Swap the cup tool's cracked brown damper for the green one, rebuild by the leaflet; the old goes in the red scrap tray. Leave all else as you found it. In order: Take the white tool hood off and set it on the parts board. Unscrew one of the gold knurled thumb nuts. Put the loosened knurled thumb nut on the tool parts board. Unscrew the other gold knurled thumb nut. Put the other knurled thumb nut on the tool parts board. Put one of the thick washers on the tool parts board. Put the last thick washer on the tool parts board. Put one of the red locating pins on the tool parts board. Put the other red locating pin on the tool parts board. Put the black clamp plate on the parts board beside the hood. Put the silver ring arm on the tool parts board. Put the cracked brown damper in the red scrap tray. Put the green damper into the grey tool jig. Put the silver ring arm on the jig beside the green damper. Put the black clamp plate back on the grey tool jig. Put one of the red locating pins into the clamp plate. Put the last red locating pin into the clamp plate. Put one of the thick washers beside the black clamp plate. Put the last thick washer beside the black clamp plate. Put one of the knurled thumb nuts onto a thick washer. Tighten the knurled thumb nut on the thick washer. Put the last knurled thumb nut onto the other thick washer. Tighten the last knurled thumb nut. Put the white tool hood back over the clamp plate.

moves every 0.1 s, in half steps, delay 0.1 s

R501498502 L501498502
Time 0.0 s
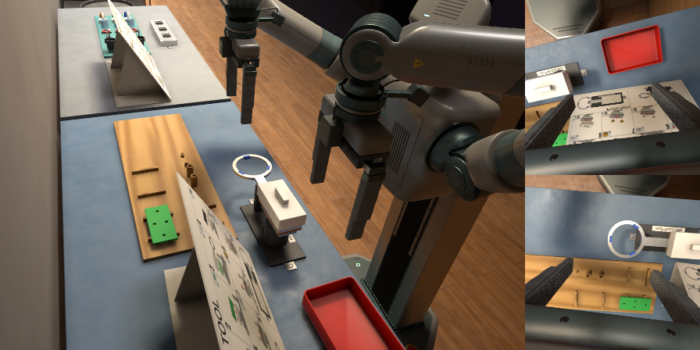C538 R496618469500600500531500405128e493576550 L540611377500600500531500405128e622542352

B501495503
B503484511
B506469521
B508456529
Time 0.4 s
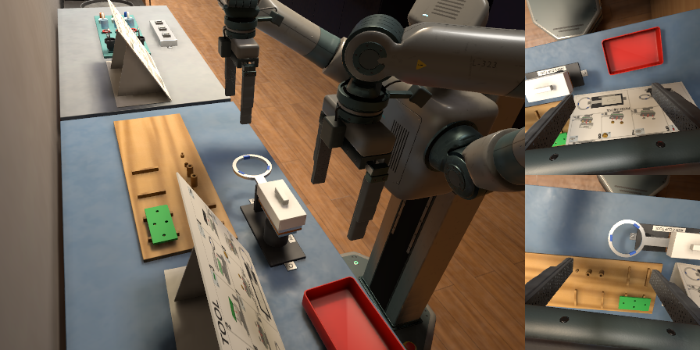C538 R494618470500600501534501406128e488576552 L541612379500600501534501406128e623542359

B510448535
B511445537
B511448535
B509457530
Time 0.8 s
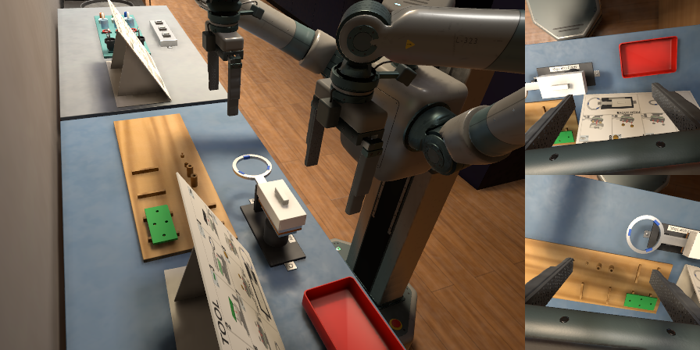C538 R483619478500600500544500410128e470576557 L540611393500600500544500410128e625542379

B506469522
B503484511
hold
hold
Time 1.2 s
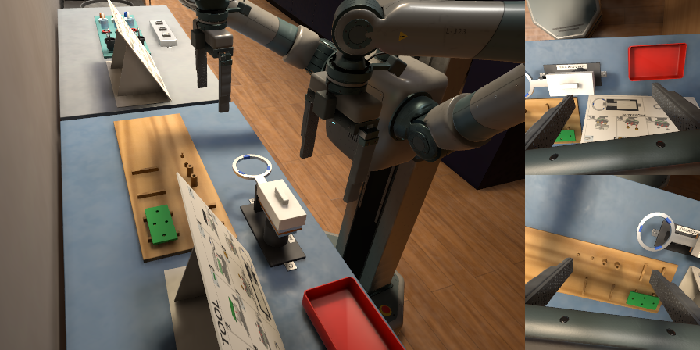C538 R480618480500600500547500412128e463576558 L540611397500600500547500412128e626542387

hold
hold
hold
hold
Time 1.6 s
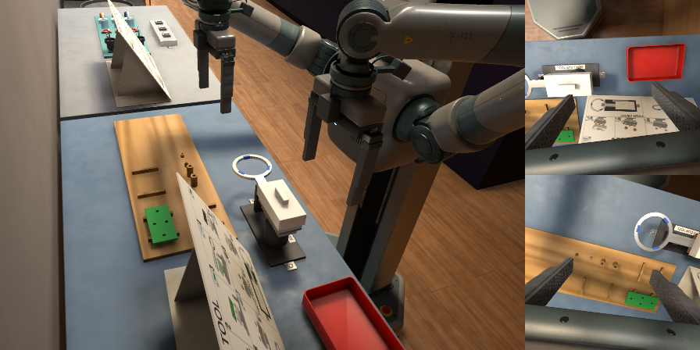C538 R480618479500600500547500412128e463576558 L541611396500600500547500412128e626542387

hold
hold
R504500499500502500500 L502496500
R511504490500516500500e508484494 L504484499e496510489
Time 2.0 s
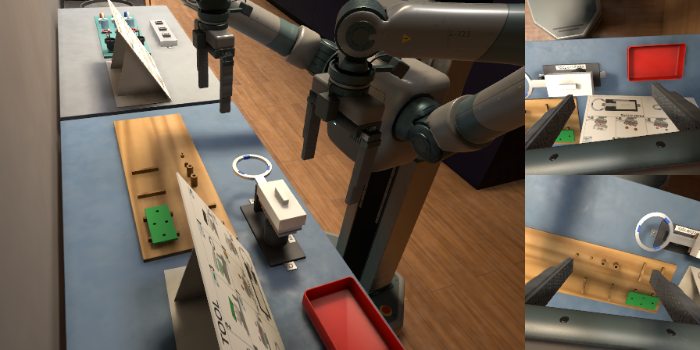C538 R480618479500600500547500412128e463576558 L540611396500600500547500412128e625542387

R520508478500530500500e517466488 L509470496e499520477
R533506465500540500500e523460472 L524446483e510534465
R542504452500544500460e523466456 L542428469e523530472
R548502443500546502460 L556418453e534522485
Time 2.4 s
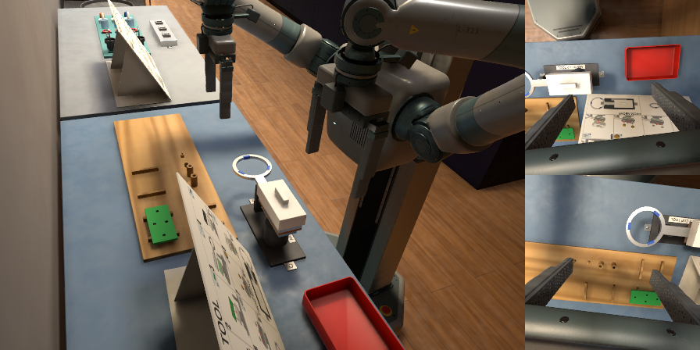C538 R485620473500600501527500404128e467569554 L544603393500600500547500412128e628547382

R549502441498546501460 L564416447e538512496
R548502443498544500460 L568416444e539510499
R548502445498544500460 L571420443
R548500445498544500466 L573426441
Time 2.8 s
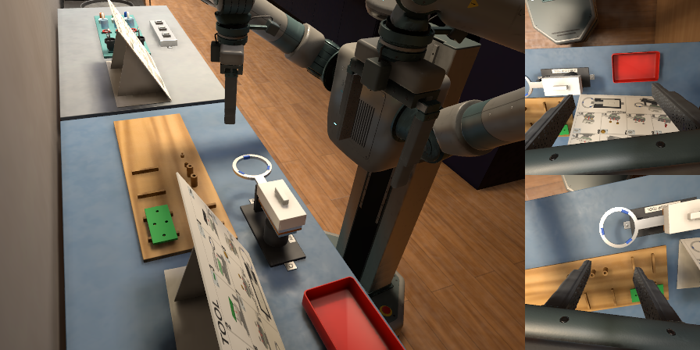C538 R493620462500600500499500400048e472564543 L555589383499600500547501412128e636549381

R548502443498544500500 L574432439e533494516
R548502443500544500500 L568446444e531486524
R548502443500544500500 L558460454e528480529
R548502445498544500500 L542480469e521488517
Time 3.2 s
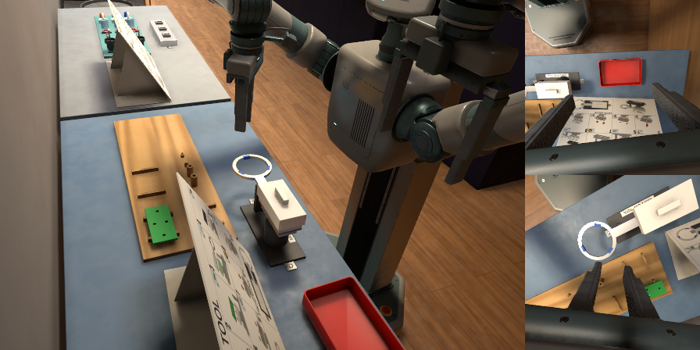C538 R502621451500600501472501404036e478561532 L567579372499600501547501412128e643548384

R548504443498544500500 L525496481
R546506443498544500500 L512504493
R546506443498544500500
R548508445500544500500
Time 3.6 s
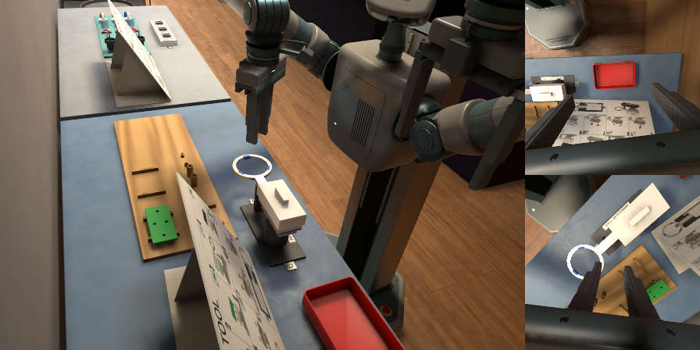C538 R510622440500600501447501415036e485558522 L570579369500600500547500412128e646548385

R548510445498544501500e550486442
R548514445498544501500e552488442
R545518447498546501500
R543524448498546500500
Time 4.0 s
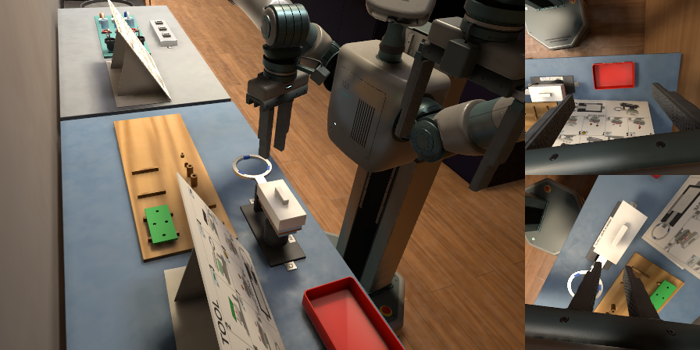C538 R518625430500600500425500433036e494555512 L570579369500600500548500412128e646548385

R539532454498544500500
R528532468498544500500
R516530483500542500500
R507518496500530500500
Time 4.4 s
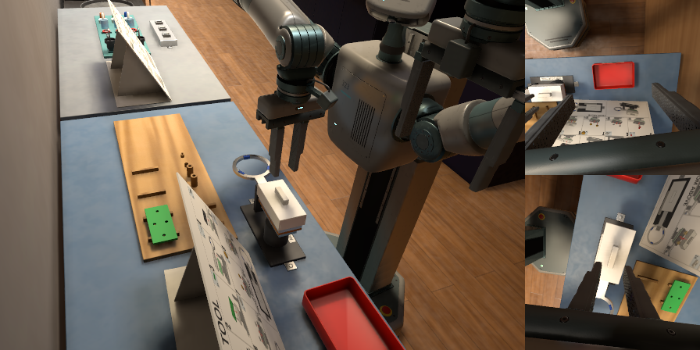C538 R523631423500600501410500457036e499556505 L570579369500600500548500412128e645548385

hold
hold
hold
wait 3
R503496507 L503496507
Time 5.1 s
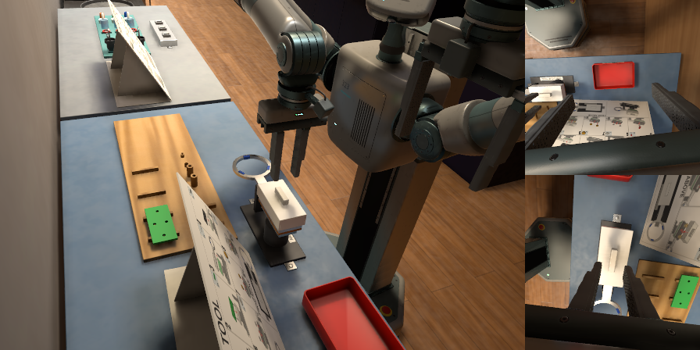C538 R524632423500600501407500462036e500556504 L570579369500600500548500412128e645548385

hold
hold
hold
hold
R500510502498500500500
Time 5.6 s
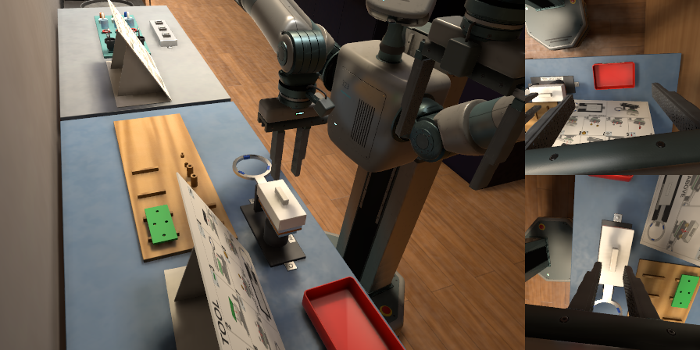C538 R524632423500600501407500462036e500556504 L571579369500600500548500412128e646548385

R500524502
R500542500
R500554500
R500558500e493522484
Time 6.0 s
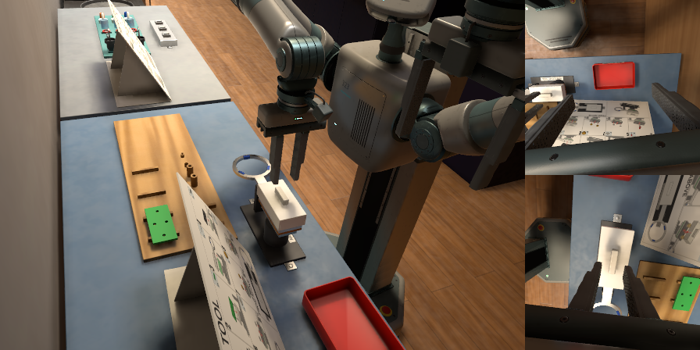C538 R524637423500600500407500462036e498558503 L571579370500600500548500412128e646548385

R500552500
R501536502
R501522502
R501510504
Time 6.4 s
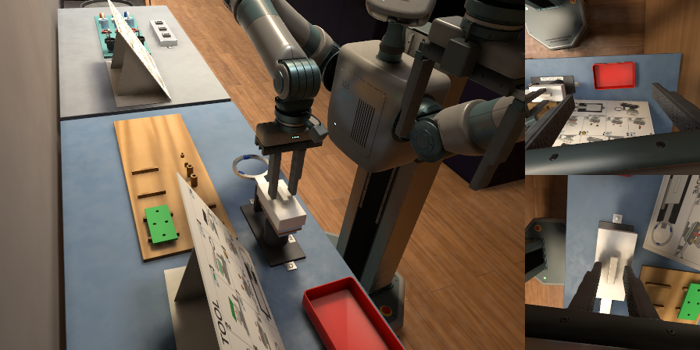C538 R524646423500600500407500462036e497561502 L571579369500600500548500412128e646548385

hold
hold
hold
R501498502500500500464
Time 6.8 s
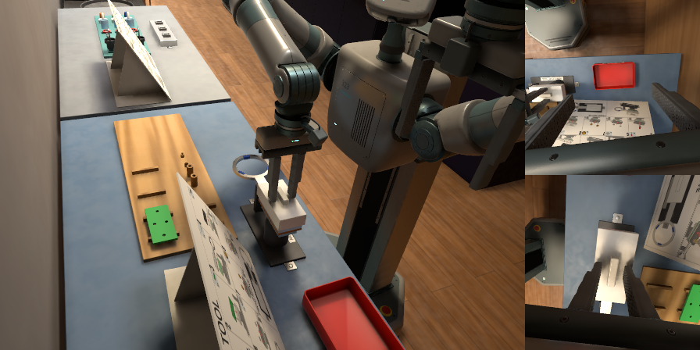C538 R524647423500600500407500462036e497561502 L571579369500600500548500412128e646548385

hold
hold
hold
R501494502
R501484502
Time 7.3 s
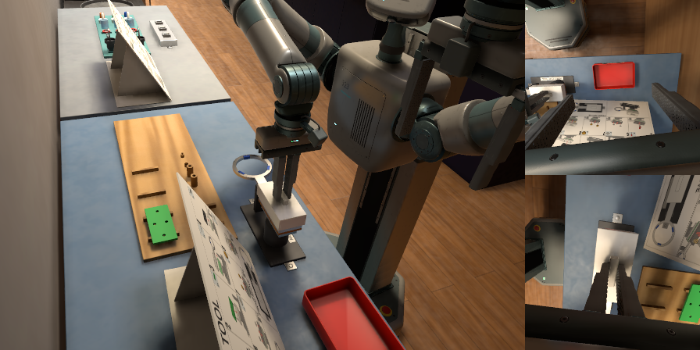C538 R524647423500600500407500462013e497561502 L570579369500600500547500412128e646548385

R501474502
R501464504
R499462506
R496460509
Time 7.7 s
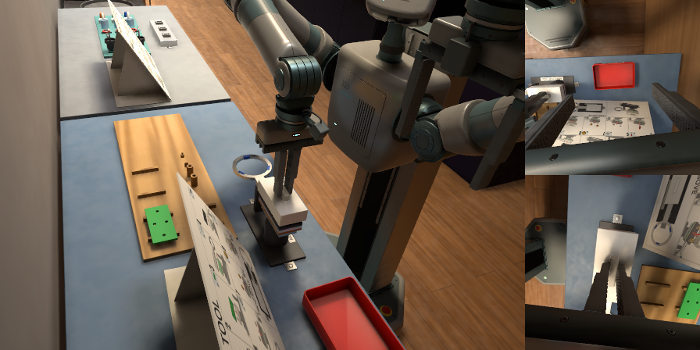C538 R524642423500600500407500462013e498559503 L571579369500600500548500412128e646548385

R482464527
R463470553
R441478579
R428486596e446484590
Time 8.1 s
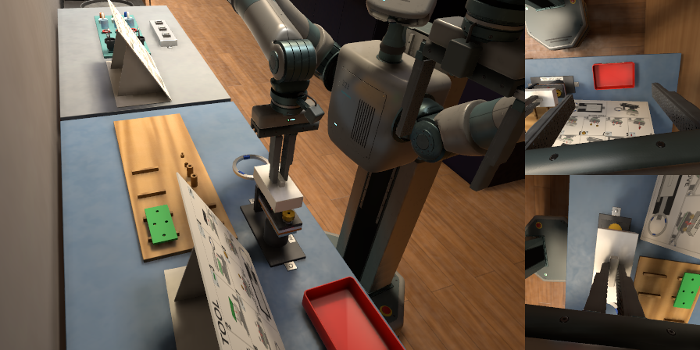C538 R518636430500600500407500462013e493556511 L571579369500600500548500412128e646548386

R422494605
R421498609
R422502607
R420506607e449508603
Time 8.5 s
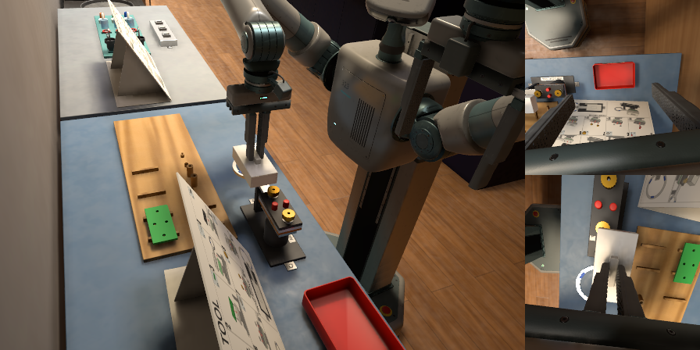C538 R504636448500600499407500462013e483555531 L571579370500600500547500412128e646548385

R420510607e455512605
R420510607e459516605
R422514607e461522606
R422514607e465526605
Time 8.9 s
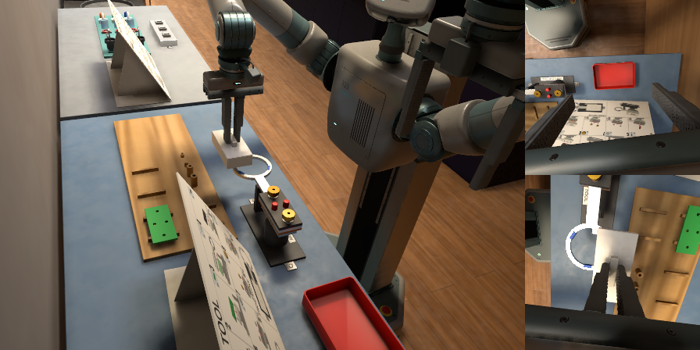C538 R490638467500600499407500462013e475557551 L570579370500600500548500412128e646548385

R420518607e469530606
R422520605e474534605
R422524605e478538604
R422526605e481542600
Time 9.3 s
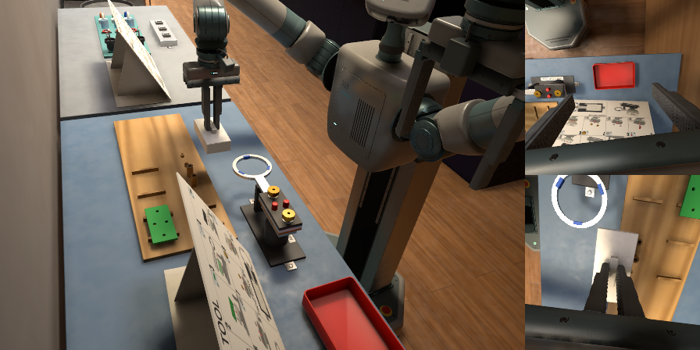C538 R475642486501600499407500462013e470563570 L570579369500600500548500412128e646548385

R422532605e486544597
R423536601e488546594
R425542600e491550590
R428550596e495554585
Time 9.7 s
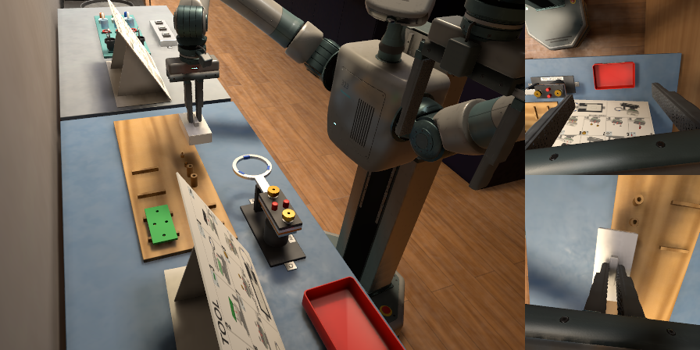C538 R461648504501600499407500462013e468571588 L570579370500600500547500412128e646548385

R436558588e495554573
R448564572e495550556
R464560549
R481548528
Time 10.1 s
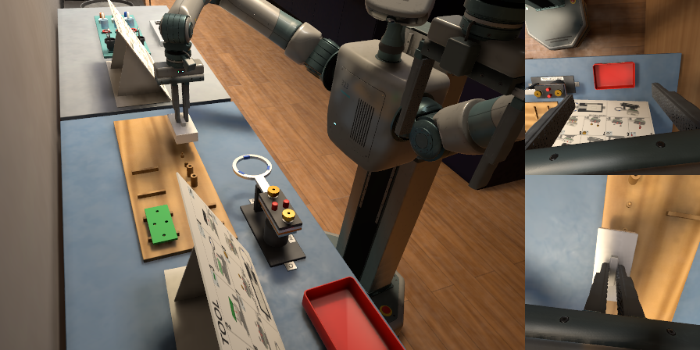C538 R451660517501600500407501462013e467580600 L570579370500600500547500412128e646548385

R493530513
hold
hold
hold
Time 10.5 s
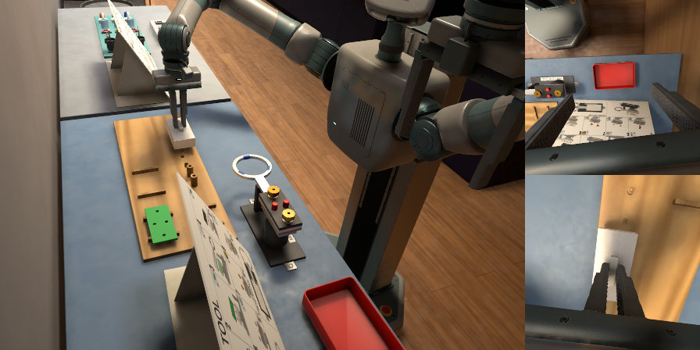C538 R450664519500600500407500462013e467583601 L570579370500600500548500412128e646548385

hold
hold
R500498500
hold
hold
R502498500
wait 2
R502506500
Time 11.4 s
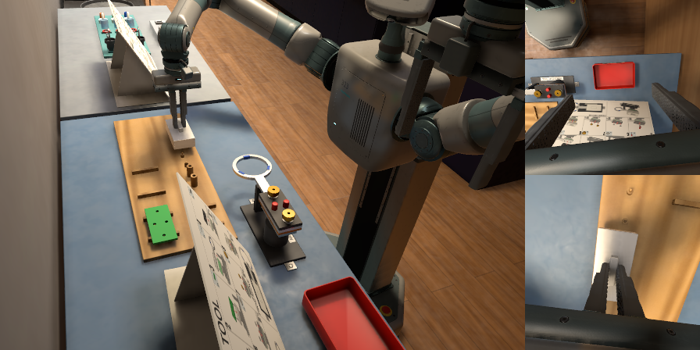C538 R450664518500600500407500462013e467583601 L570579370500600500548500412128e646548385

R502512500
R502516500
R501516502
R501516502
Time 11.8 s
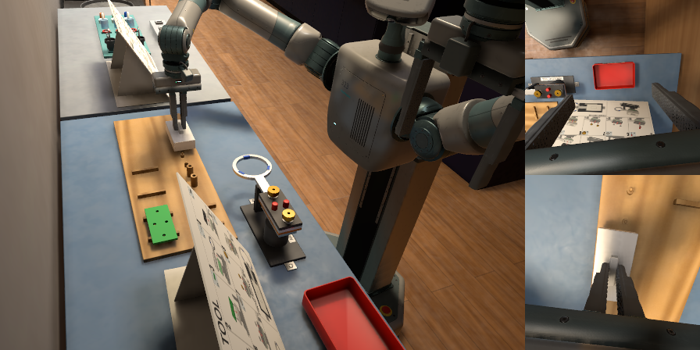C538 R450666518500600500407500462013e466584600 L570579370500600500548500412128e646548385

R501512502
hold
hold
R502500500
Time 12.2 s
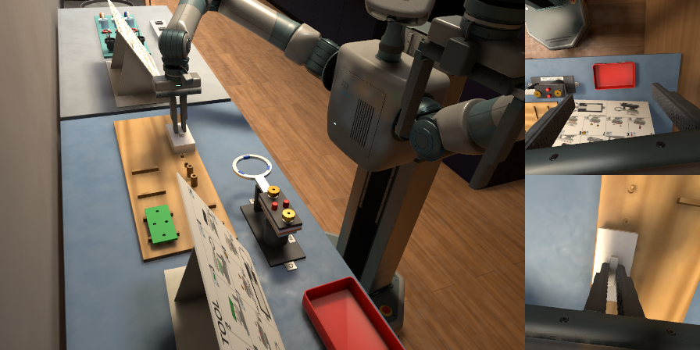C538 R450668518500600500407500462013e466585601 L570579370500600500548500412128e646548385

hold
hold
R501498502500500502523
hold
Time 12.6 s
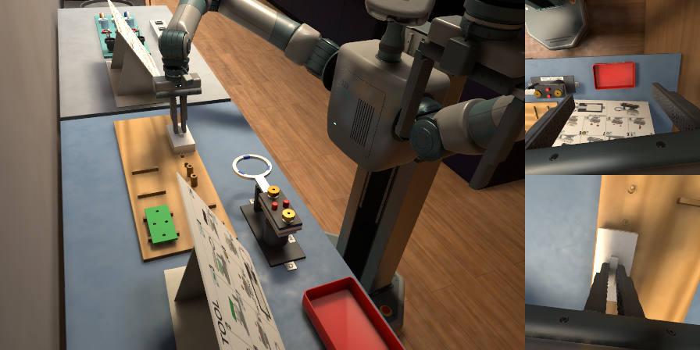C538 R450668518500600500407500462028e466585600 L570579370500600500548500412128e646548385

hold
hold
R500496500
R502482500
R505464497500502500500
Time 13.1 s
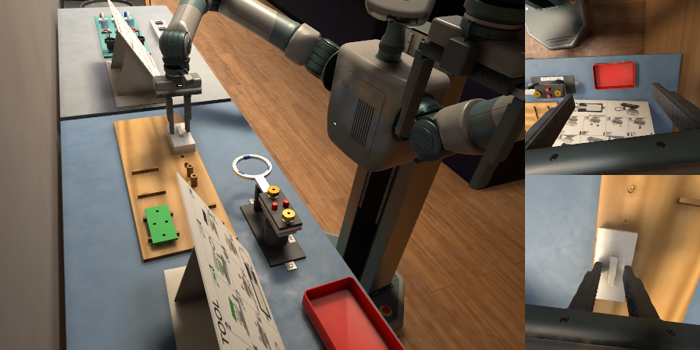C538 R450668518500600500407500462036e466585601 L570579370500600500548500412128e646548385

R519442482500512500500e508464481
R536428461500522500500e509450461
R554428437500528500500e506442438
R568436417500530500500e506440421
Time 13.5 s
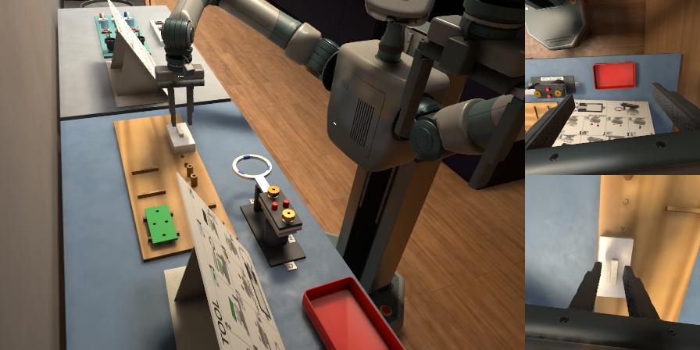C538 R455656512499600500404499473036e468577596 L570579370500600500548500412128e646548385

R577448407500530498500e505440407
R582456404500530498500e509442401
R584462404500532500500e514446396
R584466403498532500500e518448395
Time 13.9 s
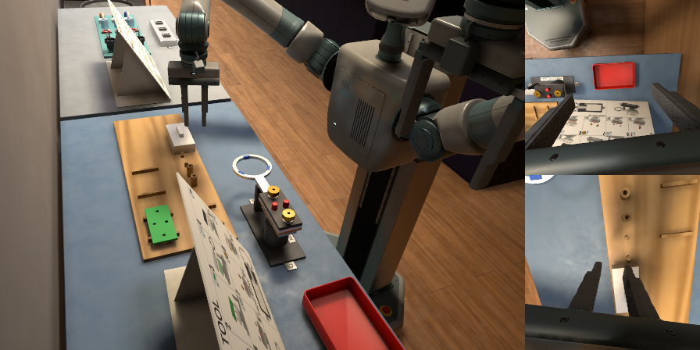C538 R469648495500600501400500491036e469566578 L570579369500600500548500412128e646548385

R585470401498530500500e523452392
R584474403498530500500e527456391
R584478403498530500500e534460389
R585478401498530500500e540462390
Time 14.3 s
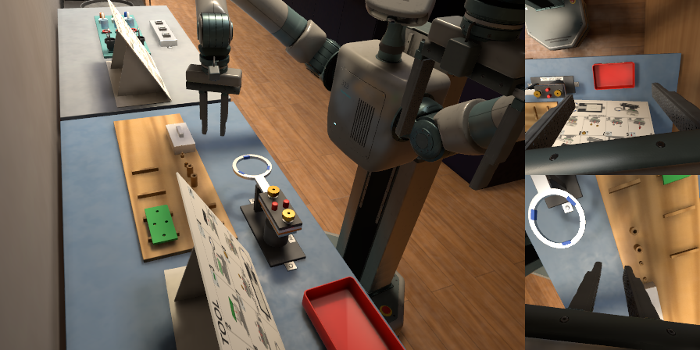C538 R484644477499600501401499511036e474557559 L571579369500600500548500412128e646548385

R585480401498530500500e544466389
R585482401498530500500e549472388
R585484401498530500500e552476389
R585486401498530500500e558482390
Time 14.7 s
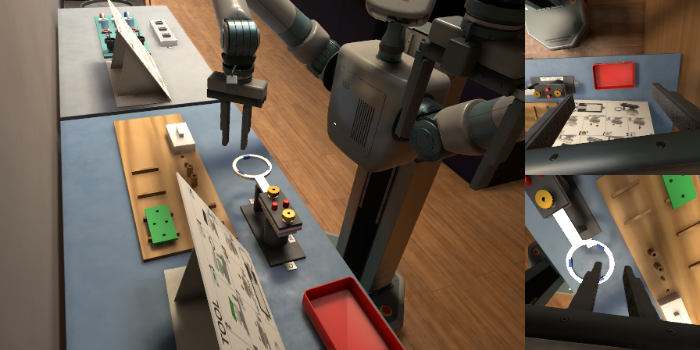C538 R499640458499600500404499529036e483551539 L571579369500600500548500412128e646548385

R585492401498530500500e562488391
R584496404498532500500e566492394
R578502411498532500500
R567506423498530500500
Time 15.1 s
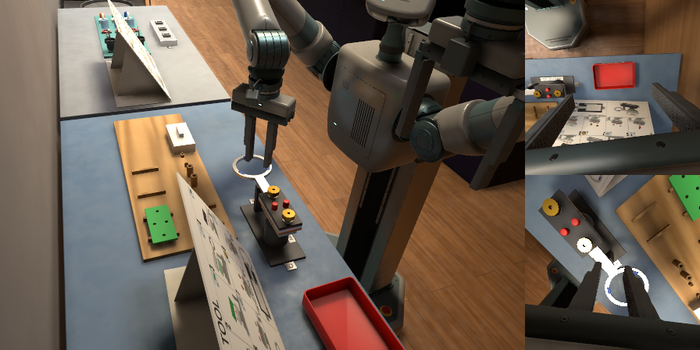C538 R513640440500600501412499547036e495549520 L571579369500600500548500412128e646548385

R548512445498530500500
R528514468498528500500
R513510487498520500500
hold
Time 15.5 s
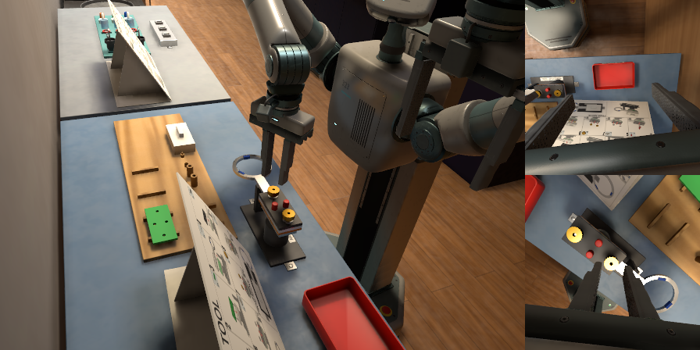C538 R520642432500600500421499562036e501549511 L571579369500600500548500412128e646548386

hold
hold
hold
R499512504
R499526504
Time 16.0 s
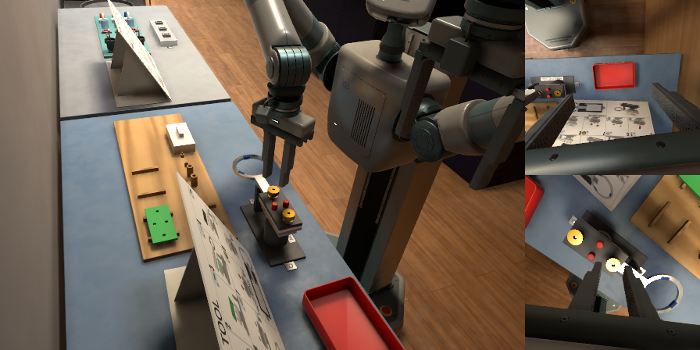C538 R520642432500600500422500562036e501549511 L571579369500600500548500412128e646548385

R499540504
R501544502
R501538502
R501528502
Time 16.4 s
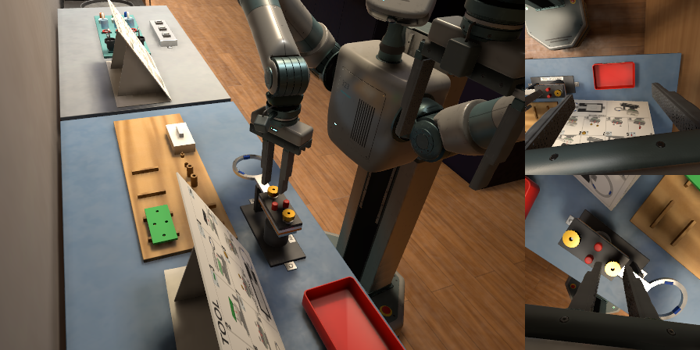C538 R520649432500600500422500562036e500552509 L570579369500600500548500412128e646548385

hold
hold
R501500502
hold
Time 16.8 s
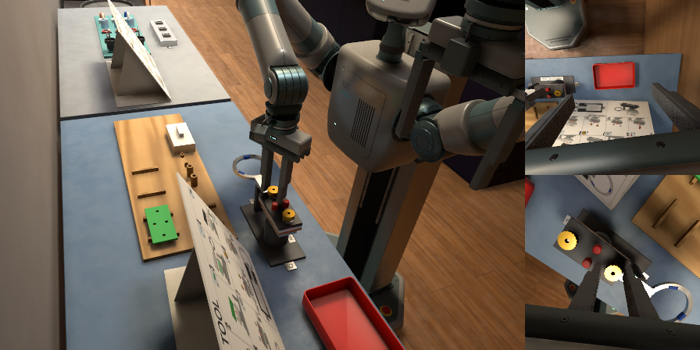C538 R520652432500600500422500562036e499552509 L571579369500600500548500412128e646548385

hold
hold
R499498504500546500500
R499498504500592500500e549468491
R501496502500626500500
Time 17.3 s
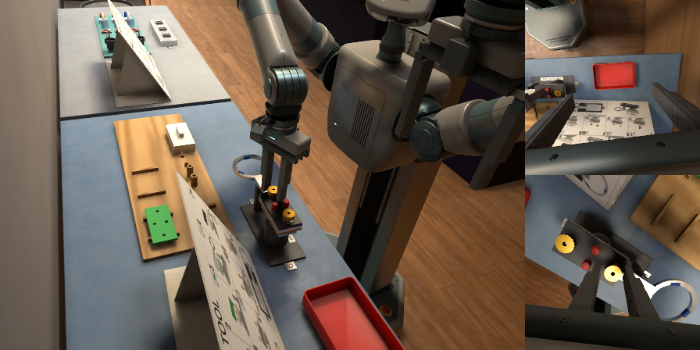C538 R519652432500600500439500579036e503550508 L570579369500600500548500412128e646548385

R501496502500632500500
R501498502500634500500
R499498504500634500500
R500498502500630500500e559478485
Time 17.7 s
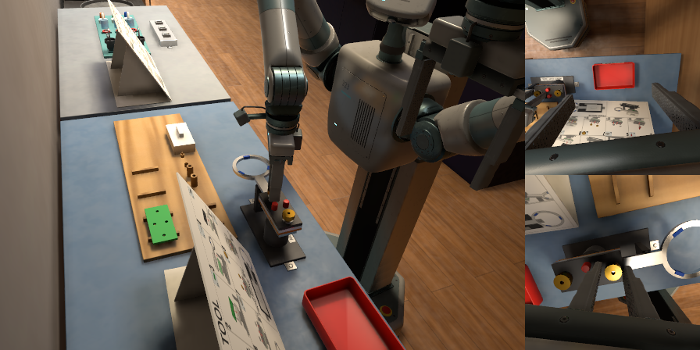C538 R520652432500600500517500599036e516543506 L571579369500600500548500412128e646548386

R500496502500624502500e533490489
R500498502500590502500
R501498504500544500464e495506497
R501500504500478500500e450524503
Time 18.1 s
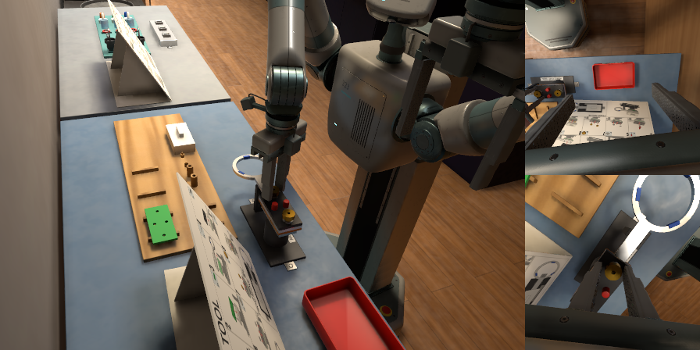C538 R520652432500600500569500573028e520541506 L571579369500600500548500412128e645548386

R501498502500420500500
R500498502500382500500
R500498502500366498500
R500498502500364498500
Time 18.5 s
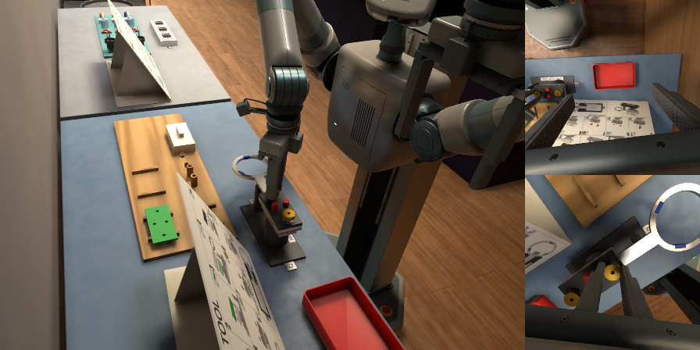C538 R520652432499600501517500599026e507547508 L570579370500600500548500412128e646548385

R500498500500364498500
R500498500500364498500
R500498500500364498500
R500498500498364500500
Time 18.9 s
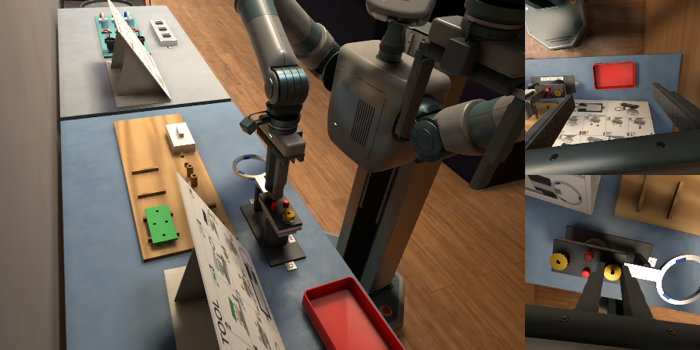C538 R520652432500600501438499578026e496556508 L570579370500600500547500412128e646548385

R500498500498364500500
R500498500498364500500e455554498
R500498500499364498500
R500498498499364498500
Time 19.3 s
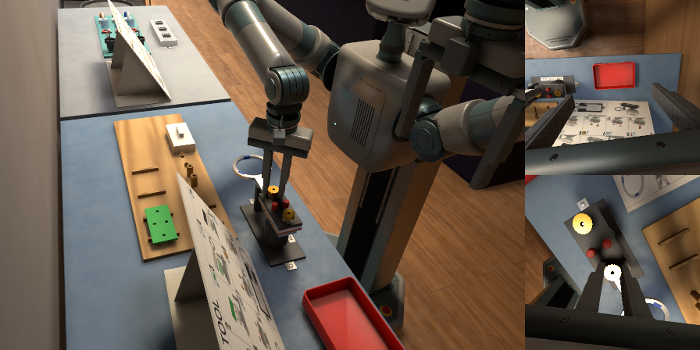C538 R520652432499600500400499507026e487565509 L571579370500600500547500412128e646548385

R500498498499364498500
R502498499499364498500e470552495
R502498499500364498500
R502498499500364498500
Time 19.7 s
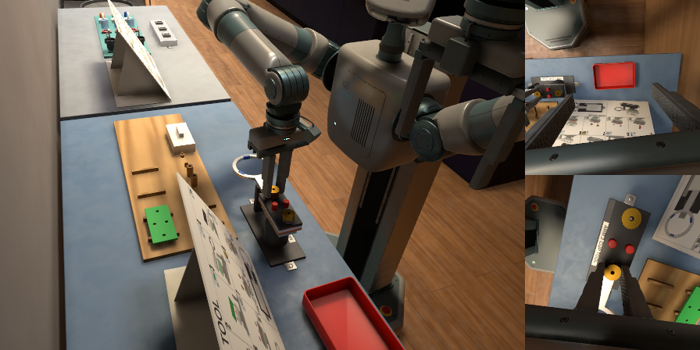C538 R519652432499600500428500431026e482574508 L570579370500600500547500412128e646548385

R502498500500364498500
R502498500499364498500e481546492
R502498500500364498500
R502498500500368498500
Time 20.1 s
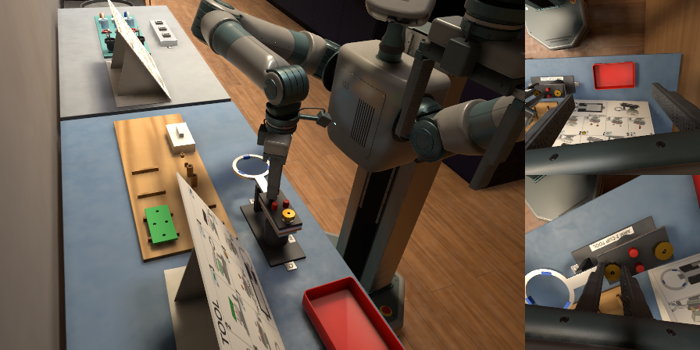C538 R519652432500600500503500400025e479582507 L571579369500600500548500412128e646548385

R502498500500372498500e494528492
R502498500500372500500
R502498500500368500500
R502498500498366500500e494532488
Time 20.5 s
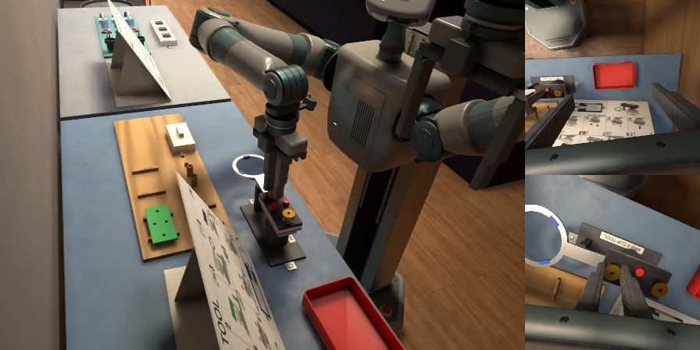C538 R520652432500600500573500432025e477587506 L571579369500600500548500412128e646548385

R502498500498364500500
R502498500500392500500
R502498500500438500500
hold
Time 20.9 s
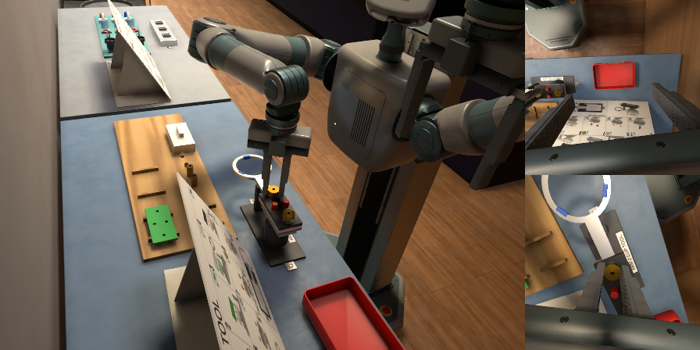C538 R520652432500600501600500492025e476592504 L571579370500600500548500412128e646548385

hold
hold
R501498502498506500514
R501498502498544500508
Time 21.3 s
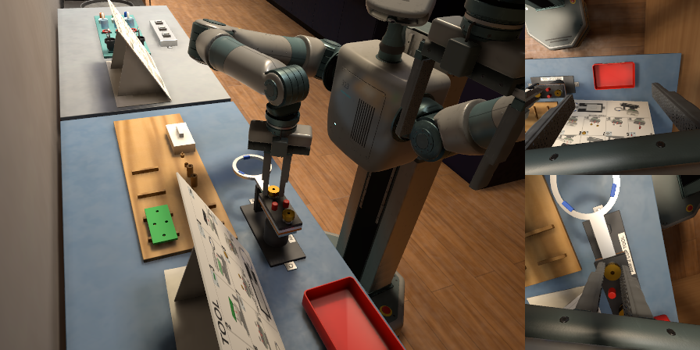C538 R520652432500600500600500493039e476592504 L571579369500600500547500412128e646548385

R501498502500586500500
R501498502500616500500e507472506
R501498502500626500500
R501498504500630500500
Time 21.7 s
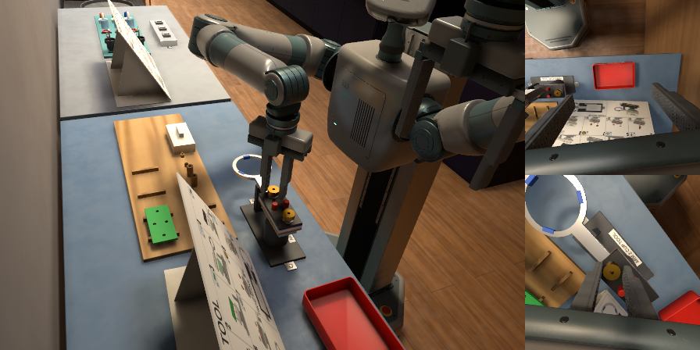C538 R520652432500600500578500437033e477587505 L571579369500600500548500412128e646548385

R501498504500630500500e511464507
R500498502498630500500
R500498502498628500500
R501498502498628500500e515462506
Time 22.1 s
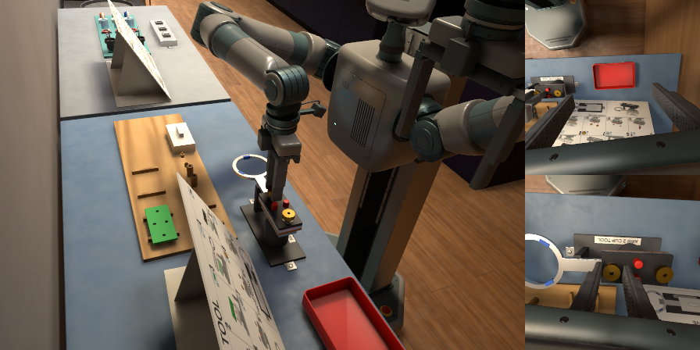C538 R520652432500600500509500400033e479581507 L571579369500600500548500412128e646548385

R501498504500628500500
R501496502500630500500
R501498502500630500500e524458503
R501498502498630500500
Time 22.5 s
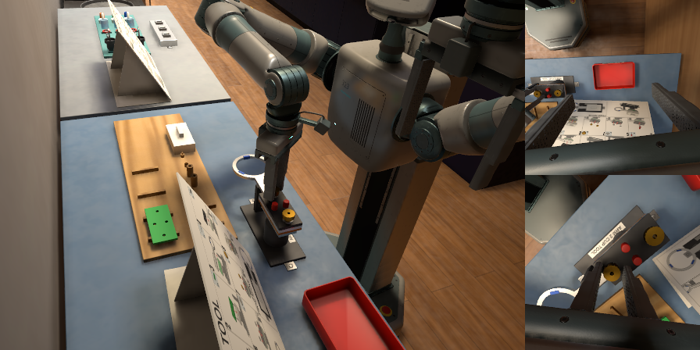C538 R520652432500600500435500424033e483573508 L571579369500600500548500412128e646548385

R499496504498628500500
R499496504498628500500e530454503
R501498504500628500500
R501498502500628500500
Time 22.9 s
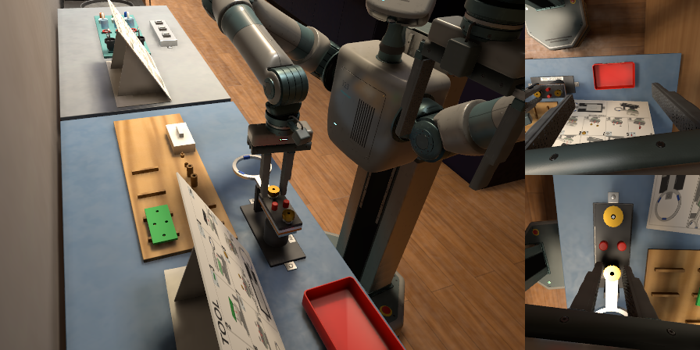C538 R520652432500600500400500494033e488565509 L570579370500600500547500412128e646548385

R501498502500628500500
R501498502500630500500e546452496
R500498502500630500500
R500496502500630502500
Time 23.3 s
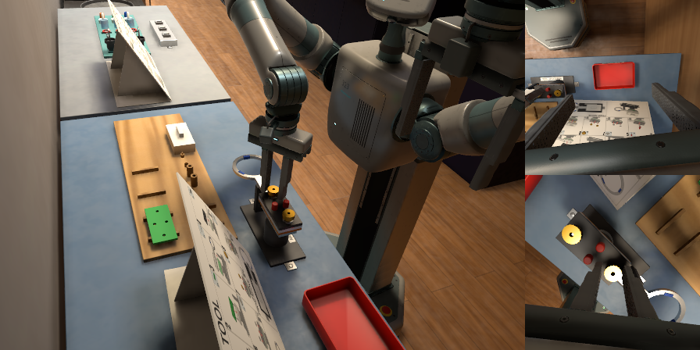C538 R520652432500600501426500567033e496556509 L571579369500600500548500412128e646548385

R501496502500628502500
R501496502500628500500
R501498504500628500500
R499498504500628500500
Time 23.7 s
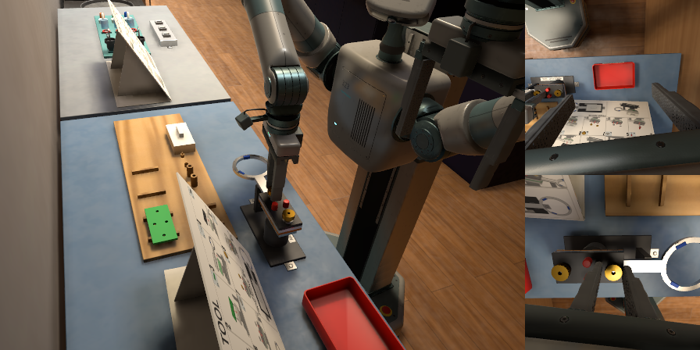C538 R520652432500600501497499600033e506548508 L571579369500600500548500412128e646548385

R499498504500622502500e571464486
R501498502500584502500
R501498502500534500466
R501498502500466500500e458524503
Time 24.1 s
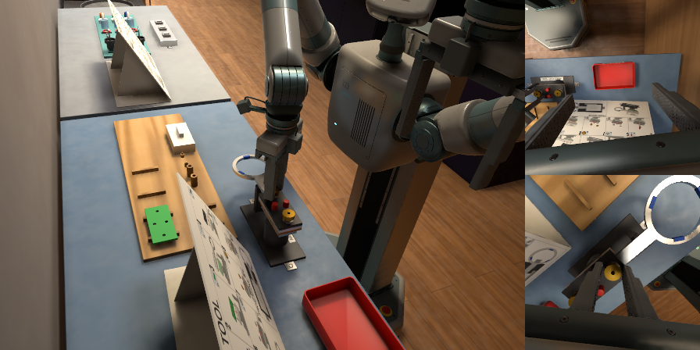C538 R520652432500600501550500587033e515543506 L571579369500600500548500412128e646548385

R499498504500412500500
R498498501498378500500
R498498501498366500500
R498498501500364498500
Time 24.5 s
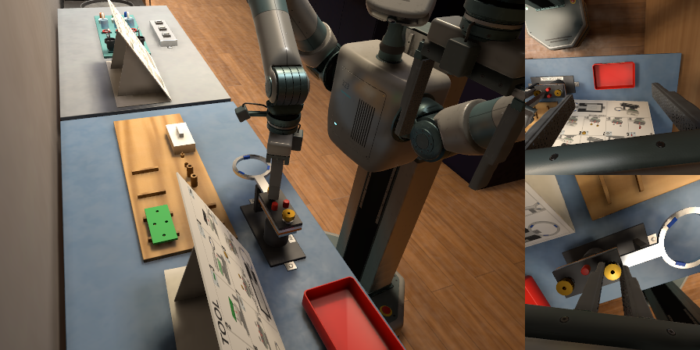C538 R520652432499600501490499599026e503550508 L570579370500600500548500412128e646548385

R498498500500364498500
R498498500500364498500
R498498500498364500500
R499498498498364500500
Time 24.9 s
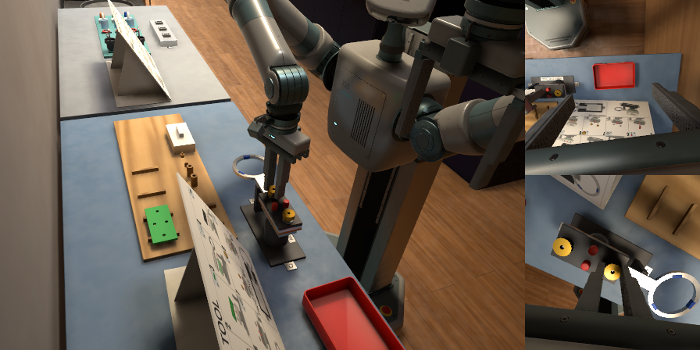C538 R520652433500600501419499559026e492560509 L570579370500600500547500412128e646548385

R499498498498364500500e458554496
R500498498498364500500
R500498498499364498500
R500498498499364498500
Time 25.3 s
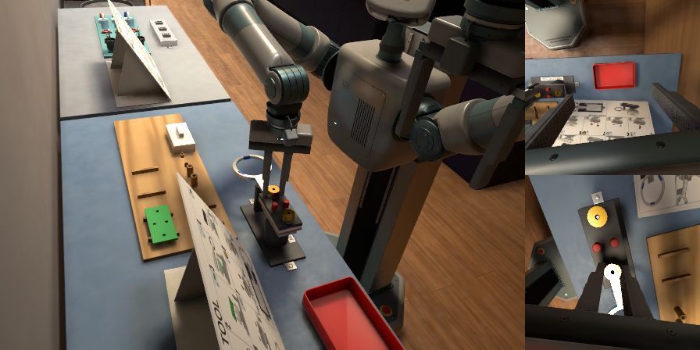C538 R520652433499600501402499480026e485569508 L570579370500600500547500412128e646548385

R502498499499362498500e473552494
R502498499499362498500
R502498499499364498500
R502498499499364498500
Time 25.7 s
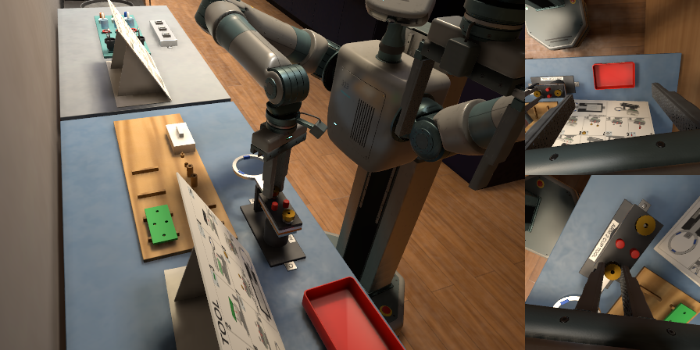C538 R519652432499600500449500414026e481577508 L570579369500600500547500412128e646548385

R504498499500364498500
R504498499500368498500e486544489
R504498501500372498500e492530492
R504498501500370498500e496522493
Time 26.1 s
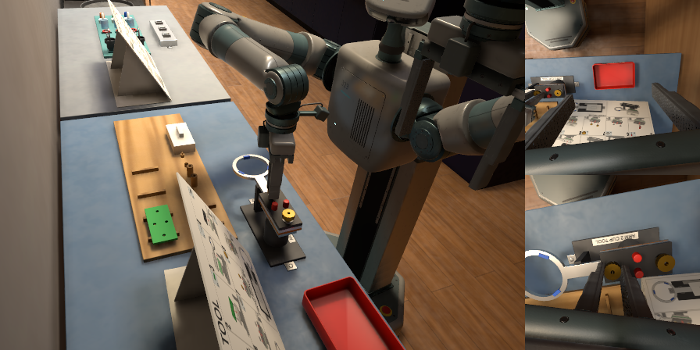C538 R519652432500600500527500404026e478584506 L570579370500600500547500412128e646548385

R504498501500366498500
R504498501500364500500
R503498503500364500500
R503498503500364500500e494536488
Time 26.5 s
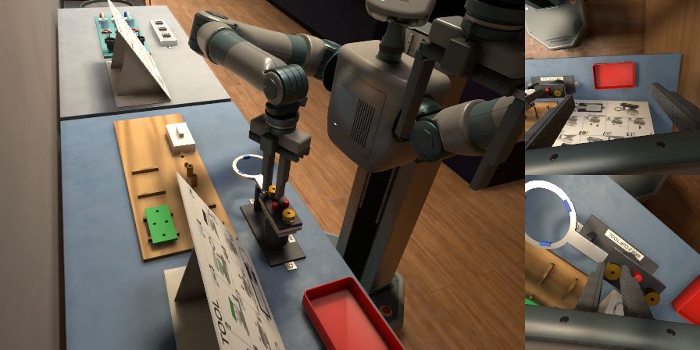C538 R519652432500600500589500454026e477589505 L571579369500600500548500412128e646548385

R503498503500366500500
R501498502500402500500
R501498502500448500500
R501498502500482500500
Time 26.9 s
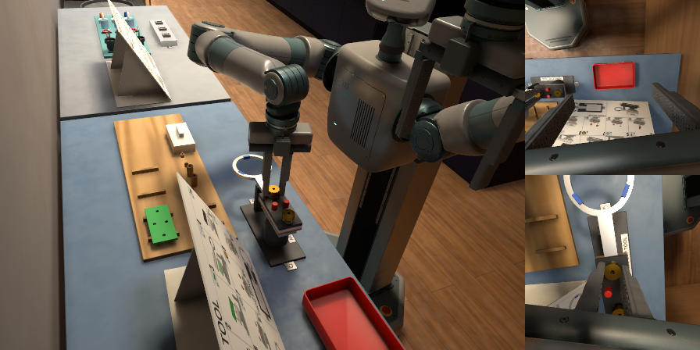C538 R520652432500600500599500515026e476594504 L571579369500600500548500412128e646548385

hold
hold
R501498502500546500515
R501498502500592500508
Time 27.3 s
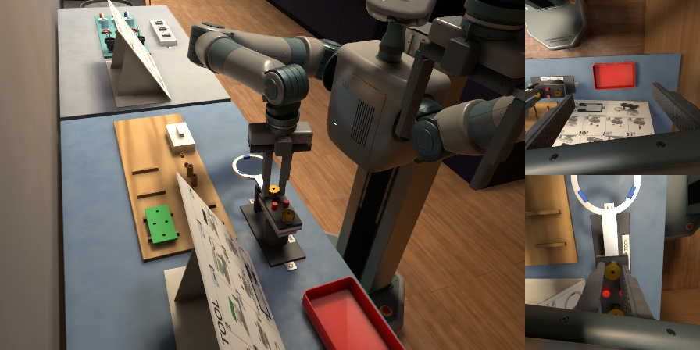C538 R520652432500600500599500511034e476593504 L570579369500600500547500412128e646548385

R501498504500626500500e507468506
R499498504500634500500
R499498504500634500500
R501498502500634500500e511464507
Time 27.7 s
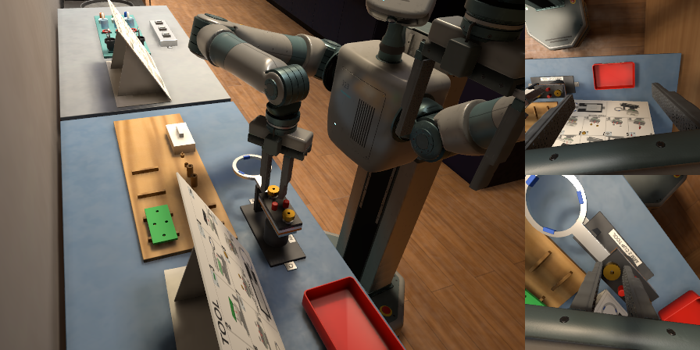C538 R520652432500600500577500437034e477588505 L571579369500600500548500412128e646548385

R501498502500634500500
R501498502498634500500
R501498502498634500500
R499498504498636500500e517458506
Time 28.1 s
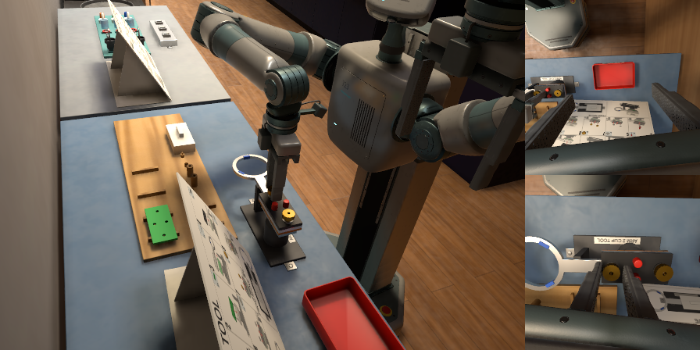C538 R520652432500600500505500400034e479581507 L571579369500600500548500412128e646548385

R501498504500636500500
R501496502500634500500
R501496502500634500500
R500498502498634500500e526454504
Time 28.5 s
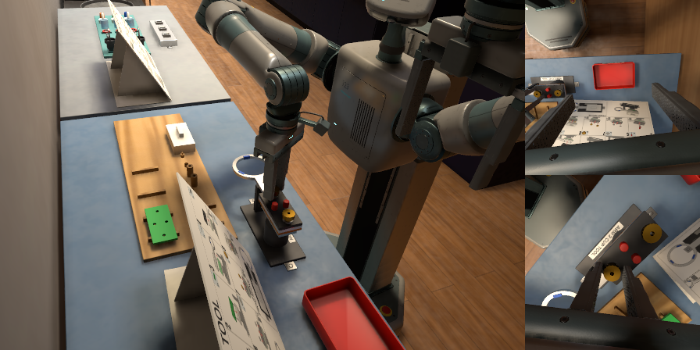C538 R520652432500600500429500429034e483573508 L571579369500600500548500412128e646548385

R499498504498634500500
R499498504498634500500
R501498502500634500500
R501498502500634500500e544450498
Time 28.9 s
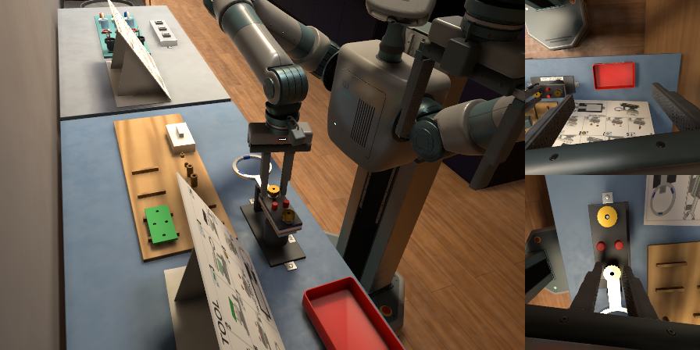C538 R520652432500600500400500505034e488564509 L571579370500600500548500412128e646548385

R501498502500634500500
R501496502500636500500
R501496504500636500500
R499498504500634500500
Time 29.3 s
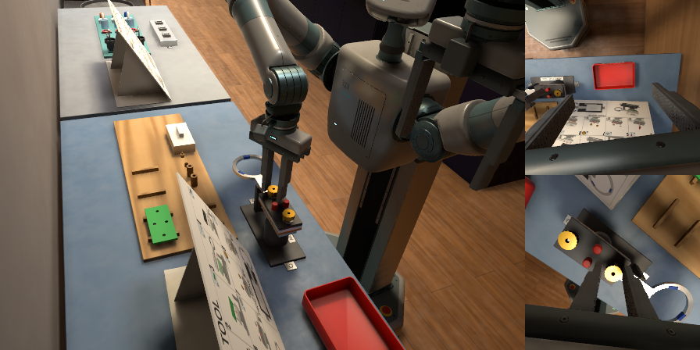C538 R520652432500600500437500577034e497555509 L571579369500600500548500412128e646548385

R499498504500634502500e564452490
R500498502500634502500
R501498502500634500500
R501498502500626500500
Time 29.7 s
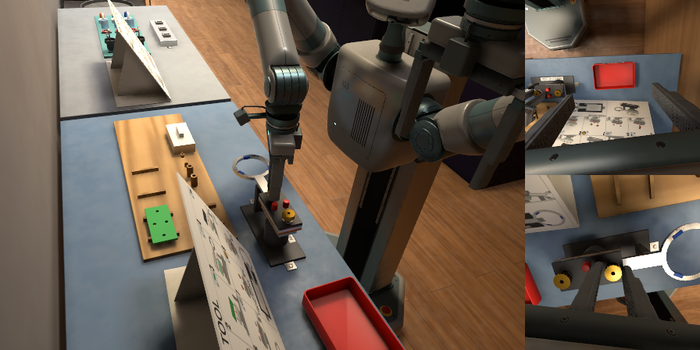C538 R520652432500600500515500599034e508546508 L571579369500600500547500412128e646548385

R499496504500588500500
R499496504500536500466
R501498504500468500500e461524501
R500498502500412500500
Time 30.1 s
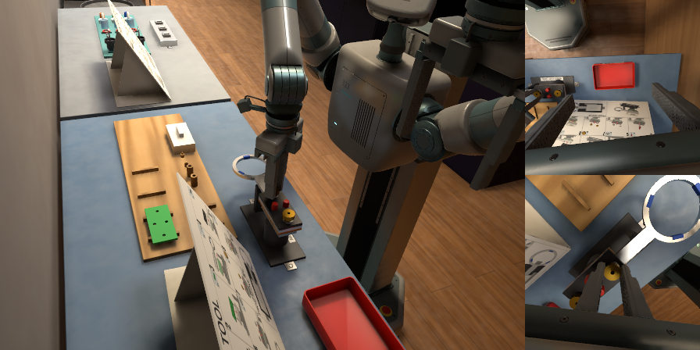C538 R520652432500600501544500590025e512544507 L571579369500600500548500412128e646548385

R500498502500378500500
R500498500500366500500
R500498500500364500500
R500498500500364498500
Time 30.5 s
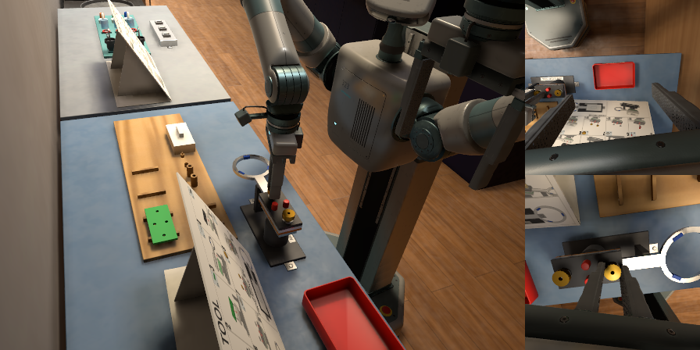C538 R520652432499600501469499595025e500552508 L571579370500600500548500412128e646548385

R500498500500364498500
R500498500499364498500
R500498500498364500500e455556498
R500498500498364500500
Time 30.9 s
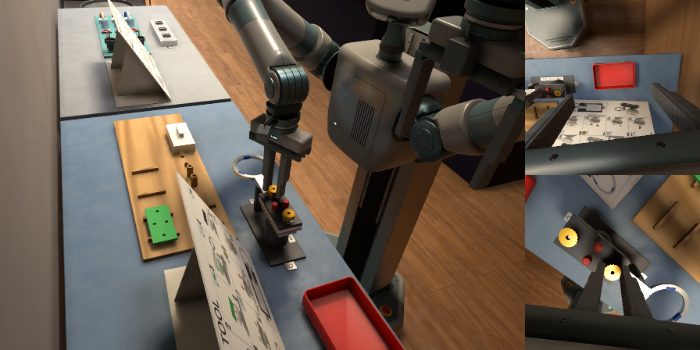C538 R520652432499600501409499541025e490562509 L570579369500600500548500412128e646548385

R500498500499364498500
R500498500499364498500
R502498500499364498500e469552493
R502498500499364498500
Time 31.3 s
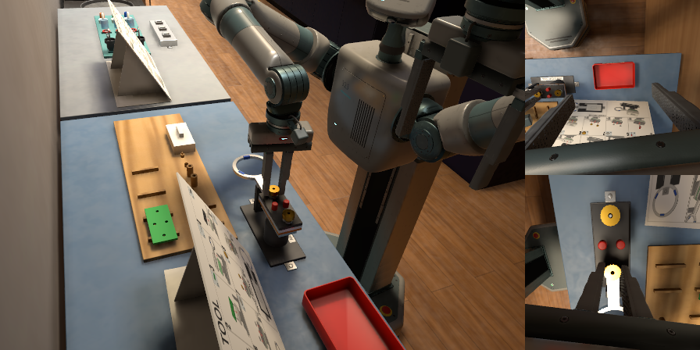C538 R520652432499600500408500460025e484571508 L570579370500600500547500412128e646548386

R502498500499364498500
R502498500500364498500
R502498500500364500500e482548490
R502498500500364500500
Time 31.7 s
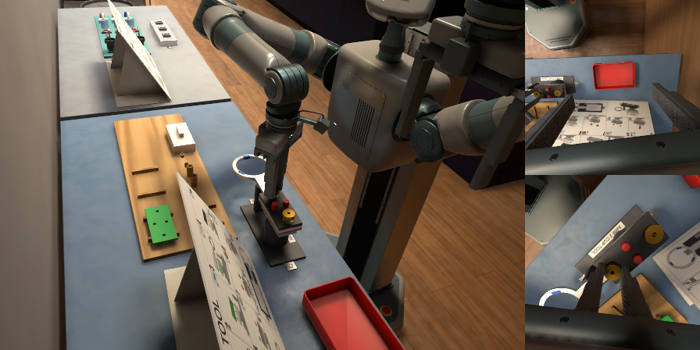C538 R519652432500600500468500405025e480579507 L570579369500600500548500412128e646548385

R502498500500368500500
R502498500500372498500e492530492
R502498500500372498500
R502498500500368500500e496524491
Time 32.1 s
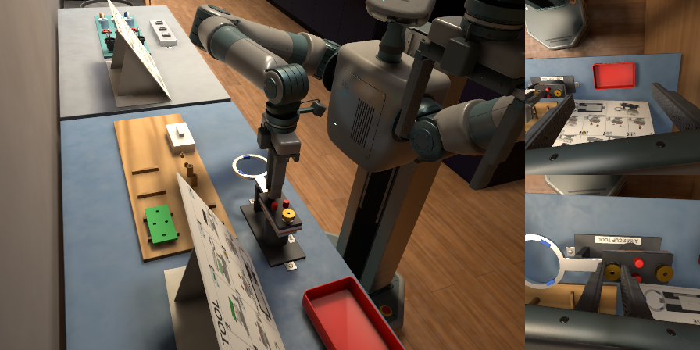C538 R520652432500600500546500411025e478585506 L571579370500600500547500412128e646548385

R502498500500364500500
R502498500500364500500
R502498500500364500500
R502498500500366500500
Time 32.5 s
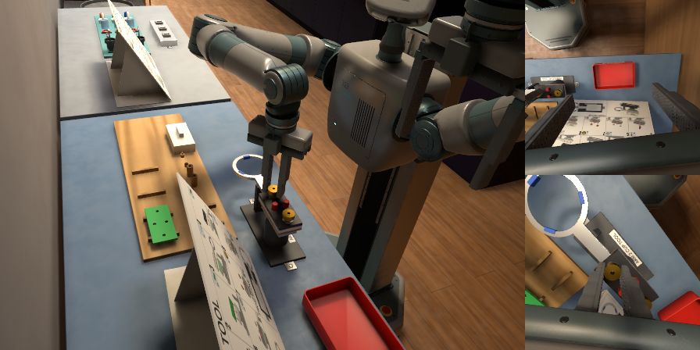C538 R520651432500600500596500474025e476591505 L571579369500600500548500412128e646548385

R502498500498400500500e497522493
R502498500498446500500
hold
hold
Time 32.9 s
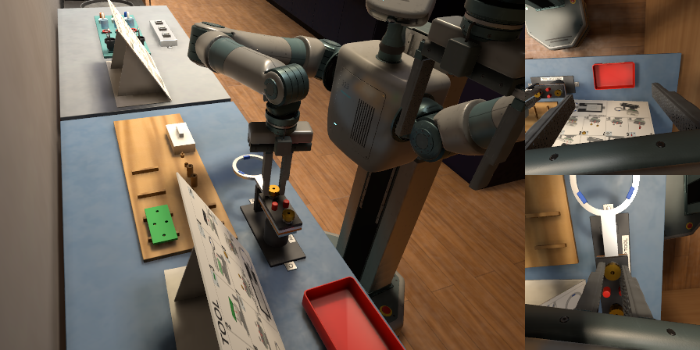C538 R520651432500600500599500517025e476593504 L571579370500600500548500412128e646548385

hold
R501498502500546500515
R501498502500592500509
R501498502500624500500
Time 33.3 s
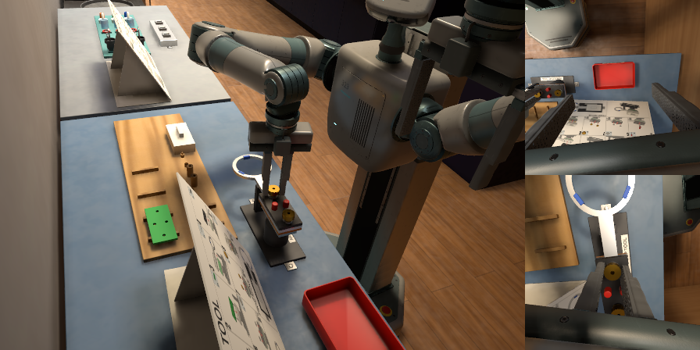C538 R520652432500600501600500493038e476592504 L570579369500600500548500412128e646548385

R501498502498632500500
R501498502498634500500e508464508
R500498502498636500500
R500498502500636500500
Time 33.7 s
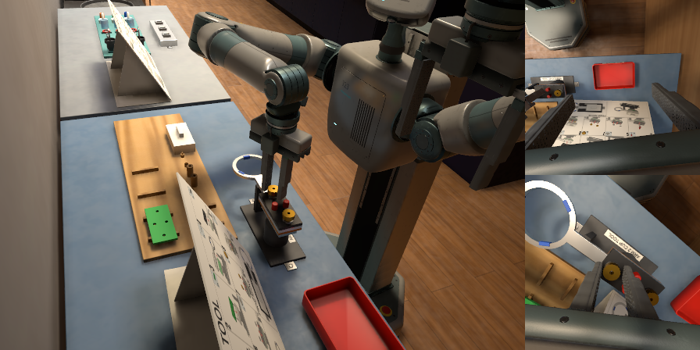C538 R520652432500600500563500422034e478586506 L571579370500600500548500412128e646548386

R501498502500636500500
R501498502500634500500e515460506
R501496504500634500500
R501498504500634500500
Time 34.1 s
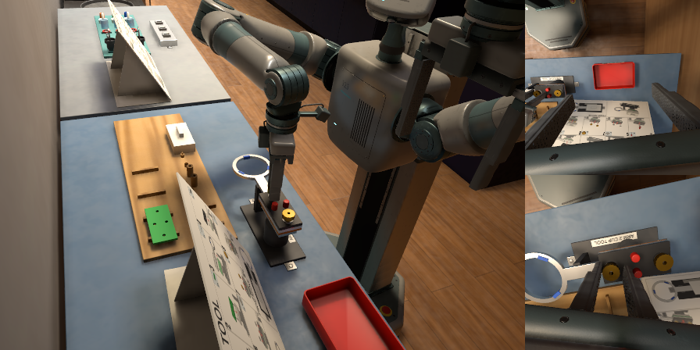C538 R520652432500600500485500401034e480579507 L571579369500600500548500412128e646548385

R501498504498634500500
R500498502498634500500e523456505
R501498502498636500500
R501496502500636500500
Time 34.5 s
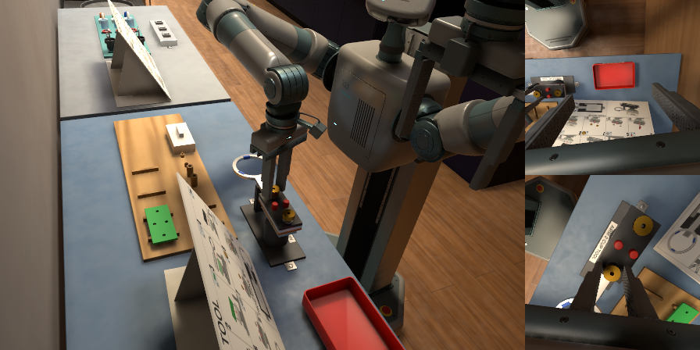C538 R520652432500600500416500445034e484571508 L570579369500600500548500412128e646548386

R501496502500634500500
R500496502500634500500e537450500
R499498504500634500500
R501498504500634500500
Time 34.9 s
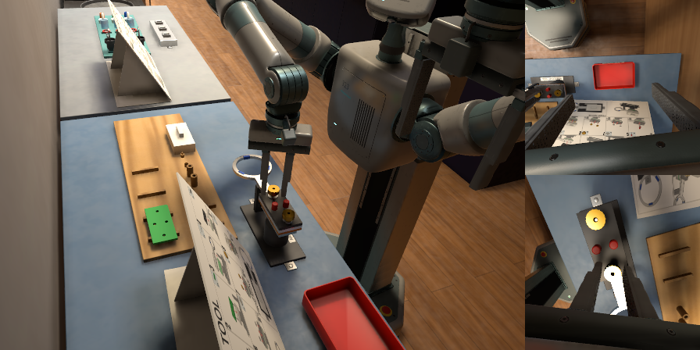C538 R520651432500600500403500525034e490562509 L570579369500600500547500412128e646548385

R501498504500634502500
R501498502500634502500
R501498502500634500500e559450493
R501498502500636500500
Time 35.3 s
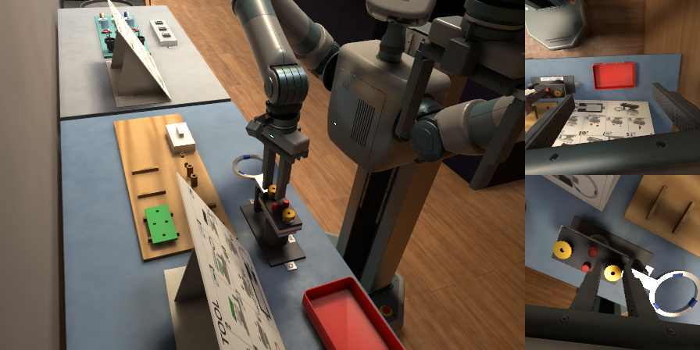C538 R520652432500600501453500588034e499553509 L571579369500600500548500412128e646548385

R500496502500636500500
R500498502500634502500
R500498502500626502500
R499498504500588500500
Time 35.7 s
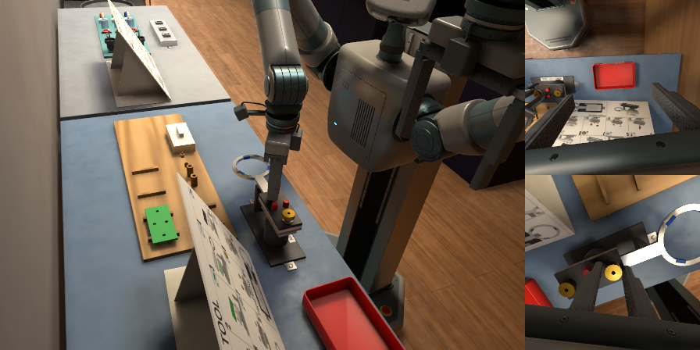C538 R520652432500600500534500594034e512544507 L571579369500600500548500412128e646548385

R501498504500536500466
R501498504500466500500e456526504
R500498502498412500500
R500498502498378500500
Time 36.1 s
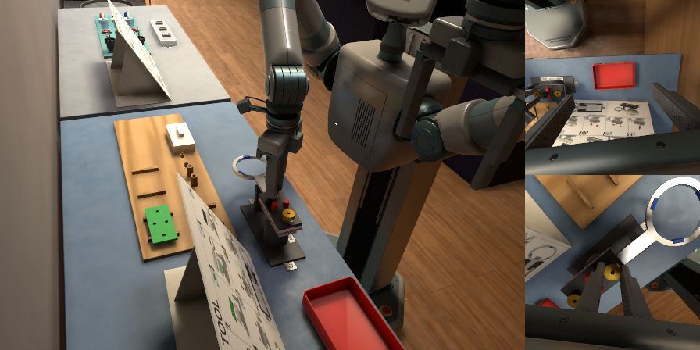C538 R520652432500600501529499596025e508546508 L571579369500600500548500412128e646548385

R500498502498366500500
R500498500500364500500
R500498500500364500500
R500498500498366500500
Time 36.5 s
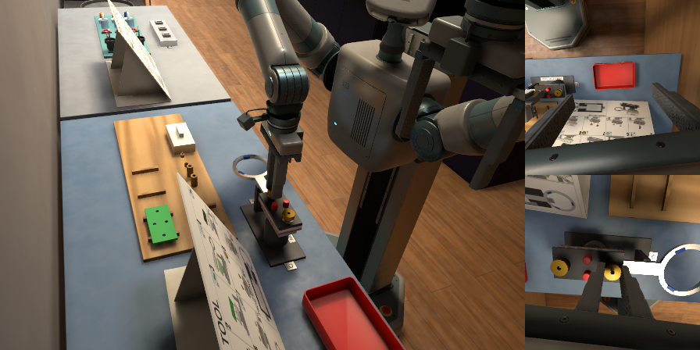C538 R520652432499600501449499586025e496555509 L571579370500600500547500412128e646548385

R500498500500364498500
R500498500500364498500e454558495
R500498500500364498500
R500498498498366500500
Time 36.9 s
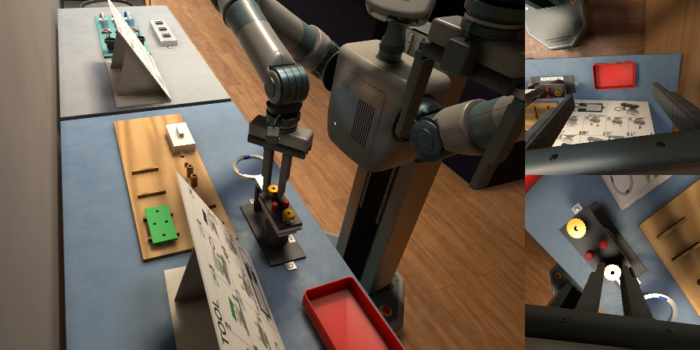C538 R520651433499600501402499520025e488565509 L570579370500600500547500412128e646548385

R500498498498364500500
R500498498499364498500e471552493
R502498499499364498500
R502498499499364498500
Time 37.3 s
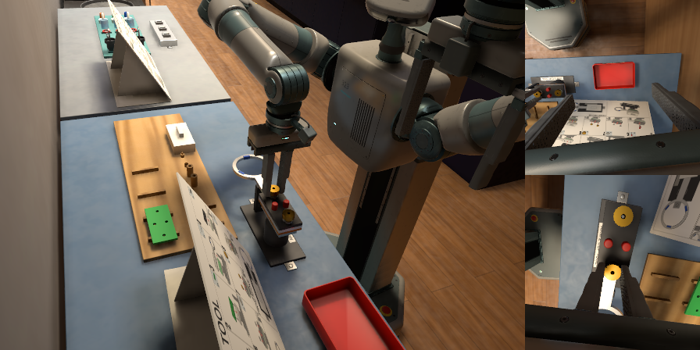C538 R519651432499600500419500441025e483573508 L570579370500600500547500412128e646548385

R502498499499364498500
R502498499499364498500
R502498500499366498500e484544490
R502498500500370498500
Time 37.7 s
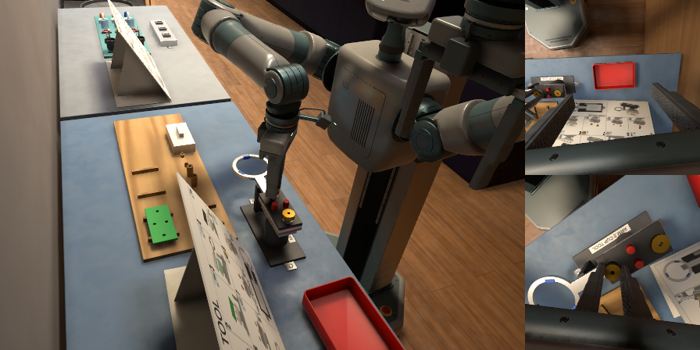C538 R519651432500600500489500401025e479582507 L570579370500600500547500412128e646548385

R502498500500372500500e494524492
R502498500500372500500
R504498501500368500500e496526491
R504498501500366500500
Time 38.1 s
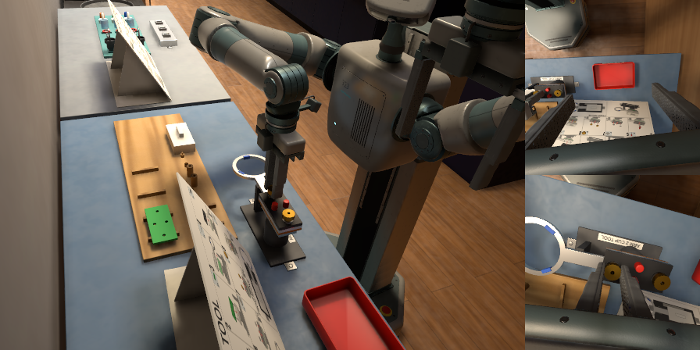C538 R519651432500600500563500422025e477586506 L571579369500600500548500412128e646548385

R502498500500364500500
R502498500500364500500
R501498502500368500500
R501498502500402500500
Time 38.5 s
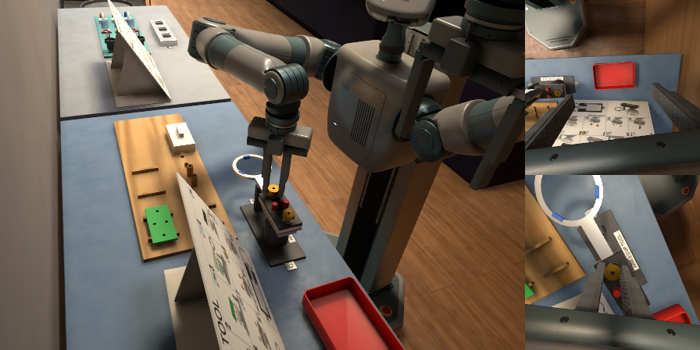C538 R520651432500600500600500494025e476593504 L571579369500600500548500412128e646548385

R501498502500446500500
hold
hold
hold
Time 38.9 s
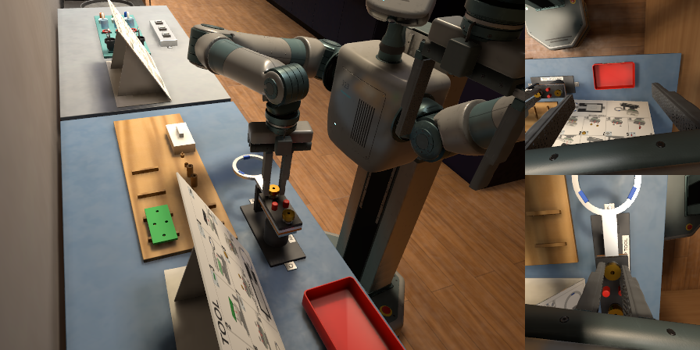C538 R520651432500600500598500518025e476595504 L571579369500600500548500412128e646548385

R501498502500544500514e504484501
R501498502500586500509
R501498502500616500500
R501498502500624500500
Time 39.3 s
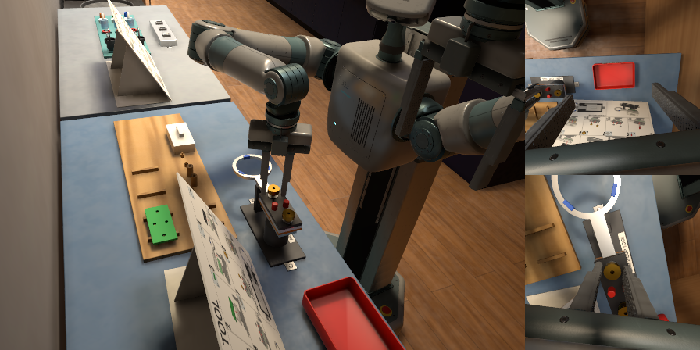C538 R520651432500600500597500477034e476591505 L571579369500600500548500412128e646548385

R501496502500626500500
R499498504500626500500e509468506
R499498504500626500500
R501498504500626500500
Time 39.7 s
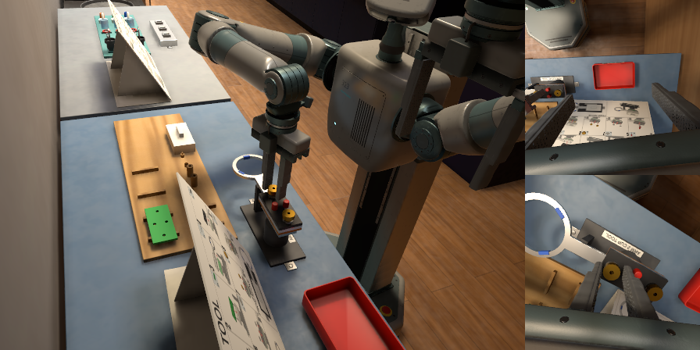C538 R520651432500600500553500415034e478585506 L571579369500600500548500412128e646548385

R501496502498624500500e513462505
R501498502498624500500
R500498502498624500500
R501498502500626500500
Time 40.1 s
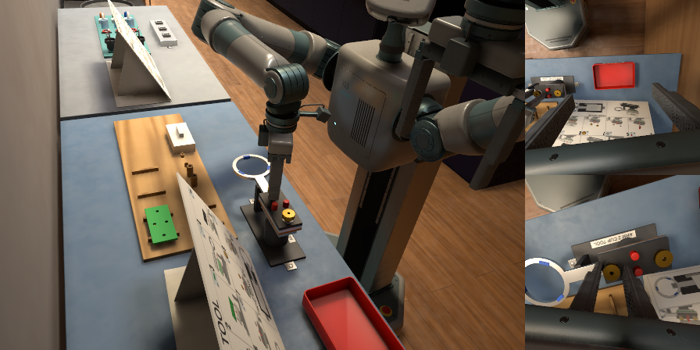C538 R520651432500600500479500402034e480578507 L571579369500600500548500412128e646548385

R501498502500626500500e522460503
R501498502500626500500
R501498504500624500500
R501496504500624500500
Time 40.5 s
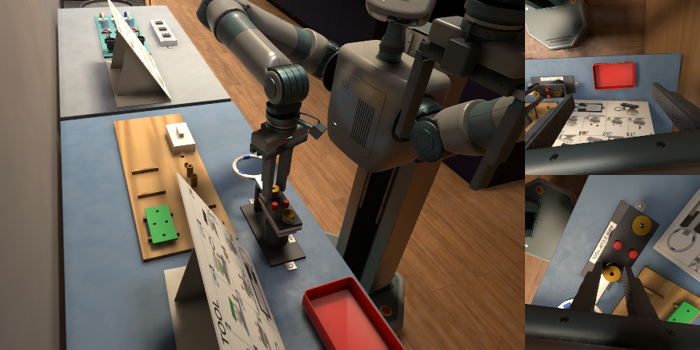C538 R520651432500600500416500445034e484571508 L571579369500600500548500412128e646548385

R500496502500624500500e530454503
R500498502498626500500
R501498502500626502500
R501498504500626502500
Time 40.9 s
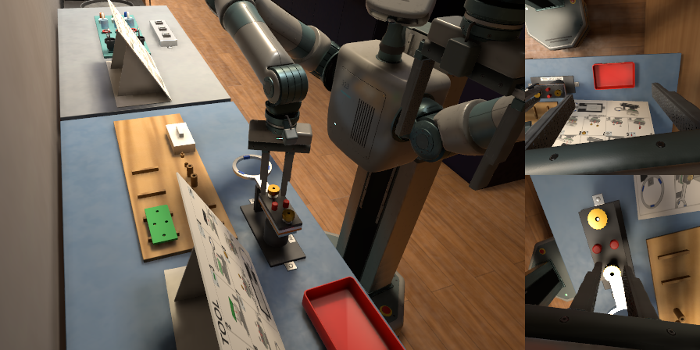C538 R520651432500600500402500520034e490562509 L571579369500600500548500412128e646548385

R501498502500624500500
R500498502498624500500e548454499
R499498504500624500500
R501498504500618500500
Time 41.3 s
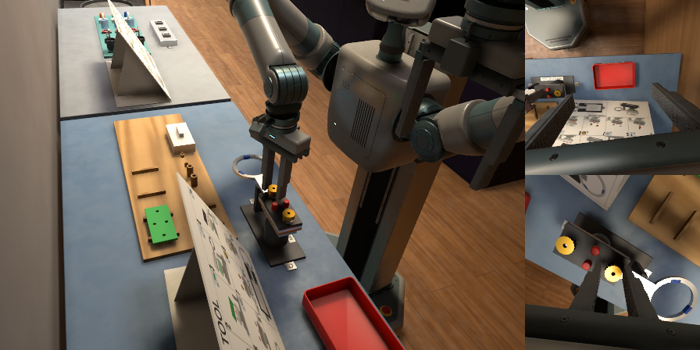C538 R520652432500600500444500583034e498554509 L570579369500600500548500412128e646548386

R501496502500582500500
R501496502500534500466
R500498502500468500500
R499498504500418502500
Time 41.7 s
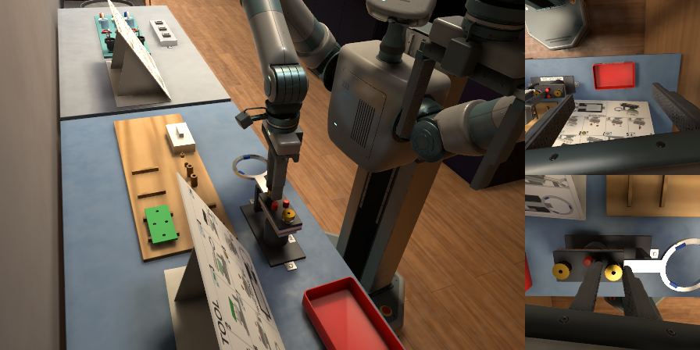C538 R520651432500600501470499595025e501551509 L571579370500600500547500412128e645548386

R500498500498386500500
R500498500498374500500
R500498500498370500500e451552497
R500498500498370500500
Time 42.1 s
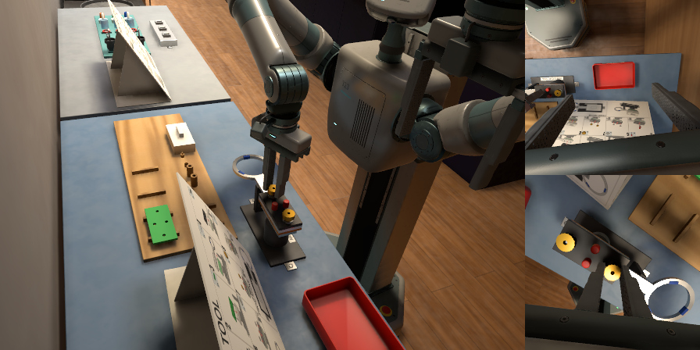C538 R520651432499600501414499551025e493559509 L570579370500600500547500412128e646548386

R502498500498370500500
R502498500499372498500
R502498500500372498500e464552494
R502498500500372498500
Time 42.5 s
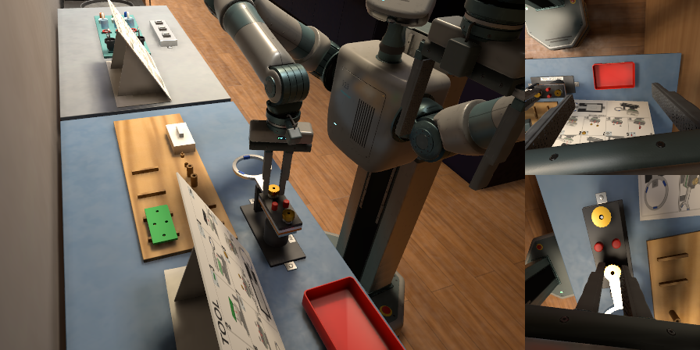C538 R520651432499600500403499475025e486567509 L570579369500600500547500412128e646548385

R502498500499370498500
R502498500499370498500
R502498500499370498500e477548493
R502498500500372498500
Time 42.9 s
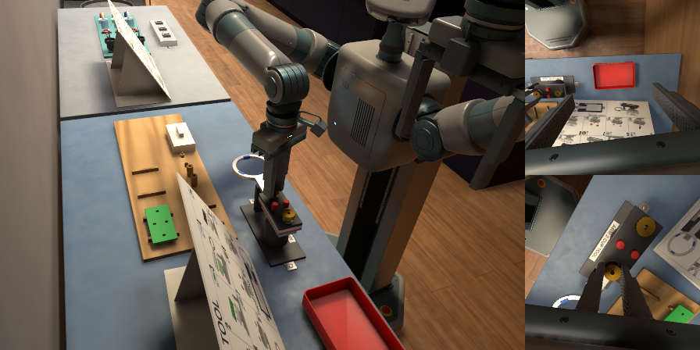C538 R520651432500600500450500414025e481576508 L570579369500600500548500412128e646548385

R502498500500372500500
R502498500500370500500
R502498500500370498500
R502498500500370498500e490540489
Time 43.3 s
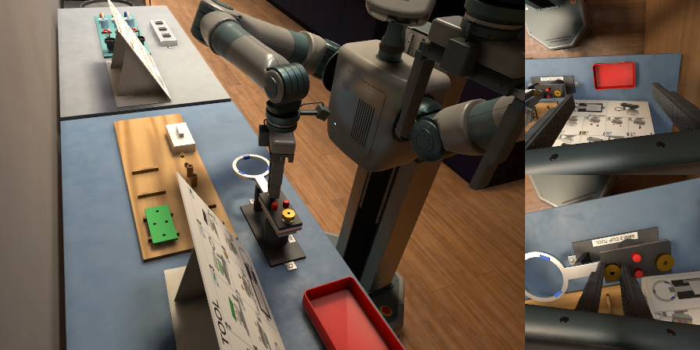C538 R520651432500600500526500403025e478583507 L570579369500600500547500412128e646548385

R502498500500372500500
R502498500500372500500
R502498500500370500500
R501498502500370500500
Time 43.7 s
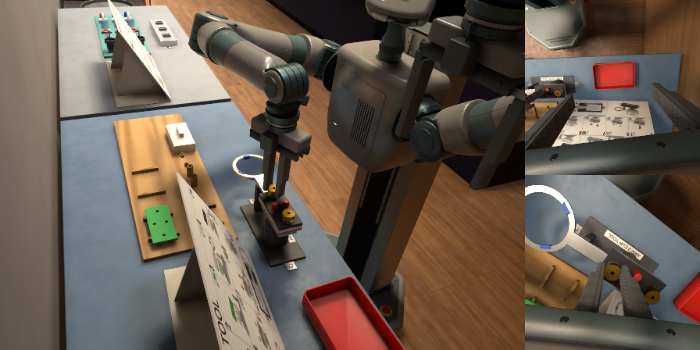C538 R520651432500600501587500450025e477589505 L571579369500600500548500412128e646548385

R501498502498372500500
R501498502498380500500e496528493
R501496502500416500500
R501492502500458500500
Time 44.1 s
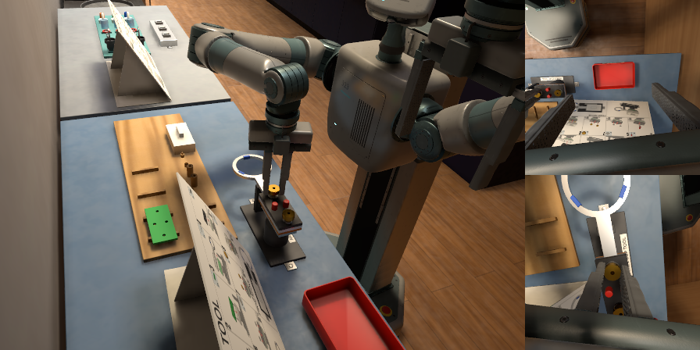C538 R520651432500600500598500519025e476594504 L570579369500600500548500412128e646548385

hold
hold
hold
R500486502500502500500
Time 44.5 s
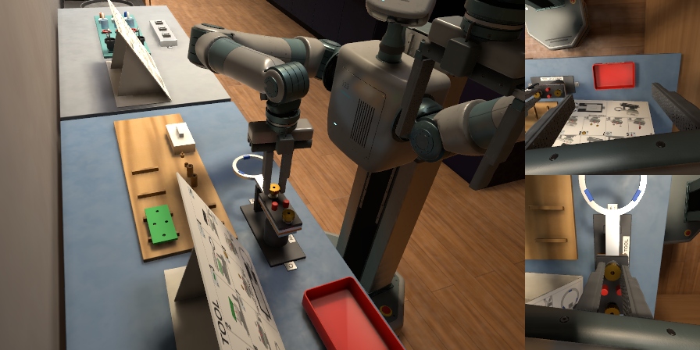C538 R520650432500600501597500524025e476594504 L571579369500600500548500412128e646548385

R497474503500508500500
R492468506500522500500
R485472511500534500500
R480480516498542500500
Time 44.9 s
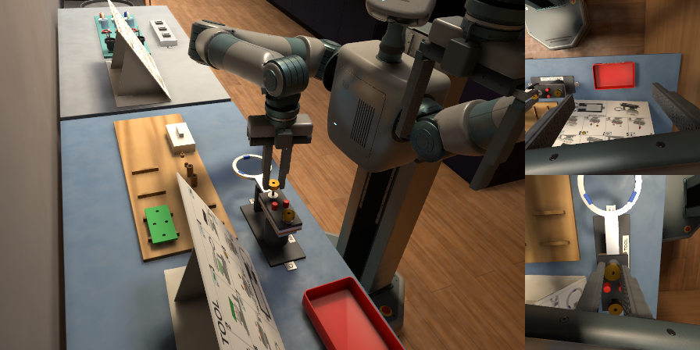C538 R518646433500600501599500514025e476591505 L571579369500600500548500412128e646548385

R475486519500544500500
R473492520500544500500
R471494520500544500500
R471498520500544500500
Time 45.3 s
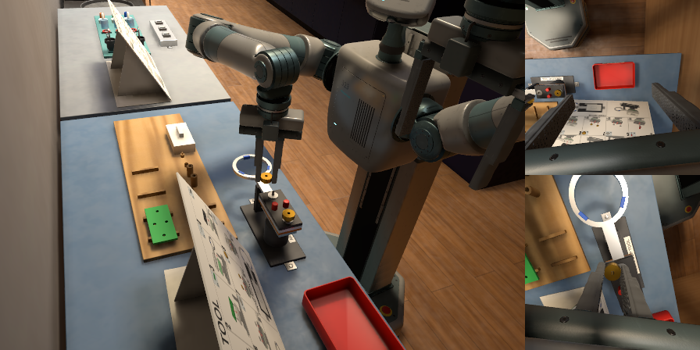C538 R514645436501600500599499486025e474589510 L570579369500600500547500412128e646548385

R471498520500544500500
R471500520500544500500
R473502518500544500500e490488524
R473502518500544500500e490490524
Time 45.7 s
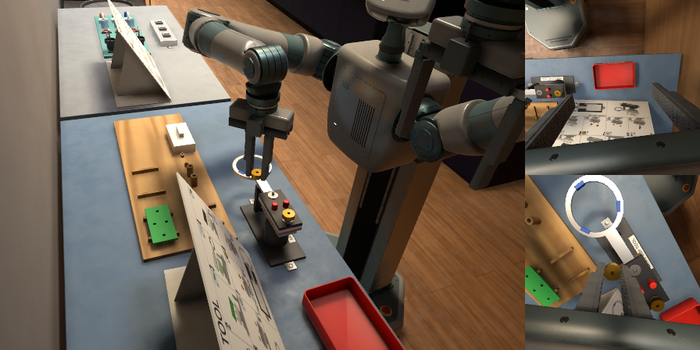C538 R508645439501600500591499460025e471588515 L570579369500600500548500412128e646548385

R473504518500544500500
R473504520500544500500
R471506520500544500500
R471508520500544502500
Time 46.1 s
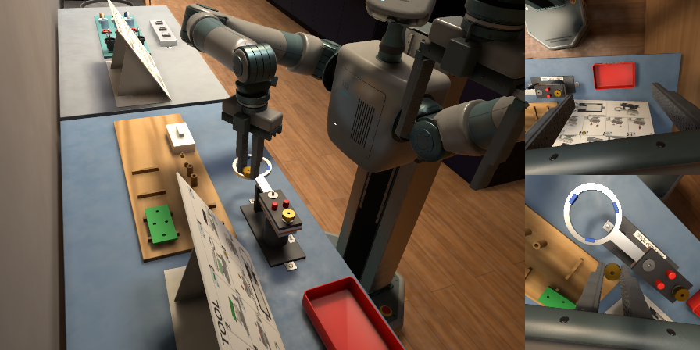C538 R503646442501600500577500436025e469587519 L571579369500600500548500412128e646548385

R473508518500544502500
R473508518500544500500
R473508518500544500500
R473510518500546500500
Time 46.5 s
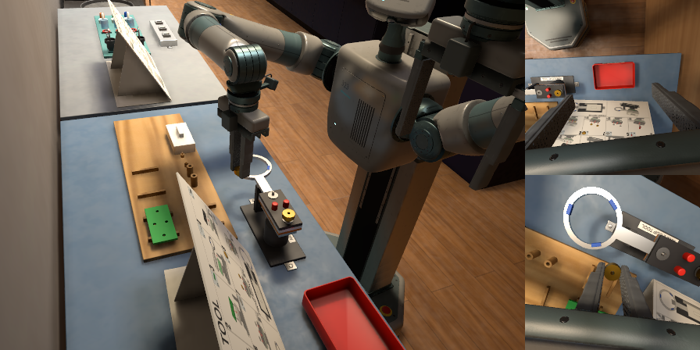C538 R498648444500600500557500418025e467587524 L571579369500600500548500412128e646548385

R473512518500544500500
R475512519500544500500e491498521
R475514519500544500500e493496521
R476514517500544500500
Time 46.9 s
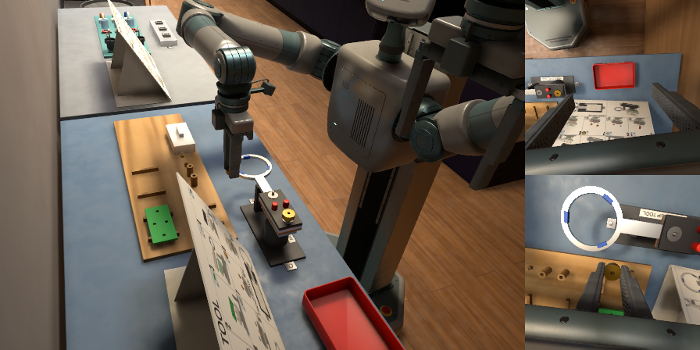C538 R493651447500600500532500405025e466587528 L570579369500600500547500412128e646548385

R476516517500544500500
R476516517500544500500
R476516517500544502500
R478518515500544502500
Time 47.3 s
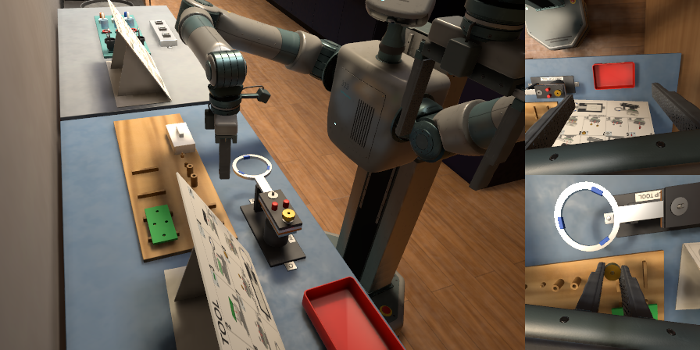C538 R489654450500600500505500400025e464587531 L570579369500600500548500412128e646548385

R480518516500544500500
R480520514498546500500
R480522514498546500500
R482524514500544500500
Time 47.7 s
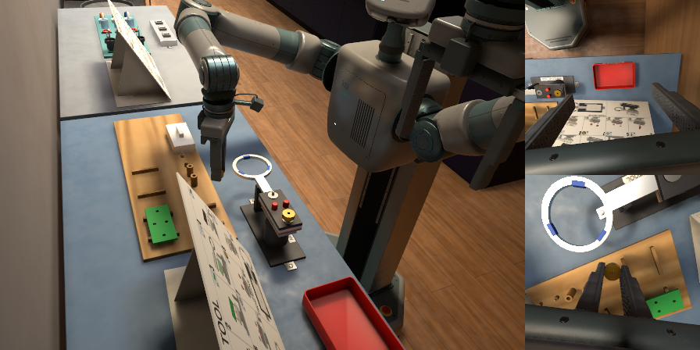C538 R485658452500600500476500403025e463588534 L571579369500600500548500412128e646548385

R483526512500544500500
R485528513500544500500e496504507
R487528511500544500500
R489528510500544500500
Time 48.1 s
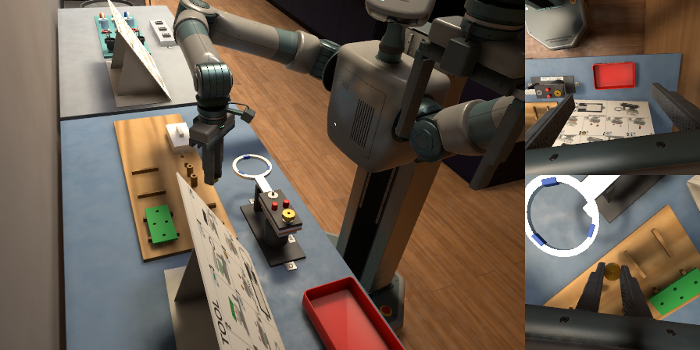C538 R482663454500600500451500413025e462589536 L570579369500600500547500412128e646548385

R492528508500544500500
R492528506500544500500
R495528505500544502500
R497524503498544501500
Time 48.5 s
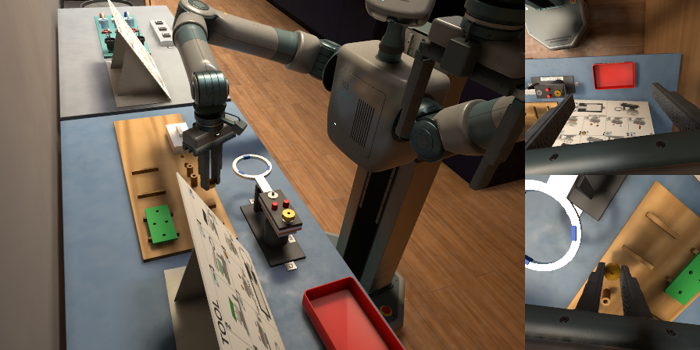C538 R480668455500600500429500430025e461590537 L570579369500600500548500412128e646548385

R499518504498542500500
R499510504500530500500
R501502504500514500500
hold
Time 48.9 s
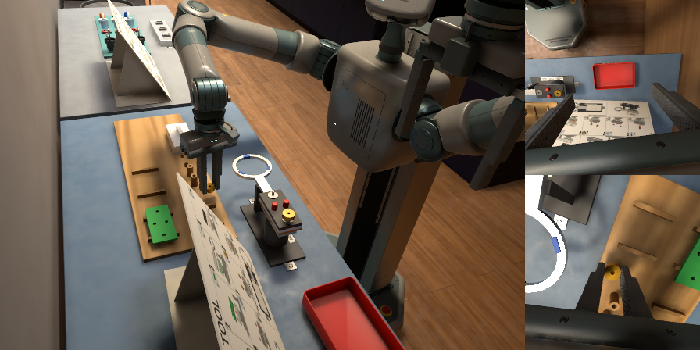C538 R480671455500600500416500445025e461591537 L570579369500600500548500412128e646548385

hold
hold
R500506502
R498514501
R498520501
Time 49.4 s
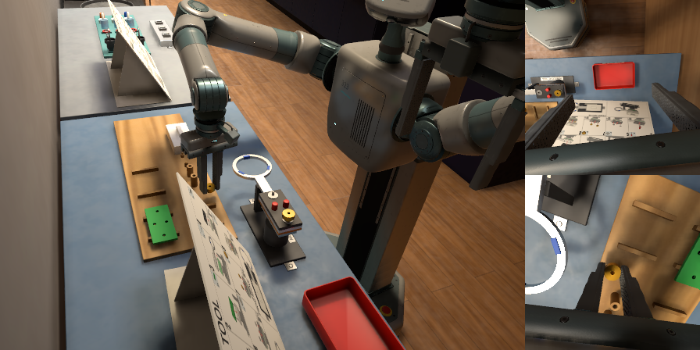C538 R480672455500600500417500445025e461592537 L571579369500600500548500412128e646548385

R500520500
R501518502
R501514502
hold
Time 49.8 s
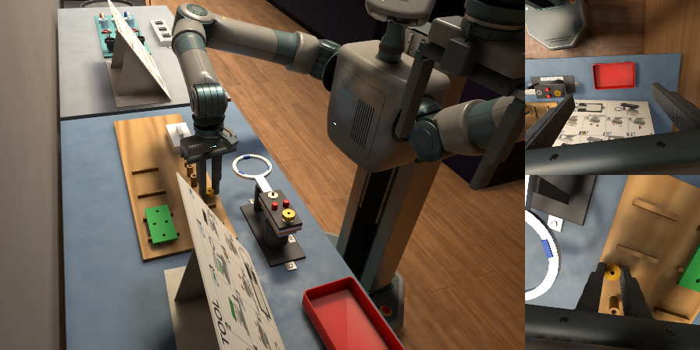C538 R480676455500600500417500445025e460594536 L570579369500600500548500412128e646548385

hold
hold
R501498502500500500514
R501498502500500500511
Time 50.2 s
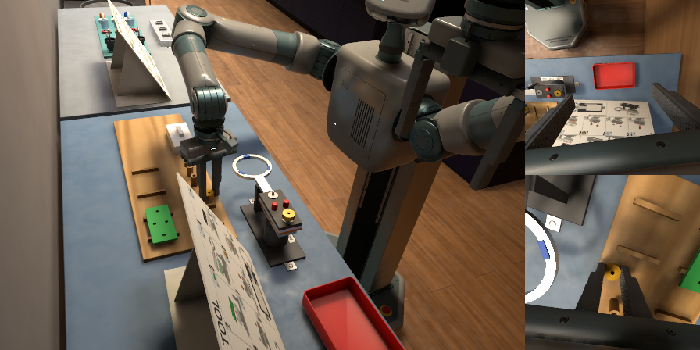C538 R480676455500600500417500445025e460594536 L571579369500600500548500412128e646548385

hold
hold
R501496502
R501482502
R501462502500504500500
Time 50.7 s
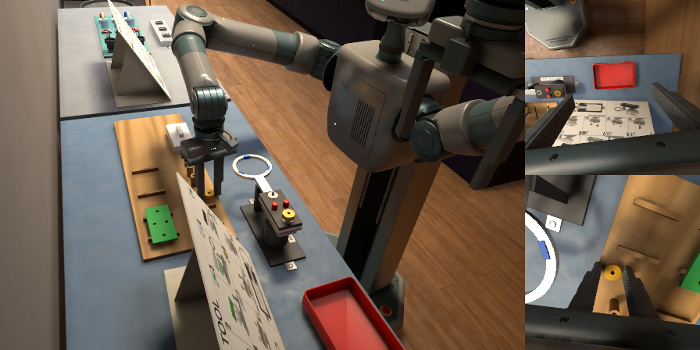C538 R480676455500600500417500445036e460594536 L571579369500600500548500412128e646548385

R504434499500516500500e512458501
R512412494500530500500e519442496
R522398485500540500500e528434484
R535400473500544500500e533436473
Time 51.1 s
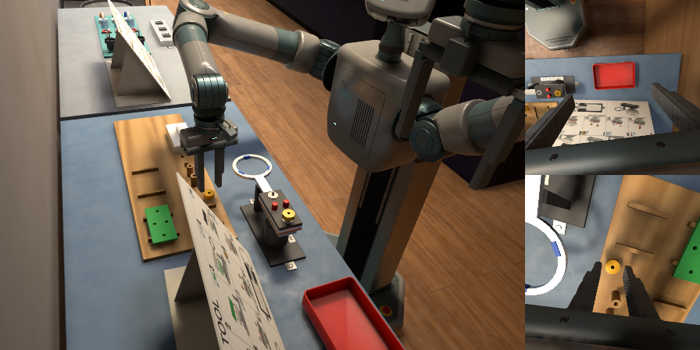C538 R481664454500600500411500455036e464584536 L570579370500600500547500412128e646548385

R548408460500546500500
R558420452500546500500
R568434444500544500500
R576448438500544500500
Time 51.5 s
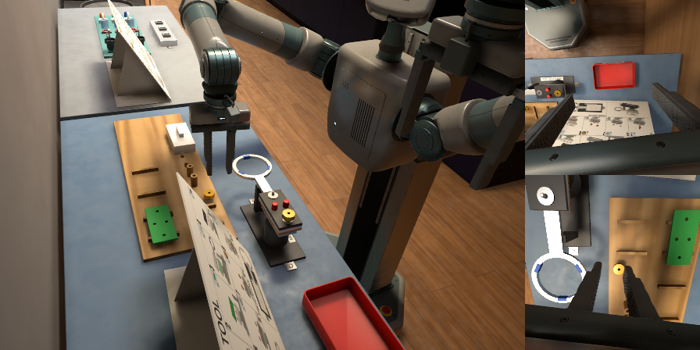C538 R490649446500600500402500482036e471574527 L571579369500600500548500412128e646548385

R581460435500544500500
R584470431500544500500
R586480430498544500500
R586490430498546500500e572478420
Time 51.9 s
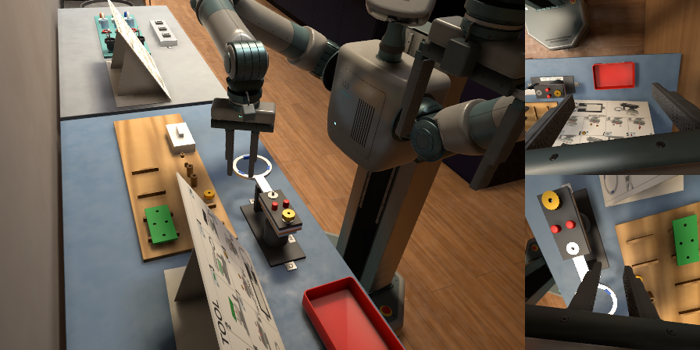C538 R504642433500600501400500509036e482568513 L571579369500600500548500412128e646548385

R586500430498546500500e574484421
R586508430498544501500
R581516435498544501500
R571526443498544500500
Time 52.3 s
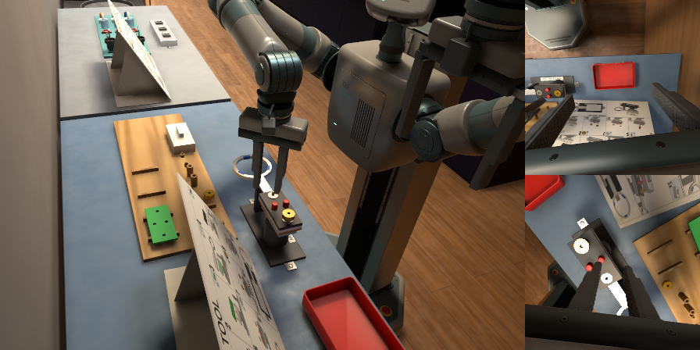C538 R519642420500600500407500537036e495566500 L571579369500600500548500412128e646548386

R550538460500544500500
R530544478500542500500
R514538491498528500500
R504528499
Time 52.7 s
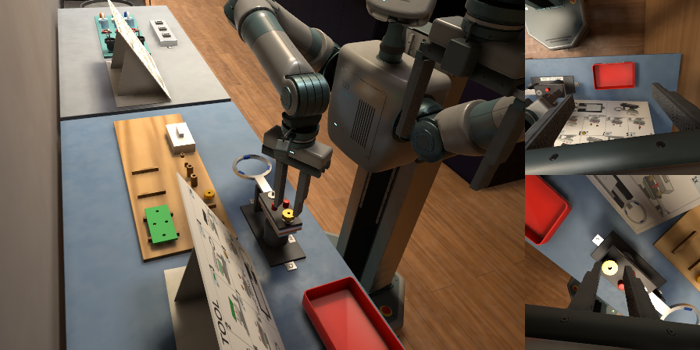C538 R527649413500600501420499560036e501568492 L571579369500600500548500412128e646548386

R501516502
hold
hold
hold
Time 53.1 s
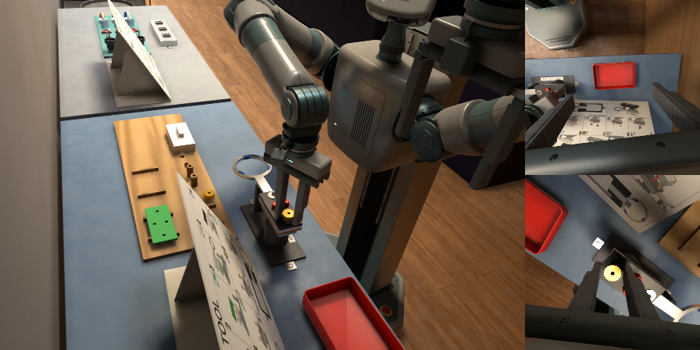C538 R528652413500600500422500562036e501569492 L571579369500600500547500412128e646548386

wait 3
R501498504
hold
hold
R501498504500546500500
R501498504500590500500
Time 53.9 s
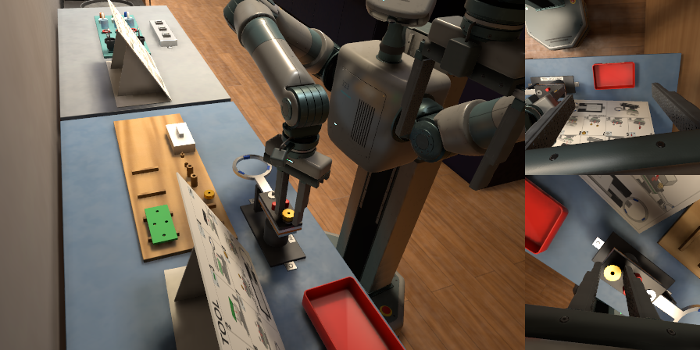C538 R528652413500600500426500567036e501568492 L570579369500600500548500412128e646548386

R501498504500620500500
R501496502500626500500
R501496502500628500500
R500498502500628500500
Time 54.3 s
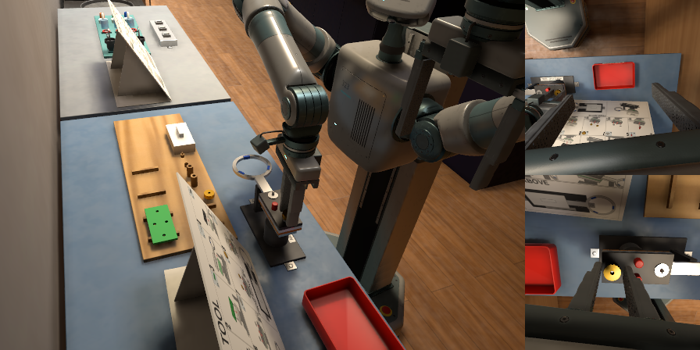C538 R528652413500600500493500600036e507561493 L571579369500600500548500412128e646548386

R500498502500624500500e530482495
R500498502500618500500e510498494
R501498504500586500500
R501498504500542500464
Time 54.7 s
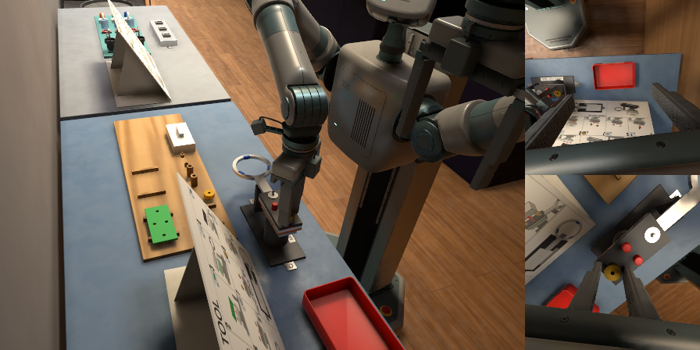C538 R528652413500600500559500581036e511559493 L571579369500600500548500412128e646548386

R501498504500478500500
R501498502500420500500
R501498502500382500500
R501498502500368500500
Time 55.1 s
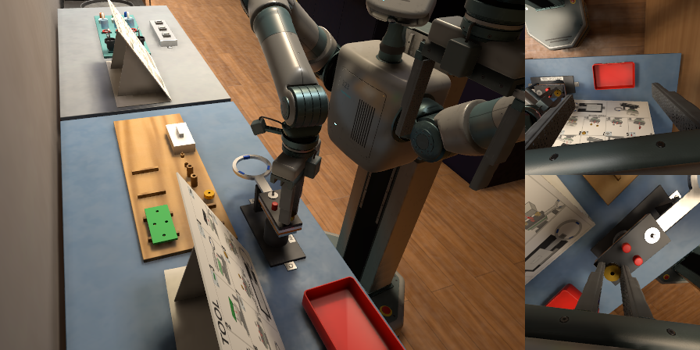C538 R527652413500600500530500595026e507562493 L570579369500600500547500412128e646548385

R501498502500364500500
R501496502500364500500
R501496502500366500500
R501496504500366500500
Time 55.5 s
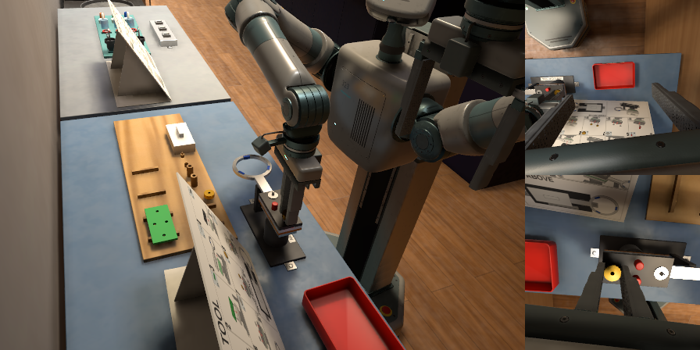C538 R527652413499600500449500586026e500570492 L570579369500600500548500412128e646548386

R501496504500366498500
R501496504500366498500
R501496504500366498500
R501496504500366500500
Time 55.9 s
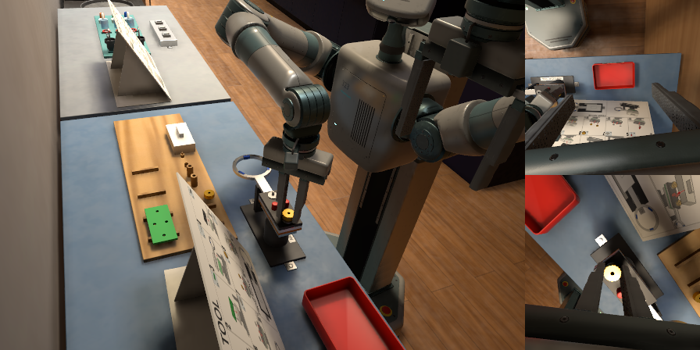C538 R528652413500600500402500520026e495577491 L571579369500600500548500412128e646548386

R501496504500364500500
R501496504500364500500
R501496504500366500500
R501496504500366500500
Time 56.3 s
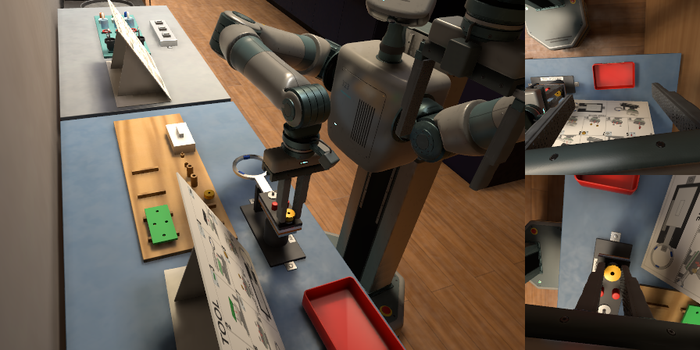C538 R528652413500600500419500441026e492584491 L571579369500600500548500412128e646548386

R501496504500366500500
R501496504500364500500
R501496504500364500500
R499496504500366500500e498526491
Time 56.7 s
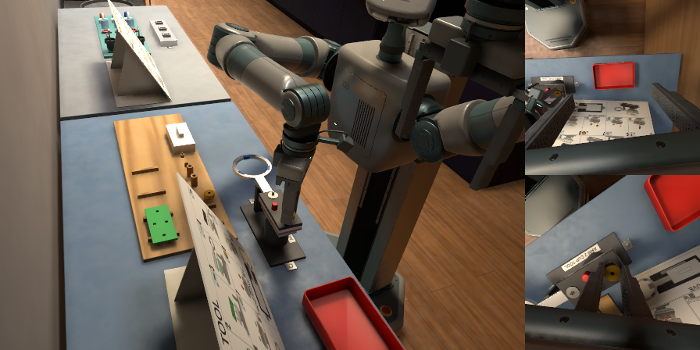C538 R528652413500600500490500401026e490590490 L571579369500600500548500412128e646548386

R499496504500366500500
R499496504500366500500
R500496502500364500500
R500496502500364500500
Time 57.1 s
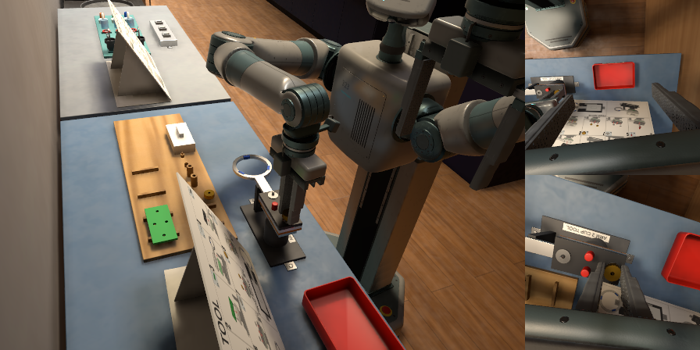C538 R528652413500600500567500425026e489594489 L571579369500600500548500412128e646548386

R500496502500366500500
R500496502500368500500
R501496502500402500500
hold
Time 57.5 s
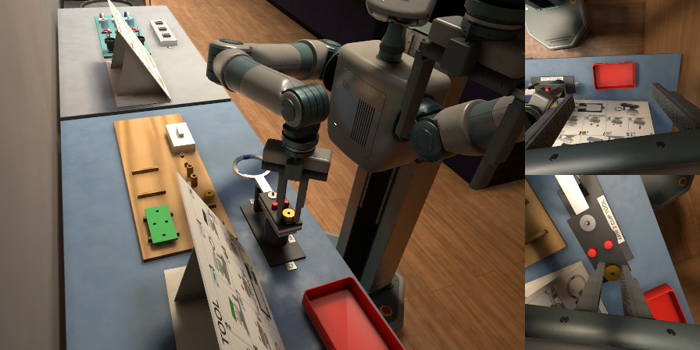C538 R528652413500600500600500493026e489598488 L571579369500600500547500412128e646548386

R501496502500482500500
hold
hold
R501496502500546500514
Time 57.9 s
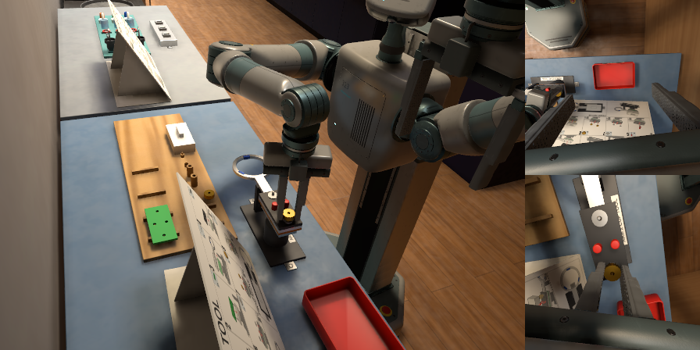C538 R528652413500600500600500501026e489598488 L570579369500600500547500412128e646548386

R501498502500592500508
R501498502500624500500
R501498504500630500500e506476501
R499498504500632500500
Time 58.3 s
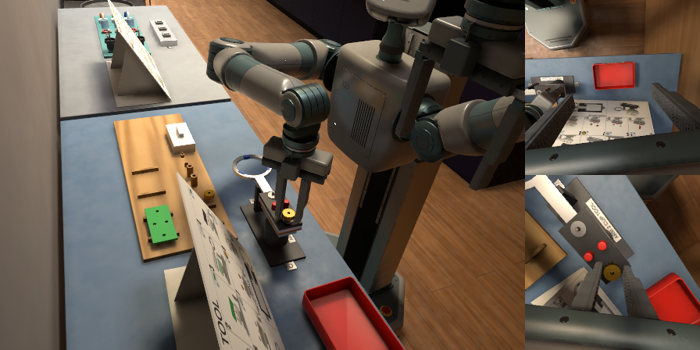C538 R528652413500600500581500441034e489595488 L571579369500600500548500412128e646548386

R499498504500632500500
R501498502500632500500
R501498502500632500500
R501498502500632500500
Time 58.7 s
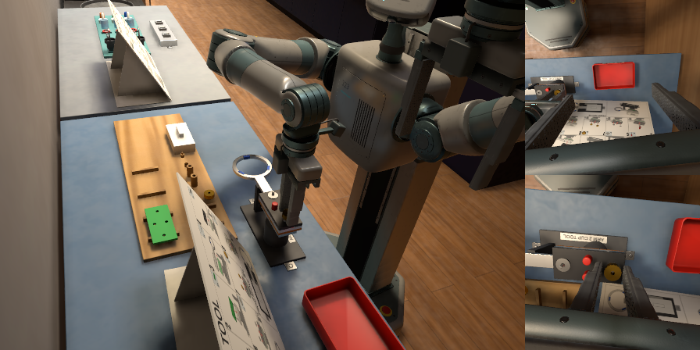C538 R528652413500600500512500401034e490591489 L571579369500600500548500412128e646548386

R501498504500632500500
R500496502498632500500
R501498504498632500500
R501498502500634500500e514466503
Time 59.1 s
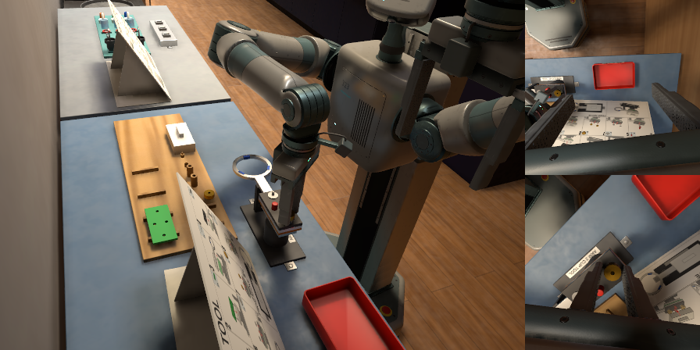C538 R528652413500600500436500423034e491586490 L571579369500600500548500412128e646548386

R501498504500634500500
R501498502500632500500
R501498502500632500500
R500496502500632500500
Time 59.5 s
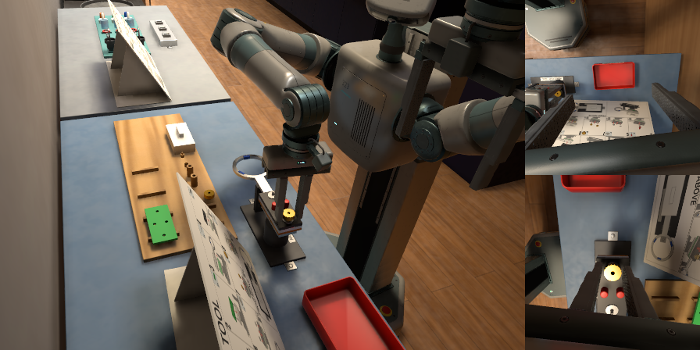C538 R528652413500600500400500495034e494580491 L571579369500600500548500412128e646548385

R500498502500632500500
R500496502500632502500
R501498504500632502500
R501498504500632500500
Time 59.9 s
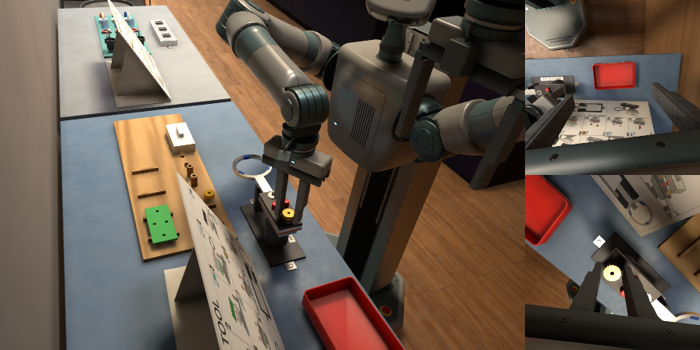C538 R527652413500600500428500569034e497573492 L571579369500600500548500412128e646548385

R501498504500632500500e533460501
R501498502500632500500
R501496502500632500500
R501496502500632500500
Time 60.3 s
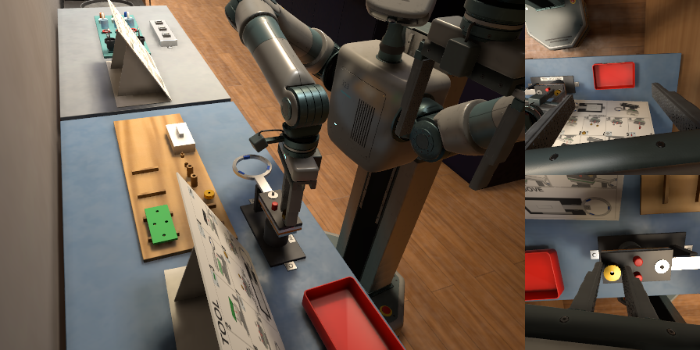C538 R528652413500600500501500600034e503566492 L571579369500600500548500412128e646548385

R499496504500626500500
R499498504500588502500
R501498504500536502466
R501498502500466500500
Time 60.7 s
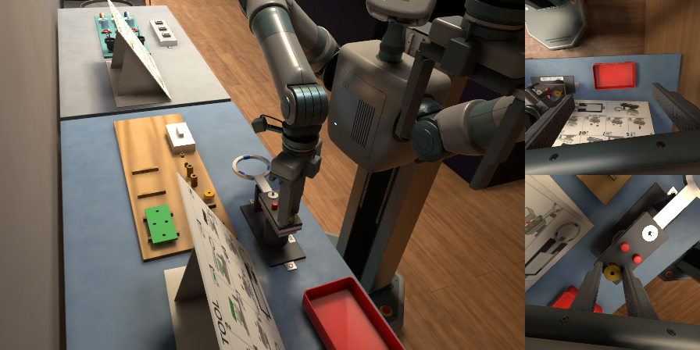C538 R528652413500600500556500583026e508560493 L571579369500600500548500412128e646548385

R501498502500412500500
R501498502500378500500
R501498502500368500500
R501498502500366498500
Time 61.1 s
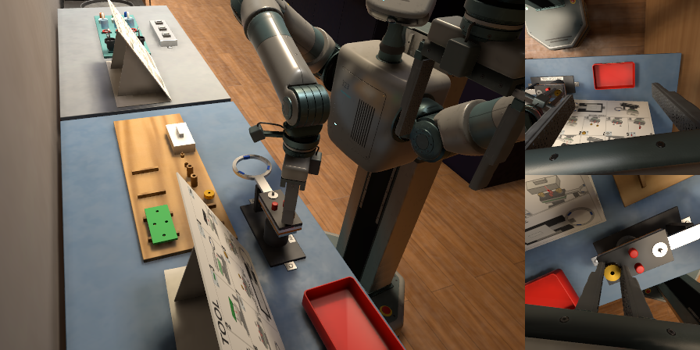C538 R528652413499600500496500600026e503566492 L570579369500600500548500412128e646548386

R501498504500366498500
R501498504500364498500
R501498504500364500500
R501498504500366500500
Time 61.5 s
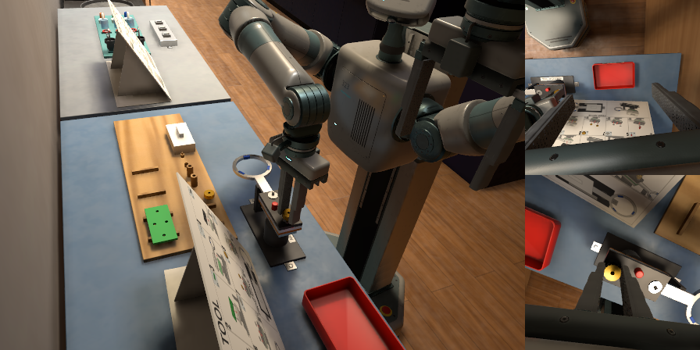C538 R528652413500600500423500564026e497574492 L571579369500600500548500412128e646548386

R501498504500366500500
R501498504500366500500
R501498504500364500500
R501498504500364500500e490534489
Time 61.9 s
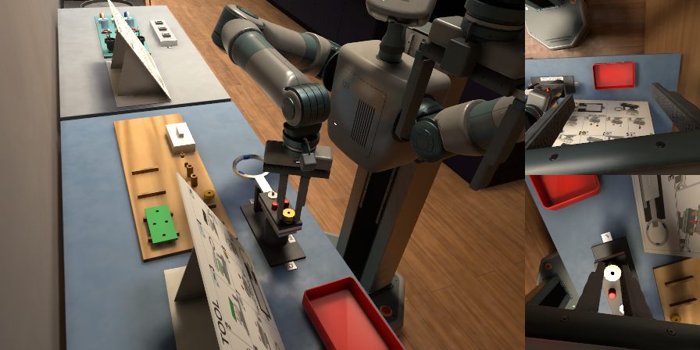C538 R528652413500600500401500486026e493581491 L571579369500600500548500412128e646548386

R501498504500366500500
R501498504500366500500
R501498504502366500500
R501498504500366500500
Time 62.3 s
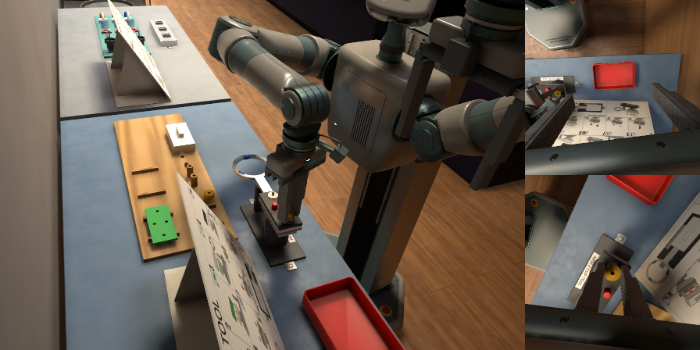C538 R528652413500600499444500417026e491587490 L571579369500600500548500412128e646548386

R501498504500364500500
R501498504500364500500
R501498504500364500500
R501498502500366500500
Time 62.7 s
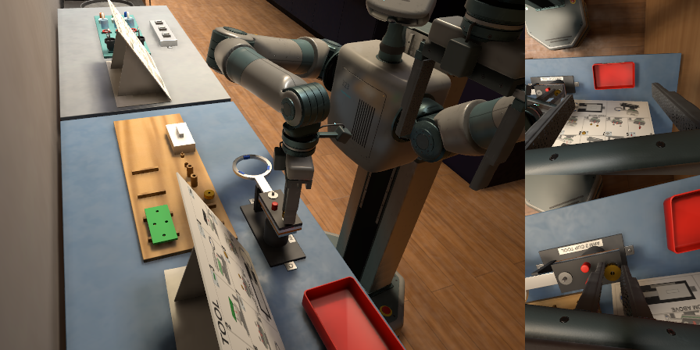C538 R528652413500600500524500403026e489592489 L571579369500600500548500412128e646548386

R501498502500366500500
R501498502500366500500
R501498502500366500500
R501498502500364500500
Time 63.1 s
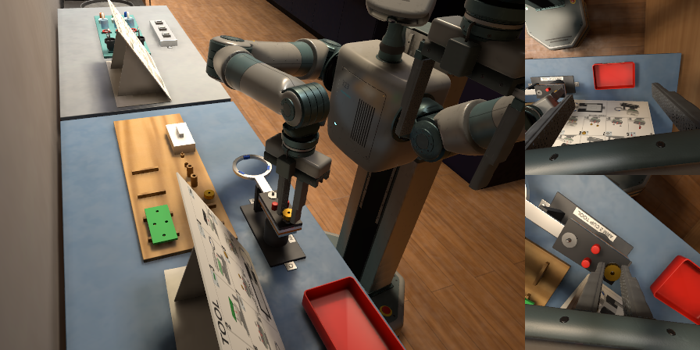C538 R528652413500600500588500452026e489596488 L570579370500600500547500412128e646548386

R501498502500372500500
R501498502500412500500
R501498502500456500500
hold
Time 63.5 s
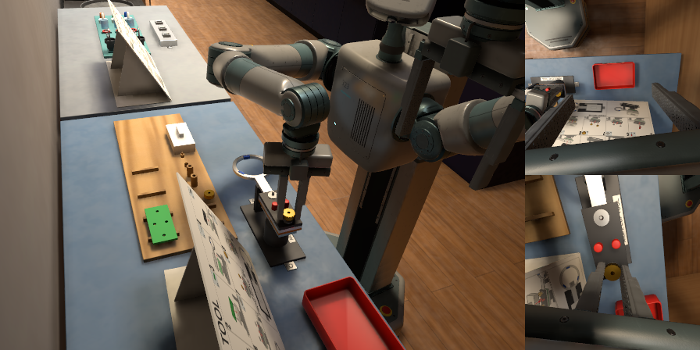C538 R528652413500600500600500509026e489599487 L570579369500600500547500412128e646548385

hold
hold
R501498502500546500514
R501498502500592500508
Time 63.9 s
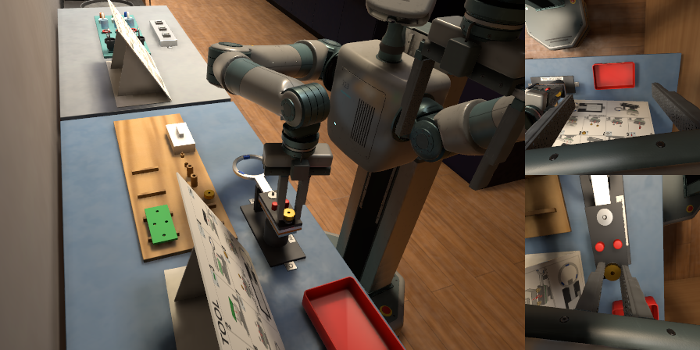C538 R528652413500600500600500504031e489599487 L570579369500600500547500412128e646548385

R501498504500624500500e503478503
R499498504500632500500
R499498504500634500500
R499498504500636500500
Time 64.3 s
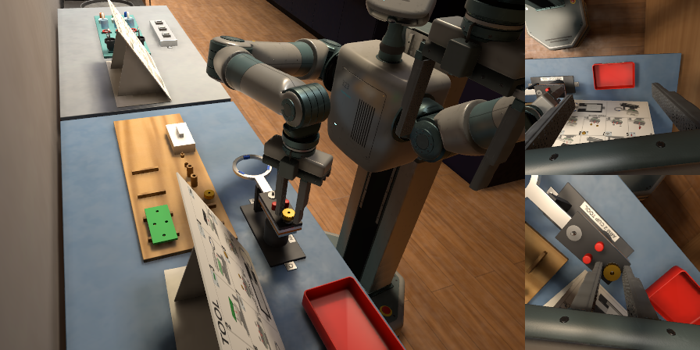C538 R528652413500600500573500432034e489595488 L571579369500600500548500412128e646548385

R501496502500636500500
R501498502500634500500
R501496502500634500500
R501498504500634500500
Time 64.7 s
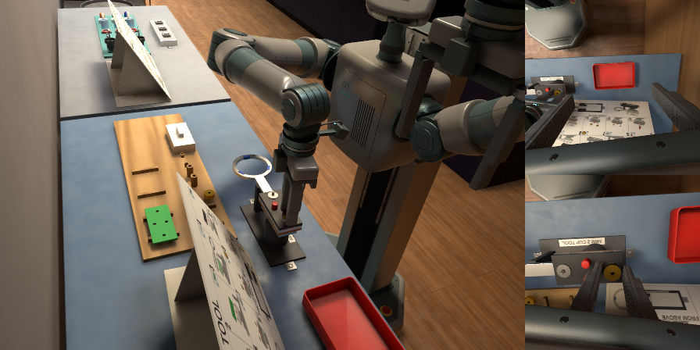C538 R528652413500600500499500400034e490591489 L571579369500600500548500412128e646548385

R501498504500636500500
R500498502498636500500
R501498502498634500500e511468505
R501496502500634500500
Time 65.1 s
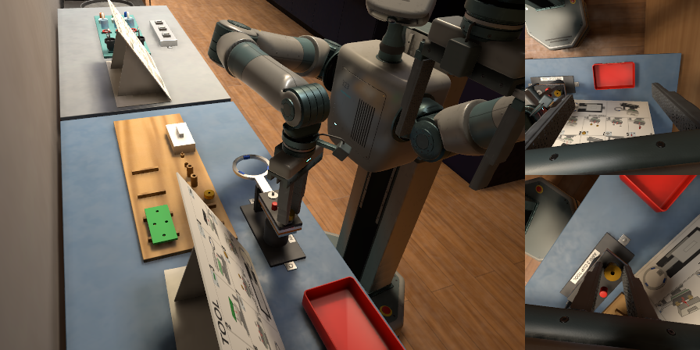C538 R527652413500600500425500434034e491586490 L571579369500600500548500412128e646548386

R501496504500634500500
R501498504500634500500
R500498502500634500500
R500498502500636500500
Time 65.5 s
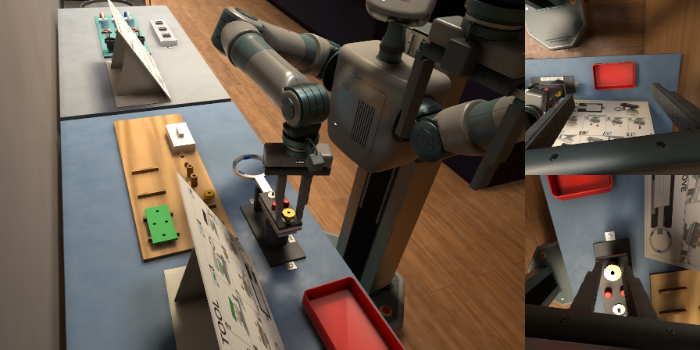C538 R528652413500600500401500511034e494579491 L571579369500600500548500412128e646548386

R501498502500636500500
R501498504500634502500
R501496504500634502500e531458501
R501498502500634500500
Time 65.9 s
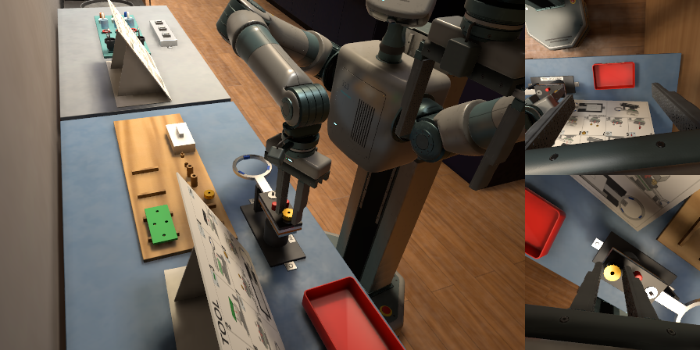C538 R528652413500600500442500581034e498572492 L571579369500600500548500412128e646548386

R501498502500634500500
R501498502500634500500
R501496502500634500500
R499496504500628500500
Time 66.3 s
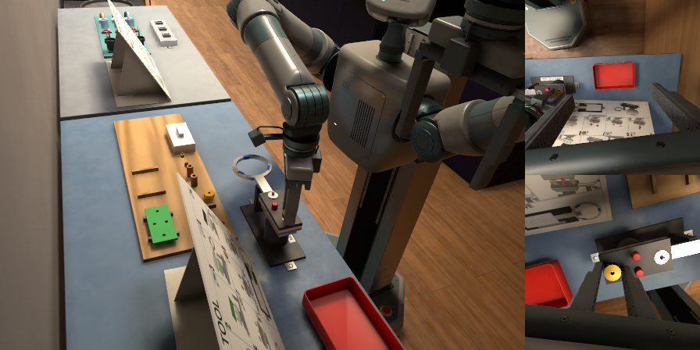C538 R528652413500600500521500598034e504565493 L571579369500600500548500412128e646548386

R499498504500588500500
R501498502500536500466
R501498502500468500500
R501498502500412500500
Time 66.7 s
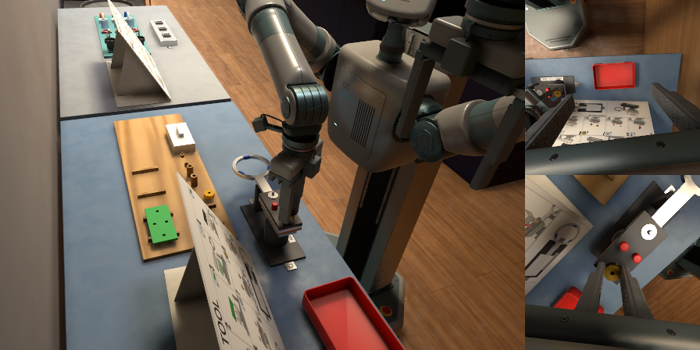C538 R528652413500600501550499587025e506562493 L571579369500600500547500412128e645548386

R501498502500378500500
R501498502498366500500
R501498502498364500500
R501498502500366500500
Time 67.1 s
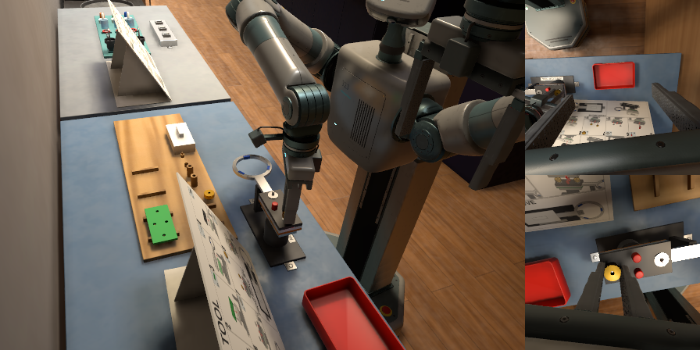C538 R527652413499600500475499597025e500569492 L570579369500600500548500412128e646548386

R501498504500366500500
R501498504500366498500
R501498504500364498500e479540493
R501498504500366498500
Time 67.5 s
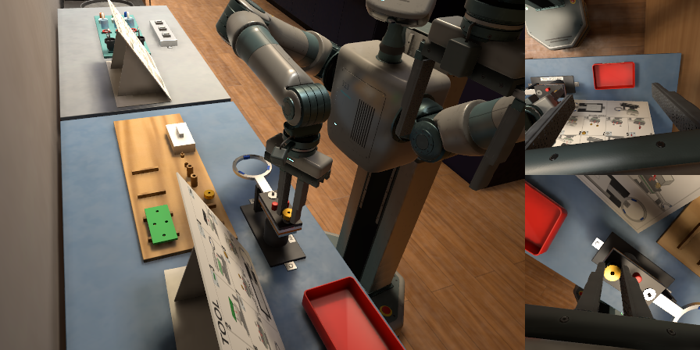C538 R528652413499600500411499546025e495576492 L571579369500600500548500412128e646548386

R501498504500366500500
R501498504500366500500
R501498504500364498500
R501498504500364498500
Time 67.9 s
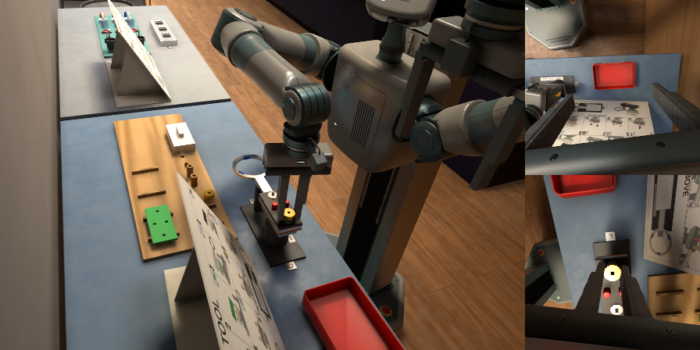C538 R528652413500600500406499465025e492583491 L571579369500600500548500412128e646548386

R501498504500366500500
R501498504500366500500
R501498504500366500500
R501498504500364500500
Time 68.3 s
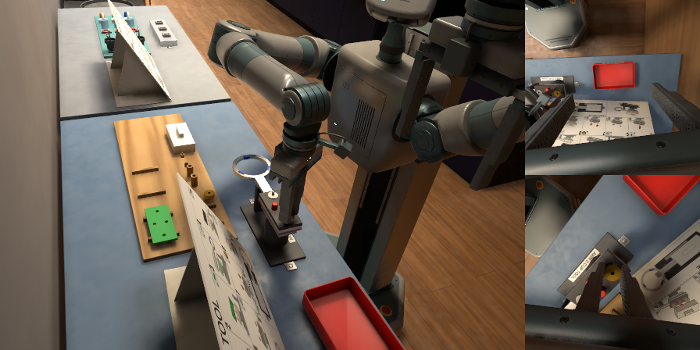C538 R528652413500600499462500407025e490589490 L571579369500600500548500412128e646548386

R501498504500364500500
R501498504500366500500
R501498504500366500500
R501498502500366500500
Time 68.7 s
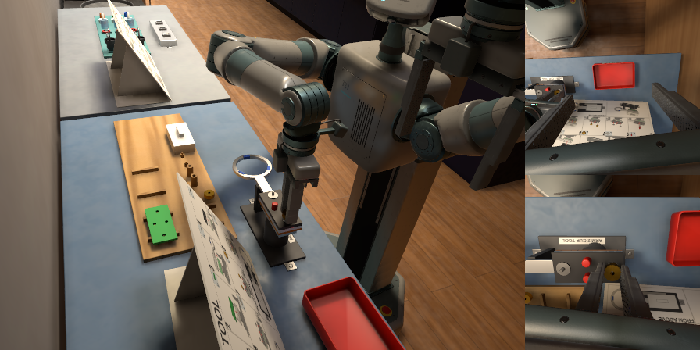C538 R528652413500600500543500410025e489594489 L571579369500600500548500412128e646548386

R500498502500364500500
R500498502500364500500
R500498502500364500500
R501498502500374500500
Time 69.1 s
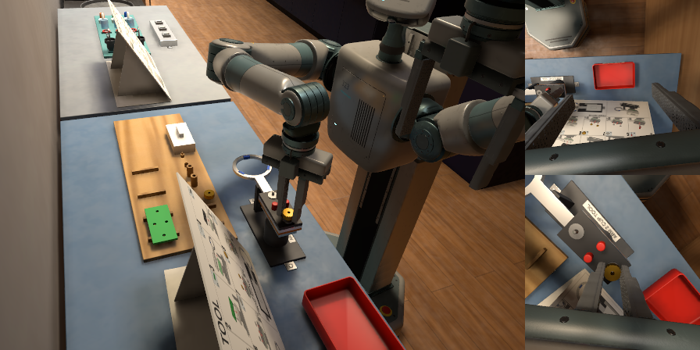C538 R528652413501600500596500472025e489598488 L571579370500600500547500412128e646548386

R501498502500412500500
R501498502500456500500
hold
hold
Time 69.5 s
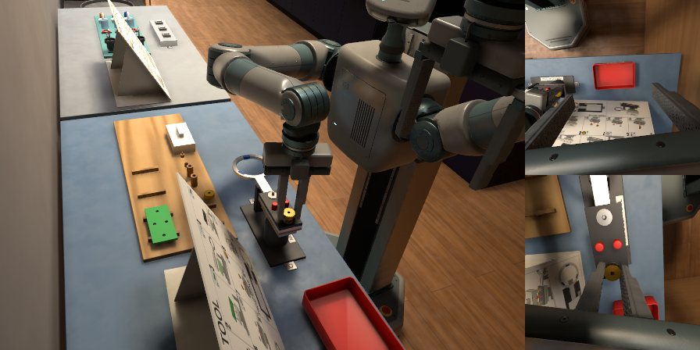C538 R528651413500600500599500510025e489599487 L570579369500600500547500412128e646548386

hold
R501498502500546500514
R501498502500592500509e503482503
R501498502500624500500
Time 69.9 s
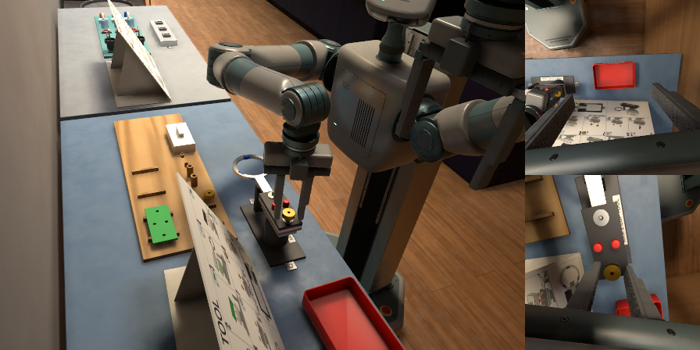C538 R528652413500600500599500487034e489598487 L570579369500600500548500412128e646548386

R501496504500632500500
R501498504500634500500
R499498504500636500500
R500498502500636500500
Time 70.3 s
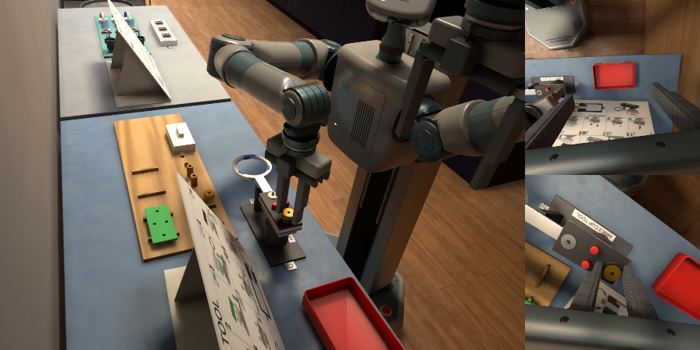C538 R528652413500600500558500418034e490594488 L571579369500600500548500412128e646548386

R500498502500636500500
R501496504500634500500
R501498504498634500500
R501498504498634500500
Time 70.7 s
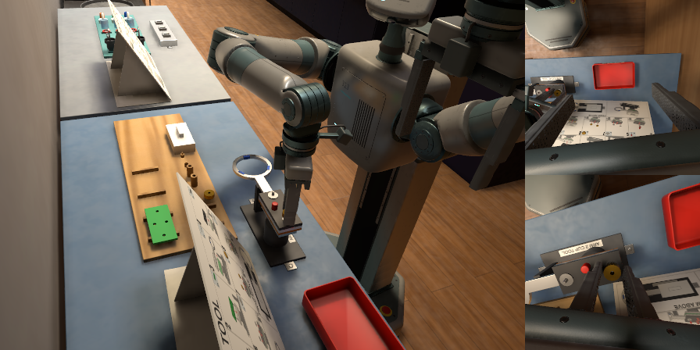C538 R528652413500600500478500402034e490590489 L571579369500600500548500412128e646548386

R501498502500634500500
R501498502500634500500
R501498502500634500500
R500498502500636500500e513466505
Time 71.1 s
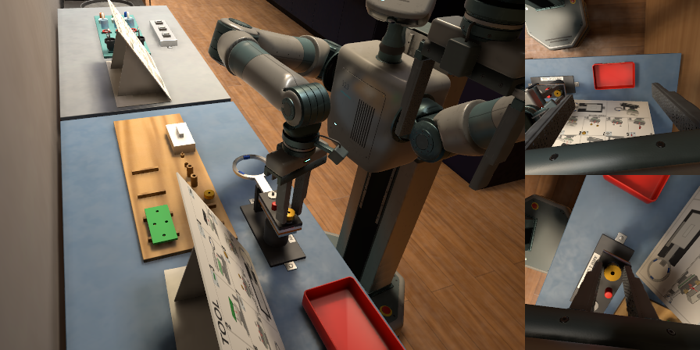C538 R528652413500600500413500451034e492585490 L571579369500600500547500412128e646548386

R499496504500636500500
R501496504500636500500
R501498502500634500500
R501498502500634502500
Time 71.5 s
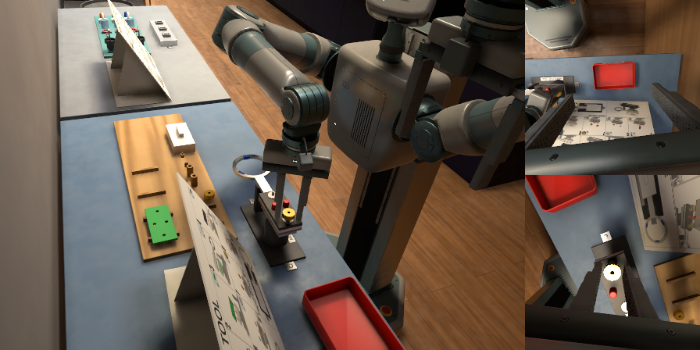C538 R528652413500600500405500532034e494578491 L571579370500600500548500412128e646548386

R500498502500634502500
R501496502500634502500
R501498504498634500500
R501498504498634500500
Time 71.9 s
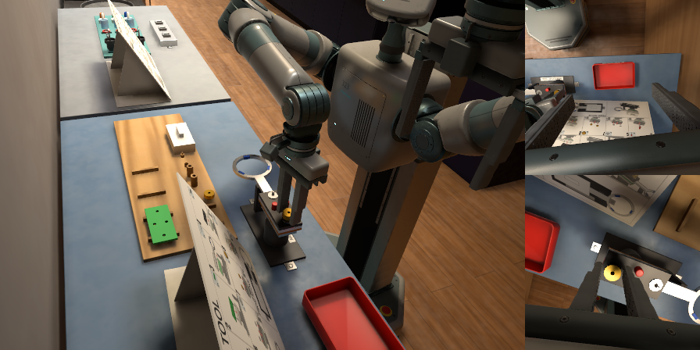C538 R528651413500600500459500591034e499571492 L571579369500600500548500412128e646548386

R501498504500634500500e537458500
R501498502500634500500
R501496502500628500500
R500496502500590500500
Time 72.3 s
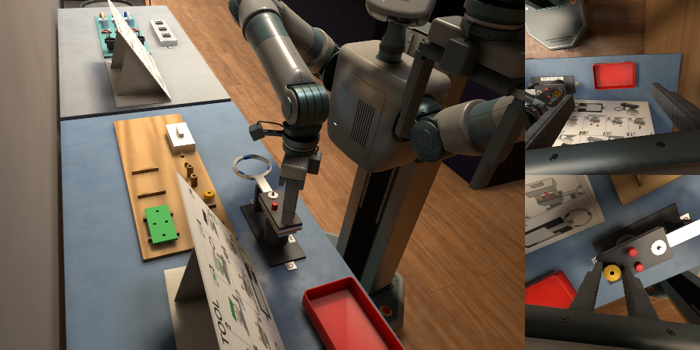C538 R528652413500600500539500592034e505563493 L571579369500600500548500412128e646548386

R501498504500538500466
R501498504500466500500
R501498502500410500500
R501498504500378500500
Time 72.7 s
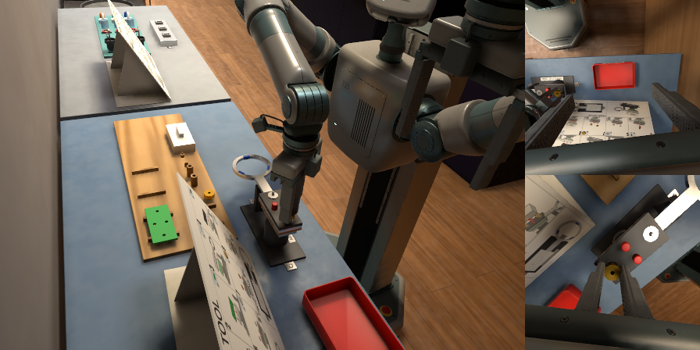C538 R528651413500600500535500594025e505564493 L570579369500600500548500412128e646548386

R501498504500368500500
R501498504500366500500
R501498504500364500500
R501498502500366498500
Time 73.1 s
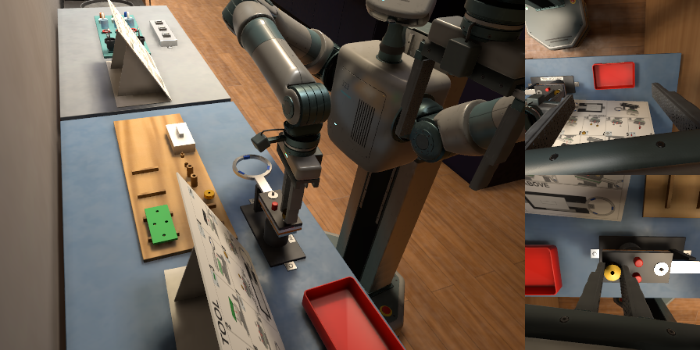C538 R528651413499600500455500589025e498571492 L571579369500600500548500412128e646548386

R501498502500366498500
R501498502500366498500
R501498502500364500500
R501498502500364500500
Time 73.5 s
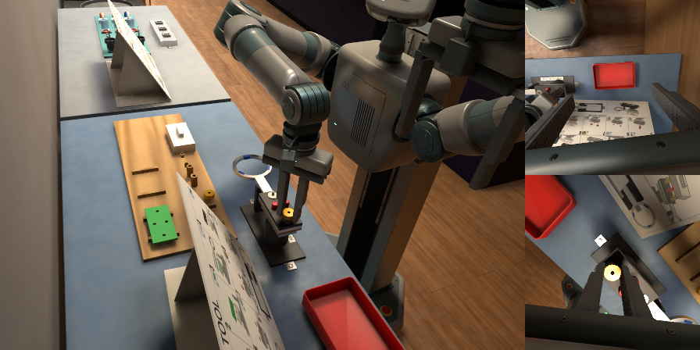C538 R528651413500600500404500527025e494579491 L570579369500600500547500412128e646548386

R501498502500366500500
R501498502500366500500
R501498502500366500500
R501498502500364500500
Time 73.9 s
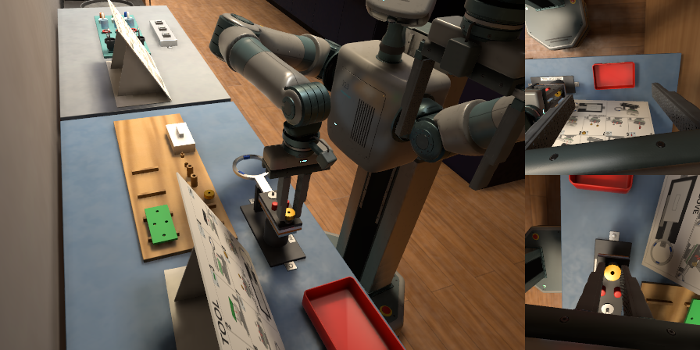C538 R528651413500600500415500447025e491585490 L571579369500600500548500412128e646548386

R501498502500364500500e496528491
R501498502500366500500
R501498502500366500500
R501498502500366500500
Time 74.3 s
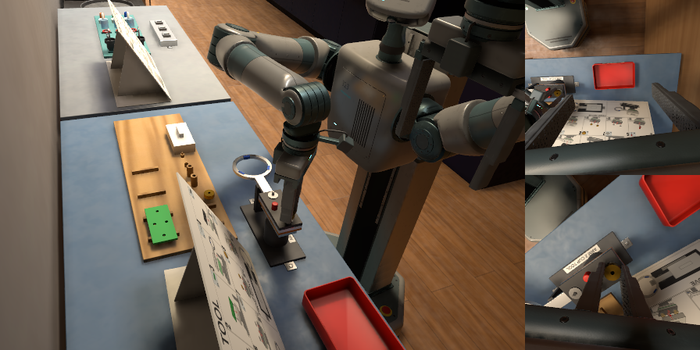C538 R528651413500600500483500402025e490590489 L571579369500600500548500412128e646548386

R501498504500364500500
R501498504500364500500
R501498504500364500500
R501498502500366500500
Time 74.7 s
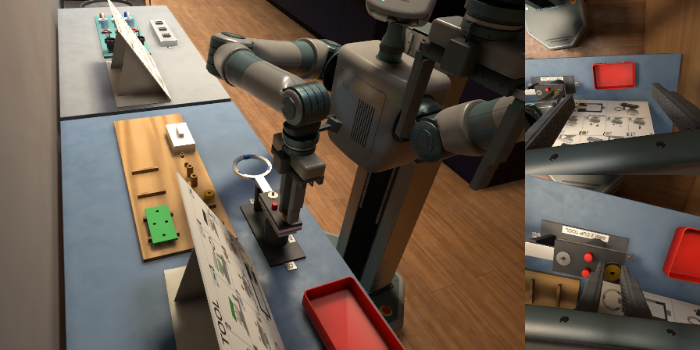C538 R528651413500600500562500421025e489595488 L571579369500600500548500412128e646548386

R501498502500366500500
R501498502500366500500
R501498502500372500500
R501498504500412500500
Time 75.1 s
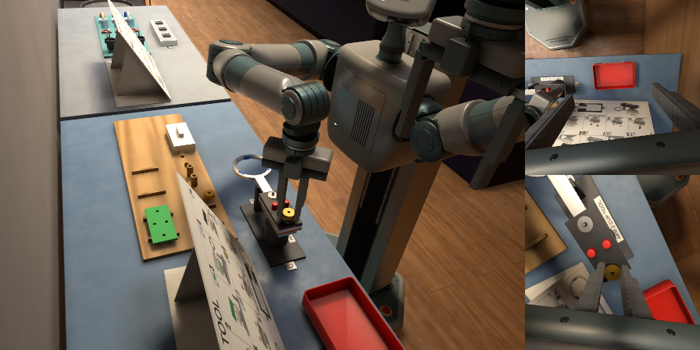C538 R528651413500600500600500491025e489598487 L571579369500600500548500412128e646548386

R501498504500456500500
R501498504500486500500
hold
hold
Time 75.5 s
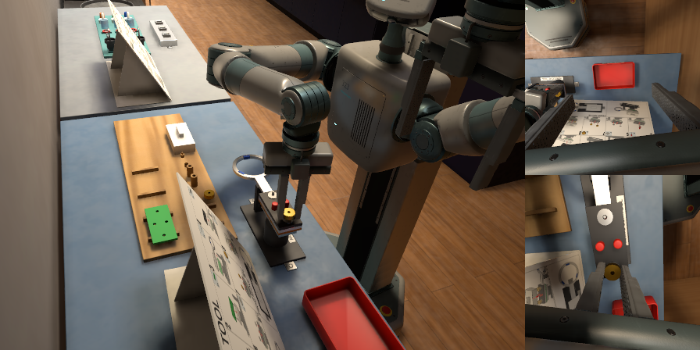C538 R528651413500600500599500511025e489599487 L571579369500600500548500412128e646548386

R501498502500542500514e506476501
R501498502500586500509e509456506
R500498502500616500500
R499498504500624500500
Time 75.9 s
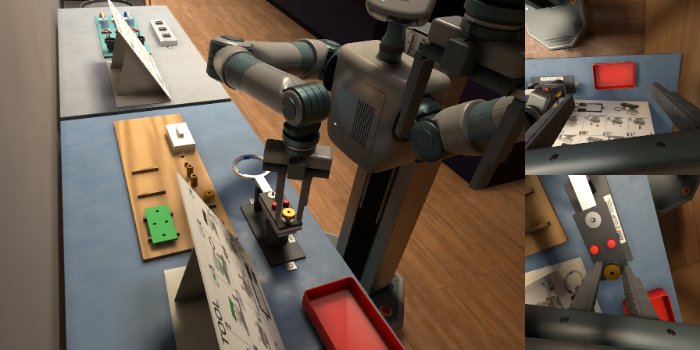C538 R528651413500600500596500471034e490593488 L571579370500600500548500412128e646548386

R499498504500626500500
R501498504500626500500
R501498502500626500500e507474504
R501496502500624500500
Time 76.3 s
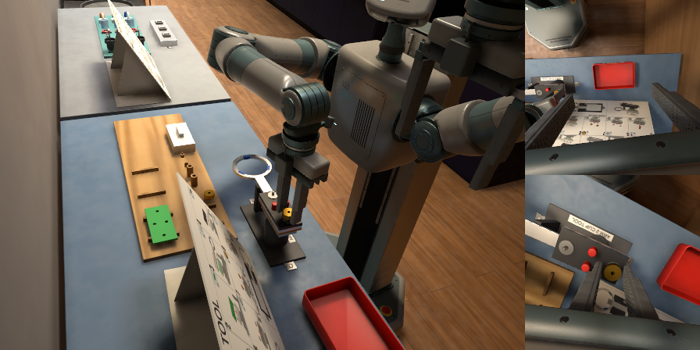C538 R528651413500600500547500412034e491589489 L570579369500600500547500412128e646548386

R501496502498624500500
R501498502498626500500
R499498504500626500500e506486501
R501498504500626500500
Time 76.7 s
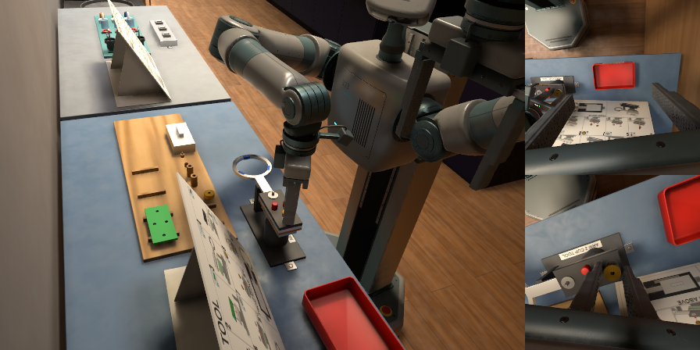C538 R528651413500600500472500404034e492584490 L571579369500600500548500412128e646548385

R501498502500624500500
R501498502500624500500
R501498502498624500500
R501498502498626500500
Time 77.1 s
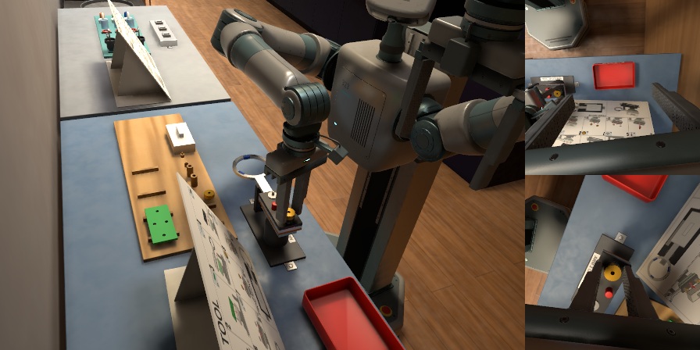C538 R528651413500600500413500451034e494580491 L571579369500600500548500412128e646548385

R499498504500626500500
R501496504500626500500
R501498502500624500500e526462502
R501498502500624502500
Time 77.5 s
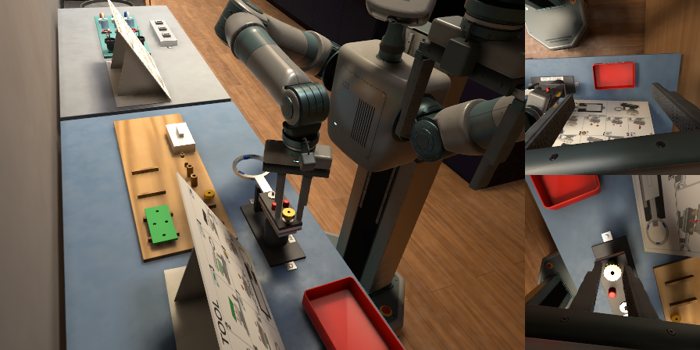C538 R528651413500600500403500526034e497574492 L570579369500600500548500412128e646548385

R500498502500626500500
R501496502500626500500
R501496502500626500500
R501498504500618500500
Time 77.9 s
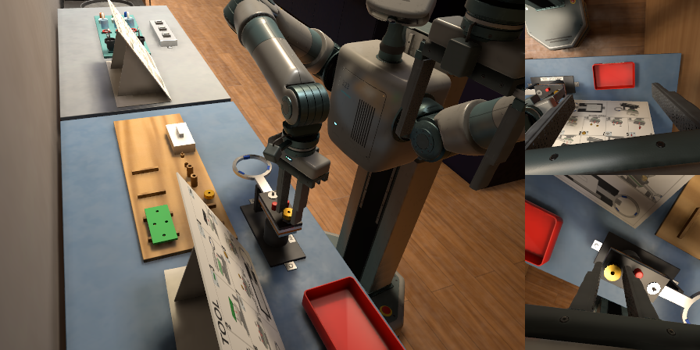C538 R528651413500600500449500586034e502567492 L571579369500600500548500412128e646548385

R499498504500582502500
R499498504500534500466
R500498502500468500500
R501498502500416500500
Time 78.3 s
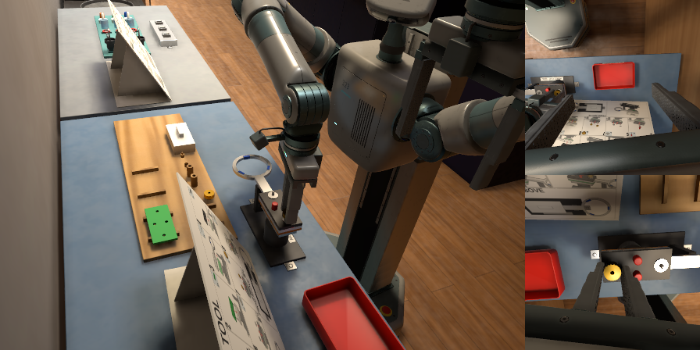C538 R528651413500600500476500597025e504564493 L571579369500600500548500412128e646548385

R501498502500384500500
R501498502500374500500
R501498502500372500500
R501498502500372500500
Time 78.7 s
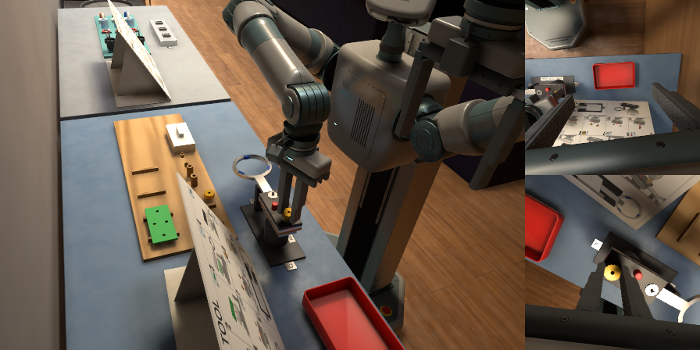C538 R528651413499600500417499556025e499571492 L570579369500600500548500412128e646548385

R501498502500372500500e479540493
R501498502500374498500
R501498502500374498500
R501498502500372500500
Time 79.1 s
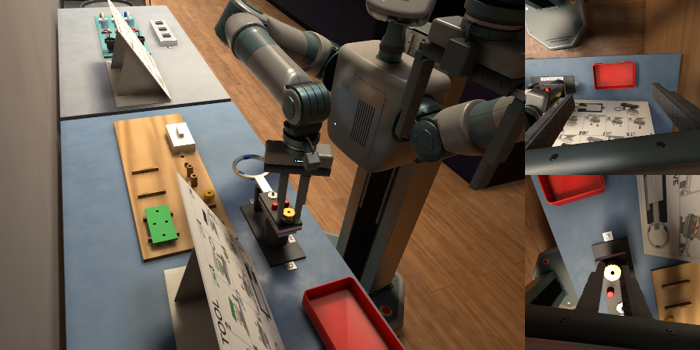C538 R528651413499600500402500481025e495578491 L571579369500600500547500412128e646548386

R501498502500372498500
R501498502500372498500
R501498502500374498500e489534493
R501498502500374498500
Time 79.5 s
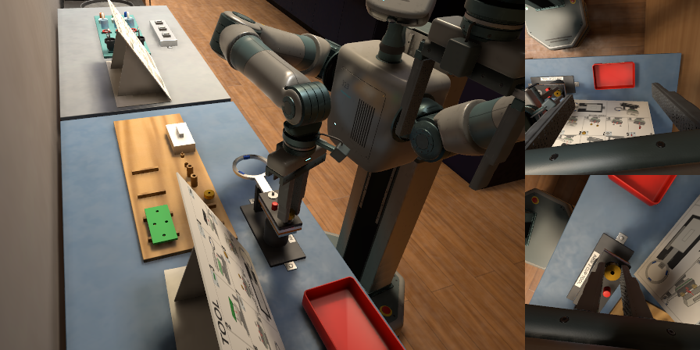C538 R528651413500600500445500417025e492584490 L571579369500600500548500412128e646548386

R501498502500372500500
R501498502500372500500
R501498502500372500500
R501498502500374500500
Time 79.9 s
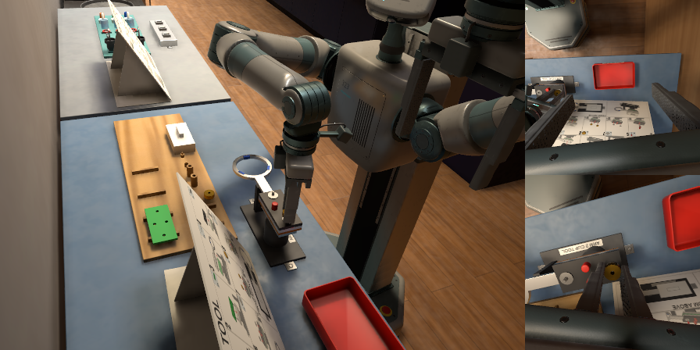C538 R528651413500600500520500402025e490589489 L571579369500600500548500412128e646548385

R501498502500374500500
R501498504500372500500
R501498504500372500500
R501498504500372500500
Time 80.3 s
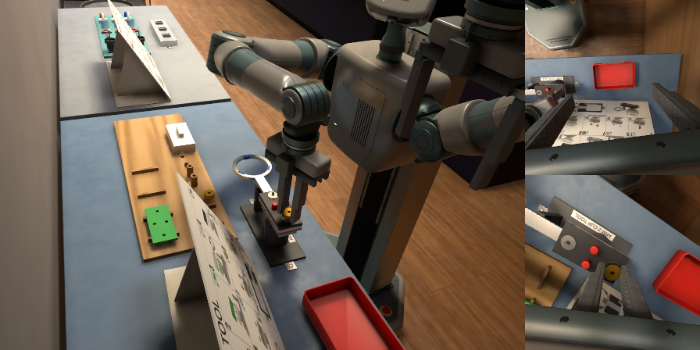C538 R528651413500600500584500445025e489594489 L571579369500600500548500412128e646548385

R501498502500372500500
R501498502500380500500
R501496502500416502500
R501492502
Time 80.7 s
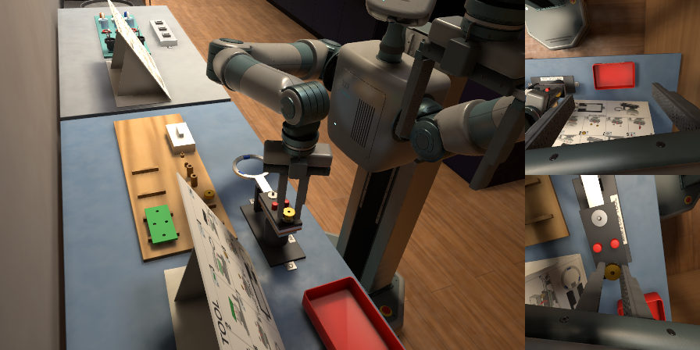C538 R528651413500600500599500513025e489597488 L571579369500600500548500412128e646548385

hold
R501494504500498500500
hold
hold
hold
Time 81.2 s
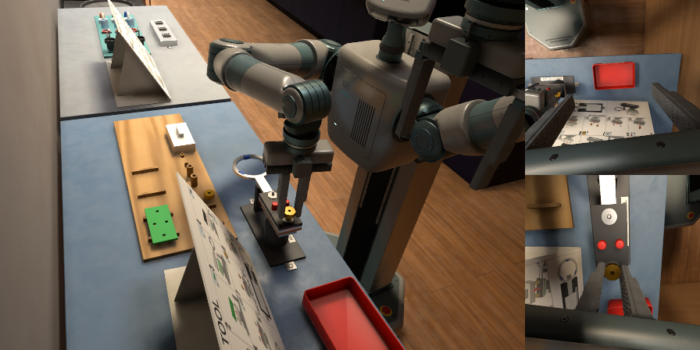C538 R528650413500600500598500519025e489597488 L571579369500600500548500412128e646548386

R499486504500504500500
R497472505500510500500
R489464510500524500500
R480464516500534500500e494472515
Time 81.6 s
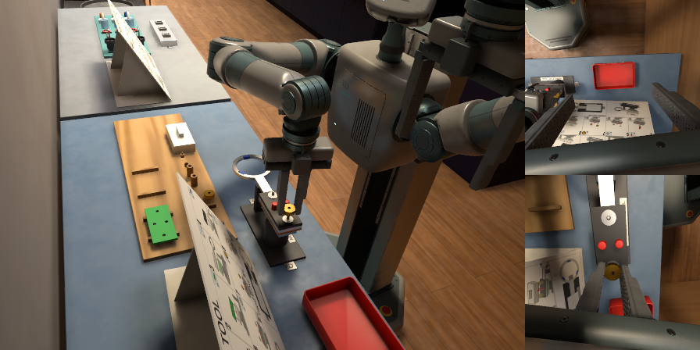C538 R527647413500600500599500512025e489595488 L571579369500600500548500412128e646548386

R470472522500542500500
R463482526500544500500
R461490528500546500500
R459494527500546500500
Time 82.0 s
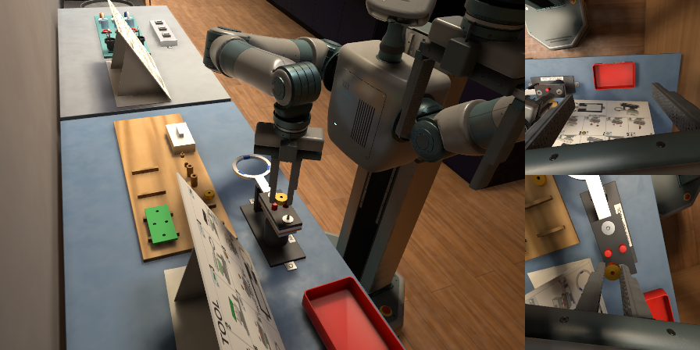C538 R521643417500600500599500486025e486591493 L571579370500600500547500412128e646548386

R461498528500546500500
R461500528500546500500
R460500530500546500500
R460502530500546500500
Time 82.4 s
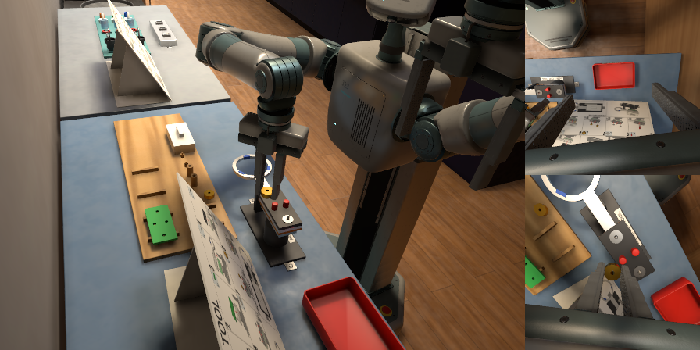C538 R514644422500600500591500458025e481590499 L571579369500600500548500412128e646548385

R460504530500546500500
R461506528500544500500
R461506528500544500500
R461508528500546500500
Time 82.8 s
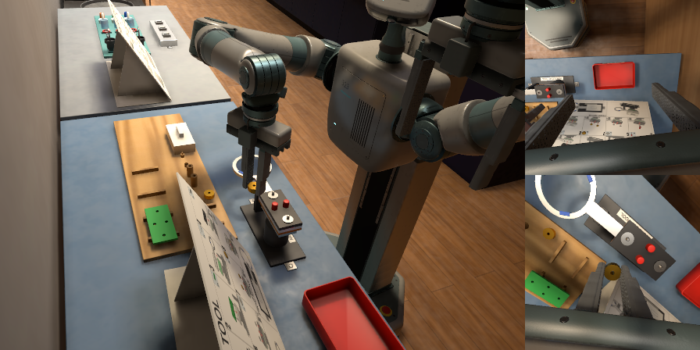C538 R506645426500600500576500434025e476590505 L570579369500600500548500412128e646548385

R461508528500546500500
R461510528500546500500
R461510528500546500500
R461510528500546500500
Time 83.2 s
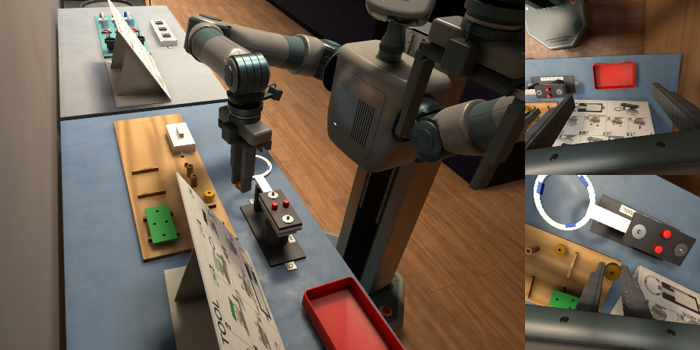C538 R499647431500600500554500416025e472591511 L571579369500600500548500412128e646548385

R463512528500544500500
R463512526500544500500e485498529
R463514526500544500500
R461512526500546500500
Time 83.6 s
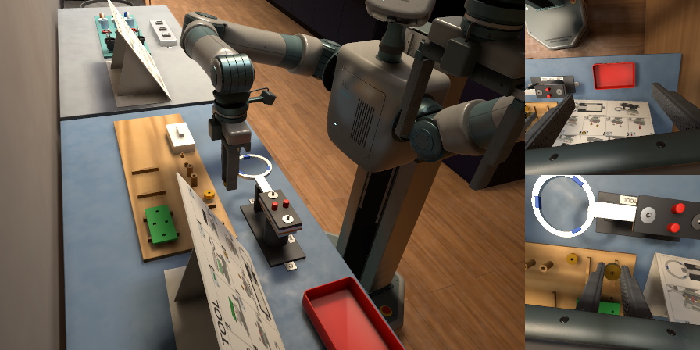C538 R492649435500600500528500404025e469591517 L571579369500600500548500412128e646548386

R463516528500546500500
R463516526500546500500
R463518526500546500500
R463518526500546500500
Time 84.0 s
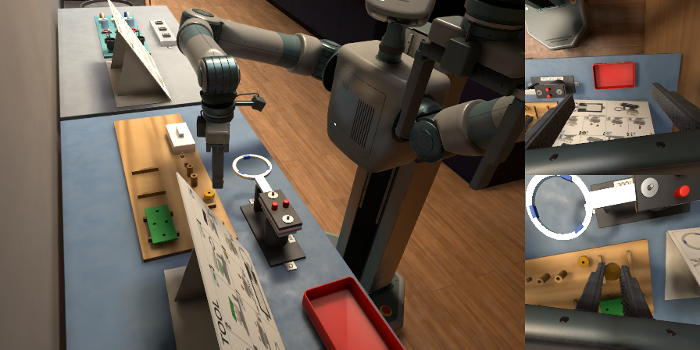C538 R485653440500600500500500400025e466592522 L570579369500600500548500412128e646548386

R463518526500546500500
R465520525500544500500
R465522525500544500500
R465522525500546502500
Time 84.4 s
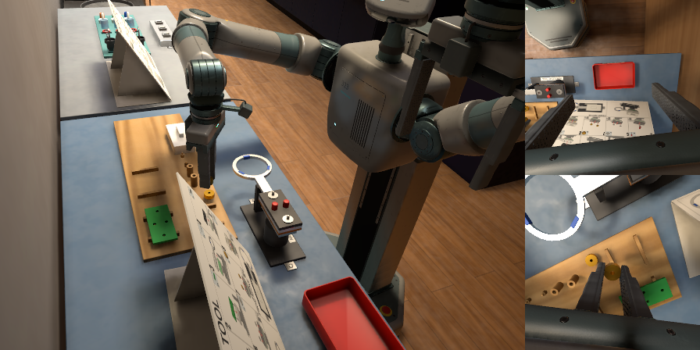C538 R479657444501600500472500404025e463593527 L571579369500600500548500412128e646548386

R465524525500546502500
R468526523500546500500
R470530522500544500500
R473532520500546500500
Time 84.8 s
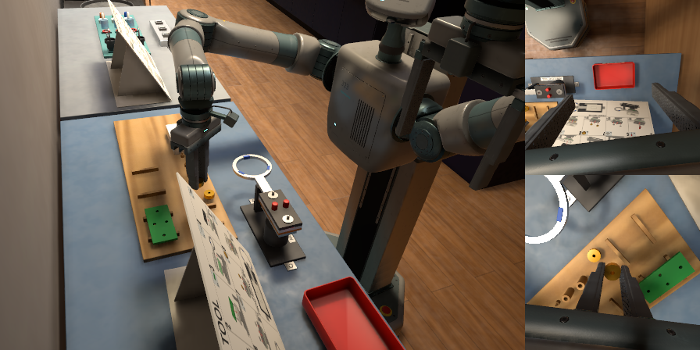C538 R473662447500600500446500416025e461595532 L571579369500600500548500412128e646548385

R477536519500546500500e492510517
R480536516500546500500
R485534511500544502500
R492530508500542502500
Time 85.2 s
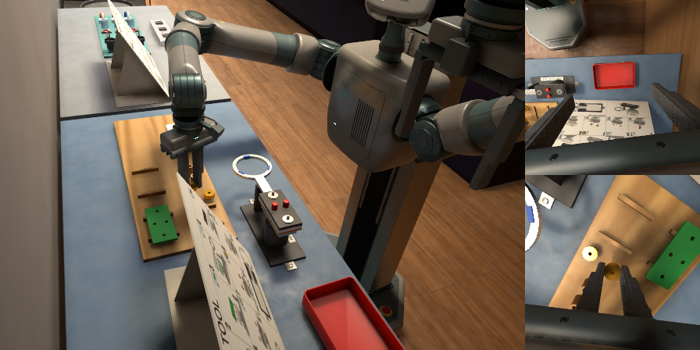C538 R469669450500600500424500435025e460597535 L571579369500600500548500412128e646548385

R497518505498530500500
hold
hold
R501498502500500500500
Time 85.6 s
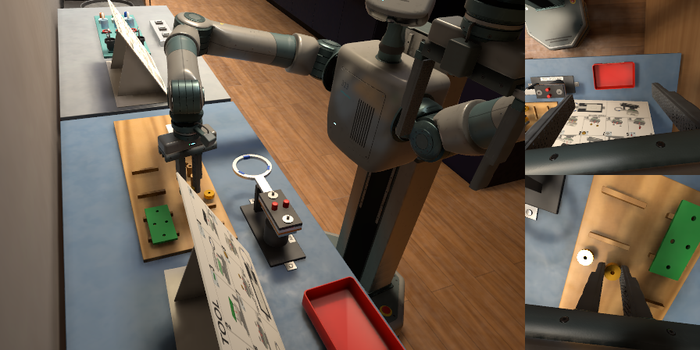C538 R468671450500600500416500445025e460598535 L571579369500600500548500412128e646548385

hold
hold
hold
R503504497
R506512491
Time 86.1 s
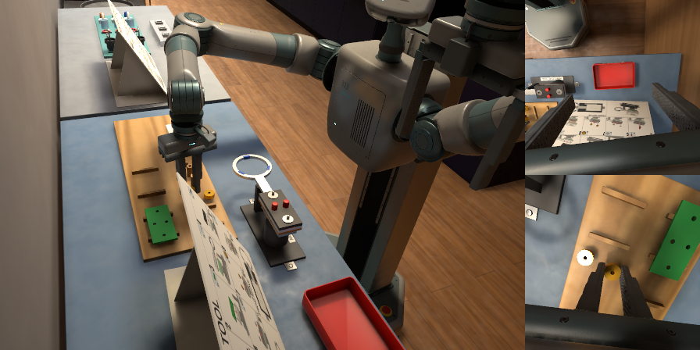C538 R468671450500600500416500445025e460599535 L571579369500600500548500412128e646548385

R506520491
R503522495
R502520500
R501516502
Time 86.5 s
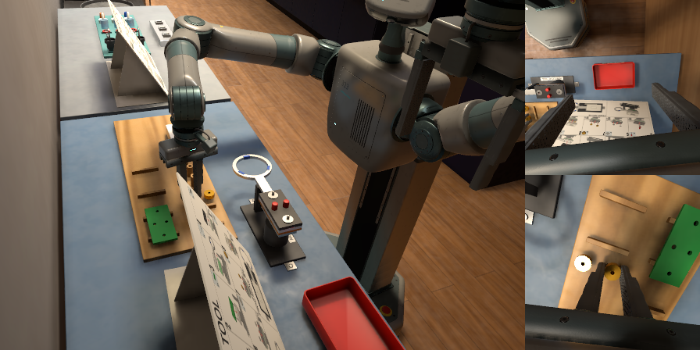C538 R469675448500600500416500445025e460601533 L571579369500600500548500412128e646548385

hold
hold
hold
hold
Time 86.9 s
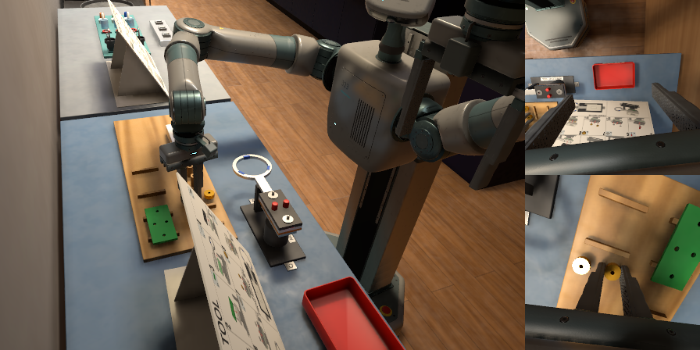C538 R469676449500600500416500445025e460601533 L571579369500600500547500412128e646548385

R500500502500500500515
R500500502500500500511
hold
hold
R501496502
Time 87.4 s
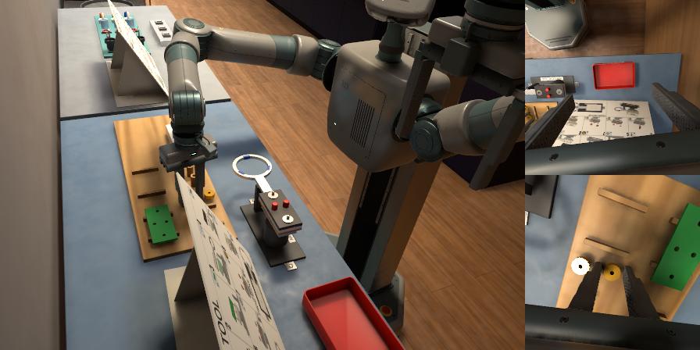C538 R469677448500600500416500445036e460602533 L571579369500600500548500412128e646548385

R501482502
R503464503
R515434499500504500500
R530412495500506500500
R557404485500508500500
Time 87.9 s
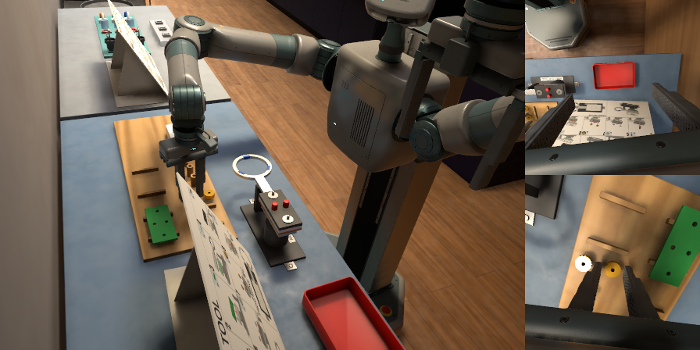C538 R470669448500600500416500446036e461596533 L570579369500600500548500412128e646548385

R579408479500510500500
R597420473500510500500
R603430471500510500500
R610442468500510500500e544450444
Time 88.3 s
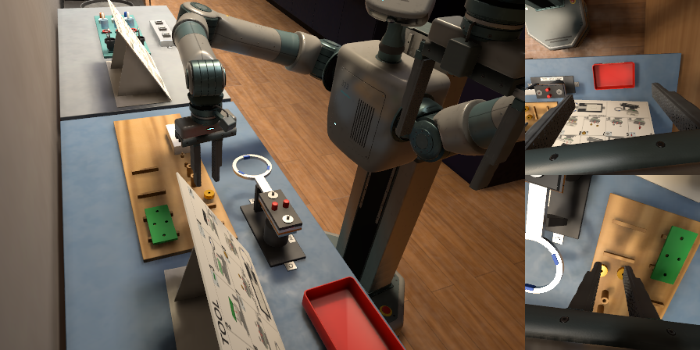C538 R484654444500600500413500451036e466586526 L571579369500600500548500412128e646548385

R614450467500510500500e547454441
R619462466500510500500e549460438
R618474468500510500500e550470436
R607494472500510498500e545482441
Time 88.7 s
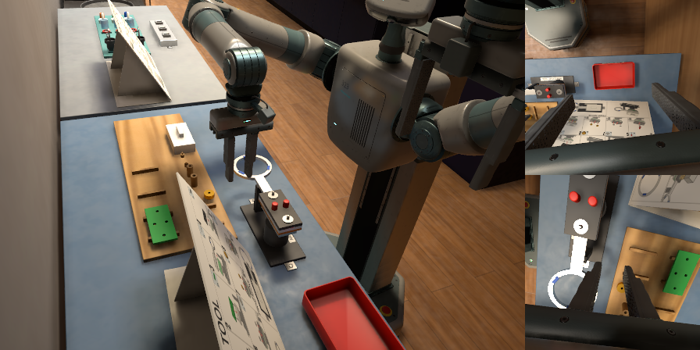C538 R504646437499600500410499457036e475578515 L571579369500600500547500412128e646548385

R590512476499508498500
R561534485499508498500
R532546493
R513544499
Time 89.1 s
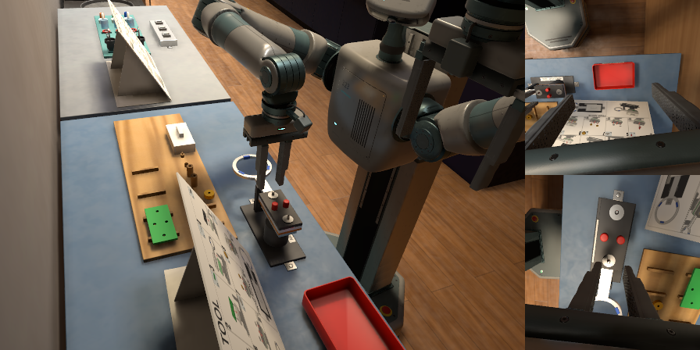C538 R519649433500600500408500462036e480578508 L571579369500600500548500412128e646548385

R504532501
R501518502
hold
hold
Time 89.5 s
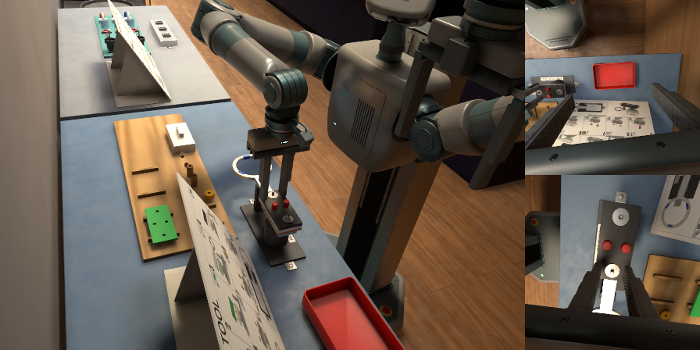C538 R520654432500600500407500462036e479581507 L570579369500600500547500412128e646548385

hold
hold
R501500502500500500464
hold
hold
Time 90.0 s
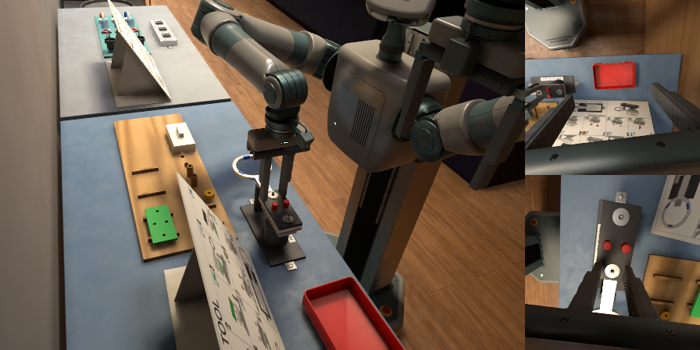C538 R520654432500600500407500462023e479581507 L571579369500600500548500412128e646548385

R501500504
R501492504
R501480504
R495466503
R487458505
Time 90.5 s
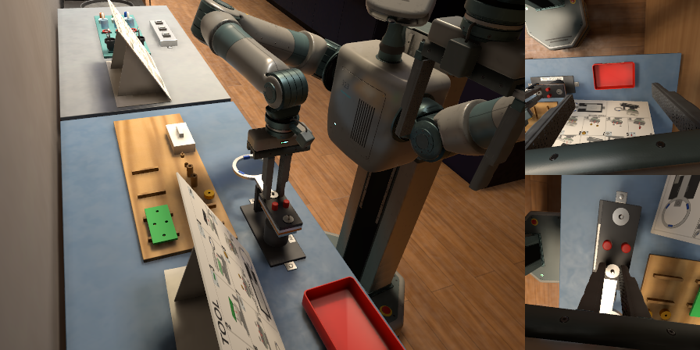C538 R520653432500600500407500462022e479580507 L570579369500600500548500412128e646548385

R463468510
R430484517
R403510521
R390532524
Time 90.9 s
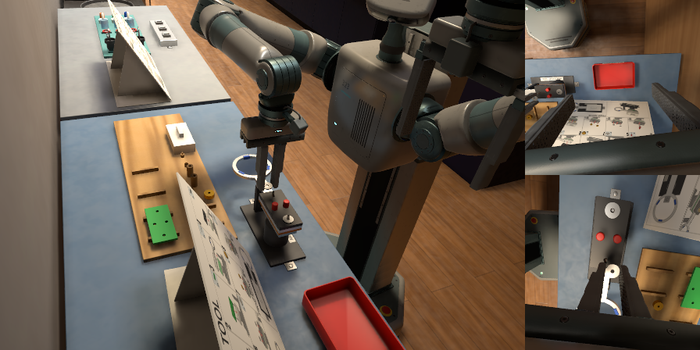C538 R512648434500600500407500462023e476580513 L571579369500600500548500412128e646548385

R390554522
R400572522
R420584518
R443586514
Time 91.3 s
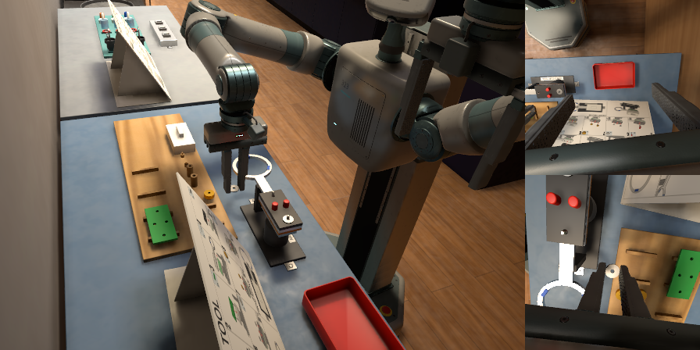C538 R493658437501600500407501462022e468589520 L570579370500600500548500412128e646548385

R467574509e484542507
R485556505e492530498
R495532505e497516497
R499514504
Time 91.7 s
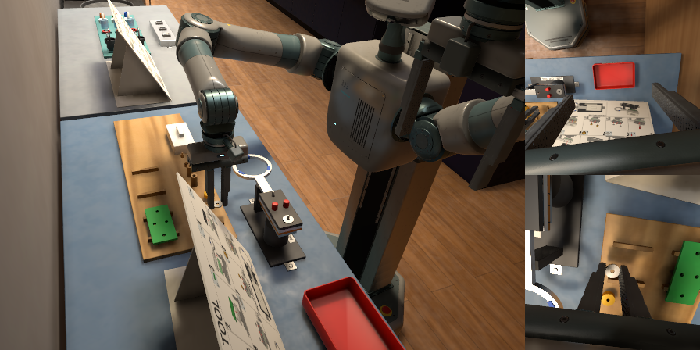C538 R486671439500600500407500462022e466595521 L570579369500600500548500412128e646548385

hold
R501500502
hold
hold
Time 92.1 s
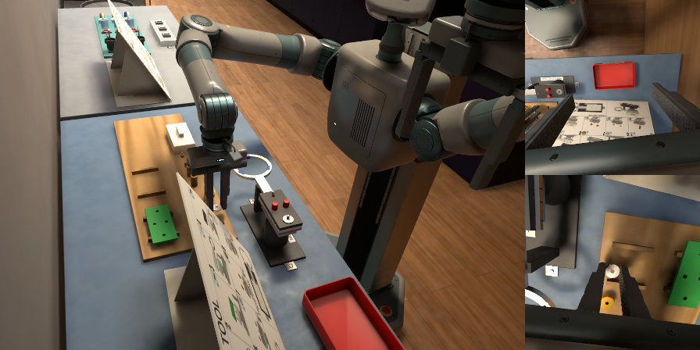C538 R486672439500600500407500462022e466596521 L571579369500600500547500412128e646548385

hold
R501506502
R501516502
R501522502
R500522502
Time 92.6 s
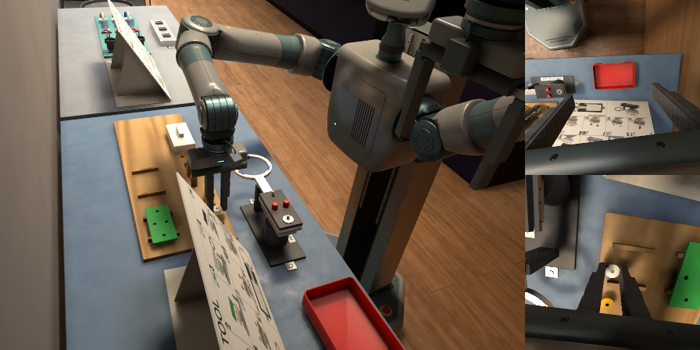C538 R487674439500600500407500462022e465597520 L571579369500600500548500412128e646548385

R500518502
R501514502
hold
hold
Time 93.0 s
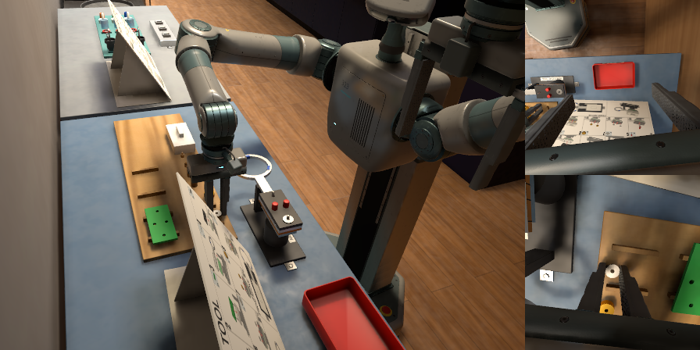C538 R486678438500600500407500462022e465599520 L571579369500600500548500412128e646548385

hold
R501498502500500500514
hold
hold
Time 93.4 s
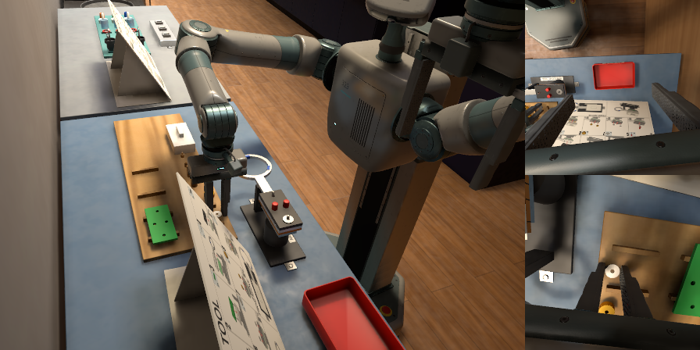C538 R487678438500600500407500462036e465599520 L571579369500600500548500412128e646548385

hold
R501496502
R501482502
R502464500
R511432496
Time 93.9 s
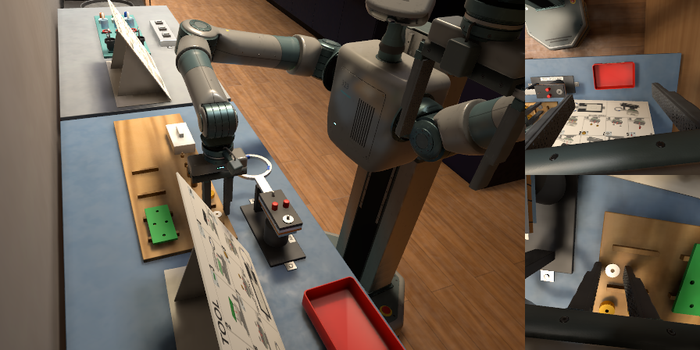C538 R487675438500600500407500462036e465597520 L570579369500600500548500412128e646548385

R523408489
R542394477
R559396467
R574406458
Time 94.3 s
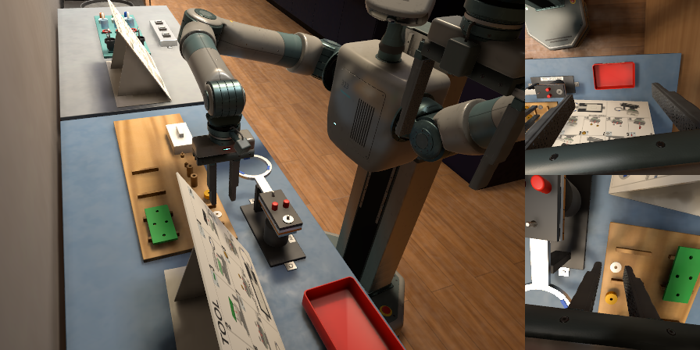C538 R493659434500600500407500462036e470588517 L571579370500600500548500412128e646548385

R583416454
R590428447
R597438445
R602454442e575470425
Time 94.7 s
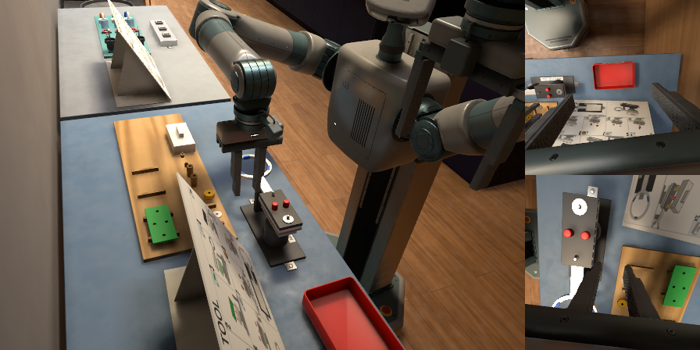C538 R508645425500600500407500462036e481580505 L571579369500600500548500412128e646548385

R602474442e577478425
R592504448e565498433
R574530458
R547550476
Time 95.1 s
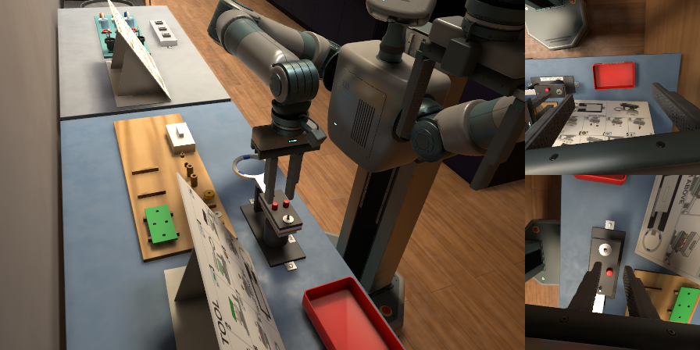C538 R525644415500600501407500462036e492578493 L571579369500600500548500412128e646548386

R523556489
R508548500
R501534502
R501516502
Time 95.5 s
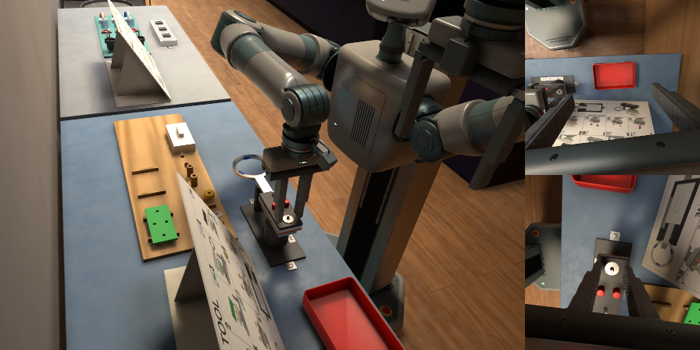C538 R527653413500600500407500462036e493583491 L570579370500600500547500412128e646548386

hold
hold
hold
hold
R501498504500500500463
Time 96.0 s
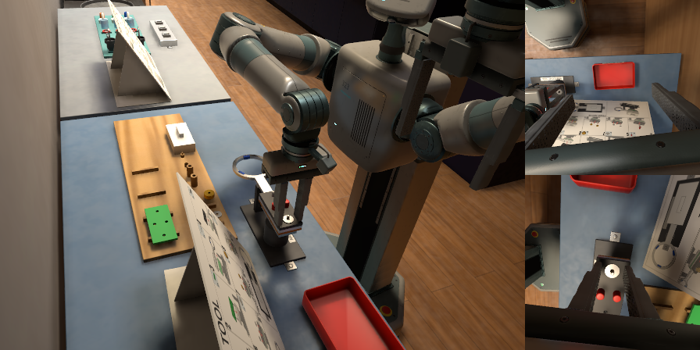C538 R528654413500600500407500462036e492583490 L571579369500600500548500412128e646548386

hold
hold
hold
R500492502
R500480502
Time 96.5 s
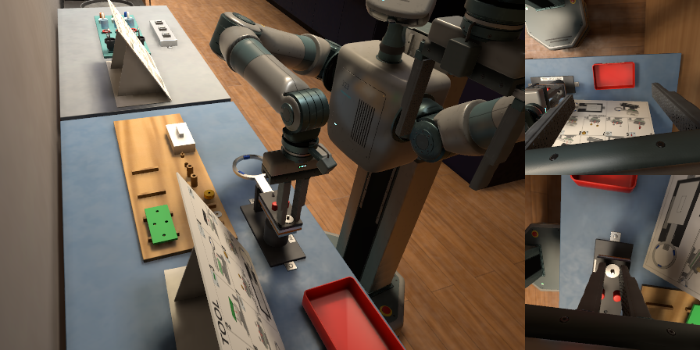C538 R528654413500600500407500462023e492583490 L571579369500600500548500412128e646548386

R497464503
R492452506
R472452516
R440462527
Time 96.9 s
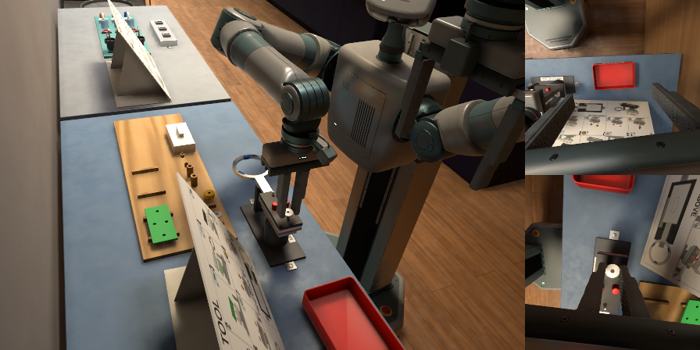C538 R526647414500600500407500462023e492580492 L571579369500600500548500412128e646548386

R411482539
R391502544
R386520547
R388532548
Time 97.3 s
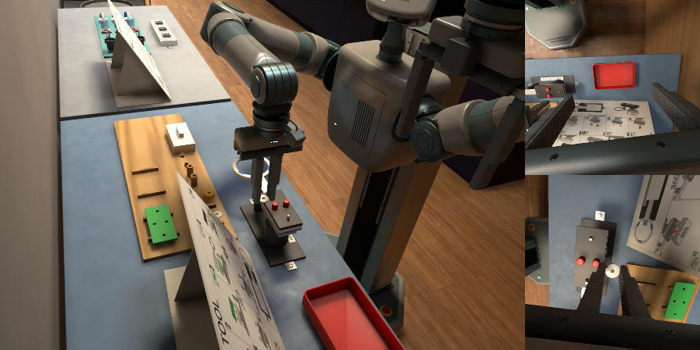C538 R508646420501600500407500462023e483581502 L570579370500600500547500412128e646548386

R391540546
R393548545
R397558544
R404568543
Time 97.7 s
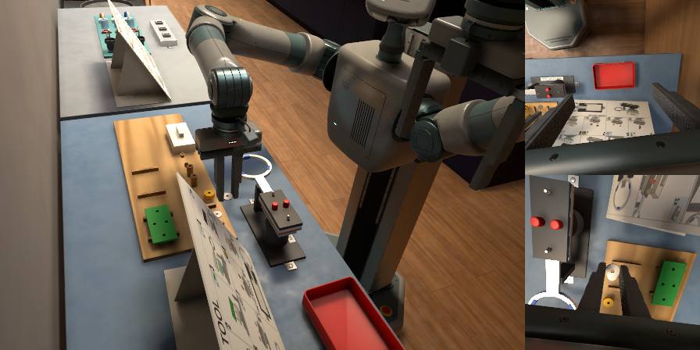C538 R489655428501600500407501462023e473588512 L571579369500600500548500412128e646548385

R418572536
R436574528
R459566519e482536514
R479550512
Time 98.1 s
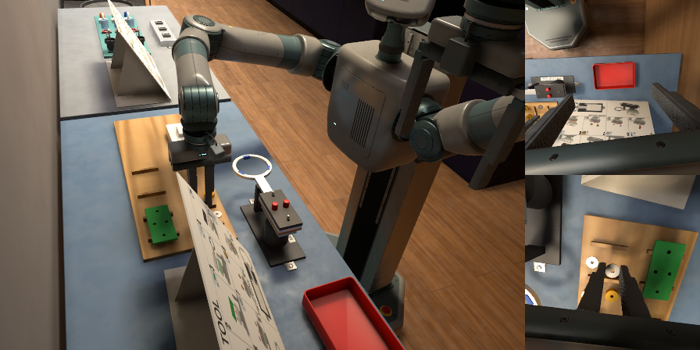C538 R476668433501600500407501462023e467596518 L570579370500600500547500412128e646548385

R490530508
R497512503
hold
hold
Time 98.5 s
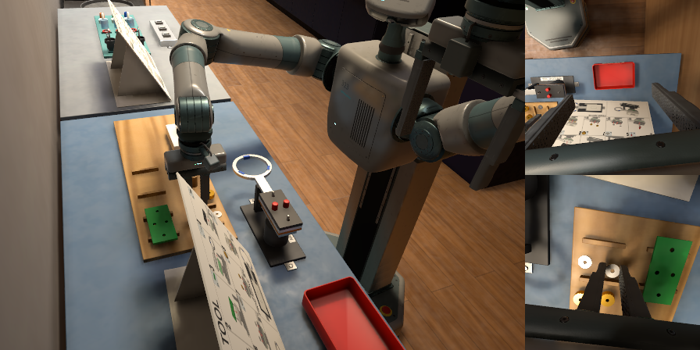C538 R475672434500600500407500462023e466598518 L571579369500600500548500412128e646548385

R502508500
R502516499
R503522497
R502520499
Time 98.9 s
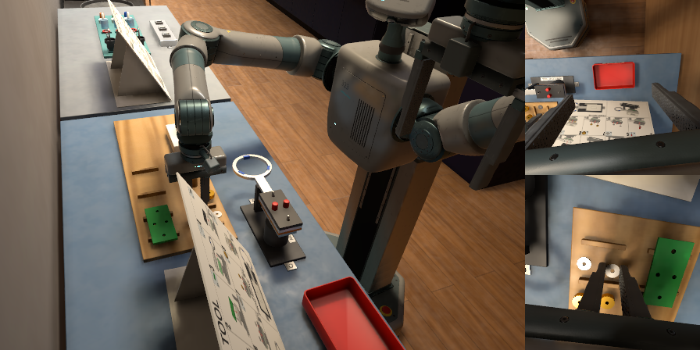C538 R475675433500600500407500462023e466599518 L571579369500600500547500412128e646548385

R502518500
R501514502
hold
hold
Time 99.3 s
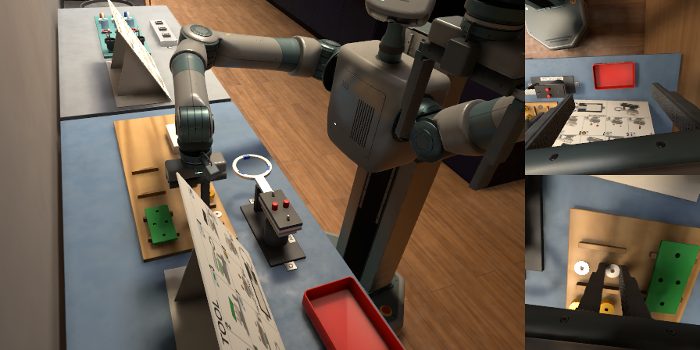C538 R475678433500600500407500462023e466601517 L571579369500600500548500412128e646548385

hold
R500498502500500500514
R500498502500500500513
hold
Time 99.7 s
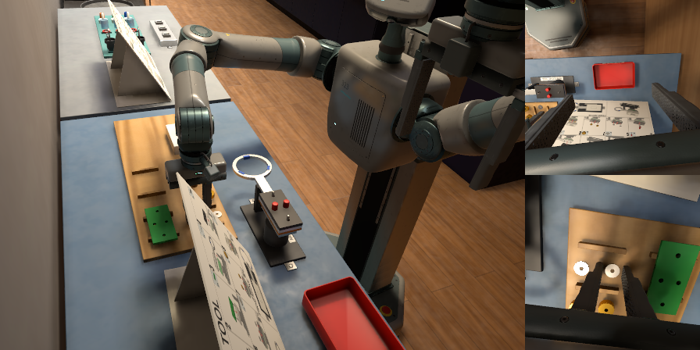C538 R475678433500600500407500462037e466601517 L571579369500600500548500412128e646548385

hold
R501496502
R503482503500496500500
R503466503500490500500
R508448502498478500500
R516440500498466500500
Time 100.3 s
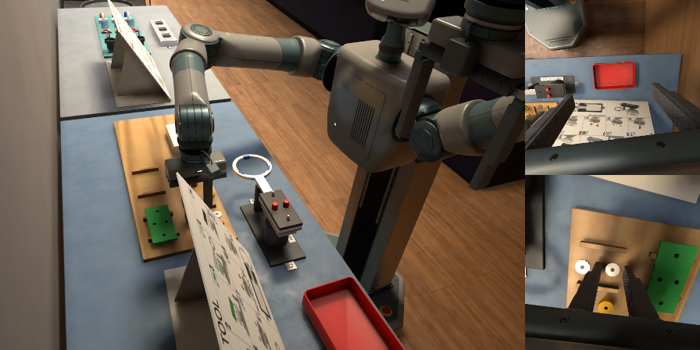C538 R475674433500600500409500459036e466599517 L570579369500600500548500412128e646548385

R528438496500458500500
R536440494500454500490
R543444492500454500500
R549448491500454500500
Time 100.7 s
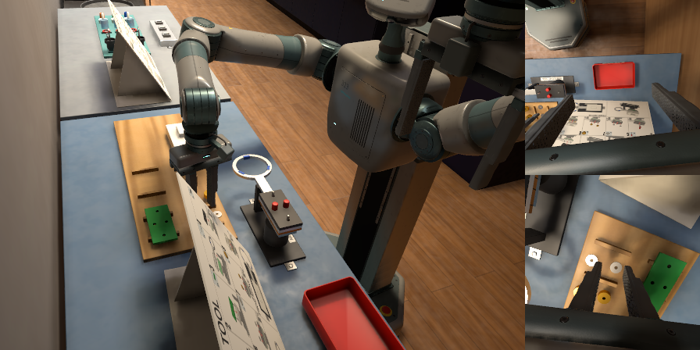C538 R480664432500600500422500437025e468594516 L571579369500600500547500412128e646548385

R552452489500454500500
R554456488500454500500
R558460489500454500500
R560464487500454500500
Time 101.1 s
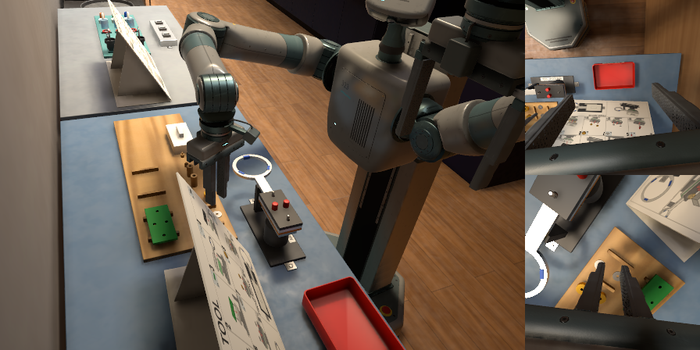C538 R489656429500600500444500417026e472590512 L571579369500600500548500412128e646548386

R562466488500456500500
R562468488500456500500
R562472488500456500500
R565474486500454500500
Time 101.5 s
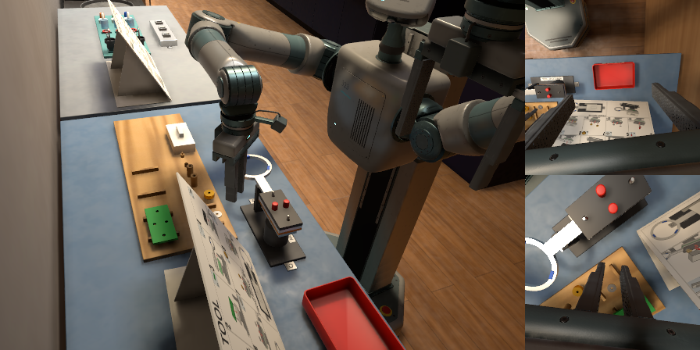C538 R500650427500600500469500405026e476588507 L571579369500600500548500412128e646548386

R567478487500454500500
R569482487500454500500
R567490487500454500500e529496466
R565500486500456500500
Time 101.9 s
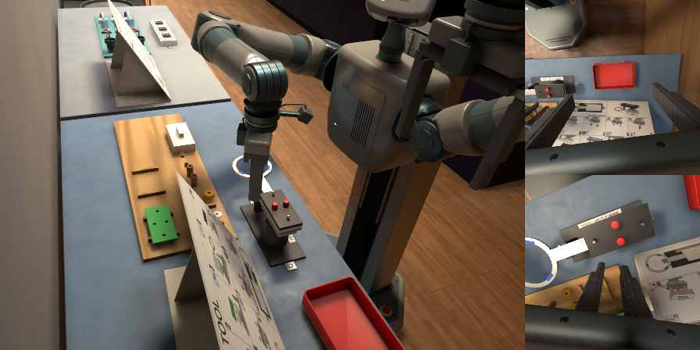C538 R512646423500600500497500400026e481587501 L571579369500600500548500412128e646548386

R550516489500462500500
R534532496500470498500
R516536500
R506530501498492500500
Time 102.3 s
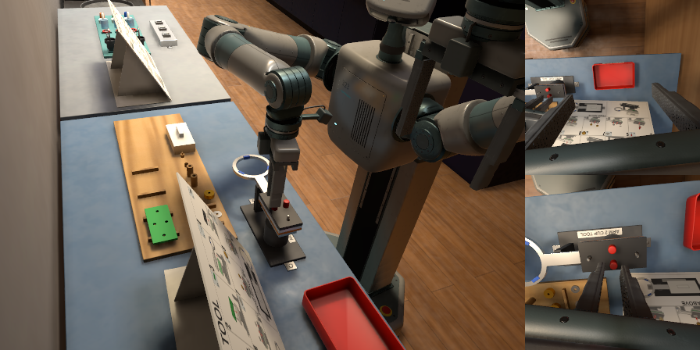C538 R520650421500600501519501402026e483589497 L571579369500600500548500412128e646548385

R501516502
hold
hold
hold
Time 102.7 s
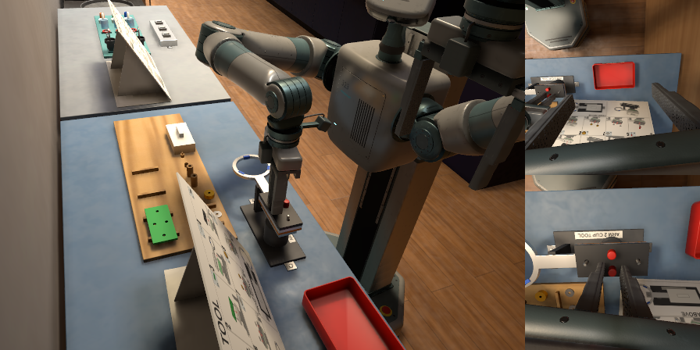C538 R520653421500600500521500402026e482591497 L571579370500600500548500412128e646548385

hold
R501500502500500500474
hold
R501498504
hold
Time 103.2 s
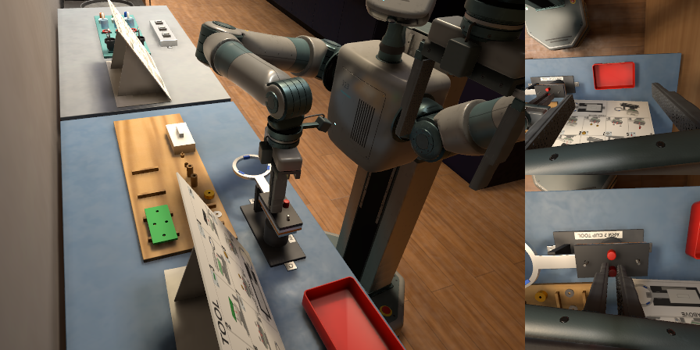C538 R521653421500600500521500402012e482591497 L571579369500600500548500412128e646548385

R501496504
R501486502
R501472502
R501458502
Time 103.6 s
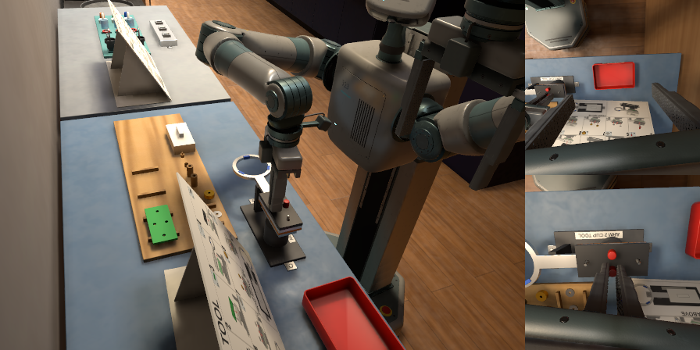C538 R520652421500600500521500402012e482590497 L570579369500600500548500412128e646548385

R499450504
R494448507
R486452515
R463462535
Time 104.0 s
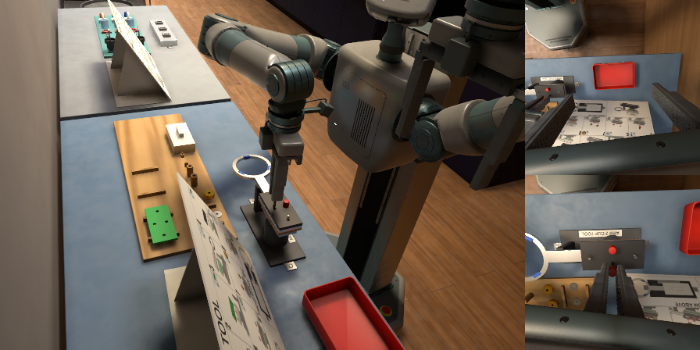C538 R520643422500600500521500402012e483585499 L571579369500600500548500412128e646548385

R438472555
R417486573
R409496582
R406504585
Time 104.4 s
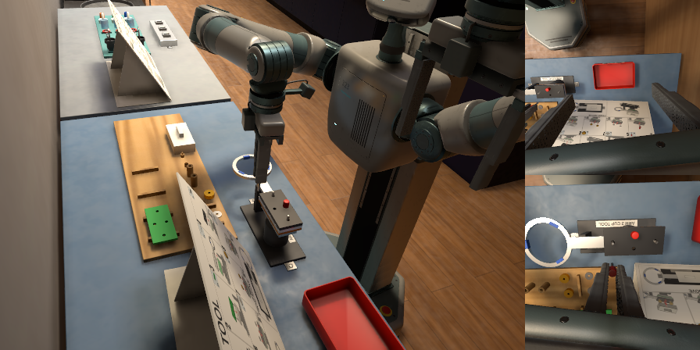C538 R507640433500600499521499402012e474585511 L570579370500600500548500412128e646548385

R407510583e447514588
R407516583e451518589
R407520583e454522590
R407526583e457530589
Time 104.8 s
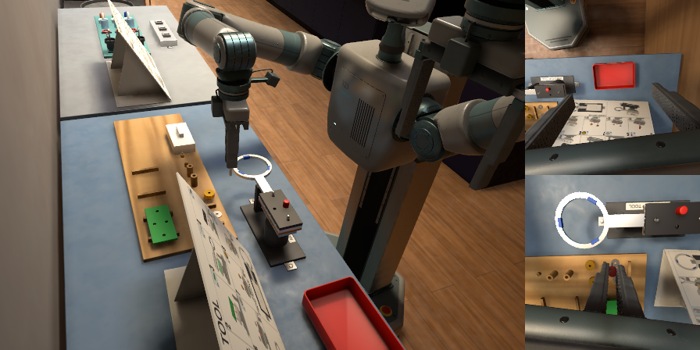C538 R490643447500600499521499402012e465588528 L571579369500600500548500412128e646548385

R409532582e462534586
R414540577502500500500e467536581
R424546569
R443548552
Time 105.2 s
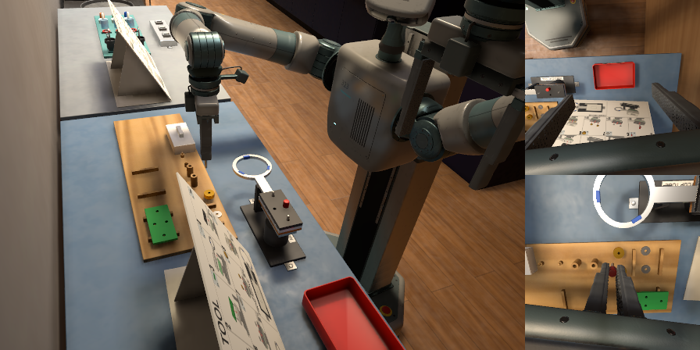C538 R474650461500600500521500402012e458594544 L570579370500600500547500412128e646548385

R461548536
R479540520
R491528510
R499516506
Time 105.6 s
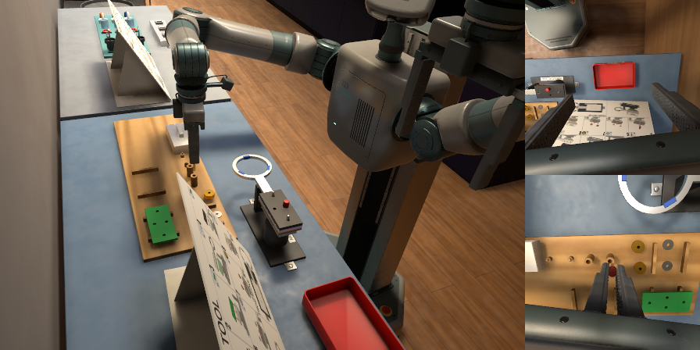C538 R469657465500600500521500402012e456599549 L571579369500600500548500412128e646548385

hold
hold
hold
hold
R499500506
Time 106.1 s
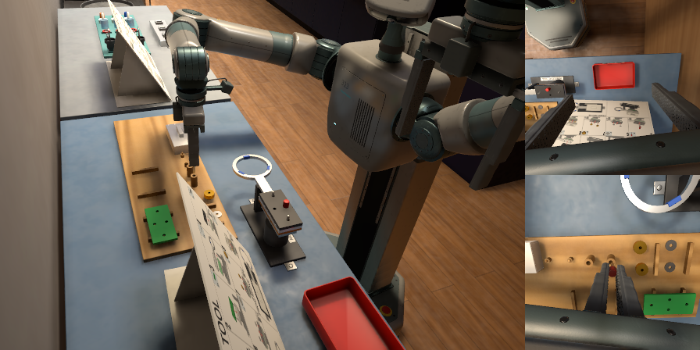C538 R469658466500600500521500402012e456600549 L571579369500600500547500412128e646548385

R498502508
R498506508
R499510506
R501512504
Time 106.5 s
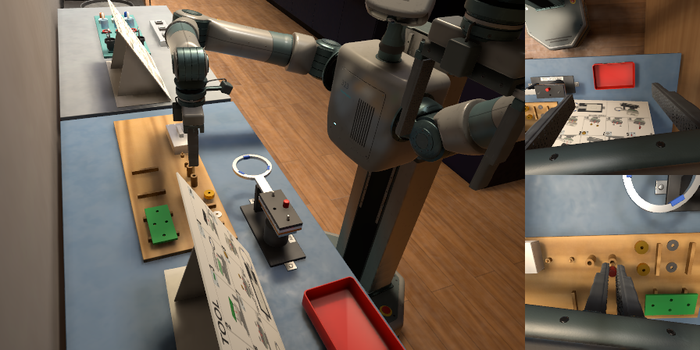C538 R468659466500600500521500402012e456601550 L571579370500600500548500412128e646548385

R501512502
R501512502
R501512502
R501512504
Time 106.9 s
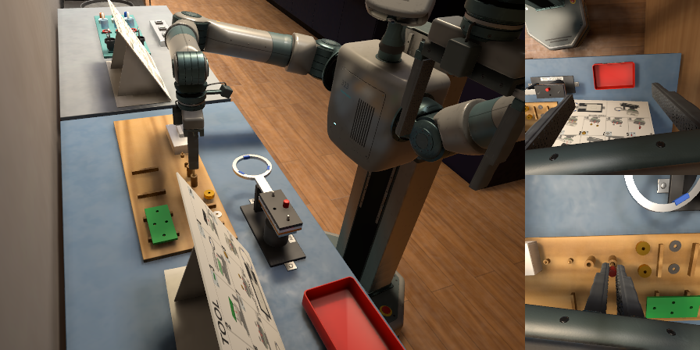C538 R469662466500600500521500402012e456602550 L571579369500600500548500412128e646548385

R501512504
R501512502
R501512502
R501512502
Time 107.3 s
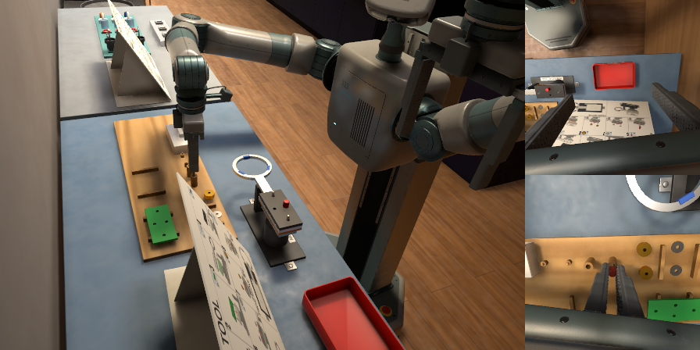C538 R469664466500600500521500402012e455604550 L571579369500600500548500412128e646548385

R501512502
R501512502
R501512502
R499512504
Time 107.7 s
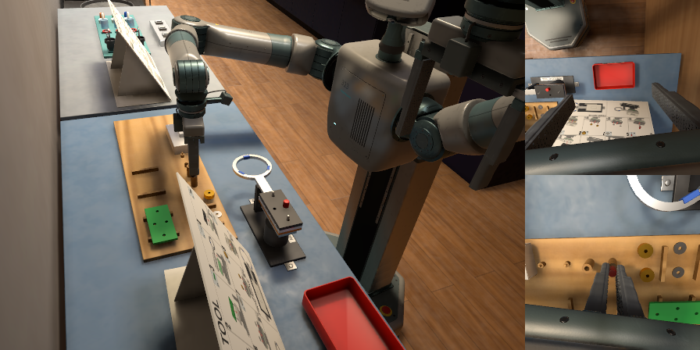C538 R469667466500600500521500402012e455605550 L571579369500600500548500412128e646548385

R499508504
R500506502
R501502502
hold
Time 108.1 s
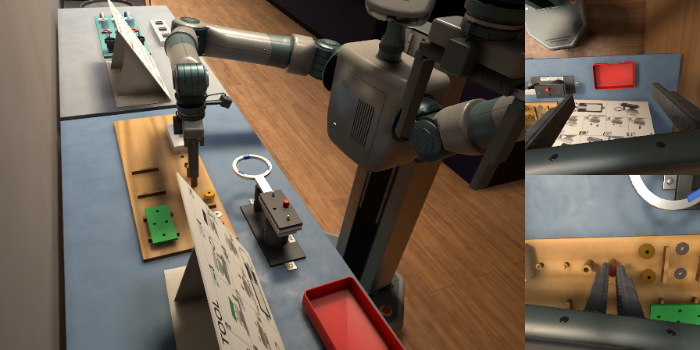C538 R468668466500600500521500402012e455606550 L571579369500600500548500412128e646548385

hold
hold
R501498502500500500514
hold
hold
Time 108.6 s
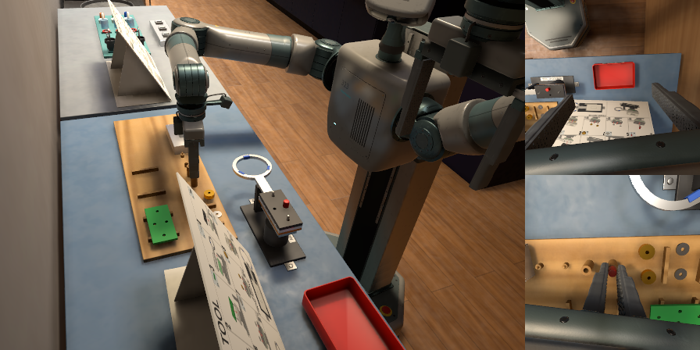C538 R469668466500600500521500402026e455606550 L571579369500600500548500412128e646548385

hold
R500496502
R500482502
R504464501
R518442492
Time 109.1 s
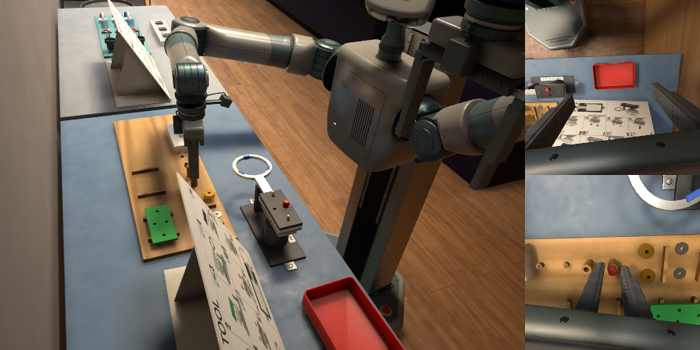C538 R468666466500600500521500402026e455605550 L570579369500600500548500412128e646548385

R538428478e514456468
R563426457e521448445
R583436441e527450426
R598448432
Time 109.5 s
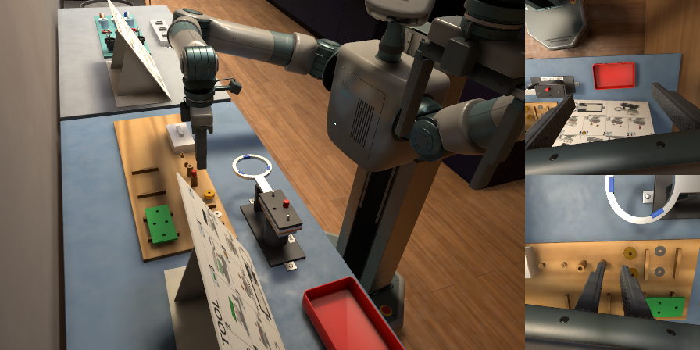C538 R478654460500600500521500402026e458596542 L571579370500600500548500412128e646548385

R603458429
R607466428
R607472428
R607478426
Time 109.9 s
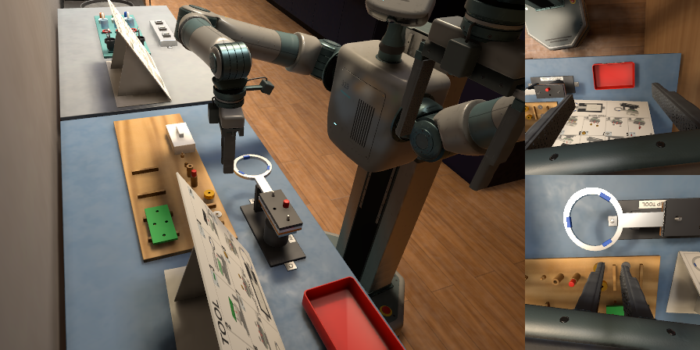C538 R496647446500600501521501402026e466590524 L571579369500600500548500412128e646548385

R607482426
R607488426
R605494428e564486410
R595502436
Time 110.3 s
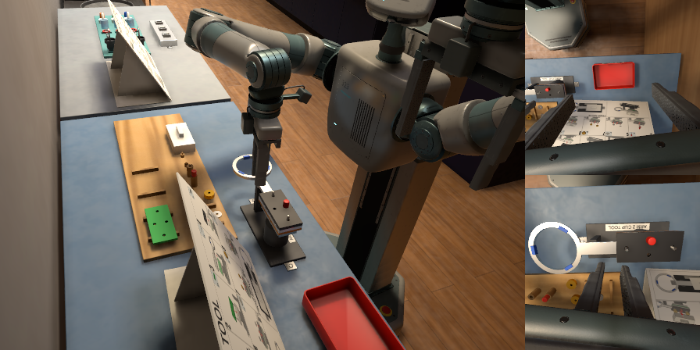C538 R515645432500600501521501402026e476587507 L571579369500600500548500412128e646548385

R580512447
R555526466
R531536481
R513536495
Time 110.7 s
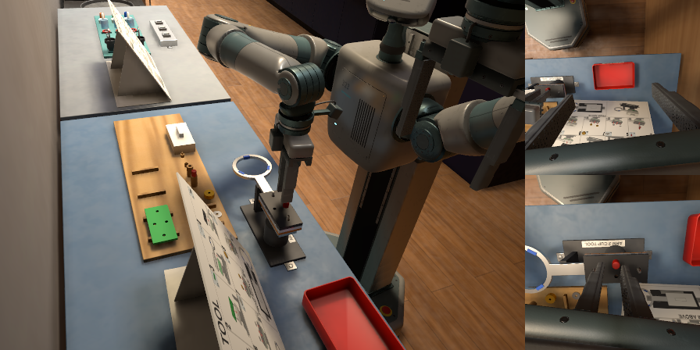C538 R526649424500600501521501402026e484588497 L571579369500600500547500412128e646548386

R504530501
R501516502
hold
hold
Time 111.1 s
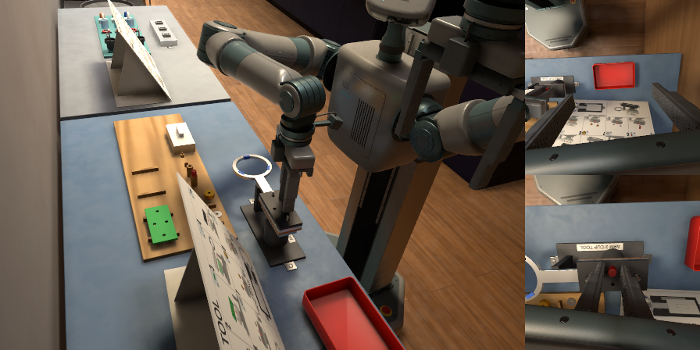C538 R527653424500600500521500402026e483590496 L571579369500600500548500412128e646548386

hold
hold
R501498502498500500474
hold
hold
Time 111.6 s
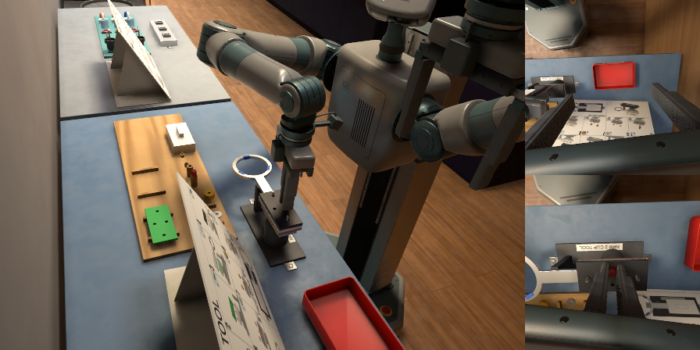C538 R527653424500600500521500402012e483590497 L571579369500600500548500412128e646548385

hold
R501496502
R501484502
R501472502
R500458502
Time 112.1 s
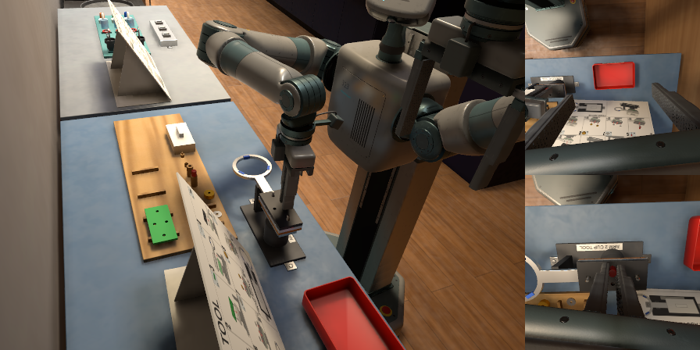C538 R527651424500600500521500402012e483589497 L570579369500600500548500412128e646548385

R499450504
R494444507
R486444517
R461452536
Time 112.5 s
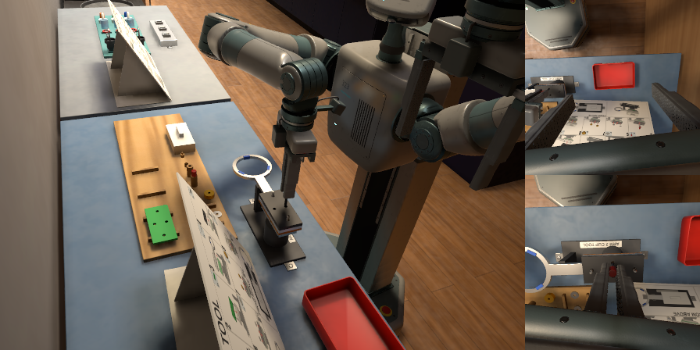C538 R526642425500600500521500402012e484584499 L571579369500600500548500412128e646548385

R435464559
R412478576
R404490585
R402500586e442510591
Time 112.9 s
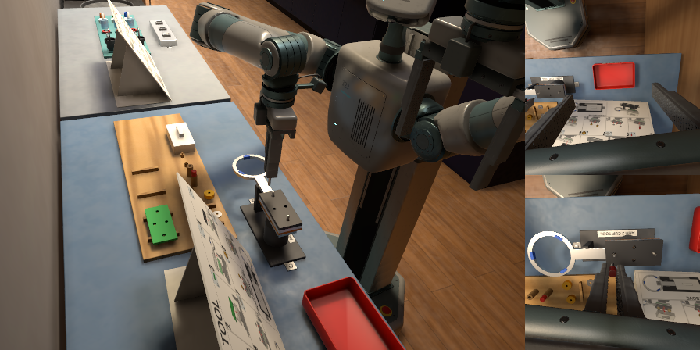C538 R512638436500600499521499402012e474584512 L570579370500600500548500412128e646548385

R404506586e445514594
R404512585e450518593
R404516585
R402522584
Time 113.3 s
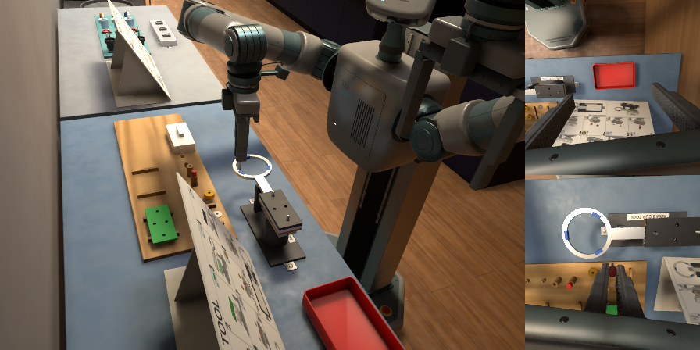C538 R495640451500600499521499402012e465587530 L571579369500600500548500412128e646548385

R402526584
R405532583
R407534581
R412542578e476536585
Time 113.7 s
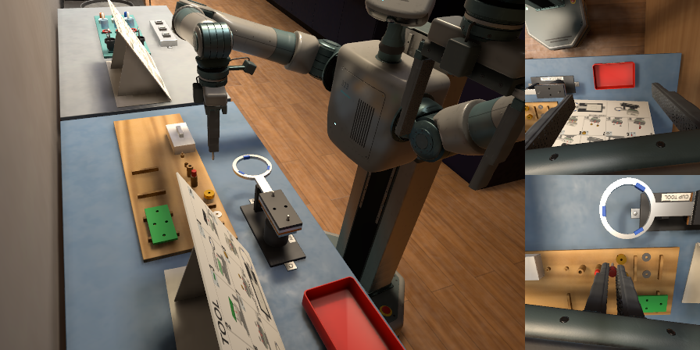C538 R478645465501600499521499402012e458594547 L570579370500600500547500412128e646548385

R420546570
R438550555
R456548541
R476540523
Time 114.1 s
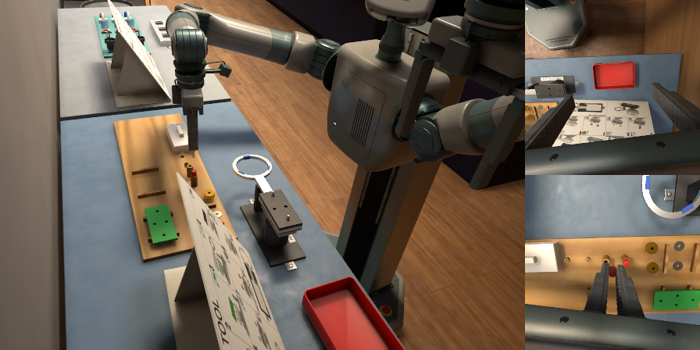C538 R466654476501600500521499402012e455600559 L570579370500600500548500412128e646548385

R491530512
R499516506
hold
hold
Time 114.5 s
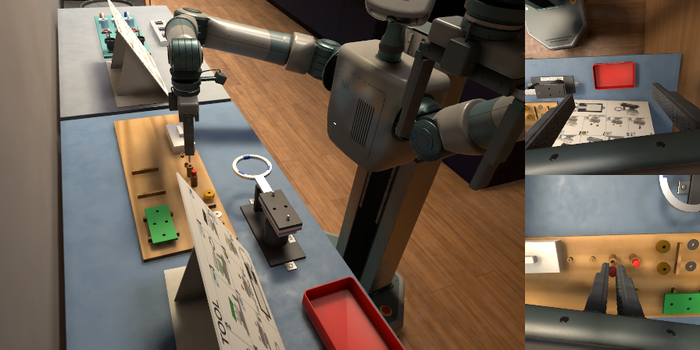C538 R464658477500600500521500402012e455602561 L571579369500600500548500412128e646548385

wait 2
R502502500
R502506500
R502510500
R500510502
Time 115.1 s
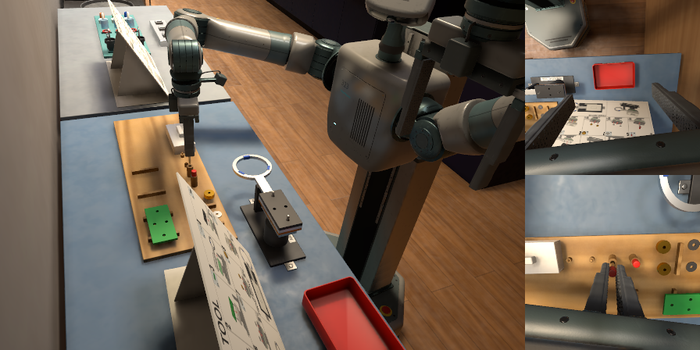C538 R464659477500600500521500402012e455603561 L571579369500600500548500412128e646548385

R500512502
R501512502
R501512502
R501512502
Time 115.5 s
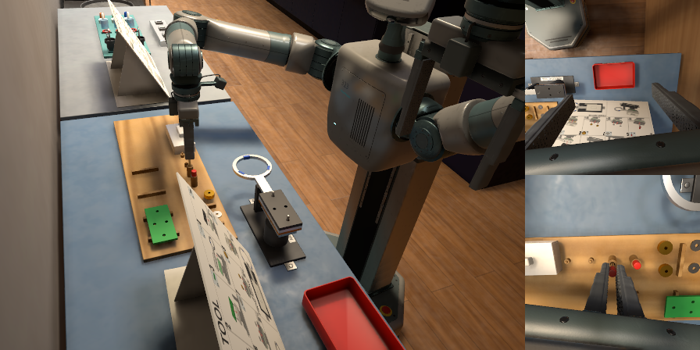C538 R464662477500600500521500402012e454604561 L571579369500600500548500412128e646548385

R501512504
R501512504
R501512502
R501512502
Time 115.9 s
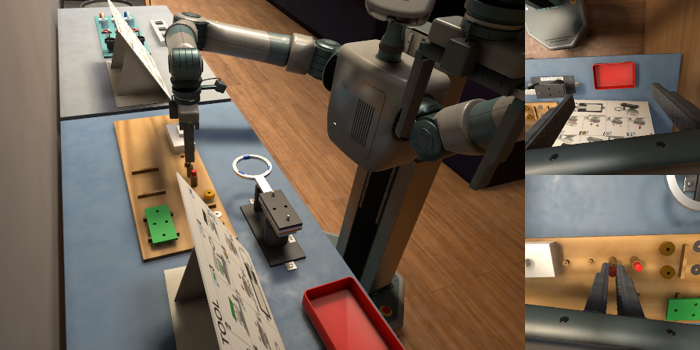C538 R464664477500600500521500402012e454606561 L571579369500600500548500412128e646548385

R501512502
R500512502
R500512502
R501512502
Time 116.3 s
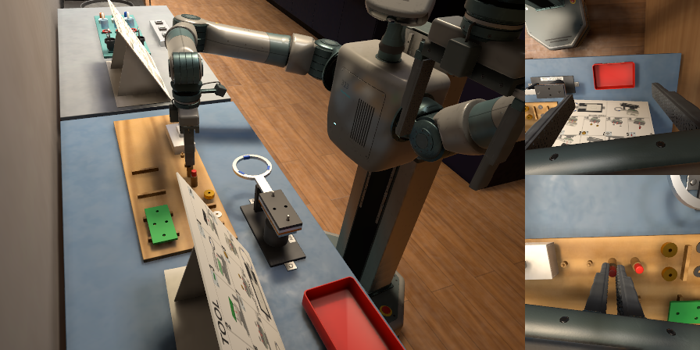C538 R464667477500600500521500402012e454607561 L571579369500600500548500412128e646548385

R501510502
R501508504
hold
hold
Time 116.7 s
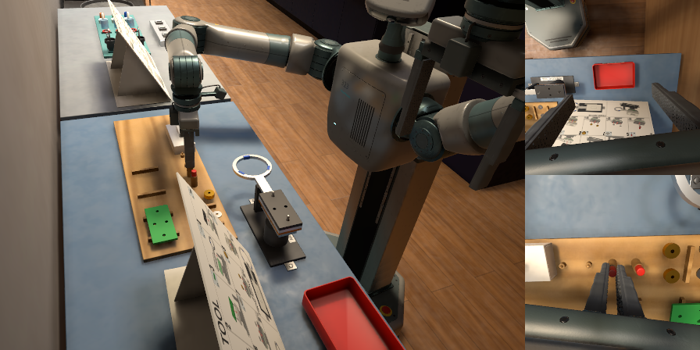C538 R464669477500600500521500402012e454608561 L571579369500600500548500412128e646548385

hold
R501500502500500500514
hold
hold
hold
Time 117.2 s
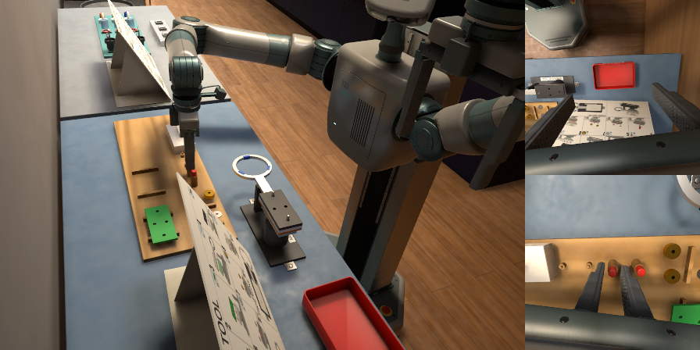C538 R464669477500600500521500402026e454609561 L571579369500600500548500412128e646548385

R500494502
R500480502
R502464500500504500500
R514446491500514500500
R528436478500528500500e509454469
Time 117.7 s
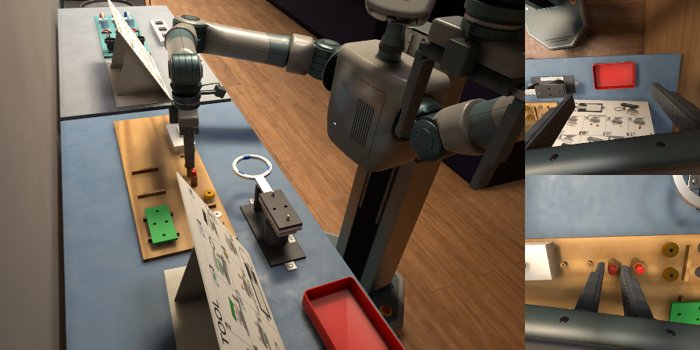C538 R464665477500600500520500402026e454606560 L570579369500600500548500412128e646548385

R545438463500538500500
R558446452500542500540
R566458444500544500540
R569464440500544500535
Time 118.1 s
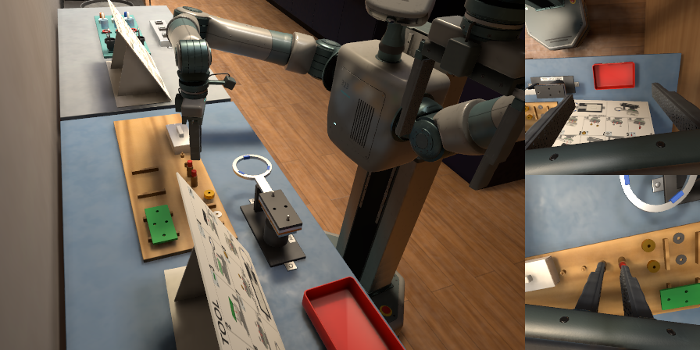C538 R472655469500600500497500400050e457597551 L571579369500600500548500412128e646548385

R572470439500544500500
R574474439498544500500
R574478437498544500500
R574480437498544500500e534464424
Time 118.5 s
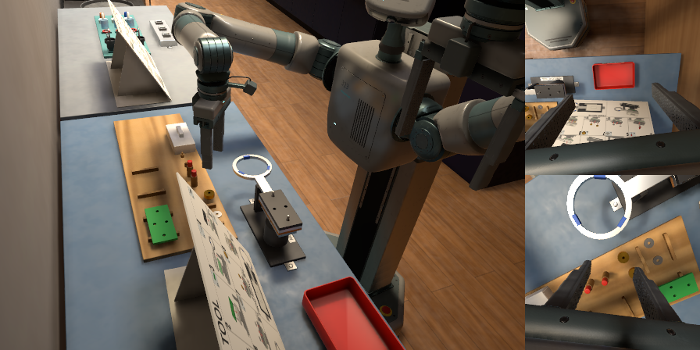C538 R485650458500600500470500405070e461592537 L571579369500600500548500412128e646548385

R574482437500544500500e536468424
R574486437500544500500e540470423
R574488437498544500500
R572490437498544500500
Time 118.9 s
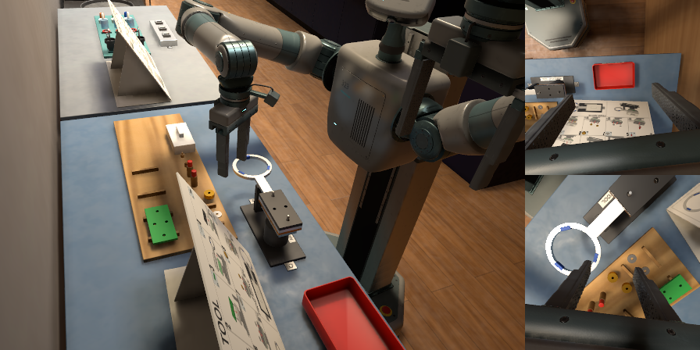C538 R498647446500600501445500417070e468585523 L571579369500600500548500412128e646548385

R574490437498542500500
R576494438498542500500
R574498437498544500500
R572502439500544500500
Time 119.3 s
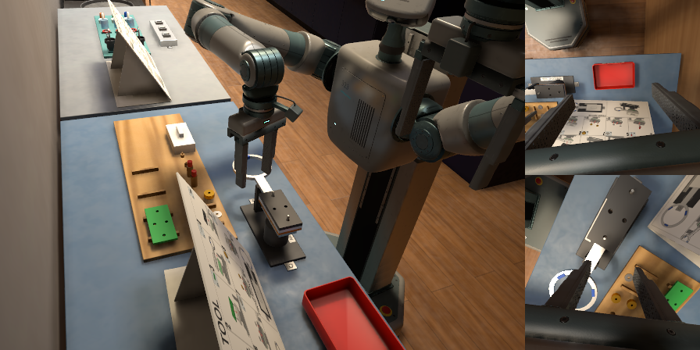C538 R511646434500600500425500434070e477582510 L571579369500600500548500412128e646548386

R566510444500544500500
R558518452498542500500
R538532470498532500500
R520542486498520500500
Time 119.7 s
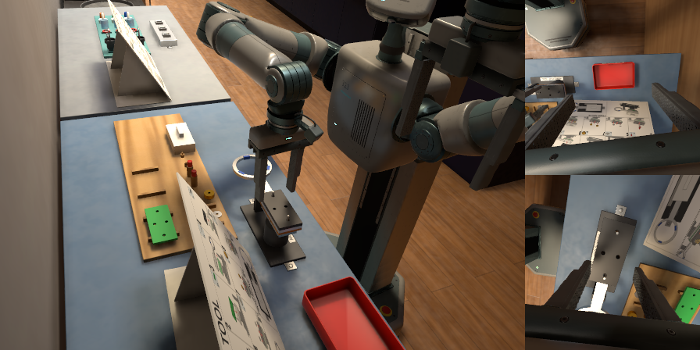C538 R522648424500600501410500457070e485581499 L571579369500600500548500412128e646548386

R507542497
R503532503
R501516502
hold
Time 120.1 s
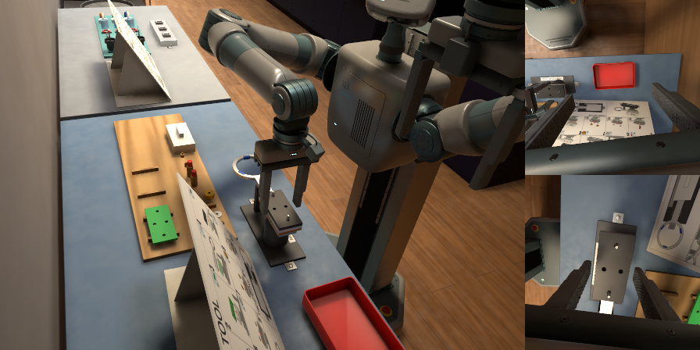C538 R524655423500600500407500462070e484585498 L570579370500600500547500412128e646548386

hold
hold
hold
R501498502500500500460
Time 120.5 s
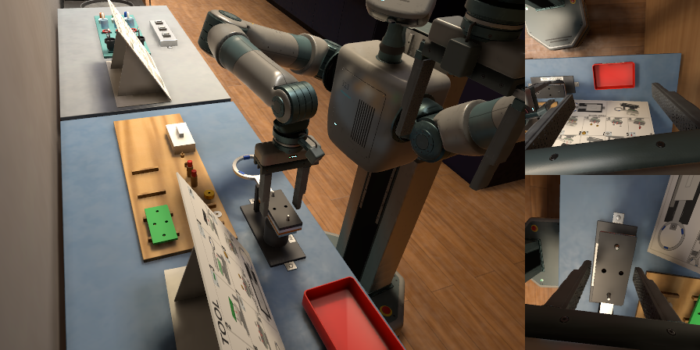C538 R524656422500600500407500462070e484585498 L571579369500600500548500412128e646548386

R501498502500500500460
R501498502500500500460
R501498504500500502490
R501492504500500502490
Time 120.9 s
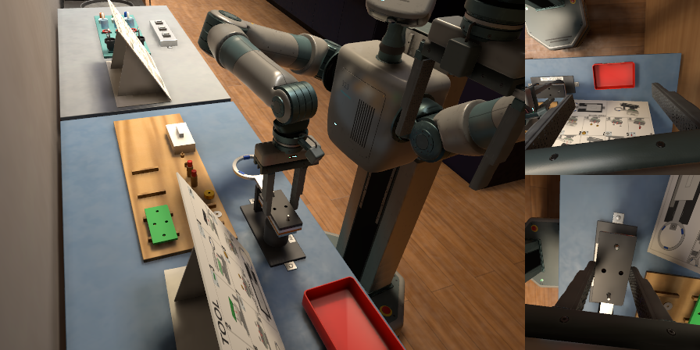C538 R524656422500600500407500462055e484585498 L571579369500600500548500412128e646548386

R499478504500500500490
R498464501
R494454499
R476456507
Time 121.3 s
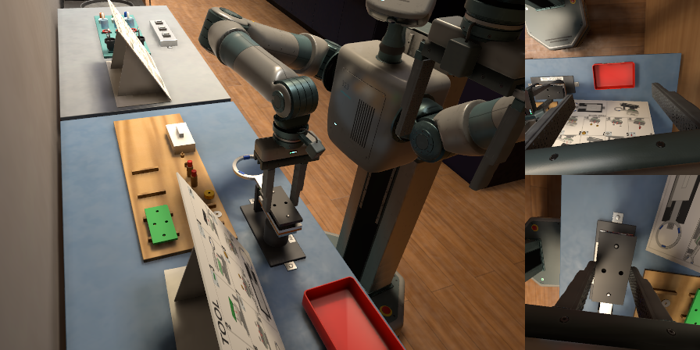C538 R523651422500600500407501462056e485582498 L571579369500600500548500412128e646548386

R444464520
R416474542
R399484563e445496576
R395492580
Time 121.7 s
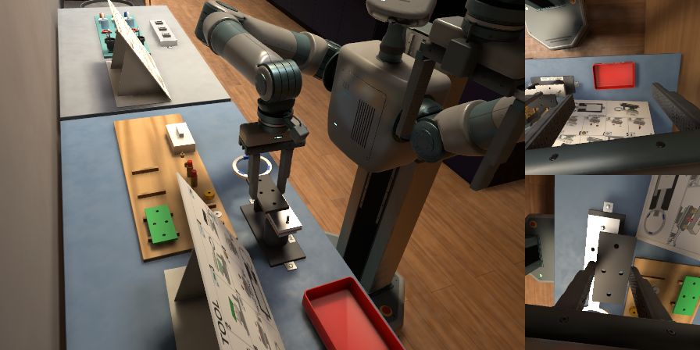C538 R511646428500600500407500462056e479581507 L570579369500600500548500412128e646548386

R397498589
R401500592
R403504592
R404506595
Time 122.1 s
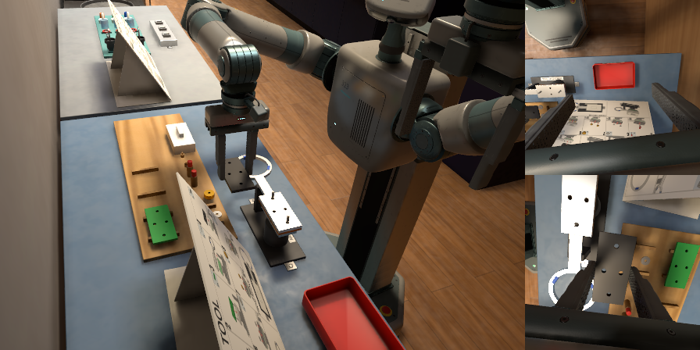C538 R492647444500600500407500462056e468582526 L571579370500600500547500412128e646548385

R404508597
R406508597
R407510600e468520603
R409512600e474518603
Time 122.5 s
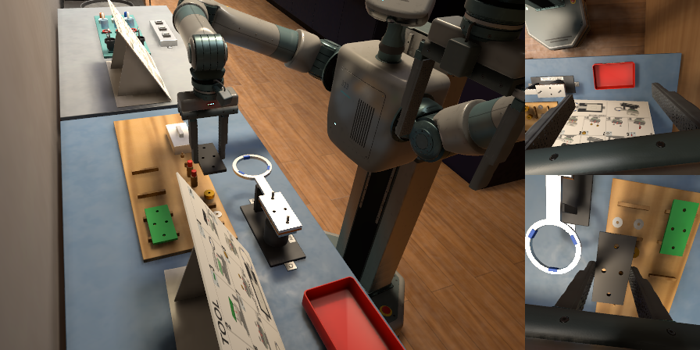C538 R475649461500600500407500462056e461586545 L570579370500600500548500412128e646548385

R409512600e478522602
R411514600e483526601
R412516603e487528600
R412518603e492526597
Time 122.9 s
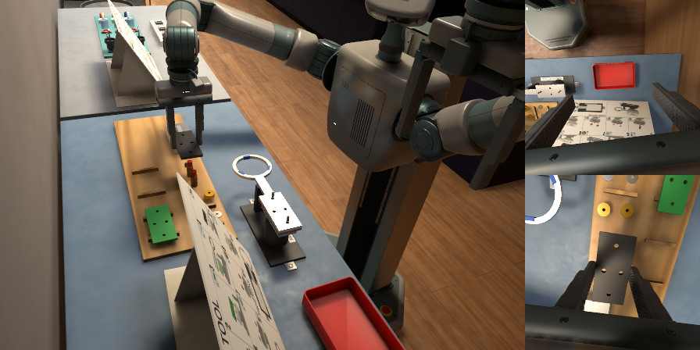C538 R459652478500600500407500462056e458590564 L570579369500600500548500412128e646548385

R414518603e497526594
R416520604e500528588
R418522606e504530589
R418526606e507532586
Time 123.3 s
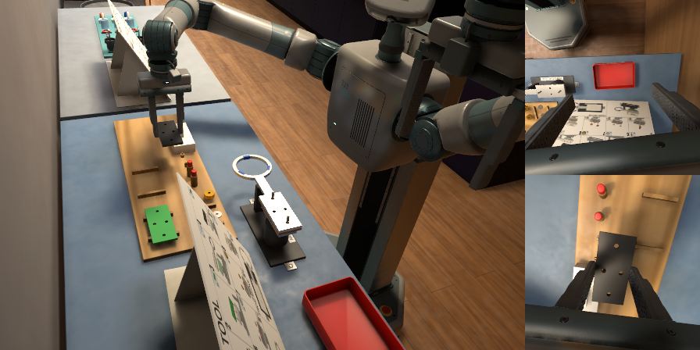C538 R444655497500600500407500462056e457595581 L570579370500600500548500412128e646548385

R422530607e510532582
R426534608e511532576
R430538609e513534575
R441544603e516532572
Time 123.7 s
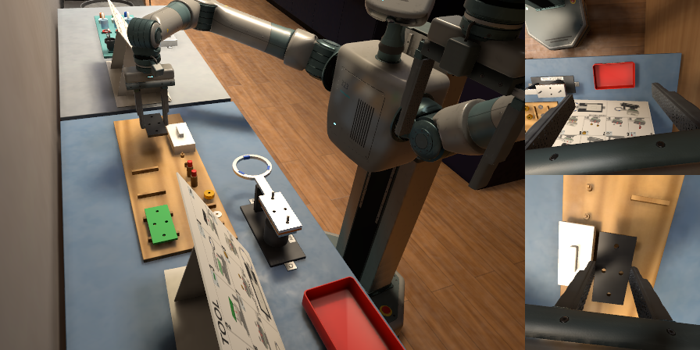C538 R430662516501600500407500462056e460601596 L570579370500600500547500412128e646548385

R458548593
R477546573
R493536548
R502524525
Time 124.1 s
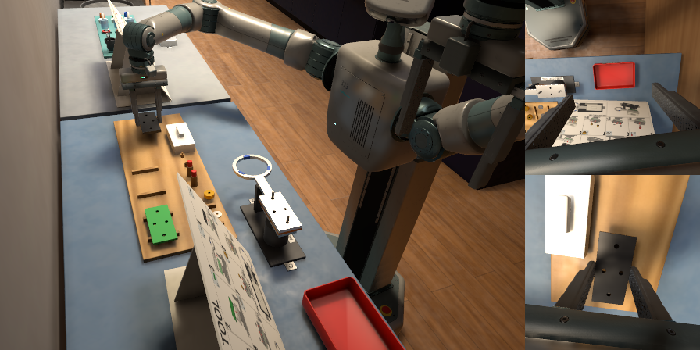C538 R424670530500600500407500462056e462606606 L570579370500600500548500412128e646548385

R504510511
hold
hold
hold
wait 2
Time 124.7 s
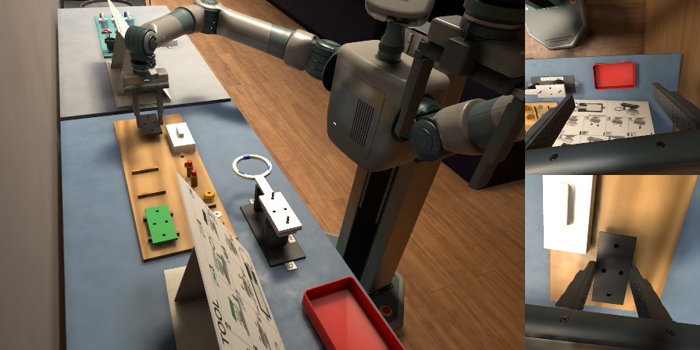C538 R425672531500600500407500462056e463607607 L570579370500600500547500412128e646548385

R502498499
hold
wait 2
R502506500
R502514500
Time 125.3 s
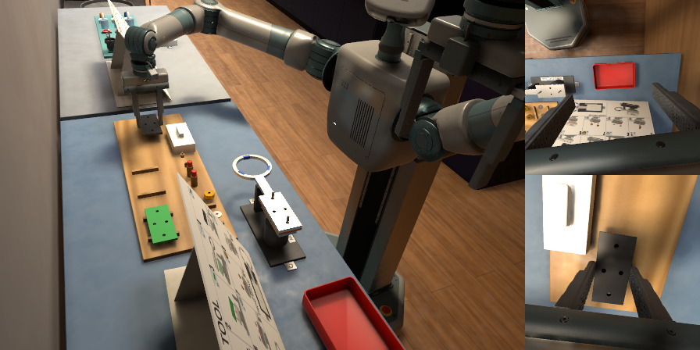C538 R425672531500600500407500462056e463607607 L570579370500600500548500412128e646548385

R502520500
R502520500
R501518502
R501514502
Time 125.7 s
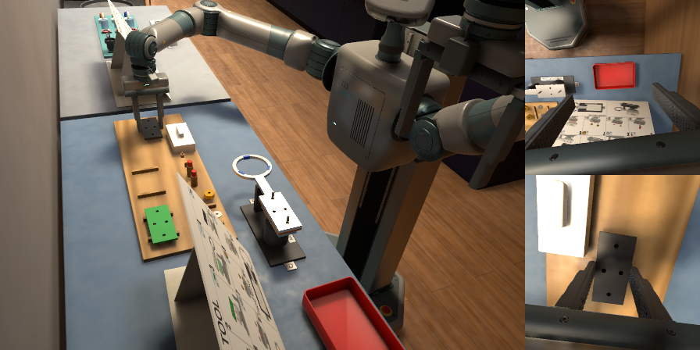C538 R425676531500600500407500462056e463609607 L570579370500600500548500412128e646548385

hold
hold
hold
R502498500500500502514
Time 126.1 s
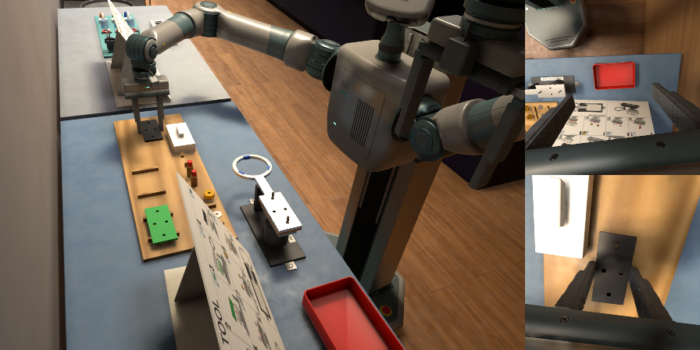C538 R425678531500600500407500462056e463609607 L570579370500600500548500412128e646548385

hold
hold
hold
R502496500
R503482503
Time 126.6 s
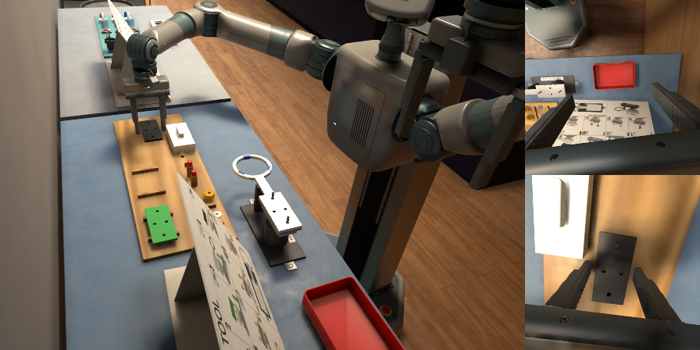C538 R425677531500600500407500462070e463609607 L570579370500600500548500412128e646548385

R508460502
R520428503
R535402498
R555392486e506450493
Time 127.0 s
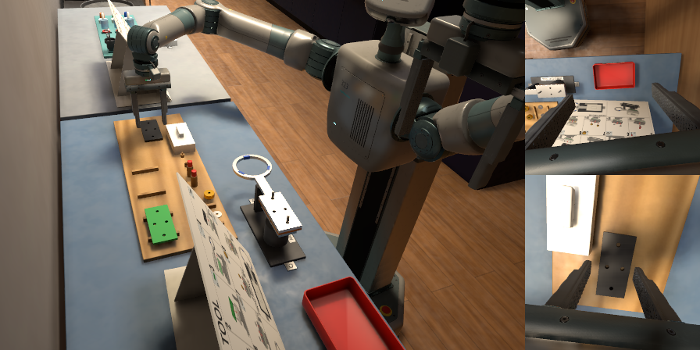C538 R427667531499600500407499462070e464605608 L570579370500600500548500412128e646548385

R568396471e504446484
R583408454e499448471
R590422439500500498500e493452457
R596438430e491456449
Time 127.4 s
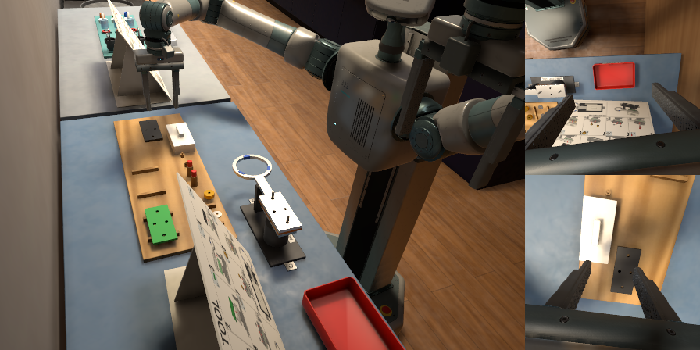C538 R441650523499600500407499462070e464596604 L570579370500600500548500412128e646548385

R598448424e490456436
R599458418e490458430
R600466414
R600474412
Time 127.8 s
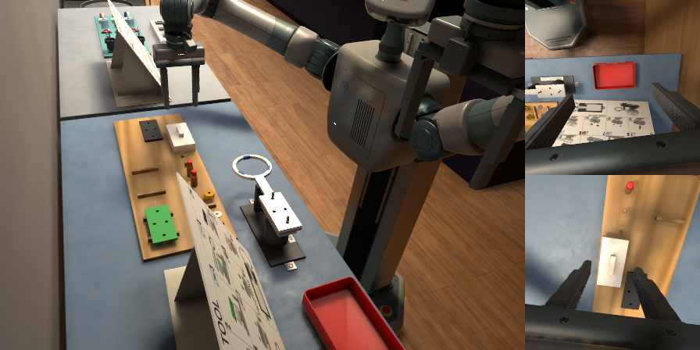C538 R458642509499600500407499462070e462588592 L570579370500600500548500412128e646548385

R599480410
R597484410e496462401
R597490408e502462396
R596492405
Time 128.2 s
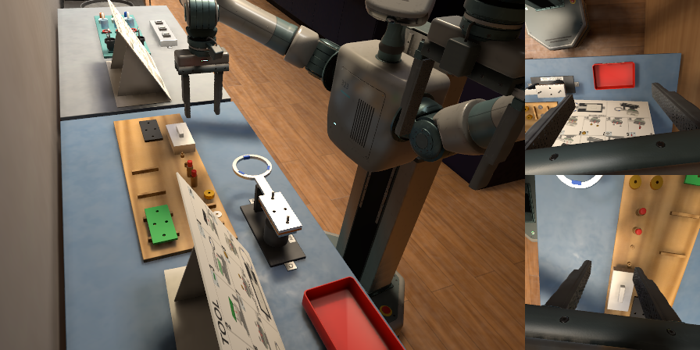C538 R475639492499600501407500462070e461581575 L570579370500600500547500412128e646548385

R594496405
R594498405
R592502404e519478381
R591506402e526478381
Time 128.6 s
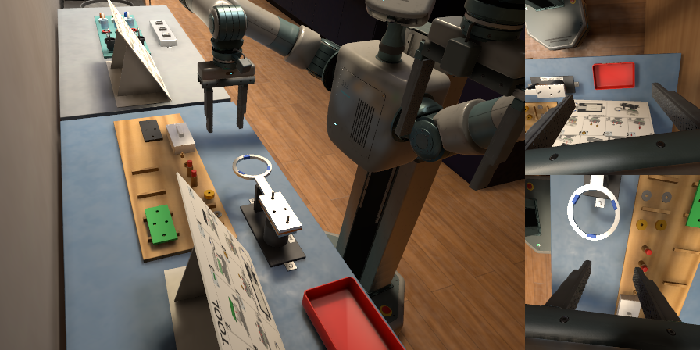C538 R492639474500600501407500462070e464576554 L571579369500600500547500412128e646548385

R589508402
R589512402
R587514399
R583518398
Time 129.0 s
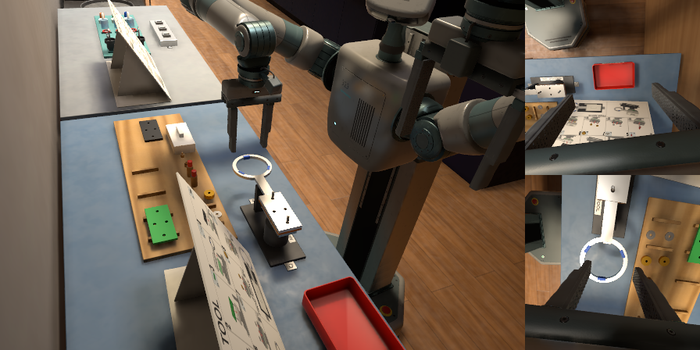C538 R507641456500600501407500462070e470573532 L571579369500600500548500412128e646548385

R577522397
R566526400e552512393
R554528408e551514405
R534528424
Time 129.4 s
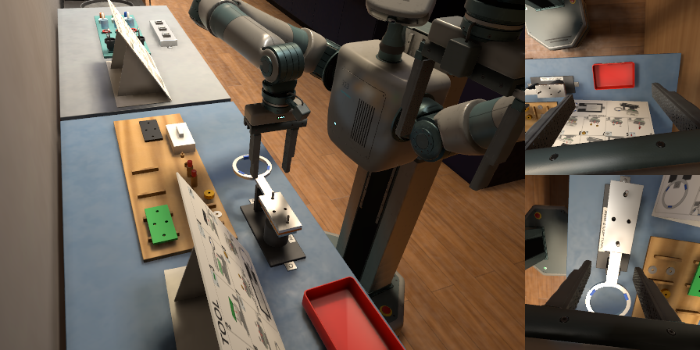C538 R519646437500600501407500462070e479575512 L571579369500600500548500412128e646548385

R516530442
R501542467
R499550487
R500544500
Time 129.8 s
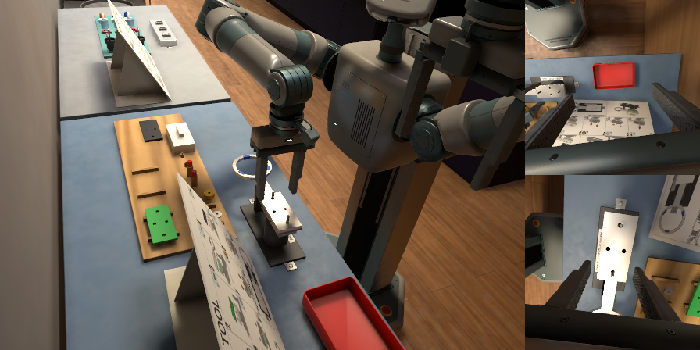C538 R521653429500600501407500462070e482579504 L570579369500600500548500412128e646548386

R501532502
R501518502
hold
hold
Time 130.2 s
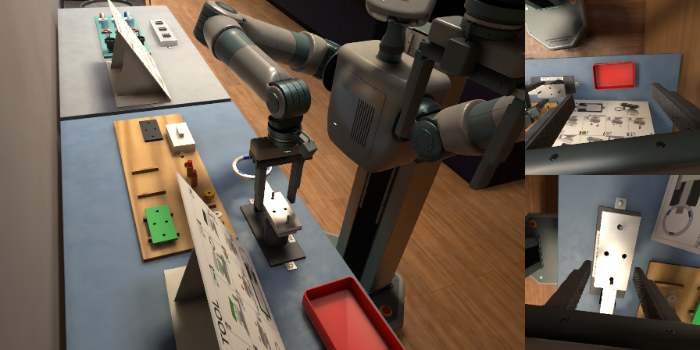C538 R521658429500600500407500462070e481582504 L571579369500600500548500412128e646548385

R499498504
hold
hold
hold
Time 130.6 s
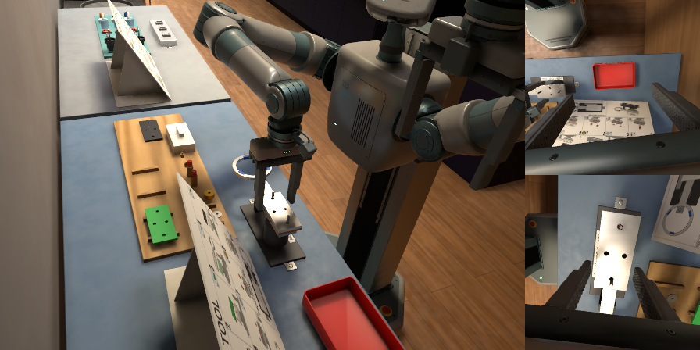C538 R521658429500600500407500462070e481582504 L571579369500600500548500412128e646548385

hold
R501498504
hold
R499498504
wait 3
R501498502500500500460
R501498502500500500460
R501498502500500500460
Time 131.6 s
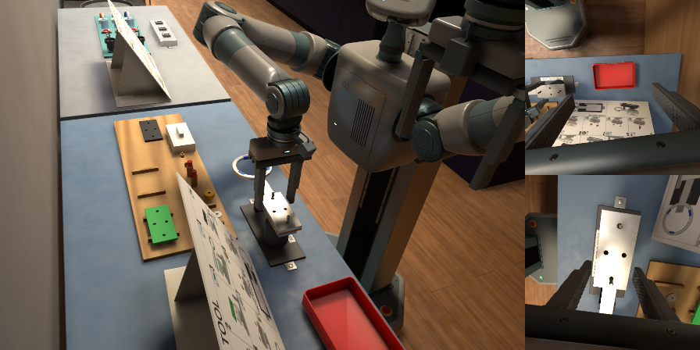C538 R521658429500600500407500462055e481582504 L571579369500600500548500412128e646548385

R501498502500500500490
R501490502500500500490
R501478502500500500490
R501464504
R501452504
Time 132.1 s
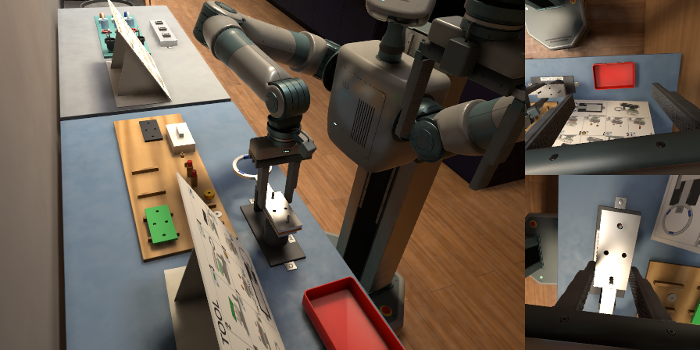C538 R521656429500600500407500462056e481580504 L570579369500600500548500412128e646548385

R492448506
R479450512
R454462522
R422474535
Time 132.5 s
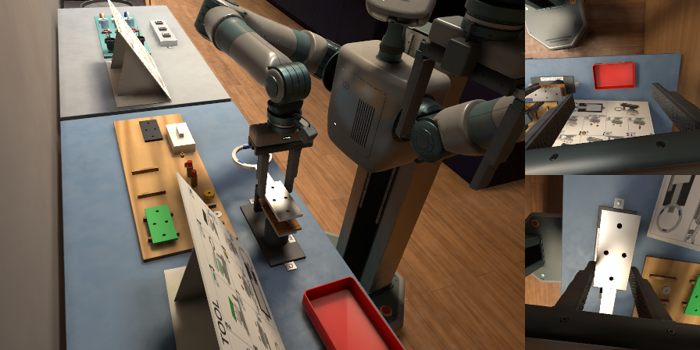C538 R519648430500600500407500462056e481577508 L571579369500600500548500412128e646548386

R395488545
R383498551
R381504552
R383508551
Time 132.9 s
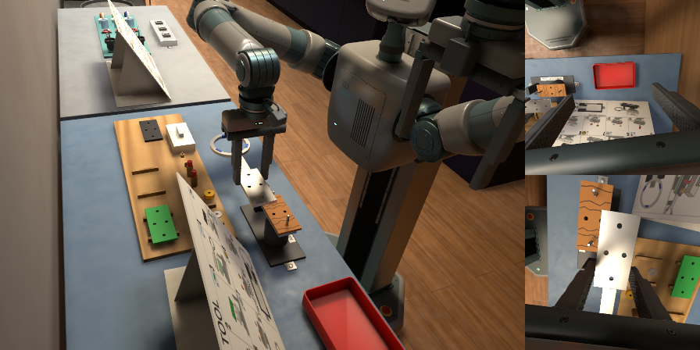C538 R500646438500600500407500462056e472580520 L570579370500600500548500412128e646548385

R383512551e462520565
R383516551
R383520551
R383522551
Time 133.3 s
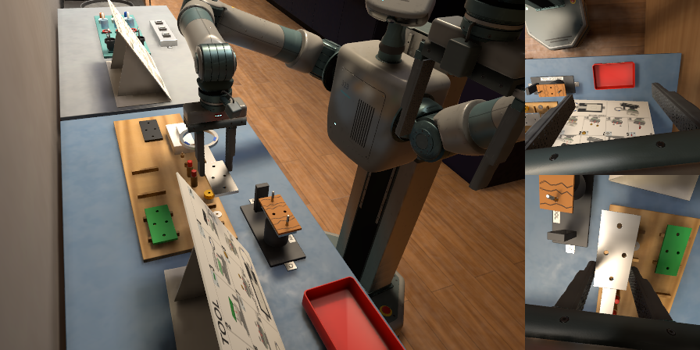C538 R479649446500600500407500462056e465584532 L571579369500600500548500412128e646548385

R383526551
R385530551
R388536550
R390542548
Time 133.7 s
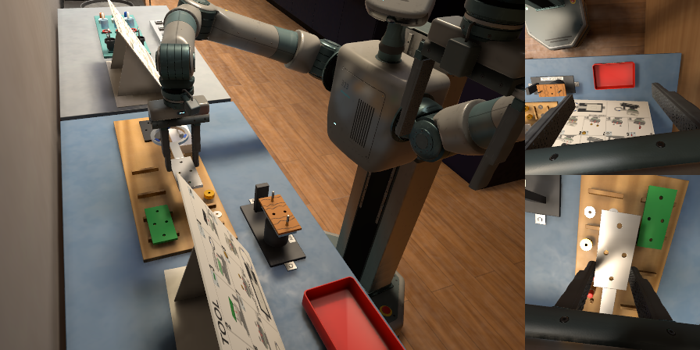C538 R459654455501600500407501462056e460590542 L570579369500600500548500412128e646548385

R402550543
R418556536
R442552528
R467542517
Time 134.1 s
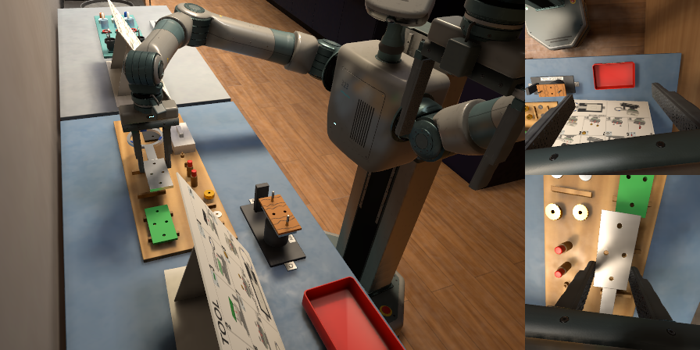C538 R442664462501600500407501462056e457598546 L570579369500600500548500412128e646548385

R486526509e498512501
hold
hold
hold
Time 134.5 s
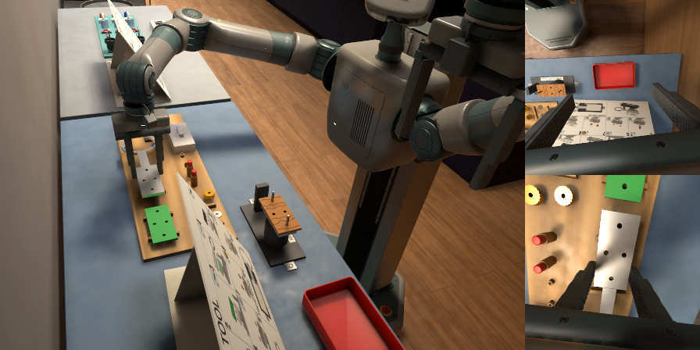C538 R438669464500600500407500462056e457599547 L571579369500600500547500412128e646548385

R501506502
R501514502
R501520502
R501520502
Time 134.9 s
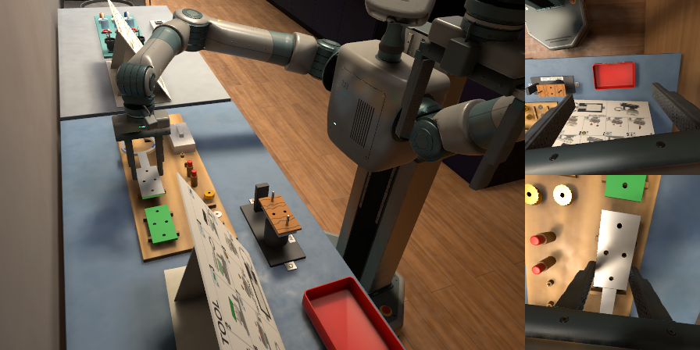C538 R438671464500600500407500462056e456600547 L570579369500600500547500412128e646548385

R501518502
R501512502
R501506504
hold
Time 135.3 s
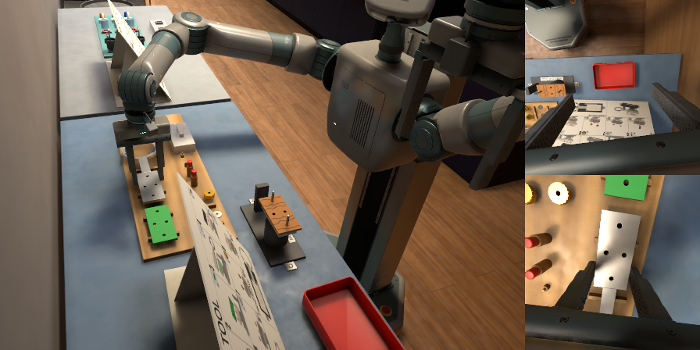C538 R439674463500600500407500462056e456602547 L570579369500600500548500412128e646548385

hold
hold
R501498502500500500514 L499514506500516500500e498498500
R501496502 L493530513500532500500e500500500
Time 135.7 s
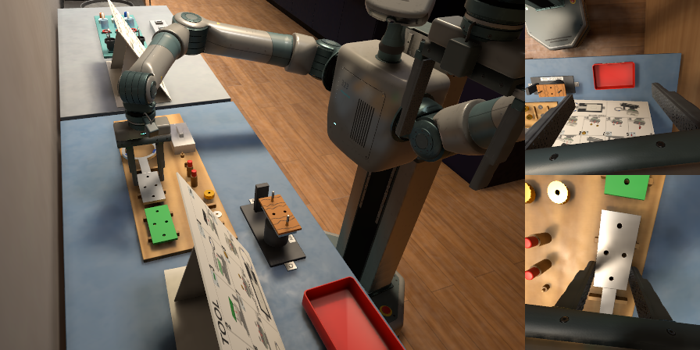C538 R439674464500600500407500462058e456602547 L571579369500600500547500412128e646548385

R501486502 L479550528500542500500e497506493
R501472502 L465562545500544500460
R500452502 L451564559500544500460
R500442502 L445558567500544500460
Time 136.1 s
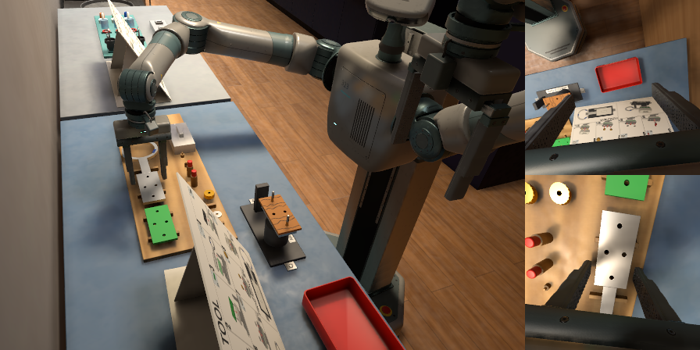C538 R439672464500600500407500462070e457600547 L566588374500600500524500403104e645549384

R501446502 L440552572500546500481
R501460502 L440548574502546500500
R501478502 L438546574501546502500
L438544574501544502500
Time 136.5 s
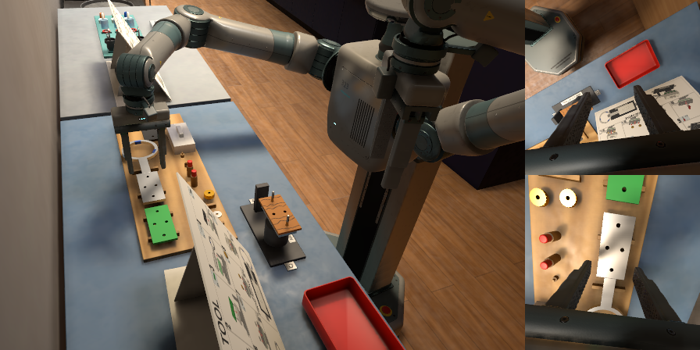C538 R439663463500600500407500462070e457596547 L556598387501600499496499400070e637548383

L437546576501544502500
L437546576502544500500
L438548574502546500500e423496494
L438550572501546502500e416514481
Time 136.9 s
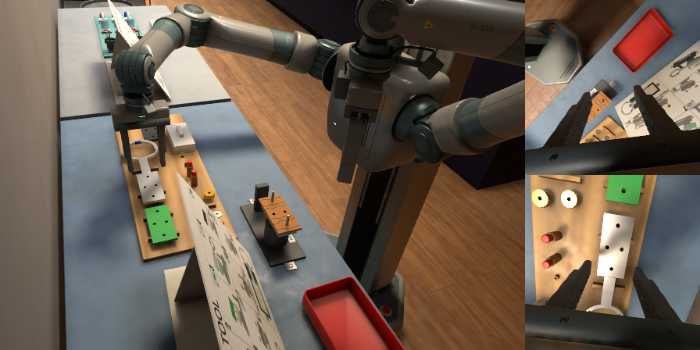C538 R439663463500600500407500462070e457596547 L544607399501600499469500405070e626545383

L441556570501546502500e415520478
L441560566501544502500e413514486
L446566565502544500500e411522484
L449570562501544502500e408534479
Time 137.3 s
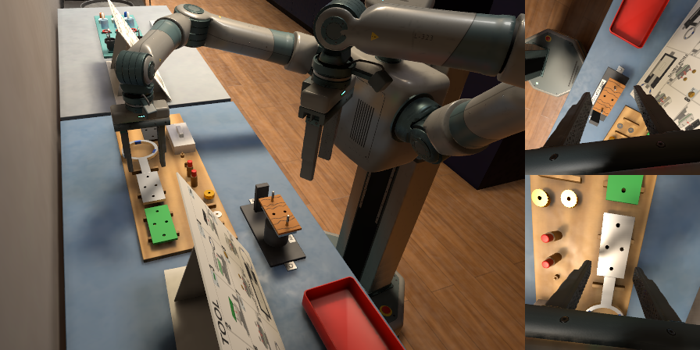C538 R439663463500600500407500462070e457596547 L534617411501600499444500417070e611548381

L454578555501544502500e415538478
L461584546501544502500e422536484
R501498502 L471586536502546500500
L482584527502546500500
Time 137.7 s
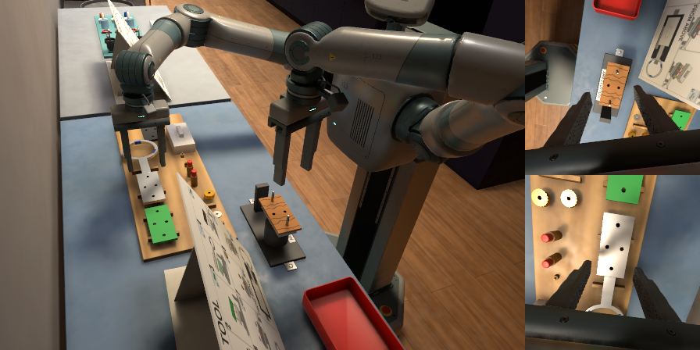C538 R439663464500600500407500462070e457596547 L526632420501600500423500436070e597554378

L490566516501546502500
L496546507500542502500
L500524502500528502500
hold
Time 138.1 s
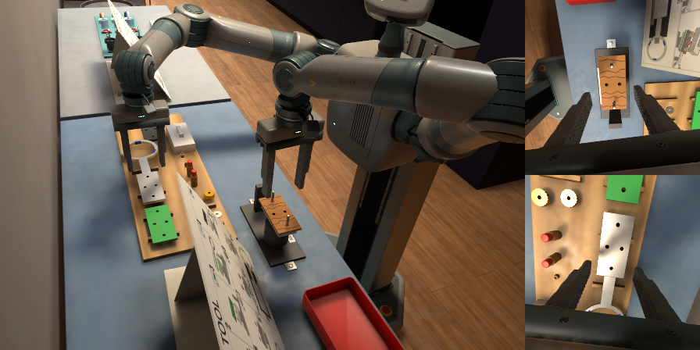C538 R439663464500600500407500462070e457596547 L524643423500600500409500459070e592559375

hold
hold
L501512502500500500500
L499526504500502500500
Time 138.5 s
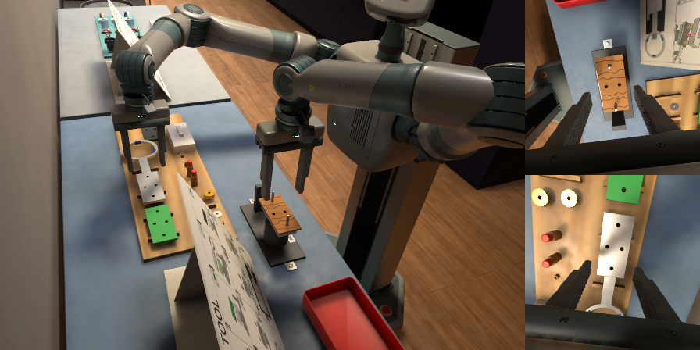C538 R439663464500600500407500462070e457596547 L524644423500600500407500462070e592559375

L499542504
L501550502e478526489
L501552502
L502550500
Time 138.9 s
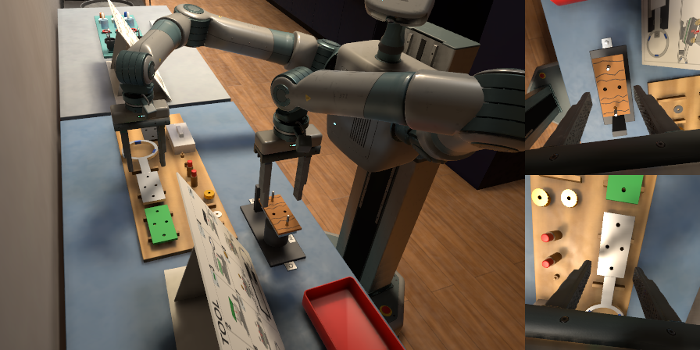C538 R438663464500600500407500462070e457596547 L523652423500600500407500463070e589562374

L501540502
L503528503
L501514502
hold
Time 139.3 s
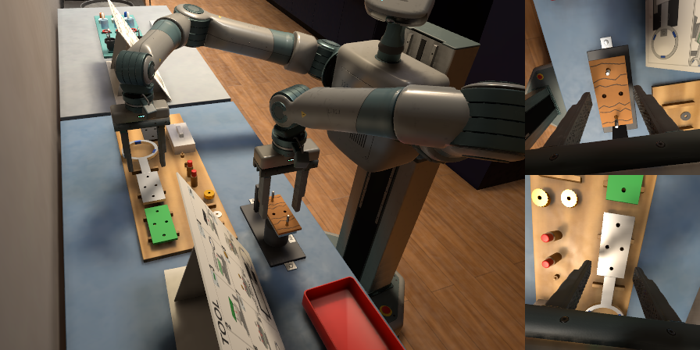C538 R439663464500600500407500462070e457596547 L524659423500600500407500463070e587565373

hold
hold
L501498502500500500460
L501498502500500500460
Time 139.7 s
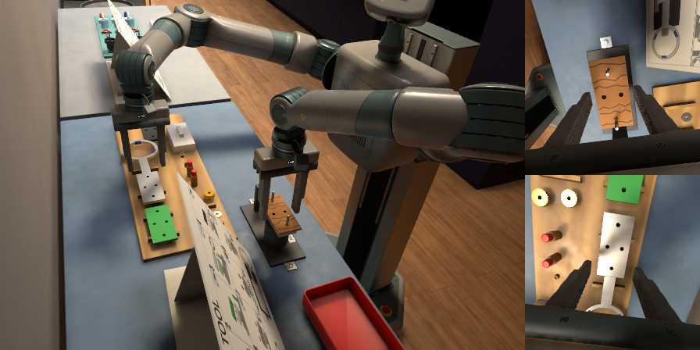C538 R439663464500600500407500462070e457596547 L524659423500600500407500463065e587565373

L501498502500500500460
L502498500500500500490
L502492500500500500490
L502480500500500500490
L501466502
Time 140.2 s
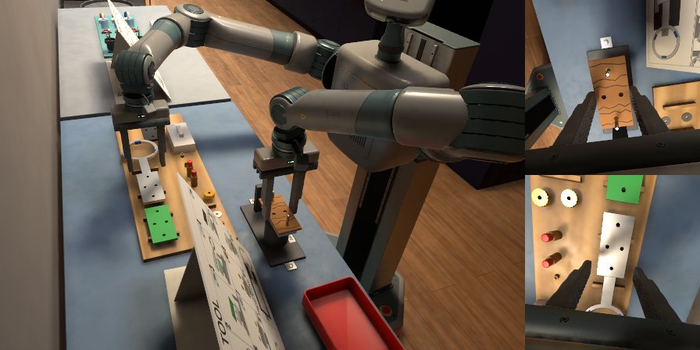C538 R439663464500600500407500462070e457596547 L524658423500600500407500463055e587564373

L501454502
L502448500
L505448497
L515454479e531500489
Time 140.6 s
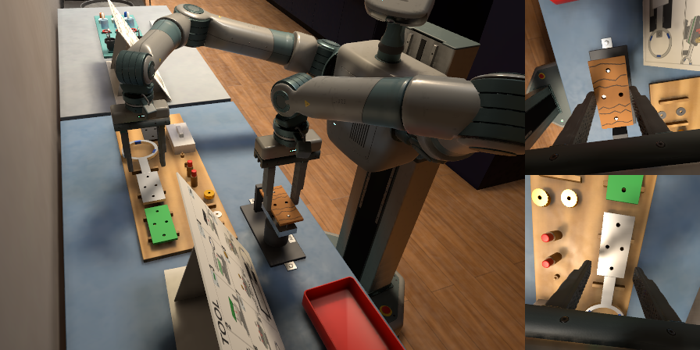C538 R439663464500600500407500462070e457596547 L524650423500600500407500463055e590561374

L532462450e557516474
L549474423500498500500e581532461
L561486405e594542456
L565494396
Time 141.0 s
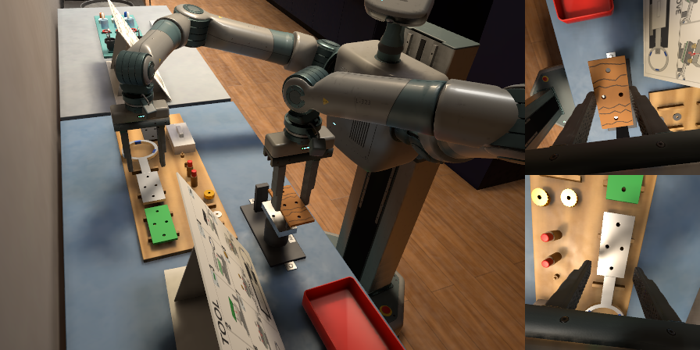C538 R439663464500600500407500462070e457596547 L531645411500600501407500462055e604565368

L566502394
L566510394498498500500
L565516396e589568469
L565524396
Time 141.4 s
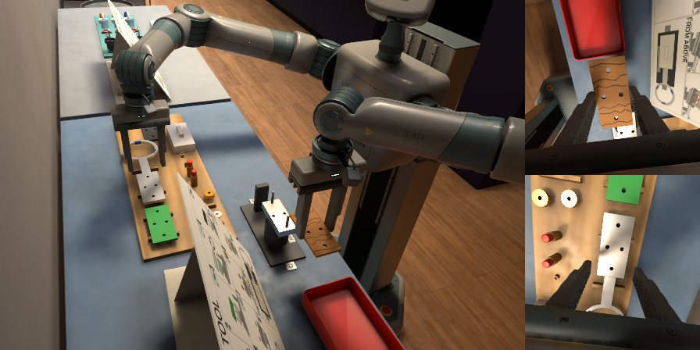C538 R439663464500600500407500462070e457596547 L542646392499600501408500462055e622576362

L565530396
L564538400
L561548405
L552558418499498498500
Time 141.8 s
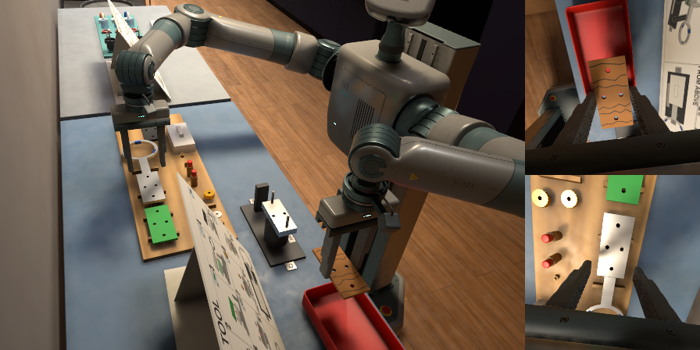C538 R439663464500600500407500462070e457596547 L553653373499600501408500462055e638590358

L542564436
L528560457e524548493
L515546479
L506530491
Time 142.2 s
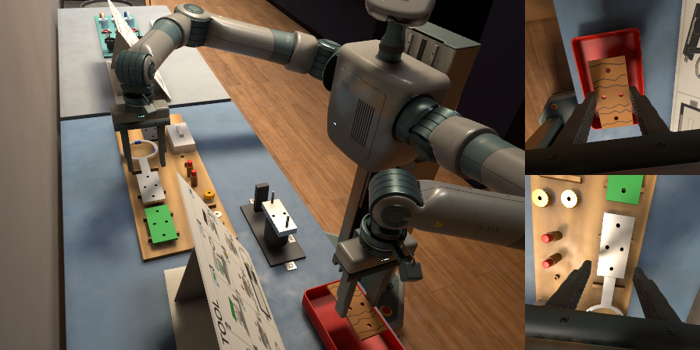C538 R439663464500600500407500462070e457596547 L559664364500600501408501461055e643599357

hold
hold
hold
L500510502
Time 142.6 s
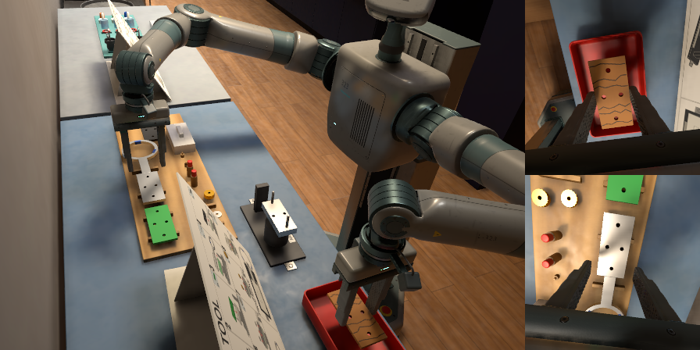C538 R439663464500600500407500462070e457596547 L559666363500600500408501461055e644600357

L498524501500500502500
L499536504
L501542502
L501544502
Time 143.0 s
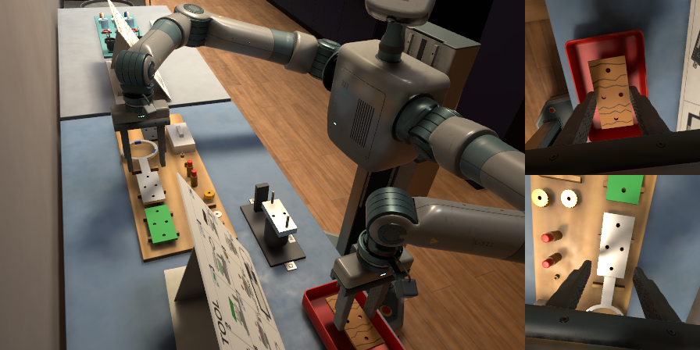C538 R439663464500600500407500462070e457596547 L558672363500600500408500461055e644601357

L501542502
L499534504
L501526504
hold
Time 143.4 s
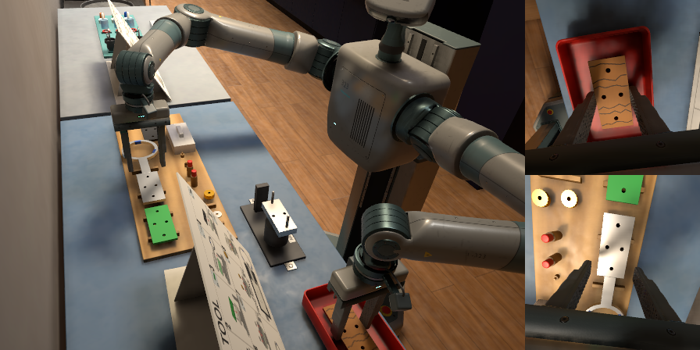C538 R439663464500600500407500462070e457596547 L558679363500600500408500461055e643603356

L501504502
hold
hold
R507498489 L501498502500500500514
R513496472 L501496502500500500509
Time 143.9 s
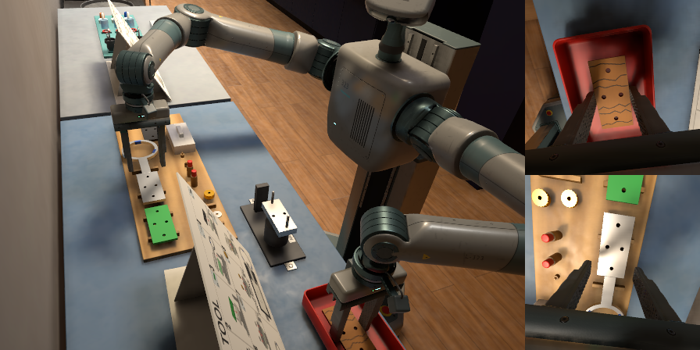C538 R439663463500600500407500462070e457596546 L558679363500600500408500461061e643603356

R525494444 L501484502
R537492420 L501466502
R545490404 L500442502
R547490394 L500422502e495480503
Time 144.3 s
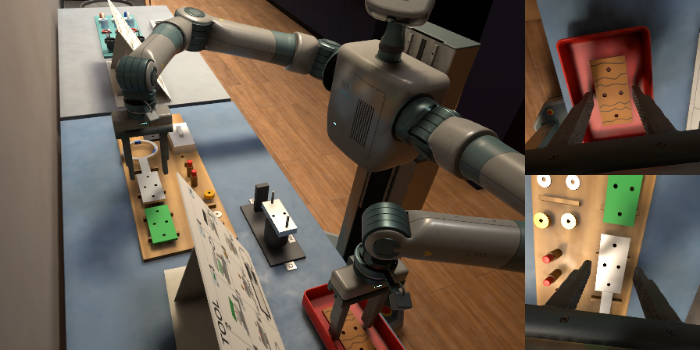C538 R444662450500600501407500462070e461596534 L559675363500600500408500461064e644602357

R548494392 L501400504e495472505
R547502396 L503386505e497470505
R542512409 L505376505
R534520426 L509372506
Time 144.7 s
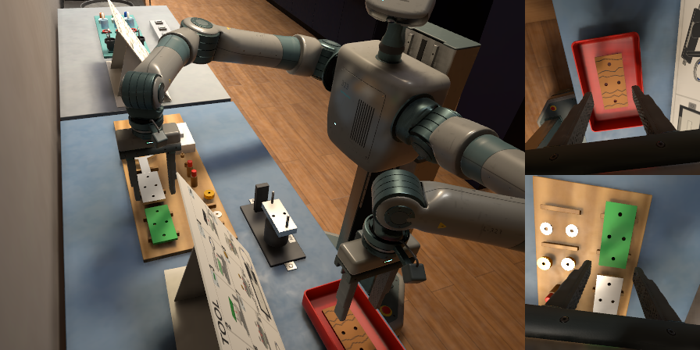C538 R452662431500600501407501462070e468597515 L559656363499600500408499461064e644597358

R522524452 L510372509
R512522476 L512370509
R506514493 L512372509
L514370511
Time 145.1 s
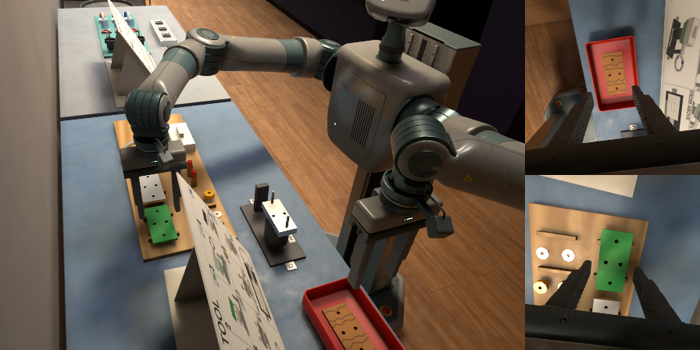C538 R455666424500600501407500462070e471600508 L561633364499600500408499461064e643587360

R501500502 L516372512e495422530
L520372513e500404543
L520372513e505390557
L522372513e507388565
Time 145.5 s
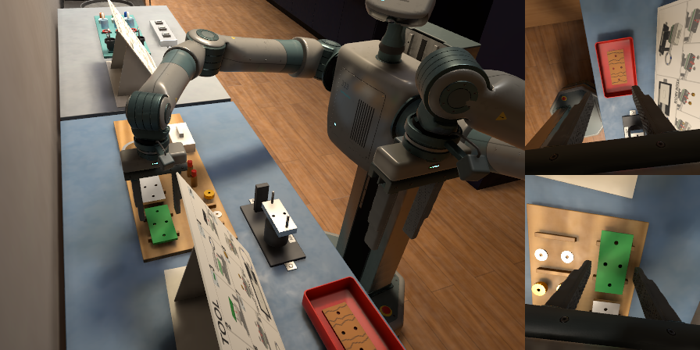C538 R455667424500600500407500462070e471600508 L564611366500600500408500461064e644572367

L523372516e507386576
L525376516e505388583
L524386514e500404578
L522402513e495432558
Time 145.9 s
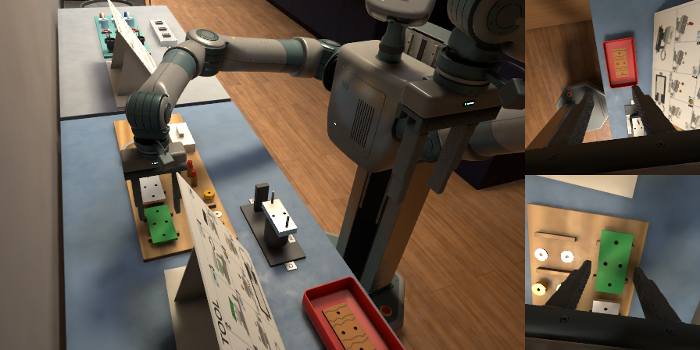C538 R455666424500600500407500462070e471600508 L568589368500600500408500461064e646553381

L516430510
L513456507
L507478506
hold
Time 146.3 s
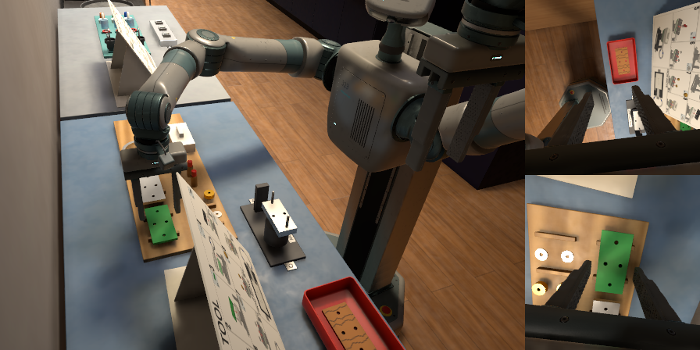C538 R455667424500600500407500462070e471600508 L570579369500600500408500461064e646548386

hold
hold
hold
R501508502 L501498502
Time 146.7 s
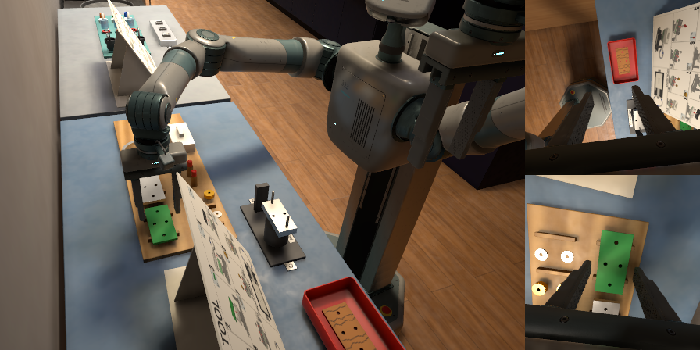C538 R455666424500600500407500462070e471600508 L570579369500600500408500461064e646547386

R500520502
R500532502
R500536502
R501532502
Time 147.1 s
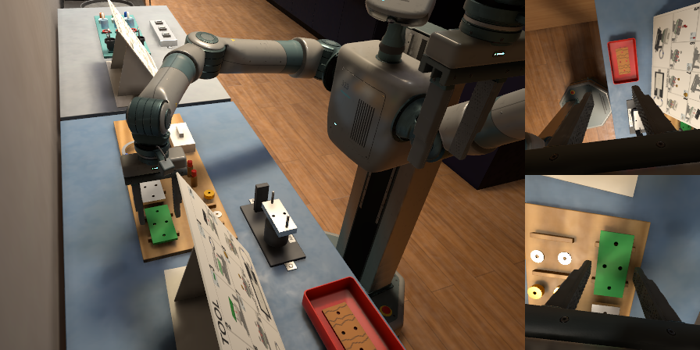C538 R455671424500600500407500462070e471603508 L570579369500600500408500461064e645547386

R501522504
R501510504
hold
hold
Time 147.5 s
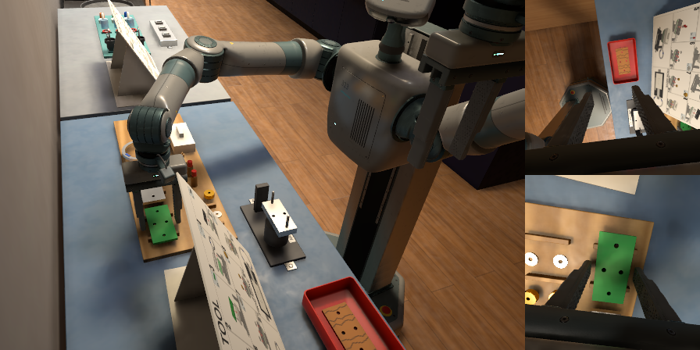C538 R455675424500600500407500462070e470605508 L570579369500600500408500461064e645547386

hold
R501498502498500500460
R501498502498500500460
R501498502500500500460
R501498502500500500490
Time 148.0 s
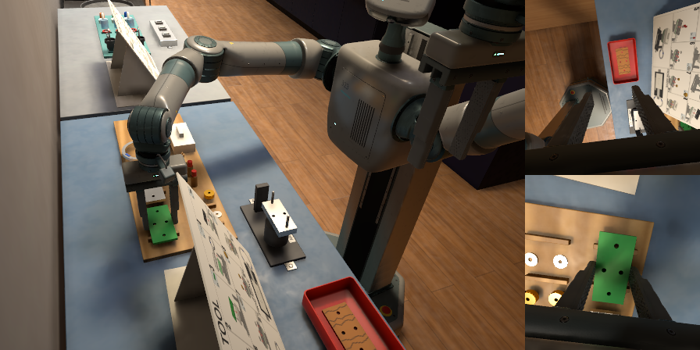C538 R455675424500600500407500462055e470605509 L570579369500600500408500461064e645547386

R501490502500500500490
R501476502500500500490
R507448504
R522420503e515450499
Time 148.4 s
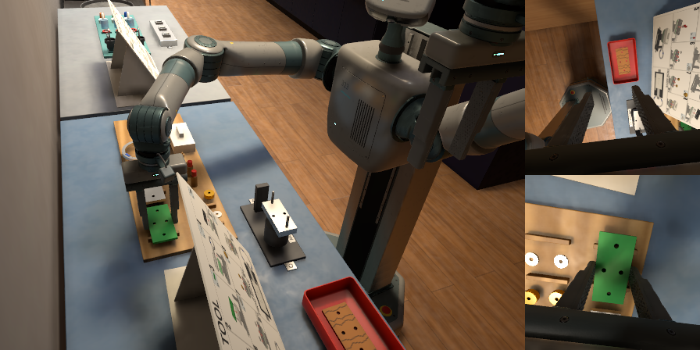C538 R455672424500600500407500462055e471603508 L570579369500600500408500461064e645547386

R543400502
R565396503
R586404501
R600416501
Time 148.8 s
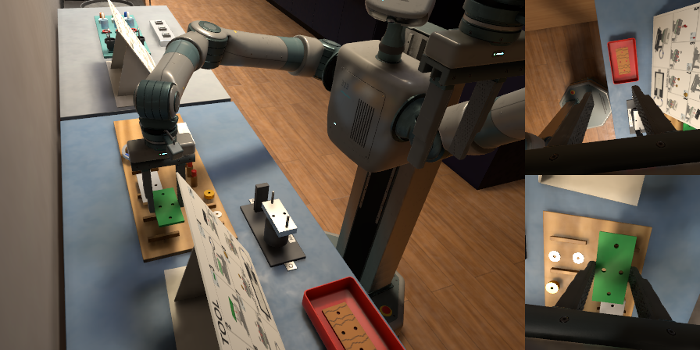C538 R463656424500600500407500462055e473591509 L570579369500600500408500461064e646547386

R611430501
R616440502
R623450502
R627458503
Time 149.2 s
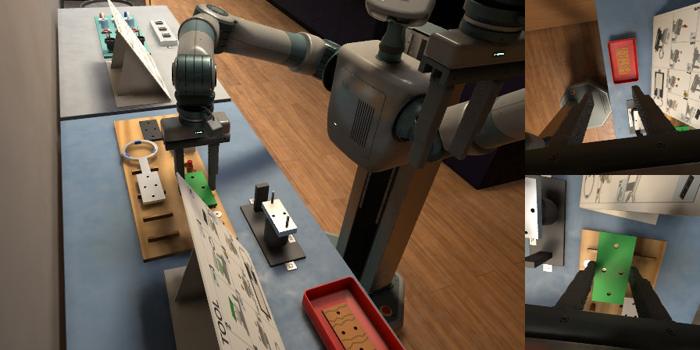C538 R482644423499600500407499462055e478582508 L570579369500600500408500461064e645547386

R629470501
R631482502
R627496501
R621512501
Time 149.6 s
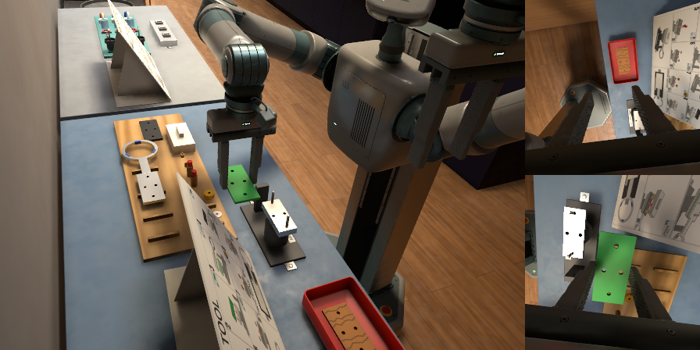C538 R505639423499600500407499462055e483577504 L570579369500600500408500461064e645547386

R600528501
R575542503
R545544502e508512483
R522536503e502512490
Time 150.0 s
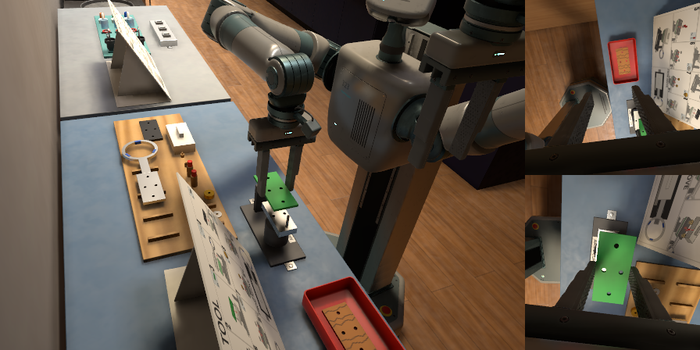C538 R522645423500600500407500462055e487578500 L570579369500600500408500461064e645547386

R507522504
hold
hold
R501498502
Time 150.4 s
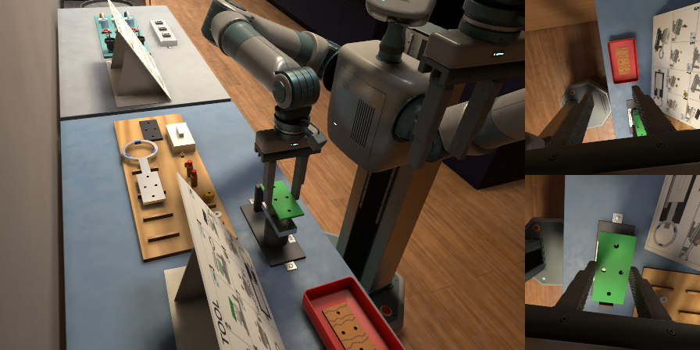C538 R524649423500600500407500462055e486578499 L570579369500600500408500461064e645547386

hold
hold
R501504502
R501510502
R501518502
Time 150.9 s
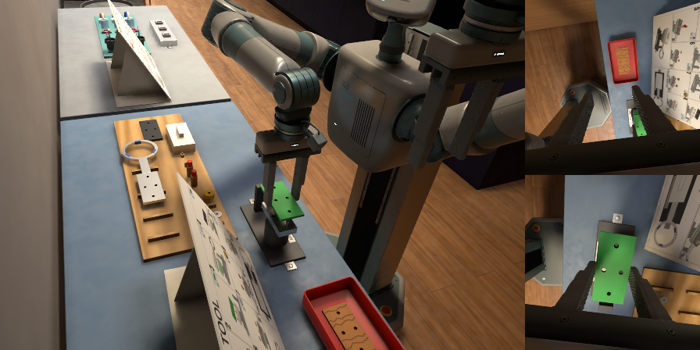C538 R524650422500600500407500462055e486579499 L570579369500600500408500461064e645547386

R500522502
R501522502
R501518502
R501514502
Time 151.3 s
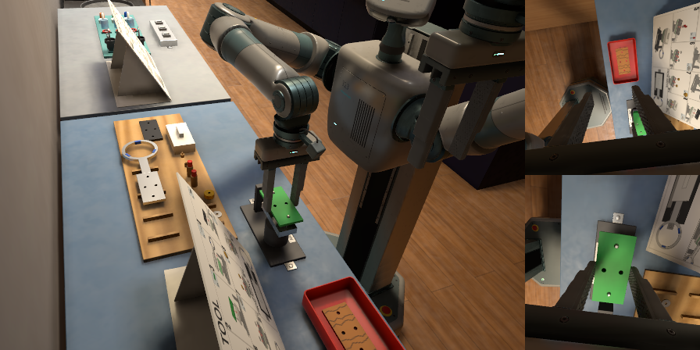C538 R524654422500600500407500462055e486581498 L570579369500600500408500461064e645547386

R500510502
hold
R501502502
hold
hold
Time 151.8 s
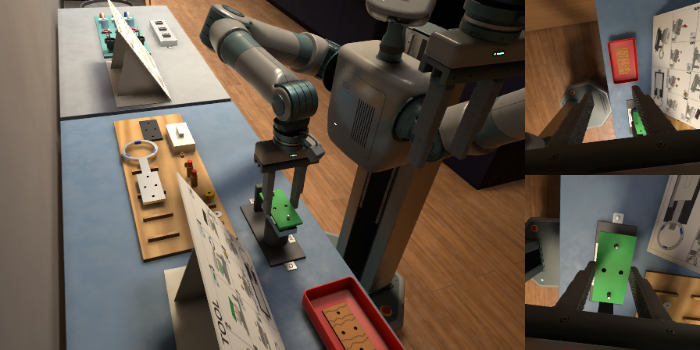C538 R524655422500600500407500462055e486582498 L570579369500600500408500461064e645547386

R499500504
hold
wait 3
R499502504
hold
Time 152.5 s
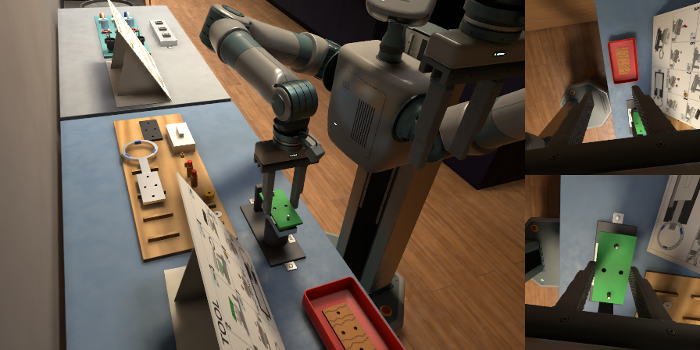C538 R524655422500600500407500462055e485582498 L570579369500600500408500461064e645547386

hold
R499500504
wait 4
R499502504
hold
hold
R499500504
R499496504
R499498506
hold
R501500504
R501502502
hold
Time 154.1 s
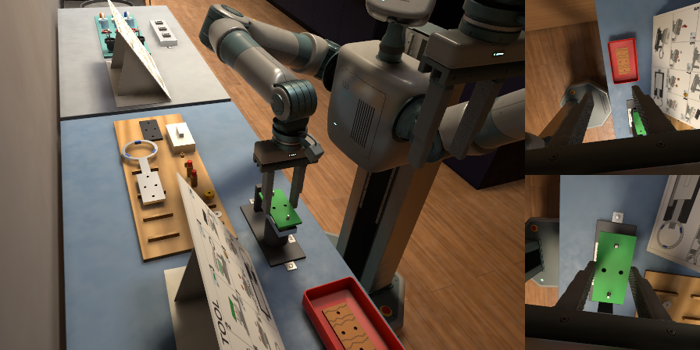C538 R523655423500600500407500462055e485582499 L570579369500600500408500461064e645547386

hold
hold
R501504502
R501508502
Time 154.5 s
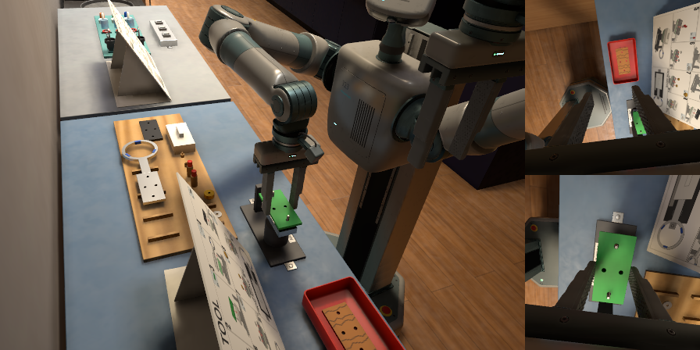C538 R523656423500600500407500462055e485582498 L570579369500600500408500461064e645547386

R501514502
R501516504
R501514504
R501510502
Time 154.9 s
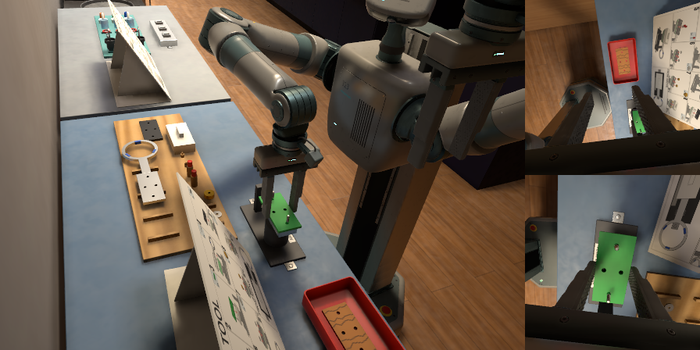C538 R524659423500600500407500462055e485584498 L570579369500600500408500461064e645547386

hold
hold
hold
R501500502498500500515
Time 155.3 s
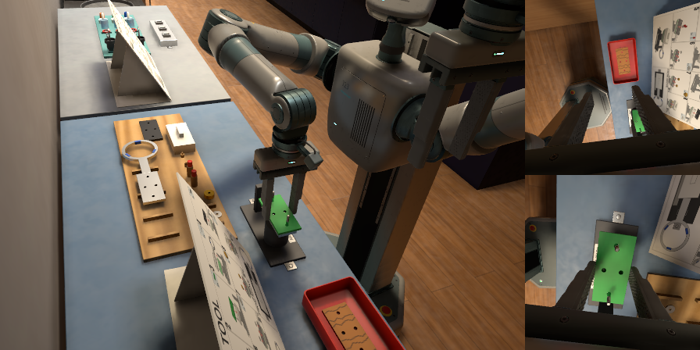C538 R524659423500600500407500462055e485584498 L570579369500600500408500461064e645547386

hold
hold
hold
R499494504
R499482504
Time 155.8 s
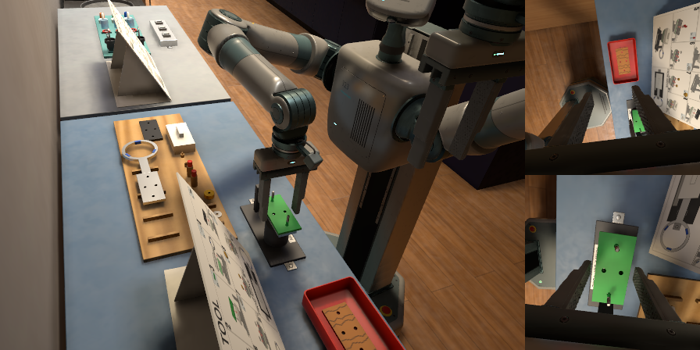C538 R524660423500600499407500462070e484584498 L570579369500600500408500461064e645547386

R500464502
R501446502
R497438505
R476444517
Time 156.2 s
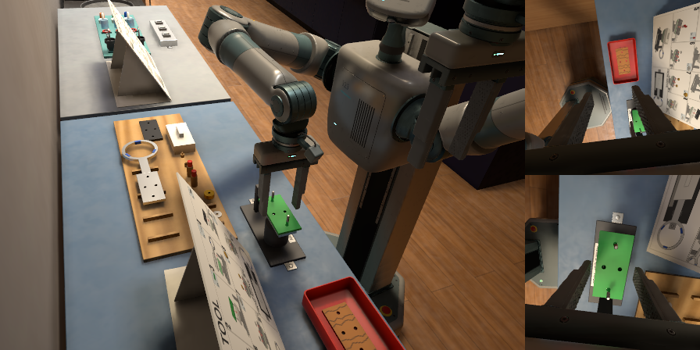C538 R523653423500600499407500462070e485580499 L570579369500600500408500461064e645547386

R449458527
R418476543
R398488552
R388496558
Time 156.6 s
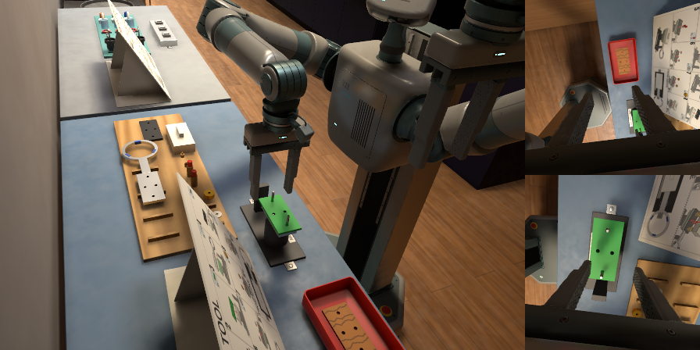C538 R513646427500600499407500462070e479579509 L570579369500600500408500461064e645547386

R386502558
R386506558
R384508557e457516568
R384512559
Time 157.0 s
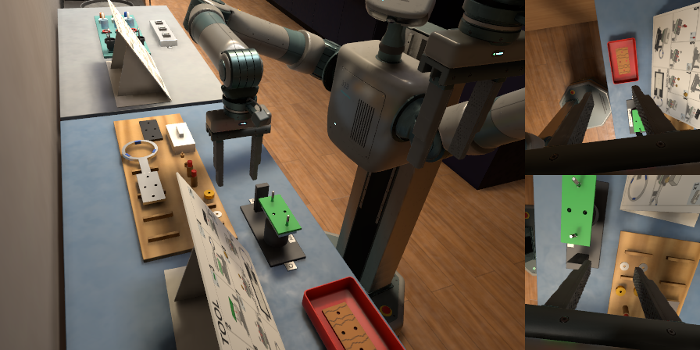C538 R493647437501600499407500462070e470582522 L570579369500600500408500461064e645547386

R384514559
R384518559
R386520558
R386524556
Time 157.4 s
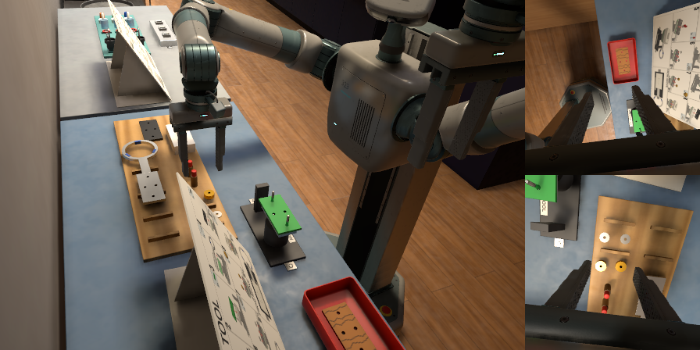C538 R472650448501600499407500462070e463586534 L570579369500600500408500461064e645547386

R388528556
R388534556
R393540555
R407546548
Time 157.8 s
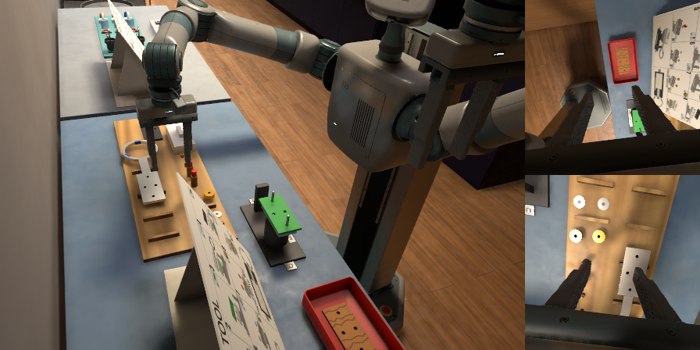C538 R452656457501600499407501462070e459593544 L570579369500600500408500461064e646547386

R425550538
R453544526
R476534515e495516503
R490518508
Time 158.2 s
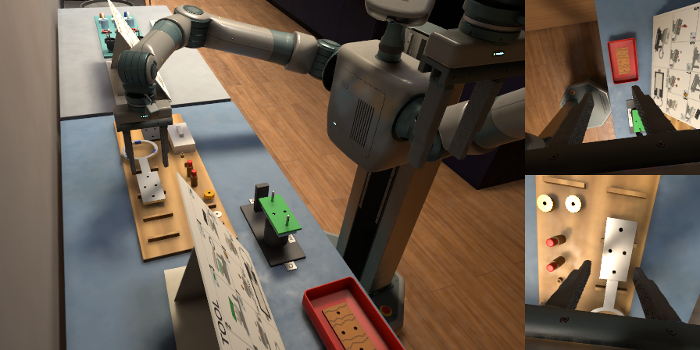C538 R439664463501600499407501462070e457598547 L570579369500600500408500461064e646548386

R497506503
hold
hold
R501510502
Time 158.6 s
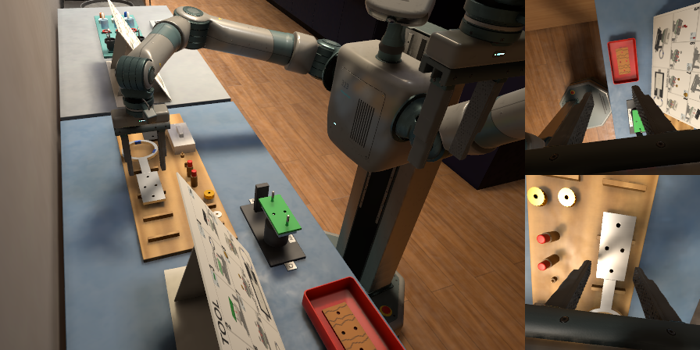C538 R439666464500600499407500462070e457598547 L570579369500600500408500461064e646548386

R501520502
R501534502
R501538502
R501534502
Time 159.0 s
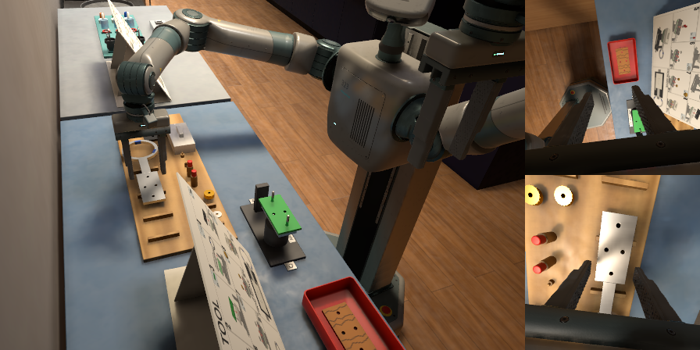C538 R439671464500600500407500462070e456601547 L570579369500600500408500461064e646547386

R501524502
hold
hold
hold
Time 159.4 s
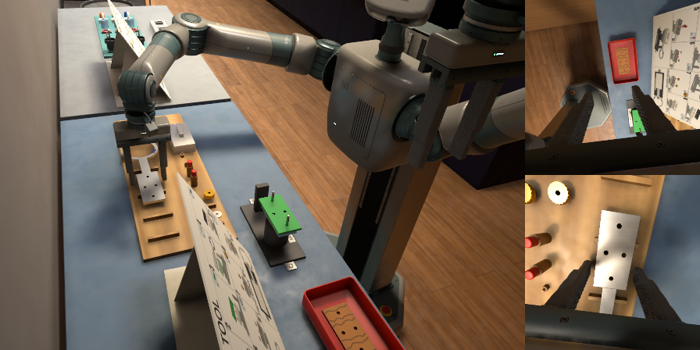C538 R439674464500600500407500462070e456603547 L570579369500600500408500461064e646547386

R501500502500500500460
R500500502500500500460
R500498502500500500460
R500498502500500500490
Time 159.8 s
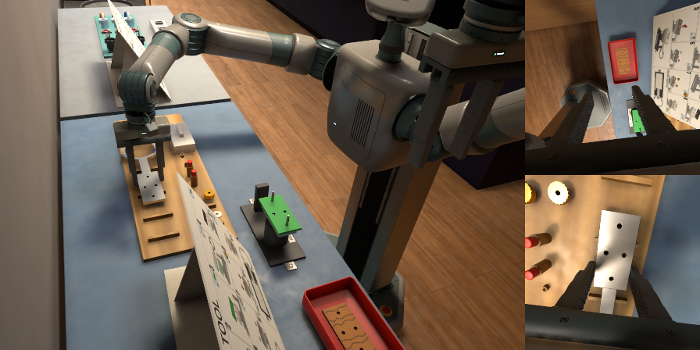C538 R438674464500600500407500462056e456603547 L570579369500600500408500461064e646547386

R501496502500500500490
R501484502500500502490
R506468501
R526442494
R551426483
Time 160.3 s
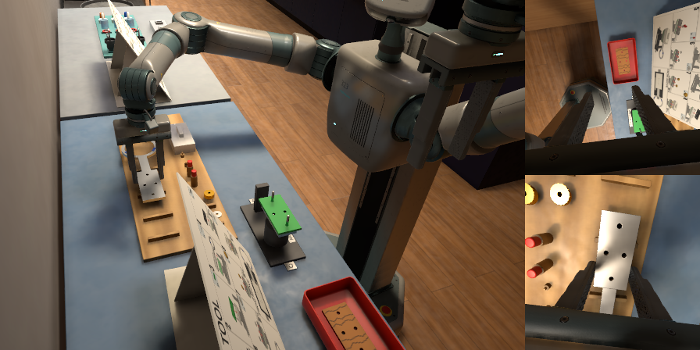C538 R440670463500600499407499462056e456600547 L570579369500600500408500461064e646548386

R576420473502500500500
R594428464
R604440460
R610450458e523460454
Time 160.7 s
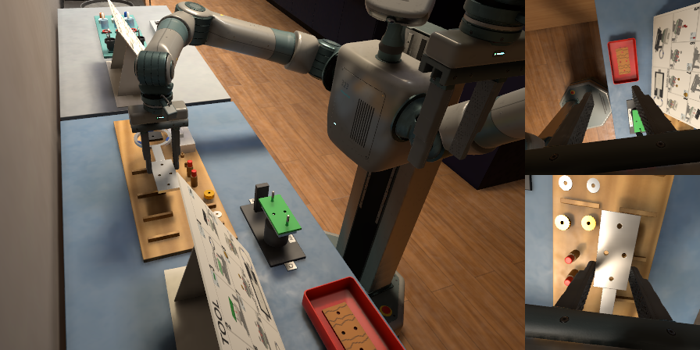C538 R455657457499600500407499463056e459592542 L570579369500600500408500461064e646548386

R612456458e526462451
R615458457e529462447
R617464457
R617468455
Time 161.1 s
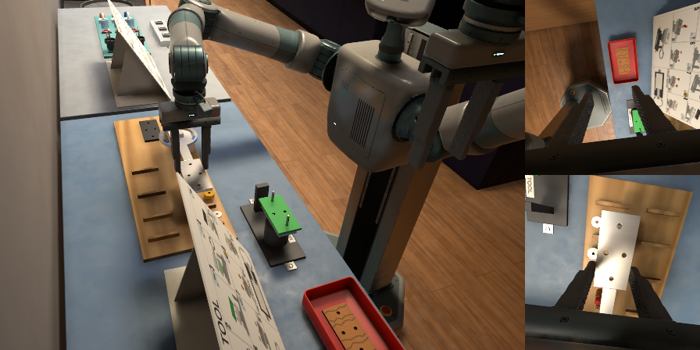C538 R475650448499600500407499463056e464585533 L570579369500600500408500461064e645547386

R617472455
R619474456
R619478456
R619484458
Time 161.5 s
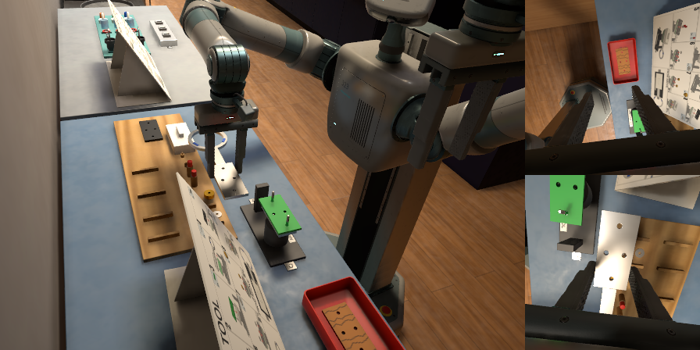C538 R496646440499600500407499463056e471580521 L570579369500600500408500461064e645547386

R614488459
R606494461
R590502467e544490443
R572508474e536496453
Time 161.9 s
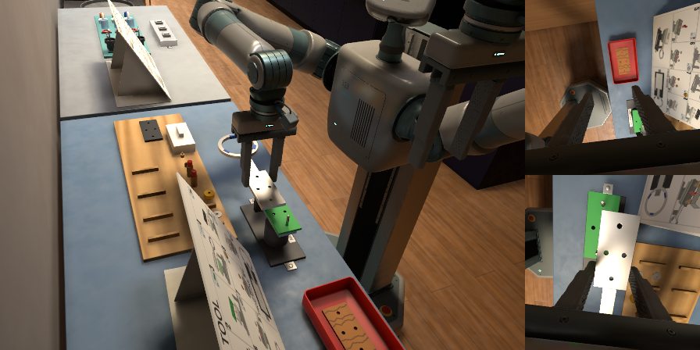C538 R515646432499600500407499463056e479577509 L570579369500600500408500461064e645547386

R544512486e521502470
R524514493e508508481
Re502508492
R503504503
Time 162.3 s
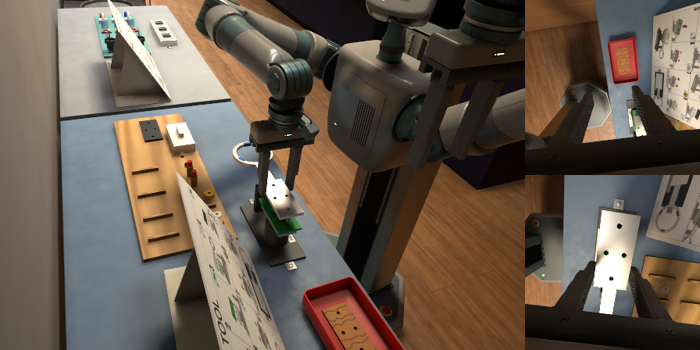C538 R521648429500600500407500463056e482578505 L570579369500600500408500461064e645547386

hold
hold
hold
R500502502
R500508502
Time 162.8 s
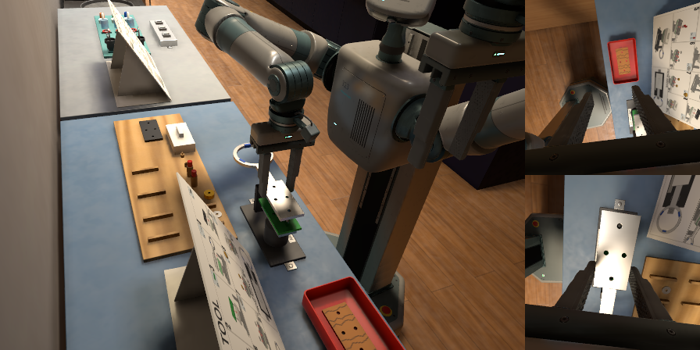C538 R521649429500600500407500462056e482578505 L570579369500600500408500461064e645547386

R501516502
R501520504
R501520504
R501518502
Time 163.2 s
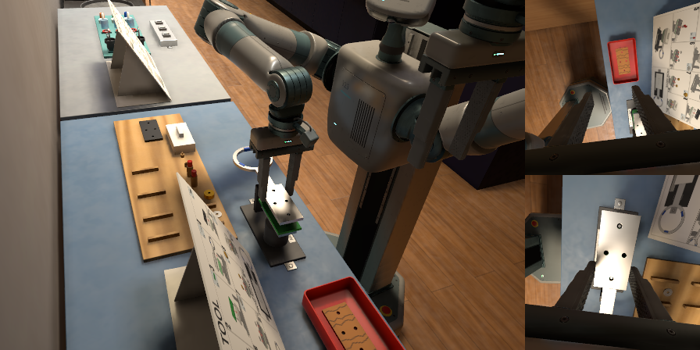C538 R521653429500600500407500462056e481580505 L570579369500600500408500461064e645547386

R501514502
R501510502
hold
hold
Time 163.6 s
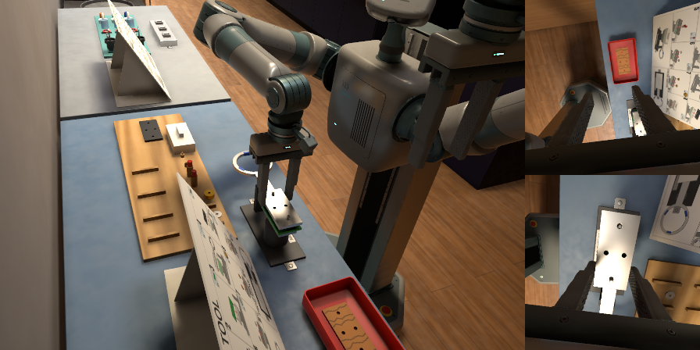C538 R521655429500600500407500462056e481581504 L570579369500600500408500461064e645547386

hold
R501504504
R501508504
R499512504
R500508502
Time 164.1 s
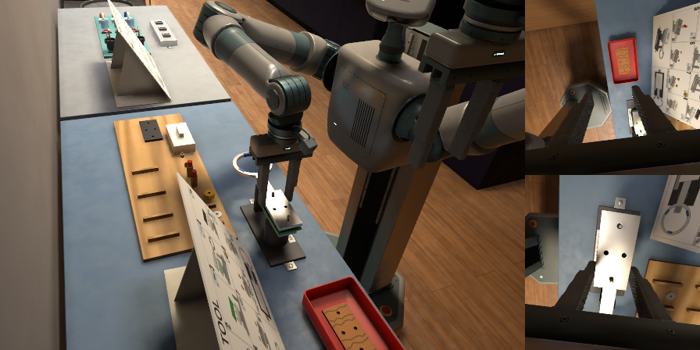C538 R521656429500600500407500462056e481582504 L570579369500600500408500461064e645547386

R501504502
R501500502
hold
hold
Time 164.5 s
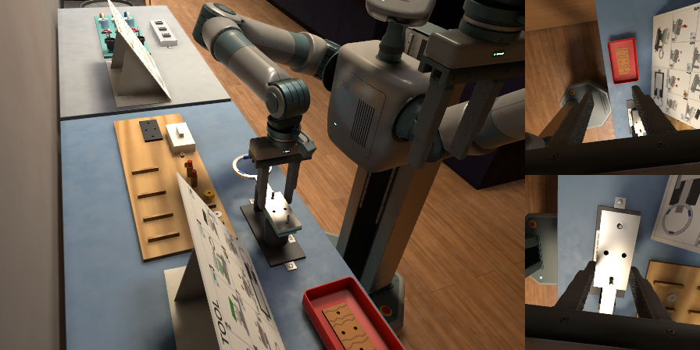C538 R521658429500600500407500463056e480583504 L570579369500600500408500461064e645547386

R501500504500500500514
hold
hold
R500498502
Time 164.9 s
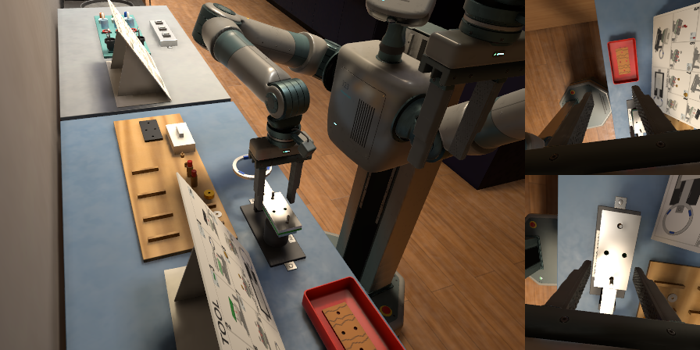C538 R521658430500600500407500463070e480583504 L570579369500600500408500461064e645547386

R500488502
R501472502
R499456506
R496446509
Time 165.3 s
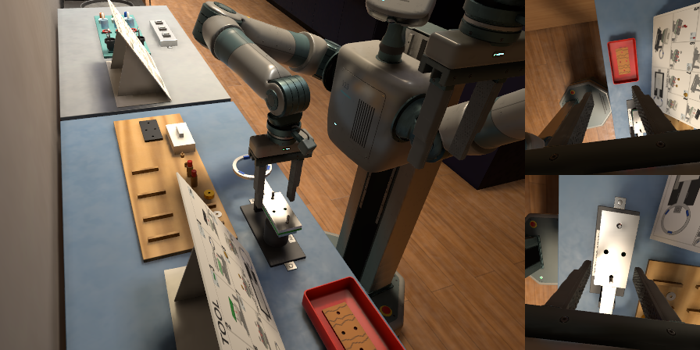C538 R521654429500600500407500463070e481581505 L570579369500600500408500461064e645547386

R480448526
R456460549
R431476574
R417488592e445498596
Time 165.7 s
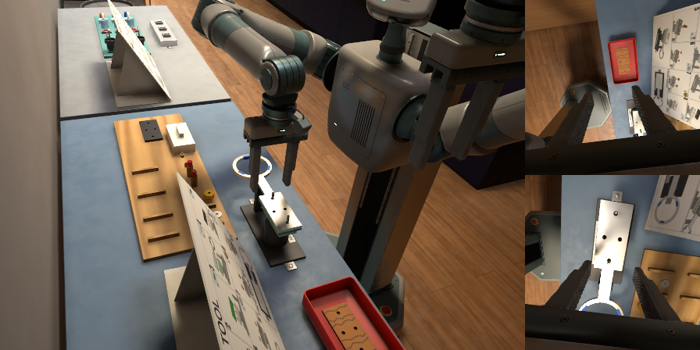C538 R514647436500600499407500463070e476578513 L570579369500600500408500461064e645547386

R409494598e445502604
R409498600
R409502600
R409506600
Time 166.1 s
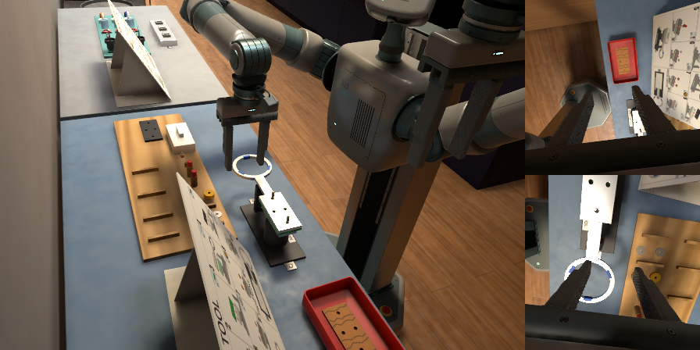C538 R498646454500600499407500463070e467579534 L570579369500600500408500461064e645547386

R407506600
R407508601
R407508600e475524609
R409510600e481524609
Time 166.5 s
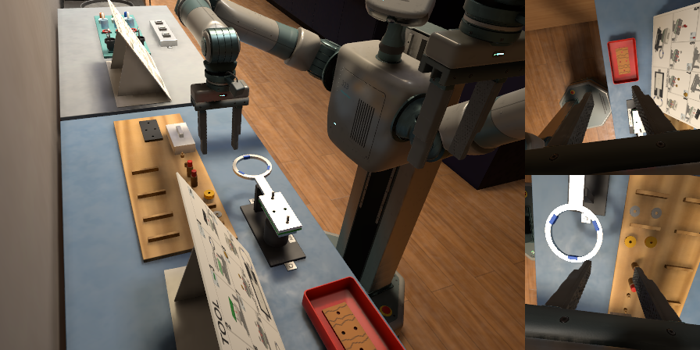C538 R481648471500600499407500462070e460583554 L570579369500600500408500461064e645547386

R407512600e488524606
R407514600
R409516600
R409516600
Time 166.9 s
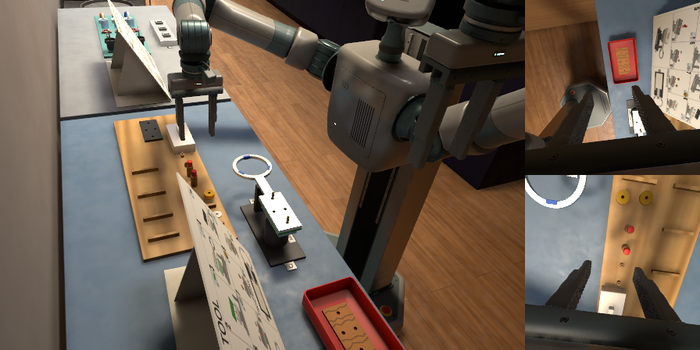C538 R465651489500600499407500462070e459588574 L570579369500600500408500461064e645548386

R409518600
R409520598e507530586
R408524598e510528580
R409526598
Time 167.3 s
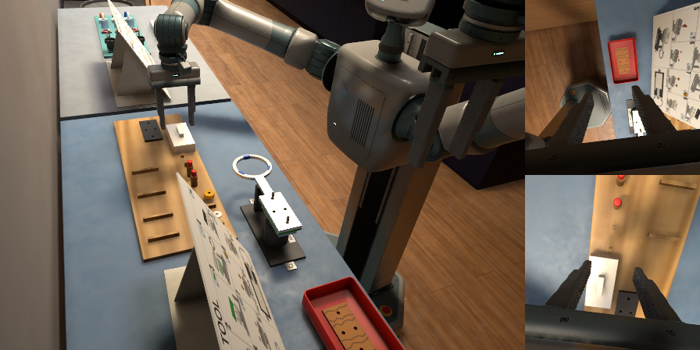C538 R448655506500600499407500462070e460594591 L570579369500600500408500461064e645548386

R410530596
R412534597
R418540590
R429546578
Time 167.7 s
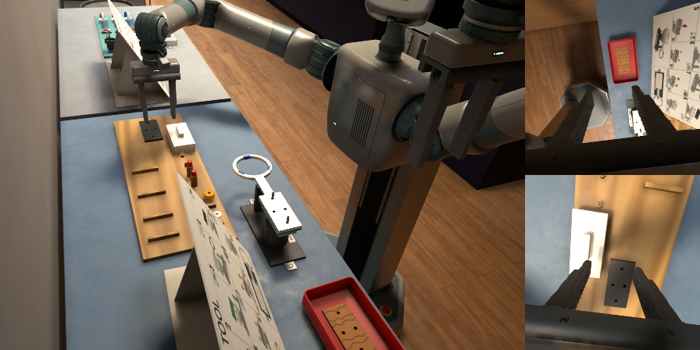C538 R432661523501600499407500462070e462601603 L570579369500600500408500461064e645548386

R448546558
R469540536e503518515
R486526517e501504504
hold
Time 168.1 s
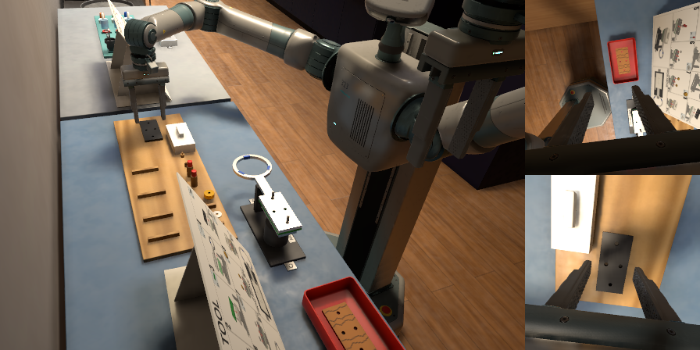C538 R425668531501600500407500463070e463605607 L570579369500600500408500461064e645547386

R500502502
hold
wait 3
R502498499
hold
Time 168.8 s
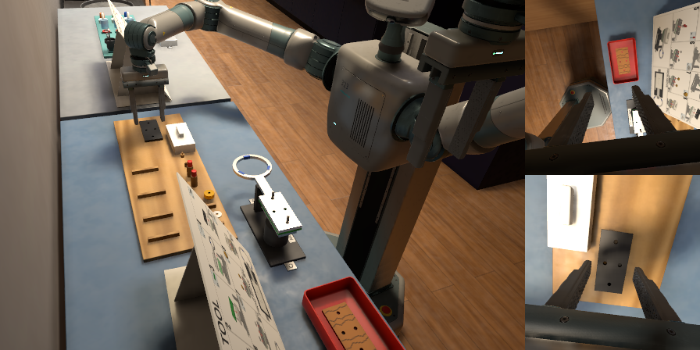C538 R424669531500600500407500463070e463604607 L570579369500600500408500461064e645548386

hold
hold
hold
R504510501
R504522501
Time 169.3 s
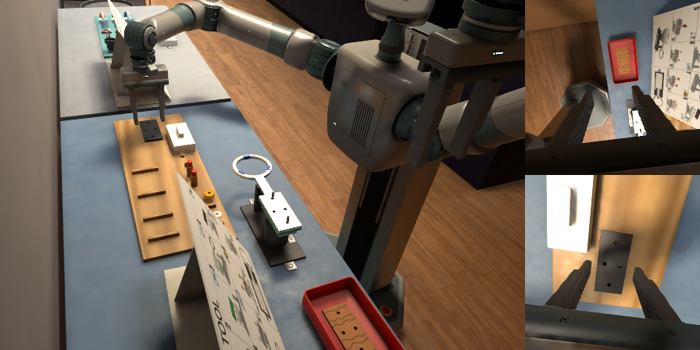C538 R425669531500600500407500463070e463605607 L570579369500600500408500461064e645548386

R502534500
R502538500
R502534500
R502524500
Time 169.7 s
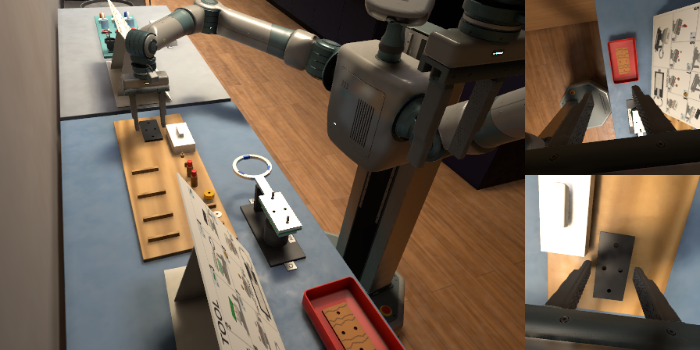C538 R425676531500600500407500463070e463607607 L570579369500600500408500461064e645548386

R502512500
hold
hold
hold
R502498500500500500460
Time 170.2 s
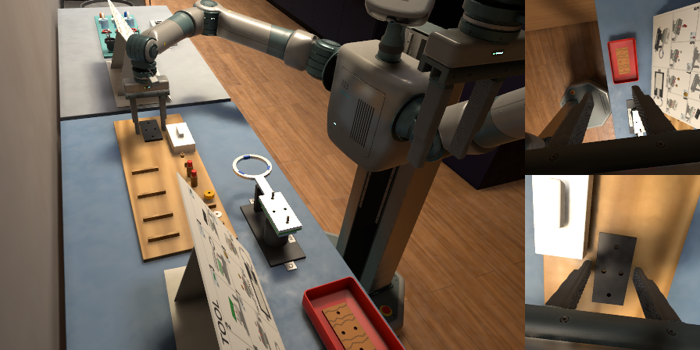C538 R425678531500600500407500463070e463608607 L570579369500600500408500461064e645548386

R502498500500500500460
R502498500500500500460
R502498500500500500490
R502490500500500500490
R502476500500500500490
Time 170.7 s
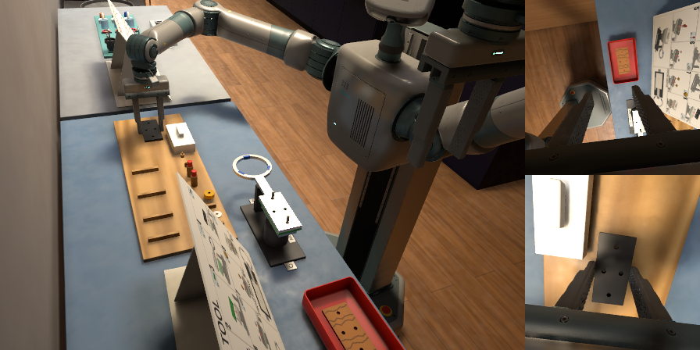C538 R425677531500600500407500463055e463608607 L570579369500600500408500461064e645548386

R510452492
R524428477
R543416457
R560418438
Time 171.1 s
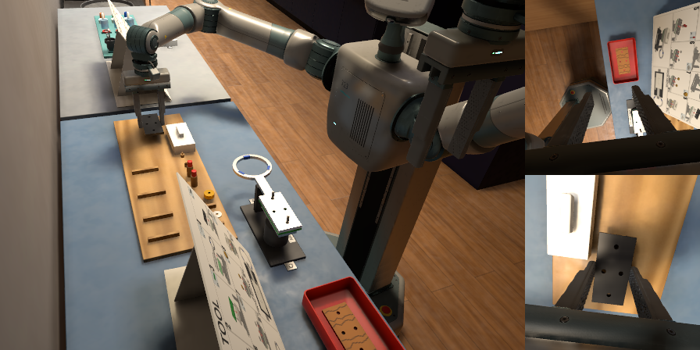C538 R428667527500600500407500463056e462604605 L570579369500600500408500461064e645548386

R573430425e489456448
R579440418e488456438
R583450415e488458429
R586458411e489464425
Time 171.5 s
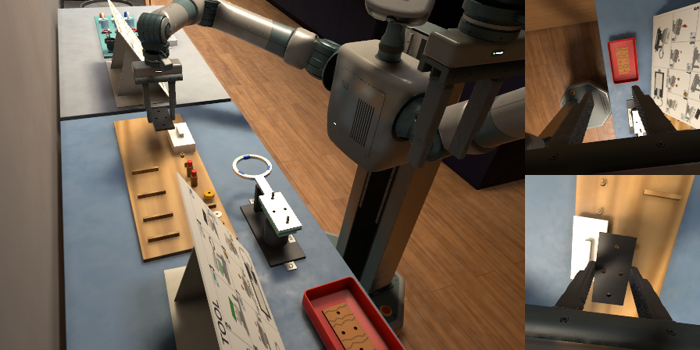C538 R441656512500600500407500463056e461596595 L570579369500600500408500461064e645547386

R587462409e490466420
R587468409e491468414
R589470410e494468410
R589474410e497468407
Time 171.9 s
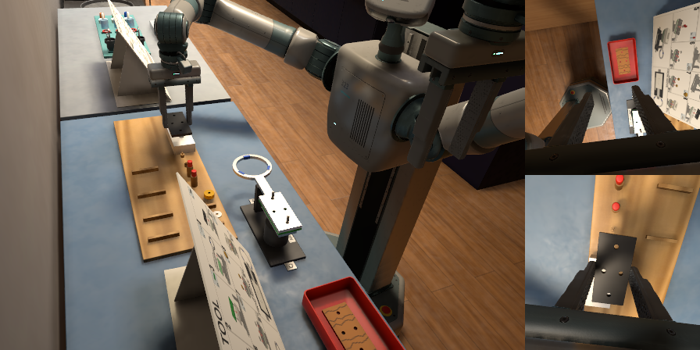C538 R456650496500600500407500463056e459590580 L570579369500600500408500461064e645547386

R589478410e500470402
R589480408e505470399
R589482408
R589482408
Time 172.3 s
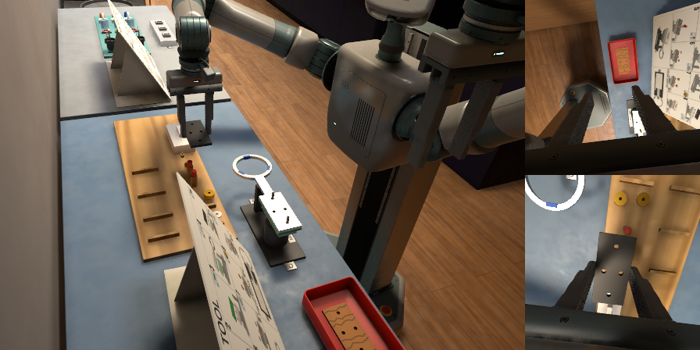C538 R472647479500600500407500463056e460584563 L570579369500600500408500461064e646547386

R589484408
R589488408
R589490408e532478390
R589490410
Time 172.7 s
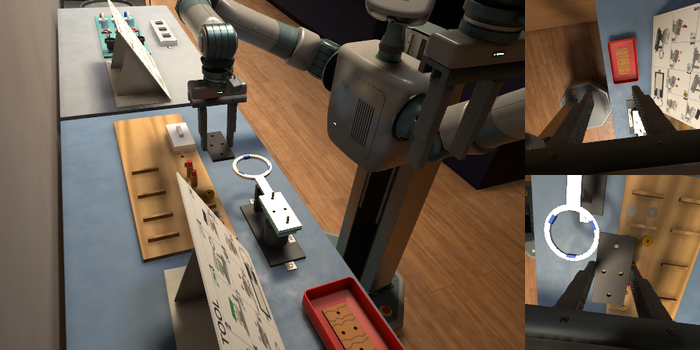C538 R488645462500600500407500463056e464580543 L570579369500600500408500461064e645547386

R589492410
R589494410
R589496408
R589498408
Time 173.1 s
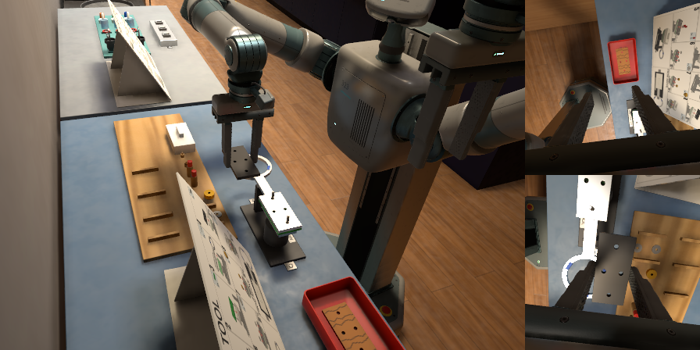C538 R503644445500600501407500463056e472577523 L570579369500600500408500461064e645547386

R587502409
R583506415
R573510425e559502415
R562512438
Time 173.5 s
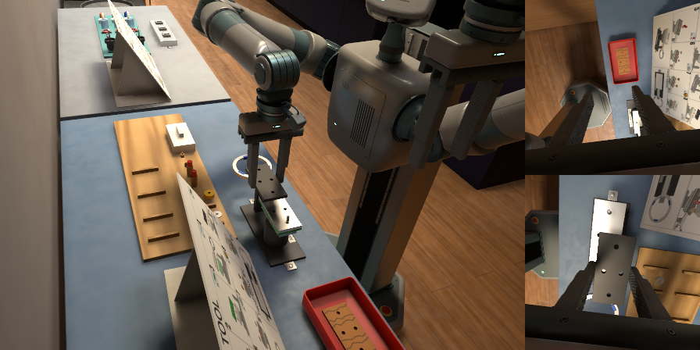C538 R518645429500600501407500463056e482577506 L570579369500600500408500461064e645547386

R542514459
R526516477
R512514493
R504506499
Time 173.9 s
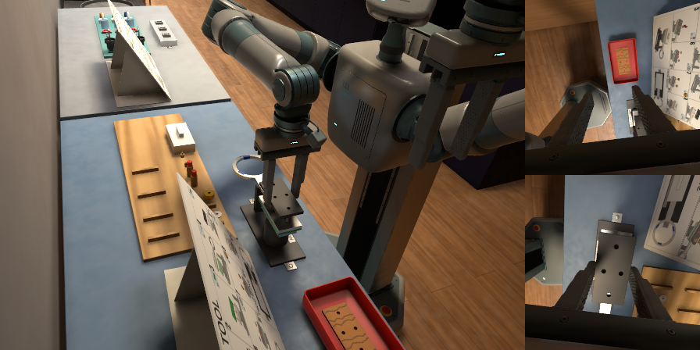C538 R524648422500600500407500463056e487578499 L570579369500600500408500461064e645547386

hold
R501498502
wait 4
R499498506
hold
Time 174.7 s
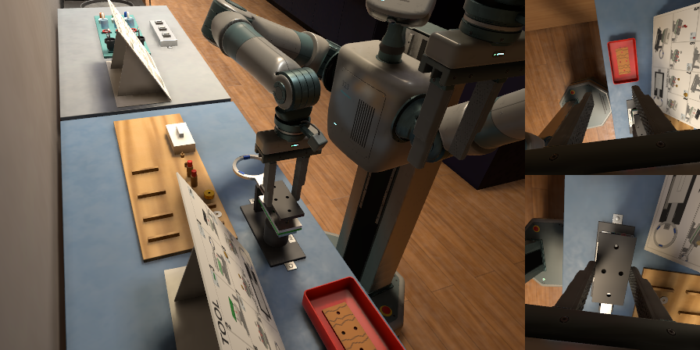C538 R524649422500600500407500463056e487578499 L570579369500600500408500461064e645547386

hold
hold
hold
R501502502
R501508502
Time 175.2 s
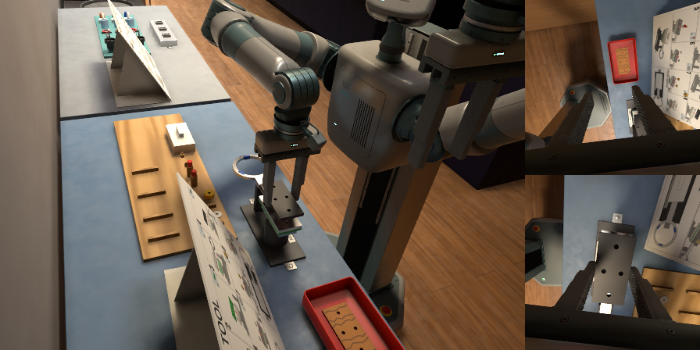C538 R524649423500600500407500463056e486579499 L570579369500600500408500461064e645547386

R501516502
R501520502
R501520502
R501518502
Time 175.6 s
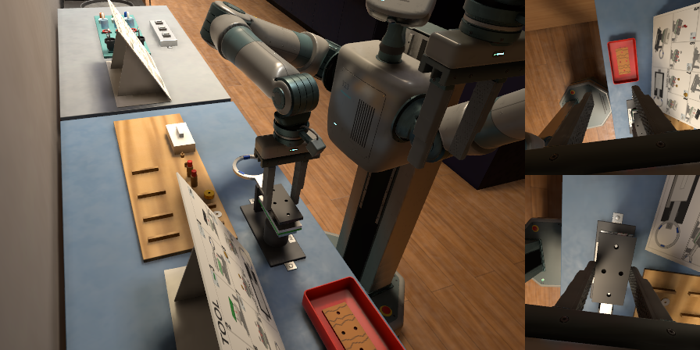C538 R524653422500600500407500463056e486581499 L570579369500600500408500461064e645547386

R501514504
R501510504
hold
hold
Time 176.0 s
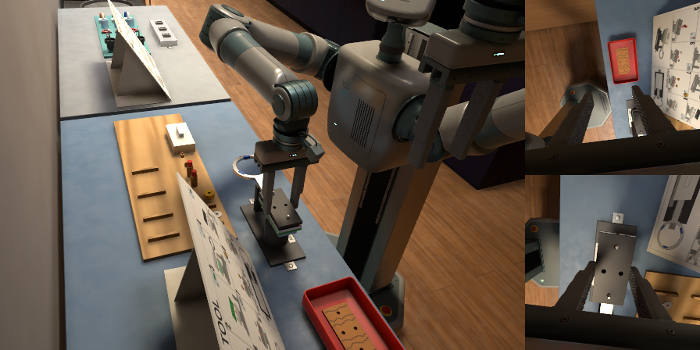C538 R524655423500600500407500463056e485582499 L570579369500600500408500461064e645547386

hold
R501500502
R501502502
hold
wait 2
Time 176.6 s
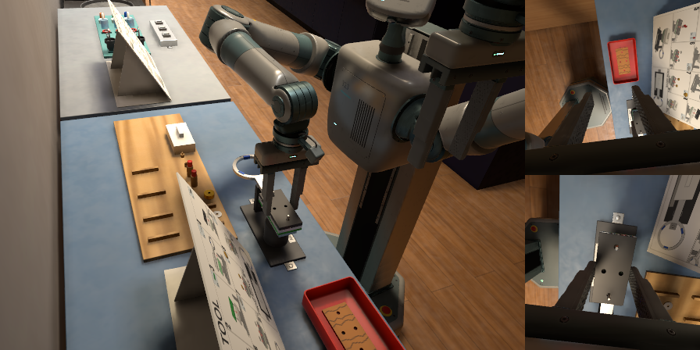C538 R524656422500600500407500463056e485582498 L570579369500600500408500461064e645547386

R501500504500500500514
hold
hold
R500498502
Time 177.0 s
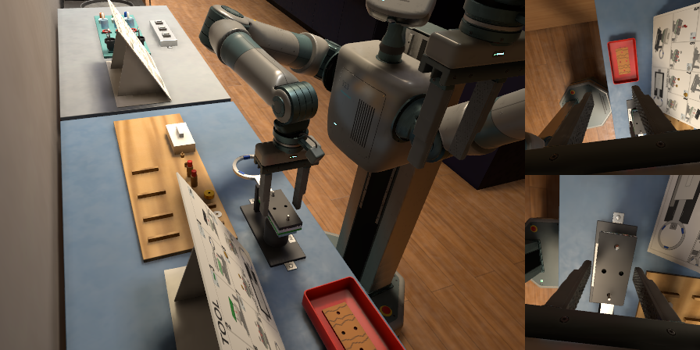C538 R524656423500600500407500463070e485582499 L570579369500600500408500461064e645547386

R500490502
R501476502
R499460506500496500500
R493450511500488500500
R478452524500478500500
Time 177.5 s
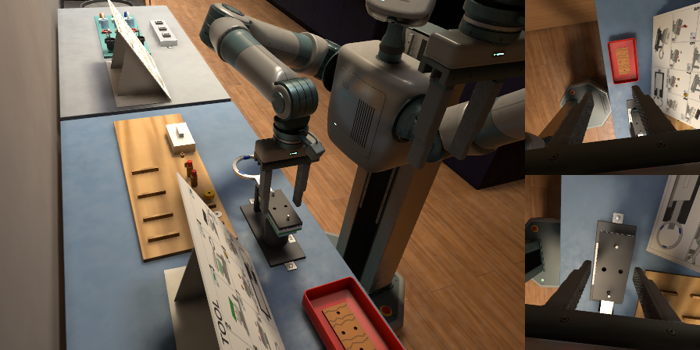C538 R523652423500600500408500461070e485580500 L570579369500600500408500461064e645547386

R457462543500468500500
R439476560500462500460
R429486568500458500460
R426492571500458500460
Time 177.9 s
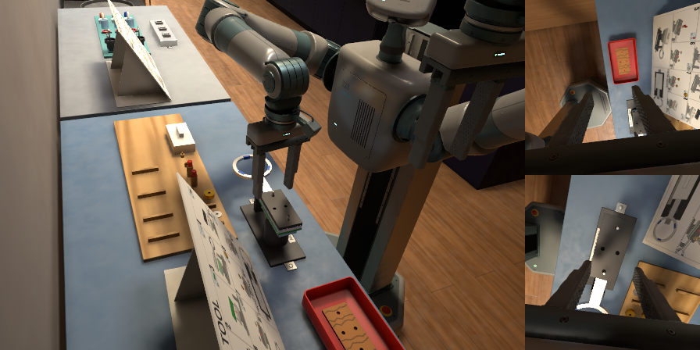C538 R516646430500600500417500444052e478580509 L570579369500600500408500461064e645547386

R426496569500458500490
R426498569502458500500
R426502571502458500500e457518572
R426504571502458500500
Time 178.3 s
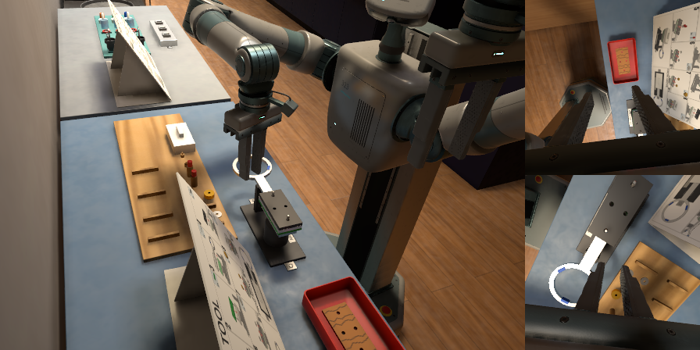C538 R502645442500600500435500424026e469583523 L570579369500600500408500461064e645547386

R426506571500458502500
R426508571500458500500
R426510571500458500500
R426512571502458500500
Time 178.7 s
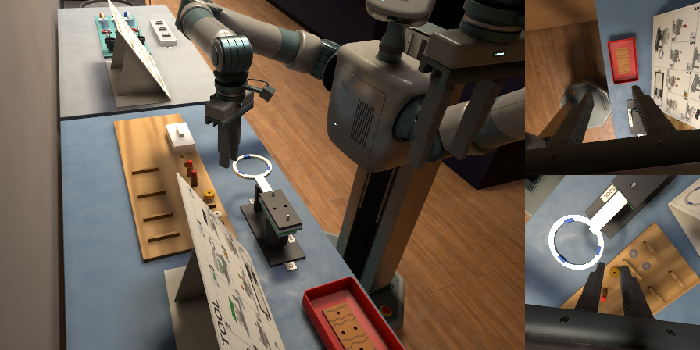C538 R489647455500600499457500410026e462588538 L570579369500600500408500461064e645547386

R426514569502458500500
R429518568502458500500
R429522568500458502500
R432530564500458502500e482534568
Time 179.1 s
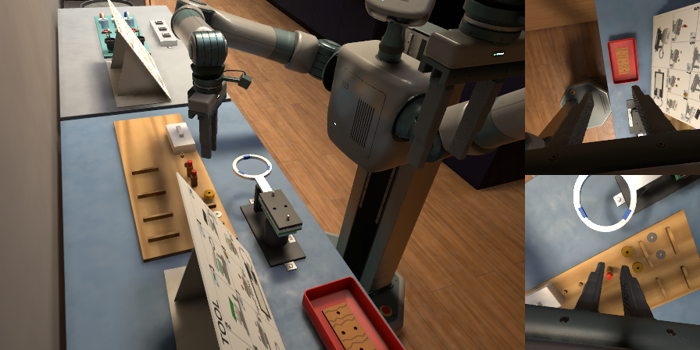C538 R476650466500600500482500402026e457594551 L570579369500600500408500461064e645548386

R439536560500458500500e486534562
R452536546502458500500
R470532530500458500500
R486522515500464502500
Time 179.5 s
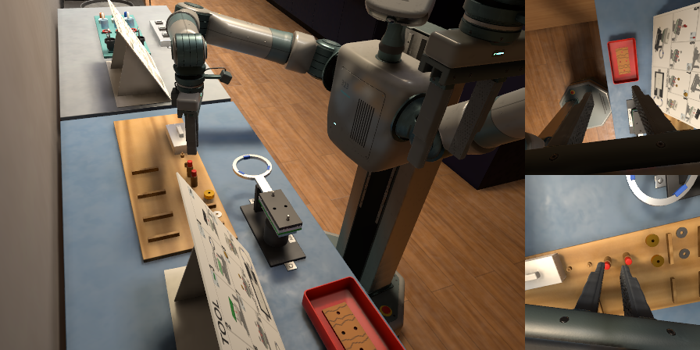C538 R465656476500600500508500400026e455600560 L570579369500600500408500461064e646548386

R496512507
hold
hold
hold
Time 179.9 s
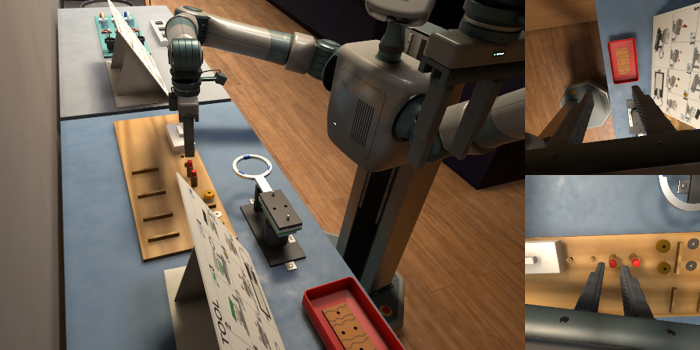C538 R464658477500600500521500402026e455601561 L570579369500600500408500461064e645548386

R501512502
R501526502
R501542502
R501546502
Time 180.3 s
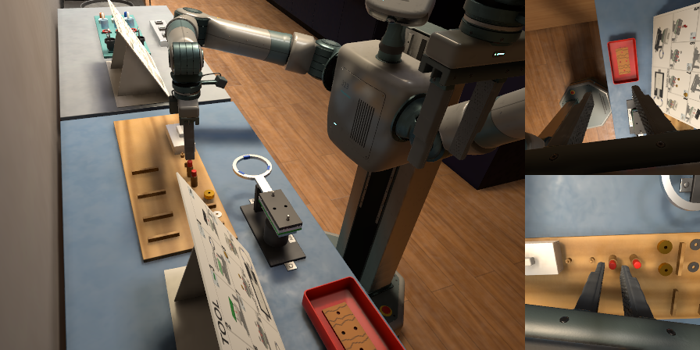C538 R464662477500600500521500402026e455603561 L570579369500600500408500461064e645548386

R501540504
R501528502
R501516502
R500506502500500500500
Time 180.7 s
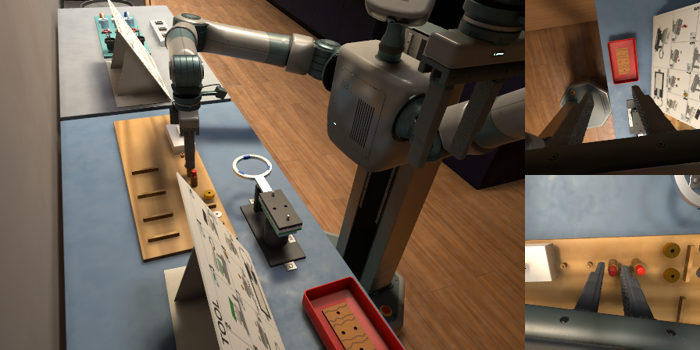C538 R464668477500600500521500402026e454607561 L570579369500600500408500461064e645548386

hold
hold
hold
R501498502500500500474
hold
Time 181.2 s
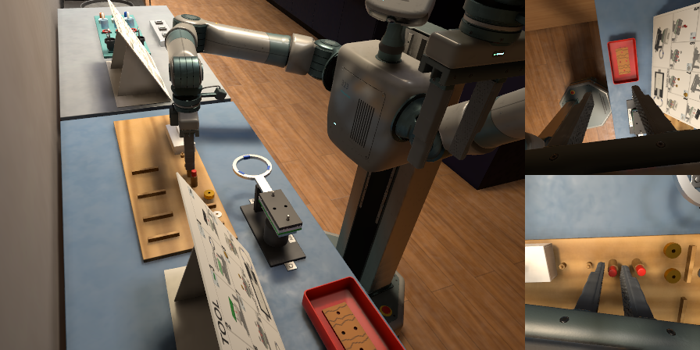C538 R464669477500600500521500402026e454607561 L570579369500600500408500461064e645548386

hold
hold
R501496504
R501484504
R501472504
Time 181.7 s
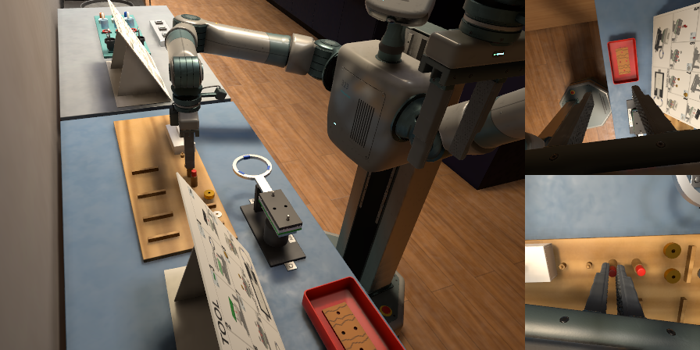C538 R464668477500600500521500402012e454607561 L570579369500600500408500461064e645548386

R501458502
R501450502
R507442497
R517436490e508460481
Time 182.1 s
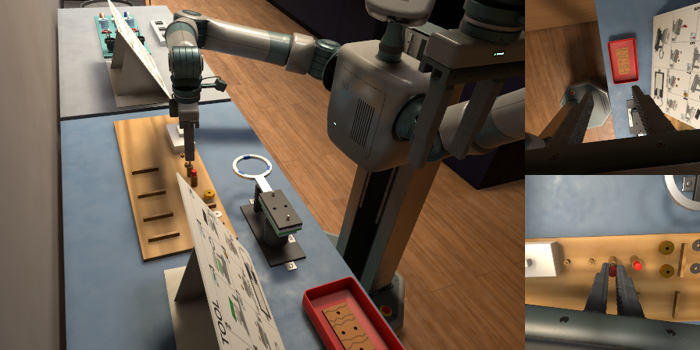C538 R464660477500600500521500402012e455603561 L570579369500600500408500461064e646548386

R540432470e512454458
R563432451e517450436
R580438437e521454419
R589446428e525458409
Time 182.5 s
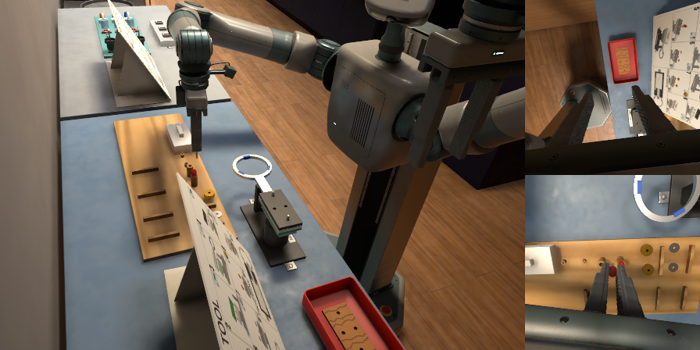C538 R474648469500600500521500402012e457594551 L570579369500600500408500461064e645548386

R593456425e528464406
R596462424e533468403
R596468424e539468402
R598472424
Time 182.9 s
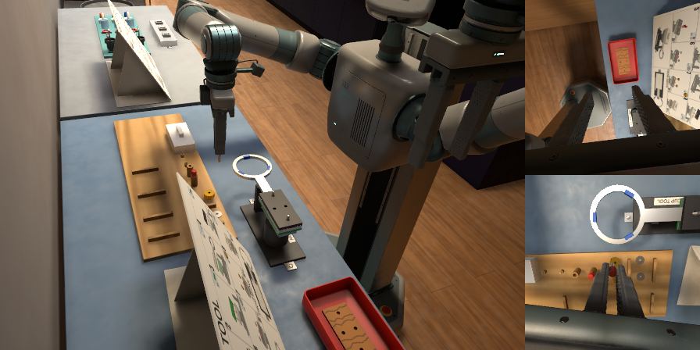C538 R490641455500600501520501402012e463587534 L570579369500600500408500461064e645547386

R598476424
R598480422
R598486422
R598492422
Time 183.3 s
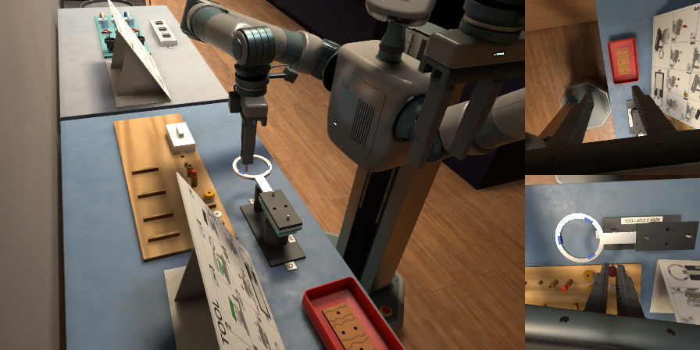C538 R507638440500600501520501402012e472583516 L570579369500600500408500461064e645547386

R593498425
R586506432
R570518444
R555526459
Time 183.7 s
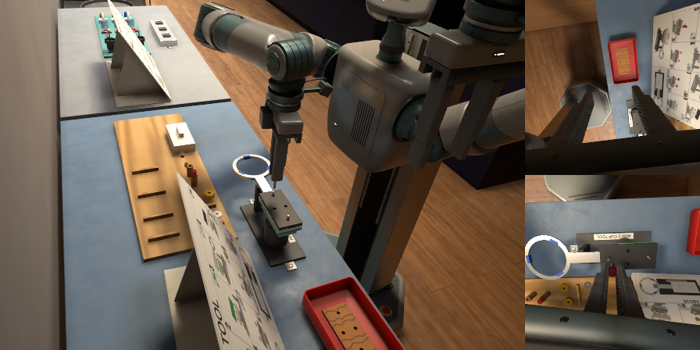C538 R523639427500600501521501402012e483582501 L570579369500600500408500461064e645547386

R532528477e522510468
R514522491
R504514501
hold
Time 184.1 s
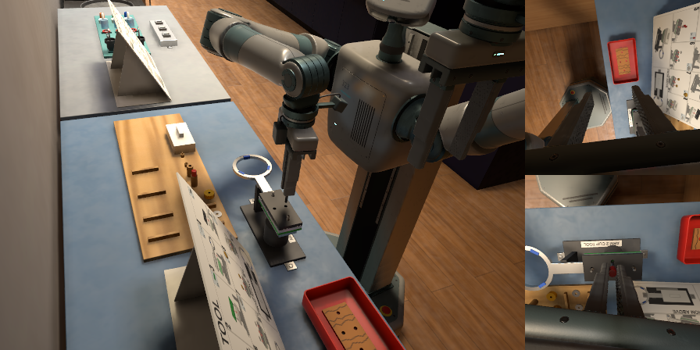C538 R527644424500600500521500402012e485583498 L570579369500600500408500461064e645547386

R501500502
R501498502
hold
hold
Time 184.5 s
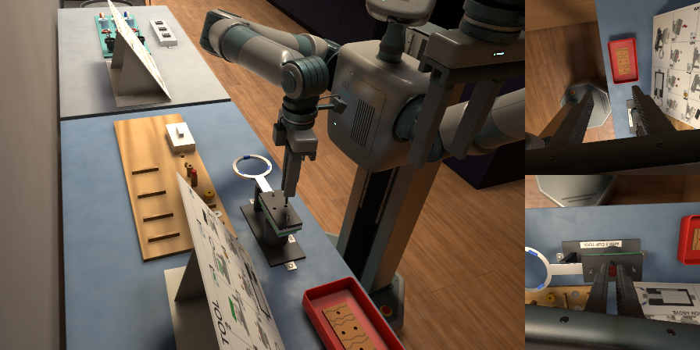C538 R527644424500600500521500402012e485584498 L570579369500600500408500461064e645547386

R501502504
R499506504
R499512504
R501512502
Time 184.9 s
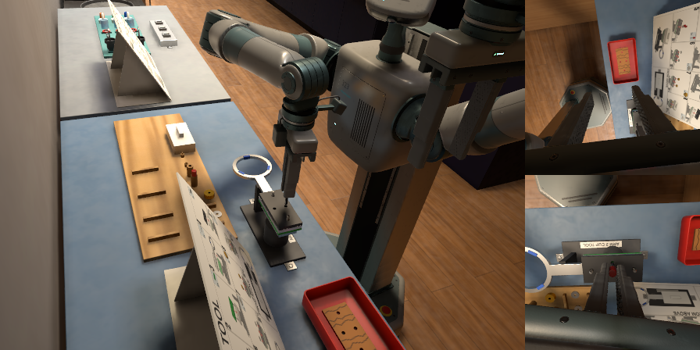C538 R527645424500600500521500402012e485584498 L570579369500600500408500461064e645547386

R501512502
R501512502
R501512504
R501512504
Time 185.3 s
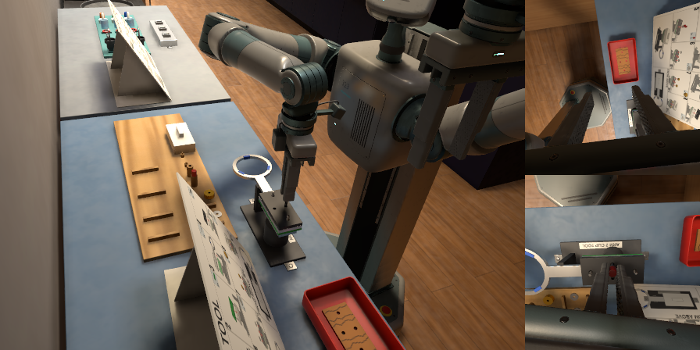C538 R527648424500600500521500402012e484586497 L570579369500600500408500461064e645547386

R500512502
R500512502
R501512502
R501512502
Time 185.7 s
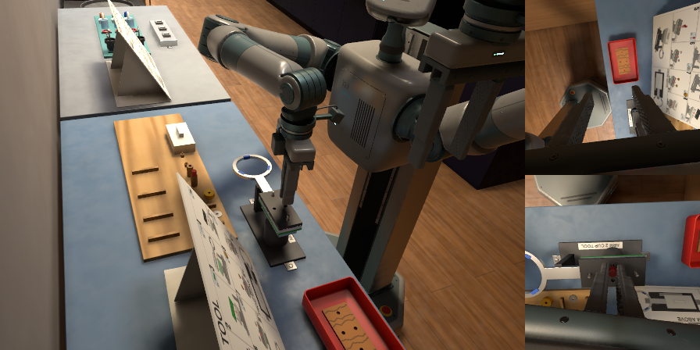C538 R527650424500600500521500402012e484587497 L570579369500600500408500461064e645547386

R501512502
R501512504
R501510504
R501508504
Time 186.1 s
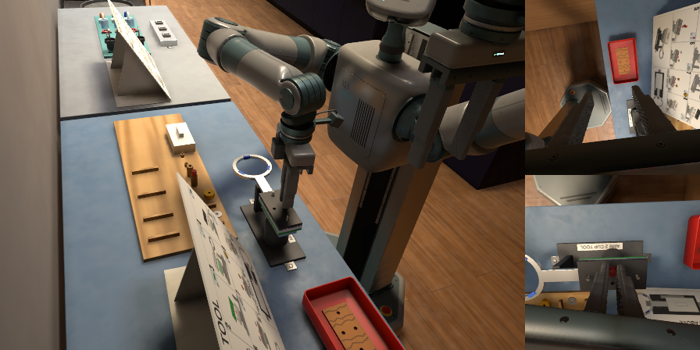C538 R527653424500600500521500402012e483589497 L570579369500600500408500461064e645547386

hold
R501504502
hold
hold
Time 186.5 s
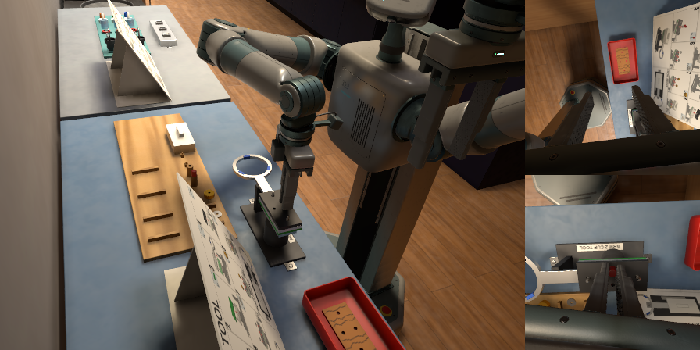C538 R527654424500600500520500402012e483589497 L570579369500600500408500461064e645547386

hold
R500498502500498500515
R500498502500498500514
hold
hold
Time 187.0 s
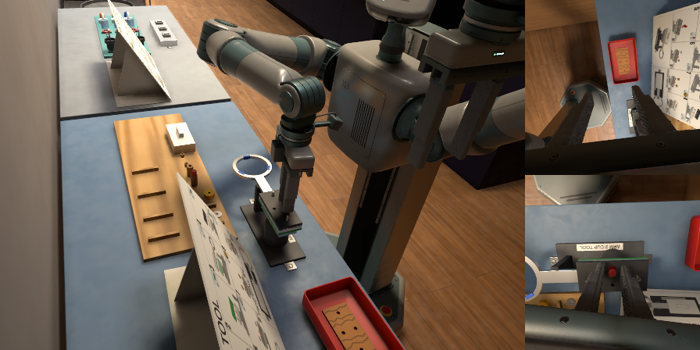C538 R527654424500600500521500402026e483589497 L570579369500600500408500461064e645547386

R501492504
R501478504
R496464507
R482456516
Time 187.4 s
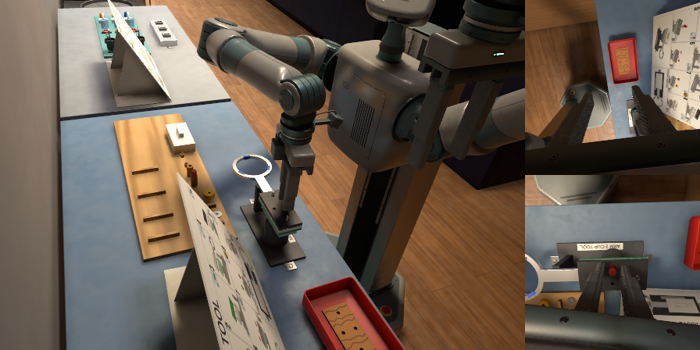C538 R527651424500600500521500402026e483588497 L570579369500600500408500461064e645547386

R460458532
R432468552
R408480569
R396490578
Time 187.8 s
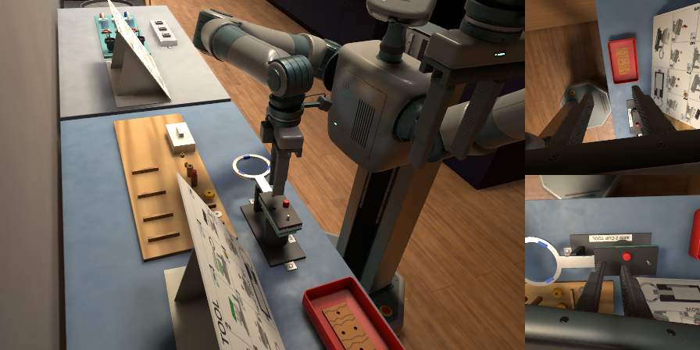C538 R516645432500600500521500402026e477586507 L570579369500600500408500461064e645547386

R393498582
R393504582e445512594
R395510580
R395514580
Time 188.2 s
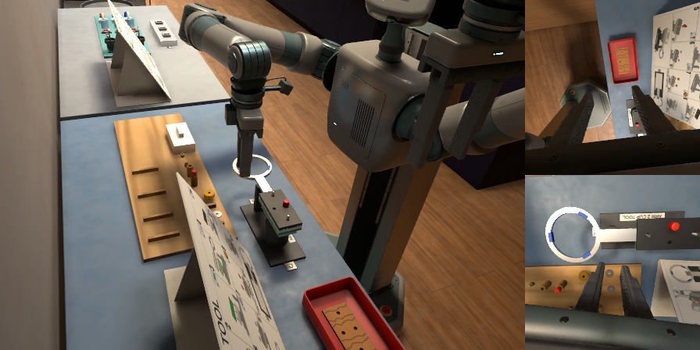C538 R497645446500600500521500402026e466588525 L570579369500600500408500461064e645547386

R395520580
R393528580
R400534575
R413542566
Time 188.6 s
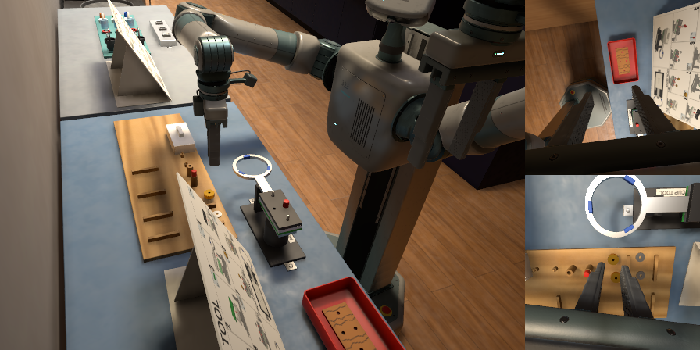C538 R478650460500600500521500402026e459594542 L570579369500600500408500461064e645547386

R432542552
R459540534
R479528518
R494516507
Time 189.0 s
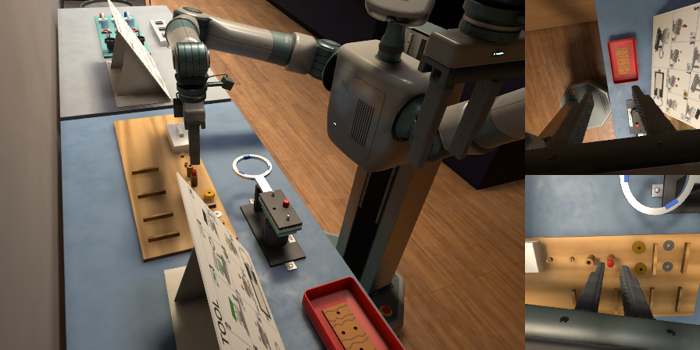C538 R469658466500600500521500402026e456600550 L570579369500600500408500461064e646548386

hold
hold
hold
R501512504e500502502
R501526504
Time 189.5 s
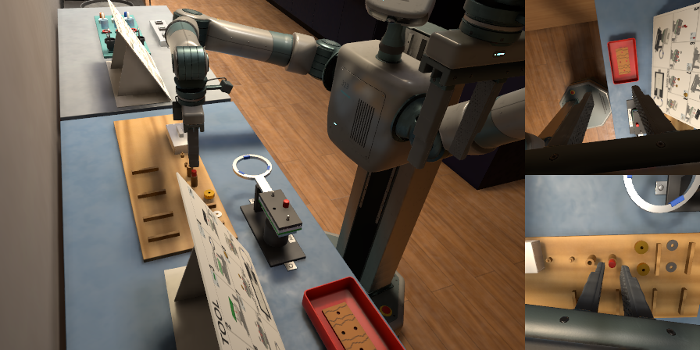C538 R469658466500600500521500402026e456600550 L570579369500600500408500461064e645547386

R501540504
R501546504
R501540502
R501530502
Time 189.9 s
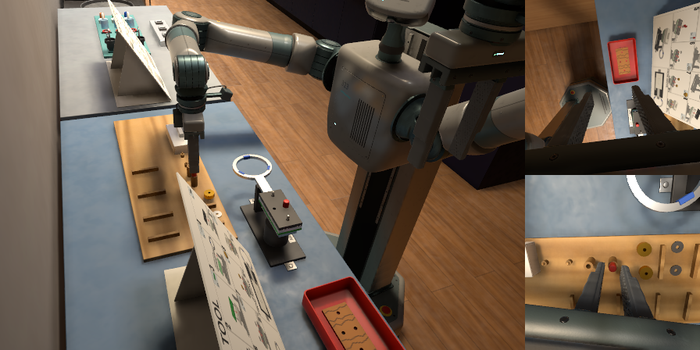C538 R469666467500600500521500402026e455604551 L570579369500600500408500461064e645548386

hold
R501506502
hold
hold
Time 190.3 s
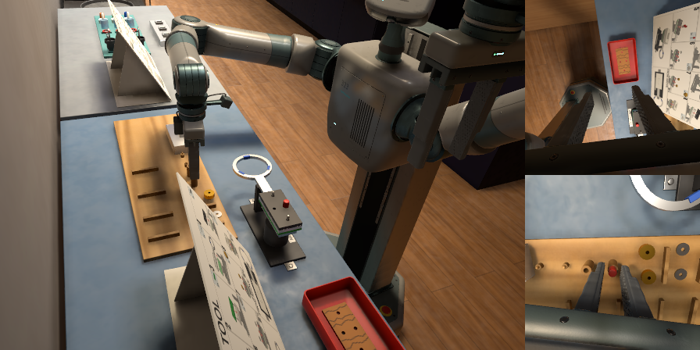C538 R469669467500600500521500402026e455605551 L570579369500600500408500461064e645548386

hold
R501498502500502500474
hold
hold
hold
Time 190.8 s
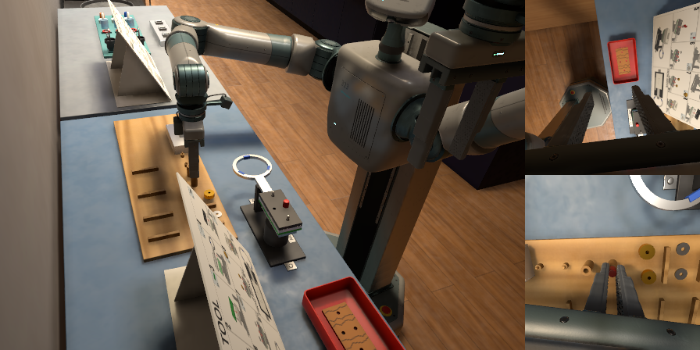C538 R469669467500600500521500402012e455605550 L570579369500600500408500461064e645548386

R501496504
R501486504
R501472502
R501460502
R501450502
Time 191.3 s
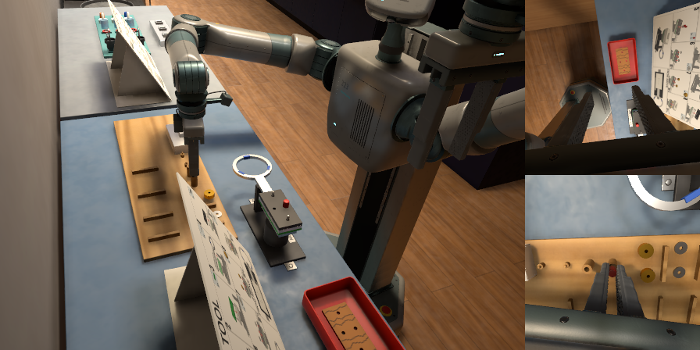C538 R469665467500600500521500402012e455603550 L570579369500600500408500461064e645548386

R504442499
R512438493
R533434473
R556432455
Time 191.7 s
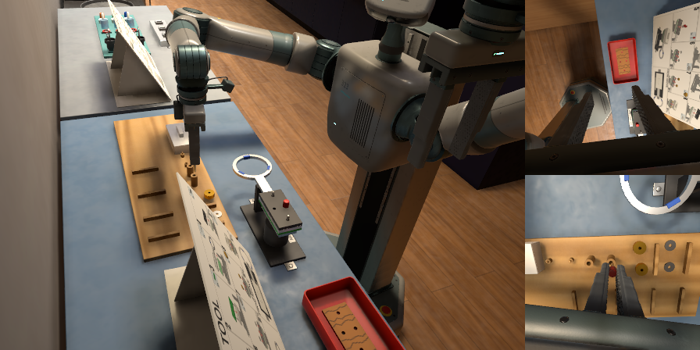C538 R471655465500600500520500402012e457597548 L570579369500600500408500461064e645548386

R576438438e528454424
R586446432e534456416
R591458427e537464410
R591466425e542470409
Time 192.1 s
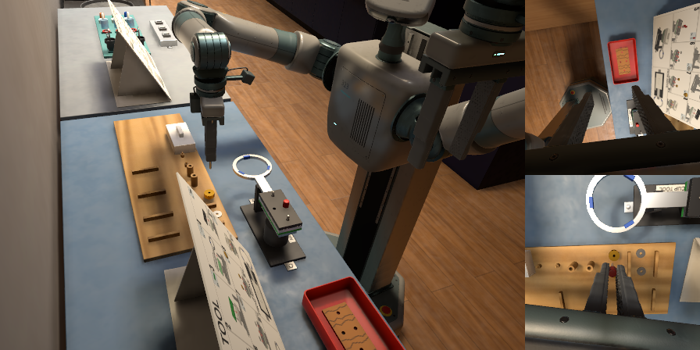C538 R485645452500600501520501402012e463589533 L570579369500600500408500461064e645547386

R592470423
R594476423
R596482424
R594486423
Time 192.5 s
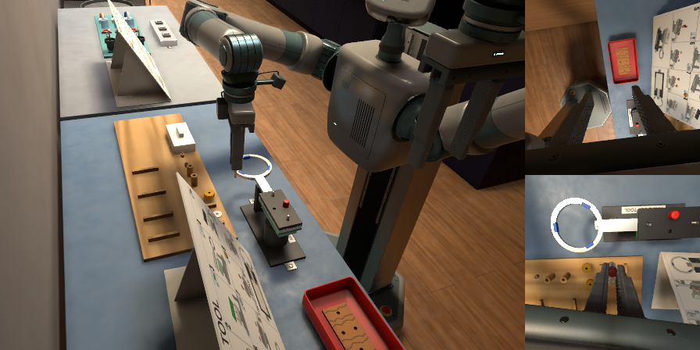C538 R501641438500600501520501402012e472585516 L570579369500600500408500461064e645547386

R591492427
R584498431
R570508444
R555514457
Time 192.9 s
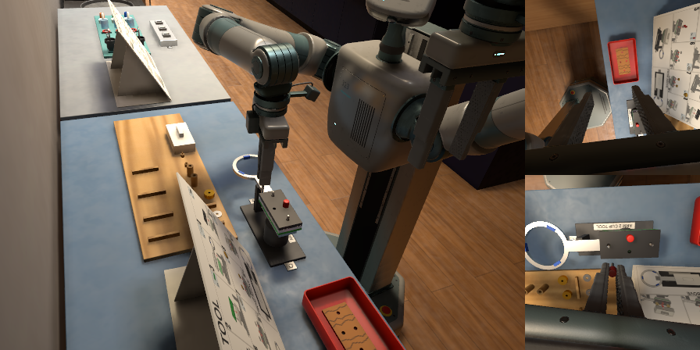C538 R516640425500600501520501402012e482584502 L570579369500600500408500461064e645547386

R533518475
R517518490
hold
R501504502
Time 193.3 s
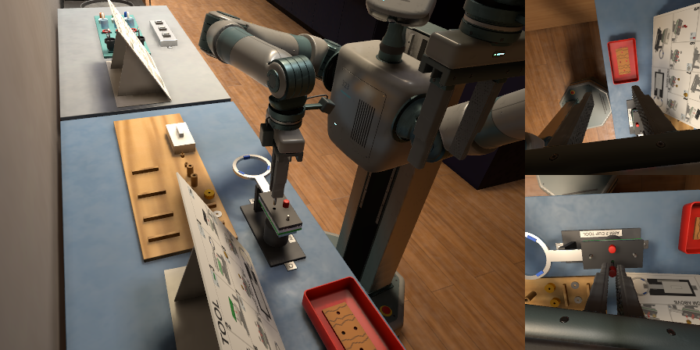C538 R520644421500600500521500402012e484585498 L570579369500600500408500461064e645547386

hold
hold
R501500502
R501506502
R501510502
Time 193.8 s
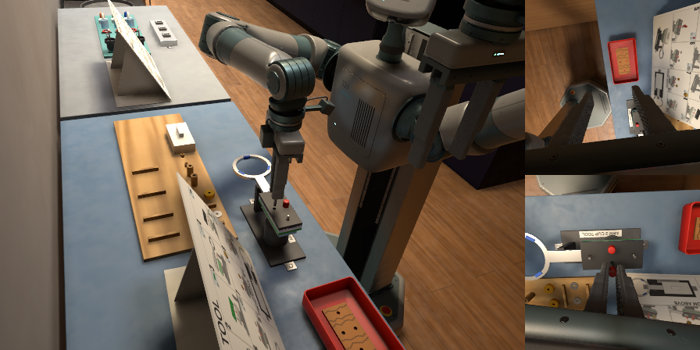C538 R520644421500600500521500402012e484586498 L570579369500600500408500461064e645547386

R501512502
R500512502
R501512502
R501512504
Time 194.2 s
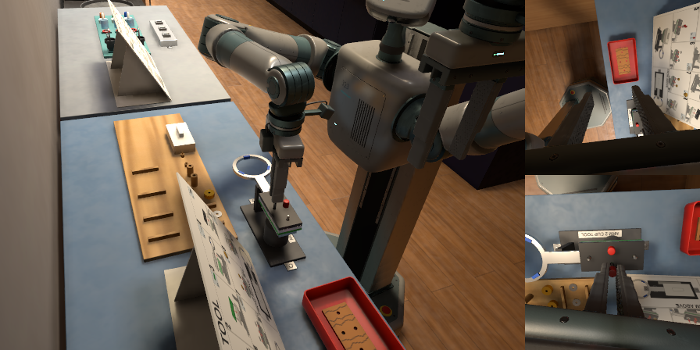C538 R520647421500600500521500402012e484587497 L570579369500600500408500461064e645547386

R501512504
R499512504
R501512502
R501512502
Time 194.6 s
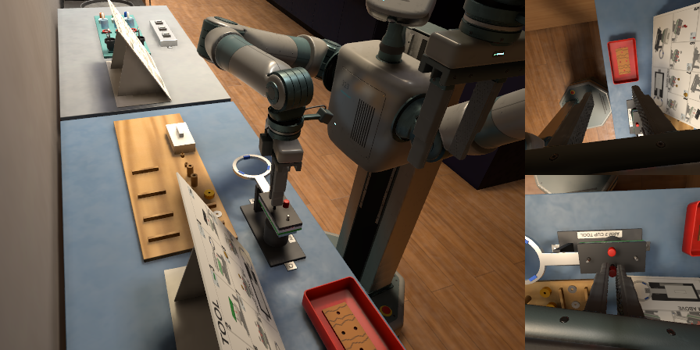C538 R520649421500600500520500402012e483588497 L570579369500600500408500461064e645547386

R501512502
R501512502e498506501
R501510502e500502500
R501510502
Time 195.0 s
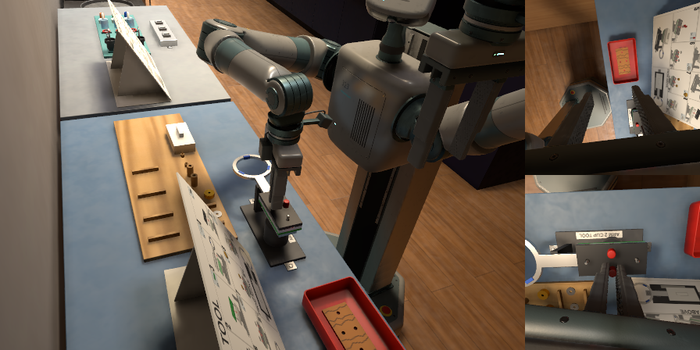C538 R521652421500600500521500402012e483589497 L570579369500600500408500461064e645547386

R500508502
R500508502
hold
R501502504
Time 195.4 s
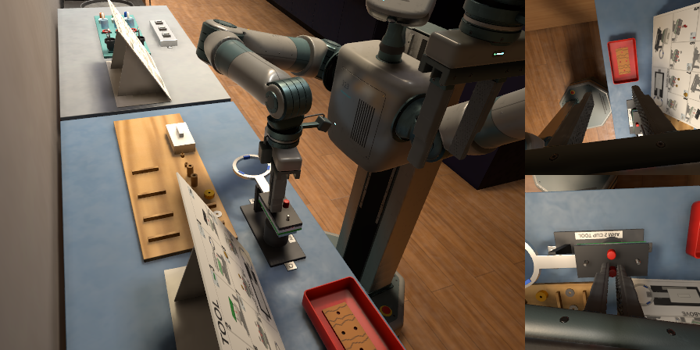C538 R520653421500600500521500402012e483590497 L570579369500600500408500461064e645547386

R501500504498500500500
hold
hold
R501498502
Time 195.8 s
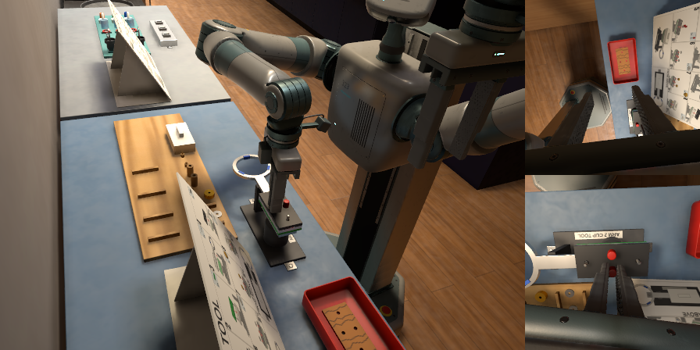C538 R520654421500600500521500402012e482590498 L570579369500600500408500461064e645547386

hold
hold
R501498502500500500514
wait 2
R501486504
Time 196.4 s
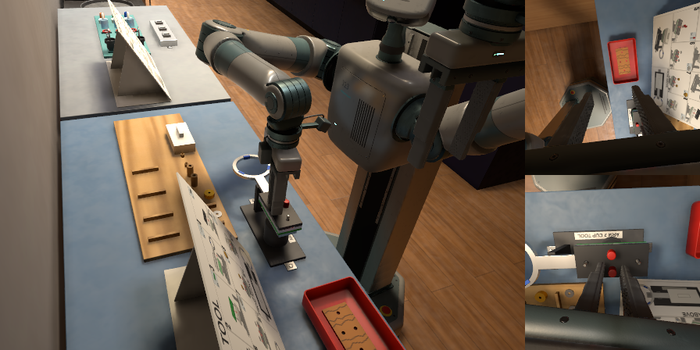C538 R520654421500600500521500402026e482590497 L570579369500600500408500461064e645547386

R499470504
R488458506500510500500
R475458509500524500510
R458470515500536500500
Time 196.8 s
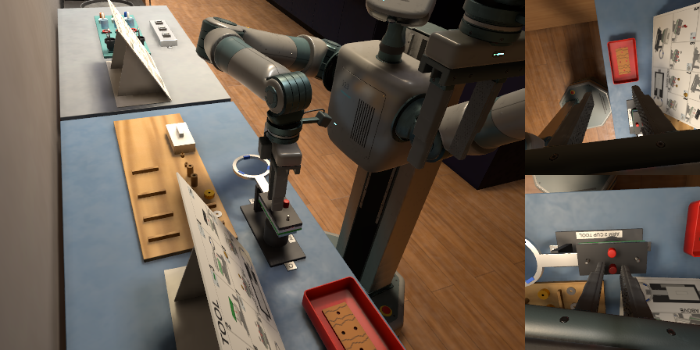C538 R519649421500600500517500402026e483587499 L570579369500600500408500461064e645547386

R445484518500542500500
R435496522500546500500
R433506521500546500500
R433510521500546500500
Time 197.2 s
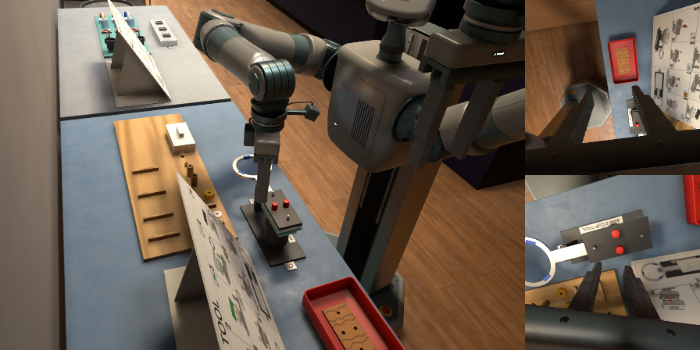C538 R509646424500600500491500400036e478586505 L570579369500600500408500461064e645547386

R436514520500544502500
R436518520500546502500
R436522520500546500500
R438524520500546500500
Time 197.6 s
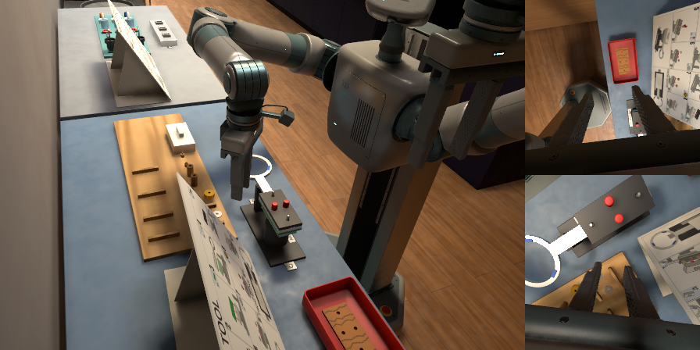C538 R498649427500600500464500407036e474587510 L570579369500600500408500461064e645547386

R438528518500544500500
R442530519500544500500
R443534517500544500500
R446538518500546502500
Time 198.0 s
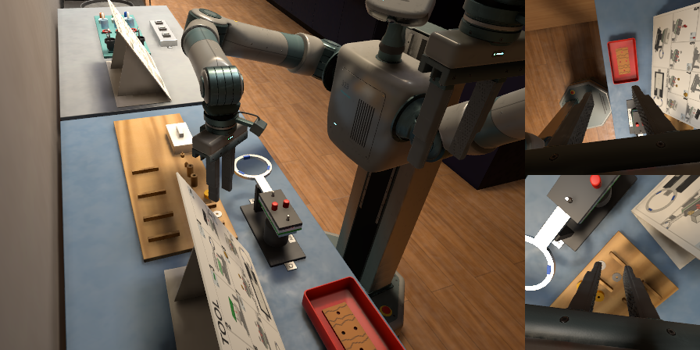C538 R487655431501600500439501421036e470590515 L570579369500600500408500461064e645547386

R449544517500546502500e486516517
R456550514500544502500
R462554512500544500500
R475550509500544500500
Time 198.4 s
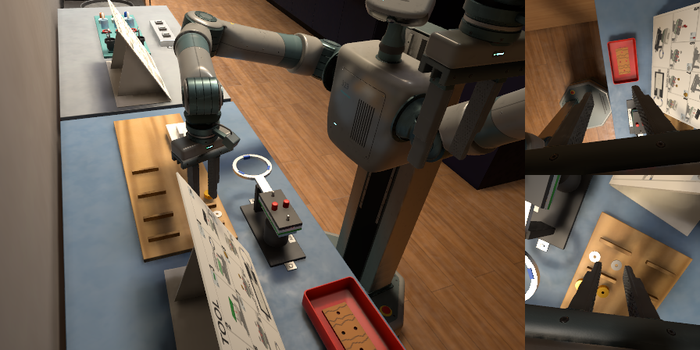C538 R478663433500600500420500441036e468593518 L570579369500600500408500461064e645547386

R486540507500544500500
R495524505498532501500
R499510504498518501500
hold
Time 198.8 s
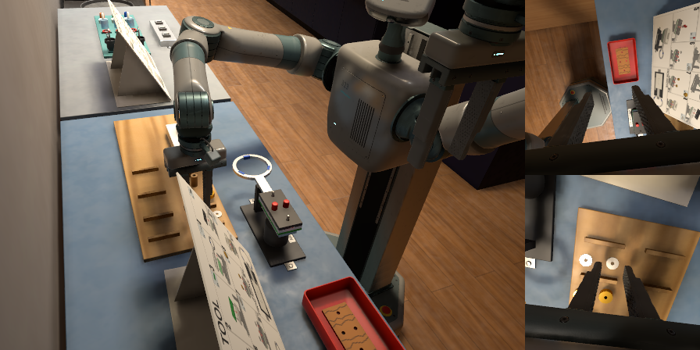C538 R475670434500600500408500461036e467596519 L570579369500600500408500461064e645547386

hold
hold
R502508500
R502520500
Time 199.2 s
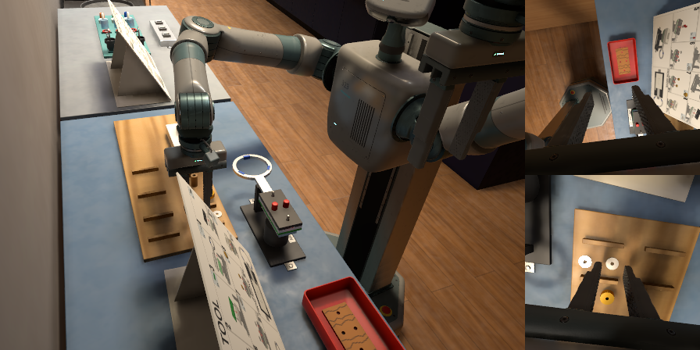C538 R475670434500600500407500463036e467596519 L570579369500600500408500461064e645547386

R504532501
R504536501
R502530500
R501520502
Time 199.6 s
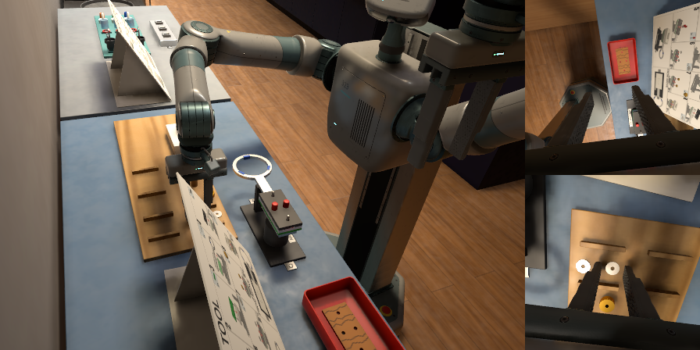C538 R475677433500600500407500463036e466599518 L570579369500600500408500461064e645547386

R501510502500500500500
hold
hold
R501500502500500500464
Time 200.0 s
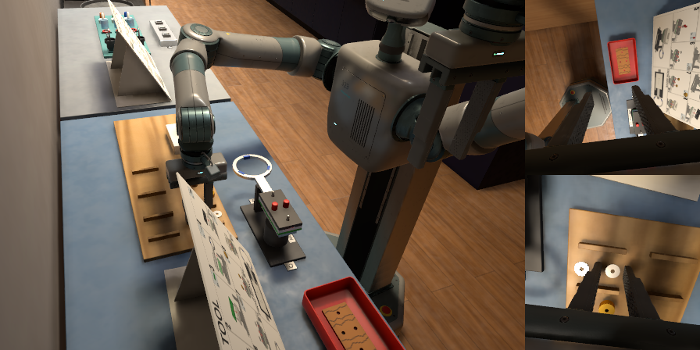C538 R475678433500600500407500463036e466600518 L570579369500600500408500461064e645547386

hold
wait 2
R500496502
R500486502
R501468502
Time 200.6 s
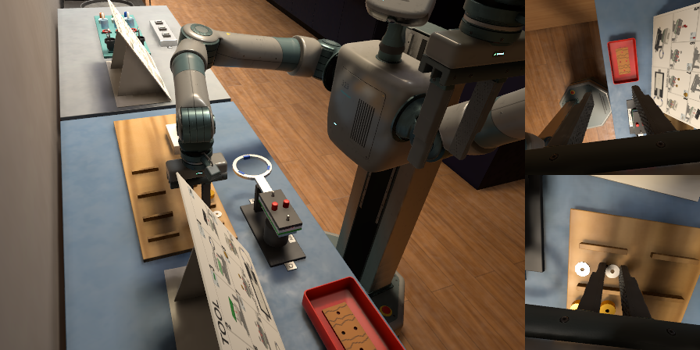C538 R476678433500600500407500463023e466600517 L570579369500600500408500461064e645547386

R515442497
R530420493
R555410482
R571410476
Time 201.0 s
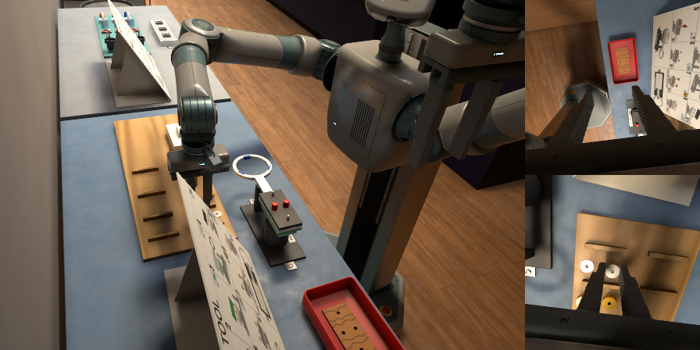C538 R479668432500600500407500463023e469593516 L570579369500600500408500461064e645547386

R587418469
R594426468
R600436466
R605444465e556460445
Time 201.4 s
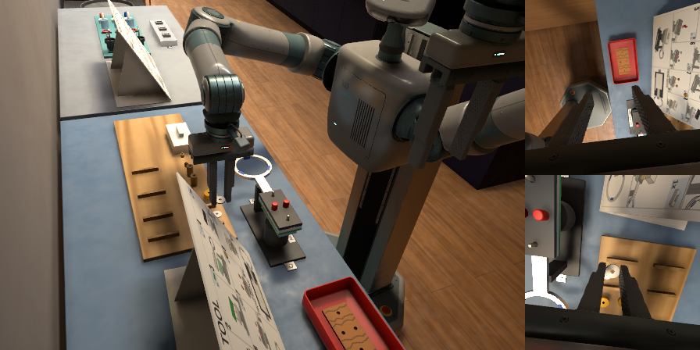C538 R494653426500600500407500463023e476585508 L570579369500600500408500461064e645547386

R609452462e561464442
R609460462
R607474463
R600486466
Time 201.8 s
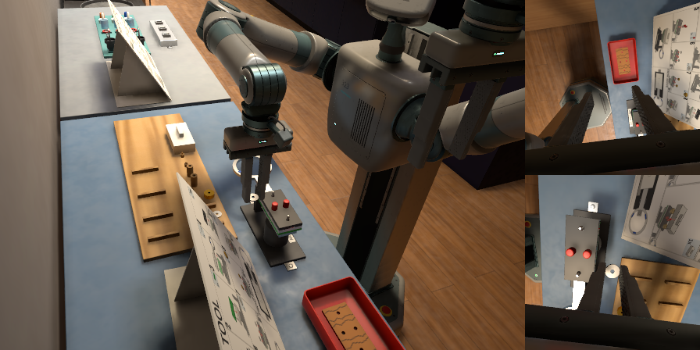C538 R513645419499600500407500463023e487579498 L570579369500600500408500461064e645547386

R582504472
R560518481
R535524490
R515522497
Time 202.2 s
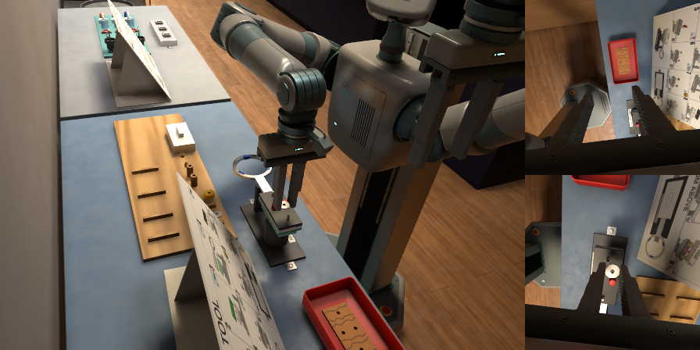C538 R527647413500600500407500463023e494579492 L570579369500600500408500461064e645547386

R504514501
hold
hold
hold
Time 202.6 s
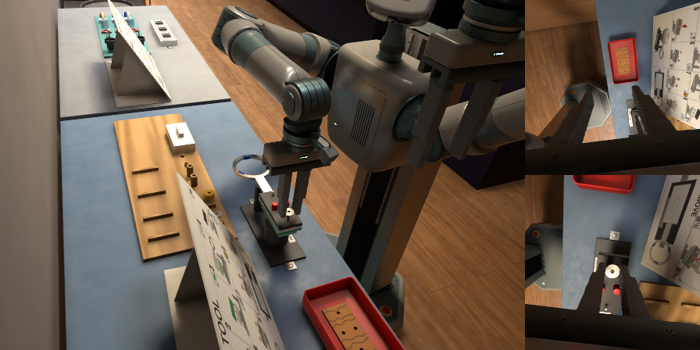C538 R528649413500600500407500463023e493580491 L570579369500600500408500461064e645547386

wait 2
R501500502
R501506502
R501510502
R501512502
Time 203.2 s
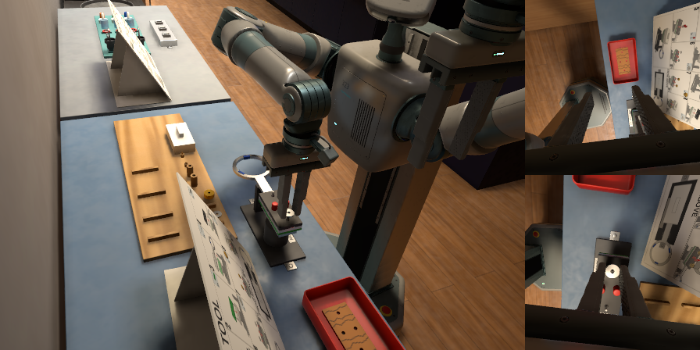C538 R528650413500600500407500463023e493581491 L570579369500600500408500461064e645547386

R501512502
R501512502
R501510504
R501508504
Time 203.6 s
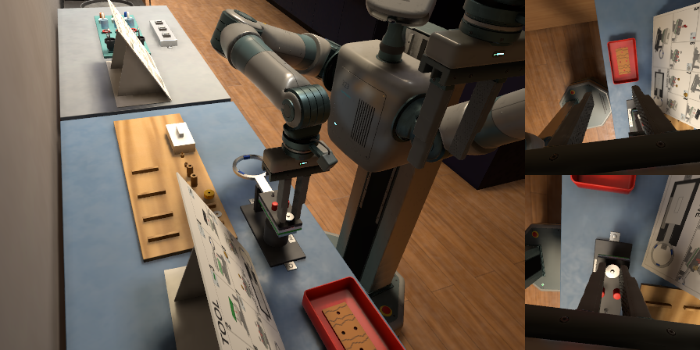C538 R528653413500600500407500463023e493582491 L570579369500600500408500461064e645547386

R499506504
R500504502
R500504502
hold
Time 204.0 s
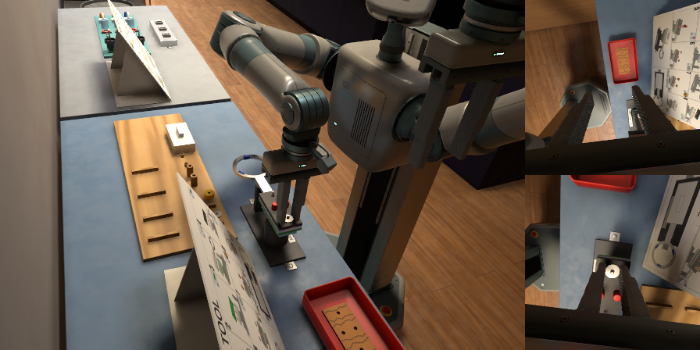C538 R527654413500600500407500463023e493583490 L570579369500600500408500461064e645547386

hold
hold
R501498502500500500515
R501498502500500500513
hold
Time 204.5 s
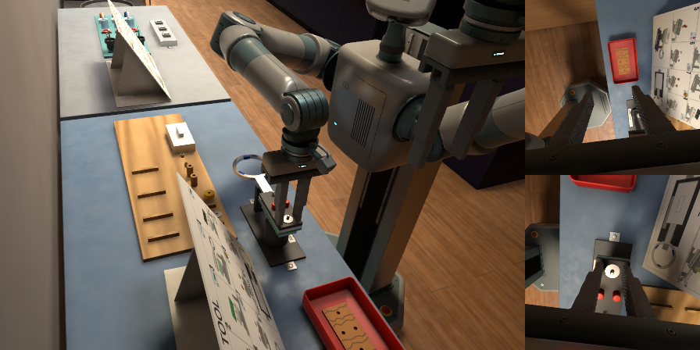C538 R527654413500600500407500463037e493583490 L570579369500600500408500461064e645547386

hold
R501490504
R501474504
R494456507
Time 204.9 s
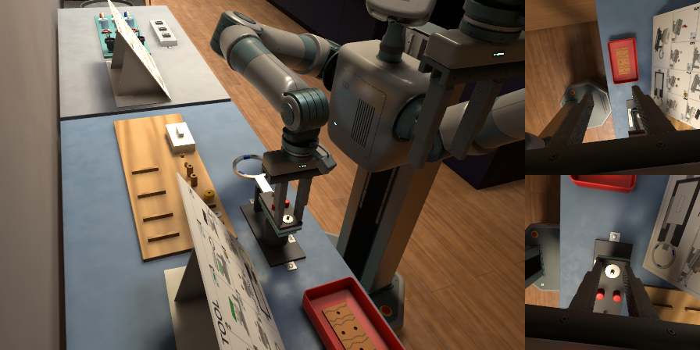C538 R528653413500600500407500463036e493582491 L570579369500600500408500461064e645547386

R482444514
R458448531
R427466549
R405488562
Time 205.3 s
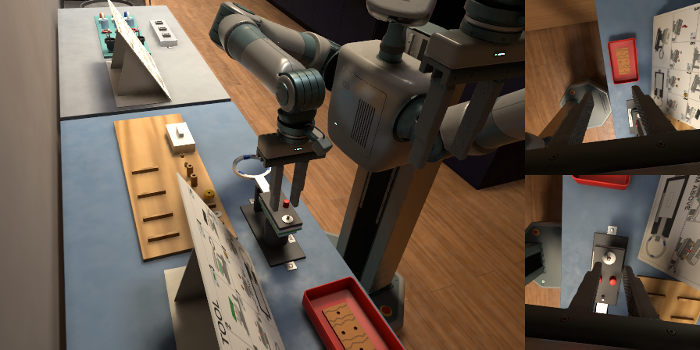C538 R521645417500600500407500463036e489578496 L570579369500600500408500461064e645547386

R396510568
R396528568
R398544567e436528571
R405558562
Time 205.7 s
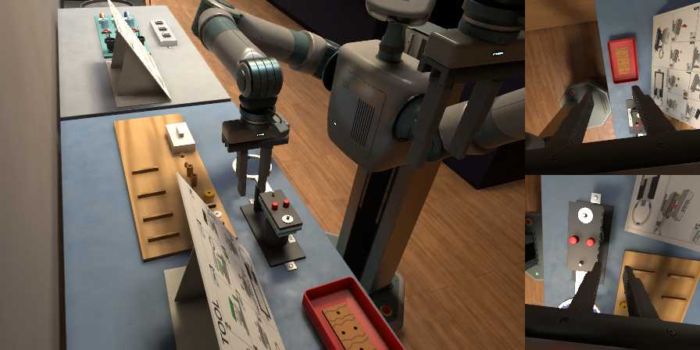C538 R502649429500600500407500463036e477581510 L570579369500600500408500461064e645547386

R413570558
R429580549
R446582537
R467572525
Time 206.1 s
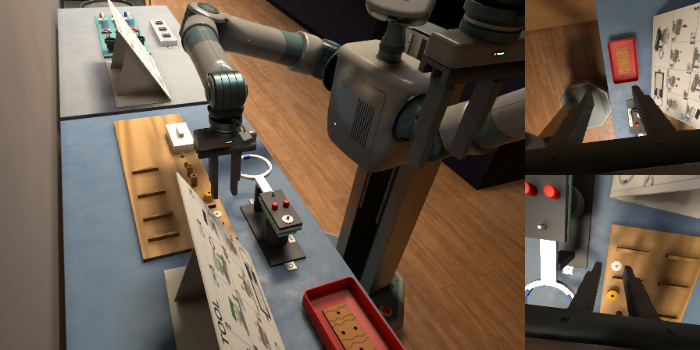C538 R489662437500600500407500463036e468589520 L570579369500600500408500461064e645547386

R485554513
R496532507
R499514504
hold
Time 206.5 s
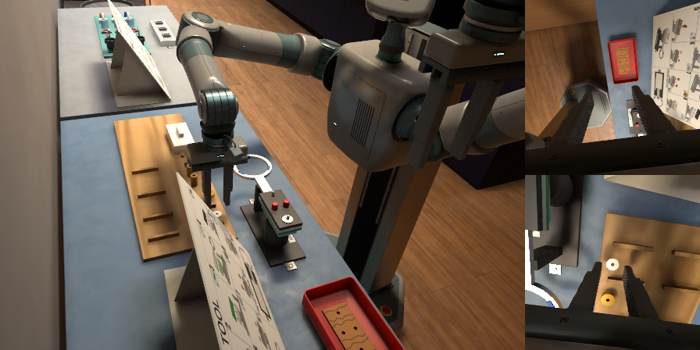C538 R487670439500600500407500463036e466594521 L570579369500600500408500461064e646547386

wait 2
R501498502
R501504502
R501514502
R501526502
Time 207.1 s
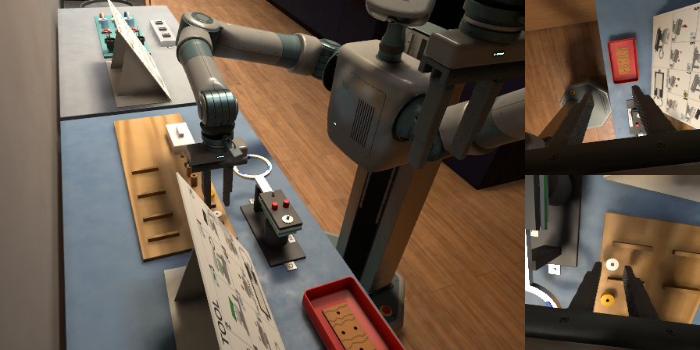C538 R486671439500600500407500463036e466594521 L570579369500600500408500461064e645547386

R501534502
R501534502
R501526502
R501514502
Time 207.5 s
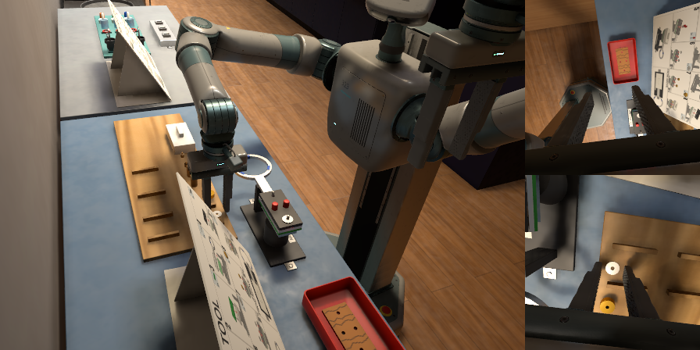C538 R486677439500600500407500463036e465598520 L570579369500600500408500461064e645547386

R501506502
hold
hold
R501500502500500500464
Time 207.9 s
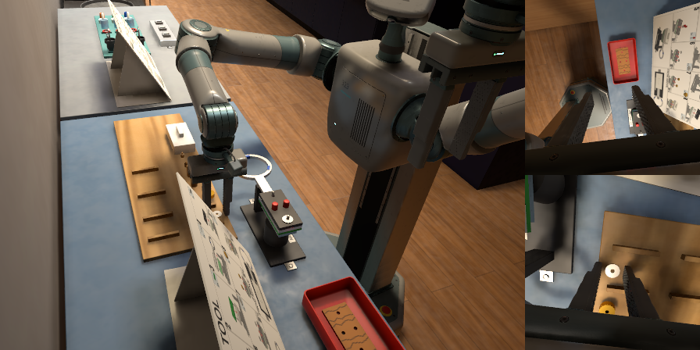C538 R487678439500600500407500463036e465598520 L570579369500600500408500461064e645547386

hold
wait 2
R501496502
R501484502
R503466503
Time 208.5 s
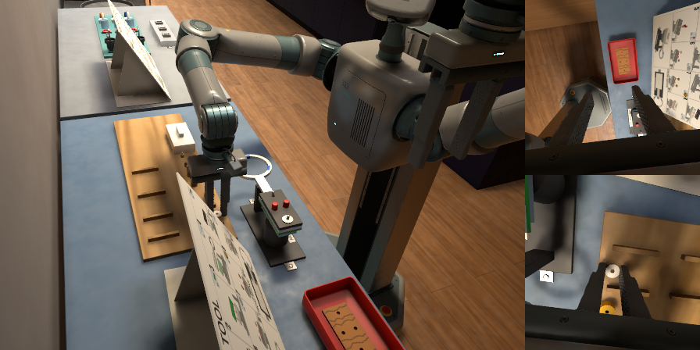C538 R487678439500600500407500463023e465598520 L570579369500600500408500461064e645547386

R515436499
R530412497e520444494
R549398493
R568398491
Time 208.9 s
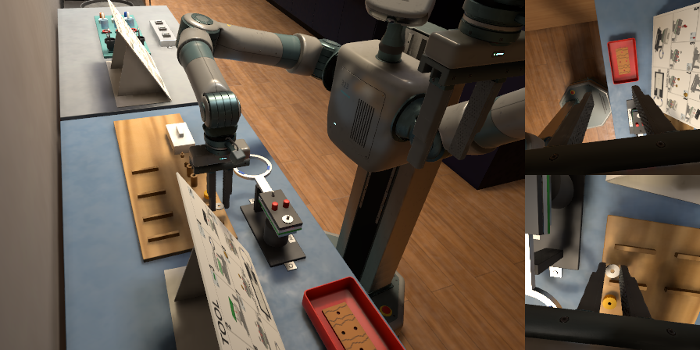C538 R490667438500600500407500463023e468589520 L570579369500600500408500461064e645547386

R585406487
R593416487
R598432486
R595448487
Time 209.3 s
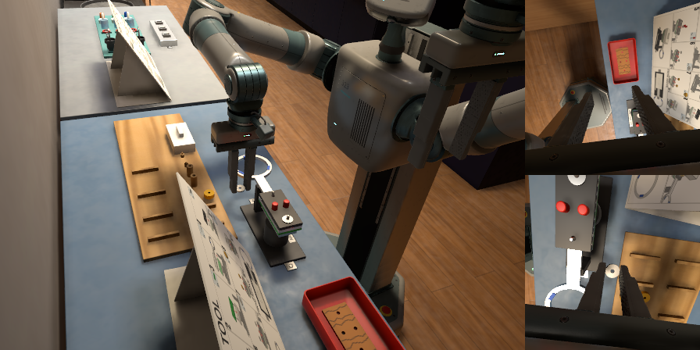C538 R504650435500600500407500463023e475579514 L570579369500600500408500461064e645547386

R583476488
R566500491
R540516495
R518520500
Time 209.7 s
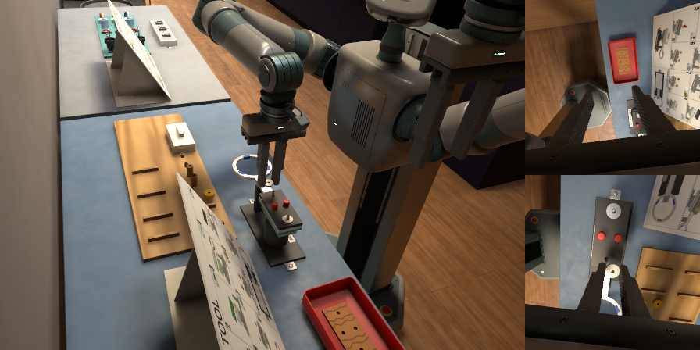C538 R518647433500600500407500463023e480577508 L570579369500600500408500461064e645547386

R505514503
hold
R501500502
hold
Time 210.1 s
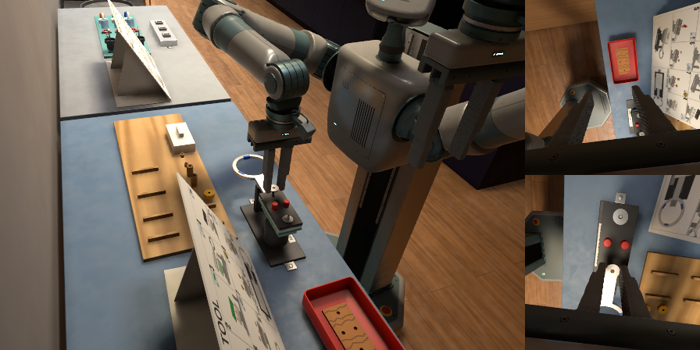C538 R520649433500600500407500463023e480578508 L570579369500600500408500461064e645547386

hold
hold
R500500502
R500502502
R500506502
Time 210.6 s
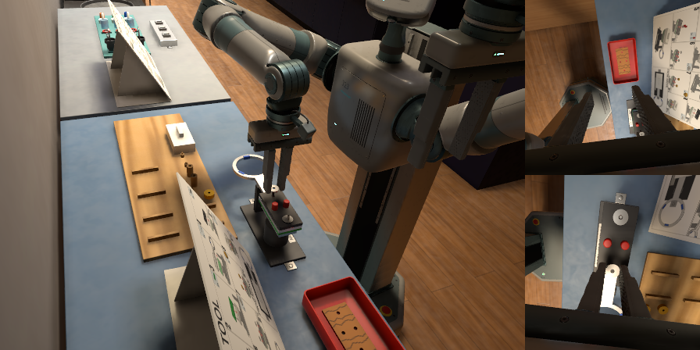C538 R520649432500600500407500463023e480578508 L570579369500600500408500461064e645547386

R501508502
R501512502
R501512502
R501512502
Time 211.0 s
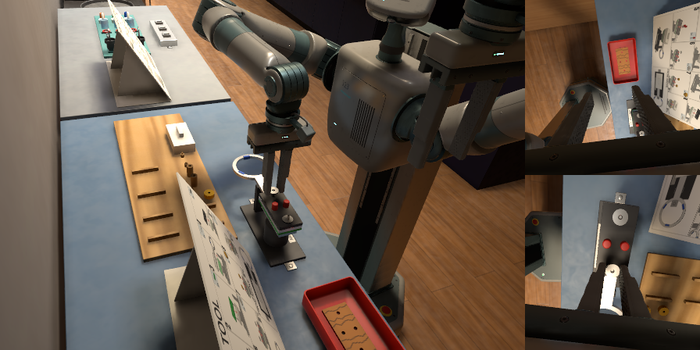C538 R520651432500600500407500463023e480579507 L570579369500600500408500461064e645547386

R501512504
R501510504
R501508504
hold
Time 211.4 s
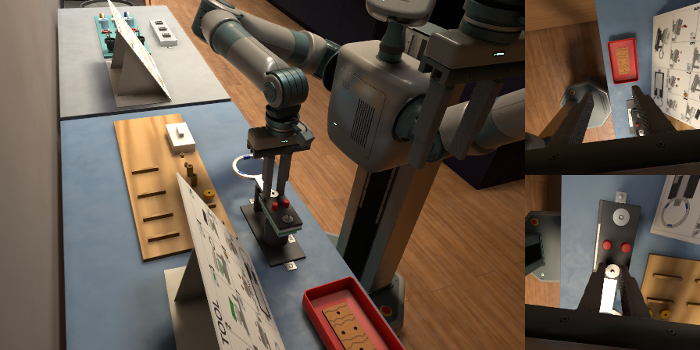C538 R520654432500600500407500463023e479580507 L570579369500600500408500461064e645547386

R501502502
hold
hold
R500500502498500500515
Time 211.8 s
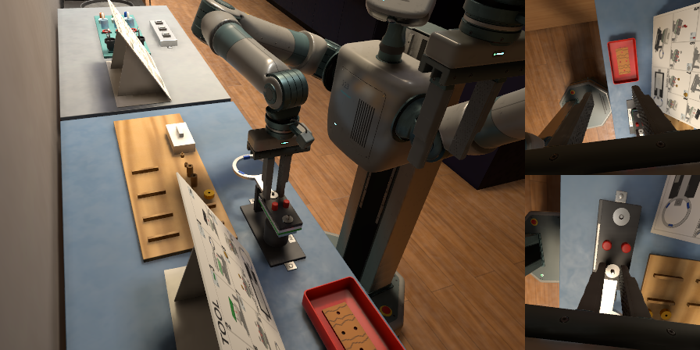C538 R520654432500600500407500463023e479580507 L570579369500600500408500461064e645547386

R500500502498500500513
hold
R501500502
R501496502
R501484502
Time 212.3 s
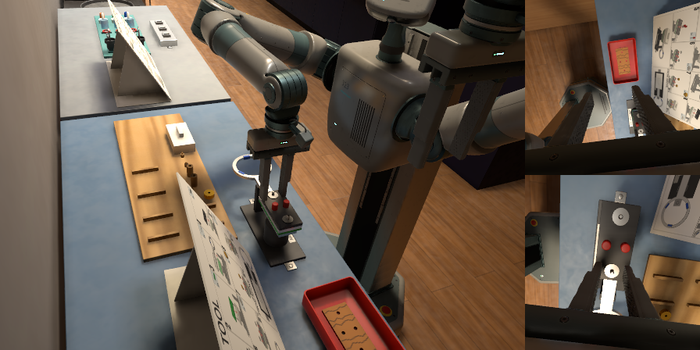C538 R520654432500600500407500463036e479580507 L570579369500600500408500461064e645547386

R499470504500498500500
R488458507500496500500
R468456513500494500500
R435470524500492500500
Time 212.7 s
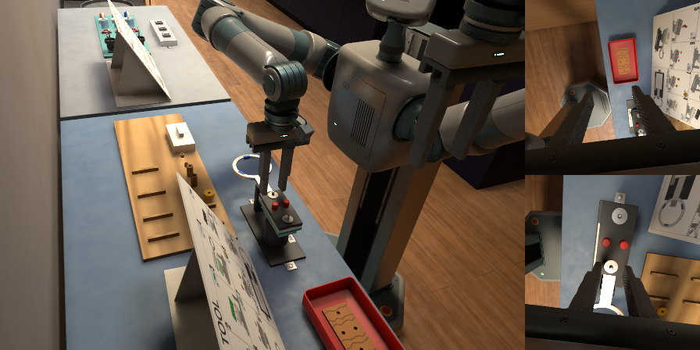C538 R517648433500600500408500461036e479578509 L570579369500600500408500461064e645547386

R406486534500492500500
R386504539500492500500e455518559
R381514542500492500500
R381524542500490502500
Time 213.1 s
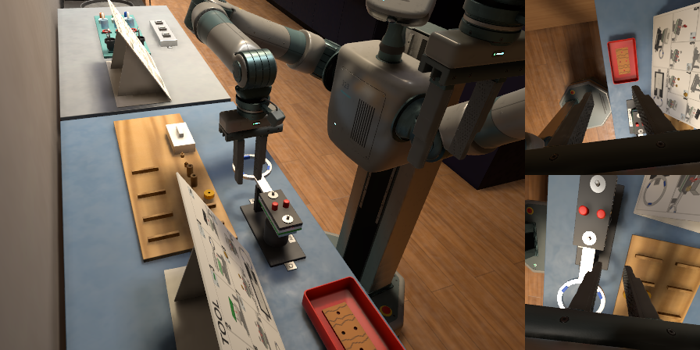C538 R499648439501600500410500456036e471580520 L570579369500600500408500461064e645547386

R384532541500490502500
R386546539500492500500
R393554537502492500500
R411562531502492500500
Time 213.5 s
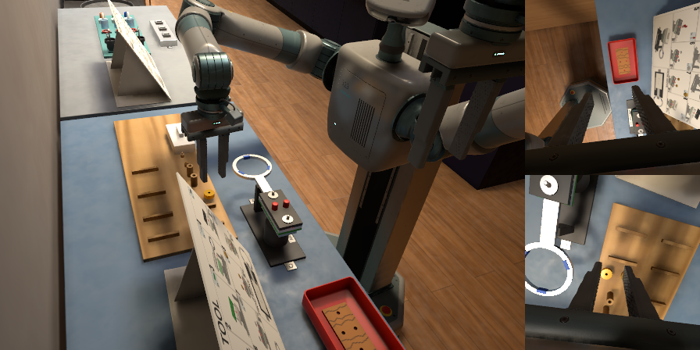C538 R479655446501600500413501451036e464588530 L570579369500600500408500461064e646547386

R433562523500490502500
R460554515500490502500
R481540510500492502500
R495520505
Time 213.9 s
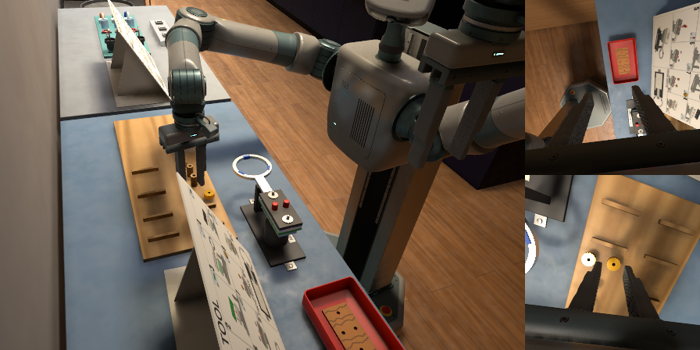C538 R469665449500600500416501446036e461595533 L570579369500600500408500461064e646547386

hold
hold
hold
R500512502
R501526502
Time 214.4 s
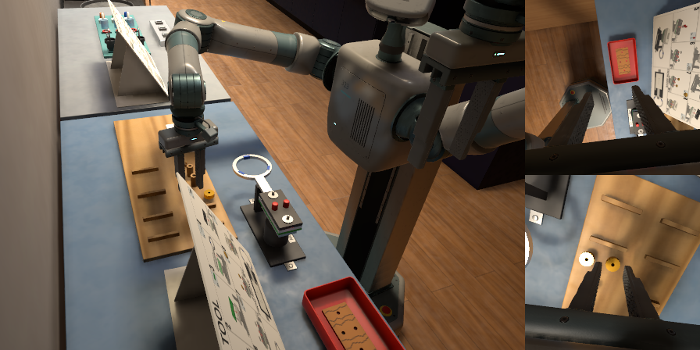C538 R469667449500600500416500445036e461596533 L570579369500600500408500461064e646547386

R501540502
R501544502
R501540502
R501528502
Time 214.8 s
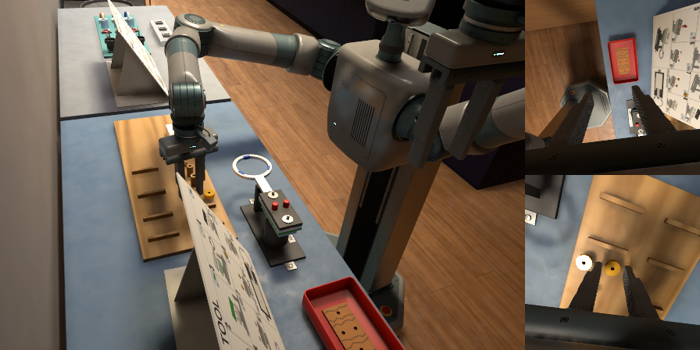C538 R469674449500600500416500446036e460601533 L570579369500600500408500461064e645547386

R501512502
R501504502
hold
hold
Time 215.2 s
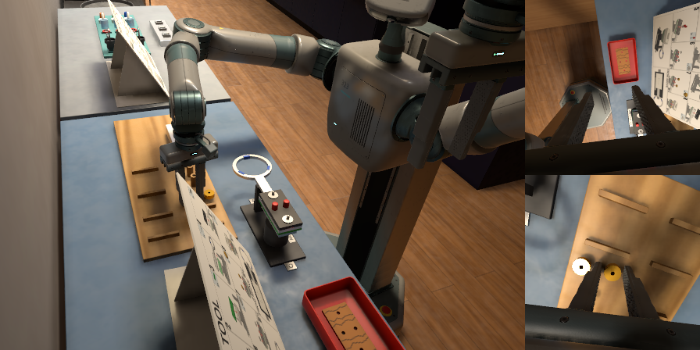C538 R469677449500600500416500445036e460602533 L570579369500600500408500461064e646547386

hold
R501498502500498500464
hold
hold
hold
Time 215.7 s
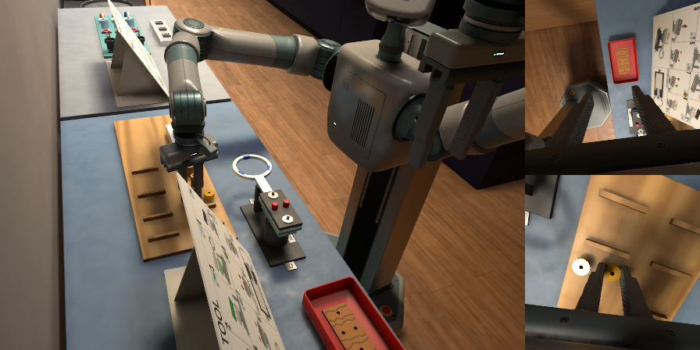C538 R469677449500600500417500445025e460602533 L570579369500600500408500461064e646547386

R501490502e502492499
R501476502498494500500e504482501
R509454498498484500500e507474496
R521434490500472500500
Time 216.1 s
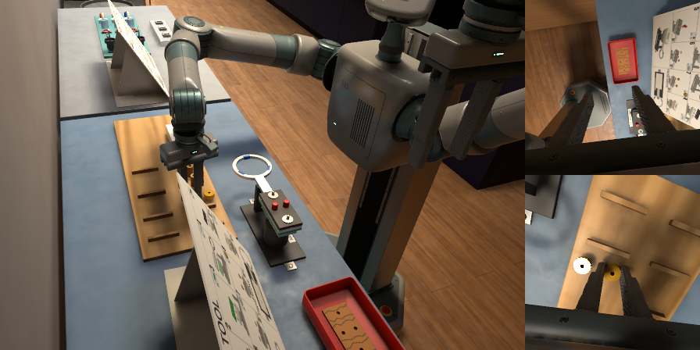C538 R470673448500600500419500442025e460599533 L570579369500600500408500461064e645548386

R538422480500464500500
R554422470500460500500
R566430464500460500500
R573438459500458500500
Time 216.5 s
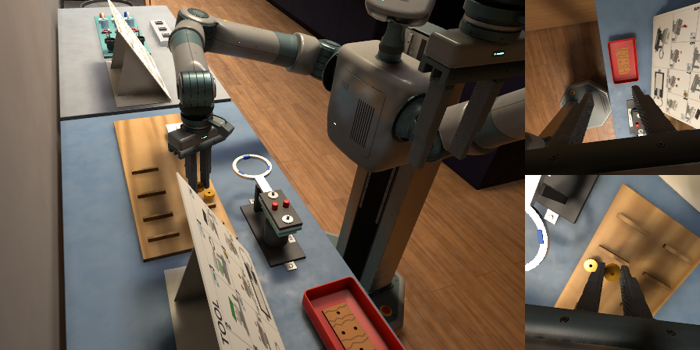C538 R478660443500600500434500425025e464592527 L570579369500600500408500461064e645548386

R575444458500458500500
R578450457500458500500
R580454455500458500500
R583458454500458500500
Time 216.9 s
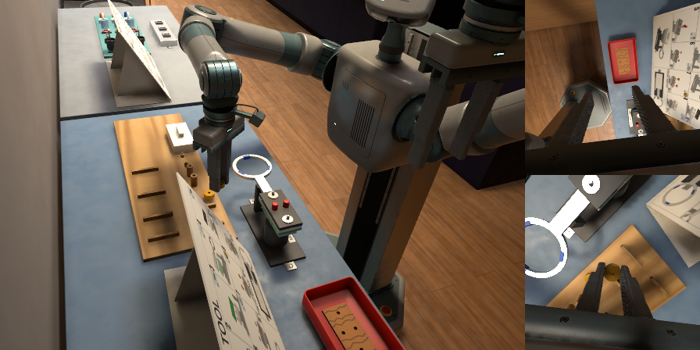C538 R491651435500600500456500410025e470588517 L570579369500600500408500461064e645547386

R585462454500460500500
R585466454498460500500
R585470452498458500500
R587474452498458500500
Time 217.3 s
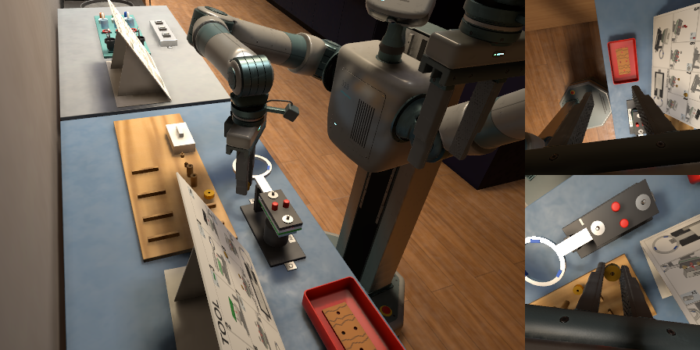C538 R506645426500600500481500402025e478585506 L570579369500600500408500461064e645547386

R587480451500458500500
R587490451500458500500
R580502455500458500500
R568516464498460500500
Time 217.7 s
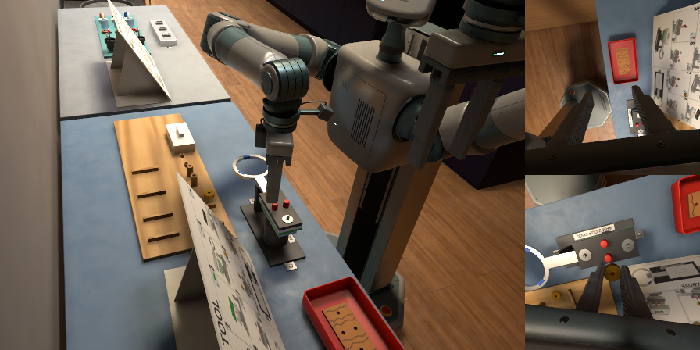C538 R522643416500600501507501400025e488585494 L570579369500600500408500461064e645547386

R547522476498464500500
R526524487498472500500e513516480
R511518496498482500500
hold
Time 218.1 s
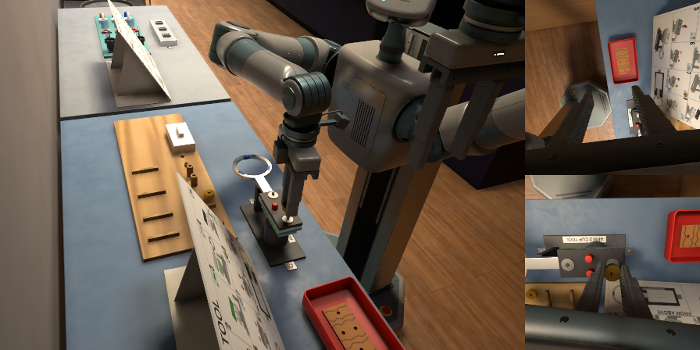C538 R528647413500600500525500403025e491588490 L570579369500600500408500461064e645547386

hold
hold
hold
R501502504
R501508504
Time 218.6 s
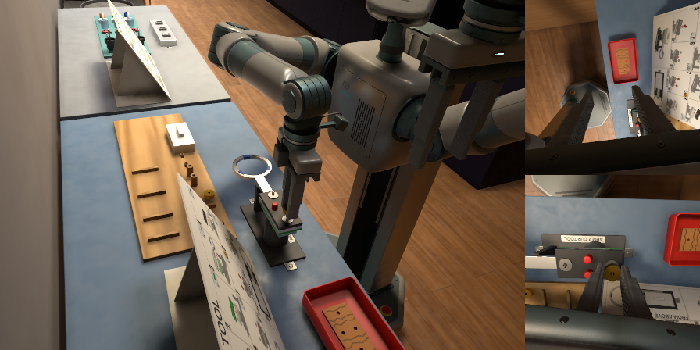C538 R528648413500600500526500404025e491588490 L570579369500600500408500461064e645547386

R501510504
R501510502
R501508502
R501508502
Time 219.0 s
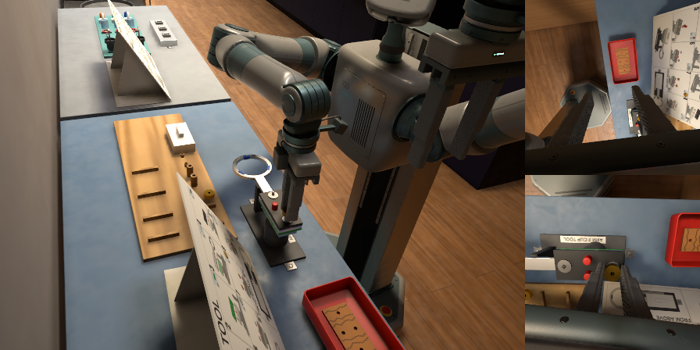C538 R528650413500600500526500403025e490589489 L570579369500600500408500461064e645547386

hold
R501502502
hold
hold
R501500502500460500500
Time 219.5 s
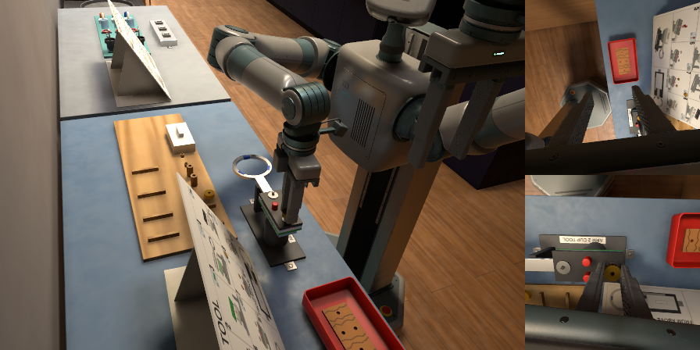C538 R528651413500600500526500403025e490590489 L570579369500600500408500461064e645547386

R501500502500422500500
R501500502500394500500
R501500502500384500500
R501500502500382500500
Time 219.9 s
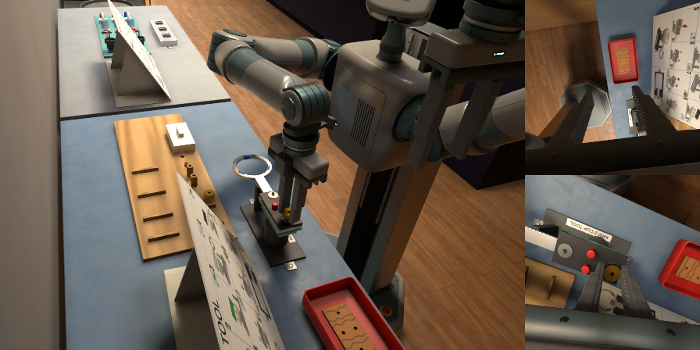C538 R528651413500600500572500431026e490593488 L570579369500600500408500461064e645547386

R501498502498384500500
R501498502498382500500
R501498502498398500500
R501498502500470500500
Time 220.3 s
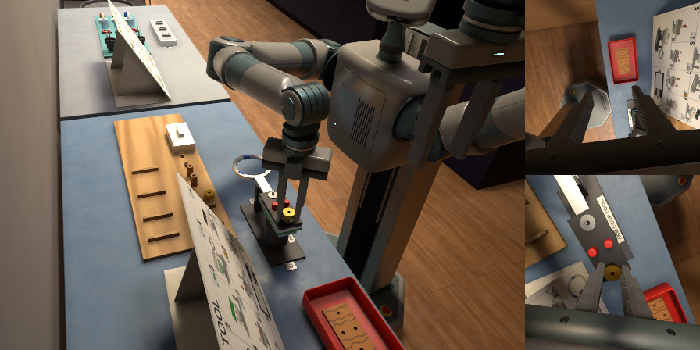C538 R528651413500600500600500492026e489597488 L570579369500600500408500461064e645547386

R501498502500550500500
R501498502500606500500
R501498502500630500500e508476500
R501500502500634500500
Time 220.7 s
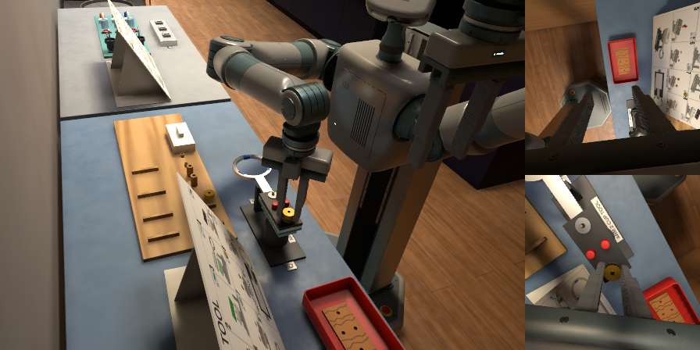C538 R528651413500600500586500448026e489594488 L570579369500600500408500461064e645547386

R501500502500634500500
R501500502500634500500
R501500502500636500500
R501500502500636500500
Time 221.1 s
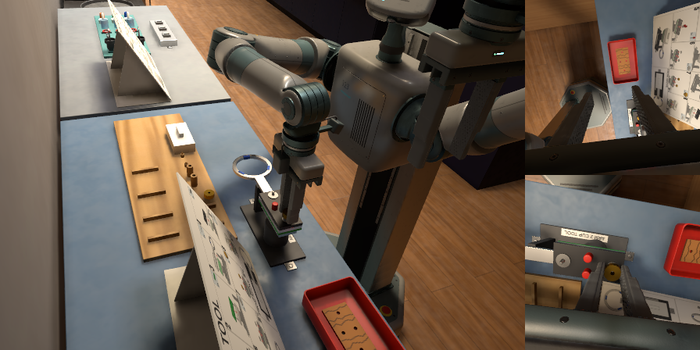C538 R528651413500600500519500402026e490590489 L570579369500600500408500461064e645547386

R501500502500636500500
R501500502500634500500e512470503
R501500502500634500500
R501500502500634500500
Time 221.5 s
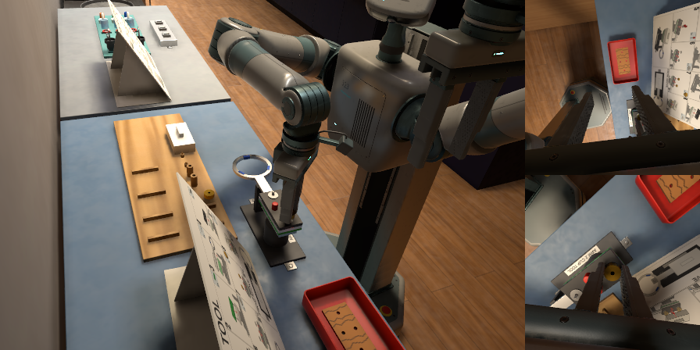C538 R528651413500600500440500420026e492584490 L570579369500600500408500461064e645547386

R501500502500636500500
R501500502500636500500
R501500502500634500500
R501500502500634500500e522464503
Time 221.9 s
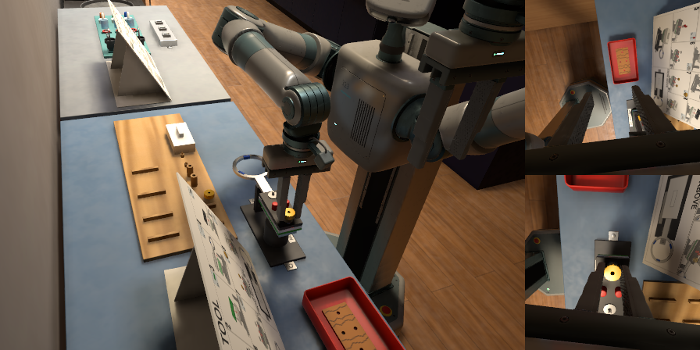C538 R528651413500600500400500491026e494579491 L570579369500600500408500461064e645547386

R501500502500634500500
R501500502500636500500
R501500502500636500500
R501500502500634500500
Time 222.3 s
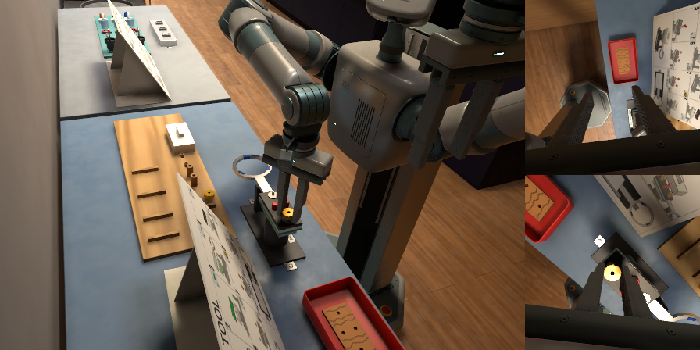C538 R528652413500600500426500568026e499571492 L570579369500600500408500461064e645547386

R501500502500634500500
R501500502500634500500
R501500502500636500500e544458498
R501500502500636502500
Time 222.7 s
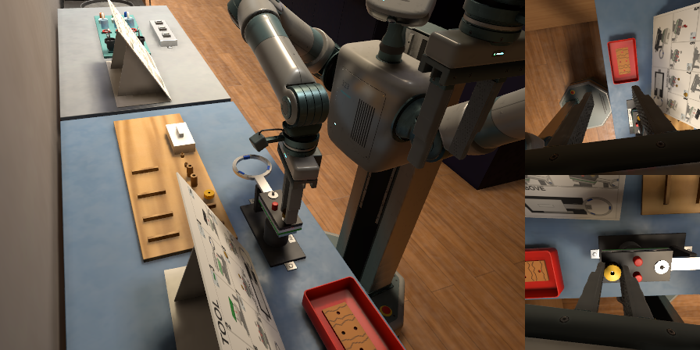C538 R528652413500600500500500600026e504564493 L570579369500600500408500461064e645547386

R501500502500628502500
R501500502500588502500
R501500502500544500500
hold
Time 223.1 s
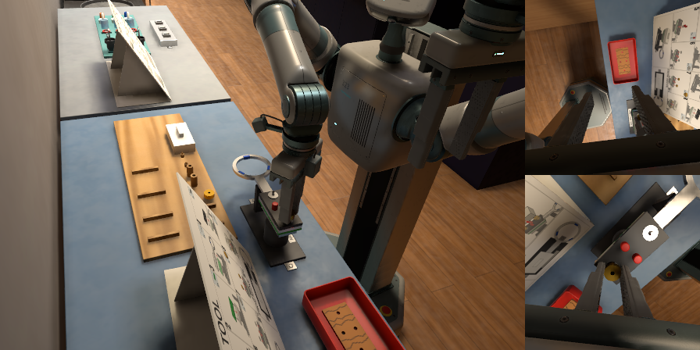C538 R528652413500600500556500583026e511558493 L570579369500600500408500461064e645547386

hold
hold
R501498502500500500500
hold
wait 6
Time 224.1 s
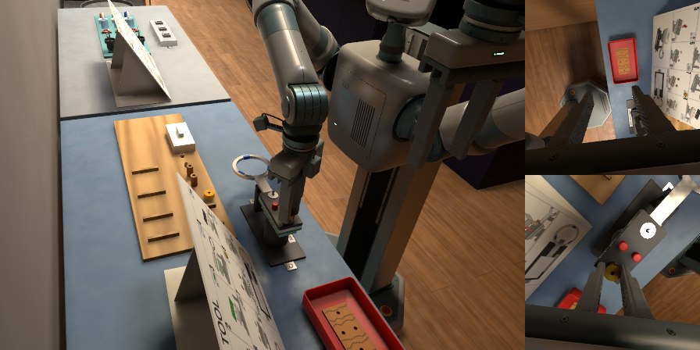C538 R528652413500600500558500582026e511558493 L570579369500600500408500461064e645547386

R501498502500492500514
R501498502500454500508
R501500502500412500500
R499500504500382500500
R499500504500372500500
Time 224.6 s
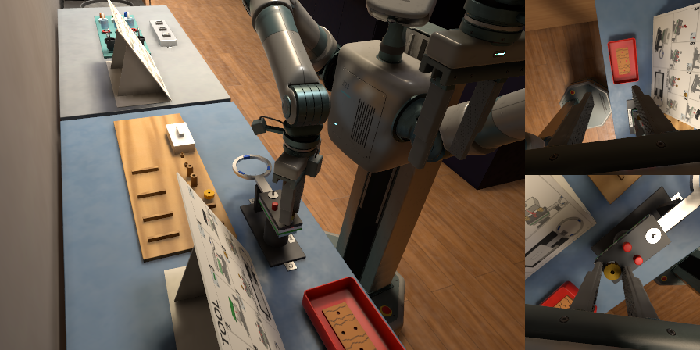C538 R528652413500600500527500596034e507562492 L570579369500600500408500461064e645547386

R501498504500370500500
R501498502500370500500
R501498502498372500500
R501498502498372500500
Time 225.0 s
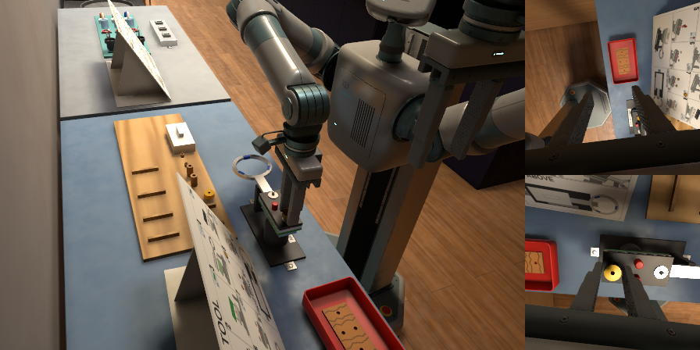C538 R528652413500600501450499586034e500570492 L570579369500600500408500461064e645547386

R501498504500370500500
R501498502500370500500
R501498502500370500500
R501498502500372500500e485536492
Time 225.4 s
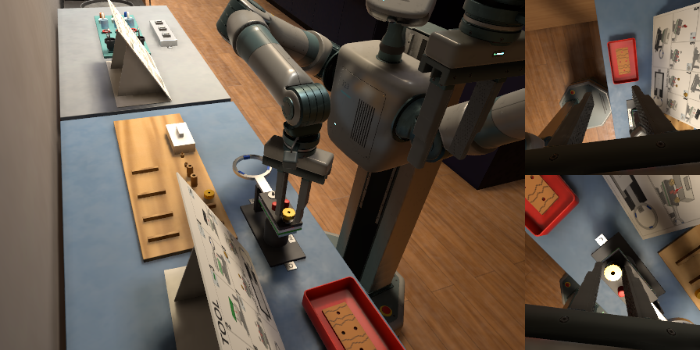C538 R528652413500600500403500524034e495577491 L570579369500600500408500461064e645547386

R501498504500372500500
R499500504500370500500
R501498502500370500500
R501500502500370500500
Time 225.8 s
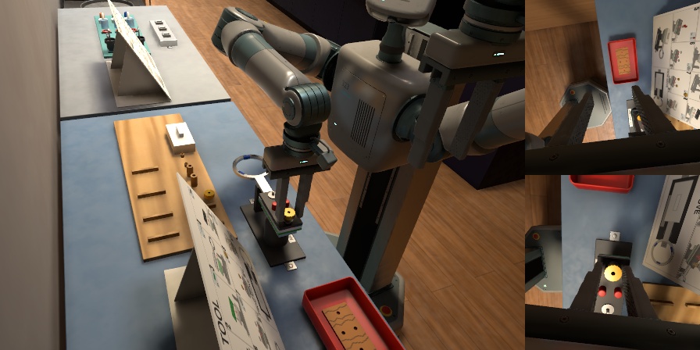C538 R528652413500600500415500447034e492583491 L570579369500600500408500461064e645547386

R501498502500370500500
R501498502500370500500
R501498504500370500500
R500498502500372500500e497522493
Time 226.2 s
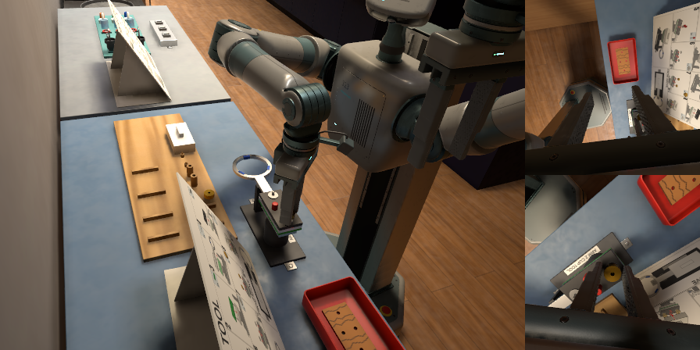C538 R528652413500600500479500402034e491589489 L570579369500600500408500461064e645547386

R499500504500372500500
R501498502500370500500
R501498502500370500500
R501498502500370500500
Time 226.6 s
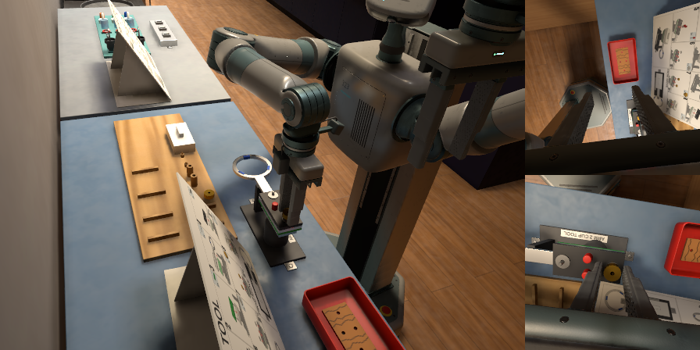C538 R528652413500600500556500417034e490593489 L570579369500600500408500461064e645547386

R501498502500370500500
R501498504500378500500
R501498504500416500500
R501498504500466502466
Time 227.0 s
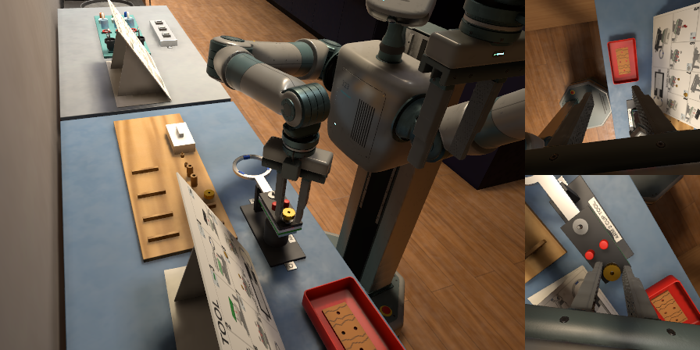C538 R528652413501600500598499479034e489597488 L570579369500600500408500461064e645547386

R501498502500534502500
R501498502500588500500
R501498502500620500500
R501498502500632500500
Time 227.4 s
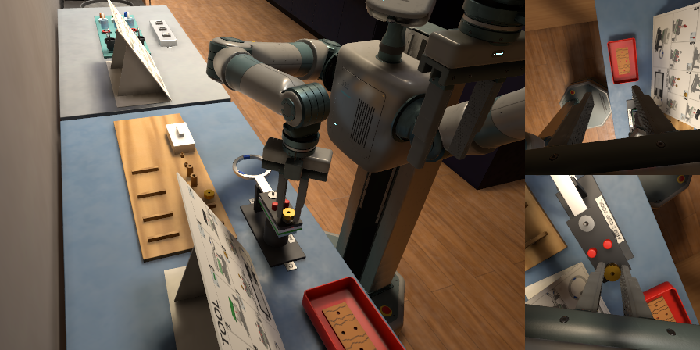C538 R528652413500600500590500457025e489595488 L570579369500600500408500461064e645547386

R501498502500634500500
R501498502500636500500
R501498502500636500500e507474504
R501498502500634500500
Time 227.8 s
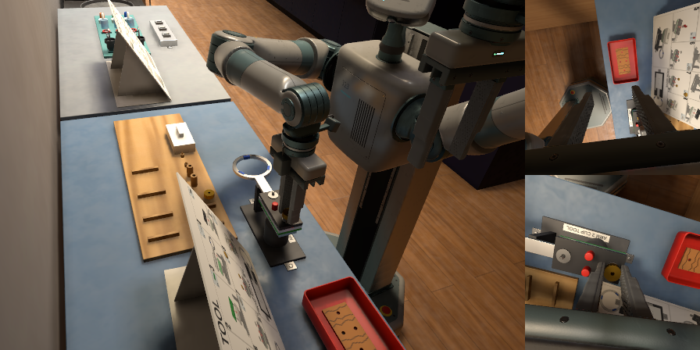C538 R528652413500600500530500404025e490591489 L570579369500600500408500461064e645547386

R501498502500634500500
R501498502500634500500
R501498502500636500500
R501498502500636500500e516466502
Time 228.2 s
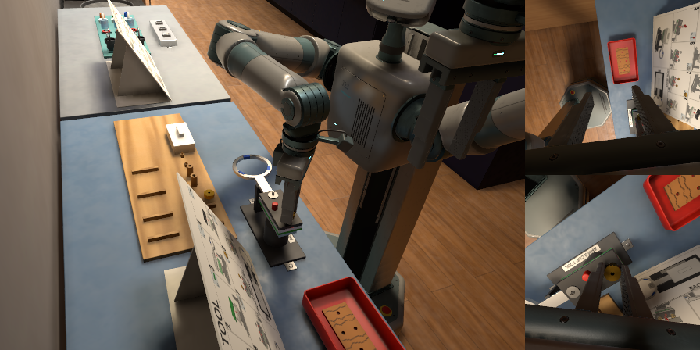C538 R528652413500600500449500414025e491586490 L570579369500600500408500461064e645547386

R501498502500636500500
R501498502500634500500
R501498502500634500500
R501498504500634500500
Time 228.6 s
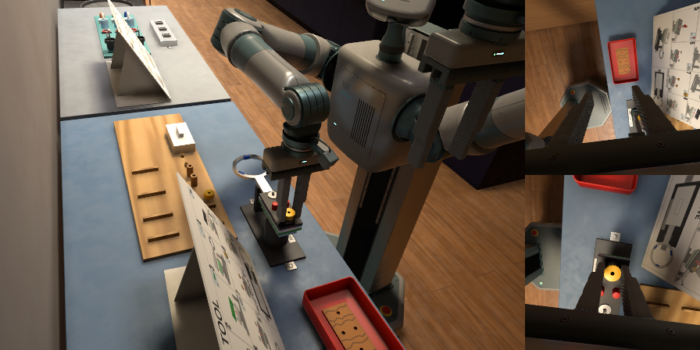C538 R528652413500600500402500480025e494579491 L570579369500600500408500461064e645547386

R501498504500634500500
R501498504500636500500
R501500502500636500500e529460500
R503500503500634500500
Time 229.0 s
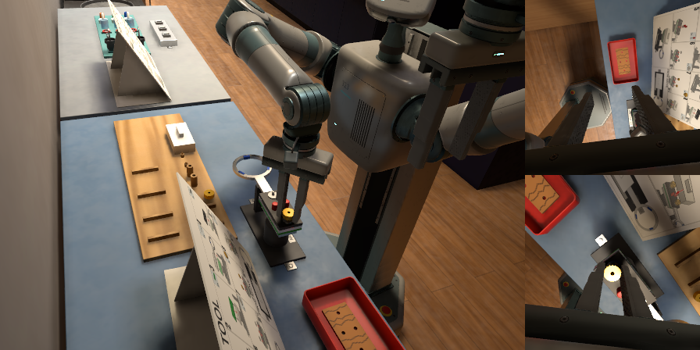C538 R528652413500600500419500559025e498572492 L570579369500600500408500461064e645547386

R503500503500634500500
R503498503500634500500
R503500503500634500500
R503500503500634500500
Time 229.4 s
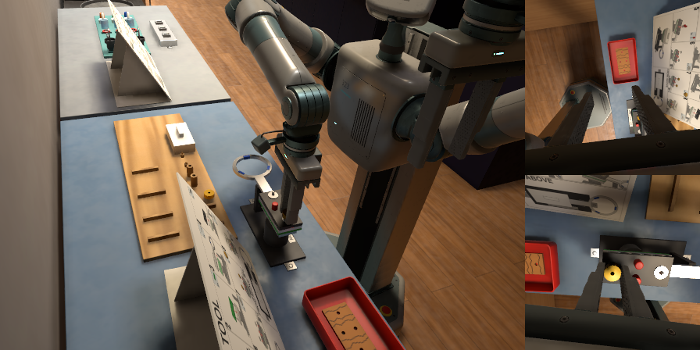C538 R527652413500600500490500599025e504565492 L570579369500600500408500461064e645547386

R503500503500630500500
R501500502500624500500
R501498502500590500500
R501498502500548500500
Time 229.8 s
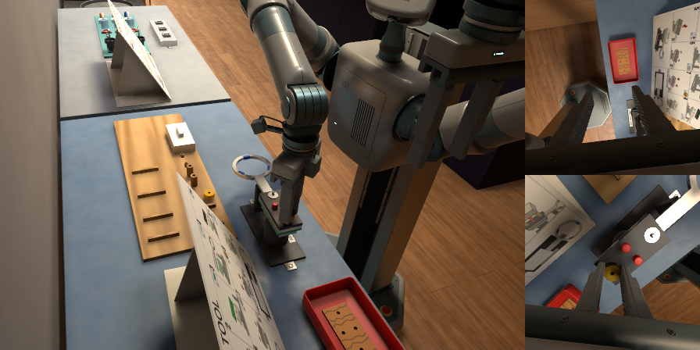C538 R528652413500600500563500578025e511558493 L570579369500600500408500461064e645547386

hold
hold
hold
R501498502500454500515
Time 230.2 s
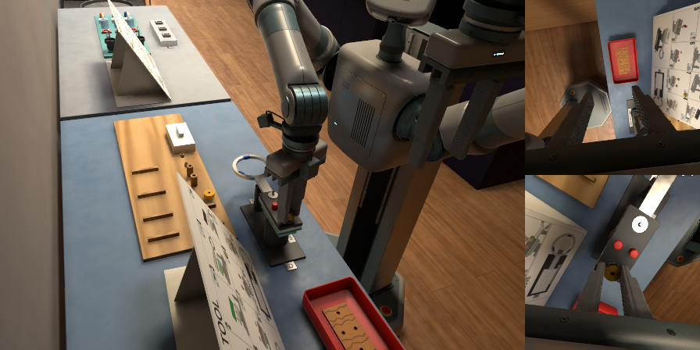C538 R528652413500600500573500569025e511558493 L570579369500600500408500461064e645547386

R503498503500406500508
R501498502500374500500
R499498504500366500500
R499498504500366500500
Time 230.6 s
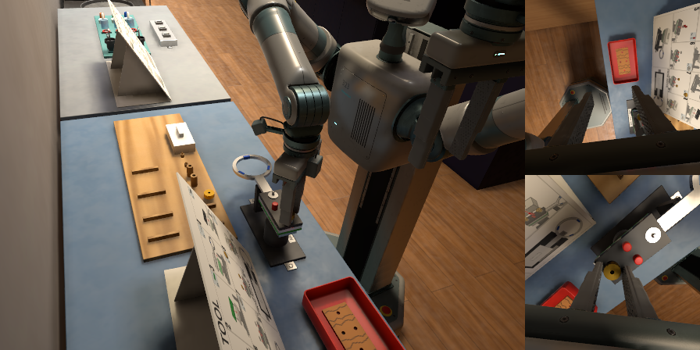C538 R528652413500600500526500597033e505564492 L570579369500600500408500461064e645547386

R501500502500366500500
R501498502498366500500
R500498502498366500500
R500498502500366500500
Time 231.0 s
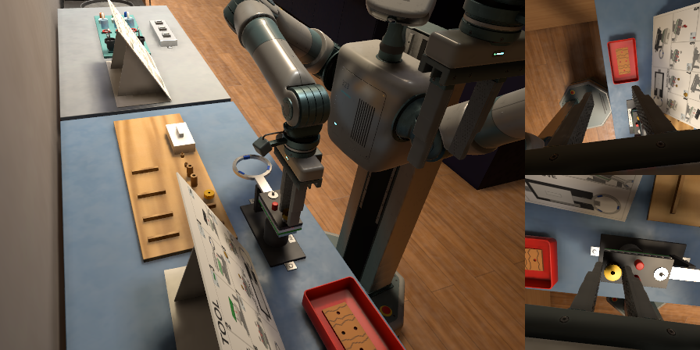C538 R528652413500600500446500584033e498572492 L570579369500600500408500461064e645547386

R501500502500366500500
R501498502500366500500
R501498502498366500500
R501498504498366500500
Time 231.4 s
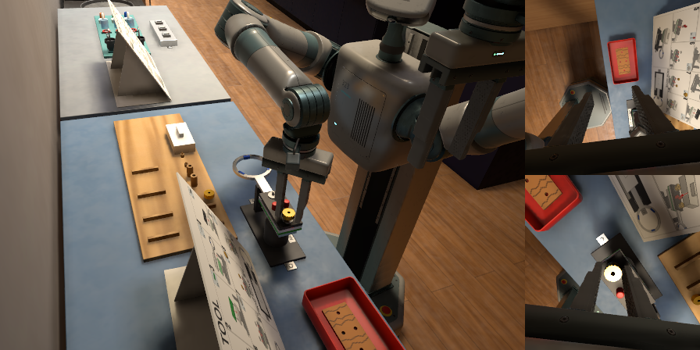C538 R528652413500600500401500517033e494579491 L570579369500600500408500461064e645547386

R501498504500366500500
R501498504500366500500
R501498502500366500500
R501500502500366500500
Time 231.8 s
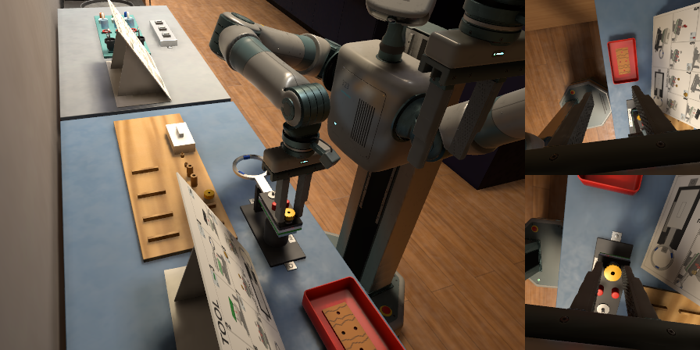C538 R528652413500600500421500439033e491586490 L570579369500600500408500461064e645547386

R501500502500366500500
R500498502500366500500
R501498502500364500500
R501498504500364500500
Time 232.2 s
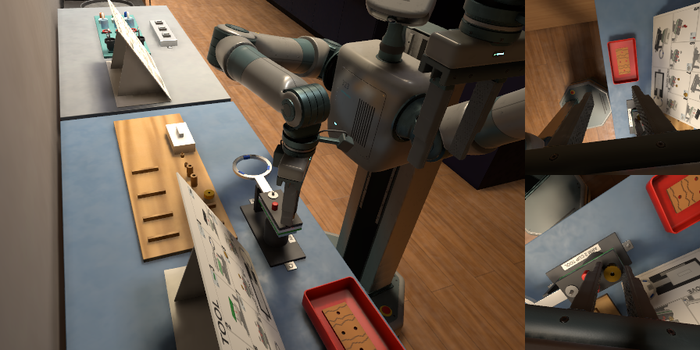C538 R528652413500600500492500400033e490591489 L570579369500600500408500461064e645547386

R501498504500366500500
R501498502500366500500e501518494
R501498502500366500500
R501498502500366500500
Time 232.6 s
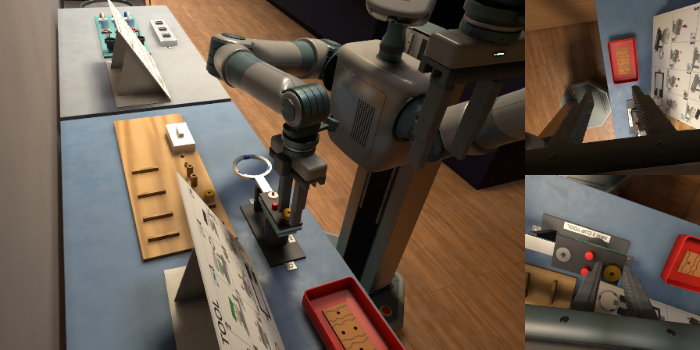C538 R528652413500600500569500427033e490595488 L570579369500600500408500461064e645547386

R500498502498374500500
R499498504498412500500
R499500504500462502466
R501498504500532502500
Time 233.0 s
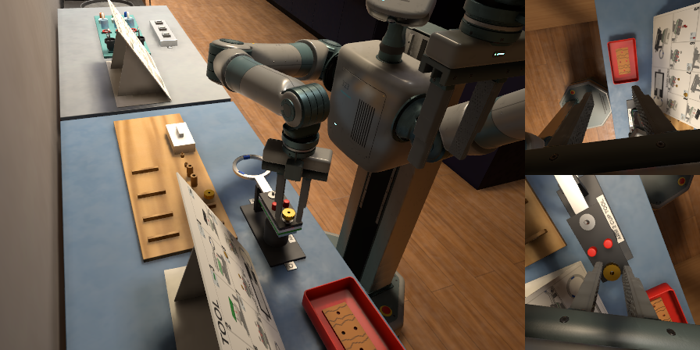C538 R528652413501600500599499486033e489598488 L570579369500600500408500461064e645547386

R501498502500588500500
R501498502500622500500
R501498502500632500500
R501498502500634500500
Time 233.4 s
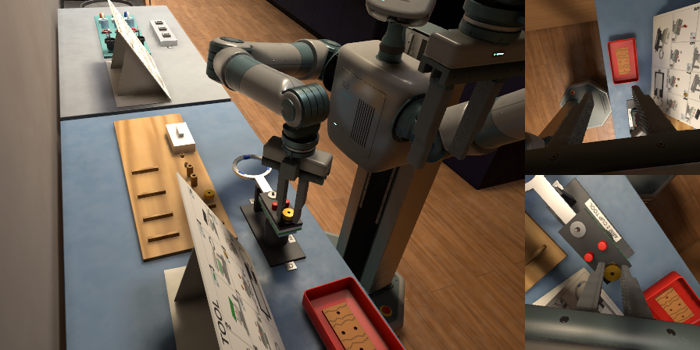C538 R528652413500600500579500439026e489595488 L570579369500600500408500461064e645547386

R501498502500634500500
R501498502500636500500
R501498502500636500500
R501498502500636500500e510470502
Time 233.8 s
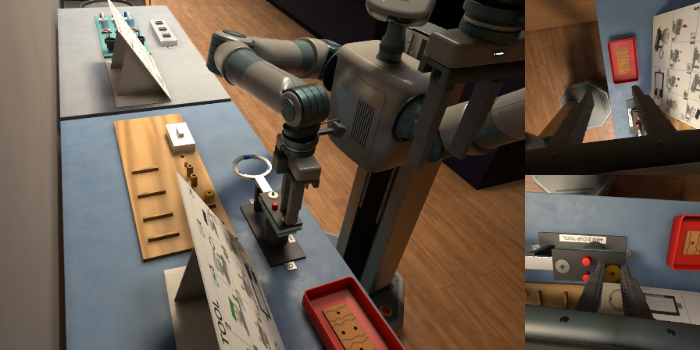C538 R528652413500600500508500400026e490591489 L570579369500600500408500461064e645547386

R501498502500634500500
R501498502500634500500
R501498502500634500500
R501498502500634500500
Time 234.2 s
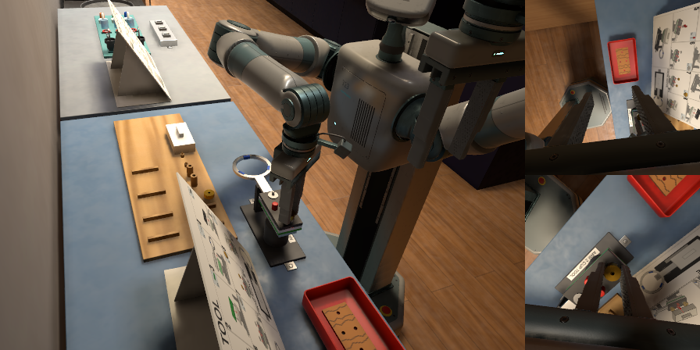C538 R528652413500600500432500427026e491585490 L570579369500600500408500461064e645547386

R501498502500636500500
R501498502500636500500
R501498502500636500500e520464503
R501498502500634500500
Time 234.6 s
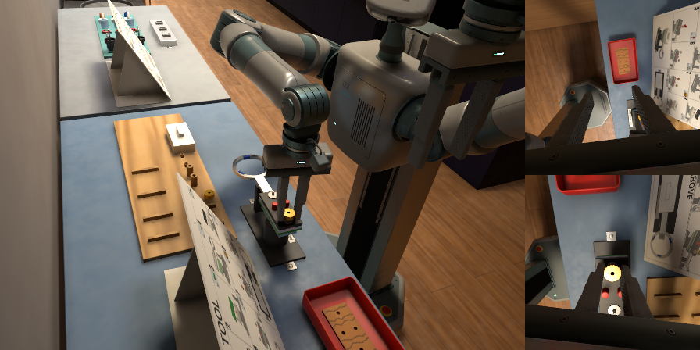C538 R528652413500600500400500502026e494579491 L570579369500600500408500461064e645547386

R501498502500634500500
R501498502500634500500
R501498502500634500500
R501498502500634500500
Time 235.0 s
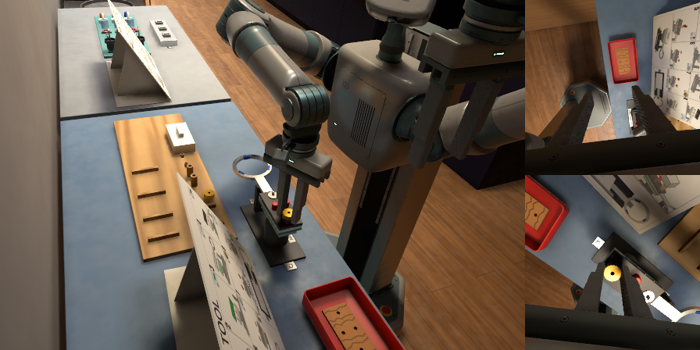C538 R528652413500600500434500575026e498573492 L570579369500600500408500461064e645547386

R501498502500636500500
R501498502500636500500e539458499
R501498502500634500500
R501498502500634500500
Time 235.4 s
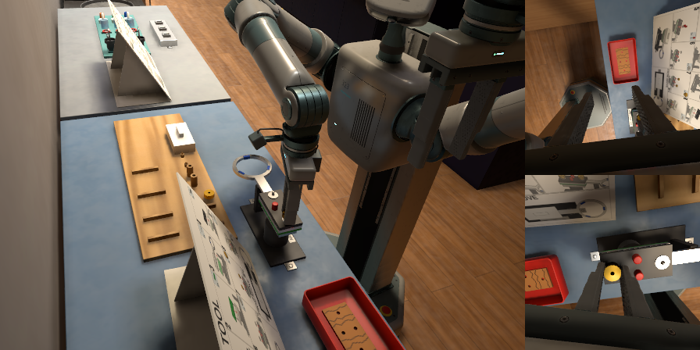C538 R528652413500600500512500599026e504565492 L570579369500600500408500461064e645547386

R501498502500628500500
R501498502500588500500
R501498502500544500500
hold
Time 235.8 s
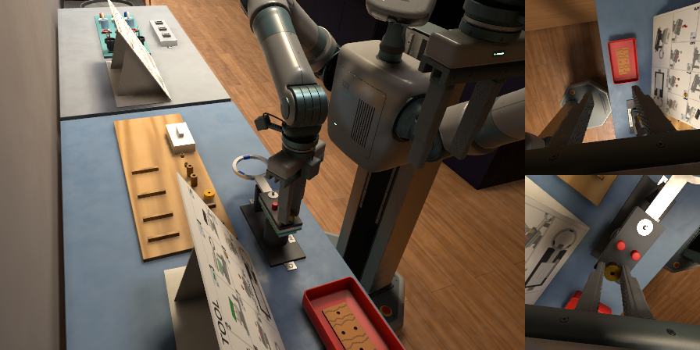C538 R528652413500600500571500570026e509559493 L570579369500600500408500461064e645547386

hold
hold
R501498502500454500515
R501498502500406500508
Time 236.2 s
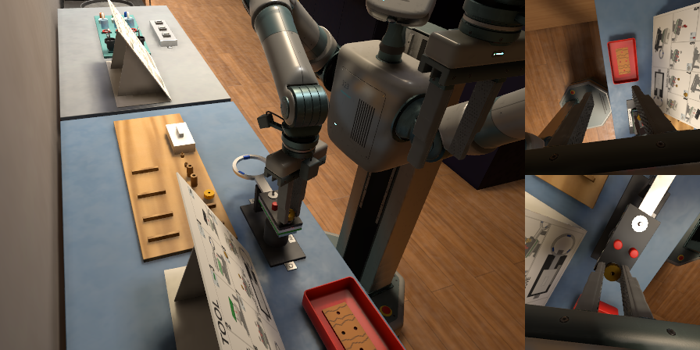C538 R528652413500600500572500569026e509560493 L570579369500600500408500461064e645547386

R501498504500374502500
R499498504500366502500
R499498504500366500500
R500498502500366500500
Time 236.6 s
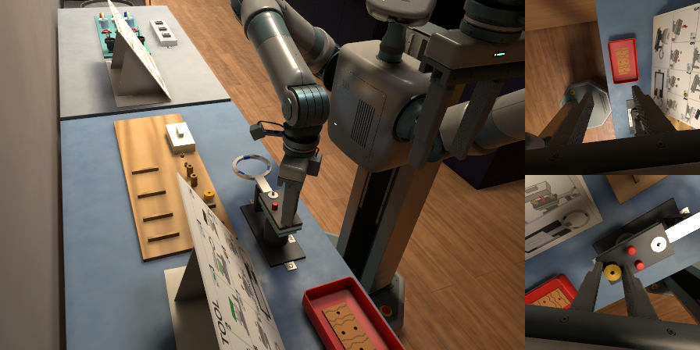C538 R528652413500600500506500600034e502567492 L570579369500600500408500461064e645547386

R500498502500366500500
R501498502500366500500
R501498502500366500500
R501498502498364500500
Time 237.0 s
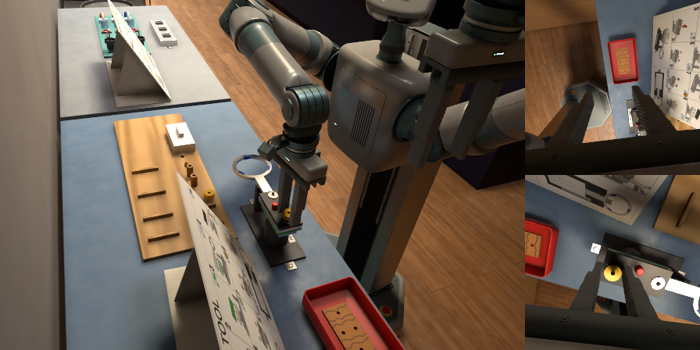C538 R528652413500600500431500572034e496575491 L570579369500600500408500461064e645547386

R499498504498364500500
R499500504500366500500
R501500504500366500500
R501498502500366500500e492532492
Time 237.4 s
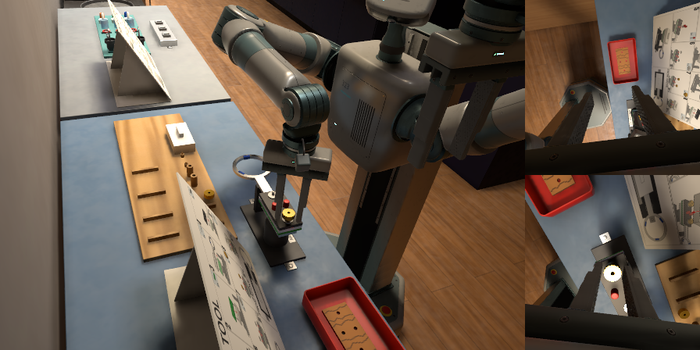C538 R528652413500600500400500497034e493582491 L570579369500600500408500461064e645547386

R501498502500366500500
R501498502500366500500
R501498502500364500500
R501498502500364500500
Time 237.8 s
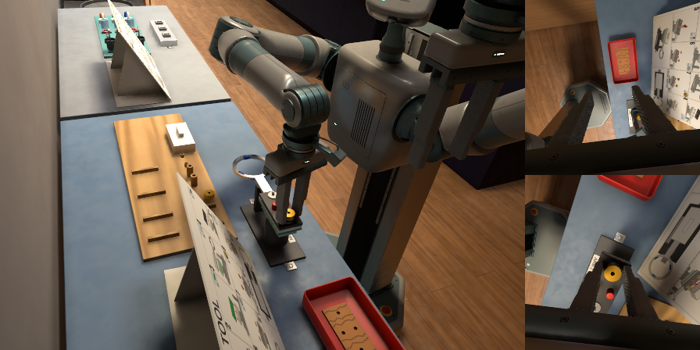C538 R528652413500600500435500424034e491588490 L570579369500600500408500461064e645547386

R500498502500366500500
R501498504500366500500
R501498504500366500500
R501498504500366500500
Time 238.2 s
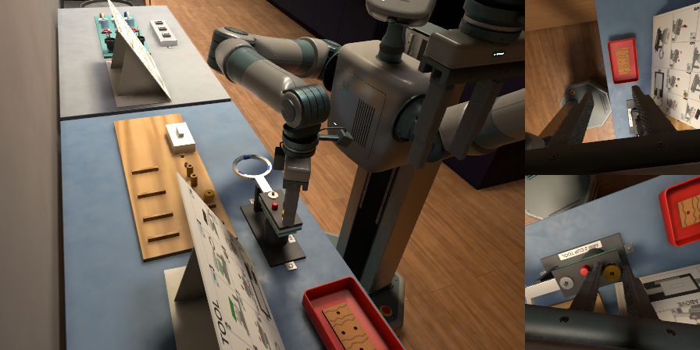C538 R528652413500600500513500401034e490593489 L570579369500600500408500461064e645547386

R501498502500366500500
R501498502500364500500
R501500502500364500500
R501498504500372500500
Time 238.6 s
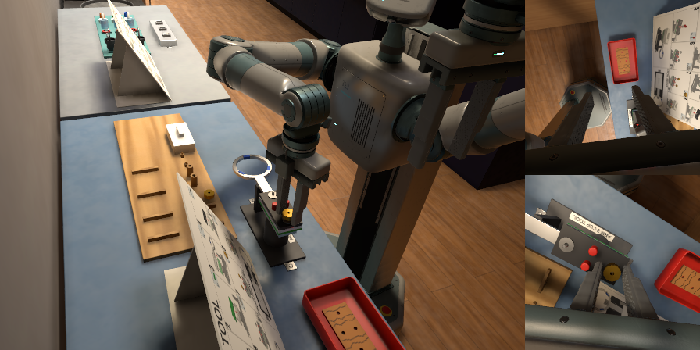C538 R528652413500600500582500443034e489597488 L570579369500600500408500461064e645547386

R500498502500412500500
R501498502500464500466
R501498502500534500500
R501498504500588502500
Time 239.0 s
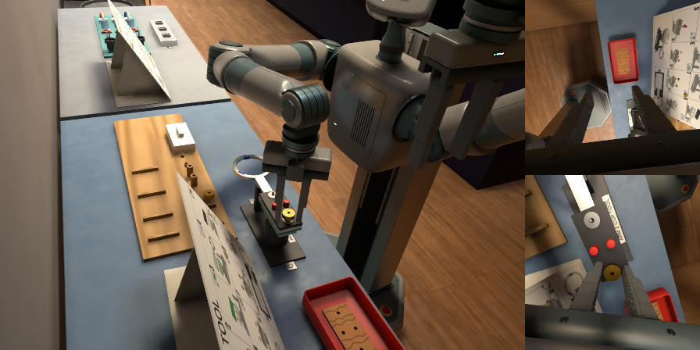C538 R528652413500600501599500486026e489598487 L570579369500600500408500461064e645547386

R501498502500620502500e503480505
R501498502500632500500
R503498503500634500500
R503498503500636500500
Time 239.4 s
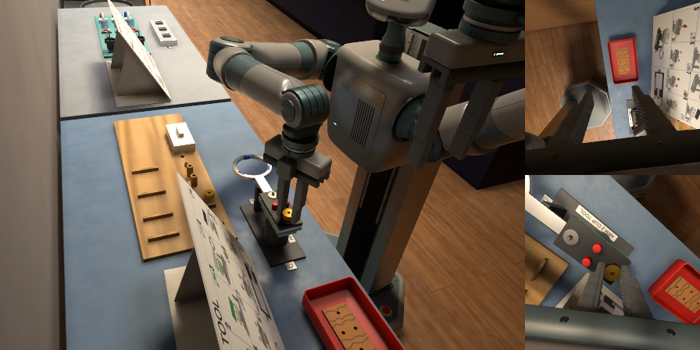C538 R528652413500600500565500424025e489595488 L570579369500600500408500461064e645547386

R503498503500636500500
R503498503500636500500
R503498503500634500500e507472506
R503498503500634500500
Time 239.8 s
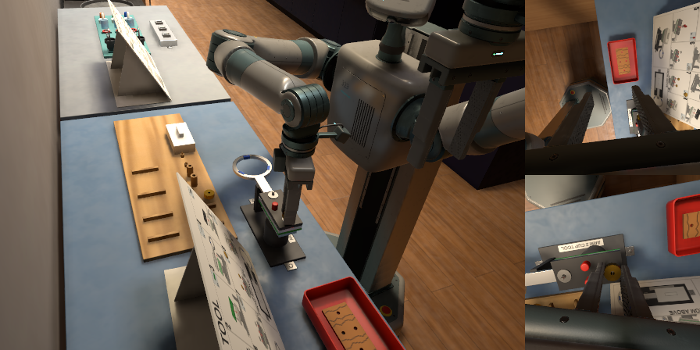C538 R527652413500600500487500401025e490590489 L570579369500600500408500461064e645547386

R503498503500634500500
R501498502500634500500
R501498502500634500500
R501498502500636500500
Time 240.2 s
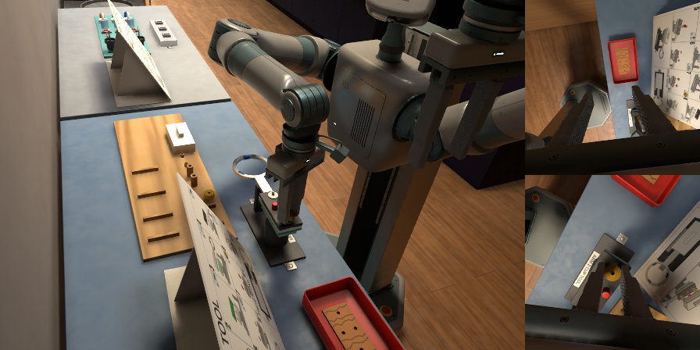C538 R528652413500600500418500442025e492585490 L570579369500600500408500461064e645547386

R501498502500636500500
R501498502500636500500e520464503
R501498502500634500500
R501498502500634500500
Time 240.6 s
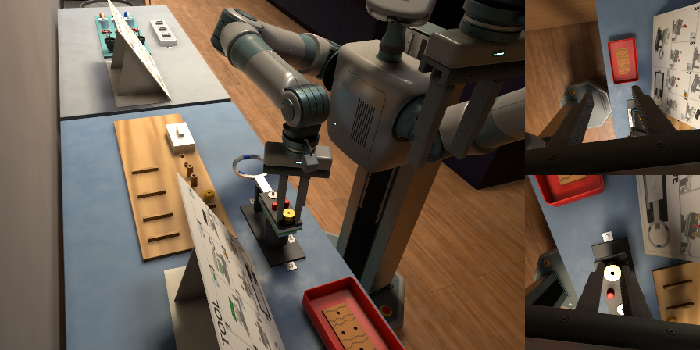C538 R528652413500600500403500522025e494578491 L570579369500600500408500461064e645547386

R501498502500634500500
R501498502500634500500
R501498502500636500500
R501498502500636500500
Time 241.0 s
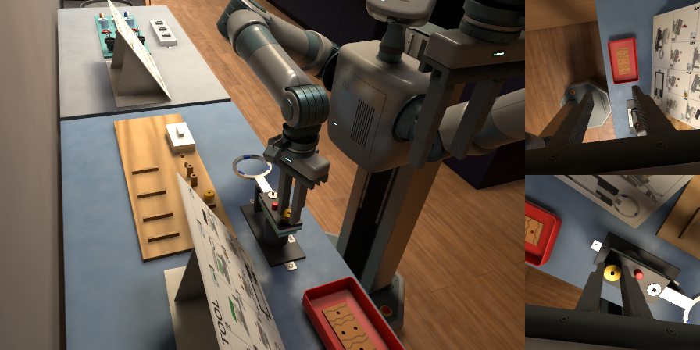C538 R528652413500600500451500587025e498572492 L570579369500600500408500461064e645547386

R501498502500636500500
R501498502500634500500
R501498502502634500500
R501498502502626500500
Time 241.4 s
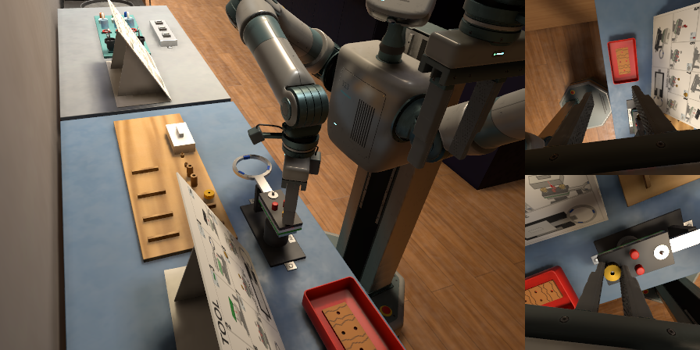C538 R528652413500600500532500595025e504564493 L570579369500600500408500461064e645547386

R501498502502588500500
R501498504500544500500
R501498504500514500500
hold
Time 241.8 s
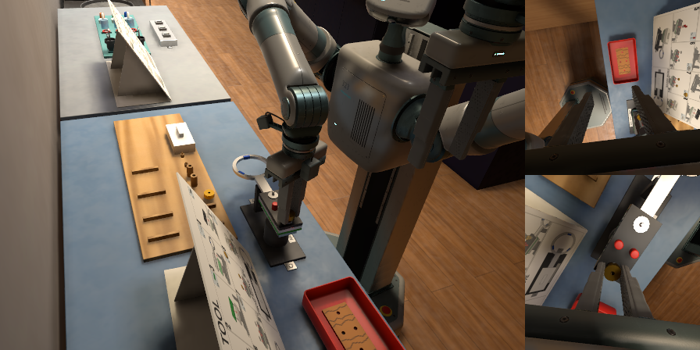C538 R528652413500600500573500569025e508561493 L570579369500600500408500461064e645547386

hold
R501498504500454500514
R501498502500408500509
R501498502500378500500
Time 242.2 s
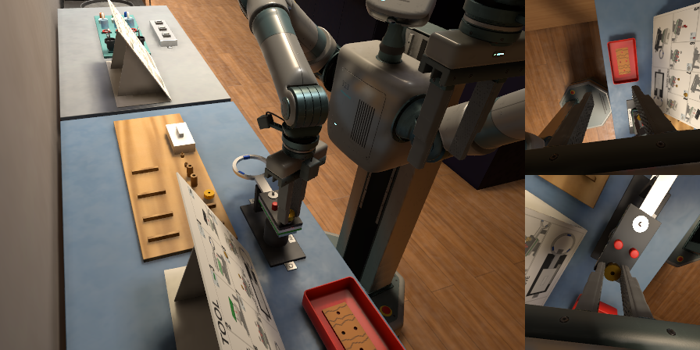C538 R528652413500600500563500578039e506563493 L570579369500600500408500461064e645547386

R500500502500370500500
R500500502500370500500
R500498502498368500500e473538494
R501498502498368500500
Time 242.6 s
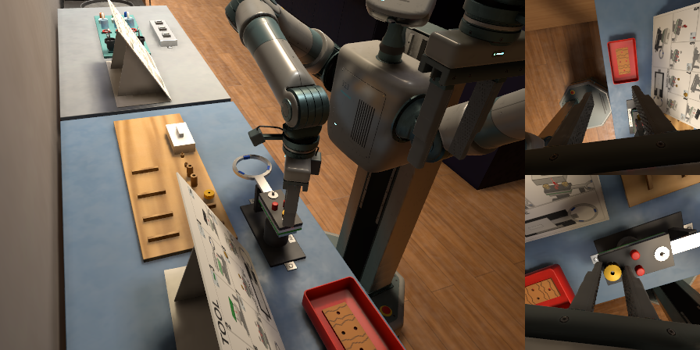C538 R528653413500600501488499599034e500570492 L570579369500600500408500461064e645547386

R501498504498368500500
R501498504500370500500
R499498504500370502500
R500498502500368502500
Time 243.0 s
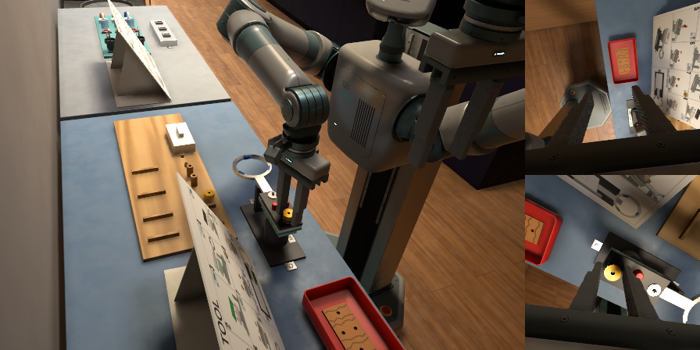C538 R528652413500600500419500559034e495577491 L570579369500600500408500461064e645547386

R501498502500368500500
R501498502500368500500
R501498502500370500500
R501500504500368500500
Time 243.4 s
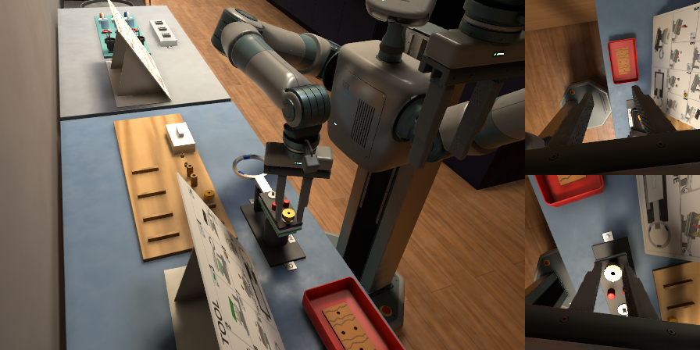C538 R528652413500600500402500482034e492583490 L570579369500600500408500461064e645547386

R501500502500368500500
R500498502500368500500
R501498502500370500500
R501498504500370500500
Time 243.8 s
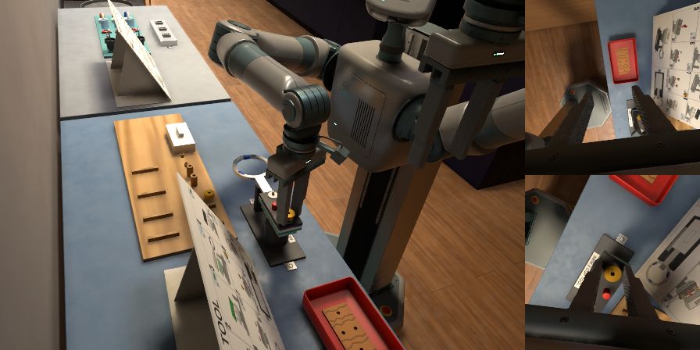C538 R528652413500600500446500416034e490589489 L570579369500600500408500461064e645547386

R501498504500368500500
R501498502500368500500
R501498502500368500500
R501498502500368500500
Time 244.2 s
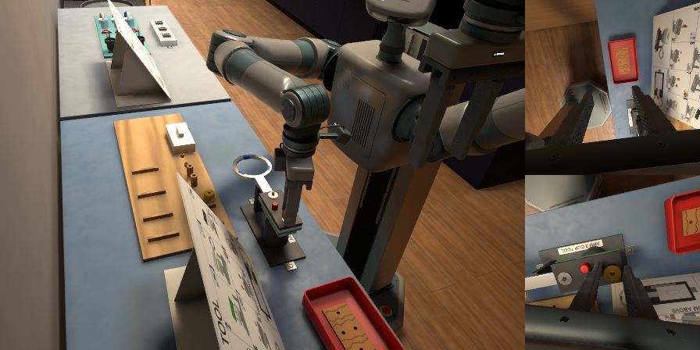C538 R528652413500600500524500403034e489594489 L570579369500600500408500461064e645547386

R501498504500368500500
R501498504500368500500
R501498502500376500500
R500500502500414502500
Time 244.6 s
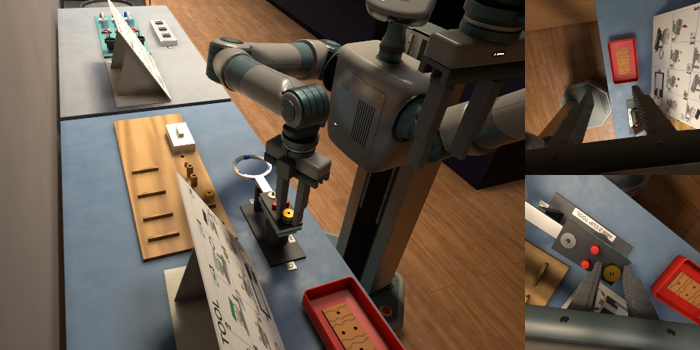C538 R528652413501600500587500451034e489598488 L570579369500600500408500461064e645547386

R501498502500464502466
R501498504500532500500
R501498504500588500500e504482501
R501498502500622500500
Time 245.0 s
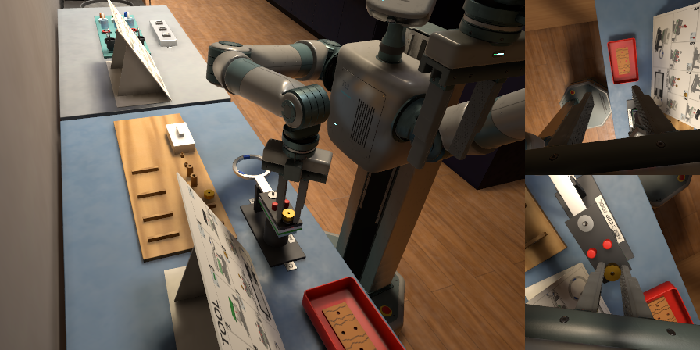C538 R528652413500600500593500463025e489597488 L570579369500600500408500461064e645547386

R501498502500632500500
R501498502500634500500
R501498502500634500500
R501498502500636500500
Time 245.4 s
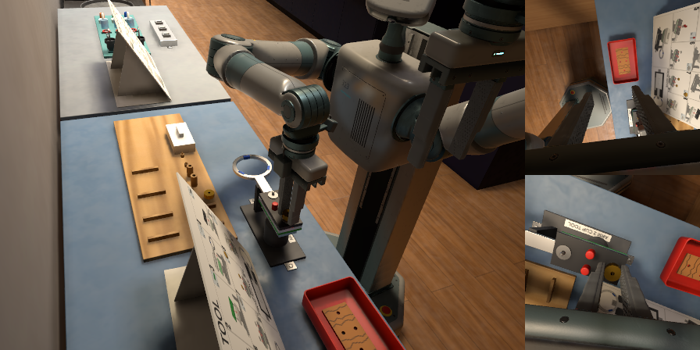C538 R528653413500600500537500407025e490593489 L570579369500600500408500461064e645547386

R501498502500636500500
R501498502500634500500
R501498502500634500500
R501498502500634500500
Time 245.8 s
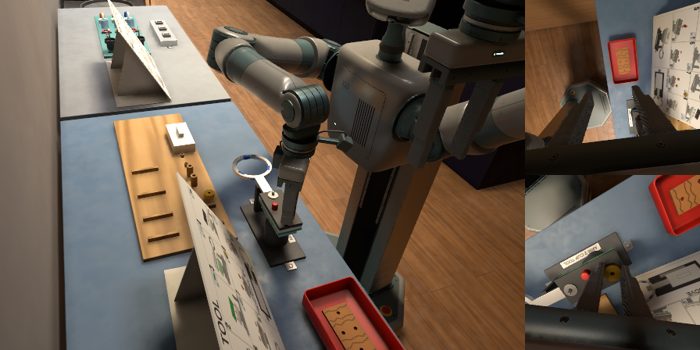C538 R528653413500600500456500410025e490589489 L570579369500600500408500461064e645547386

R501498502500634500500e514468503
R501498502500634500500
R501498502500636500500
R501498502500636500500
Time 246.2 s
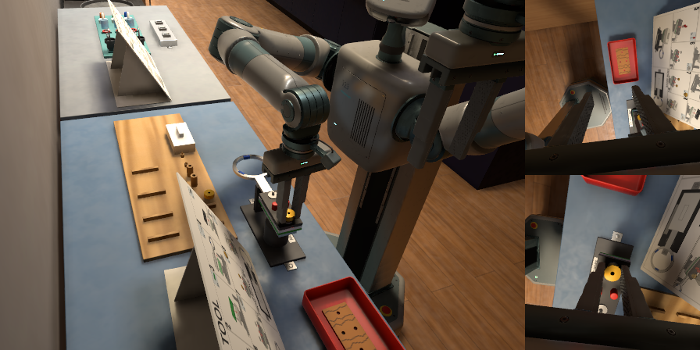C538 R528653413500600500404500472025e492583491 L570579369500600500408500461064e645547386

R501498502500628500500
R501498502500588500500
R501498502500544500500
hold
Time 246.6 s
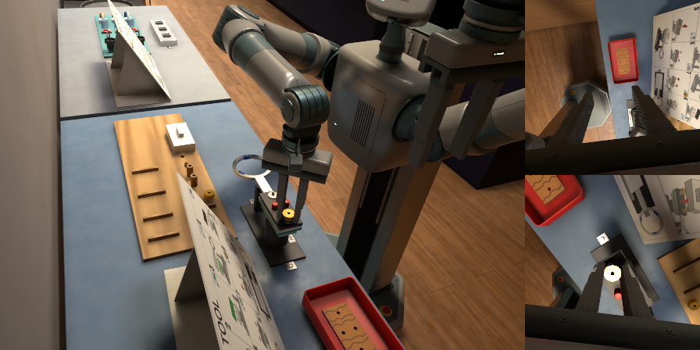C538 R528653413500600500408500538025e494579491 L570579369500600500408500461064e645547386

hold
hold
R501498502500516500500
R501498502500532500500
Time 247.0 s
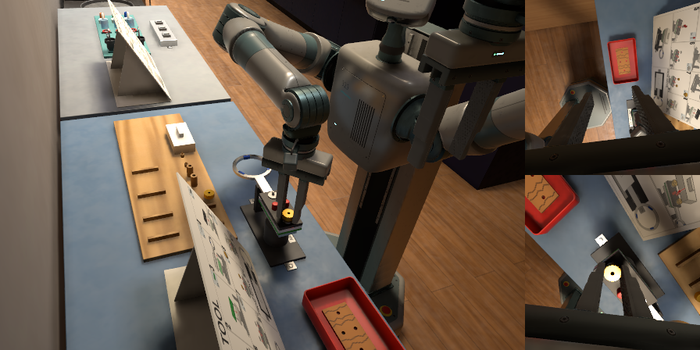C538 R528653413500600500410500543025e494579491 L570579369500600500408500461064e645547386

R501498502500544500500
R501498502500546500500
R501498502500546500500
R501498502500546500500
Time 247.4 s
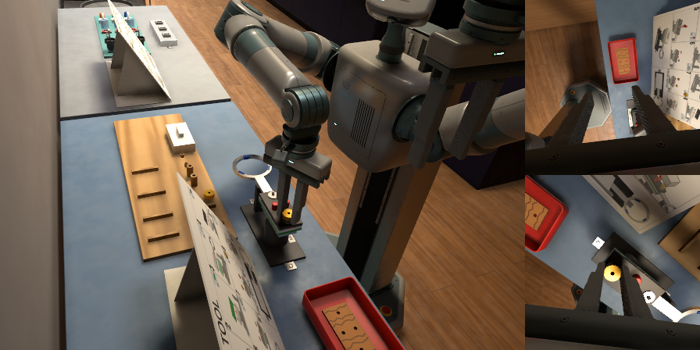C538 R528653413500600500425500566025e496576491 L570579369500600500408500461064e645547386

R501498502500548500500
R501498502500548500500
R501498502500548500500
R501498502500546500500
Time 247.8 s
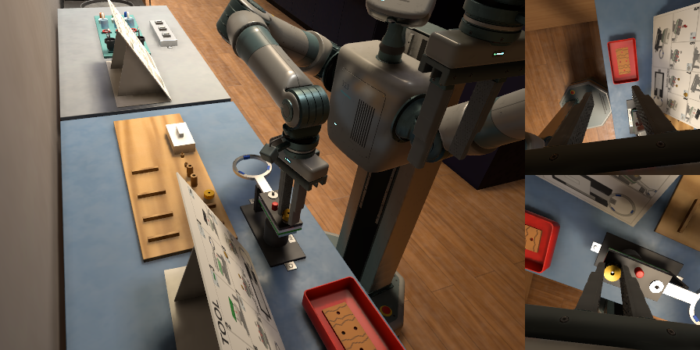C538 R528653413500600500447500585025e497574492 L570579369500600500408500461064e645547386

R501498502500548500500
R501498502500546500500
R501498502500538500500
R501498502500528500500
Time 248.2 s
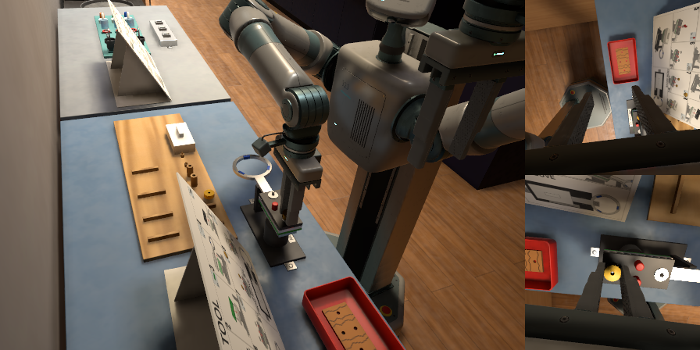C538 R528653413500600500471500596025e498572492 L570579369500600500408500461064e645547386

R501498502500500500500
hold
hold
hold
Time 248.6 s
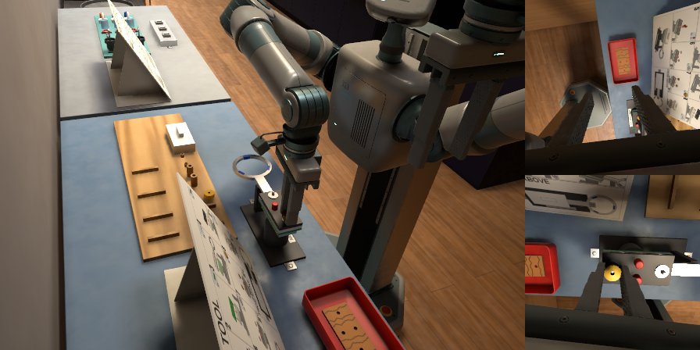C538 R528653413500600500471500596025e498572492 L570579369500600500408500461064e645547386

hold
R500498502500498500515
R500498502500498500511
hold
hold
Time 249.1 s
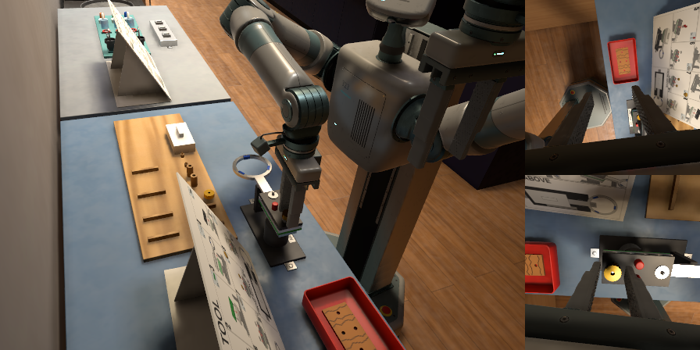C538 R528653413500600500470500596036e498572492 L570579369500600500408500461064e645547386

hold
R501488504
R501472504
R496456507498492501500
R489448514498478501500
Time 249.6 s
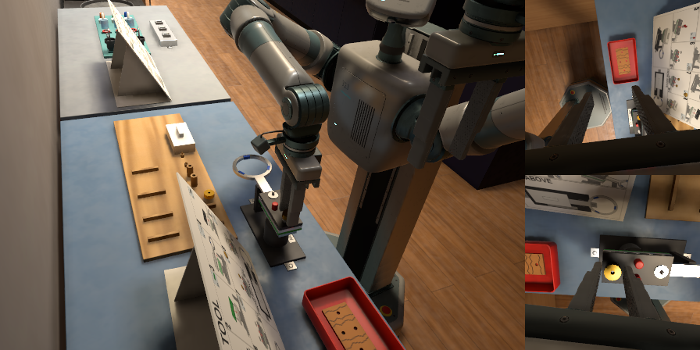C538 R528650413500600500470500595036e499570493 L570579369500600500408500461064e645547386

R476454525498466500500
R465464535500460500500
R458478541500458500500
R455486543500458500500
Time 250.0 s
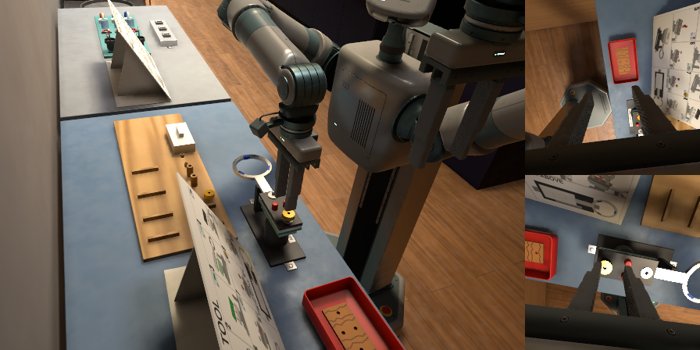C538 R523643417500600499451501587036e494569499 L570579369500600500408500461064e645547386

R453492542502458500500
R453498544502456500500
R455500545500456500500
R453504544500458500500
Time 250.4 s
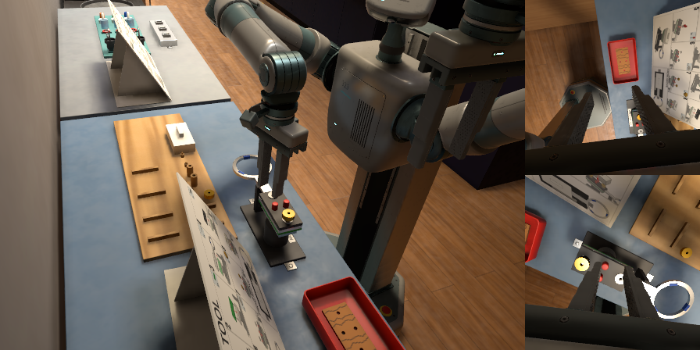C538 R515642424500600500430500571036e486571506 L570579369500600500408500461064e645547386

R453506544500458500500
R453508544500458500500
R455510545500458500500
R455512543500458500500
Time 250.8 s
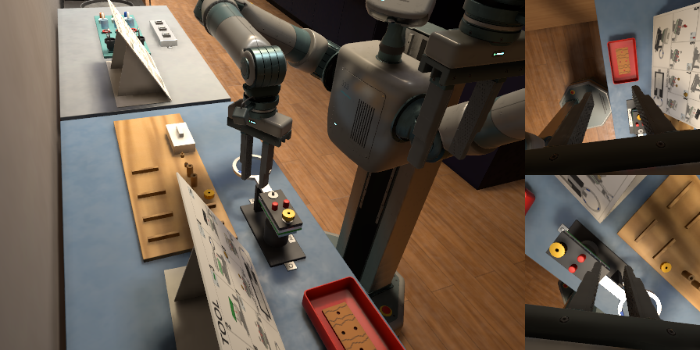C538 R506643432500600499414500550036e478574514 L570579369500600500408500461064e645547386

R455514543502458500500
R455516543502458500500
R455518543500458500500
R455520543500458500500
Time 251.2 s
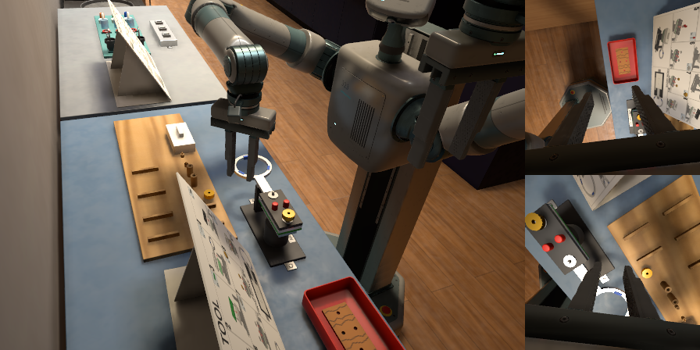C538 R498646439500600500403500526036e471579522 L570579369500600500408500461064e645547386

R458524541500458500500
R458526540500458500500
R460528538500458500500
R458530538500458500500
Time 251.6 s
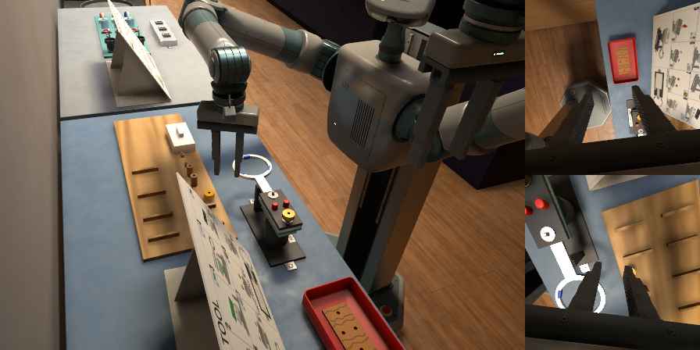C538 R490651446501600500400501500036e466585529 L570579369500600500408500461064e645548386

R463534537500458500500
R465540535500458500500
R470544530500458500500e482532527
R476550525500456500500e483536521
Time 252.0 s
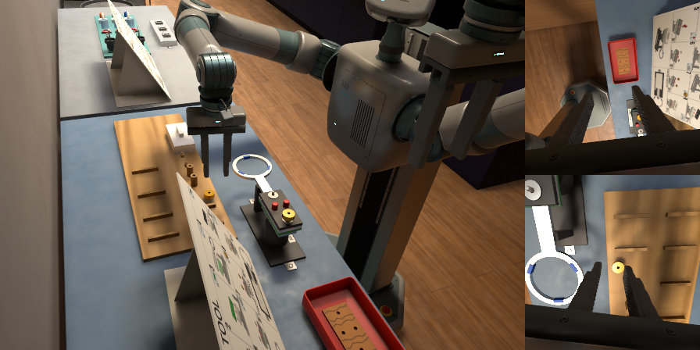C538 R483657452501600500404501474036e461591535 L570579369500600500408500461064e645548386

R481548518500456502500
R489542514500458502500
R496526507500468500500
R499512504500482500500
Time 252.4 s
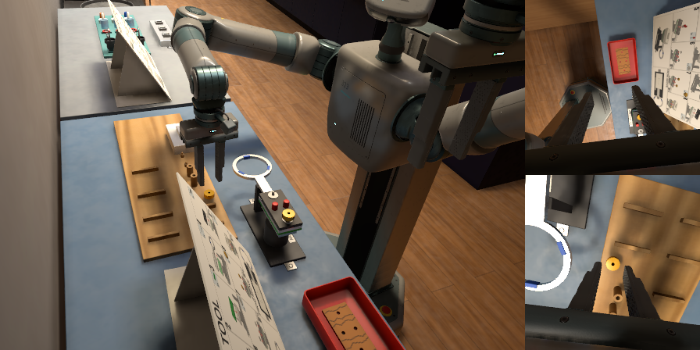C538 R480666455500600500414500449036e459597538 L570579369500600500408500461064e645547386

hold
hold
hold
R501512502
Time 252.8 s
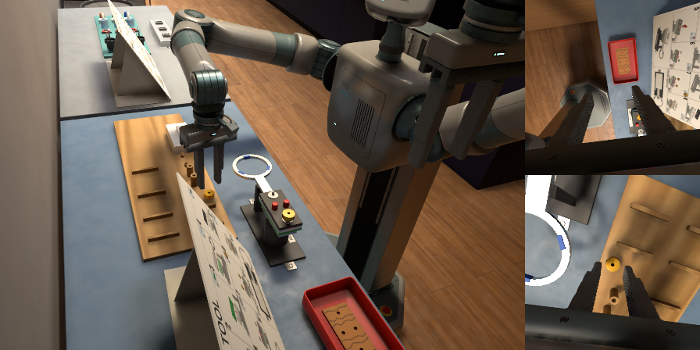C538 R480667455500600500417500445036e459597538 L570579369500600500408500461064e645548386

R501526502
R501540502
R501544502
R501540502
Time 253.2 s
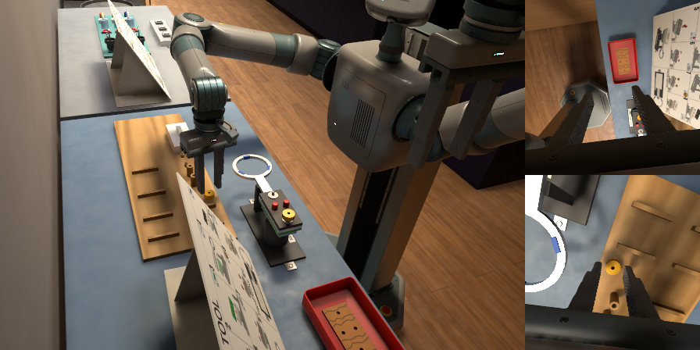C538 R480673455500600500417500445036e459601537 L570579369500600500408500461064e645547386

R501528502
R501514502
hold
hold
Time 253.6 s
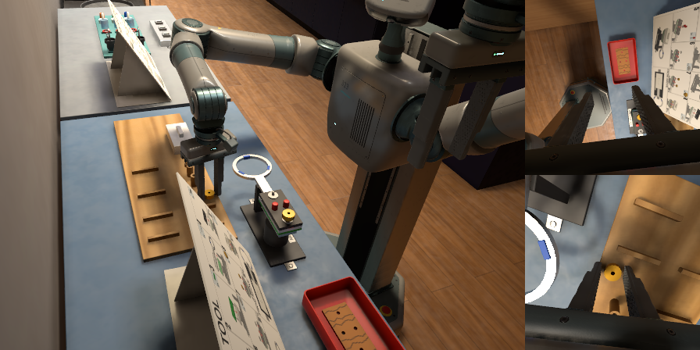C538 R480677455500600500417500445036e458603537 L570579369500600500408500461064e645547386

hold
R500498502500500500464
hold
hold
hold
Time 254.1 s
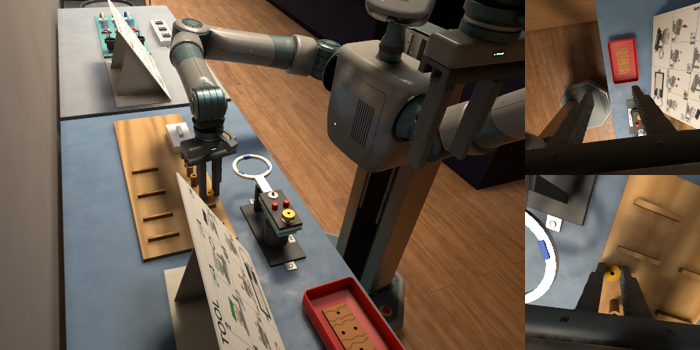C538 R480677455500600500417500445025e458603537 L570579369500600500408500461064e645547386

R501490502500498500500
R501474502500492500500
R506454501500482500500
R511434496500470502500
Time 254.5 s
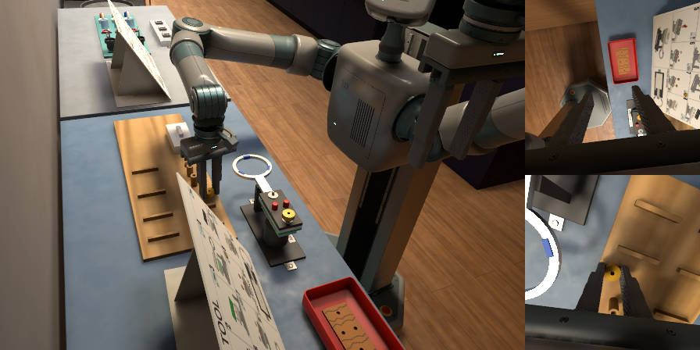C538 R480673455500600500419500441025e459601537 L570579369500600500408500461064e645547386

R520424492500460500500
R530420486500456500500
R539424482500454500500
R549430476500454500500
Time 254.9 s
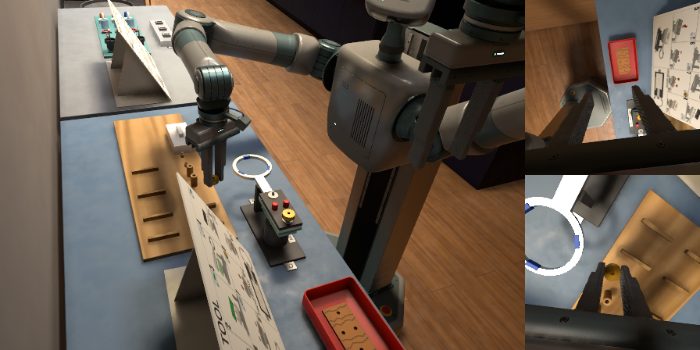C538 R485660452500600500437500422025e461595534 L570579369500600500408500461064e645547386

R555436474500454500500e526464457
R560442471500454500500
R563446467500454500500
R565454466500454500500
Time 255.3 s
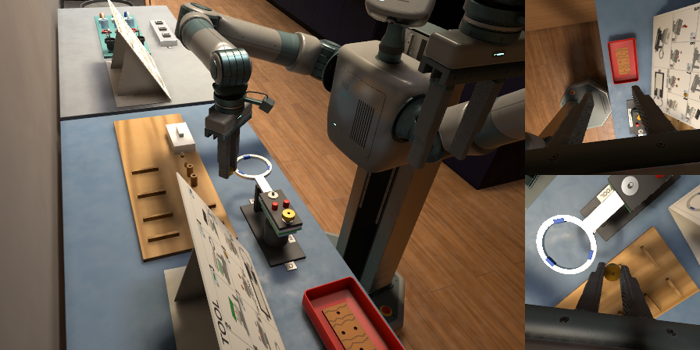C538 R495649446500600500462500408025e466589526 L570579369500600500408500461064e645548386

R568460464500454500500
R570466465500454500500
R574474464500454500500
R575484462500454500500
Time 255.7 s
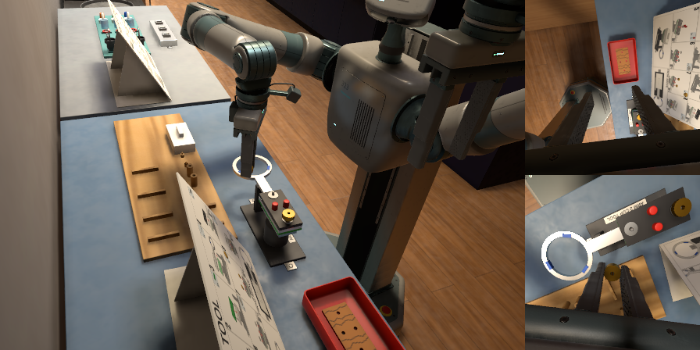C538 R507643439500600501490501401025e472586515 L570579369500600500408500461064e645548386

R572498463498454500500
R563516469498454500500
R546526478498460500500
R525528489500468500500
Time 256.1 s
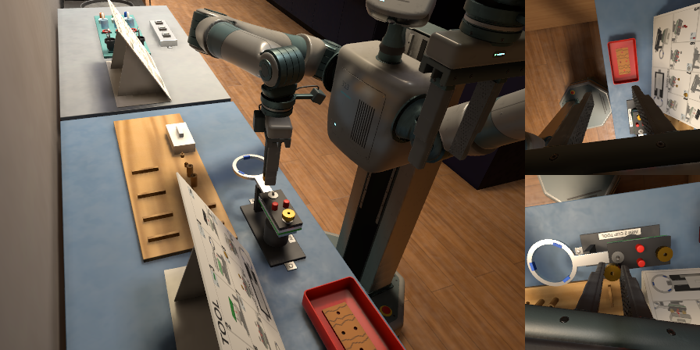C538 R518645433500600500518500402025e477588506 L570579369500600500408500461064e645548386

R511520498500480498500
R503510503
R501502502498496500500
hold
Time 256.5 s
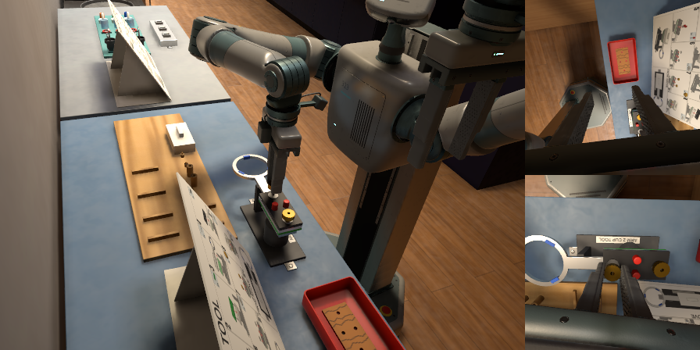C538 R520648432500600500526500404025e477590505 L570579369500600500408500461064e645547386

hold
R501500504
R501504504
R501508504
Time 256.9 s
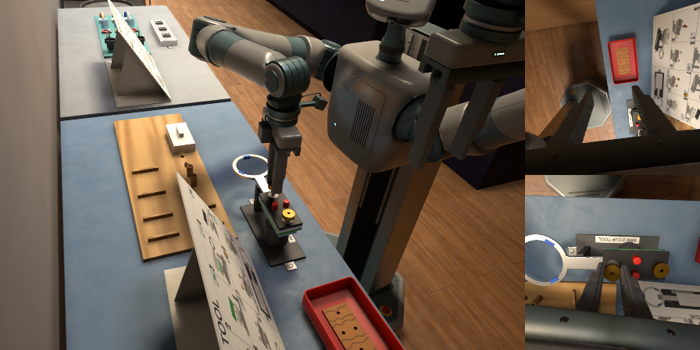C538 R520648432500600500527500404025e476591505 L570579369500600500408500461064e645548386

R501510502
R501510502
R501510502
R501508502
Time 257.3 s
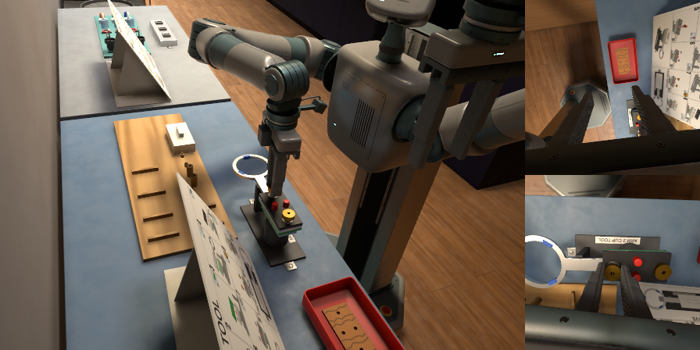C538 R520650432500600500527500404025e476592505 L570579369500600500408500461064e645548386

hold
R501502502
hold
hold
R501500502500460500500
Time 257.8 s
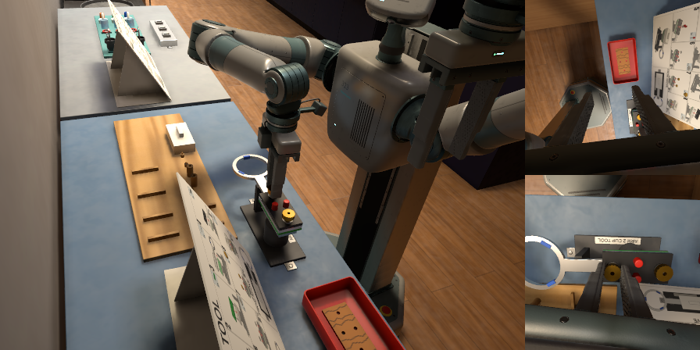C538 R520651432500600500527500404025e476592505 L570579369500600500408500461064e645548386

R501500502500418500500e500516492
R501500502500388500500
R500500502500378500500
R501500502498378500500
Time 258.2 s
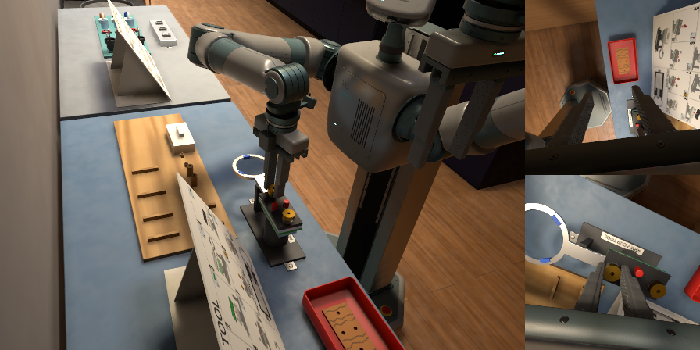C538 R520651432500600500574500433026e476595504 L570579369500600500408500461064e645547386

R501500502498378500500
R501500502498376500500
R501498502500390500500
R501498502500464500500
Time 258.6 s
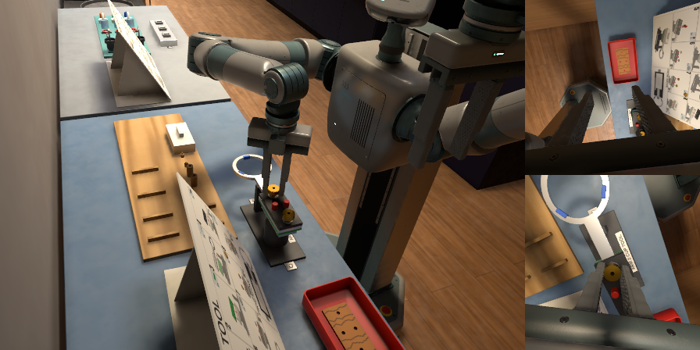C538 R520651432500600500600500499026e475600503 L570579369500600500408500461064e645547386

R501498502500548500500
R501498502500608500500e503476505
R501498502500628500500
R501498502500634500500
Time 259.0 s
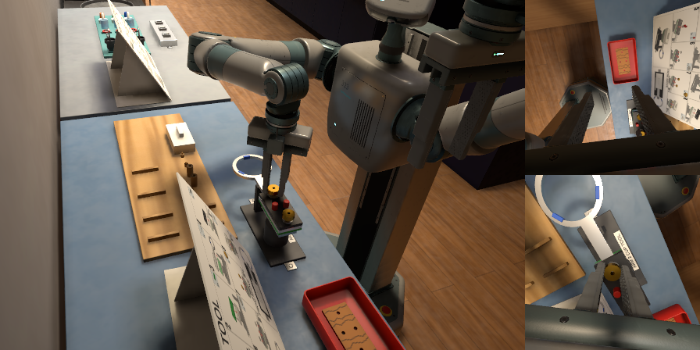C538 R520651432500600500589500455026e475597504 L570579369500600500408500461064e645547386

R501498502500634500500
R501500502500634500500
R501500502500634500500
R501500502500636500500
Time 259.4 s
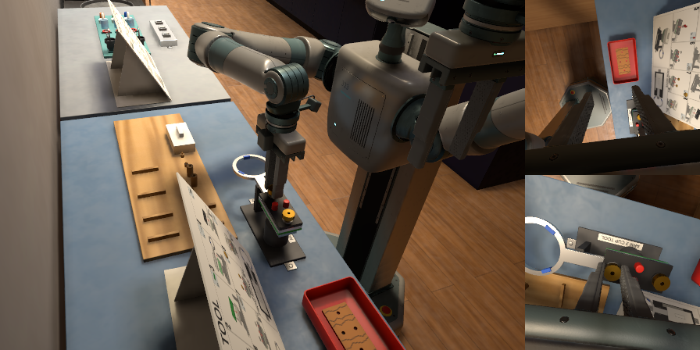C538 R520651432500600500528500404026e476592505 L570579369500600500408500461064e645547386

R501498502500636500500e509464504
R501498502500636500500
R501500502500634500500
R501500502500634500500
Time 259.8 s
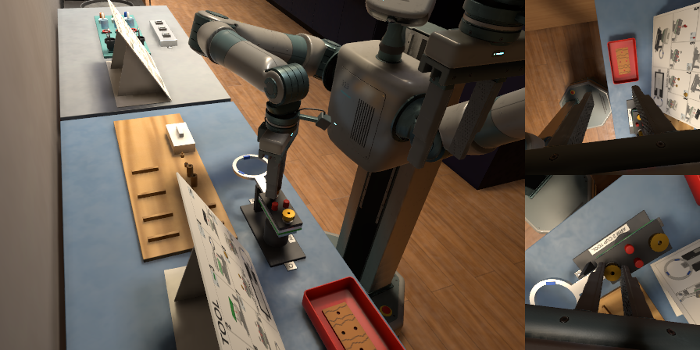C538 R520651432500600500447500415026e477586506 L570579369500600500408500461064e645547386

R501500502500634500500e515462506
R501500502500634500500
R503500503500634500500
R503500503500636500500
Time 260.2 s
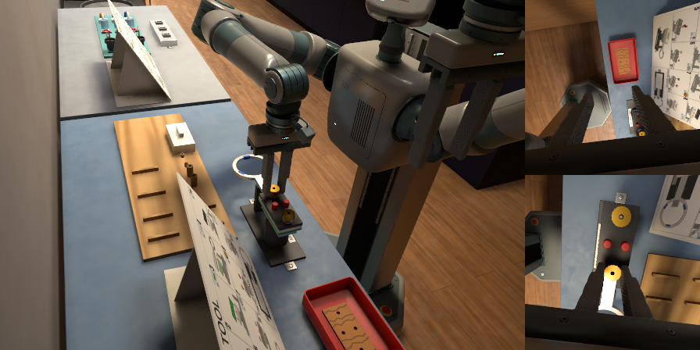C538 R520651432500600500402500482026e480579507 L570579369500600500408500461064e645548386

R503500503500636500500
R503500503500634500500e524454503
R501500502500634500500
R501500502500634500500
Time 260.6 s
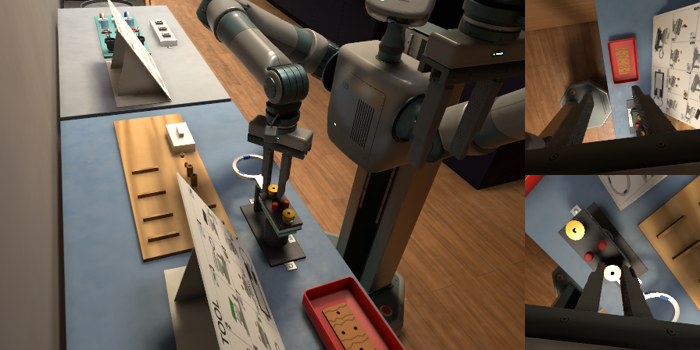C538 R520651432500600500421500561026e484570508 L570579369500600500408500461064e645547386

R501500502500636500500
R501500502500636500500
R503500503500634500500
R503500503500634500500e548448499
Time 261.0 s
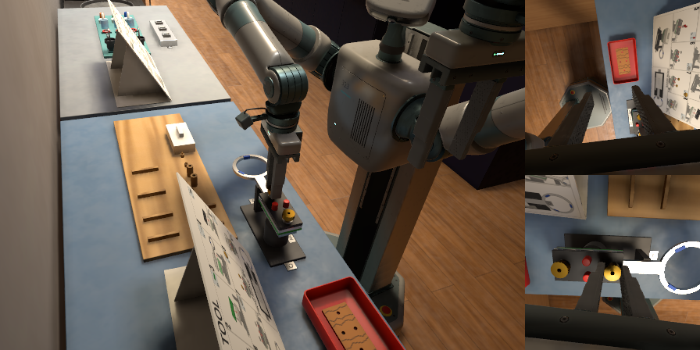C538 R520651432500600500492500600026e490562509 L570579369500600500408500461064e645547386

R503500503500626500500
R501500502500588500500
R501500502500544500500
R501500502500514500500
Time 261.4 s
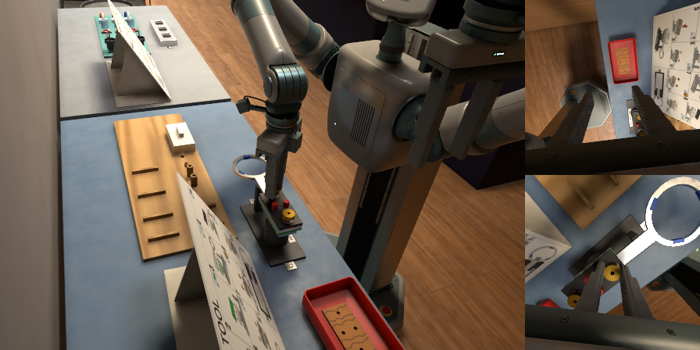C538 R520652432500600500549500587026e497555509 L570579369500600500408500461064e645547386

hold
hold
R501498502
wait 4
R501498502500500500500
hold
hold
R501498502500492500515
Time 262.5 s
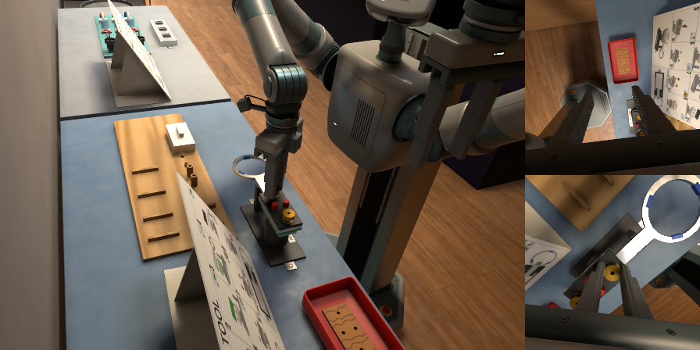C538 R520652432500600500550500587026e497554509 L570579369500600500408500461064e645547386

R501498502500456500508
R501500504500412500500
R501500504500384500500
R499500504500374500500
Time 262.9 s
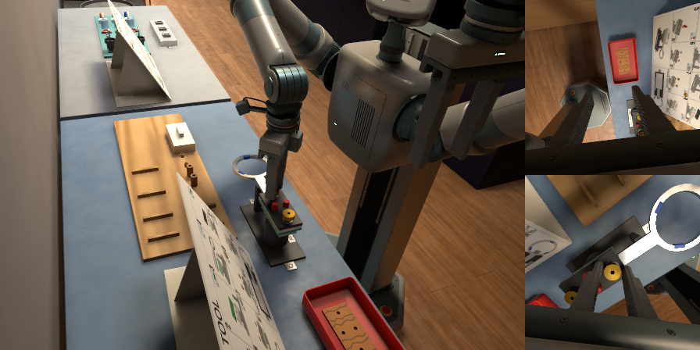C538 R520652432500600500519500598034e492559509 L570579369500600500408500461064e645547386

R500498502498372500500
R501498502498370500500
R501500502500370500500
R501500504500370500500
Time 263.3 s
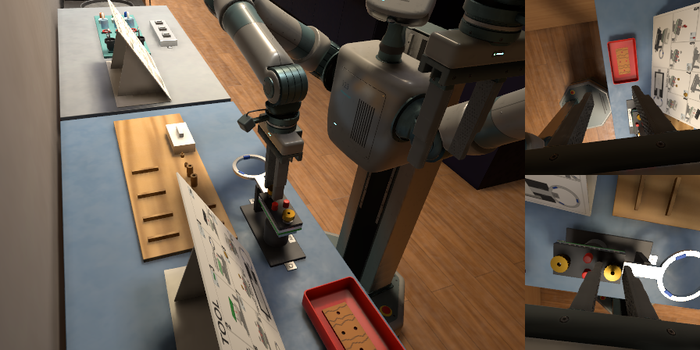C538 R520652432500600500443500582034e485569509 L570579369500600500408500461064e645547386

R501500504500370500500
R501498504500370500500e479544493
R501498502500370500500
R501498502500370500500
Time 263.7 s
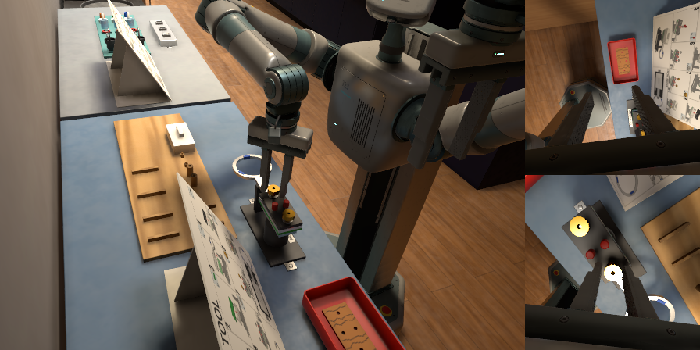C538 R520652432500600500401500516034e481577508 L570579369500600500408500461064e645547386

R501498502500372500500
R500498502500372500500
R500498502500370500500e488538491
R501500502500370500500
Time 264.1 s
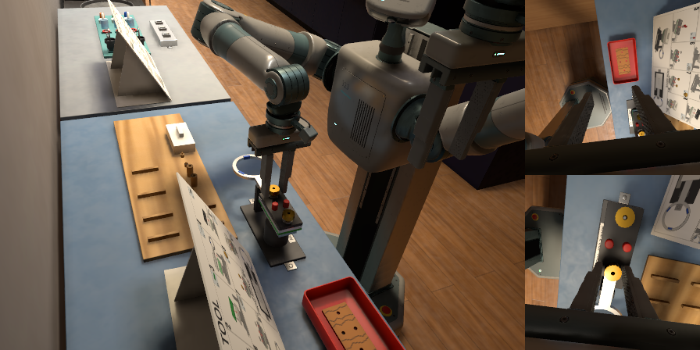C538 R520652432500600500420500440034e478584506 L570579369500600500408500461064e645547386

R501498502500370500500
R501500504500370500500
R501498502500370500500
R501498502500370500500
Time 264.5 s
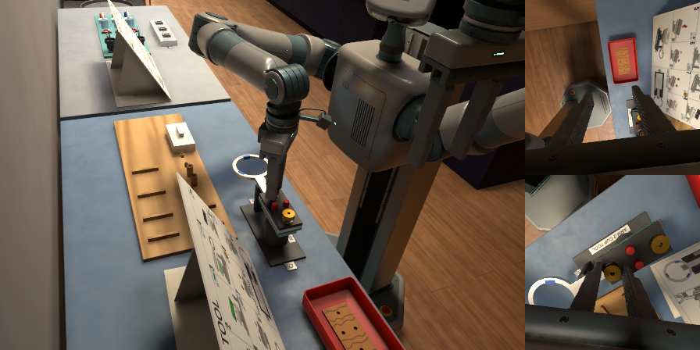C538 R520652432500600500488500401034e476591505 L570579369500600500408500461064e645547386

R501500502500370500500
R501498502500370500500e497526493
R501498504500370500500
R501498504500370500500
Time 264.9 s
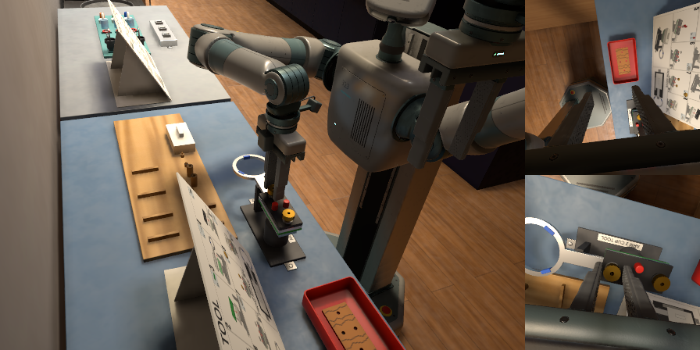C538 R520652432500600500563500423034e475596504 L570579369500600500408500461064e645547386

R499500504500372500500
R500500502500378500500
R500498502500416502500
R501498502500464502466
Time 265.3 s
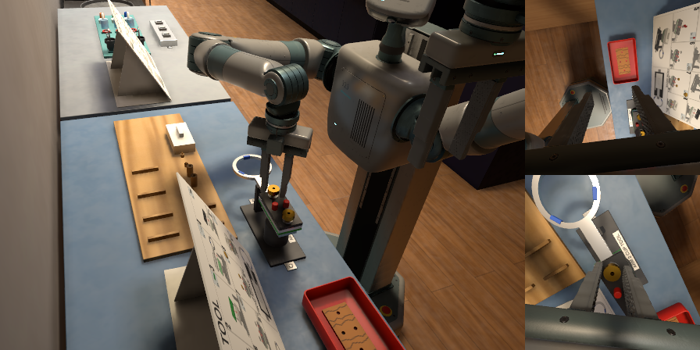C538 R520652432500600500599500488034e475600503 L570579369500600500408500461064e645547386

R501498502500532500500
R501498504500588500500
R501498504500622500500
R501498504500634500500e505470503
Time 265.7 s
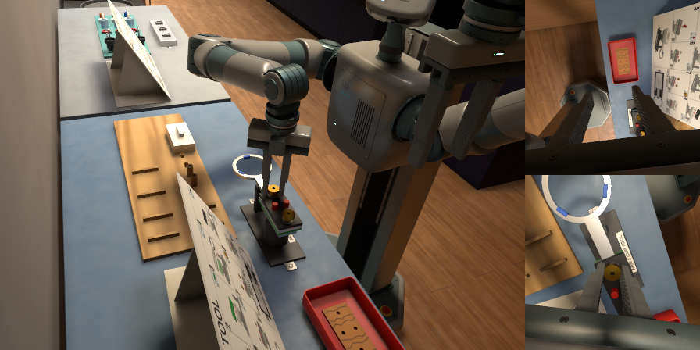C538 R520652432500600500594500466026e475598503 L570579369500600500408500461064e645547386

R501498504500634500500
R503498505500634500500
R503498503500634500500
R503498503500636500500
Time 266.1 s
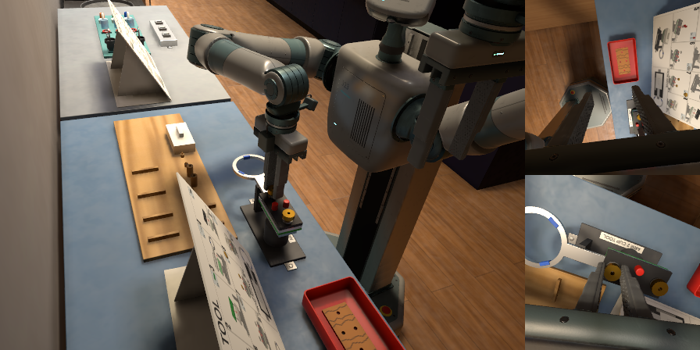C538 R520652432500600500538500408026e476593505 L570579369500600500408500461064e645547386

R503498503500636500500
R503498503500634500500e511462505
R503498503500634500500
R503498503500634500500
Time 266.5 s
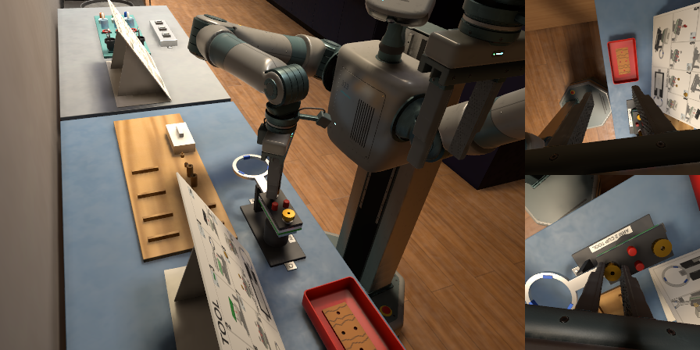C538 R520652432500600500457500410026e477586506 L570579369500600500408500461064e645547386

R503498503500636500500
R503498503500636500500
R501498502500634500500
R501498502500634500500
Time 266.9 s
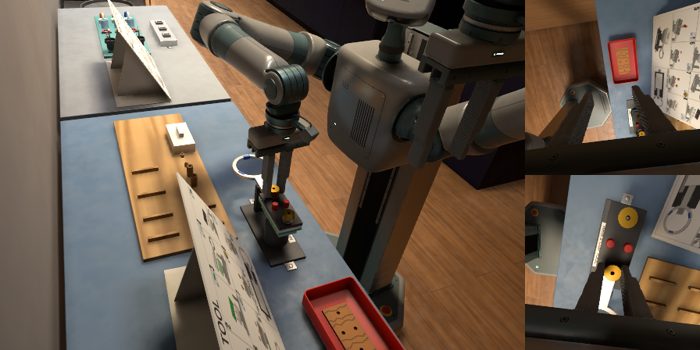C538 R520652432500600500404500471026e479580507 L570579369500600500408500461064e645547386

R501498502500634500500e521454505
R501498502500636500500
R501498502500636500500
R501498502500634500500
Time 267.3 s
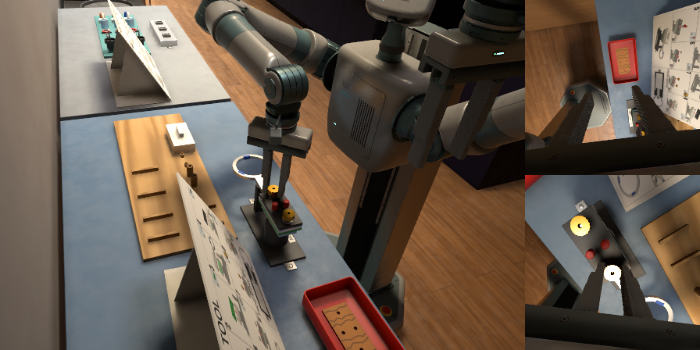C538 R520652432500600500414500552026e483571508 L570579369500600500408500461064e645547386

R501498502500634500500
R501498502500634500500
R501498502500636500500
R501498502500636500500e548446499
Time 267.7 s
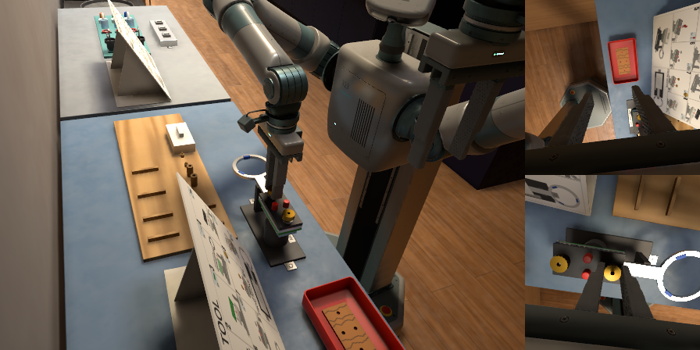C538 R520652432500600500481500598026e489563509 L570579369500600500408500461064e645547386

R501498502500634500500
R501498502500626500500
R501498504500588500500
hold
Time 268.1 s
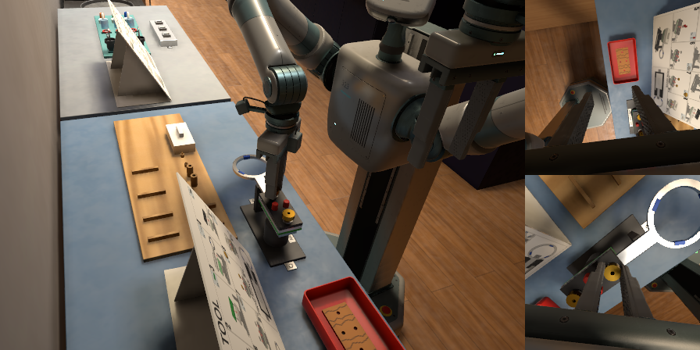C538 R520652432501600500557500582026e497554509 L570579369500600500408500461064e645547386

R501498504502514500500
hold
hold
R501498504500454500514
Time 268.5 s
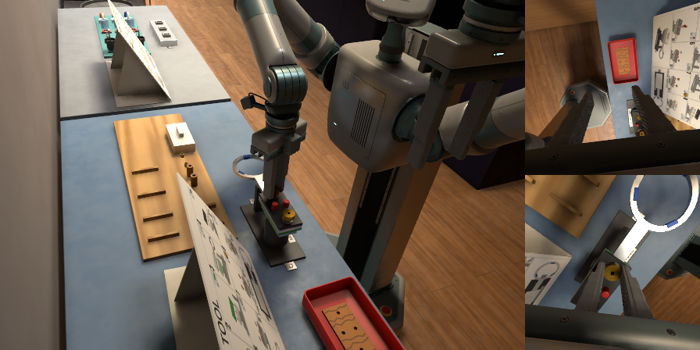C538 R520652432500600500566500575026e498553509 L570579369500600500408500461064e645547386

R501498504500406500508
R501498502500374500500
R500498502500368500500
R500498502500366500500
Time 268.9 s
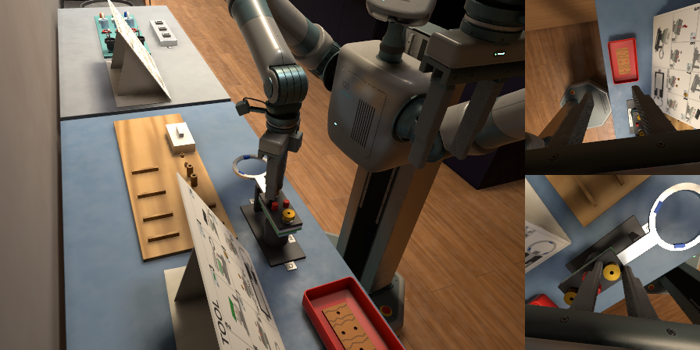C538 R520652432500600500517500599034e491561509 L570579369500600500408500461064e645547386

R501498502500366500500
R501500502498366500500
R501500502498366500500
R500498502498366500500
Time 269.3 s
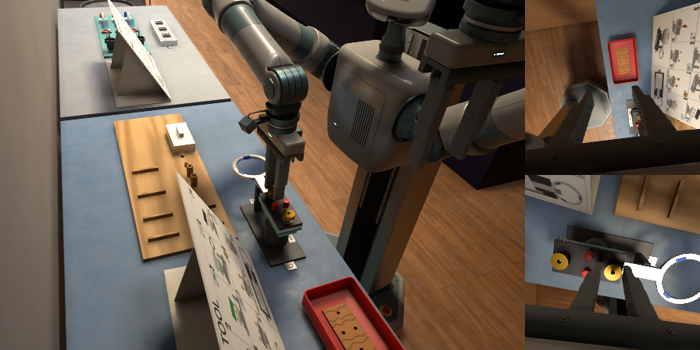C538 R520652432501600500439500579034e484570509 L570579369500600500408500461064e645547386

R501498502500366500500
R501498502500366502500e481544492
R501498502500366502500
R501498504500366500500
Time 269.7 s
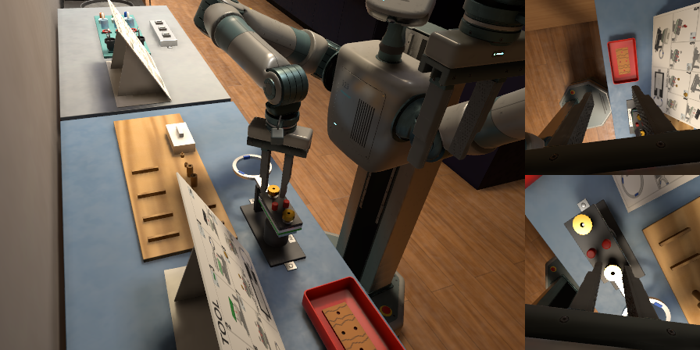C538 R520652432500600500400500508034e480578507 L570579369500600500408500461064e645547386

R501498504500366500500
R499500504500366500500
R501500502500366500500e490538491
R501498502500366500500
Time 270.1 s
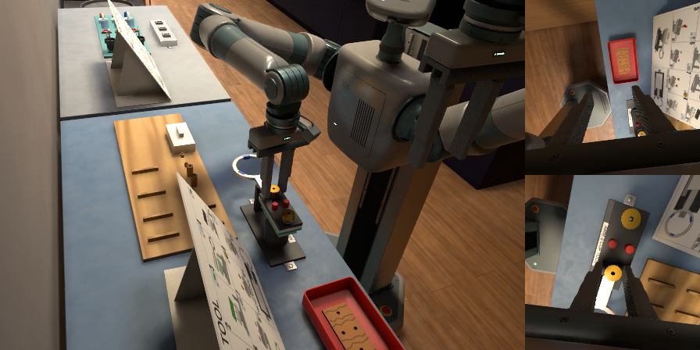C538 R520652432500600500427500432034e477586506 L570579369500600500408500461064e645547386

R501498502500366500500
R501498502500366500500
R501498502500366500500
R501500502500366500500
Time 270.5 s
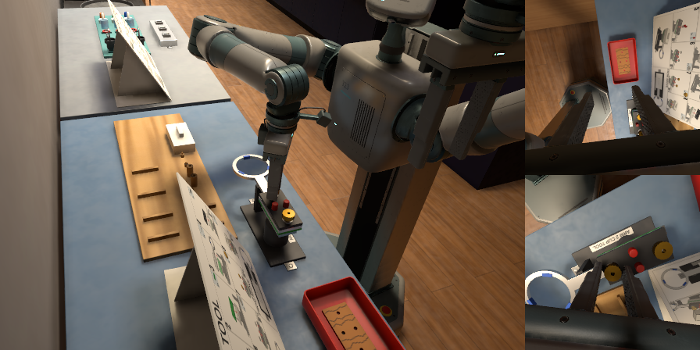C538 R520652432500600500501500400034e476592505 L570579369500600500408500461064e645547386

R501498502500366500500
R501500504500366500500e498526491
R499498504500366502500
R499498504500366502500
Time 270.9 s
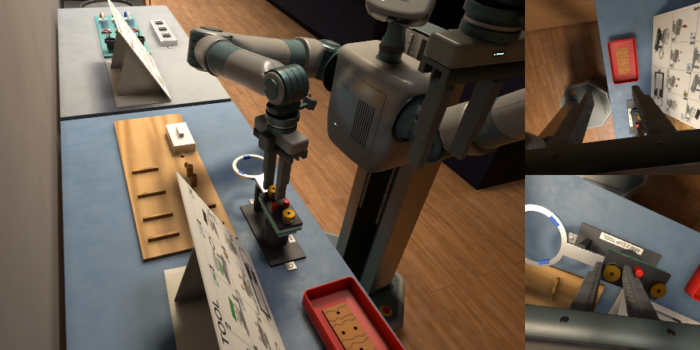C538 R520652432500600500574500433034e475597504 L570579369500600500408500461064e645547386

R501498502500372500500
R501498502500410500500
R501498502500462500466e502496499
R501498502500534502500e504462509
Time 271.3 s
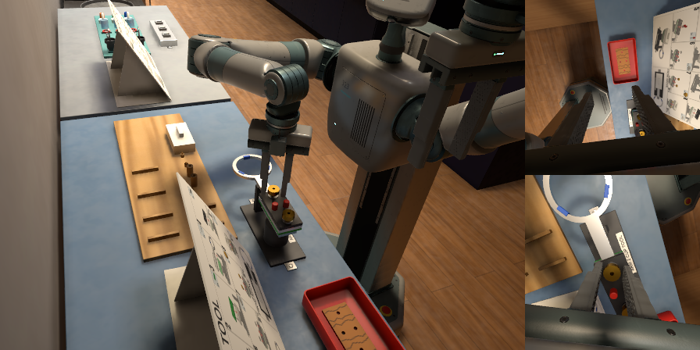C538 R520652432500600500600500495034e475600503 L570579369500600500408500461064e645547386

R501498504500588502500e508448510
R501498504500622500500
R499498504500632500500
R500498502499634498500
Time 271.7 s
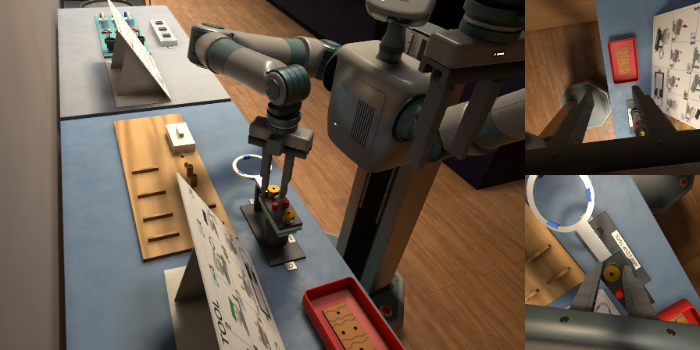C538 R520652433499600500584501446025e476592505 L570579369500600500408500461064e645547386

R500498502498634500500e506466508
R500498502500636500500
R500498502500634500500
R500498502500630500500e507478504
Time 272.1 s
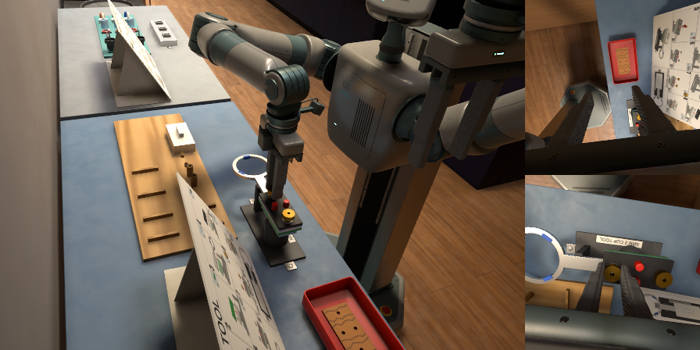C538 R520652432500600500517500401025e477586506 L570579369500600500408500461064e645547386

R499498504500626500500
R499498504500628500500
R499498504500632500500
R501498504500634500500
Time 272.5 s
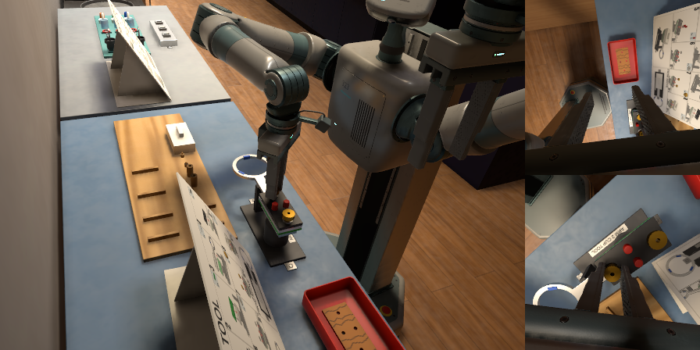C538 R520652432500600500441500419025e479581507 L570579369500600500408500461064e645547386

R501498504500634500500
R501498504500634500500
R501498506500634500500
R501498506500636500500e528452502
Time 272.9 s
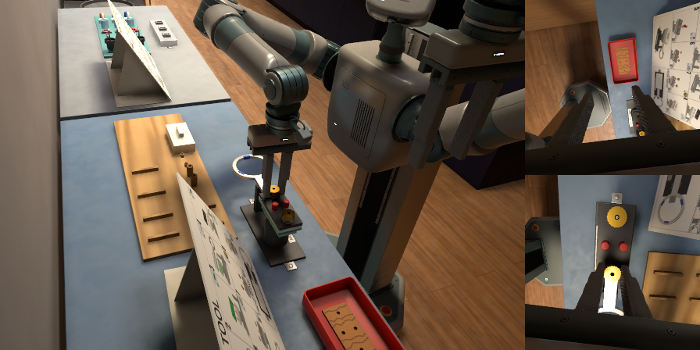C538 R520652432500600500401500489025e482574508 L570579369500600500408500461064e645547386

R503498507500636500500
R503498507500634500500
R503498505500634500500
R503498505500634500500
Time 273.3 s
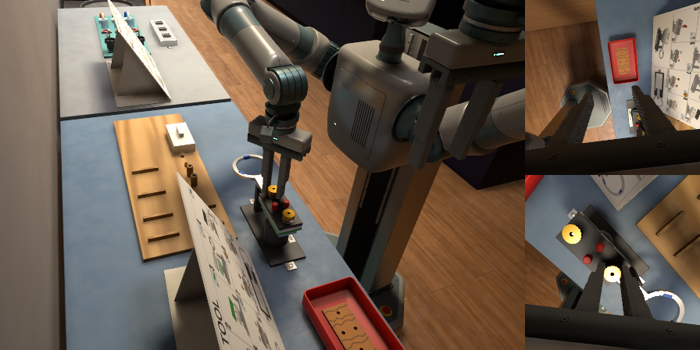C538 R519652432500600500425500566025e488565509 L570579369500600500408500461064e645547386

R505498505500634500500
R505498505500634500500e550448495
R505498505500636498500
R505498503500636498500
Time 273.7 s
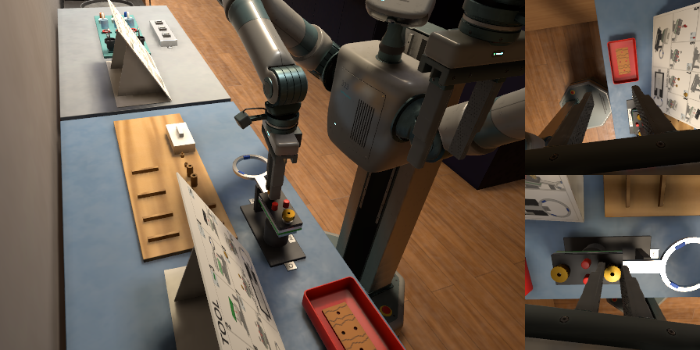C538 R519652432500600500499500600025e496555509 L570579369500600500408500461064e645547386

R505498503500632500500
R503498503500596500500
R503498503500552500500
hold
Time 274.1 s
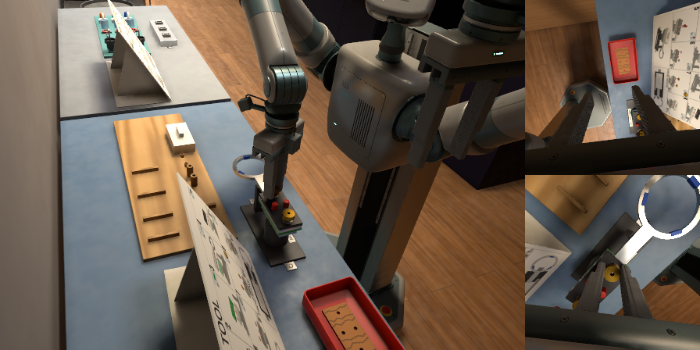C538 R519652432500600500564500577025e504549509 L570579369500600500408500461064e645547386

hold
hold
R504498501500454500515
R504498501500408500509
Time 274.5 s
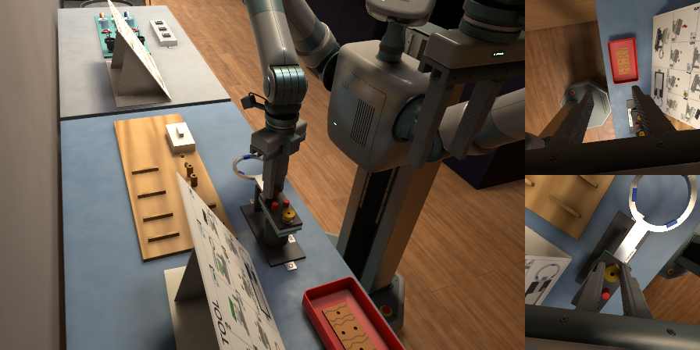C538 R519652432500600500567500575025e503549509 L570579369500600500408500461064e645547386

R503498503500376500500
R501500504500368500500
R499500504500366500500
R501498502500366500500
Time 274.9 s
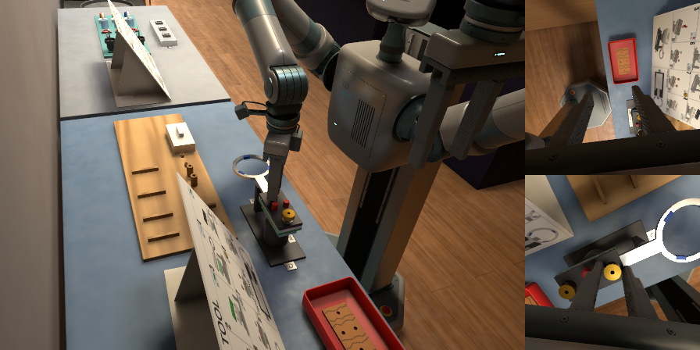C538 R520652432500600500499500600034e493558509 L570579369500600500408500461064e645547386

R501498502500368500500e460552495
R501498502500368500500
R501498502500368500500
R500498502498366500500
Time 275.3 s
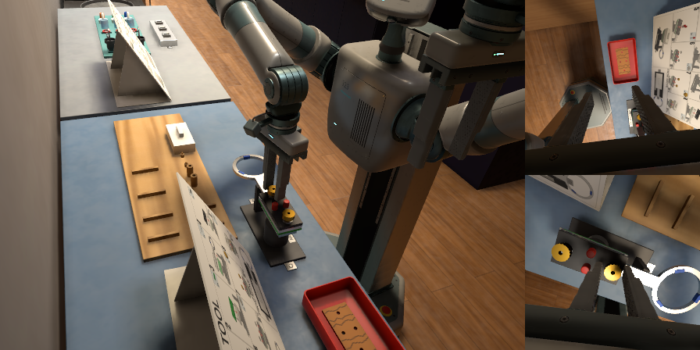C538 R520652432500600501426500567034e486567508 L570579369500600500408500461064e645547386

R499498504498368500500
R499500504500368500500
R501500504500368500500e482544490
R501500502500366500500
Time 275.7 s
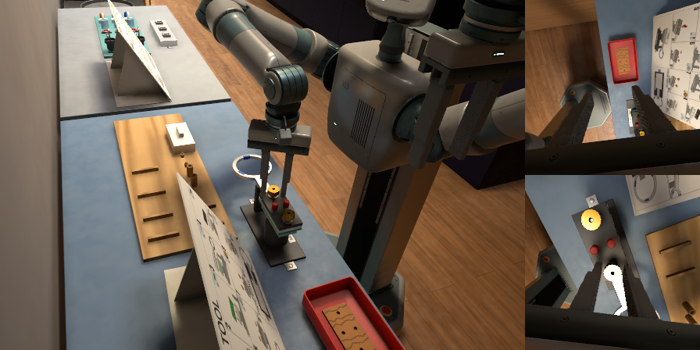C538 R520652432500600500400500492034e481576508 L570579369500600500408500461064e645547386

R501498502500366500500
R501498502500368500500
R501498502500368500500
R501498502500368500500
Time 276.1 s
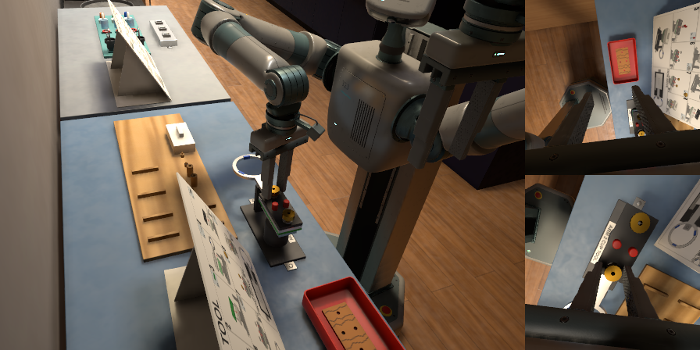C538 R520652432500600500438500421034e478584506 L570579369500600500408500461064e645547386

R501498502500366500500e489536493
R501500502500366500500
R501498502500368500500
R501500504500368500500
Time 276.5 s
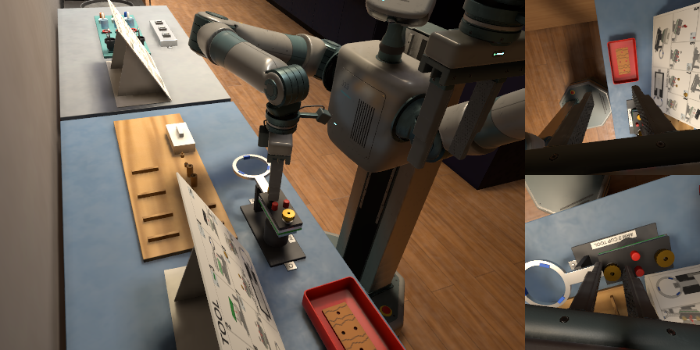C538 R520652432500600500516500401034e476590505 L570579369500600500408500461064e645547386

R500498502500368500500
R499498504500366500500
R501498502500366500500e498528491
R501498502500374500500
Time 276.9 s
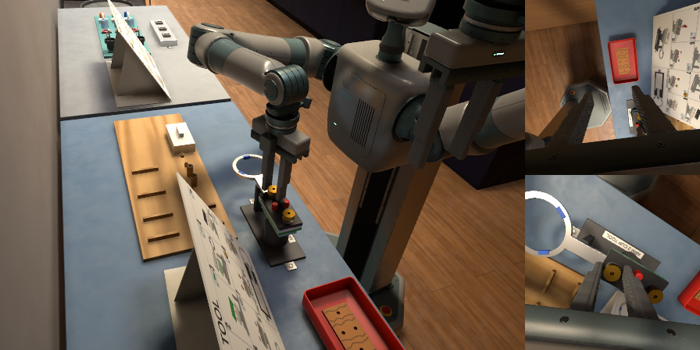C538 R520652432500600500583500445034e475596504 L570579369500600500408500461064e645547386

R501498502500414502500
R501498502500464502466
R501498504500534500500
R503498505500588500500
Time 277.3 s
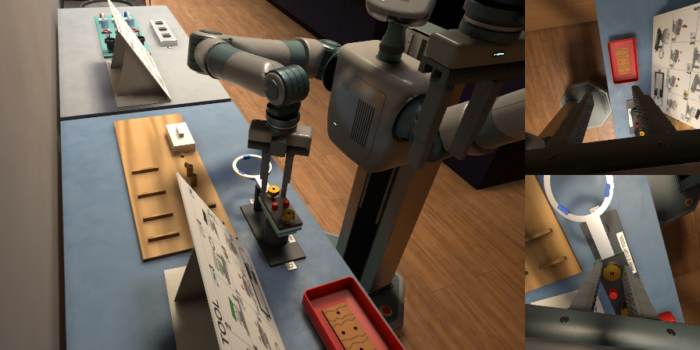C538 R520652432500600500599500487025e475598503 L570579369500600500408500461064e645547386

R503498505500622500500
R503498505498632500500e504470507
R503498505500636500500
R503498505500636500500
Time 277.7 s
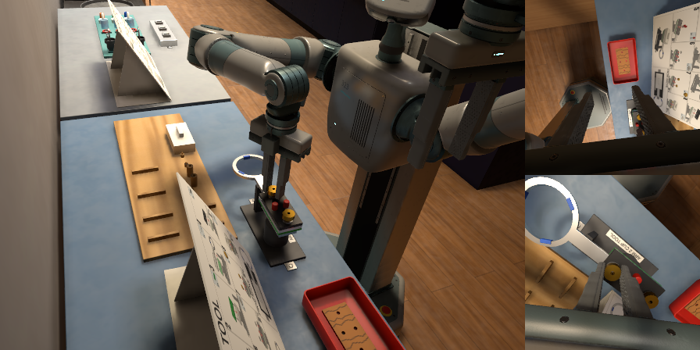C538 R520652432500600500567500425025e476593505 L570579369500600500408500461064e645547386

R503498503500636500500
R503498503500636500500
R503498503500636500500e511462507
R503498503500636500500
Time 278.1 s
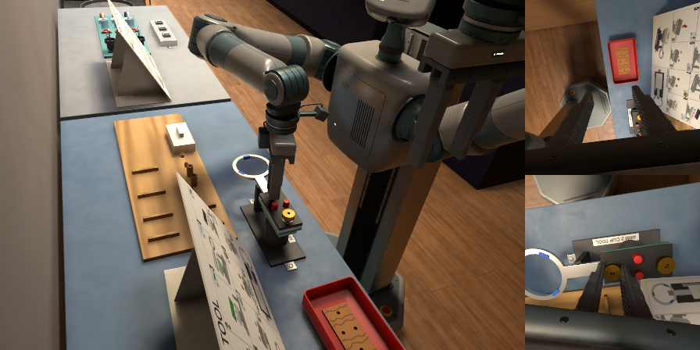C538 R520652432500600500490500401025e477587506 L570579369500600500408500461064e645547386

R503498503500636500500
R503498503500636500500
R503500503500636500500
R503500503500636500500
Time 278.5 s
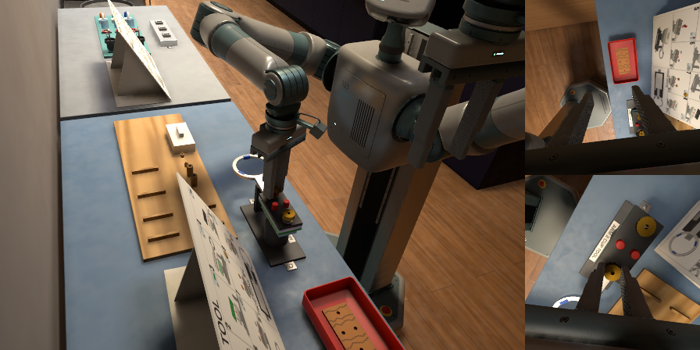C538 R520652432500600500419500441025e480580507 L570579369500600500408500461064e645547386

R503500503500636500500e521454505
R501498502500636500500
R501500502500636500500
R501500502500634500500
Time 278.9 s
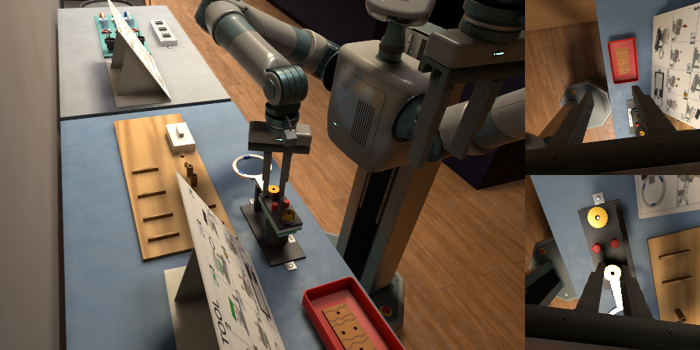C538 R520652432500600500402500521025e483571508 L570579369500600500408500461064e645547386

R501500502500634500500
R501500502500634500500
R501500502500636500500e543448500
R501500502500636500500
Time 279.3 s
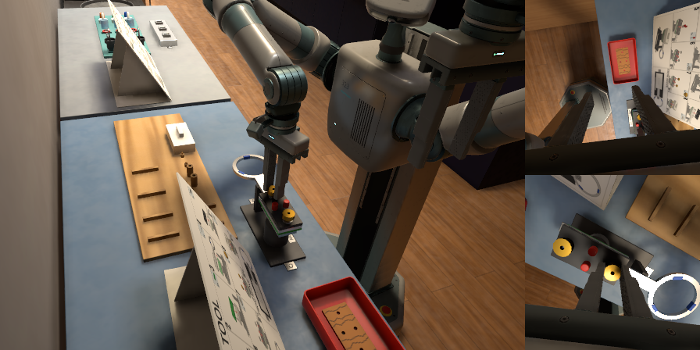C538 R520652432501600500450500587025e489563509 L570579369500600500408500461064e645547386

R501500502500634500500
R501500502502634500500
R501500502502634500500
R501500504502628500500
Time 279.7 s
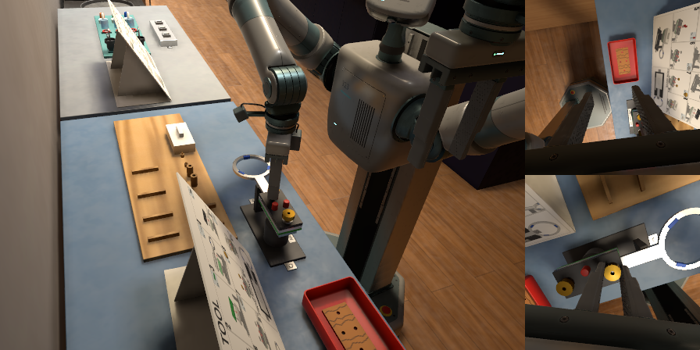C538 R520652432501600500531500595025e498553509 L570579369500600500408500461064e645547386

R501500504501588502500
R501498504501544502500
hold
R501498504500502500500
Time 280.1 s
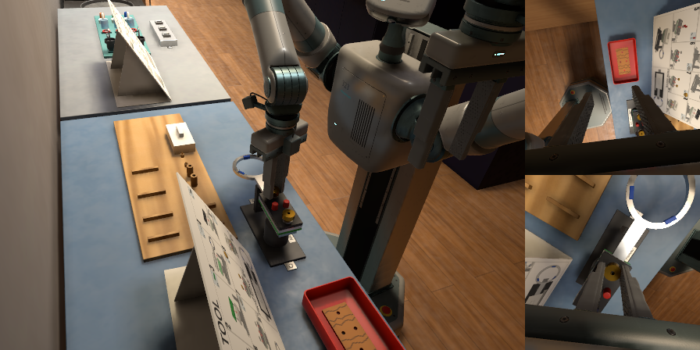C538 R520652432500600500572500569025e504549509 L570579369500600500408500461064e645547386

hold
R501498504500492500514
R501498504500454500509
R501498504500412500500
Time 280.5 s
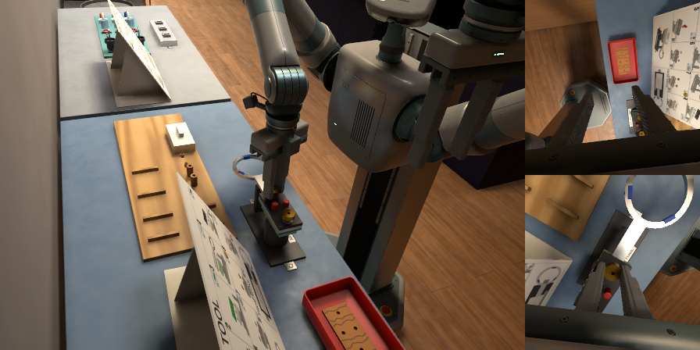C538 R520652432500600500567500575025e503550509 L570579369500600500408500461064e645547386

R501498504500382500500
R501498504500372500500
R501498502500368500500
R501500502500370500500
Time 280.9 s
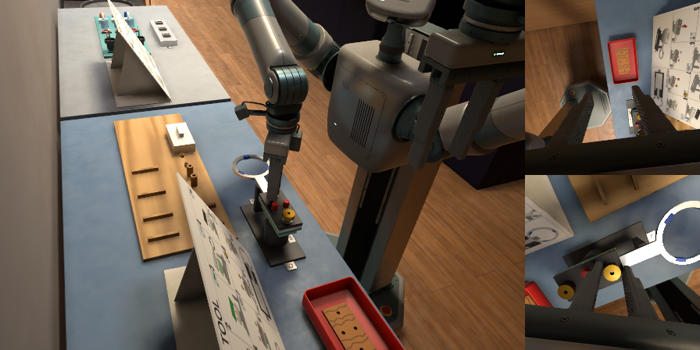C538 R520652433500600500498500600034e493558509 L570579369500600500408500461064e645547386

R501500502500370500500
R500500502500370500500
R500498502500370500500
R501498502500370500500e471548493
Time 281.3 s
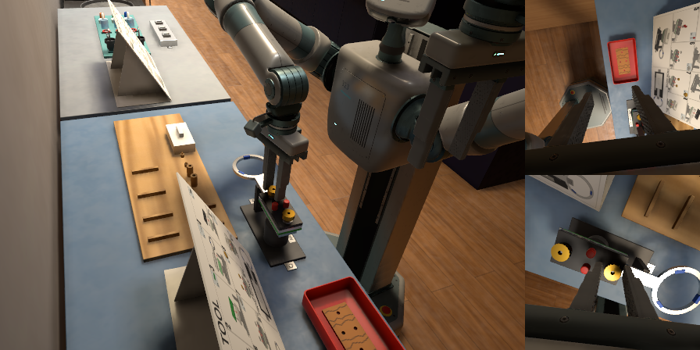C538 R520652432500600500426500567034e486568509 L570579369500600500408500461064e645547386

R501498502500370500500
R501498502500370500500
R500498502500370500500
R499498504500370500500
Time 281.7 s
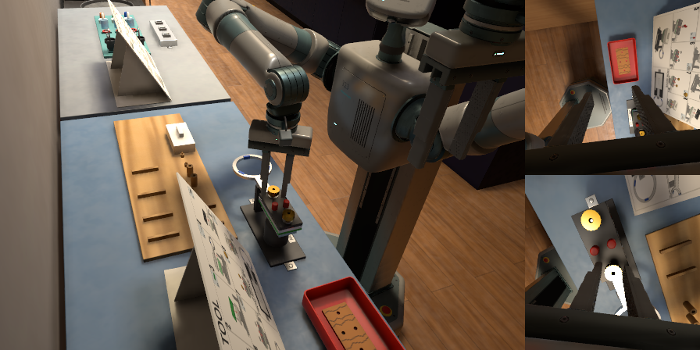C538 R520652432500600500400500493034e481576508 L570579369500600500408500461064e645547386

R501500504500370500500
R501500502500370500500e486540491
R501498502500370500500
R501498502500370500500
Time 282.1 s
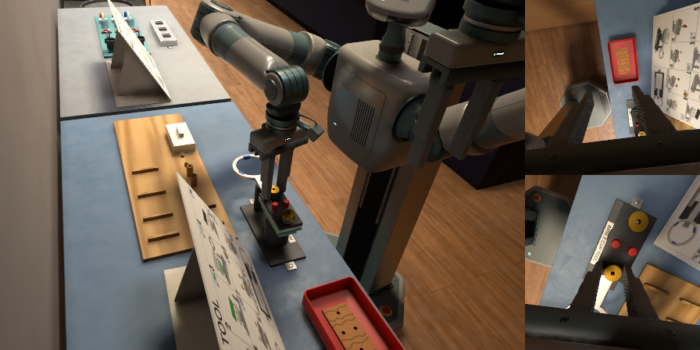C538 R520652432500600500436500423034e478583507 L570579369500600500408500461064e645547386

R501498502500370500500
R501500502500370500500
R501498502500368500500
R501500504500368500500e496530491
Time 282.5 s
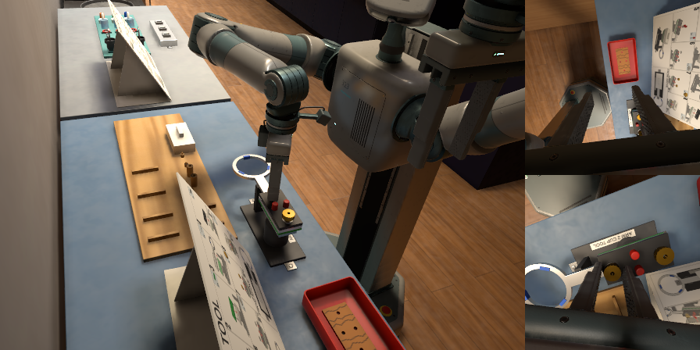C538 R520652432500600500511500401034e476590505 L570579369500600500408500461064e645547386

R501498504500370500500
R501498504500370500500
R501498502500370500500
R500500502500376502500
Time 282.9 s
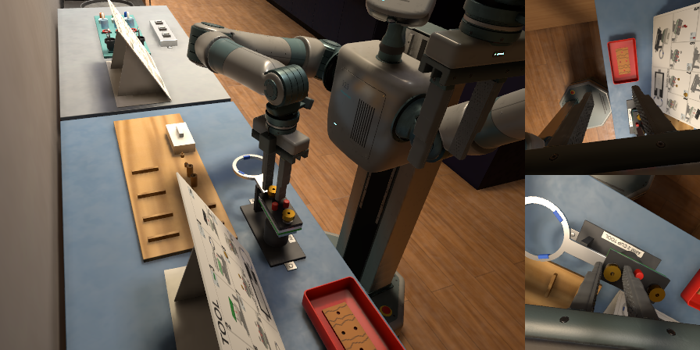C538 R520652432500600500580500440034e475595504 L570579369500600500408500461064e645547386

R500498502500414502500
R501498502500464502466
R501498502500534500500
R501498502500588500500
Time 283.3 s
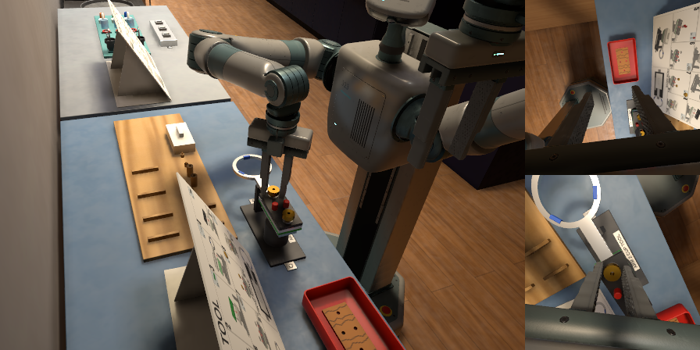C538 R520652432500600500594500466025e475597504 L570579369500600500408500461064e645547386

R501498502500622500500
R501498502500632500500e504470507
R501498502500634500500
R501498502500634500500
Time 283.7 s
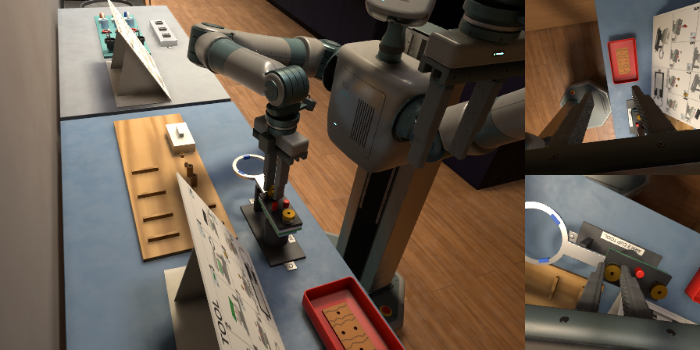C538 R520652432500600500543500410025e476592505 L570579369500600500408500461064e645547386

R501498502500636500500
R501498502500636500500e509466506
R501498502500634500500
R501498502500634500500
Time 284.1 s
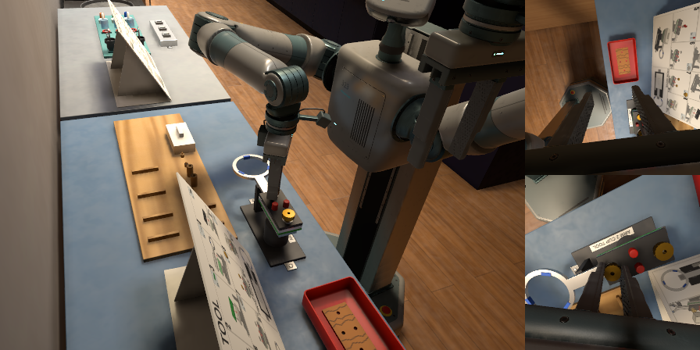C538 R520652432500600500462500407025e477586506 L570579369500600500408500461064e645547386

R501498502500634500500
R501498502500634500500e517458506
R501498502500634500500
R501498502500634500500
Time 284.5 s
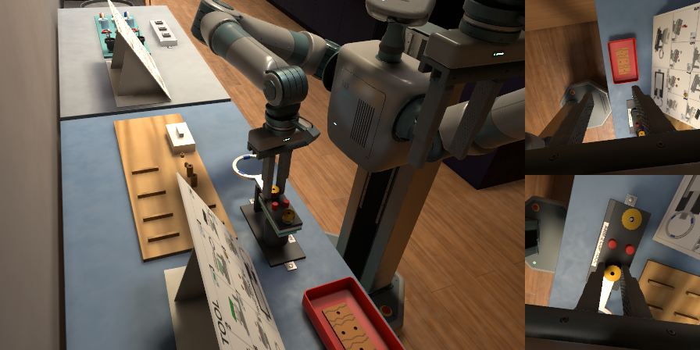C538 R520652432500600500406500465025e480579507 L570579369500600500408500461064e645547386

R501498502500636500500
R501498502500628500500
R501498502500588500500
R501498502500544500500
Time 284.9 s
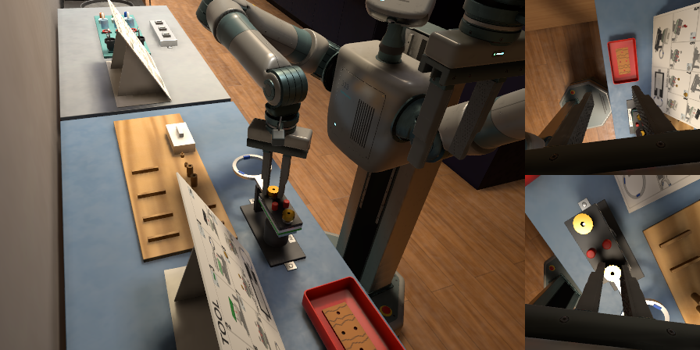C538 R520652432500600500408500539025e483572508 L570579369500600500408500461064e645547386

hold
hold
hold
R501498502500516500500
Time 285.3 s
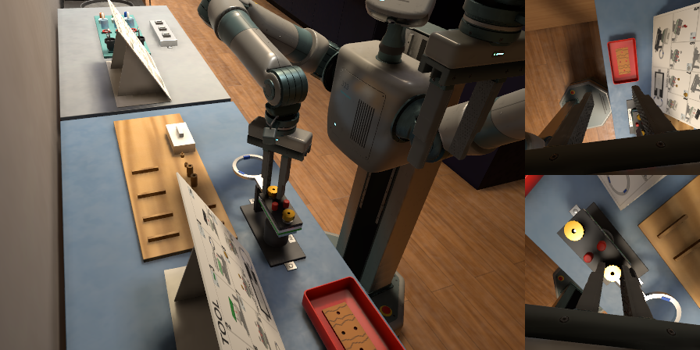C538 R520653432500600500410500544025e484571508 L570579369500600500408500461064e645547386

R501498502500532500500
R501498502500544500500
R501498502500546500500
R501498502500546500500
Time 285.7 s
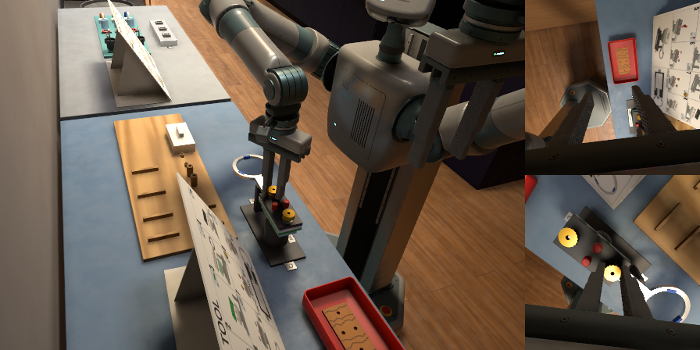C538 R520653432500600500423500563025e485569509 L570579369500600500408500461064e645547386

R501498502500546500500
R501498502500546500500e515480499
R501498502500546500500
R503498503500546500500
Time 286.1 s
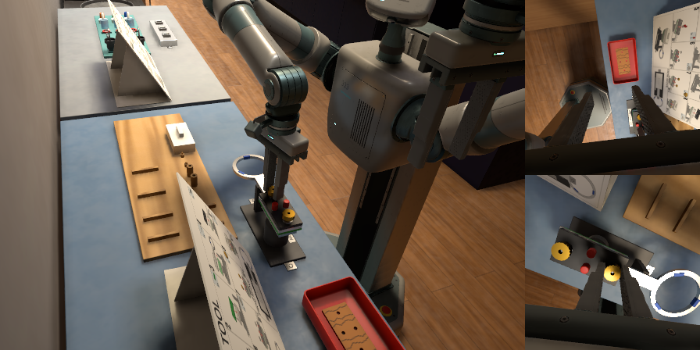C538 R520653432500600500444500583025e488565509 L570579369500600500408500461064e645547386

R503498503500546500500
R503498503500546500500
R501498502500546500500
R501498502500546500500
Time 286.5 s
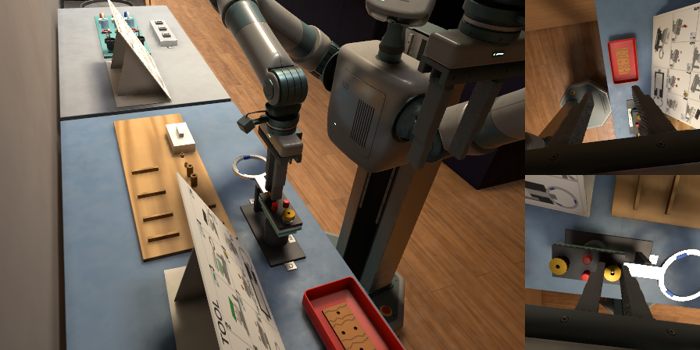C538 R520653432500600500470500595025e490562509 L570579369500600500408500461064e645547386

R501498502500546500500
R501498502500546500500
R501498502500546500500
R501498502500548500500
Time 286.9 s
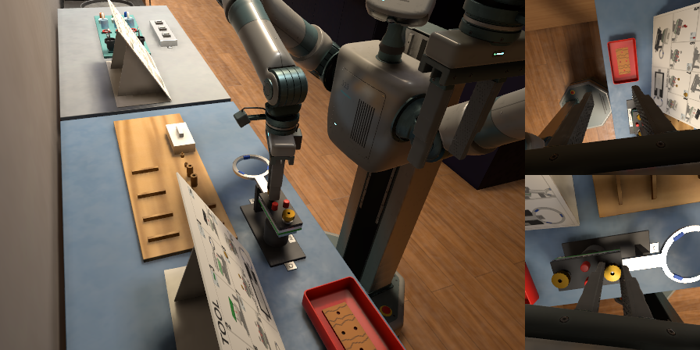C538 R520653432500600500498500600025e493559509 L570579369500600500408500461064e645547386

R501498502500548500500
R501498502500546500500
R501498502500546500500
R501498502500546500500
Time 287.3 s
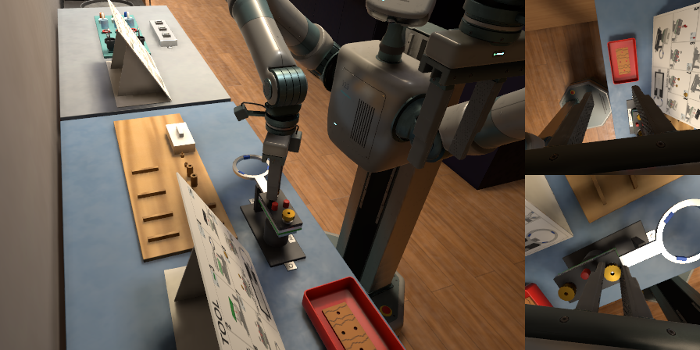C538 R520653432500600500527500596025e496556509 L570579369500600500408500461064e645547386

R501498502500548500500
R501498502500548500500
R501498502500544500500
R501498502500530502500
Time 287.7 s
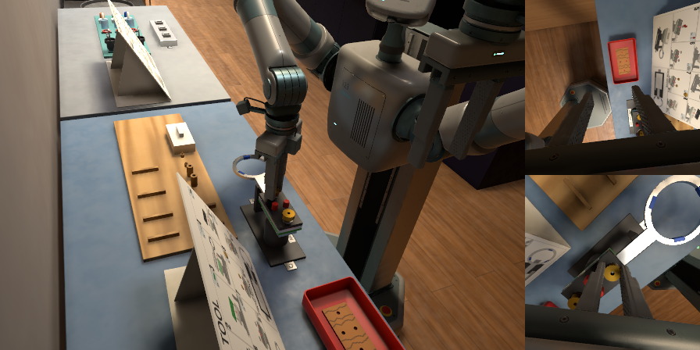C538 R520653432500600500553500585025e499553509 L570579369500600500408500461064e645547386

R501498502500516502500
hold
hold
hold
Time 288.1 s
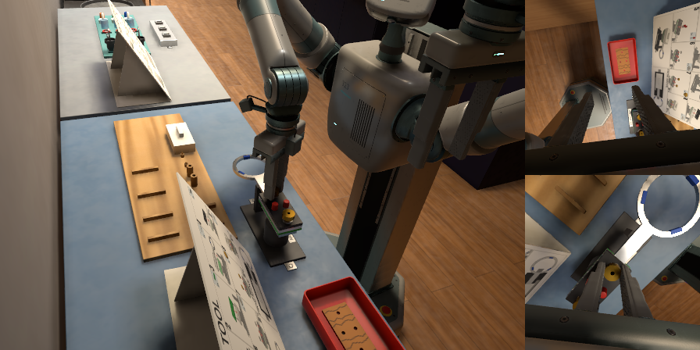C538 R520653432500600500558500581025e500552508 L570579369500600500408500461064e645547386

R501498504498460500515
R501498504498418500509
R501498504500388500500
R499498504500380500500
R500498502500380500500
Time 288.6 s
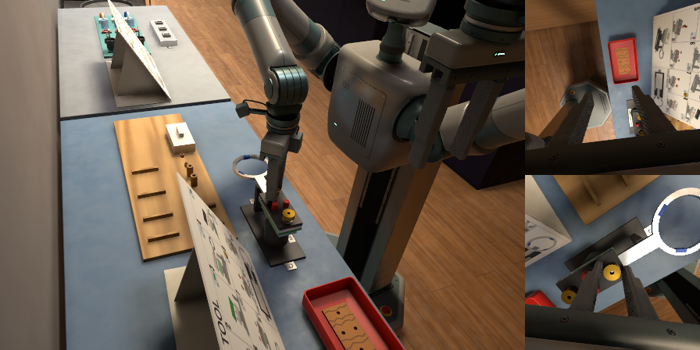C538 R520652433500600500513500599034e493558509 L570579369500600500408500461064e645547386

R501498502500380500500
R501498502500378500500
R501498502500378500500
R500500502500378500500e473546494
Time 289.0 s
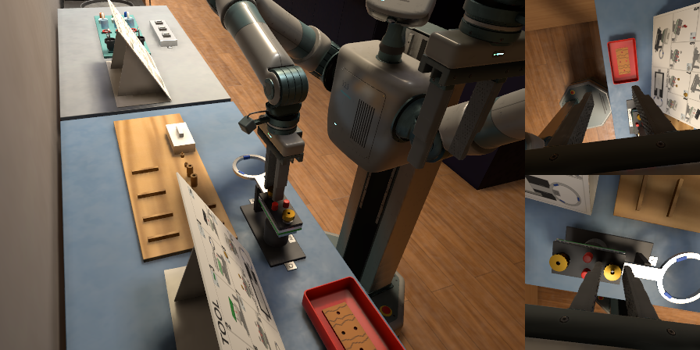C538 R520652432500600500442500581034e486567509 L570579369500600500408500461064e645547386

R500500502500386500500
R499498504500420500500
R501498502500462500466
R501498502500500500500
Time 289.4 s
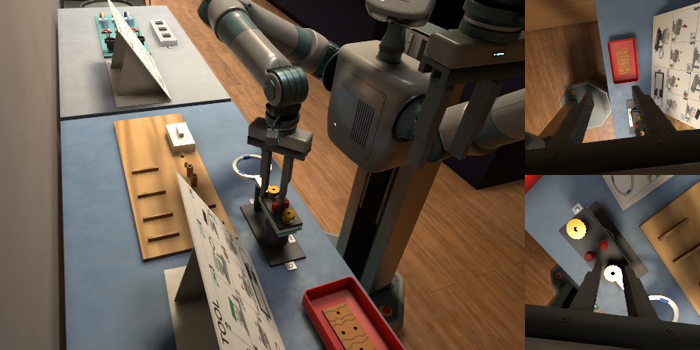C538 R520653432500600501406500533031e483573508 L570579369500600500408500461064e645547386

R501498502500518500500
R501498502500518500500
hold
R501498502498506500500
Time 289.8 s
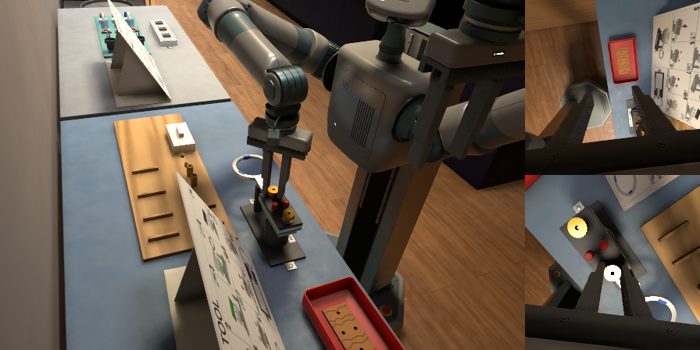C538 R520652432500600501408500538026e483572508 L570579369500600500408500461064e645547386

hold
hold
R501498502500518500500
R501498502500534500500
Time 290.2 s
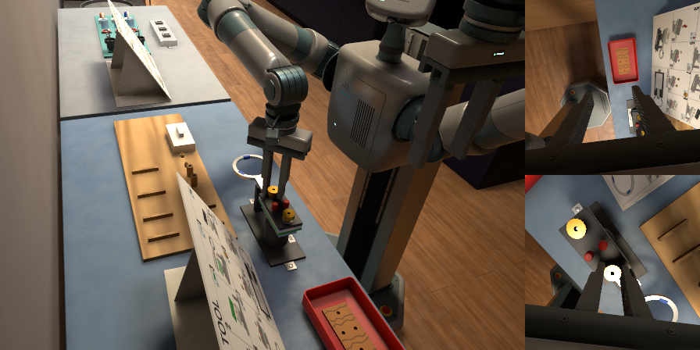C538 R520652432500600500408500540026e484572508 L570579369500600500408500461064e645547386

R501498502500546500500
R503498505500548500500
R503498505500548500500
R501498502500548500500
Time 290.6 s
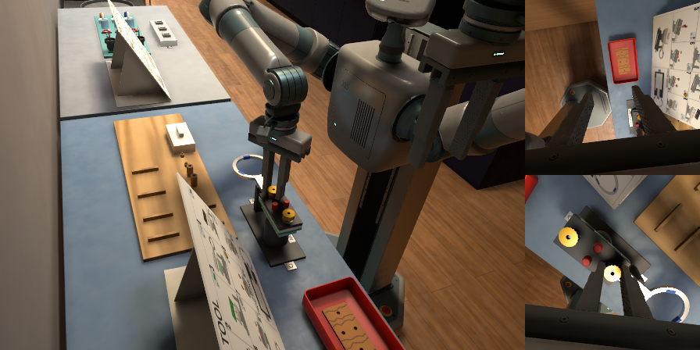C538 R520652432500600500422500562025e485569509 L570579369500600500408500461064e645547386

R501498502500548500500
R501498502500548500500
R501498502500550500500
R501498502500548500500
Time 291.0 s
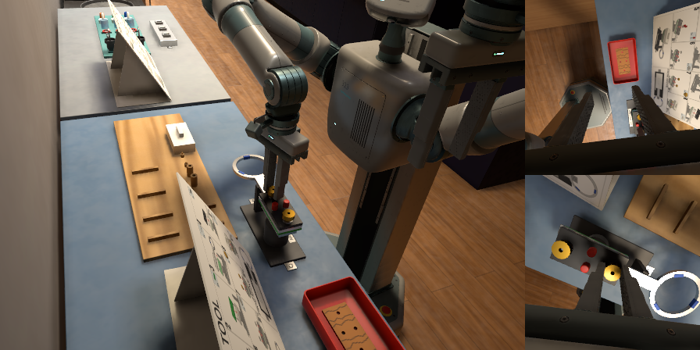C538 R520652432500600500442500581025e487566509 L570579369500600500408500461064e645547386

R501498502500540500500
R501498502500528500500
R501498502500522500500
R500498502500518500500
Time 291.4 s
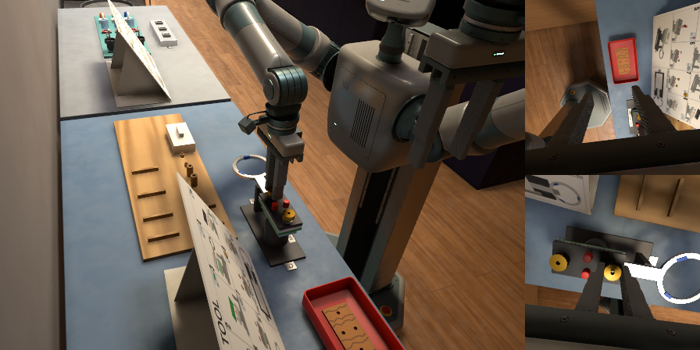C538 R520653432500600500461500592026e489564509 L570579369500600500408500461064e645547386

R500498502500518502500
R501498502500520502500
R501498502500528500500
R501498502500538500500
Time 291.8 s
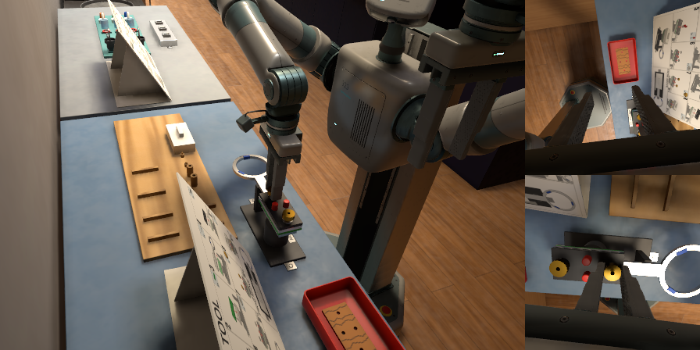C538 R520653432500600500471500596026e490562509 L570579369500600500408500461064e645547386

R501498502500544500500
R501498502500546500500
R501498502500548500500
R500498502500548500500e521478499
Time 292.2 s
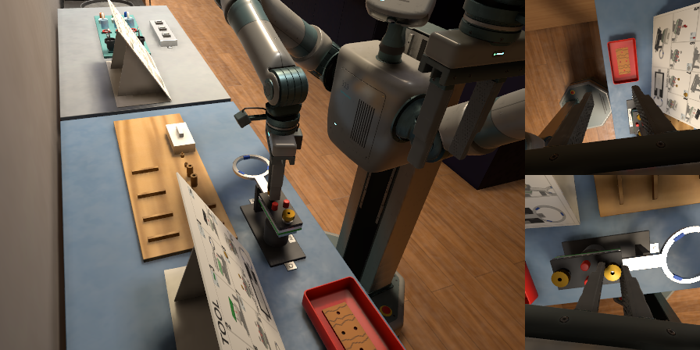C538 R520653432500600500496500600026e492560509 L570579369500600500408500461064e645547386

R499498504500540500500
R499498504500528500500
R501498504500520502500
R501498504500518502500
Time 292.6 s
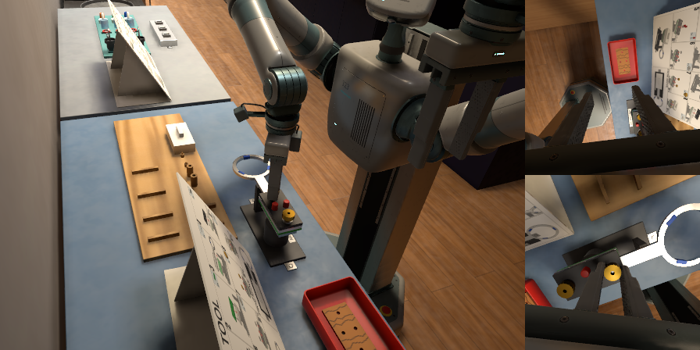C538 R520653432500600500518500598026e495557509 L570579369500600500408500461064e645547386

R501498502500518500500
R501498504500520500500
R501498504500528500500
R501498504500536500500
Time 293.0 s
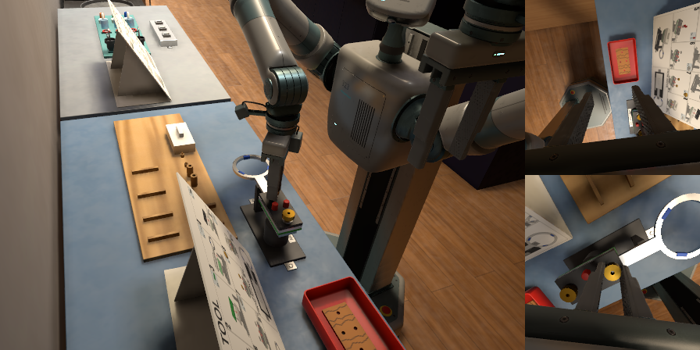C538 R520653432500600500529500596025e496555509 L570579369500600500408500461064e645547386

R501498504500544500500
R501498504500548500500
R501498504500550500500
R501498504500548500500
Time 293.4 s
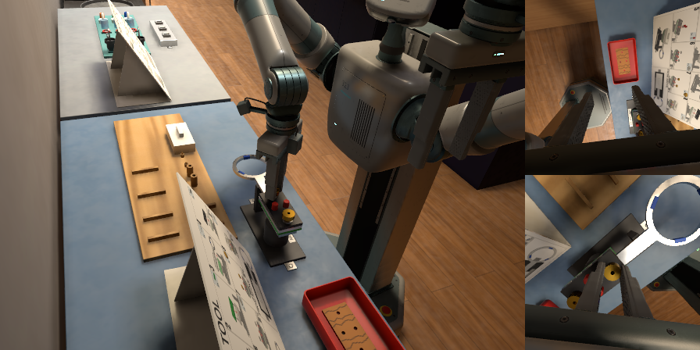C538 R520653432500600500552500586026e500552509 L570579369500600500408500461064e645547386

R501498504500534500500
hold
hold
hold
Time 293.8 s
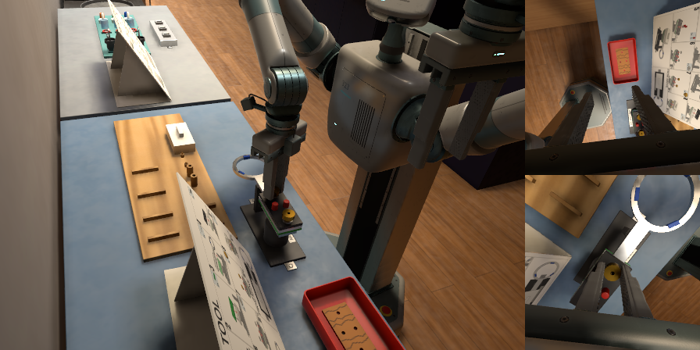C538 R520653432500600500566500575026e502551509 L570579369500600500408500461064e645547386

R501498504500458500515
R501498504500414500508
R501498502500382500500
R500498502500374500500
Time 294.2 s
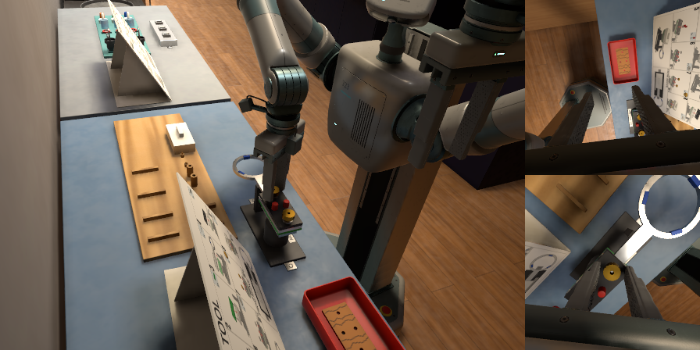C538 R520652433500600500540500592034e496555509 L570579369500600500408500461064e645547386

R500498502500372500500
R501498502500374500500
R501498502500374500500
R501498502500374500500
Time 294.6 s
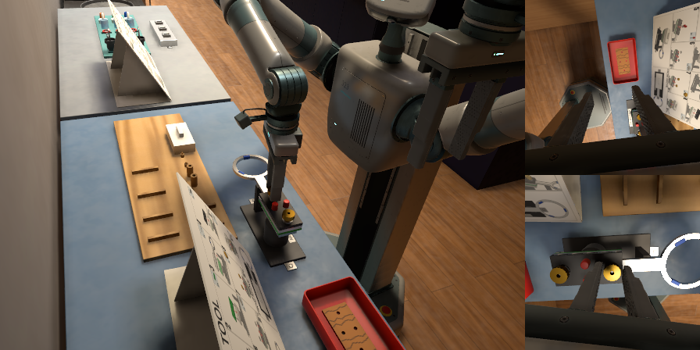C538 R520652432500600500463500593034e488564509 L570579369500600500408500461064e645547386

R500498502500372500500
R500498502498380500500
R500500502498418500500
R501500502500460500466
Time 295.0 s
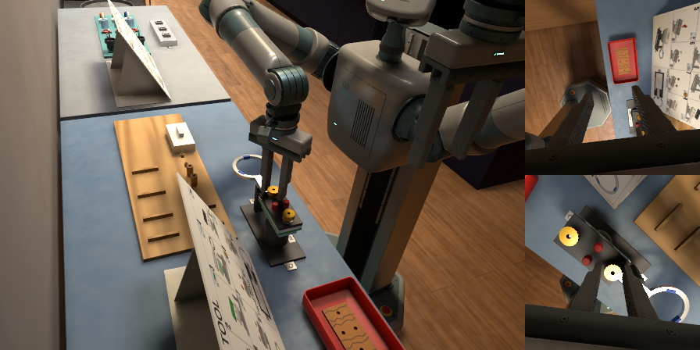C538 R520652432500600500409500542034e483573508 L570579369500600500408500461064e645547386

R501498502500498500500
R501498502500518500500
R501498502500518500500
R503498505500512500500
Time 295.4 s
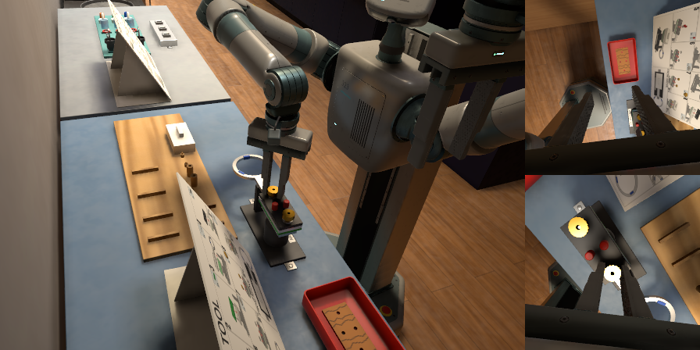C538 R520652432500600500408500538025e483573508 L570579369500600500408500461064e645547386

hold
hold
hold
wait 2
R501498502500518500500
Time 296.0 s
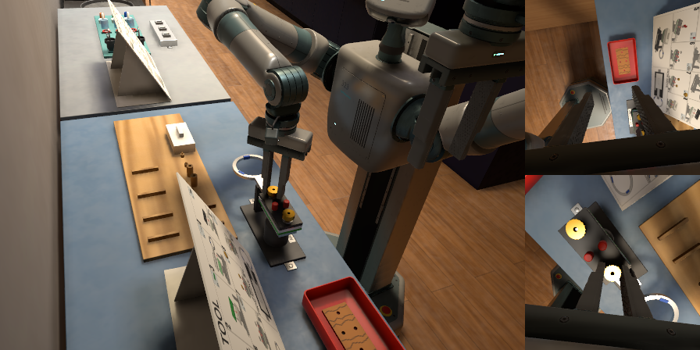C538 R520652432500600500409500541025e483572508 L570579369500600500408500461064e645547386

R501498502500534500500
R501498502500546500500e513480499
R501498502500548500500
R501498502500540500500
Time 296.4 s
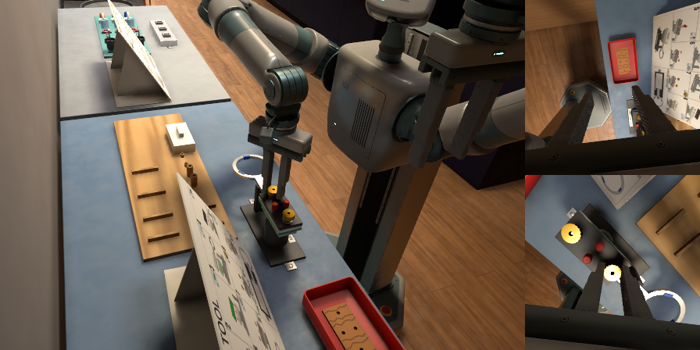C538 R520652432500600500418500557026e485569508 L570579369500600500408500461064e645547386

R501498502500530500500
R501498502500522500500
R501498502500518500500
R501498502500516500500
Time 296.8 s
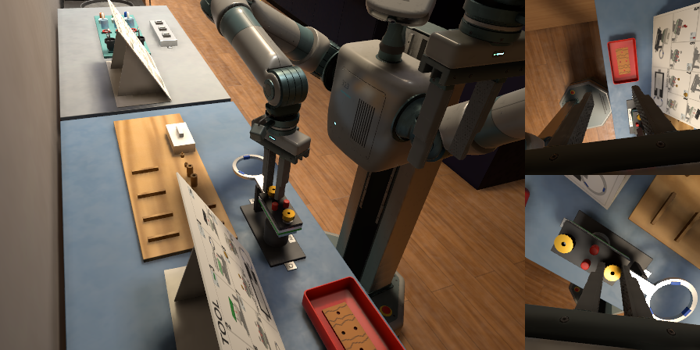C538 R520653432500600501429500570026e486568508 L570579369500600500408500461064e645547386

R501498502498518500500
R501498502498526500500
R501498502500536500500
R501498502500544500500
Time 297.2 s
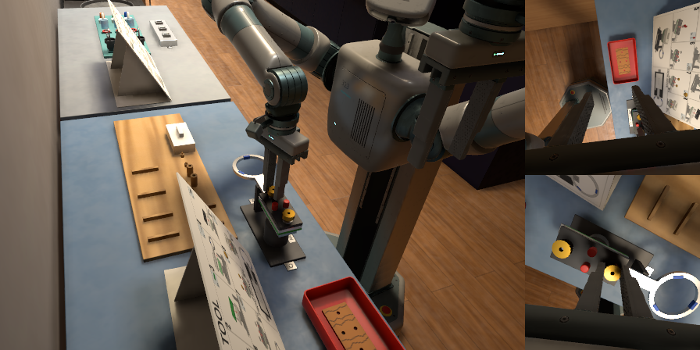C538 R520653432500600500438500579025e486566509 L570579369500600500408500461064e645547386

R501498502500550500500
R501498502500550500500
R501498502500548500500
R501498502500538502500
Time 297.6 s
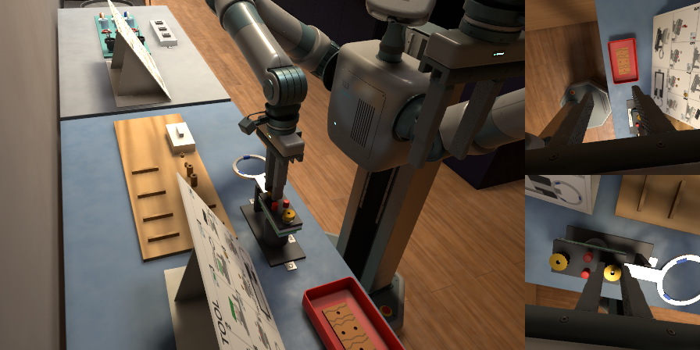C538 R520653432501600500462500593026e489563509 L570579369500600500408500461064e645547386

R501498502500528502500
R501498502500520500500
R501498502500518500500
R500498502500516500500
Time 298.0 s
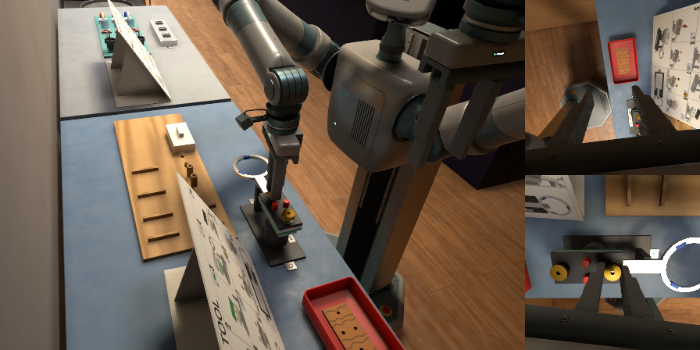C538 R520653432500600500479500598025e490562509 L570579369500600500408500461064e645547386

R500498502500518500500
R501498502500528500500
R501498502500538500500
R501498502500546500500
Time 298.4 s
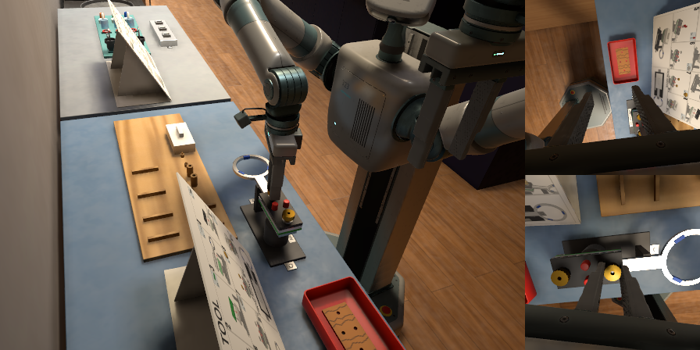C538 R520653432500600500492500600025e492560509 L570579369500600500408500461064e645547386

R500498502500548500500
R499498504500550500500
R501498504500550500500
R501498504500550500500
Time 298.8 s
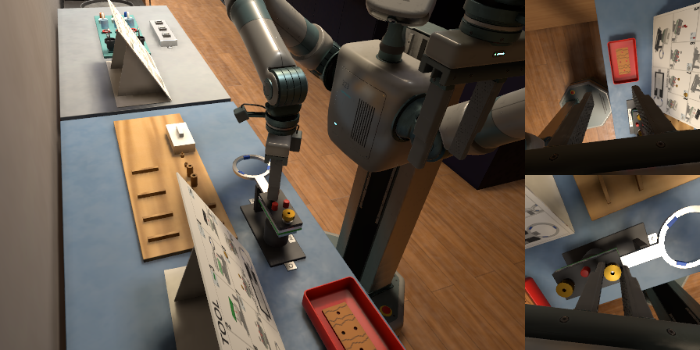C538 R520653432500600500520500598026e494557509 L570579369500600500408500461064e645547386

R501498502500548500500
R501498504500546502500
R501498504500548500500
R501498504500550500500
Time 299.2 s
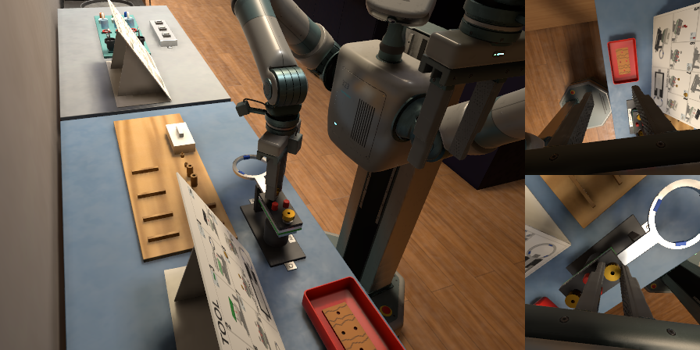C538 R520653432500600500546500589026e498554509 L570579369500600500408500461064e645547386

R501498504500548500500
R501498504500534500500
hold
hold
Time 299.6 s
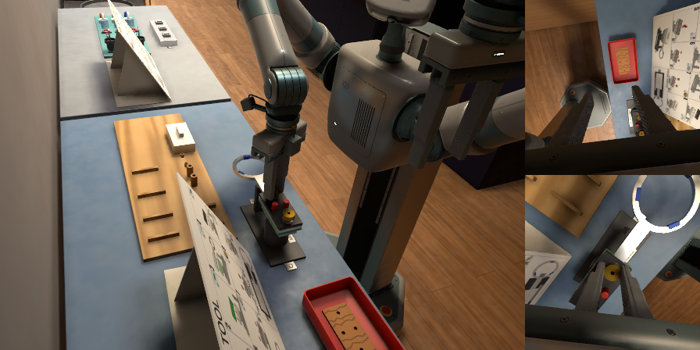C538 R520653432500600500567500575026e501551509 L570579369500600500408500461064e645547386

hold
R501496504500456500514
R501496504500412500508
R501498504500380500500
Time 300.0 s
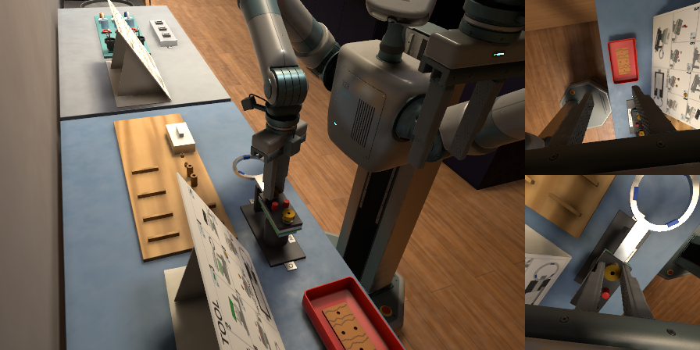C538 R520652432500600500557500582037e498554509 L570579369500600500408500461064e645547386

R500500502500372500500
R500500502500372500500
R501498502500372500500
R501498502500372500500
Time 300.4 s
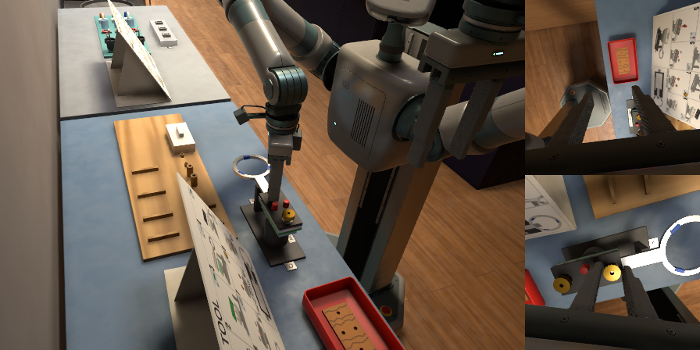C538 R520653432500600500482500598034e489563509 L570579369500600500408500461064e645547386

R501498502500370500500e468548495
R501498502500370500500
R500498502500378500500
R500498502500416500500
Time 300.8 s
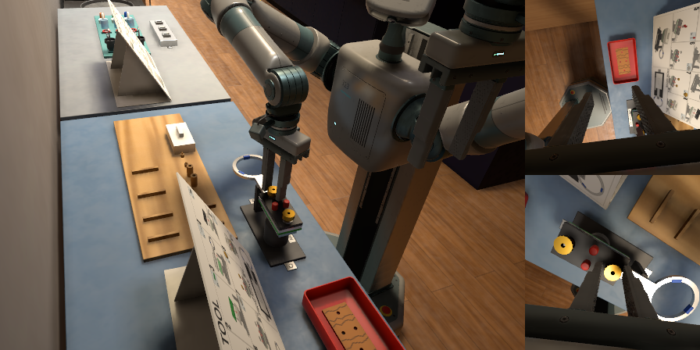C538 R520652432500600501417500556034e484571508 L570579369500600500408500461064e645547386

R499498504498460500466
R501498504498498500500
R501498504500518500500
R501498502500518500500
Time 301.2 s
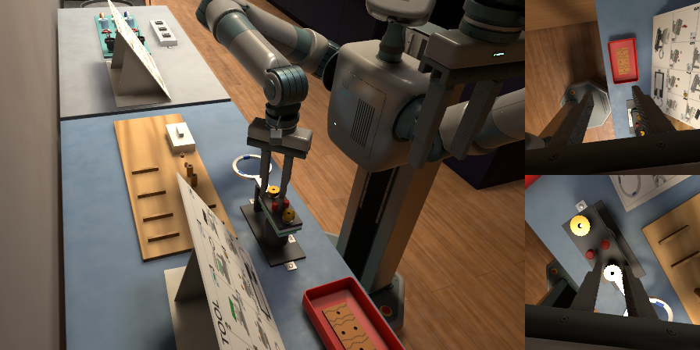C538 R520652432500600500406500534034e483573508 L570579369500600500408500461064e645547386

hold
R501500502500504500500
hold
hold
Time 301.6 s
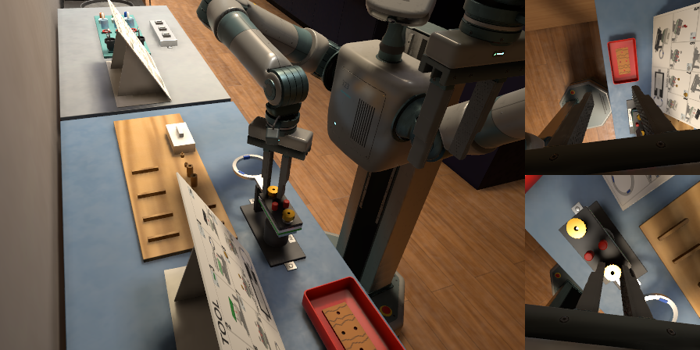C538 R520652432500600500408500540025e483572508 L570579369500600500408500461064e645547386

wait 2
R501500502500518500500
R501500502500534500500
R501498502500546500500
R501498502500500500500
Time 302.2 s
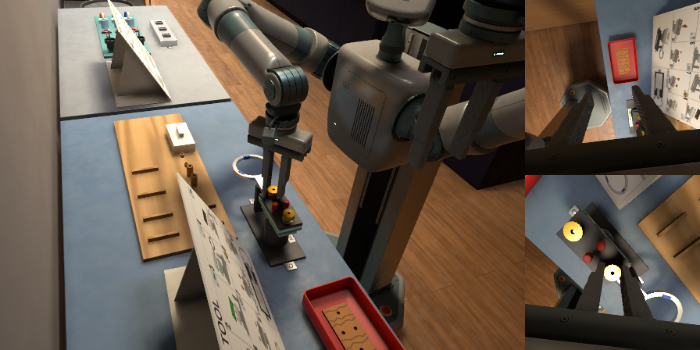C538 R520652432500600501415500552026e484571508 L570579369500600500408500461064e645547386

hold
hold
hold
hold
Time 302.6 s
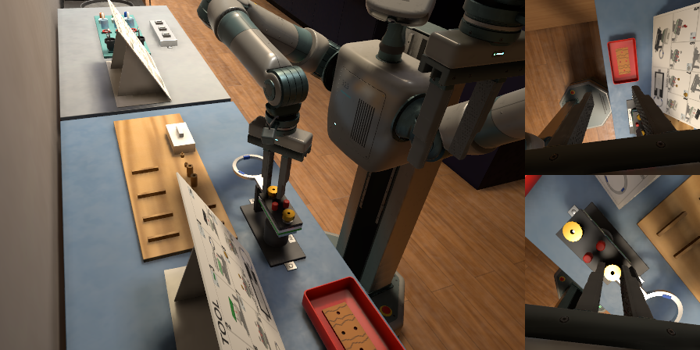C538 R520652432500600501412500547025e483572508 L570579369500600500408500461064e645547386

R501498502500500500515
R501498502500500500511
hold
hold
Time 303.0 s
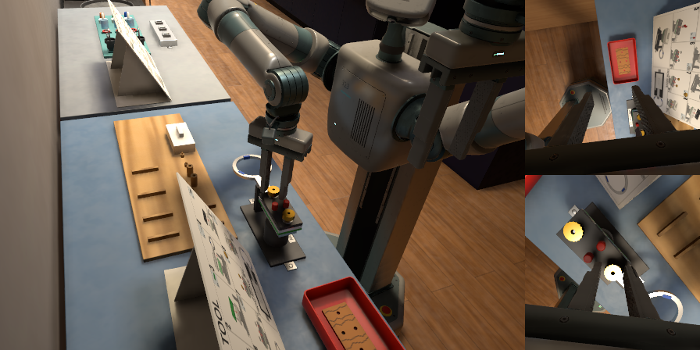C538 R520652432500600501412500547036e483572508 L570579369500600500408500461064e645547386

hold
R499488504498500500500
R500472502
R493462511498494501500
R482460527498486501500
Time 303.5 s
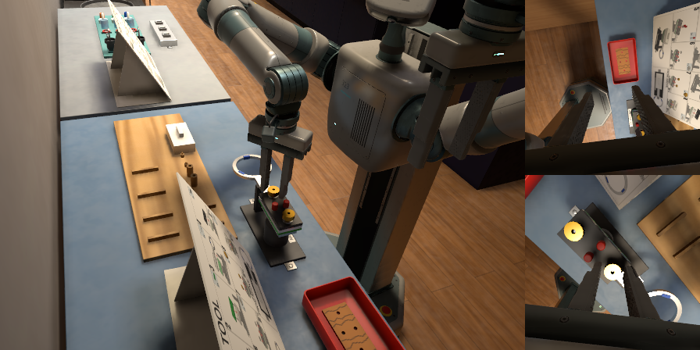C538 R520650432500600500411500547036e483570509 L570579369500600500408500461064e645547386

R461466553500480500500
R439474578500478500500
R424484597500476500500
R418492606500474500500
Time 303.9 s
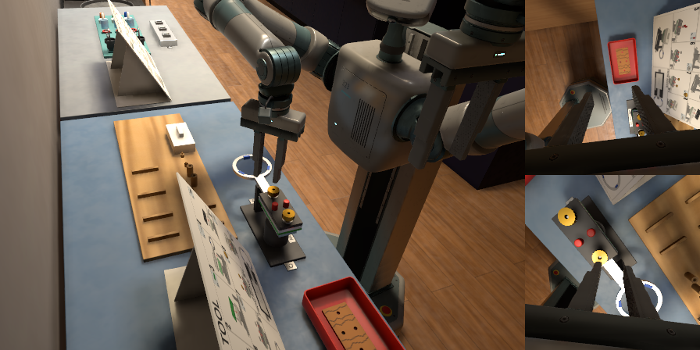C538 R512644442500600499407500536036e476569523 L570579369500600500408500461064e645547386

R415496608500474500500e445518612
R415500608502474500500e451520614
R415502608502474500500e457524615
R415504608502474500500e461530616
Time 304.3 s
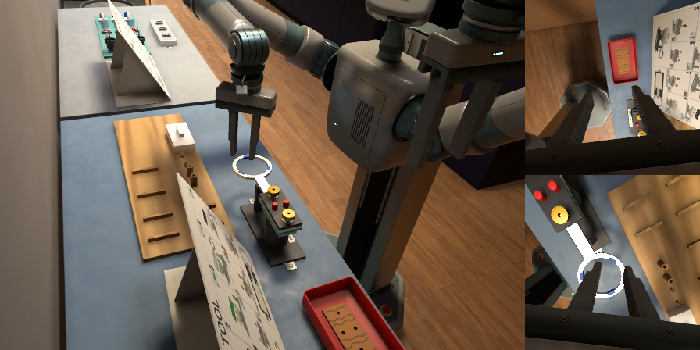C538 R497644461500600499402500520036e467573544 L570579369500600500408500461064e645547386

R415506608502474500500e465538617
R415508608502476500500e473536617
R417512608502476500500e480540614
R416514606500476500500e486540614
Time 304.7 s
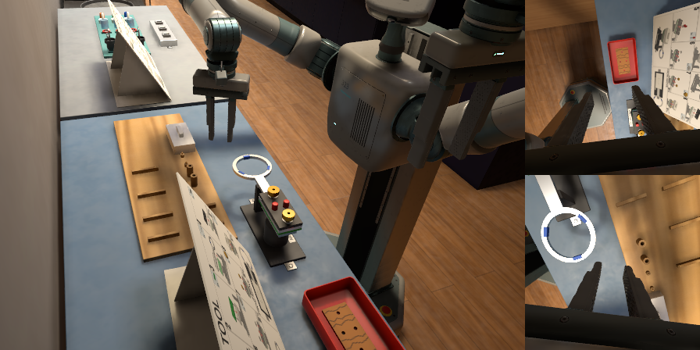C538 R481645480500600499400500504036e461579566 L570579369500600500408500461064e645547386

R418516606502474500500
R416518606502474500500
R418524606502474500500
R418528606500474500500
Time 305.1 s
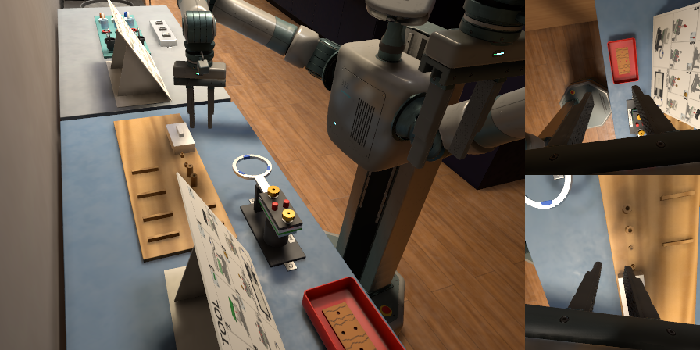C538 R467649498500600499401500488036e461588586 L570579369500600500408500461064e646547386

R424534597500474500500e511544593
R433538585500476502500
R453538563501476502500
R471534538501474502500
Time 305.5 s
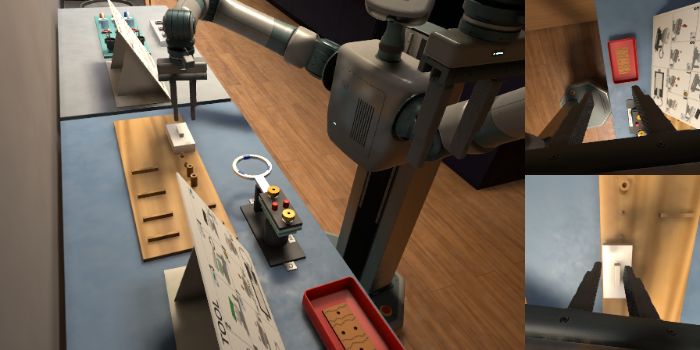C538 R453655515501600499404500473036e463595601 L570579369500600500408500461064e645547386

R487524520502480500500
hold
R501502502500496500500
hold
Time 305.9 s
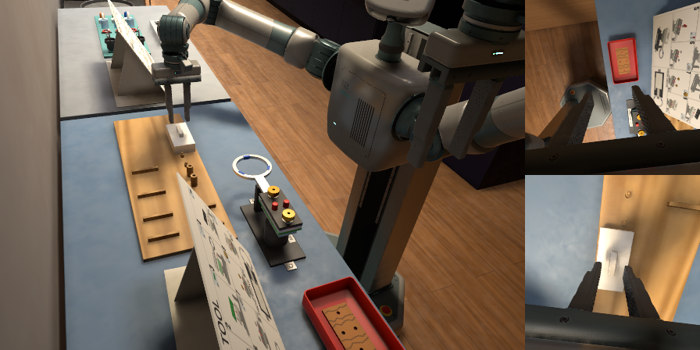C538 R450659518501600500407500463036e463598603 L570579369500600500408500461064e645547386

hold
hold
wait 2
R502500499
hold
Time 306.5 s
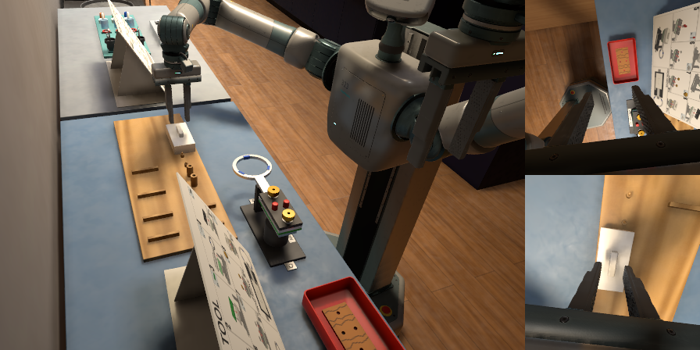C538 R451659518501600499407500462036e463598603 L570579369500600500408500461064e645547386

hold
hold
R501512502
R501526502501500502500
R500540502
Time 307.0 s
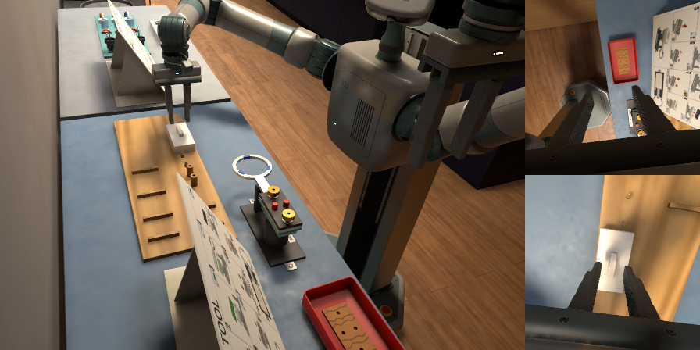C538 R451660518500600500407500462036e462599602 L570579369500600500408500461064e645547386

R500546502
R501540502
R501528502
R502514500
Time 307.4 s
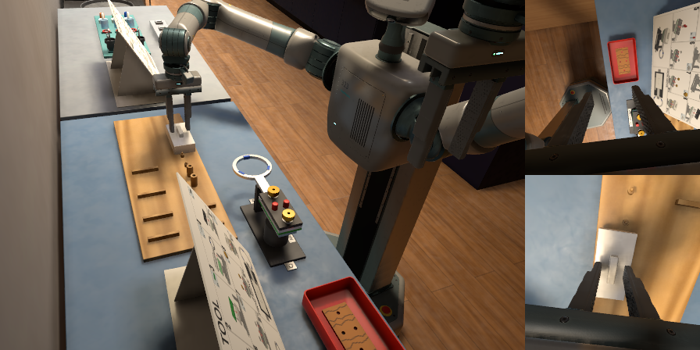C538 R450668518500600500407500462036e462602602 L570579369500600500408500461064e645547386

hold
hold
hold
R501498502500500500464
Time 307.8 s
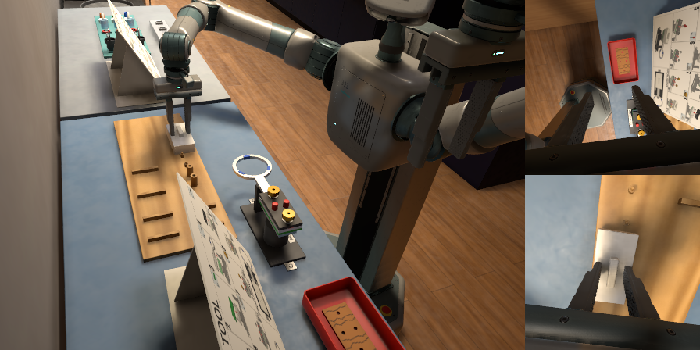C538 R451669518500600500407500462036e462603602 L570579369500600500408500461064e645547386

hold
hold
hold
R502496500
R502482500
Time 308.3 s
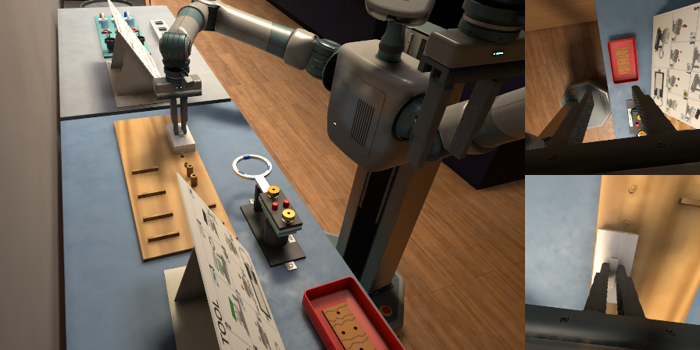C538 R451669518500600500407500462013e462603602 L570579369500600500408500461064e645547386

R502464499
R511434490e503464488
R520412476e502450474
R535400457e498442454
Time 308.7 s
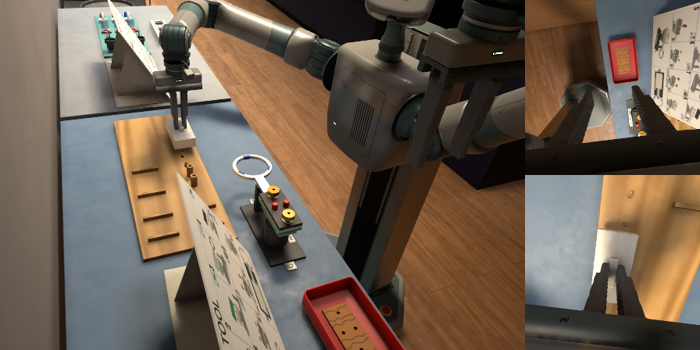C538 R452660516500600500407500462013e462597601 L570579369500600500408500461064e645547386

R549404440e495442433
R563416424e494442421
R569430415e496444411
R575442409e497450405
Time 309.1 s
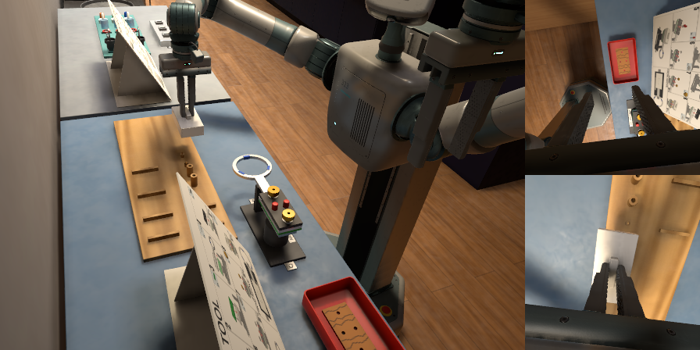C538 R461645504499600501407500462013e461587588 L570579369500600500408500461064e645547386

R576450405e501452400
R578458403e504458394
R580466404e510458396
R580472402e515462391
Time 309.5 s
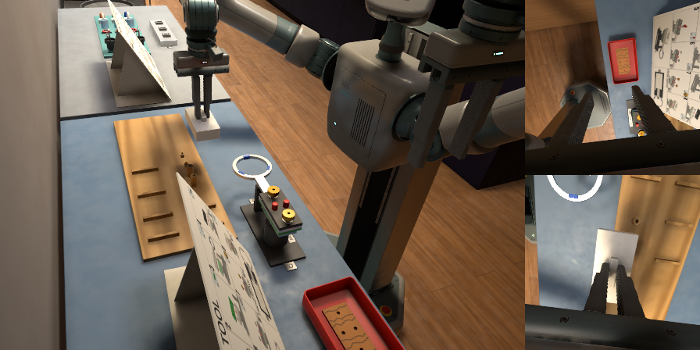C538 R475637486499600501407500462013e462578569 L570579369500600500408500461064e645547386

R581476400e520466390
R581480400e522472386
R581484400e528476387
R583488400e533480386
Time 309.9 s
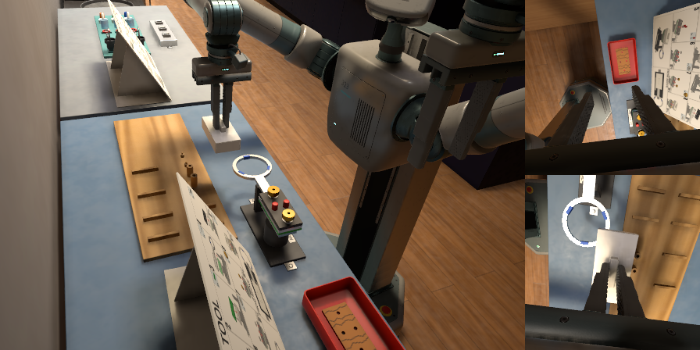C538 R489633467500600501407500462013e466572549 L570579369500600500408500461064e645547386

R583492400e538484388
R583494400e542486389
R581496400e549490388
R581500400e552496389
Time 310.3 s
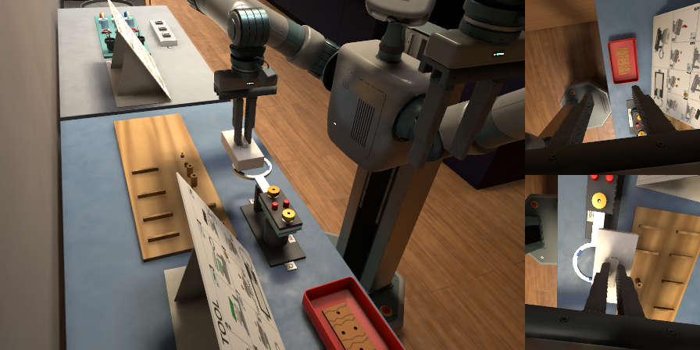C538 R503632449500600501407500462013e474569528 L570579369500600500408500461064e645547386

R581504400498500500500e558502392
R578510403e559506397
R572514410e559510405
R562518426
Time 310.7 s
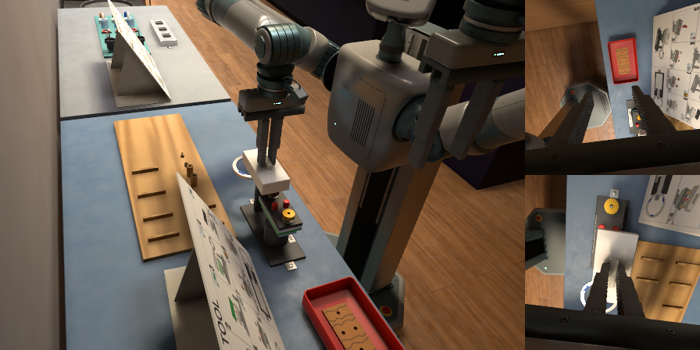C538 R517634431500600501407500462013e485569509 L570579369500600500408500461064e645547386

R548520443
R530520466
R516518483
R507512496
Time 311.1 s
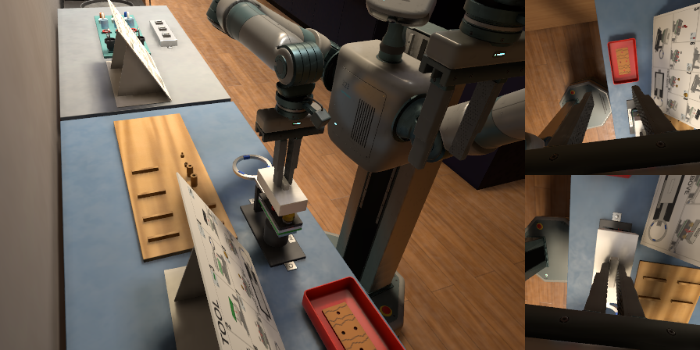C538 R524638422500600501407500462013e490571501 L570579369500600500408500461064e645547386

hold
hold
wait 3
R499496504
R499496506
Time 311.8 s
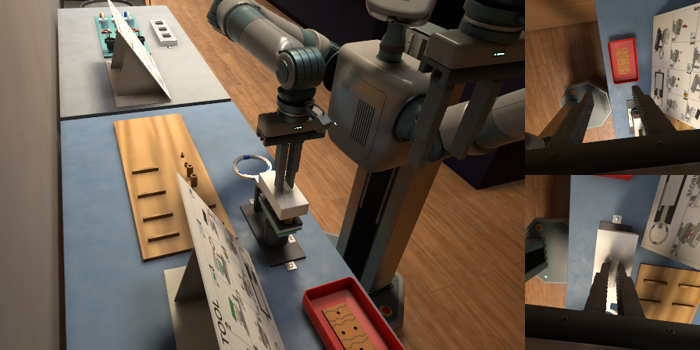C538 R524639422500600500407500462013e490572500 L570579369500600500408500461064e645547386

hold
hold
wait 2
R501502502
R501508502
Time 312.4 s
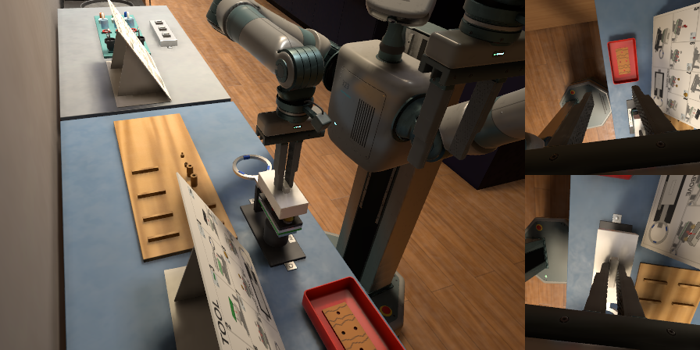C538 R524639422500600500407500462013e490572500 L570579369500600500408500461064e645547386

R501512502
R501512502
R501512502
R501512502
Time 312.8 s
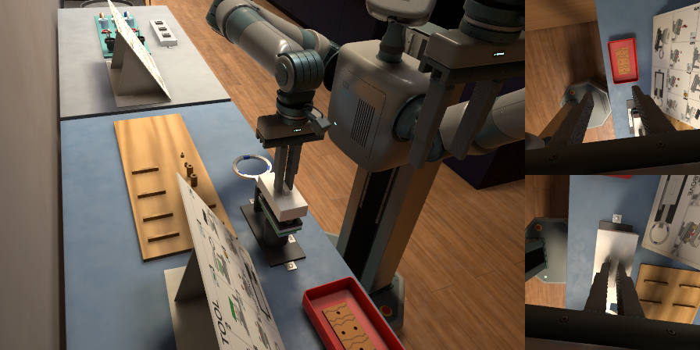C538 R524641422500600500407500462013e489573500 L570579369500600500408500461064e645547386

R501512504
R501512504
R499512504
R500512502
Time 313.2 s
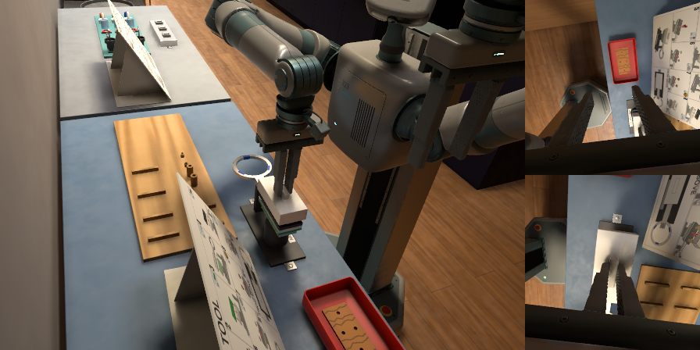C538 R524643422500600500407500462013e489574500 L570579369500600500408500461064e645547386

R501512502
R501510502
R501510502
R501508502
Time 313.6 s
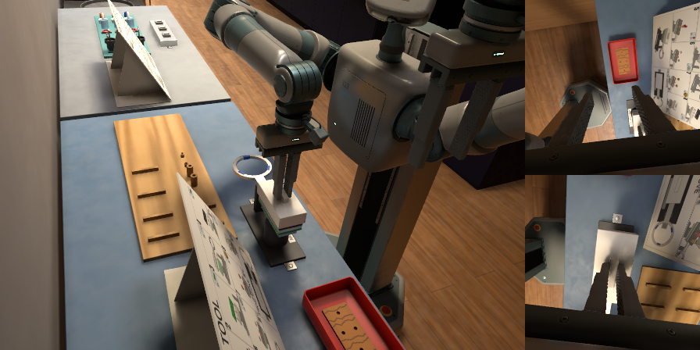C538 R524646422500600500407500462013e488575499 L570579369500600500408500461064e645547386

hold
R501504504
hold
R499502504
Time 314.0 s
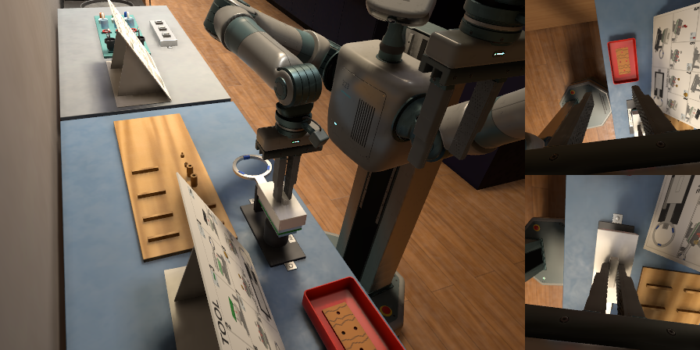C538 R524647422500600500407500462013e488575499 L570579369500600500408500461064e645547386

hold
hold
R499500504
R499496504
hold
R499494504
hold
hold
R501498504
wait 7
R501498504500500500523
hold
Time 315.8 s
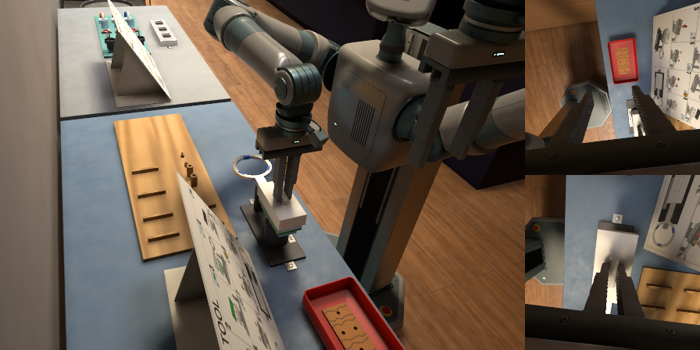C538 R524647422500600500407500462013e488575499 L570579369500600500408500461064e645547386

hold
hold
R500494502
R500480502
R498460501
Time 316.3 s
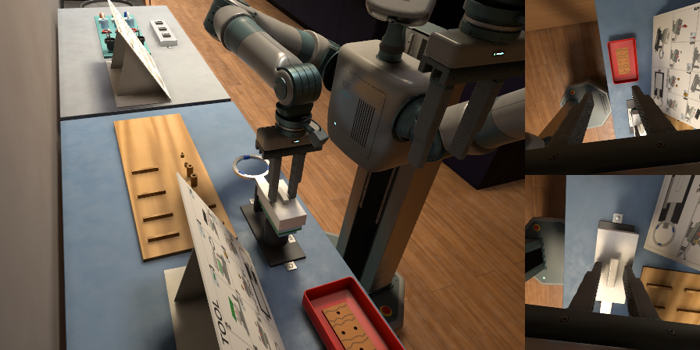C538 R524646422500600500407500462036e488575500 L570579369500600500408500461064e645547386

R488432497
R477414495
R465414490
R458428488
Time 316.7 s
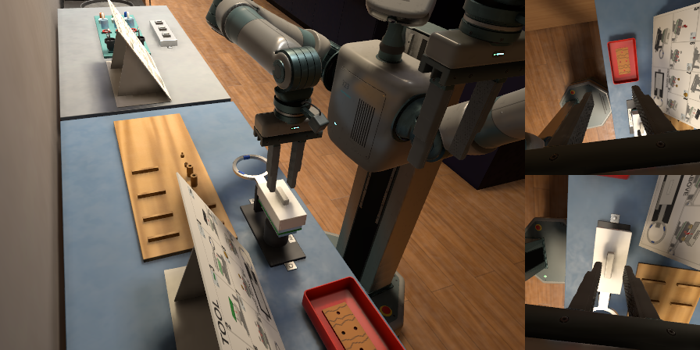C538 R521635421500600500407500462036e490570501 L570579369500600500408500461064e645547386

R461454489
R471476491
hold
hold
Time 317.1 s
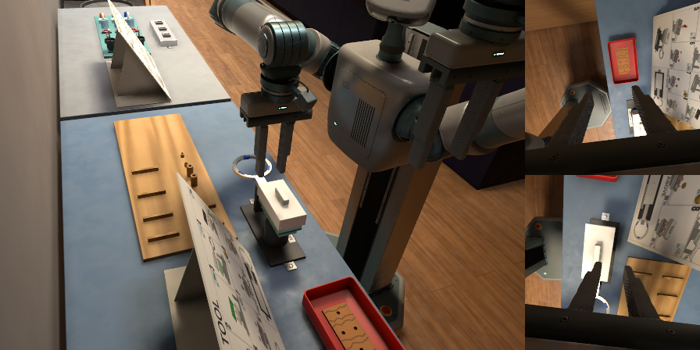C538 R515627419500600500407500462036e491569500 L570579369500600500408500461064e645547386

hold
R499498504498500500500
hold
hold
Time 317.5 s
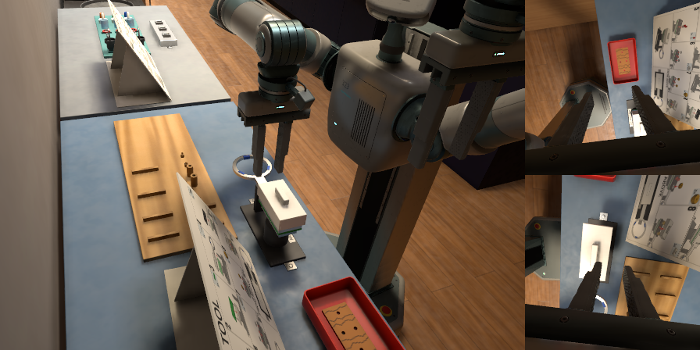C538 R514627419500600500407500462036e491569501 L570579369500600500408500461064e645547386

R501498502
hold
hold
hold
hold
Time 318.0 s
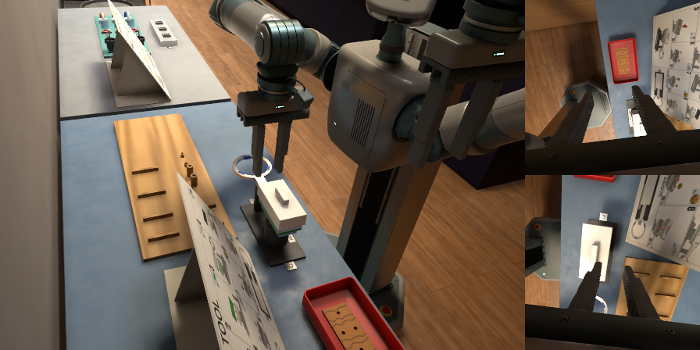C538 R514627419500600500407500462036e491569501 L570579369500600500408500461064e645547386

hold
hold
hold
hold
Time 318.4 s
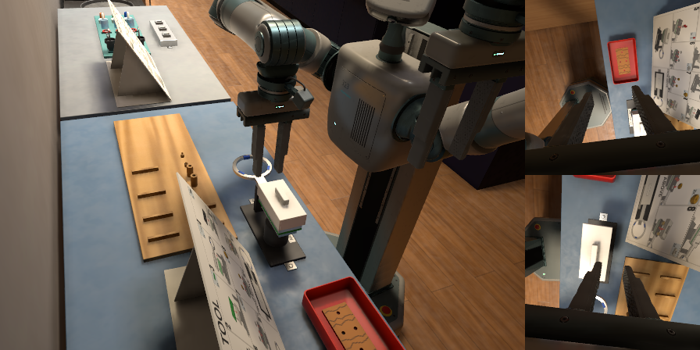C538 R514627419500600500407500462036e491569501 L570579369500600500408500461064e645547386

hold
hold
hold
hold
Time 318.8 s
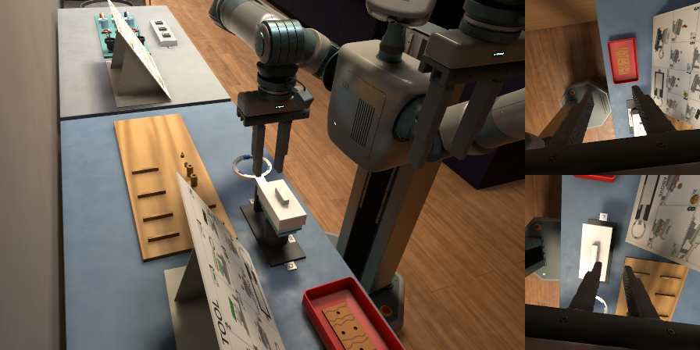C538 R514627419500600500407500462036e491569501 L570579369500600500408500461064e645547386

done
